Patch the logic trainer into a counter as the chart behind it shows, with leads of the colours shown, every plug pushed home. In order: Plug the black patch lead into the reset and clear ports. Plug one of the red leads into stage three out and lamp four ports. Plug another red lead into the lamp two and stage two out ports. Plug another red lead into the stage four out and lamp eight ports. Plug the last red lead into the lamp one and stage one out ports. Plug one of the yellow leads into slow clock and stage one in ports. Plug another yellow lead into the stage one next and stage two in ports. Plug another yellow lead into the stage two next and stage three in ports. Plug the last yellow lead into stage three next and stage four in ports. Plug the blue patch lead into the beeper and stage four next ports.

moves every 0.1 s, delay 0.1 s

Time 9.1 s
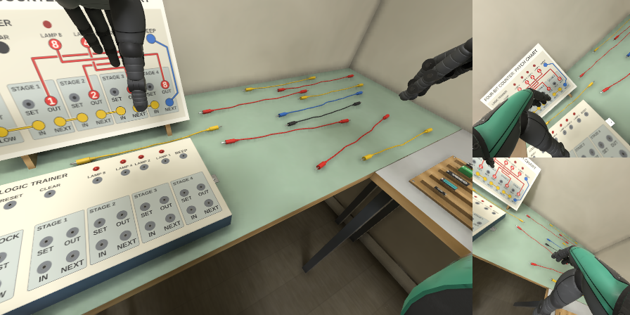C546 R575532308500600500466500594096t515488623i521606624m504606625r487607622l472604602e626544244 L470533317500600501535501406096t515512623i521394624m504394625r487393622l472396602e405504253 E479532

hold
R500498499 L500497499
R500493499e499499506 L501492499e502502502
R500486499501500500500e499495508 L501485499501500500500e503500503
R501480499e500487506 L501480498e504494501
R501477498e500482506 L500477498e505491500
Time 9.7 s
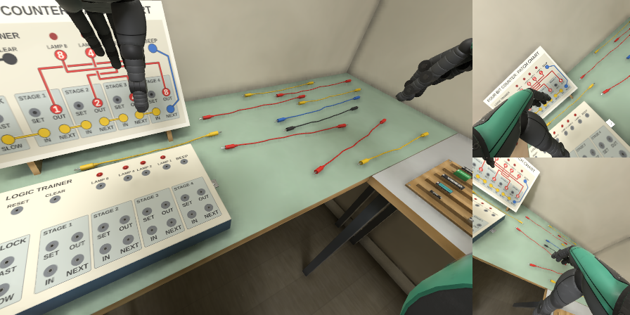C545 R574533310500600501466499594096t515488623i521606624m504606625r487607622l472604602e625548248 L469533319500600502535501406096t515512623i521394624m504394625r487393622l472396602e405509256 E479532

R500473498500500500500e500479508 L500473499e506489500
R499471500e500476506 L500471500e506484498
R500475500e501476502 L500475500e505483497
R500479500e501479500 L500479500e504484496
R500480500e501480500 L501480500e504485497
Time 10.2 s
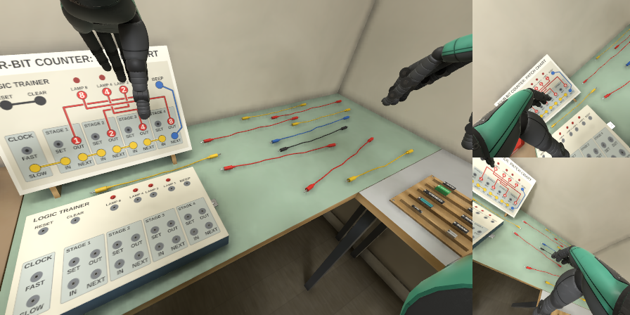C541 R572534316500600501466499594096t515488623i521606624m504606625r487607622l472604602e623551258 L467533325500600501536501407096t515512623i521394624m504394625r487393622l472396602e406516261 E479532

R500481500e500482499 L500482500e504486497
R500481500e500481499 L500482500e503486497
R499479500e500479498 L500479500e504483496
R500477500e501477500 L500477500e504483497
R500480500e500480500 L500481500e504486497
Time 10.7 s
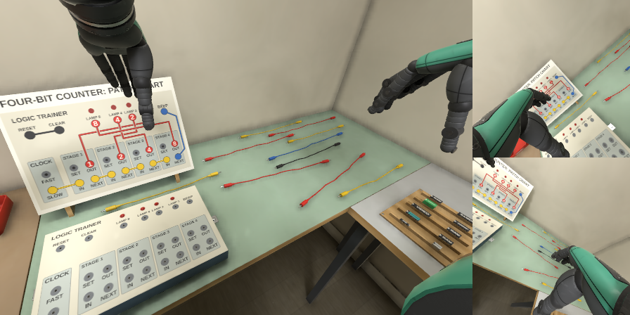C539 R569536321500600501466500594096t515488623i521606624m504606625r487607622l472604602e621552263 L465536330500600501536501407096t515512623i521394624m504394625r487393622l472396602e406520264 E479532

R500480500e500480500 L500481501e504486498
R499479501e500479500 L500479501e504485497
R499479500e500479500 L500479500e504485498
R499479500e500480501 L500480500e504486498
R500482500e499482501 L499483500e504488498
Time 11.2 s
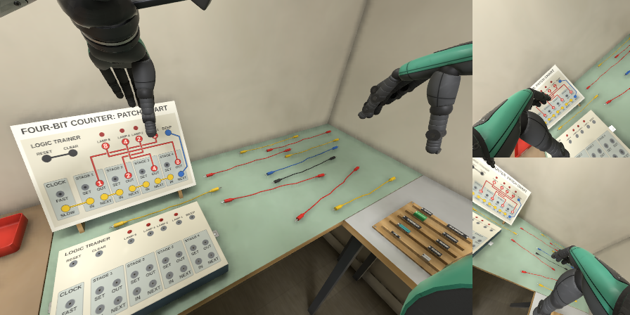C537 R568538326500600501465500594096t515488623i521606624m504606625r487607622l472604602e619553268 L463538334500600501536501407096t515512623i521394624m504394625r487393622l472396602e407525267 E479532

R500482501e499483501 L499483501e504489499
R500482501e498483502 L500482501e505490500
R500485501499500500500e498486502 L500485501e505492500
R500490500e497492502 L500491500e504497500
R499496500e496499503 L500497500e503503502
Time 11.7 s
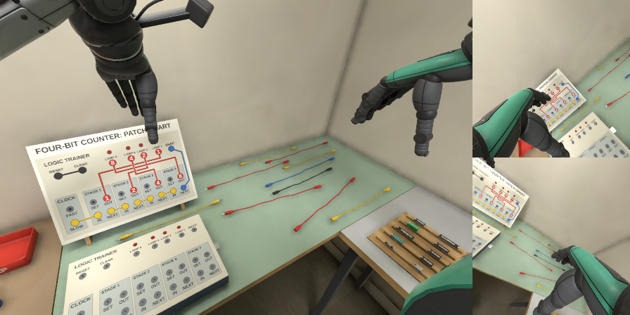C535 R566540329500600500465500594096t515488623i521606624m504606625r487607622l472604602e617556272 L461540338500600501536501407096t515512623i521394624m504394625r487393622l472396602e408530270 E479532

Le503505502
hold
hold
hold
B500499501
B500495507
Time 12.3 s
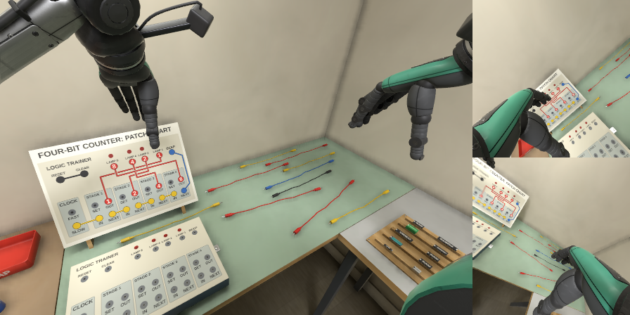C534 R566542330500600499466501594096t515488623i521606624m504606625r487607622l472604602e616558274 L461542338500600501537501407096t515512623i521394624m504394625r487393622l472396602e409534271 E479532

B500487518
B501476532
B501467544
B502459554
B502454561
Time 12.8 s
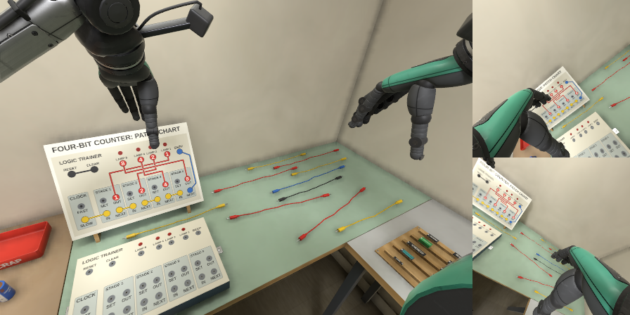C534 R566541330501600500465500594096t515488623i521606624m504606625r487607622l472604602e617558275 L461542339500600501537501407096t515512623i521394624m504394625r487393622l472396602e410534271 E479532

B503450566
B503450568
B503451567
B503455562
B502459554
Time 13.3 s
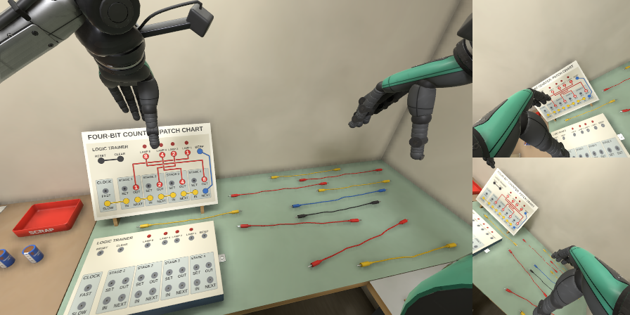C534 R566542330500600500465500594096t515488623i521606624m504606625r487607622l472604602e616558274 L461542338500600501537501407096t515512623i521394624m504394625r487393622l472396602e408534271 E479532

B501466545
B500475534
B500485521
hold
hold
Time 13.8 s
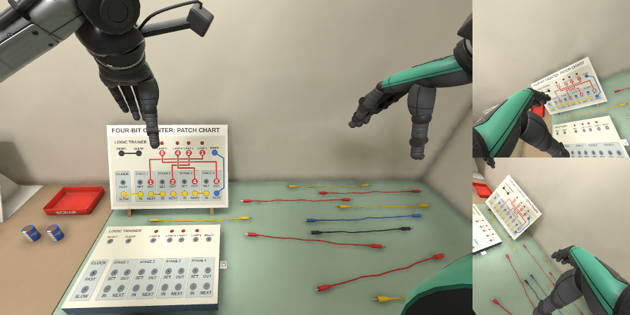C535 R566542330500600499466501594096t515488623i521606624m504606625r487607622l472604602e615558273 L461542338500600501536501407096t515512623i521394624m504394625r487393622l472396602e407534270 E479532

hold
hold
hold
hold
hold
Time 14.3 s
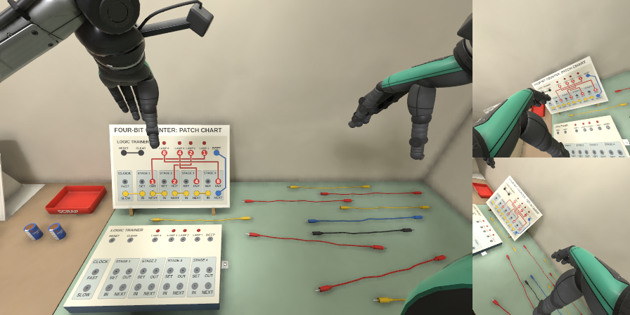C534 R566541330500600500465500594096t515488623i521606624m504606625r487607622l472604602e617558274 L461542338500600501537501407096t515512623i521394624m504394625r487393622l472396602e409534271 E479532

hold
hold
E497504
E486520
E471541
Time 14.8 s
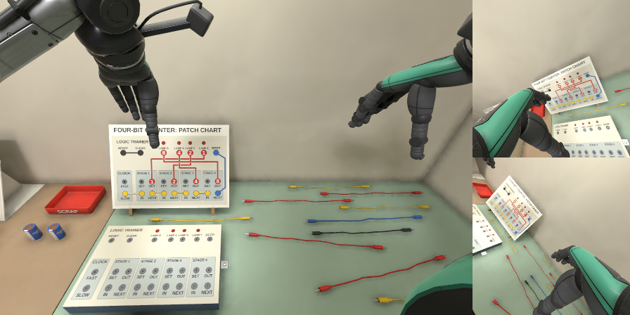C535 R566541330500600500465500594096t515488623i521606624m504606625r487607622l472604602e616558274 L461542338500600501537501407096t515512623i521394624m504394625r487393622l472396602e409534271 E479532

E463552
E470543
hold
hold
hold
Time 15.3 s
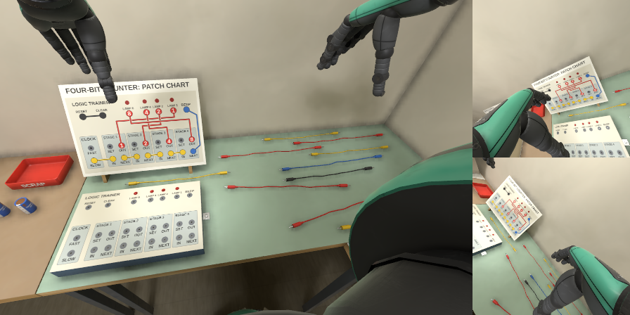C546 R551537341500600500453500588096t515488623i521606624m504606625r487607622l472604602e609554292 L446538334500600501549501413096t515512623i521394624m504394625r487393622l472396602e403530260 E470544

hold
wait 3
Li499500500m500504500
Li498500500m500524497r500516501l500505503
Li496500500m501551480r500544493l502529507
Li495500500m502555456r502563465l506558492
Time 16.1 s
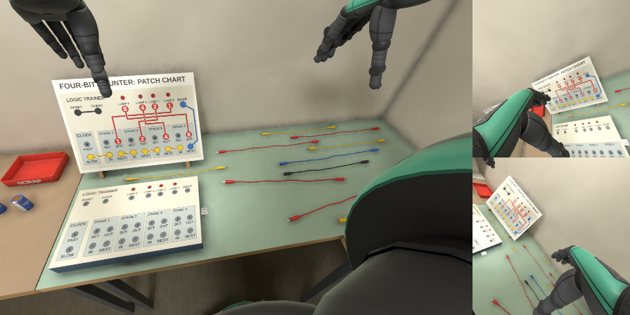C547 R550537341500600500452500588096t515488623i521606624m504606625r487607622l472604602e608553293 L445537334500600501550501413096t515512623i520394624m504401625r488396622l472396603e403529259 E470545

Lm502535456r503549448l507559463
Lm501513473r502521456l505534454
Lr501504480l501508465
Lm500501495l500500488
Lr500500498l501500498
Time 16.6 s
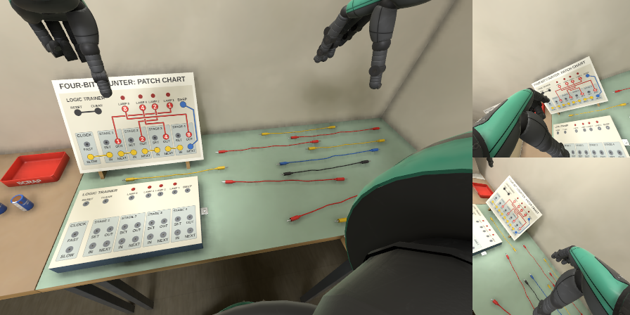C547 R550537341500600500452500588096t515488623i521606624m504606625r487607622l472604602e608553293 L445537334500600501550501413071t515512623i515396624m506456579r490460571l479461565e403529259 E470545

Ri499500500m500496500 Lr500499496l500500498
Ri497500500m500476497r500484501l500495502 Ll500500498
Ri496500500m501449480r500456492l502471507 Lr500500498
Ri495500500m502445456r502438465l506442491 Lr500500499l500500499
Rm502465456r503451448l507441464
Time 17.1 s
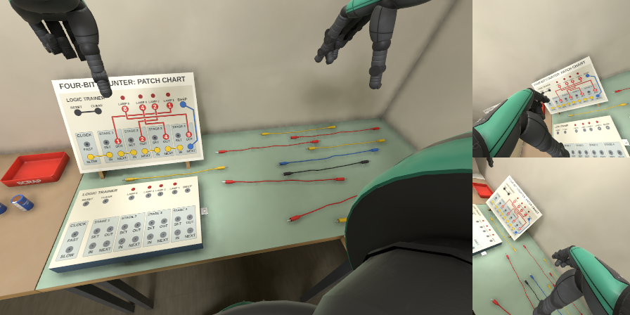C547 R550537341500600500452500588090t515488623i518606624m504580621r487588622l472595606e608553293 L445537334500600501550501413071t515512623i515396624m506456575r490460567l479462560e403529259 E470545

Rm501487472r503477457l505466455
Rr501496479l501493467
Rm500499495l500501486
Rr500501496l501500495
Rl500499497
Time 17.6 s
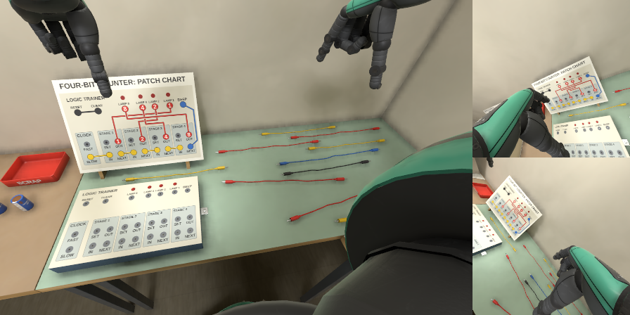C547 R550537341500600500452500588072t515488623i515605624m506544578r490539570l478539563e608553293 L445537334500600501550501413071t515512623i515396624m506456575r490460566l478461560e403529259 E470545

Rr500500498
Rr500500499l500500499
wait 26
R500501501i500498501 L500500500i500501500
R500505505498501500500t500506502i500488502 L501502501501503500500t500494501i500506501
R500511511496503501500t500511501i500483499 L502504503502508501500t500489502i500511501
R500521520494506501500t500511501i500486497 L503508507504515502500t500488501i500509500
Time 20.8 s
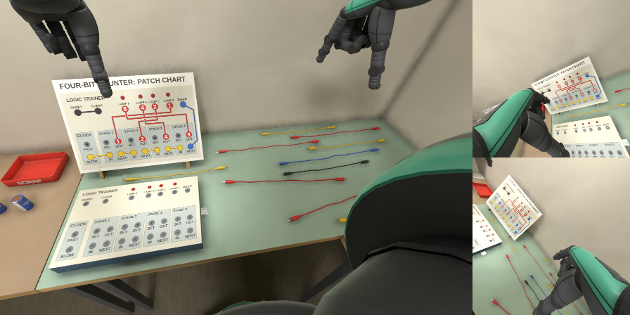C547 R550538342500600499452501588070t515489623i515602625m506544574r490540566l479539559e608553293 L445538334500600502549502413067t515511623i515401626m506456575r490460566l478461560e403530259 E470545

R501532528492509501500t500511500i500490490 L504512510505521503500t500489499
R500542533491510502500t500509496i501490484 L506516512507525503500t500490493i500507491
R499549534491511502500t500511489i501489486 L508517513509528504500t500489486i500509485
R499553531492510502500t500512483i501490492 L509518512511529504500t501489484i501510483
R499555527493509503500t500509486i501490498e501504495 L510519511512529503500t501490488i501509489
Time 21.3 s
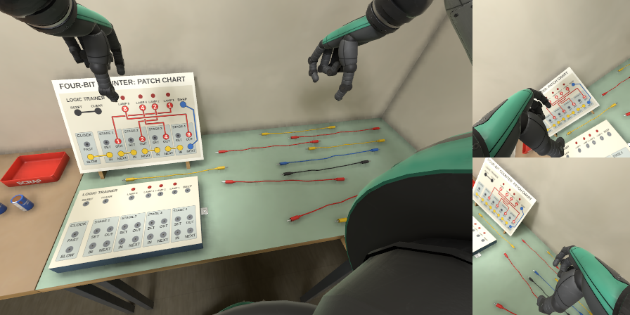C547 R550553354497599486464512592042t515505623i516580612m506544574r490540566l479539559e608555292 L447543339497599511518511402043t515494621i515415622m506456575r490460566l478461560e398537255 E470545

R498556523495509504500t501511492i501495500 L511521510512528503500t501488494i501510496
R497557520497508504500t501510497i500495500 L512522510513527503500t499497499i499502500m500500499
R497559516500507505500t501507499i500499500 L514524508515526504500t501486496i502512495m500500497r500500497l501499498e493522484
R498560513501506506500t500504498i501491497m500500499r500500498l500500499 L516526507516526504500t500498499i500503499m500501500r500500499l501500500e494521484
R499560509503505507500t500497500i500498500m500499500r500500499l500500501 L518529504517525505500i500503500m500500501r500500501
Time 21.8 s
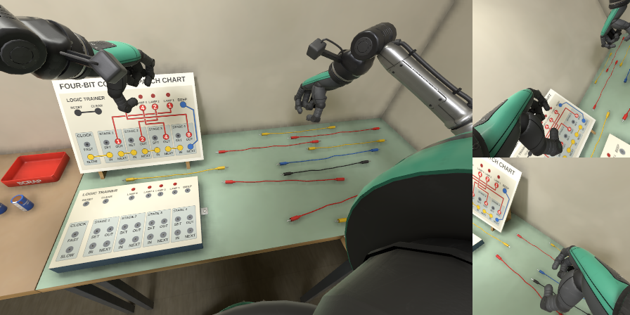C547 R549582366489596476477521595019t517522607i517569608m506544574r490540566l479539559e608559289 L453554346500595533467531411023t516480607i516427608m506456574r490460566l478461560e394549247 E470545

R501560507505504507500t500502500l500500501 L520531503518523506500t500502501r500500501l500500501
R503560504507503509500m500500501r500500501l500500501e494529473 L523534500520521508500t500494499i501508498m500500499r500500499l500500499
R505558502508502510500t501504500 L526537497520519510500t500500501i500499500m501500500r499500500l500499500
R506555500508501509500t501509497i502491496m500500498r500500499l500500498 L529540493521516512500t501501500i500498500m500500501r500500501l500500501
R506550499508500508500t500501500i500501500m500501500r499500500l500500499 L532542490521514514500t500503501m500500501r500500501l500500501
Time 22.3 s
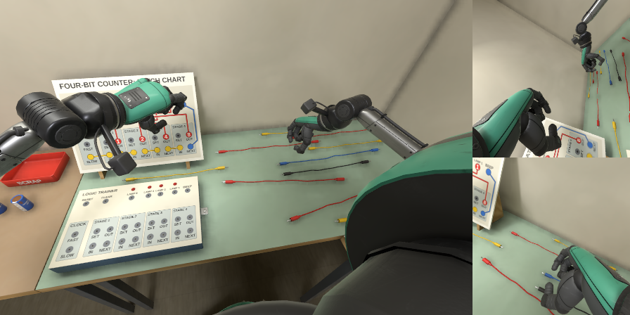C547 R549614370474595484482512598015t517526606i517567608m506543574r490540566l479539560e605573278 L464570348508580560430547446012t517473606i518435607m506457574r490460565l479461559e394560241 E470545

R504541499506500506500m500501500 L535543487520511517500
R502532499i499505502m500500501r500500501l500500501 L536543484519508520500
R500521500502501501500 L537543480517505523500
R500512500 L536541478516503525500
R500504500 L533537479513501524500
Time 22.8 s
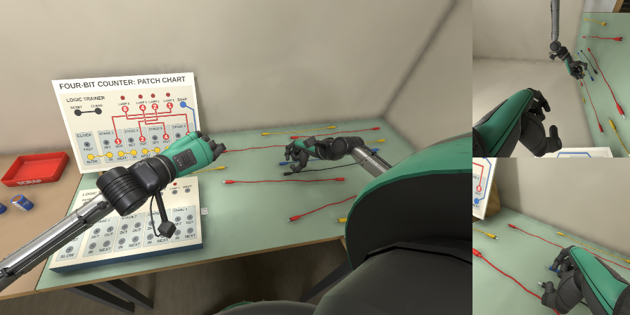C547 R551636370465593492481501598013t517527606i517567608m506544574r490540566l478539559e600582271 L481591343502556583409535478017t517475607i517431607m506457574r490460566l479461560e403578236 E470545

R500500500500500500500 L528531481510500522500
L520522486507500517500
L512514490504500511500
R500500500 L505506496
hold
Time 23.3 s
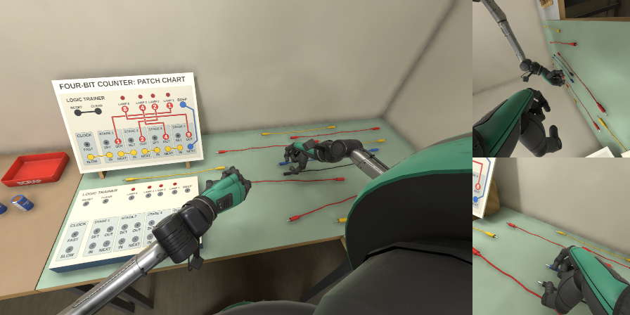C547 R551638370465593493481500598013t517527606i517567608m506543574r490540566l478539560e600582271 L495607334486537592401502484017t517475607i517431607m506457574r490460566l479461560e416591230 E470545

L499500500500500500500
hold
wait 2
R501503500
R502507500
R504514500500501500500
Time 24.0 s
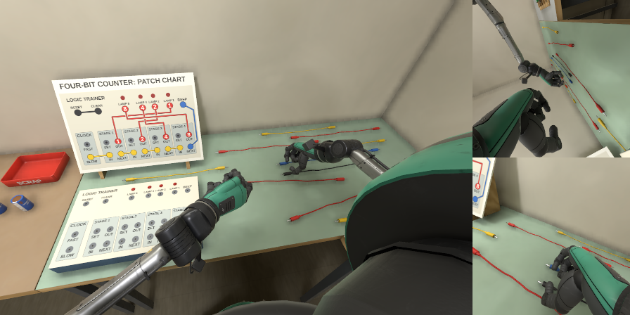C547 R551639370465593493481500598013t517527606i517567608m506543574r490540566l478539560e600582270 L495608333485536592401500483017t517475607i517431607m506457574r490460566l479461560e416592230 E470545

R505518500
R506520500500501500500
R505517500500501500500
R503514499
R501510499t501503500i500497500
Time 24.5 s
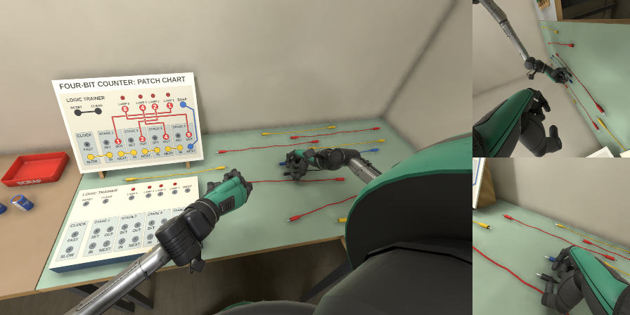C547 R554647370465593493482500598013t517527606i517567608m506543574r490540566l478539560e598584270 L495608333485536592401500483017t517475607i517431607m506457574r490460566l479461560e416592230 E470545

R500507500t501505500i501495500
R500504501
R500502500i500495500
Ri500495500
Rt499502500i500495500
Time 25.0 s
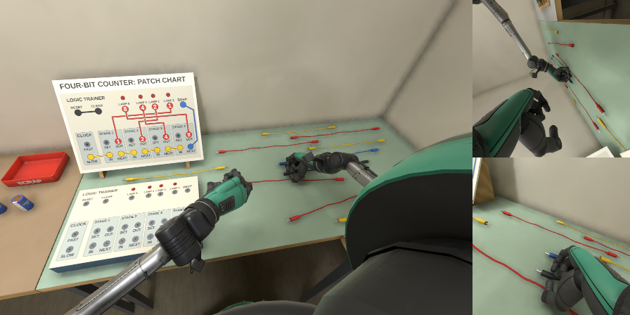C547 R554650370465593494483500598007t518531606i518562608m506543574r490540566l478539560e597585271 L495608333485536592401500483017t517475607i517431607m506457574r490460566l479461560e416592230 E470545

Rt500503500i501495500
Rt499504500i500495500
Ri501495500
Rt499502499i500497499
Rt500506497i501494496m500500498r500500498l501501498
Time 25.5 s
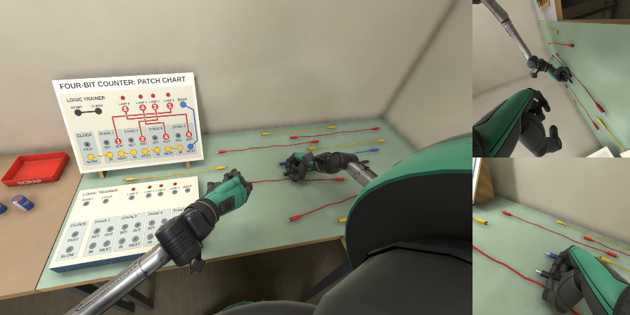C547 R554650370465593494483500599002t518533607i518556609m506543574r490540566l478539560e597585271 L495608333485536592401500483017t517475607i517431607m506457574r490460566l479461560e416592230 E470545

Rt501511495i502490494m500500497r500500497
Rt501511495i502490494m500500497l501501497
Rm500500497r500500497
R500498500m500500497r500500497l500500498
R500494500i502490495m500500497r500500497l500500498
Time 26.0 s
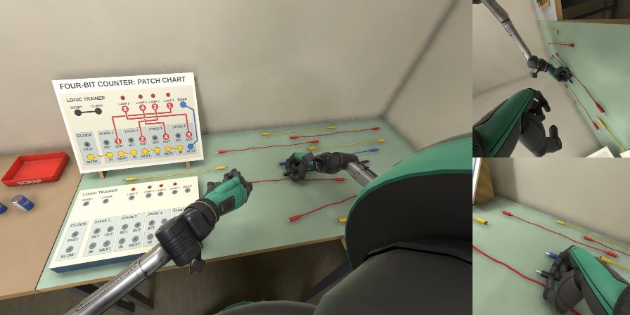C547 R554651370465593494483500599000t518534606i519555608m506543571r490540564l479540557e597585271 L495608333485536592401500483017t517475607i517431607m506457574r490460566l479461560e416592230 E470545

R500487500501499500500t501509496i502491496m500500497r500500497l500500498
R501479500503498499500t500506497i501494497m500500497r500500497l500501498
R503472501507494497500t500505498i500495497m500500497l500501498
R505468501512490495500m500500497r500501498l500501498
R507464502517486493500r500501498l500501498
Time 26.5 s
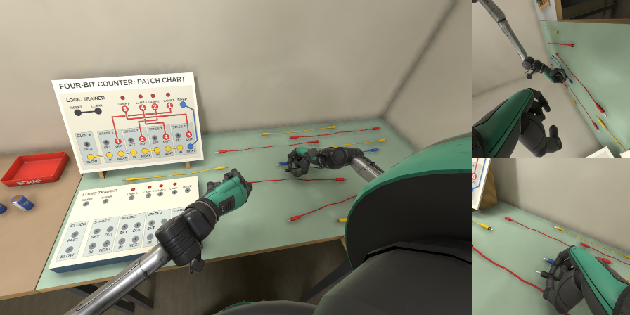C547 R555643370467594497479496598000t518534606i519555608m506543566r490540559l478541554e600582269 L495608333485536592401500483017t517475607i517431607m506457574r490460566l479461560e416592230 E470545

R509462502519484491500i501494497m500501498l500501498
R509461502520482490500t501507497i502493496r499501499
R509461502520480491500t501508496i502492495m500501499
R510462501520479491500t501509496i502491495r500501499
R510461501520479491500t501510495i501491494r500502499
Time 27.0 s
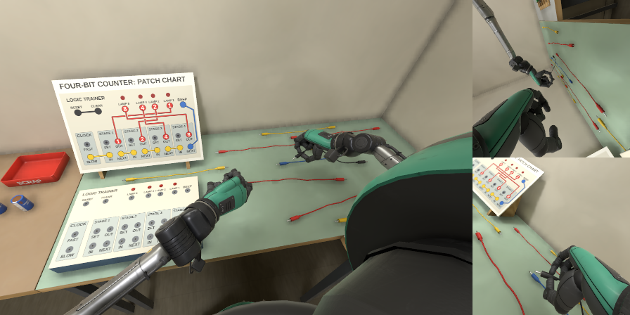C547 R559623372479596521449471581001t518534607i520555608m506544563r490541557l478542551e606575264 L495608333485536592401500483017t517475607i517431607m506457574r490460566l479461560e416592230 E470545

R510461500519479491500t501511494i501490494
R510461499518478492500
R508461498518476492500
R505461497518476492500
R499465495517477493500e500499508
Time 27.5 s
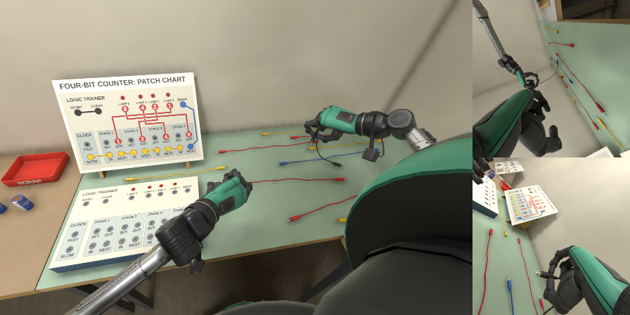C547 R564602373480588544418461542000t517534606i522555608m506545563r490543556l478542551e607575262 L495608333485536592401500483017t517475607i517431607m506457574r490460566l479461560e416592230 E470545

R492470492515479495500e501498508
R484476490512482497500
R476481488510484497500
R469483485510484498500t502509495i498492495
R464482482511483498500t502506497i498494497
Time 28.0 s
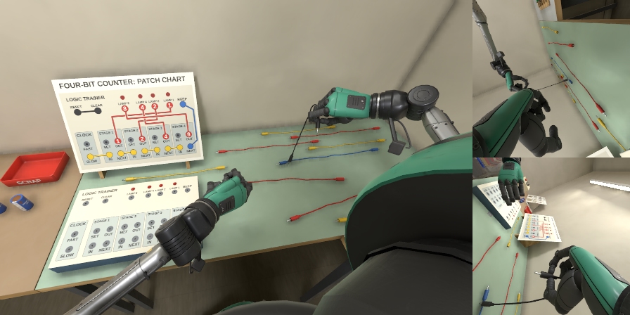C547 R558587369469577556407463500000t517534606i522555608m506545563r490543556l478542551e606575265 L495608333485536592401500483017t517475607i517431607m506457574r490460566l479461560e416592230 E470545

R459480479513480498500t502505498i498495498e498501506
R455477477515478499500i501495498e499499510
R452476475515476499500t501506497i501494497e498499514
R451477473516476499500t501507496i502493495e496499518
R451477473516476500500t501508496i502492495e496498521
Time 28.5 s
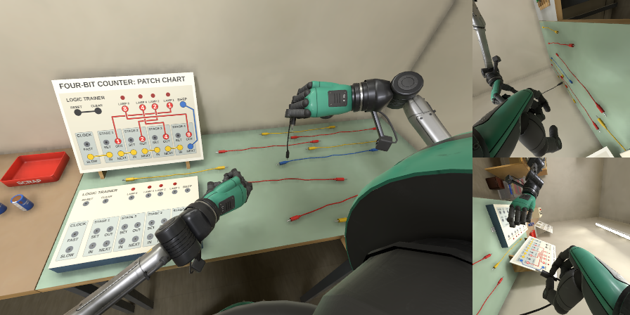C547 R538577360453566559412470463001t518534607i519555609m506545563r490543556l478542551e605576270 L495608333485536592401500483017t517475607i517431607m506457574r490460566l479461560e416592230 E470545

R453479474515476501500t501509495i502491494e497496523
R457481476514478501500t500510495i501490494e496494525
R462483478513481502500e496492524
R467486481512483502500t501511495
R472488484510486502500
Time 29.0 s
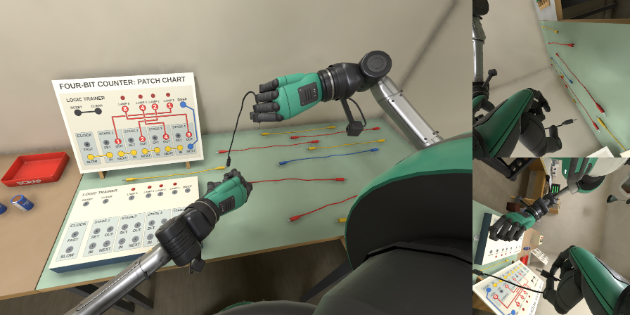C547 R510564345428549549439488422000t518534606i519555608m506545563r490543556l478542551e603573282 L495608333485536592401500483017t517475607i517431607m506457574r490460566l479461560e416592230 E470545

R477490487508489501500
R482492489506491501500t501509496i502491495
R487494492505493501500t500505498i501494497
R492496495503496501500t500504498i501495497
R496498497502498501500
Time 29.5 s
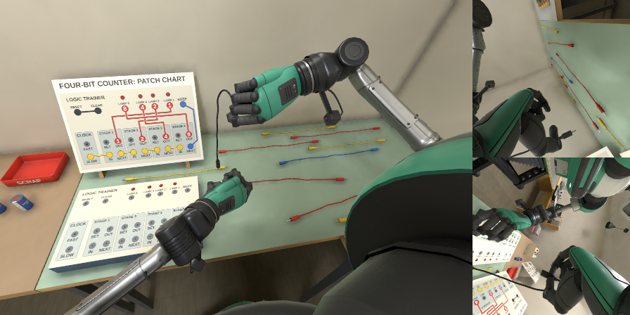C547 R499559339419542541454498411000t518535606i519555608m506545563r490543556l478542551e601570290 L495608333485536592401500483017t517475607i517431607m506457574r490460566l479461560e416592230 E470545

R498499498
hold
hold
hold
hold
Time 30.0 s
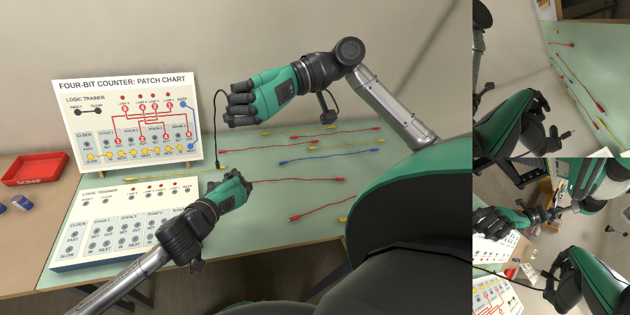C547 R497559338418541539457500410001t518534606i519555608m506545563r490543556l478542551e601570291 L495608333485536592401500483017t517475607i517431607m506457574r490460566l479461560e416592230 E470545

hold
hold
hold
hold
hold
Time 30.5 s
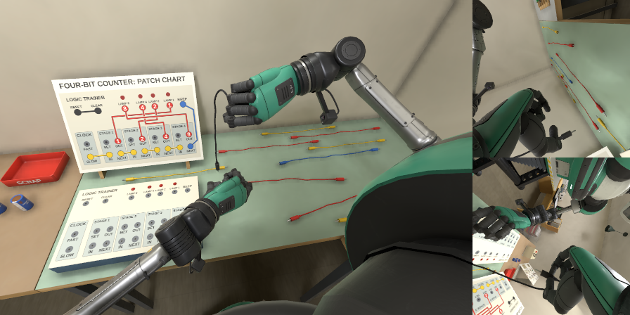C547 R497559338418541539457500410001t518534606i519555608m506545563r490543556l478542551e601570291 L495608333485536592401500483017t517475607i517431607m506457574r490460566l479461560e416592230 E470545

hold
hold
hold
hold
hold
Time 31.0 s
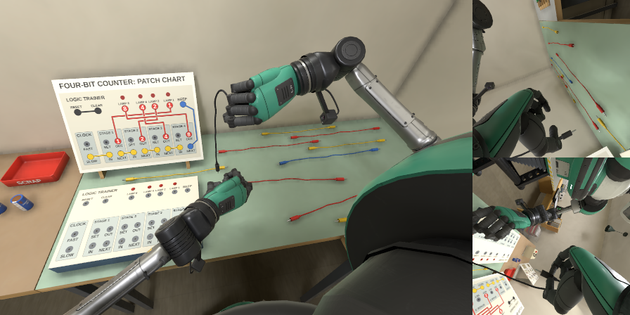C547 R497559338418541539457500410001t518534606i519555608m506545563r490543556l478542551e601570291 L495608333485536592401500483017t517475607i517431607m506457574r490460566l479461560e416592230 E470545

hold
hold
hold
L499500503
L497500506
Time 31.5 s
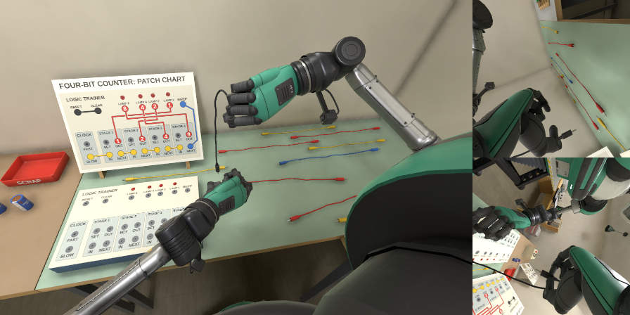C547 R497559338418541539457500410001t518534606i519555608m506545563r490543556l478542551e601570291 L495608333485536592401500483017t517475607i517431607m506457574r490460566l479461560e416592230 E470545

L493501512501500499500
L490501516
L489501518501500498500
L489501518
L491502514500500498500
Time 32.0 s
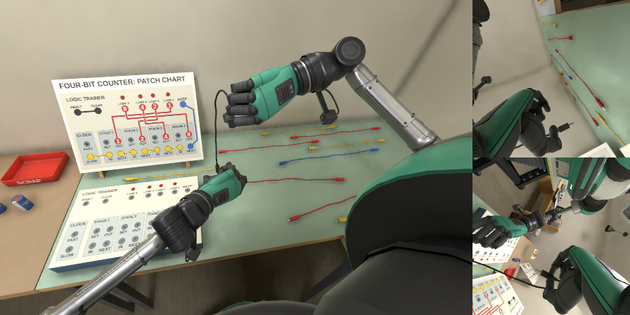C547 R497559338418541539457500410001t518534606i519555608m506545563r490543556l478542551e601570291 L492608340485535592401502483017t517475607i517431607m506457574r490460566l479461560e415590233 E470545

L495500509
Rt499505498 L498499504
hold
hold
hold
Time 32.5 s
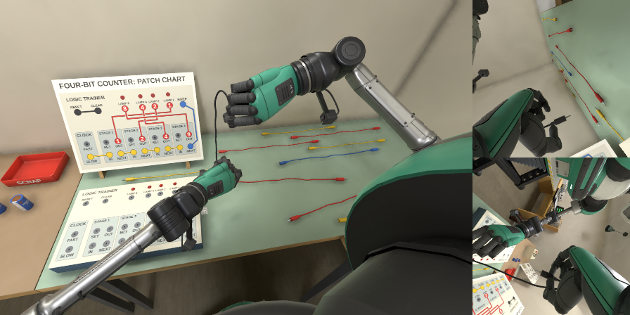C547 R497559338418541539457500410001t517534607i519555608m506545563r490543556l478542551e601570291 L489609344486535592401504483017t517475607i517431607m506457574r490460566l479461560e415588235 E470545

hold
L500501502
L499502504
L498503508499500500500
L498504511
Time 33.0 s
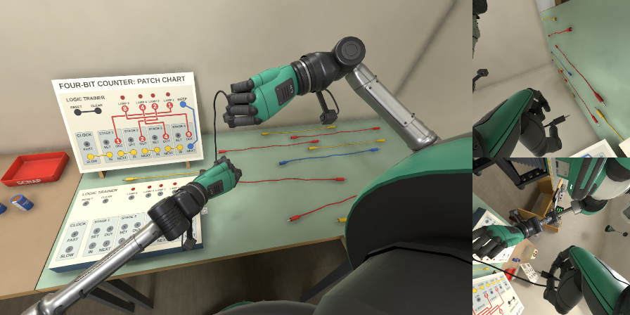C547 R497559338418541539457500410001t517534607i519555608m506545563r490543556l478542551e601570291 L489609345486535592401504483017t517475607i517431607m506457574r490460566l479461560e415588236 E470545

L498503511
L498503509t501497500i500502501
L499500507t500495500i500504501
L499500504i500505500
Lt500497500i500505500
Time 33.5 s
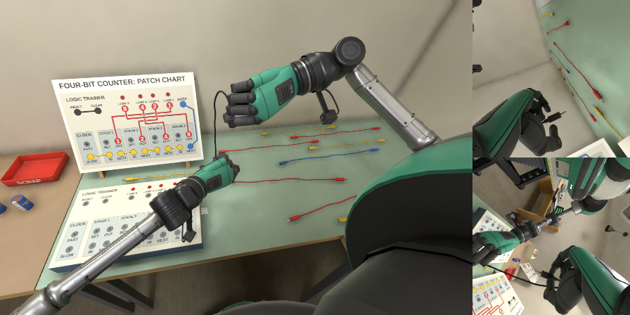C547 R497559338418541539457500410001t517534607i519555608m506545563r490543556l478542551e601570291 L488611350486536592401504483014t517473607i517432608m506457574r490460566l479461560e416586239 E470545

Li501505500
L500500500t501499500i501505500
Lt501498500i501505500
Lt500497500i500505500
Lt500496500i501505500
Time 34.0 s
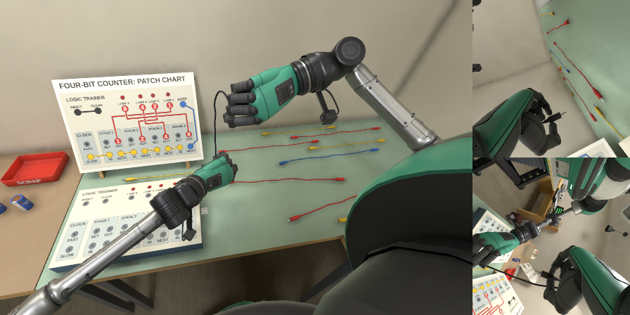C547 R497559338418541539457500410001t517534607i519555608m506545563r490543556l478542551e601570291 L488611350486536592401504483006t518469607i518440608m506457574r490460566l479461560e416586240 E470545

Lt500496500i501505500
Lt500500499i500501499
Lt500496497i500505497m500500499r500500499l500500499
Lt501492496i501509495m500500497r500500497l501500497
R499500500 Lt501489495i502511494
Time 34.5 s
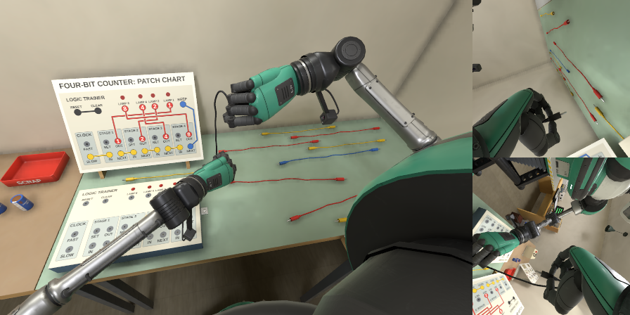C547 R497559338418541539457500410001t517534607i519555608m506545563r490543556l478542551e601570291 L488611350486536592401504483002t517467606i519443608m506457574r490460566l479461560e416586240 E470545

R495502500e500496503 L494500498500499500500m500500497r500500497
R488505501500501500500e500494505 L486501496499498500500m500500497r500500497l501500497
R476511501500502500500 L473502493499497500500m500500497
R464517501499503500500 L460502490499496500500m500500497r500500497
R454522502499504500500t501506497i501493496 L449503488499495500500m500500497r500500497l500500498
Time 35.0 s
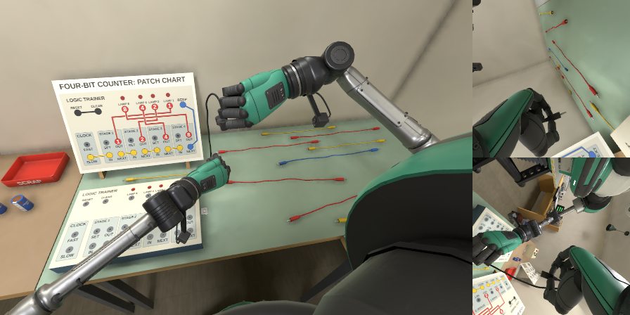C547 R494561339418541540456500410001t517534607i519555608m506545563r490543556l478542551e600568293 L484611349484537592402503482000t517466606i519445608m506457570r490460562l479461556e412586237 E470545

R447525502500505500500t501508496i501492495 L443503487499494501500
R445526502500505500500t501509496i501491495 L440504486499493501500m500500497r500499497l500499498
R445526502500505500500t501510495i502490494 L439504486499493500500
R445526501500505500500t501511495 L439504487499493500500
R444526501500505500500 L438504488499492500500m500499498r500499499l500499499
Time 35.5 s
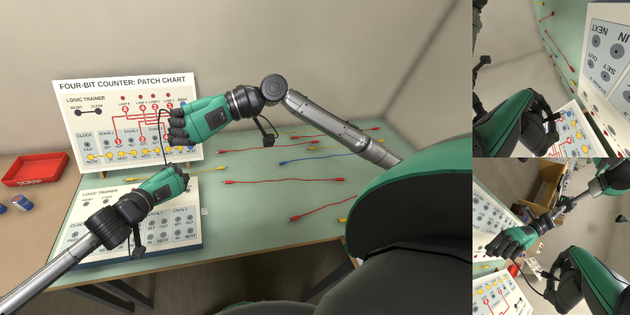C547 R466575341422541547448500414000t517534606i519555608m506545563r490543556l478542551e586574304 L453613342474539588404502470000t517465606i519445608m507456565r490460558l479460552e399581222 E470545

R444526502500506500500 L437505488498492500500
R445526502500506500500 L436505488498492500500
R445526502500505500500 L436504489498492500500m500499499r499499499l500499499
R444526502499505500500 L437505489498492500500
R444526502499505500500 L440506490498492500500
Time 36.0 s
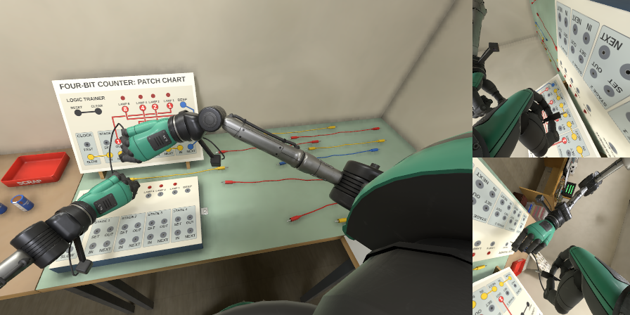C547 R438589343427542554441500419000t517535607i519555608m506545563r490543556l478542551e561584308 L419616335462541583409501458000t517465606i519445608m507455563r490459557l478459551e389572209 E470545

R445526502500506500500 L445508491498492500500
R448524502500505500500 L457511496498494500500
R453522501500505500500 L470514501499496500500
R465517501 L482516505
R477511500500502500500 L491517507
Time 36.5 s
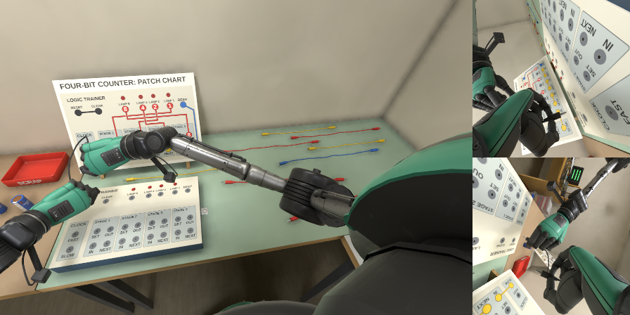C547 R411602345432542560434500425000t517535607i519555608m506545563r490543556l478542551e536586307 L393621332453544577415500448001t517465606i519445608m507455563r490458556l478458551e386567206 E470545

R489505500 L497513506
R496502500500501500500t501509495 L499508504
Rt500506497i501493496
Rt500504498i501495497 L500500501
hold
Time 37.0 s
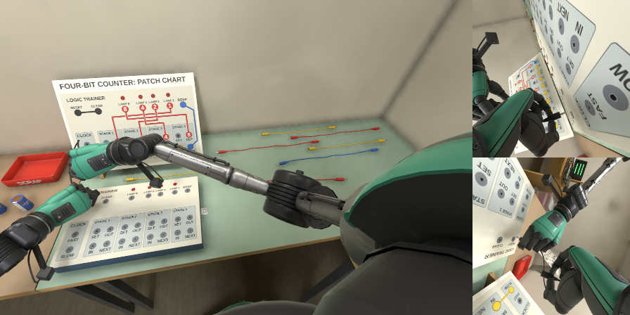C547 R404606345433542561432500427000t517534606i519555608m506545563r490543556l478542551e529586305 L390627334452544576415500447001t517465606i519445608m507455563r490458556l478458551e388569209 E470545

L500500500
hold
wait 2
L499500501
L497502503
L495503505
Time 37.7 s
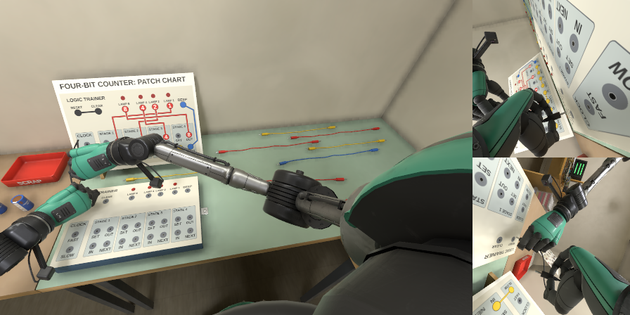C547 R404606345434542562432500427001t517534607i519555608m506545563r490543556l478542551e529586305 L390627335452544576415500447001t517465606i519445608m507455563r490458556l478458551e388569210 E470545

L494504505
L495503504
L498503502
L499503500
L500504499
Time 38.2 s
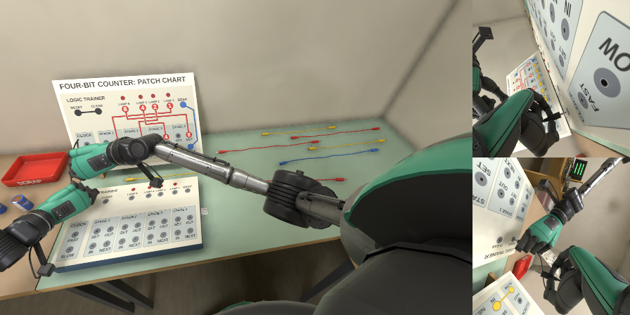C547 R404606345434542562432500427001t517534607i519555608m506545563r490543556l478542551e529586305 L388629337453544576415500447001t517465606i519445608m507455563r490458556l478458551e388569213 E470545

L500503500
L500503500
hold
hold
hold
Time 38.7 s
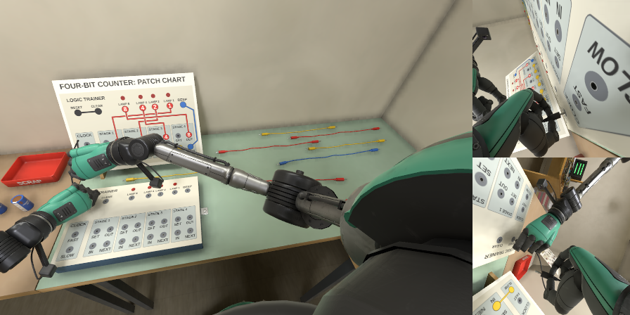C547 R404606345434542562432500427001t517534607i519555608m506545563r490543556l478542551e529586305 L388631337453544576415500447001t517465606i519445608m507455563r490458556l478458551e389570213 E470545

hold
hold
L500500500498500499500t502483491i503516490m500501501l500500501
L500500499496499496500t504475483i506523481r500499501
L500500498494499494500t504473481i506525479m500500501r500499500
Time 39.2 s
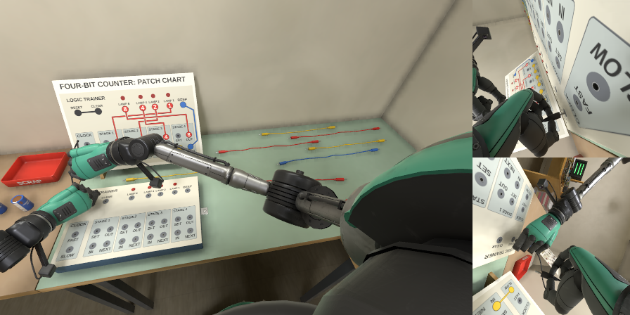C547 R404606345434542562432500427001t517534607i519555608m506545563r490543556l478542551e529586305 L388631337453546575415500447000t517465605i519445608m507455563r490458556l478458551e388570213 E470545

L500501498493500493500t504474481i506526478
L499501498493501493500t504475483m500499499l501500499
L499502497495500494500
L501504497500500496500
L501507496505500499500
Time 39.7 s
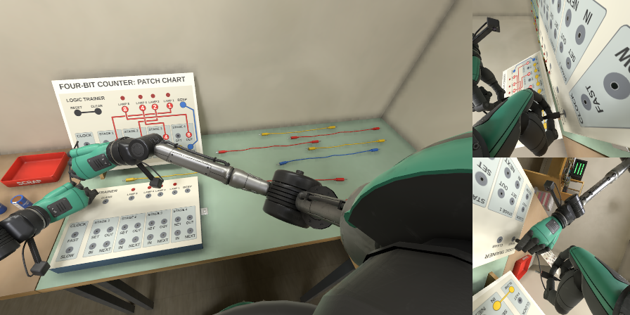C547 R404606345434542562432500427001t517534607i519555608m506545563r490543556l478542551e529586305 L388631336458557571416504446000t517462604i519444608m507454563r490457556l478458551e384560218 E470545

R500499499 L500510495505500499500
L499510495
L499511496501500499500
L500513496500500499500
L501513497500500499500
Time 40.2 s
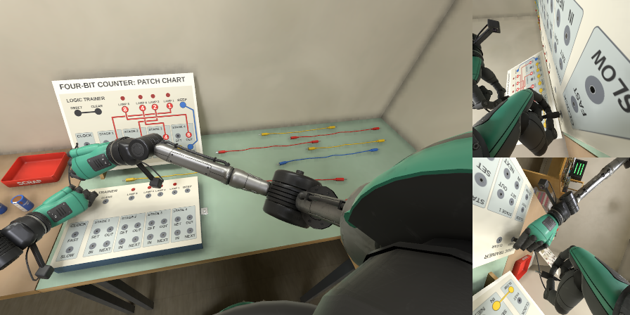C547 R404605345433542562432500427001t517534607i519555608m506545563r490543556l478542551e529586305 L387633336459553574416511447000t516460603i519444608m506454562r490457556l478458551e386566216 E470545

L502513497
L502512498
L503511498
hold
hold
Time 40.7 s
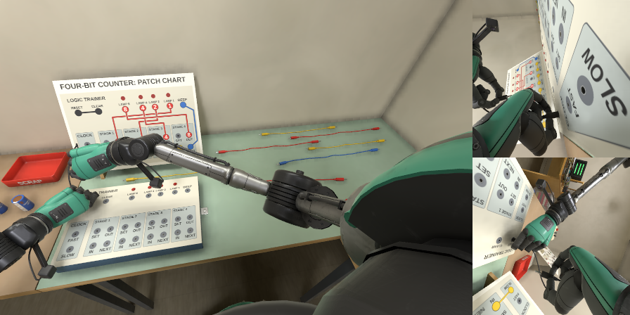C546 R404605345434542562432500427001t517534607i519555608m506545563r490543556l478542551e529586306 L387635337460553574416512447000t516460603i519445608m506453562r490457556l478458551e387567217 E470545

hold
hold
hold
L503511497
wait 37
L503510497
L503508497t505480488i506525480r500499499
L502506498t505484491i505522484
L501503499t504487494i504519487
L501501499t504488495i504517488
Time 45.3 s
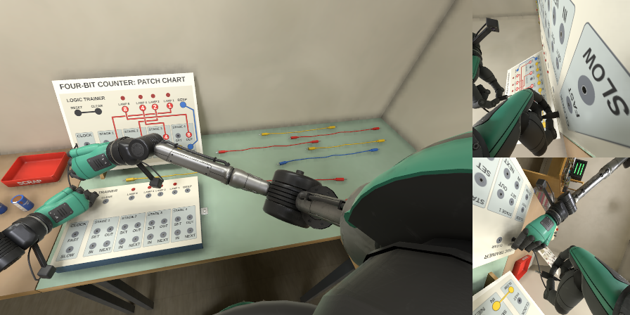C547 R404605345434542562432500427001t517534607i519555608m506545563r490543556l478542551e529586305 L387634337460554574416511447000t516460603i519445609m506454562r490457556l478458551e387567217 E470545

L501499498t503489495i503515489
L501498498t503489495i503514490
Lt503490496i503513491m500501501l499500500
Lt502495498i502507493m500502503r500501502l500501501
Lt501504501i500496497m500502507r500502506l501502505
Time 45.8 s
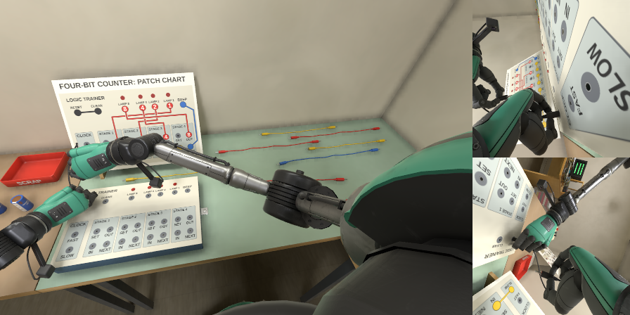C547 R404605345434542561432500427001t517534607i519555608m506545563r490543556l478542551e529586305 L387634336460554574416511446000t517460604i519447609m507454562r490456556l478458551e387566217 E470545

Lt501511502i499488498m500502510r500504507l501503506
Lt500512502i496488498m500500507r500502508l501502507
Lt500510502i497491499m500500506r500501506
Lt500503501m499500505r500500502
Li500499500m499499506r500500502l500500501
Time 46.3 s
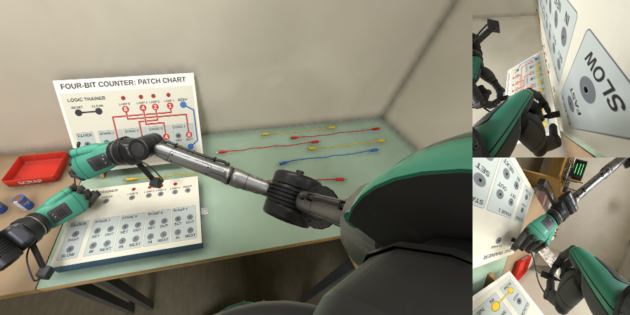C546 R404605345434542562432500427001t517534607i519555608m506545563r490543556l478542551e529586306 L387634336460554574416511447013t517473607i517433608m507457570r490460565l479461559e387566217 E470545

Lt500499499i500502500m499499507
Lm500498507
L501499502m500498508
L503498499m500497507
L505495495m500496506
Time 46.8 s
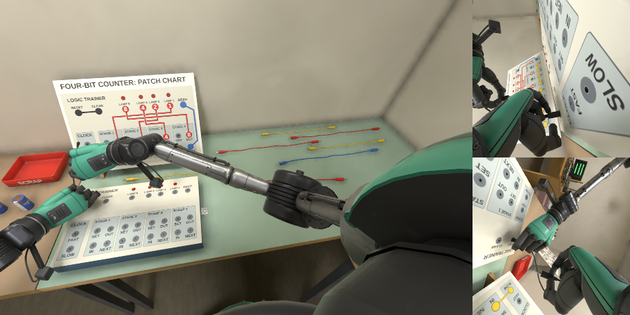C546 R404605345434542562432500427001t517534607i519555608m506545563r490543556l478542551e529586306 L387633335460554574416511447011t517472606i517434608m506458575r490460567l478461559e387566216 E470545

L508488490m500497505r500500499
R501500499 L509482485t500501500i500499500
R501504494499503499500 L507477479m500500499
R501510487497506498500 L502475476502500502500m500501496
R500520478497512497500e497521472 L489481471504501505500
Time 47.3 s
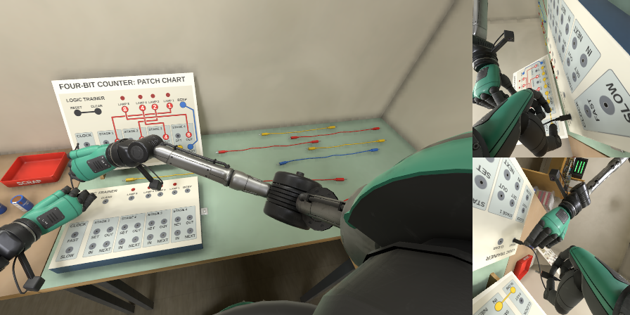C547 R404606344435543562431500428001t517534607i519555608m506545563r490543556l478542551e529586304 L390627329460554574416511447014t517473606i517433608m506455580r490460566l478461559e384563207 E470545

R500528475497516497500e493529456 L477488466505502508500
R498531479498515499500t500506497i501494497e490525453 L467495464504503509500m500501498
R497530488500512500500t501507496 L466498465504503509500m500501498
R495526498501507500500t501506497 L472499474502503507500
R495522505i502493496 L482501483500503504500
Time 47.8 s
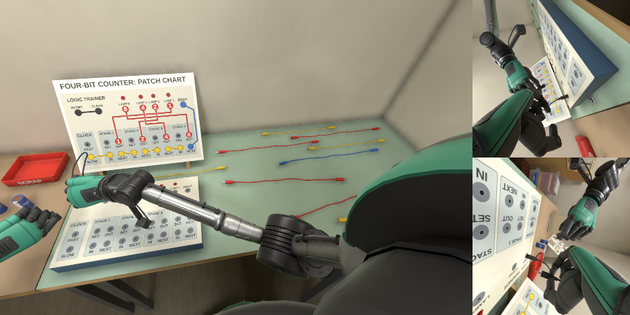C546 R404620335451548573417500445001t517534606i519555608m506545563r490543556l478542551e526597287 L378620312456543579413503450013t517473606i517433608m506456575r490460566l478461559e383557190 E470545

R496514507t501507496i502492495 L492500494500502502500
R498509505t500505498i501495497 L498501498
L500500500
hold
hold
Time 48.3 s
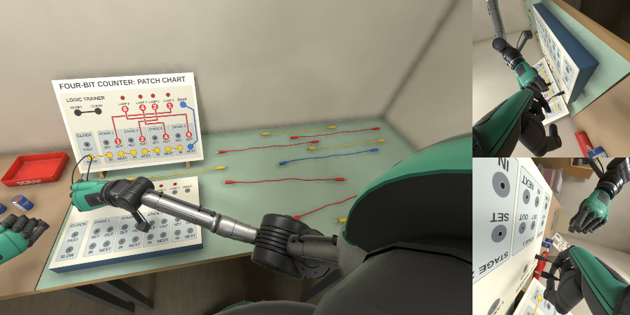C547 R403627337453547574416500447001t517534607i519555608m506545563r490543556l478542551e523596286 L373620307457541580412500453013t517473606i517433608m506457575r490460566l478461559e383555188 E470545

hold
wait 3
R500502500
R500505501
R499508501
R499510502
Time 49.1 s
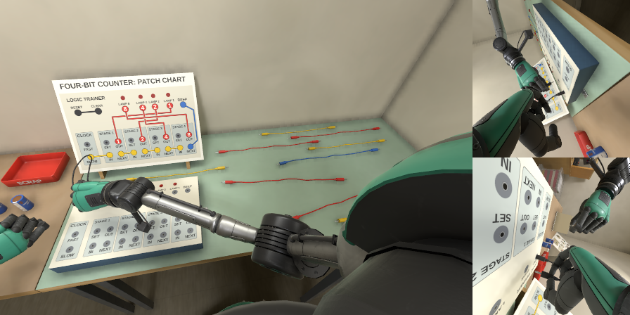C547 R403627337453547575416500446001t517534607i519555608m506545563r490543556l478542551e523596286 L373620308457541580412500453013t517473606i517433608m506457575r490460566l478461559e383555188 E470545

R500509501
R500507501
R500506500
R501505499
R501504499
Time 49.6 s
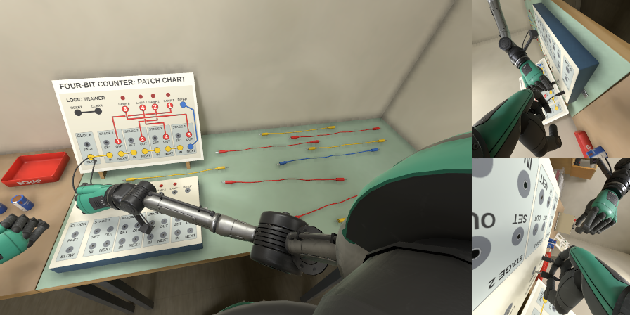C547 R402632338453547575416500446001t517534607i519555608m506545563r490543556l478542551e522595287 L373620308457541580412500453013t517473606i517433608m506457575r490460566l478461559e383555188 E470545

hold
R500501500
R501501500
hold
hold
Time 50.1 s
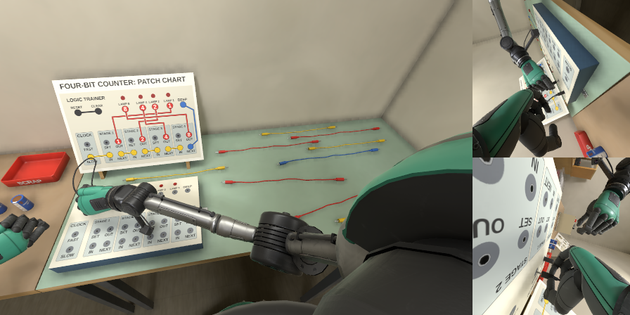C547 R403633337453547575416500446001t517534606i519555608m506545563r490543556l478542551e522595287 L373620308457541580412500453013t517473606i517433608m506457575r490460566l478461559e383555188 E470545

Rt502506497i501494497
Rt502507496i501493496
Rt501508496i501492496
Rt502509495i502491495
Rt502512494i503488493
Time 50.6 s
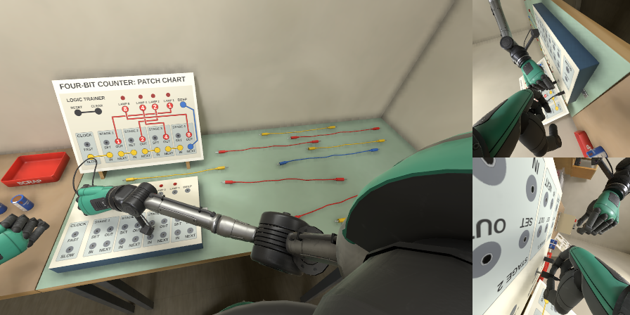C547 R403633337453547574416500446001t517534606i519555608m506545563r490543556l478542551e523595287 L373620308457541580412500453013t517473606i517433608m506457575r490460566l478461559e383555188 E470545

R500500500497500499500t503519489i504482488m500500501r500500501
R501500499494500498500t503521487i504480486
R502500499492500498500t504522486i505480485r499500500
R502500499491500498500m500501499r500500499
R502501499491500498500
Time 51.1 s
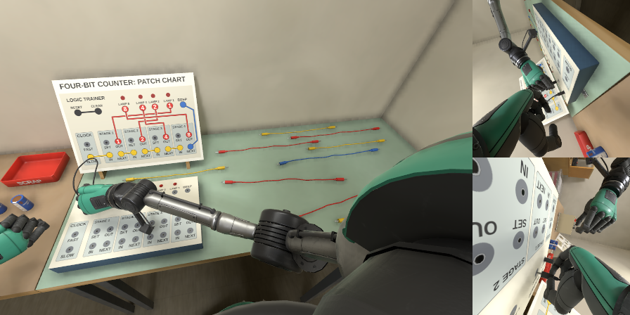C547 R403633337454553571415498447000t517535606i519555609m506545564r490543557l478542551e523595289 L373620308457541580412500453013t517473606i517433608m506457575r490460566l478461559e383555188 E470545

R502502499493500499500t503522486
R502505499497500502500
R502507501500500505500
R502510501501500505500
R502509501500500503500
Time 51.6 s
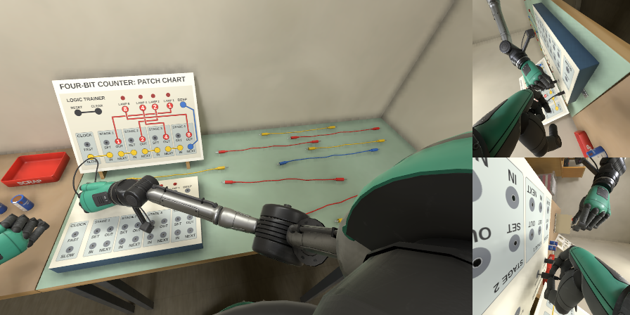C547 R404634337453559566415492447001t516535606i518555609m506546562r490543556l478542551e523594291 L373620308457541580412500453013t517473606i517433608m506457575r490460566l478461559e382555188 E470545

R503511501499500501500
R502512501499500501500
R501514501
R500512501
R500511501
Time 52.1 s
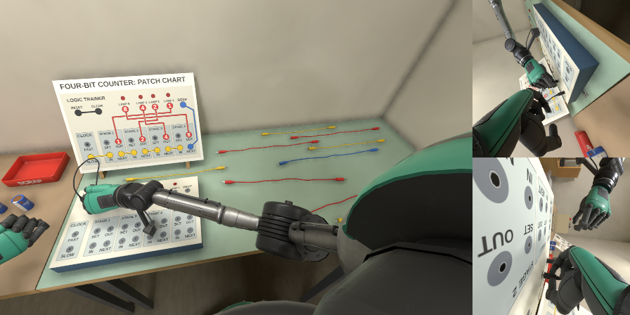C546 R404637337450556566416487447000t514536606i518556609m506546562r490543556l478542551e524593293 L373620308457541580412500453013t517473606i517433608m506457575r490460566l478461559e382555188 E470545

R500508501
hold
Rt507521488i505479484
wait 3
R500506501
R500504501
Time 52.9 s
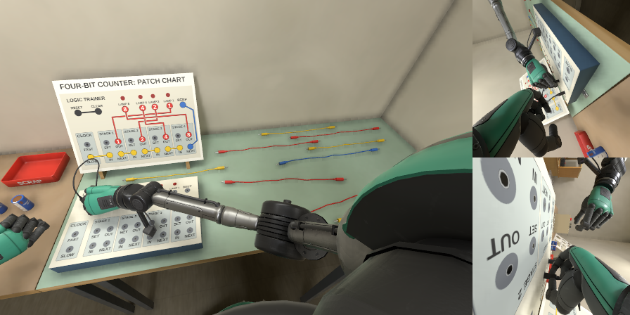C546 R404637337450556566416487447000t514536606i518556609m506546562r490543556l478542551e524593293 L373620308457541580412500453013t517473606i517433608m506457575r490460566l478461559e382555188 E470545

R500501501
R500499500
R500498500t506516491i504483488
Rt502506497i501494496
Rt499500500i500501500
Rt499499499
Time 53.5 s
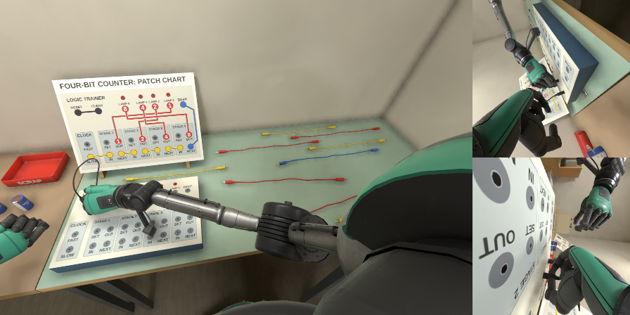C547 R404637337451557566416488447000t515535606i518555609m506545562r490543556l478542551e524594292 L373620307457541580412500453013t517473606i517433608m506457575r490460566l478461559e383555188 E470545

Rt499498499i500502500
Rt500497500i500502500
Rt500494501i499507499m500499502r500499501l500499501
Rt501492502i498511499m500498506r500497503l500500503
Rt503496500i499508499m500498507r500498506l500499504
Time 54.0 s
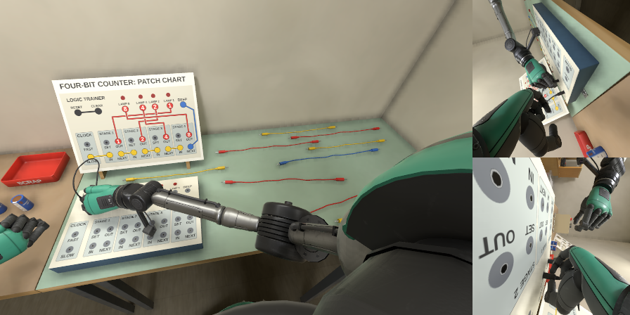C547 R404637337451557566416488447006t514531606i518559609m506545563r490543556l478542551e524594292 L373620307457541580412500453013t517473606i517433608m506457575r490460566l478461559e383555188 E470545

Rt503500500i500503500m500499507r500499504l501497504
Ri500499500m500500506r500500503l501498505
Rt501501500r500500502l500500503
Rr500500502l500500503
R502498498m500500501r500500502
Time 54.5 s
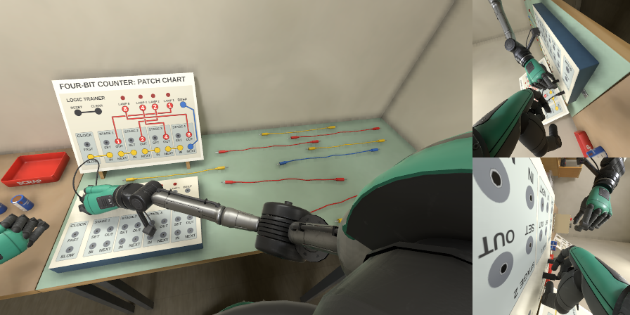C547 R404637337451557566416488447012t517528607i517566608m506543573r490540562l478539557e524594292 L373620308457541580412500453013t517473606i517433608m506457575r490460566l478461559e383555188 E470545

R504496496r500500502 L502500500t500502500i500498500
R506493492m500500501r500500502 L507500499
R509489489t500499500i500501500r500500502 L516500498501501501500
R513483485e514513483 L530500496502502503500
R517477485499500501500e517513482 L544500496503502504500
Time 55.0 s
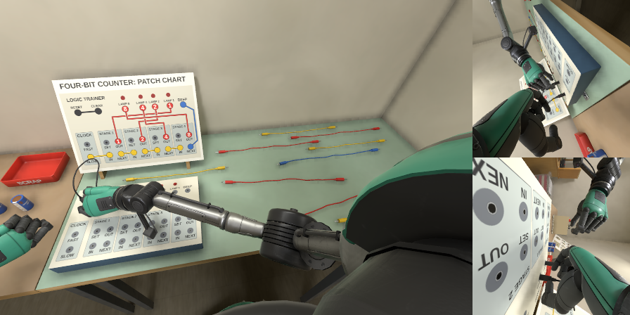C547 R406635334450557566416488447012t517528607i517566608m506543574r490540565l478539559e528596289 L375621307457541580412500453015t517475606i517431608m506457575r490460566l478461559e383555187 E470545

R524477490495501503500e525510490 L555499497503503505500
R533481498490503505500e534506499 L560497498503504505500
R544492508484504506500e543503505 L561494501503505505500
R553500517479506508500 L560492504502505504500
R558504523475507509500 L559490508502505503500
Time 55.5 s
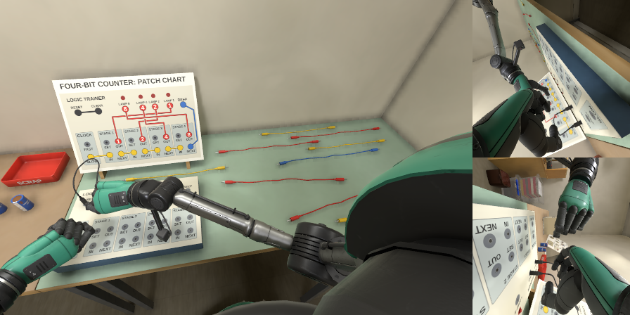C547 R418625330449561561415479451013t517527607i517567608m506543574r490540566l478539559e543601285 L401620306458533585410495458016t517475606i517431608m506457575r490460566l478461559e390566180 E470545

R560505527474508508500 L559489511502506503500
R560505531473509506500 L557487515501507502500
R559504533472511504500e540488503 L556486518500507501500e513524522
R557501535473513503500e532489500 L554487520500508500500e512523528
R554500536474514501500 L554488521499509500500
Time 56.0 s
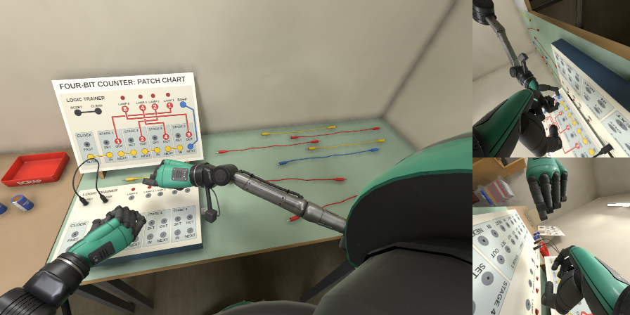C547 R452627343448578535415450485013t517527607i517567608m506543574r490540566l478539559e568596289 L434613313466529590406491468016t517475606i517431608m506457575r490460566l478461559e399581185 E470545

R549500538474516499500 L552489524499509499500
R545500539475518498500 L552490526499510498500
R539501540476521497500 L551492528498511498500
R533501541478522496500 L551495529498511497500
R527502541479524495500 L551498531498512496500
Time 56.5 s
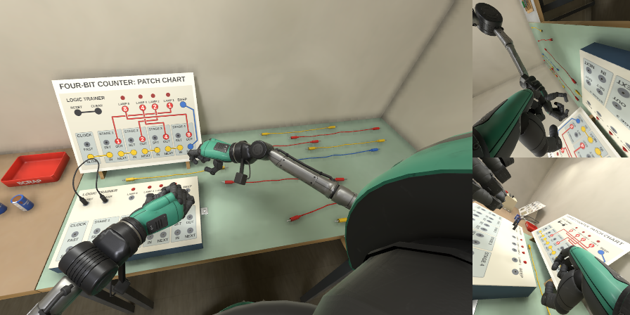C547 R477628361455589512418454535013t517527607i517567608m506543574r490540566l478539559e579589292 L463608326482531593402492484016t517475606i517431608m506457575r490460566l478461559e404590206 E470545

R522503540480525495500 L549501531498512496500e510494554
R517504538482526496500 L544502529498512496500e509489552
R513505538484527496500 L538503526497511496500
R509507537485528496500 L527503519498508497500
R506508536485528497500 L516502512499505498500
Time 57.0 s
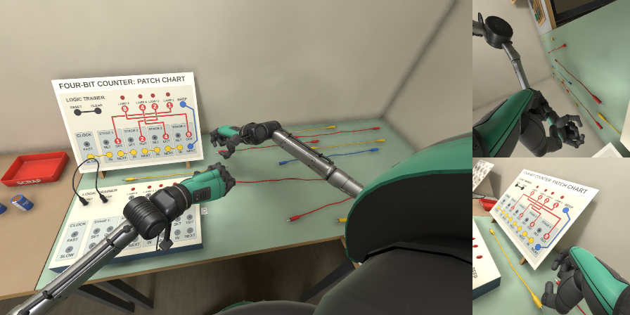C547 R489629379463593499439476576013t517527607i517567608m506543574r490540566l478539559e574588298 L487608339502534594400497503016t517475606i517431608m506457575r490460566l478461559e410586233 E470545

R503512531487525498500 L506502505
R502515526490522499500
R501519518494515499500
R500521510497509499500
R499518504
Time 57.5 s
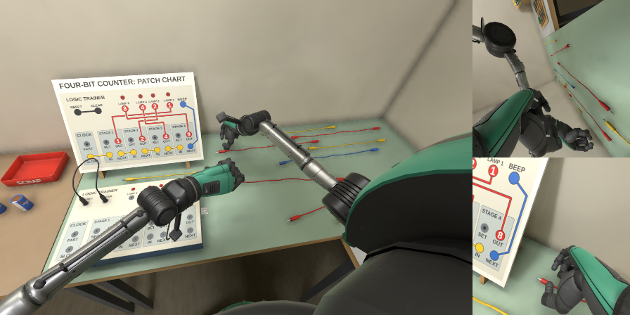C547 R493636396464593494479498598013t517527607i517567608m506543574r490540566l478539559e560588304 L493609344508536593400499509016t517475606i517431608m506457575r490460566l478461559e411583239 E470545

R499512501
R499506500 L500499500
hold
hold
hold
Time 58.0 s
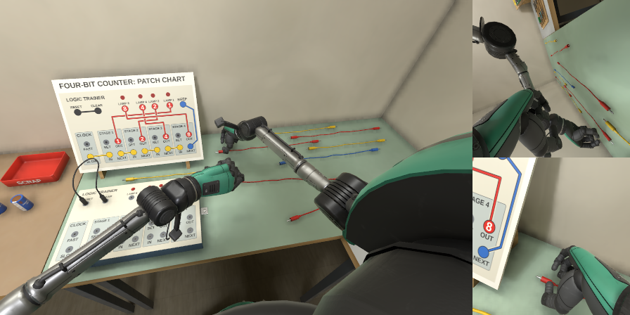C547 R492642397465593494483500599013t517527607i517567608m506543574r490540566l478539559e557589304 L493609344508536593400500509016t517475606i517431608m506457575r490460566l478461559e411583239 E470545

L500500500
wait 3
R501503500
R502508500500501500500
R502513500
R501516501500502500500
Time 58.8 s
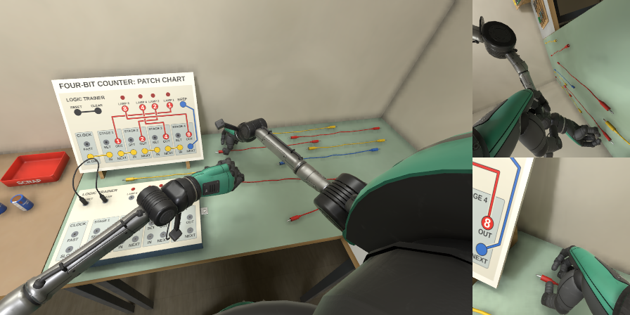C547 R493645397465593494484500599013t517527607i517567608m506543574r490540566l478539559e557589304 L493609344508536593400500509016t517475606i517431608m506457575r490460566l478461559e411583239 E470545

R501515501
R501511500t500503500i500497500
R501507500t501505500i501495500
R500504500i501494500
R499502500t500503500i501494500
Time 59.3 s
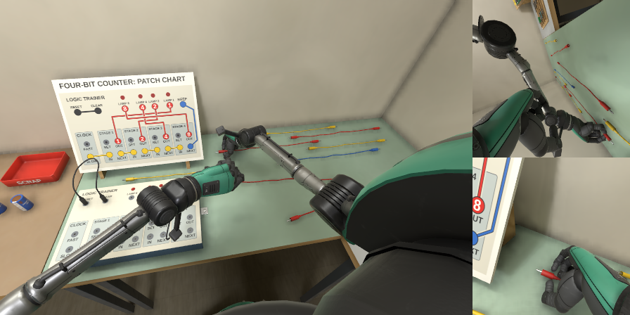C547 R493651398465593495485500599008t518530606i518564608m506543574r490540566l478539559e555590304 L493609344508536593400500509016t517475606i517431608m506457575r490460566l478461559e411583239 E470545

Ri501494500
Ri501494500
Rt500502500i500494499
Rt500503500i500497499
Rt500502499i500497498m500500499
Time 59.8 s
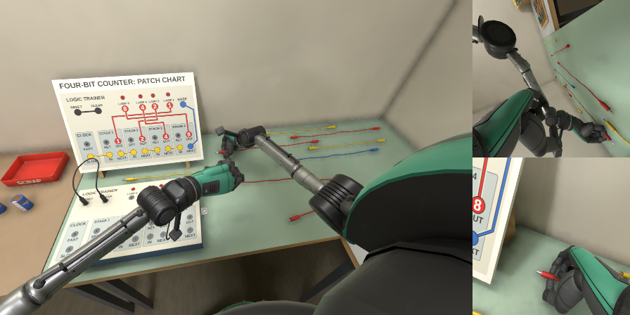C547 R493651398465593495485500599002t518533606i519556608m506543574r490540566l478539559e554590304 L493609344508536593400500509016t517475606i517431608m506457575r490460566l478461559e411583239 E470545

Rt500506497i501494496m500500497r500500497l501500498
Rt501509495i502491494
Rt501507496i502492495m500500497r500500497l501501497
Rt500505497i501493496m500500497r500500497
R501500500i501494497m500500497r500500497l501500498
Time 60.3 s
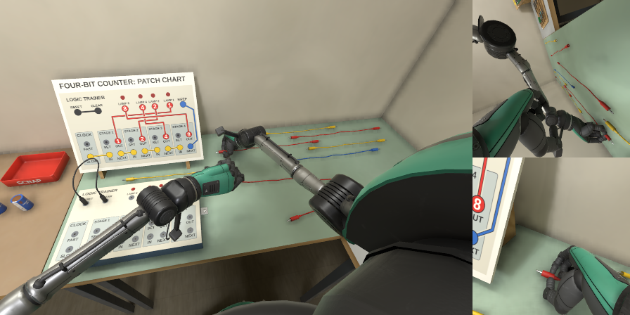C547 R493651398465593495485500599000t518535605i519556607m506543571r490540563l479539557e554590304 L493609344508536593400500509016t517475606i517431608m506457575r490460566l478461559e411583239 E470545

R500497500t500503498i501495497m500500497r500500497l500500498
R501493500t500502499i501496498m500500497r500500497l500500498
R501483500501498500500t500501499m500500497l500500498
R503474500503496499500i500496498m500500497r500501497l500501498
R507463501508492498500m500500497l500501498
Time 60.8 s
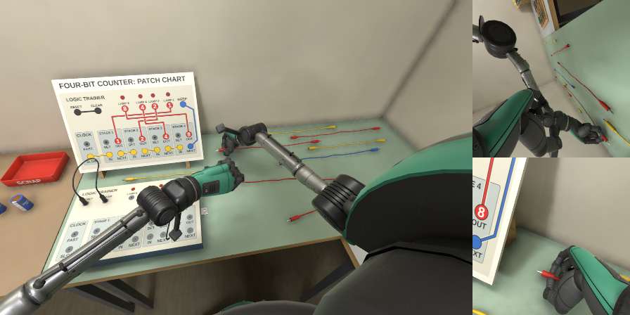C547 R493648397465593495484500599000t518535606i519556608m507543567r490540559l479540554e556589303 L493609344508536593400500509016t517475606i517431608m506457575r490460566l478461559e411583239 E470545

R511454501513488497500m500501498
R515447502518483495500t500502499m500501498r499501499l500501499
R517443502521480495500t500503498i501495497m500501499l500501499
R518441503522478494500t500504498i501494497r499502499
R519441502522478494500t500505497i501493496
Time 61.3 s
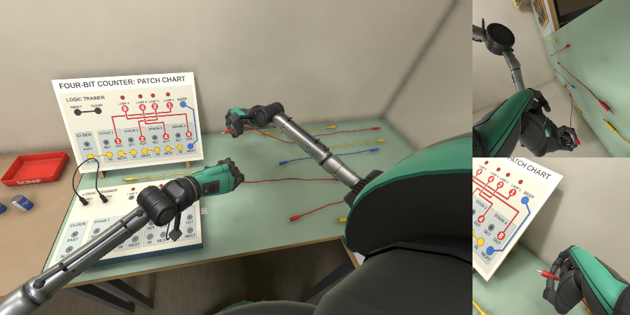C547 R499624399471595511461478589001t518534606i519556608m507545563r490541556l478542551e571585303 L493609344508536593400500509016t517475606i517431608m506457575r490460566l478461559e411583239 E470545

R519441503522478494500t500506497i502492496
R519442502522478495500t500507496i502491495
R519441502522477495500
R519442500522477494500t500509496i501490495
R515447496522479495500t501509496
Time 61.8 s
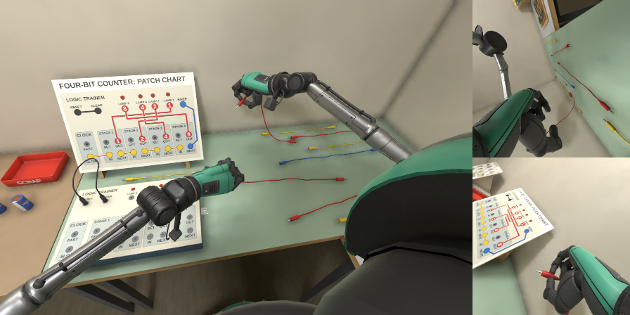C547 R510590402472587539424454547000t518535606i520556607m507545563r490543556l478542551e589571305 L493609344508536593400500509016t517475606i517431608m506457575r490460566l478461559e411583239 E470545

R510456491520481495500
R504468486516484496500
R499477482513487497500
R494482476512488497500
R492482472513487496500
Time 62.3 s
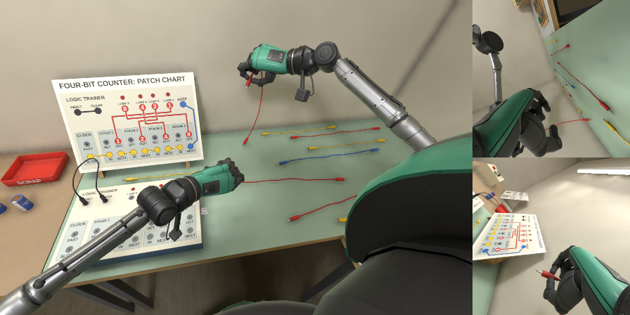C547 R513572396465576554413452510000t517535606i519555608m507545563r490543556l478542551e595566303 L493609344508536593400500509016t517475606i517431608m506457575r490460566l478461559e411583239 E470545

R491480467515485496500t501508496
R490478463516484496500t501509495i502490495
R489476459518482495500
R488475457519481495500
R488475457519481495500
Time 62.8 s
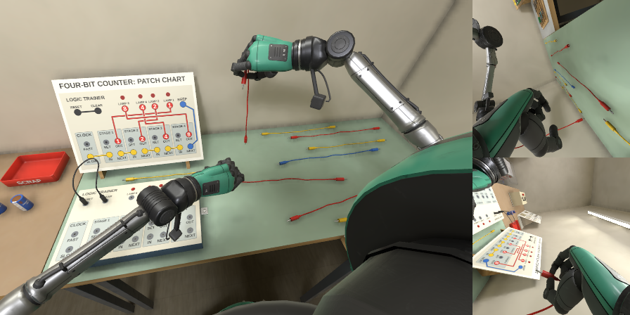C547 R506559377452561563412464469000t518535606i519555608m507545563r490543556l478542551e598567297 L493609344508536593400500509016t517475606i517431608m506457575r490460566l478461559e411583239 E470545

R488476459518481495500
R489477463517483495500
R490480467515485496500
R492483472513487496500
R493485476511488497500t500508496i501491495
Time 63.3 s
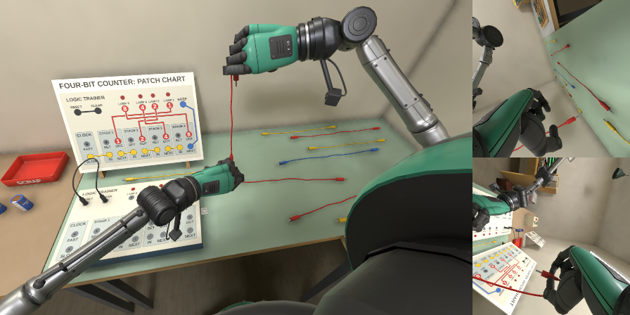C547 R500546358438547563425486436000t518535606i519555608m507545563r490543556l478542551e598568297 L493609344508536593400500509016t517475606i517431608m506457575r490460566l478461559e411583239 E470545

R494487481509490498500t501507497i501492496
R495490485507493498500t500504498i501495498
R497494489505495498500
R498496493503496499500e502495501
R499497496
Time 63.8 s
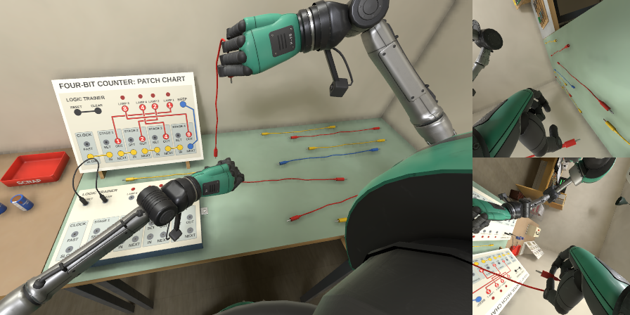C547 R497541349432541560434499425001t517534606i519556609m507545563r490543556l478542551e598566299 L493609344508536593400500509016t517475606i517431608m506457575r490460566l478461559e411583239 E470545

hold
hold
hold
hold
hold
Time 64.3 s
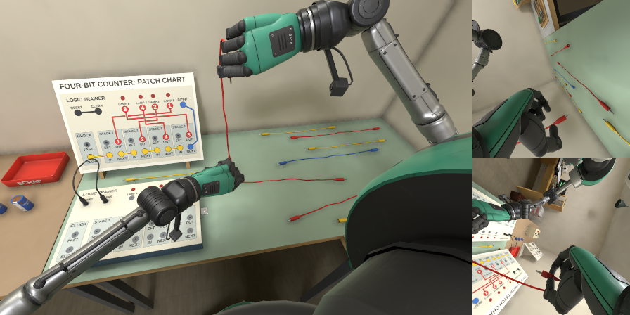C547 R496541348430541559435499424001t517534606i519556609m507545563r490543556l478542551e598566299 L493609344508536593400500509016t517475606i517431608m506457575r490460566l478461559e411583239 E470545

hold
hold
hold
hold
hold
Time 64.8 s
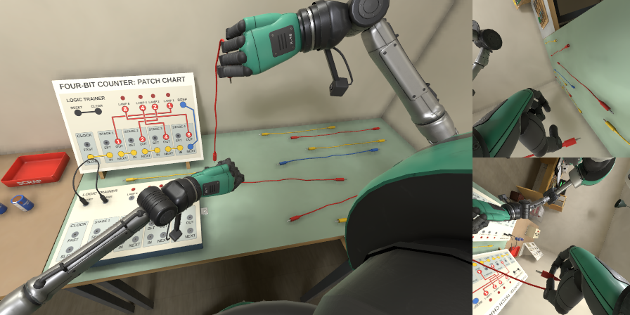C547 R496541349430541559435499424001t517534606i519556609m507545563r490543556l478542551e598566299 L493609344508536593400500509016t517475606i517431608m506457575r490460566l478461559e411583239 E470545

hold
hold
hold
hold
hold
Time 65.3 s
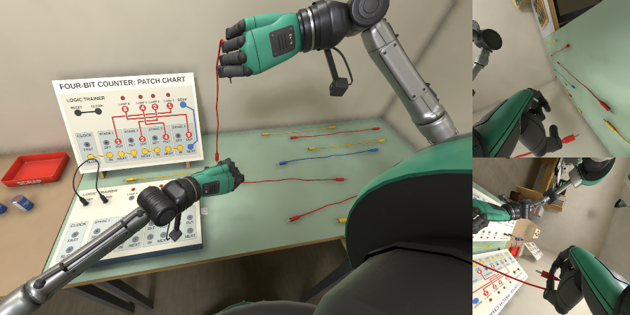C547 R496541349430541559435499424001t517534606i519556609m507545563r490543556l478542551e598566299 L493609344508536593400500509016t517475606i517431608m506457575r490460566l478461559e411583239 E470545

L499500503
L497500506
L494501511500500502500
L492502516
L490502519500500503500
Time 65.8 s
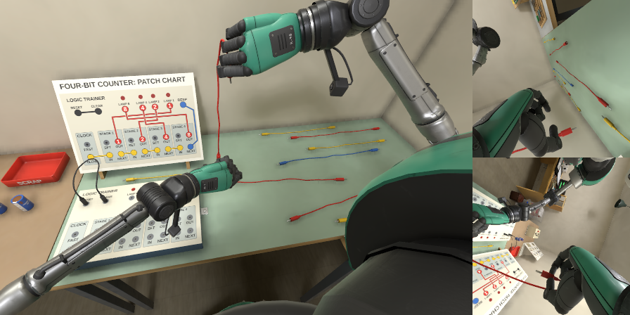C547 R496541349430541559435499424001t517534606i519556609m507545563r490543556l478542551e598566299 L491610348508536593400498509016t517475606i517431608m506457575r490460566l478461559e410581242 E470545

L490502518500500503500
L493501514e499488512
L495501509500500501500e500493507
L498500504500500501500e500497503
R500499499 Le500498501
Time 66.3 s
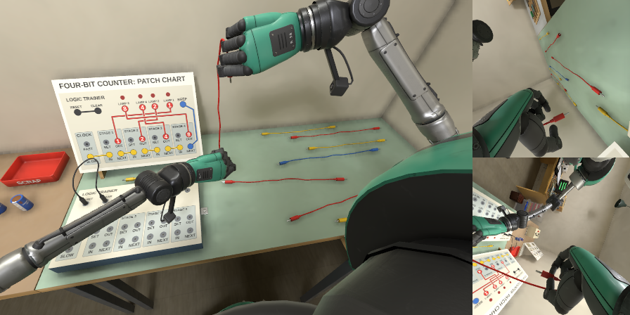C547 R496540348430541559435499424001t517534606i519556609m507545563r490543556l478542551e598565299 L488610355507536593401495509016t517475606i517431608m506457575r490460566l478461559e410573249 E470545

L500500499
hold
hold
hold
L501501502499500499500
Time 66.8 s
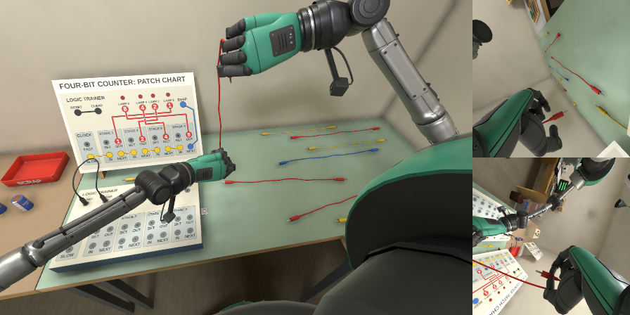C547 R496541348430541559435499424001t517534606i519556609m507545563r490543556l478542551e598566299 L488610355506536593401494509016t517475606i517431608m506457575r490460566l478461559e410573249 E470545

L503502504
L505503506499500499500
L506506508498500498500
L505504510498500498500
L501502510t500498500i500503500
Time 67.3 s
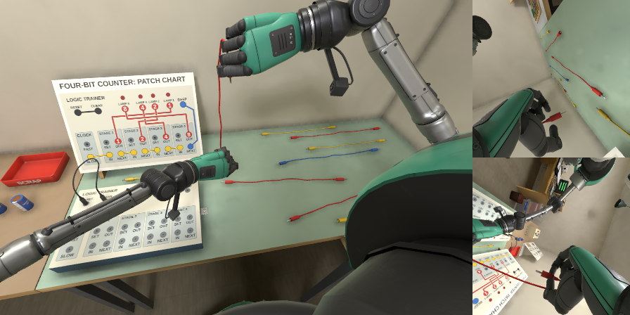C547 R496540348430541559435499424001t517534606i519556609m507545563r490543556l478542551e598566299 L490612358508538592400497509016t517475606i517431608m506457575r490460566l478461559e411569253 E470545

L500500507t500495500i500505500e503479514
L499500504i500505500e502481511
L500500501500500500500i500505500e501487507
Li501505500
Lt500499500i501505500
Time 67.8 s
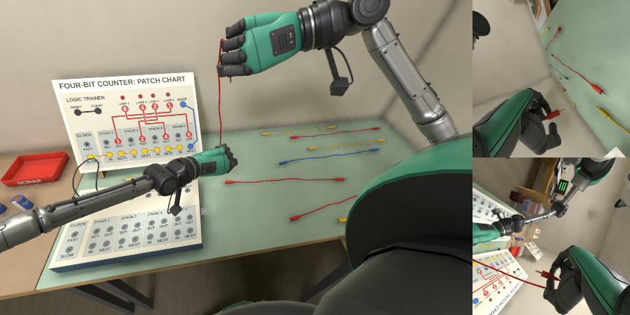C547 R496540348430541559435499424001t517534606i519556609m507545563r490543556l478542551e598565299 L490612360508538592400498509009t517470606i518436608m506457575r490460566l478461559e413559260 E470545

L500500500t500498500i501505500
Lt500497500i500505500
Lt500496500i500505500
Lt500496500i500505500
Lt500499499i500502498m500500499
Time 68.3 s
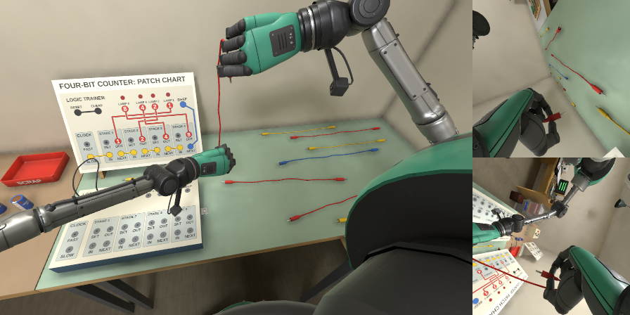C547 R496541348430541559435499424001t517534606i519556609m507545563r490543556l478542551e598566299 L490613360508538592400498509002t517467606i518443609m506457575r490460566l478461559e413559260 E470545

Lt501495497i501505496m500500497r500499498l500499498
Lt501492495i502509494r500500497l501500497
Lt501491496m500500497r500500497l501499497
Lt501491496i502510495m500500497r500500497l501499497
R497504500 L497499497502501502500t501491496m500500497r500500497
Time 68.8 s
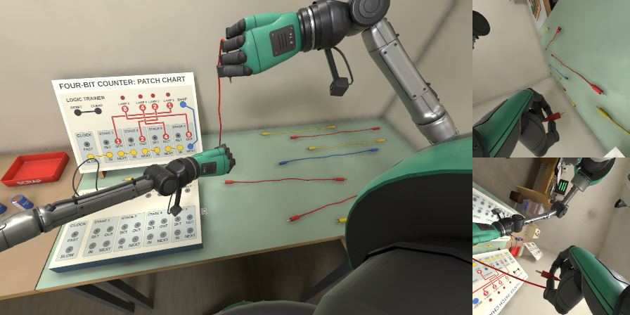C547 R496540348430541559435499424001t517534606i519556609m507545563r490543556l478542551e598566299 L490613360508538592400498509000t517466605i519444607m506457571r490460563l479461556e413559260 E470545

R492511500499500499500 L493499493504502504500m500500497r500500497l500500498e491509489
R484524499497501498500 L484499484508504508500m500500497r500500497l500500498e482517477
R476536498495502498500 L476499474512506511500e474518467
R470546495494503498500i501494496 L467498465513505512500m500500497r500499497l500499498e468518456
R467550493495503498500t501505498i501493495 L462497459513503511500e467516448
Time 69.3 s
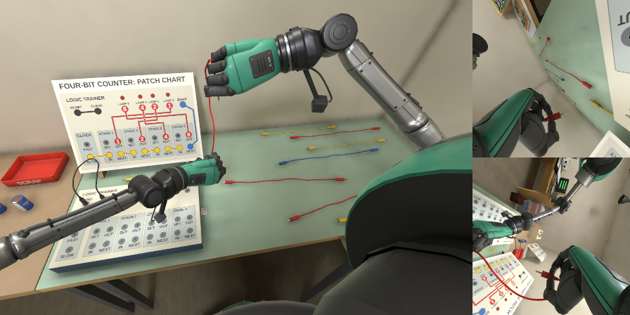C547 R489553348432545558434497425001t517534606i519556609m507545563r490543556l478542551e598566299 L482612353509527596402483514000t517465606i519445608m507456567r490460559l479460553e406564252 E470545

R467552490496503498500t501506497i502492495 L458497457510499506500m500500497l500499498
R467553487496504498500t501507496i502491494 L457497457505494501500
R468552483497505498500t501509496i502490494 L455496461500490496500m500499498r499499499l500499499
R469552479498505498500t501510495 L452497465496487492500
R470551476500505499500e481530487 L448495471492484489500
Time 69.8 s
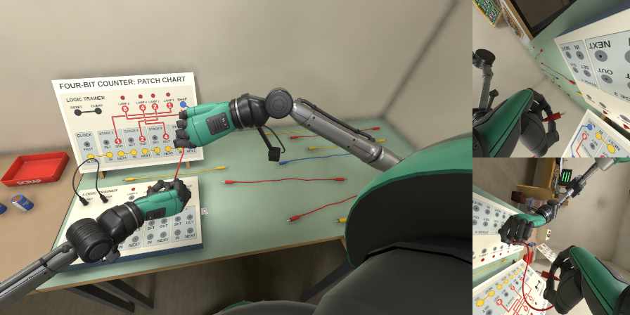C547 R472581342439552559428495430001t518534606i519555608m507545563r490543556l478542551e592574299 L459610332500518598403477504000t517465606i519445608m507456563r490458557l478458551e392573221 E470545

R471551474501506499500e479535479 L446495475490482487500r500498499
R473550471502507500500e478537470 L447495479489482487500
R475549469502508500500e477537461 L451496483490483487500
R478549469503509500500e477536453 L462497488492486490500
R480547470504509500500e477531448 L475497493494490494500
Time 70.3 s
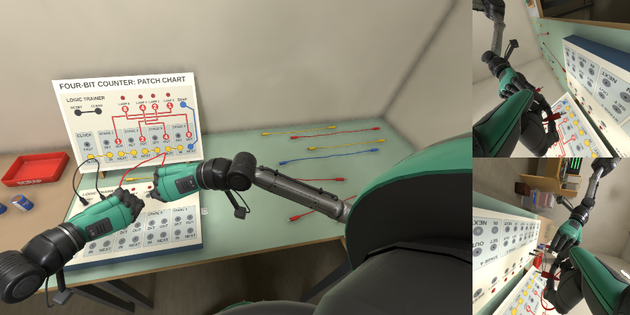C547 R458608328447551567421498439000t517534606i520555608m507545563r490543556l478542551e581591287 L431609320477538590403497476000t517465606i519445608m506455563r490457556l478458551e389572197 E470545

R484541478503507500500e480522456 L487499497497495497500
R487534488502505500500
R491527499501503500500t501509496i501491495
R493521505t501507497i500492496 L500500501
R496514507t501504498i500495497
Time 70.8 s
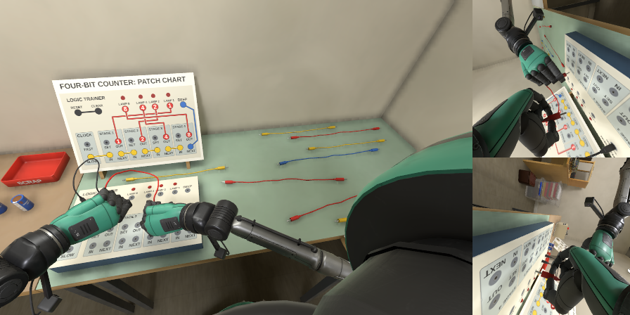C547 R451625320453548574415500447001t517534606i520555608m507545563r490543556l478542551e571601269 L426608318473542587404500470000t517465606i519445608m506455563r490457556l478458551e389571193 E470545

R498509505
R499504502i501495497
R500501501
hold
hold
hold
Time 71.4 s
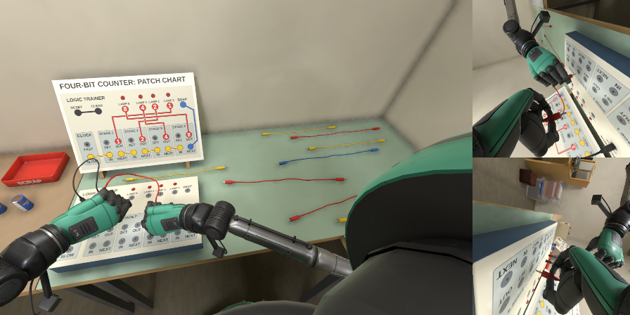C547 R450630322453548574415500447001t518534606i519555608m507545563r490543556l478542551e570601271 L426608318473542587404500470000t517465606i519445608m506455563r490457556l478458551e389571193 E470545

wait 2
R500501499
R500503498
R501504498
R501504499
R501505499
R500505499
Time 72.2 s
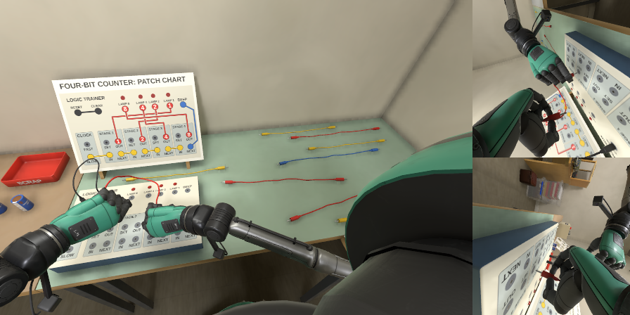C547 R450631322453548574415500447001t518534606i519555608m507545563r490543556l478542551e570601270 L426608318473542587404500470000t517465606i519445608m506455563r490457556l478458551e389571193 E470545

R500504500
R500502500
hold
hold
hold
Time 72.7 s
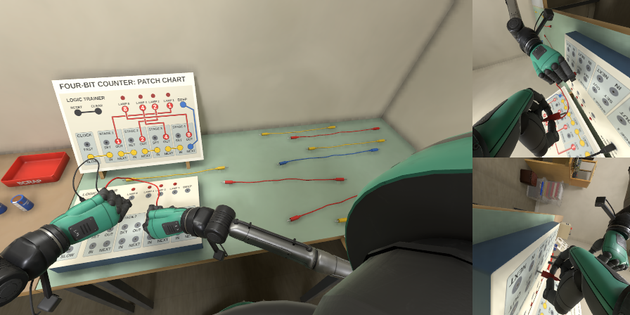C547 R450633322453548574415500447001t518534606i519555608m507545563r490543556l478542551e570601270 L426608318473542587404500470000t517465606i519445608m506455563r490457556l478458551e389571193 E470545

hold
hold
R501501499498500500500t500507496i501492496
R502501499495500499500t501509495i502490495
R502501499493500499500t501510495i502489494
R502502499494500500500t502512493i503487492
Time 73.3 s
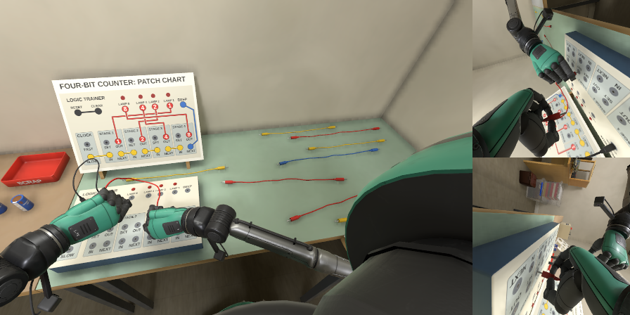C547 R451633321453549573415499447001t517534606i519555608m507545563r490543556l478542551e571601271 L426608318473542587404500470000t517465606i519445608m506455563r490457556l478458551e389571193 E470545

R502505499497500503500t502515492i503485491
R502508500500500505500t502516490i502483488
R503509500501500504500t503518489i504482487
R503511500500500502500t504520488i505480486
R502511500499500501500
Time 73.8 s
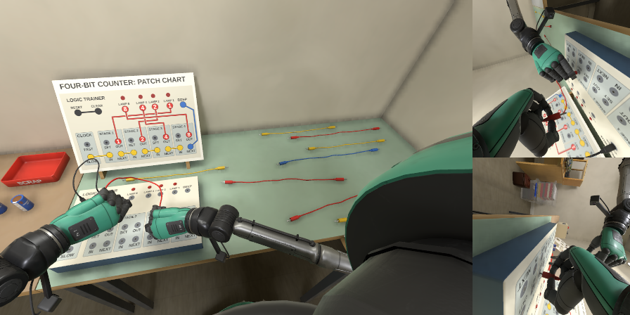C547 R451635321451551571416492447000t516535606i519555608m507545563r490543556l478542551e572600273 L426608318473542587404500470000t517465606i519445608m506455563r490457556l478458551e389571193 E470545

R502512500499500501500i505480485
R501513500
R500513500 L500500501
R499512500
R500510500
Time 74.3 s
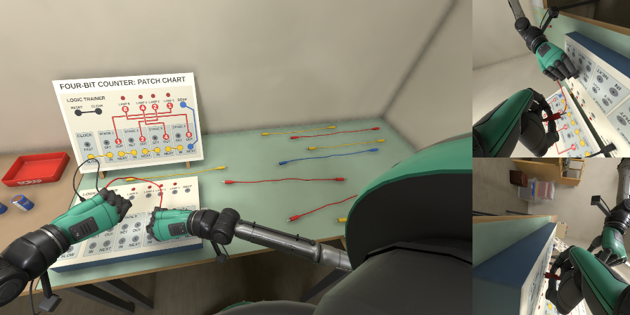C546 R451637321450550570416489447000t514536605i519556608m507545563r490543556l478542551e573600274 L426608318473542587404500470000t517465606i519445608m506455563r490457556l478458551e389571193 E470545

hold
hold
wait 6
R500506500t507522486i505478483
R500504500t506519488i505480486
R500501500t502507497i502492496
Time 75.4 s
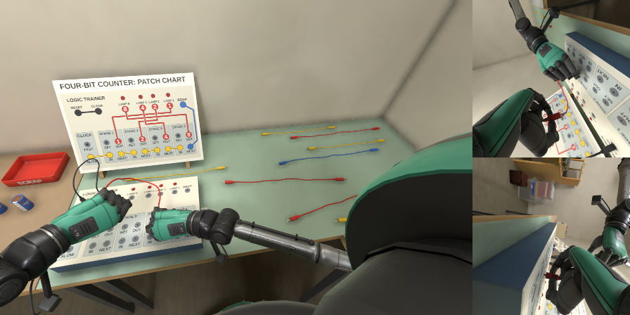C546 R451637321450550570416489447000t514536605i519555608m507545563r490543556l478542551e572600275 L426608318473542587404500470000t517465606i519445608m506455563r490457556l478458551e389571193 E470545

R500500500t500499500i500501500
R500500500t500498500
R499500500t500498500i499502500
R499497501502500498500t500497500
R500494501503500495500t504503499i500496498m500499511r500497510l501497508
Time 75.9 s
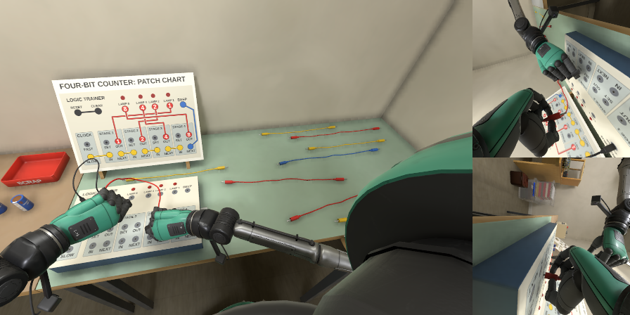C547 R451637321450551570416490447003t514534606i519557608m507545563r490543556l478542551e573600274 L426608318473542587404500470000t517465606i519445608m506455563r490457556l478458551e389571193 E470545

R500493501504500494500t505512495i502488493m500499508r500498507l501498506e494504490
R500493501504500495500t505515494i503486492m500500503r500500503l501499502e494504491
R500495501502500497500t503515492i503486491m500500497r500500497e496503495
Rt503518490i504484489r500500497
Rt502520488i504481487m500500497r500501497l500500498
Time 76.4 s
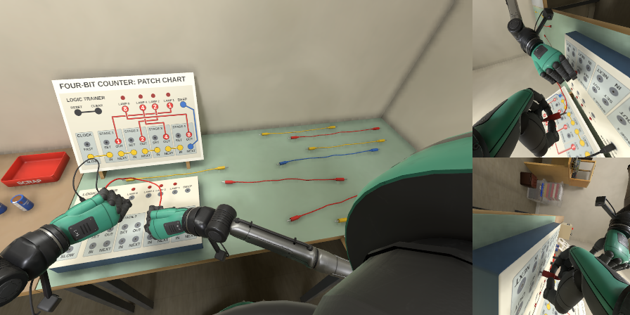C547 R451634321454551573415500447000t518535606i519556607m507544569r490541561l479540555e570601270 L426608318473542587404500470000t517465606i519445608m506455563r490457556l478458551e389571193 E470545

R501499500t503522486i505479485m500500497r500501497l500501498
R501500499500500501500t503524484i505477482m500500497l500501498
R502501499499500502500t504526481i506475479m500501497r500501498l500501498
R502504499498500503500
R503507500497500504500t503523485i505477483m500501498r500501498l500501498
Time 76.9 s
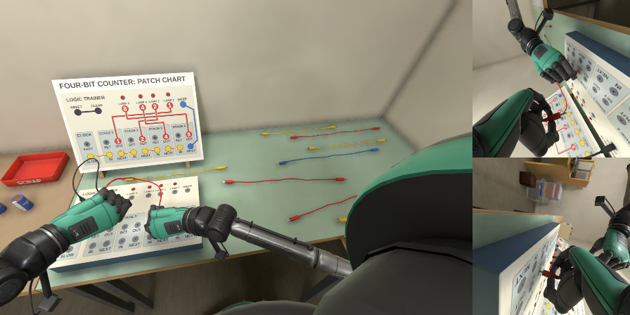C547 R452634321453551573415498447000t518536605i519556608m507544564r490542557l478541552e571601270 L426608318473542587404500470000t517465606i519445608m506455563r490457556l478458551e389571193 E470545

R503509500497500503500t503518489i504480487m500501498r500501498
R503510500498500502500i504481487
R502512500t505520487i505478484
R501512500499499499500t506523484i506476481m500500501
R501512501t506525482i506474479
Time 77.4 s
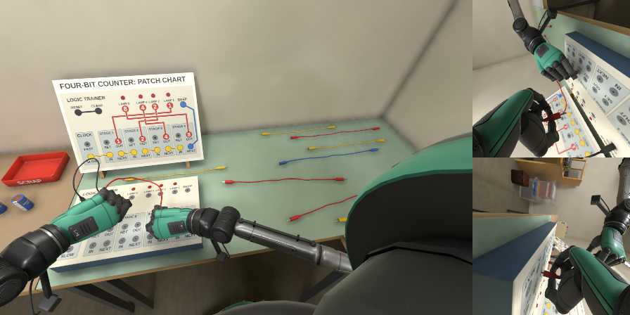C546 R452635322450550571416491447000t516537605i519556608m507545561r490543555l478542550e573600273 L426608318473542587404500470000t517465606i519445608m506455563r490457556l478458551e389571193 E470545

R500512501l500500501
R501512500i506475480
hold
hold
hold
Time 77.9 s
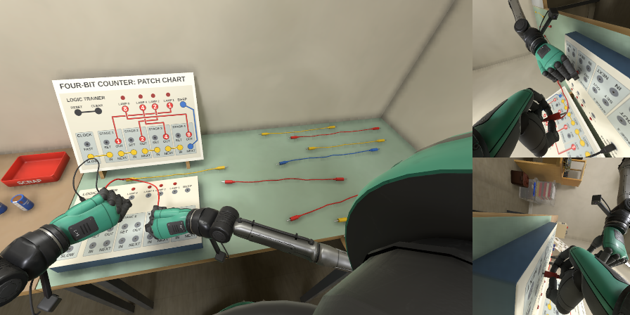C546 R451636322450550571416491447000t514537604i519556607m507545563r490543555l478542551e572600274 L426608318473542587404500470000t517465606i519445608m506455563r490457556l478458551e389571193 E470545

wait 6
R503512501
R504513501
R504513501
R503514501
hold
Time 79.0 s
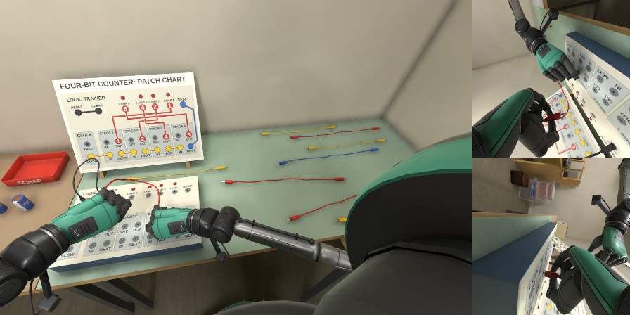C546 R451636322450550571416490447000t513538604i519557607m507545563r490543555l478542551e573600275 L426608319473542587404500470000t517465606i519445608m506455563r490457556l478458551e389571193 E470545

R502513501
R500510501
hold
hold
R501510501
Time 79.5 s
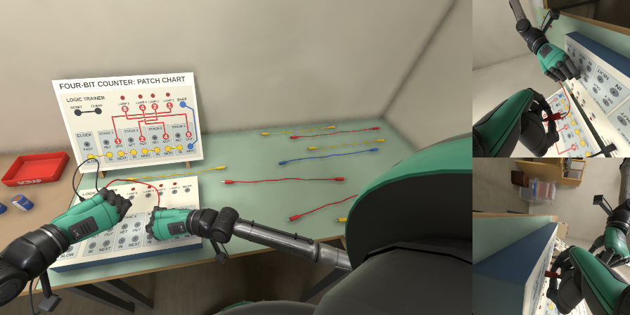C546 R451637322450550570416491447000t513538604i519557607m507545563r490543555l478542551e572600275 L426608318473542587404500470000t517465606i519445608m506455563r490457556l478458551e389571193 E470545

R502509501
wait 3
Rt507522486i505476484
R501507501t506518490i504479488l501500500
R501505501t506514493i504482491
R500502501t506513494i503484492
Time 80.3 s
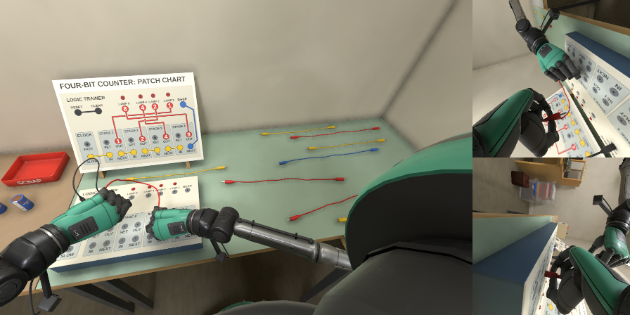C546 R451637322450550570416491447000t514538604i519557607m507545563r490543555l478542551e572600275 L426608318473542587404500470000t517465606i519445608m506455563r490457556l478458551e389571193 E470545

R500500501t505512494i503485492
R500499501t505511495i503486493 L500500501
Rt504511495i503487493 L501501505499499500500
Rt504510495i503488493r500500501 L503504511498497499500
R500500501t503506497i502493496m500499503r500499502l500499501 L508509523496494498500
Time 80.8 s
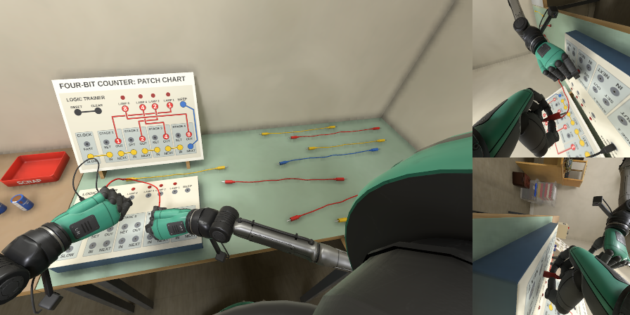C547 R451636321450551570416492446000t515536605i518556608m507545563r490543555l478542551e572600274 L427608319473542586405500470000t517465606i519445608m506455563r490457556l478458551e390572193 E470545

Rt502498500i500502499m500498507r500498506l501498505 L512513534496491498500
R501499500t502493503i499509500m500499507r500498509l501497506 L516518541497487500500
R502498497t501492501i498510500m500499508l501498507 L517522542499485501500
R505495493t501493501i499509500m499500506l500499504 L513523534501488501500
R508491489t501498499i500502500r500500502 L507522524503492502500
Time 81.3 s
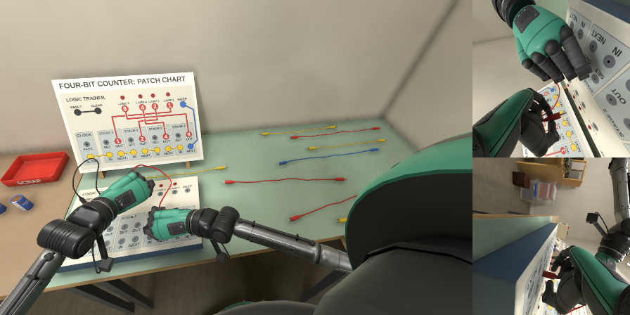C547 R452636320450551570416492447011t517529607i517565608m507543572r490541564l479539558e573600273 L433618337457547577413500451000t517465606i519445608m506455563r490457556l478458551e409593207 E470545

R511484485t500499500i500501500l500500501 L500519515
R513478483499501501500 L497517510501498501500
R514474487495501502500e515495484 L496512506
R515474493491502504500 L498508503
R516479503484503507500 L499504502
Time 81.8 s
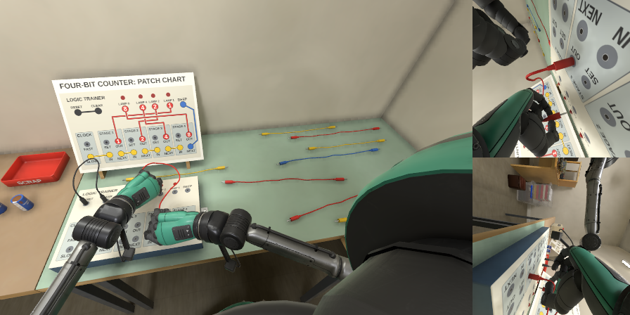C547 R458626314450553568416487448014t517527607i517567608m506543574r490541566l478539559e579599266 L432626344452545575416500446000t517465606i519445608m506455563r490457556l478458551e419598213 E470545

R517485512477504509500
R518489519473505510500
R519491523471506510500
R520493525470507508500e519477528
R520494527470507506500e515480523
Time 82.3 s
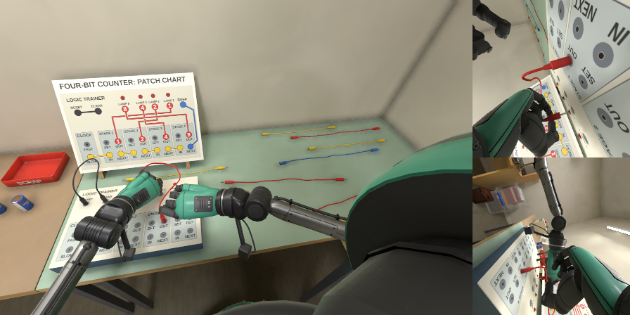C547 R466620319446568549416458466014t517527607i517567608m506543574r490541566l479539559e590590275 L432627344452545576416500447000t517465606i519445608m506455563r490457556l478458551e419598214 E470545

R520495529470508504500
R520496531470509502500
R521497533470511500500
R521500534471513498500
R520502534473516496500
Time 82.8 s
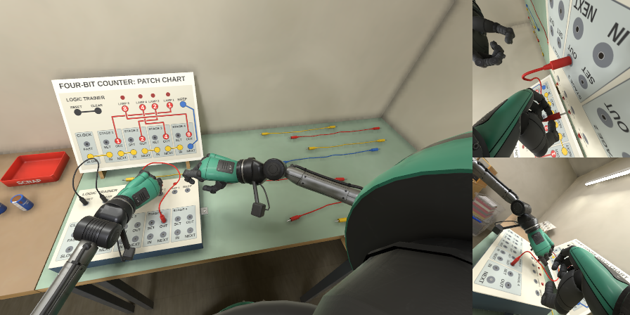C547 R479618336447584513417445513014t517527607i517567608m506543574r490541566l479539559e595582284 L432627344452545575416500446000t517465606i519445608m506455563r490457556l478458551e419598214 E470545

R520504534475518494500
R519506532477521493500
R518508529479523493500
R517510524482525493500e494507498
R516511521484526492500e490516492
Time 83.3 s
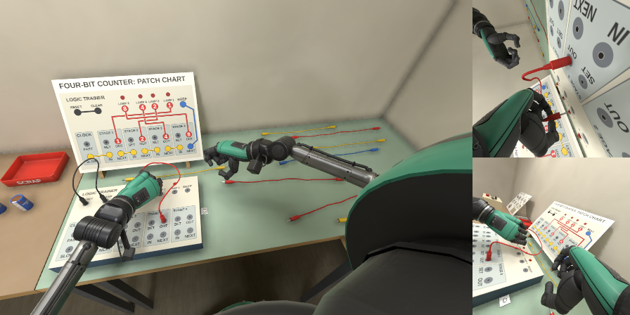C547 R489621352456590494428469561014t517527607i517567608m506543574r490541566l479539559e595577290 L432627344452545575416500446000t517465606i519445608m506455563r490457556l478458551e419598214 E470545

R514514517486528493500
R513515513488529493500
R512516508490530494500
R511517505491530495500
R510519503493528497500
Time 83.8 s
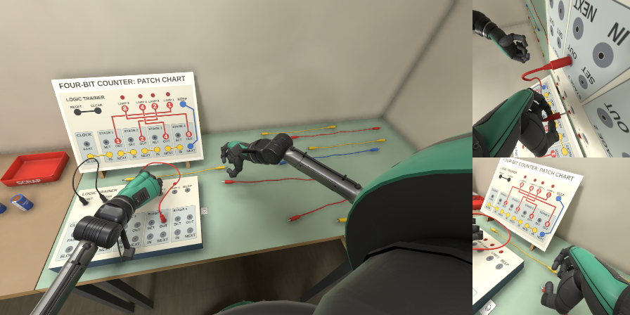C547 R496628358463593493462491592014t517527607i517567608m506543574r490541566l479539559e588587284 L432627344452545575416500446000t517465606i519445608m506455563r490457556l478458551e419598214 E470545

R508521501495524498500
R505524500497517499500
R502524499498510499500
R500519499
R499513500
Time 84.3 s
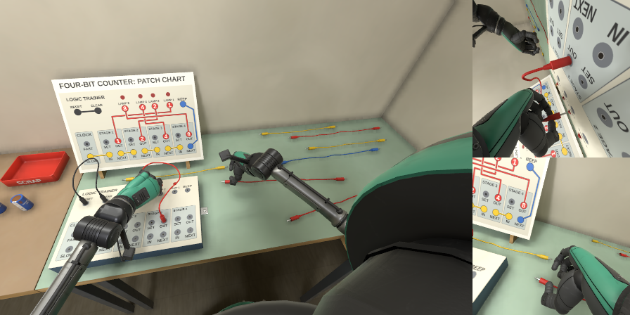C547 R500639360464593499497500600014t517527607i517567608m506543574r490541566l479539559e579597275 L432627344452545575416500446000t517465606i519445608m506455563r490457556l478458551e419598214 E470545

R500506500
R500502499
hold
hold
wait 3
L500501500
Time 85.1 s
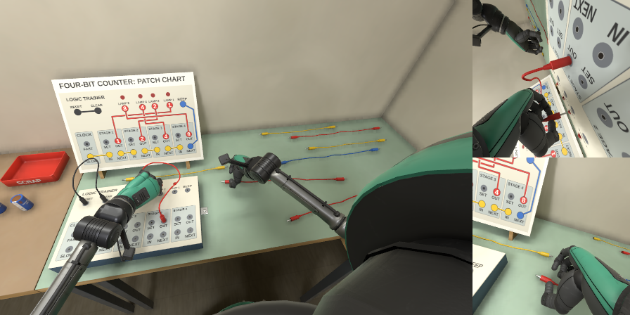C547 R500642359465594499498500600014t517527607i517567608m506543574r490541566l479539559e578597274 L432627344452545575416500446000t517465606i519445608m506455563r490457556l478458551e419598214 E470545

L500503500
L500505501
L500506501
L500505501
L500503500
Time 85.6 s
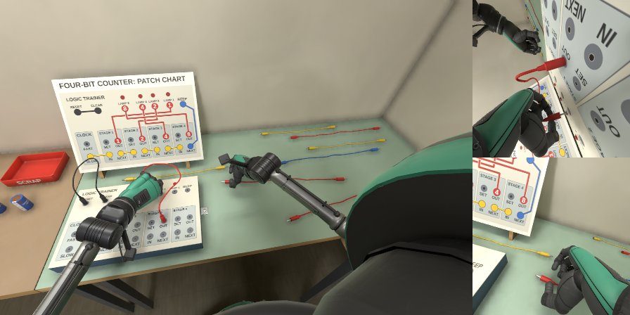C547 R500642359465594499498500600014t517527607i517567608m506543574r490541566l479539559e578597274 L432629344452545575416500447000t517465606i519445608m506455563r490457556l478458551e419598214 E470545

L500503500
L500504500
L500503500
L500502499
hold
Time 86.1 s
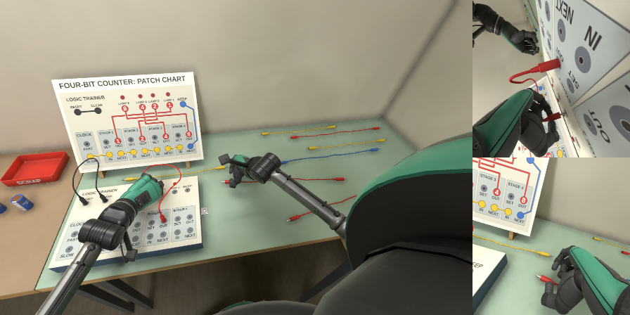C547 R500642359465594499498500600014t517527607i517567608m506543574r490541566l479539559e578597274 L432631345452545576415500447000t517465606i519445608m506455563r490457556l478458551e420598214 E470545

hold
hold
hold
hold
L500500499498500498500t503484491i503516489m500500501r500501501l501501501
L500500499496500495500t504475483i505523481
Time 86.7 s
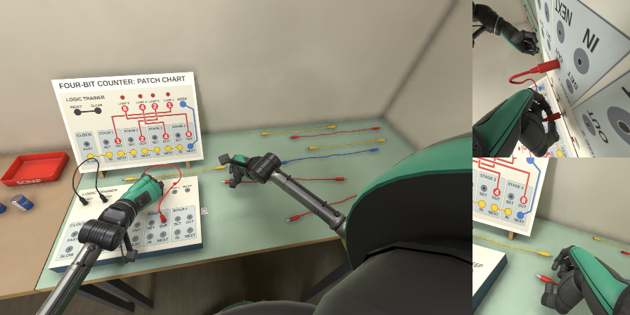C547 R500642359465594499498500600014t517527607i517567608m506543574r490541566l479539559e578597274 L432631344452545575416500447000t517465606i519445608m506455563r490457556l478458551e420598214 E470545

L499500498495500493500t505473482i506525479
L499501498494501493500t504473481i506526479
L499501497495501493500m500500499r500499499l500499499
L499502497497500494500t505475482
L499505496501500496500
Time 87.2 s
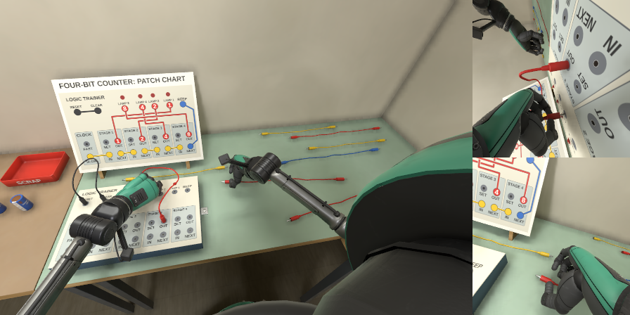C547 R500642359465594499498500600014t517527607i517567608m506543574r490541566l479539559e578597274 L432631343459556571416505447000t517462604i519444608m507455563r490457556l478458551e415595216 E470545

L500508496504500498500
L500510496504500499500
L500509497503500499500
L500511496501500499500
L500513496500500499500
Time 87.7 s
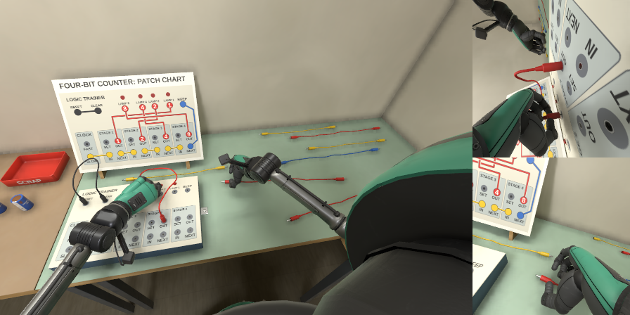C547 R500642359465593499498500600014t517527607i517567608m506543574r490541566l479539559e578597274 L431633343460553575416512447000t517462603i519444608m506455563r490457556l478458551e414595214 E470545

L501513497t505476484i507527476
L502514498
L502513498
L503511498
hold
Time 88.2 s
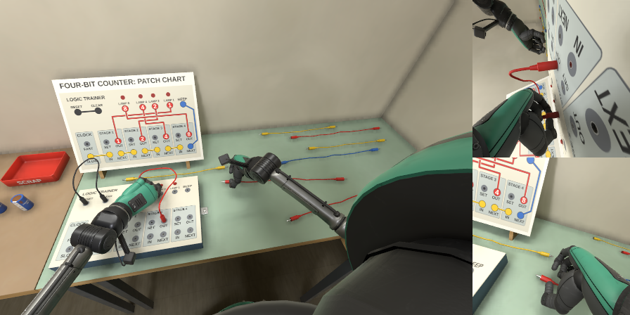C547 R500642360465594499498500600014t517527607i517567608m506543574r490541566l479539559e578597275 L431635344461553575416513447000t516460602i518444609m506454562r490457556l478458551e414595215 E470545

hold
hold
R500504502 Lt505480488i506525480
R500508502500501500500 L502509498t504483492i505522484
R500513502 L502506498t504487494i504519487
R500516501500501500500 L501503499t504488495i504517488
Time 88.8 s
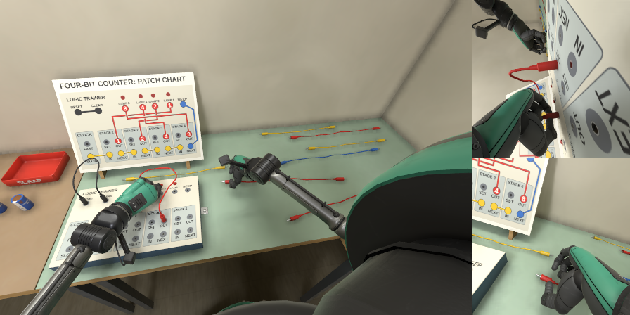C547 R500644360465594499498500600014t517527607i517567608m506543574r490541566l479539559e577598275 L431635344461553575416513447000t516461603i519445609m506454562r490457556l478458551e413595215 E470545

R500514501500501500500 L500501499t503489496i503516490
R500511500t500503500i500497500 L500499500t503490496i503515490
R500507500t500505500i500495500 L500499500500500500500t502490497i503514491
R501505500 L500499500t502491497
Ri500495500 Lt502495498i502508493m500500503r500501502l500501501
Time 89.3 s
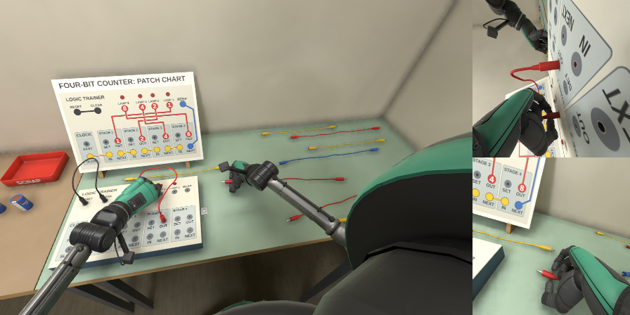C547 R500650360465594500499500600012t517528607i517566608m506543574r490541566l479539559e576599273 L431634343461554574416512447000t517462604i519445610m506455563r490457556l478458551e413595215 E470545

Ri501495500 L500499500t501504503i500498497m500501506r500501504l501502505
Rt500502500i501495500 Lt501509503i499490498m500501511r500504507l500501506
Rt500502500i501495500 Lt500511504i498490498r500502508l501502507
Rt500503500i501495500 Li498491499m499499509r500501507
Rt499503500i500495500 Lt500503499i499497500r500499505
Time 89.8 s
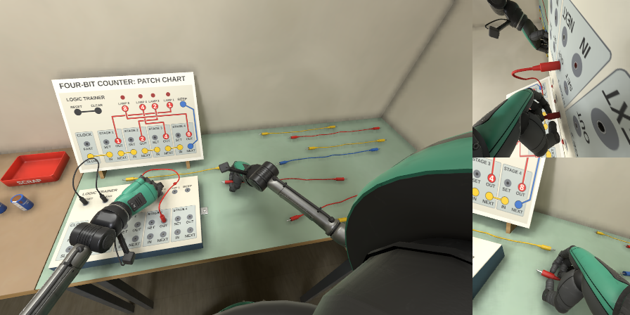C547 R500651360464593500499500600003t518533606i519558608m506543574r490541566l479539559e576599273 L431634343461554575416513447007t518470607i518436608m507457570r490460563l478460557e413595215 E470545

Rt500500499i500498498 Lm499499506r499500504l500500501
Rt500504497i500495496m500500498r500500498l500501498 Lm500498506
Rt501508495i502492494m501500497r500500497l501500497 L500501502i500501500
Rt501509495l501501497 L500500501
Rt500506498i501494498m500500497r500500497l501501497 L502498498
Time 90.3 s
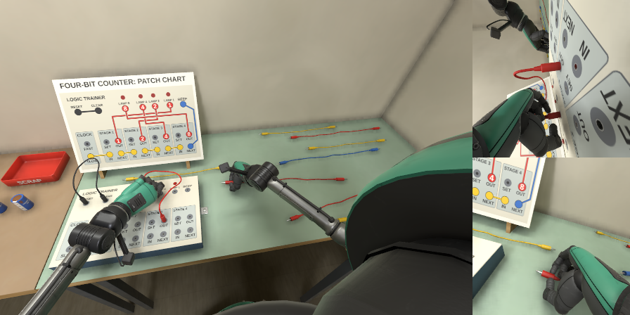C547 R500651360465594500500500600000t518534605i519556607m506543573r490541564l479539558e576599273 L431634343461554575416513447012t518473606i517433608m506457573r489460568l479461560e413595215 E470545

Rt500503499i500496499m500500497r500500497 L505495495r501500499
Rm500500497l500500498 L507488490m500498503
Rt500504498m500500497r500500497l500500498 L509482485t500501500i500499500m500499500r500500498e507505483
Rt501505498i501494497m500500497l500500498 L509477482m500500498e507505480
Rt501506497m500500497r500501497l500501498 L509475483
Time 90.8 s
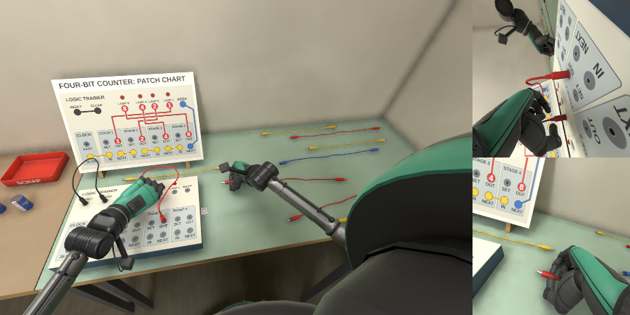C547 R500651360464593500499500600000t518535606i519556608m507543569r490541560l479540554e576599273 L433630339461554575416513447013t518473606i517433608m506455578r490460568l479461560e415596209 E470545

Rt500503499i500496498m500500497l500501498 L507479487m500501498
Rm500500497 L504486492m500501498
Ri501496498m500501498r499501499l500501499 L502493496
Rt500505498i501495498r499501499
Ri501494497m500501499
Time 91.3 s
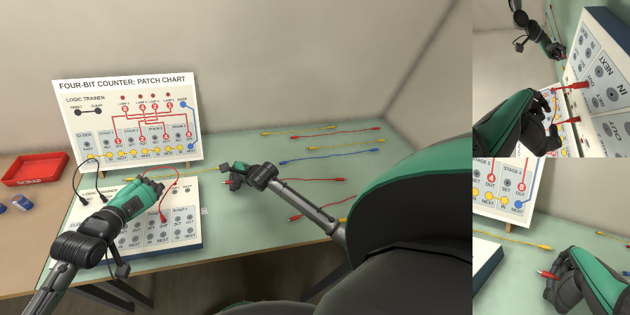C547 R500651360465594500500500600001t518534606i519556608m507544564r490542557l478541551e576599273 L437620332461554575416512447014t518473606i517433608m506456575r490460567l479461559e416597203 E470545

Rt501507497i501493497r500501499
Rt501508496i502492496
Rt501509495i502491495
hold
Rt500506497i500494497
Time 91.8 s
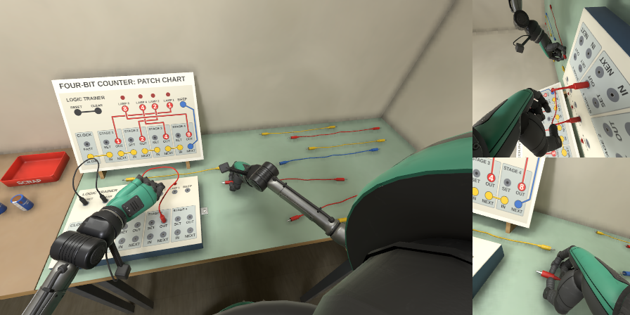C547 R500651360465594500500500600000t518535606i520556608m507545563r490543556l478542551e576599273 L437620332461554575416512447014t518473606i517433608m506456574r490460567l479461559e416598203 E470545

R499500500t500503498i499496498 L501500500t499502500i499498500
R499497500t500504498i500496498 L506498501499502501500
R500493500 L514495502497503502500i500499500
R501484501501499500500t501503499 L525491503495505504500
R502476502502497499500 L538488503494507505500
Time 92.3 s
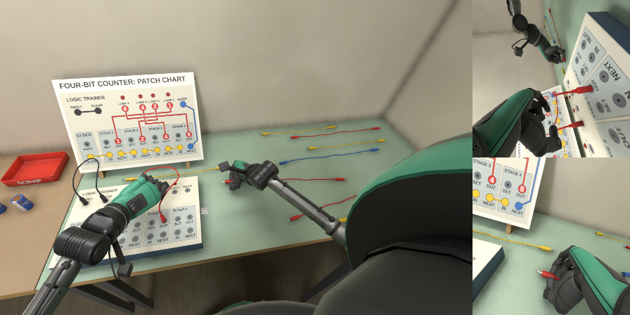C547 R500649360465594500499500600001t518535606i519556608m507545563r490543556l478542551e576599273 L441619333462555574414509449016t517475606i517431608m506456574r490460567l479461559e416598205 E470545

R504466504504492497500 L548485504495510505500
R507457506506486496500 L554485503495511505500
R510449507508481495500t500504498e532472525 L557487502498511505500e519504523
R512445508510478494500e536464527 L558488501501510504500e523506518
R513444507511476495500t500505497i501494497e537458525 L558491499506510502500e522506512
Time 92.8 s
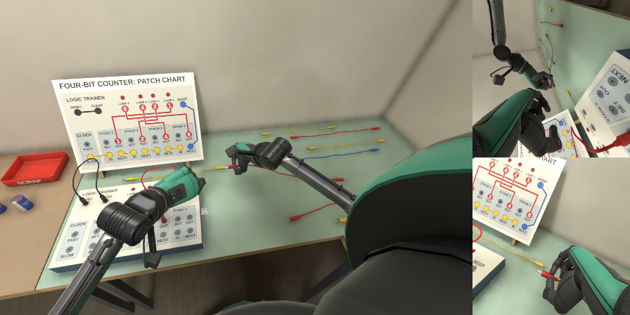C547 R504628363471596503477490597001t518534606i519556608m507545563r490543556l478542551e585591280 L468613334470557576406498465016t517475606i517431608m506456574r490460567l479461559e422599216 E470545

R513444505512475496500t500506497 L556493498510511502500e520506506
R514444503513475497500t500507496i501493496 L552496498512510501500
R515444501514474498500t500508496i502492495 L545497498513509501500
R515444498515473499500t500509495i502491494e528454500 L532499498511507500500
R514445496517473501500i502491495 L520499499508504500500
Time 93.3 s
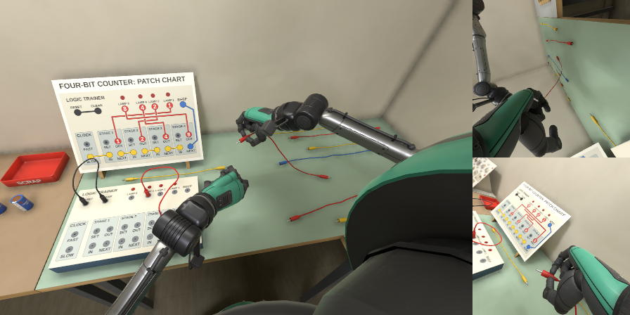C547 R511598365474596513436473572001t519535606i519556608m507545563r490543556l478542551e604567289 L495609334482541590402499481016t517475606i517431608m506456574r490460567l479461559e433602220 E470545

R513451494518474502500t500510495i501490494 L509499499504502500500
R510458493517477502500
R505469493514481501500 L500500500
R501478493512484501500
R497484492511486502500
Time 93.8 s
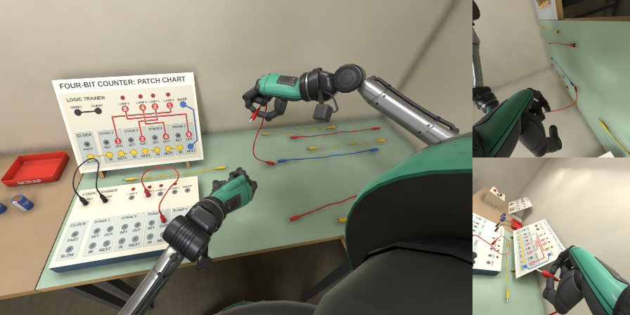C547 R515576362465590527415457530001t518535606i519556608m507545563r490543556l478542551e609562285 L499609334485536592401500483016t517475606i517431608m506456574r490460567l479461559e435603219 E470545

R495485490512487502500t500507497i502492496
R493485488514486501500t500504499i501495498
R493483486516484501500
R492481485518481502500
R492480485519480502500t500505498i501494497e493508504
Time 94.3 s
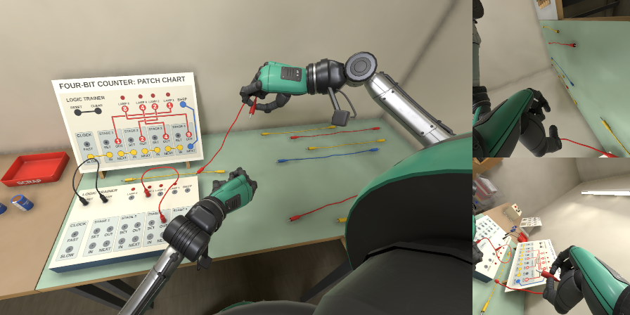C547 R511567357454580538412452495001t518534606i519556608m507545563r490543556l478542551e606568284 L499609334485536592401500483016t517475606i517431608m506456574r490460567l479461559e435603219 E470545

R492480484521479502500t500506497i501493496e493506506
R492479483522479502500t500508496
R493479483523479501500t500509496i502492495
R494479484523479501500t500510495i502491494
R495480485521481501500i502490494
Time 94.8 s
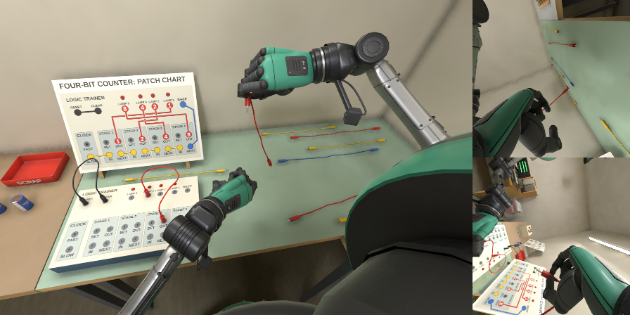C547 R507556349436563545425463446001t518535606i519556608m507545563r490543556l478542551e602571287 L499609334485536592401500483016t517475606i517431608m506456574r490460567l479461559e435603219 E470545

R495482487520482501500
R496484488518484501500e497494512
R497486489516486501500
R498488491514489500500
R498489493513490500500t500507496i502492495
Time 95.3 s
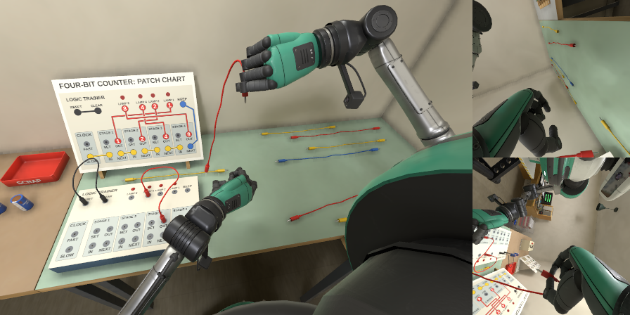C547 R504546342423547542446485417001t518535606i519556608m507545563r490543556l478542551e600570293 L499609334485536592401500483016t517475606i517431608m506456574r490460567l479461559e435603219 E470545

R498491494510492500500t500504498i501495497
R499493495508494500500
R499495496505495500500
R500497497503497500500t500505498
R500498499502498500500
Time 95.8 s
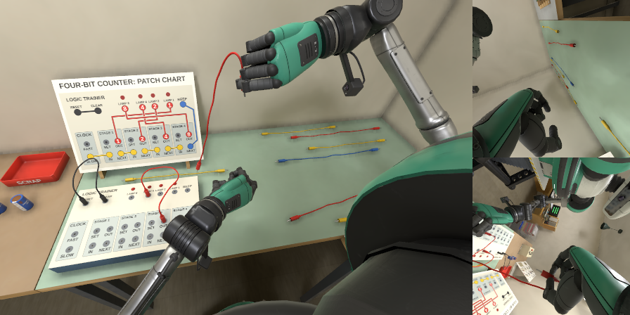C547 R503542339418541539457498410001t518534606i519556608m507545563r490543556l478542551e599568296 L499609334485536592401500483016t517475606i517431608m506456574r490460567l479461559e435603219 E470545

hold
hold
hold
hold
hold
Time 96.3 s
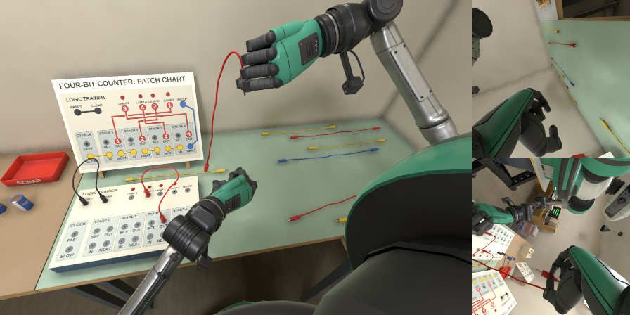C547 R503542339417541539458499409001t518534606i519556608m507545563r490543556l478542551e598568297 L499609334485536592401500483016t517475606i517431608m506456574r490460567l479461559e435603219 E470545

hold
hold
hold
hold
hold
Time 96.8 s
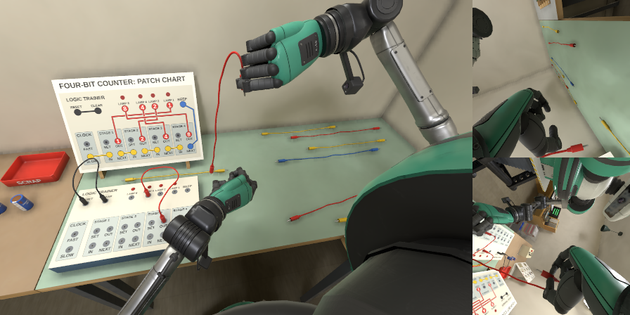C547 R503542339417541539458499409001t518534606i519556608m507545563r490543556l478542551e598568297 L499609334485536592401500483016t517475606i517431608m506456574r490460567l479461559e435603219 E470545

hold
hold
hold
hold
L498501502501500501500
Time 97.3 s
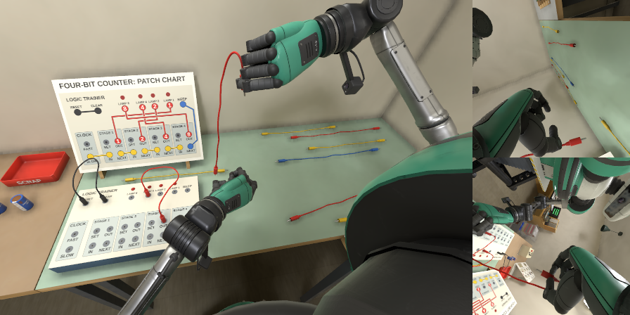C547 R503542339417541539458499409001t518534606i519556608m507545563r490543556l478542551e598568297 L499609334485536592401500483016t517475606i517431608m506456574r490460567l479461559e435603219 E470545

L495502505501500502500
L491504510500500503500
L489506514500500505500
L487507515501500506500
L487506515501500506500
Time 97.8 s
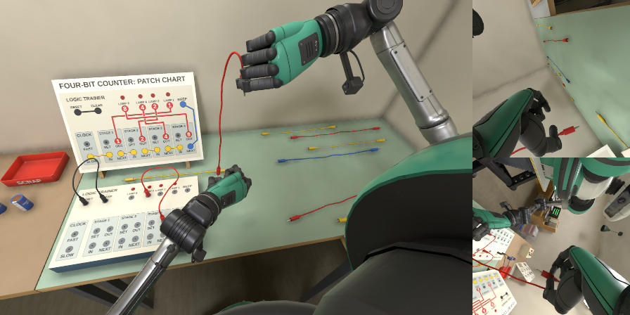C547 R503542339417541539457499409001t518534606i519556608m507545563r490543556l478542551e599568297 L495611339483534592402495483016t517475606i517431608m506456574r490460567l479461559e433601222 E470545

L490505511501500504500
L494503507501500502500
L497501503500500501500
hold
hold
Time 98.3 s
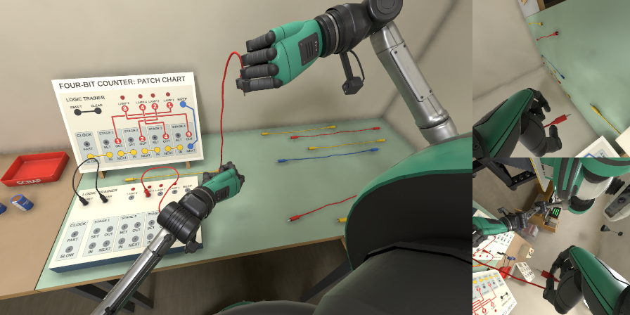C547 R503542339417541539458499409001t518534606i519556608m507545563r490543556l478542551e599568297 L491612343481532593402489483016t517475606i517431608m506456574r490460567l479461559e431599226 E470545

hold
hold
L500501502
L499503504500500499500
L498504507499500498500
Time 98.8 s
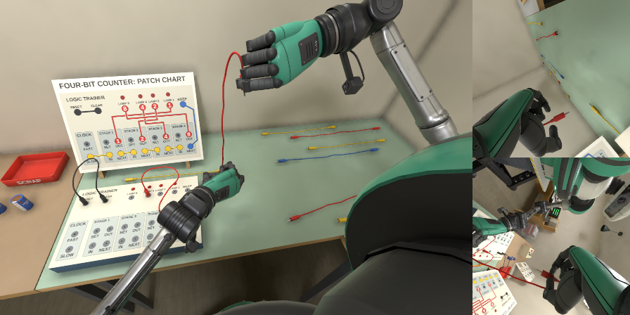C547 R503542339417541539458499409001t518534606i519556608m507545563r490543556l478542551e598568297 L491613344481532593402490483016t517475606i517431608m506456574r490460567l479461559e431599227 E470545

L498505510499500498500
L498504511499500498500
L499503509t500498500i500503500
L499500507t501495500i501505500
L500500504
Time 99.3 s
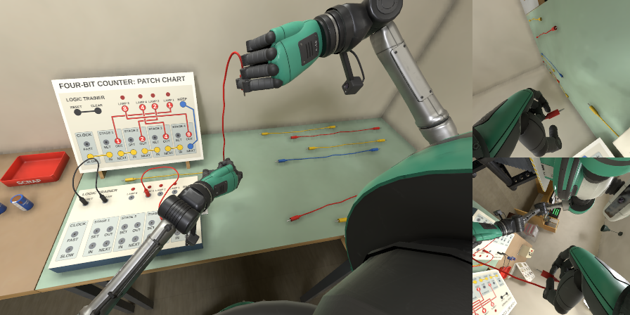C547 R503542339417541539458499409001t518534606i519556608m507545563r490543556l478542551e599568296 L490615349482534592402492483015t517474606i517432608m506456574r490460567l479461559e430598230 E470545

Li501505500
L500500500i500505500
Lt500499500i500505500
Lt500498500i500505500
Lt500497500i501505500
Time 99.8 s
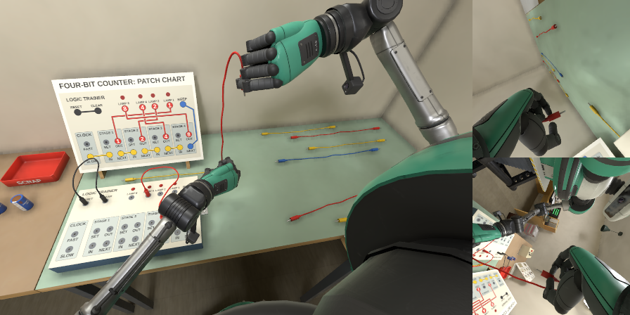C547 R503542339417541539458499409001t518534606i519556608m507545563r490543556l478542551e598568297 L490615349482534592402492484006t518470606i518440608m506456574r490460567l479461559e430597231 E470545

Lt500496500i501505500
Lt500496500i501505500
Lt500499500i500502499
Lt501496497i501505496m500500498r500500498l500500498
Lt501492495i501508494m500500497r500500497
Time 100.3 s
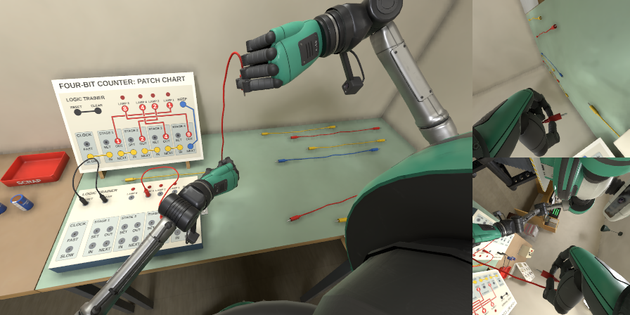C547 R503542339417541539458499409001t518534606i519556608m507545563r490543556l478542551e598568297 L490615349482534592402492484002t517467607i519444609m506456574r490460567l479461559e430597231 E470545

Lt501491495i502509494m500500497l501500497
L499499500t501490496i502510495m500500497r500500497
R496504500 L495497497500499500500m500500497r500500497l501499498
R490510500500501500500 L490493493499498499500m500500497r500500497l501499498
R481522500500502500500 L479487487497496498500m500500497r500500497l500500498
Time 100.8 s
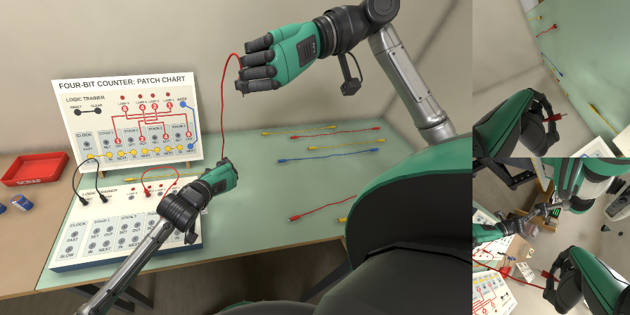C547 R502543339417541539458499409001t518534606i519556608m507545563r490543556l478542551e598568297 L489615349481534592402492483000t518466606i520445608m506456570r490460563l479460556e430597231 E470545

R472533500500503499500e498505498 L468482481496494498500m500500497r500500497l500500498
R464542500499503499500t499505498i501494497e496505500 L459479476496492497500
R460547500499504499500t499506497i501493496 L453478474496491497500m500500497r500499497l500499498e480499470
R458549500499504499500t500507496i502492495 L449482474496491497500e478496469
R458549500499504498500t500508496i502491495 L447488475496491498500e476494468
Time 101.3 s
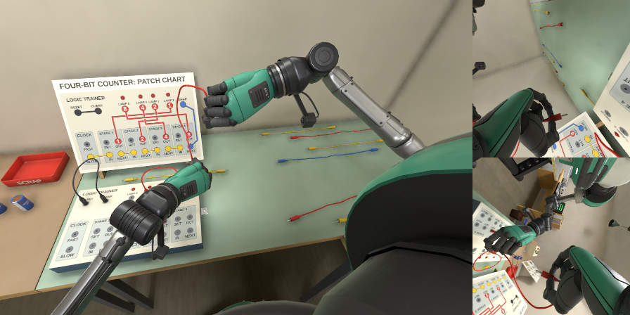C547 R485564340420543543452499412001t517534606i519556608m507545563r490543556l478542551e596571297 L469605337472542586404496471000t518466606i521445608m506456565r490460558l478459553e421598220 E470545

R459549500500504498500t500509495i502490494 L444495476498490498500m500499498r500499499l500499499
R459550501500504499500t501510495i502490493 L443503478499490499500
R458550501499504499500 L444513480501491499500
R458549501499504499500 L445520482502491499500r500499499l500500499
R458549501499504499500i496491494 L449526485502491499500
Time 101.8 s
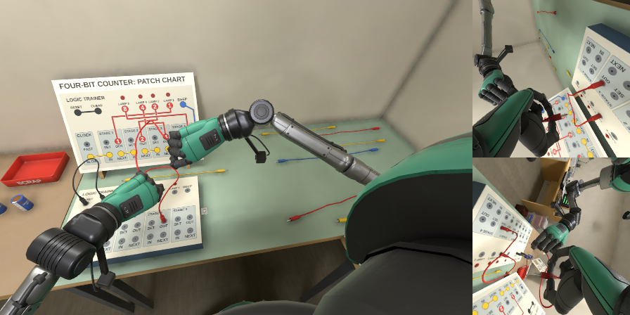C547 R464591341425545547447500415000t516534607i525554608m507545563r490543556l478542551e583581299 L440607325460544580410498456001t517466606i521445608m506455563r490459557l478458551e408593202 E470545

R459550501499504498500 L456527488502492500500
R464548502 L468523492502494500500t502490495r500498499
R470546503500502499500 L480516495501496500500
R478541504500502500500 L491508498
R486536505
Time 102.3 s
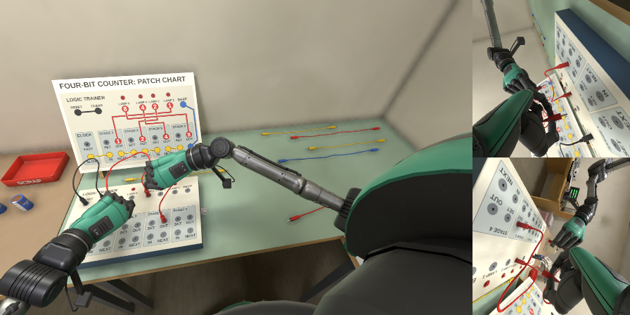C547 R447613341428547550443500418000t517535606i519555608m507545563r490543556l478542551e566592298 L422617321453542577415500447000t518465606i521445608m506455563r490457556l478458551e406589190 E470545

R491529505
R494523505
R496516504t502508496i502492495 L500499500
R497510502t501505498i501495497
R499504501
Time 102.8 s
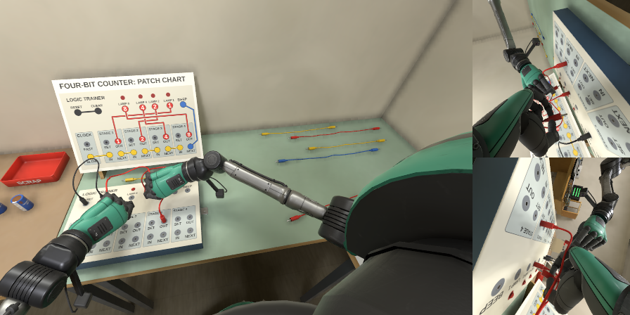C547 R442629344428547551443500418000t518535606i519555608m507545563r490543556l478542551e558595295 L421618320452543577415500447000t518465606i521445608m506455563r490457556l478458551e406589190 E470545

hold
hold
hold
hold
hold
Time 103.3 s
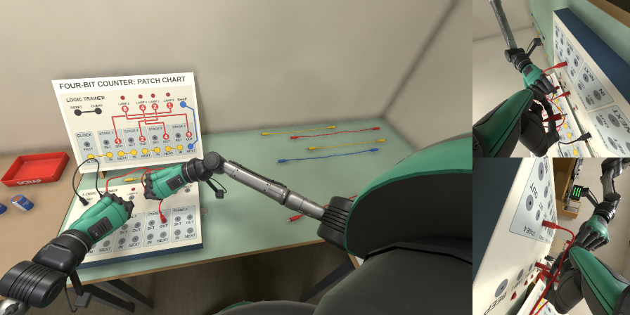C547 R441629344428547551442500418001t518534606i519555608m507545563r490543556l478542551e557595295 L421618320452543577415500447000t518465606i521445608m506455563r490457556l478458551e406589190 E470545

hold
R500500500 Lt503491495
hold
hold
hold
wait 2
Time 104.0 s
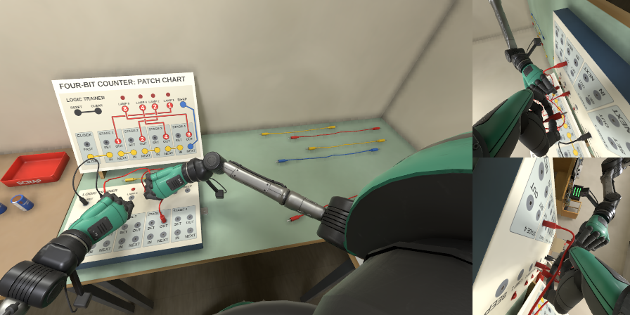C547 R441629344428547551442500418001t518534606i519555608m507545563r490543556l478542551e557595295 L421618320452543577415500447000t520465606i521445608m506455563r490457556l478458551e406589190 E470545

R500501501
R499503501
R499504502
R500505502
R500505502
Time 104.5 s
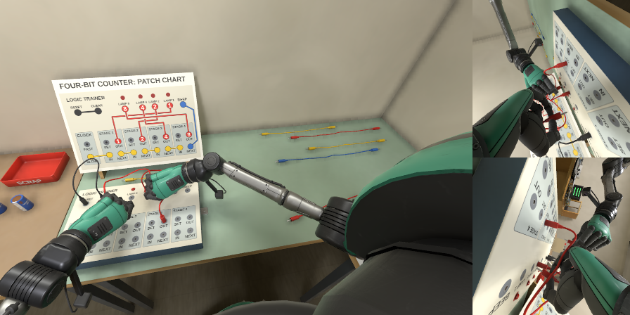C547 R441631344428547551442500418001t518534606i519555608m507545563r490543556l478542551e556595295 L421618320452543577415500447000t520465606i521445608m506455563r490457556l478458551e406589190 E470545

R500504501
R501503500
R501503499
R501503499
R500502499
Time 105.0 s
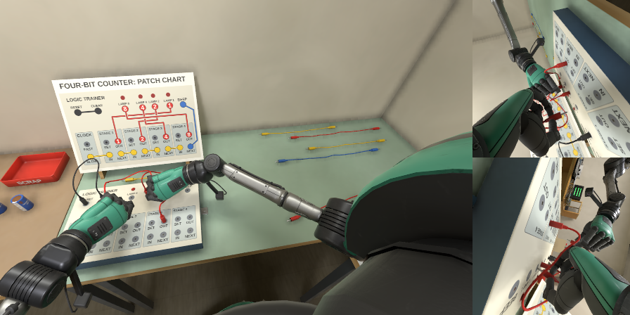C547 R441633345428547551442500418001t518534606i519555608m507545563r490543556l478542551e556596294 L421618320452543577415500447000t520465606i521445608m506455563r490457556l478458551e406589190 E470545

hold
hold
Rt501506497i501494497
Rt501507497i501493496
Rt501508496
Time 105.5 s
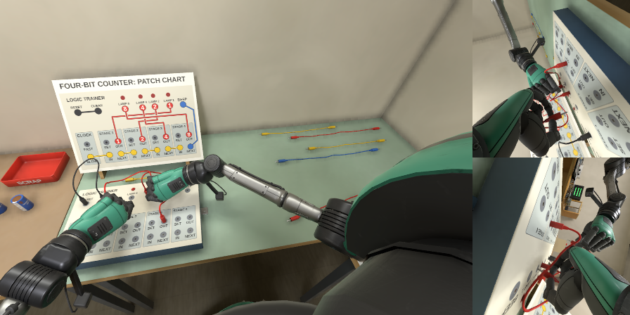C547 R441633344428547551442500418001t518534606i519555608m507545563r490543556l478542551e556596294 L421618321452543577415500447000t520465606i521445608m506455563r490457556l478458551e406589190 E470545

Rt501509496i502491495
Rt501510495i502490494
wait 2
R501501500
R501502500
hold
R500503499
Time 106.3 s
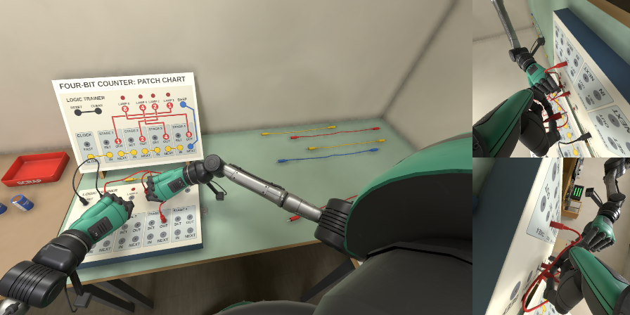C547 R441633345428547551442500418000t517535606i519555608m507545563r490543556l478542551e556596294 L421618321452542577415500447000t520465606i521445608m506455563r490457556l478458551e406589190 E470545

Lt501491496i500511493
hold
hold
hold
Lt502491496i497511492
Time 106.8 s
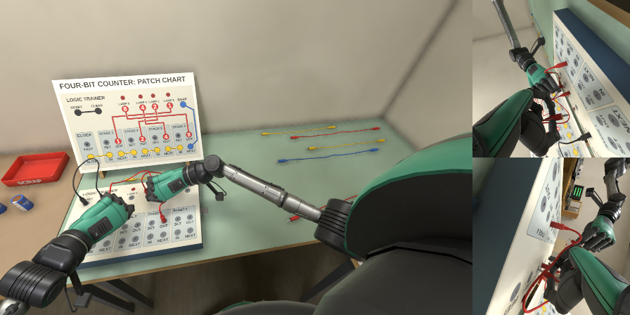C547 R441633344428547551442500418000t517535606i519555608m507545563r490543556l478542551e555596294 L421618321452542577415500447000t519466606i525445608m506455563r490457556l478458551e406589190 E470545

hold
hold
Li502509495
hold
hold
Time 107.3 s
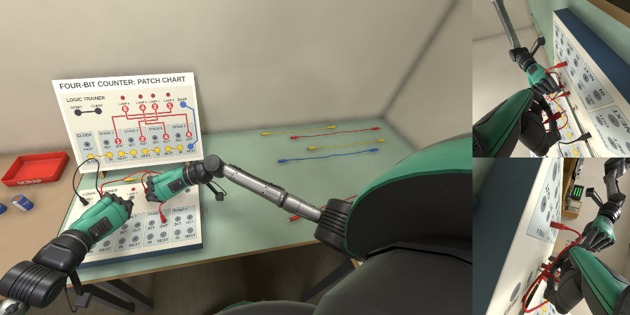C547 R441633344428547551442500418000t517535606i519555608m507545563r490543556l478542551e555596294 L421618321452542577415500447001t520466606i520445608m506455563r490457556l478458551e406589190 E470545

Li500510493
hold
Rt503510495 Li498511493
hold
hold
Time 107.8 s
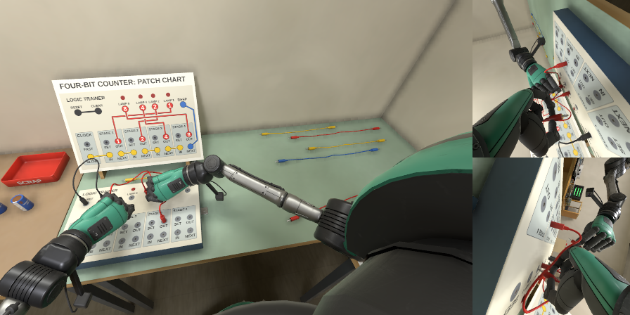C547 R441633344428547551442500418000t517535606i519555608m507545563r490543556l478542551e555596294 L421618321452542577415500447001t519466606i521445608m506455563r490457556l478458551e406589190 E470545

Lt502490495i502509495
hold
hold
hold
hold
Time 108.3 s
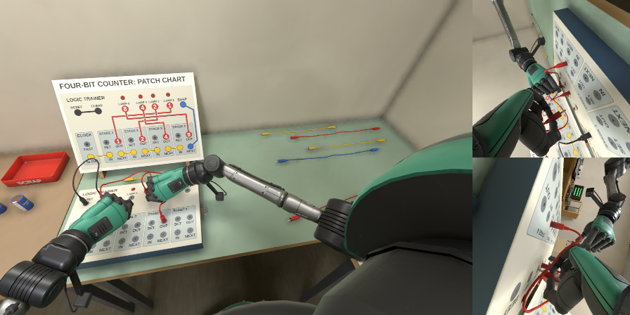C547 R441633344428547551442500418000t517535606i519555608m507545563r490543556l478542551e555596294 L421618321452542577415500447001t521466606i519445608m506455563r490457556l478458551e406589190 E470545

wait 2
R502502499498501497500t503512494i503488492
R503502498497501495500t504519489i504482487m500500501
R503503497497500494500t504521488i505481486
R503504496496500495500t504521487i505480485
R503505497497500500500
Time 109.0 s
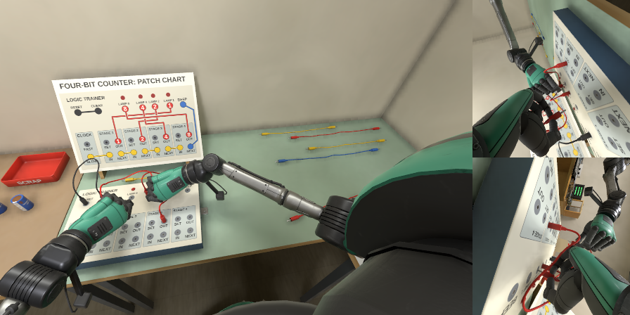C547 R442633344431552550442500419000t518535606i519555608m507545563r490543556l478542551e556595296 L421618321452542577415500447001t521466606i519445608m506455563r490457556l478458551e406589190 E470545

R503507499499500504500m500500499 Lt500491496
R503509500499500504500
R503510500499500503500
R503512500498500501500
R502514501498500500500
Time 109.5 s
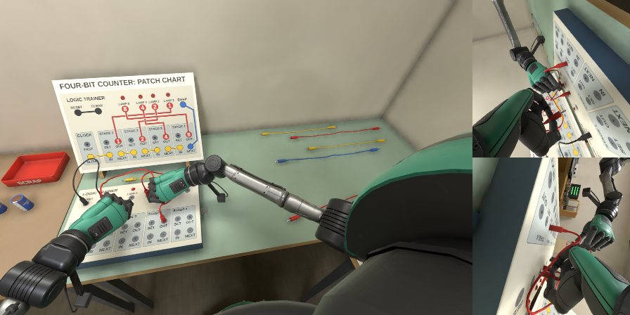C547 R443635344429551548442496419000t517536606i518556608m507545563r490543556l478542551e556596294 L421618321452542577415500447001t520466606i519445608m506455563r490457556l478458551e406589190 E470545

R501513501t504521487i505479485
R500513500
R499510500500500500500
Lt499491495
R499510501
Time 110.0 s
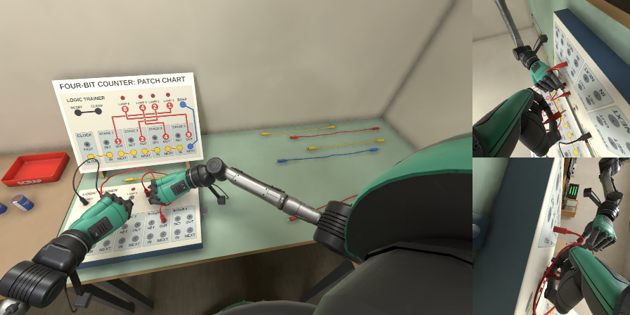C546 R443637344428551548442494419000t516536606i518556608m507545563r490543556l478542551e555597294 L421618321452542577415500447001t520466606i519445608m506455563r490457556l478458551e406589191 E470545

hold
hold
R499509501t504519489i505480486
R499507500t504517491i504482489
R499505500t503515492i503484490
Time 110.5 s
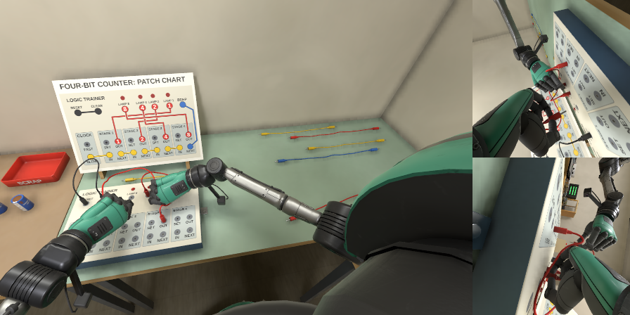C546 R442637344428551548442494419000t516536605i518556608m507545563r490543556l478542551e554597294 L421618321452542577415500447001t519466606i519445608m506455563r490457556l478458551e405589191 E470545

R499502500t503514493i503485491
R500500500t503513494i503486492
R500499500t502512494i502487492 L500500500
L505500498
R499499501t502511494i502488493 L511500496
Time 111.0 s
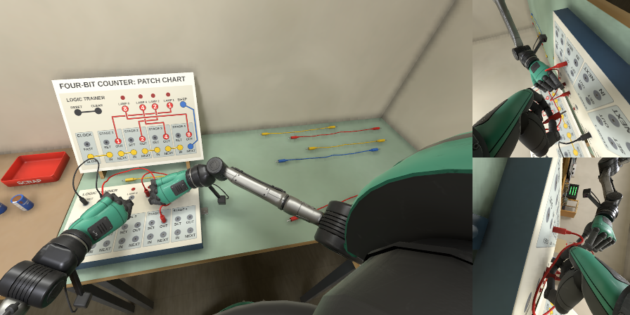C547 R443637343429552547442494419000t517535606i519556609m507545563r490543556l478542551e556596293 L421618321452543577415500447001t519466606i519445608m506455563r490457556l478458551e406589190 E470545

Rt501507496i500493495m500500503r500499502l500499501 L518502493
R500500500t500499499i498502498m500499506r500499504l500499502 L524505491
R501500500t500493502i498508499m500501508r500497507l501498507 L521509493499500499500
R502498499t500492501i499510500m500499509r500498508 L514513498t499491496i502510494
R505496497i499509500 L505516503
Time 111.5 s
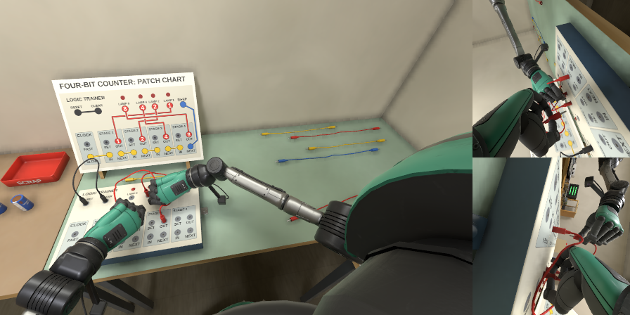C547 R443637343429551547442494419001t517534606i518557608m507544567r490542559l478541553e556597293 L430619317452543577415500447001t519466606i519445608m506455563r490457556l478458551e413593187 E470545

R509493494t500499499i499502500r500500502l500499502 L499516506
R513487491t500499500i499502500r500500501 L497512506
R516481489l500500501 L498508504
R519476489498502500500t500499500i500501500
R522476491496505499500
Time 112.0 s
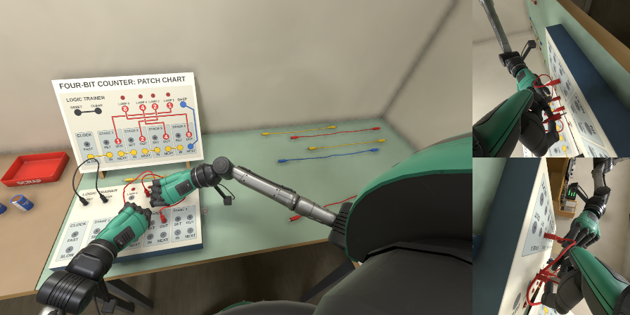C547 R448631339429551548442494419013t517527607i517567608m507543574r490540566l478539559e563596292 L431627319452544576415500447000t518465606i519445608m506455563r490457556l478458551e415595189 E470545

R525481495492512499500
R527487500489518499500
R529494503486523500500
R530499505484525501500
R532502506483526501500
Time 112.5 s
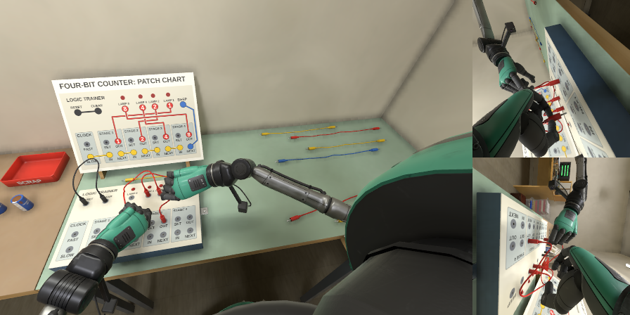C547 R460623338440559554426486434013t517527607i517567608m507543574r490540566l479539559e579592287 L431627319452544576415500447000t518465606i519445608m506455563r490457556l478458551e415595189 E470545

R534502506483526501500
R535503505483526502500
R537505506483526503500e500512450
R540507505482526504500
R542508504482526504500
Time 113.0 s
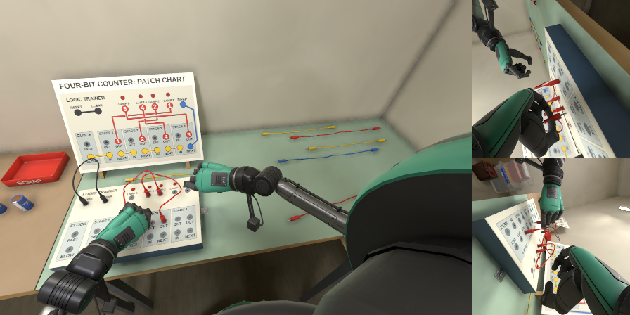C547 R481625341466576556406468486013t517527607i517567608m507543574r490540566l479539559e586594269 L431627319452544576415500447000t518465606i519445608m506455563r490457556l478458551e415595189 E470545

R544508503482525505500
R545509501482523506500 L500500500
R546509499481522506500e494499461
R548509497480522506500
R549508495480521507500
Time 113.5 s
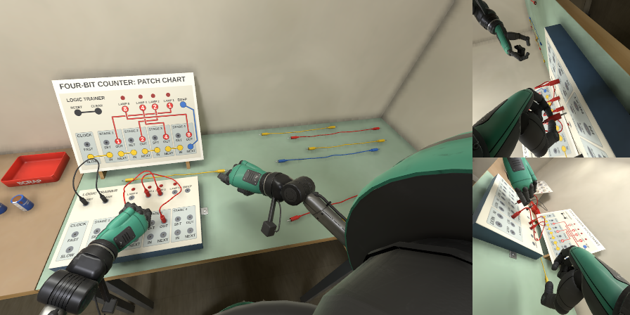C547 R504629341479589541415463537013t517527607i517567608m507543574r490540566l479539559e584595246 L431627319452544576415500447000t518465606i519445608m506455563r490457556l478458551e415595189 E470545

R549508493479520507500
R550507490478519507500
R550506488478518507500
R550506486477518507500e503490482
R549506484477517507500e503491486
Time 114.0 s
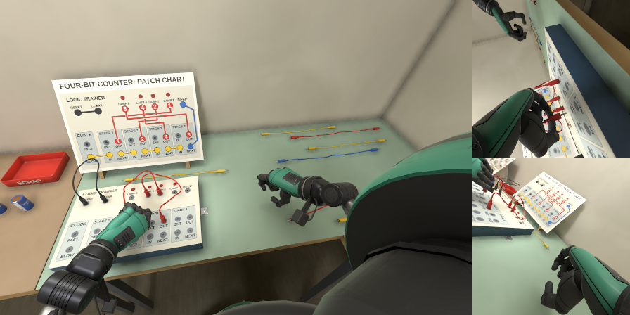C547 R528632336478596516437473573013t517527607i517567608m507543574r490540566l479539559e586590233 L431627319452544576415500447000t518465606i519445608m506455563r490457556l478458551e415595189 E470545

R543508484479514506500
R535512486482511505500
R523516491488508503500
R513519496493504501500
R505517498
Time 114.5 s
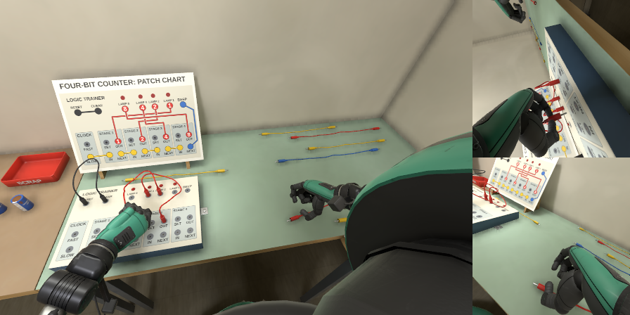C547 R550637327467594488463498593013t517527607i517567608m507543574r490540566l479539559e587586228 L431627319452544576415500447000t518465606i519445608m506455563r490457556l478458551e415595189 E470545

R501512500
hold
R500501500
hold
R500500500500501500500
hold
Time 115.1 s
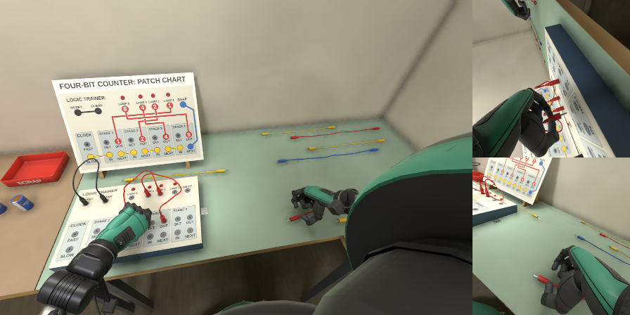C547 R552643326467593486463501593013t517527607i517567608m507543574r490540566l479539559e587587229 L431627319452544576415500447000t518465606i519445608m506455563r490457556l478458551e415595189 E470545

hold
hold
L500501500
L501503501
L501505502
L501505502
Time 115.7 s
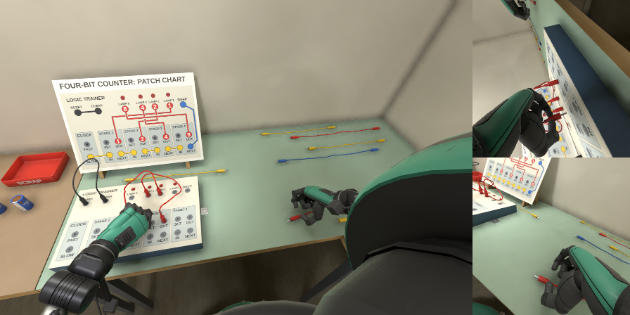C547 R552643326467593487464501593013t517527607i517567608m507543574r490540566l479539559e587587229 L431628320452544576415500447000t518465606i519445608m506455563r490457556l478458551e415595190 E470545

L501504501
L501503500
L501504500
L500504499
L500503499
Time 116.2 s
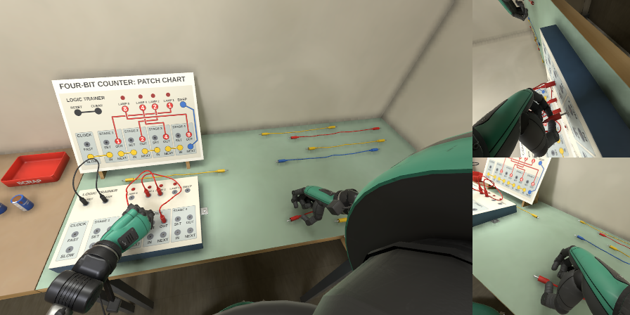C547 R552643326467593487464501593013t517527607i517567608m507543574r490540566l479539559e587587229 L431630320452544576415500447000t518465606i519445608m506455563r490457556l478458551e416596190 E470545

hold
L500501500
hold
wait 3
L499501499498500498500t503484492i504516488m500500501r499501501l501500501
L499501498497500495500t504475484i506523480
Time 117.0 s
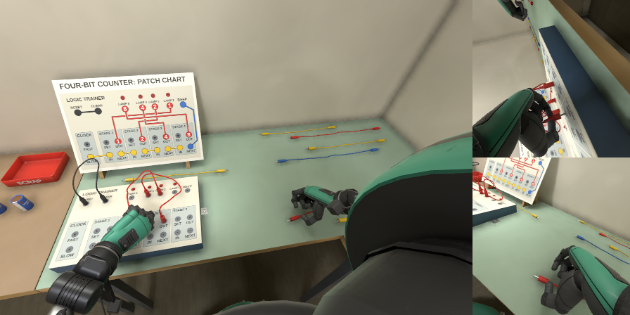C547 R552643326467593487464501593013t517527607i517567608m507543574r490540566l479539559e587587229 L431631320452544576415500447000t517465606i519445608m506455563r490457556l478458551e416596190 E470545

L500501498496500493500t505473481i507525477
L500502498496500493500t505473481i507526478r500499500
L500505497500500495500t505473481m500500499r500499499
L500508497505500497500
L500510496505499499500l500500499
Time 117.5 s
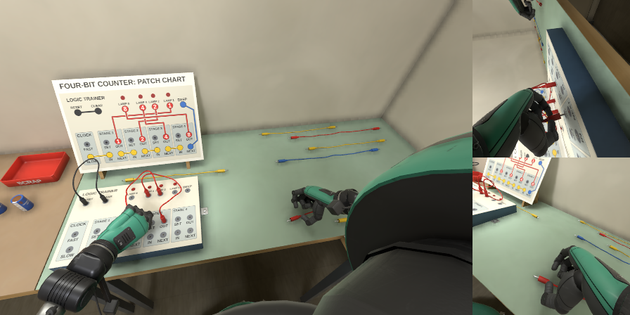C547 R552643326467593487464501593013t517527607i517567608m507543574r490540566l479539559e587587228 L431632319457551574416506447000t517464606i519445608m506455563r490457556l478458551e412594191 E470545

L500510496503499499500
L499512497501500498500
L499513498
L499514498499500499500
L500514499t507474480
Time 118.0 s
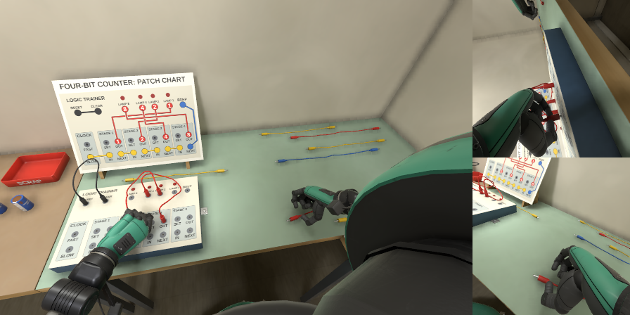C547 R551643326467593487464501593013t517527607i517567608m507543574r490540566l479539559e586587229 L431633319458547578416512447000t515464605i519444608m506455563r490457556l478458551e414595189 E470545

L500514500
hold
hold
L499511501
hold
hold
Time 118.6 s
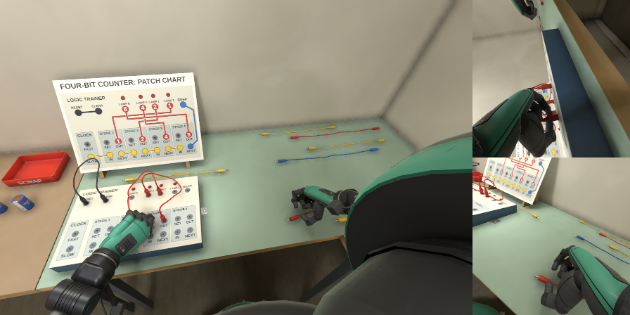C546 R551643327467593487464500593013t517527607i517567608m507543574r490540566l479539559e587587229 L431635319458547578416513447000t513463605i519444608m506455563r490457556l478458551e414595190 E470545

R499504501 L499509500t508476483i506526480
R498508501 L499508500t507479487i505523484
R497513500 L499505500t506483490i504519488
R497515500500501500500e500500500 L499503500t506485492i503517490
R498514500e502499500 L499501500t506487493i503515491
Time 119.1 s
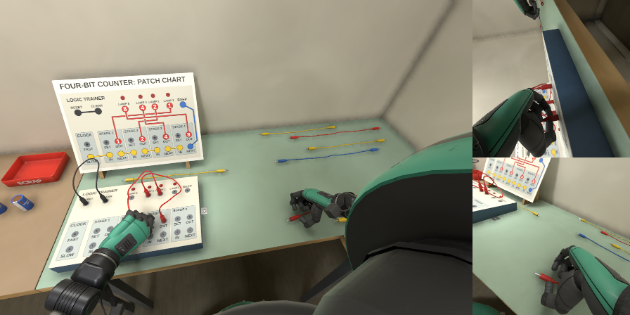C547 R551647326467593487464501593013t517527607i517567608m507543574r490540566l479539559e586588229 L431635319458548577416513447000t513464605i519444608m506455563r490457556l478458551e414595189 E470545

R500511500t500503500i500497500 L499499500t506488494i503514492
R500507500t500505500i500495500 Lt505488494i502513492
R499504500 Lt503491496i502510495
Ri501495500 L499500501t501497498i501504498
Ri501495500 Lt499500500i499500500
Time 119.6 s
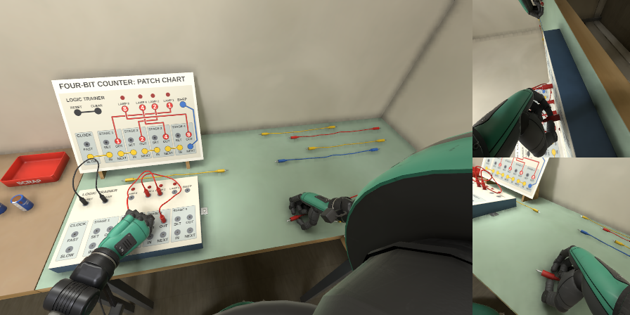C547 R551650326466593487465500594007t518531606i518563608m507543574r490540566l479539559e586588229 L432634318458548577416512447000t515465606i519444608m506455562r490457556l478458551e414595189 E470545

Rt500502500i501495500 Lt499501500i499499500
Rt500502500i501495500 Lt500502500i500499500
Rt499503500i500495500 Lt500503500i500498500
R500502500t500501501i500499500 Lt501506501i500493499m500500502r500501501l500501501
Rt500503499i500497498m500500499r500501499 Lt502508501i499490498m500501506r500501502l501503503
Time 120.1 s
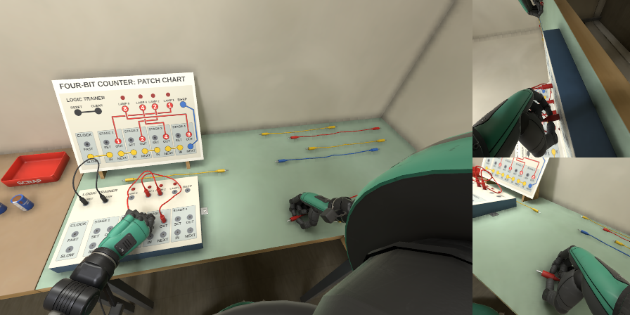C547 R551651326467593487465500594002t518533606i519557608m507543574r490540566l479539559e586588229 L431634318458548577416512447003t514467606i519442609m506455562r490457556l478458551e414595189 E470545

Rt500507497i501494496m500500497r500500497l500500497 Lt502504500i499492499m500502507r500502506l500501504
Rt501509495i502491494l501500497 Lt502501500i499497500m500501507r500501504l501501503
Rm500500497r500500497 Lm500500506r500503504l501500506
Rt501509496i502490495m500500497r500500497l501501498 L501499499i500501500r500502504
Rm500500497l501500498 L501498498i500501500
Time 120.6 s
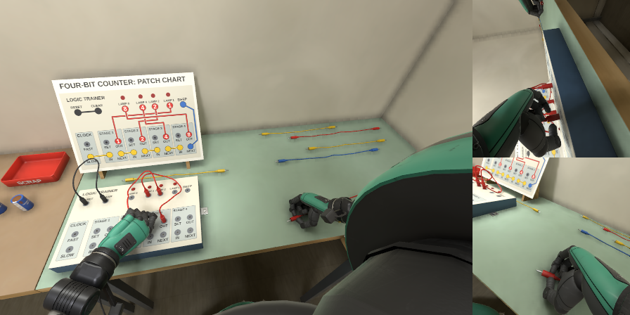C547 R551651326467593487465500594000t518535605i519556607m507543571r490540563l479539557e586588229 L431634319458548577416512447012t517473606i517433608m506457571r490459561l478461555e414595189 E470545

Rm500500497r500500497l500500498 L503497495m500500501l500500502
Rt500509496m500500497r500500497l500500498 L505494491r500499501
L507488487r500499501
Rm500500497r500501498l500501498 L508482484t501501500i500499500r500499501
L509477483e507497481
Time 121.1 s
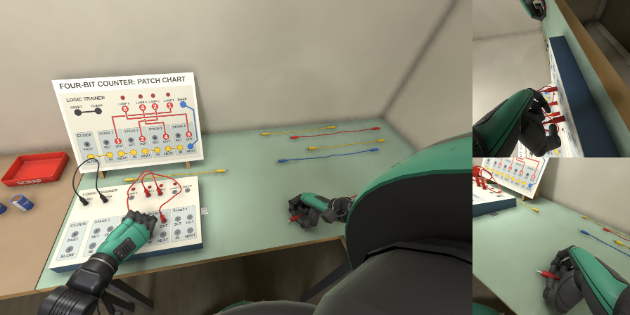C547 R551651326466593487465500594000t518535606i520556608m507543566r490540559l479540553e586588229 L434631314458548577416512447012t517472607i517434608m506457574r490460565l478461560e415594185 E470545

L509475484t500501500r500500501
Rm500501498r500501499l500501499 L507480488
L504487493
L502493497
Rt501509496m500501499r499501499
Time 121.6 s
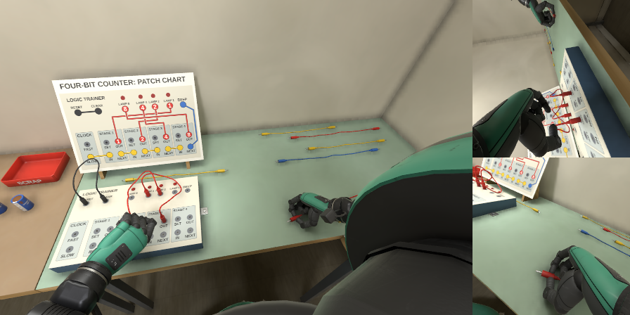C547 R551651326466593487465500594000t518535606i520556608m507544563r490541557l478542552e586588229 L437621308458548577416512447013t517473607i517433608m506457574r490460566l478461560e417593177 E470545

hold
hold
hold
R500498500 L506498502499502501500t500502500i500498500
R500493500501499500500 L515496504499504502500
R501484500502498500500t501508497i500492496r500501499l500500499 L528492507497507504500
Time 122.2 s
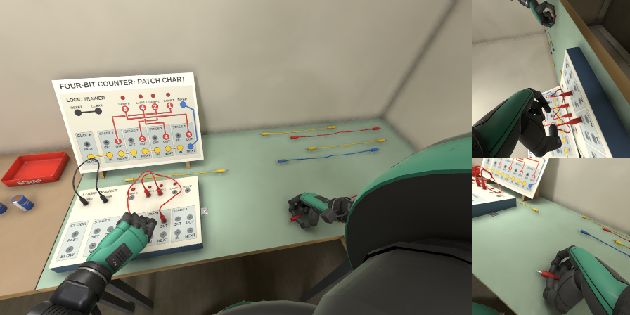C547 R551651326467593487465501594001t518535606i520556608m507545562r490542556l478542551e586588229 L438620308458548577416511448014t517474607i517432608m506457574r490460566l478461560e417593178 E470545

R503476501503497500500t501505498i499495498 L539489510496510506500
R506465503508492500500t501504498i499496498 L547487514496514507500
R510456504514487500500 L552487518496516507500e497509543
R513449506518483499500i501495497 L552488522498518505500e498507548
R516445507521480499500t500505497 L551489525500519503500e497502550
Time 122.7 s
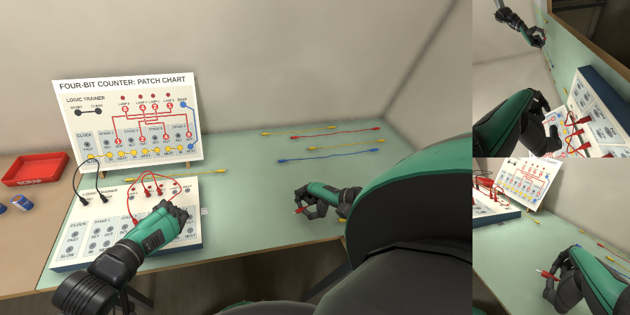C547 R553636327468595495454490588001t519534606i519556608m507545562r490543556l478542551e591583227 L459615314469549581406499465016t517475607i517431608m506457574r490460566l478461560e416596192 E470545

R517443508523477499500t500507497i501493496 L548491528504520501500e495497551
R517443508524477500500t500508496i501492495 L547493529506519499500
R517444508523477500500i502491495 L543495528507518498500
R517443508523477500500t501510495i502490494 L538495525508516498500
R516443509524477499500 L527497519507511498500
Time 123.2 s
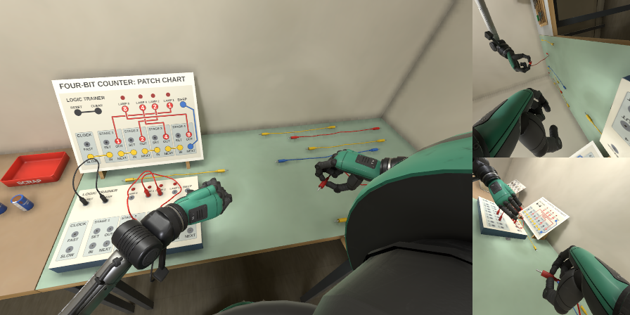C547 R561609332467593517428464559001t519534606i519556608m507545562r490543556l478542551e596579229 L484611327493544590400497494016t517475607i517431608m506457574r490460566l478461560e415596218 E470545

R513444508525477499500 L516498512505507498500
R507449507523478500500 L507499506
R500457505520480500500 L502499502
R490468503517483499500
R482477502514486499500e504500518
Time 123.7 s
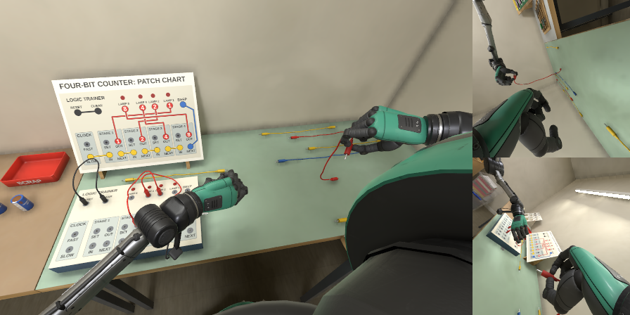C547 R566581337457581539413451508001t519534606i519556608m507545562r490543556l478542551e600581244 L495609334508536593400499509016t517475607i517431608m506457574r490460566l478461560e414592228 E470545

R474482501513488500500e502501515
R468482500513487500500t500506497i501493496e500503516
R462480499515485500500t500504498i501496498e499503521
R458477499518483500500e500501526
R455476500519482500500e501499532
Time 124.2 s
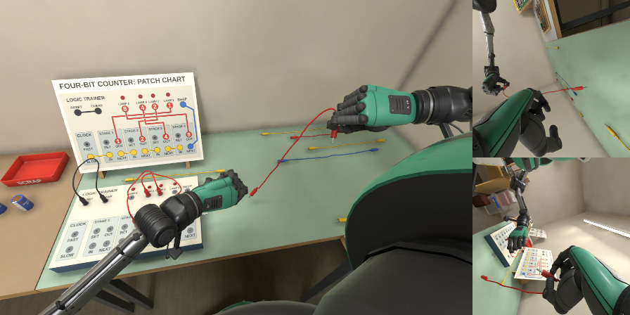C547 R551568338446569547416456469001t519534606i519556608m507545562r490543556l478542551e601582254 L495609334508535593400500509016t517475607i517431608m506457574r490460566l478461560e414592228 E470545

R452474500520481500500t500505497i501494496e502495538
R452474500520480500500t500507497i501493496
R454475500520481500500t500508496i502492495
R458477501518483500500i502491495
R463479501516485500500t500510495i502490494e502479537
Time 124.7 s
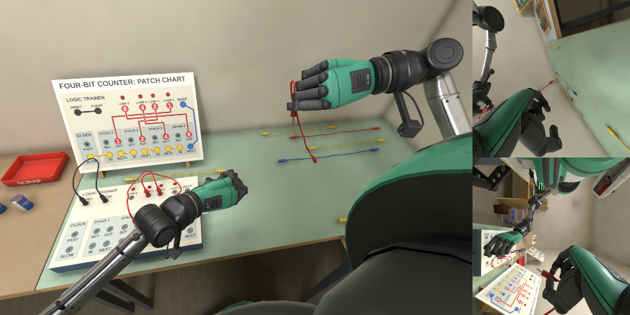C547 R526554338430553547434475429001t519534606i519556608m507545562r490543556l478542551e602578273 L495609334508536593400500509016t517475607i517431608m506457574r490460566l478461560e414592228 E470545

R468482501514487500500
R473485500512489500500
R478488500509491501500
R482490500507493501500
R487493501505495500500t500506497i499493496
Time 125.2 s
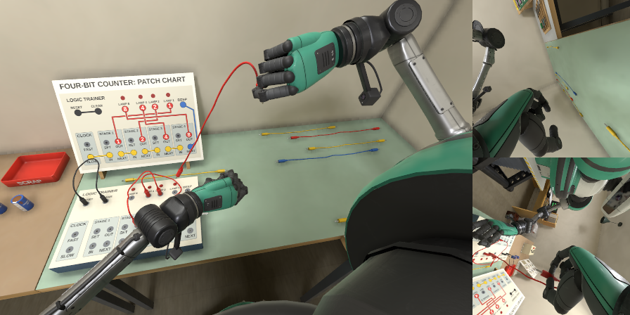C547 R509545339420543541452495412001t518534606i521555608m507545562r490543556l478542551e603568290 L495609334508536593400500509016t517475607i517431608m506457574r490460566l478461560e415592228 E470545

R492495500504497500500t500504498i499496497
R496497500502498501500
hold
R499499500
hold
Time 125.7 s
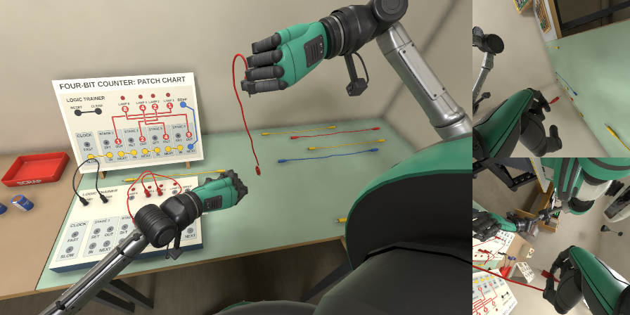C547 R505543339417541539457500410001t518534606i519556608m507545562r490543556l478542551e603564294 L495609334508536593400500509016t517475607i517431608m506457574r490460566l478461560e414592228 E470545

hold
hold
hold
hold
hold
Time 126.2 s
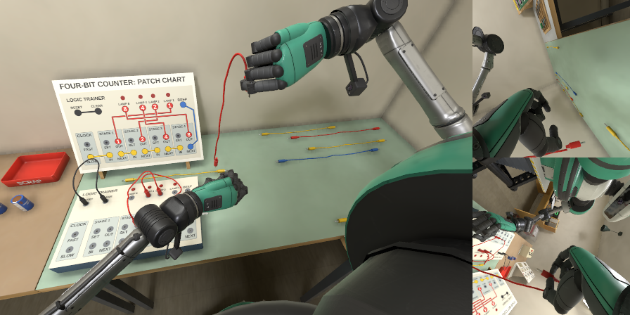C547 R505543339417541539457500410001t518534606i519556608m507545562r490543556l478542551e603564294 L495609334508536593400500509016t517475607i517431608m506457574r490460566l478461560e414592228 E470545

hold
hold
hold
hold
hold
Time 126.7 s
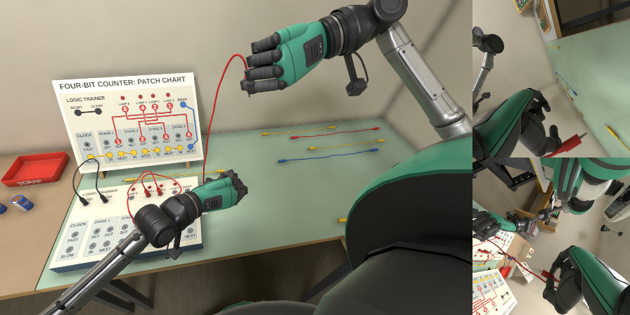C547 R505543339417541539457500410001t518534606i519556608m507545562r490543556l478542551e603564294 L495609334508536593400500509016t517475607i517431608m506457574r490460566l478461560e414592228 E470545

hold
hold
hold
hold
hold
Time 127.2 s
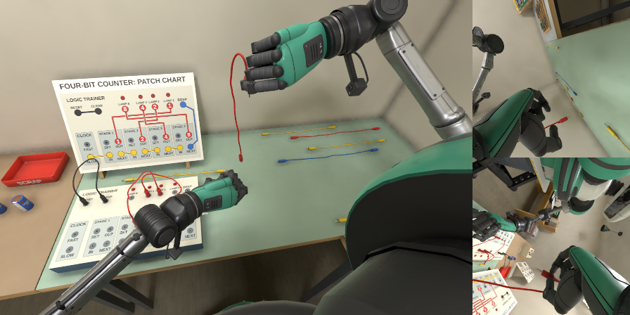C547 R505543339417541539457500410001t518534606i519556608m507545562r490543556l478542551e603564294 L495609334508536593400500509016t517475607i517431608m506457574r490460566l478461560e414592228 E470545

hold
hold
hold
hold
hold
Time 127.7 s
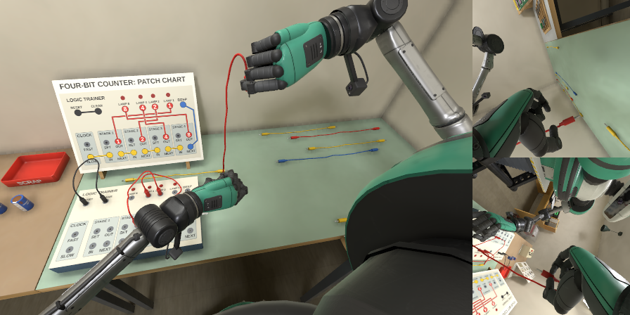C547 R505543339417541539457500410001t518534606i519556608m507545562r490543556l478542551e603564294 L495609334508536593400500509016t517475607i517431608m506457574r490460566l478461560e414592228 E470545

hold
hold
hold
hold
hold
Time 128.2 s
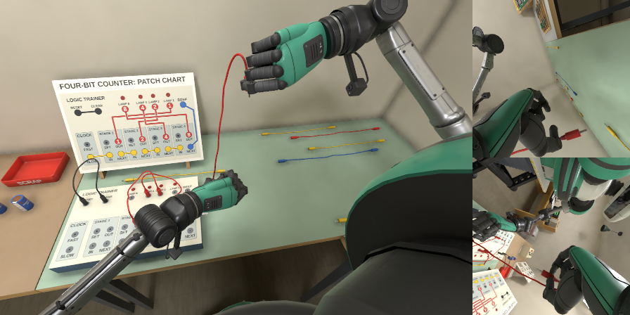C547 R505543339417541539457500410001t518534606i519556608m507545562r490543556l478542551e603564294 L495609334508536593400500509016t517475607i517431608m506457574r490460566l478461560e414592228 E470545

hold
hold
hold
hold
hold
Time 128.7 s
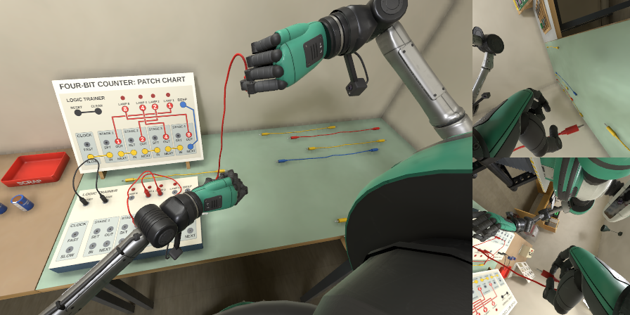C547 R505543339417541539457500410001t518534606i519556608m507545562r490543556l478542551e603564294 L495609334508536593400500509016t517475607i517431608m506457574r490460566l478461560e414592228 E470545

hold
hold
hold
L498502499499500501500
L496505499497500502500
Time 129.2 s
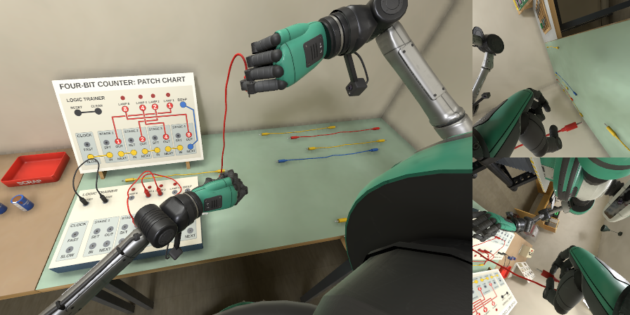C547 R505543339417541539457500410001t518534606i519556608m507545562r490543556l478542551e603564294 L495609334508536593400500509016t517475607i517431608m506457574r490460566l478461560e414592228 E470545

L494507499496500504500
R500500500 L493509499495500505500
L494508499495500504500
L495507499496500503500
hold
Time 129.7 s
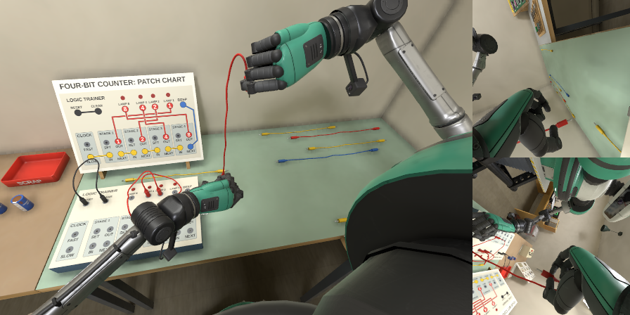C547 R505543339417541539457500410001t518534606i519556608m507545562r490543556l478542551e603564294 L492613334506542591401494509016t517475607i517431608m506457574r490460566l478461560e413590229 E470545

hold
hold
hold
hold
hold
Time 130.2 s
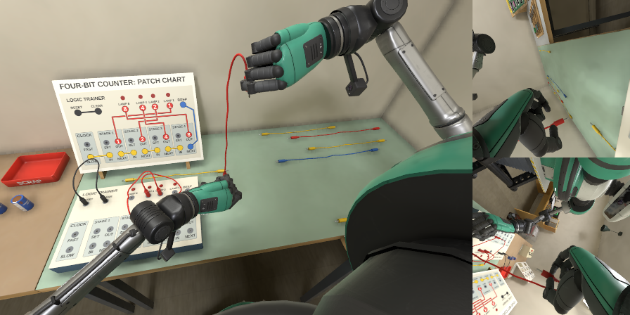C547 R505543339417541539457500410001t518534606i519556608m507545562r490543556l478542551e603564294 L491614334505544590401493509016t517475607i517431608m506457574r490460566l478461560e413590229 E470545

hold
L502500502
L504500505501500499500
L506501507502500498500
L506502508503500497500
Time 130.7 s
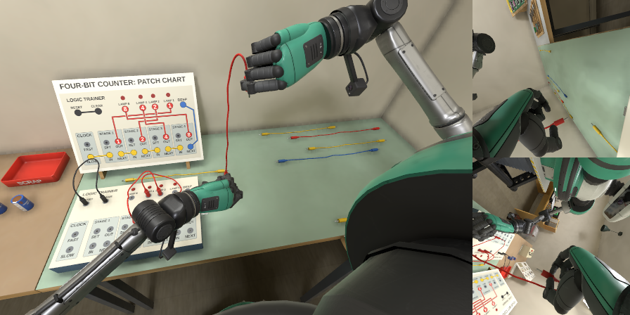C547 R505543339417541539457500410001t518534606i519556608m507545562r490543556l478542551e603564294 L492614335505543590401493509016t517475607i517431608m506457574r490460566l478461560e414590230 E470545

L506501507
L504500505502500498500
L502500503
hold
hold
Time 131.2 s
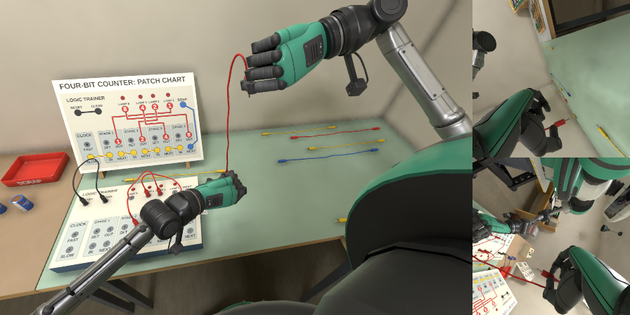C547 R505543339417541539457500410001t518534606i519556608m507545562r490543556l478542551e603564294 L495615338507540591400497509016t517475607i517431608m506457574r490460566l478461560e415591232 E470545

hold
hold
L500500503
L501501507
L501503513
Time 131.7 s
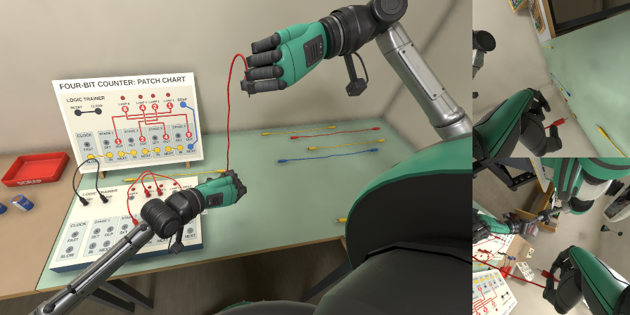C547 R505543339417541539457500410001t518534606i519556608m507545562r490543556l478542551e603564294 L495615339507540591400497509016t517475607i517431608m506457574r490460566l478461560e416590232 E470545

L501504516501500500500
L501503517e504495514
L501501515t500497500i500503500e504495513
L500501510t500495500i500505500e502496509
L500500506e501497506
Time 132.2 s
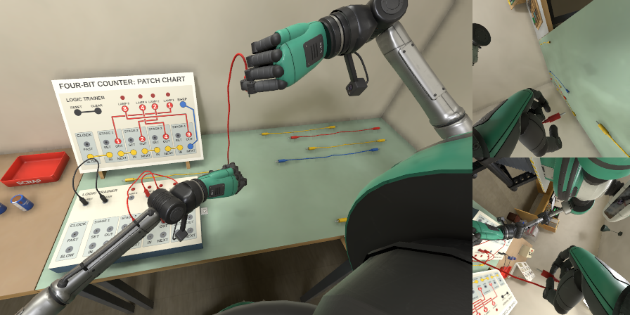C547 R505543339417541539457500410001t518534606i519556608m507545562r490543556l478542551e603564294 L495616346507539592400497509014t517474607i517432608m506457574r490460566l478461560e417588239 E470545

Li500505500e501498503
L500499501i500505500
Lt500499500i500505500
Lt500498500i500505500
Lt500497500i500505500
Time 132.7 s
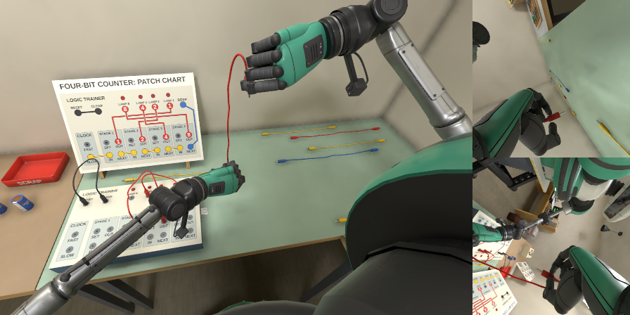C547 R505543339417541539457500410001t518534606i519556608m507545562r490543556l478542551e603564294 L495616348507539592400497509006t517470607i518440608m506457574r490460566l478461560e418587241 E470545

Lt501496500i501505500
Li501505500
Lt500498500
Lt500498498i500503498r500500499l500500499
Lt500494496i501506495m500500497r500500497l501500497
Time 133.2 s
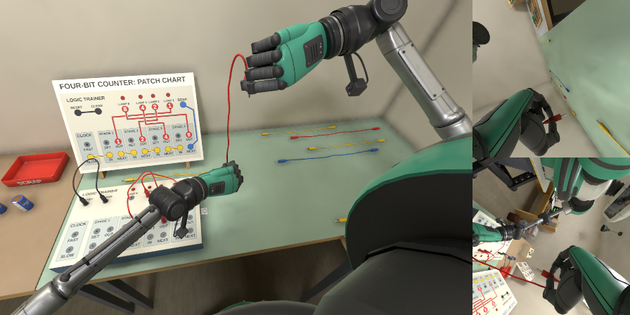C547 R505543339417541539457500410001t518534606i519556608m507545562r490543556l478542551e603564294 L495616348507539592400497509001t518467607i519445609m506457574r490460566l478461560e418587241 E470545

R500501500 L499499499t501490494i502509493
R497507500501501500500 L494495498497499500500t501491495m500500497r500500497
R493515500e502506494 L486490497494498501500t501490495i502511494m500500497r500500497l501500497
R487530499501503502500e500513488 L473482496490497502500t500493497i500508496m500500497
R481543498501504502500e498520483 L460475494486496503500t500496499i500505498m500500497r500500497
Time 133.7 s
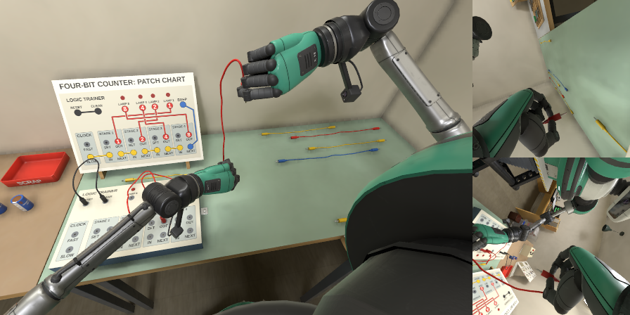C547 R503547339418540541456500410001t518534606i519556608m507545562r490543556l478542551e603565293 L491614347505544589400496507000t518466606i519445608m506457570r490460562l479461556e416586240 E470545

R476552496501505502500t499504497i501496498e497523480 L449472493485497503500t500495498i501506497m500500497r500499497l500500498
R473557494500506502500t499505497i501495498e496521480 L443472492486498502500t501494497i502507496m500500497l500500498
R472559492500507502500t499506496i501494497e496519481 L440477491490501500500t501492496i502508495m500500497r500499498l500499498
R471557490500508501500t500507496i501492496 L439483491496504499500i502509495m500500497r500499498
R471556487499508499500t500508496i501491495 L437494491502509497500t501490495i501510494m500499498l500499499e480495472
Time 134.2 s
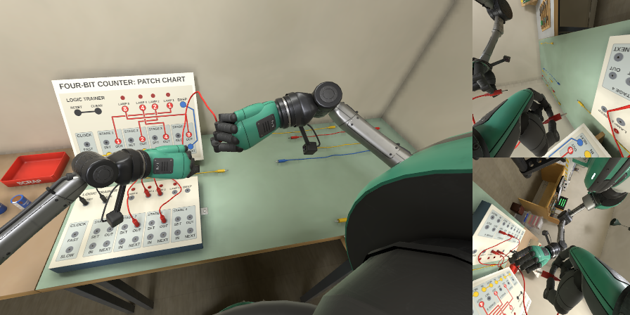C547 R490576337421536549447499415001t517535606i519556608m507545562r490543556l478542551e601575284 L463601342501562578400495506000t518466606i520445608m506457565r490459558l479460553e401575236 E470545

R471556484498509498500t501509495 L437503492507513495500l500499499
R472556481497510497500i502490494 L443514493512516494500m500498499r499499499
R474555480497512497500 L452519496515516494500m500499499l500499499
R477554479496513496500e485520482 L467518497513512495500
R480552480496512495500e480525476 L481513499509508497500r500498499
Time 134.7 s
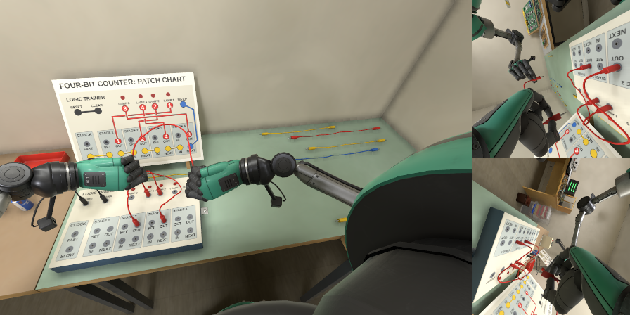C547 R476606328433541561432499426001t518535606i518556608m507545562r490543556l478542551e596584277 L436605339526547584405500530001t518466606i519445608m506455563r490458556l478459551e397577225 E470545

R483545486497510495500 L491507499504504499500
R487537493498507497500
R490527501498504498500
R493521505
R495514506
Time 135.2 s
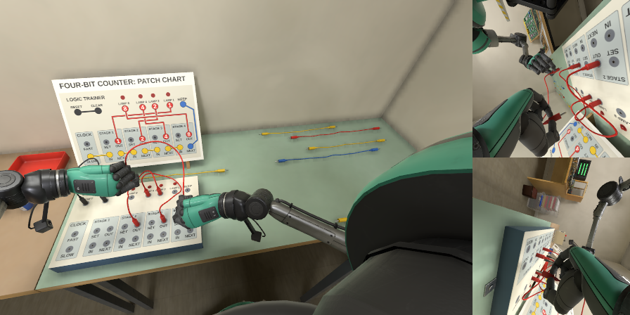C547 R469626324444548568423500436001t518535606i518556608m507545562r490543556l478542551e587594269 L433608338532542585406500535001t518466606i519445608m506455562r490457556l478458551e399579226 E470545

R497508504t500506497i502493496
R498503502t500503498i501495497
hold
hold
hold
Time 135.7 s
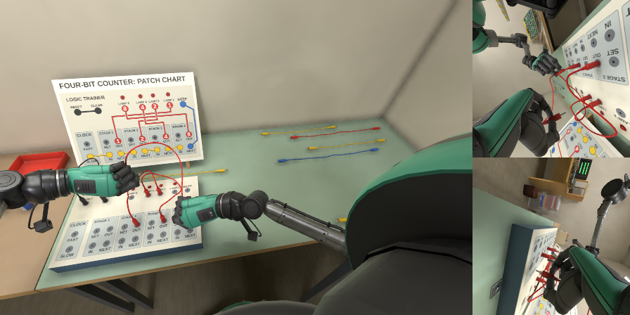C547 R468629326444548567423500436001t518535606i519556608m507545562r490543556l478542551e584595270 L433608338531542585406500535001t518466606i519445608m506455562r490457556l478458551e399579225 E470545

hold
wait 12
R501501499 Lt500490495i502511493
R501503498
R501505497
R501505497
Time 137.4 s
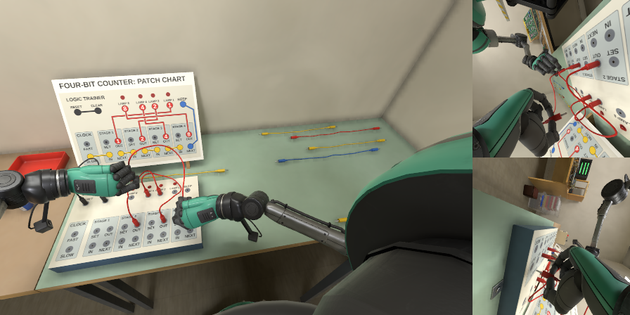C547 R468630325444548567423500436001t518535606i518556608m507545562r490543556l478542551e585595270 L433608338531542585406500535001t517466607i522445608m506455562r490457556l478458551e399579225 E470545

R501504497
R501503498
R500503499
R500503499
R500503500 Lt503490495
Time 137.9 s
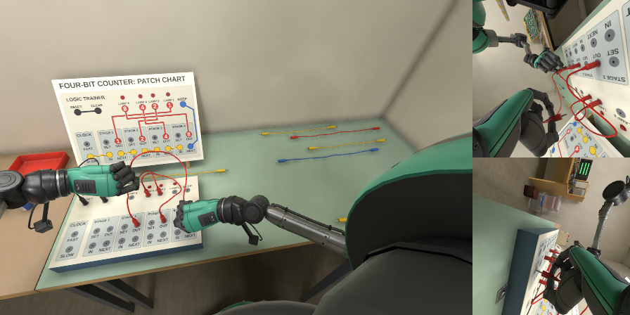C547 R468632324444548567423500436001t518535606i518556608m507545562r490543556l478542551e585594270 L433608338531542585406500535000t517466607i522446608m506455562r490457556l478458551e399579225 E470545

R501502500
hold
Rt500504498i501494497
R500501500t500505497i501493496
Rt500506497
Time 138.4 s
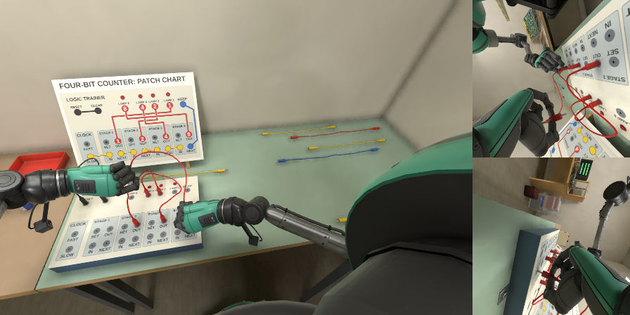C547 R468633324444548567423500436001t518535606i518556608m507545562r490543556l478542551e585594270 L433608338531542585406500535001t518466607i522446608m506455562r490457556l478458551e399579225 E470545

Rt501507497i502491495
Rt501508496i502490494
Rt501509496
Rt501509495
hold
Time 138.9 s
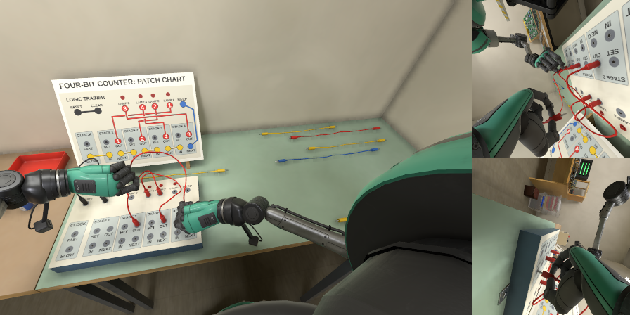C547 R468633324444548567423500436001t517535606i518556608m507545562r490543556l478542551e585594270 L433608338531542585406500535001t518466607i522446608m506455562r490457556l478458551e399579225 E470545

R501501499499500499500t502515491i504484489m500500501r500500501l501500501
R502501499496500498500t502519488i504481486 Lt504490495
R502501498494500498500t503520488e498501497
R503501498493500498500t503521487i505479485r500501499
R502503499495500501500l500500499
R501506501499500504500m500500499
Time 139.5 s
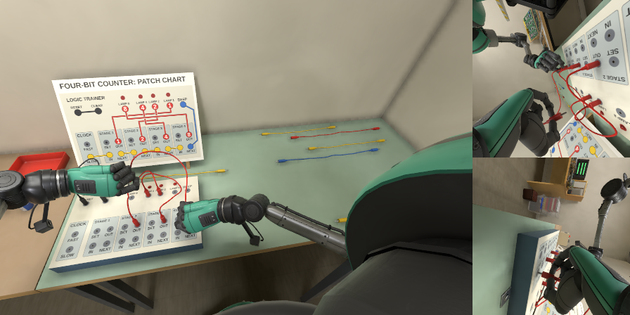C547 R469633323445553564423498436001t517535606i519556608m507545563r490543557l478542551e585595269 L433608338531542585406500535001t519466607i522446608m506455562r490457556l478458551e399579225 E470545

R501509501501500505500
R502510501500500504500
R502511501499500502500 L500500501
R502512501499500501500
R502512501499500500500
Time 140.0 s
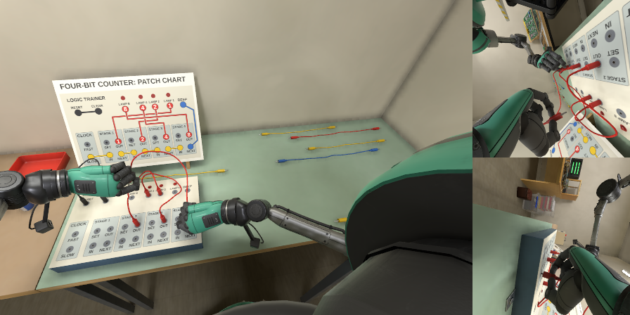C546 R469635324442551563423491436000t515536605i518556609m507545562r490543556l478542551e586594271 L433608339531542585406500535001t519466607i522446608m506455562r490457556l478458551e399580226 E470545

R501511501499500500500
R500509501
R499507501
R499507501
hold
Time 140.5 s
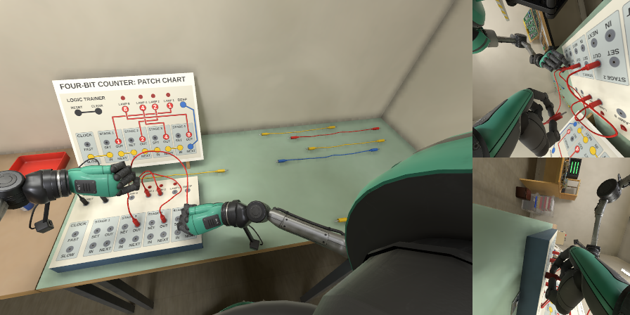C546 R469638324441551563423490436000t514536605i518556609m507545562r490543556l478542551e585594271 L433608339531542585406500535001t519466607i522446608m506455562r490457556l478458551e399579226 E470545

hold
Rt507519489i505479484
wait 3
R500506500t506518490i504480486
R500505500t506516492i504483488
R501502500t506514493i504484489
R501500500t505513494i503485490
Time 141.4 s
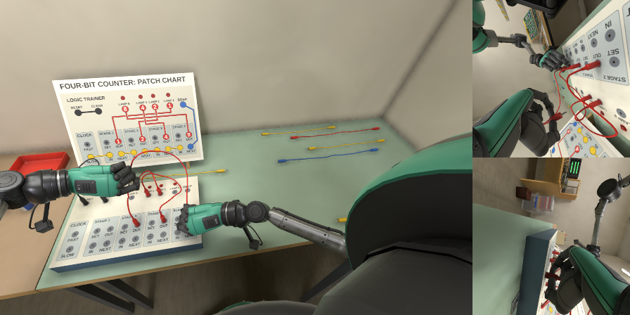C547 R469638324441551563423490436000t515536605i519556608m507545562r490543556l478542551e585594271 L433608339531542585406500535001t519466607i522446608m506455562r490457556l478458551e399579226 E470545

R501499500t505512494i503486491
R501499500t504509496i502490494 L500500500
R501499500t501503499i501496498 L499504501501497500500
Rt499500500i500501500 L496509502501493500500
Rt499499500 L492518503502488500500
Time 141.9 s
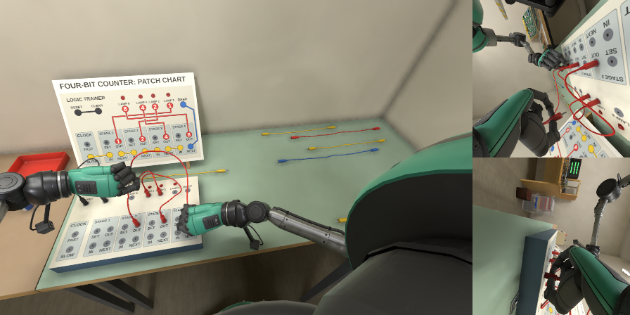C547 R469637323441551563423491436001t516535606i519556609m507545562r490543556l478542551e586594270 L432609339529542586405500532001t519466607i522446608m506455562r490457556l478458551e399580225 E470545

R501499500t500498500i500502500 L488525505503484499500t502491496i498509494
R502497498t500497500i500502499 L489530508503485499500t502492496i498508495
R504495495t500494500i499506499m500499502r500499501l500499501 L492529510503489500500t501493497i499507496
R508491491t501494500i499508499m500499506r500499502l501497503 L496524510502494500500t500492496
R512487488t501499500i499503499r500498506l500499504 L499518510t500491495i501508495e508504510
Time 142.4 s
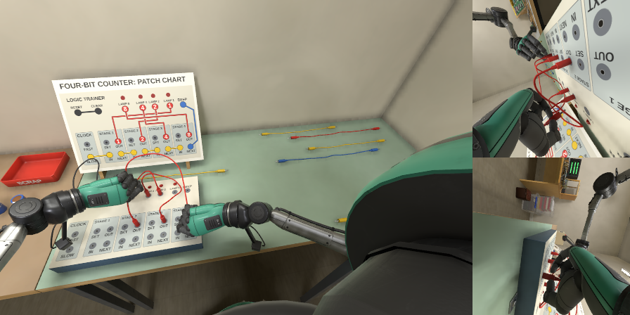C547 R470636322441551563423490436006t516531606i518560608m507545563r490543556l478541551e587593270 L427621342511538592401500511001t520466607i519445608m506455562r490457556l478458551e404586221 E470545

R515480488499500500500t501498500i499504499m500500506r500499504l500499503 L501512507t498491496e504500510
R517475491498502501500i500502500m500500506r500498506l501500506 L501508504t498494497i501506497
R519474503494505502500r500499505 L500505502t499494497
R521478519490509503500m500500504l501500504 Lt500493497i502507496
R524483538485513504500r500500502e508493502 L500502500t501492496i502509495
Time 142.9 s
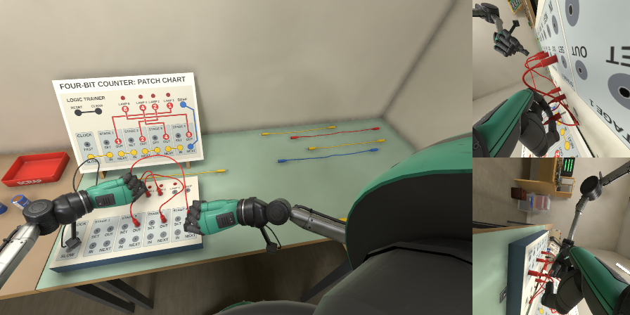C546 R479624320444554563421485441014t517527606i517567608m507544573r490540564l479539558e597586267 L426627346509537592400501510001t518466607i519445609m506455562r490457556l478458551e407587225 E470545

R526487551481517505500r500500501e503497504 Lt501491495
R529489558479518505500e500498508 Lt501489495i502510494
R531488559479519505500 Lt501488494i502511493
R534488557480519505500
R535487556480519504500
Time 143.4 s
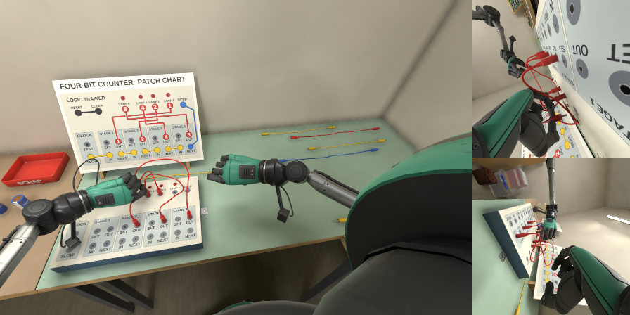C547 R495618347457570556410463477014t517527606i518567608m507544574r490540566l479539559e599583271 L426627345509538592400500510001t517466607i521446609m506455562r490457556l478458551e406587225 E470545

R536486555481519504500 Lt501488494
R537487553481519504500
R538488552481519504500
R539487551481519504500
R541487550480519504500
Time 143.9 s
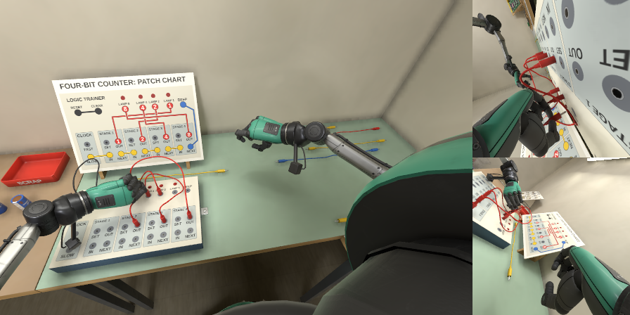C547 R515612374468585542413456523014t517527606i518567608m507544574r490540566l479539559e600579281 L426627345509537592400500510001t518466607i519446609m506455562r490457556l478458551e407587225 E470545

R542487549480520504500
R544487548480521503500
R545487547480522503500
R547487546480522504500
R548487543480523504500
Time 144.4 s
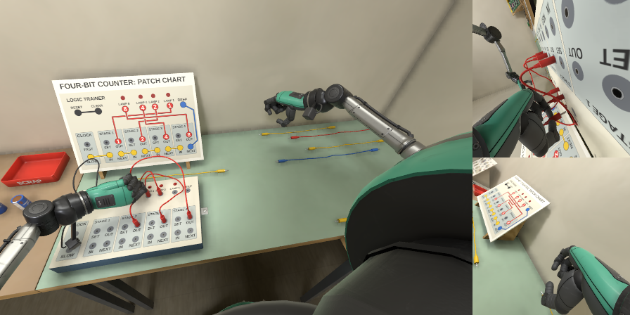C547 R539605398472594520434467567014t517527606i518567608m507544574r490540566l479539559e599570294 L426627345509537592400500510001t518466607i519446609m506455562r490457556l478458551e407587225 E470545

R549486541480523504500
R548485538481523504500
R545486534482522504500
R540488528484520503500
R528491520488515502500
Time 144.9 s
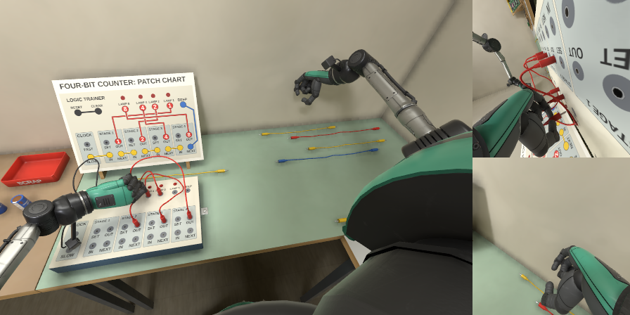C547 R564598417467594498471491595014t517527606i518567608m507544574r490540566l479539559e591561310 L426627345509537592400500510001t518466607i519446609m506455562r490457556l478458551e407587225 E470545

R517494512493509501500
R507497505497504500500
R502499502
hold
R500501500
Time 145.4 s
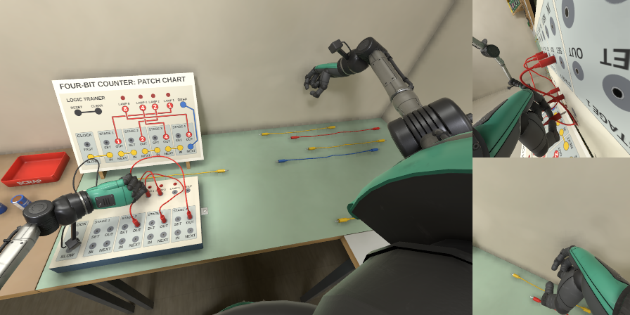C547 R570595421464593494483500598014t517527606i518567608m507544574r490540566l479539559e584555317 L426627345509537592400500510001t518466607i519446609m506455562r490457556l478458551e407587225 E470545

hold
hold
hold
hold
hold
hold
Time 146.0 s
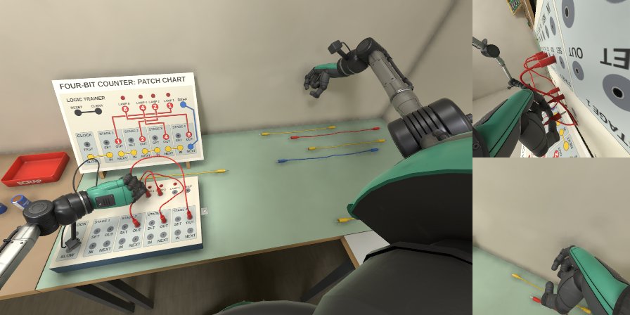C547 R570596421465593494482500598014t517527606i518567608m507544574r490540566l479539559e584555317 L426627345509537592400500510001t518466607i519446609m506455562r490457556l478458551e407587225 E470545

hold
hold
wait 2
L500501499500497500500
L500502497500495500500
L500503494501492500500
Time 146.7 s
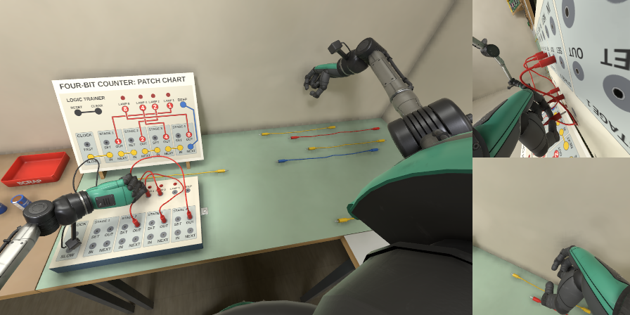C547 R570596421465593494482500598014t517527606i518567608m507544574r490540566l479539559e584555317 L426627345509537592400500510001t518466607i519446609m506455562r490457556l478458551e407588224 E470545

L499505493501490500500
L499506492501490500500
L498506493500491500500
L497503495500493500500
L495501497501495500500t501491496i502508495
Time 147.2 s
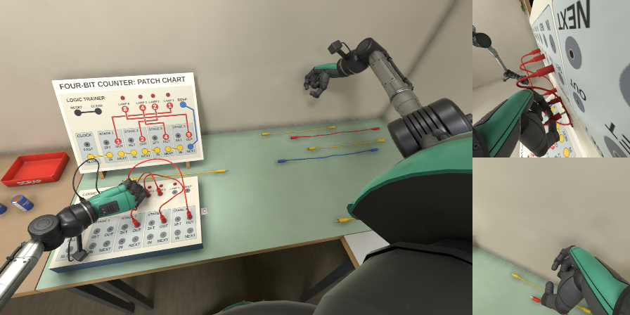C547 R570596421465593494482500598014t517527606i518567608m507544574r490540566l479539559e584555317 L425630342494536593400500493001t518466607i519446609m506455562r490457556l478458551e407590217 E470545

L493500498501495500500t500494497i501506496
L492500498500494500500
L491500497500494500500
L491500497500494500500
L491499498500494501500
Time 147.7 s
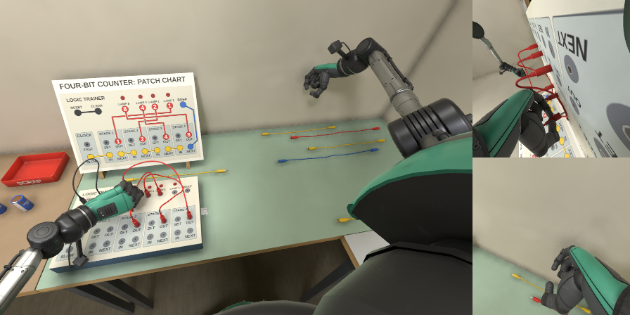C547 R570596421465593494482500598014t517527606i518567608m507544574r490540566l479539559e584555317 L421630341484536592401501483001t518466607i519445609m506455562r490457556l478458551e407591213 E470545

L492500498500495501500
L494500499
L497499500500501500500
L502499501500508500500
L505498502500514500500
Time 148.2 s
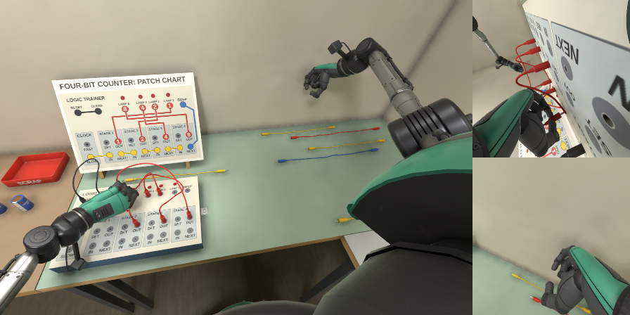C547 R570596421465593494482500598014t517527606i518567608m507544574r490540566l479539559e584555317 L417630340479536591403500477001t518466607i519445609m506455562r490457556l478458551e406590211 E470545

L506497503499517500500
L507497503499518500500
L506498503499515500500e497493519
L504498502500510500500
L502499501500506500500
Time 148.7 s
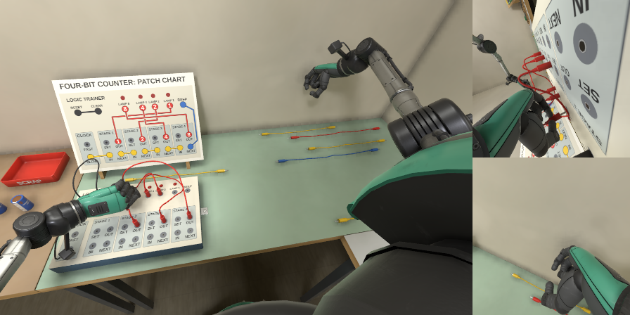C547 R570596421465593494482500598014t517527606i518567608m507544574r490540566l479539559e584555317 L422629342504537593400500504001t518466607i519445609m506455562r490457556l478458551e406588220 E470545

L501499500
hold
hold
hold
L500500500498500500500
L500500500497499500500
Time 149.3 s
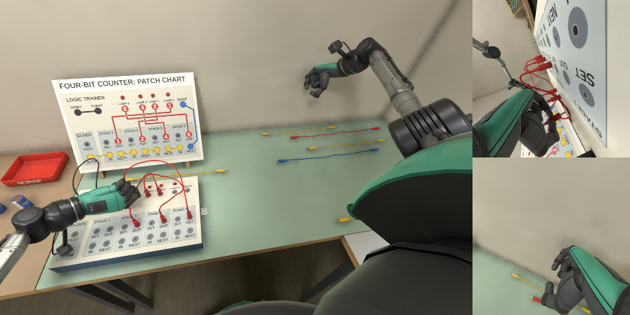C547 R570596421465593494482500598014t517527606i518567608m507544574r490540566l479539559e584555317 L423629342509537592400500510001t518466607i519445609m506455562r490457556l478458551e406588222 E470545

L500500501495499500500
L500501501495500500500
L499500501496500500500
L500502500
L500503499
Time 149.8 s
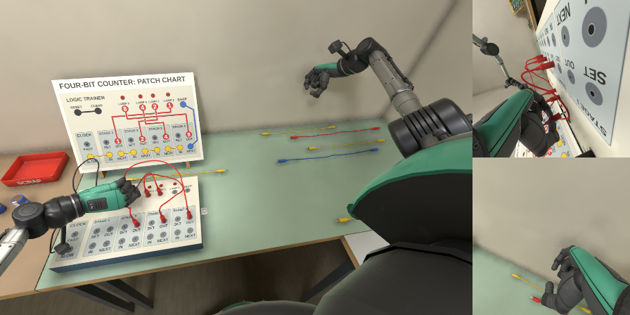C547 R570596421465593494482500598014t517527606i518567608m507544574r490540566l479539559e584555317 L422629342508544590400500509001t518466607i519445609m506455562r490457556l478458551e404586223 E470545

L501504498
L500503499
L500502499
hold
hold
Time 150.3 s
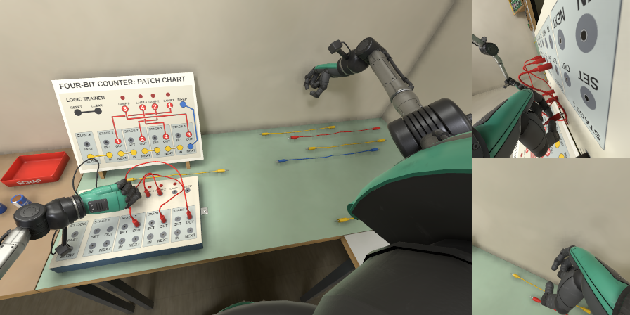C547 R570596421465593494482500598014t517527606i518567608m507544574r490540566l479539559e584555317 L422631342508544589400501509001t518466607i519445609m506455562r490457556l478458551e405586223 E470545

hold
Lt501493497i502507496
Lt501492496i502508495
Lt501491496i502509495
Lt501490495i501510494
Lt501489494i501511493
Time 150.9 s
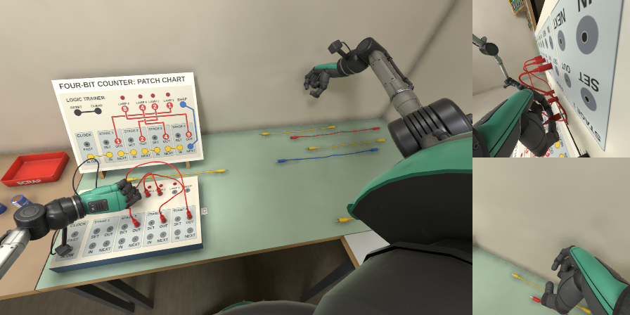C547 R570596421465593494482500598014t517527606i518567608m507544574r490540566l479539559e584555317 L422631342508544589400501509001t517466607i520445609m506455562r490457556l478458551e405586223 E470545

Lt501488494i501512493
Lt502489495i502511494
Lt501489494i500512492
hold
Lt502487493i501514491
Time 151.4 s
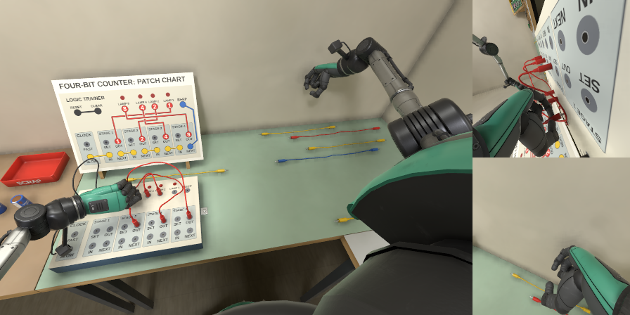C547 R570596421465593494482500598014t517527606i518567608m507544574r490540566l479539559e584555317 L422631342508544589400501509000t517465607i520445609m506455562r490457556l478458551e405586223 E470545

L499500499497500501500t503481489i503519487m500500501
L499501498494500501500t503478486i503522483
L500500498492500500500t504478486
L501500497491500500500t504480487i505520485
L500501497492501499500m500500499
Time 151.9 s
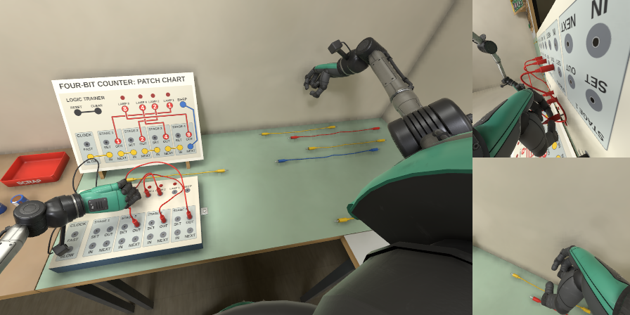C547 R570596421465593494482500598014t517527606i518567608m507544574r490540566l479539559e584555317 L422631341508551586400501508000t516465607i519445609m506455563r490457556l478458551e403585224 E470545

L500502497494501499500
L500504499498500497500t504478486i505522483
L499507499502500496500
L499509499503500496500
L498510498
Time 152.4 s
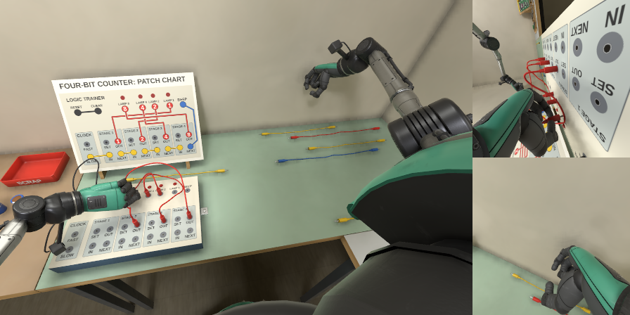C547 R570596421465593494482500598014t517527606i518567608m507544574r490540566l479539559e584555317 L422632341510556582401505509000t516465607i518445610m507455562r490457556l478458551e403584226 E470545

L498511499500500498500
L498513500
L499513500
L500512500
L500512501
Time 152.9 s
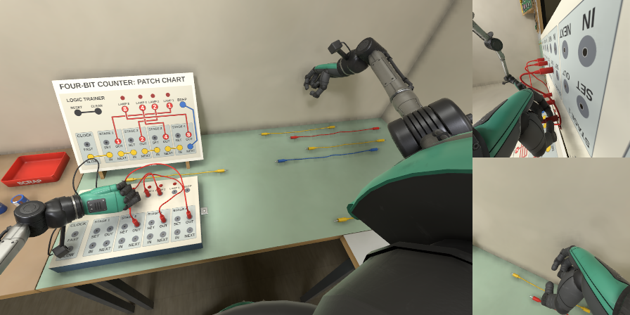C546 R570596421465593494482500598014t517527606i518567608m507544574r490540566l479539559e583555318 L422634341512554583401508509000t514464606i519445610m507455562r490457556l478458551e405585227 E470545

L501509502500500499500
hold
hold
hold
hold
hold
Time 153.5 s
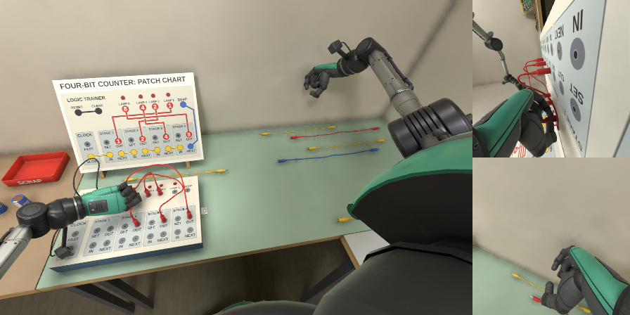C546 R570595421465593494482500598014t517527606i518567608m507544574r490540566l479539559e584555318 L422636341513554583401509509000t513465606i519445609m507455562r490457556l478458551e405586227 E470545

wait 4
L501505502
L501503501
L501501501
L501499501
L501498501
Lt505484491i503515489m500501503r500501502l500501501
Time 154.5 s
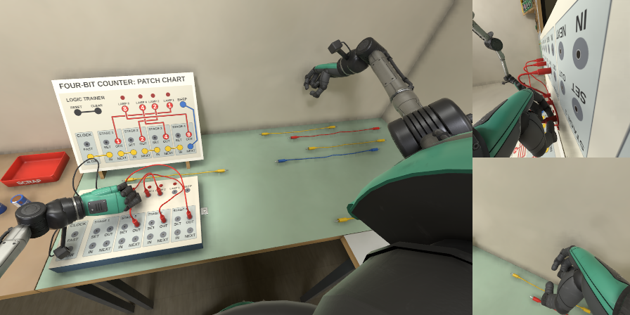C547 R570596421465593494482500598014t517527606i518567608m507544574r490540566l479539559e584555317 L422635340513554583401509509000t514465606i519445609m507455562r490457556l478458551e405586226 E470545

Lt504496498i501501496m500502507r500502505l501501503
Lt503506500i499490498m500500508r500504507l501502507
Lt502508501i498488499m500499507r500502507
Lt502509502i498488500m500500506r500501505
Lt501504500i499496500r500499503l500500502
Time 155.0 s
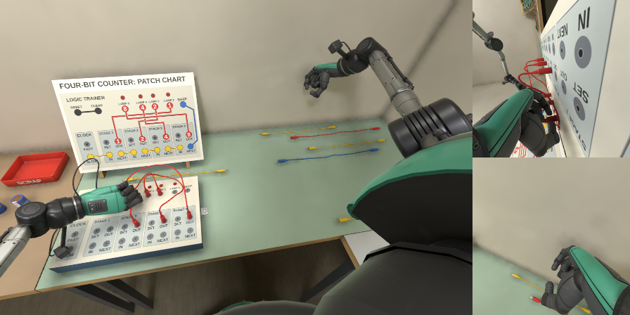C547 R570595421465593494482500598014t517527606i518567608m507544574r490540566l479539559e584555317 L423635340513554583401509509007t517469606i518438607m507456570r490460563l479461557e405586226 E470545

Lt500500499r500500502l500500502
Li500502500r500500502
hold
hold
L499499498m499500500
L499497495e494497494
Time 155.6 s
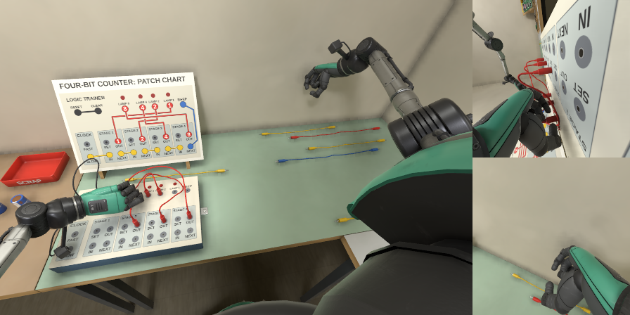C547 R570596421465593494482500598014t517527606i518567608m507544574r490540566l479539559e584555317 L423635340513554583401509509012t517472606i517434607m507457574r490460566l479461560e405586226 E470545

L499494491
L498491487t500501500i500499500
L498485483
L499478481r500500499
L505470484498498501500m501500500
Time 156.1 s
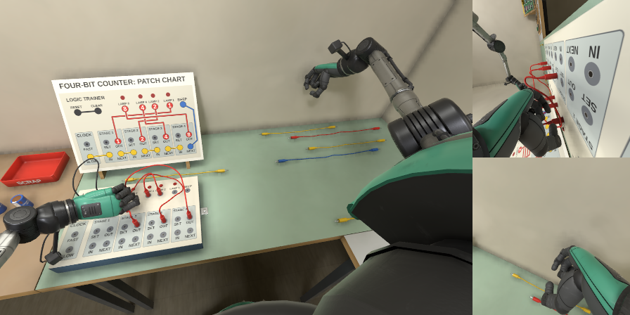C547 R570596421465593494482500598014t517527606i518567608m507544574r490540566l479539559e584555317 L422631335512554583401509509012t517472606i517433607m506457574r490460567l479461560e401584220 E470545

L514466490495496501500t500503500i500497500
L527464501493494503500
L540465510491492504500
L551468515491491504500
L557471515492491504500
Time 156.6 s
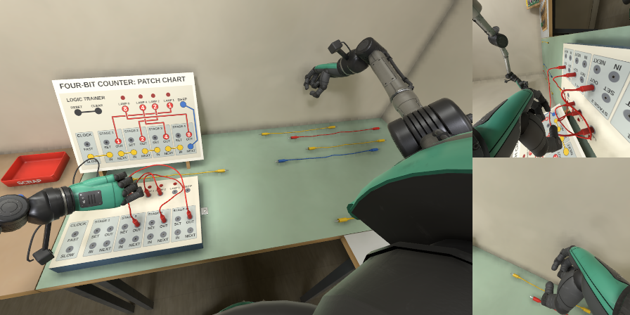C547 R570595421465593494482500598014t517527606i518567608m507544574r490540566l479539559e584555317 L431614333502562578400504500017t517475606i517430607m507457574r490460566l479461560e393577215 E470545

L561477512495492504500i500501500
L562483509499493504500
L564490504504495504500
L564496501508496503500
L563503497512497502500
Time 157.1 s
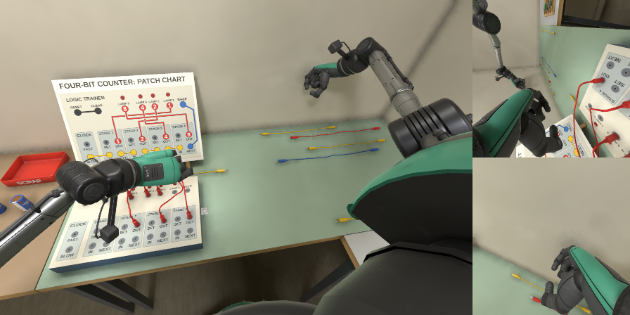C547 R570596421465593494482500598014t517527606i518567608m507544574r490540566l479539559e584555317 L462604338487565575401496486016t517475606i517431607m507457574r490460566l479461560e399577231 E470545

L561508494516498501500
L556512491518500501500
L549513490518500500500
L535512492514500500500
L521508495509500500500
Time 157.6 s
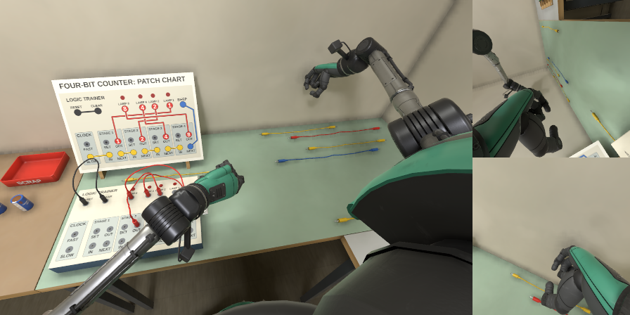C547 R570596421465593494482500598014t517527606i518567608m507544574r490540566l479539559e584555317 L493607336484544589402499483016t517475606i517431607m507457574r490460566l479461560e420594229 E470545

L509504498
L503502499502500500500
hold
L499500500
hold
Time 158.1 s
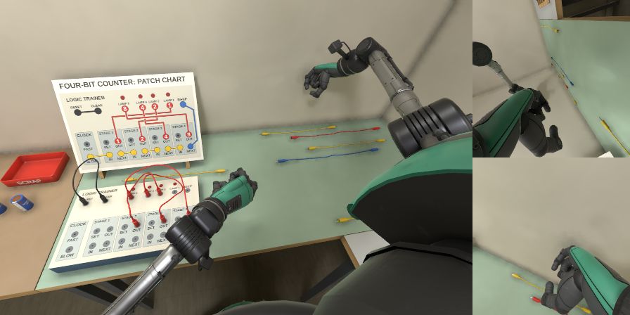C547 R570596421465593494482500598014t517527606i518567608m507544574r490540566l479539559e584555317 L499609334484536592402500483016t517475606i517431607m507457574r490460566l479461560e427599225 E470545

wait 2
R500500500
R500502500
R500505500e500506500 L500499500e499504502
R500508500e500511500 Le498508504
R500511500e500516500 Le497511505
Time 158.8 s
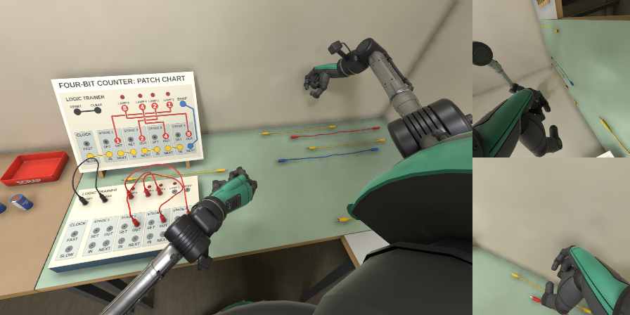C547 R570596420465593494482500598014t517527606i518567608m507544574r490540566l479539559e584555317 L499608334484536592402500483016t517475606i517431607m507457574r490460566l479461560e427598225 E470545

R500511500e500517500 Le497512505
R500513500e500518500 Le498514506
R500516500e500520501 L500498500e498516507
R500518500e500523501 Le497517508
R499519500e501525500 Le497519510
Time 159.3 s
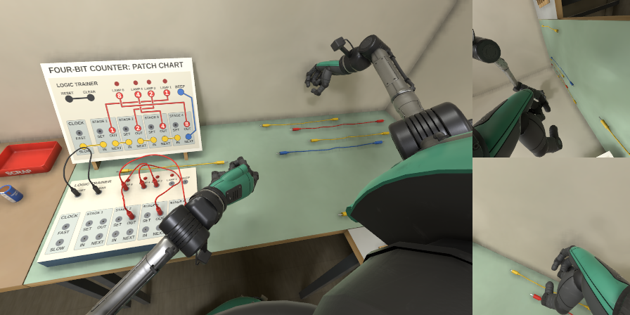C548 R571596419465593494482500598014t517527606i518567608m507544574r490540566l479539559e585557315 L500601333484536592402500483016t517475606i517431607m507457574r490460566l479461560e426597226 E470545

R499520500e502526500 Le498520511
R500522500499501500500e501526501 Le499521511
R501521500e501526501 Le499521511
R500522499e501527500 Le500521512
R500522499e502527500 Le500521513
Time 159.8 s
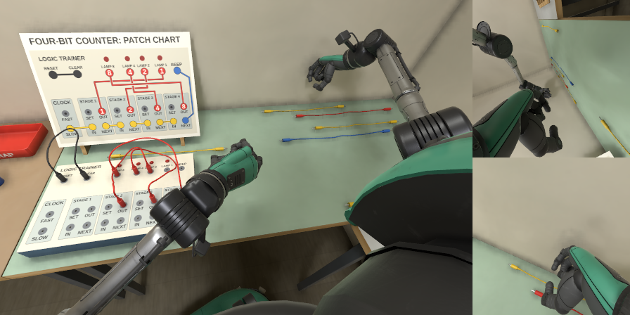C550 R573595415465593493483501599014t517527606i518567608m507544574r490540566l479539559e587558312 L502588329484536592402500483016t517475606i517431607m507457574r490460566l479461560e427596228 E470545

R500522500e501526501 Le501521513
R500522500e501526501 Le501521514
R500521500e501526501 Le502521514
R500519500e502526501 Le503521515
R500517499e502525501 Le503521516
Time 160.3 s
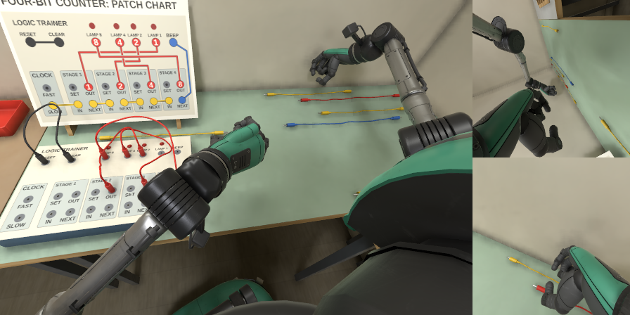C552 R577594410465593494484501599014t517527606i518567608m507544574r490540566l479539559e591558307 L505574324484536592401501483016t517475606i517431607m507457574r490460566l479461560e431593230 E470545

R501516499e503525501 Le504521516
R501514500e502521501 L500500500e504518515
R500512500e501518501 L500500499500501501500e503514512
R500509500e500514501 L500500499e503510509
R500507499e499512501 L500501500500500500500e502508506
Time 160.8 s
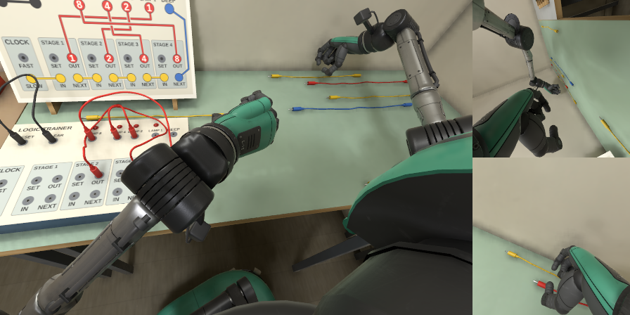C555 R580590405465593494484501599014t517527606i518567608m507544574r490540566l479539559e595559302 L508563319485536592401500484016t517475606i517431607m507457574r490460566l479461560e435591234 E470545

R500505499e499509500 Le502506504
Re499505500
R500501500
hold
hold
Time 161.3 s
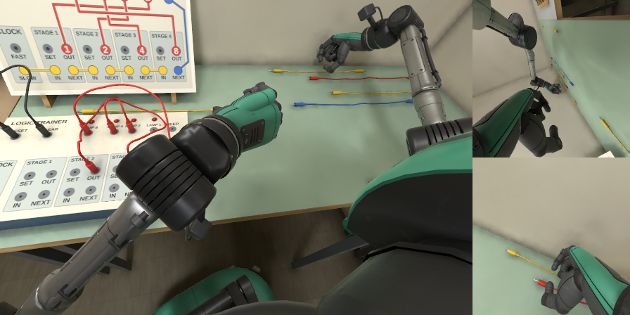C555 R581589404465593494484500599014t517527606i518567608m507544574r490540566l479539559e595560301 L508560319485536592401500484016t517475606i517431607m507457574r490460566l479461560e436591235 E470545

hold
hold
R500499499501499500500
hold
R499501500
R499506500
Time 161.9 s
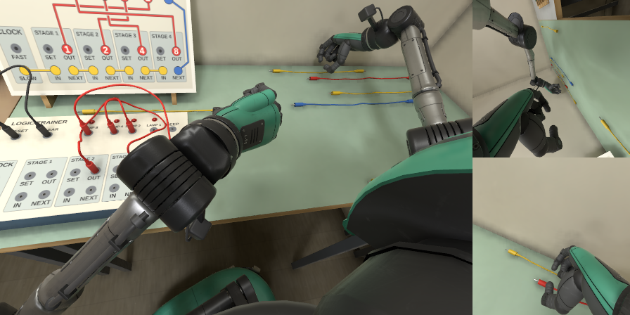C555 R581588404465593494483500599014t517527606i518567608m507544574r490540566l479539559e595560301 L508560319485536592401500484016t517475606i517431607m507457574r490460566l479461560e436591235 E470545

R499511500
R500513500
R500511500
R500508500
hold
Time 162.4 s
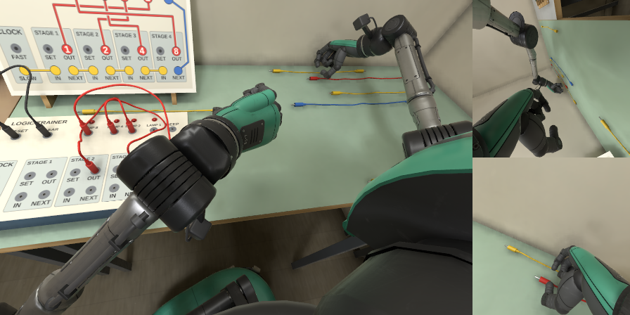C555 R580594404465593494483500599014t517527606i518567608m507544574r490540566l479539559e594561301 L508560319485536592401500484016t517475606i517431607m507457574r490460566l479461560e436591235 E470545

hold
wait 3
R500504499500501500500
R500508499
R500512499500502500500
R500514499
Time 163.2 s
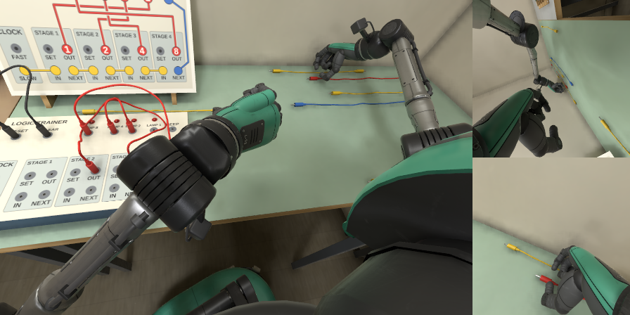C555 R580596404465593494484500599014t517527606i518567608m507544574r490540566l479539559e594563300 L508560319485536592401500484016t517475606i517431607m507457574r490460566l479461560e436591235 E470545

R500513499
R500510499500501500500t501502500i500497500
R500507500t501505500i501495500
R500504500
R500502500i500495500
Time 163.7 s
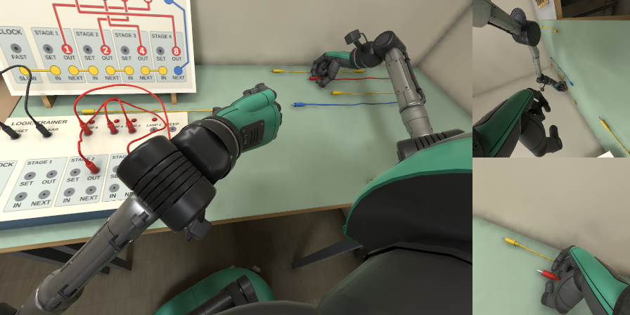C555 R580601403464593495486500599012t517528606i518566608m507544574r490540566l479539559e594565299 L508560319485536592401500484016t517475606i517431607m507457574r490460566l479461560e436591235 E470545

Ri500495500
Rt499502501i500495500 L500500500
Rt499502501i500495500
Rt499503500i500495500
Rt499501500i500499500
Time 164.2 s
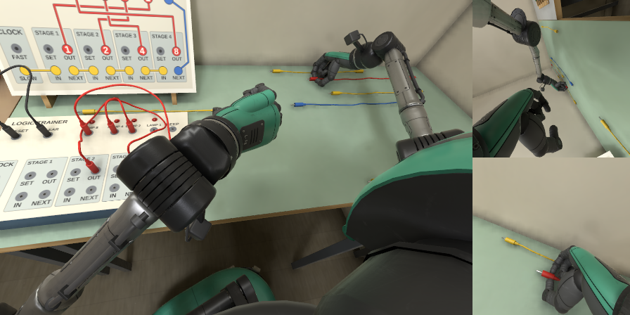C555 R580602404464593495486500599003t518532606i518557608m507544574r490540566l479539559e594565299 L508560319485536592401500484016t517475606i517431607m507457574r490460566l479461560e436591235 E470545

Rt500503498i501497497m500500499r500500499
Rt500507497i501494496m500500497r500500497l500500497
Rt501509495i502491494
Rt501508496i502491495m500500497r500500497
Rt501509496i502490495m500500497r500500497l501501498
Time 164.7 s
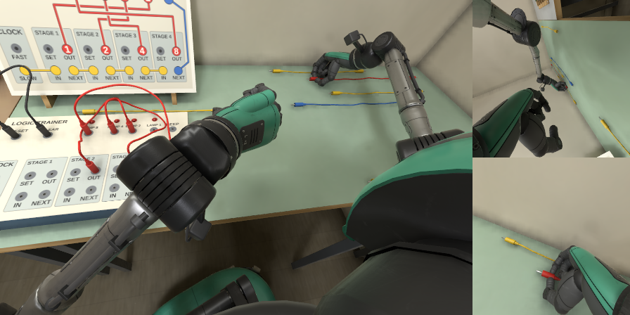C555 R580602404464593495486500599001t518534605i519556607m507544572r490540564l479539558e594565299 L508560319485536592401500484016t517475606i517431607m507457574r490460566l479461560e436591235 E470545

R500497500m500500497l501501498
R500494500m500500497r500500497l501501498
R500487500t500507497i501492496m500500497r500500497l500500498
R500483500t500504498i501495498m500500497l500500498
R500484499t500503498i501496498m500500497r500501497l500500498
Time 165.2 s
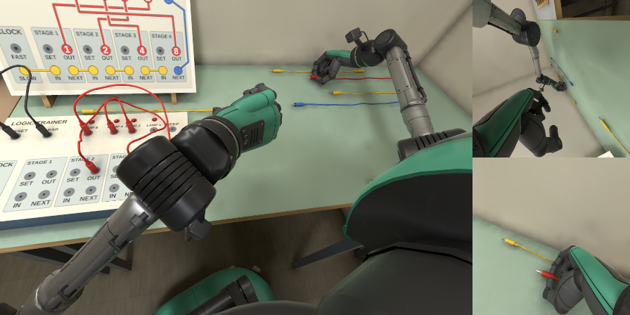C555 R580600403465593495486500599000t518535606i519555607m507544567r490540559l479540554e594564299 L508560319485536592401500484016t517475606i517431607m507457574r490460566l479461560e436591235 E470545

R500489499m500500497l500501498
R500494500
Rm500501498r499501499
hold
hold
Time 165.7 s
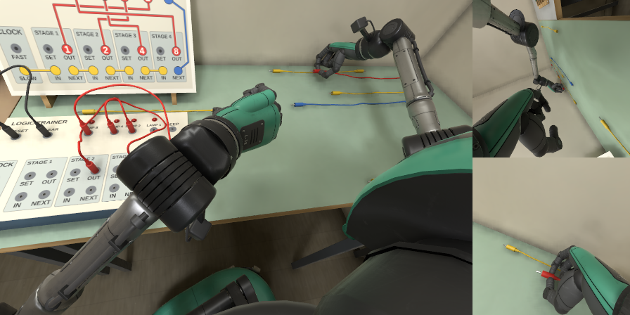C555 R580595404464593495486500599001t518534606i520556608m507544564r490541557l479541552e595563300 L508560319485536592401500484016t517475606i517431607m507457574r490460566l479461560e436591235 E470545

hold
R500499499
R500497500
R500494500e498495500 L500501500e498495495
R500491500e497492500 Le497491491
R500487499501500500500e497488499 Le496488489
R500487499e497487499 Le496488488
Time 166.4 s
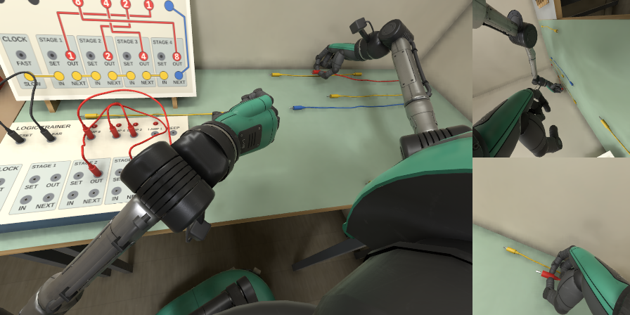C554 R580595405464593495486500599001t518535606i520556608m507545563r490542556l478541551e594564301 L507563320485536592401500484016t517475606i517431607m507457574r490460566l479461560e435592234 E470545

R500485500e497484500 Le496486487
R500483500e496481500 Le496484486
R500481500e497479500 Le497482484
R500480500e496477500 Le497480484
R500479500e496476500 L500501499e497479484
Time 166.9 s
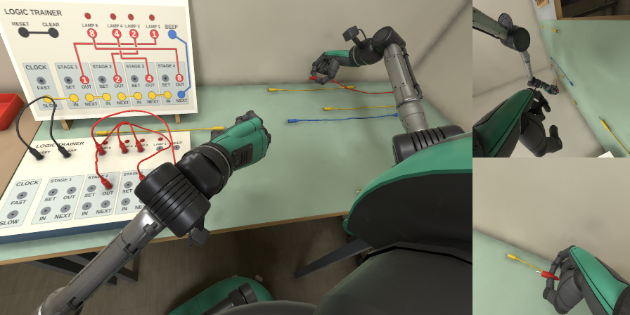C552 R577596409464593496486499599001t518535606i520556608m507545563r490542556l478541551e590565305 L505574324484536592401500483016t517475606i517431607m507457574r490460566l479461560e431595232 E470545

R500478500e496475500 Le497478485
R500478500e497475500 Le499479486
R500478500e497476500 Le499479487
R500478500e497476500 Le500480488
R500477500e497476500 Le501480489
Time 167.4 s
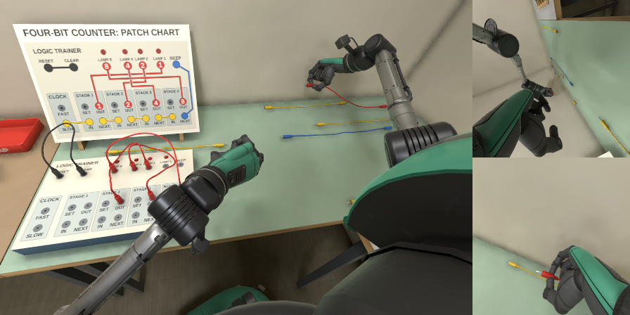C550 R574598414464593495485499599001t518535606i520556608m507545563r490542556l478541551e585565310 L502587328484536592401500483016t517475606i517431607m507457574r490460566l479461560e428597229 E470545

R499478500e496477500 Le501480489
R499480500e496477500 Le501480490
R500481500e496477500 L500500500e502480490
R501482500e497477500 L500499500e503480491
R500483500e497477500 Le503480491
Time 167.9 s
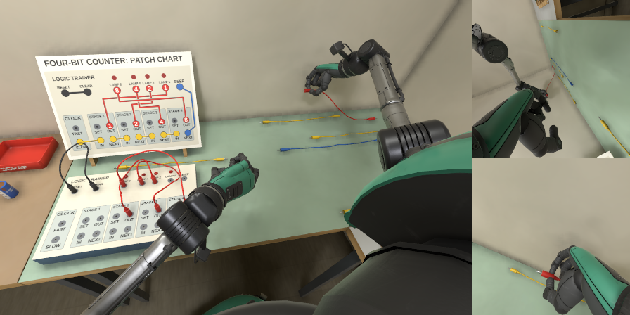C548 R571599418464593495485499599001t518535606i520556608m507545563r490542556l478541551e581565314 L500599332484536592401500483016t517475606i517431607m507457574r490460566l479461560e426598227 E470545

R500486500500500499500e497480500 Le503482492
R499488500e497484500 Le502486494
R500491500t501503499i500495497r500502500e498489500 Le501490496
R500493500e498493500 L499499500
R500495500e498496500 L500498500
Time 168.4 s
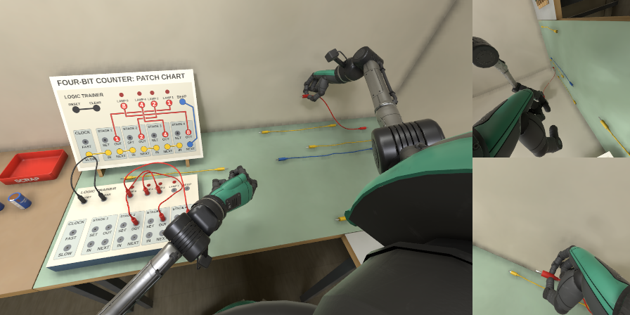C547 R570601420465594495485499599001t518534606i519556608m507545563r490543556l478541551e578564317 L499608334484536592401500483016t517475606i517431607m507457574r490460566l479461560e426599225 E470545

hold
hold
hold
hold
hold
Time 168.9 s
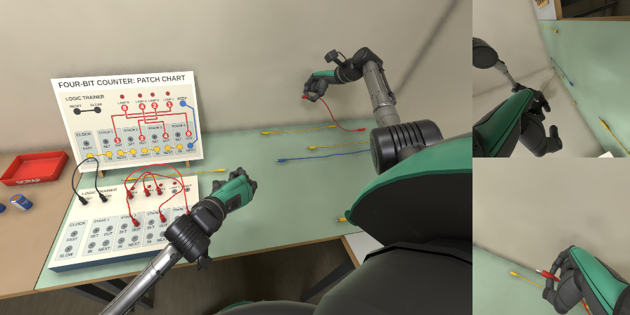C547 R570602420465594495485499599002t519534606i519556608m507545563r490543556l478541551e577564317 L499609334484536592401500483016t517475606i517431607m507457574r490460566l479461560e426598225 E470545

hold
hold
hold
R501497500503500499500
R501495501508499497500
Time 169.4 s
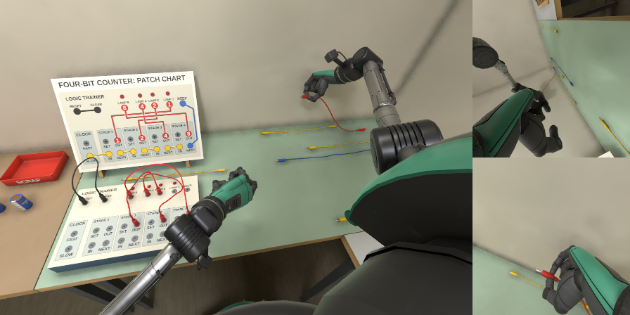C547 R570601420465594496485499599002t519534606i519556608m507545563r490543556l478541551e577564317 L499608334484536592401500483016t517475606i517431607m507457574r490460566l479461560e426598225 E470545

R501491501515498495500
R500487500520497492500
R500484498524495489500
R499483497526494487500t500505497
R498482494526493485500t500505498
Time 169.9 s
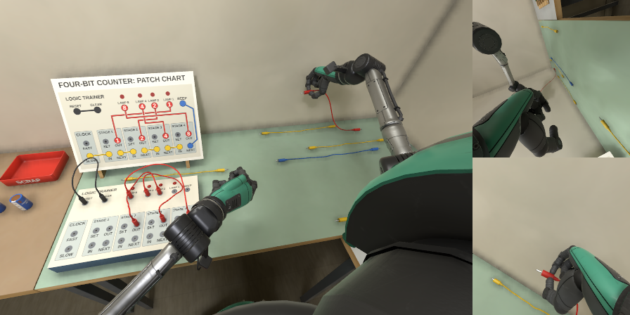C547 R571597422476595520478474594002t519534606i519556608m507545563r490543556l478541551e583573308 L499608334484536592401500483016t517475606i517431607m507457574r490460566l479461560e426598225 E470545

R498481491524492484500t500506497i501494497
R497481487523489483500i501493497r500500499
R496481484521487482500t501507496i502492496
R495480480520485481500t501509496
R493479477518484481500t501510495i502491494
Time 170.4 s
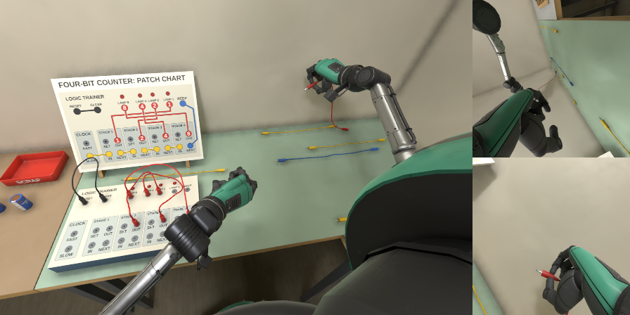C547 R570585417498580560447448567001t519534606i519555608m507545563r490543556l478541551e589581294 L499608334484536592401500483016t517475606i517431607m507457574r490460566l479461560e426598225 E470545

R490480475515484483500
R486482475511484486500t501510495i501489494
R482484475508485489500
R479484476506487492500
R475483474506486493500
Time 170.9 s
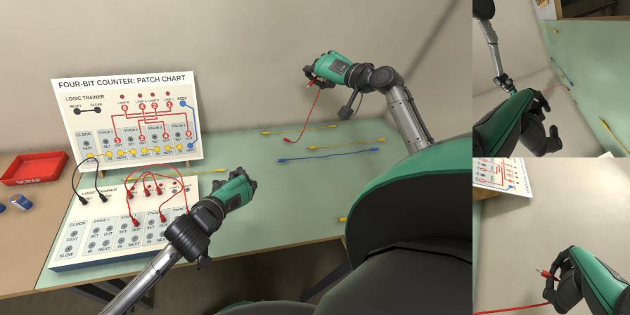C547 R564576406499566575421454539001t519534606i519555608m507545563r490543556l478541551e595581284 L499608334484536592401500483016t517475606i517431607m507457574r490460566l479461560e426598225 E470545

R471481471506484493500
R468480466506482492500
R466478462507480491500
R463477459508477491500
R462476457509475491500
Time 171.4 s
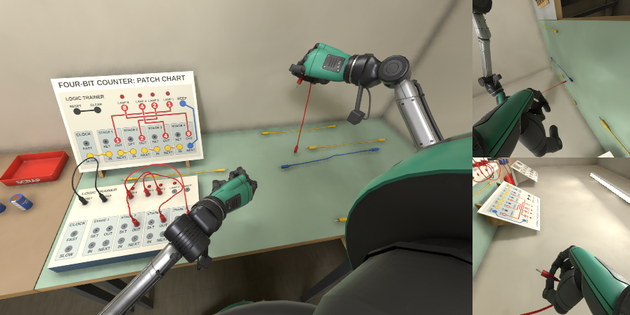C547 R548565390485557581407463509001t519534606i519555608m507545563r490543556l478541551e597582280 L499608334484536592401500483016t517475606i517431607m507457574r490460566l479461560e426598225 E470545

R461476456509473492500
R463477456509471492500
R465479456509471493500
R467480458509471494500
R470482460508472495500e501489517
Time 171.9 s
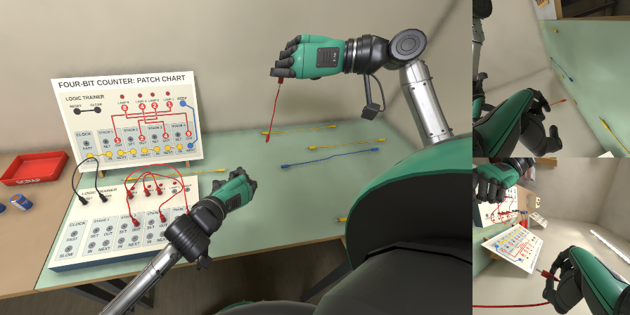C547 R527553368455548575411480459001t519534606i519555608m507545563r490543556l478541551e598580282 L499608334484536592401500483016t517475606i517431607m507457574r490460566l479461560e426598225 E470545

R474484463507474496500e501488517
R477487467506476497500e500489517
R480488472506478498500e498490517
R484490476505482499500e498491514
R486492480504484499500
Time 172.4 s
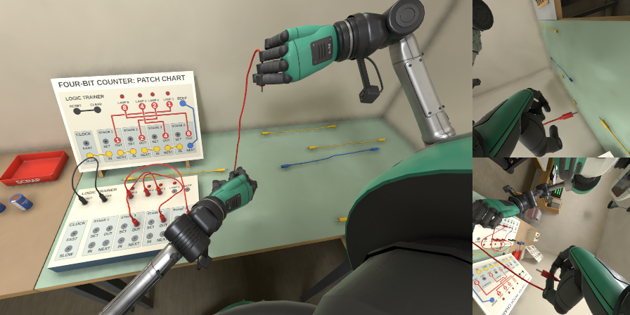C547 R511544347427543553439495421001t519534606i519555608m507545563r490543556l478541551e598574290 L499608334484536592401500483016t517475606i517431607m507457574r490460566l479461560e426598225 E470545

R489495483503487499500t501509496i502492495
R492495487503490500500t500506498i501495497l500501499
R494497490502493500500t500505498
R496498494501495500500
R498498496i500495497
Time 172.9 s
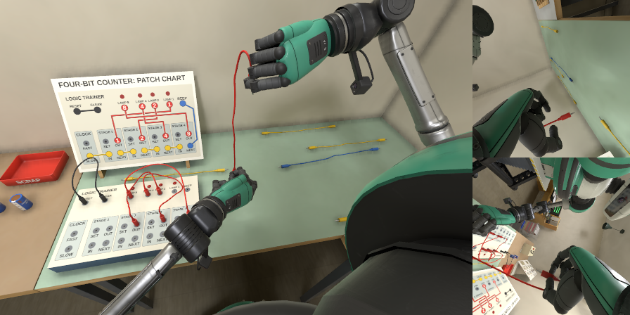C547 R506542340419541541455500411001t519534607i520555608m507545563r490543556l478542551e597571295 L499608334484536592401500483016t517475606i517431607m507457574r490460566l479461560e426598225 E470545

R499499498500499501500
hold
R500500500500499500500
hold
hold
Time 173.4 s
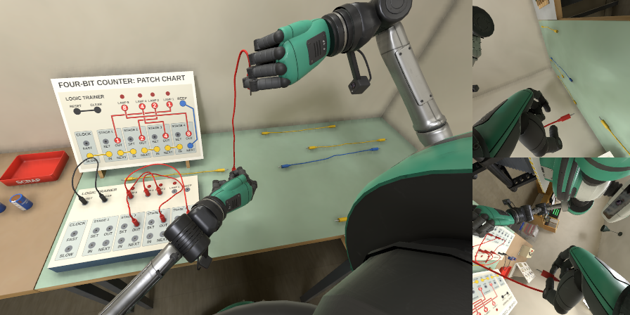C547 R506542339417541539457500409001t519534606i519555608m507545563r490543556l478542550e597571296 L499608334484536592401500483016t517475606i517431607m507457574r490460566l479461560e426598225 E470545

hold
hold
hold
L500502503499500500500
L499504507
L499507512498500502500
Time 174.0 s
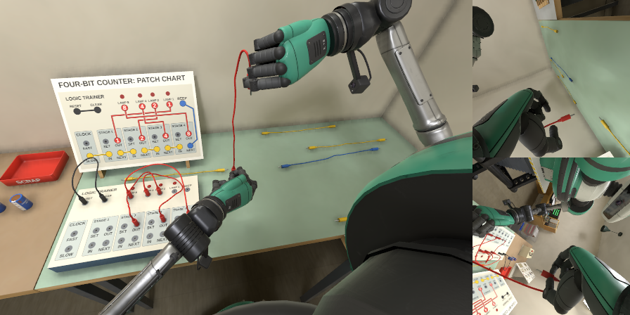C547 R506542339417541539458500409001t519534606i519555608m507545563r490543556l478542550e597571296 L499608334484536592401500483016t517475606i517431607m507457574r490460566l479461560e426598226 E470545

L500508514498500503500
L500508512498500502500
L500506509498500501500
L500503504499500501500
L500500501
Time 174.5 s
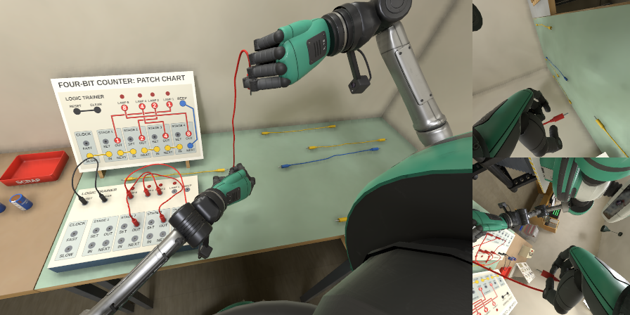C547 R506542339417541539458500409001t519534606i519555608m507545563r490543556l478542550e597571296 L498612340483538591402496483016t517475606i517431607m507457574r490460566l479461560e427596231 E470545

hold
hold
hold
L501501503
L501502506
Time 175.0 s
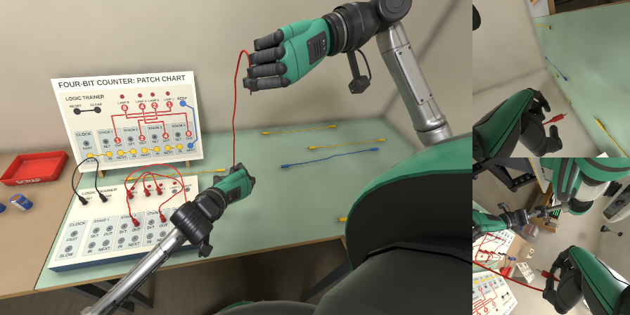C547 R506542339417541539458500409001t519534606i519555608m507545563r490543556l478542550e597571296 L498613341483539591402495483016t517475606i517431607m507457574r490460566l479461560e428596232 E470545

L502503511
L503503514500500499500
L503502515
L500502513t500498500i500502500
L499501509t500495500i500505500
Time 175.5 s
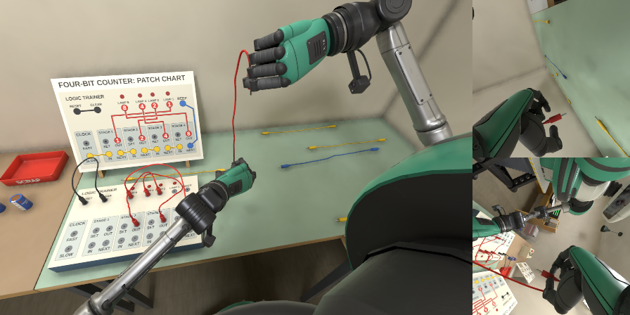C547 R506542339417541539458500409001t519534606i519555608m507545563r490543556l478542550e597571296 L499614347483539591402496483016t517475606i517431607m507457574r490460566l479461560e430595236 E470545

L499500505
Li500505500
Lt500498500i500505500
L500500500t500498500
Lt500498500i500505500
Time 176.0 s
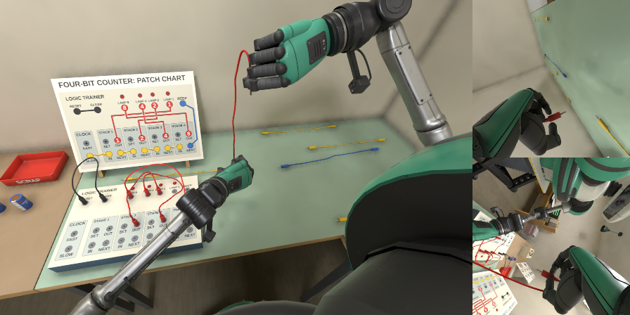C547 R506542339417541539458500409001t519534606i519555608m507545563r490543556l478542550e597571296 L499614350483539591402496483007t517470606i518439608m507457574r490460566l479461560e430594238 E470545

Lt500497500i500505500
Lt500497500i500505500
Lt500496500i500505500
Lt500500499i500502499
Lt501496497i501505496m500500498r500500498l500500498
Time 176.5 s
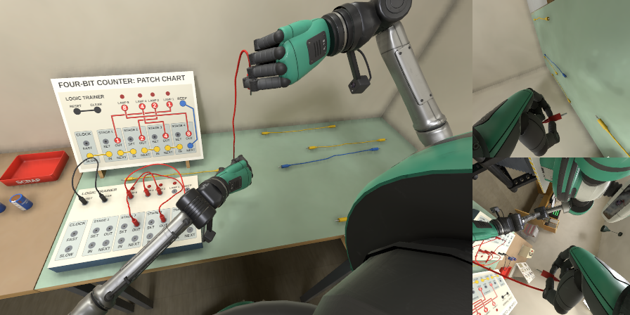C547 R506542339417541539458500409001t519534606i519555608m507545563r490543556l478542550e597571296 L499615350483539591402496483001t517467607i518444609m507457574r490460566l479461560e430594238 E470545

Lt501492495i502508494m500500497r500500497
Lt502490496i502508495m500500497l501500497
Lt501491496i502509495m500500497r500500497
R497503501500501500500 L496497498499498499500t501491496m500500497r500500497l501499497
R493509503 L490494494497496497500m500500497
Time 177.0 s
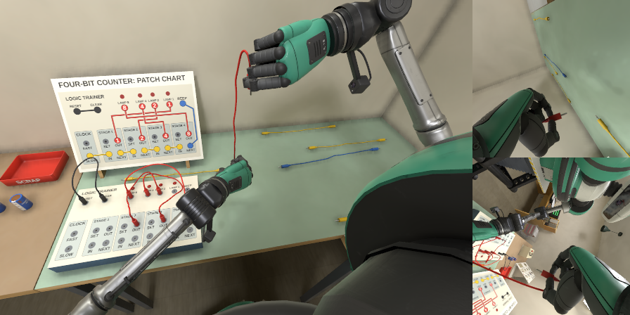C547 R506542339417541539457500410001t519534606i519555608m507545563r490543556l478542550e597571296 L499614350483539590402496483000t518465606i520444607m507457570r490460562l479461557e430594238 E470545

R485520506499501499500 L478487488493491494500i501510495m500500497r500500497l500500498
R477531509498502499500e497504499 L466481483490487492500m500500497l500500498
R470540510498504499500l500499501e496506499 L455477480488484490500m500500497r500499497l500500498
R466546510498504499500t500506497i501494497 L448476479488483490500
R464549508499504499500t500508496i501493496 L443478479489484492500m500499497l500499498
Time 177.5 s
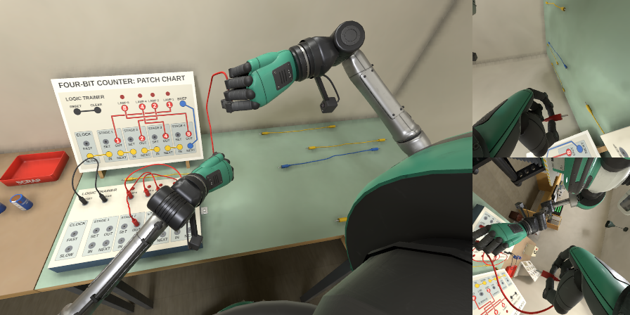C547 R495557343420543541454498411001t519534606i519555608m507545563r490543556l478542551e595573296 L482607342472555579407505463000t517465606i522445608m507457565r490460558l479460553e426596231 E470545

R464549506499505499500i502492496 L440481481490486494500
R463549503499506499500t501510496i502491495 L437486482493489496500t502491495r499499499
R463549501499507499500t501511495i502490494 L436491483496491499500
R462550498499508498500 L436499483499493501500
R462551496500508498500 L437506483501495503500t503490495m500499500r500499499l500499499
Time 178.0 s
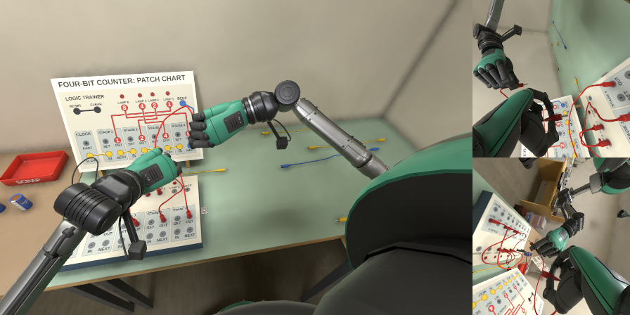C547 R476583346425546547445497416000t518535606i519555608m507545563r490543556l478541551e587581296 L450600331462566564417506444000t517465606i522445608m507456563r490459557l478459552e411592219 E470545

R462551494500509499500 L440515482504498506500e475485457
R463551494500509499500 L443522482508500509500
R468549495500508499500 L449530481510502510500
R474546498501507499500 L456533482511503510500
R481542501501505499500 L468529486509503509500
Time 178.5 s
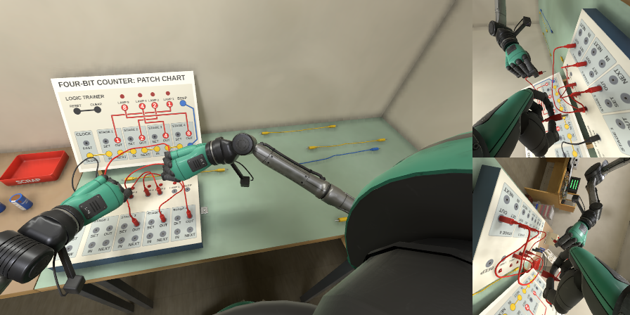C547 R458610344434548558434499425000t518535606i519555608m507545563r490543556l478541551e575591292 L421610322454553571417502444001t518465606i522445608m507455563r490458556l478458551e399584198 E470545

R487536504 L480520490507502507500
R492529506 L490511495
R495523506t501510495l501501500
R496516504t500507497i501492496
R498510502t500505498i501494497
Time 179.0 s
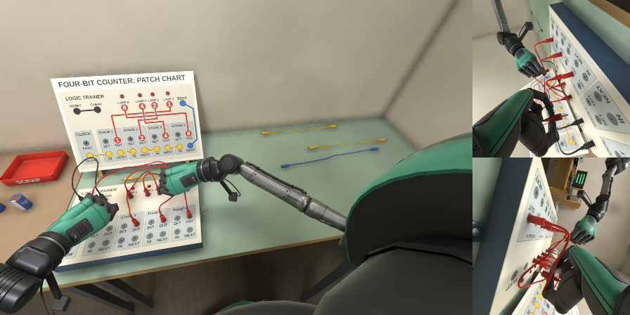C547 R453626345436548560432500427000t518535606i519555608m507545563r490543556l478542551e567596289 L413617319452543576416500446001t518465606i522445608m507455563r490458556l478458551e397581189 E470545

R499505501 Lt503490495r500499500
hold
hold
hold
hold
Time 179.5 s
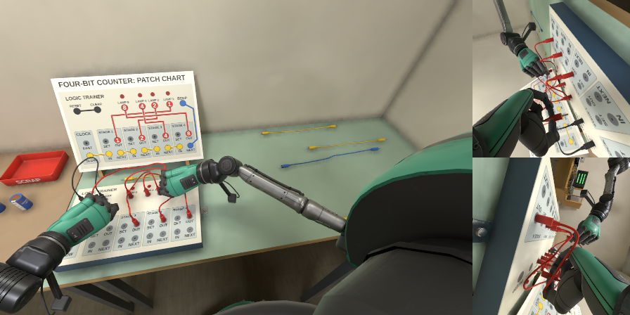C547 R452628346436548560432500427001t518534607i519555608m507545563r490543556l478542551e566597289 L413617319452543576416500446001t518466606i522445608m507455563r490457556l478458551e397581189 E470545

hold
Lt504490494
hold
hold
hold
hold
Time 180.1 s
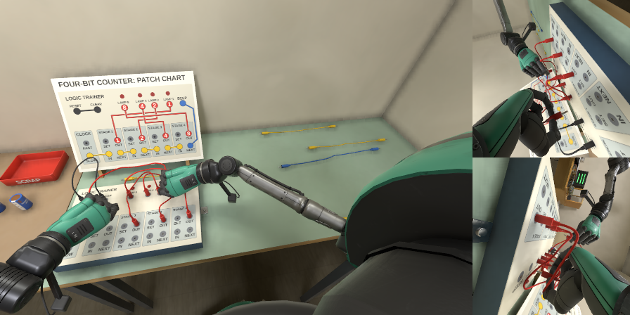C547 R452628346436548560432500427001t518534607i519555608m507545563r490543556l478542551e566597289 L413617319452543576416500446001t521465606i523445608m507455563r490457556l478458551e397581189 E470545

R500501499
R501502498
R502504497
R503504498
R502504498
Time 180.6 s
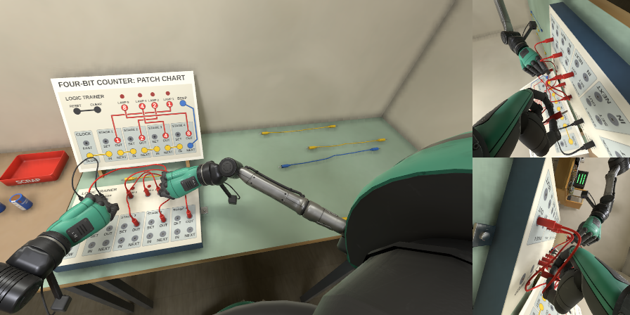C547 R453630345436548560432500427001t518534607i519555608m507545563r490543556l478542551e566597288 L413617319452543576416500446001t521465606i523445608m507455563r490457556l478458551e397581189 E470545

R501503499
R500504499 Lt501491496i498511494
R501504500
R501503500
R501502500 Lt502490495i496511492
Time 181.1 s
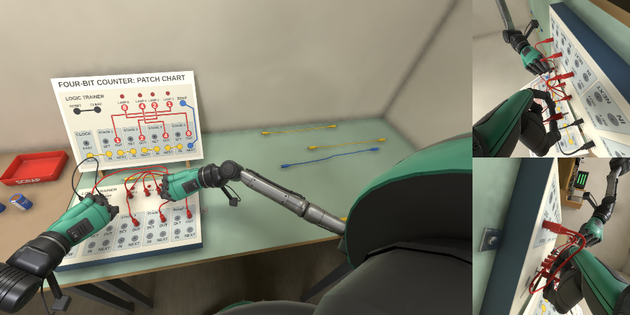C547 R453632345436548560432500427001t518534607i519555608m507545563r490543556l478542551e566597287 L413617319452543576416500446001t521466606i525445608m507455563r490457556l478458551e397581189 E470545

hold
hold
Lt501490495i501509494
Li502508495
hold
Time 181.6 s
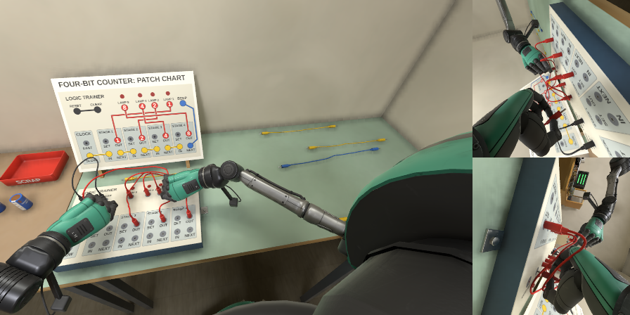C547 R453632345436548560432500427001t518534607i519555608m507545563r490543556l478542551e566597287 L413617319452543576416500446001t522466606i520445608m507455563r490457556l478458551e397581189 E470545

hold
hold
hold
R501499499498500499500
R502498499496501499500
R502499500496501501500
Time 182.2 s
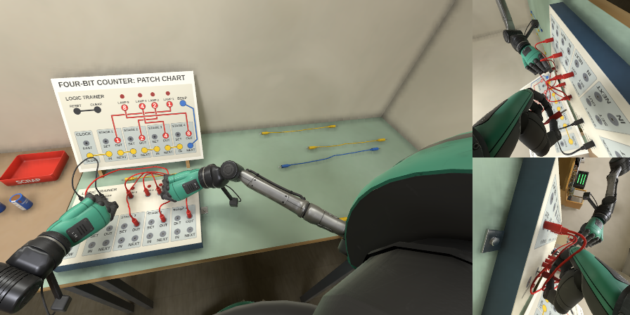C547 R454632345436548560432500427001t518534607i519555608m507545563r490543556l478542551e566597287 L413617319452543576416500446001t521466606i520445608m507455563r490457556l478458551e397581189 E470545

R502500500497500502500
R501502500499500503500
R501503501500500503500
R501502501500500502500t500506497 Lt499491496i500509494
Rt501507497i502492496
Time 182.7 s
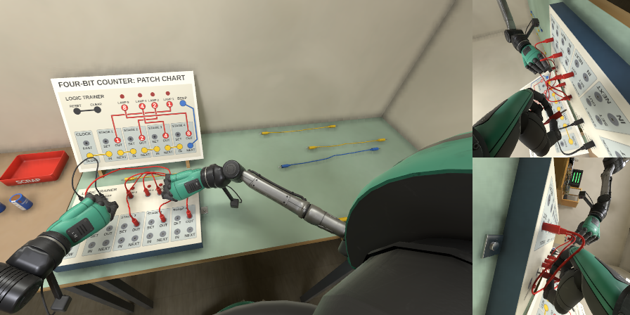C547 R454632345435549558432494427001t518534607i519555609m507545563r490543556l478542551e566598286 L413617319452543576416500446001t521466606i520445608m507455563r490457556l478458551e397581189 E470545

Rt501508496 L500500500
Rt501509496i502491495
Rt501510495i501489494
Rt501511494i501488493
Rt502513493i502487491
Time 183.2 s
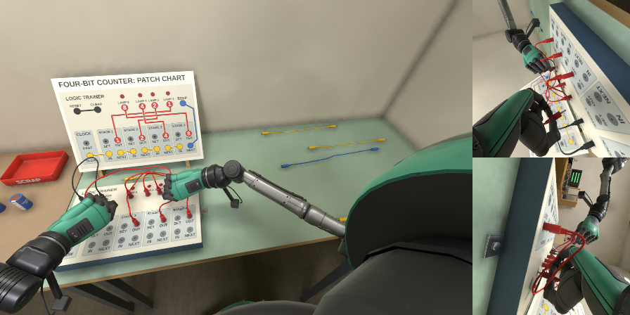C547 R454632345434549557432494427001t517535607i519556609m507545563r490543556l478542551e566598286 L413617319452543576416500446001t520466606i519445608m507455563r490457556l478458551e397581189 E470545

R500501500t503519489i504482487l500499500
R500503500500500501500t503522486i504479484
R501505500499500501500
R501507501498500501500
R501509501498500501500
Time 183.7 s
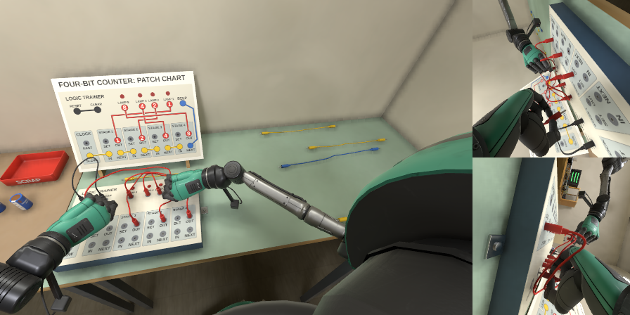C547 R454633345434548557432493427000t517535606i519556609m507545563r490543556l478541551e566598286 L413617319452543576416500446001t520466606i519445608m507455563r490457556l478458551e397581189 E470545

R501508501
R501508500
R500509500
R499508501
R499508501
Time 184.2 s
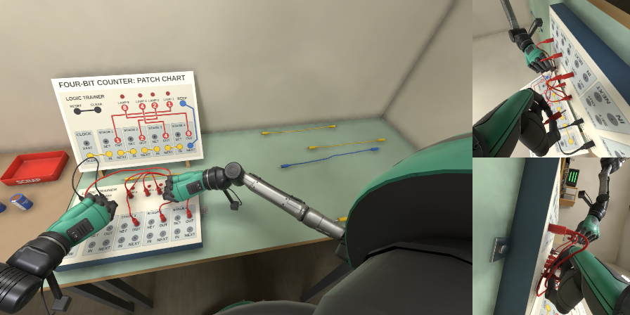C547 R454635345433548557432491427000t515536606i519556609m507545563r490543556l478541551e565599285 L413617319452543576416500446001t520466606i519445608m507455563r490457556l478458551e397581190 E470545

hold
hold
Lt499491496
hold
hold
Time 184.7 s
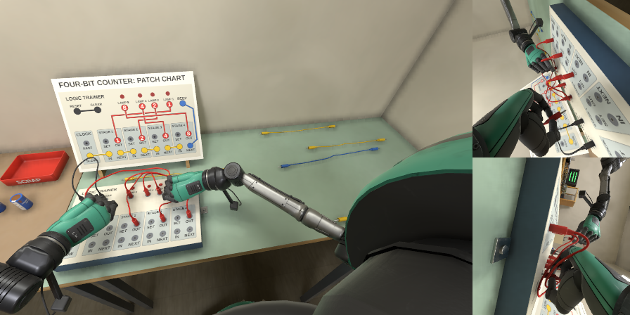C547 R454635345433548557432491427000t514536606i519556609m507545563r490543556l478541551e564599286 L413617319452543576416500446001t520466606i519445608m507455563r490457556l478458551e397581190 E470545

hold
hold
hold
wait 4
R500504500t506524484i506475481
R500502500t507526481i507474478
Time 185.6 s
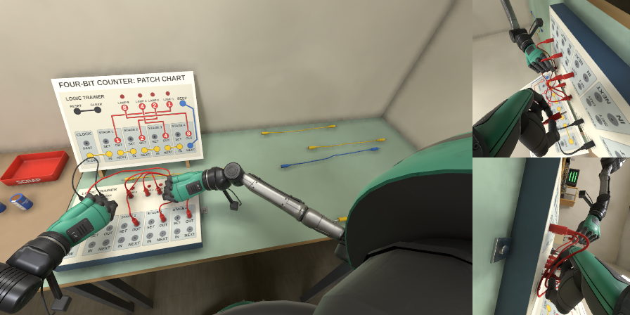C547 R454635345433548557432491427000t514536606i519556609m507545563r490543556l478541551e564599286 L413617319452543576416500446001t519465606i519445608m507455563r490457556l478458551e397581190 E470545

R499501500t506520487i505480484m500499503r500499502l501500501
R499499500t504506497i502495494m500498507r500498506l501499503
Rt503496500i499506498m499499507r500497507l501498507
Rt502494500i499508499m499500506r500498507l500499504
R499498500503500498500t502493501i498508500m500500506
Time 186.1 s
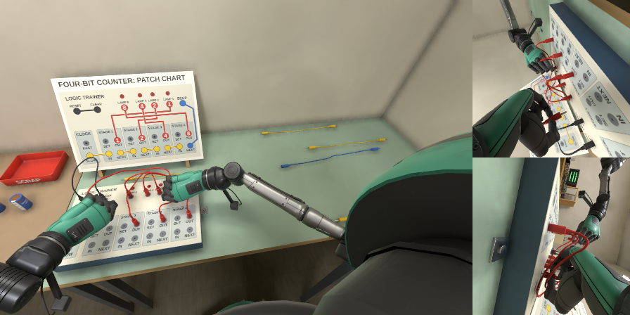C547 R454635345433549556432491427002t517535606i519558607m506544569r490540562l479540556e565598285 L413617319452543576416500446001t519465606i519445608m507455563r490457556l478458551e397581189 E470545

R499495501505500496500t501498501i500498501r500500503l500500503
R500495502505500496500t500499500
R500497501503500497500l501499503
R500499500502500498500i501494500
Rt500503499i501497498
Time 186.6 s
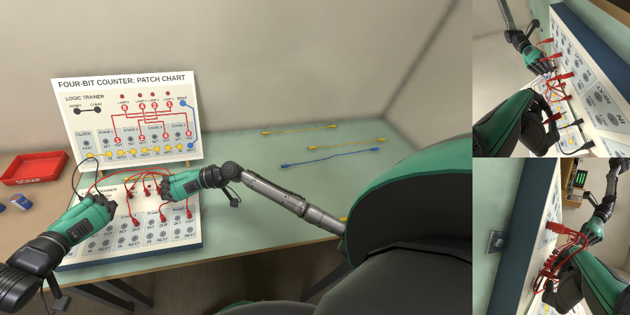C547 R454633345436549559432499427006t518530606i518559608m507543574r490540566l479539560e566597287 L413617319452543576416500446001t519465606i519445608m507455563r490457556l478458551e397581189 E470545

Rt501513495i502489493m500500498r500500498l500500498 Lt499491496i502510493
Rt502523488i504481486m500500497r500500497
R501502501498500502500t504528482i506476480m500500497l501500497
R502503501497500503500i506476481m500500497r500500497l501501497
R503505501497500503500m500500497r500500497
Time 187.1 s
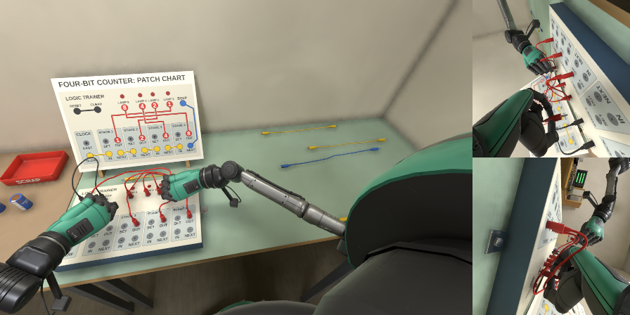C547 R454633346435548559432498427000t517536605i519556607m507543572r490540563l479539557e566597287 L413617319452543576416500446001t517466606i521445608m507455563r490457556l478458551e397581189 E470545

R504508501497500503500t504526482m500500497l500500498
R503511501497500502500i507474480m500500497r500500497l500500498
R503513500498500501500m500500497l500500498 Lt503491496i500510494
R502513500
R501513501499499499500i507473479m500500497r500501498l500501498
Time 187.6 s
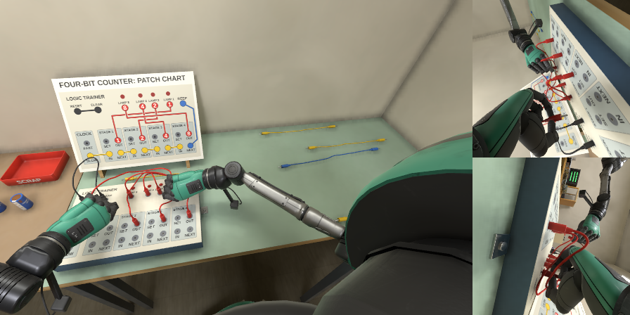C547 R454635346433548557432491428000t515538605i518557608m507543567r490540559l479540554e565598286 L413617319452543576416500446001t517466606i521445608m507455563r490457556l478458551e397581190 E470545

R501511501
R501511501
R501511501m500501498r499501499l500501499
hold
hold
Rm500501499r500501499
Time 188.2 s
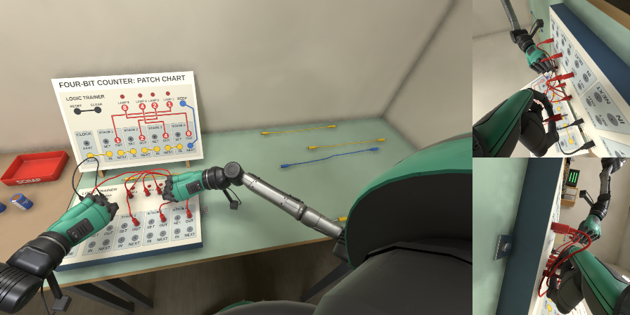C547 R454635346433548556432491427000t513538604i518557607m507545563r490542556l478542551e564599286 L413617319452543576416500446001t517466606i521445608m507455563r490457556l478458551e397581190 E470545

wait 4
R501509500t508523484i506474481r500501499 Lt503490495
R501508500t507520488i505476485l500500499
R501505500t506516491i504480488
R500502500t506513493i504482490
R500501501t505512494i503484491
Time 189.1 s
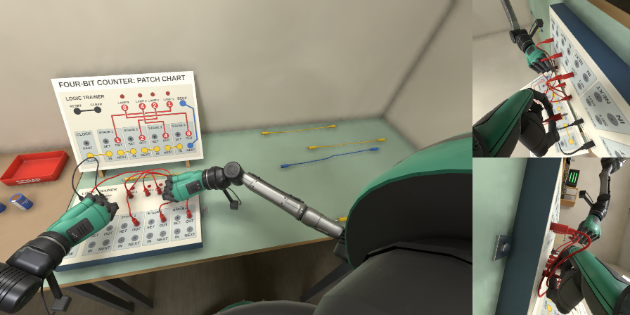C547 R454635346433549556432491427000t514538605i519557608m507545562r490543555l478542551e564598286 L413617319452543576416500446001t518466606i521445608m507455563r490457556l478458551e397581189 E470545

R500499501t505511494i503485492
Rt504511495 L501500498
Rt504511495i503486493 L503501496
Rt503506497i502492495m500499503r500499502l501499501 L504503494500500499500
R500500501t503498500i500501498m500499506r500499504l501499503 L505507493
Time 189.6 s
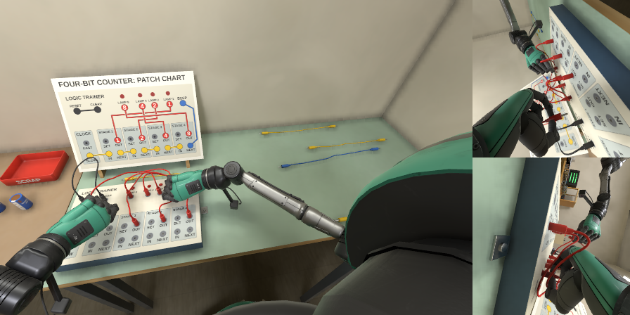C547 R454635345433549556432491427000t515536605i518557608m507545562r490543555l478542550e565598286 L413617318452543576416500446001t518466606i521445608m507455563r490457556l478458551e398581188 E470545

R501499500t502492501i499508499m499499510r500498508l501497506 L504511495500500499500
R503498498t502491502i499509500m499499509r500499505l501498507 L502515499
R507495495i499509500m500499504 L499515503499500499500
R511491492t500498500i499503500m500500502r500500502 L497515505
R514484488t500498500i500501500m500500501r500500502 L497510505
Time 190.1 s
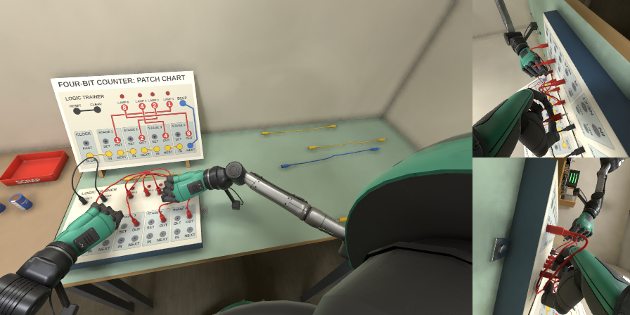C547 R455634344433549556432492427012t518528607i518566608m506543573r490541562l479539558e566598285 L414623316452544576416501446001t518466606i521445608m507455563r490457556l478458551e400583187 E470545

R517478487499501500500r500500502l500500501 L498507503
R520475489497504500500t500499500r500500502 Lt503490495
R524476495494508500500 L500500500
R528484505490515499500
R532492513486520498500
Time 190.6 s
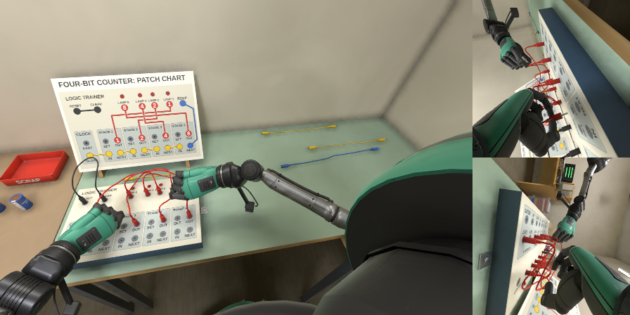C547 R465623340437551558428489432014t518526606i518567608m506543574r490541565l479539559e579594282 L413626318453545576416502446001t519466606i521445608m507455563r490457556l478458551e400584189 E470545

R535497517483524499500r500499501
R538499519482526499500
R541501519483528499500
R543502518483528500500e500508466
R546504516483528501500e494511462
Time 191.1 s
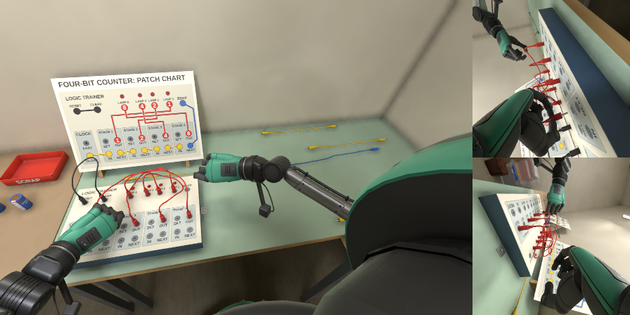C547 R487622349468571562405476479014t518527606i518567608m506543574r490540566l479539559e589591274 L413626318453545576416501446001t519466606i521445608m507455563r490457556l478458551e400584189 E470545

R550505514484529502500e491511461
R553506511484529502500e491509462
R555506508484529503500e490507464
R557507504484528505500e490504465
R560508500485527507500e491502465
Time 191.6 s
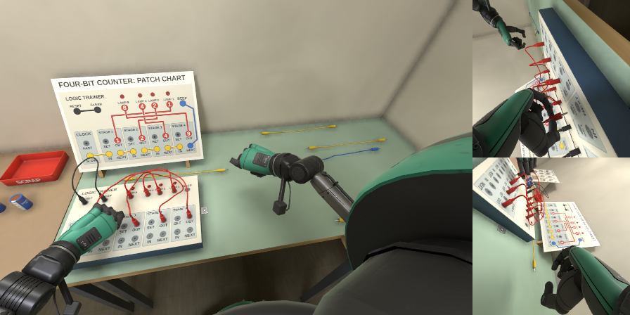C547 R515624354492587549410472535014t518527606i518567608m506543574r490540566l479539559e586595255 L413626318453545576416502446001t519466606i521445608m507455563r490457556l478458551e400584189 E470545

R561508495485526508500
R562509491484525509500
R563508486484524511500
R564508481485522512500 L500500500
R563509476484520512500
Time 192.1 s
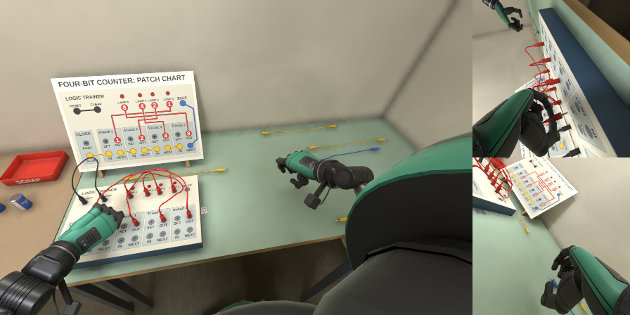C547 R548628348493596527441475577014t518527606i518567608m506543574r490540566l479539559e584593238 L413626318453545576416502446001t519466606i521445608m507455563r490457556l478458551e400584189 E470545

R562509472483519513500e515478475
R560508469483517514500e517476478
R558507468483516514500
R552510469484514513500
R543513473486511511500
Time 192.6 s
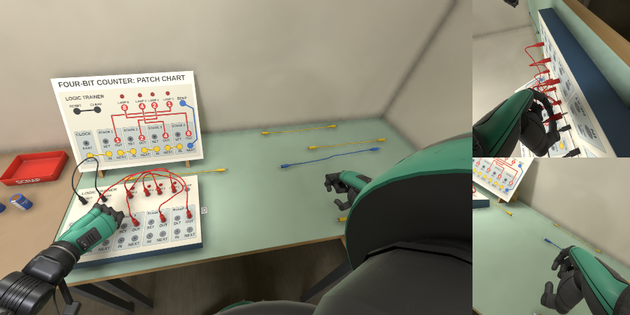C547 R578632332474597503474490596014t518526606i518567608m506543574r490540566l479539559e589583226 L413626318453545576416501446001t519466606i521445608m507455563r490457556l478458551e400584189 E470545

R529518481490507507500
R516521489494503504500
R506518496497501502500
R501512499
R499506500
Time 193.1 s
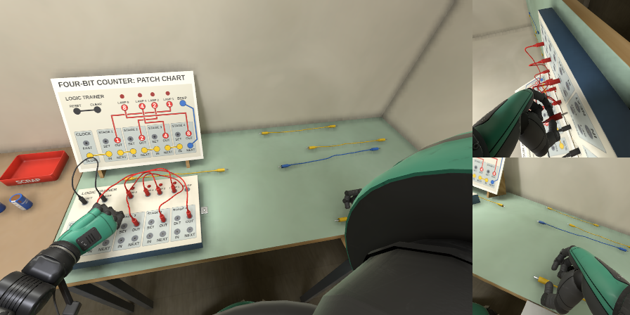C547 R589641324464593494484500599014t518527606i518567608m506543574r490540566l479539559e590582224 L413626318453545576416501446001t519466606i521445608m507455563r490457556l478458551e400584189 E470545

hold
hold
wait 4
L500502501
L501503501
L501504501
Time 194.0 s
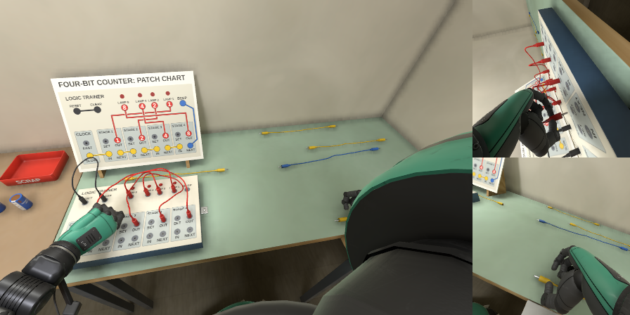C547 R589642324464593494484501599014t518527606i518567608m506543574r490540566l479539559e590582224 L413627318453545576416502446001t519466606i521445608m507455563r490457556l478458551e400584189 E470545

L500505500
L500505500
L500504499t503490495
L501503499
L500503499
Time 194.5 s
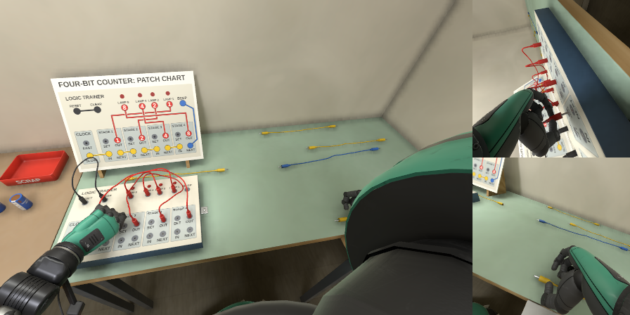C547 R589642324464593494484501599014t518527606i518567608m506543574r490540566l479539559e590582224 L414629318453545576416502446001t519466606i521445608m507455563r490457556l478458551e401585190 E470545

hold
hold
L500501500500500500500
hold
hold
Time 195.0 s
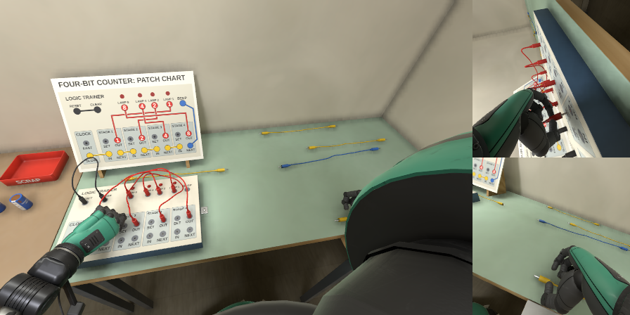C547 R588642324464593494484501599014t518527606i518567608m506543574r490540566l479539559e590582224 L413629318453545576416501446001t520466606i521445608m507455563r490457556l478458551e401585190 E470545

L500502499
L501502499500500499500
L501503498498500498500
L500503496497500496500
L500503495496500495500
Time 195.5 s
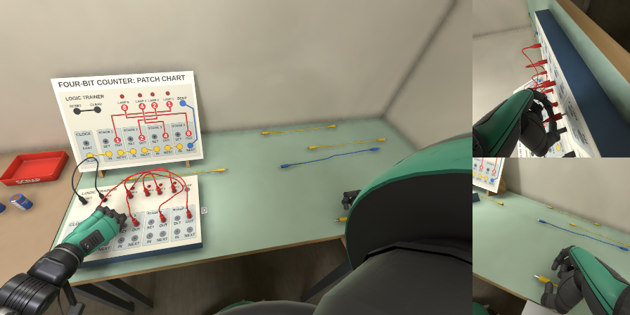C547 R588642324464593494484500599014t518527606i518567608m506543574r490540566l479539559e590582224 L414630318454546575416502447001t519466606i521445608m507455563r490457556l478458551e400584190 E470545

L500503495496500495500
L500503495498500496500
L500504495501500497500
L500504496503500499500
L500504498504500500500
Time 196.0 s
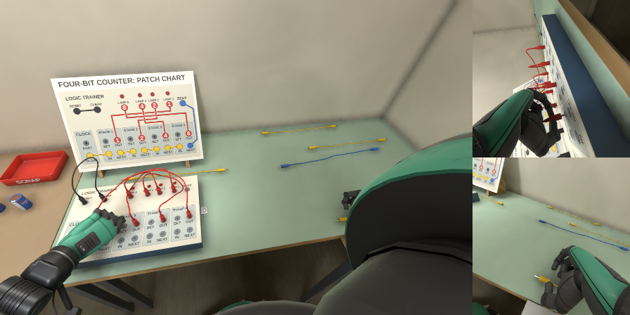C547 R589642324464593494484501599014t518527606i518567608m506543574r490540566l479539559e590582224 L414631316457551575416507447001t520466606i521445608m507455563r490457556l478458551e398581189 E470545

L500503499503500500500
hold
hold
L499503499500500500500t502487493i500512492
L499505499500500499500t503481489i502518487l500500501
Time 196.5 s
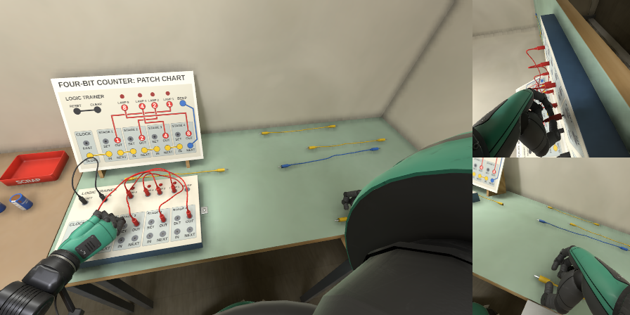C547 R588642324464593494484500599014t518527606i518567608m506543574r490540566l479539559e590582224 L414631316457548577416509447001t520466606i521445608m507455563r490457556l478458551e399583188 E470545

L499507498501500499500t503479487i502519486
L499508498501500498500t504478487i504519487
L499511498l501500500
L499512499500500498500
L500513500
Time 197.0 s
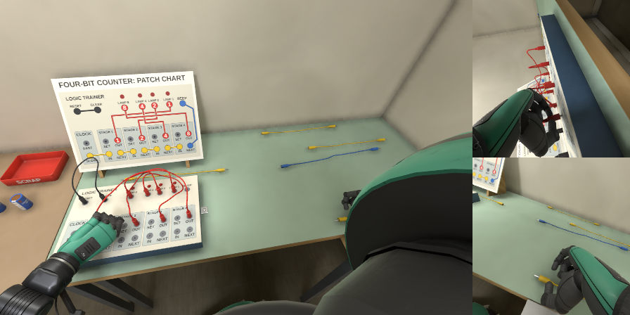C547 R588642324464593494484500599014t518527606i518567608m506543574r490540566l479539559e590582225 L413632315458547578416512448000t518465606i519445608m507455563r490457556l478458551e399583188 E470545

L500512500
L500512500t503479487i505520486
L500509501
hold
hold
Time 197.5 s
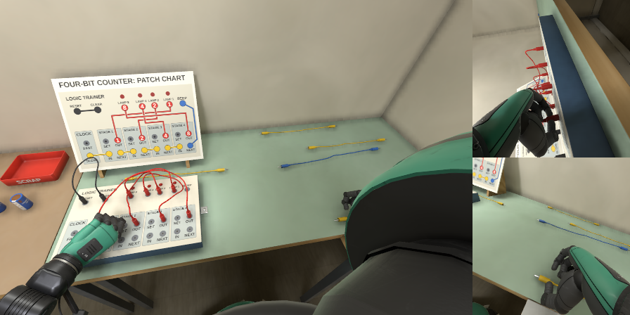C547 R588642324464593494484500599014t518527606i518567608m506543574r490540566l479539559e590582225 L414634316459547578416513448000t516465606i519445608m507455563r490457556l478458551e400584189 E470545

L499508501
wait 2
R499504501 L499507501t505482490i504518488
R499508501 L499506501t504484491i503516490
R498512501 L499503501t504486492i503515491
R498514500 L499501500t504487493i503514492
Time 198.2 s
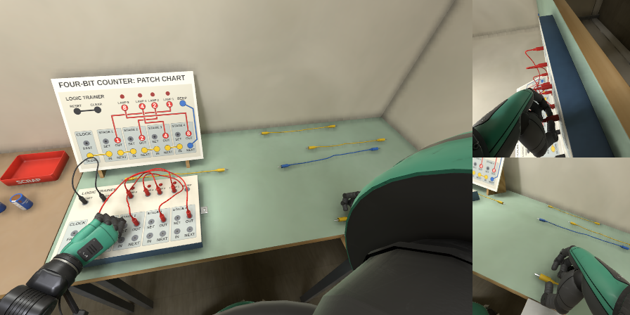C547 R588644324464593494484500599014t518527606i518567608m506543574r490540566l479539559e589583225 L414634316459548578416513448000t516465606i519445608m507455563r490457556l478458551e400584189 E470545

R498513500 L500500500t503487494i502513493
R499510500t500503500i500497500 L500499500t503488494i502512493
R500507500t500505500i500495500
R500505500i500495500 Lt502491495i501509495
Rt500503500i501495500 Lt500497498i500504498
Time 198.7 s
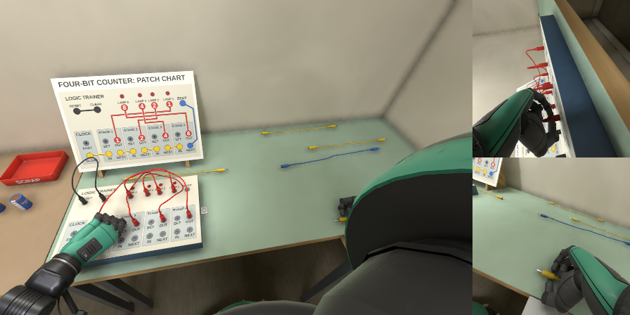C547 R588649323464593494484501599010t518529606i518565608m506543574r490540566l479539559e588584226 L414633315459548577416513447001t517466606i520445608m507455563r490457556l478458551e400583188 E470545

Ri501495500 Lt499500500i499500500
Rt500502500i501495500 Lt500502500i500499500
R499501501501500500500t499503500i500495500 Lt500503500i500499500
Rt499503500i500495500 Lt500503500i500498499
R500501500t499504501i500495500 Lt500506500i499493499m500501502r500501501l500501501
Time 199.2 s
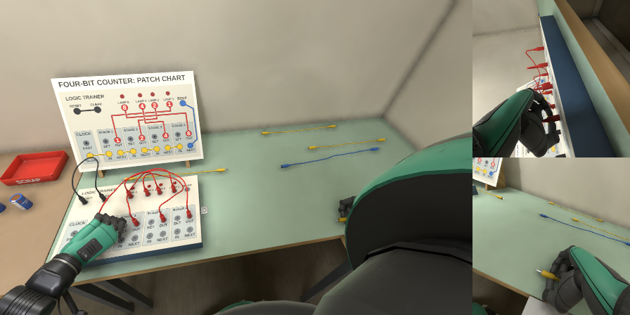C547 R588649324464593494484500599003t518533606i519557608m506543574r490540566l479539559e588585226 L414633315459548578416513447004t517468606i519443609m507455563r490457556l478458551e400583188 E470545

Rt500502499i501497498r500500499 Li498489499m500501505r500500503l500500503
Rt500506497i501494496m500500497r500500497l500501498 Lt501503500i499492500m500502507r500501504l500501504
Rt501509495i502491494l501500497 Lt501500500i500497500m500501507r500503505l501503504
Rm500500497r500500497l501501497 Lm499500506r500502506l501502505
Rt501510496i502490495m500500497r500500497l501501497 L501499499i500501500l501501503
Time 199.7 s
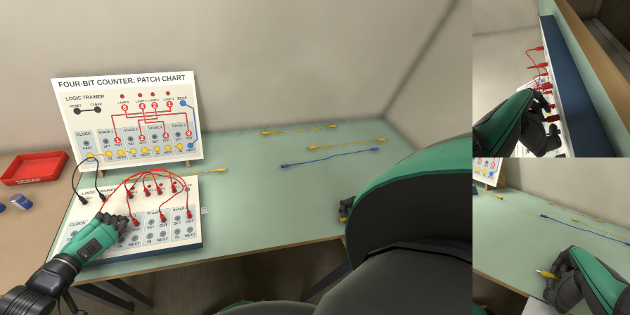C547 R588649324464593494484500599000t518535605i519556608m506543571r490540564l479539557e588585226 L414633315459548578416513447012t517473606i518433608m507457571r490459561l478460556e400583188 E470545

Rm500500497r500500497 L501498497l500500502
Rm500500497r500500497l500500498 L503496494m500500501r500500502l500500502
Rm500500497r500500497l500500498 L505493491t500501500i500499500
L507486487
Rm500500497r500501497l500501498 L509481484
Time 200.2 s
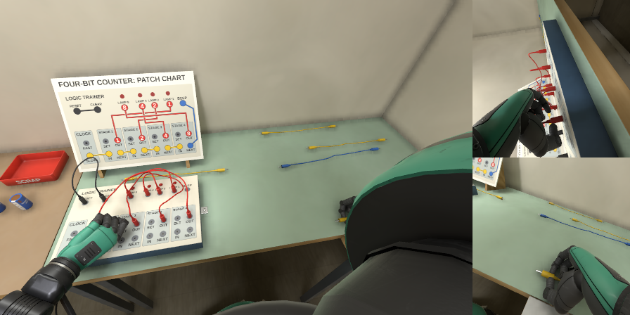C547 R588649324464593494484500599000t518535606i519555608m506543567r490540559l479540553e588585226 L416631312459548577416513447013t518473606i518433608m506456574r490460566l479461560e401583185 E470545

L509478483
L508477485
Rm500501498r499501499l500501499 L506481489
L504487493
L502493497
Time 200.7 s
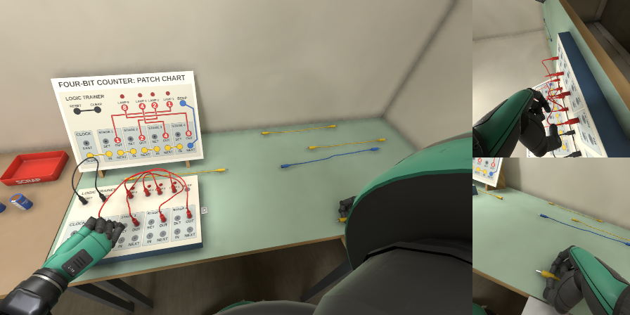C547 R588649324464593495484500599000t518535606i519555608m506544564r490541557l478541551e588585226 L420621305459548577416512447013t518473606i518433608m506456574r490460566l479461560e401579176 E470545

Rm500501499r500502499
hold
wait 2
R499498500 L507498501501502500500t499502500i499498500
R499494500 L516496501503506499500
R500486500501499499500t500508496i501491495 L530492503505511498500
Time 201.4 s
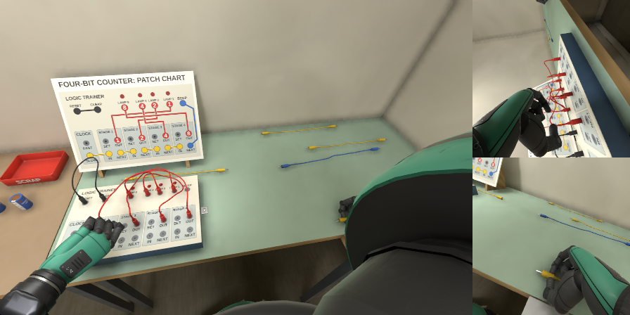C547 R588649324464593494484500599001t518535606i519555608m506545562r490543556l478542551e588585226 L421619304459547578415513448014t517473606i517432608m506456574r490460566l479461560e401579175 E470545

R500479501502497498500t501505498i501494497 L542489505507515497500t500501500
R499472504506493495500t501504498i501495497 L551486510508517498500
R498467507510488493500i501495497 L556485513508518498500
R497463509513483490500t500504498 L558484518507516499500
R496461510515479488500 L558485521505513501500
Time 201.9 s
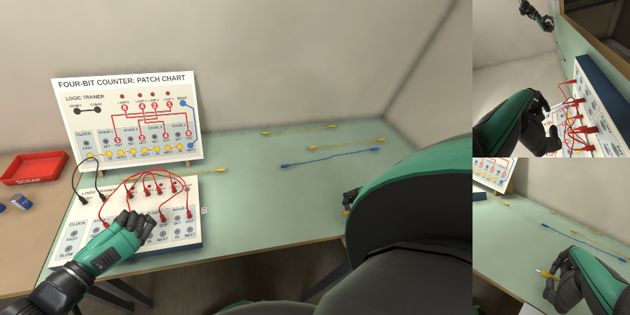C547 R588638325471596499474493596001t518534606i519556608m506545562r490543556l478542551e590581224 L444613309483538591406521473017t517475606i517431608m506456574r490460566l479461560e396578185 E470545

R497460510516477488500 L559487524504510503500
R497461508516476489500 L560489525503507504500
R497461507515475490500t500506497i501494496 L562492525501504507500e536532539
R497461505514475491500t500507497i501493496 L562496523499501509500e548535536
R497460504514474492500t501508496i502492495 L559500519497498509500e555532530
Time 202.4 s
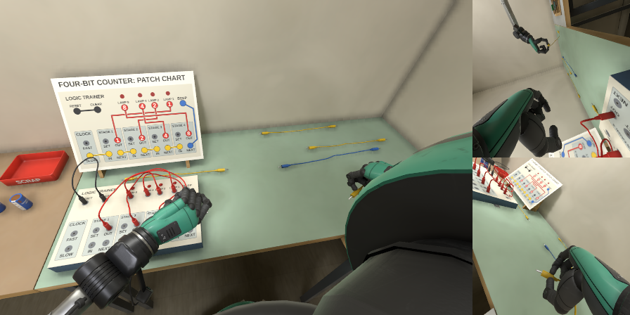C547 R587619330487598516438480576001t518534606i519556608m506545562r490543556l478542551e595578225 L472607320495531595402517489017t517475606i517431608m506456574r490460566l479461560e405590206 E470545

R497461502514474493500t501509496i502491495 L553503515496496509500
R496461501514473495500t501510495i502490494 L539502510496496508500
R493462501514472496500 L525503505497497505500
R488466502513474497500 L511502502
R482471502511477498500
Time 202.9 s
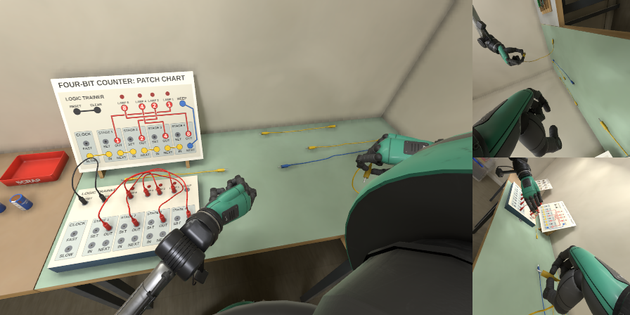C547 R585598333488593535409476533001t518534606i519555608m506545562r490543556l478542551e601575233 L498608328486535593401501484017t517475606i517431608m506456574r490460566l479461560e428601217 E470545

R476478503510481500500e507499517 L499499500500500500500
R470482505509483501500
R464484505510483502500
R458482506511481502500t500507497i501493496 L500500500
R452480506513479503500t501508496i502492495
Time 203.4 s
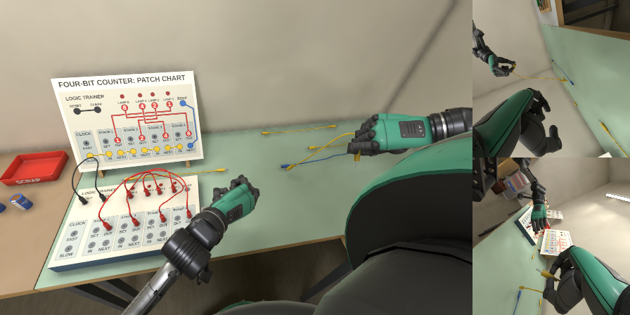C547 R570584336472584546404475488001t518535606i519555608m506545562r490543556l478542551e605576242 L500608328485535592401500483017t517475606i517431608m506456574r490460566l479461560e430602217 E470545

R446479506514478504500t500507497i501493496e503502531
R442479505516477505500t501508496i502492495e502500534
R441479503517476505500i502491494e501499537
R442480502517477506500t501510495i502490494e499499539
R444482501517478506500e498497539
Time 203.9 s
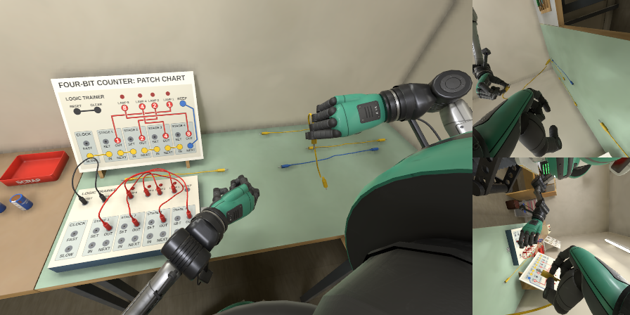C547 R541573339447569550420479445001t518534606i520555608m506545562r490543556l478542551e606577259 L499608328485535592401500483017t517475606i517431608m506456574r490460566l479461560e430602217 E470545

R448484500516481506500
R453485499514483506500
R460488498512485506500
R466491498511488505500
R473493498509491504500e497493520
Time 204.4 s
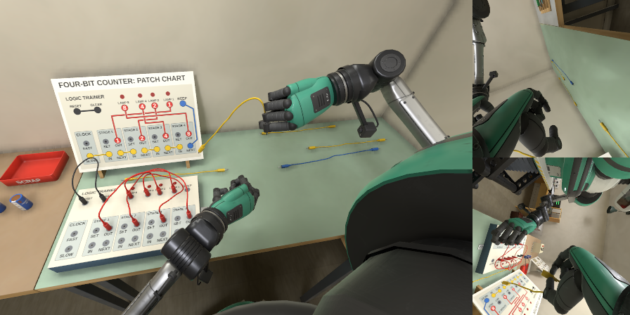C547 R514565339425550544445491417001t518534606i519555608m506545562r490543556l478542551e604574278 L499608328485535592401500483017t517475606i517431608m506456574r490460566l479461560e430602217 E470545

R479494498507493503500e498493516
R486496498505494503500e498496511
R490497499504496502500t500507497i501493496
R494499499t500504498i501495497
hold
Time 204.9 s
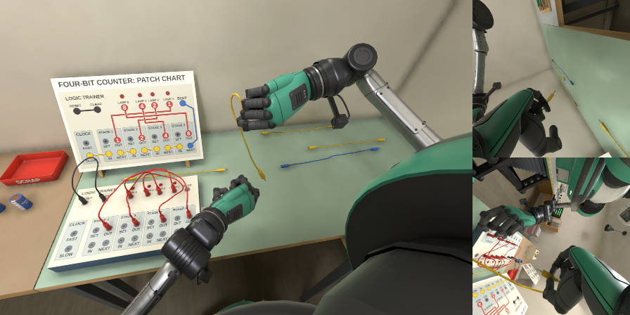C547 R504562338418542539456499410001t518534606i519555608m506545562r490543556l478542551e603571286 L500608328485535592401500483017t517475606i517431608m506456574r490460566l479461560e430602217 E470545

hold
R500499500500500501500
hold
R500500500
hold
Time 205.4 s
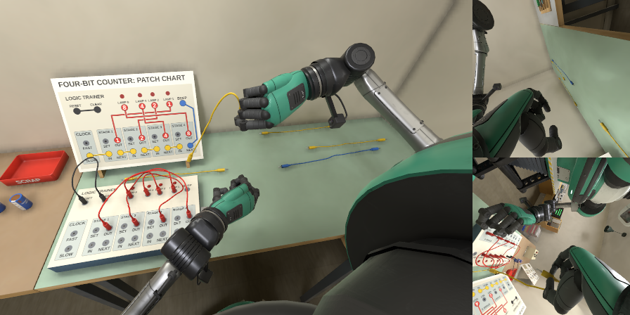C547 R503561338417540539457499410001t518534606i519555608m506545562r490543556l478542551e603571287 L499608328485535592401500483017t517475606i517431608m506456574r490460566l479461560e430602217 E470545

hold
hold
hold
hold
hold
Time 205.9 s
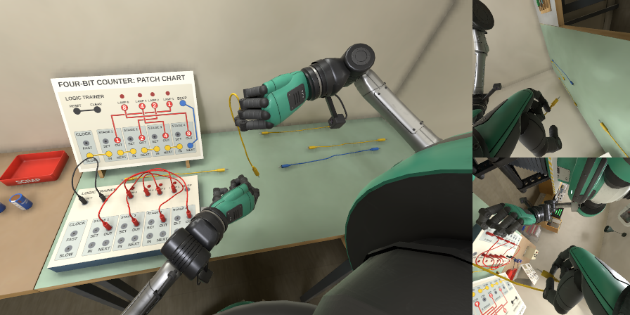C547 R503561338417540539457499410001t518534606i519555608m506545562r490543556l478542551e603571287 L499608328485535592401500483017t517475606i517431608m506456574r490460566l479461560e430602217 E470545

hold
hold
hold
hold
hold
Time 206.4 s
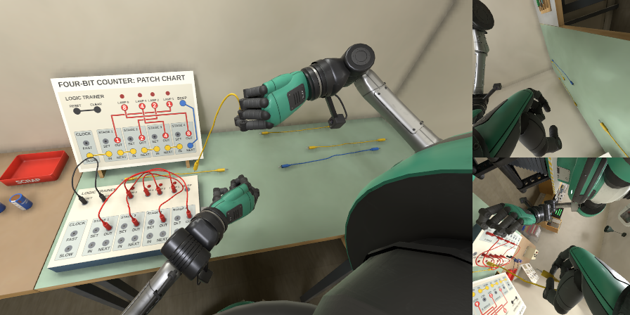C547 R503561338417540539457499410001t518534606i519555608m506545562r490543556l478542551e603571287 L499608328485535592401500483017t517475606i517431608m506456574r490460566l479461560e430602217 E470545

hold
hold
hold
hold
hold
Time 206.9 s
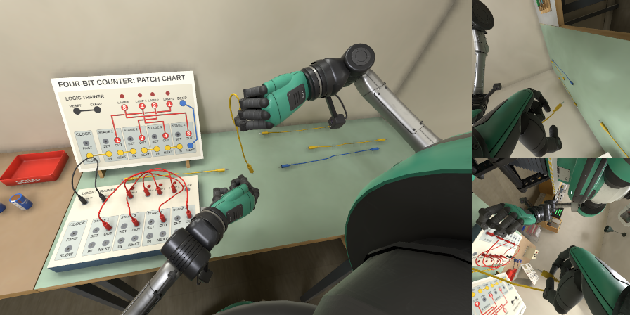C547 R503561338417540539457499410001t518534606i519555608m506545562r490543556l478542551e603571287 L499608328485535592401500483017t517475606i517431608m506456574r490460566l479461560e430602217 E470545

hold
hold
hold
hold
hold
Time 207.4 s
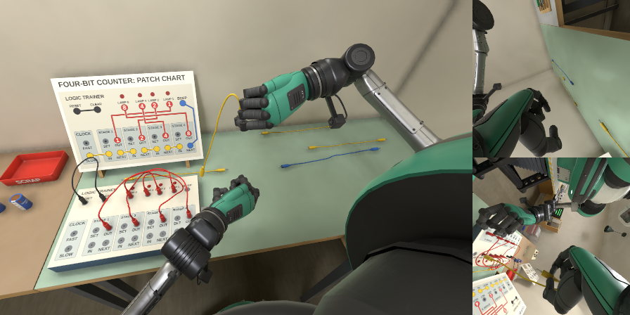C547 R503561338417540539457499410001t518534606i519555608m506545562r490543556l478542551e603571287 L499608328485535592401500483017t517475606i517431608m506456574r490460566l479461560e430602217 E470545

hold
hold
hold
hold
hold
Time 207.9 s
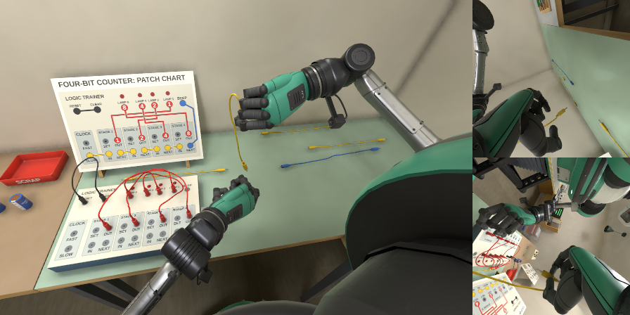C547 R503561338417540539457499410001t518534606i519555608m506545562r490543556l478542551e603571287 L499608328485535592401500483017t517475606i517431608m506456574r490460566l479461560e430602217 E470545

hold
hold
hold
hold
hold
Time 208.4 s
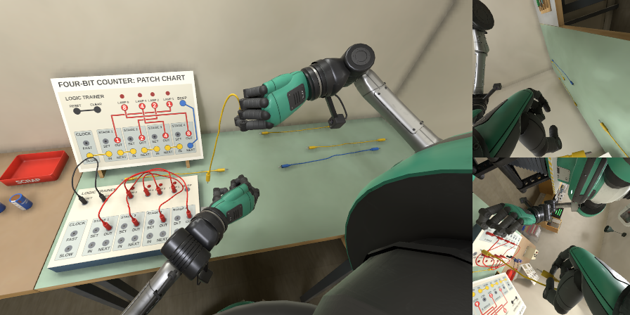C547 R503561338417540539457499410001t518534606i519555608m506545562r490543556l478542551e603571287 L499608328485535592401500483017t517475606i517431608m506456574r490460566l479461560e430602217 E470545

hold
hold
hold
hold
hold
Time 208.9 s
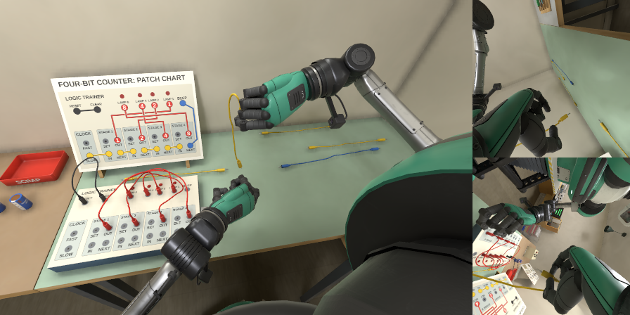C547 R503561338417540539457499410001t518534606i519555608m506545562r490543556l478542551e603571287 L499608328485535592401500483017t517475606i517431608m506456574r490460566l479461560e430602217 E470545

hold
hold
hold
hold
hold
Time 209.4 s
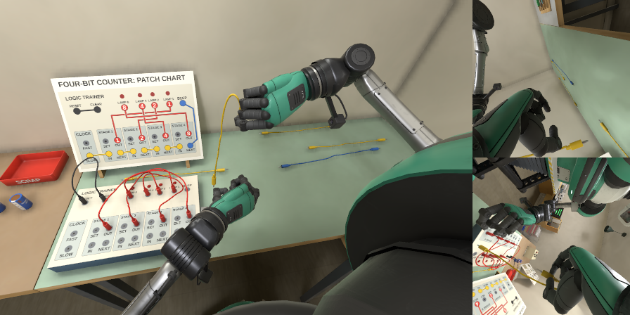C547 R503561338417540539457499410001t518534606i519555608m506545562r490543556l478542551e603571287 L499608328485535592401500483017t517475606i517431608m506456574r490460566l479461560e430602217 E470545

hold
hold
hold
hold
hold
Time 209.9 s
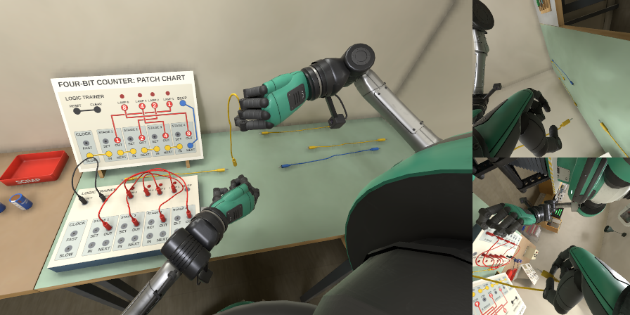C547 R503561338417540539457499410001t518534606i519555608m506545562r490543556l478542551e603571287 L499608328485535592401500483017t517475606i517431608m506456574r490460566l479461560e430602217 E470545

hold
hold
hold
hold
hold
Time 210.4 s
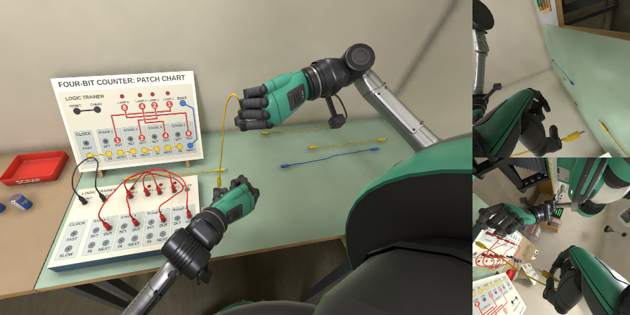C547 R503561338417540539457499410001t518534606i519555608m506545562r490543556l478542551e603571287 L499608328485535592401500483017t517475606i517431608m506456574r490460566l479461560e430602217 E470545

hold
hold
hold
hold
hold
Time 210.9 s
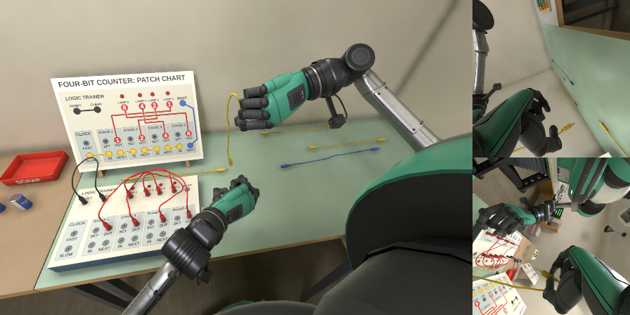C547 R503561338417540539457499410001t518534606i519555608m506545562r490543556l478542551e603571287 L499608328485535592401500483017t517475606i517431608m506456574r490460566l479461560e430602217 E470545

hold
hold
hold
hold
hold
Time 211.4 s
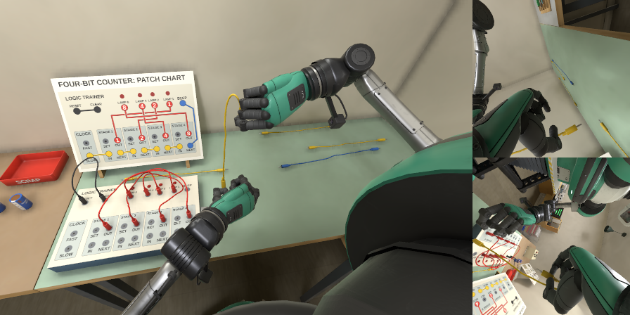C547 R503561338417540539457499410001t518534606i519555608m506545562r490543556l478542551e603571287 L499608328485535592401500483017t517475606i517431608m506456574r490460566l479461560e430602217 E470545

hold
hold
hold
hold
hold
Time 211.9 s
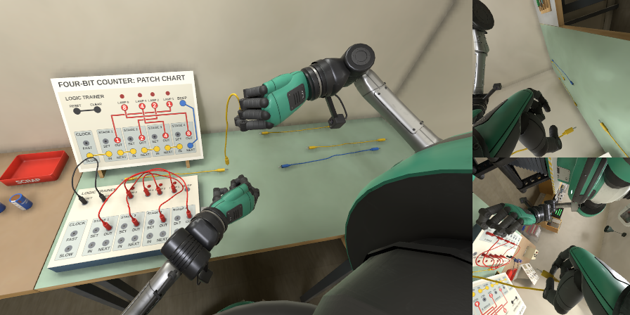C547 R503561338417540539457499410001t518534606i519555608m506545562r490543556l478542551e603571287 L499608328485535592401500483017t517475606i517431608m506456574r490460566l479461560e430602217 E470545

hold
hold
hold
hold
hold
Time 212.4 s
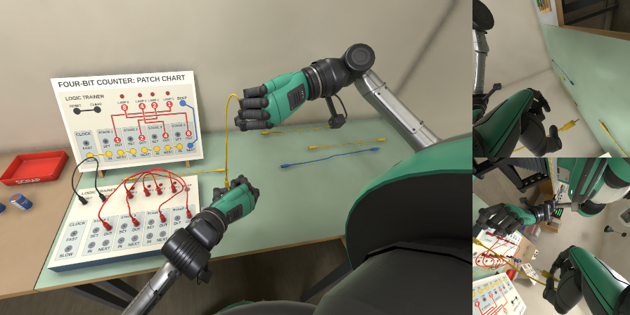C547 R503561338417540539457499410001t518534606i519555608m506545562r490543556l478542551e603571287 L499608328485535592401500483017t517475606i517431608m506456574r490460566l479461560e430602217 E470545

hold
hold
hold
hold
hold
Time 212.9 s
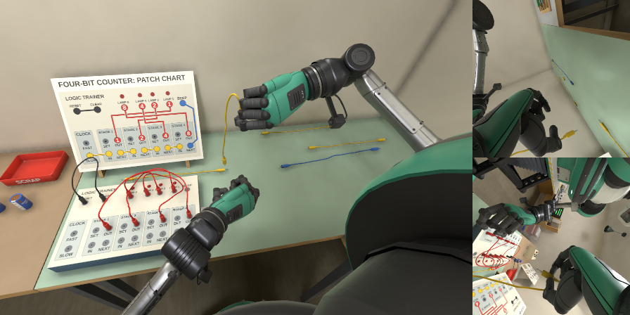C547 R503561338417540539457499410001t518534606i519555608m506545562r490543556l478542551e603571287 L499608328485535592401500483017t517475606i517431608m506456574r490460566l479461560e430602217 E470545

hold
hold
hold
hold
hold
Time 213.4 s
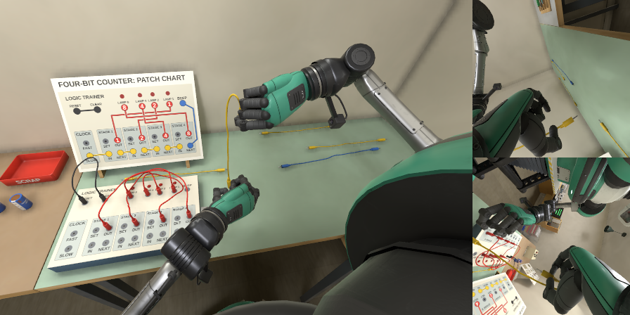C547 R503561338417540539457499410001t518534606i519555608m506545562r490543556l478542551e603571287 L499608328485535592401500483017t517475606i517431608m506456574r490460566l479461560e430602217 E470545

hold
hold
hold
Rt499504497
hold
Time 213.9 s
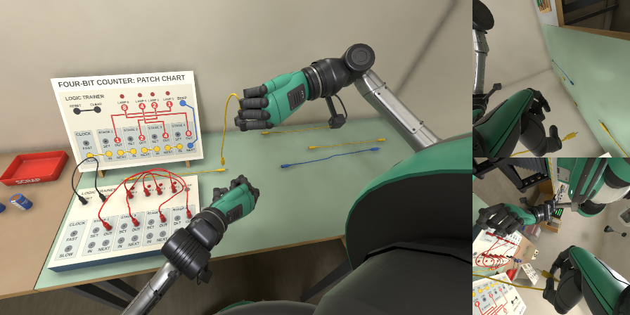C547 R503561338417540539457499410001t518534606i519555608m506545562r490543556l478542551e603571287 L499608328485535592401500483017t517475606i517431608m506456574r490460566l479461560e430602217 E470545

hold
hold
hold
hold
hold
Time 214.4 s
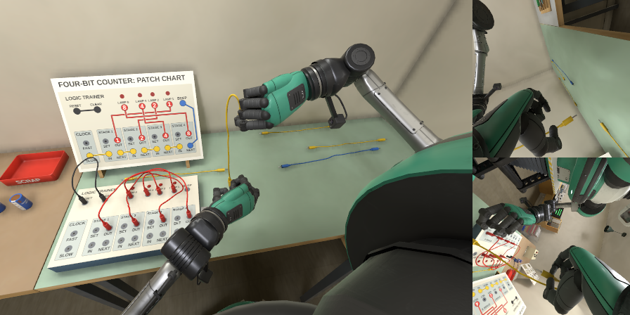C547 R503561338417540539457499410001t518534606i519556608m506545562r490543556l478542551e603571287 L499608328485535592401500483017t517475606i517431608m506456574r490460566l479461560e430602217 E470545

hold
hold
hold
hold
hold
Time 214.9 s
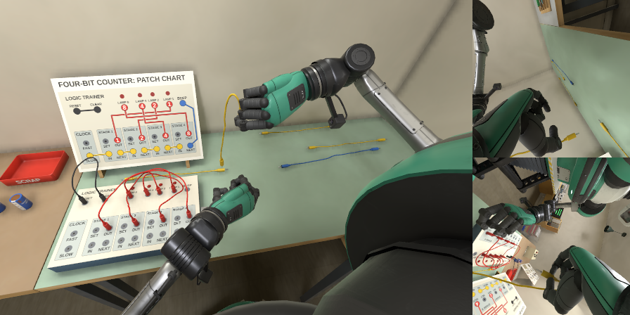C547 R503561338417540539457499410001t518534606i519556608m506545562r490543556l478542551e603571287 L499608328485535592401500483017t517475606i517431608m506456574r490460566l479461560e430602217 E470545

hold
hold
hold
hold
hold
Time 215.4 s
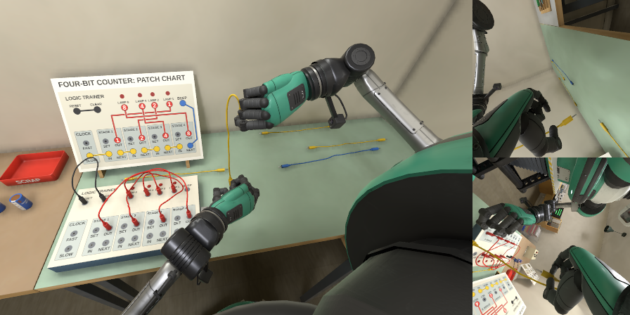C547 R503561338417540539457499410001t518534606i519556608m506545562r490543556l478542551e603571287 L499608328485535592401500483017t517475606i517431608m506456574r490460566l479461560e430602217 E470545

hold
hold
hold
hold
hold
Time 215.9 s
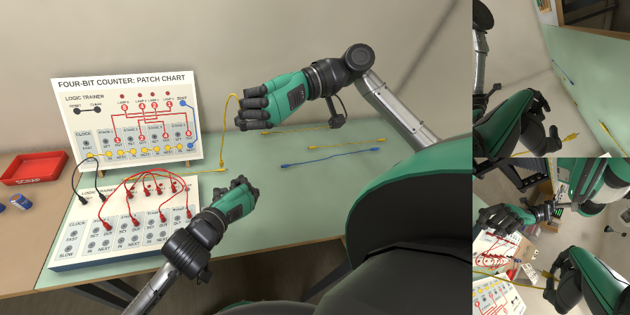C547 R503561338417540539457499410001t518534606i519556608m506545562r490543556l478542551e603571287 L499608328485535592401500483017t517475606i517431608m506456574r490460566l479461560e430602217 E470545

hold
hold
hold
hold
hold
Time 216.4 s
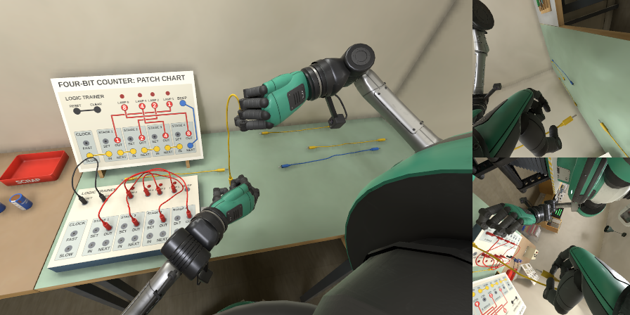C547 R503561338417540539457499410001t518534606i519556608m506545562r490543556l478542551e603571287 L499608328485535592401500483017t517475606i517431608m506456574r490460566l479461560e430602217 E470545

hold
hold
hold
hold
hold
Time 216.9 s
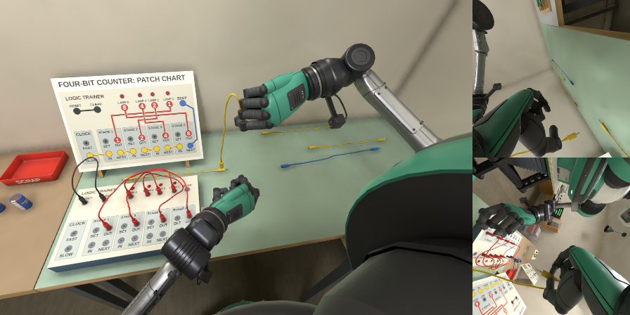C547 R503561338417540539457499410001t518534606i519556608m506545562r490543556l478542551e603571287 L499608328485535592401500483017t517475606i517431608m506456574r490460566l479461560e430602217 E470545

hold
hold
hold
hold
hold
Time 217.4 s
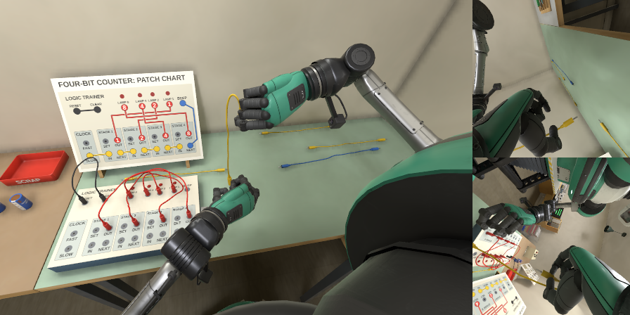C547 R503561338417540539457499410001t518534606i519556608m506545562r490543556l478542551e603571287 L499608328485535592401500483017t517475606i517431608m506456574r490460566l479461560e430602217 E470545

hold
hold
hold
hold
hold
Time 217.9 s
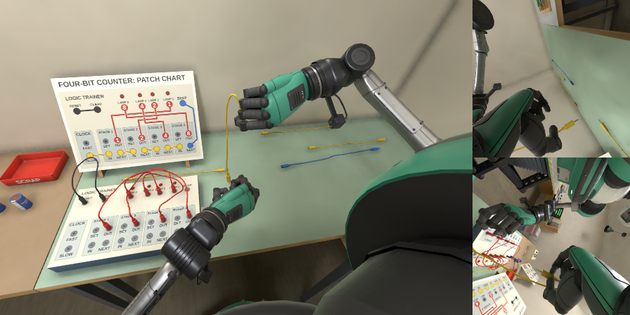C547 R503561338417540539457499410001t518534606i519556608m506545562r490543556l478542551e603571287 L499608328485535592401500483017t517475606i517431608m506456574r490460566l479461560e430602217 E470545

hold
hold
hold
hold
hold
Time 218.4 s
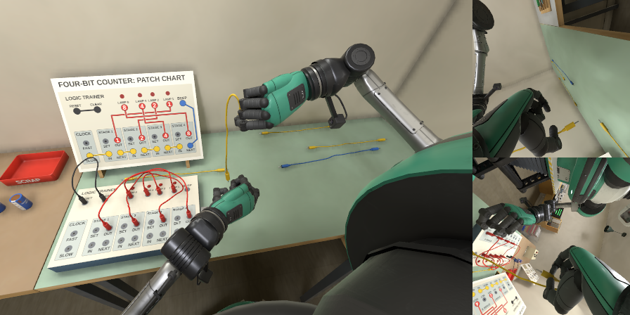C547 R503561338417540539457499410001t518534606i519556608m506545562r490543556l478542551e603571287 L499608328485535592401500483017t517475606i517431608m506456574r490460566l479461560e430602217 E470545

hold
hold
hold
hold
hold
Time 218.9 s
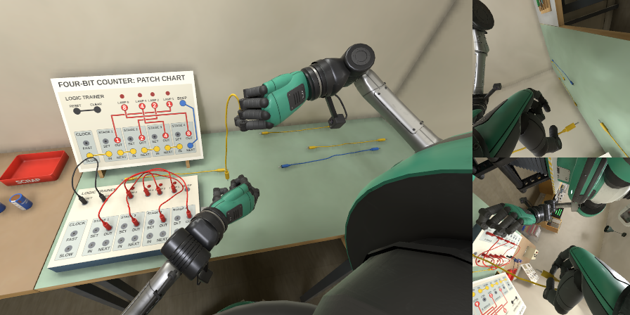C547 R503561338417540539457499410001t518534606i519556608m506545562r490543556l478542551e603571287 L499608328485535592401500483017t517475606i517431608m506456574r490460566l479461560e430602217 E470545

hold
hold
L500501503
L499503506500500499500
L498505512499500497500
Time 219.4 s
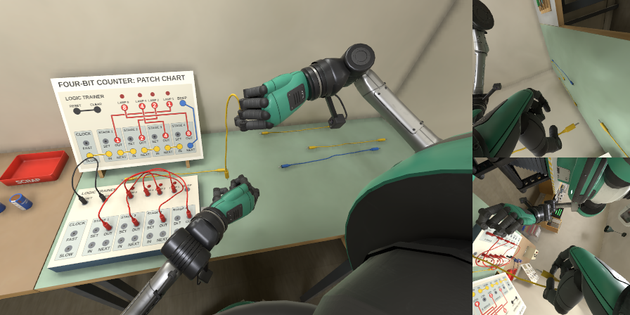C547 R503561338417540539457499410001t518534606i519556608m506545562r490543556l478542551e603571287 L499608328485536592401500483017t517475606i517431608m506456574r490460566l479461560e430602218 E470545

Rt499503499 L496507517499500496500
L496508520499500496500
L496508520499500496500
L497506515500500497500
L498504509500500498500
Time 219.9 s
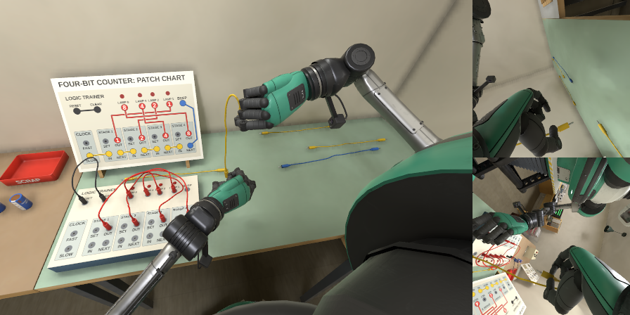C547 R503561338417540539457499410001t517534606i519556608m506545562r490543556l478542551e603571286 L498612337487538592402506483017t517475606i517431608m506456574r490460566l479461560e430600223 E470545

hold
L500500501
hold
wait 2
L498500502
Rt500504498 L497501506
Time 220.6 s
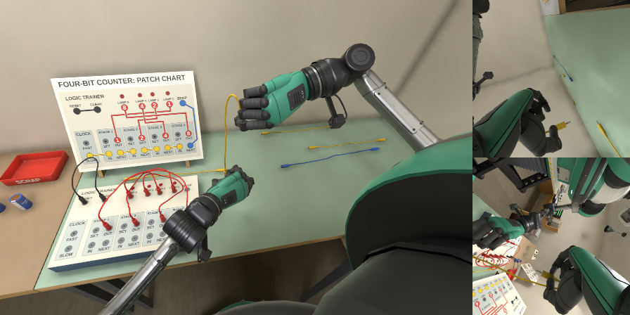C547 R503561338417540539457499410001t517534606i519556608m506545562r490543556l478542551e603571287 L498613339488538592402508483017t517475606i517431608m506456574r490460566l479461560e429599225 E470545

L495502511
L493503515500500501500
L494503515
L495501513t500497500i500503500
L497500508t501495500i501505500
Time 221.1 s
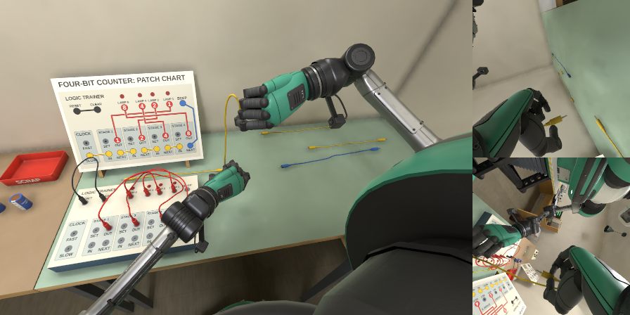C547 R503561338417540539457499410001t517534606i519556608m506545562r490543556l478542551e603571286 L495614345487538592402507483017t517475606i517431608m506456574r490460566l479461560e428597230 E470545

L499500505i501505500
L500500502i501505500
Li500505500
Lt500499500i500505500
Lt500498500i501505500
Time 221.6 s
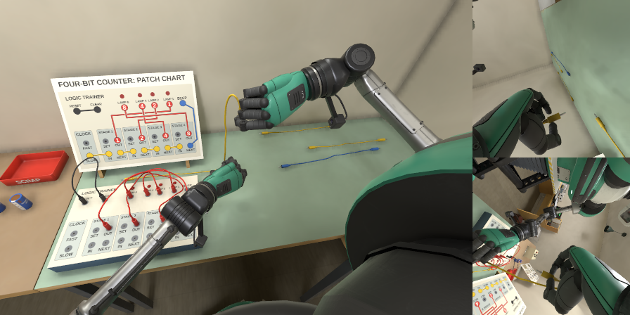C547 R503561338417540539457499410001t517534606i519556608m506545562r490543556l478542551e603571287 L494615348487538592402507483009t518470606i518437608m506456574r490460566l479461560e428596232 E470545

Lt500497500i501505500
Lt500496500i501505500
Lt500496500i500505500
Lt500500499i500502499
Lt501496497i501505496m500500498r500500498l500500498
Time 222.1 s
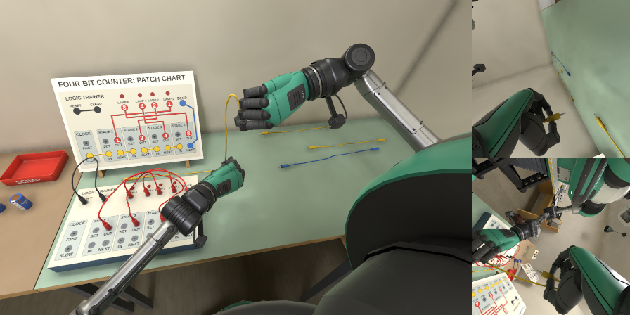C547 R503561338417540539457499410001t517534606i519556608m506545562r490543556l478542551e603571287 L494615348487538592402507483002t518467607i519443609m506456574r490460566l479461560e428596232 E470545

Lt501492495i502508494m500500497r500500497l501500497
L500499499t501489495i502510494m500500497
L498495495502499499500m500500497r500500497l501499497
R500499500500499499500 L495490489506498497500m500500497r500500497
R498499503500498496500 L489483479510497494500m500500497l500500498
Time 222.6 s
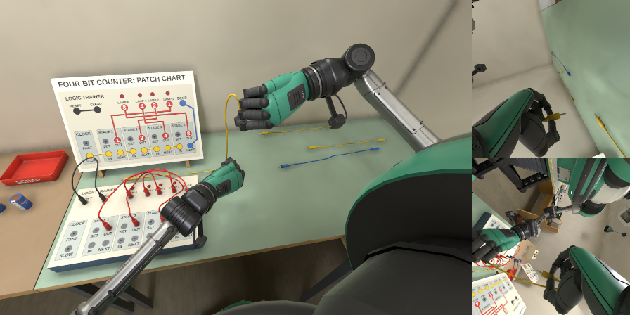C547 R503561338417540539457499410001t517534606i519556608m506545562r490543556l478542551e603571286 L494614347487537592402508483000t518466605i520445607m506456570r490460563l479461557e428597231 E470545

R496500506499497493500 L482478470513496491500m500500497r500500497l500500498
R489503506499496488500 L473477464514496491500
R481508501498496483500 L466478461513496492500m500500497r500499497l500499498
R473515489499499483500t501505498 L459482462510496494500
R467522475500502487500t501506497i501493496 L454488463507497496500m500500497r500499498l500499498
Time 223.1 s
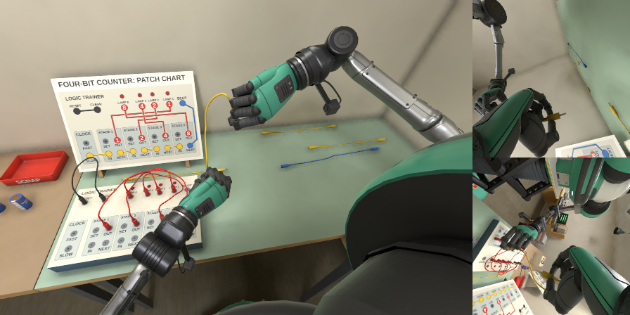C547 R500563340422552534462504408001t517534606i519556608m506545562r490543556l478542551e603558298 L485604334486521597405523481000t518465606i520445607m506456567r490460559l479460554e425602208 E470545

R461527463501504492500t502507497 L451493465
R458529459501507497500t502508496i502492495 L449496466
R455530459501509500500t501509495i502491494 L446499469m500499499r499499499l500499499
R453531461502510502500t501510495i502490494 L444502471499499501500
R451531464502510504500 L443505473497500503500
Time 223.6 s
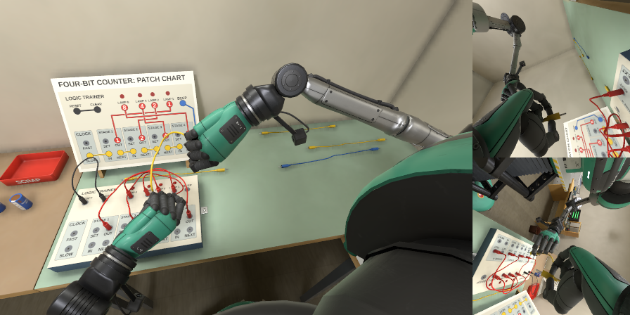C547 R479578324435565541455511411001t518534606i519555608m506545562r490543556l478542551e597559305 L458599314484514598406529480000t518465606i520445607m506456563r490459557l478459551e409590185 E470545

R449531468501511505500 L442507475495501504500
R446530472501511506500 L441510477494501504500e467448484
R444530475502512507500e448555479 L440513479493501505500
R444531478501513507500e446553469 L439514482492501506500
R443532481501513507500e446547462 L439516483491501506500
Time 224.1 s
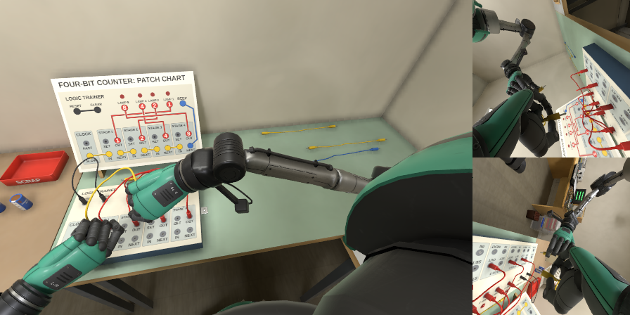C547 R453596310441558555438510422001t518534606i519555608m506545562r490543556l478542551e575584303 L428604301485522596404521480000t518465606i520445607m506455563r490458556l478458551e392565175 E470545

R442532484501513507500e446538457 L440517485490502506500
R441532486501513507500e447530454 L442518487490502507500
R443532489501513507500e449522453 L446518489490502507500
R447532491501511506500e453515455 L453517491491502506500
R458529496501509505500 L466512494493502505500
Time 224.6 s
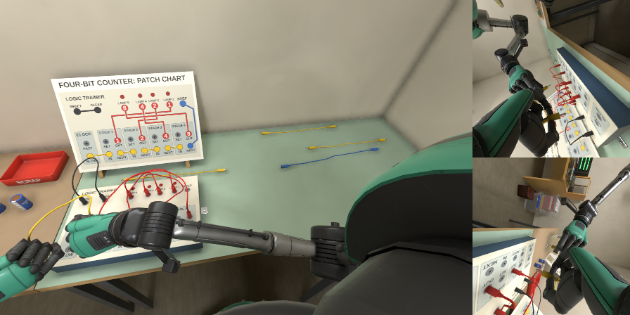C547 R426612304448552568422505437001t518534606i519555608m506545562r490543556l478542551e547602282 L400612294485535593402508481000t518465606i520445607m506455563r490458556l478458551e385550176 E470545

R470526501500506504500 L480508497495501503500
R482522505500503503500 L492503499
R490518507 L498501500499500501500
R495512507t501508496i502491495
R498507504t500505498i501494497
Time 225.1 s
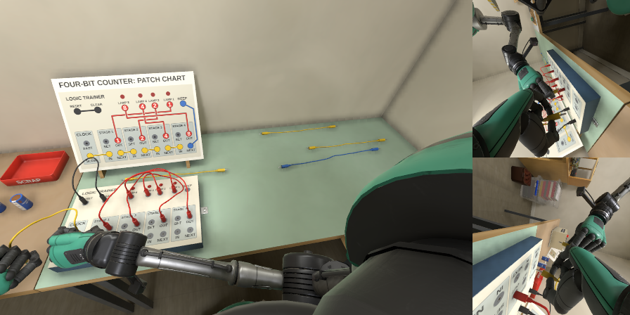C547 R409627304453548574416501446001t518534606i519555608m506545562r490543556l478542551e534604272 L387617291485542589401500483000t518465606i520445607m506455563r490458556l478458551e385550177 E470545

R499503502t500504498i501495497
hold
R500500500
hold
hold
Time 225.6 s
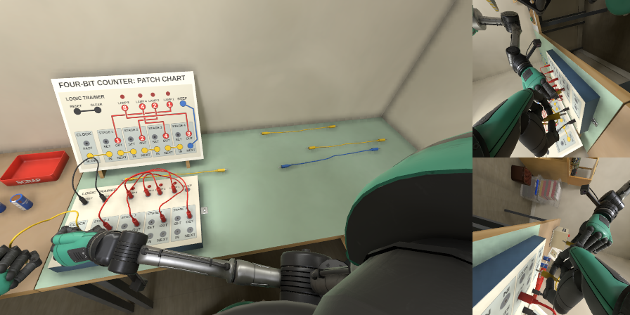C547 R409629305453548574416500446001t518534606i519555608m506545562r490543556l478542551e534603272 L387617292485542589401500483000t518465606i520445607m506455563r490458556l478458551e385550177 E470545

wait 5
R499502500
R499504499
R499504499
R499505499
R500505499
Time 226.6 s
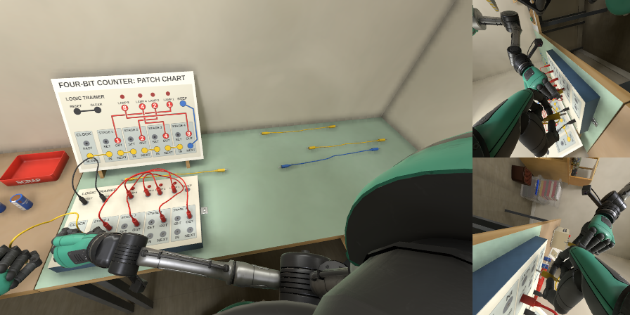C547 R408630305453548574416500446001t518534606i519555608m506545562r490543556l478542551e533603272 L387617292485542589401500483000t518465606i520445607m506455563r490458556l478458551e385550177 E470545

R500504499
R500503499
R500502500
R501502500
hold
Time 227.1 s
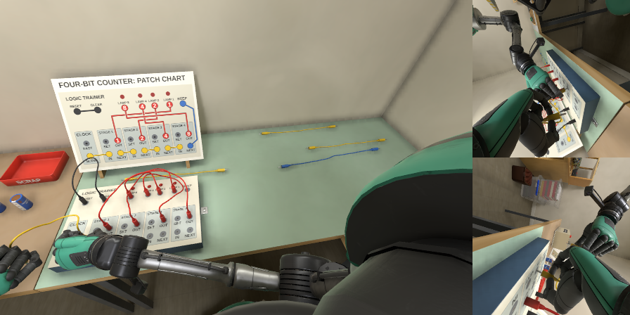C547 R408632305453548574416500446001t518534606i519556608m506545562r490543556l478542551e533604271 L387617292485542589401500483000t518465606i520445607m506455563r490458556l478458551e385550177 E470545

hold
Rt501505498i501494497
Rt501506497i501493496
Rt501507496i501492495
Rt501509496i501491495
Rt501510495i502490494
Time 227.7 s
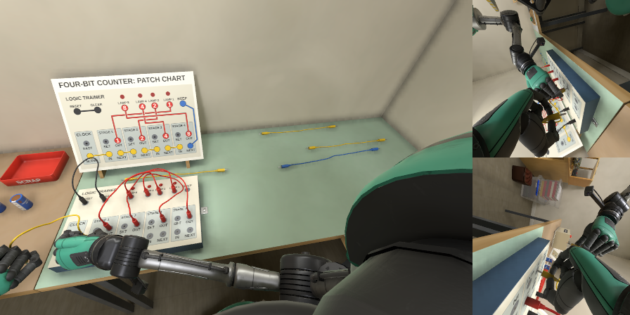C547 R408632305453548574416500446001t518534606i519556608m506545562r490543556l478542551e533604271 L387617292485542589401500483000t518465606i520445607m506455563r490458556l478458551e384550177 E470545

Rt502512493i503488492m500500501
R501500499497500499500t502519489i504482488
R502500497495500498500t503521487i505481486
R502501497493500498500i505480485
R502503497494500499500t503521487i505479485
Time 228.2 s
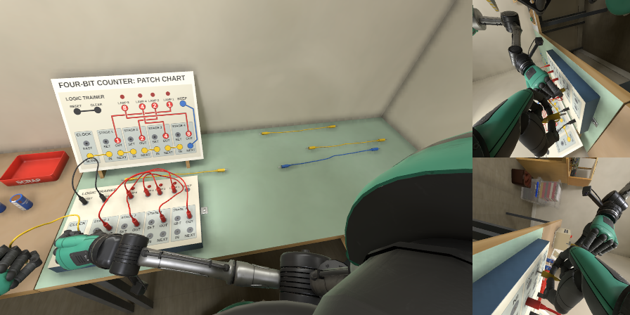C547 R409632304454551572416499446000t518535606i519555609m506545563r490543556l478542551e533603272 L387617292485542589401500483000t518465606i520445607m506455563r490458556l478458551e384550177 E470545

R502505499497501502500
R503508500500501505500
R503510500501500505500
R503511500500500503500
R502511501
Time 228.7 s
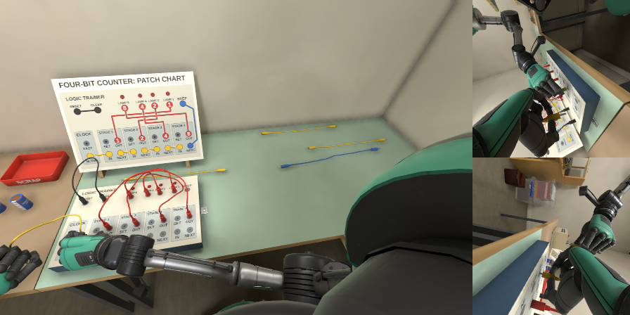C547 R409634304451551571416492447000t516535606i518555609m506545563r490543556l478542551e535604272 L387617292485542589401500483000t517465606i520445607m506455563r490458556l478458551e384550177 E470545

R502513501499500500500
R501513501499500500500
R500513501
R500511501
R500509501
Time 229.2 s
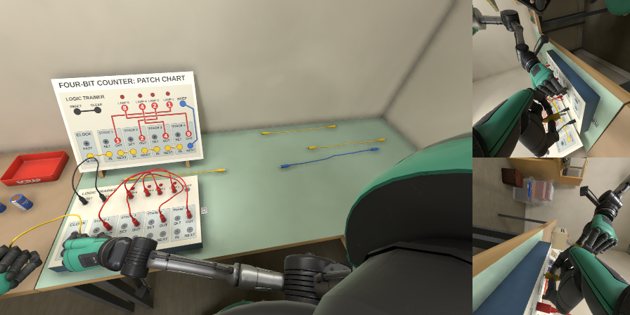C547 R409636304450551570416490447000t514536606i518555609m506545563r490543556l478542551e535604271 L387617292485542589401500483000t517465606i520445607m506455563r490458556l478458551e384550177 E470545

hold
hold
hold
Rt508521487i505479484m500500499
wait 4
R500507501t509524484i506477481
R500504501t507521487i505480485
R500502500t503508497i502492496
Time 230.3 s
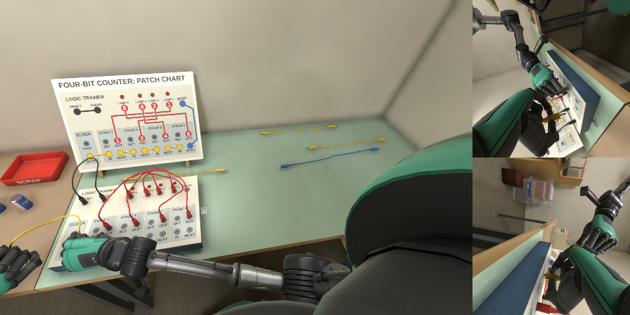C547 R409636304450551570416490447000t514535606i519555609m506545562r490543556l478542551e534604271 L387617292485542589401500483000t517465606i520445607m506455563r490458556l478458551e384550177 E470545

R500500500t499499500i500500501
R500500500i499501500
Rt499498500i499502500
R500498501501500499500t500497500i500502499
R500496502502500497500t501494500i500507499m500499502r500499501l500499501
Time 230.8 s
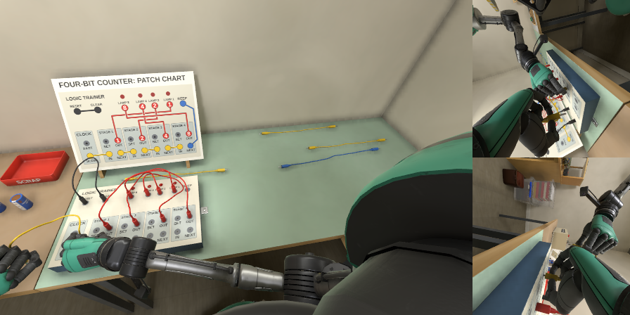C547 R409636303450552570416491447002t514534606i518557609m506545562r490543556l478542551e535604271 L387617292485542589401500483000t517465606i520445607m506455563r490458556l478458551e385550177 E470545

R500494502503500495500t502494500i499508498m500499506r500499502l500499504
R500493502504500495500t503503500i500496499m500499512r500497510l501498508
R499494501503500496500t503505500i500495500r500498509
Rt502504500m500500506
Rt501503500i500499500
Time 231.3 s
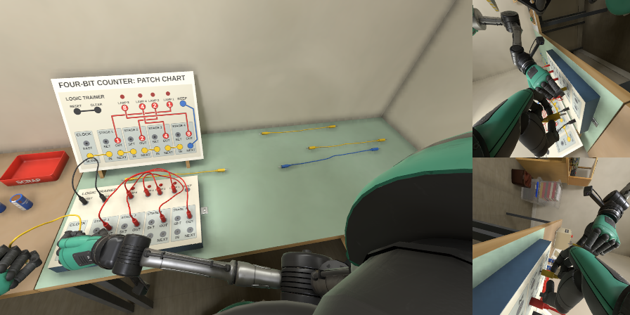C547 R409634304454552572415500447005t517532606i518559608m506543573r490540564l479539558e534603272 L387617292485542589401500483000t517465606i520445607m506455563r490458556l478458551e385550177 E470545

hold
R501501500t500503500
Rt501509495i502489494m500500499r500500499l500500499
R501502501499500502500t503519488i505479486m500500497r500500497l500500497
R502504501498500504500t504526480i507473478
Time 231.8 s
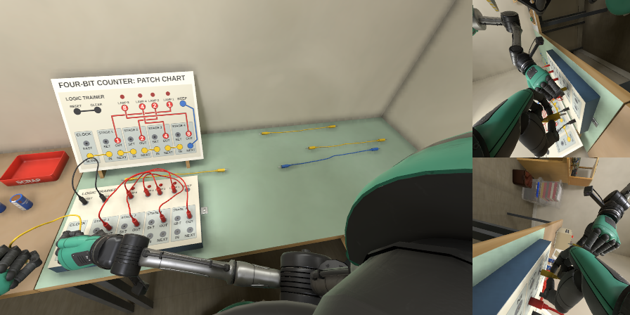C547 R409634304454552572415500447002t517534607i518559609m506544574r490540566l479539559e534603272 L387617292485542589401500483000t517465606i520445607m506455563r490458556l478458551e385550177 E470545

R503506500497500504500t504526481m500500497r500500497
R504509500497500503500m500500497r500500497l501501498
R504511500498500502500m500500497l501501498
R503513500499500501500i506473479m500500497r500500497l501501498
R502514501t506525482i507473479m500500497r500500497l500500498
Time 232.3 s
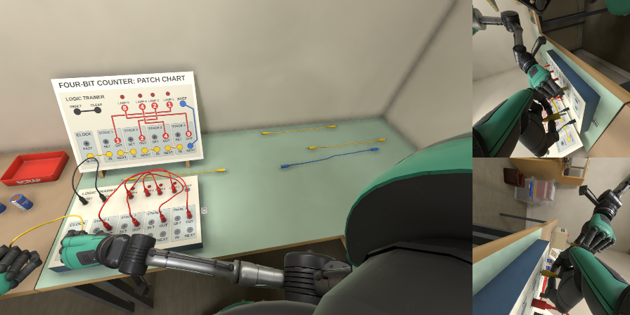C547 R409634304451551570416492447000t516538605i519557607m506544570r490540561l479540556e535604272 L387617292485542589401500483000t517465606i520445607m506455563r490458556l478458551e384550177 E470545

R501515501
Rm500500497r500501498l500500498
R501514502
hold
Rm500501498r499501499l500501499
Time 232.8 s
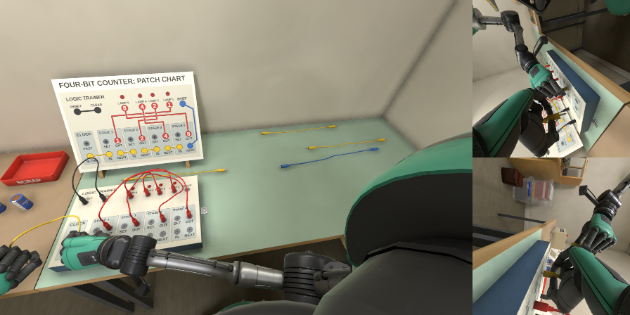C547 R409635304449550570416490447000t513538604i519557607m507544565r490541558l479540552e535604272 L387617292485542589401500483000t517465606i520445607m506455563r490458556l478458551e384550178 E470545

L499500501
hold
Rr500501499
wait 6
R502514502
R503514502
R503515503
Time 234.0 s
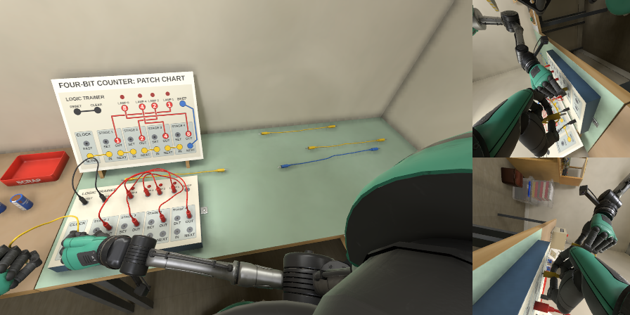C547 R408635304449550570416490447000t512539604i519557607m507545563r490542556l478541551e534604272 L387617292485542589401500483000t517465606i520445607m506455563r490458556l478458551e384550178 E470545

R503516503500501498500
R503516503
R502516503
R501516504
R500513503
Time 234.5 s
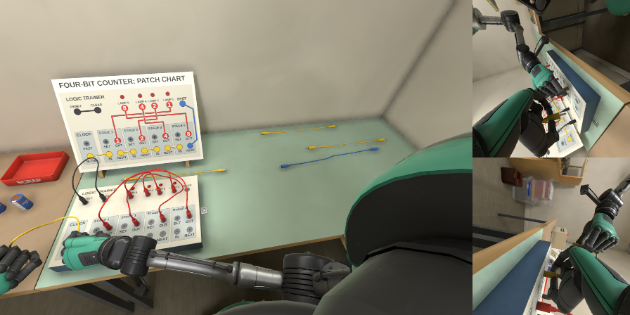C547 R408636305450551570416490447000t512539604i519557607m507545563r490542556l478541551e534604272 L387617292485542589401500483000t517465606i520445607m506455563r490458556l478458551e384550178 E470545

R500512503
hold
R501512503
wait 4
R501511502t509521487i506475484r500501499
R501510502t508517490i505478487m500500499l500501499
R501507502t508514493i504482490
R501505502t507512494i503484491
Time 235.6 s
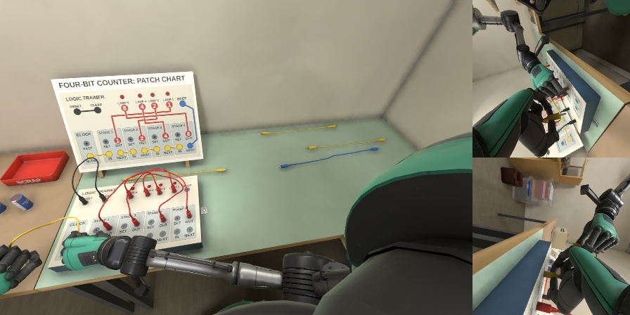C547 R408636304450551570416490447000t512537604i519556607m507545562r490543556l478542551e534604272 L387617292485542589401500483000t517465606i520445607m506455563r490458556l478458551e384550178 E470545

R500502502t506511495i503485492
R500500501i503486493
R500500501t505510496
R500500501t504508497i502490495
Rt501503499i501496498
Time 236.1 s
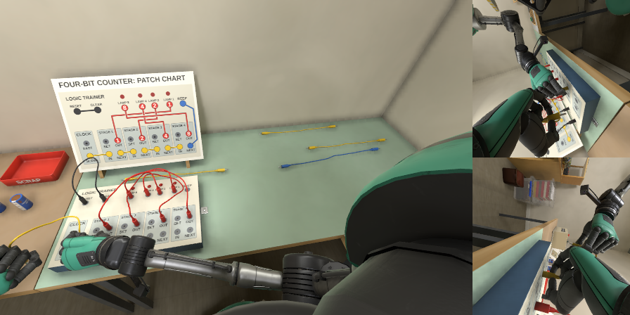C547 R409636304451551570416491447000t514536605i519556608m507545562r490543556l478542550e534604271 L387617292485542589401500483000t517465606i520445607m506455563r490458556l478458551e384550177 E470545

Rt499500500i500500499
Rt500499499i500501499
Rt500498499i500501499
Rt500497500i500502499
Rt500494502i499507500m500499502r500499501l500499501
Rt502492502i499509500m500499506r500499502l501498503
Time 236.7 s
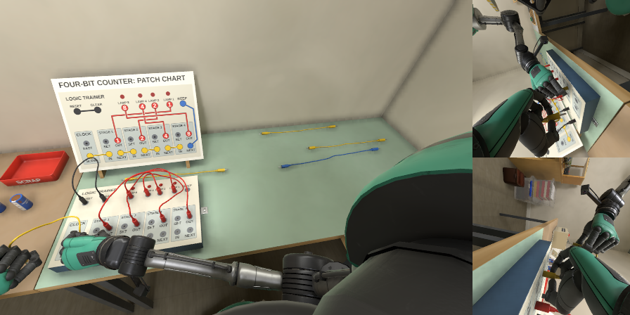C547 R409636304451551570415491447003t514533604i519559607m507545562r490543556l478542550e534604271 L387617292485542589401500483000t517465606i520445607m506455563r490458556l478458551e385550177 E470545

Rt503496501i499506500r500499505l501498506
Rt503499500m500500506r500499504l500499503
Rt502501500m500500506r500499506l501498503
Rm500500506r500499505l501498503
R501499499r500499505
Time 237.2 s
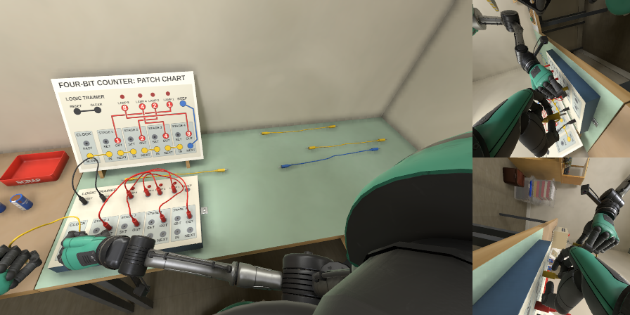C547 R409636304451551570415491447012t517528606i517566607m507544571r490541562l478539556e534604271 L387617292485542589401500483000t517465606i520445607m506455563r490458556l478458551e385550177 E470545

R503498497r500500502
R505495494m499500502r500500502l500500501 L501500501
R508490490m500500501r500500501 L503500503
R510485487t500499500i500501500l500501501 L507500506499500500500
R513479486499500500500 L513503512498500500500
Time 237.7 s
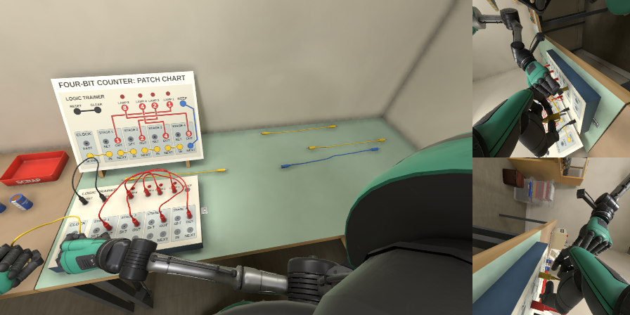C547 R411633301451551570416491447012t517528606i517566607m506544575r490540566l479538559e537604270 L388617292485542589401500483000t517465606i520445607m506455563r490458556l478458551e385550177 E470545

R517474488499501500500 L517505517498500500500
R525473496497503501500 L517510519498500499500
R532475508495505501500e526502494 L512514518
R540480521493507502500e531500499 L506516515499500500500
R546483529491509502500e535498502 L501515511
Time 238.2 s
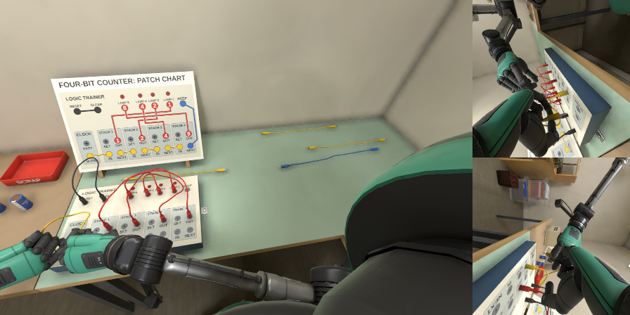C547 R422621299453554570414488451013t517527606i517567607m507544575r490540566l479539559e547606266 L395622300485545588401500483000t517465606i520445607m506455563r490458556l478458551e385557183 E470545

R550486534490510502500e537496504 L499511507
R551486536489511502500e537493505 L500507503
R551487537489511502500e537491505 L500503501
R552488537489511502500e536489504
R552491537489512502500 L500500500
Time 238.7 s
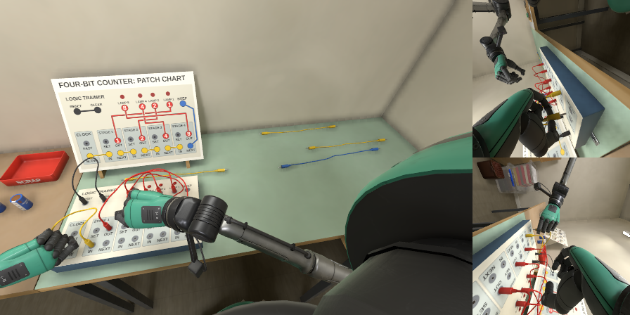C547 R450613317463566566407476472013t517527606i517567607m507544575r490540566l479539559e566603268 L395627304485545588401500483000t517465606i520445607m506455563r490458556l478458551e386562186 E470545

R552493537489513502500
R552495537489513502500
R551497537489513502500
R551498537489514502500
R551500536489514502500e524485496
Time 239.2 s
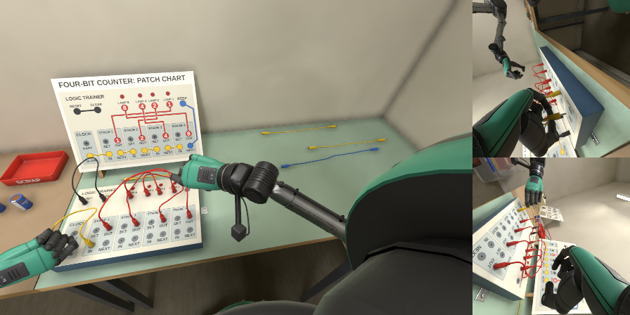C547 R478610335474577559405469499013t517527606i517567607m507544575r490540566l479539559e585595270 L395627304485545588401500483000t517465606i520445607m506455563r490458556l478458551e386562186 E470545

R550502536489514503500
R550505536488515503500
R550506536488516503500
R550508535488516502500
R550509535488516502500e507494498
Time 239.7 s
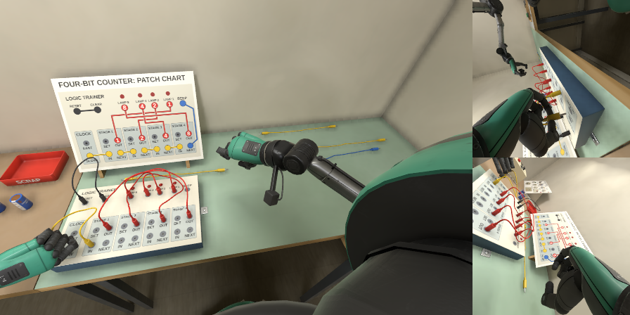C547 R505612353483587547411466531013t517527606i517567607m507544575r490540566l479539559e596586269 L395627303485545588401500483000t517465606i520445607m506455563r490458556l478458551e386562186 E470545

R550510535488516503500
R550511534489516504500
R551512534489517504500
R551513535488517504500
R551513535488517503500
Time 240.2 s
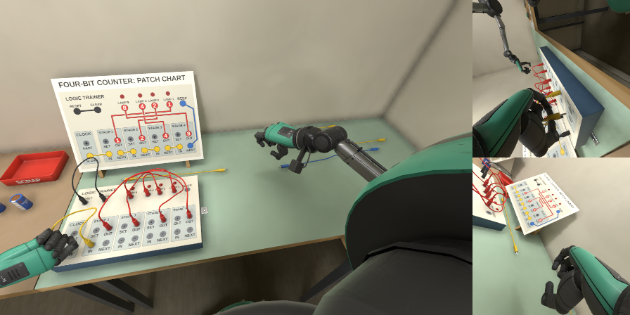C547 R532618370488594531427471562013t517527606i517567607m507544575r490540566l479539559e599583270 L395627304485545588401500483000t517465606i520445607m506455563r490458556l478458551e386562186 E470545

R551514535487518504500
R551514535487518504500
R552515535488518504500
R552515535488518504500
R553515535488518505500
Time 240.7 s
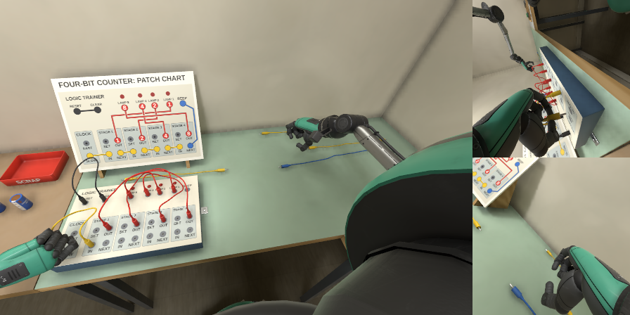C547 R557625386488598514450482585013t517527606i517567607m507544575r490540566l479539559e598581279 L395627303485545588401500483000t517465606i520445607m506455563r490458556l478458551e386562186 E470545

R552515534488518505500
R546517531489516504500
R538520526491514503500
R526522518494509502500
R514523510497505500500
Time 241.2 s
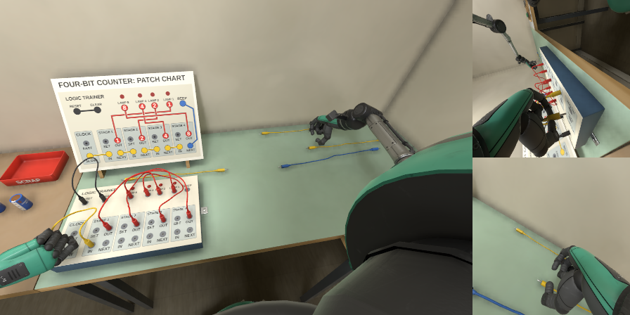C547 R581634401480598498479497598013t517527606i517567607m507544575r490540566l479539559e592577296 L395627303485545588401500483000t517465606i520445607m506455563r490458556l478458551e386562186 E470545

R505519504
R501512501
R500505500
hold
hold
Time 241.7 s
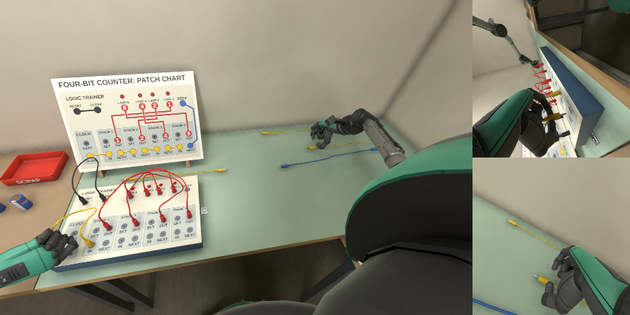C547 R585642403479598496484500599013t517527606i517567607m507544575r490540566l479539559e587576302 L395627303485545588401500483000t517465606i520445607m506455563r490458556l478458551e386562186 E470545

hold
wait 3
L501502501
L502503502
L502504502
L502504502
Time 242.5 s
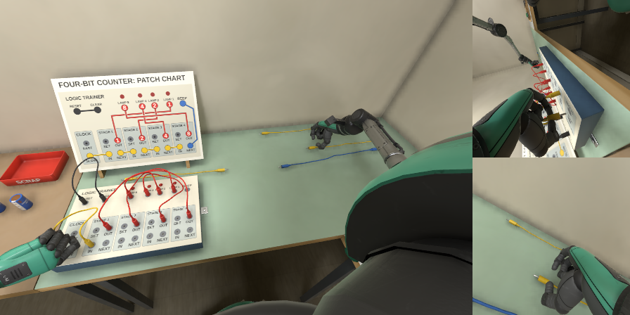C547 R585642403480598496484500599013t517527606i517567607m507544575r490540566l479539559e587577301 L395628304485545588401500483000t517465606i520445607m506455563r490458556l478458551e386563187 E470545

L501505500
L500505499
L500504499
L500503500
hold
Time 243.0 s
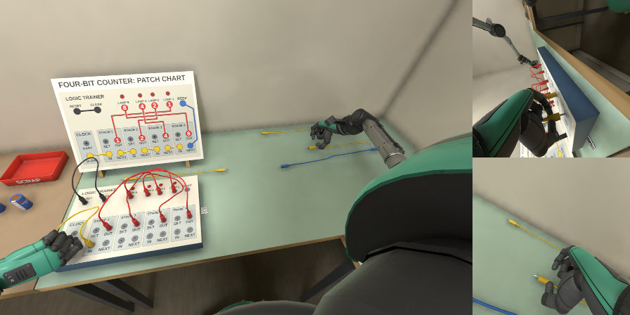C547 R585642403480598496483500599013t517527606i517567607m507544575r490540566l479539559e587577301 L396630304485545588401500483000t517465606i520445607m506455563r490458556l478458551e386564188 E470545

hold
hold
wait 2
L499501499498500499500t502484491i502516489m500500501l501501501
L498501498495500497500t504476484i504524482r500499501
L497501498492500495500t505474482i505525479r500499500
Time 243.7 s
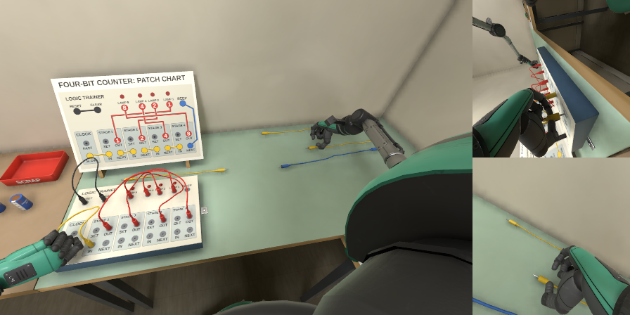C547 R585642403480598496484500599013t517527606i517567607m507544575r490540566l479539559e586577301 L396630304485546587401500483000t517465605i520445607m506455563r490458556l478458551e386564188 E470545

L497501498492500495500t505473481i506525479
L497504497497500495500i506526479m500500499l500499499
L498506496503500496500t505474482
L498508497504500497500
L497508497503500498500
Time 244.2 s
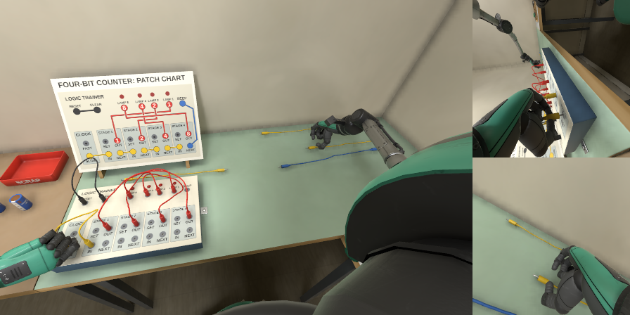C547 R585642403480598496483500599013t517527606i517567607m507544575r490540566l479539559e586577301 L395632303490553584402508483000t516462604i519444608m506455563r490457556l478458551e386564189 E470545

L498510497501500498500
L499511497500500498500t505476484i507528476
L501511497500500498500
L502510497
L502511498
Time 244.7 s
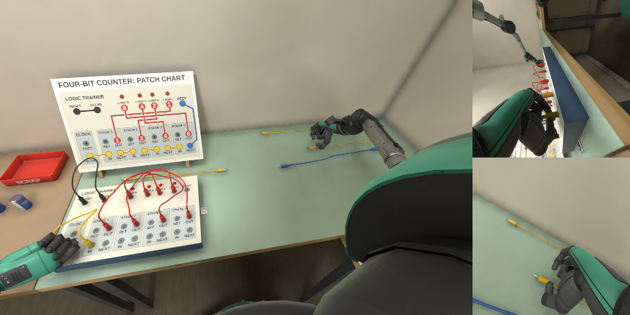C547 R585642403480598496484500599013t517527606i517567607m507544575r490540566l479539559e586577301 L394634303492551586402512483000t516460603i518444609m506454562r490457556l478458551e387567190 E470545

L502511498
R499500501 L502511498
hold
hold
R499504500 L502510498t505478486i507527476
R500508500 L502509498t505482490i506524481r500499499
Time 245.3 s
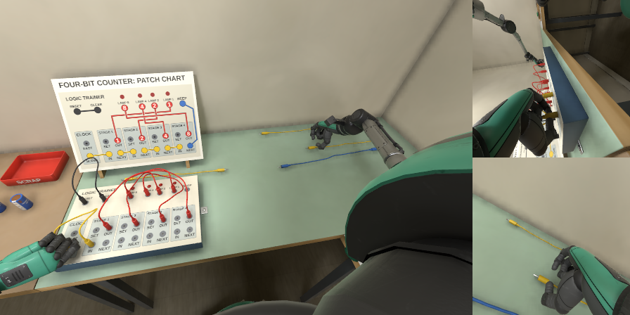C547 R585642403480598497484500599013t517527606i517567607m507544575r490540566l479539559e586577302 L394634304492551586402513483000t516460602i518444609m506454561r490457556l478458551e387567191 E470545

R500512500500501500500 L502506499t504485493i505521485m500501501
R500514500 L501503499t503488495i504519487
R500514500 L500501500t503489496i504517489
R500511500t501503500i500498500 L500499500t503490496i504516489
R500507500t500505500i500496500 L500499500t502491497i503515490
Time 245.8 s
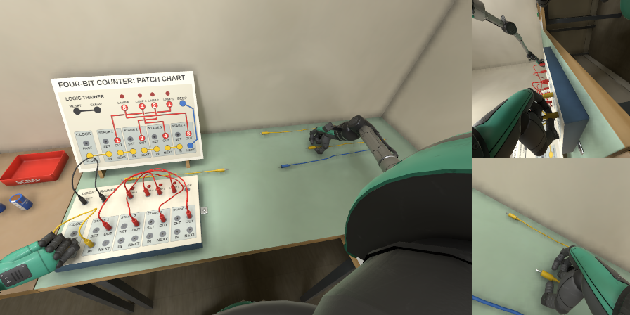C547 R586648403479598497484500599013t517527606i517567607m507544575r490540566l479539559e584578303 L394634303492551585402512483000t516461603i518445610m506455562r490456556l478458551e387567190 E470545

R500504500i500496500 L500499500t502491497i503514490
Rt500503500i500496500 Lt501495499i502509493m500500502r500501502l500501501
Ri500495500 Lt501504503i500498496m500502507r500502506l501502505
Lt501510504i499491498m500500508r500504507
Rt500502500i500495500 Lt500511504i499490498m500501511r500502508l500501504
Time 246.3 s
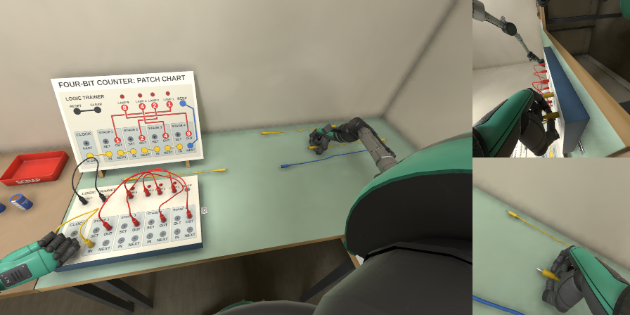C547 R586650403480598497484500599005t517532606i518561608m507544575r490540566l479539559e583577304 L394634304492551586402512483000t517463605i518442609m506456565r490458559l478459554e387567190 E470545

Rt500503500i500495500 Li499492499m500500509r500501506
Lt500503499m500500508r500499505l500500502
R500501501t500499500i500499500 Li500499500r500500504
Rt501502498i501497497m500500498r500500499l500500499 Li500501500m500499506l500500502
Rt501506497i501493496m500500497r500500497l500500497 Lm500498506
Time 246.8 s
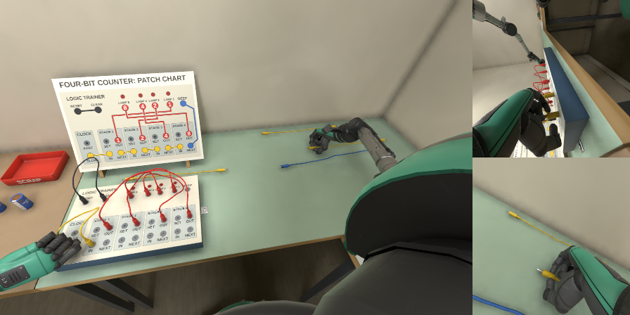C547 R586650403480598497484500599002t517534606i518557608m507544575r490540566l479539559e582578304 L394633303492551586402512483012t517473607i517432607m506458572r490460567l478460557e387566190 E470545

Rt501509496i502492495m500500497l501500497 L501500502
Rm500500497r500500497 L502498498m499497506r500500499l501501501
Rt501510496i502491496m500500497r500500497l501501498 L503495494l501501501
Rm500500497l500501498 L502489488r500500498
Rm500500497r500500497l500500498 L502482482i500499500m500499500
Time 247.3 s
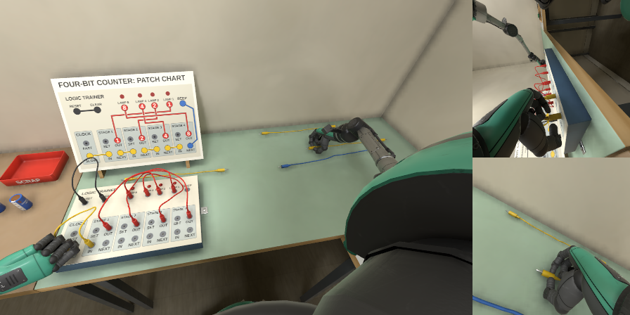C547 R586650403480598497484500599000t518535605i520556607m507544570r490540562l479540555e582578304 L394632301492551586402512483013t518473606i517433607m506455578r490460568l479461559e387565188 E470545

Rm500500497r500500497l500500498 L502476480m500502497
L502475481
R500501500m500500497r500501497l500501498 L502479486m500501498
L501486491m500500498
L500493496
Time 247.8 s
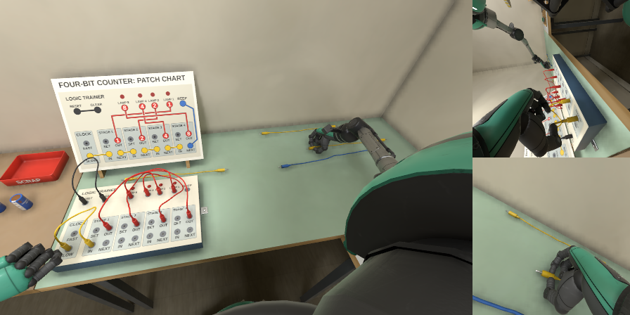C547 R586650403480598497484500599000t517535606i520556607m507544565r491541558l479540552e582577304 L395621292492551586402512483013t518473606i517433607m506457576r490460567l479461559e385553179 E470545

Rm500501498r499501499l500501499 L500498499
hold
hold
Rt502509495r500501499
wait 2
R500498500 L506499502501499500500t499503500i499498500
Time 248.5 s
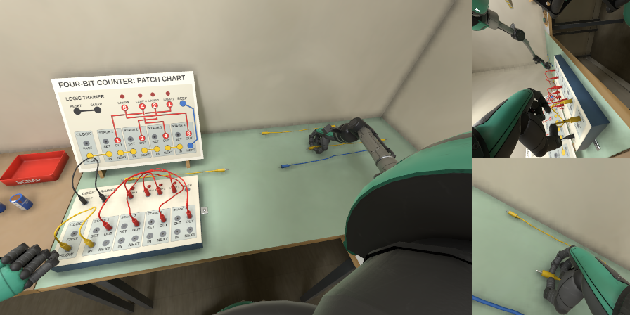C547 R586650403480598497484500599000t518535605i520556607m507545563r490542556l478542551e582577304 L395620291492551586402512483013t518473606i517433607m506457575r490460567l479461559e385551178 E470545

R500494500 L514497503502499499500
R500486501501500500500 L527494506505498499500i500499500
R500480501503499499500 L538492508507498499500
R500475501508497496500 L549490511508497499500
R500471502513494492500 L555489514509497499500
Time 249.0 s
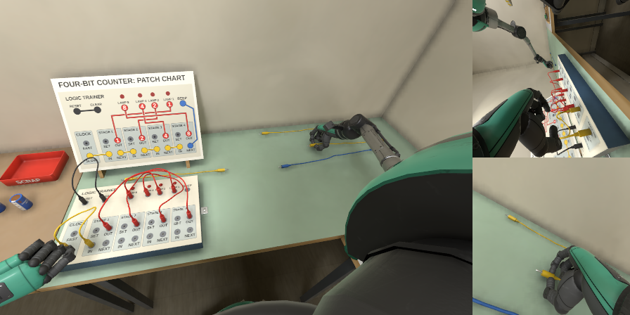C547 R586645403480598498484498599000t518535605i520556607m507545563r490542556l478542551e586578301 L406617293490546588403514482017t517476606i517431608m506457575r490460567l479461559e385553177 E470545

R498468502518491488500 L557488516509497499500
R497466502521489486500 L556488518508497499500
R496464500522487484500 L555488520507498500500
R496463498521486483500 L555489521507498501500
R495462494519484483500 L555490523505499501500
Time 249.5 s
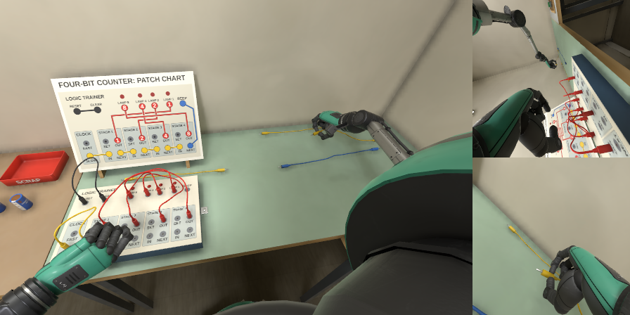C547 R585628406500596528464474590000t518535605i520556608m507545563r490542556l478542551e595579288 L434611302486533593404519479017t517476606i517431608m506457575r490460567l479461559e392570178 E470545

R495460490517482483500 L554492525503499502500
R494459486516479483500 L552493527502500503500
R491460483514478484500 L552495527500501503500
R488463481512479486500 L552497527498502504500
R484469480509480488500 L551499527497502505500
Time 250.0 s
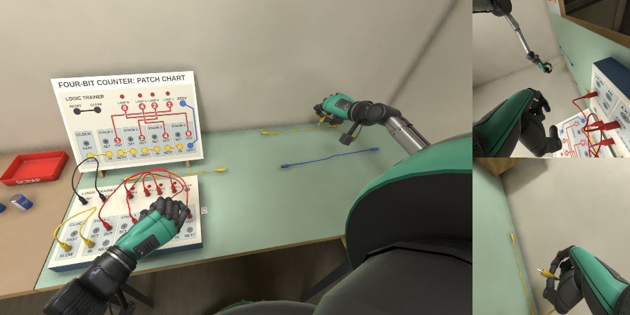C547 R582606401513580558428467561000t518535605i520556608m507545563r490542556l478542551e604575277 L462607316483527595404516478017t517476606i517431608m506457575r490460567l479461559e404588193 E470545

R480476480507483492500 L551501527495502506500e523515550
R476481479505485495500 L552502527494503506500e526511551
R471482477504485496500 L549503525494504505500e525506549
R467482475504484495500 L542503521495503505500e522501543
R462479472506482495500 L530503515496502504500e517499532
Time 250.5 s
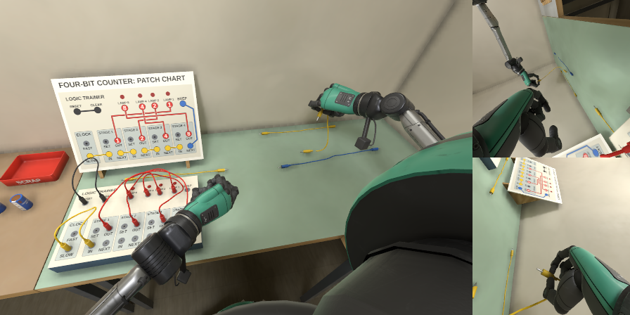C547 R570593391504571571409474532000t518535605i520556608m507545563r490542556l478542551e606574270 L489607330483532593402505481017t517476606i517431608m506457575r490460567l479461559e417596219 E470545

R458477468506479495500 L519501509497502502500e511498520
R455477465506476496500 L508501504498501501500e504499510
R454477464507474496500 L502500501
R455477464508473497500t502509496r500501500
R456477464508473498500e499500507
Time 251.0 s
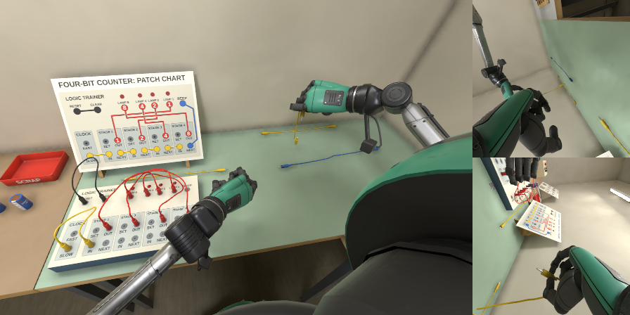C547 R550583377485564576402480497000t518535605i520556608m507545563r490542556l478542551e606575267 L499608334484536592402500483017t517476606i517431608m506457575r490460567l479461559e423596228 E470545

R457478464508472499500e499498511
R458480465508471500500e498498516
R461482467508472501500e496498519
R463484469507473501500
R467485472507475502500
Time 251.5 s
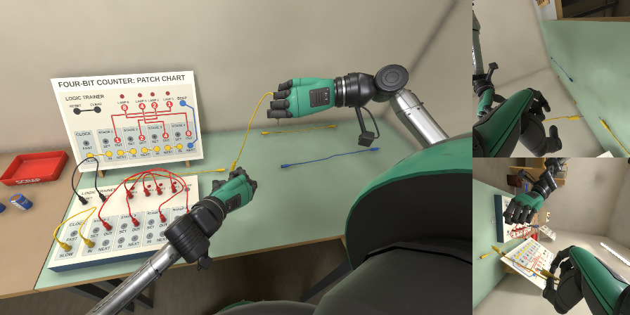C547 R524570356447552567418488444000t519535606i520556608m507545563r490543556l478542551e606574272 L499608334484536592402500483017t517476606i517431608m506457575r490460567l479461559e423596228 E470545

R471487474506477502500
R476490478506481502500
R479491481505484502500e497493517 L500500500
R483493485504487502500e499492514
R487495488503489501500
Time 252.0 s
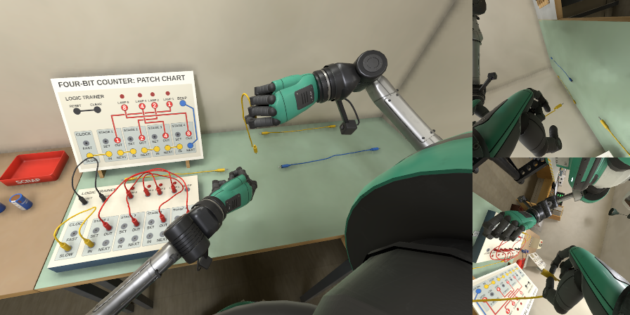C547 R508564343424544547445495417000t519535606i520556608m507545563r490543556l478542551e604572282 L499608334484536592402500483017t517476606i517431608m506457575r490460567l479461559e423596228 E470545

R491497492502492501500
R495497494502495501500
R497498497501497501500
hold
hold
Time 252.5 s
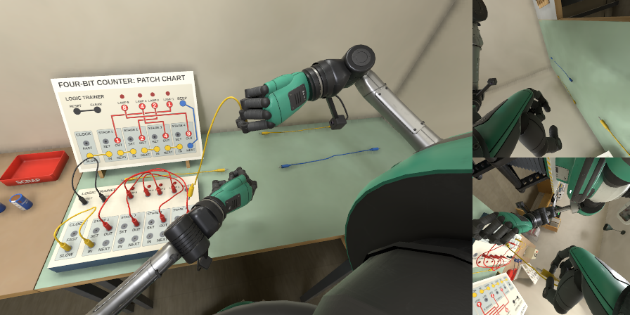C547 R503562339418541539456497410000t519535606i520556608m507545563r490543556l478542551e603571286 L499608334484536592402500483017t517476606i517431608m506457575r490460567l479461559e423596228 E470545

hold
hold
hold
hold
hold
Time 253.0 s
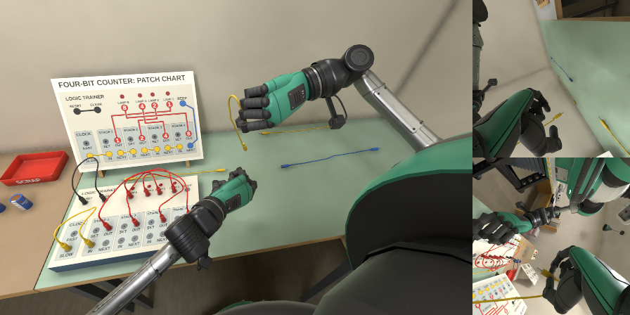C547 R503562339417541538457497410000t519535606i520556608m507545563r490543556l478542551e603571287 L499608334484536592402500483017t517476606i517431608m506457575r490460567l479461559e423596228 E470545

hold
hold
hold
hold
hold
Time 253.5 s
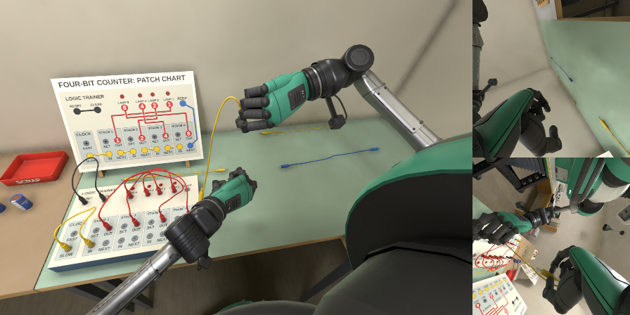C547 R503562339417541538457497410000t519535606i520556608m507545563r490543556l478542551e603571287 L499608334484536592402500483017t517476606i517431608m506457575r490460567l479461559e423596228 E470545

hold
hold
hold
hold
hold
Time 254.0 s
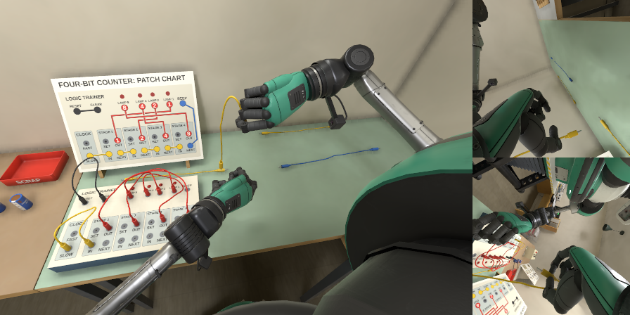C547 R503562339417541538457497410000t519535606i520556608m507545563r490543556l478542551e603571287 L499608334484536592402500483017t517476606i517431608m506457575r490460567l479461559e423596228 E470545

hold
hold
hold
hold
hold
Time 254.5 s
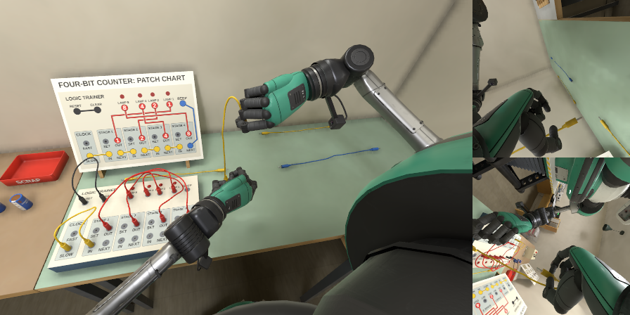C547 R503562339417541538457497410000t519535606i520556608m507545563r490543556l478542551e603571287 L499608334484536592402500483017t517476606i517431608m506457575r490460567l479461559e423596228 E470545

hold
hold
hold
hold
hold
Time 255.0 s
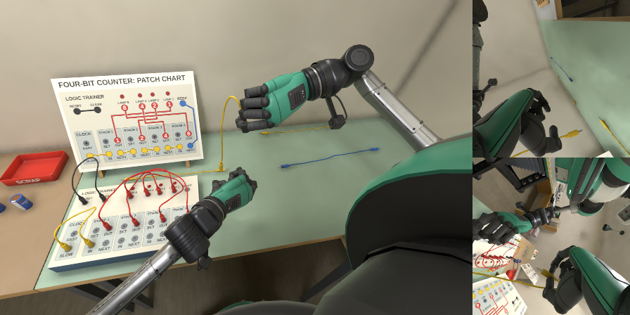C547 R503562339417541538457497410000t519535606i520556608m507545563r490543556l478542551e603571287 L499608334484536592402500483017t517476606i517431608m506457575r490460567l479461559e423596228 E470545

hold
hold
hold
hold
hold
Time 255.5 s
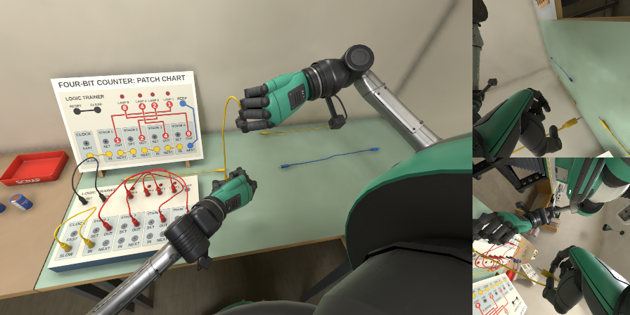C547 R503562339417541538457497410000t519535606i520556608m507545563r490543556l478542551e603571287 L499608334484536592402500483017t517476606i517431608m506457575r490460567l479461559e423596228 E470545

hold
hold
hold
hold
hold
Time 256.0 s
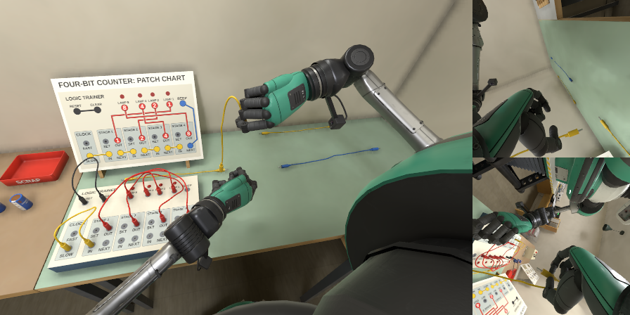C547 R503562339417541538457497410000t519535606i520556608m507545563r490543556l478542551e603571287 L499608334484536592402500483017t517476606i517431608m506457575r490460567l479461559e423596228 E470545

hold
hold
hold
hold
hold
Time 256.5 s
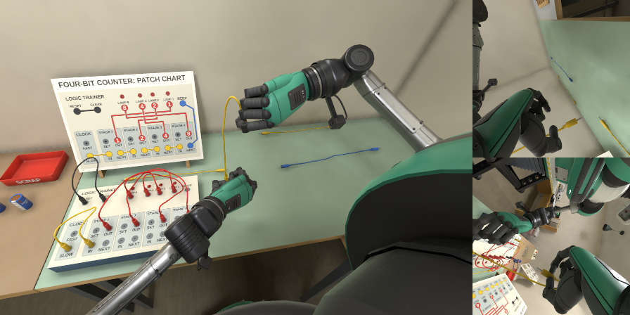C547 R503562339417541538457497410000t519535606i520556608m507545563r490543556l478542551e603571287 L499608334484536592402500483017t517476606i517431608m506457575r490460567l479461559e423596228 E470545

hold
hold
hold
hold
hold
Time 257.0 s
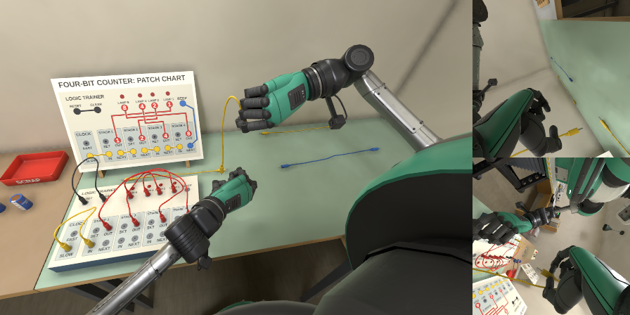C547 R503562339417541538457497410000t519535606i520556608m507545563r490543556l478542551e603571287 L499608334484536592402500483017t517476606i517431608m506457575r490460567l479461559e423596228 E470545

hold
hold
hold
hold
hold
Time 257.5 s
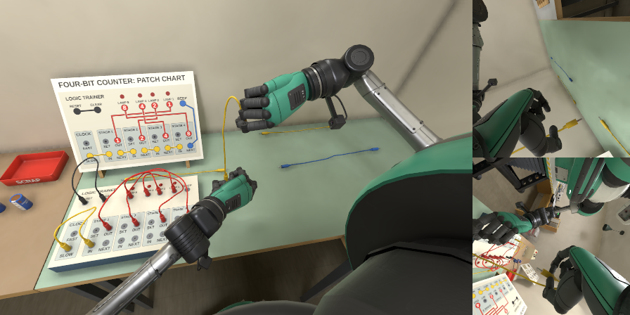C547 R503562339417541538457497410000t519535606i520556608m507545563r490543556l478542551e603571287 L499608334484536592402500483017t517476606i517431608m506457575r490460567l479461559e423596228 E470545

hold
hold
hold
hold
hold
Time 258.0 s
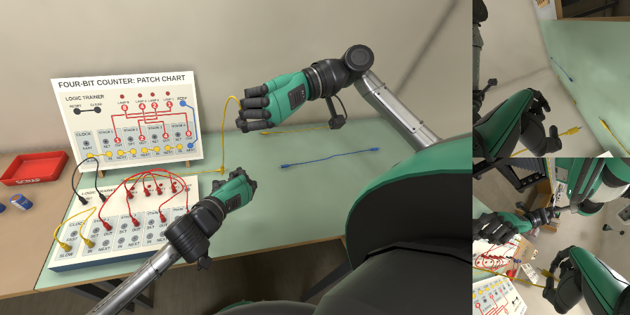C547 R503562339417541538457497410000t519535606i520556608m507545563r490543556l478542551e603571287 L499608334484536592402500483017t517476606i517431608m506457575r490460567l479461559e423596228 E470545

hold
hold
hold
hold
hold
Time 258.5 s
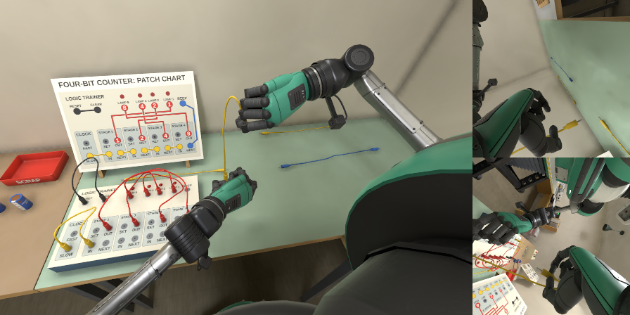C547 R503562339417541538457497410000t519535606i520556608m507545563r490543556l478542551e603571287 L499608334484536592402500483017t517476606i517431608m506457575r490460567l479461559e423596228 E470545

hold
hold
hold
hold
hold
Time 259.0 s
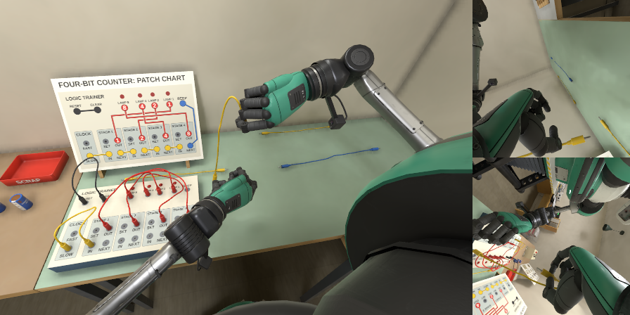C547 R503562339417541538457497410000t519535606i520556608m507545563r490543556l478542551e603571287 L499608334484536592402500483017t517476606i517431608m506457575r490460567l479461559e423596228 E470545

hold
hold
hold
hold
hold
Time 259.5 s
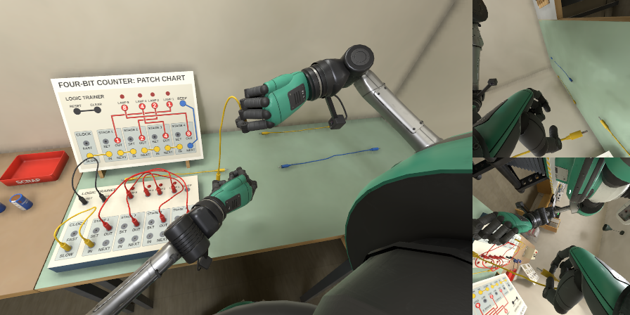C547 R503562339417541538457497410000t519535606i520556608m507545563r490543556l478542551e603571287 L499608334484536592402500483017t517476606i517431608m506457575r490460567l479461559e423596228 E470545

hold
hold
hold
hold
hold
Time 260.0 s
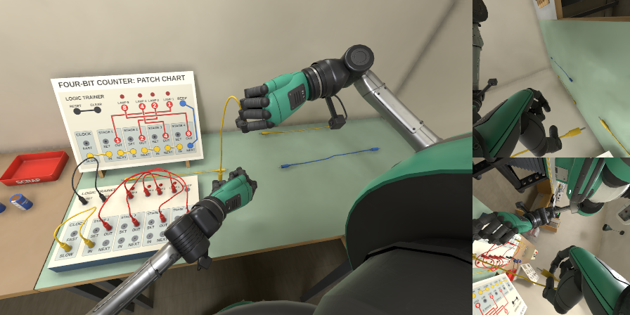C547 R503562339417541538457497410000t519535606i520556608m507545563r490543556l478542551e603571287 L499608334484536592402500483017t517476606i517431608m506457575r490460567l479461559e423596228 E470545

hold
hold
hold
hold
hold
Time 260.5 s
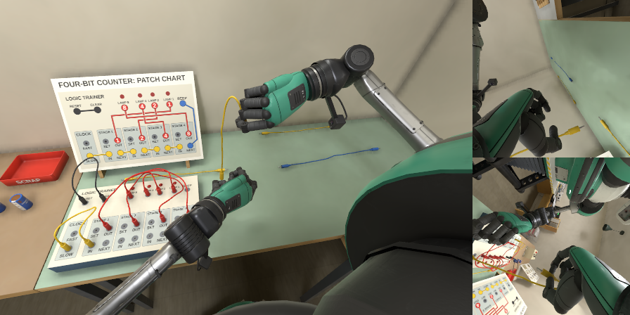C547 R503562339417541538457497410000t519535606i520556608m507545563r490543556l478542551e603571287 L499608334484536592402500483017t517476606i517431608m506457575r490460567l479461559e423596228 E470545

hold
hold
hold
hold
L499502503499500500500
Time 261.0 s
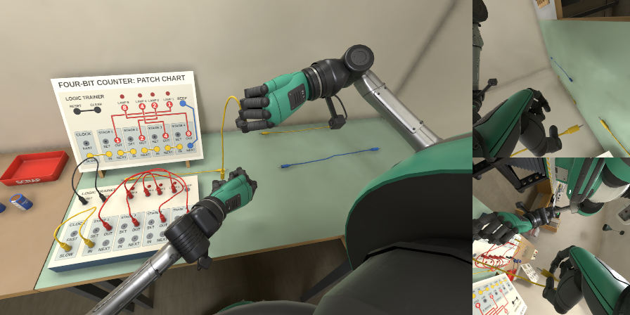C547 R503562339417541538457497410000t519535606i520556608m507545563r490543556l478542551e603571287 L499608334484536592402500483017t517476606i517431608m506457575r490460567l479461559e423596228 E470545

L498506507498500500500
L497510511497500501500
L497512514495500501500
L497511513496500501500
L498508509497501500500
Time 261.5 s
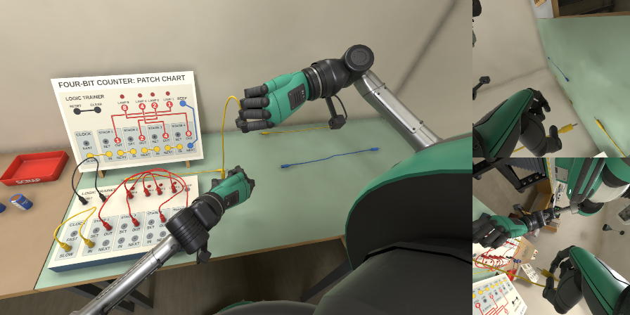C547 R503562339417541538457497410000t519535606i520556608m507545563r490543556l478542551e603571287 L498612338483540590402498483017t517476606i517431608m506457575r490460567l479461559e423594232 E470545

L499504504
L499501501499500500500
hold
L500499500
hold
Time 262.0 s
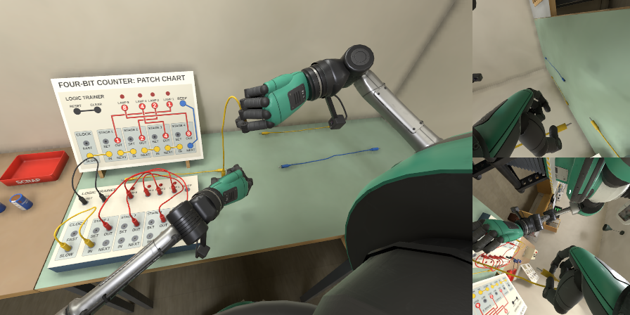C547 R503562339417541538457497410000t519535606i520556608m507545563r490543556l478542551e603571287 L497615341484542589401498483017t517476606i517431608m506457575r490460567l479461559e422593235 E470545

hold
hold
L498500502
L496501505
L492503510499500501500
L490503513498500501500
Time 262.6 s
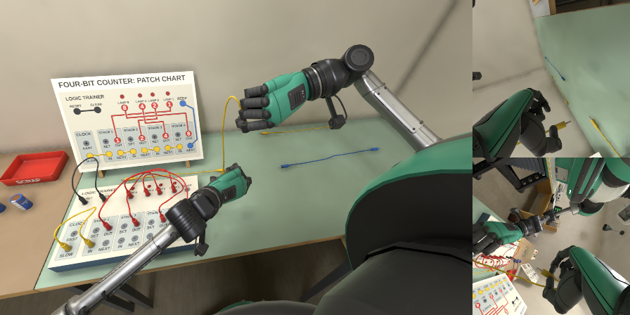C547 R503562339417541538457497410000t519535606i520556608m507545563r490543556l478542551e603571287 L496615342484542589401497483017t517476606i517431608m506457575r490460567l479461559e422592236 E470545

L491502514498500501500
L494502512t500497500i500503500
L497501508t501495500i501505500
L498500505
Li500505500
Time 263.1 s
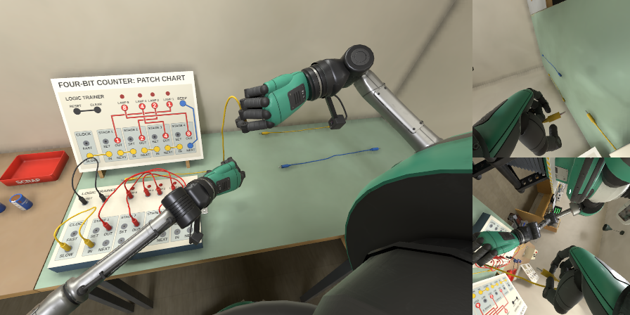C547 R503562339417541538457497410000t519535606i520556608m507545563r490543556l478542551e603571287 L492616348483544588401496483012t517472607i518434608m506457574r490460567l479461559e421588240 E470545

Lt500498500i500505500
L500500500i500505500
Lt500498500i501505500
Lt500497500i501505500
Lt500496500i500505500
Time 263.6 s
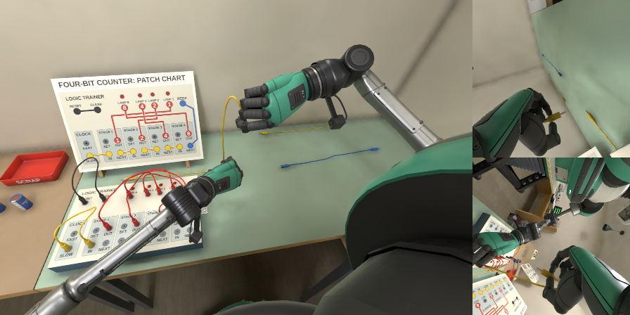C547 R503562339417541538457497410000t519535606i520556608m507545563r490543556l478542551e603571287 L492616349483544588401496483006t517469607i518440608m506457574r490460567l479461559e421588241 E470545

Lt500496500i500505500
Lt500499499i500502499
Lt501496497i501505496m500500498r500500498l500500499
Lt501492495i502508494m500500497r500500497l500500497
L499499499500500501500t501489495i502510494m500500497r500500497l501500497
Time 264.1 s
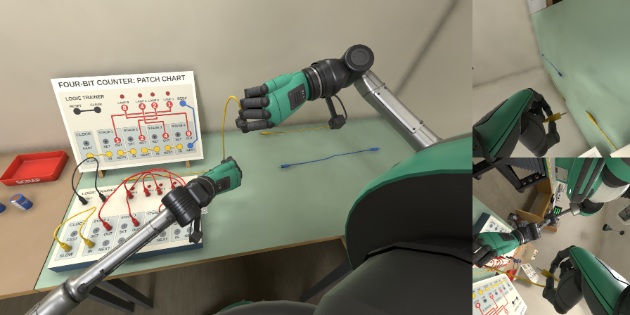C547 R503562339417541538457497410000t519535606i520556608m507545563r490543556l478542551e603571287 L492616349483544588401496483001t518467606i519444607m506457573r490460566l479461559e421588241 E470545

L496498494502499502500m500500497r500500497
R499500499 L492495486504498504500m500500497r500500497l501499498
R494504498501498498500 L484492474508497507500m500500497r500500497l500500498
R486509496501496497500 L476488463513495510500m500500497r500500497l500500498
R474517492501494494500 L469486455516494513500m500500497r500500497l500500498
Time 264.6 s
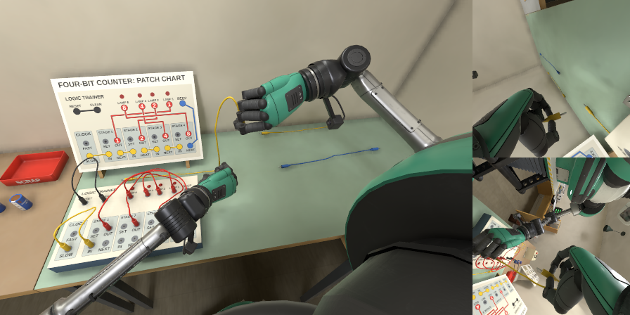C547 R501563338417542537459498409000t519535606i520556608m507545563r490543556l478542551e603570287 L487613341477535591403490479000t517465606i519444607m506457569r490460561l479460555e418591234 E470545

R465524489501492491500 L465485452516494514500
R460531486502491490500 L460486452515494513500m500500497r500499497l500499498
R457536483502491491500 L457487454514494511500
R457539479502494492500 L454490457512495509500
R458539475502497494500 L451492460509497507500m500499498r499499499l500499499
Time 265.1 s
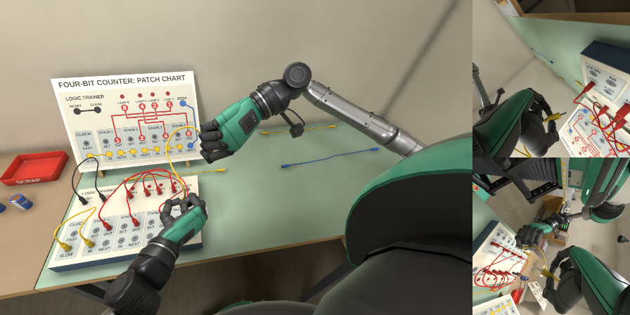C547 R485577332419553527471505404000t519535606i520556608m507545563r490543556l478542551e596566301 L469606319464507593408477467000t517465606i519444607m506457565r490460558l479460552e411595202 E470545

R458539473501501496500 L447496465
R457539472501505498500 L443498470501500499500
R455537472501508501500 L439501475496502494500m500499500r500498499
R452534473500511503500 L437503480491504491500
R449531475499513504500 L435504485487505488500
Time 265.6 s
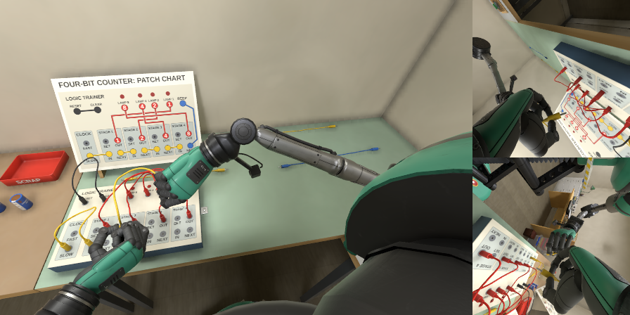C547 R460600318424556533466509406000t519535606i520556608m507545563r490543556l478542551e582579303 L438604301465504594408478467001t517465606i519444607m506455563r490458556l478459551e401578174 E470545

R447529477499514505500 L435504488485506485500
R445527478499515505500 L439504492484506483500
R444525480499516506500e453535466 L445503494484506484500
R444524482499516506500e451532459 L458501496488504488500
R448523485499514506500e453525458 L473500497492503492500
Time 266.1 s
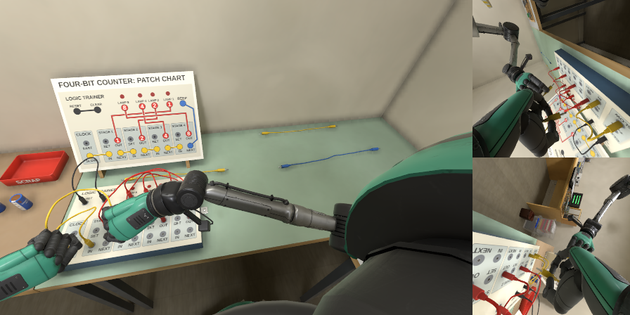C547 R432615308431551551443504418000t519535606i520556608m507545563r490543556l478542551e561596293 L408607296481537591402496481001t517465606i519444607m506455563r490457556l478459551e389555171 E470545

R459521490499510504500 L488500499496501496500
R471521496499507503500 L496500500
R482519502500504502500
R489517505500502501500t502509496i500491494
R494512505
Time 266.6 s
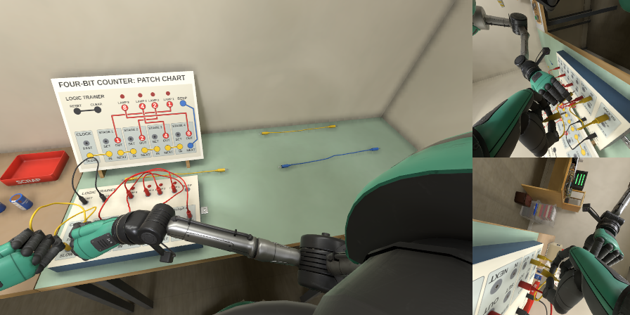C547 R415626306436548560432500427000t519535606i520556608m507545563r490543556l478542551e544603280 L403607295485542589401500483001t517465606i519444607m506455563r490457556l478459551e387552173 E470545

R497508504
R499504502
hold
Rt499510495i502490495
hold
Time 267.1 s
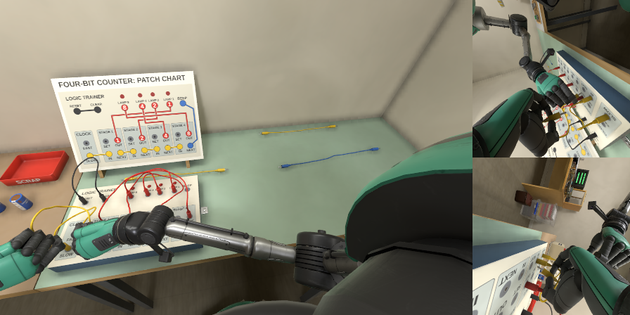C547 R414629307436548560432500427000t520535606i519556607m507545563r490543556l478542551e542602281 L403607295484542589401500483001t517465606i519444607m506455563r490457556l478459551e387552173 E470545

hold
hold
hold
R501501500
R502502500
R504504500
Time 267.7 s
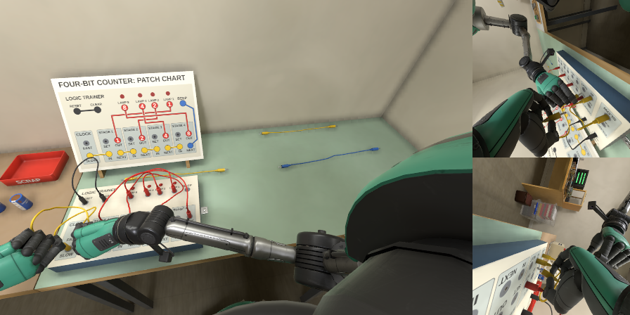C547 R414629307436548560432500427000t519535606i519556608m507545563r490543556l478542551e542602281 L403607295484542589401500483001t517465606i519444607m506455563r490457556l478459551e387552173 E470545

R504504500
R503504500
R502503499
R501503499
R500503499
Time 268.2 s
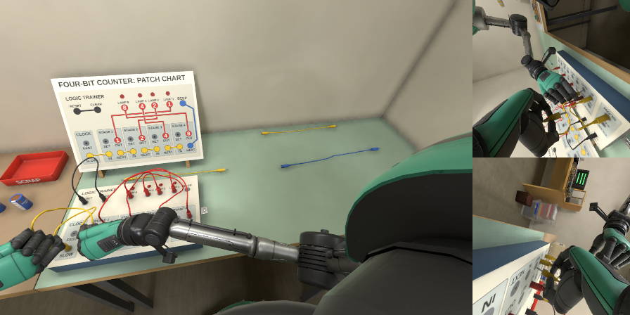C547 R416631307436548560432500427000t519535606i519556608m507545563r490543556l478542551e544602281 L403607295484542589401500483001t517465606i519444607m506455563r490457556l478459551e387552173 E470545

R500503499
R501502499
R501502499
hold
R500501500
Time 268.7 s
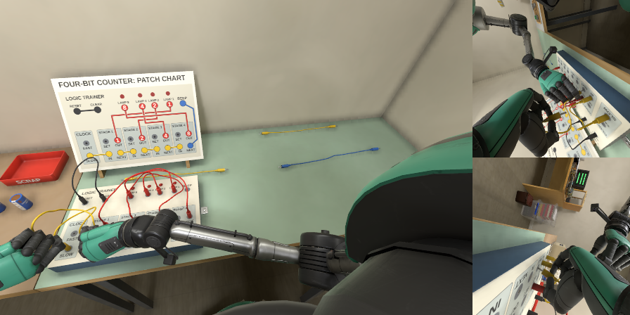C547 R416632307436548560432500427000t519535606i519556608m507545563r490543556l478542551e544602281 L403607295484542589401500483001t517465606i519444607m506455563r490457556l478459551e387552173 E470545

hold
hold
hold
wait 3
R501502499500500499500
R502502498499500498500
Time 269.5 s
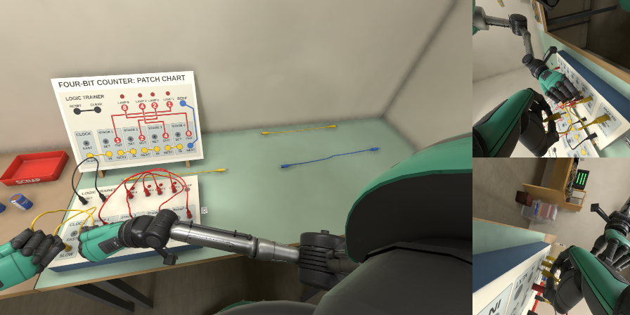C547 R416632307436548560432500427000t518535606i519556608m507545563r490543556l478542551e544602281 L403607295484542589401500483001t517465606i519444607m506455563r490457556l478459551e387552173 E470545

R502502497498500497500
R503502496498500496500
R503502496498500496500
R503503497499500499500
R502504498500500501500
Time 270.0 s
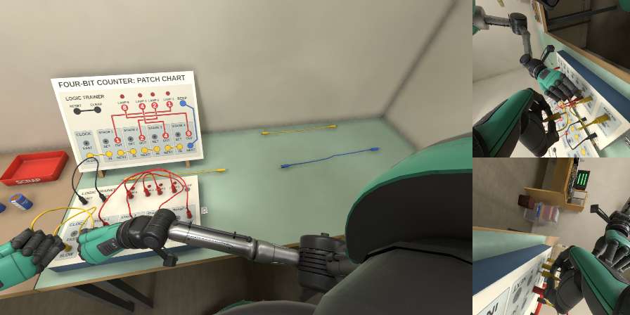C547 R417633305438552558432501427000t518535606i519556608m507545563r490543556l478542551e543603280 L403607295484542589401500483001t517465606i519444607m506455563r490457556l478459551e387552173 E470545

R502505499500500503500
R502505500501500504500
R501505501501500503500
R501503500
R501502500
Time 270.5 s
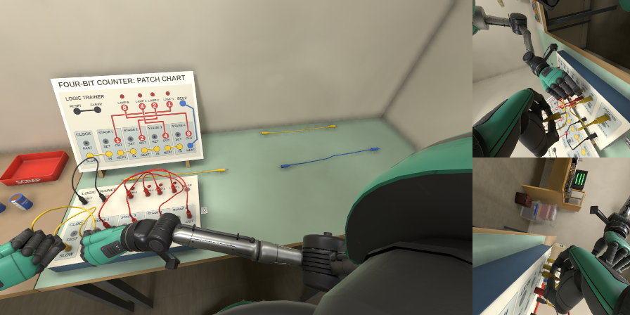C547 R417634305435548559432498427000t517535606i518556608m507545563r490543556l478542551e545603280 L403607295484542589401500483001t517465606i519444607m506455563r490457556l478459551e387552173 E470545

hold
hold
R501504500499500500500t503516492i503484490
R501505501t504521488i505480486
R502508501499500501500i505480485
R502510501499500501500i505479484
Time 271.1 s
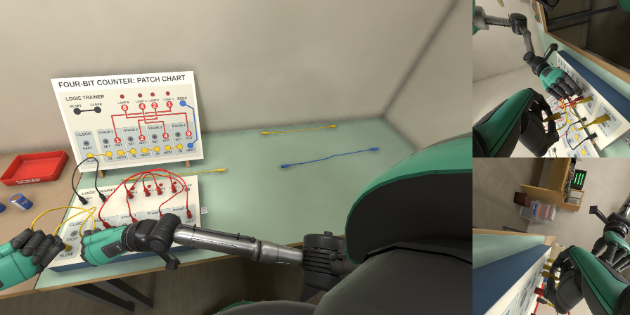C547 R417634305435548559432497427000t517536606i519556609m507545563r490543556l478542551e545603280 L403607295484542589401500483001t517465606i519444607m506455563r490457556l478459551e387552173 E470545

R502512501498500500500t505521487
R502512501
R501513500
R500514500
R499510500e499500500
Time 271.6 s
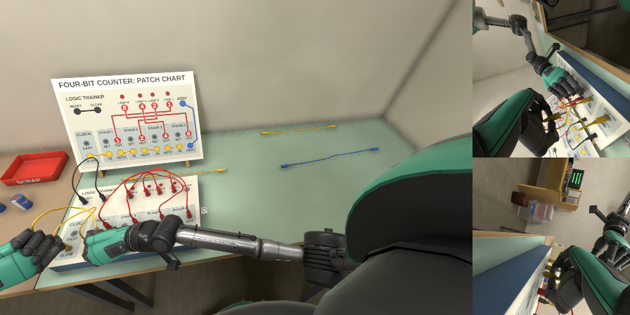C547 R417636305434548558432495427000t516536606i518556609m507545563r490543556l478542551e546602282 L403607295484542589401500483001t517465606i519444607m506455563r490457556l478459551e387552173 E470545

R499510500e499500500
Re499499501
R500510500499499499500t505521487i505479485
hold
hold
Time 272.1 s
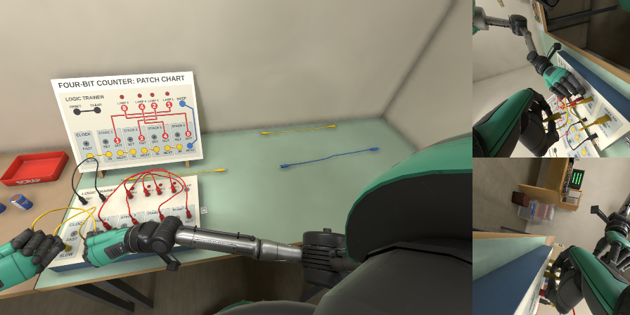C547 R417636305434548558432494427000t516536605i518556608m507545563r490543556l478542551e545602283 L403607295484542589401500483001t517465606i519444607m506455563r490457556l478459551e386552173 E470545

hold
R499509500t505519489i505480486
R499507500t504517491i504482489
R500505500t504515492i503484490
R500502500t504514493i503485491e500502494
R500500500t504513493i503486491e500502494
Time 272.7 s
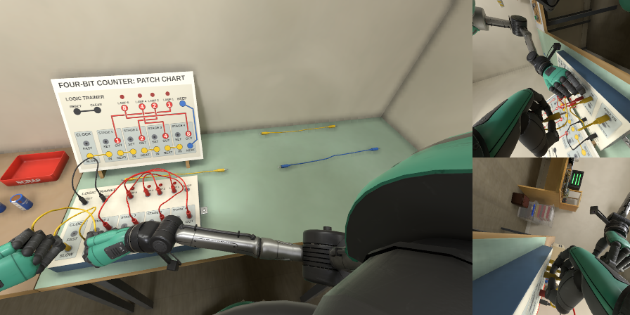C547 R417636305434548557432494426000t515536606i519556609m507545563r490543556l478542551e546602283 L403607295484542589401500483001t517465606i519444607m506455563r490457556l478459551e387552173 E470545

R500499500t503512494i502487492e500501497
R500499500
R500499500t502509496i502491495
Rt500503498i500496498
Rt499499500i499500500
Rt499499500i499501500
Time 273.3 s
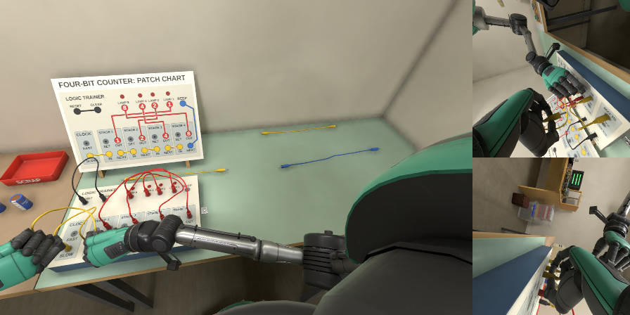C547 R417636304434549557432495427000t517535606i520556609m507545563r490543556l478542551e546602281 L403607295484542589401500483001t517465606i519444607m506455563r490457556l478459551e387552173 E470545

Rt499498500i499502499
Rt500497500i500502499
Rt500494500i499507499m500500502r500499501l500499501
Rt501492501i499509499m500499505r500500503l501498503
Rt501496500i499507499m500500506r500498506l501498505
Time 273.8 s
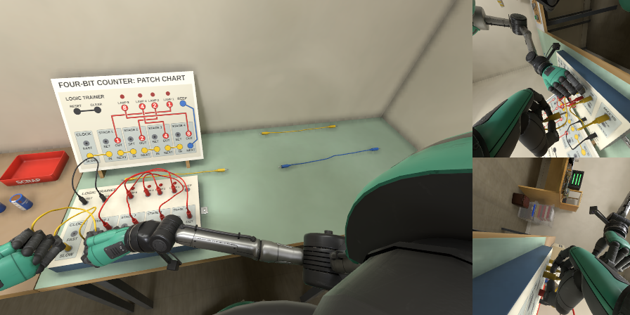C547 R417636305434549557432495426008t516530606i518562608m507545564r490542557l478541552e546602281 L403608295484542589401500483001t517465606i519444607m506455563r490457556l478459551e387552173 E470545

Ri499502500m500500506r500499504
R500499500t501501500m500500506r500497504
R501498499r500498503l500500502
R503497497m500499503r500499503
R507495495l500500502
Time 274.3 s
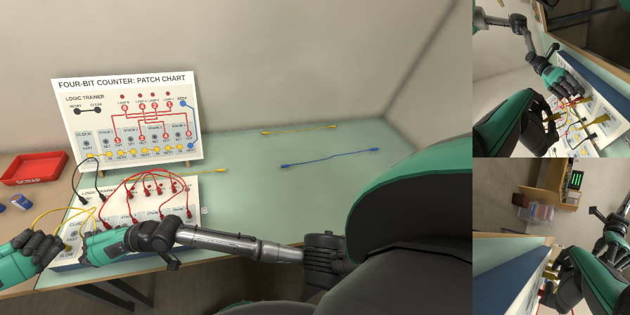C547 R418635304434549557432495426013t517527606i517566608m507544573r490539563l479539557e546602281 L403608295484542589401500483001t517465606i519444607m506455563r490457556l478459551e387552173 E470545

R511492492t500499500i500501500r500500502l500500502
R514484489r500500502
R517477488500501500500 L501500500
R522472495 L507501501500497499500
R526471504500502500500t500503500i500497500 L514503502501492498500
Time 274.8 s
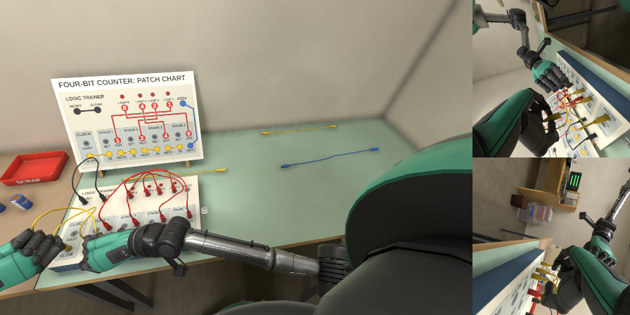C547 R424627299434549557432494427014t517527606i517567608m507543574r490540566l478539559e552604276 L403608295484542589402500482001t517465606i519444607m506455563r490457556l478459551e387552173 E470545

R532473519499503499500t501505500i501495500 L528509505501484497500
R536476531498504498500i501495500e527492511 L539513509500477497500
R536481537498505498500t500503500i501495500 L541515514499476498500
R534484537498505499500t500502500i501495500 L538517519498478500500e510542523
R535485539498505499500i500496500 L532520520497482502500
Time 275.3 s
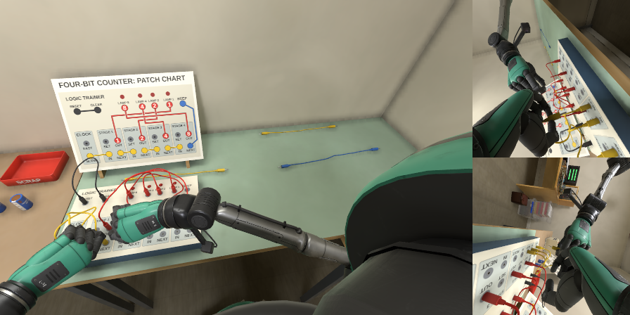C547 R440616310439551560428494431006t518531607i518562608m507543574r490540566l478539559e565601279 L416613299461543582411505455001t517465606i519444607m506455563r490457556l478459551e390561175 E470545

R538485542498506498500t500502500 L522522519496486502500
R540485544498507498500t500503500e530480515 L511521517497492502500
R542487545498507498500t500504500e529479513 L501520513
R542489545498507498500t500501499i500497499r500501499e529477512 L496516507499499500500
R542491546498508498500i500499500r500501500e527475511 L495511504
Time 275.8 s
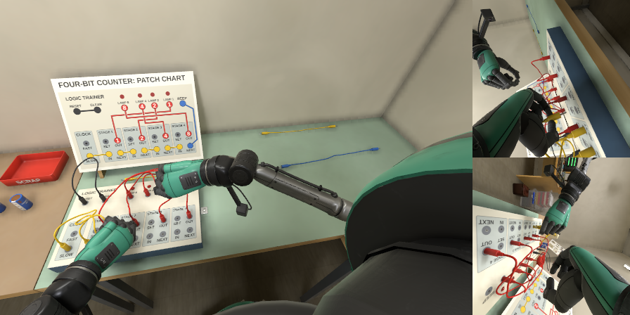C547 R463607335448556565420494441000t518536607i518558608m507543574r490540566l478539559e581591287 L425625308443545569423500437001t517465606i519444607m506455563r490457556l478459551e398580185 E470545

R541492546498508498500t500500499i500498499e524475509 L497505503
R542494546498509498500t500501500i500501500e521477507 L499502501
R542496546499509498500e518480505
R541499546499509498500
R540500547498510498500
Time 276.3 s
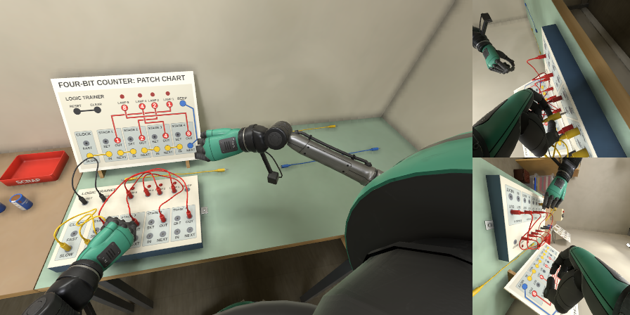C547 R484604356458559569412495452000t518536606i519557608m507543574r490541566l478539559e594578291 L424627309443545569423500436001t517465606i519444607m506455563r490457556l478459551e399582186 E470545

R540501547498511498500
R540502548499511498500
R540503548499511498500
R539504549498512498500
R539506550498513498500
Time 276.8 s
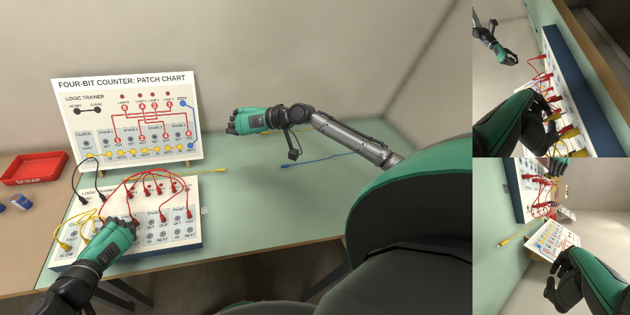C547 R508605384475563574404496471000t518536606i519557608m507543574r490541566l478539559e597573294 L424627309443545569423500436001t517465606i519444607m506455563r490457556l478459551e399582186 E470545

R540507551498513498500
R540507552498514498500
R538507551499514498500
R534507548499513498500
R528506538499510498500
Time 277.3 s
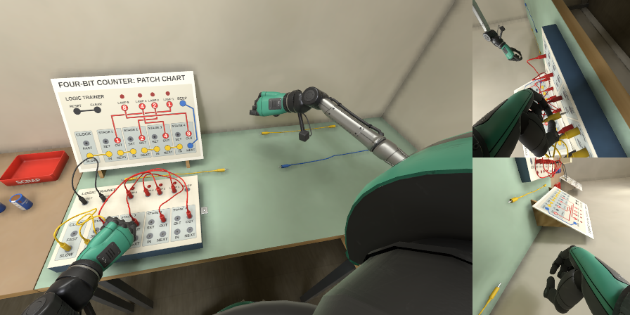C547 R530609410495566575400498495000t518536606i519557608m507543574r490541566l478539559e591573301 L424627309443545569423500436001t517465606i519444607m506455563r490457556l478459551e399582186 E470545

R519504526499507498500
R510502514500504499500
R503501506
hold
hold
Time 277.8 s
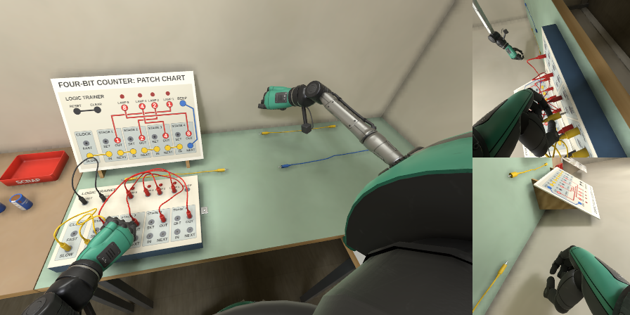C547 R538611420502567574400500504000t518536606i519557608m507543574r490541566l478539559e585573306 L424627309443545569423500436001t517465606i519444607m506455563r490457556l478459551e399582186 E470545

hold
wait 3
L500502501
L500503502
L501504502
L501504501
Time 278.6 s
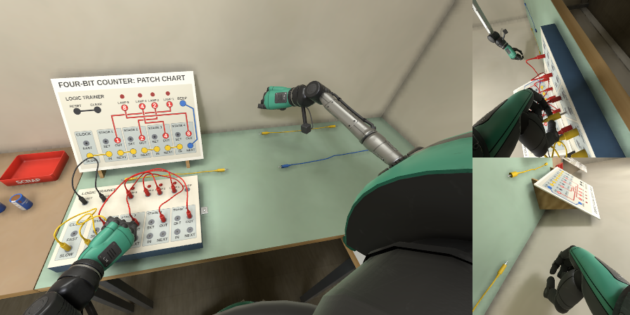C547 R537611420503567574400500504000t518536606i519557608m507543574r490541566l478539559e585573306 L424628309443545569423500436001t517465606i519444607m506455563r490457556l478459551e399582187 E470545

L500505500
L500504499
L500503499
L500503500
hold
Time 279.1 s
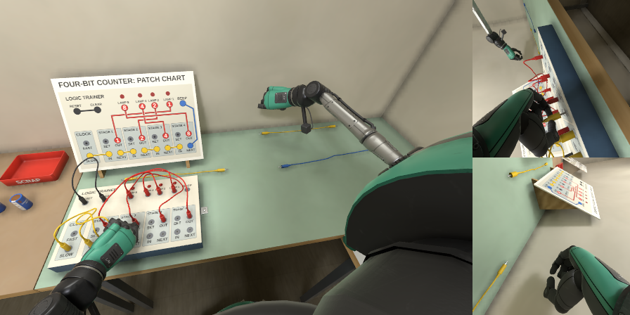C547 R537611420503567574400500504000t518536606i519557608m507543574r490541566l478539559e585573306 L424630309443545569423500436001t517465606i519444607m506455563r490457556l478459551e400583187 E470545

hold
hold
hold
L500500499
hold
hold
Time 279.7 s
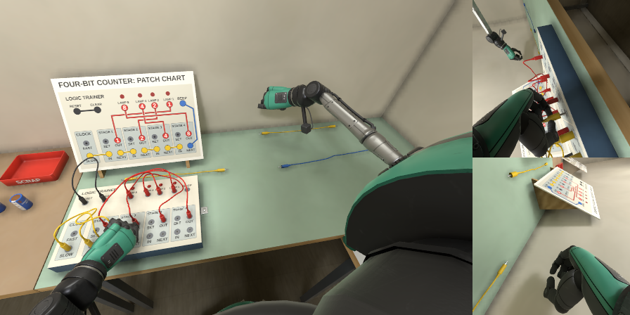C547 R537611420503567574400500504000t518536606i519557608m507543574r490541566l478539559e585573306 L424630309443545569423500436001t517465606i519444607m506455563r490457556l478459551e400583187 E470545

hold
L500501499499500498500t503484490i503515491m500500501r500500501
L500501498498500496500t505475482i506523483
L500501498496500493500t505473481i506525481
L500501497496500492500i506526480m500500499r500500499
L500502497498500494500
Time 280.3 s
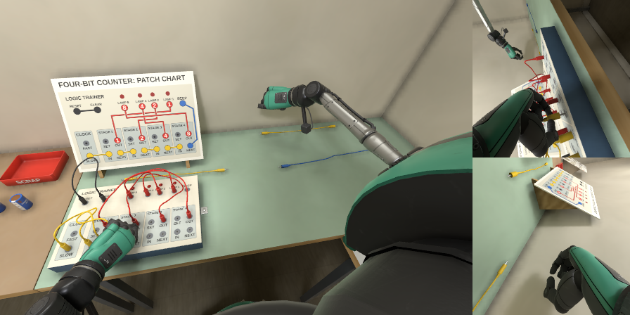C547 R537611420503567574400500504000t518536606i519557608m507543574r490541566l478539559e585573306 L424630309445549568423502436000t517464604i519445607m506455564r490457557l478459551e399582187 E470545

L501504497501500496500i507526479r500499499
L501506497504500498500t505474481
L500508496505500499500
L500510496503500499500
L499510497502500499500
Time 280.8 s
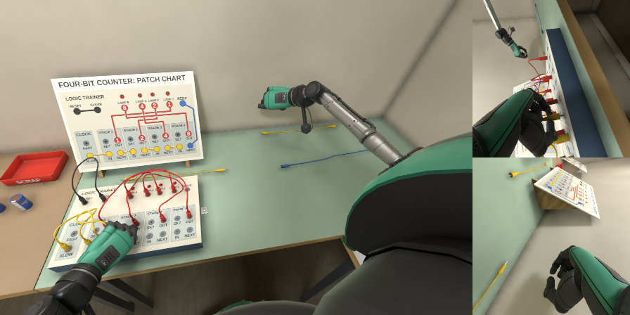C547 R537611420503567574400500504000t518536606i519557608m507543574r490541566l478539559e584573306 L424632308449552569423509437000t515463605i519444608m506455563r490457556l478459551e401583184 E470545

L499511497501500499500
L499511498
L499510499500500499500
L499510500
L500509500
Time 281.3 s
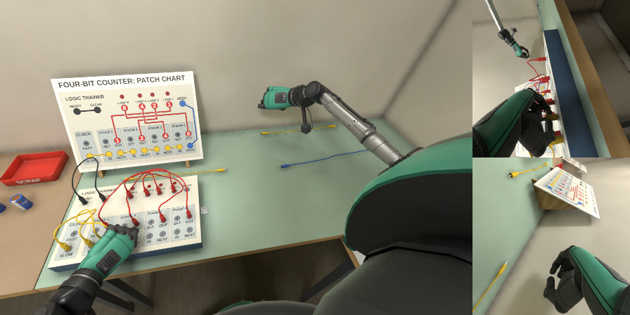C547 R537611420502567574400500504000t518536606i519557608m507543574r490541566l478539559e584573307 L424634308450551571423513437000t513462604i519444608m506455563r490457556l478459551e404586183 E470545

L500509501
R500500501
L500509500
hold
hold
hold
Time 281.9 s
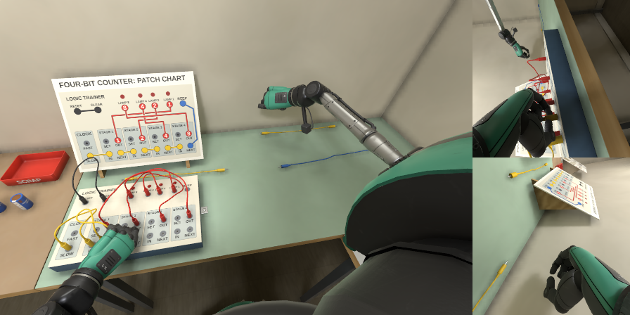C547 R537610420502567574400500504000t518536606i519557608m507543574r490541566l478539559e584573307 L424634308451551571423513437000t512462603i519444607m506455563r490457556l478459551e404586183 E470545

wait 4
L499509500
L498509499
L498510498
L497510498
hold
hold
L497509500
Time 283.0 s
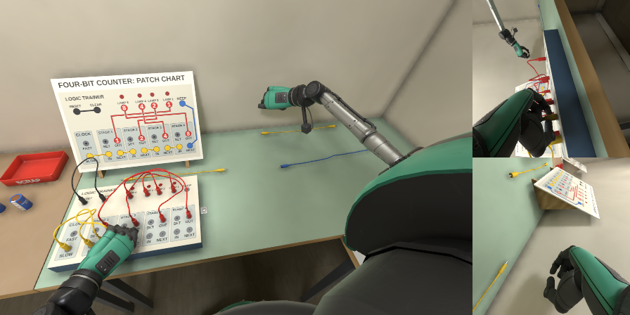C547 R537610420502567574400500504000t518536606i519557608m507543574r490541566l478539559e584573307 L424634308451551571423514437000t512462603i519444607m506455563r490457556l478459551e404586182 E470545

L498509501
hold
hold
L498509499t509476484i507528478
hold
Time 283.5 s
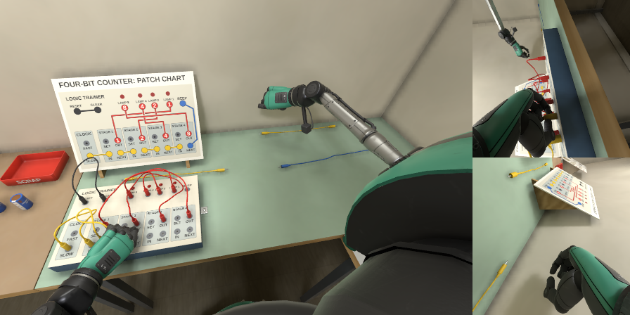C547 R537610420502567574400500504000t518536606i519557608m507543574r490541566l478539559e584573307 L424635308451551571423513437000t513461602i519444608m506455563r490457556l478459551e405586183 E470545

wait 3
L499507498
L499506499
L499504499
L500502500
L500500500
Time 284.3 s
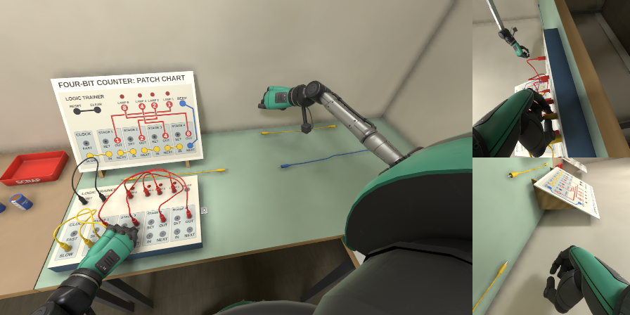C547 R537610420502567574400500504000t518536606i519557608m507543574r490541566l478539559e585573306 L424634308451551571423513437000t513461602i518443608m506455563r490457556l478459551e404586183 E470545

L500499500
L500499501
Lt508477486i507527478
L500499500t507483492i505520485m500501503r500501502l500500501
Lt505498500i501504495m500502507r500501503l500501503
Lt503509503i499492499m500501507r500503508l500501505
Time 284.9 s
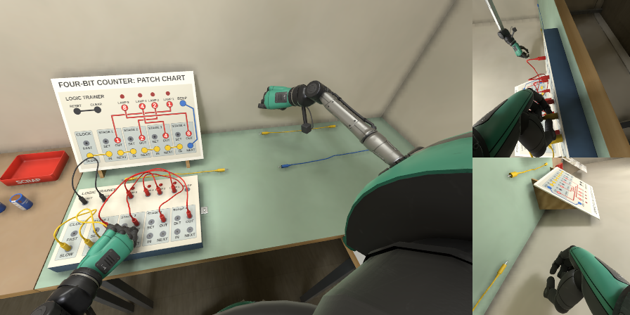C547 R538610420503567574400500504000t518536606i519557608m507543574r490541566l478539559e585573306 L424634308451551571423513437000t514462603i519444608m506455563r490457556l478459551e404585183 E470545

Lt504511504i499490500m500500505r500502508l500501504
L500500501t503511504i499490500m500500505r500501507
Lt501505501i499495500m500500504r500500504l500500502
Lt500501500i500499500m500500505r500500504
Lt499498499i500501500m500499506
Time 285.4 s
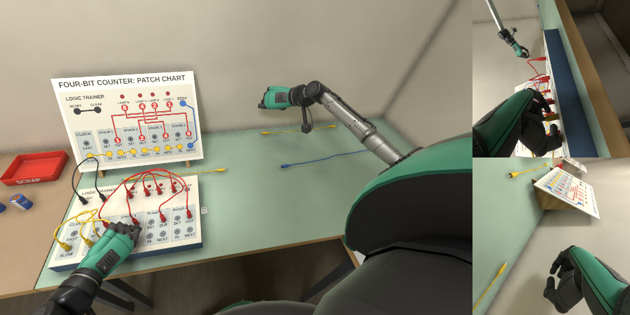C547 R537610420503567574400500504000t518536606i519557608m507543574r490541566l478539559e585573307 L424634308451551571423513437014t518474607i517433608m506457570r490460566l478460556e404585183 E470545

L499500501m500499507l501501502
L500499500i500501500m499499507r499500501l501501502
L502497497m499498506
L504494493
L508488488m500499502r500500498
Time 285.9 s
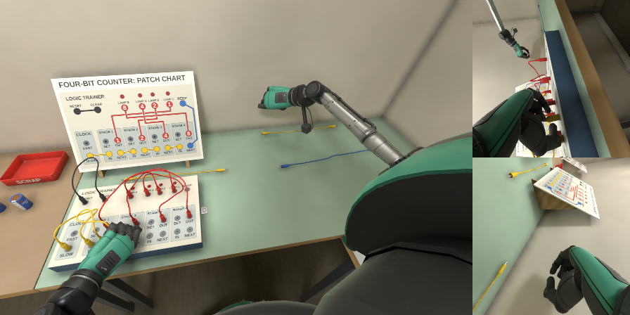C547 R537610420503567574400500504000t518536606i519557608m507543574r490541566l478539559e585573306 L425633307451551571423513437012t517472606i517434608m506457577r490460568l479461559e404585182 E470545

L511482485t500501500i500499500m500500499
L516477486m500500498
L521475490500502501500t500503500i500498500m500501498
L531478500500504503500t500503500m500500498
L539483511501506504500m500500498
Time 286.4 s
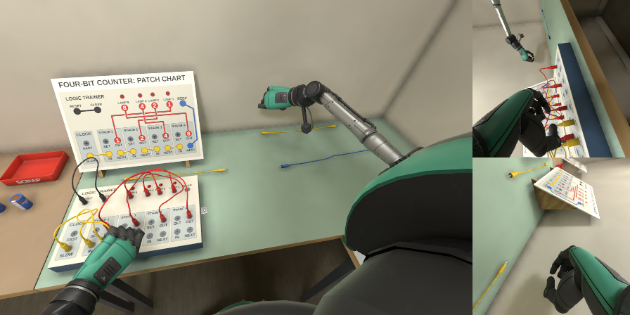C547 R538610420503567574400500504000t518536606i519557608m507543574r490541566l478539559e585573306 L432624300451551571423512438013t517473606i517432608m506456577r490460567l479461559e401580178 E470545

L548488520502508505500m500500498
L553491524502510505500
L554491526502511505500e511520543
L554490525502511504500
L552490526502511504500
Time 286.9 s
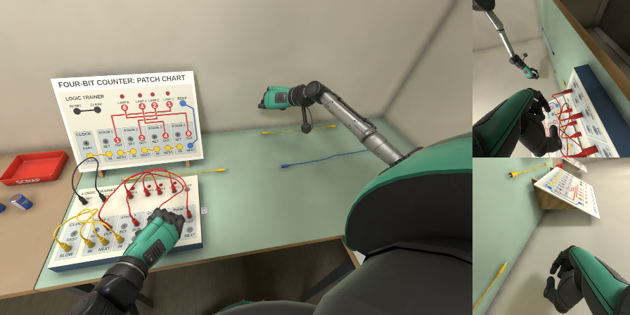C547 R537610420503567574400500504000t518536606i519557608m507543574r490541566l478539559e585573306 L457617310458544579414506450016t517475606i517431608m506456574r490460567l479461559e406590193 E470545

L552490527502512504500
L551489528502513503500
L550489529502514502500
L545490529502513502500
L539491527502512502500
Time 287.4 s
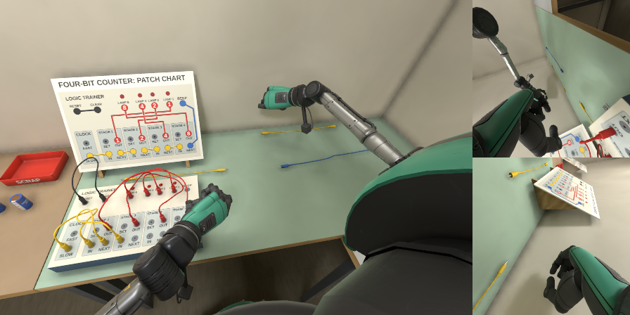C547 R538610420503567574400500504000t518536606i519557608m507543574r490541566l478539559e585573306 L485611325473539588405502470016t517475606i517431608m506456574r490460567l479461559e414595218 E470545

L528494520502509501500
L516496513502506500500
L507498506
L501499501500501500500
hold
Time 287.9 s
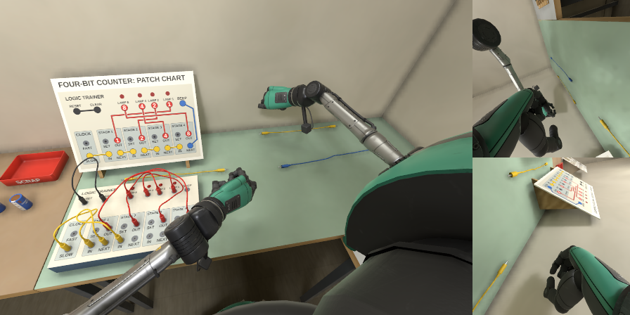C547 R538611420503567574400500504000t518536606i519557608m507543574r490541566l478539559e585573306 L499608334484535592401500483016t517475606i517431608m506456574r490460567l479461559e419592232 E470545

hold
hold
L500499500
R500502500
R500506500e498508500 L500498500e497502504
R500510500e498514499 Le495506506
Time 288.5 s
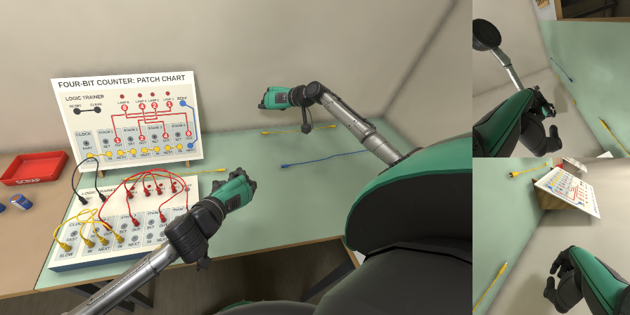C547 R538611420503567574400500504000t518536606i519557608m507543574r490541566l478539559e585573306 L499608334484536592401500483016t517475606i517431608m506456574r490460567l479461559e418592232 E470545

R500514500e499518499 Le495510507
R500514500e499519500 Le495512508
R500518500e499522500 Le495514509
R500520500e500524500 Le495516510
R500520500e500524500 Le495518511
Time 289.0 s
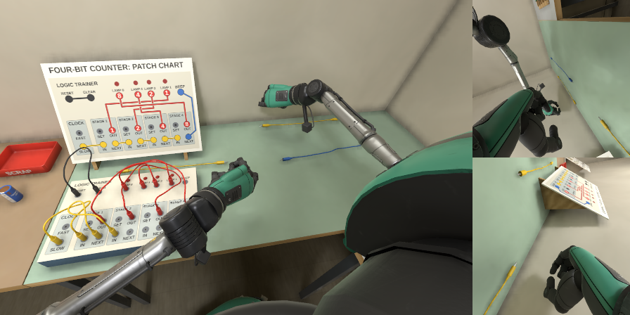C548 R539611418503567574400500504000t518536606i519557608m507543574r490541566l478539559e585573304 L500599332484536592401500483016t517475606i517431608m506456574r490460567l479461559e417588234 E470545

R500519500e501524500 Le496518511
R500519500e501524500 Le496518511
R500518500e501523500 L500499500e497517511
R500516500e501520500 Le498516510
R500514500e501517500 Le498513509
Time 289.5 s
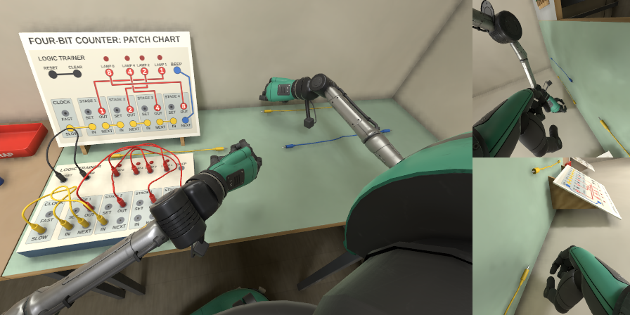C550 R541609414503567574400500504000t518536606i519557608m507543574r490541566l478539559e587574300 L502587328484536592401500483016t517475606i517431608m506456574r490460567l479461559e417585236 E470545

R500510500e500514500 L500500500e499511507
R500507499e500511500 Le499508505
Re500507500
hold
hold
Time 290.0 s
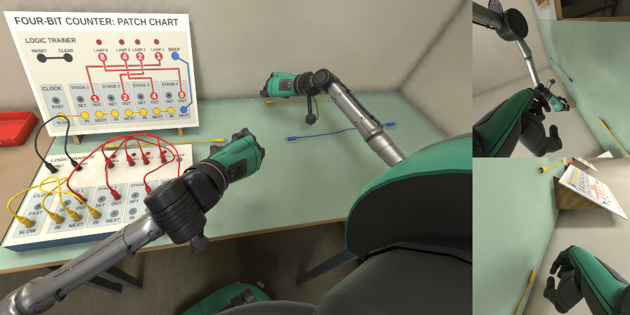C551 R542607412503567574400500504000t518536606i519557608m507543574r490541566l478539559e589575298 L503581326484536592401500483016t517475606i517431608m506456574r490460567l479461559e418585237 E470545

hold
hold
R500501503500501500500
R499502506
R498504511
R498508515
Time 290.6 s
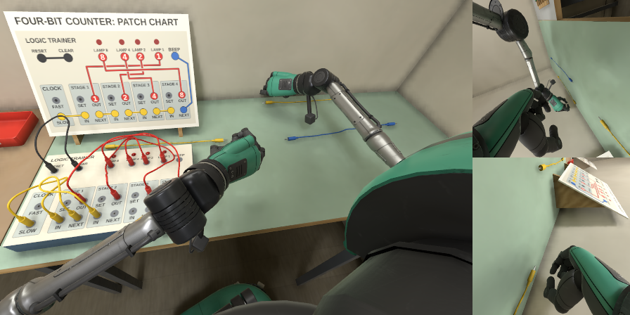C551 R542608413503567574400500505000t518536606i519557608m507543574r490541566l478539559e588575299 L503581327484536592401500483016t517475606i517431608m506456574r490460567l479461559e418585238 E470545

R497510518
R497511517
R498508513
R498505508
hold
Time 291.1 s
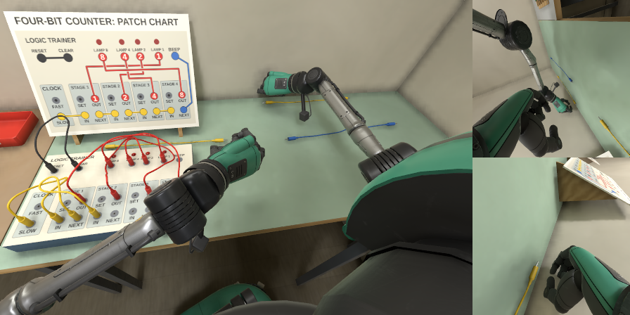C551 R541613421503567574400500505000t518536606i519557608m507543574r490541566l478539559e579575305 L503582326484536592401500483016t517475606i517431608m506456574r490460567l479461559e418585237 E470545

hold
hold
hold
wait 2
R501503502
R503507503
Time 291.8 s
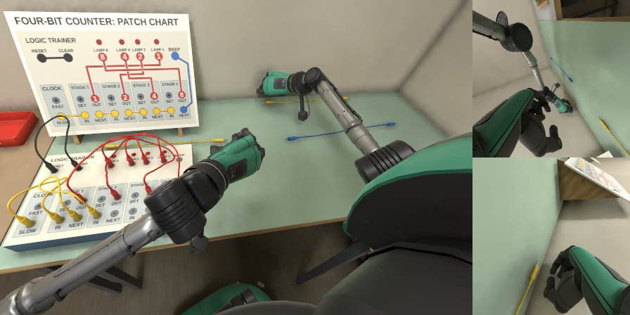C551 R541613422503567574400500505000t518536606i519557608m507543574r490541566l478539559e578575306 L503582327484536592401500483016t517475606i517431608m506456574r490460567l479461559e418585237 E470545

R503512504
R502514504
R501514502
R500512500
R501508496
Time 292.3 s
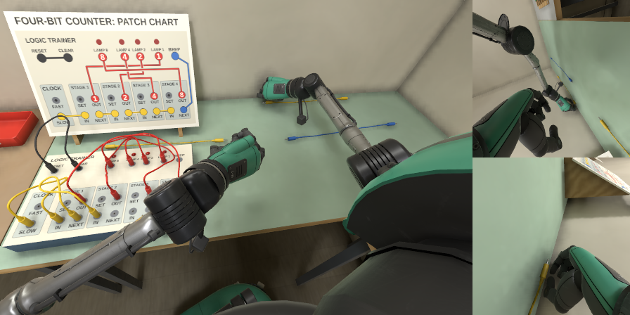C551 R542620424503567574400500505000t518536606i519557608m507543574r490541566l478539559e575575307 L503582327484536592401500483016t517475606i517431608m506456574r490460567l479461559e418585237 E470545

R501504492
R503502487
R504501483t500500501
R504500480
R503500479
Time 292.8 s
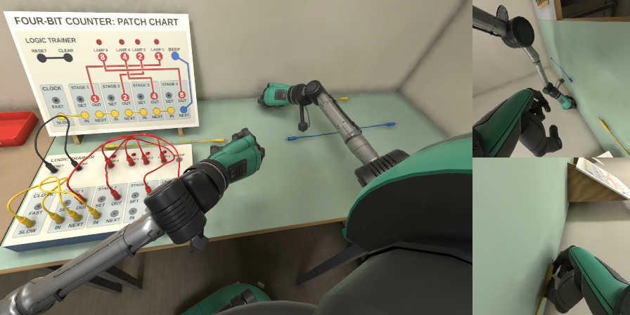C551 R543621418503567574400500505000t517536606i519557608m507543574r490541566l478539559e579578303 L503582327484536592401500483016t517475606i517431608m506456574r490460567l479461559e418585237 E470545

R503499482
R503496487
R501489493
R500481500
R499479503
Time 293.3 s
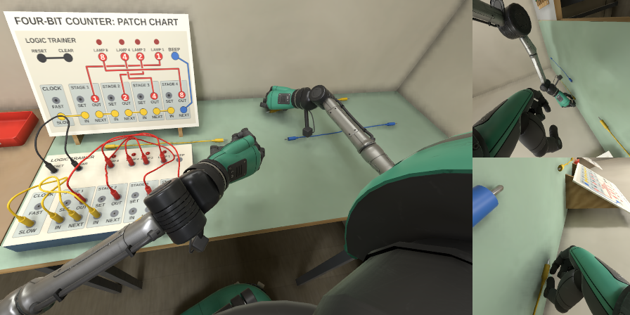C551 R544618411503567574400500505000t517536607i519557608m507543574r490541566l478539559e586579296 L503582327484536592401500483016t517475606i517431608m506456574r490460567l479461559e418585237 E470545

R499483503
R500491501
R500497500
hold
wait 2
R501499500498502501500t500495500i499506500
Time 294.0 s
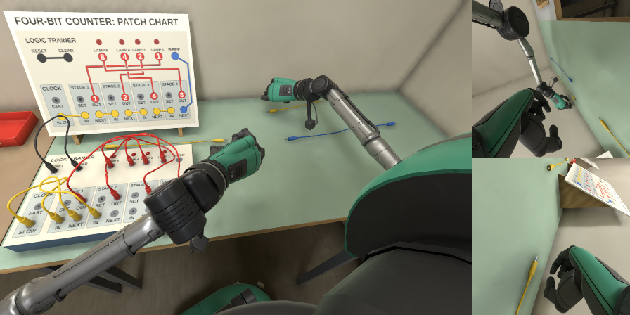C551 R544613412503567574400500505000t517536607i519557608m507543574r490541566l478539559e588577297 L503582327484536592401500483016t517475606i517431608m506456574r490460567l479461559e418585237 E470545

R502497500495504504500t500490500i499510500
R504495499491507508500t500491500
R506493499487511511500
R507492498483514514500
R507492498481516515500
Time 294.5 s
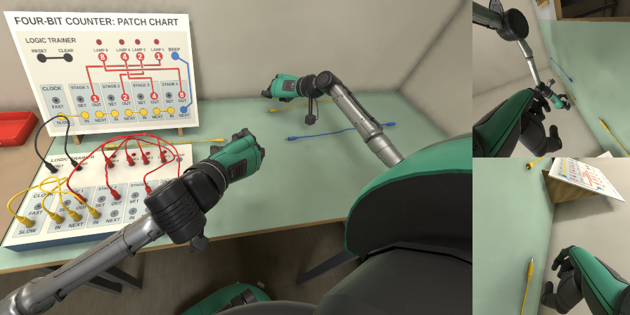C551 R546611411503578563402489518013t517527607i518567608m507543574r490541566l478539559e588576298 L503582327484536592401500483016t517475606i517431608m506456574r490460567l479461559e418585237 E470545

R507492497480516515500
R506492496480517515500
R504493495480518514500
R503495495480518513500
R502496495480519513500
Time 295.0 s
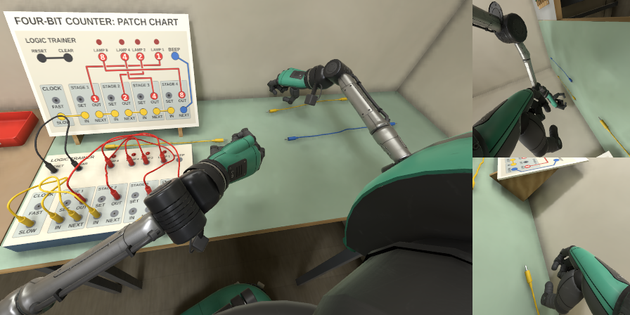C551 R548608408496593536417477550014t517527607i518567608m507543574r490541566l478539559e588573300 L503582327484536592401500483016t517475606i517431608m506456574r490460567l479461559e418585237 E470545

R501496495481520512500
R500496496481520512500
R500497497481520512500
R499498498482521511500
R498499498483521510500
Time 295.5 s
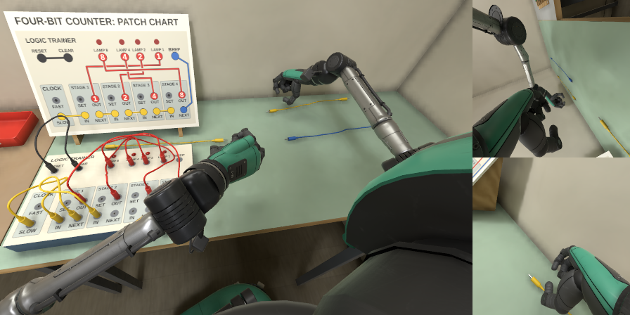C551 R548607405479598504449486585014t517527607i518567608m507543574r490541566l478539559e588571302 L503582327484536592401500483016t517475606i517431608m506456574r490460567l479461559e418585237 E470545

R498503499485518509500
R499508500488514507500
R499514500492509504500
R500518500496505502500
R500516500499502501500
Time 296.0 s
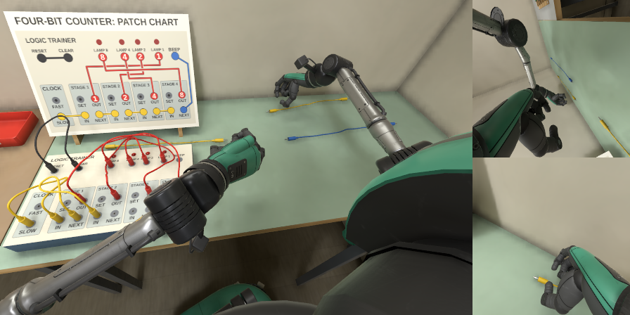C551 R547611404466594491474500597014t517527607i518567608m507543574r490541566l478539559e586572303 L503582327484536592401500483016t517475606i517431608m506456574r490460567l479461559e418585237 E470545

R500511500
hold
R500501499
hold
hold
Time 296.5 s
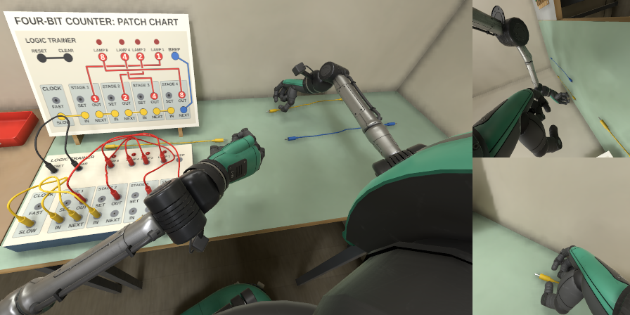C551 R547615404466593491475500597014t517527607i518567608m507543574r490541566l478539559e585573303 L503582327484536592401500483016t517475606i517431608m506456574r490460567l479461559e418585237 E470545

hold
R499502501
R498506502500499500500
R498510502500497500500
R497513502500496500500
R498514502
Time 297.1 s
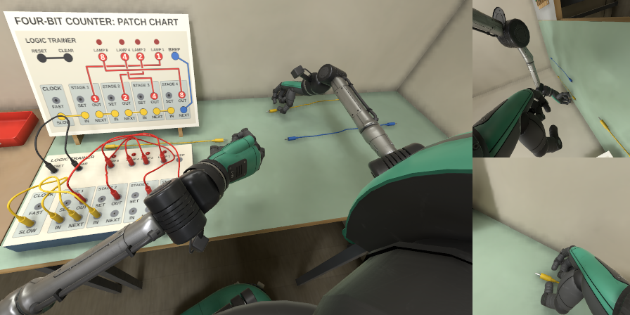C551 R547618405466593490473501596014t517527607i518567608m507543574r490541566l478539559e583574304 L503582327484536592401500483016t517475606i517431608m506456574r490460567l479461559e418585237 E470545

R499512502500498500500
R499509501
R499507500t500503500i500497500
R500505500t500505500i500495500
Ri500495500
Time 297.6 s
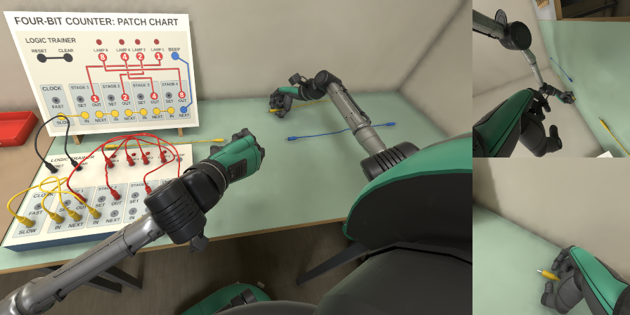C551 R546623405466593489470501595013t517527607i518567608m507543574r490541566l478539559e580575305 L503582327484536592401500483016t517475606i517431608m506456574r490460567l479461559e418585237 E470545

R500502500i501495500
Ri501495500
Rt500502500i501495500
Rt499503500i500495500
Rt499504500i500495500
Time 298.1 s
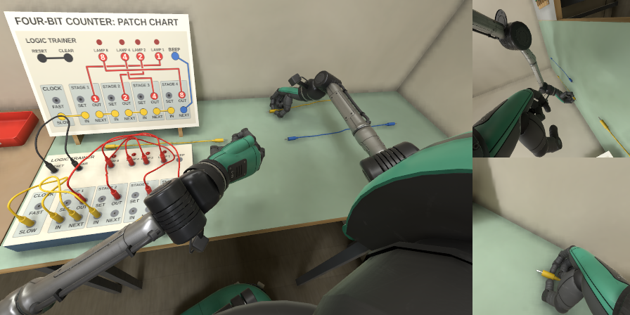C551 R546623405466593489470501595004t518532606i519558608m507543574r490541566l478539559e580575305 L503582327484536592401500483016t517475606i517431608m506456574r490460567l479461559e418585238 E470545

Rt499502500i500499500
Rt500502498i501497498r500500499
Rt500506496i501493495m500500497r500500497l500500498
Rt501509495i502491494l501500497
Rm500500497r500500497
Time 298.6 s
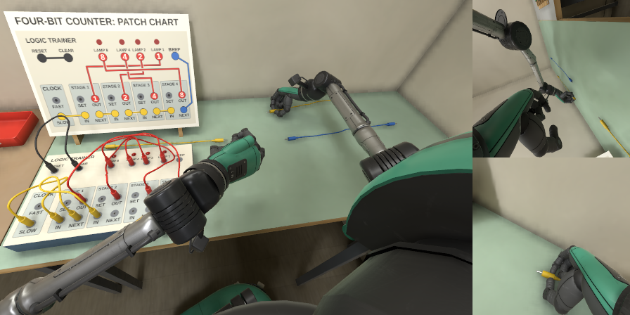C551 R546623405466593489470501595000t518534605i519556607m507543572r490541564l478539558e580575305 L503582327484536592401500483016t517475606i517431608m506456574r490460567l479461559e418585237 E470545

Rt501509497i502490496m500500497r500500497l501501498
R500497500m500500497l501501498
R500493500t500507497i501491496m500500497r500500497l500500498
R500487500i500493496m500500497l500500498
R500483500t500504498i499496498m500500497r499500497l500500498
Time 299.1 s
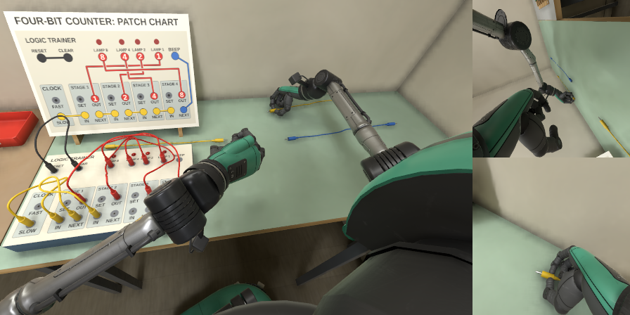C551 R546622405466593489470501596000t518534606i520555608m507543568r491541560l479540554e580575305 L503582326484536592401500483016t517475606i517431608m506456574r490460567l479461559e418585237 E470545

R500485499m500500497l500501498
R500489499m500500497r500501498l500501498
R500494500m500501498r500501498
hold
hold
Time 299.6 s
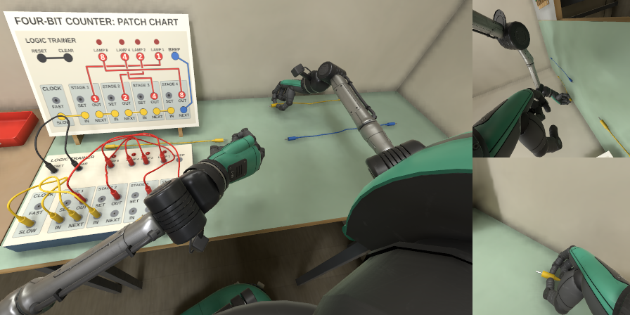C551 R546616405466593489470501596001t518534606i519556608m507544563r490541557l478541552e582573305 L503582327484536592401500483016t517475606i517431608m506456574r490460567l479461559e418585237 E470545

Rm500501499r500501499l500501499
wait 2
R500499500 L500500500
R500495500e501496499 Le500497497
R500491500501500500500e499492499 L500501500e501493494
R501486500e497488498 Le501489492
R501485499e495486499 Le501487490
R500483499e495483499 L500501499e502485489
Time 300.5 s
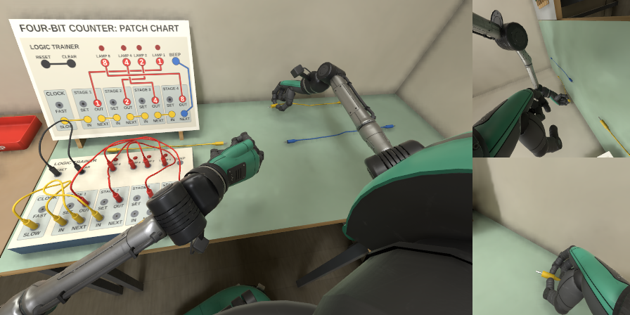C550 R545616406466593490470500595001t518534606i519556608m507545562r490542556l478542551e581573305 L503584327484536592401500483016t517475606i517431608m506456574r490460567l479461559e418585236 E470545

R499481500e495480499 Le503484489
R500480500e495479499 Le503483488
R500480500e495478499 Le504482489
R500480500e495478499 L500500500e504482489
R500481500e495479499 Le505483490
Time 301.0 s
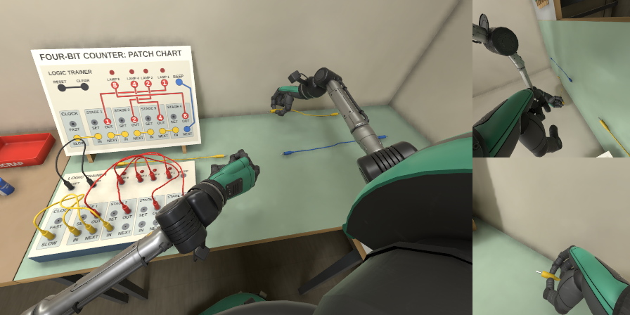C548 R543617410466593489470500595001t518534606i519556608m507545562r490542556l478542551e576574309 L500596331484535592401500483016t517475606i517431608m506456574r490460567l479461559e417588235 E470545

R500483500e496481499 Le505485491
R500486500e496484500 L500500499e504487492
R500489500e497488500 Le503490494
R500492500e497492500 L500499500e502493496
R500495500e497496500 Le501496498
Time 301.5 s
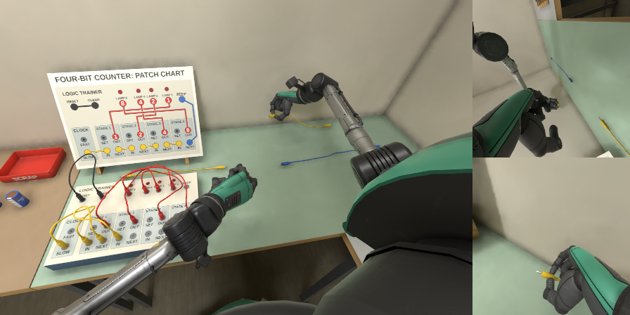C547 R541619413466593489470500595001t518534606i519556608m507545562r490542556l478542551e573575312 L499606334484536592401500483016t517475606i517431608m506456574r490460567l479461559e418591233 E470545

R500498500
hold
hold
hold
hold
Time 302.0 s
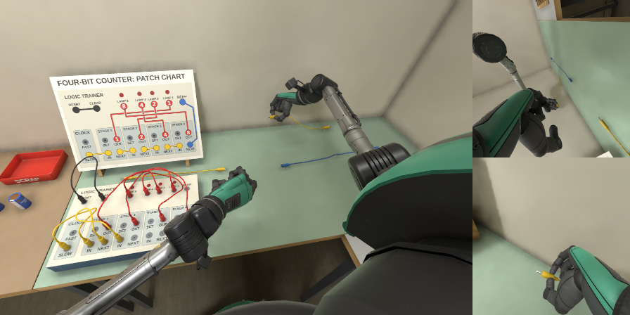C547 R541619413466593489470500595001t518534606i519556608m507545562r490542556l478542551e572575312 L499607334484536592401500483016t517475606i517431608m506456574r490460567l479461559e418591233 E470545

R500498499503500499500
R500496499508500498500
R500493499514499495500
R499490498520498493500
R497488495525496490500
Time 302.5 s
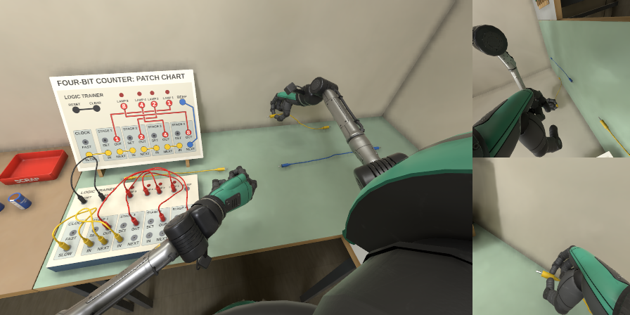C547 R541618413470595499469491595001t518534606i519556608m507545562r490542556l478542551e574578308 L499607334484536592401500483016t517475606i517431608m506456574r490460567l479461559e418591233 E470545

R496486493526494488500t501504498i501495497r499501500
R496484491525492486500t501505497i501494496
R496484489524489485500t501504498i501495497
R495483487523486484500t501505498i501494497
R494481484521483484500t501506497i502493496
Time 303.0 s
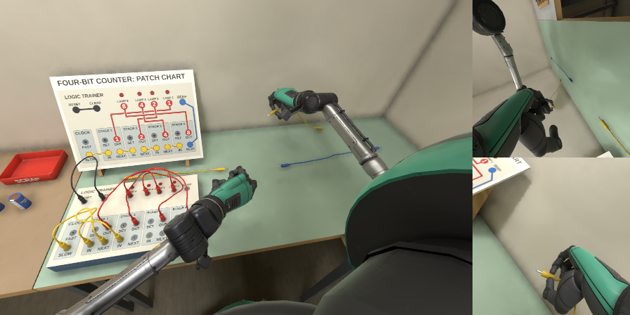C547 R540609411491590543448459575001t518534606i519555608m507545562r490543556l478542551e584584295 L499607334484536592401500483016t517475606i517431608m506456574r490460567l479461559e418591233 E470545

R493480480518481485500t501507497
R492481478516481487500t501508496i502492495
R490482477513482490500t501509495i501491494
R488483476510484492500
R486482474508484493500t501510495i501489494
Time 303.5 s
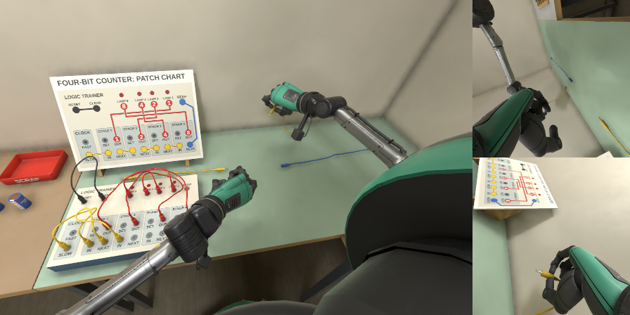C547 R536600402494576564420457543001t519534606i520555608m507545562r489543556l478542551e597577288 L499607334484536592401500483016t517475606i517431608m506456574r490460567l479461559e418591233 E470545

R484481471508484494500
R482479468509482494500
R480478464509480494500
R479476461510477494500
R479475459511475494500
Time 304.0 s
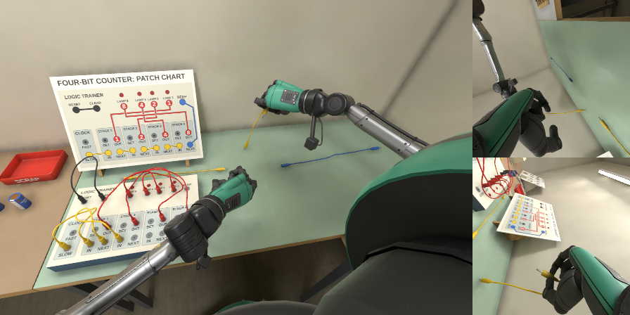C547 R525588385479566572406465505001t519534606i519555608m507545562r489543556l478542551e606569283 L499607334484536592401500483016t517475606i517431608m506456574r490460567l479461559e418591233 E470545

R481474459512474494500
R482474459512473495500
R483475459512472496500
R485476460512472496500
R487478463511473497500
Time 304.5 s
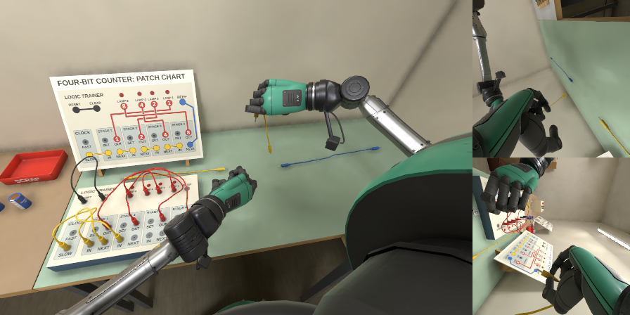C547 R515576365454555570412477459001t519534606i519555608m507545562r489543556l478542551e605573278 L499607334484536592401500483016t517475606i517431608m506456574r490460567l479461559e418591233 E470545

R488480466510475498500e498499508
R489482469510477499500e498497510
R491483472509479499500e498496511
R493486476507481499500e498496511
R495488480506484500500
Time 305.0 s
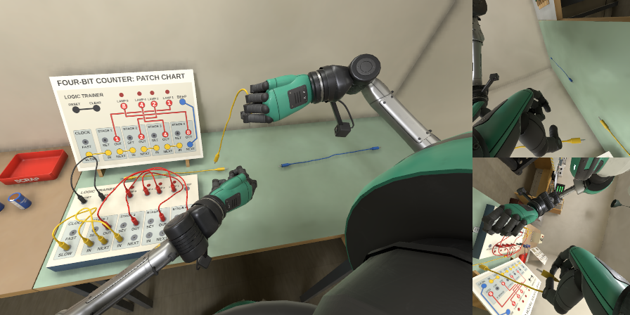C547 R508565347429545554437492423001t519534606i519555608m507545562r489543556l478542551e604572282 L499607334484536592401500483016t517475606i517431608m506456574r490460567l479461559e418591233 E470545

R496491484505487500500t500509496i502491494
R496493487504490500500t499506498i501494496
R497495491503493500500t499504498i501495497
R498496494501496500500
R499498497500498500500
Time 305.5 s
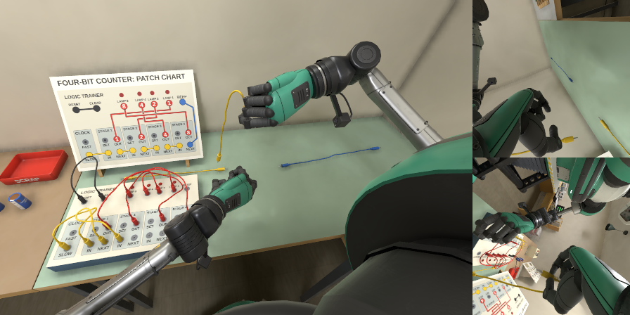C547 R505561339419541541455499411001t518534606i519555608m507545562r489543556l478542551e603571286 L499607334484536592401500483016t517475606i517431608m506456574r490460567l479461559e418591233 E470545

R500499499500499500500
hold
hold
hold
hold
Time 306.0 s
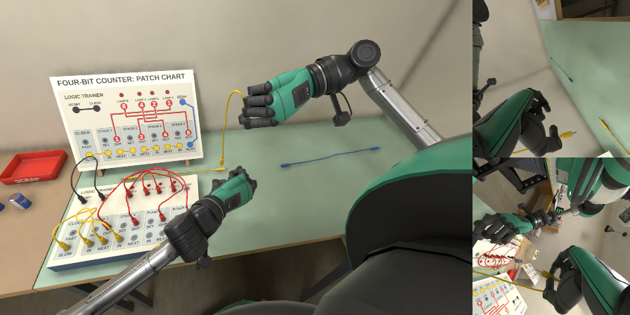C547 R505560338418541539457500410001t518534606i519555608m507545562r489543556l478542551e603571286 L499607334484536592401500483016t517475606i517431608m506456574r490460567l479461559e418591233 E470545

hold
hold
hold
hold
hold
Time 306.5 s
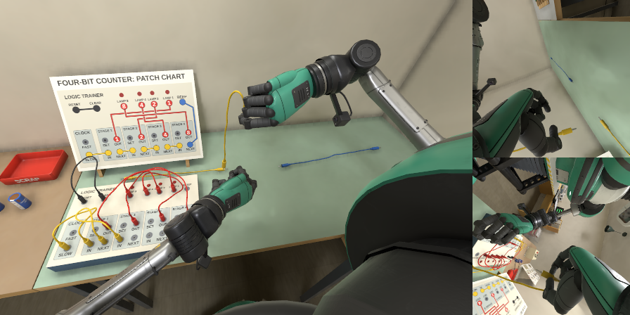C547 R505560338418541539457499410001t518534606i519555608m507545562r489543556l478542551e603571286 L499607334484536592401500483016t517475606i517431608m506456574r490460567l479461559e418591233 E470545

hold
hold
L500500500
L500500502
L499501506501500501500
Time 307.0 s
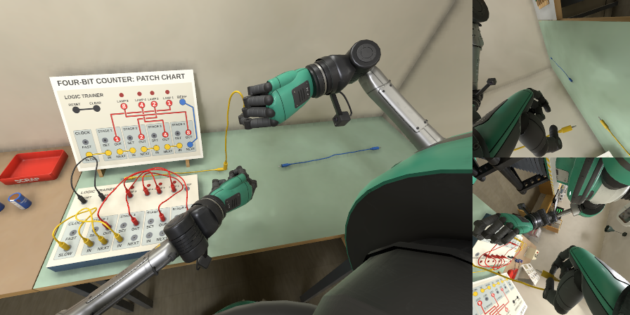C547 R505560338418541539457499410001t518534606i519555608m507545562r489543556l478542551e603571286 L499607334484536592401500483016t517475606i517431608m506456574r490460567l479461559e418591233 E470545

L497501512502500503500
L496502517503501504500
L496503519503501504500
L496504518503500504500
L498502513502500503500
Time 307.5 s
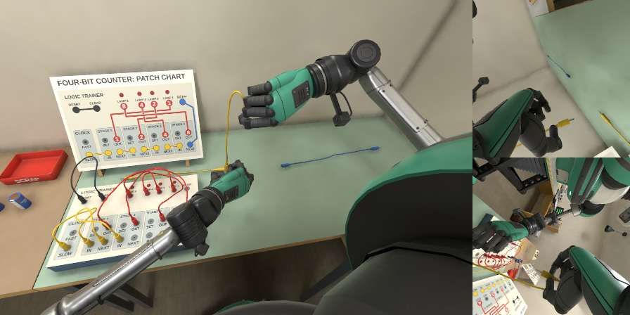C547 R505560338418541539457499410001t518534606i519555608m507545562r489543556l478542551e603571286 L497608342483531594401495484016t517475606i517431608m506456574r490460567l479461559e419590237 E470545

L498501508502500502500
L499500504
hold
hold
hold
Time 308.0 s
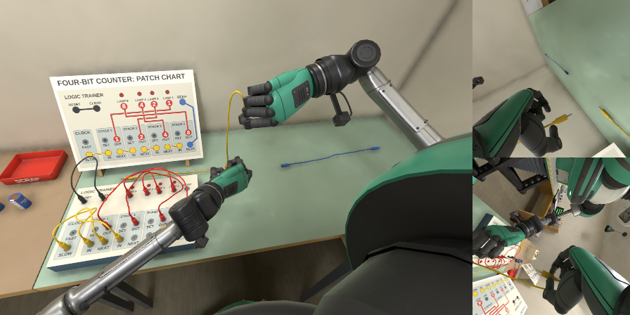C547 R505560338418541539457499410001t518534606i519555608m507545562r489543556l478542551e603571286 L496609345482528594402493483016t517475606i517431608m506456574r490460567l479461559e420589239 E470545

hold
L499501501499500500500
L499503503498500499500
L498504505498500499500
L497505507497500499500
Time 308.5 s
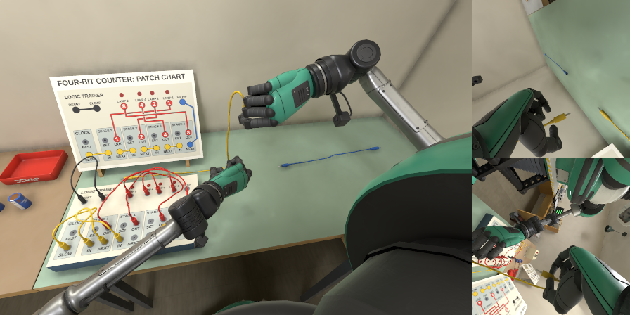C547 R505560338418541539457500410001t518534606i519555608m507545562r489543556l478542551e603571286 L496610346482530594402494484016t517475606i517431608m506456574r490460567l479461559e420589240 E470545

L497504508
L498502508t500497500i500503500
L499500506t500495500i500505500
Li500505500
L500499501i500505500
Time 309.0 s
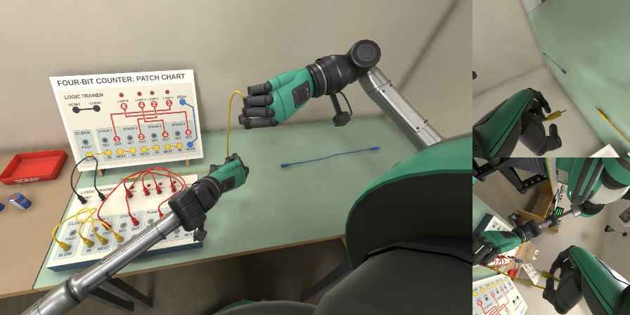C547 R505560338418541539457499410001t518534606i519555608m507545562r489543556l478542551e603571286 L495611349483532593402494484013t517473606i517434608m506456574r490460567l479461559e420587242 E470545

Lt500498500i500505500
Li500505500
L500500500t501498500i501505500
Lt501497500i501505500
Lt500496500i501505500
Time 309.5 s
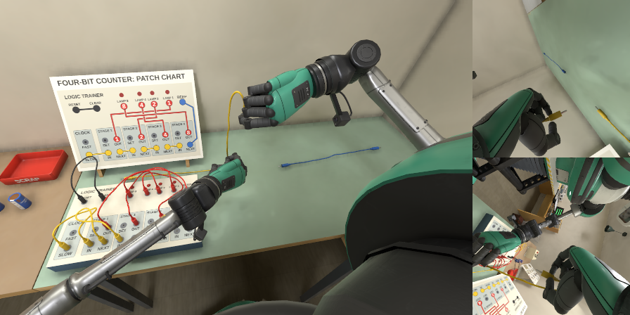C547 R505560338418541539457499410001t518534606i519555608m507545562r489543556l478542551e603571286 L495611350483532593402494484004t518468606i518441608m506456574r490460567l479461559e420587243 E470545

Lt500496500i501506500
Lt500499499i500502498r500500499
Lt501495497i501505496m500500498r500500497l500500498
Lt501491494i501508493m500500497
Li502509495m500500497r500500497l501500497
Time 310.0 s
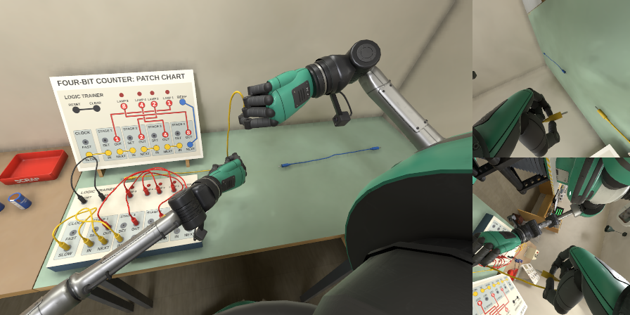C547 R505560338418541539457499410001t518534606i519555608m507545562r489543556l478542551e603571286 L495611350483532593402494484002t518467606i519444608m506456574r490460566l479461559e420587243 E470545

Lt501490496i502510495m500500497r500500497
Lt501491497m500500497r500500497l501499498
Lm500500497r500500497l501499498
R499500499 L499499499500500499500t501491496m500500497r500500497l500500498
R494504498 L495498495502501498500m500500497l500500498
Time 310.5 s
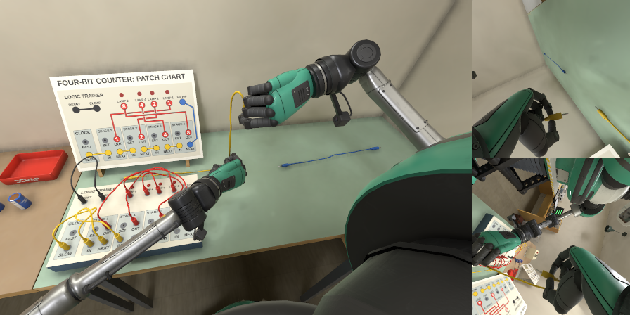C547 R505560338418541539457499410001t518534606i519555608m507545562r489543556l478542551e603571286 L495611350483532593402494484000t517465606i521445608m506456568r490460561l479460555e420587243 E470545

R487510497499500499500 L489495489504503497500m500500497r500499497l500500498
R476519494498500497500e500493508 L479491480508506496500
R466527491497500496500e499491513 L469487473511508494500t502491496m500500497r500499498l500499498
R460534487497500496500t500505498i501494497e495494515 L459485468513509492500
R458537482497501496500t500506498i501493496 L454483466513510492500m500499498r500499499
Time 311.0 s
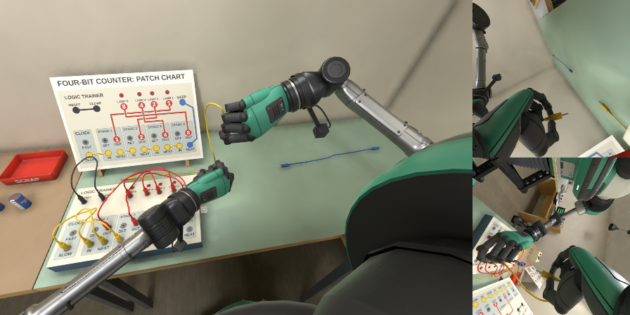C547 R493570335420546538457498410001t518534606i519555608m507545562r489543556l478542551e602569289 L485606341494521597400503493000t517465606i521445608m506456564r490459558l478459552e411588232 E470545

R458538476498502496500t501507497i502492495 L450482468511509493500
R460538472498503496500t501509496i502491495 L448484470508507495500
R461537468498505497500t501510495i502490494 L446485473505504496500r500499499l500499499
R461537466499506499500t501511495 L445488475501502498500
R460537467500507500500i500489493 L443492476497499500500
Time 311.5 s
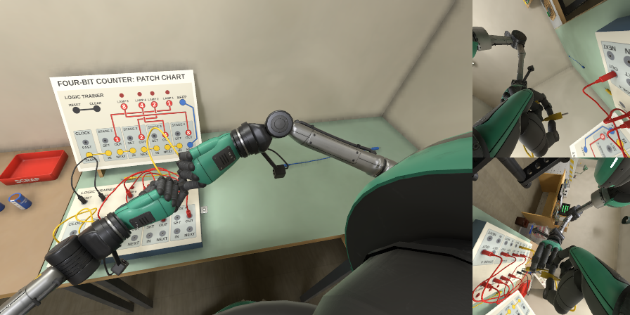C547 R472591322425553540452498413001t518534607i521555608m507545562r489543556l478542551e595573295 L459598325507508599401513506000t517465606i521445608m506455563r490458556l478458551e395580208 E470545

R458537468501508500500 L442496476493497501500
R454536472502509501500e462543480 L444503476489494503500
R452535476502510502500e456546470 L448510477485491504500
R453535481502510502500e454540466 L455515478482490505500
R456534486502509502500e457531467 L463517480482490506500t503491496r499499500
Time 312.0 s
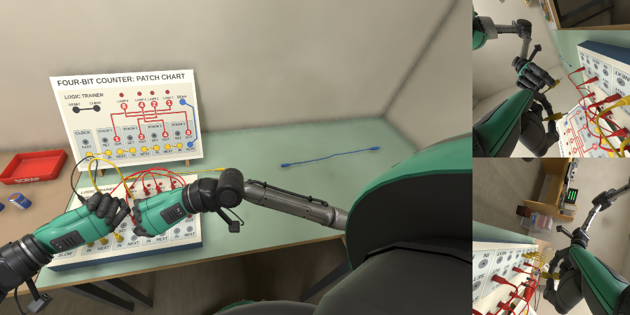C547 R449610309431550553439500421001t517534607i522554608m507545562r489543556l478542551e578592288 L431600312497526596400508495000t517465606i521445608m506455563r490458556l478458550e384561192 E470545

R464530493501507502500t503511494 L475514486486492505500
R473527498501505501500 L486510491491494503500
R483523503 L493505496
R490519506 L498502499498499501500
R495513505t503510495i499491494
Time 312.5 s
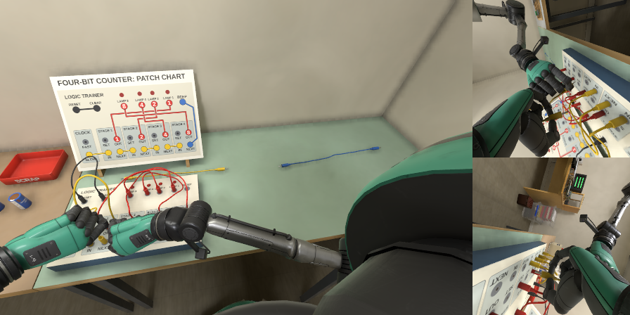C547 R435625307436547560432500427001t518534607i522554608m507545562r489543556l478542551e562602277 L421606307485542590401501483001t519466606i521445608m506455563r489457556l478458550e381549188 E470545

R497507503t502507497i498494496
R499503501t502505497i498495497
hold
R500500500i500495497
hold
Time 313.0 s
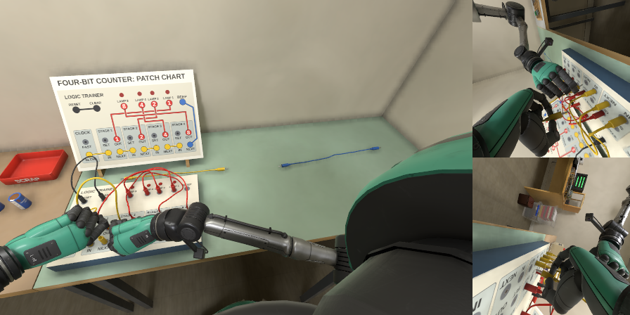C547 R434628308435548560432500427001t520534607i519555608m507545562r489543556l478542551e561602279 L421606307485543589401500483001t519466606i521445608m506455563r489457556l478458550e381548188 E470545

hold
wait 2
R501501500
R502503500
R503505500
R503505500
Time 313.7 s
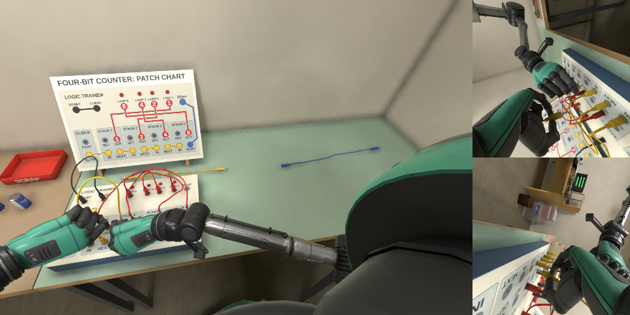C547 R434628308435548560432500427001t520534606i519555608m507545562r489543556l478542551e561602279 L421606307485542589401500483001t519466606i521445608m506455563r489457556l478458550e381548188 E470545

R502505500
R501505499
R500504499
R500503500t499505498
R500502500
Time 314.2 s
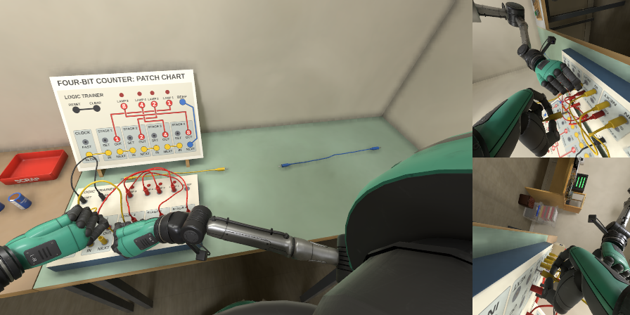C547 R435631308436548560432500427001t520534606i519555608m507545562r489543556l478542551e562601279 L421606307485542589401500483001t519466606i521445608m506455563r489457556l478458550e381548188 E470545

hold
hold
hold
hold
R501500500498500498500t501508496i502493496m500500501l500500501
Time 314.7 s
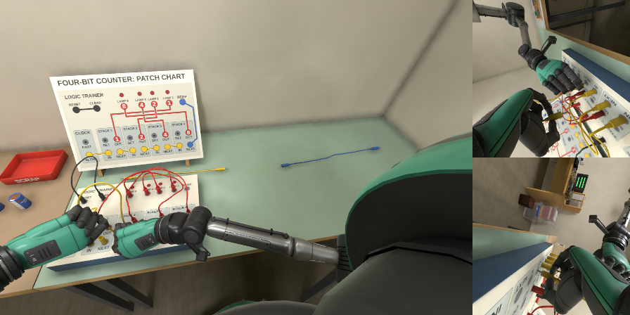C547 R435631308435547560432500427001t519534606i519555608m507545562r489543556l478542551e562601279 L421606307485542589401500483001t519466606i521445608m506455563r489457556l478458550e381548188 E470545

R501500499496500496500t501510495i502490494
R501500498495500495500 Lt503490495i500509495
R501502498495500497500t501512494i502488492l501500500
R501504499498500501500t501510495i502490494m500500499
R501507500500500504500t501511494i502489493e504499500
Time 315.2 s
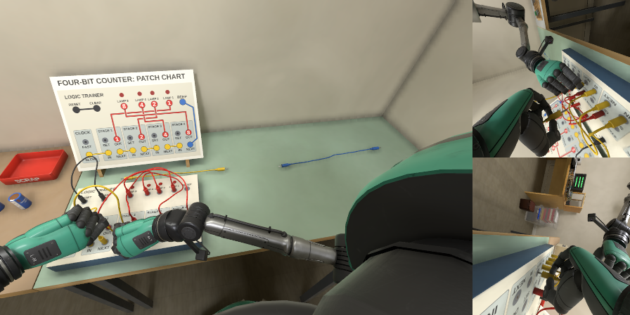C547 R435632307438554557432499427001t518534606i519555608m507545563r489543556l478542551e561602279 L421606307485542589401500483001t520466606i519445608m506455563r489457556l478458550e381548188 E470545

R502508500500500505500t502513493i503487492e505499500
R502509501499500503500t502515492i502485490e504498503
R502510502499500501500t503517490i501482487 L500500500
R501509502499500501500t504519489i504481486
R501509502t504521487i504479484 Lt500491496
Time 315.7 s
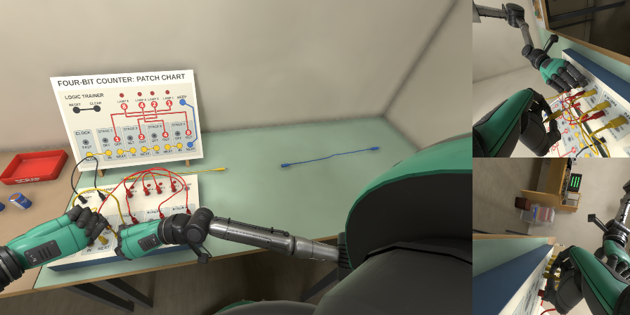C547 R435634307435551556432494427001t517535606i519556609m507545562r489543556l478542551e562601281 L421606307485542589401500483001t521466606i519445608m506455563r489457556l478458550e381548189 E470545

R499508501
R499509501
R498508501
R499508501
hold
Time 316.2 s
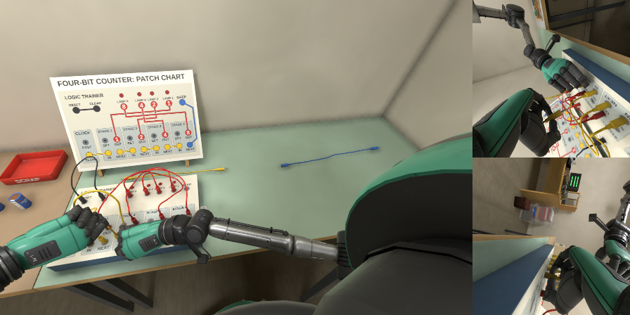C547 R435636308434551556432493427000t516535605i519556608m507545562r489543556l478542551e562601281 L420606307485542589401500483001t520466606i519445608m506455563r489457556l478458550e380548189 E470545

hold
R499507501t505517491i504482487
R499506501t505515492i504484489
R499503500t505514493i503485490
R500501500t505513494i503486491 Lt500491495
R500499500t505512495i503487492
R500498500t503509496i502490494
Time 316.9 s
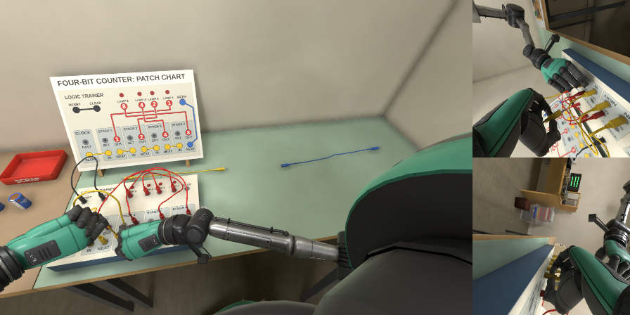C547 R435635307435551556432494427000t517535606i519556608m507545562r489543556l478542551e562601281 L421606307485542589401500483000t520465606i519445608m506455563r489457556l478458550e381548188 E470545

Rt501503498i501497498
Rt499500499i500501500
Rt498499500i499501500
Rt499498500i499502500
Rt499497500i499502500
Rt500494500i499507500m500499502r500499501l500499501 Lt499491496
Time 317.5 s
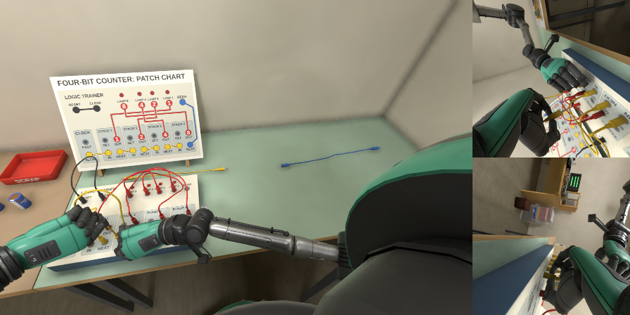C547 R435635307435551556432494427003t517533606i519557609m507545562r489543556l478542551e562601281 L421606307485542589401500483000t520465605i519445608m506455563r489457556l478458550e381548188 E470545

Rt500492501i499510499m500499506r500498504l500500503
Rt500496500i499507499m500500507r500499503l500499504
Rt501500500m500500506r501497504l501497504 Lt500493497i501508495
Rm499500506r500499505l501498505
hold
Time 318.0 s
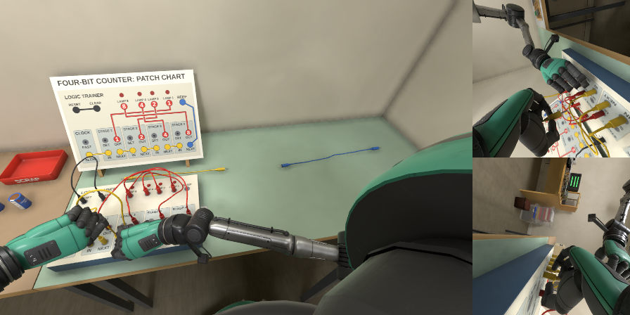C547 R435635307435551556432493427014t517526606i517567608m507544568r490541560l478541554e562601281 L421606307485542589401500483000t519465605i519445608m506455563r489457556l478458550e381548188 E470545

Ri500499500r500501503l500500502
R502499499m500500502r500500502l500500502
R504497497r500500502
R507494494
R510490491t500499500i500501500
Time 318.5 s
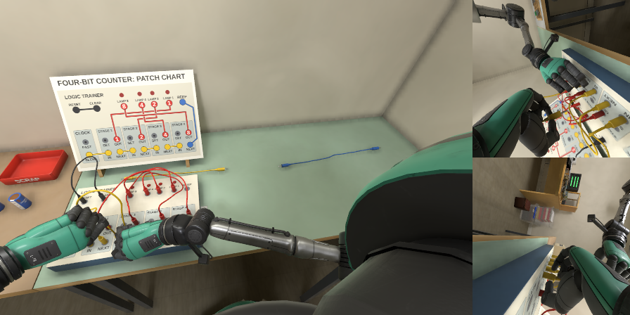C547 R436635307435551556432493427012t518528606i517566608m506544574r490540565l478539560e563601280 L421606307485543589401500483000t519465605i519444608m506455563r489457556l478458550e381548188 E470545

R514483489
R516477488499500501500
R518474489495501502500e518497488
R518473493490502503500
R518476499483504505500
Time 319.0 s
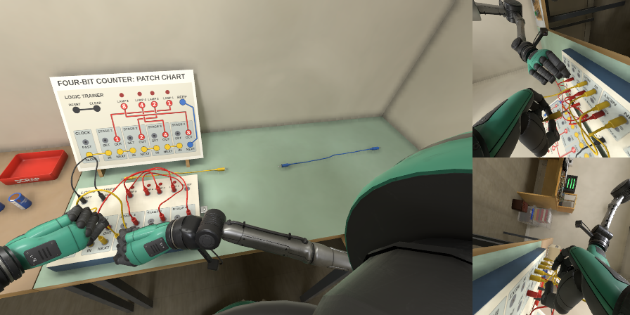C547 R443625301434552555432490427013t518527606i517567608m506544574r490540566l478539560e571600275 L421606307485542589401500483000t519465605i519444608m506455563r489457556l478458550e381548188 E470545

R518482504476505506500
R518486508472505507500
R517487511471506506500e518489507 L501500500
R517488514470506504500e514492503 L504500498500499499500
R516490516470506503500 L509501496500497499500
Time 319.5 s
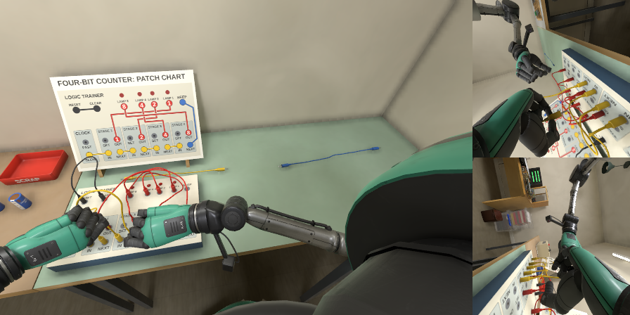C547 R452616302432564536429456445013t518527606i517567608m506544574r490540566l478539560e581595277 L421606307485543589401500483000t519465605i519444608m506455563r489457556l478458550e381548188 E470545

R515492518470507501500 L520505494500493498500
R515493521471508499500 L531508494500489498500
R515494525472509498500 L539512495499483498500i502509494
R515497529472510496500 L541514500499478500500i502510494e525557503
R515499533473511493500 L535516507500476501500t500492497e532561512
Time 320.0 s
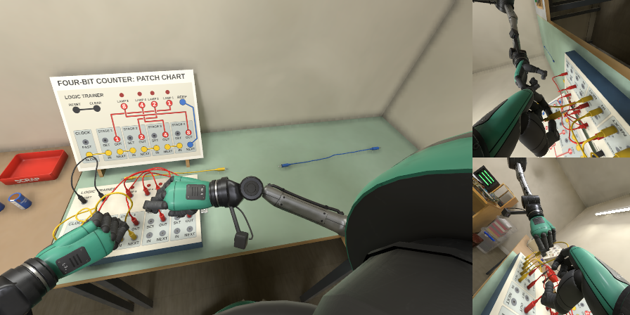C547 R461612312434575508425436486013t518527606i517567608m506544574r490540566l478539560e586592279 L432610304472544586405503468000t519465605i519444608m506455563r489457556l478458550e385560186 E470545

R515501536474512492500 L527517512501477503500
R515504539475515490500 L517518513500482503500
R515507541477517489500 L508519512500489502500
R515508543480520488500 L500518510500495501500
R516510543482522487500 L496517508
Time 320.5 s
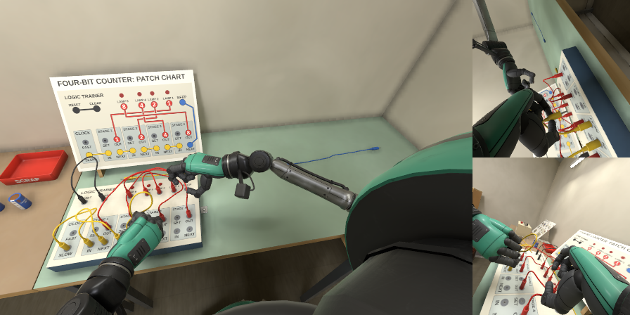C547 R469614330445582486419452534013t518527606i517567608m506544574r490540566l478539560e586587287 L442619308443543571422500437000t518465606i519445608m506455563r489457556l478458550e401586192 E470545

R517511542484523487500 L496512506
R518512541486525487500e490505505 L498507504
R518513539489527488500 L499503501
R519513537491528489500 L500501500
R519513536492529490500
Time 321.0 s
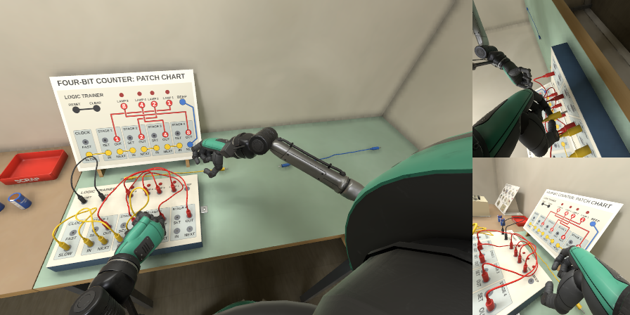C547 R478619350456588483433481572013t518527606i517567608m506544574r490540566l478539560e583587291 L441624311442542570423500436000t518465606i519445608m506455563r489457556l478458550e403588194 E470545

R520515534493529491500
R518516530496527493500
R515519525497523495500
R510522516498516497500
R505523509499509498500
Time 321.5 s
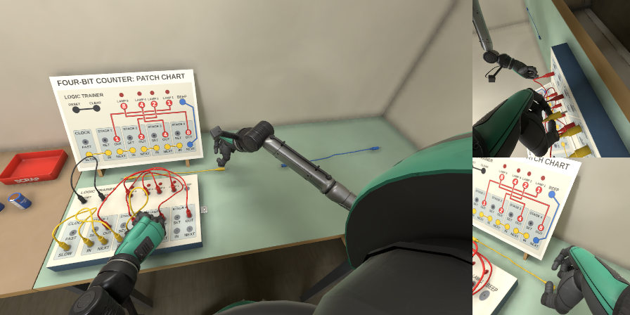C547 R490628369463593493478499598013t518527606i517567608m506544574r490540566l478539560e575592290 L441625311442542570423500436000t518465606i519445608m506455563r489457556l478458550e403588194 E470545

R502519503500504499500
R500513501
hold
R500502499
hold
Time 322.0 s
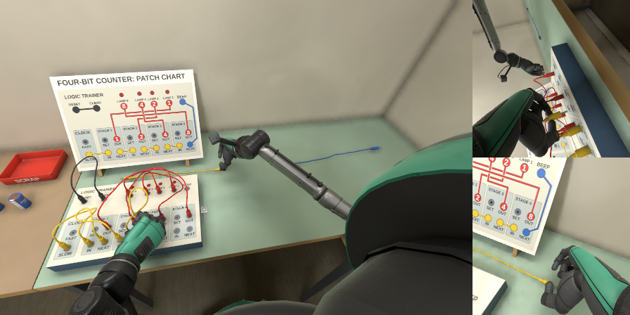C547 R491636371464593495487500599013t518527606i517567608m506544574r490540566l478539560e572595289 L441624311443542570423500436000t518465606i519445608m506455563r489457556l478458550e403588194 E470545

hold
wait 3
L500502501
L501504501
L501505501
L501505501
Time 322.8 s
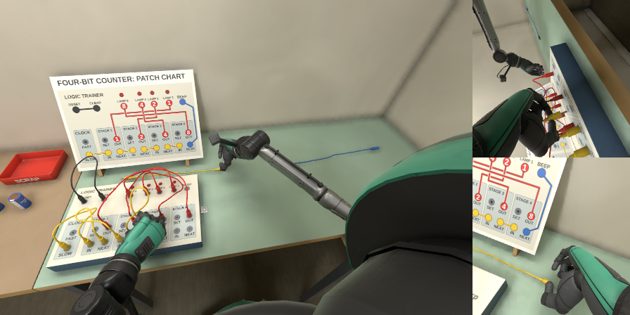C547 R491637371464593495487500599013t518527606i517567608m506544574r490540566l478539560e572595289 L441625311442542570423500436000t518465606i519445608m506455563r489457556l478458550e404588194 E470545

L500505501
L500505500
L500504499
L501503499
hold
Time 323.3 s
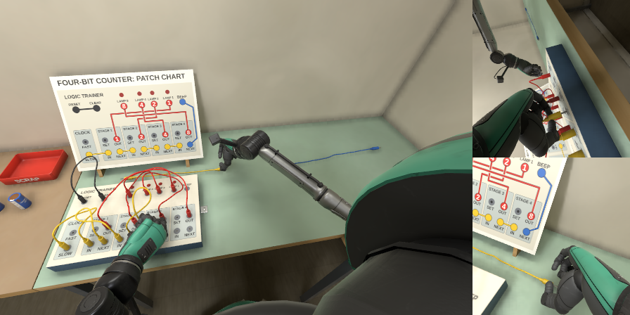C547 R491637371464593495487500599013t518527606i517567608m506544574r490540566l478539560e572595289 L442628311442542570423500436000t518465606i519445608m506455563r489457556l478458550e405589194 E470545

L500501500
hold
hold
hold
L500500499499500498500t502485492i504516489m500500501r500500501l501501501
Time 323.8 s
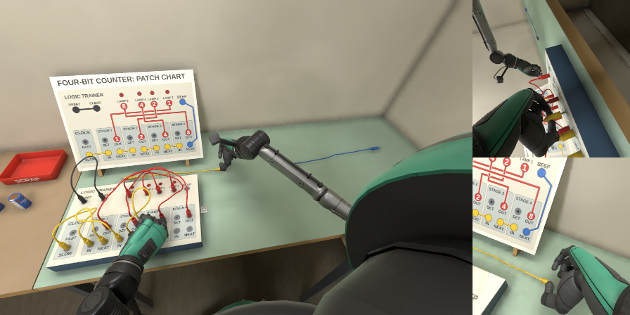C547 R491637371464593495487500599013t518527606i517567608m506544574r490540566l478539560e572595289 L442628312443542570423500436000t518465606i519444608m506455563r489457556l478458550e405589194 E470545

L500501498497500495500t504476485i506524481
L500501498496500493500t504474482i506525478
L500502498497500493500t504474483i507526478r500500499
L500504498501499495500t504474482i506525479m500500499l500499500
L499507497504499497500
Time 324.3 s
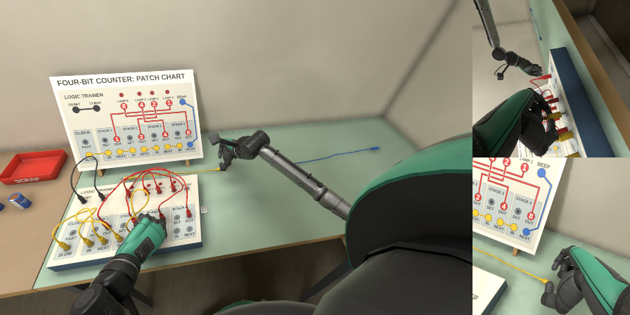C547 R491637371464593495487500599013t518527606i517567608m506544574r490540566l478539560e572595289 L442629311446549568423503436000t518463604i519445607m506455563r490457557l478459551e403588194 E470545

L500508496504500498500t504476484i506525480
L503510495502501499500t505476482i506524480
L503511495501500499500i506524479
L502513495501500498500t506475480i507525477
L502514496t507474479i507525476
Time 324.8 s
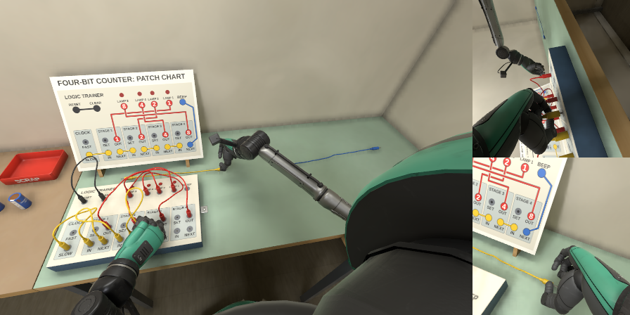C547 R491637371464593495487500599013t518527606i517567608m506544574r490540566l478539560e572595289 L441630311447547571423510436000t516459605i519450607m506455561r490457556l478458551e406590191 E470545

L502515497
L502516497
L502516497t507474478
L502516497
hold
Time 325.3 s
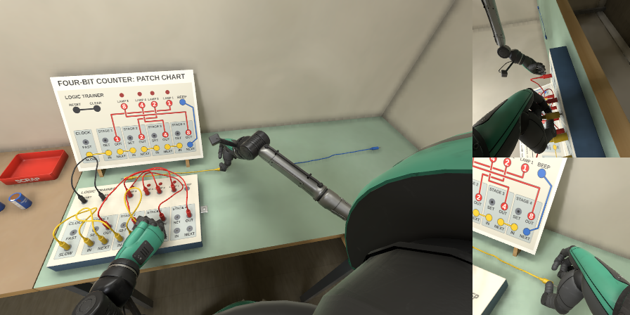C547 R491637371464593495487500599013t518527606i517567608m506544574r490540566l478539560e571595289 L441631312449547571424512437000t516458606i519450608m506454560r490457556l478458551e407590191 E470545

Li507525475
hold
hold
Lt506477481i506523478m501501503
Lt504489492i502509491m501501505r500501502l500501501
Lt502508499i499490498m500502509r500502507l501502504
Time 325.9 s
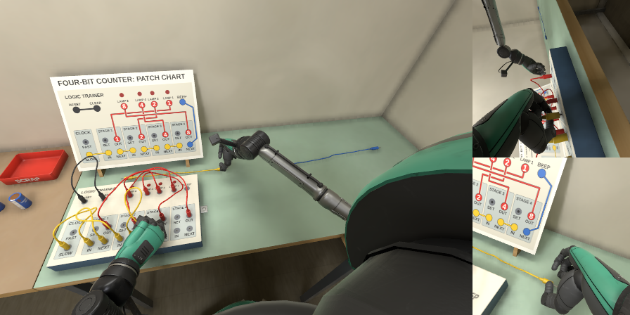C547 R491636371464593495487500599013t518527606i517567608m506544574r490540566l478539560e571595289 L441631312449548571424512437000t515458606i519450608m506454560r490457556l478458551e407590191 E470545

Lt502515502i498483500m500502513r500502509l501502505
L501515496t503517503i497482500m500502514r500501508
Lt503512501i498487500m500500510r500500506
Lt501504499i499496500m500500508r500500503l500500502
Li500501500m500499507r500500501
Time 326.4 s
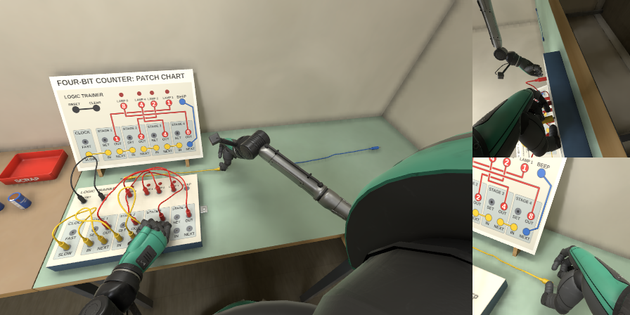C547 R491636371464593495487500599013t518527606i517567608m506544574r490540566l478539560e571595289 L442635310449548571423512437016t516475607i517430607m506457572r490460567l479460556e408591190 E470545

R499501501 Lm500498507r500500499l500500502
Lt501499500i500502500
hold
Lm499498505l500501501
hold
Lt502499500
L497500504
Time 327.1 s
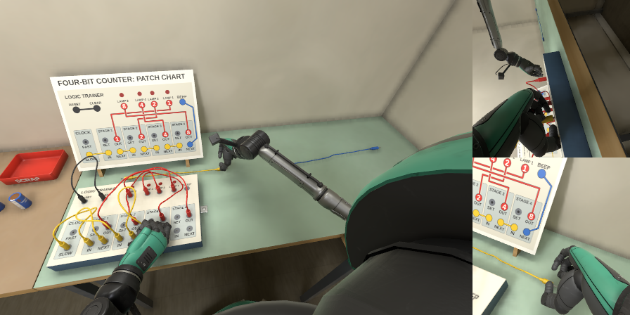C547 R491636372464593495487500599013t518527606i517567608m506544574r490540566l478539560e571595289 L442635310449548571423512437014t517474606i517433607m506457574r490460566l478461559e409591189 E470545

L498498504l501500500
L499496503t502499500m500498504
L499494501t501499500
L500492500t499499500
L501491499t499500500e494496502
L502493499t499500500m500499500e495496502
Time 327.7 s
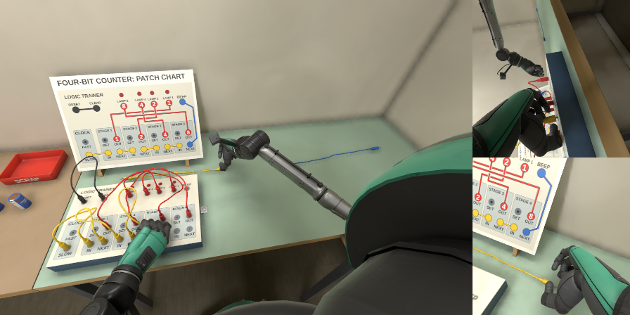C547 R491636371464593495487500599013t518527606i517567608m506544574r490540566l478539560e572595289 L443633309448548571424512437014t519473606i517433608m506456577r490460566l479461559e408591189 E470545

L501495498m500500498
L501496498
L501498499m500501498
Lm500501498
hold
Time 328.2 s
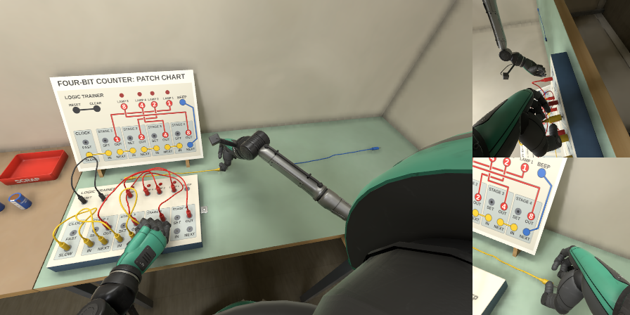C547 R491637371464593495487500599013t518527606i517567608m506544574r490540566l478539560e572595289 L443631309448548571424512436014t518473606i517433608m506456576r490460566l479461559e407590189 E470545

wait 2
L500500501
L499500502
L498501503
L497501504t500497500i500503500
Lt500495500i501505500
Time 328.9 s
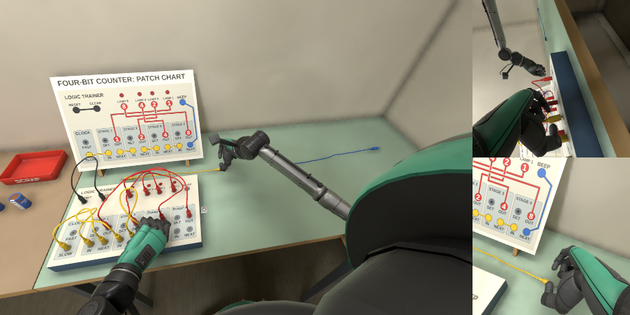C547 R491637371464593495487500599013t518527606i517567608m506544574r490540566l478539560e572595289 L443631309448548571424512436013t518473606i517433608m506456575r490460566l479461559e407590190 E470545

L498500502
Li501505500
Li500505500
L500500500t500499500i500505500
Lt500498500i500505500
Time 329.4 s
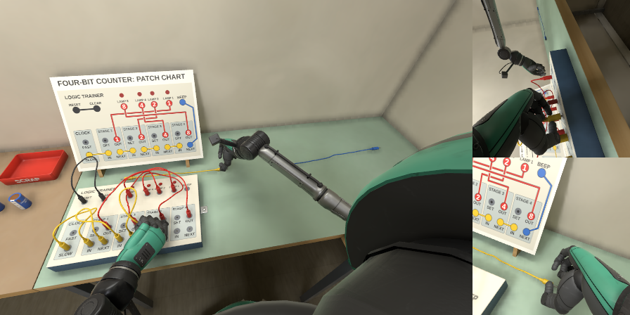C547 R491637371464593495487500599013t518527606i517567608m506544574r490540566l478539560e572595289 L442631310448548571424512436005t518468606i518439608m506456574r490460566l479461559e406590190 E470545

Lt500497500i501505500
Lt500501500i500503500
Lt501497498i501504498m500500499r500500499
Lt501492496i502508495m500500497r500500497l500500498
Lt501489495i502510494l501500497
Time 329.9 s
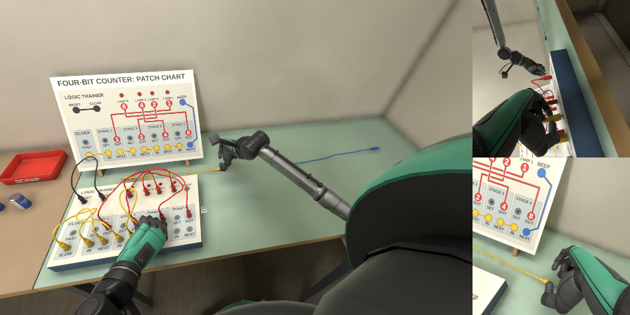C547 R491637371464593495487500599013t518527606i517567608m506544574r490540566l478539560e572595289 L442631310448548571424512436002t518467606i519444608m506456574r490460566l479461559e406590190 E470545

Lm500500497r500500497
Lt501487494i502512493m500500497r500500497l501499497
L500498500498500500500t503479487i505519486m500500497r500500497
L500498500496500501500t504473481i506524480m500500497r500500497l500500498
L500498500495501501500t504473480m500500497r500500497l500500498
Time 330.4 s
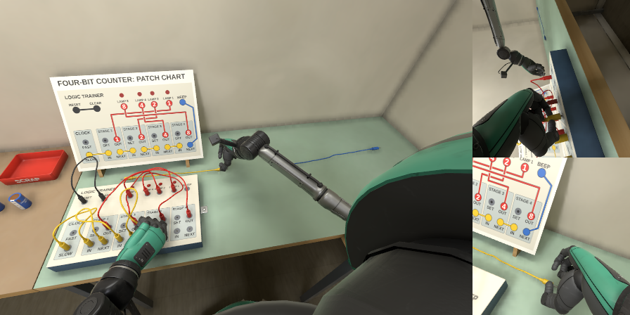C547 R491637371464593495487500599013t518527606i517567608m506544574r490540566l478539560e572595289 L442631310448549570424510436000t518465606i519445607m506456569r490460561l479460555e406589191 E470545

L500498499496501500500t504472480i506525480m500500497l500500498
L500500498499500499500m500500497r500499497l500499498
L500504498502500498500m500500497
L500506497502500498500
L500508497501500498500m500499498r500499499l500499499
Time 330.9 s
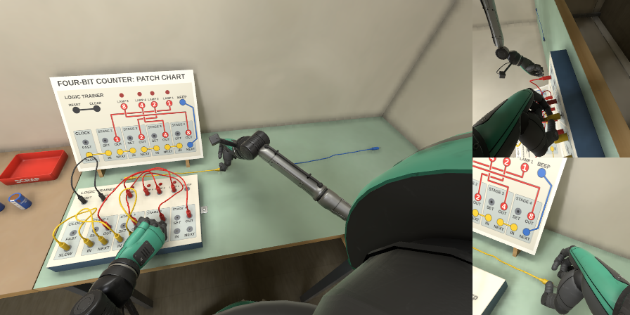C547 R491637371464593495487500599013t518527606i517567608m506544574r490540566l478539560e572595289 L442631310449551569423510437000t517464605i519444607m506456564r490459557l479459552e404588192 E470545

L500510498
L499512498500500499500
L499511499t507474481i506526479r499499499
L499511499
L499508500
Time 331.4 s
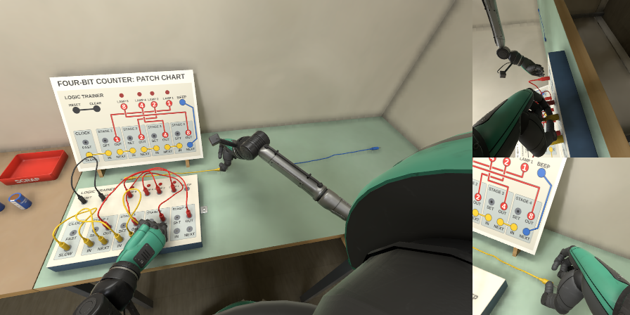C547 R491637371464593495487500599013t518527606i517567608m506544574r490540566l478539560e571595289 L442633310450551570423512437000t515463605i519444607m506455563r490458557l478459551e406590191 E470545

L499509500
hold
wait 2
R500497501
R500493501
R500488501
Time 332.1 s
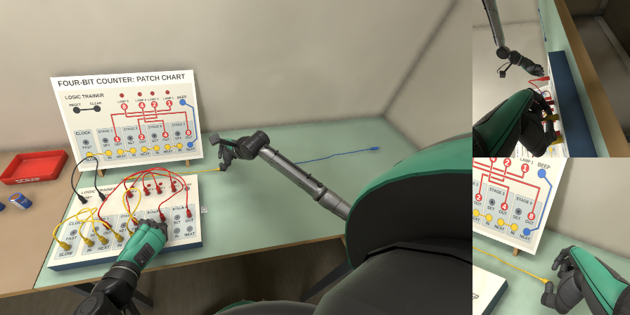C547 R491636371464593495487500599013t518527606i517567608m506544574r490540566l478539560e571595289 L442633311450551570423513437000t514463605i519444607m506455563r490458556l478459551e406590191 E470545

R499485501
R499487501
R499491501
R500495501
hold
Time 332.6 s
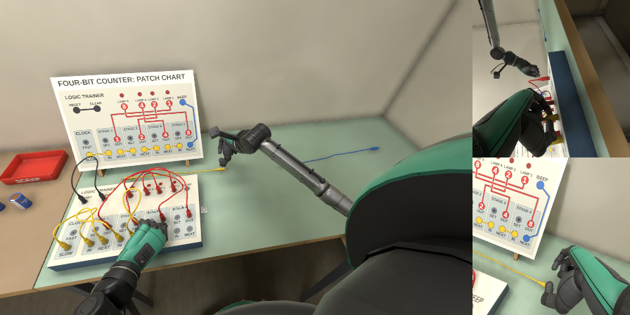C547 R491630372464593495487500599013t518527606i517567608m506544574r490540566l478539560e572594290 L442633311450551570423513437000t514463605i519444607m506455563r490458556l478459551e406590191 E470545

hold
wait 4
R499501502
hold
hold
hold
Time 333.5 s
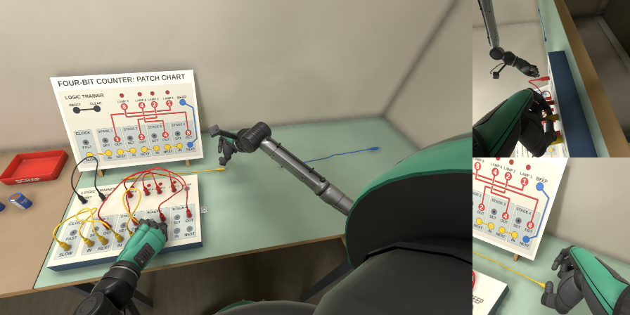C547 R491630372464593495487500599013t518527606i517567608m506544574r490540566l478539560e572594290 L442633311450551570423513437000t514463605i519444607m506455563r490458556l478459551e406590191 E470545

R500501501 L500507500
R500502501 L500506500
R500506501 L500504500
R500510501 L500502500500500500500
R500513501 L500500500
R500513501 L500499500
R500511501
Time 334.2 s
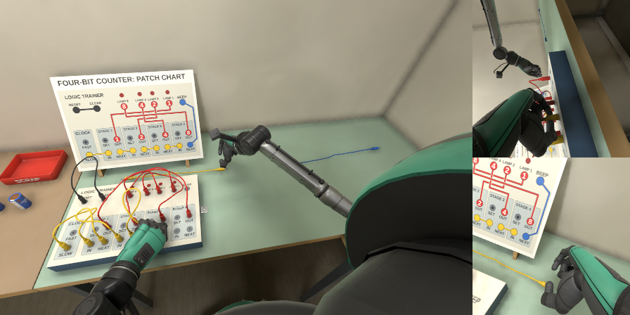C547 R491633372464593495487500599013t518527606i517567608m506544574r490540566l478539560e572594289 L442633310451551570423513437000t515463605i519444607m506455563r490458556l478459551e406590191 E470545

R500508500 Lt505479486i504520486
Lt501492496i501508496
Lt500501500i500501500
Lt500501500i500499500
Lt500502499i500499499
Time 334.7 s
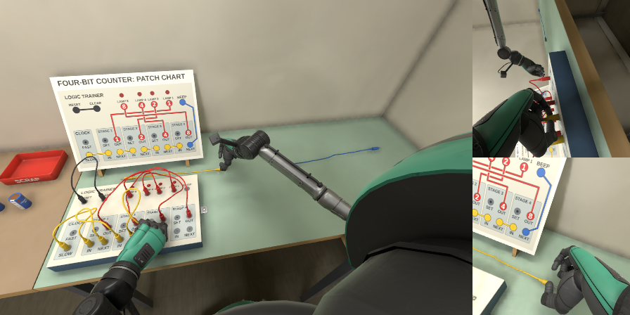C547 R491637372464593495487500599013t518527606i517567608m506544574r490540566l478539560e571595289 L442633310450551570423513437001t515465606i518443608m506455563r490458556l478459551e406590191 E470545

Lt500502499i500499499
Lt501506500i500494499m500501502r500501501l500501501
Lt501509503i499491500m500501505r501503503l500501504
Lt502506501m500502507r500501506l500501503
Lt502501500i499496500m500501507r500501505l501501506
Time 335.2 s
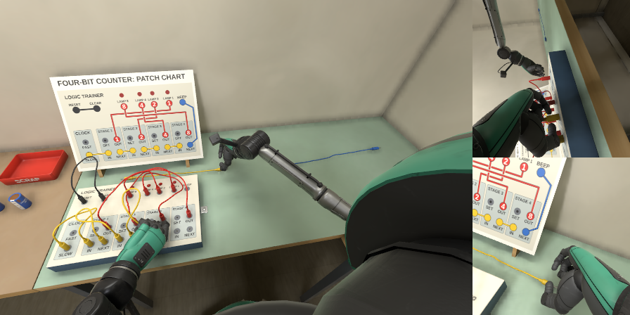C547 R491637372464593495487500599013t518527606i517567608m506544574r490540566l478539560e571595289 L442633310450551570423513437009t515471606i518437607m506456565r490459557l478459552e406590191 E470545

Lm500500506l501501504
L501499499i500501500r500500502l501501504
L502498497r500500502
L504496494m500500503r500500502
L506493491t500501500i500499500m500500501r500500502l500500501
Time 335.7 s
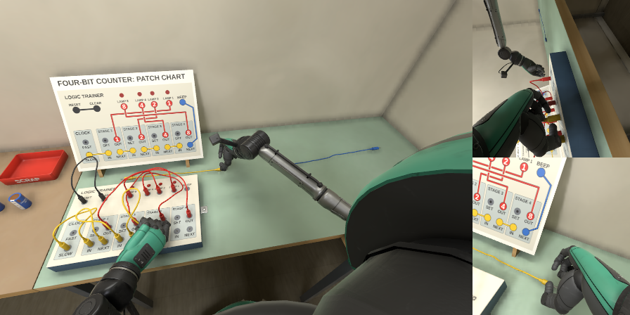C547 R491637372464593495487500599013t518527606i517567608m506544574r490540566l478539560e571595289 L443632310450551570423513437012t517472606i517434607m506457573r490460563l479461559e406589190 E470545

L509486487r500500502
L511481485
L516475488499501502500
L521472494498503504500t500502500i500498500
L527474506496506507500
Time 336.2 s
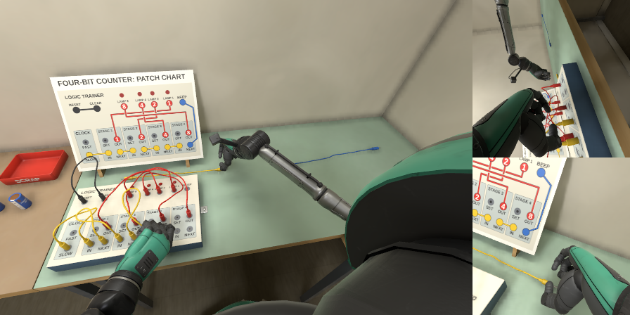C547 R491637372464593495487500599013t518527606i517567608m506544574r490540566l478539560e571595289 L448624304450551570423512437013t517473606i517433607m506457574r490460566l479461560e405587187 E470545

L533477519495509510500
L538479531496513510500
L540481538497516509500
L541484540501518505500e504498557
L541487539505519502500e505494549
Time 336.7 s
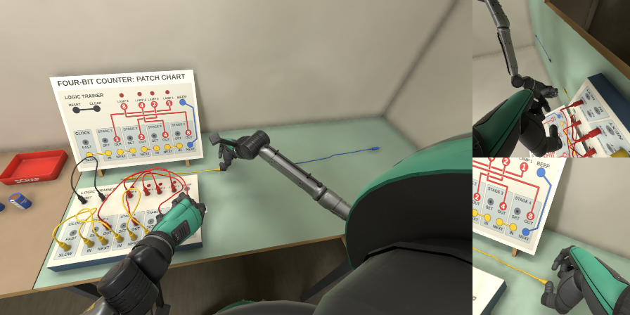C547 R491637372465593495487500599013t518527606i517567608m506544574r490540566l478539560e571595289 L468611317458548577411494455016t517475606i517431607m506457574r490460566l479461560e406590209 E470545

L540491533508518499500e506495537
L537493527509517497500e507496528
L528497518508513497500
L517499511506509498500
L508500505
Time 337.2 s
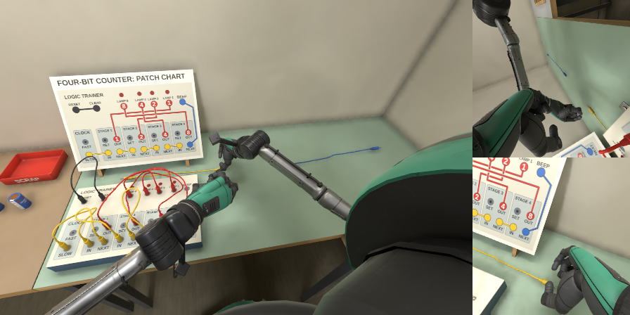C547 R491637372464593495487500599013t518527606i517567608m506544574r490540566l478539560e571595289 L487607331481537591402499481016t517475606i517431607m506457574r490460566l479461560e410588227 E470545

hold
hold
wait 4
R500499499
hold
hold
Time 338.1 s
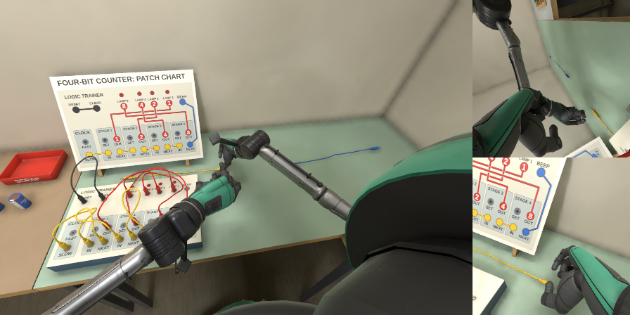C547 R491637372464593495487500599013t518527606i517567608m506544574r490540566l478539560e571595289 L489607332484536592401500483016t517475606i517431607m506457574r490460566l479461560e410588228 E470545

hold
R500497500
R500493500
R500487500
R500484500
R500486500
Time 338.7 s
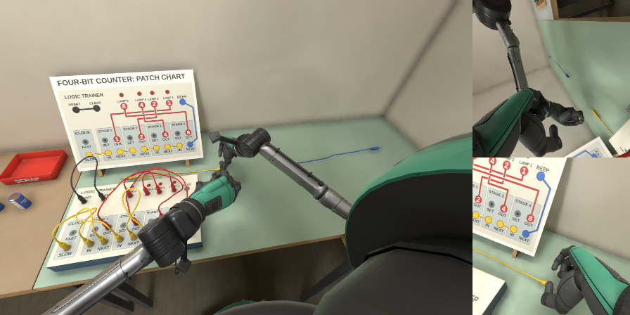C547 R491634371465593495487500599013t518527606i517567608m506544574r490540566l478539560e572594289 L489607332484536592401500483016t517475606i517431607m506457574r490460566l479461560e410588228 E470545

R500490499500499500500
hold
R500498500
hold
hold
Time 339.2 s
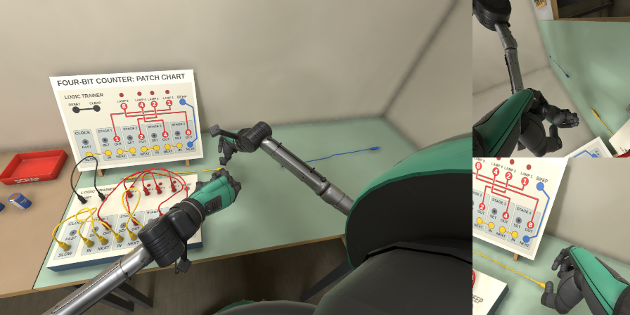C547 R491629371465593495486500599013t518527606i517567608m506544574r490540566l478539560e573594290 L489607332484536592401500483016t517475606i517431607m506457574r490460566l479461560e410588228 E470545

hold
R500504500
R500509500
R500517501
R500523502
R501526502
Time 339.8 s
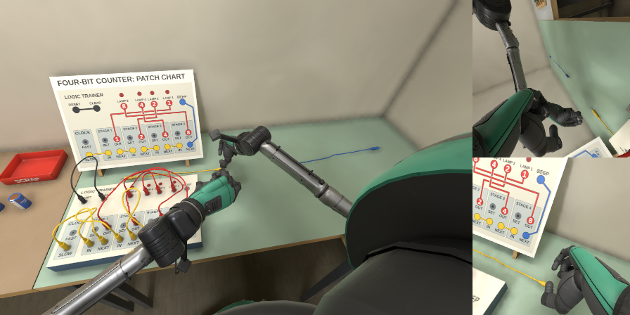C547 R491633372465593495486500599013t518527606i517567608m506544574r490540566l478539560e572594289 L489607332484536592401500483016t517475606i517431607m506457574r490460566l479461560e410588229 E470545

R501526502
R501523501
R500518501
R500513500
R500509500t500502500i500497500
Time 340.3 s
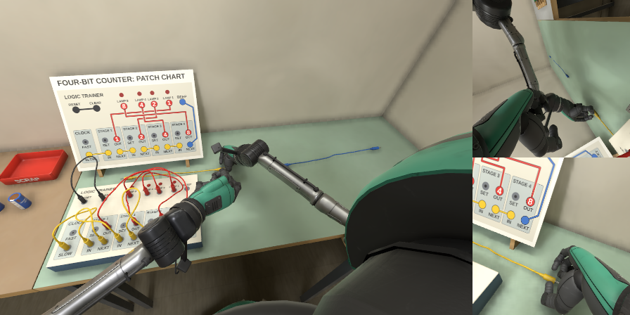C547 R492646372465593495486500599013t518527606i517567608m506544574r490540566l478539560e570596288 L489607332484536592401500483016t517475606i517431607m506457574r490460566l479461560e410588228 E470545

R500506500t500505500i500495500
R500503500
R500501500i501495500
Ri501495500
R500500500t500501500i501495500
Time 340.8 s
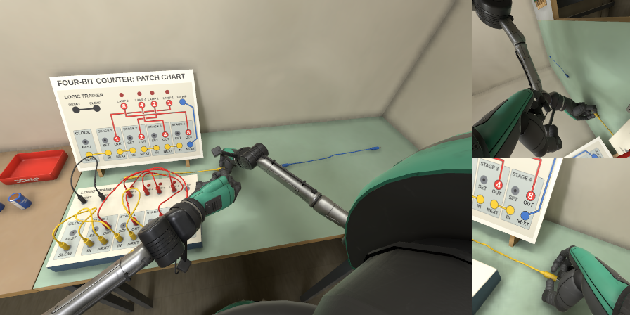C547 R492649372465593495486500599006t518532606i518562608m506544574r490540566l478539560e569596287 L489607332484536592401500483016t517475606i517431607m506457574r490460566l479461560e410588228 E470545

Rt500502500i500495500
Rt500503500i500495500
Rt500501500i500499499
Rt501502498i501496497m500500499r500500499l501500499
Rt501506496i502493495m500500497r500500497l501500497
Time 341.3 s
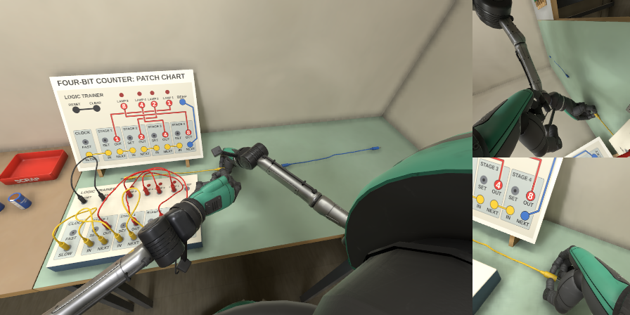C547 R492649373465593495486500599002t517533607i518557608m506544574r490540566l478539560e569596287 L489607332484536592401500483016t517475606i517431607m506457574r490460566l479461560e410588229 E470545

Rt501509495i502491495
Rm500500497r500500497
Rt501509496i501491496m500500497r500500497l501500497
R502498500m500500497
R506496499t501509496i501490495m500500497r500500497
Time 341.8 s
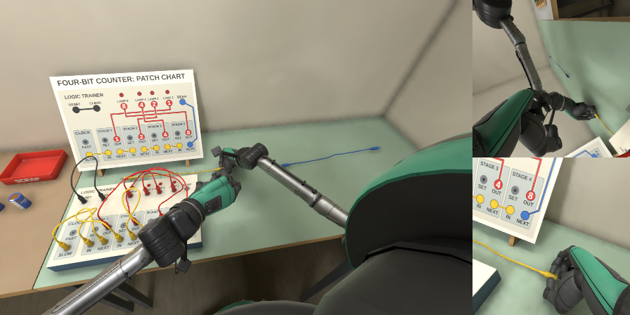C547 R492649372465593495486500599000t518535605i519556607m506544570r490540562l479539556e569596287 L489607332484536592401500483016t517475606i517431607m506457574r490460566l479461560e410588228 E470545

R512492498m500500497r500501497l500500498
R518488498
R526488497t501510495m500500497r500501497l500500498
R533490496500501500500
R542494495500502500500m500500497r500501498l500501498e535485490
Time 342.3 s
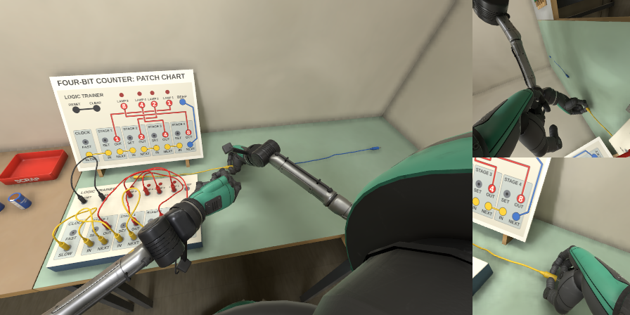C547 R499645372465593495486500599000t518535606i519555608m506544566r490541558l479539553e576594286 L489607332484536592401500483016t517475606i517431607m506457574r490460566l479461560e410588228 E470545

R549497494500503500500
R554499494500503500500
R556501493499503500500m500501499r499502499l500501499
R557501493499503500500
R556501493500503500500
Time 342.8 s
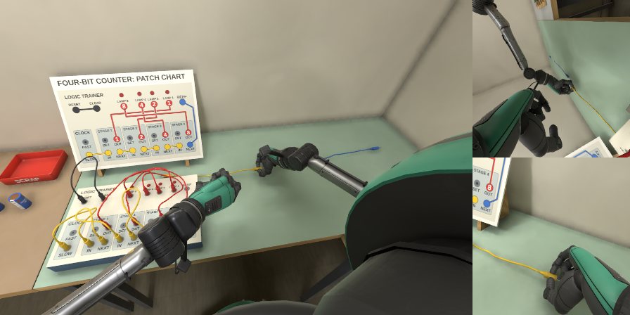C547 R528643368464593497491500600000t518535606i519555608m506544563r490542556l478541551e595585278 L489607332484536592401500483016t517475606i517431607m506457574r490460566l479461560e410588229 E470545

R556501494500503500500
R557501494500503500500
R557501494500503500500
R556501493500503500500
R556501493500503499500
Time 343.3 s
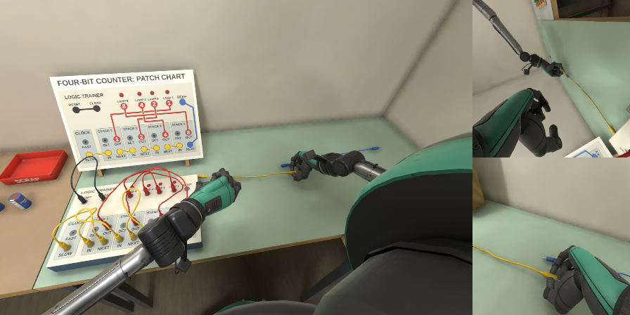C547 R555643365464593499496500600000t518535606i519555608m506545563r490543556l478541551e609570269 L489607332484536592401500483016t517475606i517431607m506457574r490460566l479461560e410588229 E470545

R557501494499504499500
R557501494500504500500e506492483
R556501494500503500500e500504479
R553502493500503500500
R548503495500502500500
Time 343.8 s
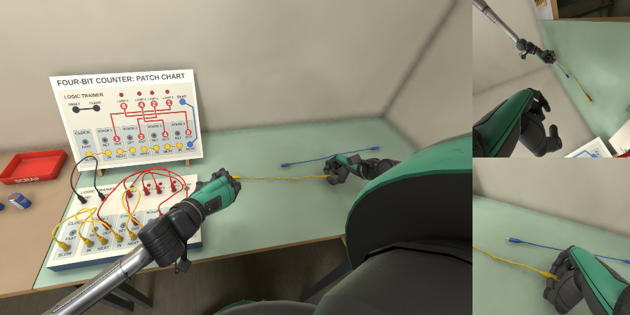C547 R584643361464593501502500600000t518535606i519555608m506545563r490543556l478541551e614563261 L489607332484536592401500483016t517475606i517431607m506457574r490460566l479461560e410588228 E470545

R537507496500502500500
R524510498t501508496i502492496
R511511499t500503499i500497499 L500500500
R503509499t500499500i499500500
R500505499i499501500
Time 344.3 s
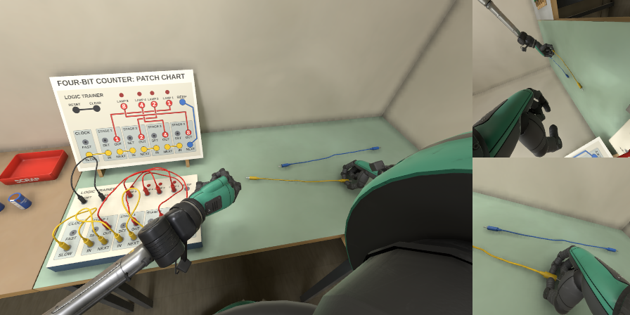C547 R601648359464593502505500600001t518534606i519556608m506545563r490543556l478541551e611568258 L489607332484536592401500483016t517475606i517431607m506457574r490460566l479461560e410588228 E470545

Rt500498499i500502499
R500497500t500497500i500502499
R500491500t500494500i499506499m500500501r500499501l500500501
R500481500t500492501i499510500m500499505r500498504l500499503
R500474499t500496500i499508500m500499506r500499503
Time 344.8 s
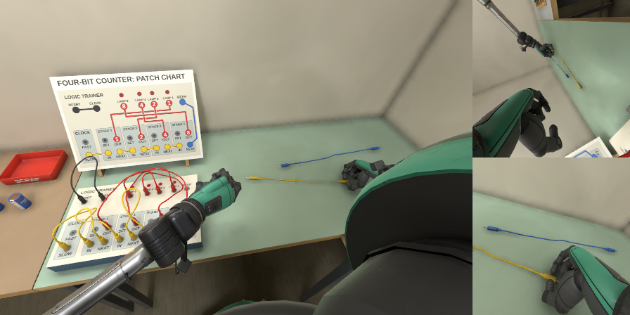C547 R601647359464593502505500600007t518531606i518559607m506545563r490543556l478541551e611568257 L489607332484536592401500483016t517475606i517431607m506457574r490460566l479461560e410588228 E470545

R499475500m500500506r500499506l501498506e504492493
R499482500t500501500m500500506l501500504e501498495
R500490500m500500505r500499503l501500502e499501496
Rm500499504r500500502l501500502e499501498
Rr500500502l501499503
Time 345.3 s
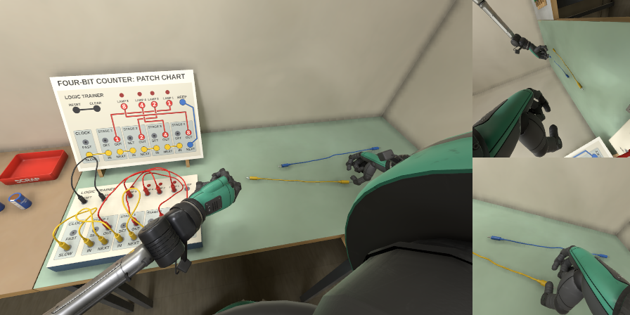C547 R601637359464593502505500600014t518527606i517567607m506544573r490541563l478540557e613565254 L489607332484536592401500483016t517475606i517431607m506457574r490460566l479461560e410588228 E470545

Rm500500501
Rr500500502
hold
Rr500499501
hold
R499500500
R493499500e498504498
R485498500e496508496
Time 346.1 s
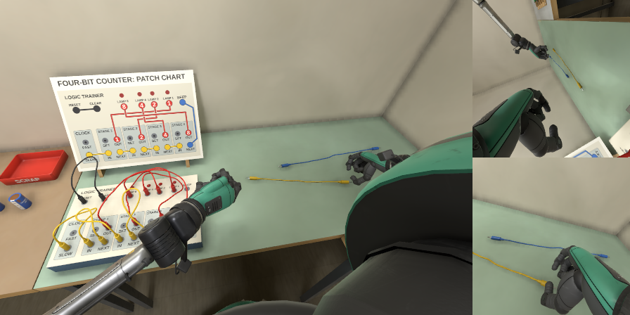C547 R601637359464593502505500600014t518527606i517567607m506544574r490540566l479539560e613565254 L489607332484536592401500483016t517475606i517431607m506457574r490460566l479461560e410588228 E470545

R471498500e497506497
R457497501e499502500 L500500499
R445496501
R438496501
R435495501500500500500
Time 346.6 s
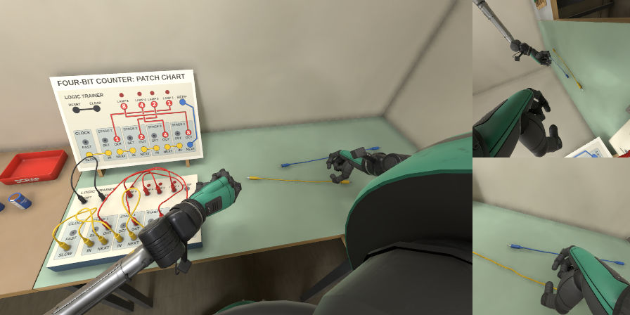C547 R580636359464593502505500600014t518527606i517567607m506544574r490540566l479539560e612567254 L489607332484536592401500483016t517475606i517431607m506457574r490460566l479461560e410588228 E470545

R435495501
R436495501
R436495501
R436495501
R437496501
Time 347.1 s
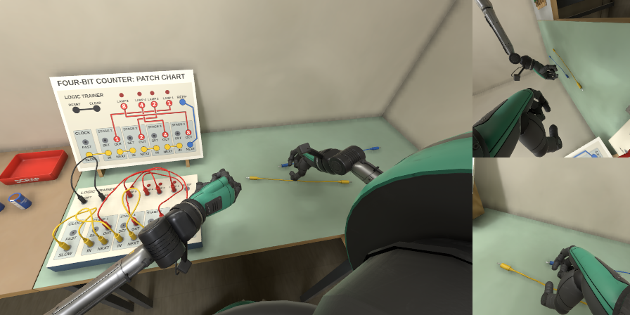C547 R546633361464593502506500600014t518527606i517567607m506544574r490540566l479539560e605578260 L489607332484536592401500483016t517475606i517431607m506457574r490460566l479461560e410588228 E470545

R444500501
R454506501
R469513501
R483517501
R494515500
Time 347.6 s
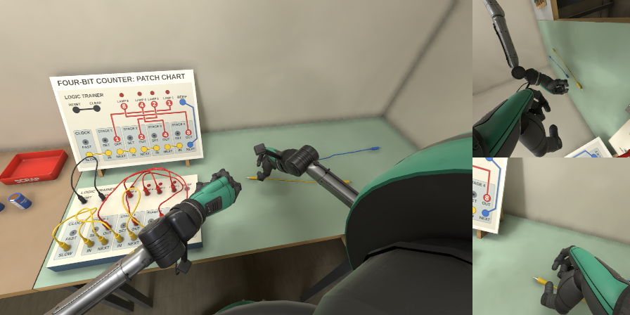C547 R523637361465594502506500600014t518527606i517567607m506544574r490540566l479539560e592590268 L489607332484536592401500483016t517475606i517431607m506457574r490460566l479461560e410589228 E470545

R499511499
R500506499
R500503500499500500500
R500500500
hold
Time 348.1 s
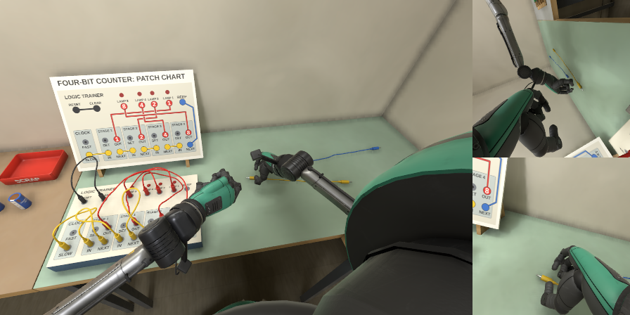C547 R522641361465593502506500600014t518527606i517567607m506544574r490540566l479539560e589592268 L489607332484536592401500483016t517475606i517431607m506457574r490460566l479461560e410588228 E470545

hold
R501503501
R501508501
R501513502501501500500
R501515502
R500513501
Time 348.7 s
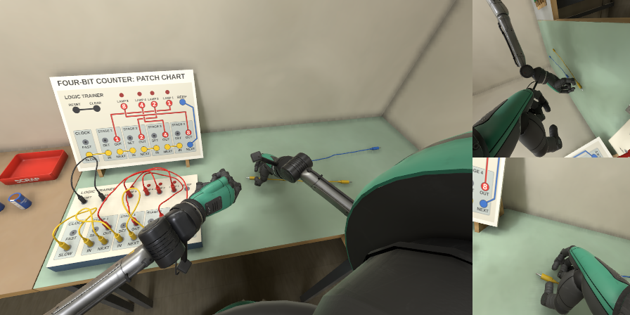C547 R522644362465594502506500600014t518527606i517567607m506544574r490540566l479539560e588593268 L489607332484536592401500483016t517475606i517431607m506457574r490460566l479461560e410588228 E470545

R500510501t500503500i500498500
R500507500t500505500i500495500
R500505500
Ri501495500
Ri501495500
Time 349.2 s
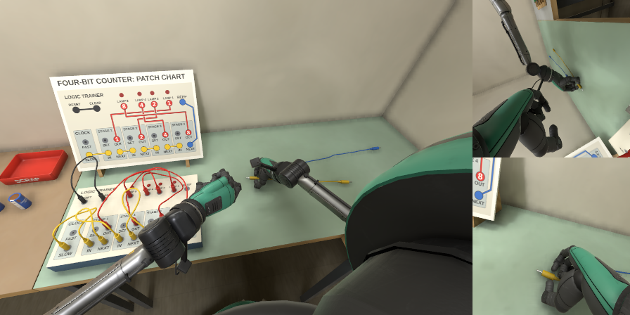C547 R522649362465593503506499600008t518530606i518564608m506544574r490540566l479539560e587594267 L489607332484536592401500483016t517475606i517431607m506457574r490460566l479461560e410588228 E470545

Rt500501500i501495500
Rt499502500i500495500 L500500501
Rt499503500i500495500
Rt499504500i500495500
Rt500501500i500499499
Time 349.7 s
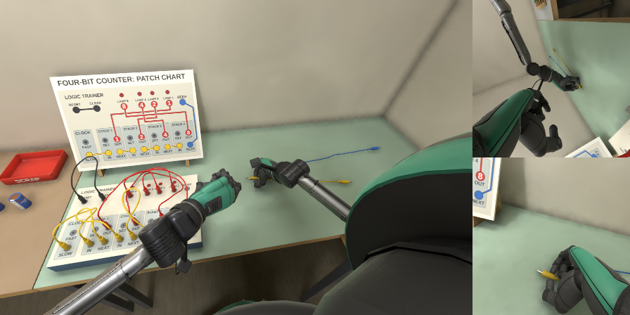C547 R522649362465593503506499600003t518533606i518557608m506544574r490540566l479539560e587594267 L489607332484536592401500483016t517475606i517431607m506457574r490460566l479461560e410588228 E470545

Rt501504498i501496497m500500498r500500498l500501498
Rt501508496i502493495m500500497r500500497l501500497
Rt501509496i502491495m500500497
Rt500507497i501493497m500500497r500500497l501500497 L501500500
R500497500t500505498i500495498m500500497r500500497 L505500501
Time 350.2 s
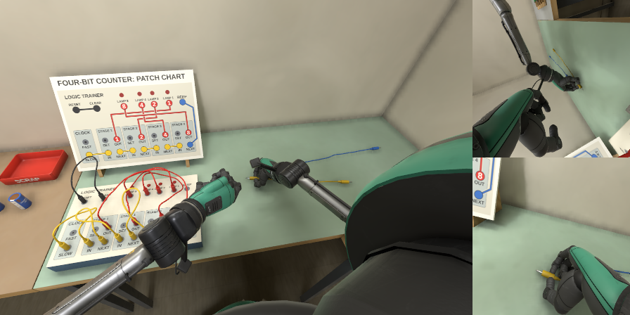C547 R522649362465594503506500600000t518535605i519556607m506544571r490540563l479539557e587594267 L489607332484536592401500483016t517475606i517431607m506457574r490460566l479461560e410588228 E470545

R500493500t500504499m500500497l500500497 L511500502
R501486500500499500500t500503499i500496498m500500497r500500497l500500498 L517499503500501499500
R503479501501497498500i501496498m500500497l500500498e511491506 L519499503
R507471503504493495500m500500497r500501497l500501498e518485510 L517499503500500500500
R511465505506489491500t501504498i501495498m500500497e523479514 L514500502
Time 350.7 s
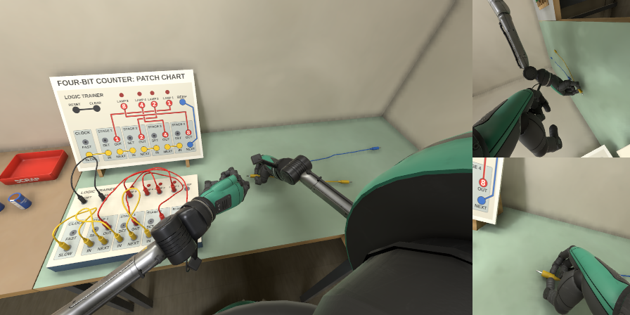C547 R523644362466594502505499600001t518534606i519556608m507544567r490540559l479539554e589592268 L495607333485536592401501484016t517475606i517431607m506457574r490460566l479461560e415590231 E470545

R516461505507484488500i501496498e529470517 L508500501
R518458506509480487500m500501498r500501499l500501499e533461518
R518456504510477487500t500504498i500495497
R517456502510476488500i500495497r500501499l500501499
R516456500510474490500r500501499l500501499
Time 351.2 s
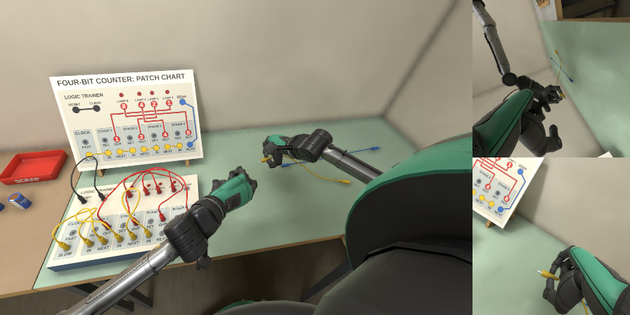C547 R531623365484598509473487596001t518534606i519556608m507545563r490541557l478541552e604575276 L499607334485536592401500483016t517475606i517431607m506457574r490460566l479461560e418591233 E470545

R514456498510473491500t500505497i501494497
R512456496511472493500t501506497r499502499
R509458494512471496500t501507496i502492496
R506462493513472498500t501508496i502492495
R502467492513475499500t501509496i502491495
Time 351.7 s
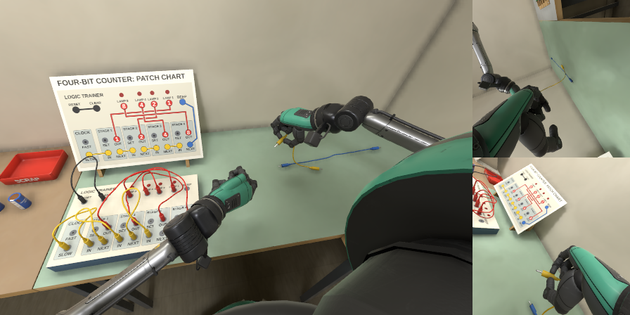C547 R538603365491598520433479571001t518535606i519556608m507545563r490543556l478542551e614557274 L499607334485536592401500483016t517475606i517431607m506457574r490460566l479461560e418591233 E470545

R497475492511479499500
R492480492510482500500t501510495i501490495
R487483491509483501500
R484484490510482501500t501509495i500491495
R483483489512480501500t501506497i499494497
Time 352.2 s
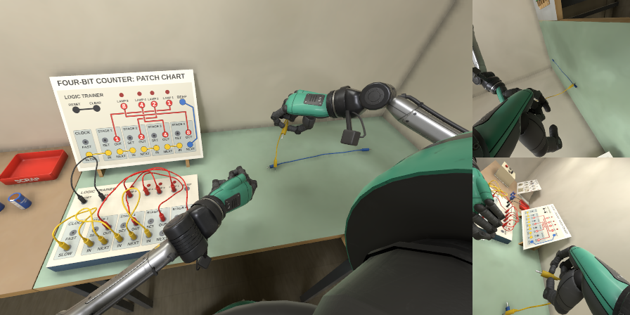C547 R536588361482592535411470534000t518535606i521555608m507545563r489543556l478542551e614559270 L499607334485536592401500483016t517475606i517431607m506457574r490460566l479461560e418591233 E470545

R482481488514478502500t501505498i499495498
R481480486516477503500t501506497i500494497
R480480485517476503500t501507497i501493496e495508506
R480481484518476503500t501509496i502492495e495506508
R481482484519476503500i502491494
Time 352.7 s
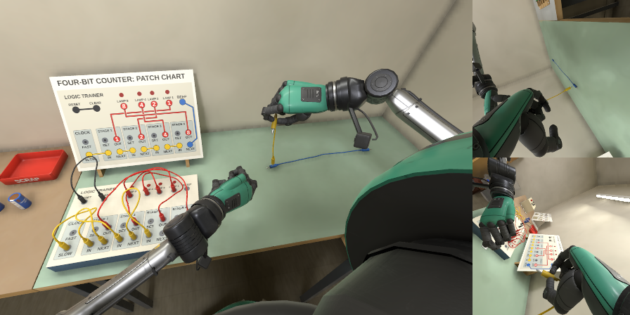C547 R524577354461580546408464485001t518535606i519555608m507545563r489543556l478542551e612564272 L499607334485536592401500483016t517475606i517431607m506457574r490460566l479461560e418591233 E470545

R482484484519476503500t501510495i502490494
R483484484519476503500i501490494
R484486485519477503500
R485488486519479503500e495501513
R487489487518481503500
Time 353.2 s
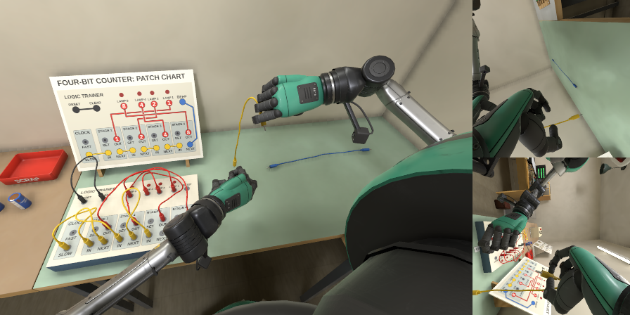C547 R515568347439563549424472441000t518535606i522555608m507545563r489543556l478542551e608568278 L499607334485536592401500483016t517475606i517431607m506457574r490460566l479461560e418591233 E470545

R488490487516483502500
R490492489513486502500
R492494491511488502500t502509496i500492495
R494495493510490501500t502508496i500493496
R495495494508492501500t502505498i499496498
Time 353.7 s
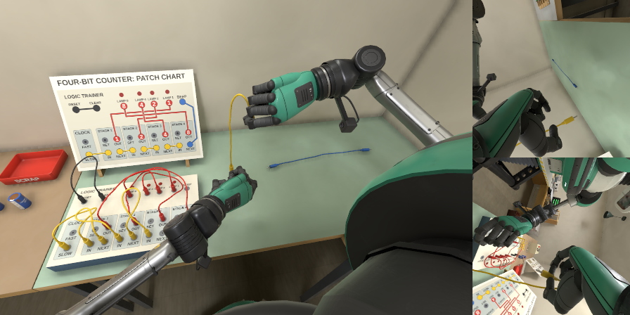C547 R507562340422545542449492414000t518535606i521555608m507545563r489543556l478542551e606568283 L499607334485536592401500483016t517475606i517431607m506457574r490460566l479461560e418591233 E470545

R496497496505495501500t501505498
R498498497503497501500
R499499499502498500500
R499499499
Re502496500
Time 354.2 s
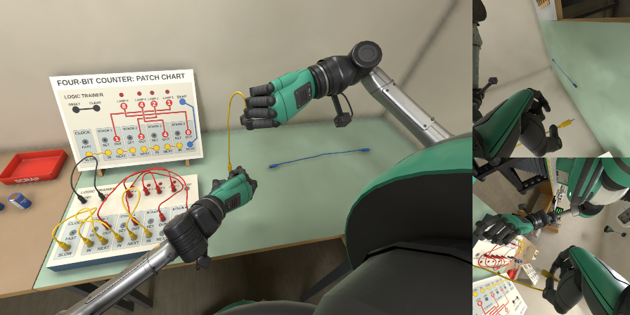C547 R505561338417541539457500410001t519534606i519556608m507545563r489543556l478542551e606567285 L499607334485536592401500483016t517475606i517431607m506457574r490460566l479461560e418591233 E470545

hold
hold
hold
hold
hold
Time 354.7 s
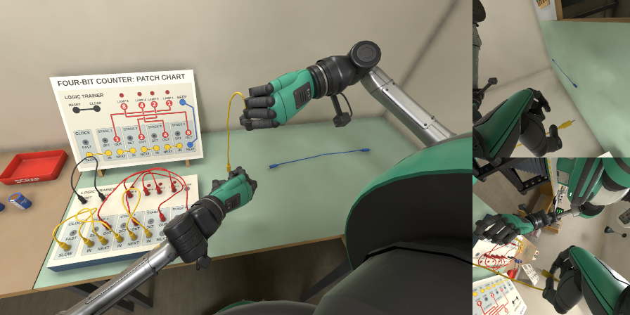C547 R505561338417541539458500409001t519534606i519556608m507545563r489543556l478542551e606567286 L499607334485536592401500483016t517475606i517431607m506457574r490460566l479461560e418591233 E470545

hold
hold
L500502503
L499504507500500499500
L499506511499500498500
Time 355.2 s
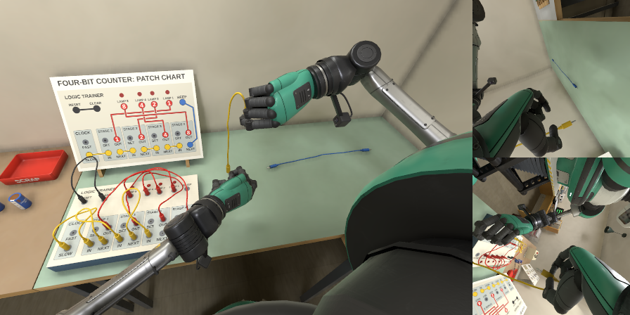C547 R505561338417541539457500409001t519534606i519556608m507545563r489543556l478542551e606567286 L499608334485536592401500483016t517475606i517431607m506457574r490460566l479461560e418591233 E470545

L499507514
L499506513
L499504509500500499500
L500502504
hold
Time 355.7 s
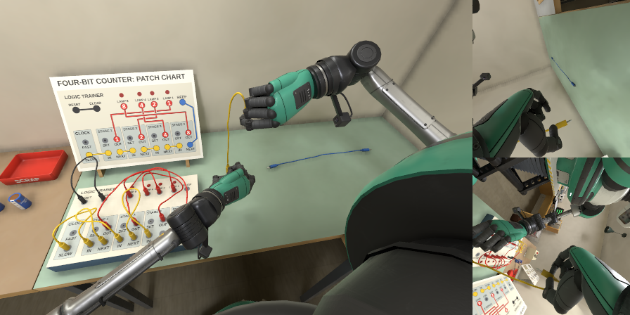C547 R505561338417541539457500409001t519534606i519556608m507545563r489543556l478542551e606567285 L498611340485537592401503483016t517475606i517431607m506457574r490460566l479461560e420591236 E470545

hold
hold
hold
L499501503
L498502507
L496503512500500501500
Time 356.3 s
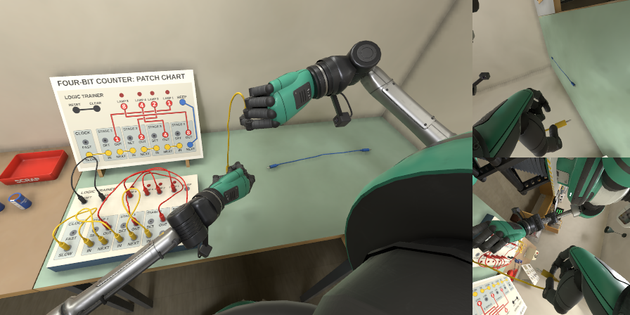C547 R505561338417541539457500409001t519534606i519556608m507545563r489543556l478542551e606567286 L498611341486537592401503483016t517475606i517431607m506457574r490460566l479461560e420591236 E470545

L495504515501500502500
L496503515
L497502513t500498500i500502500
L498500509t500496500i500505500
L498500505
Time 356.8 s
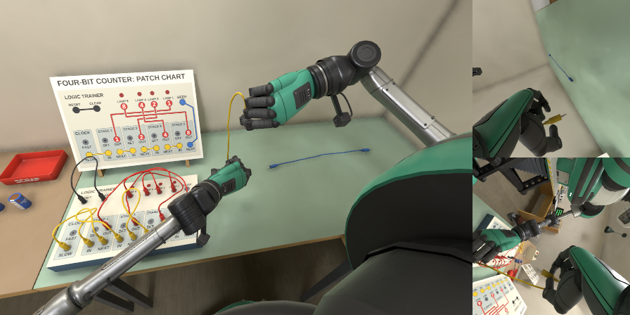C547 R505561338417541539457500409001t519534606i519556608m507545563r489543556l478542551e606567285 L496613348485536592401501483015t517475606i517431607m506457574r490460566l479461560e421589240 E470545

L499500502t500497500i500505500
Lt500498500i500505500
hold
Rt499505498i501495497 Lt500498500i500505500
Lt500497500i500505500
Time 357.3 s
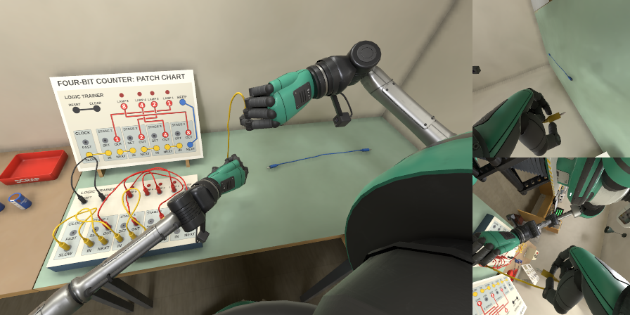C547 R505561338417541539457500409001t519534606i519556608m507545563r489543556l478542551e606567286 L496613349485536592401501483007t517470606i518439608m506457574r490460566l479461560e421588241 E470545

Lt500497500
Lt500496500i501505500
Lt500501500i500501500
Lt501497498i501504497m500500499r500499499l500500499
Lt501493496i501507495m500500497r500500497l501500497
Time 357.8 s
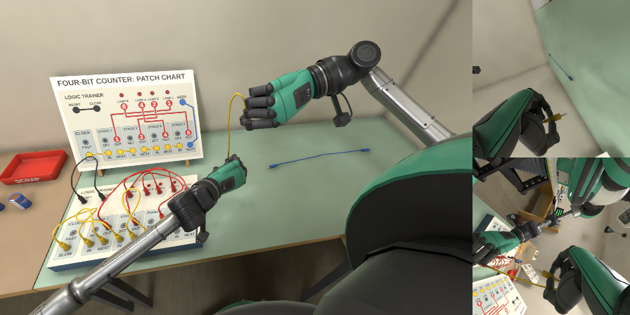C547 R505561338417541539457500409001t518534606i519556608m507545563r489543556l478542551e606567286 L496613349485536592401501483002t517468606i519443608m506457574r490460566l479461560e421588241 E470545

Lt501490495i502509494
L500498495501501500500t501492496m500500497r500500497
R500500500 L498496488502501500500t501491496i502509495m500500497r500500497l501500497
R497503499 L494495476504502501500m500500497
R492508496500501501500 L490493463506503501500m500500497r500500497
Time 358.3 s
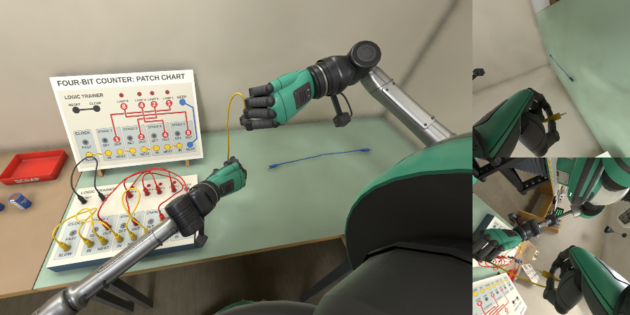C547 R505561338417541539458500409001t518534606i519556608m507545563r489543556l478542551e606567285 L495612346486534593401501484000t518465605i520444607m507456570r490460562l479461556e420589239 E470545

R482518492500502503500 L484493453506504500500m500500497r500499497l500500498
R472528488499503504500 L477495448506504500500
R465536484499504504500t501505498e496511494 L469500449505503501500m500500497r500499497l500499498
R461541481499505504500t501506497i501494496e495511495 L463505452
R460543479499505503500t501507497i501493496 L458508457
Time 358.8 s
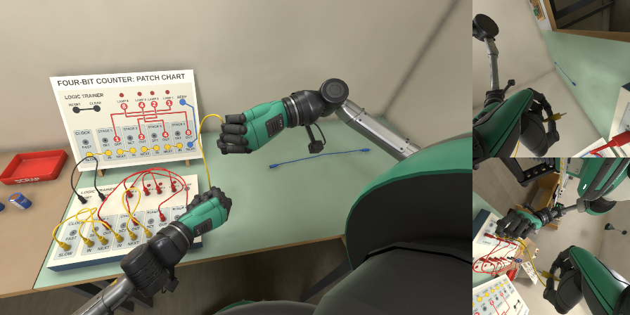C547 R492574333417537542453497412001t518534606i519556608m507545563r489543556l478542551e604571283 L484610322492525596400501491000t518465606i520444607m507456565r490459558l479460553e407590216 E470545

R460542477498506502500t501508496i501492495 L454510461m500499498r500499499l500499499
R460541474498506500500t501509496i502491495 L450511466499499500500
R460542472498507499500t501510495i502490494 L447510470497499499500
R462543472498508497500 L444508476494498499500r499499499l500499499
R463544473498508494500e475525497 L441506483492496500500
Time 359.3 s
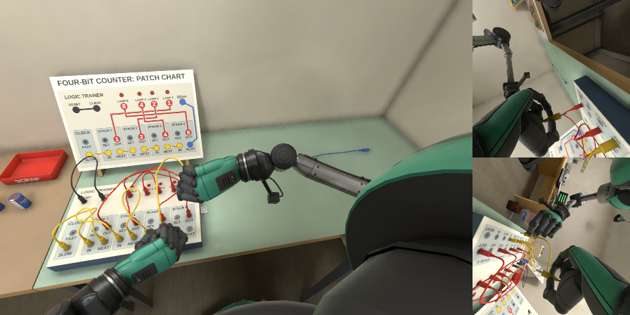C547 R471597320422537550444494418000t518535606i519555608m507545563r489543556l478542551e598579283 L459615303491528596400501491000t518465606i520444607m507455563r490458557l479459551e396579189 E470545

R465542476498508493500e469532487 L443503489492496500500
R468541479499508493500e465536476 L447500494492496499500
R474538486499506493500e468530476 L459499497493496499500
R480533493499504495500 L473499499495497500500
R486526500499503497500 L487499500
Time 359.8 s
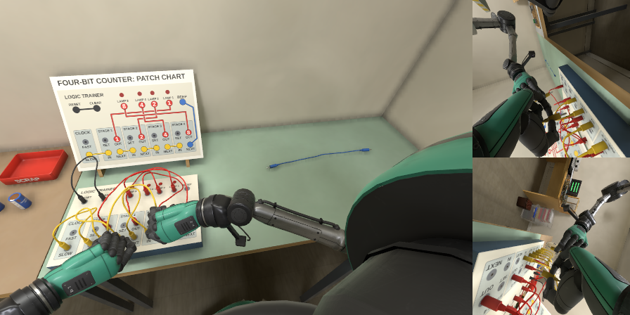C547 R456619311434546559433499425000t518535606i519555608m507545563r489543556l478542551e583594276 L433616298486541590401501484000t518465606i520444607m507455563r490458556l478458551e386560182 E470545

R491521504 L495499501
R494514506 L499500500499500500500
R497509504t501507497i501493496 L500500500
R498504502t501504498i501495497
hold
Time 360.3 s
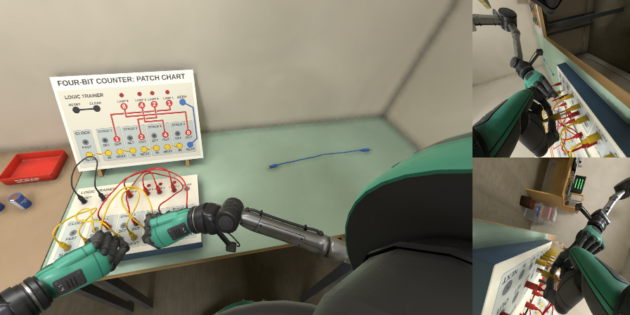C547 R452628312436548560432500427000t518535606i519555608m507545563r489543556l478542551e577598275 L431616298485543589401500484000t518465606i520444607m507455563r490458556l478458551e385557183 E470545

hold
hold
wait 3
R501502499
R501505498
R500506497
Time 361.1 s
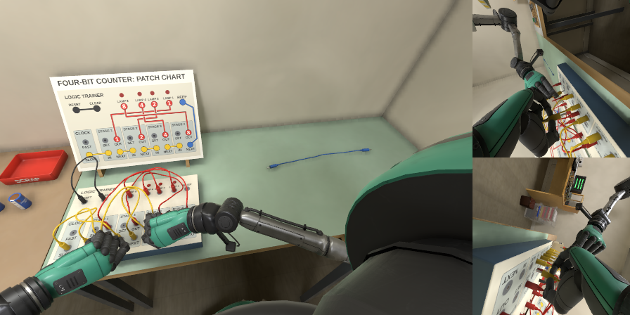C547 R452628312436548560432500427001t518534606i519555608m507545563r489543556l478542551e576598275 L431616298485543589401500484000t518465606i520444607m507455563r490458556l478458551e385557183 E470545

R500505498
R500505498
R501505499
R501504499
hold
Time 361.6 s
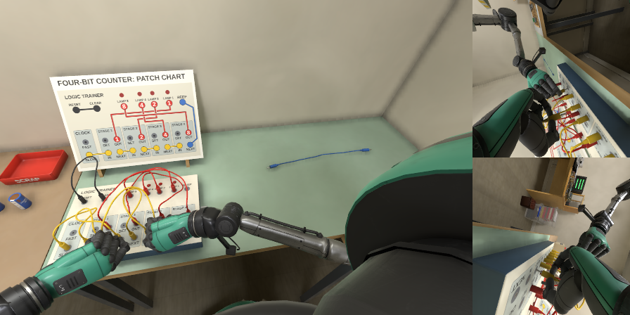C547 R452631311436548560432500427001t518534606i519555608m507545563r489543556l478542551e577598275 L431616298485543589401500484000t518465606i520444607m507455563r490458556l478458551e385557183 E470545

R500501500
hold
R500501500
hold
Rt500506497i501494497
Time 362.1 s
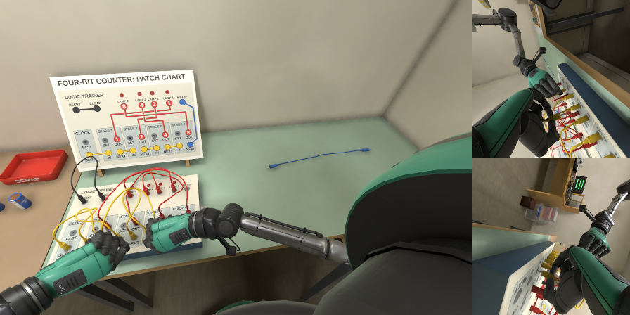C547 R452631311436548560432500427001t518534606i519555608m507545563r489543556l478542551e577598275 L431616298485543589401500484000t518465606i520444607m507455563r490458556l478458551e385557183 E470545

Rt500507497i501493496
Rt501508497
Rt501509496i502491495
Rt502512494i503489493
R501500500498500498500t503518489i504483488r500500501l501500501 Lt502491496i501509496r500499500
R502501499496499497500t503521487i505481486
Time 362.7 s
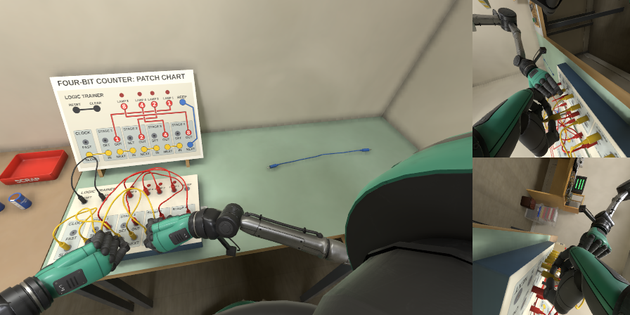C547 R452631311436548560432500427000t518535606i519555608m507545563r489543556l478542551e577598275 L431616298485543589401500484000t518465606i520444607m507455563r490458556l478458551e385557183 E470545

R502501498495499497500i505480486e497502498
R502502497495500497500t502519489i504482487r500500499l500500499
R502504498497500501500t503521487i505480485
R501506500499500505500
R502508501500500505500
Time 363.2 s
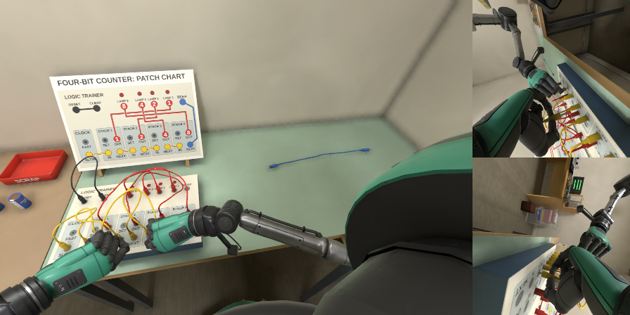C547 R453632310438555556432498427000t517535606i519556609m507545563r490543556l478542551e576598274 L431616298485543589401500484000t519465606i521444608m507455563r490457556l478458551e385557183 E470545

R503510500499500503500
R502511501
R502511501498500500500
R501510501
R500511501499500500500
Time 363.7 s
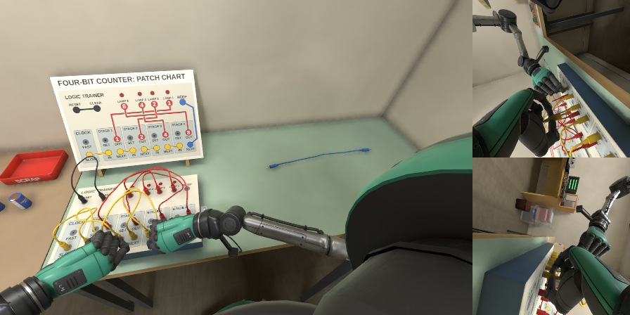C547 R453634311434551555433492427000t516536606i518556609m507545563r490543556l478542551e578597277 L431616298485542589401500484000t519465606i521444608m507455563r490457556l478458551e385557183 E470545

R499512501
R499512500
hold
hold
R499509501
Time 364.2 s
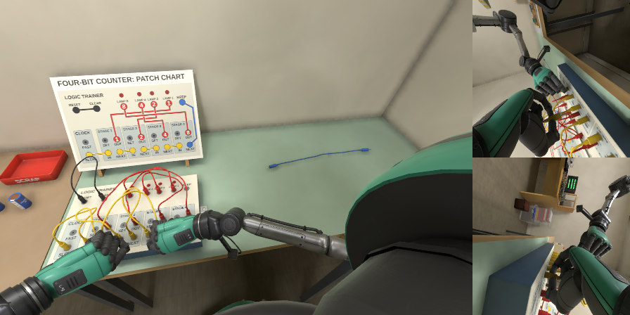C547 R453636311433550555433491427000t514536605i518556609m507545563r490543556l478542551e577597278 L431616298485542589401500484000t519465606i521444608m507455563r490457556l478458551e384557183 E470545

hold
hold
R499508501500500499500
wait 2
R499507501t505519489i504480486
R499506501t505516491i504482488
R499503501t504514493i503484490
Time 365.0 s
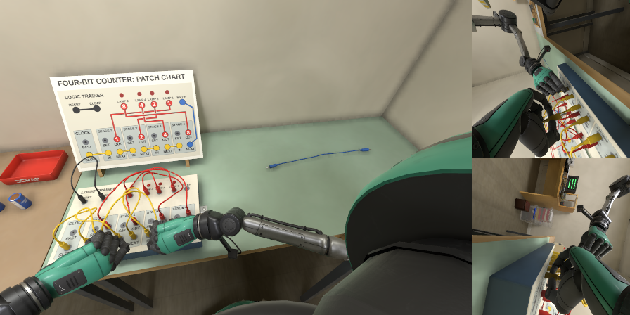C547 R453636311434551555432491427000t515536605i518556609m507545563r490543556l478542551e577597277 L431616298485542589401500484000t519465606i521444608m507455563r490457556l478458551e384557183 E470545

R500501500t504513493i503485490
R500500500t504512494i503486491
R500499500t503509495i502490494
Rt501503498i501496498
Rt499500500i500501500
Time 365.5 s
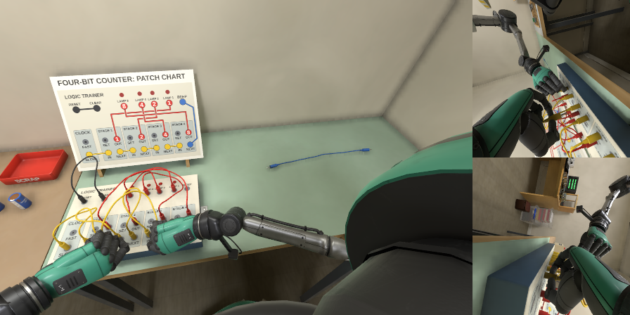C547 R453635310434551555432492427000t516535606i519556609m507545563r490543556l478542551e578597277 L431616298485543589401500484000t519465606i521444608m507455563r490457556l478458551e385557183 E470545

Rt499499500i499501500
Rt499498500i499502500
Rt500497500i499502500
Rt500494500i499507499m500500502r500499501l500499501 Lt503491495i500510494
Rt501493500i498510498m500499506r500499502
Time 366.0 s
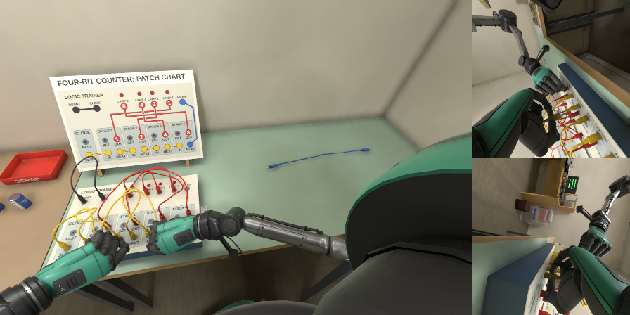C547 R453635310434551555432492427003t515534606i519558609m507545563r490543556l478542551e578597277 L431616298485543589401500484000t519465606i521444608m507455563r490457556l478458551e385557183 E470545

Rt502496500i499507499m500500506r500498506l500499504
Ri499502500m500500506r500499504l501497505 Lt501491496i502508496
Rm500500505l501498506
Rm500499505r500498503l501499504
R501499500r500498503l501501503 Lt500491496i501510494
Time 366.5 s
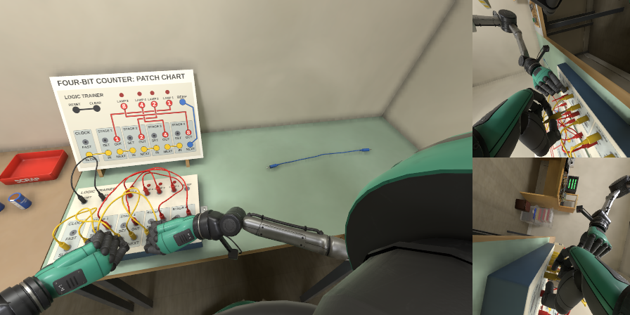C547 R453635310434551555432492427013t517527606i517566608m507544571r490541561l478539556e578597277 L431616298485543589401500484000t521465606i520444608m507455563r490457556l478458551e385557183 E470545

R502498499r500499503l501500502
R504497497r500500502
R507494494l500500501 Li497510493
R511490491i500501500r500501501
R514483489r500501501
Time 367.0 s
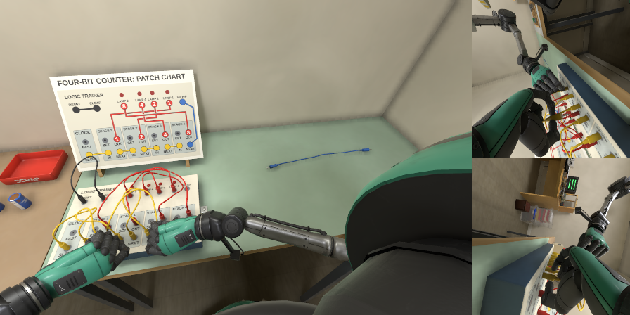C547 R454634309434551555433492427012t517527606i517566608m507543574r490539564l479539559e580596276 L431616298485543589401500484000t519466606i525445608m507455563r490457556l478458551e385557183 E470545

R518478489499501500500r500501501 L501500500
R521475494495503500500 L505501500500499500500
R524476502490505499500 L511502500499497500500t503490495i495510493
R529482514484509499500e521486495 L525503501497493499500
R533489525479512499500e520484497 L538504504496488499500
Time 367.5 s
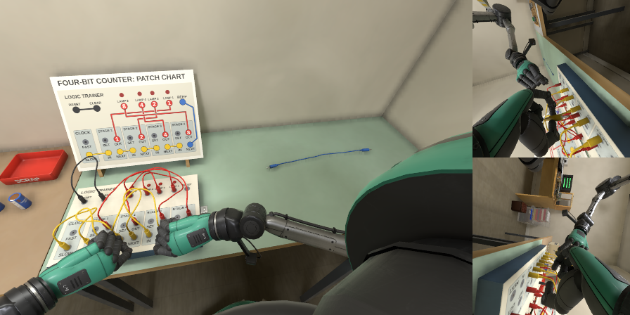C547 R465623305436555554429487430013t517527606i517567608m507543574r490540566l479539560e590591272 L433617298484543589402500482000t519465606i525446608m507455563r490457556l478458551e385558183 E470545

R535494532476515499500 L550503510497482499500t503490495i500509495
R536496534475517498500 L555500517498478500500i502508496
R537499535475518497500 L550499523500476501500
R537499536475518497500 L540499527502477502500
R537500536476519496500e509490500 L526504524502483502500t500491496i501509494
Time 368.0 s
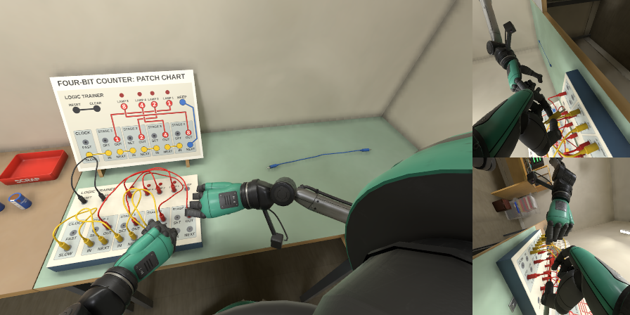C547 R484620320451577541414466463013t517527606i517567608m507543574r490540566l479539560e600582272 L455618304457547577413500451000t522465606i520445608m507455563r490457556l478458551e403587190 E470545

R537502536478520496500 L513510519502489502500
R536504536479521496500 L502514513
R536504537479522497500 L497515509t500491496i499510493
R536506537480522497500 L495512506
R536508537481523497500 L497508504
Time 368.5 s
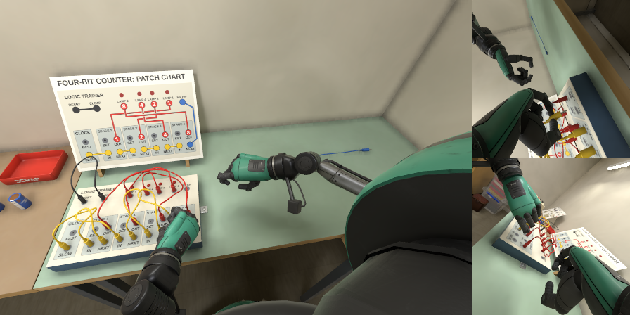C547 R502621336466591523407464506013t517527606i517567608m507543574r490540566l479539560e603577272 L461622312442544569423500436000t521465606i522445608m507455563r490457556l478458551e420599197 E470545

R536508537482524497500
R535509537482525498500 L500501500t500491496i501509495
R535509538483526500500
R534510538484526500500
R534510538484527501500
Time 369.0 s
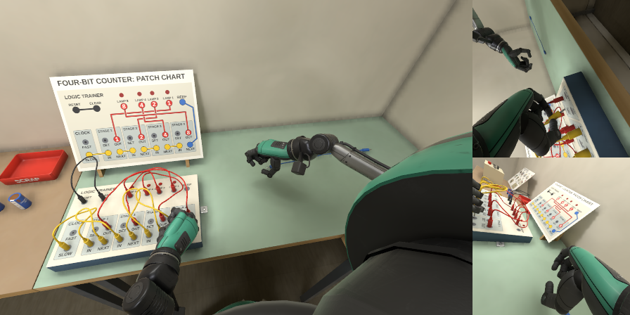C547 R523626357474597501423479560013t517527606i517567608m507543574r490540566l479539560e604576276 L460625314443544569423500436000t521465606i519445608m507455563r490457556l478458551e420599197 E470545

R533512537484526502500
R529514533486524502500
R524517527489520502500
R516520518493514502500
R509522510496508501500 Lt499492496i502509494
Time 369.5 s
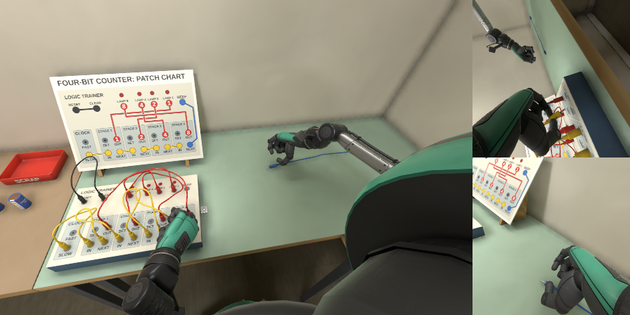C547 R539633374468594488457497590013t517527606i517567608m507543574r490540566l479539560e600577282 L460625314443544569423500436000t521465606i519445608m507455563r490457556l478458551e420599197 E470545

R503517504
R500511501
R499506500
hold
hold
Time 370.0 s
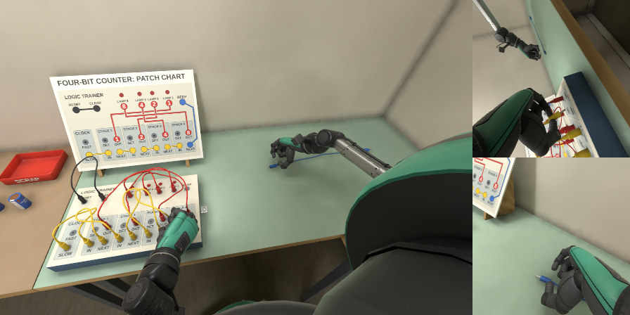C547 R542641377466593487464500593013t517527606i517567608m507543574r490540566l479539560e597580284 L460625314443544569423500436000t521465606i519445608m507455563r490457556l478458551e420599197 E470545

hold
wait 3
L499501500t498491496
L497502500
L496504499
L495505499
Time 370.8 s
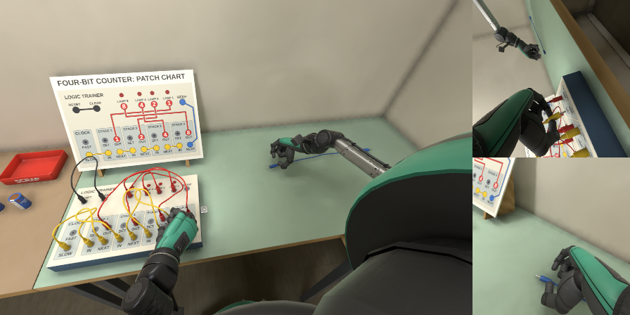C547 R542641377467593487464500593013t517527606i517567608m507543574r490540566l479539560e597580284 L459626314443544569423500436000t519465606i519445608m507455563r490457556l478458551e420599197 E470545

L497504499e497499500
L499503499e498499501
L500503500
L500504500
L501503500
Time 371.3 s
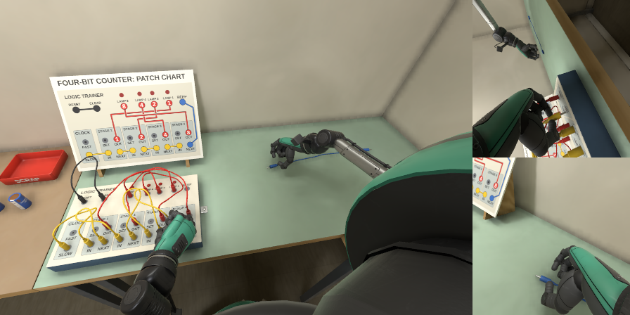C547 R542641377467593487464500593013t517527606i517567608m507543574r490540566l479539560e597580284 L458628314443544569423500437000t518465606i519445608m507455563r490457556l478458551e419599196 E470545

L501502499
hold
hold
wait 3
L500501500
L500499500
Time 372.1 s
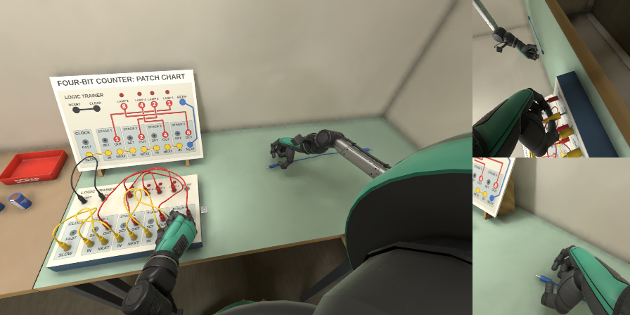C547 R542641377467593487464500593013t517527606i517567608m507543574r490540566l479539560e597580284 L459629313443543570423500437000t517465606i519444608m507455563r490457556l478458551e419599196 E470545

L499497500
L499495500
L500495500
L500496500
hold
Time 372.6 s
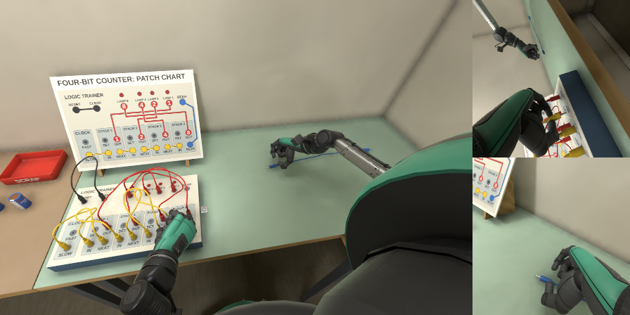C547 R542641377467593487464500593013t517527606i517567608m507543574r490540566l479539560e597580284 L459627313443544569423500436000t518465606i519444608m507455563r490457556l478458551e419598196 E470545

L500499500
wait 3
L502500501
L503501501
L503502501
L502503501
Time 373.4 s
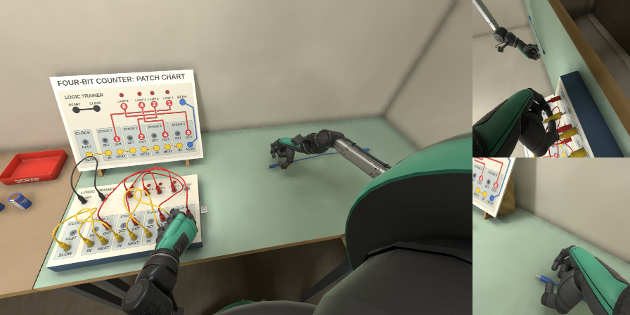C547 R542641377467593487464500593013t517527606i517567608m507543574r490540566l479539560e597580284 L459627314443544569423500436000t518465606i519444608m507455563r490457556l478458551e419599197 E470545

L501504500
L501504500
L501504500
L500503499
hold
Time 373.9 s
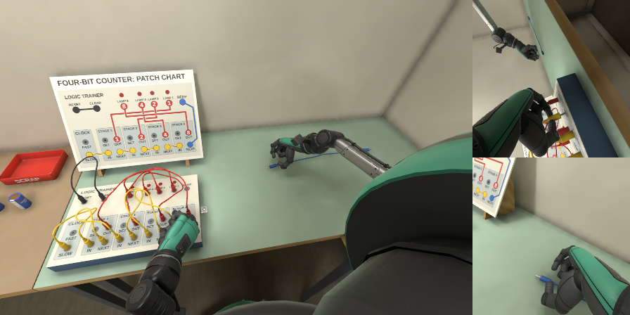C547 R542641377467593487464500593013t517527606i517567608m507543574r490540566l479539560e597580284 L460629314443544569423500436000t518465606i519445608m507455563r490457556l478458551e421599197 E470545

hold
hold
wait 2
L500500499498499497500t502486492i503515490l500500501
L501500499497499495500t503481489i504519486
L501501498496500493500
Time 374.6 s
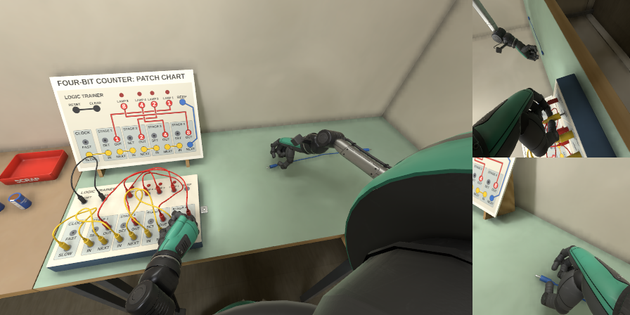C547 R542641377467593487464500593013t517527606i517567608m507543574r490540566l479539560e597580284 L460629314443545569423500436000t518465606i519445608m507455563r490457556l478458551e420599197 E470545

L500502497497500493500t503479488i504520485
L499504498501500496500l501500500
L499507497505500499500
L500510496505500500500
L500511497503500499500
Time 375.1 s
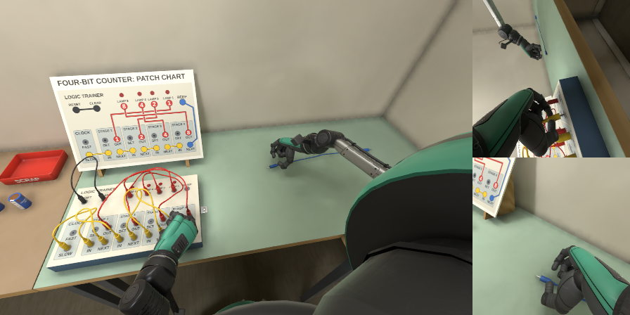C547 R542641377467593487464500593013t517527606i517567608m507543574r490540566l479539560e597580284 L460630313447550569423507436000t517464606i519444608m507455563r490457556l478458551e420599195 E470545

L499512498
L499513498500500499500
L499512499500500499500
L499510500
L499510501
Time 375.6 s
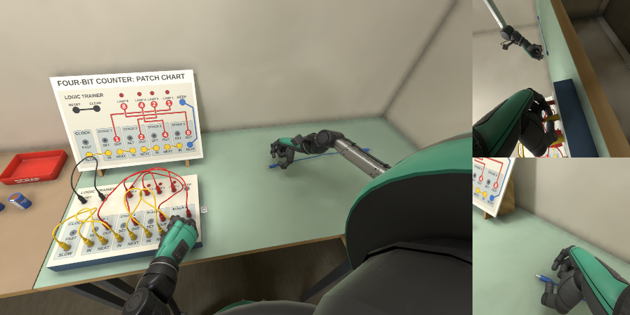C547 R542641377467593487464500593013t517527606i517567608m507543574r490540566l479539560e596580284 L460633313448548571423511437000t515464606i519444608m507455563r490457556l478458551e422600192 E470545

L499511501
R500500501
hold
hold
hold
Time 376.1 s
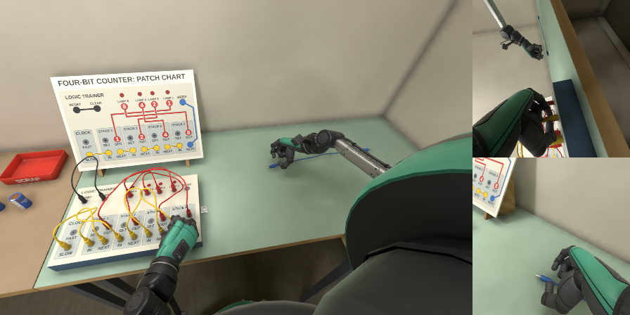C547 R542641377467593487464500593013t517527606i517567608m507543574r490540566l479539560e597580284 L460634313448548571424511437000t513464605i519444608m507455563r490457556l478458551e423600193 E470545

R500505501 L499508501t507483490i504518488
R500509502500501500500 L499507501t506485492i503516490
R499513502 L499505501t506487493i503515491
R499515503500501500500 L499502500t506488494i503514492
R499515502500501500500 L499500500i503513493
R500511501t500502501i500497500 L499499500t505489495
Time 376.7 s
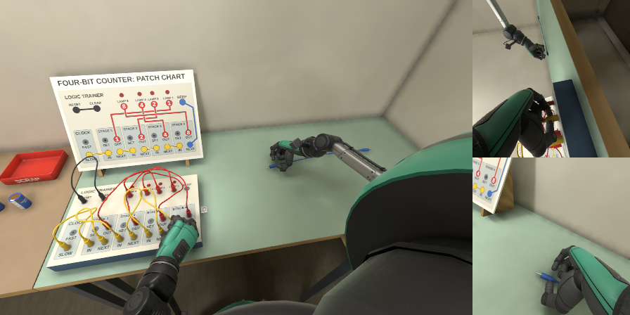C547 R542645377466593488465500594013t517527606i517567608m507543574r490540566l479539560e595582284 L460633313448548571424511437000t514464605i519445608m507455563r490457556l478458551e423600193 E470545

R500507500t500505501i500495500 Li502512494
R500504500i500495500 Lt503492496i502509495
Rt500503500i501494500 L499500501t501497498i501503498
Ri501494500 Lt499500500i498500499
Rt500501500i501494500 Lt499501500i499499500
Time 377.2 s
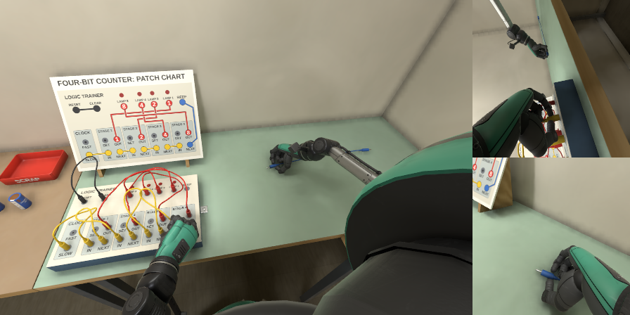C547 R542649377466593488465500594006t518532607i518562608m507543574r490540566l479539560e593583284 L460633313448548570424511436000t515465606i520444609m507455563r490457556l478458551e422600193 E470545

Rt500502500i501494500 Lt499503500i499499500
Rt500503500i501494499 Lt500504501i500498500
Rt500501499i500498498 Lt500506501i499493499m500500502r500501501l500501501
Rt500505497i501496496m500500498r500500498l500500498 Lt502506500i499490499m500501506r500500503l500500503
Rt500509496i501492495m500500497r500500497l501500497 Lt503503500i499493499r500502506l501502505
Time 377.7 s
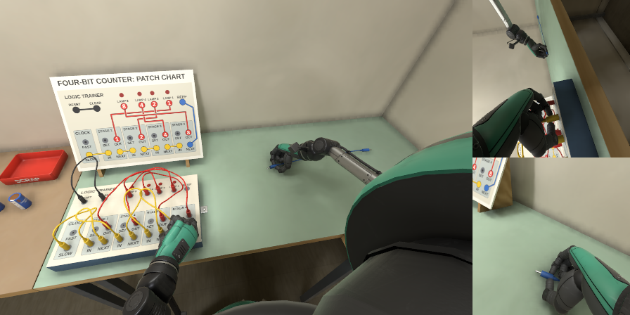C547 R542649377466593488465500594002t518532607i519555609m507543574r490540566l479539560e593583284 L460633313448548570424510436006t514469606i518440608m507455563r490457556l478458551e422600193 E470545

Rt501509496i502491495m500500497 Lm500500506r500501503l500501503
R500501500t500505498i501494497m500500497r500500497l501501497 Lm500500506r500503504l501502505
Rt500506497i501493496m500500497r500500497 L501499499i500501500r500501505
Rt500504498i500494497m500500497l500500498 L502498498l501501503
Rt500505497i501493496m500500497r500500497l500500498 L504497495r500500502l500500502
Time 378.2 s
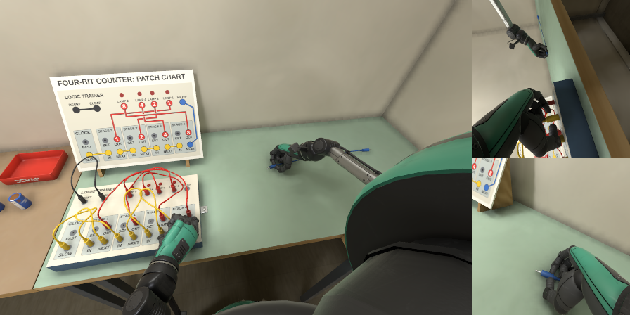C547 R542649377466593488465500594000t518534606i519555608m507543570r490540562l479540556e593583284 L460633313448548570424511436012t517472606i517433607m507456572r490460562l478461557e423600193 E470545

Rt500506497i501492496m500500497l500500498 L506494492r500500501l500500501
Rt500507496i502491495m500500497r500501497l500501498 L509488488
Rm500500497l500501498 L511482485t500501500i500499500
Rl500501498 L512477484
Rm500501498r500501499 L511476486
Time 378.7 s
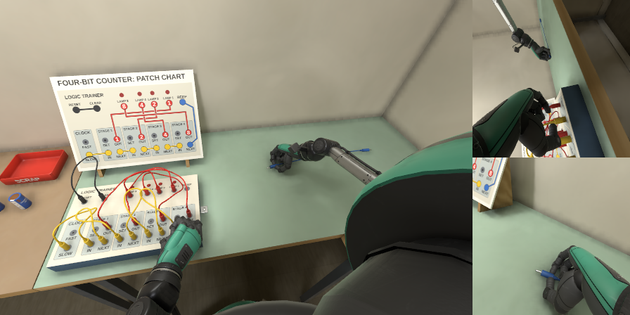C547 R542649377466593488465500594000t518535606i519555607m507544566r490541558l478540553e593583284 L463629309448548570423511436012t517472606i517434607m507456574r490460566l478461560e423599189 E470545

L508480489m500500501e498498497
L505487493e497499499
Rm500501499r499501499l500501499 L502493497
hold
hold
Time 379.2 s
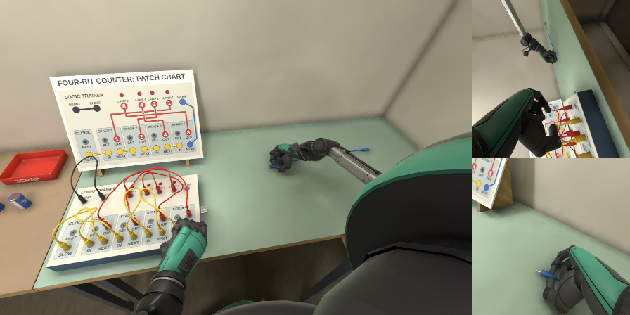C547 R542649377466593488465500594000t518535605i520555608m507545563r490542557l478541551e593583284 L468619303448548570424511436013t517473606i517433608m507457574r490460566l478461560e422598188 E470545

hold
hold
R500498500 L504499504501502500500t500502500i500498500
R500494500 L508497509501504501500
R500486500501499500500t500506497i500492496r500501500 L516494517501508503500
R502478501503498499500t500502499i500495498 L523491524502511504500
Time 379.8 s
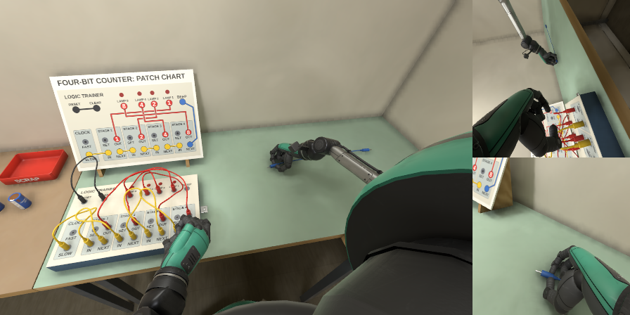C547 R542647377466593488465500594001t518535606i520555608m507545563r490542556l478542551e594583284 L470618305450547573421510440016t517475606i517431608m507456574r490460566l478461560e422599189 E470545

R505469503508495498500t500501499i500496498 L529488530503515504500
R509463505513491498500 L533487534503517504500
R512457506518487497500 L534487536503518505500
R515454507521484495500t500503498i501495497 L534487536502518505500
R516451506522482495500t500504497i501494496 L531488532502517505500
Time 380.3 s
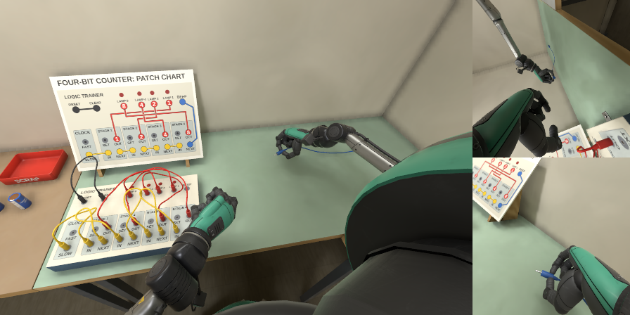C547 R545631379471596501454485587002t518534606i519556608m507545563r490543556l478542551e600578281 L485613321466540585408506461016t517475606i517431608m507456574r490460566l478461560e421599211 E470545

R516450505523481495500t501505497i502493496 L526489528502514504500
R516449504523481495500t501506497i502492496 L518492520501510502500
R516449503523481494500t501507496i502491495 L511495512501507501500
R516446502523479494500 L505497505
R515445500523478494500t501510495i501489494
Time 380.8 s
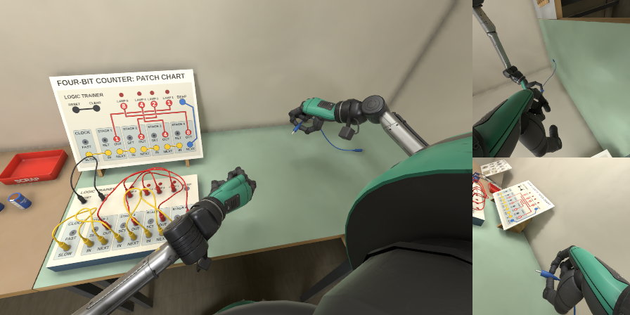C547 R554602383475591534424460551001t519534606i520555608m507545563r490543556l478542551e604575276 L498607334484536592402500482016t517475606i517431608m507456574r490460566l478461560e419593230 E470545

R513446498522478494500
R509449495521478494500e502492511 L500500500
R502456491518479495500e502492510
R494465488515482496500e500495508
R486475485512485497500e499499504
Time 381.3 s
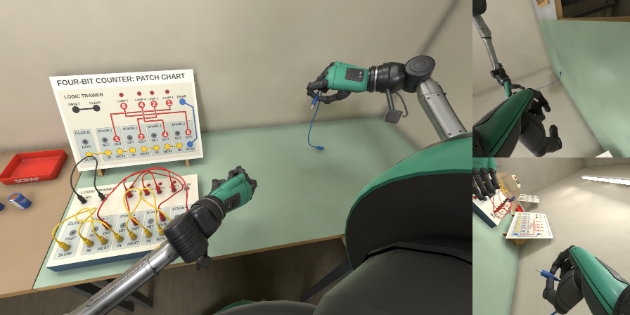C547 R558576382466577554409459502001t519534606i519555608m507545563r490543556l478542551e604573280 L498607334484536592402500483016t517475606i517431608m507456574r490460566l478461560e419593231 E470545

R479481482510486498500t500508496i502491495e498502500
R474483478510486498500t500505498i501494497e498504499
R470481475512485499500t500504498e497504500
R467479471513483499500i500495497e497504501
R464476468514480499500t500505498i501494497e496502505
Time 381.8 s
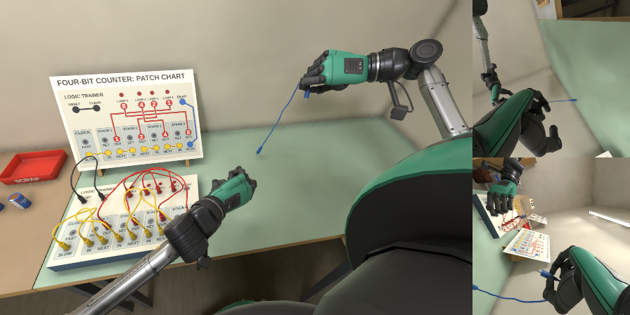C547 R545565371454567558411465470001t518534606i519555608m507545563r490543556l478542551e603574280 L498607334484536592402500483016t517475606i517431608m507456574r490460566l478461560e419593231 E470545

R461476467515479499500t500506497i501492496e496500508
R460475466516478499500t500507496i502491495e496498511
R461476467516478500500t501509496e497496513
R463477468514480500500t501510495i502490494
R467480472512482500500
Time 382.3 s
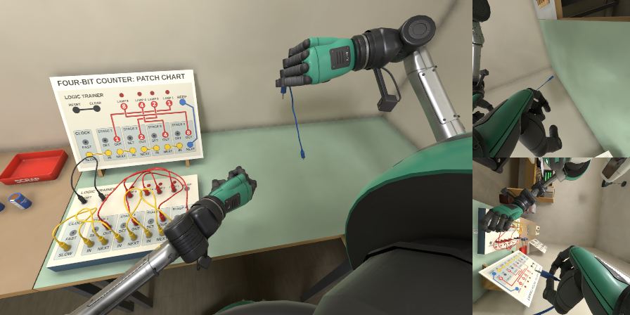C547 R526553356435554555427480434001t518534606i519555608m507545563r490543556l478542551e602574285 L498607334484536592402500483016t517475606i517431608m507456574r490460566l478461560e419593231 E470545

R471482475511483500500t500509496i501491495
R475485479510485501500t501510495i502490494
R479487482509488501500e499490512
R483490485507491501500e500491509
R487492488505493501500t501507497i502493496e500492508
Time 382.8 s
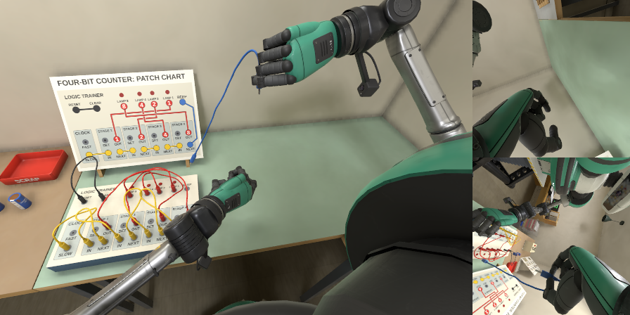C547 R509543342421543543451496413001t518534606i519555608m507545563r490543556l478542551e600569292 L498607334484536592402500483016t517475606i517431608m507456574r490460566l478461560e419593231 E470545

R491495492503494501500t500504498i501495498
R494496495502496501500
R497497497501498501500i500495497
R498499498501499500500
hold
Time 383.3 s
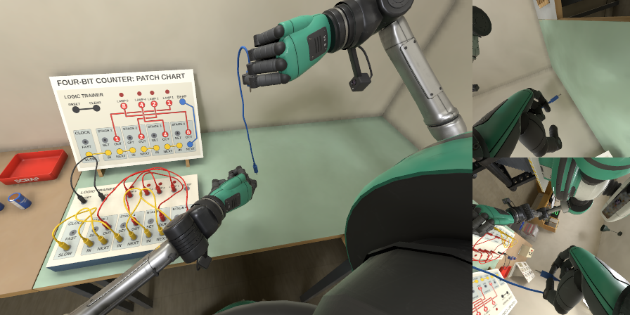C547 R505540339417540539457499410001t518534607i519555609m507545563r490543556l478542551e600566295 L498607334484536592402500483016t517475606i517431608m507456574r490460566l478461560e419593231 E470545

hold
hold
hold
hold
hold
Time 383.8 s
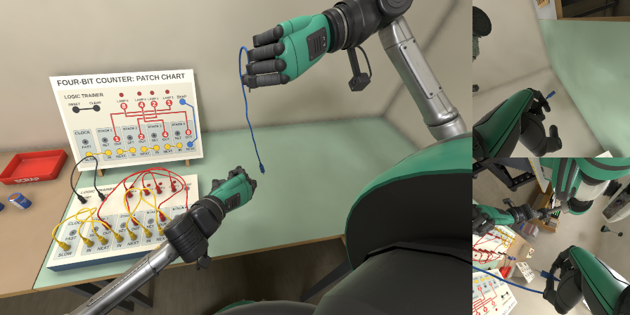C547 R505540339417540539457500409001t518534607i519555609m507545563r490543556l478542551e600566296 L498607334484536592402500483016t517475606i517431608m507456574r490460566l478461560e419593231 E470545

hold
hold
hold
hold
hold
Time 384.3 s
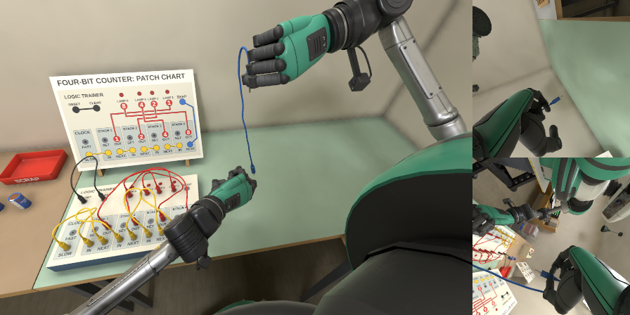C547 R505541339417540539457500410001t518534607i519555609m507545563r490543556l478542551e600566296 L498607334484536592402500483016t517475606i517431608m507456574r490460566l478461560e419593231 E470545

hold
L503501501500500499500
L506502503500501497500
L510503506500501495500
L514504509499500493500
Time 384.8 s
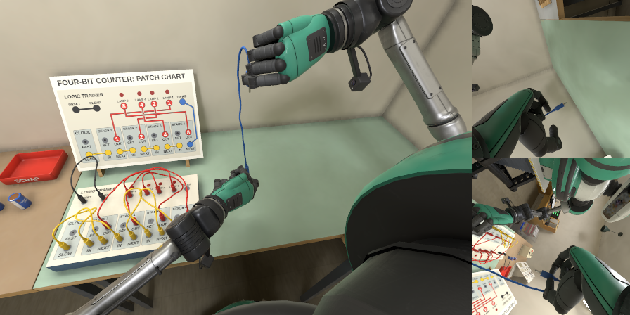C547 R505541339417541539457500410001t518534607i519555609m507545563r490543556l478542551e600566296 L500608335485536592401502483016t517475606i517431608m507456574r490460566l478461560e420593232 E470545

L516504510499500491500
L516504510500500491500
L512504508500500494500
L508502505500500496500
hold
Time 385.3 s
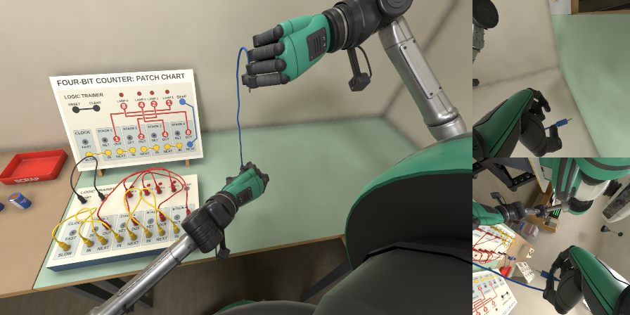C547 R505541339417540539457500410001t518534607i519555609m507545563r490543556l478542551e600566296 L508610340490539592403516483016t517475606i517431608m507456574r490460566l478461560e428596233 E470545

L501500500
hold
hold
hold
L497501500500500502500
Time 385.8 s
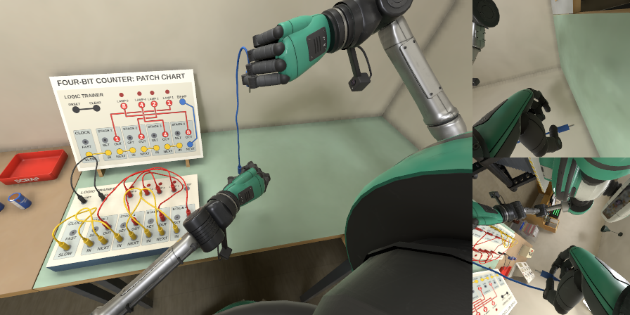C547 R505541339417541539457500410001t518534607i519555609m507545563r490543556l478542551e600566296 L508610340491539592403517483016t517475606i517431608m507456574r490460566l478461560e430596233 E470545

L493502501500500503500
L490502502500500505500
L489502502501500506500
L490502502501500506500
L492502501500500505500
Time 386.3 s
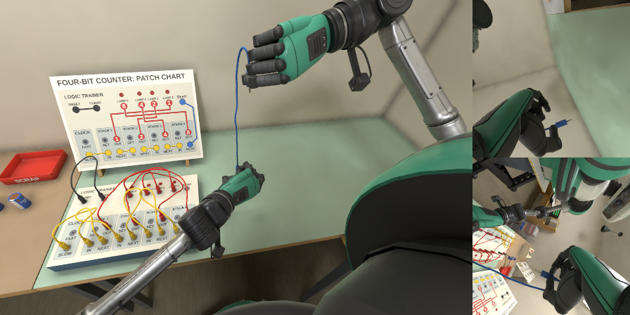C547 R505541339417540539457500410001t518534607i519555609m507545563r490543556l478542551e600566296 L505611341488538592402511483016t517475606i517431608m507456574r490460566l478461560e427595234 E470545

L496500501500500503500
hold
L500500500
hold
hold
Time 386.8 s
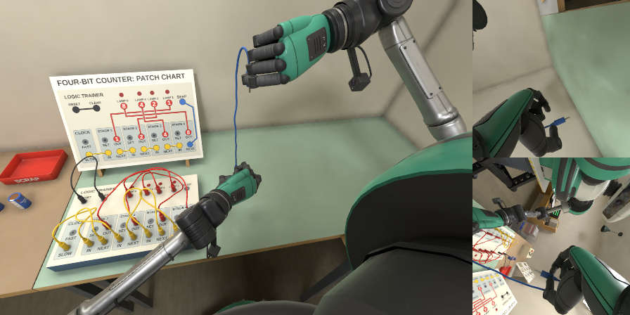C547 R505541339417540539457500410001t518534607i519555609m507545563r490543556l478542551e600566296 L503612341487537592402506483016t517475606i517431608m507456574r490460566l478461560e425594235 E470545

L500501503
L500502506
L500502511499500501500
L500503515
L499503515499500501500
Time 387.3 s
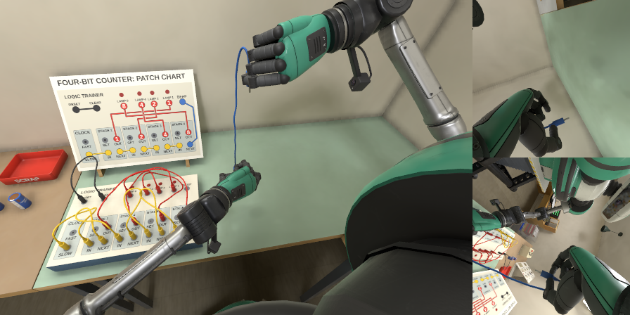C547 R505540339417540539457500410001t518534607i519555609m507545563r490543556l478542551e600566296 L502613344486537592402505483016t517475606i517431608m507456574r490460566l478461560e426593237 E470545

L499502513t500497500i500503500
L499500509t500495500i500505500
L499500505
Li500505500
Li500505500
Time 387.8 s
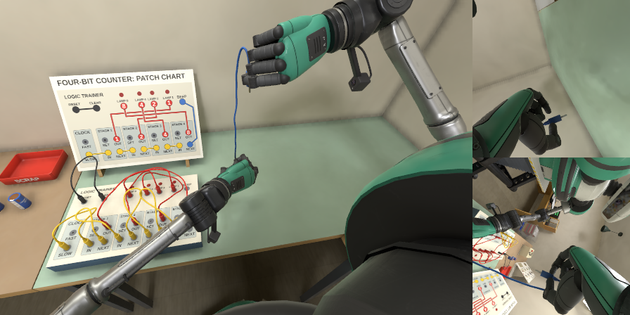C547 R505541339417541539457500410001t518534607i519555609m507545563r490543556l478542551e600566296 L502614350486538592402504483009t517471607i518436608m507456574r490460566l478461560e427591241 E470545

Lt500499500i500505500
Lt501498500i501505500
Lt501497500i501505500
Lt500496500i500505500
Lt500496500i501505500
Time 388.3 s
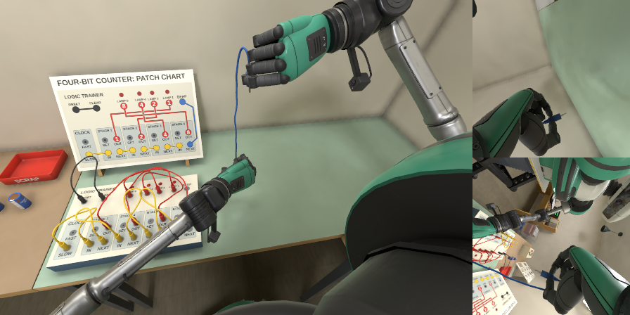C547 R505541339417541539457500409001t518534607i519555609m507545563r490543556l478542551e600566296 L502614350486538592402504483003t518468607i519443608m507456574r490460566l478461560e427590242 E470545

Lt500500499i500501500
Lt501497497i501504497m500500499r500500499l500500499
Lt501493496i501507495m500500497r500500497l501500497
Lt501491496i502508495m500500498r500500498l501500498
Lt500497498i501504498r500500499l501500500
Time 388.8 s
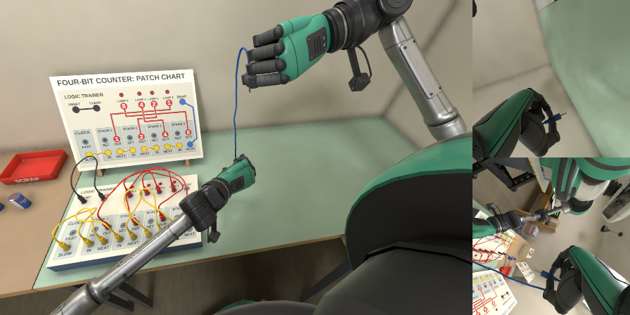C547 R505541339417540539457500409001t518534607i519555609m507545563r490543556l478542551e600566296 L502614350486538592402504483001t518466606i519445608m507456573r490460565l478461559e427590242 E470545

Lt499501500i500500501m500500502r500500502l500500502
Lt499503500i499499500
Lt499504500i499498500
Lt500504500i500497499
Lt500504500i499494500
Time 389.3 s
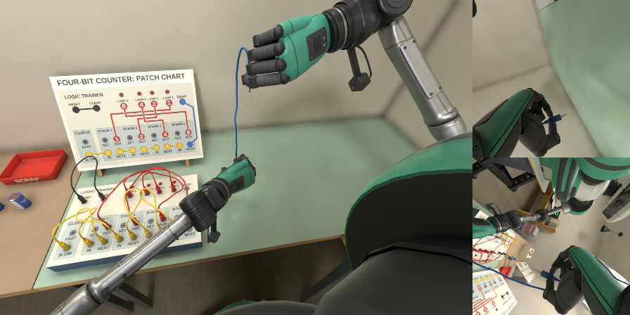C547 R505541339417540539457500410001t518534607i519555609m507545563r490543556l478542551e600566296 L502614350486538592402504483004t517469606i519443608m507456574r490460566l479461559e427590242 E470545

Lt499509502i498488500
Lt499506501
Lt500502500
hold
hold
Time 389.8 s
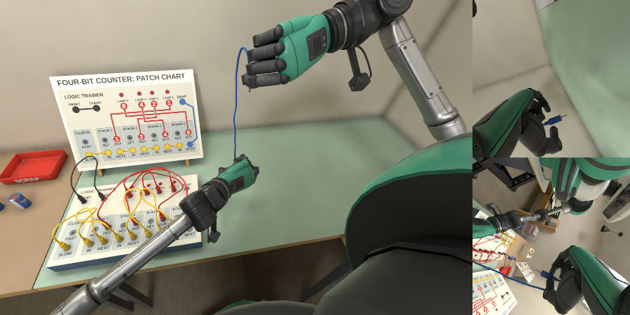C547 R505541339417540539457500410001t518534607i519555609m507545563r490543556l478542551e600566296 L502614350486538592402504483018t517477607i517431608m507456574r490460566l479461559e427590242 E470545

hold
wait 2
L500499498
L501499496
L501499493
L502498489
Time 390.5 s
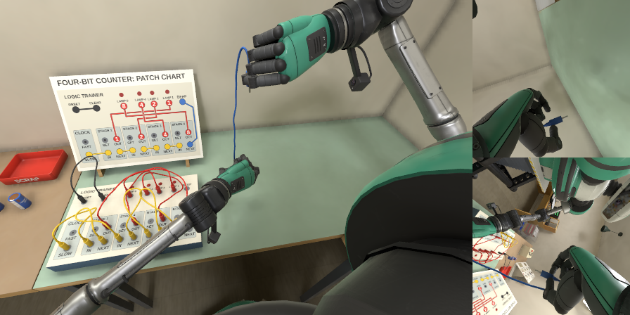C547 R505541339417541539457500409001t518534607i519555609m507545563r490543556l478542551e600566295 L502613349486538592402505483017t517475606i517431608m507456574r490460566l479461559e427591241 E470545

L502497487
L502497487
L501497490
L501498494
L501500497
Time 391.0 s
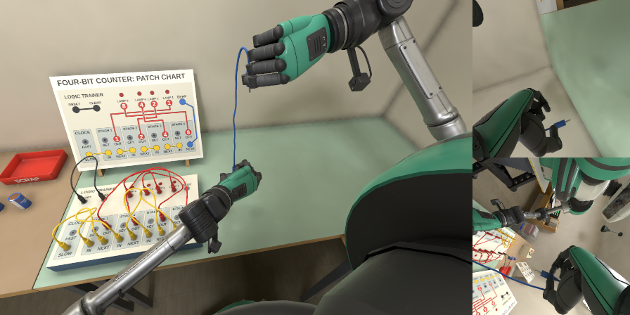C547 R505540339417540539457500409001t518534607i519555609m507545563r490543556l478542551e600566296 L503612343486538592402504483017t517475606i517431608m507456574r490460566l479461559e426593237 E470545

hold
hold
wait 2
L498500502500500501500
L497501505
L495503510500500502500
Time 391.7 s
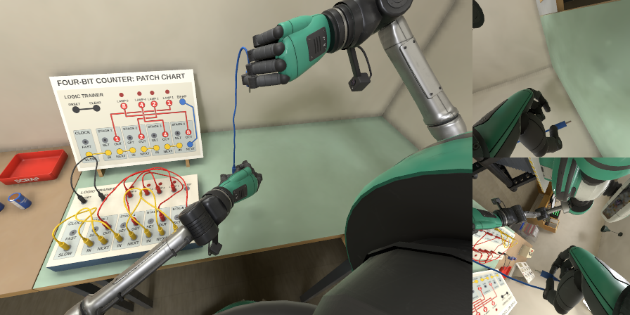C547 R505541339417540539457500410001t518534607i519555609m507545563r490543556l478542551e600566296 L503612343486538592402504483017t517475606i517431608m507456574r490460566l479461559e425593237 E470545

L494504513
L494503513500500501500
L496502511t500497500i500503500
L497500508t500495500i501505500
L499500505i501505500
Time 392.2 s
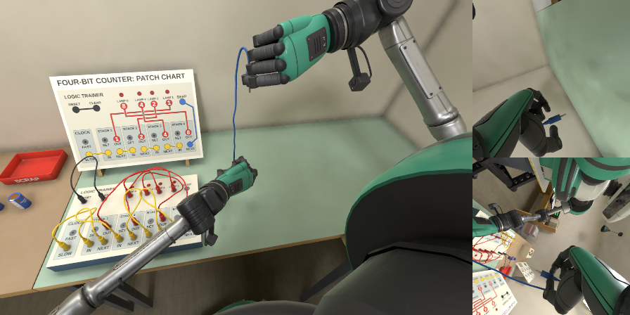C547 R505541339417541539457500410001t518534607i519555609m507545563r490543556l478542551e600566295 L501614348485537591401502483016t517475606i517431608m507456574r490460566l479461559e425590241 E470545

Li501505500
L500500501i500505500
Lt500499500i500505500
Lt500498500i500505500
Lt500497500i501506500
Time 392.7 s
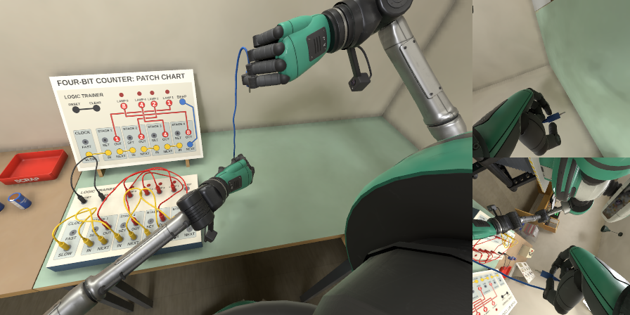C547 R505541339417541539457500410001t518534607i519555609m507545563r490543556l478542551e600566296 L500614350485537592401502483007t517470607i518439608m507456574r490460566l479461559e426590242 E470545

Lt500496500i501506500
Lt500496500i501506500
Lt500499499i500502498
Lt501495496i501505495m500500497r500499498l500500498
Lt502491494i502508493r500500497l501500497
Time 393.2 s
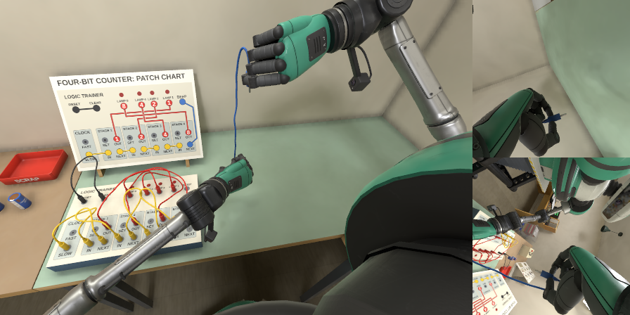C547 R505541339417540539457500410001t518534607i519555609m507545563r490543556l478542551e600566296 L500614350485537592401502483002t517468607i519444609m507456574r490460566l479461559e426590242 E470545

Lt502491495i502509495m500500497
Lt501491496i502510495m500500497r500500497l501499497
Lm500500497r500500497
Lm500500497l500500498
Lm500500497r500500497l500500498
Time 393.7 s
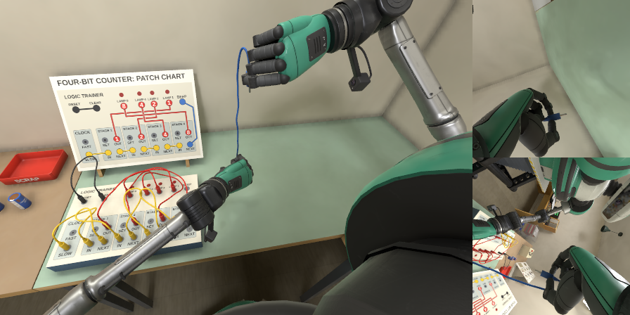C547 R505541339417540539457500410001t518534607i519555609m507545563r490543556l478542551e600566296 L500614350485537592401502483000t517465606i522445608m507456569r490460561l479460555e426590242 E470545

hold
R498504500500501500500 L496498499499498500500t501491496i498510495m500500497r500499497l500499498
R495510500500502500500 L492496497497496499500
R489521501500504500500 L482491495495492496500i499511494m500500497l500499498
R483533502499506499500 L472486492493487494500t502491495m500499498r500499499
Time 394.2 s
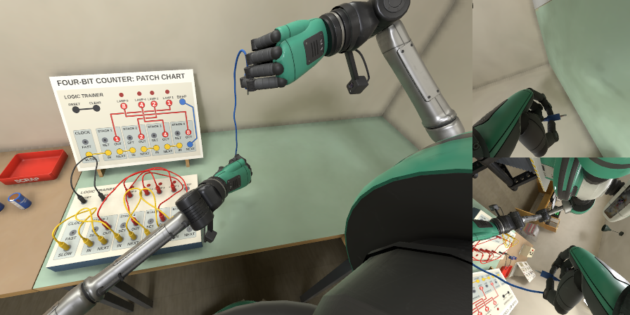C547 R504543339418541540456500410001t518534607i519555609m507545563r490543556l478542551e600567295 L499613349483539590402502480000t517465606i519445608m507456565r490459558l479460553e425590241 E470545

R477544503499507499500t501505497e500512487 L462483488492484494500
R474550503499509499500t501506497i501494497 L455481484491484494500
R473553503499510499500t501507496i501493496 L451483480493487495500r499499499l500499499
R473553503499510499500t501508495i502492495 L449486476496492498500
R473553503499509499500t501509495i502491495 L448492473499499502500
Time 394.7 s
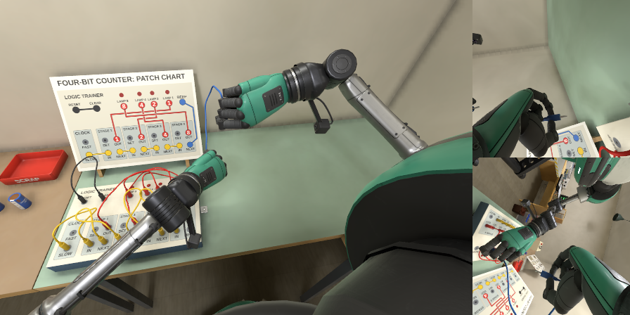C547 R494563341424542549446500416001t518534606i519555609m507545563r490543556l478542551e599574289 L481606343468552579409508458000t517465606i522445608m507455563r490458557l478459551e417591232 E470545

R473553503499509499500t501510494i502490494 L447497472503504505500
R473554504499510499500 L451503473505508506500
R473554504499510499500 L457507475506510507500
R473553504499509499500t501510495 L467507482505509506500
R474552505499509499500 L478506489504507504500
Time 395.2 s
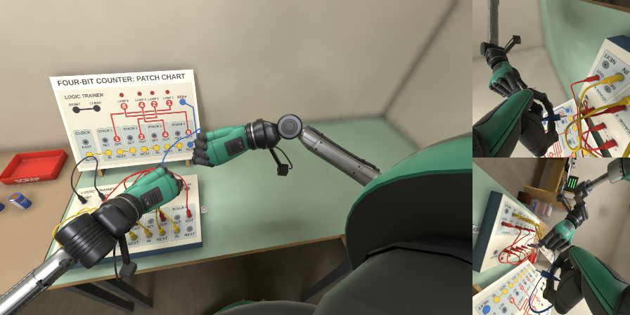C547 R480594343435545561431499427001t518535606i519555608m507545563r490543556l478542551e593583285 L453604328469547583407503464000t517465606i522445608m507455563r490458556l478458550e396580213 E470545

R478547505499508499500 L489503495502504502500
R482541505499506499500 L496502498
R487534506 L499500499500500501500
R491527507500502499500
R494522507i502490495
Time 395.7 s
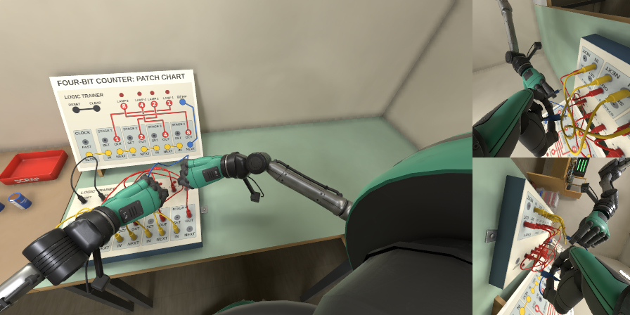C547 R470616346443547567424500435001t518535606i519555608m507545563r490543556l478542551e582592283 L447606325473543586405500470000t517465606i522445608m507455563r490458556l478458550e391575208 E470545

R495518506t501509495i502491495
R496514504t500505497i501494497
R498509503t500504498i500495498 Lt503491496m500500499r500499500
R499505502
Rt500505498i501493497
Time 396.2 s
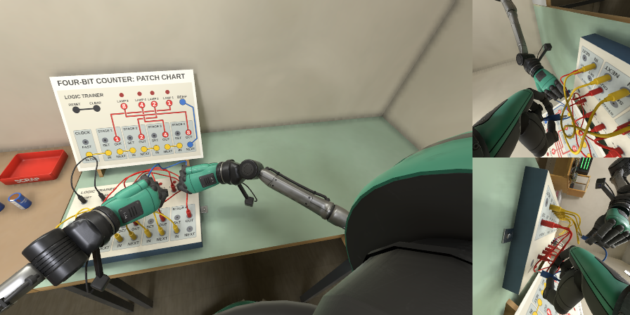C547 R467627349444547568423500436001t518534606i519555609m507545563r490543556l478542551e578594283 L447606325473542586405500470000t517465606i522445608m507455563r490458556l478458550e391575208 E470545

hold
hold
hold
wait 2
R500501499501500501500 L500500500
R500503498502500502500
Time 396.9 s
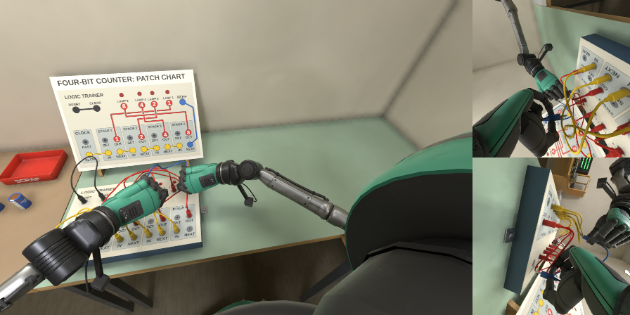C547 R467627349444547568423500436001t518534607i519555609m507545563r490543556l478542551e577595283 L447606325473542586405500470000t517465606i522445608m507455562r490457556l478458550e391575208 E470545

R501506497502500502500
R501506496503500502500
R499505496502500502500
R496502496
R493500496
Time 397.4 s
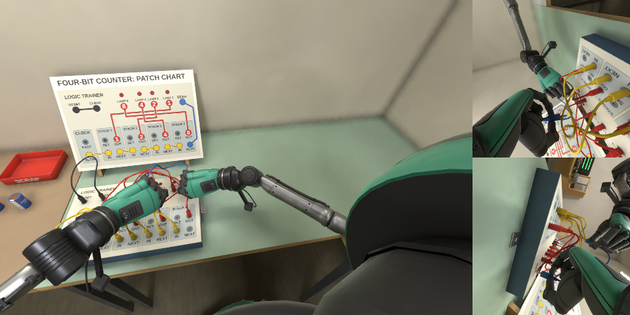C547 R467630347442542570423500436001t518534607i519555609m507545563r490543556l478542551e577596280 L447606325473542586405500470000t517465606i522445608m507455562r490457556l478458550e391575208 E470545

R492499495
R492499495
R492499495
R492500495
R492500495
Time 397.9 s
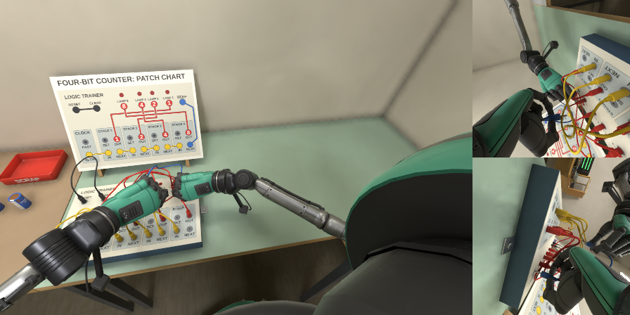C547 R463630345442542570423500436001t518534607i519555609m507545563r490543556l478542551e575597280 L447606325473542586405500470000t517465606i522445608m507455562r490457556l478458550e391575208 E470545

hold
R498499500
R503498503498500499500
R507497506497500497500
R507496507498500497500 Lt504490496
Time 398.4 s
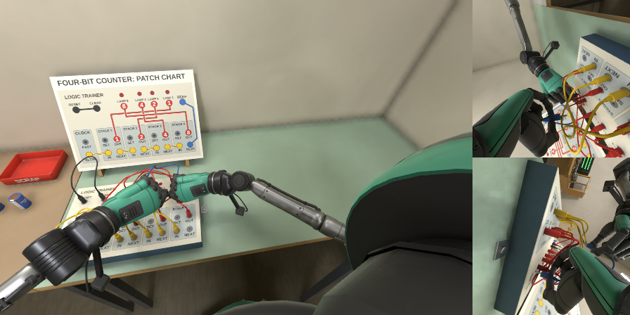C547 R461630344442542570423500436001t518534607i519555609m507545563r490543556l478542551e574597281 L447606325473542586405500470000t517465606i522445608m507455562r490457556l478458550e391575208 E470545

R505498505498500498500
R503499503
hold
hold
hold
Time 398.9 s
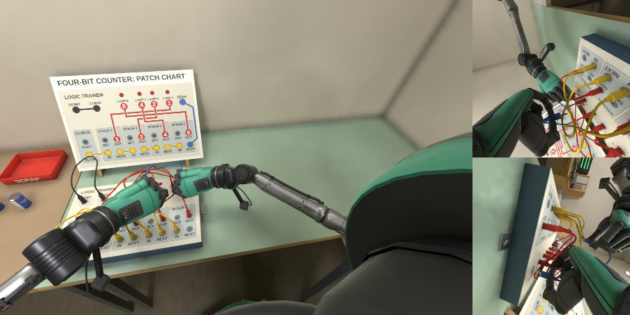C547 R463629347444547568423500436001t518534607i519555609m507545563r490543556l478542551e575596283 L447606325473542586405500470001t519466606i522445608m507455562r490457556l478458550e391575208 E470545

hold
R499500499
R498501499
R499502500
R499502500
R500503500
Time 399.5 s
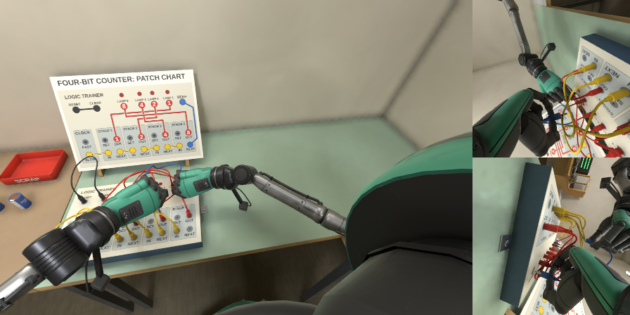C547 R463629347444547568423500436001t518534607i519555609m507545563r490543556l478542551e575596283 L447606325473542586405500470001t519466606i522445608m507455562r490457556l478458550e391575208 E470545

R500504499
R501504499
hold
R500501500
R500501500
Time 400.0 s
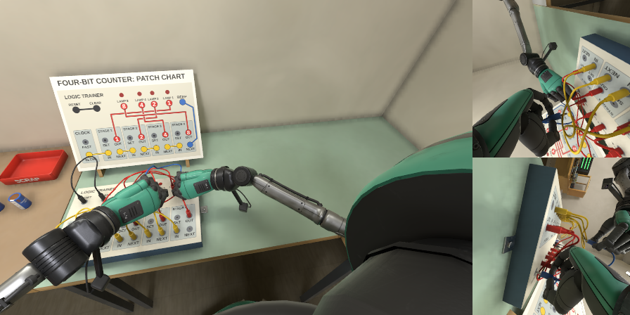C547 R463631346444547568423500436001t518534607i519555609m507545563r490543556l478542551e574596282 L447606325473542586405500470001t519466606i522445608m507455562r490457556l478458550e391575208 E470545

hold
Rt501506497i501493496
Rt501508496i501492495
Ri502491495
Rt501510495i502490494
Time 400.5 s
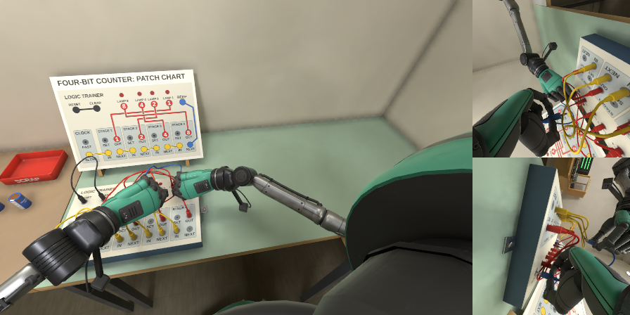C547 R463631347444547568423500436001t517534607i519555609m507545563r490543556l478542551e574596282 L447606325473542586405500470001t519466606i522445608m507455562r490457556l478458550e391575208 E470545

Rt501511495i502489494
Rt501512494i500488493
Rt502511495i502489494
Rt501508496i501492495
hold
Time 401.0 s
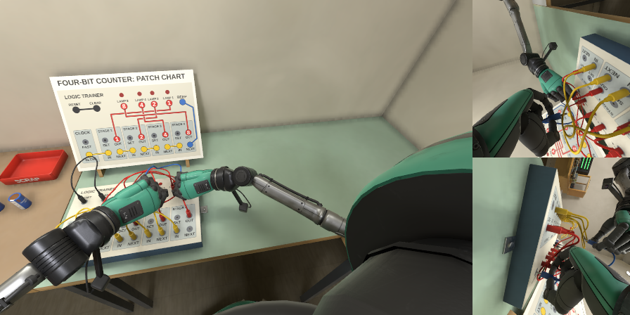C547 R463631346444547568423500436001t517534607i519554609m507545563r490543556l478542551e574596282 L447606325473542586405500470001t519466606i522445608m507455562r490457556l478458550e391575208 E470545

R501500500498500499500t501511494i502489493 Lt501490494
R502500500495500499500
R503500500493500499500
R504500500492500499500t502513493i500486491
R503502501495499501500t502516492i499484489
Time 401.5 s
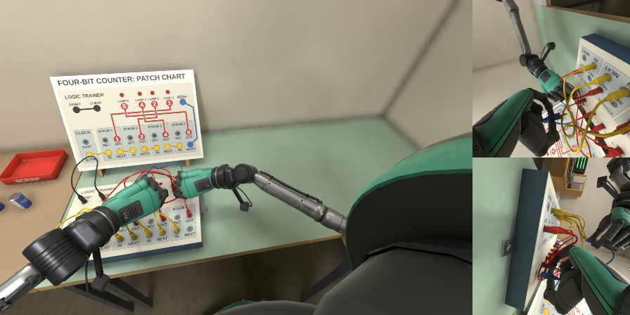C547 R464631346444552565423497436001t517534607i522555610m507545563r490543556l478542551e575596283 L447606325473542586405500470000t518465606i522445608m507455562r490457556l478458550e391575208 E470545

R502505502499500504500t503518490i501482487
R502507502501500505500t504519488i503481485
R502509501500500504500t504521487i504479484
R502509501t505522486i505478483
R502511501499500501500
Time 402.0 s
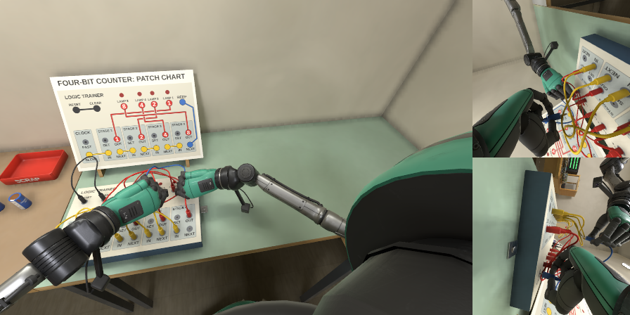C547 R464633347441551562424489436000t515535606i519555609m507545563r490543556l478542551e574597282 L447606326473542586405500470000t518465606i522445608m507455562r490457556l478458550e391575208 E470545

R501511501
R500512501499500500500
R499510502
R499509502
hold
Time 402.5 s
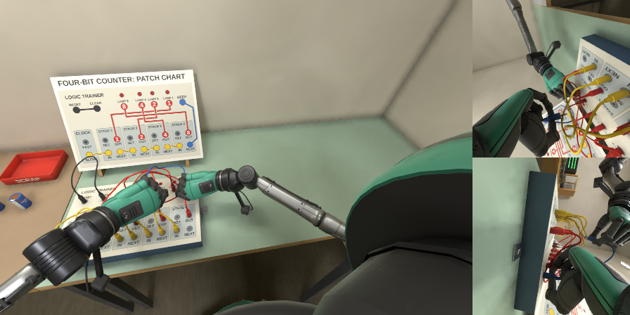C547 R464635347440551562424487436000t514535606i519555609m507545563r490543556l478542551e572598281 L447606326473542587405500470000t518465606i522445608m507455562r490457556l478458550e391575208 E470545

R499509502
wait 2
R499508502t506520488i505479484
R499507502t505517491i504481487
R500504501t505515492i504483488
R500501500t505514493i504484489
R500499500t505513493i503485490
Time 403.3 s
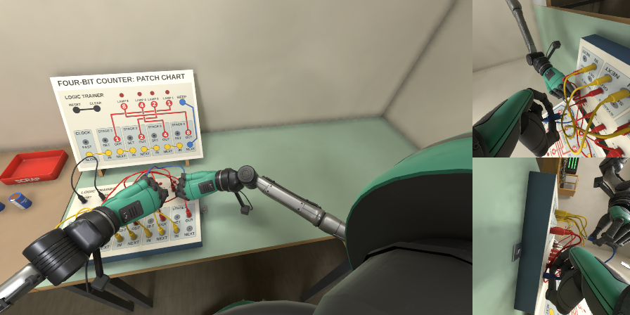C547 R464635347440551562424488436000t514535606i518555610m507545563r490543556l478542551e573597281 L447606326473542586405500470000t518465606i522445608m507455562r490457556l478458550e391575208 E470545

R500498500
Rt504513494i503486491
Rt504512494 Lt502491496
Rt503508496i501492494m500499503r500499502l500499501
Rt503500498i500503497m500498507r500499503l501498505
Rt502494501i499510498m500499507r500498508l501498506
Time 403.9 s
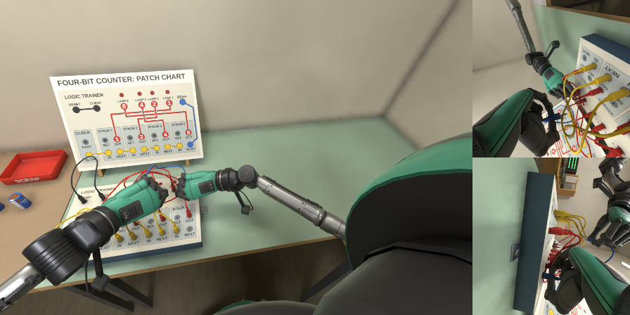C547 R464634346440551562424488436000t515535607i519555609m507545563r490543556l478542551e573597281 L447606325473542586405500470000t518465606i522445608m507455562r490457556l478458550e391575208 E470545

R500499500t502493500i499511499r500498507l501498507
Rt501493501i499510500m500500502
Rt500497500i499507500m500500505r500499503
Rl500500501
Rt499501500
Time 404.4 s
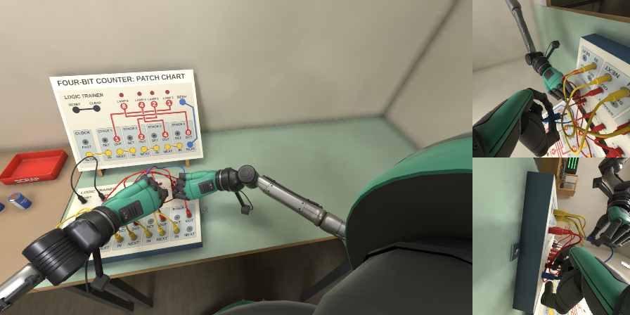C547 R464634346440551562424488436014t518527607i517568607m507543571r490540565l479539559e573597281 L447606325473542586405500470000t518465606i522445608m507455562r490457556l478458550e391575208 E470545

R502499499t500501500
R503497497i500499501
R506494493i500498501
R509491490i500501500
R513484487t500504498i500497498m500500499r500501499l501500499
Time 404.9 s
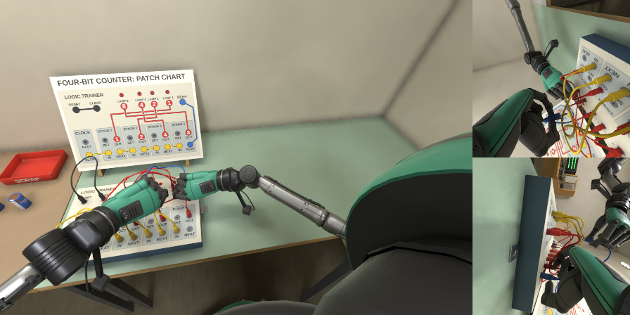C547 R466633345440551562424488436014t517528607i517569608m507544574r490540566l478539559e575597280 L447606325473542586405500470000t518465606i522445608m507455562r490457556l478458550e391575208 E470545

R516477485t500499500i500498500m499500500r500501500l501500500 L501500500
R521469484501497500500i500498500 L505499500
R526463484503493500500r500500501l500500501 L511498500499498501500
R534460485505487500500 L523499499498493503500
R540459485507482500500 L534502497497488504500e532535512
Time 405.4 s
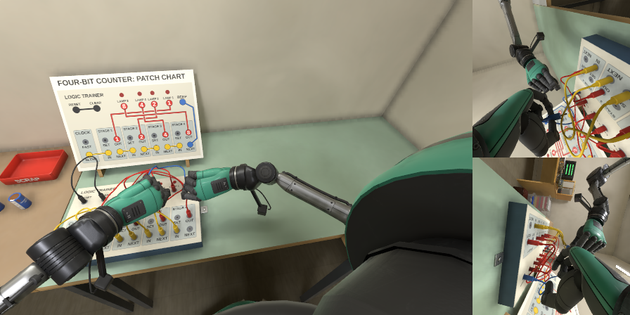C547 R475619337438550560427489433013t517527606i517567608m506544574r490541566l479539559e589590278 L449606326472543586405499469000t518465606i522445608m507455562r490457556l478458550e392576209 E470545

R542462486509479501500 L542508491498482503500e550547507
R539467487509479502500 L544515484499477501500e564551499
R530476489507484502500 L536522479501475498500e567544488
R519484493505490502500 L526526478502477496500e558531482
R509492497 L514526484502483497500
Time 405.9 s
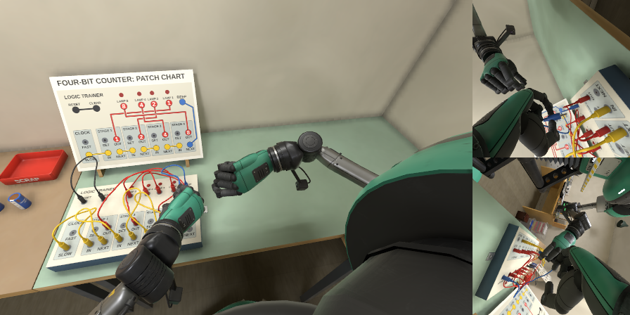C547 R493601329420542543452499412013t517527607i517567608m506544574r490540566l479539560e602578275 L466612319445544571420496440000t518465606i522445608m507455562r490457556l478458550e417598209 E470545

R502498500501498501500 L504525493501489498500
L497521500
L495518504
L495512505
L497507503
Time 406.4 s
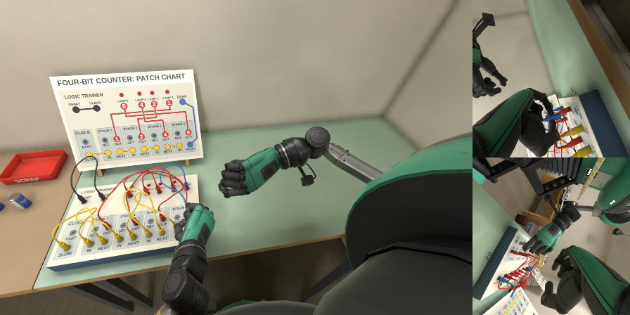C547 R496599328418540540456500410013t517527607i517567608m506544574r490540566l479539560e603577274 L469623315435545561432500427000t518465606i522445608m507455562r490457556l478458550e429603204 E470545

L498503501
L499501500
hold
hold
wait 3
L500501501501499499500
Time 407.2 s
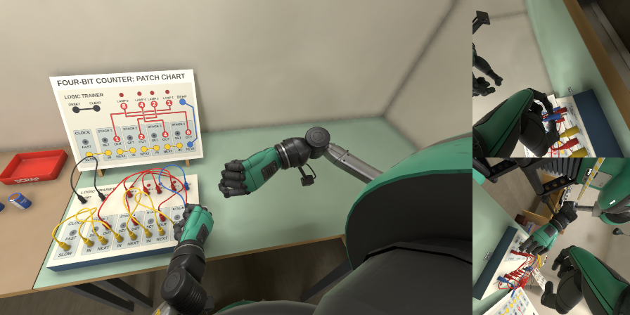C547 R496599328418540540456500410013t517527607i517567608m506544574r490540566l479539560e603578274 L468626316435545561432500427000t518465606i522445608m507455562r490457556l478458550e429603204 E470545

L499502501502499497500
L499503501502499496500
L499504501502499496500
L500504501502500497500
L500503500
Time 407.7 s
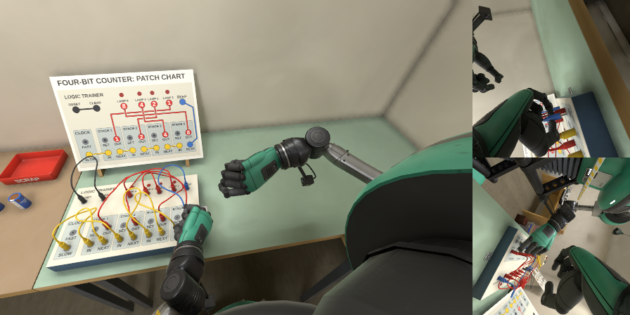C547 R496599328418540540456500410013t517527607i517567608m506544574r490540566l479539560e603578274 L467628317436547561433506426000t518465606i522445608m507455562r490457556l478458550e429603203 E470545

L500503499
L500504499
L500503499
L500502500
hold
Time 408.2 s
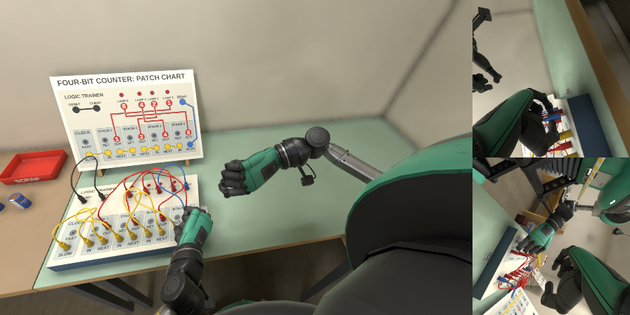C547 R496599328418540540456500410013t517527607i517567608m506544574r490540566l479539560e603578274 L467629316437547562433507426000t518465606i522445608m507455562r490457556l478458550e429603203 E470545

L500501500
hold
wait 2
L500501498498500498500t503483491i501517487m500500501r500500501l501501501
L500501497496500496500t504475483i503524479m500500502
L500502496495501495500t505473481i504526477m500500501
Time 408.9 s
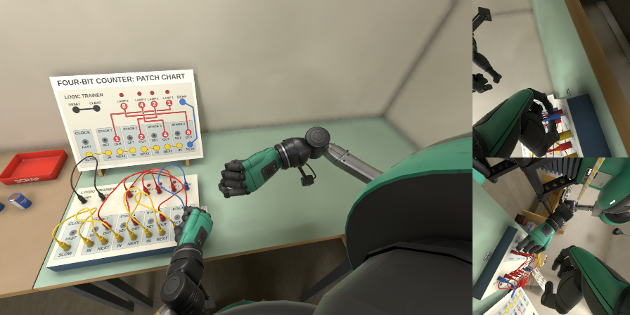C547 R496599328418540540456500410013t517527607i517567608m506544574r490540566l479539560e603578274 L467629316437547562433507426000t518465606i522445608m507455562r490457556l478458550e429603203 E470545

L500503496496501496500t505472481i506526478r500500499l500499500
L500504496500500498500t504473481m500500499
L501507496504500500500
L501509496504500500500
L501509496503500499500
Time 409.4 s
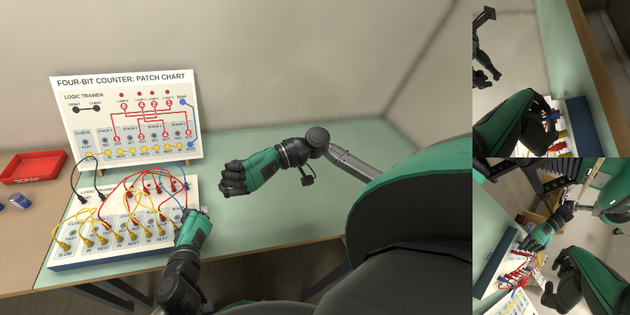C547 R496599328418540540456500410013t517527607i517567608m506544574r490540566l479539560e603578274 L467631315440553560433508426000t517464605i519445608m507455563r490457556l478458551e428602201 E470545

L500510497
L499511497501500499500
L500510499
L500510499
L502509499
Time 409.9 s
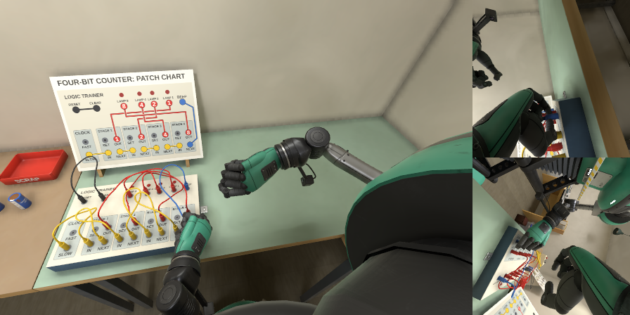C547 R496599328418540540456500410013t517527607i517567608m506544574r490540566l479539560e603578274 L467633315441551563433513427000t515462603i519444608m507455563r490457556l478458551e429603199 E470545

L502510500t507476484
hold
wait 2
L502509499
L501507499
L501505499
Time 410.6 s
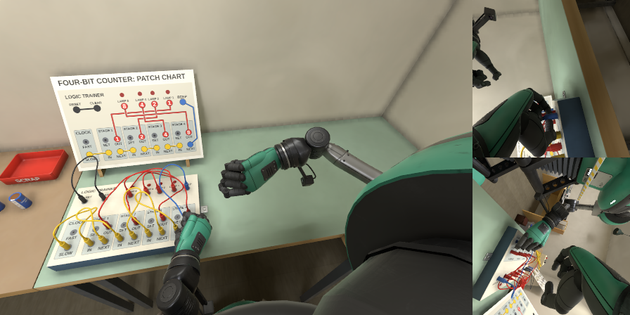C547 R496599328418540540456500410013t517527607i517567608m506544574r490540566l479539560e603578274 L467634315442550564433513427000t514462603i519445608m507454561r490457556l478458551e429603200 E470545

L501502499
L501500500
L501499500
hold
L501499499
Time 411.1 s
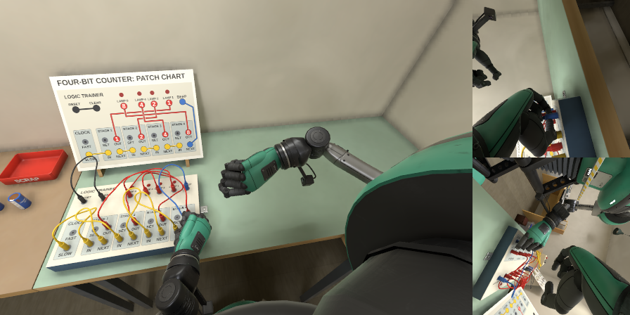C547 R496599328418540540456500410013t517527607i517567608m506544574r490540566l479539560e603578274 L467633315441551563433512427000t515462603i519445608m507455562r490457556l478458551e429603199 E470545

Lt505483491i505520485m500501503r500501502l500501501
Lt503497499i501503495m499500506r500504504l501502505
Lt502509503i499491499m499501509r500502508
Lt502511503i499489499r500501508
Lt502511503i499489499m500501507r500500506
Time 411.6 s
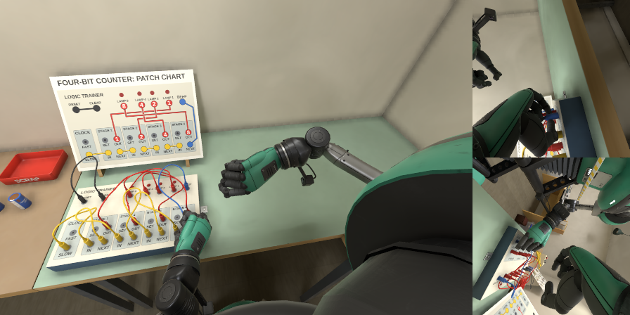C547 R496599328418540540456500410013t517527607i517567608m506544574r490540566l479539560e603578274 L467633315441551563433512427003t517466605i518440608m506456568r490460562l479460555e429603199 E470545

Lt500505501i499494500m500500505r500500504l500500502
Lt500501500i500499500m500500506r500500504
Lt499499499m500499507r500499503
L498500502i500502500m500499507l500500502
L499499501m500499507
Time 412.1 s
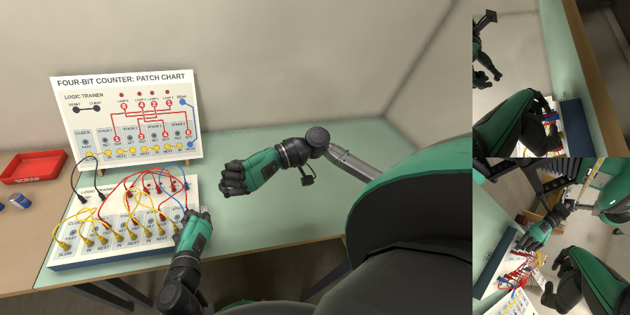C547 R496599328418540540456500410013t517527607i517567608m506544574r490540566l479539560e603578274 L468633314442551563432513427013t517473606i517433608m506457573r490460568l478460558e429603199 E470545

L501497498t500499500r500500499
L504494495t500501500i500499500m500498504l500501501
L509488490t500501500r500500498
L512481486m500499498r500500498l501501500e499499495
L508475484501502499500m500500497
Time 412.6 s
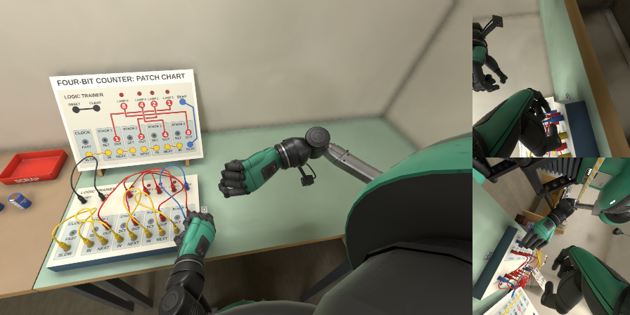C547 R496599328418540540456500410013t517527607i517567608m506544574r490540566l479539560e603577274 L471629311441551563433512427014t517473606i517433608m506456579r490459567l478461560e430603197 E470545

L500474484502505497500t500503500i500497500
L482478485505509495500t499505500i499495500m500501498
L465482486507513494500m500501498
L449487486508517494500t500503500
L441490487507518496500
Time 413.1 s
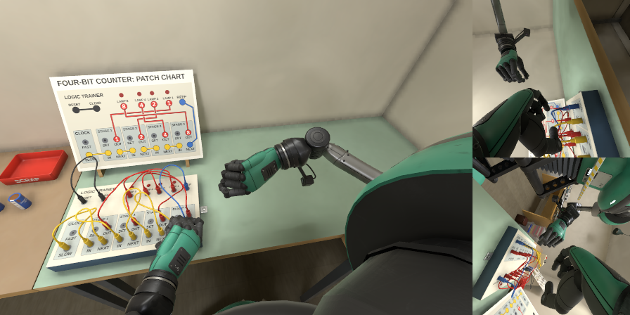C547 R496599328418540540456500410013t517527607i517567608m506544574r490540566l479539560e603578274 L463618303456549575423523440020t516478606i517428608m506456575r490460566l479461559e415596189 E470545

L443493487505517499500
L449493489504515501500
L449494488503515503500
L444494486501517506500e503484473
L439494484499519509500e496481484
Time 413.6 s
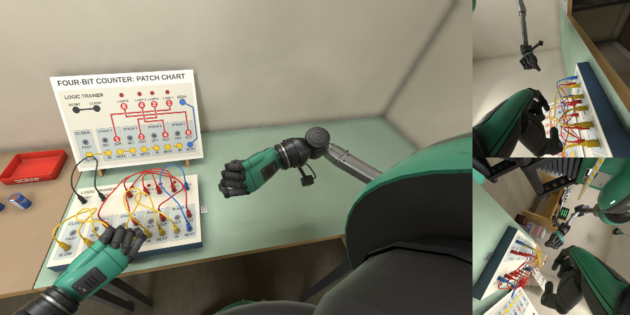C547 R496599328418540540456500410013t517527607i517567608m506544574r490540566l479539560e603578274 L436614297481544588409526468021t517478606i517428608m506457575r490460566l479461559e399575172 E470545

L436493484498520511500e486476496
L438493485497520512500
R500500500 L443494487496519512500
L453494490496516511500
L468496493497511508500
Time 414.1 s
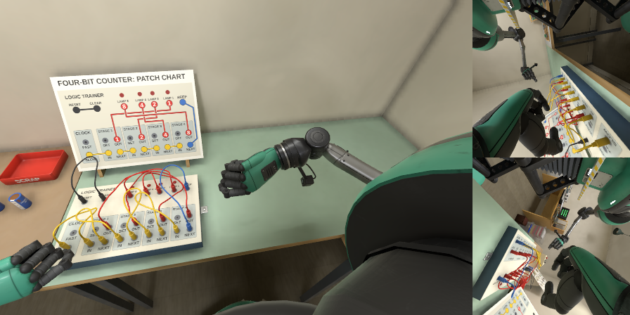C547 R496599328418540540456500410013t517527607i517567608m506544574r490540566l479539560e603578274 L406611289504547588400506501021t517479606i517428608m506457575r490460566l479461559e393563170 E470545

L482498496498506505500
L492499498
hold
L500500501500500500500
hold
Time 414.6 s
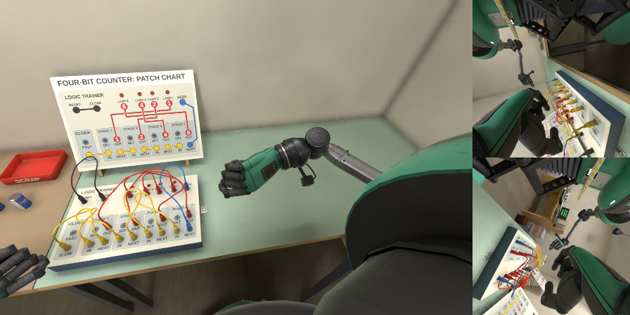C547 R496599328418540540456500410013t517527607i517567608m506544574r490540566l479539560e603578274 L399610287508550586400500509021t517479606i517428608m506457574r490460566l479461559e390560173 E470545

hold
L500500500
hold
hold
hold
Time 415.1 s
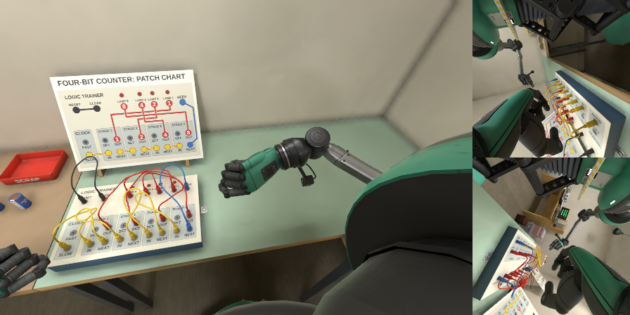C547 R496599328418540540456500410013t517527607i517567608m506544574r490540566l479539560e603578274 L399610288508550586400500509021t517479606i517428608m506457574r490460566l479461559e390561173 E470545

hold
hold
hold
hold
hold
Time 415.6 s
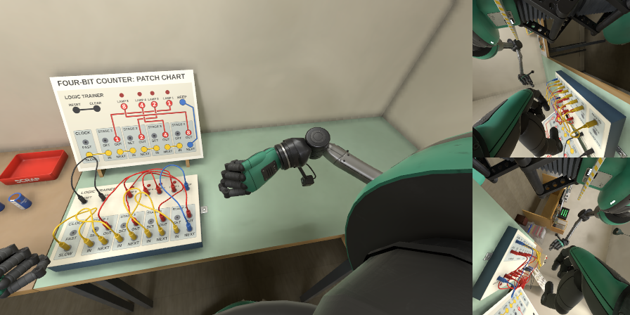C547 R496599328418540540456500410013t517527607i517567608m506544574r490540566l479539560e603578274 L399610288508550586400500509021t517479606i517428608m506457574r490460566l479461559e390561173 E470545

done
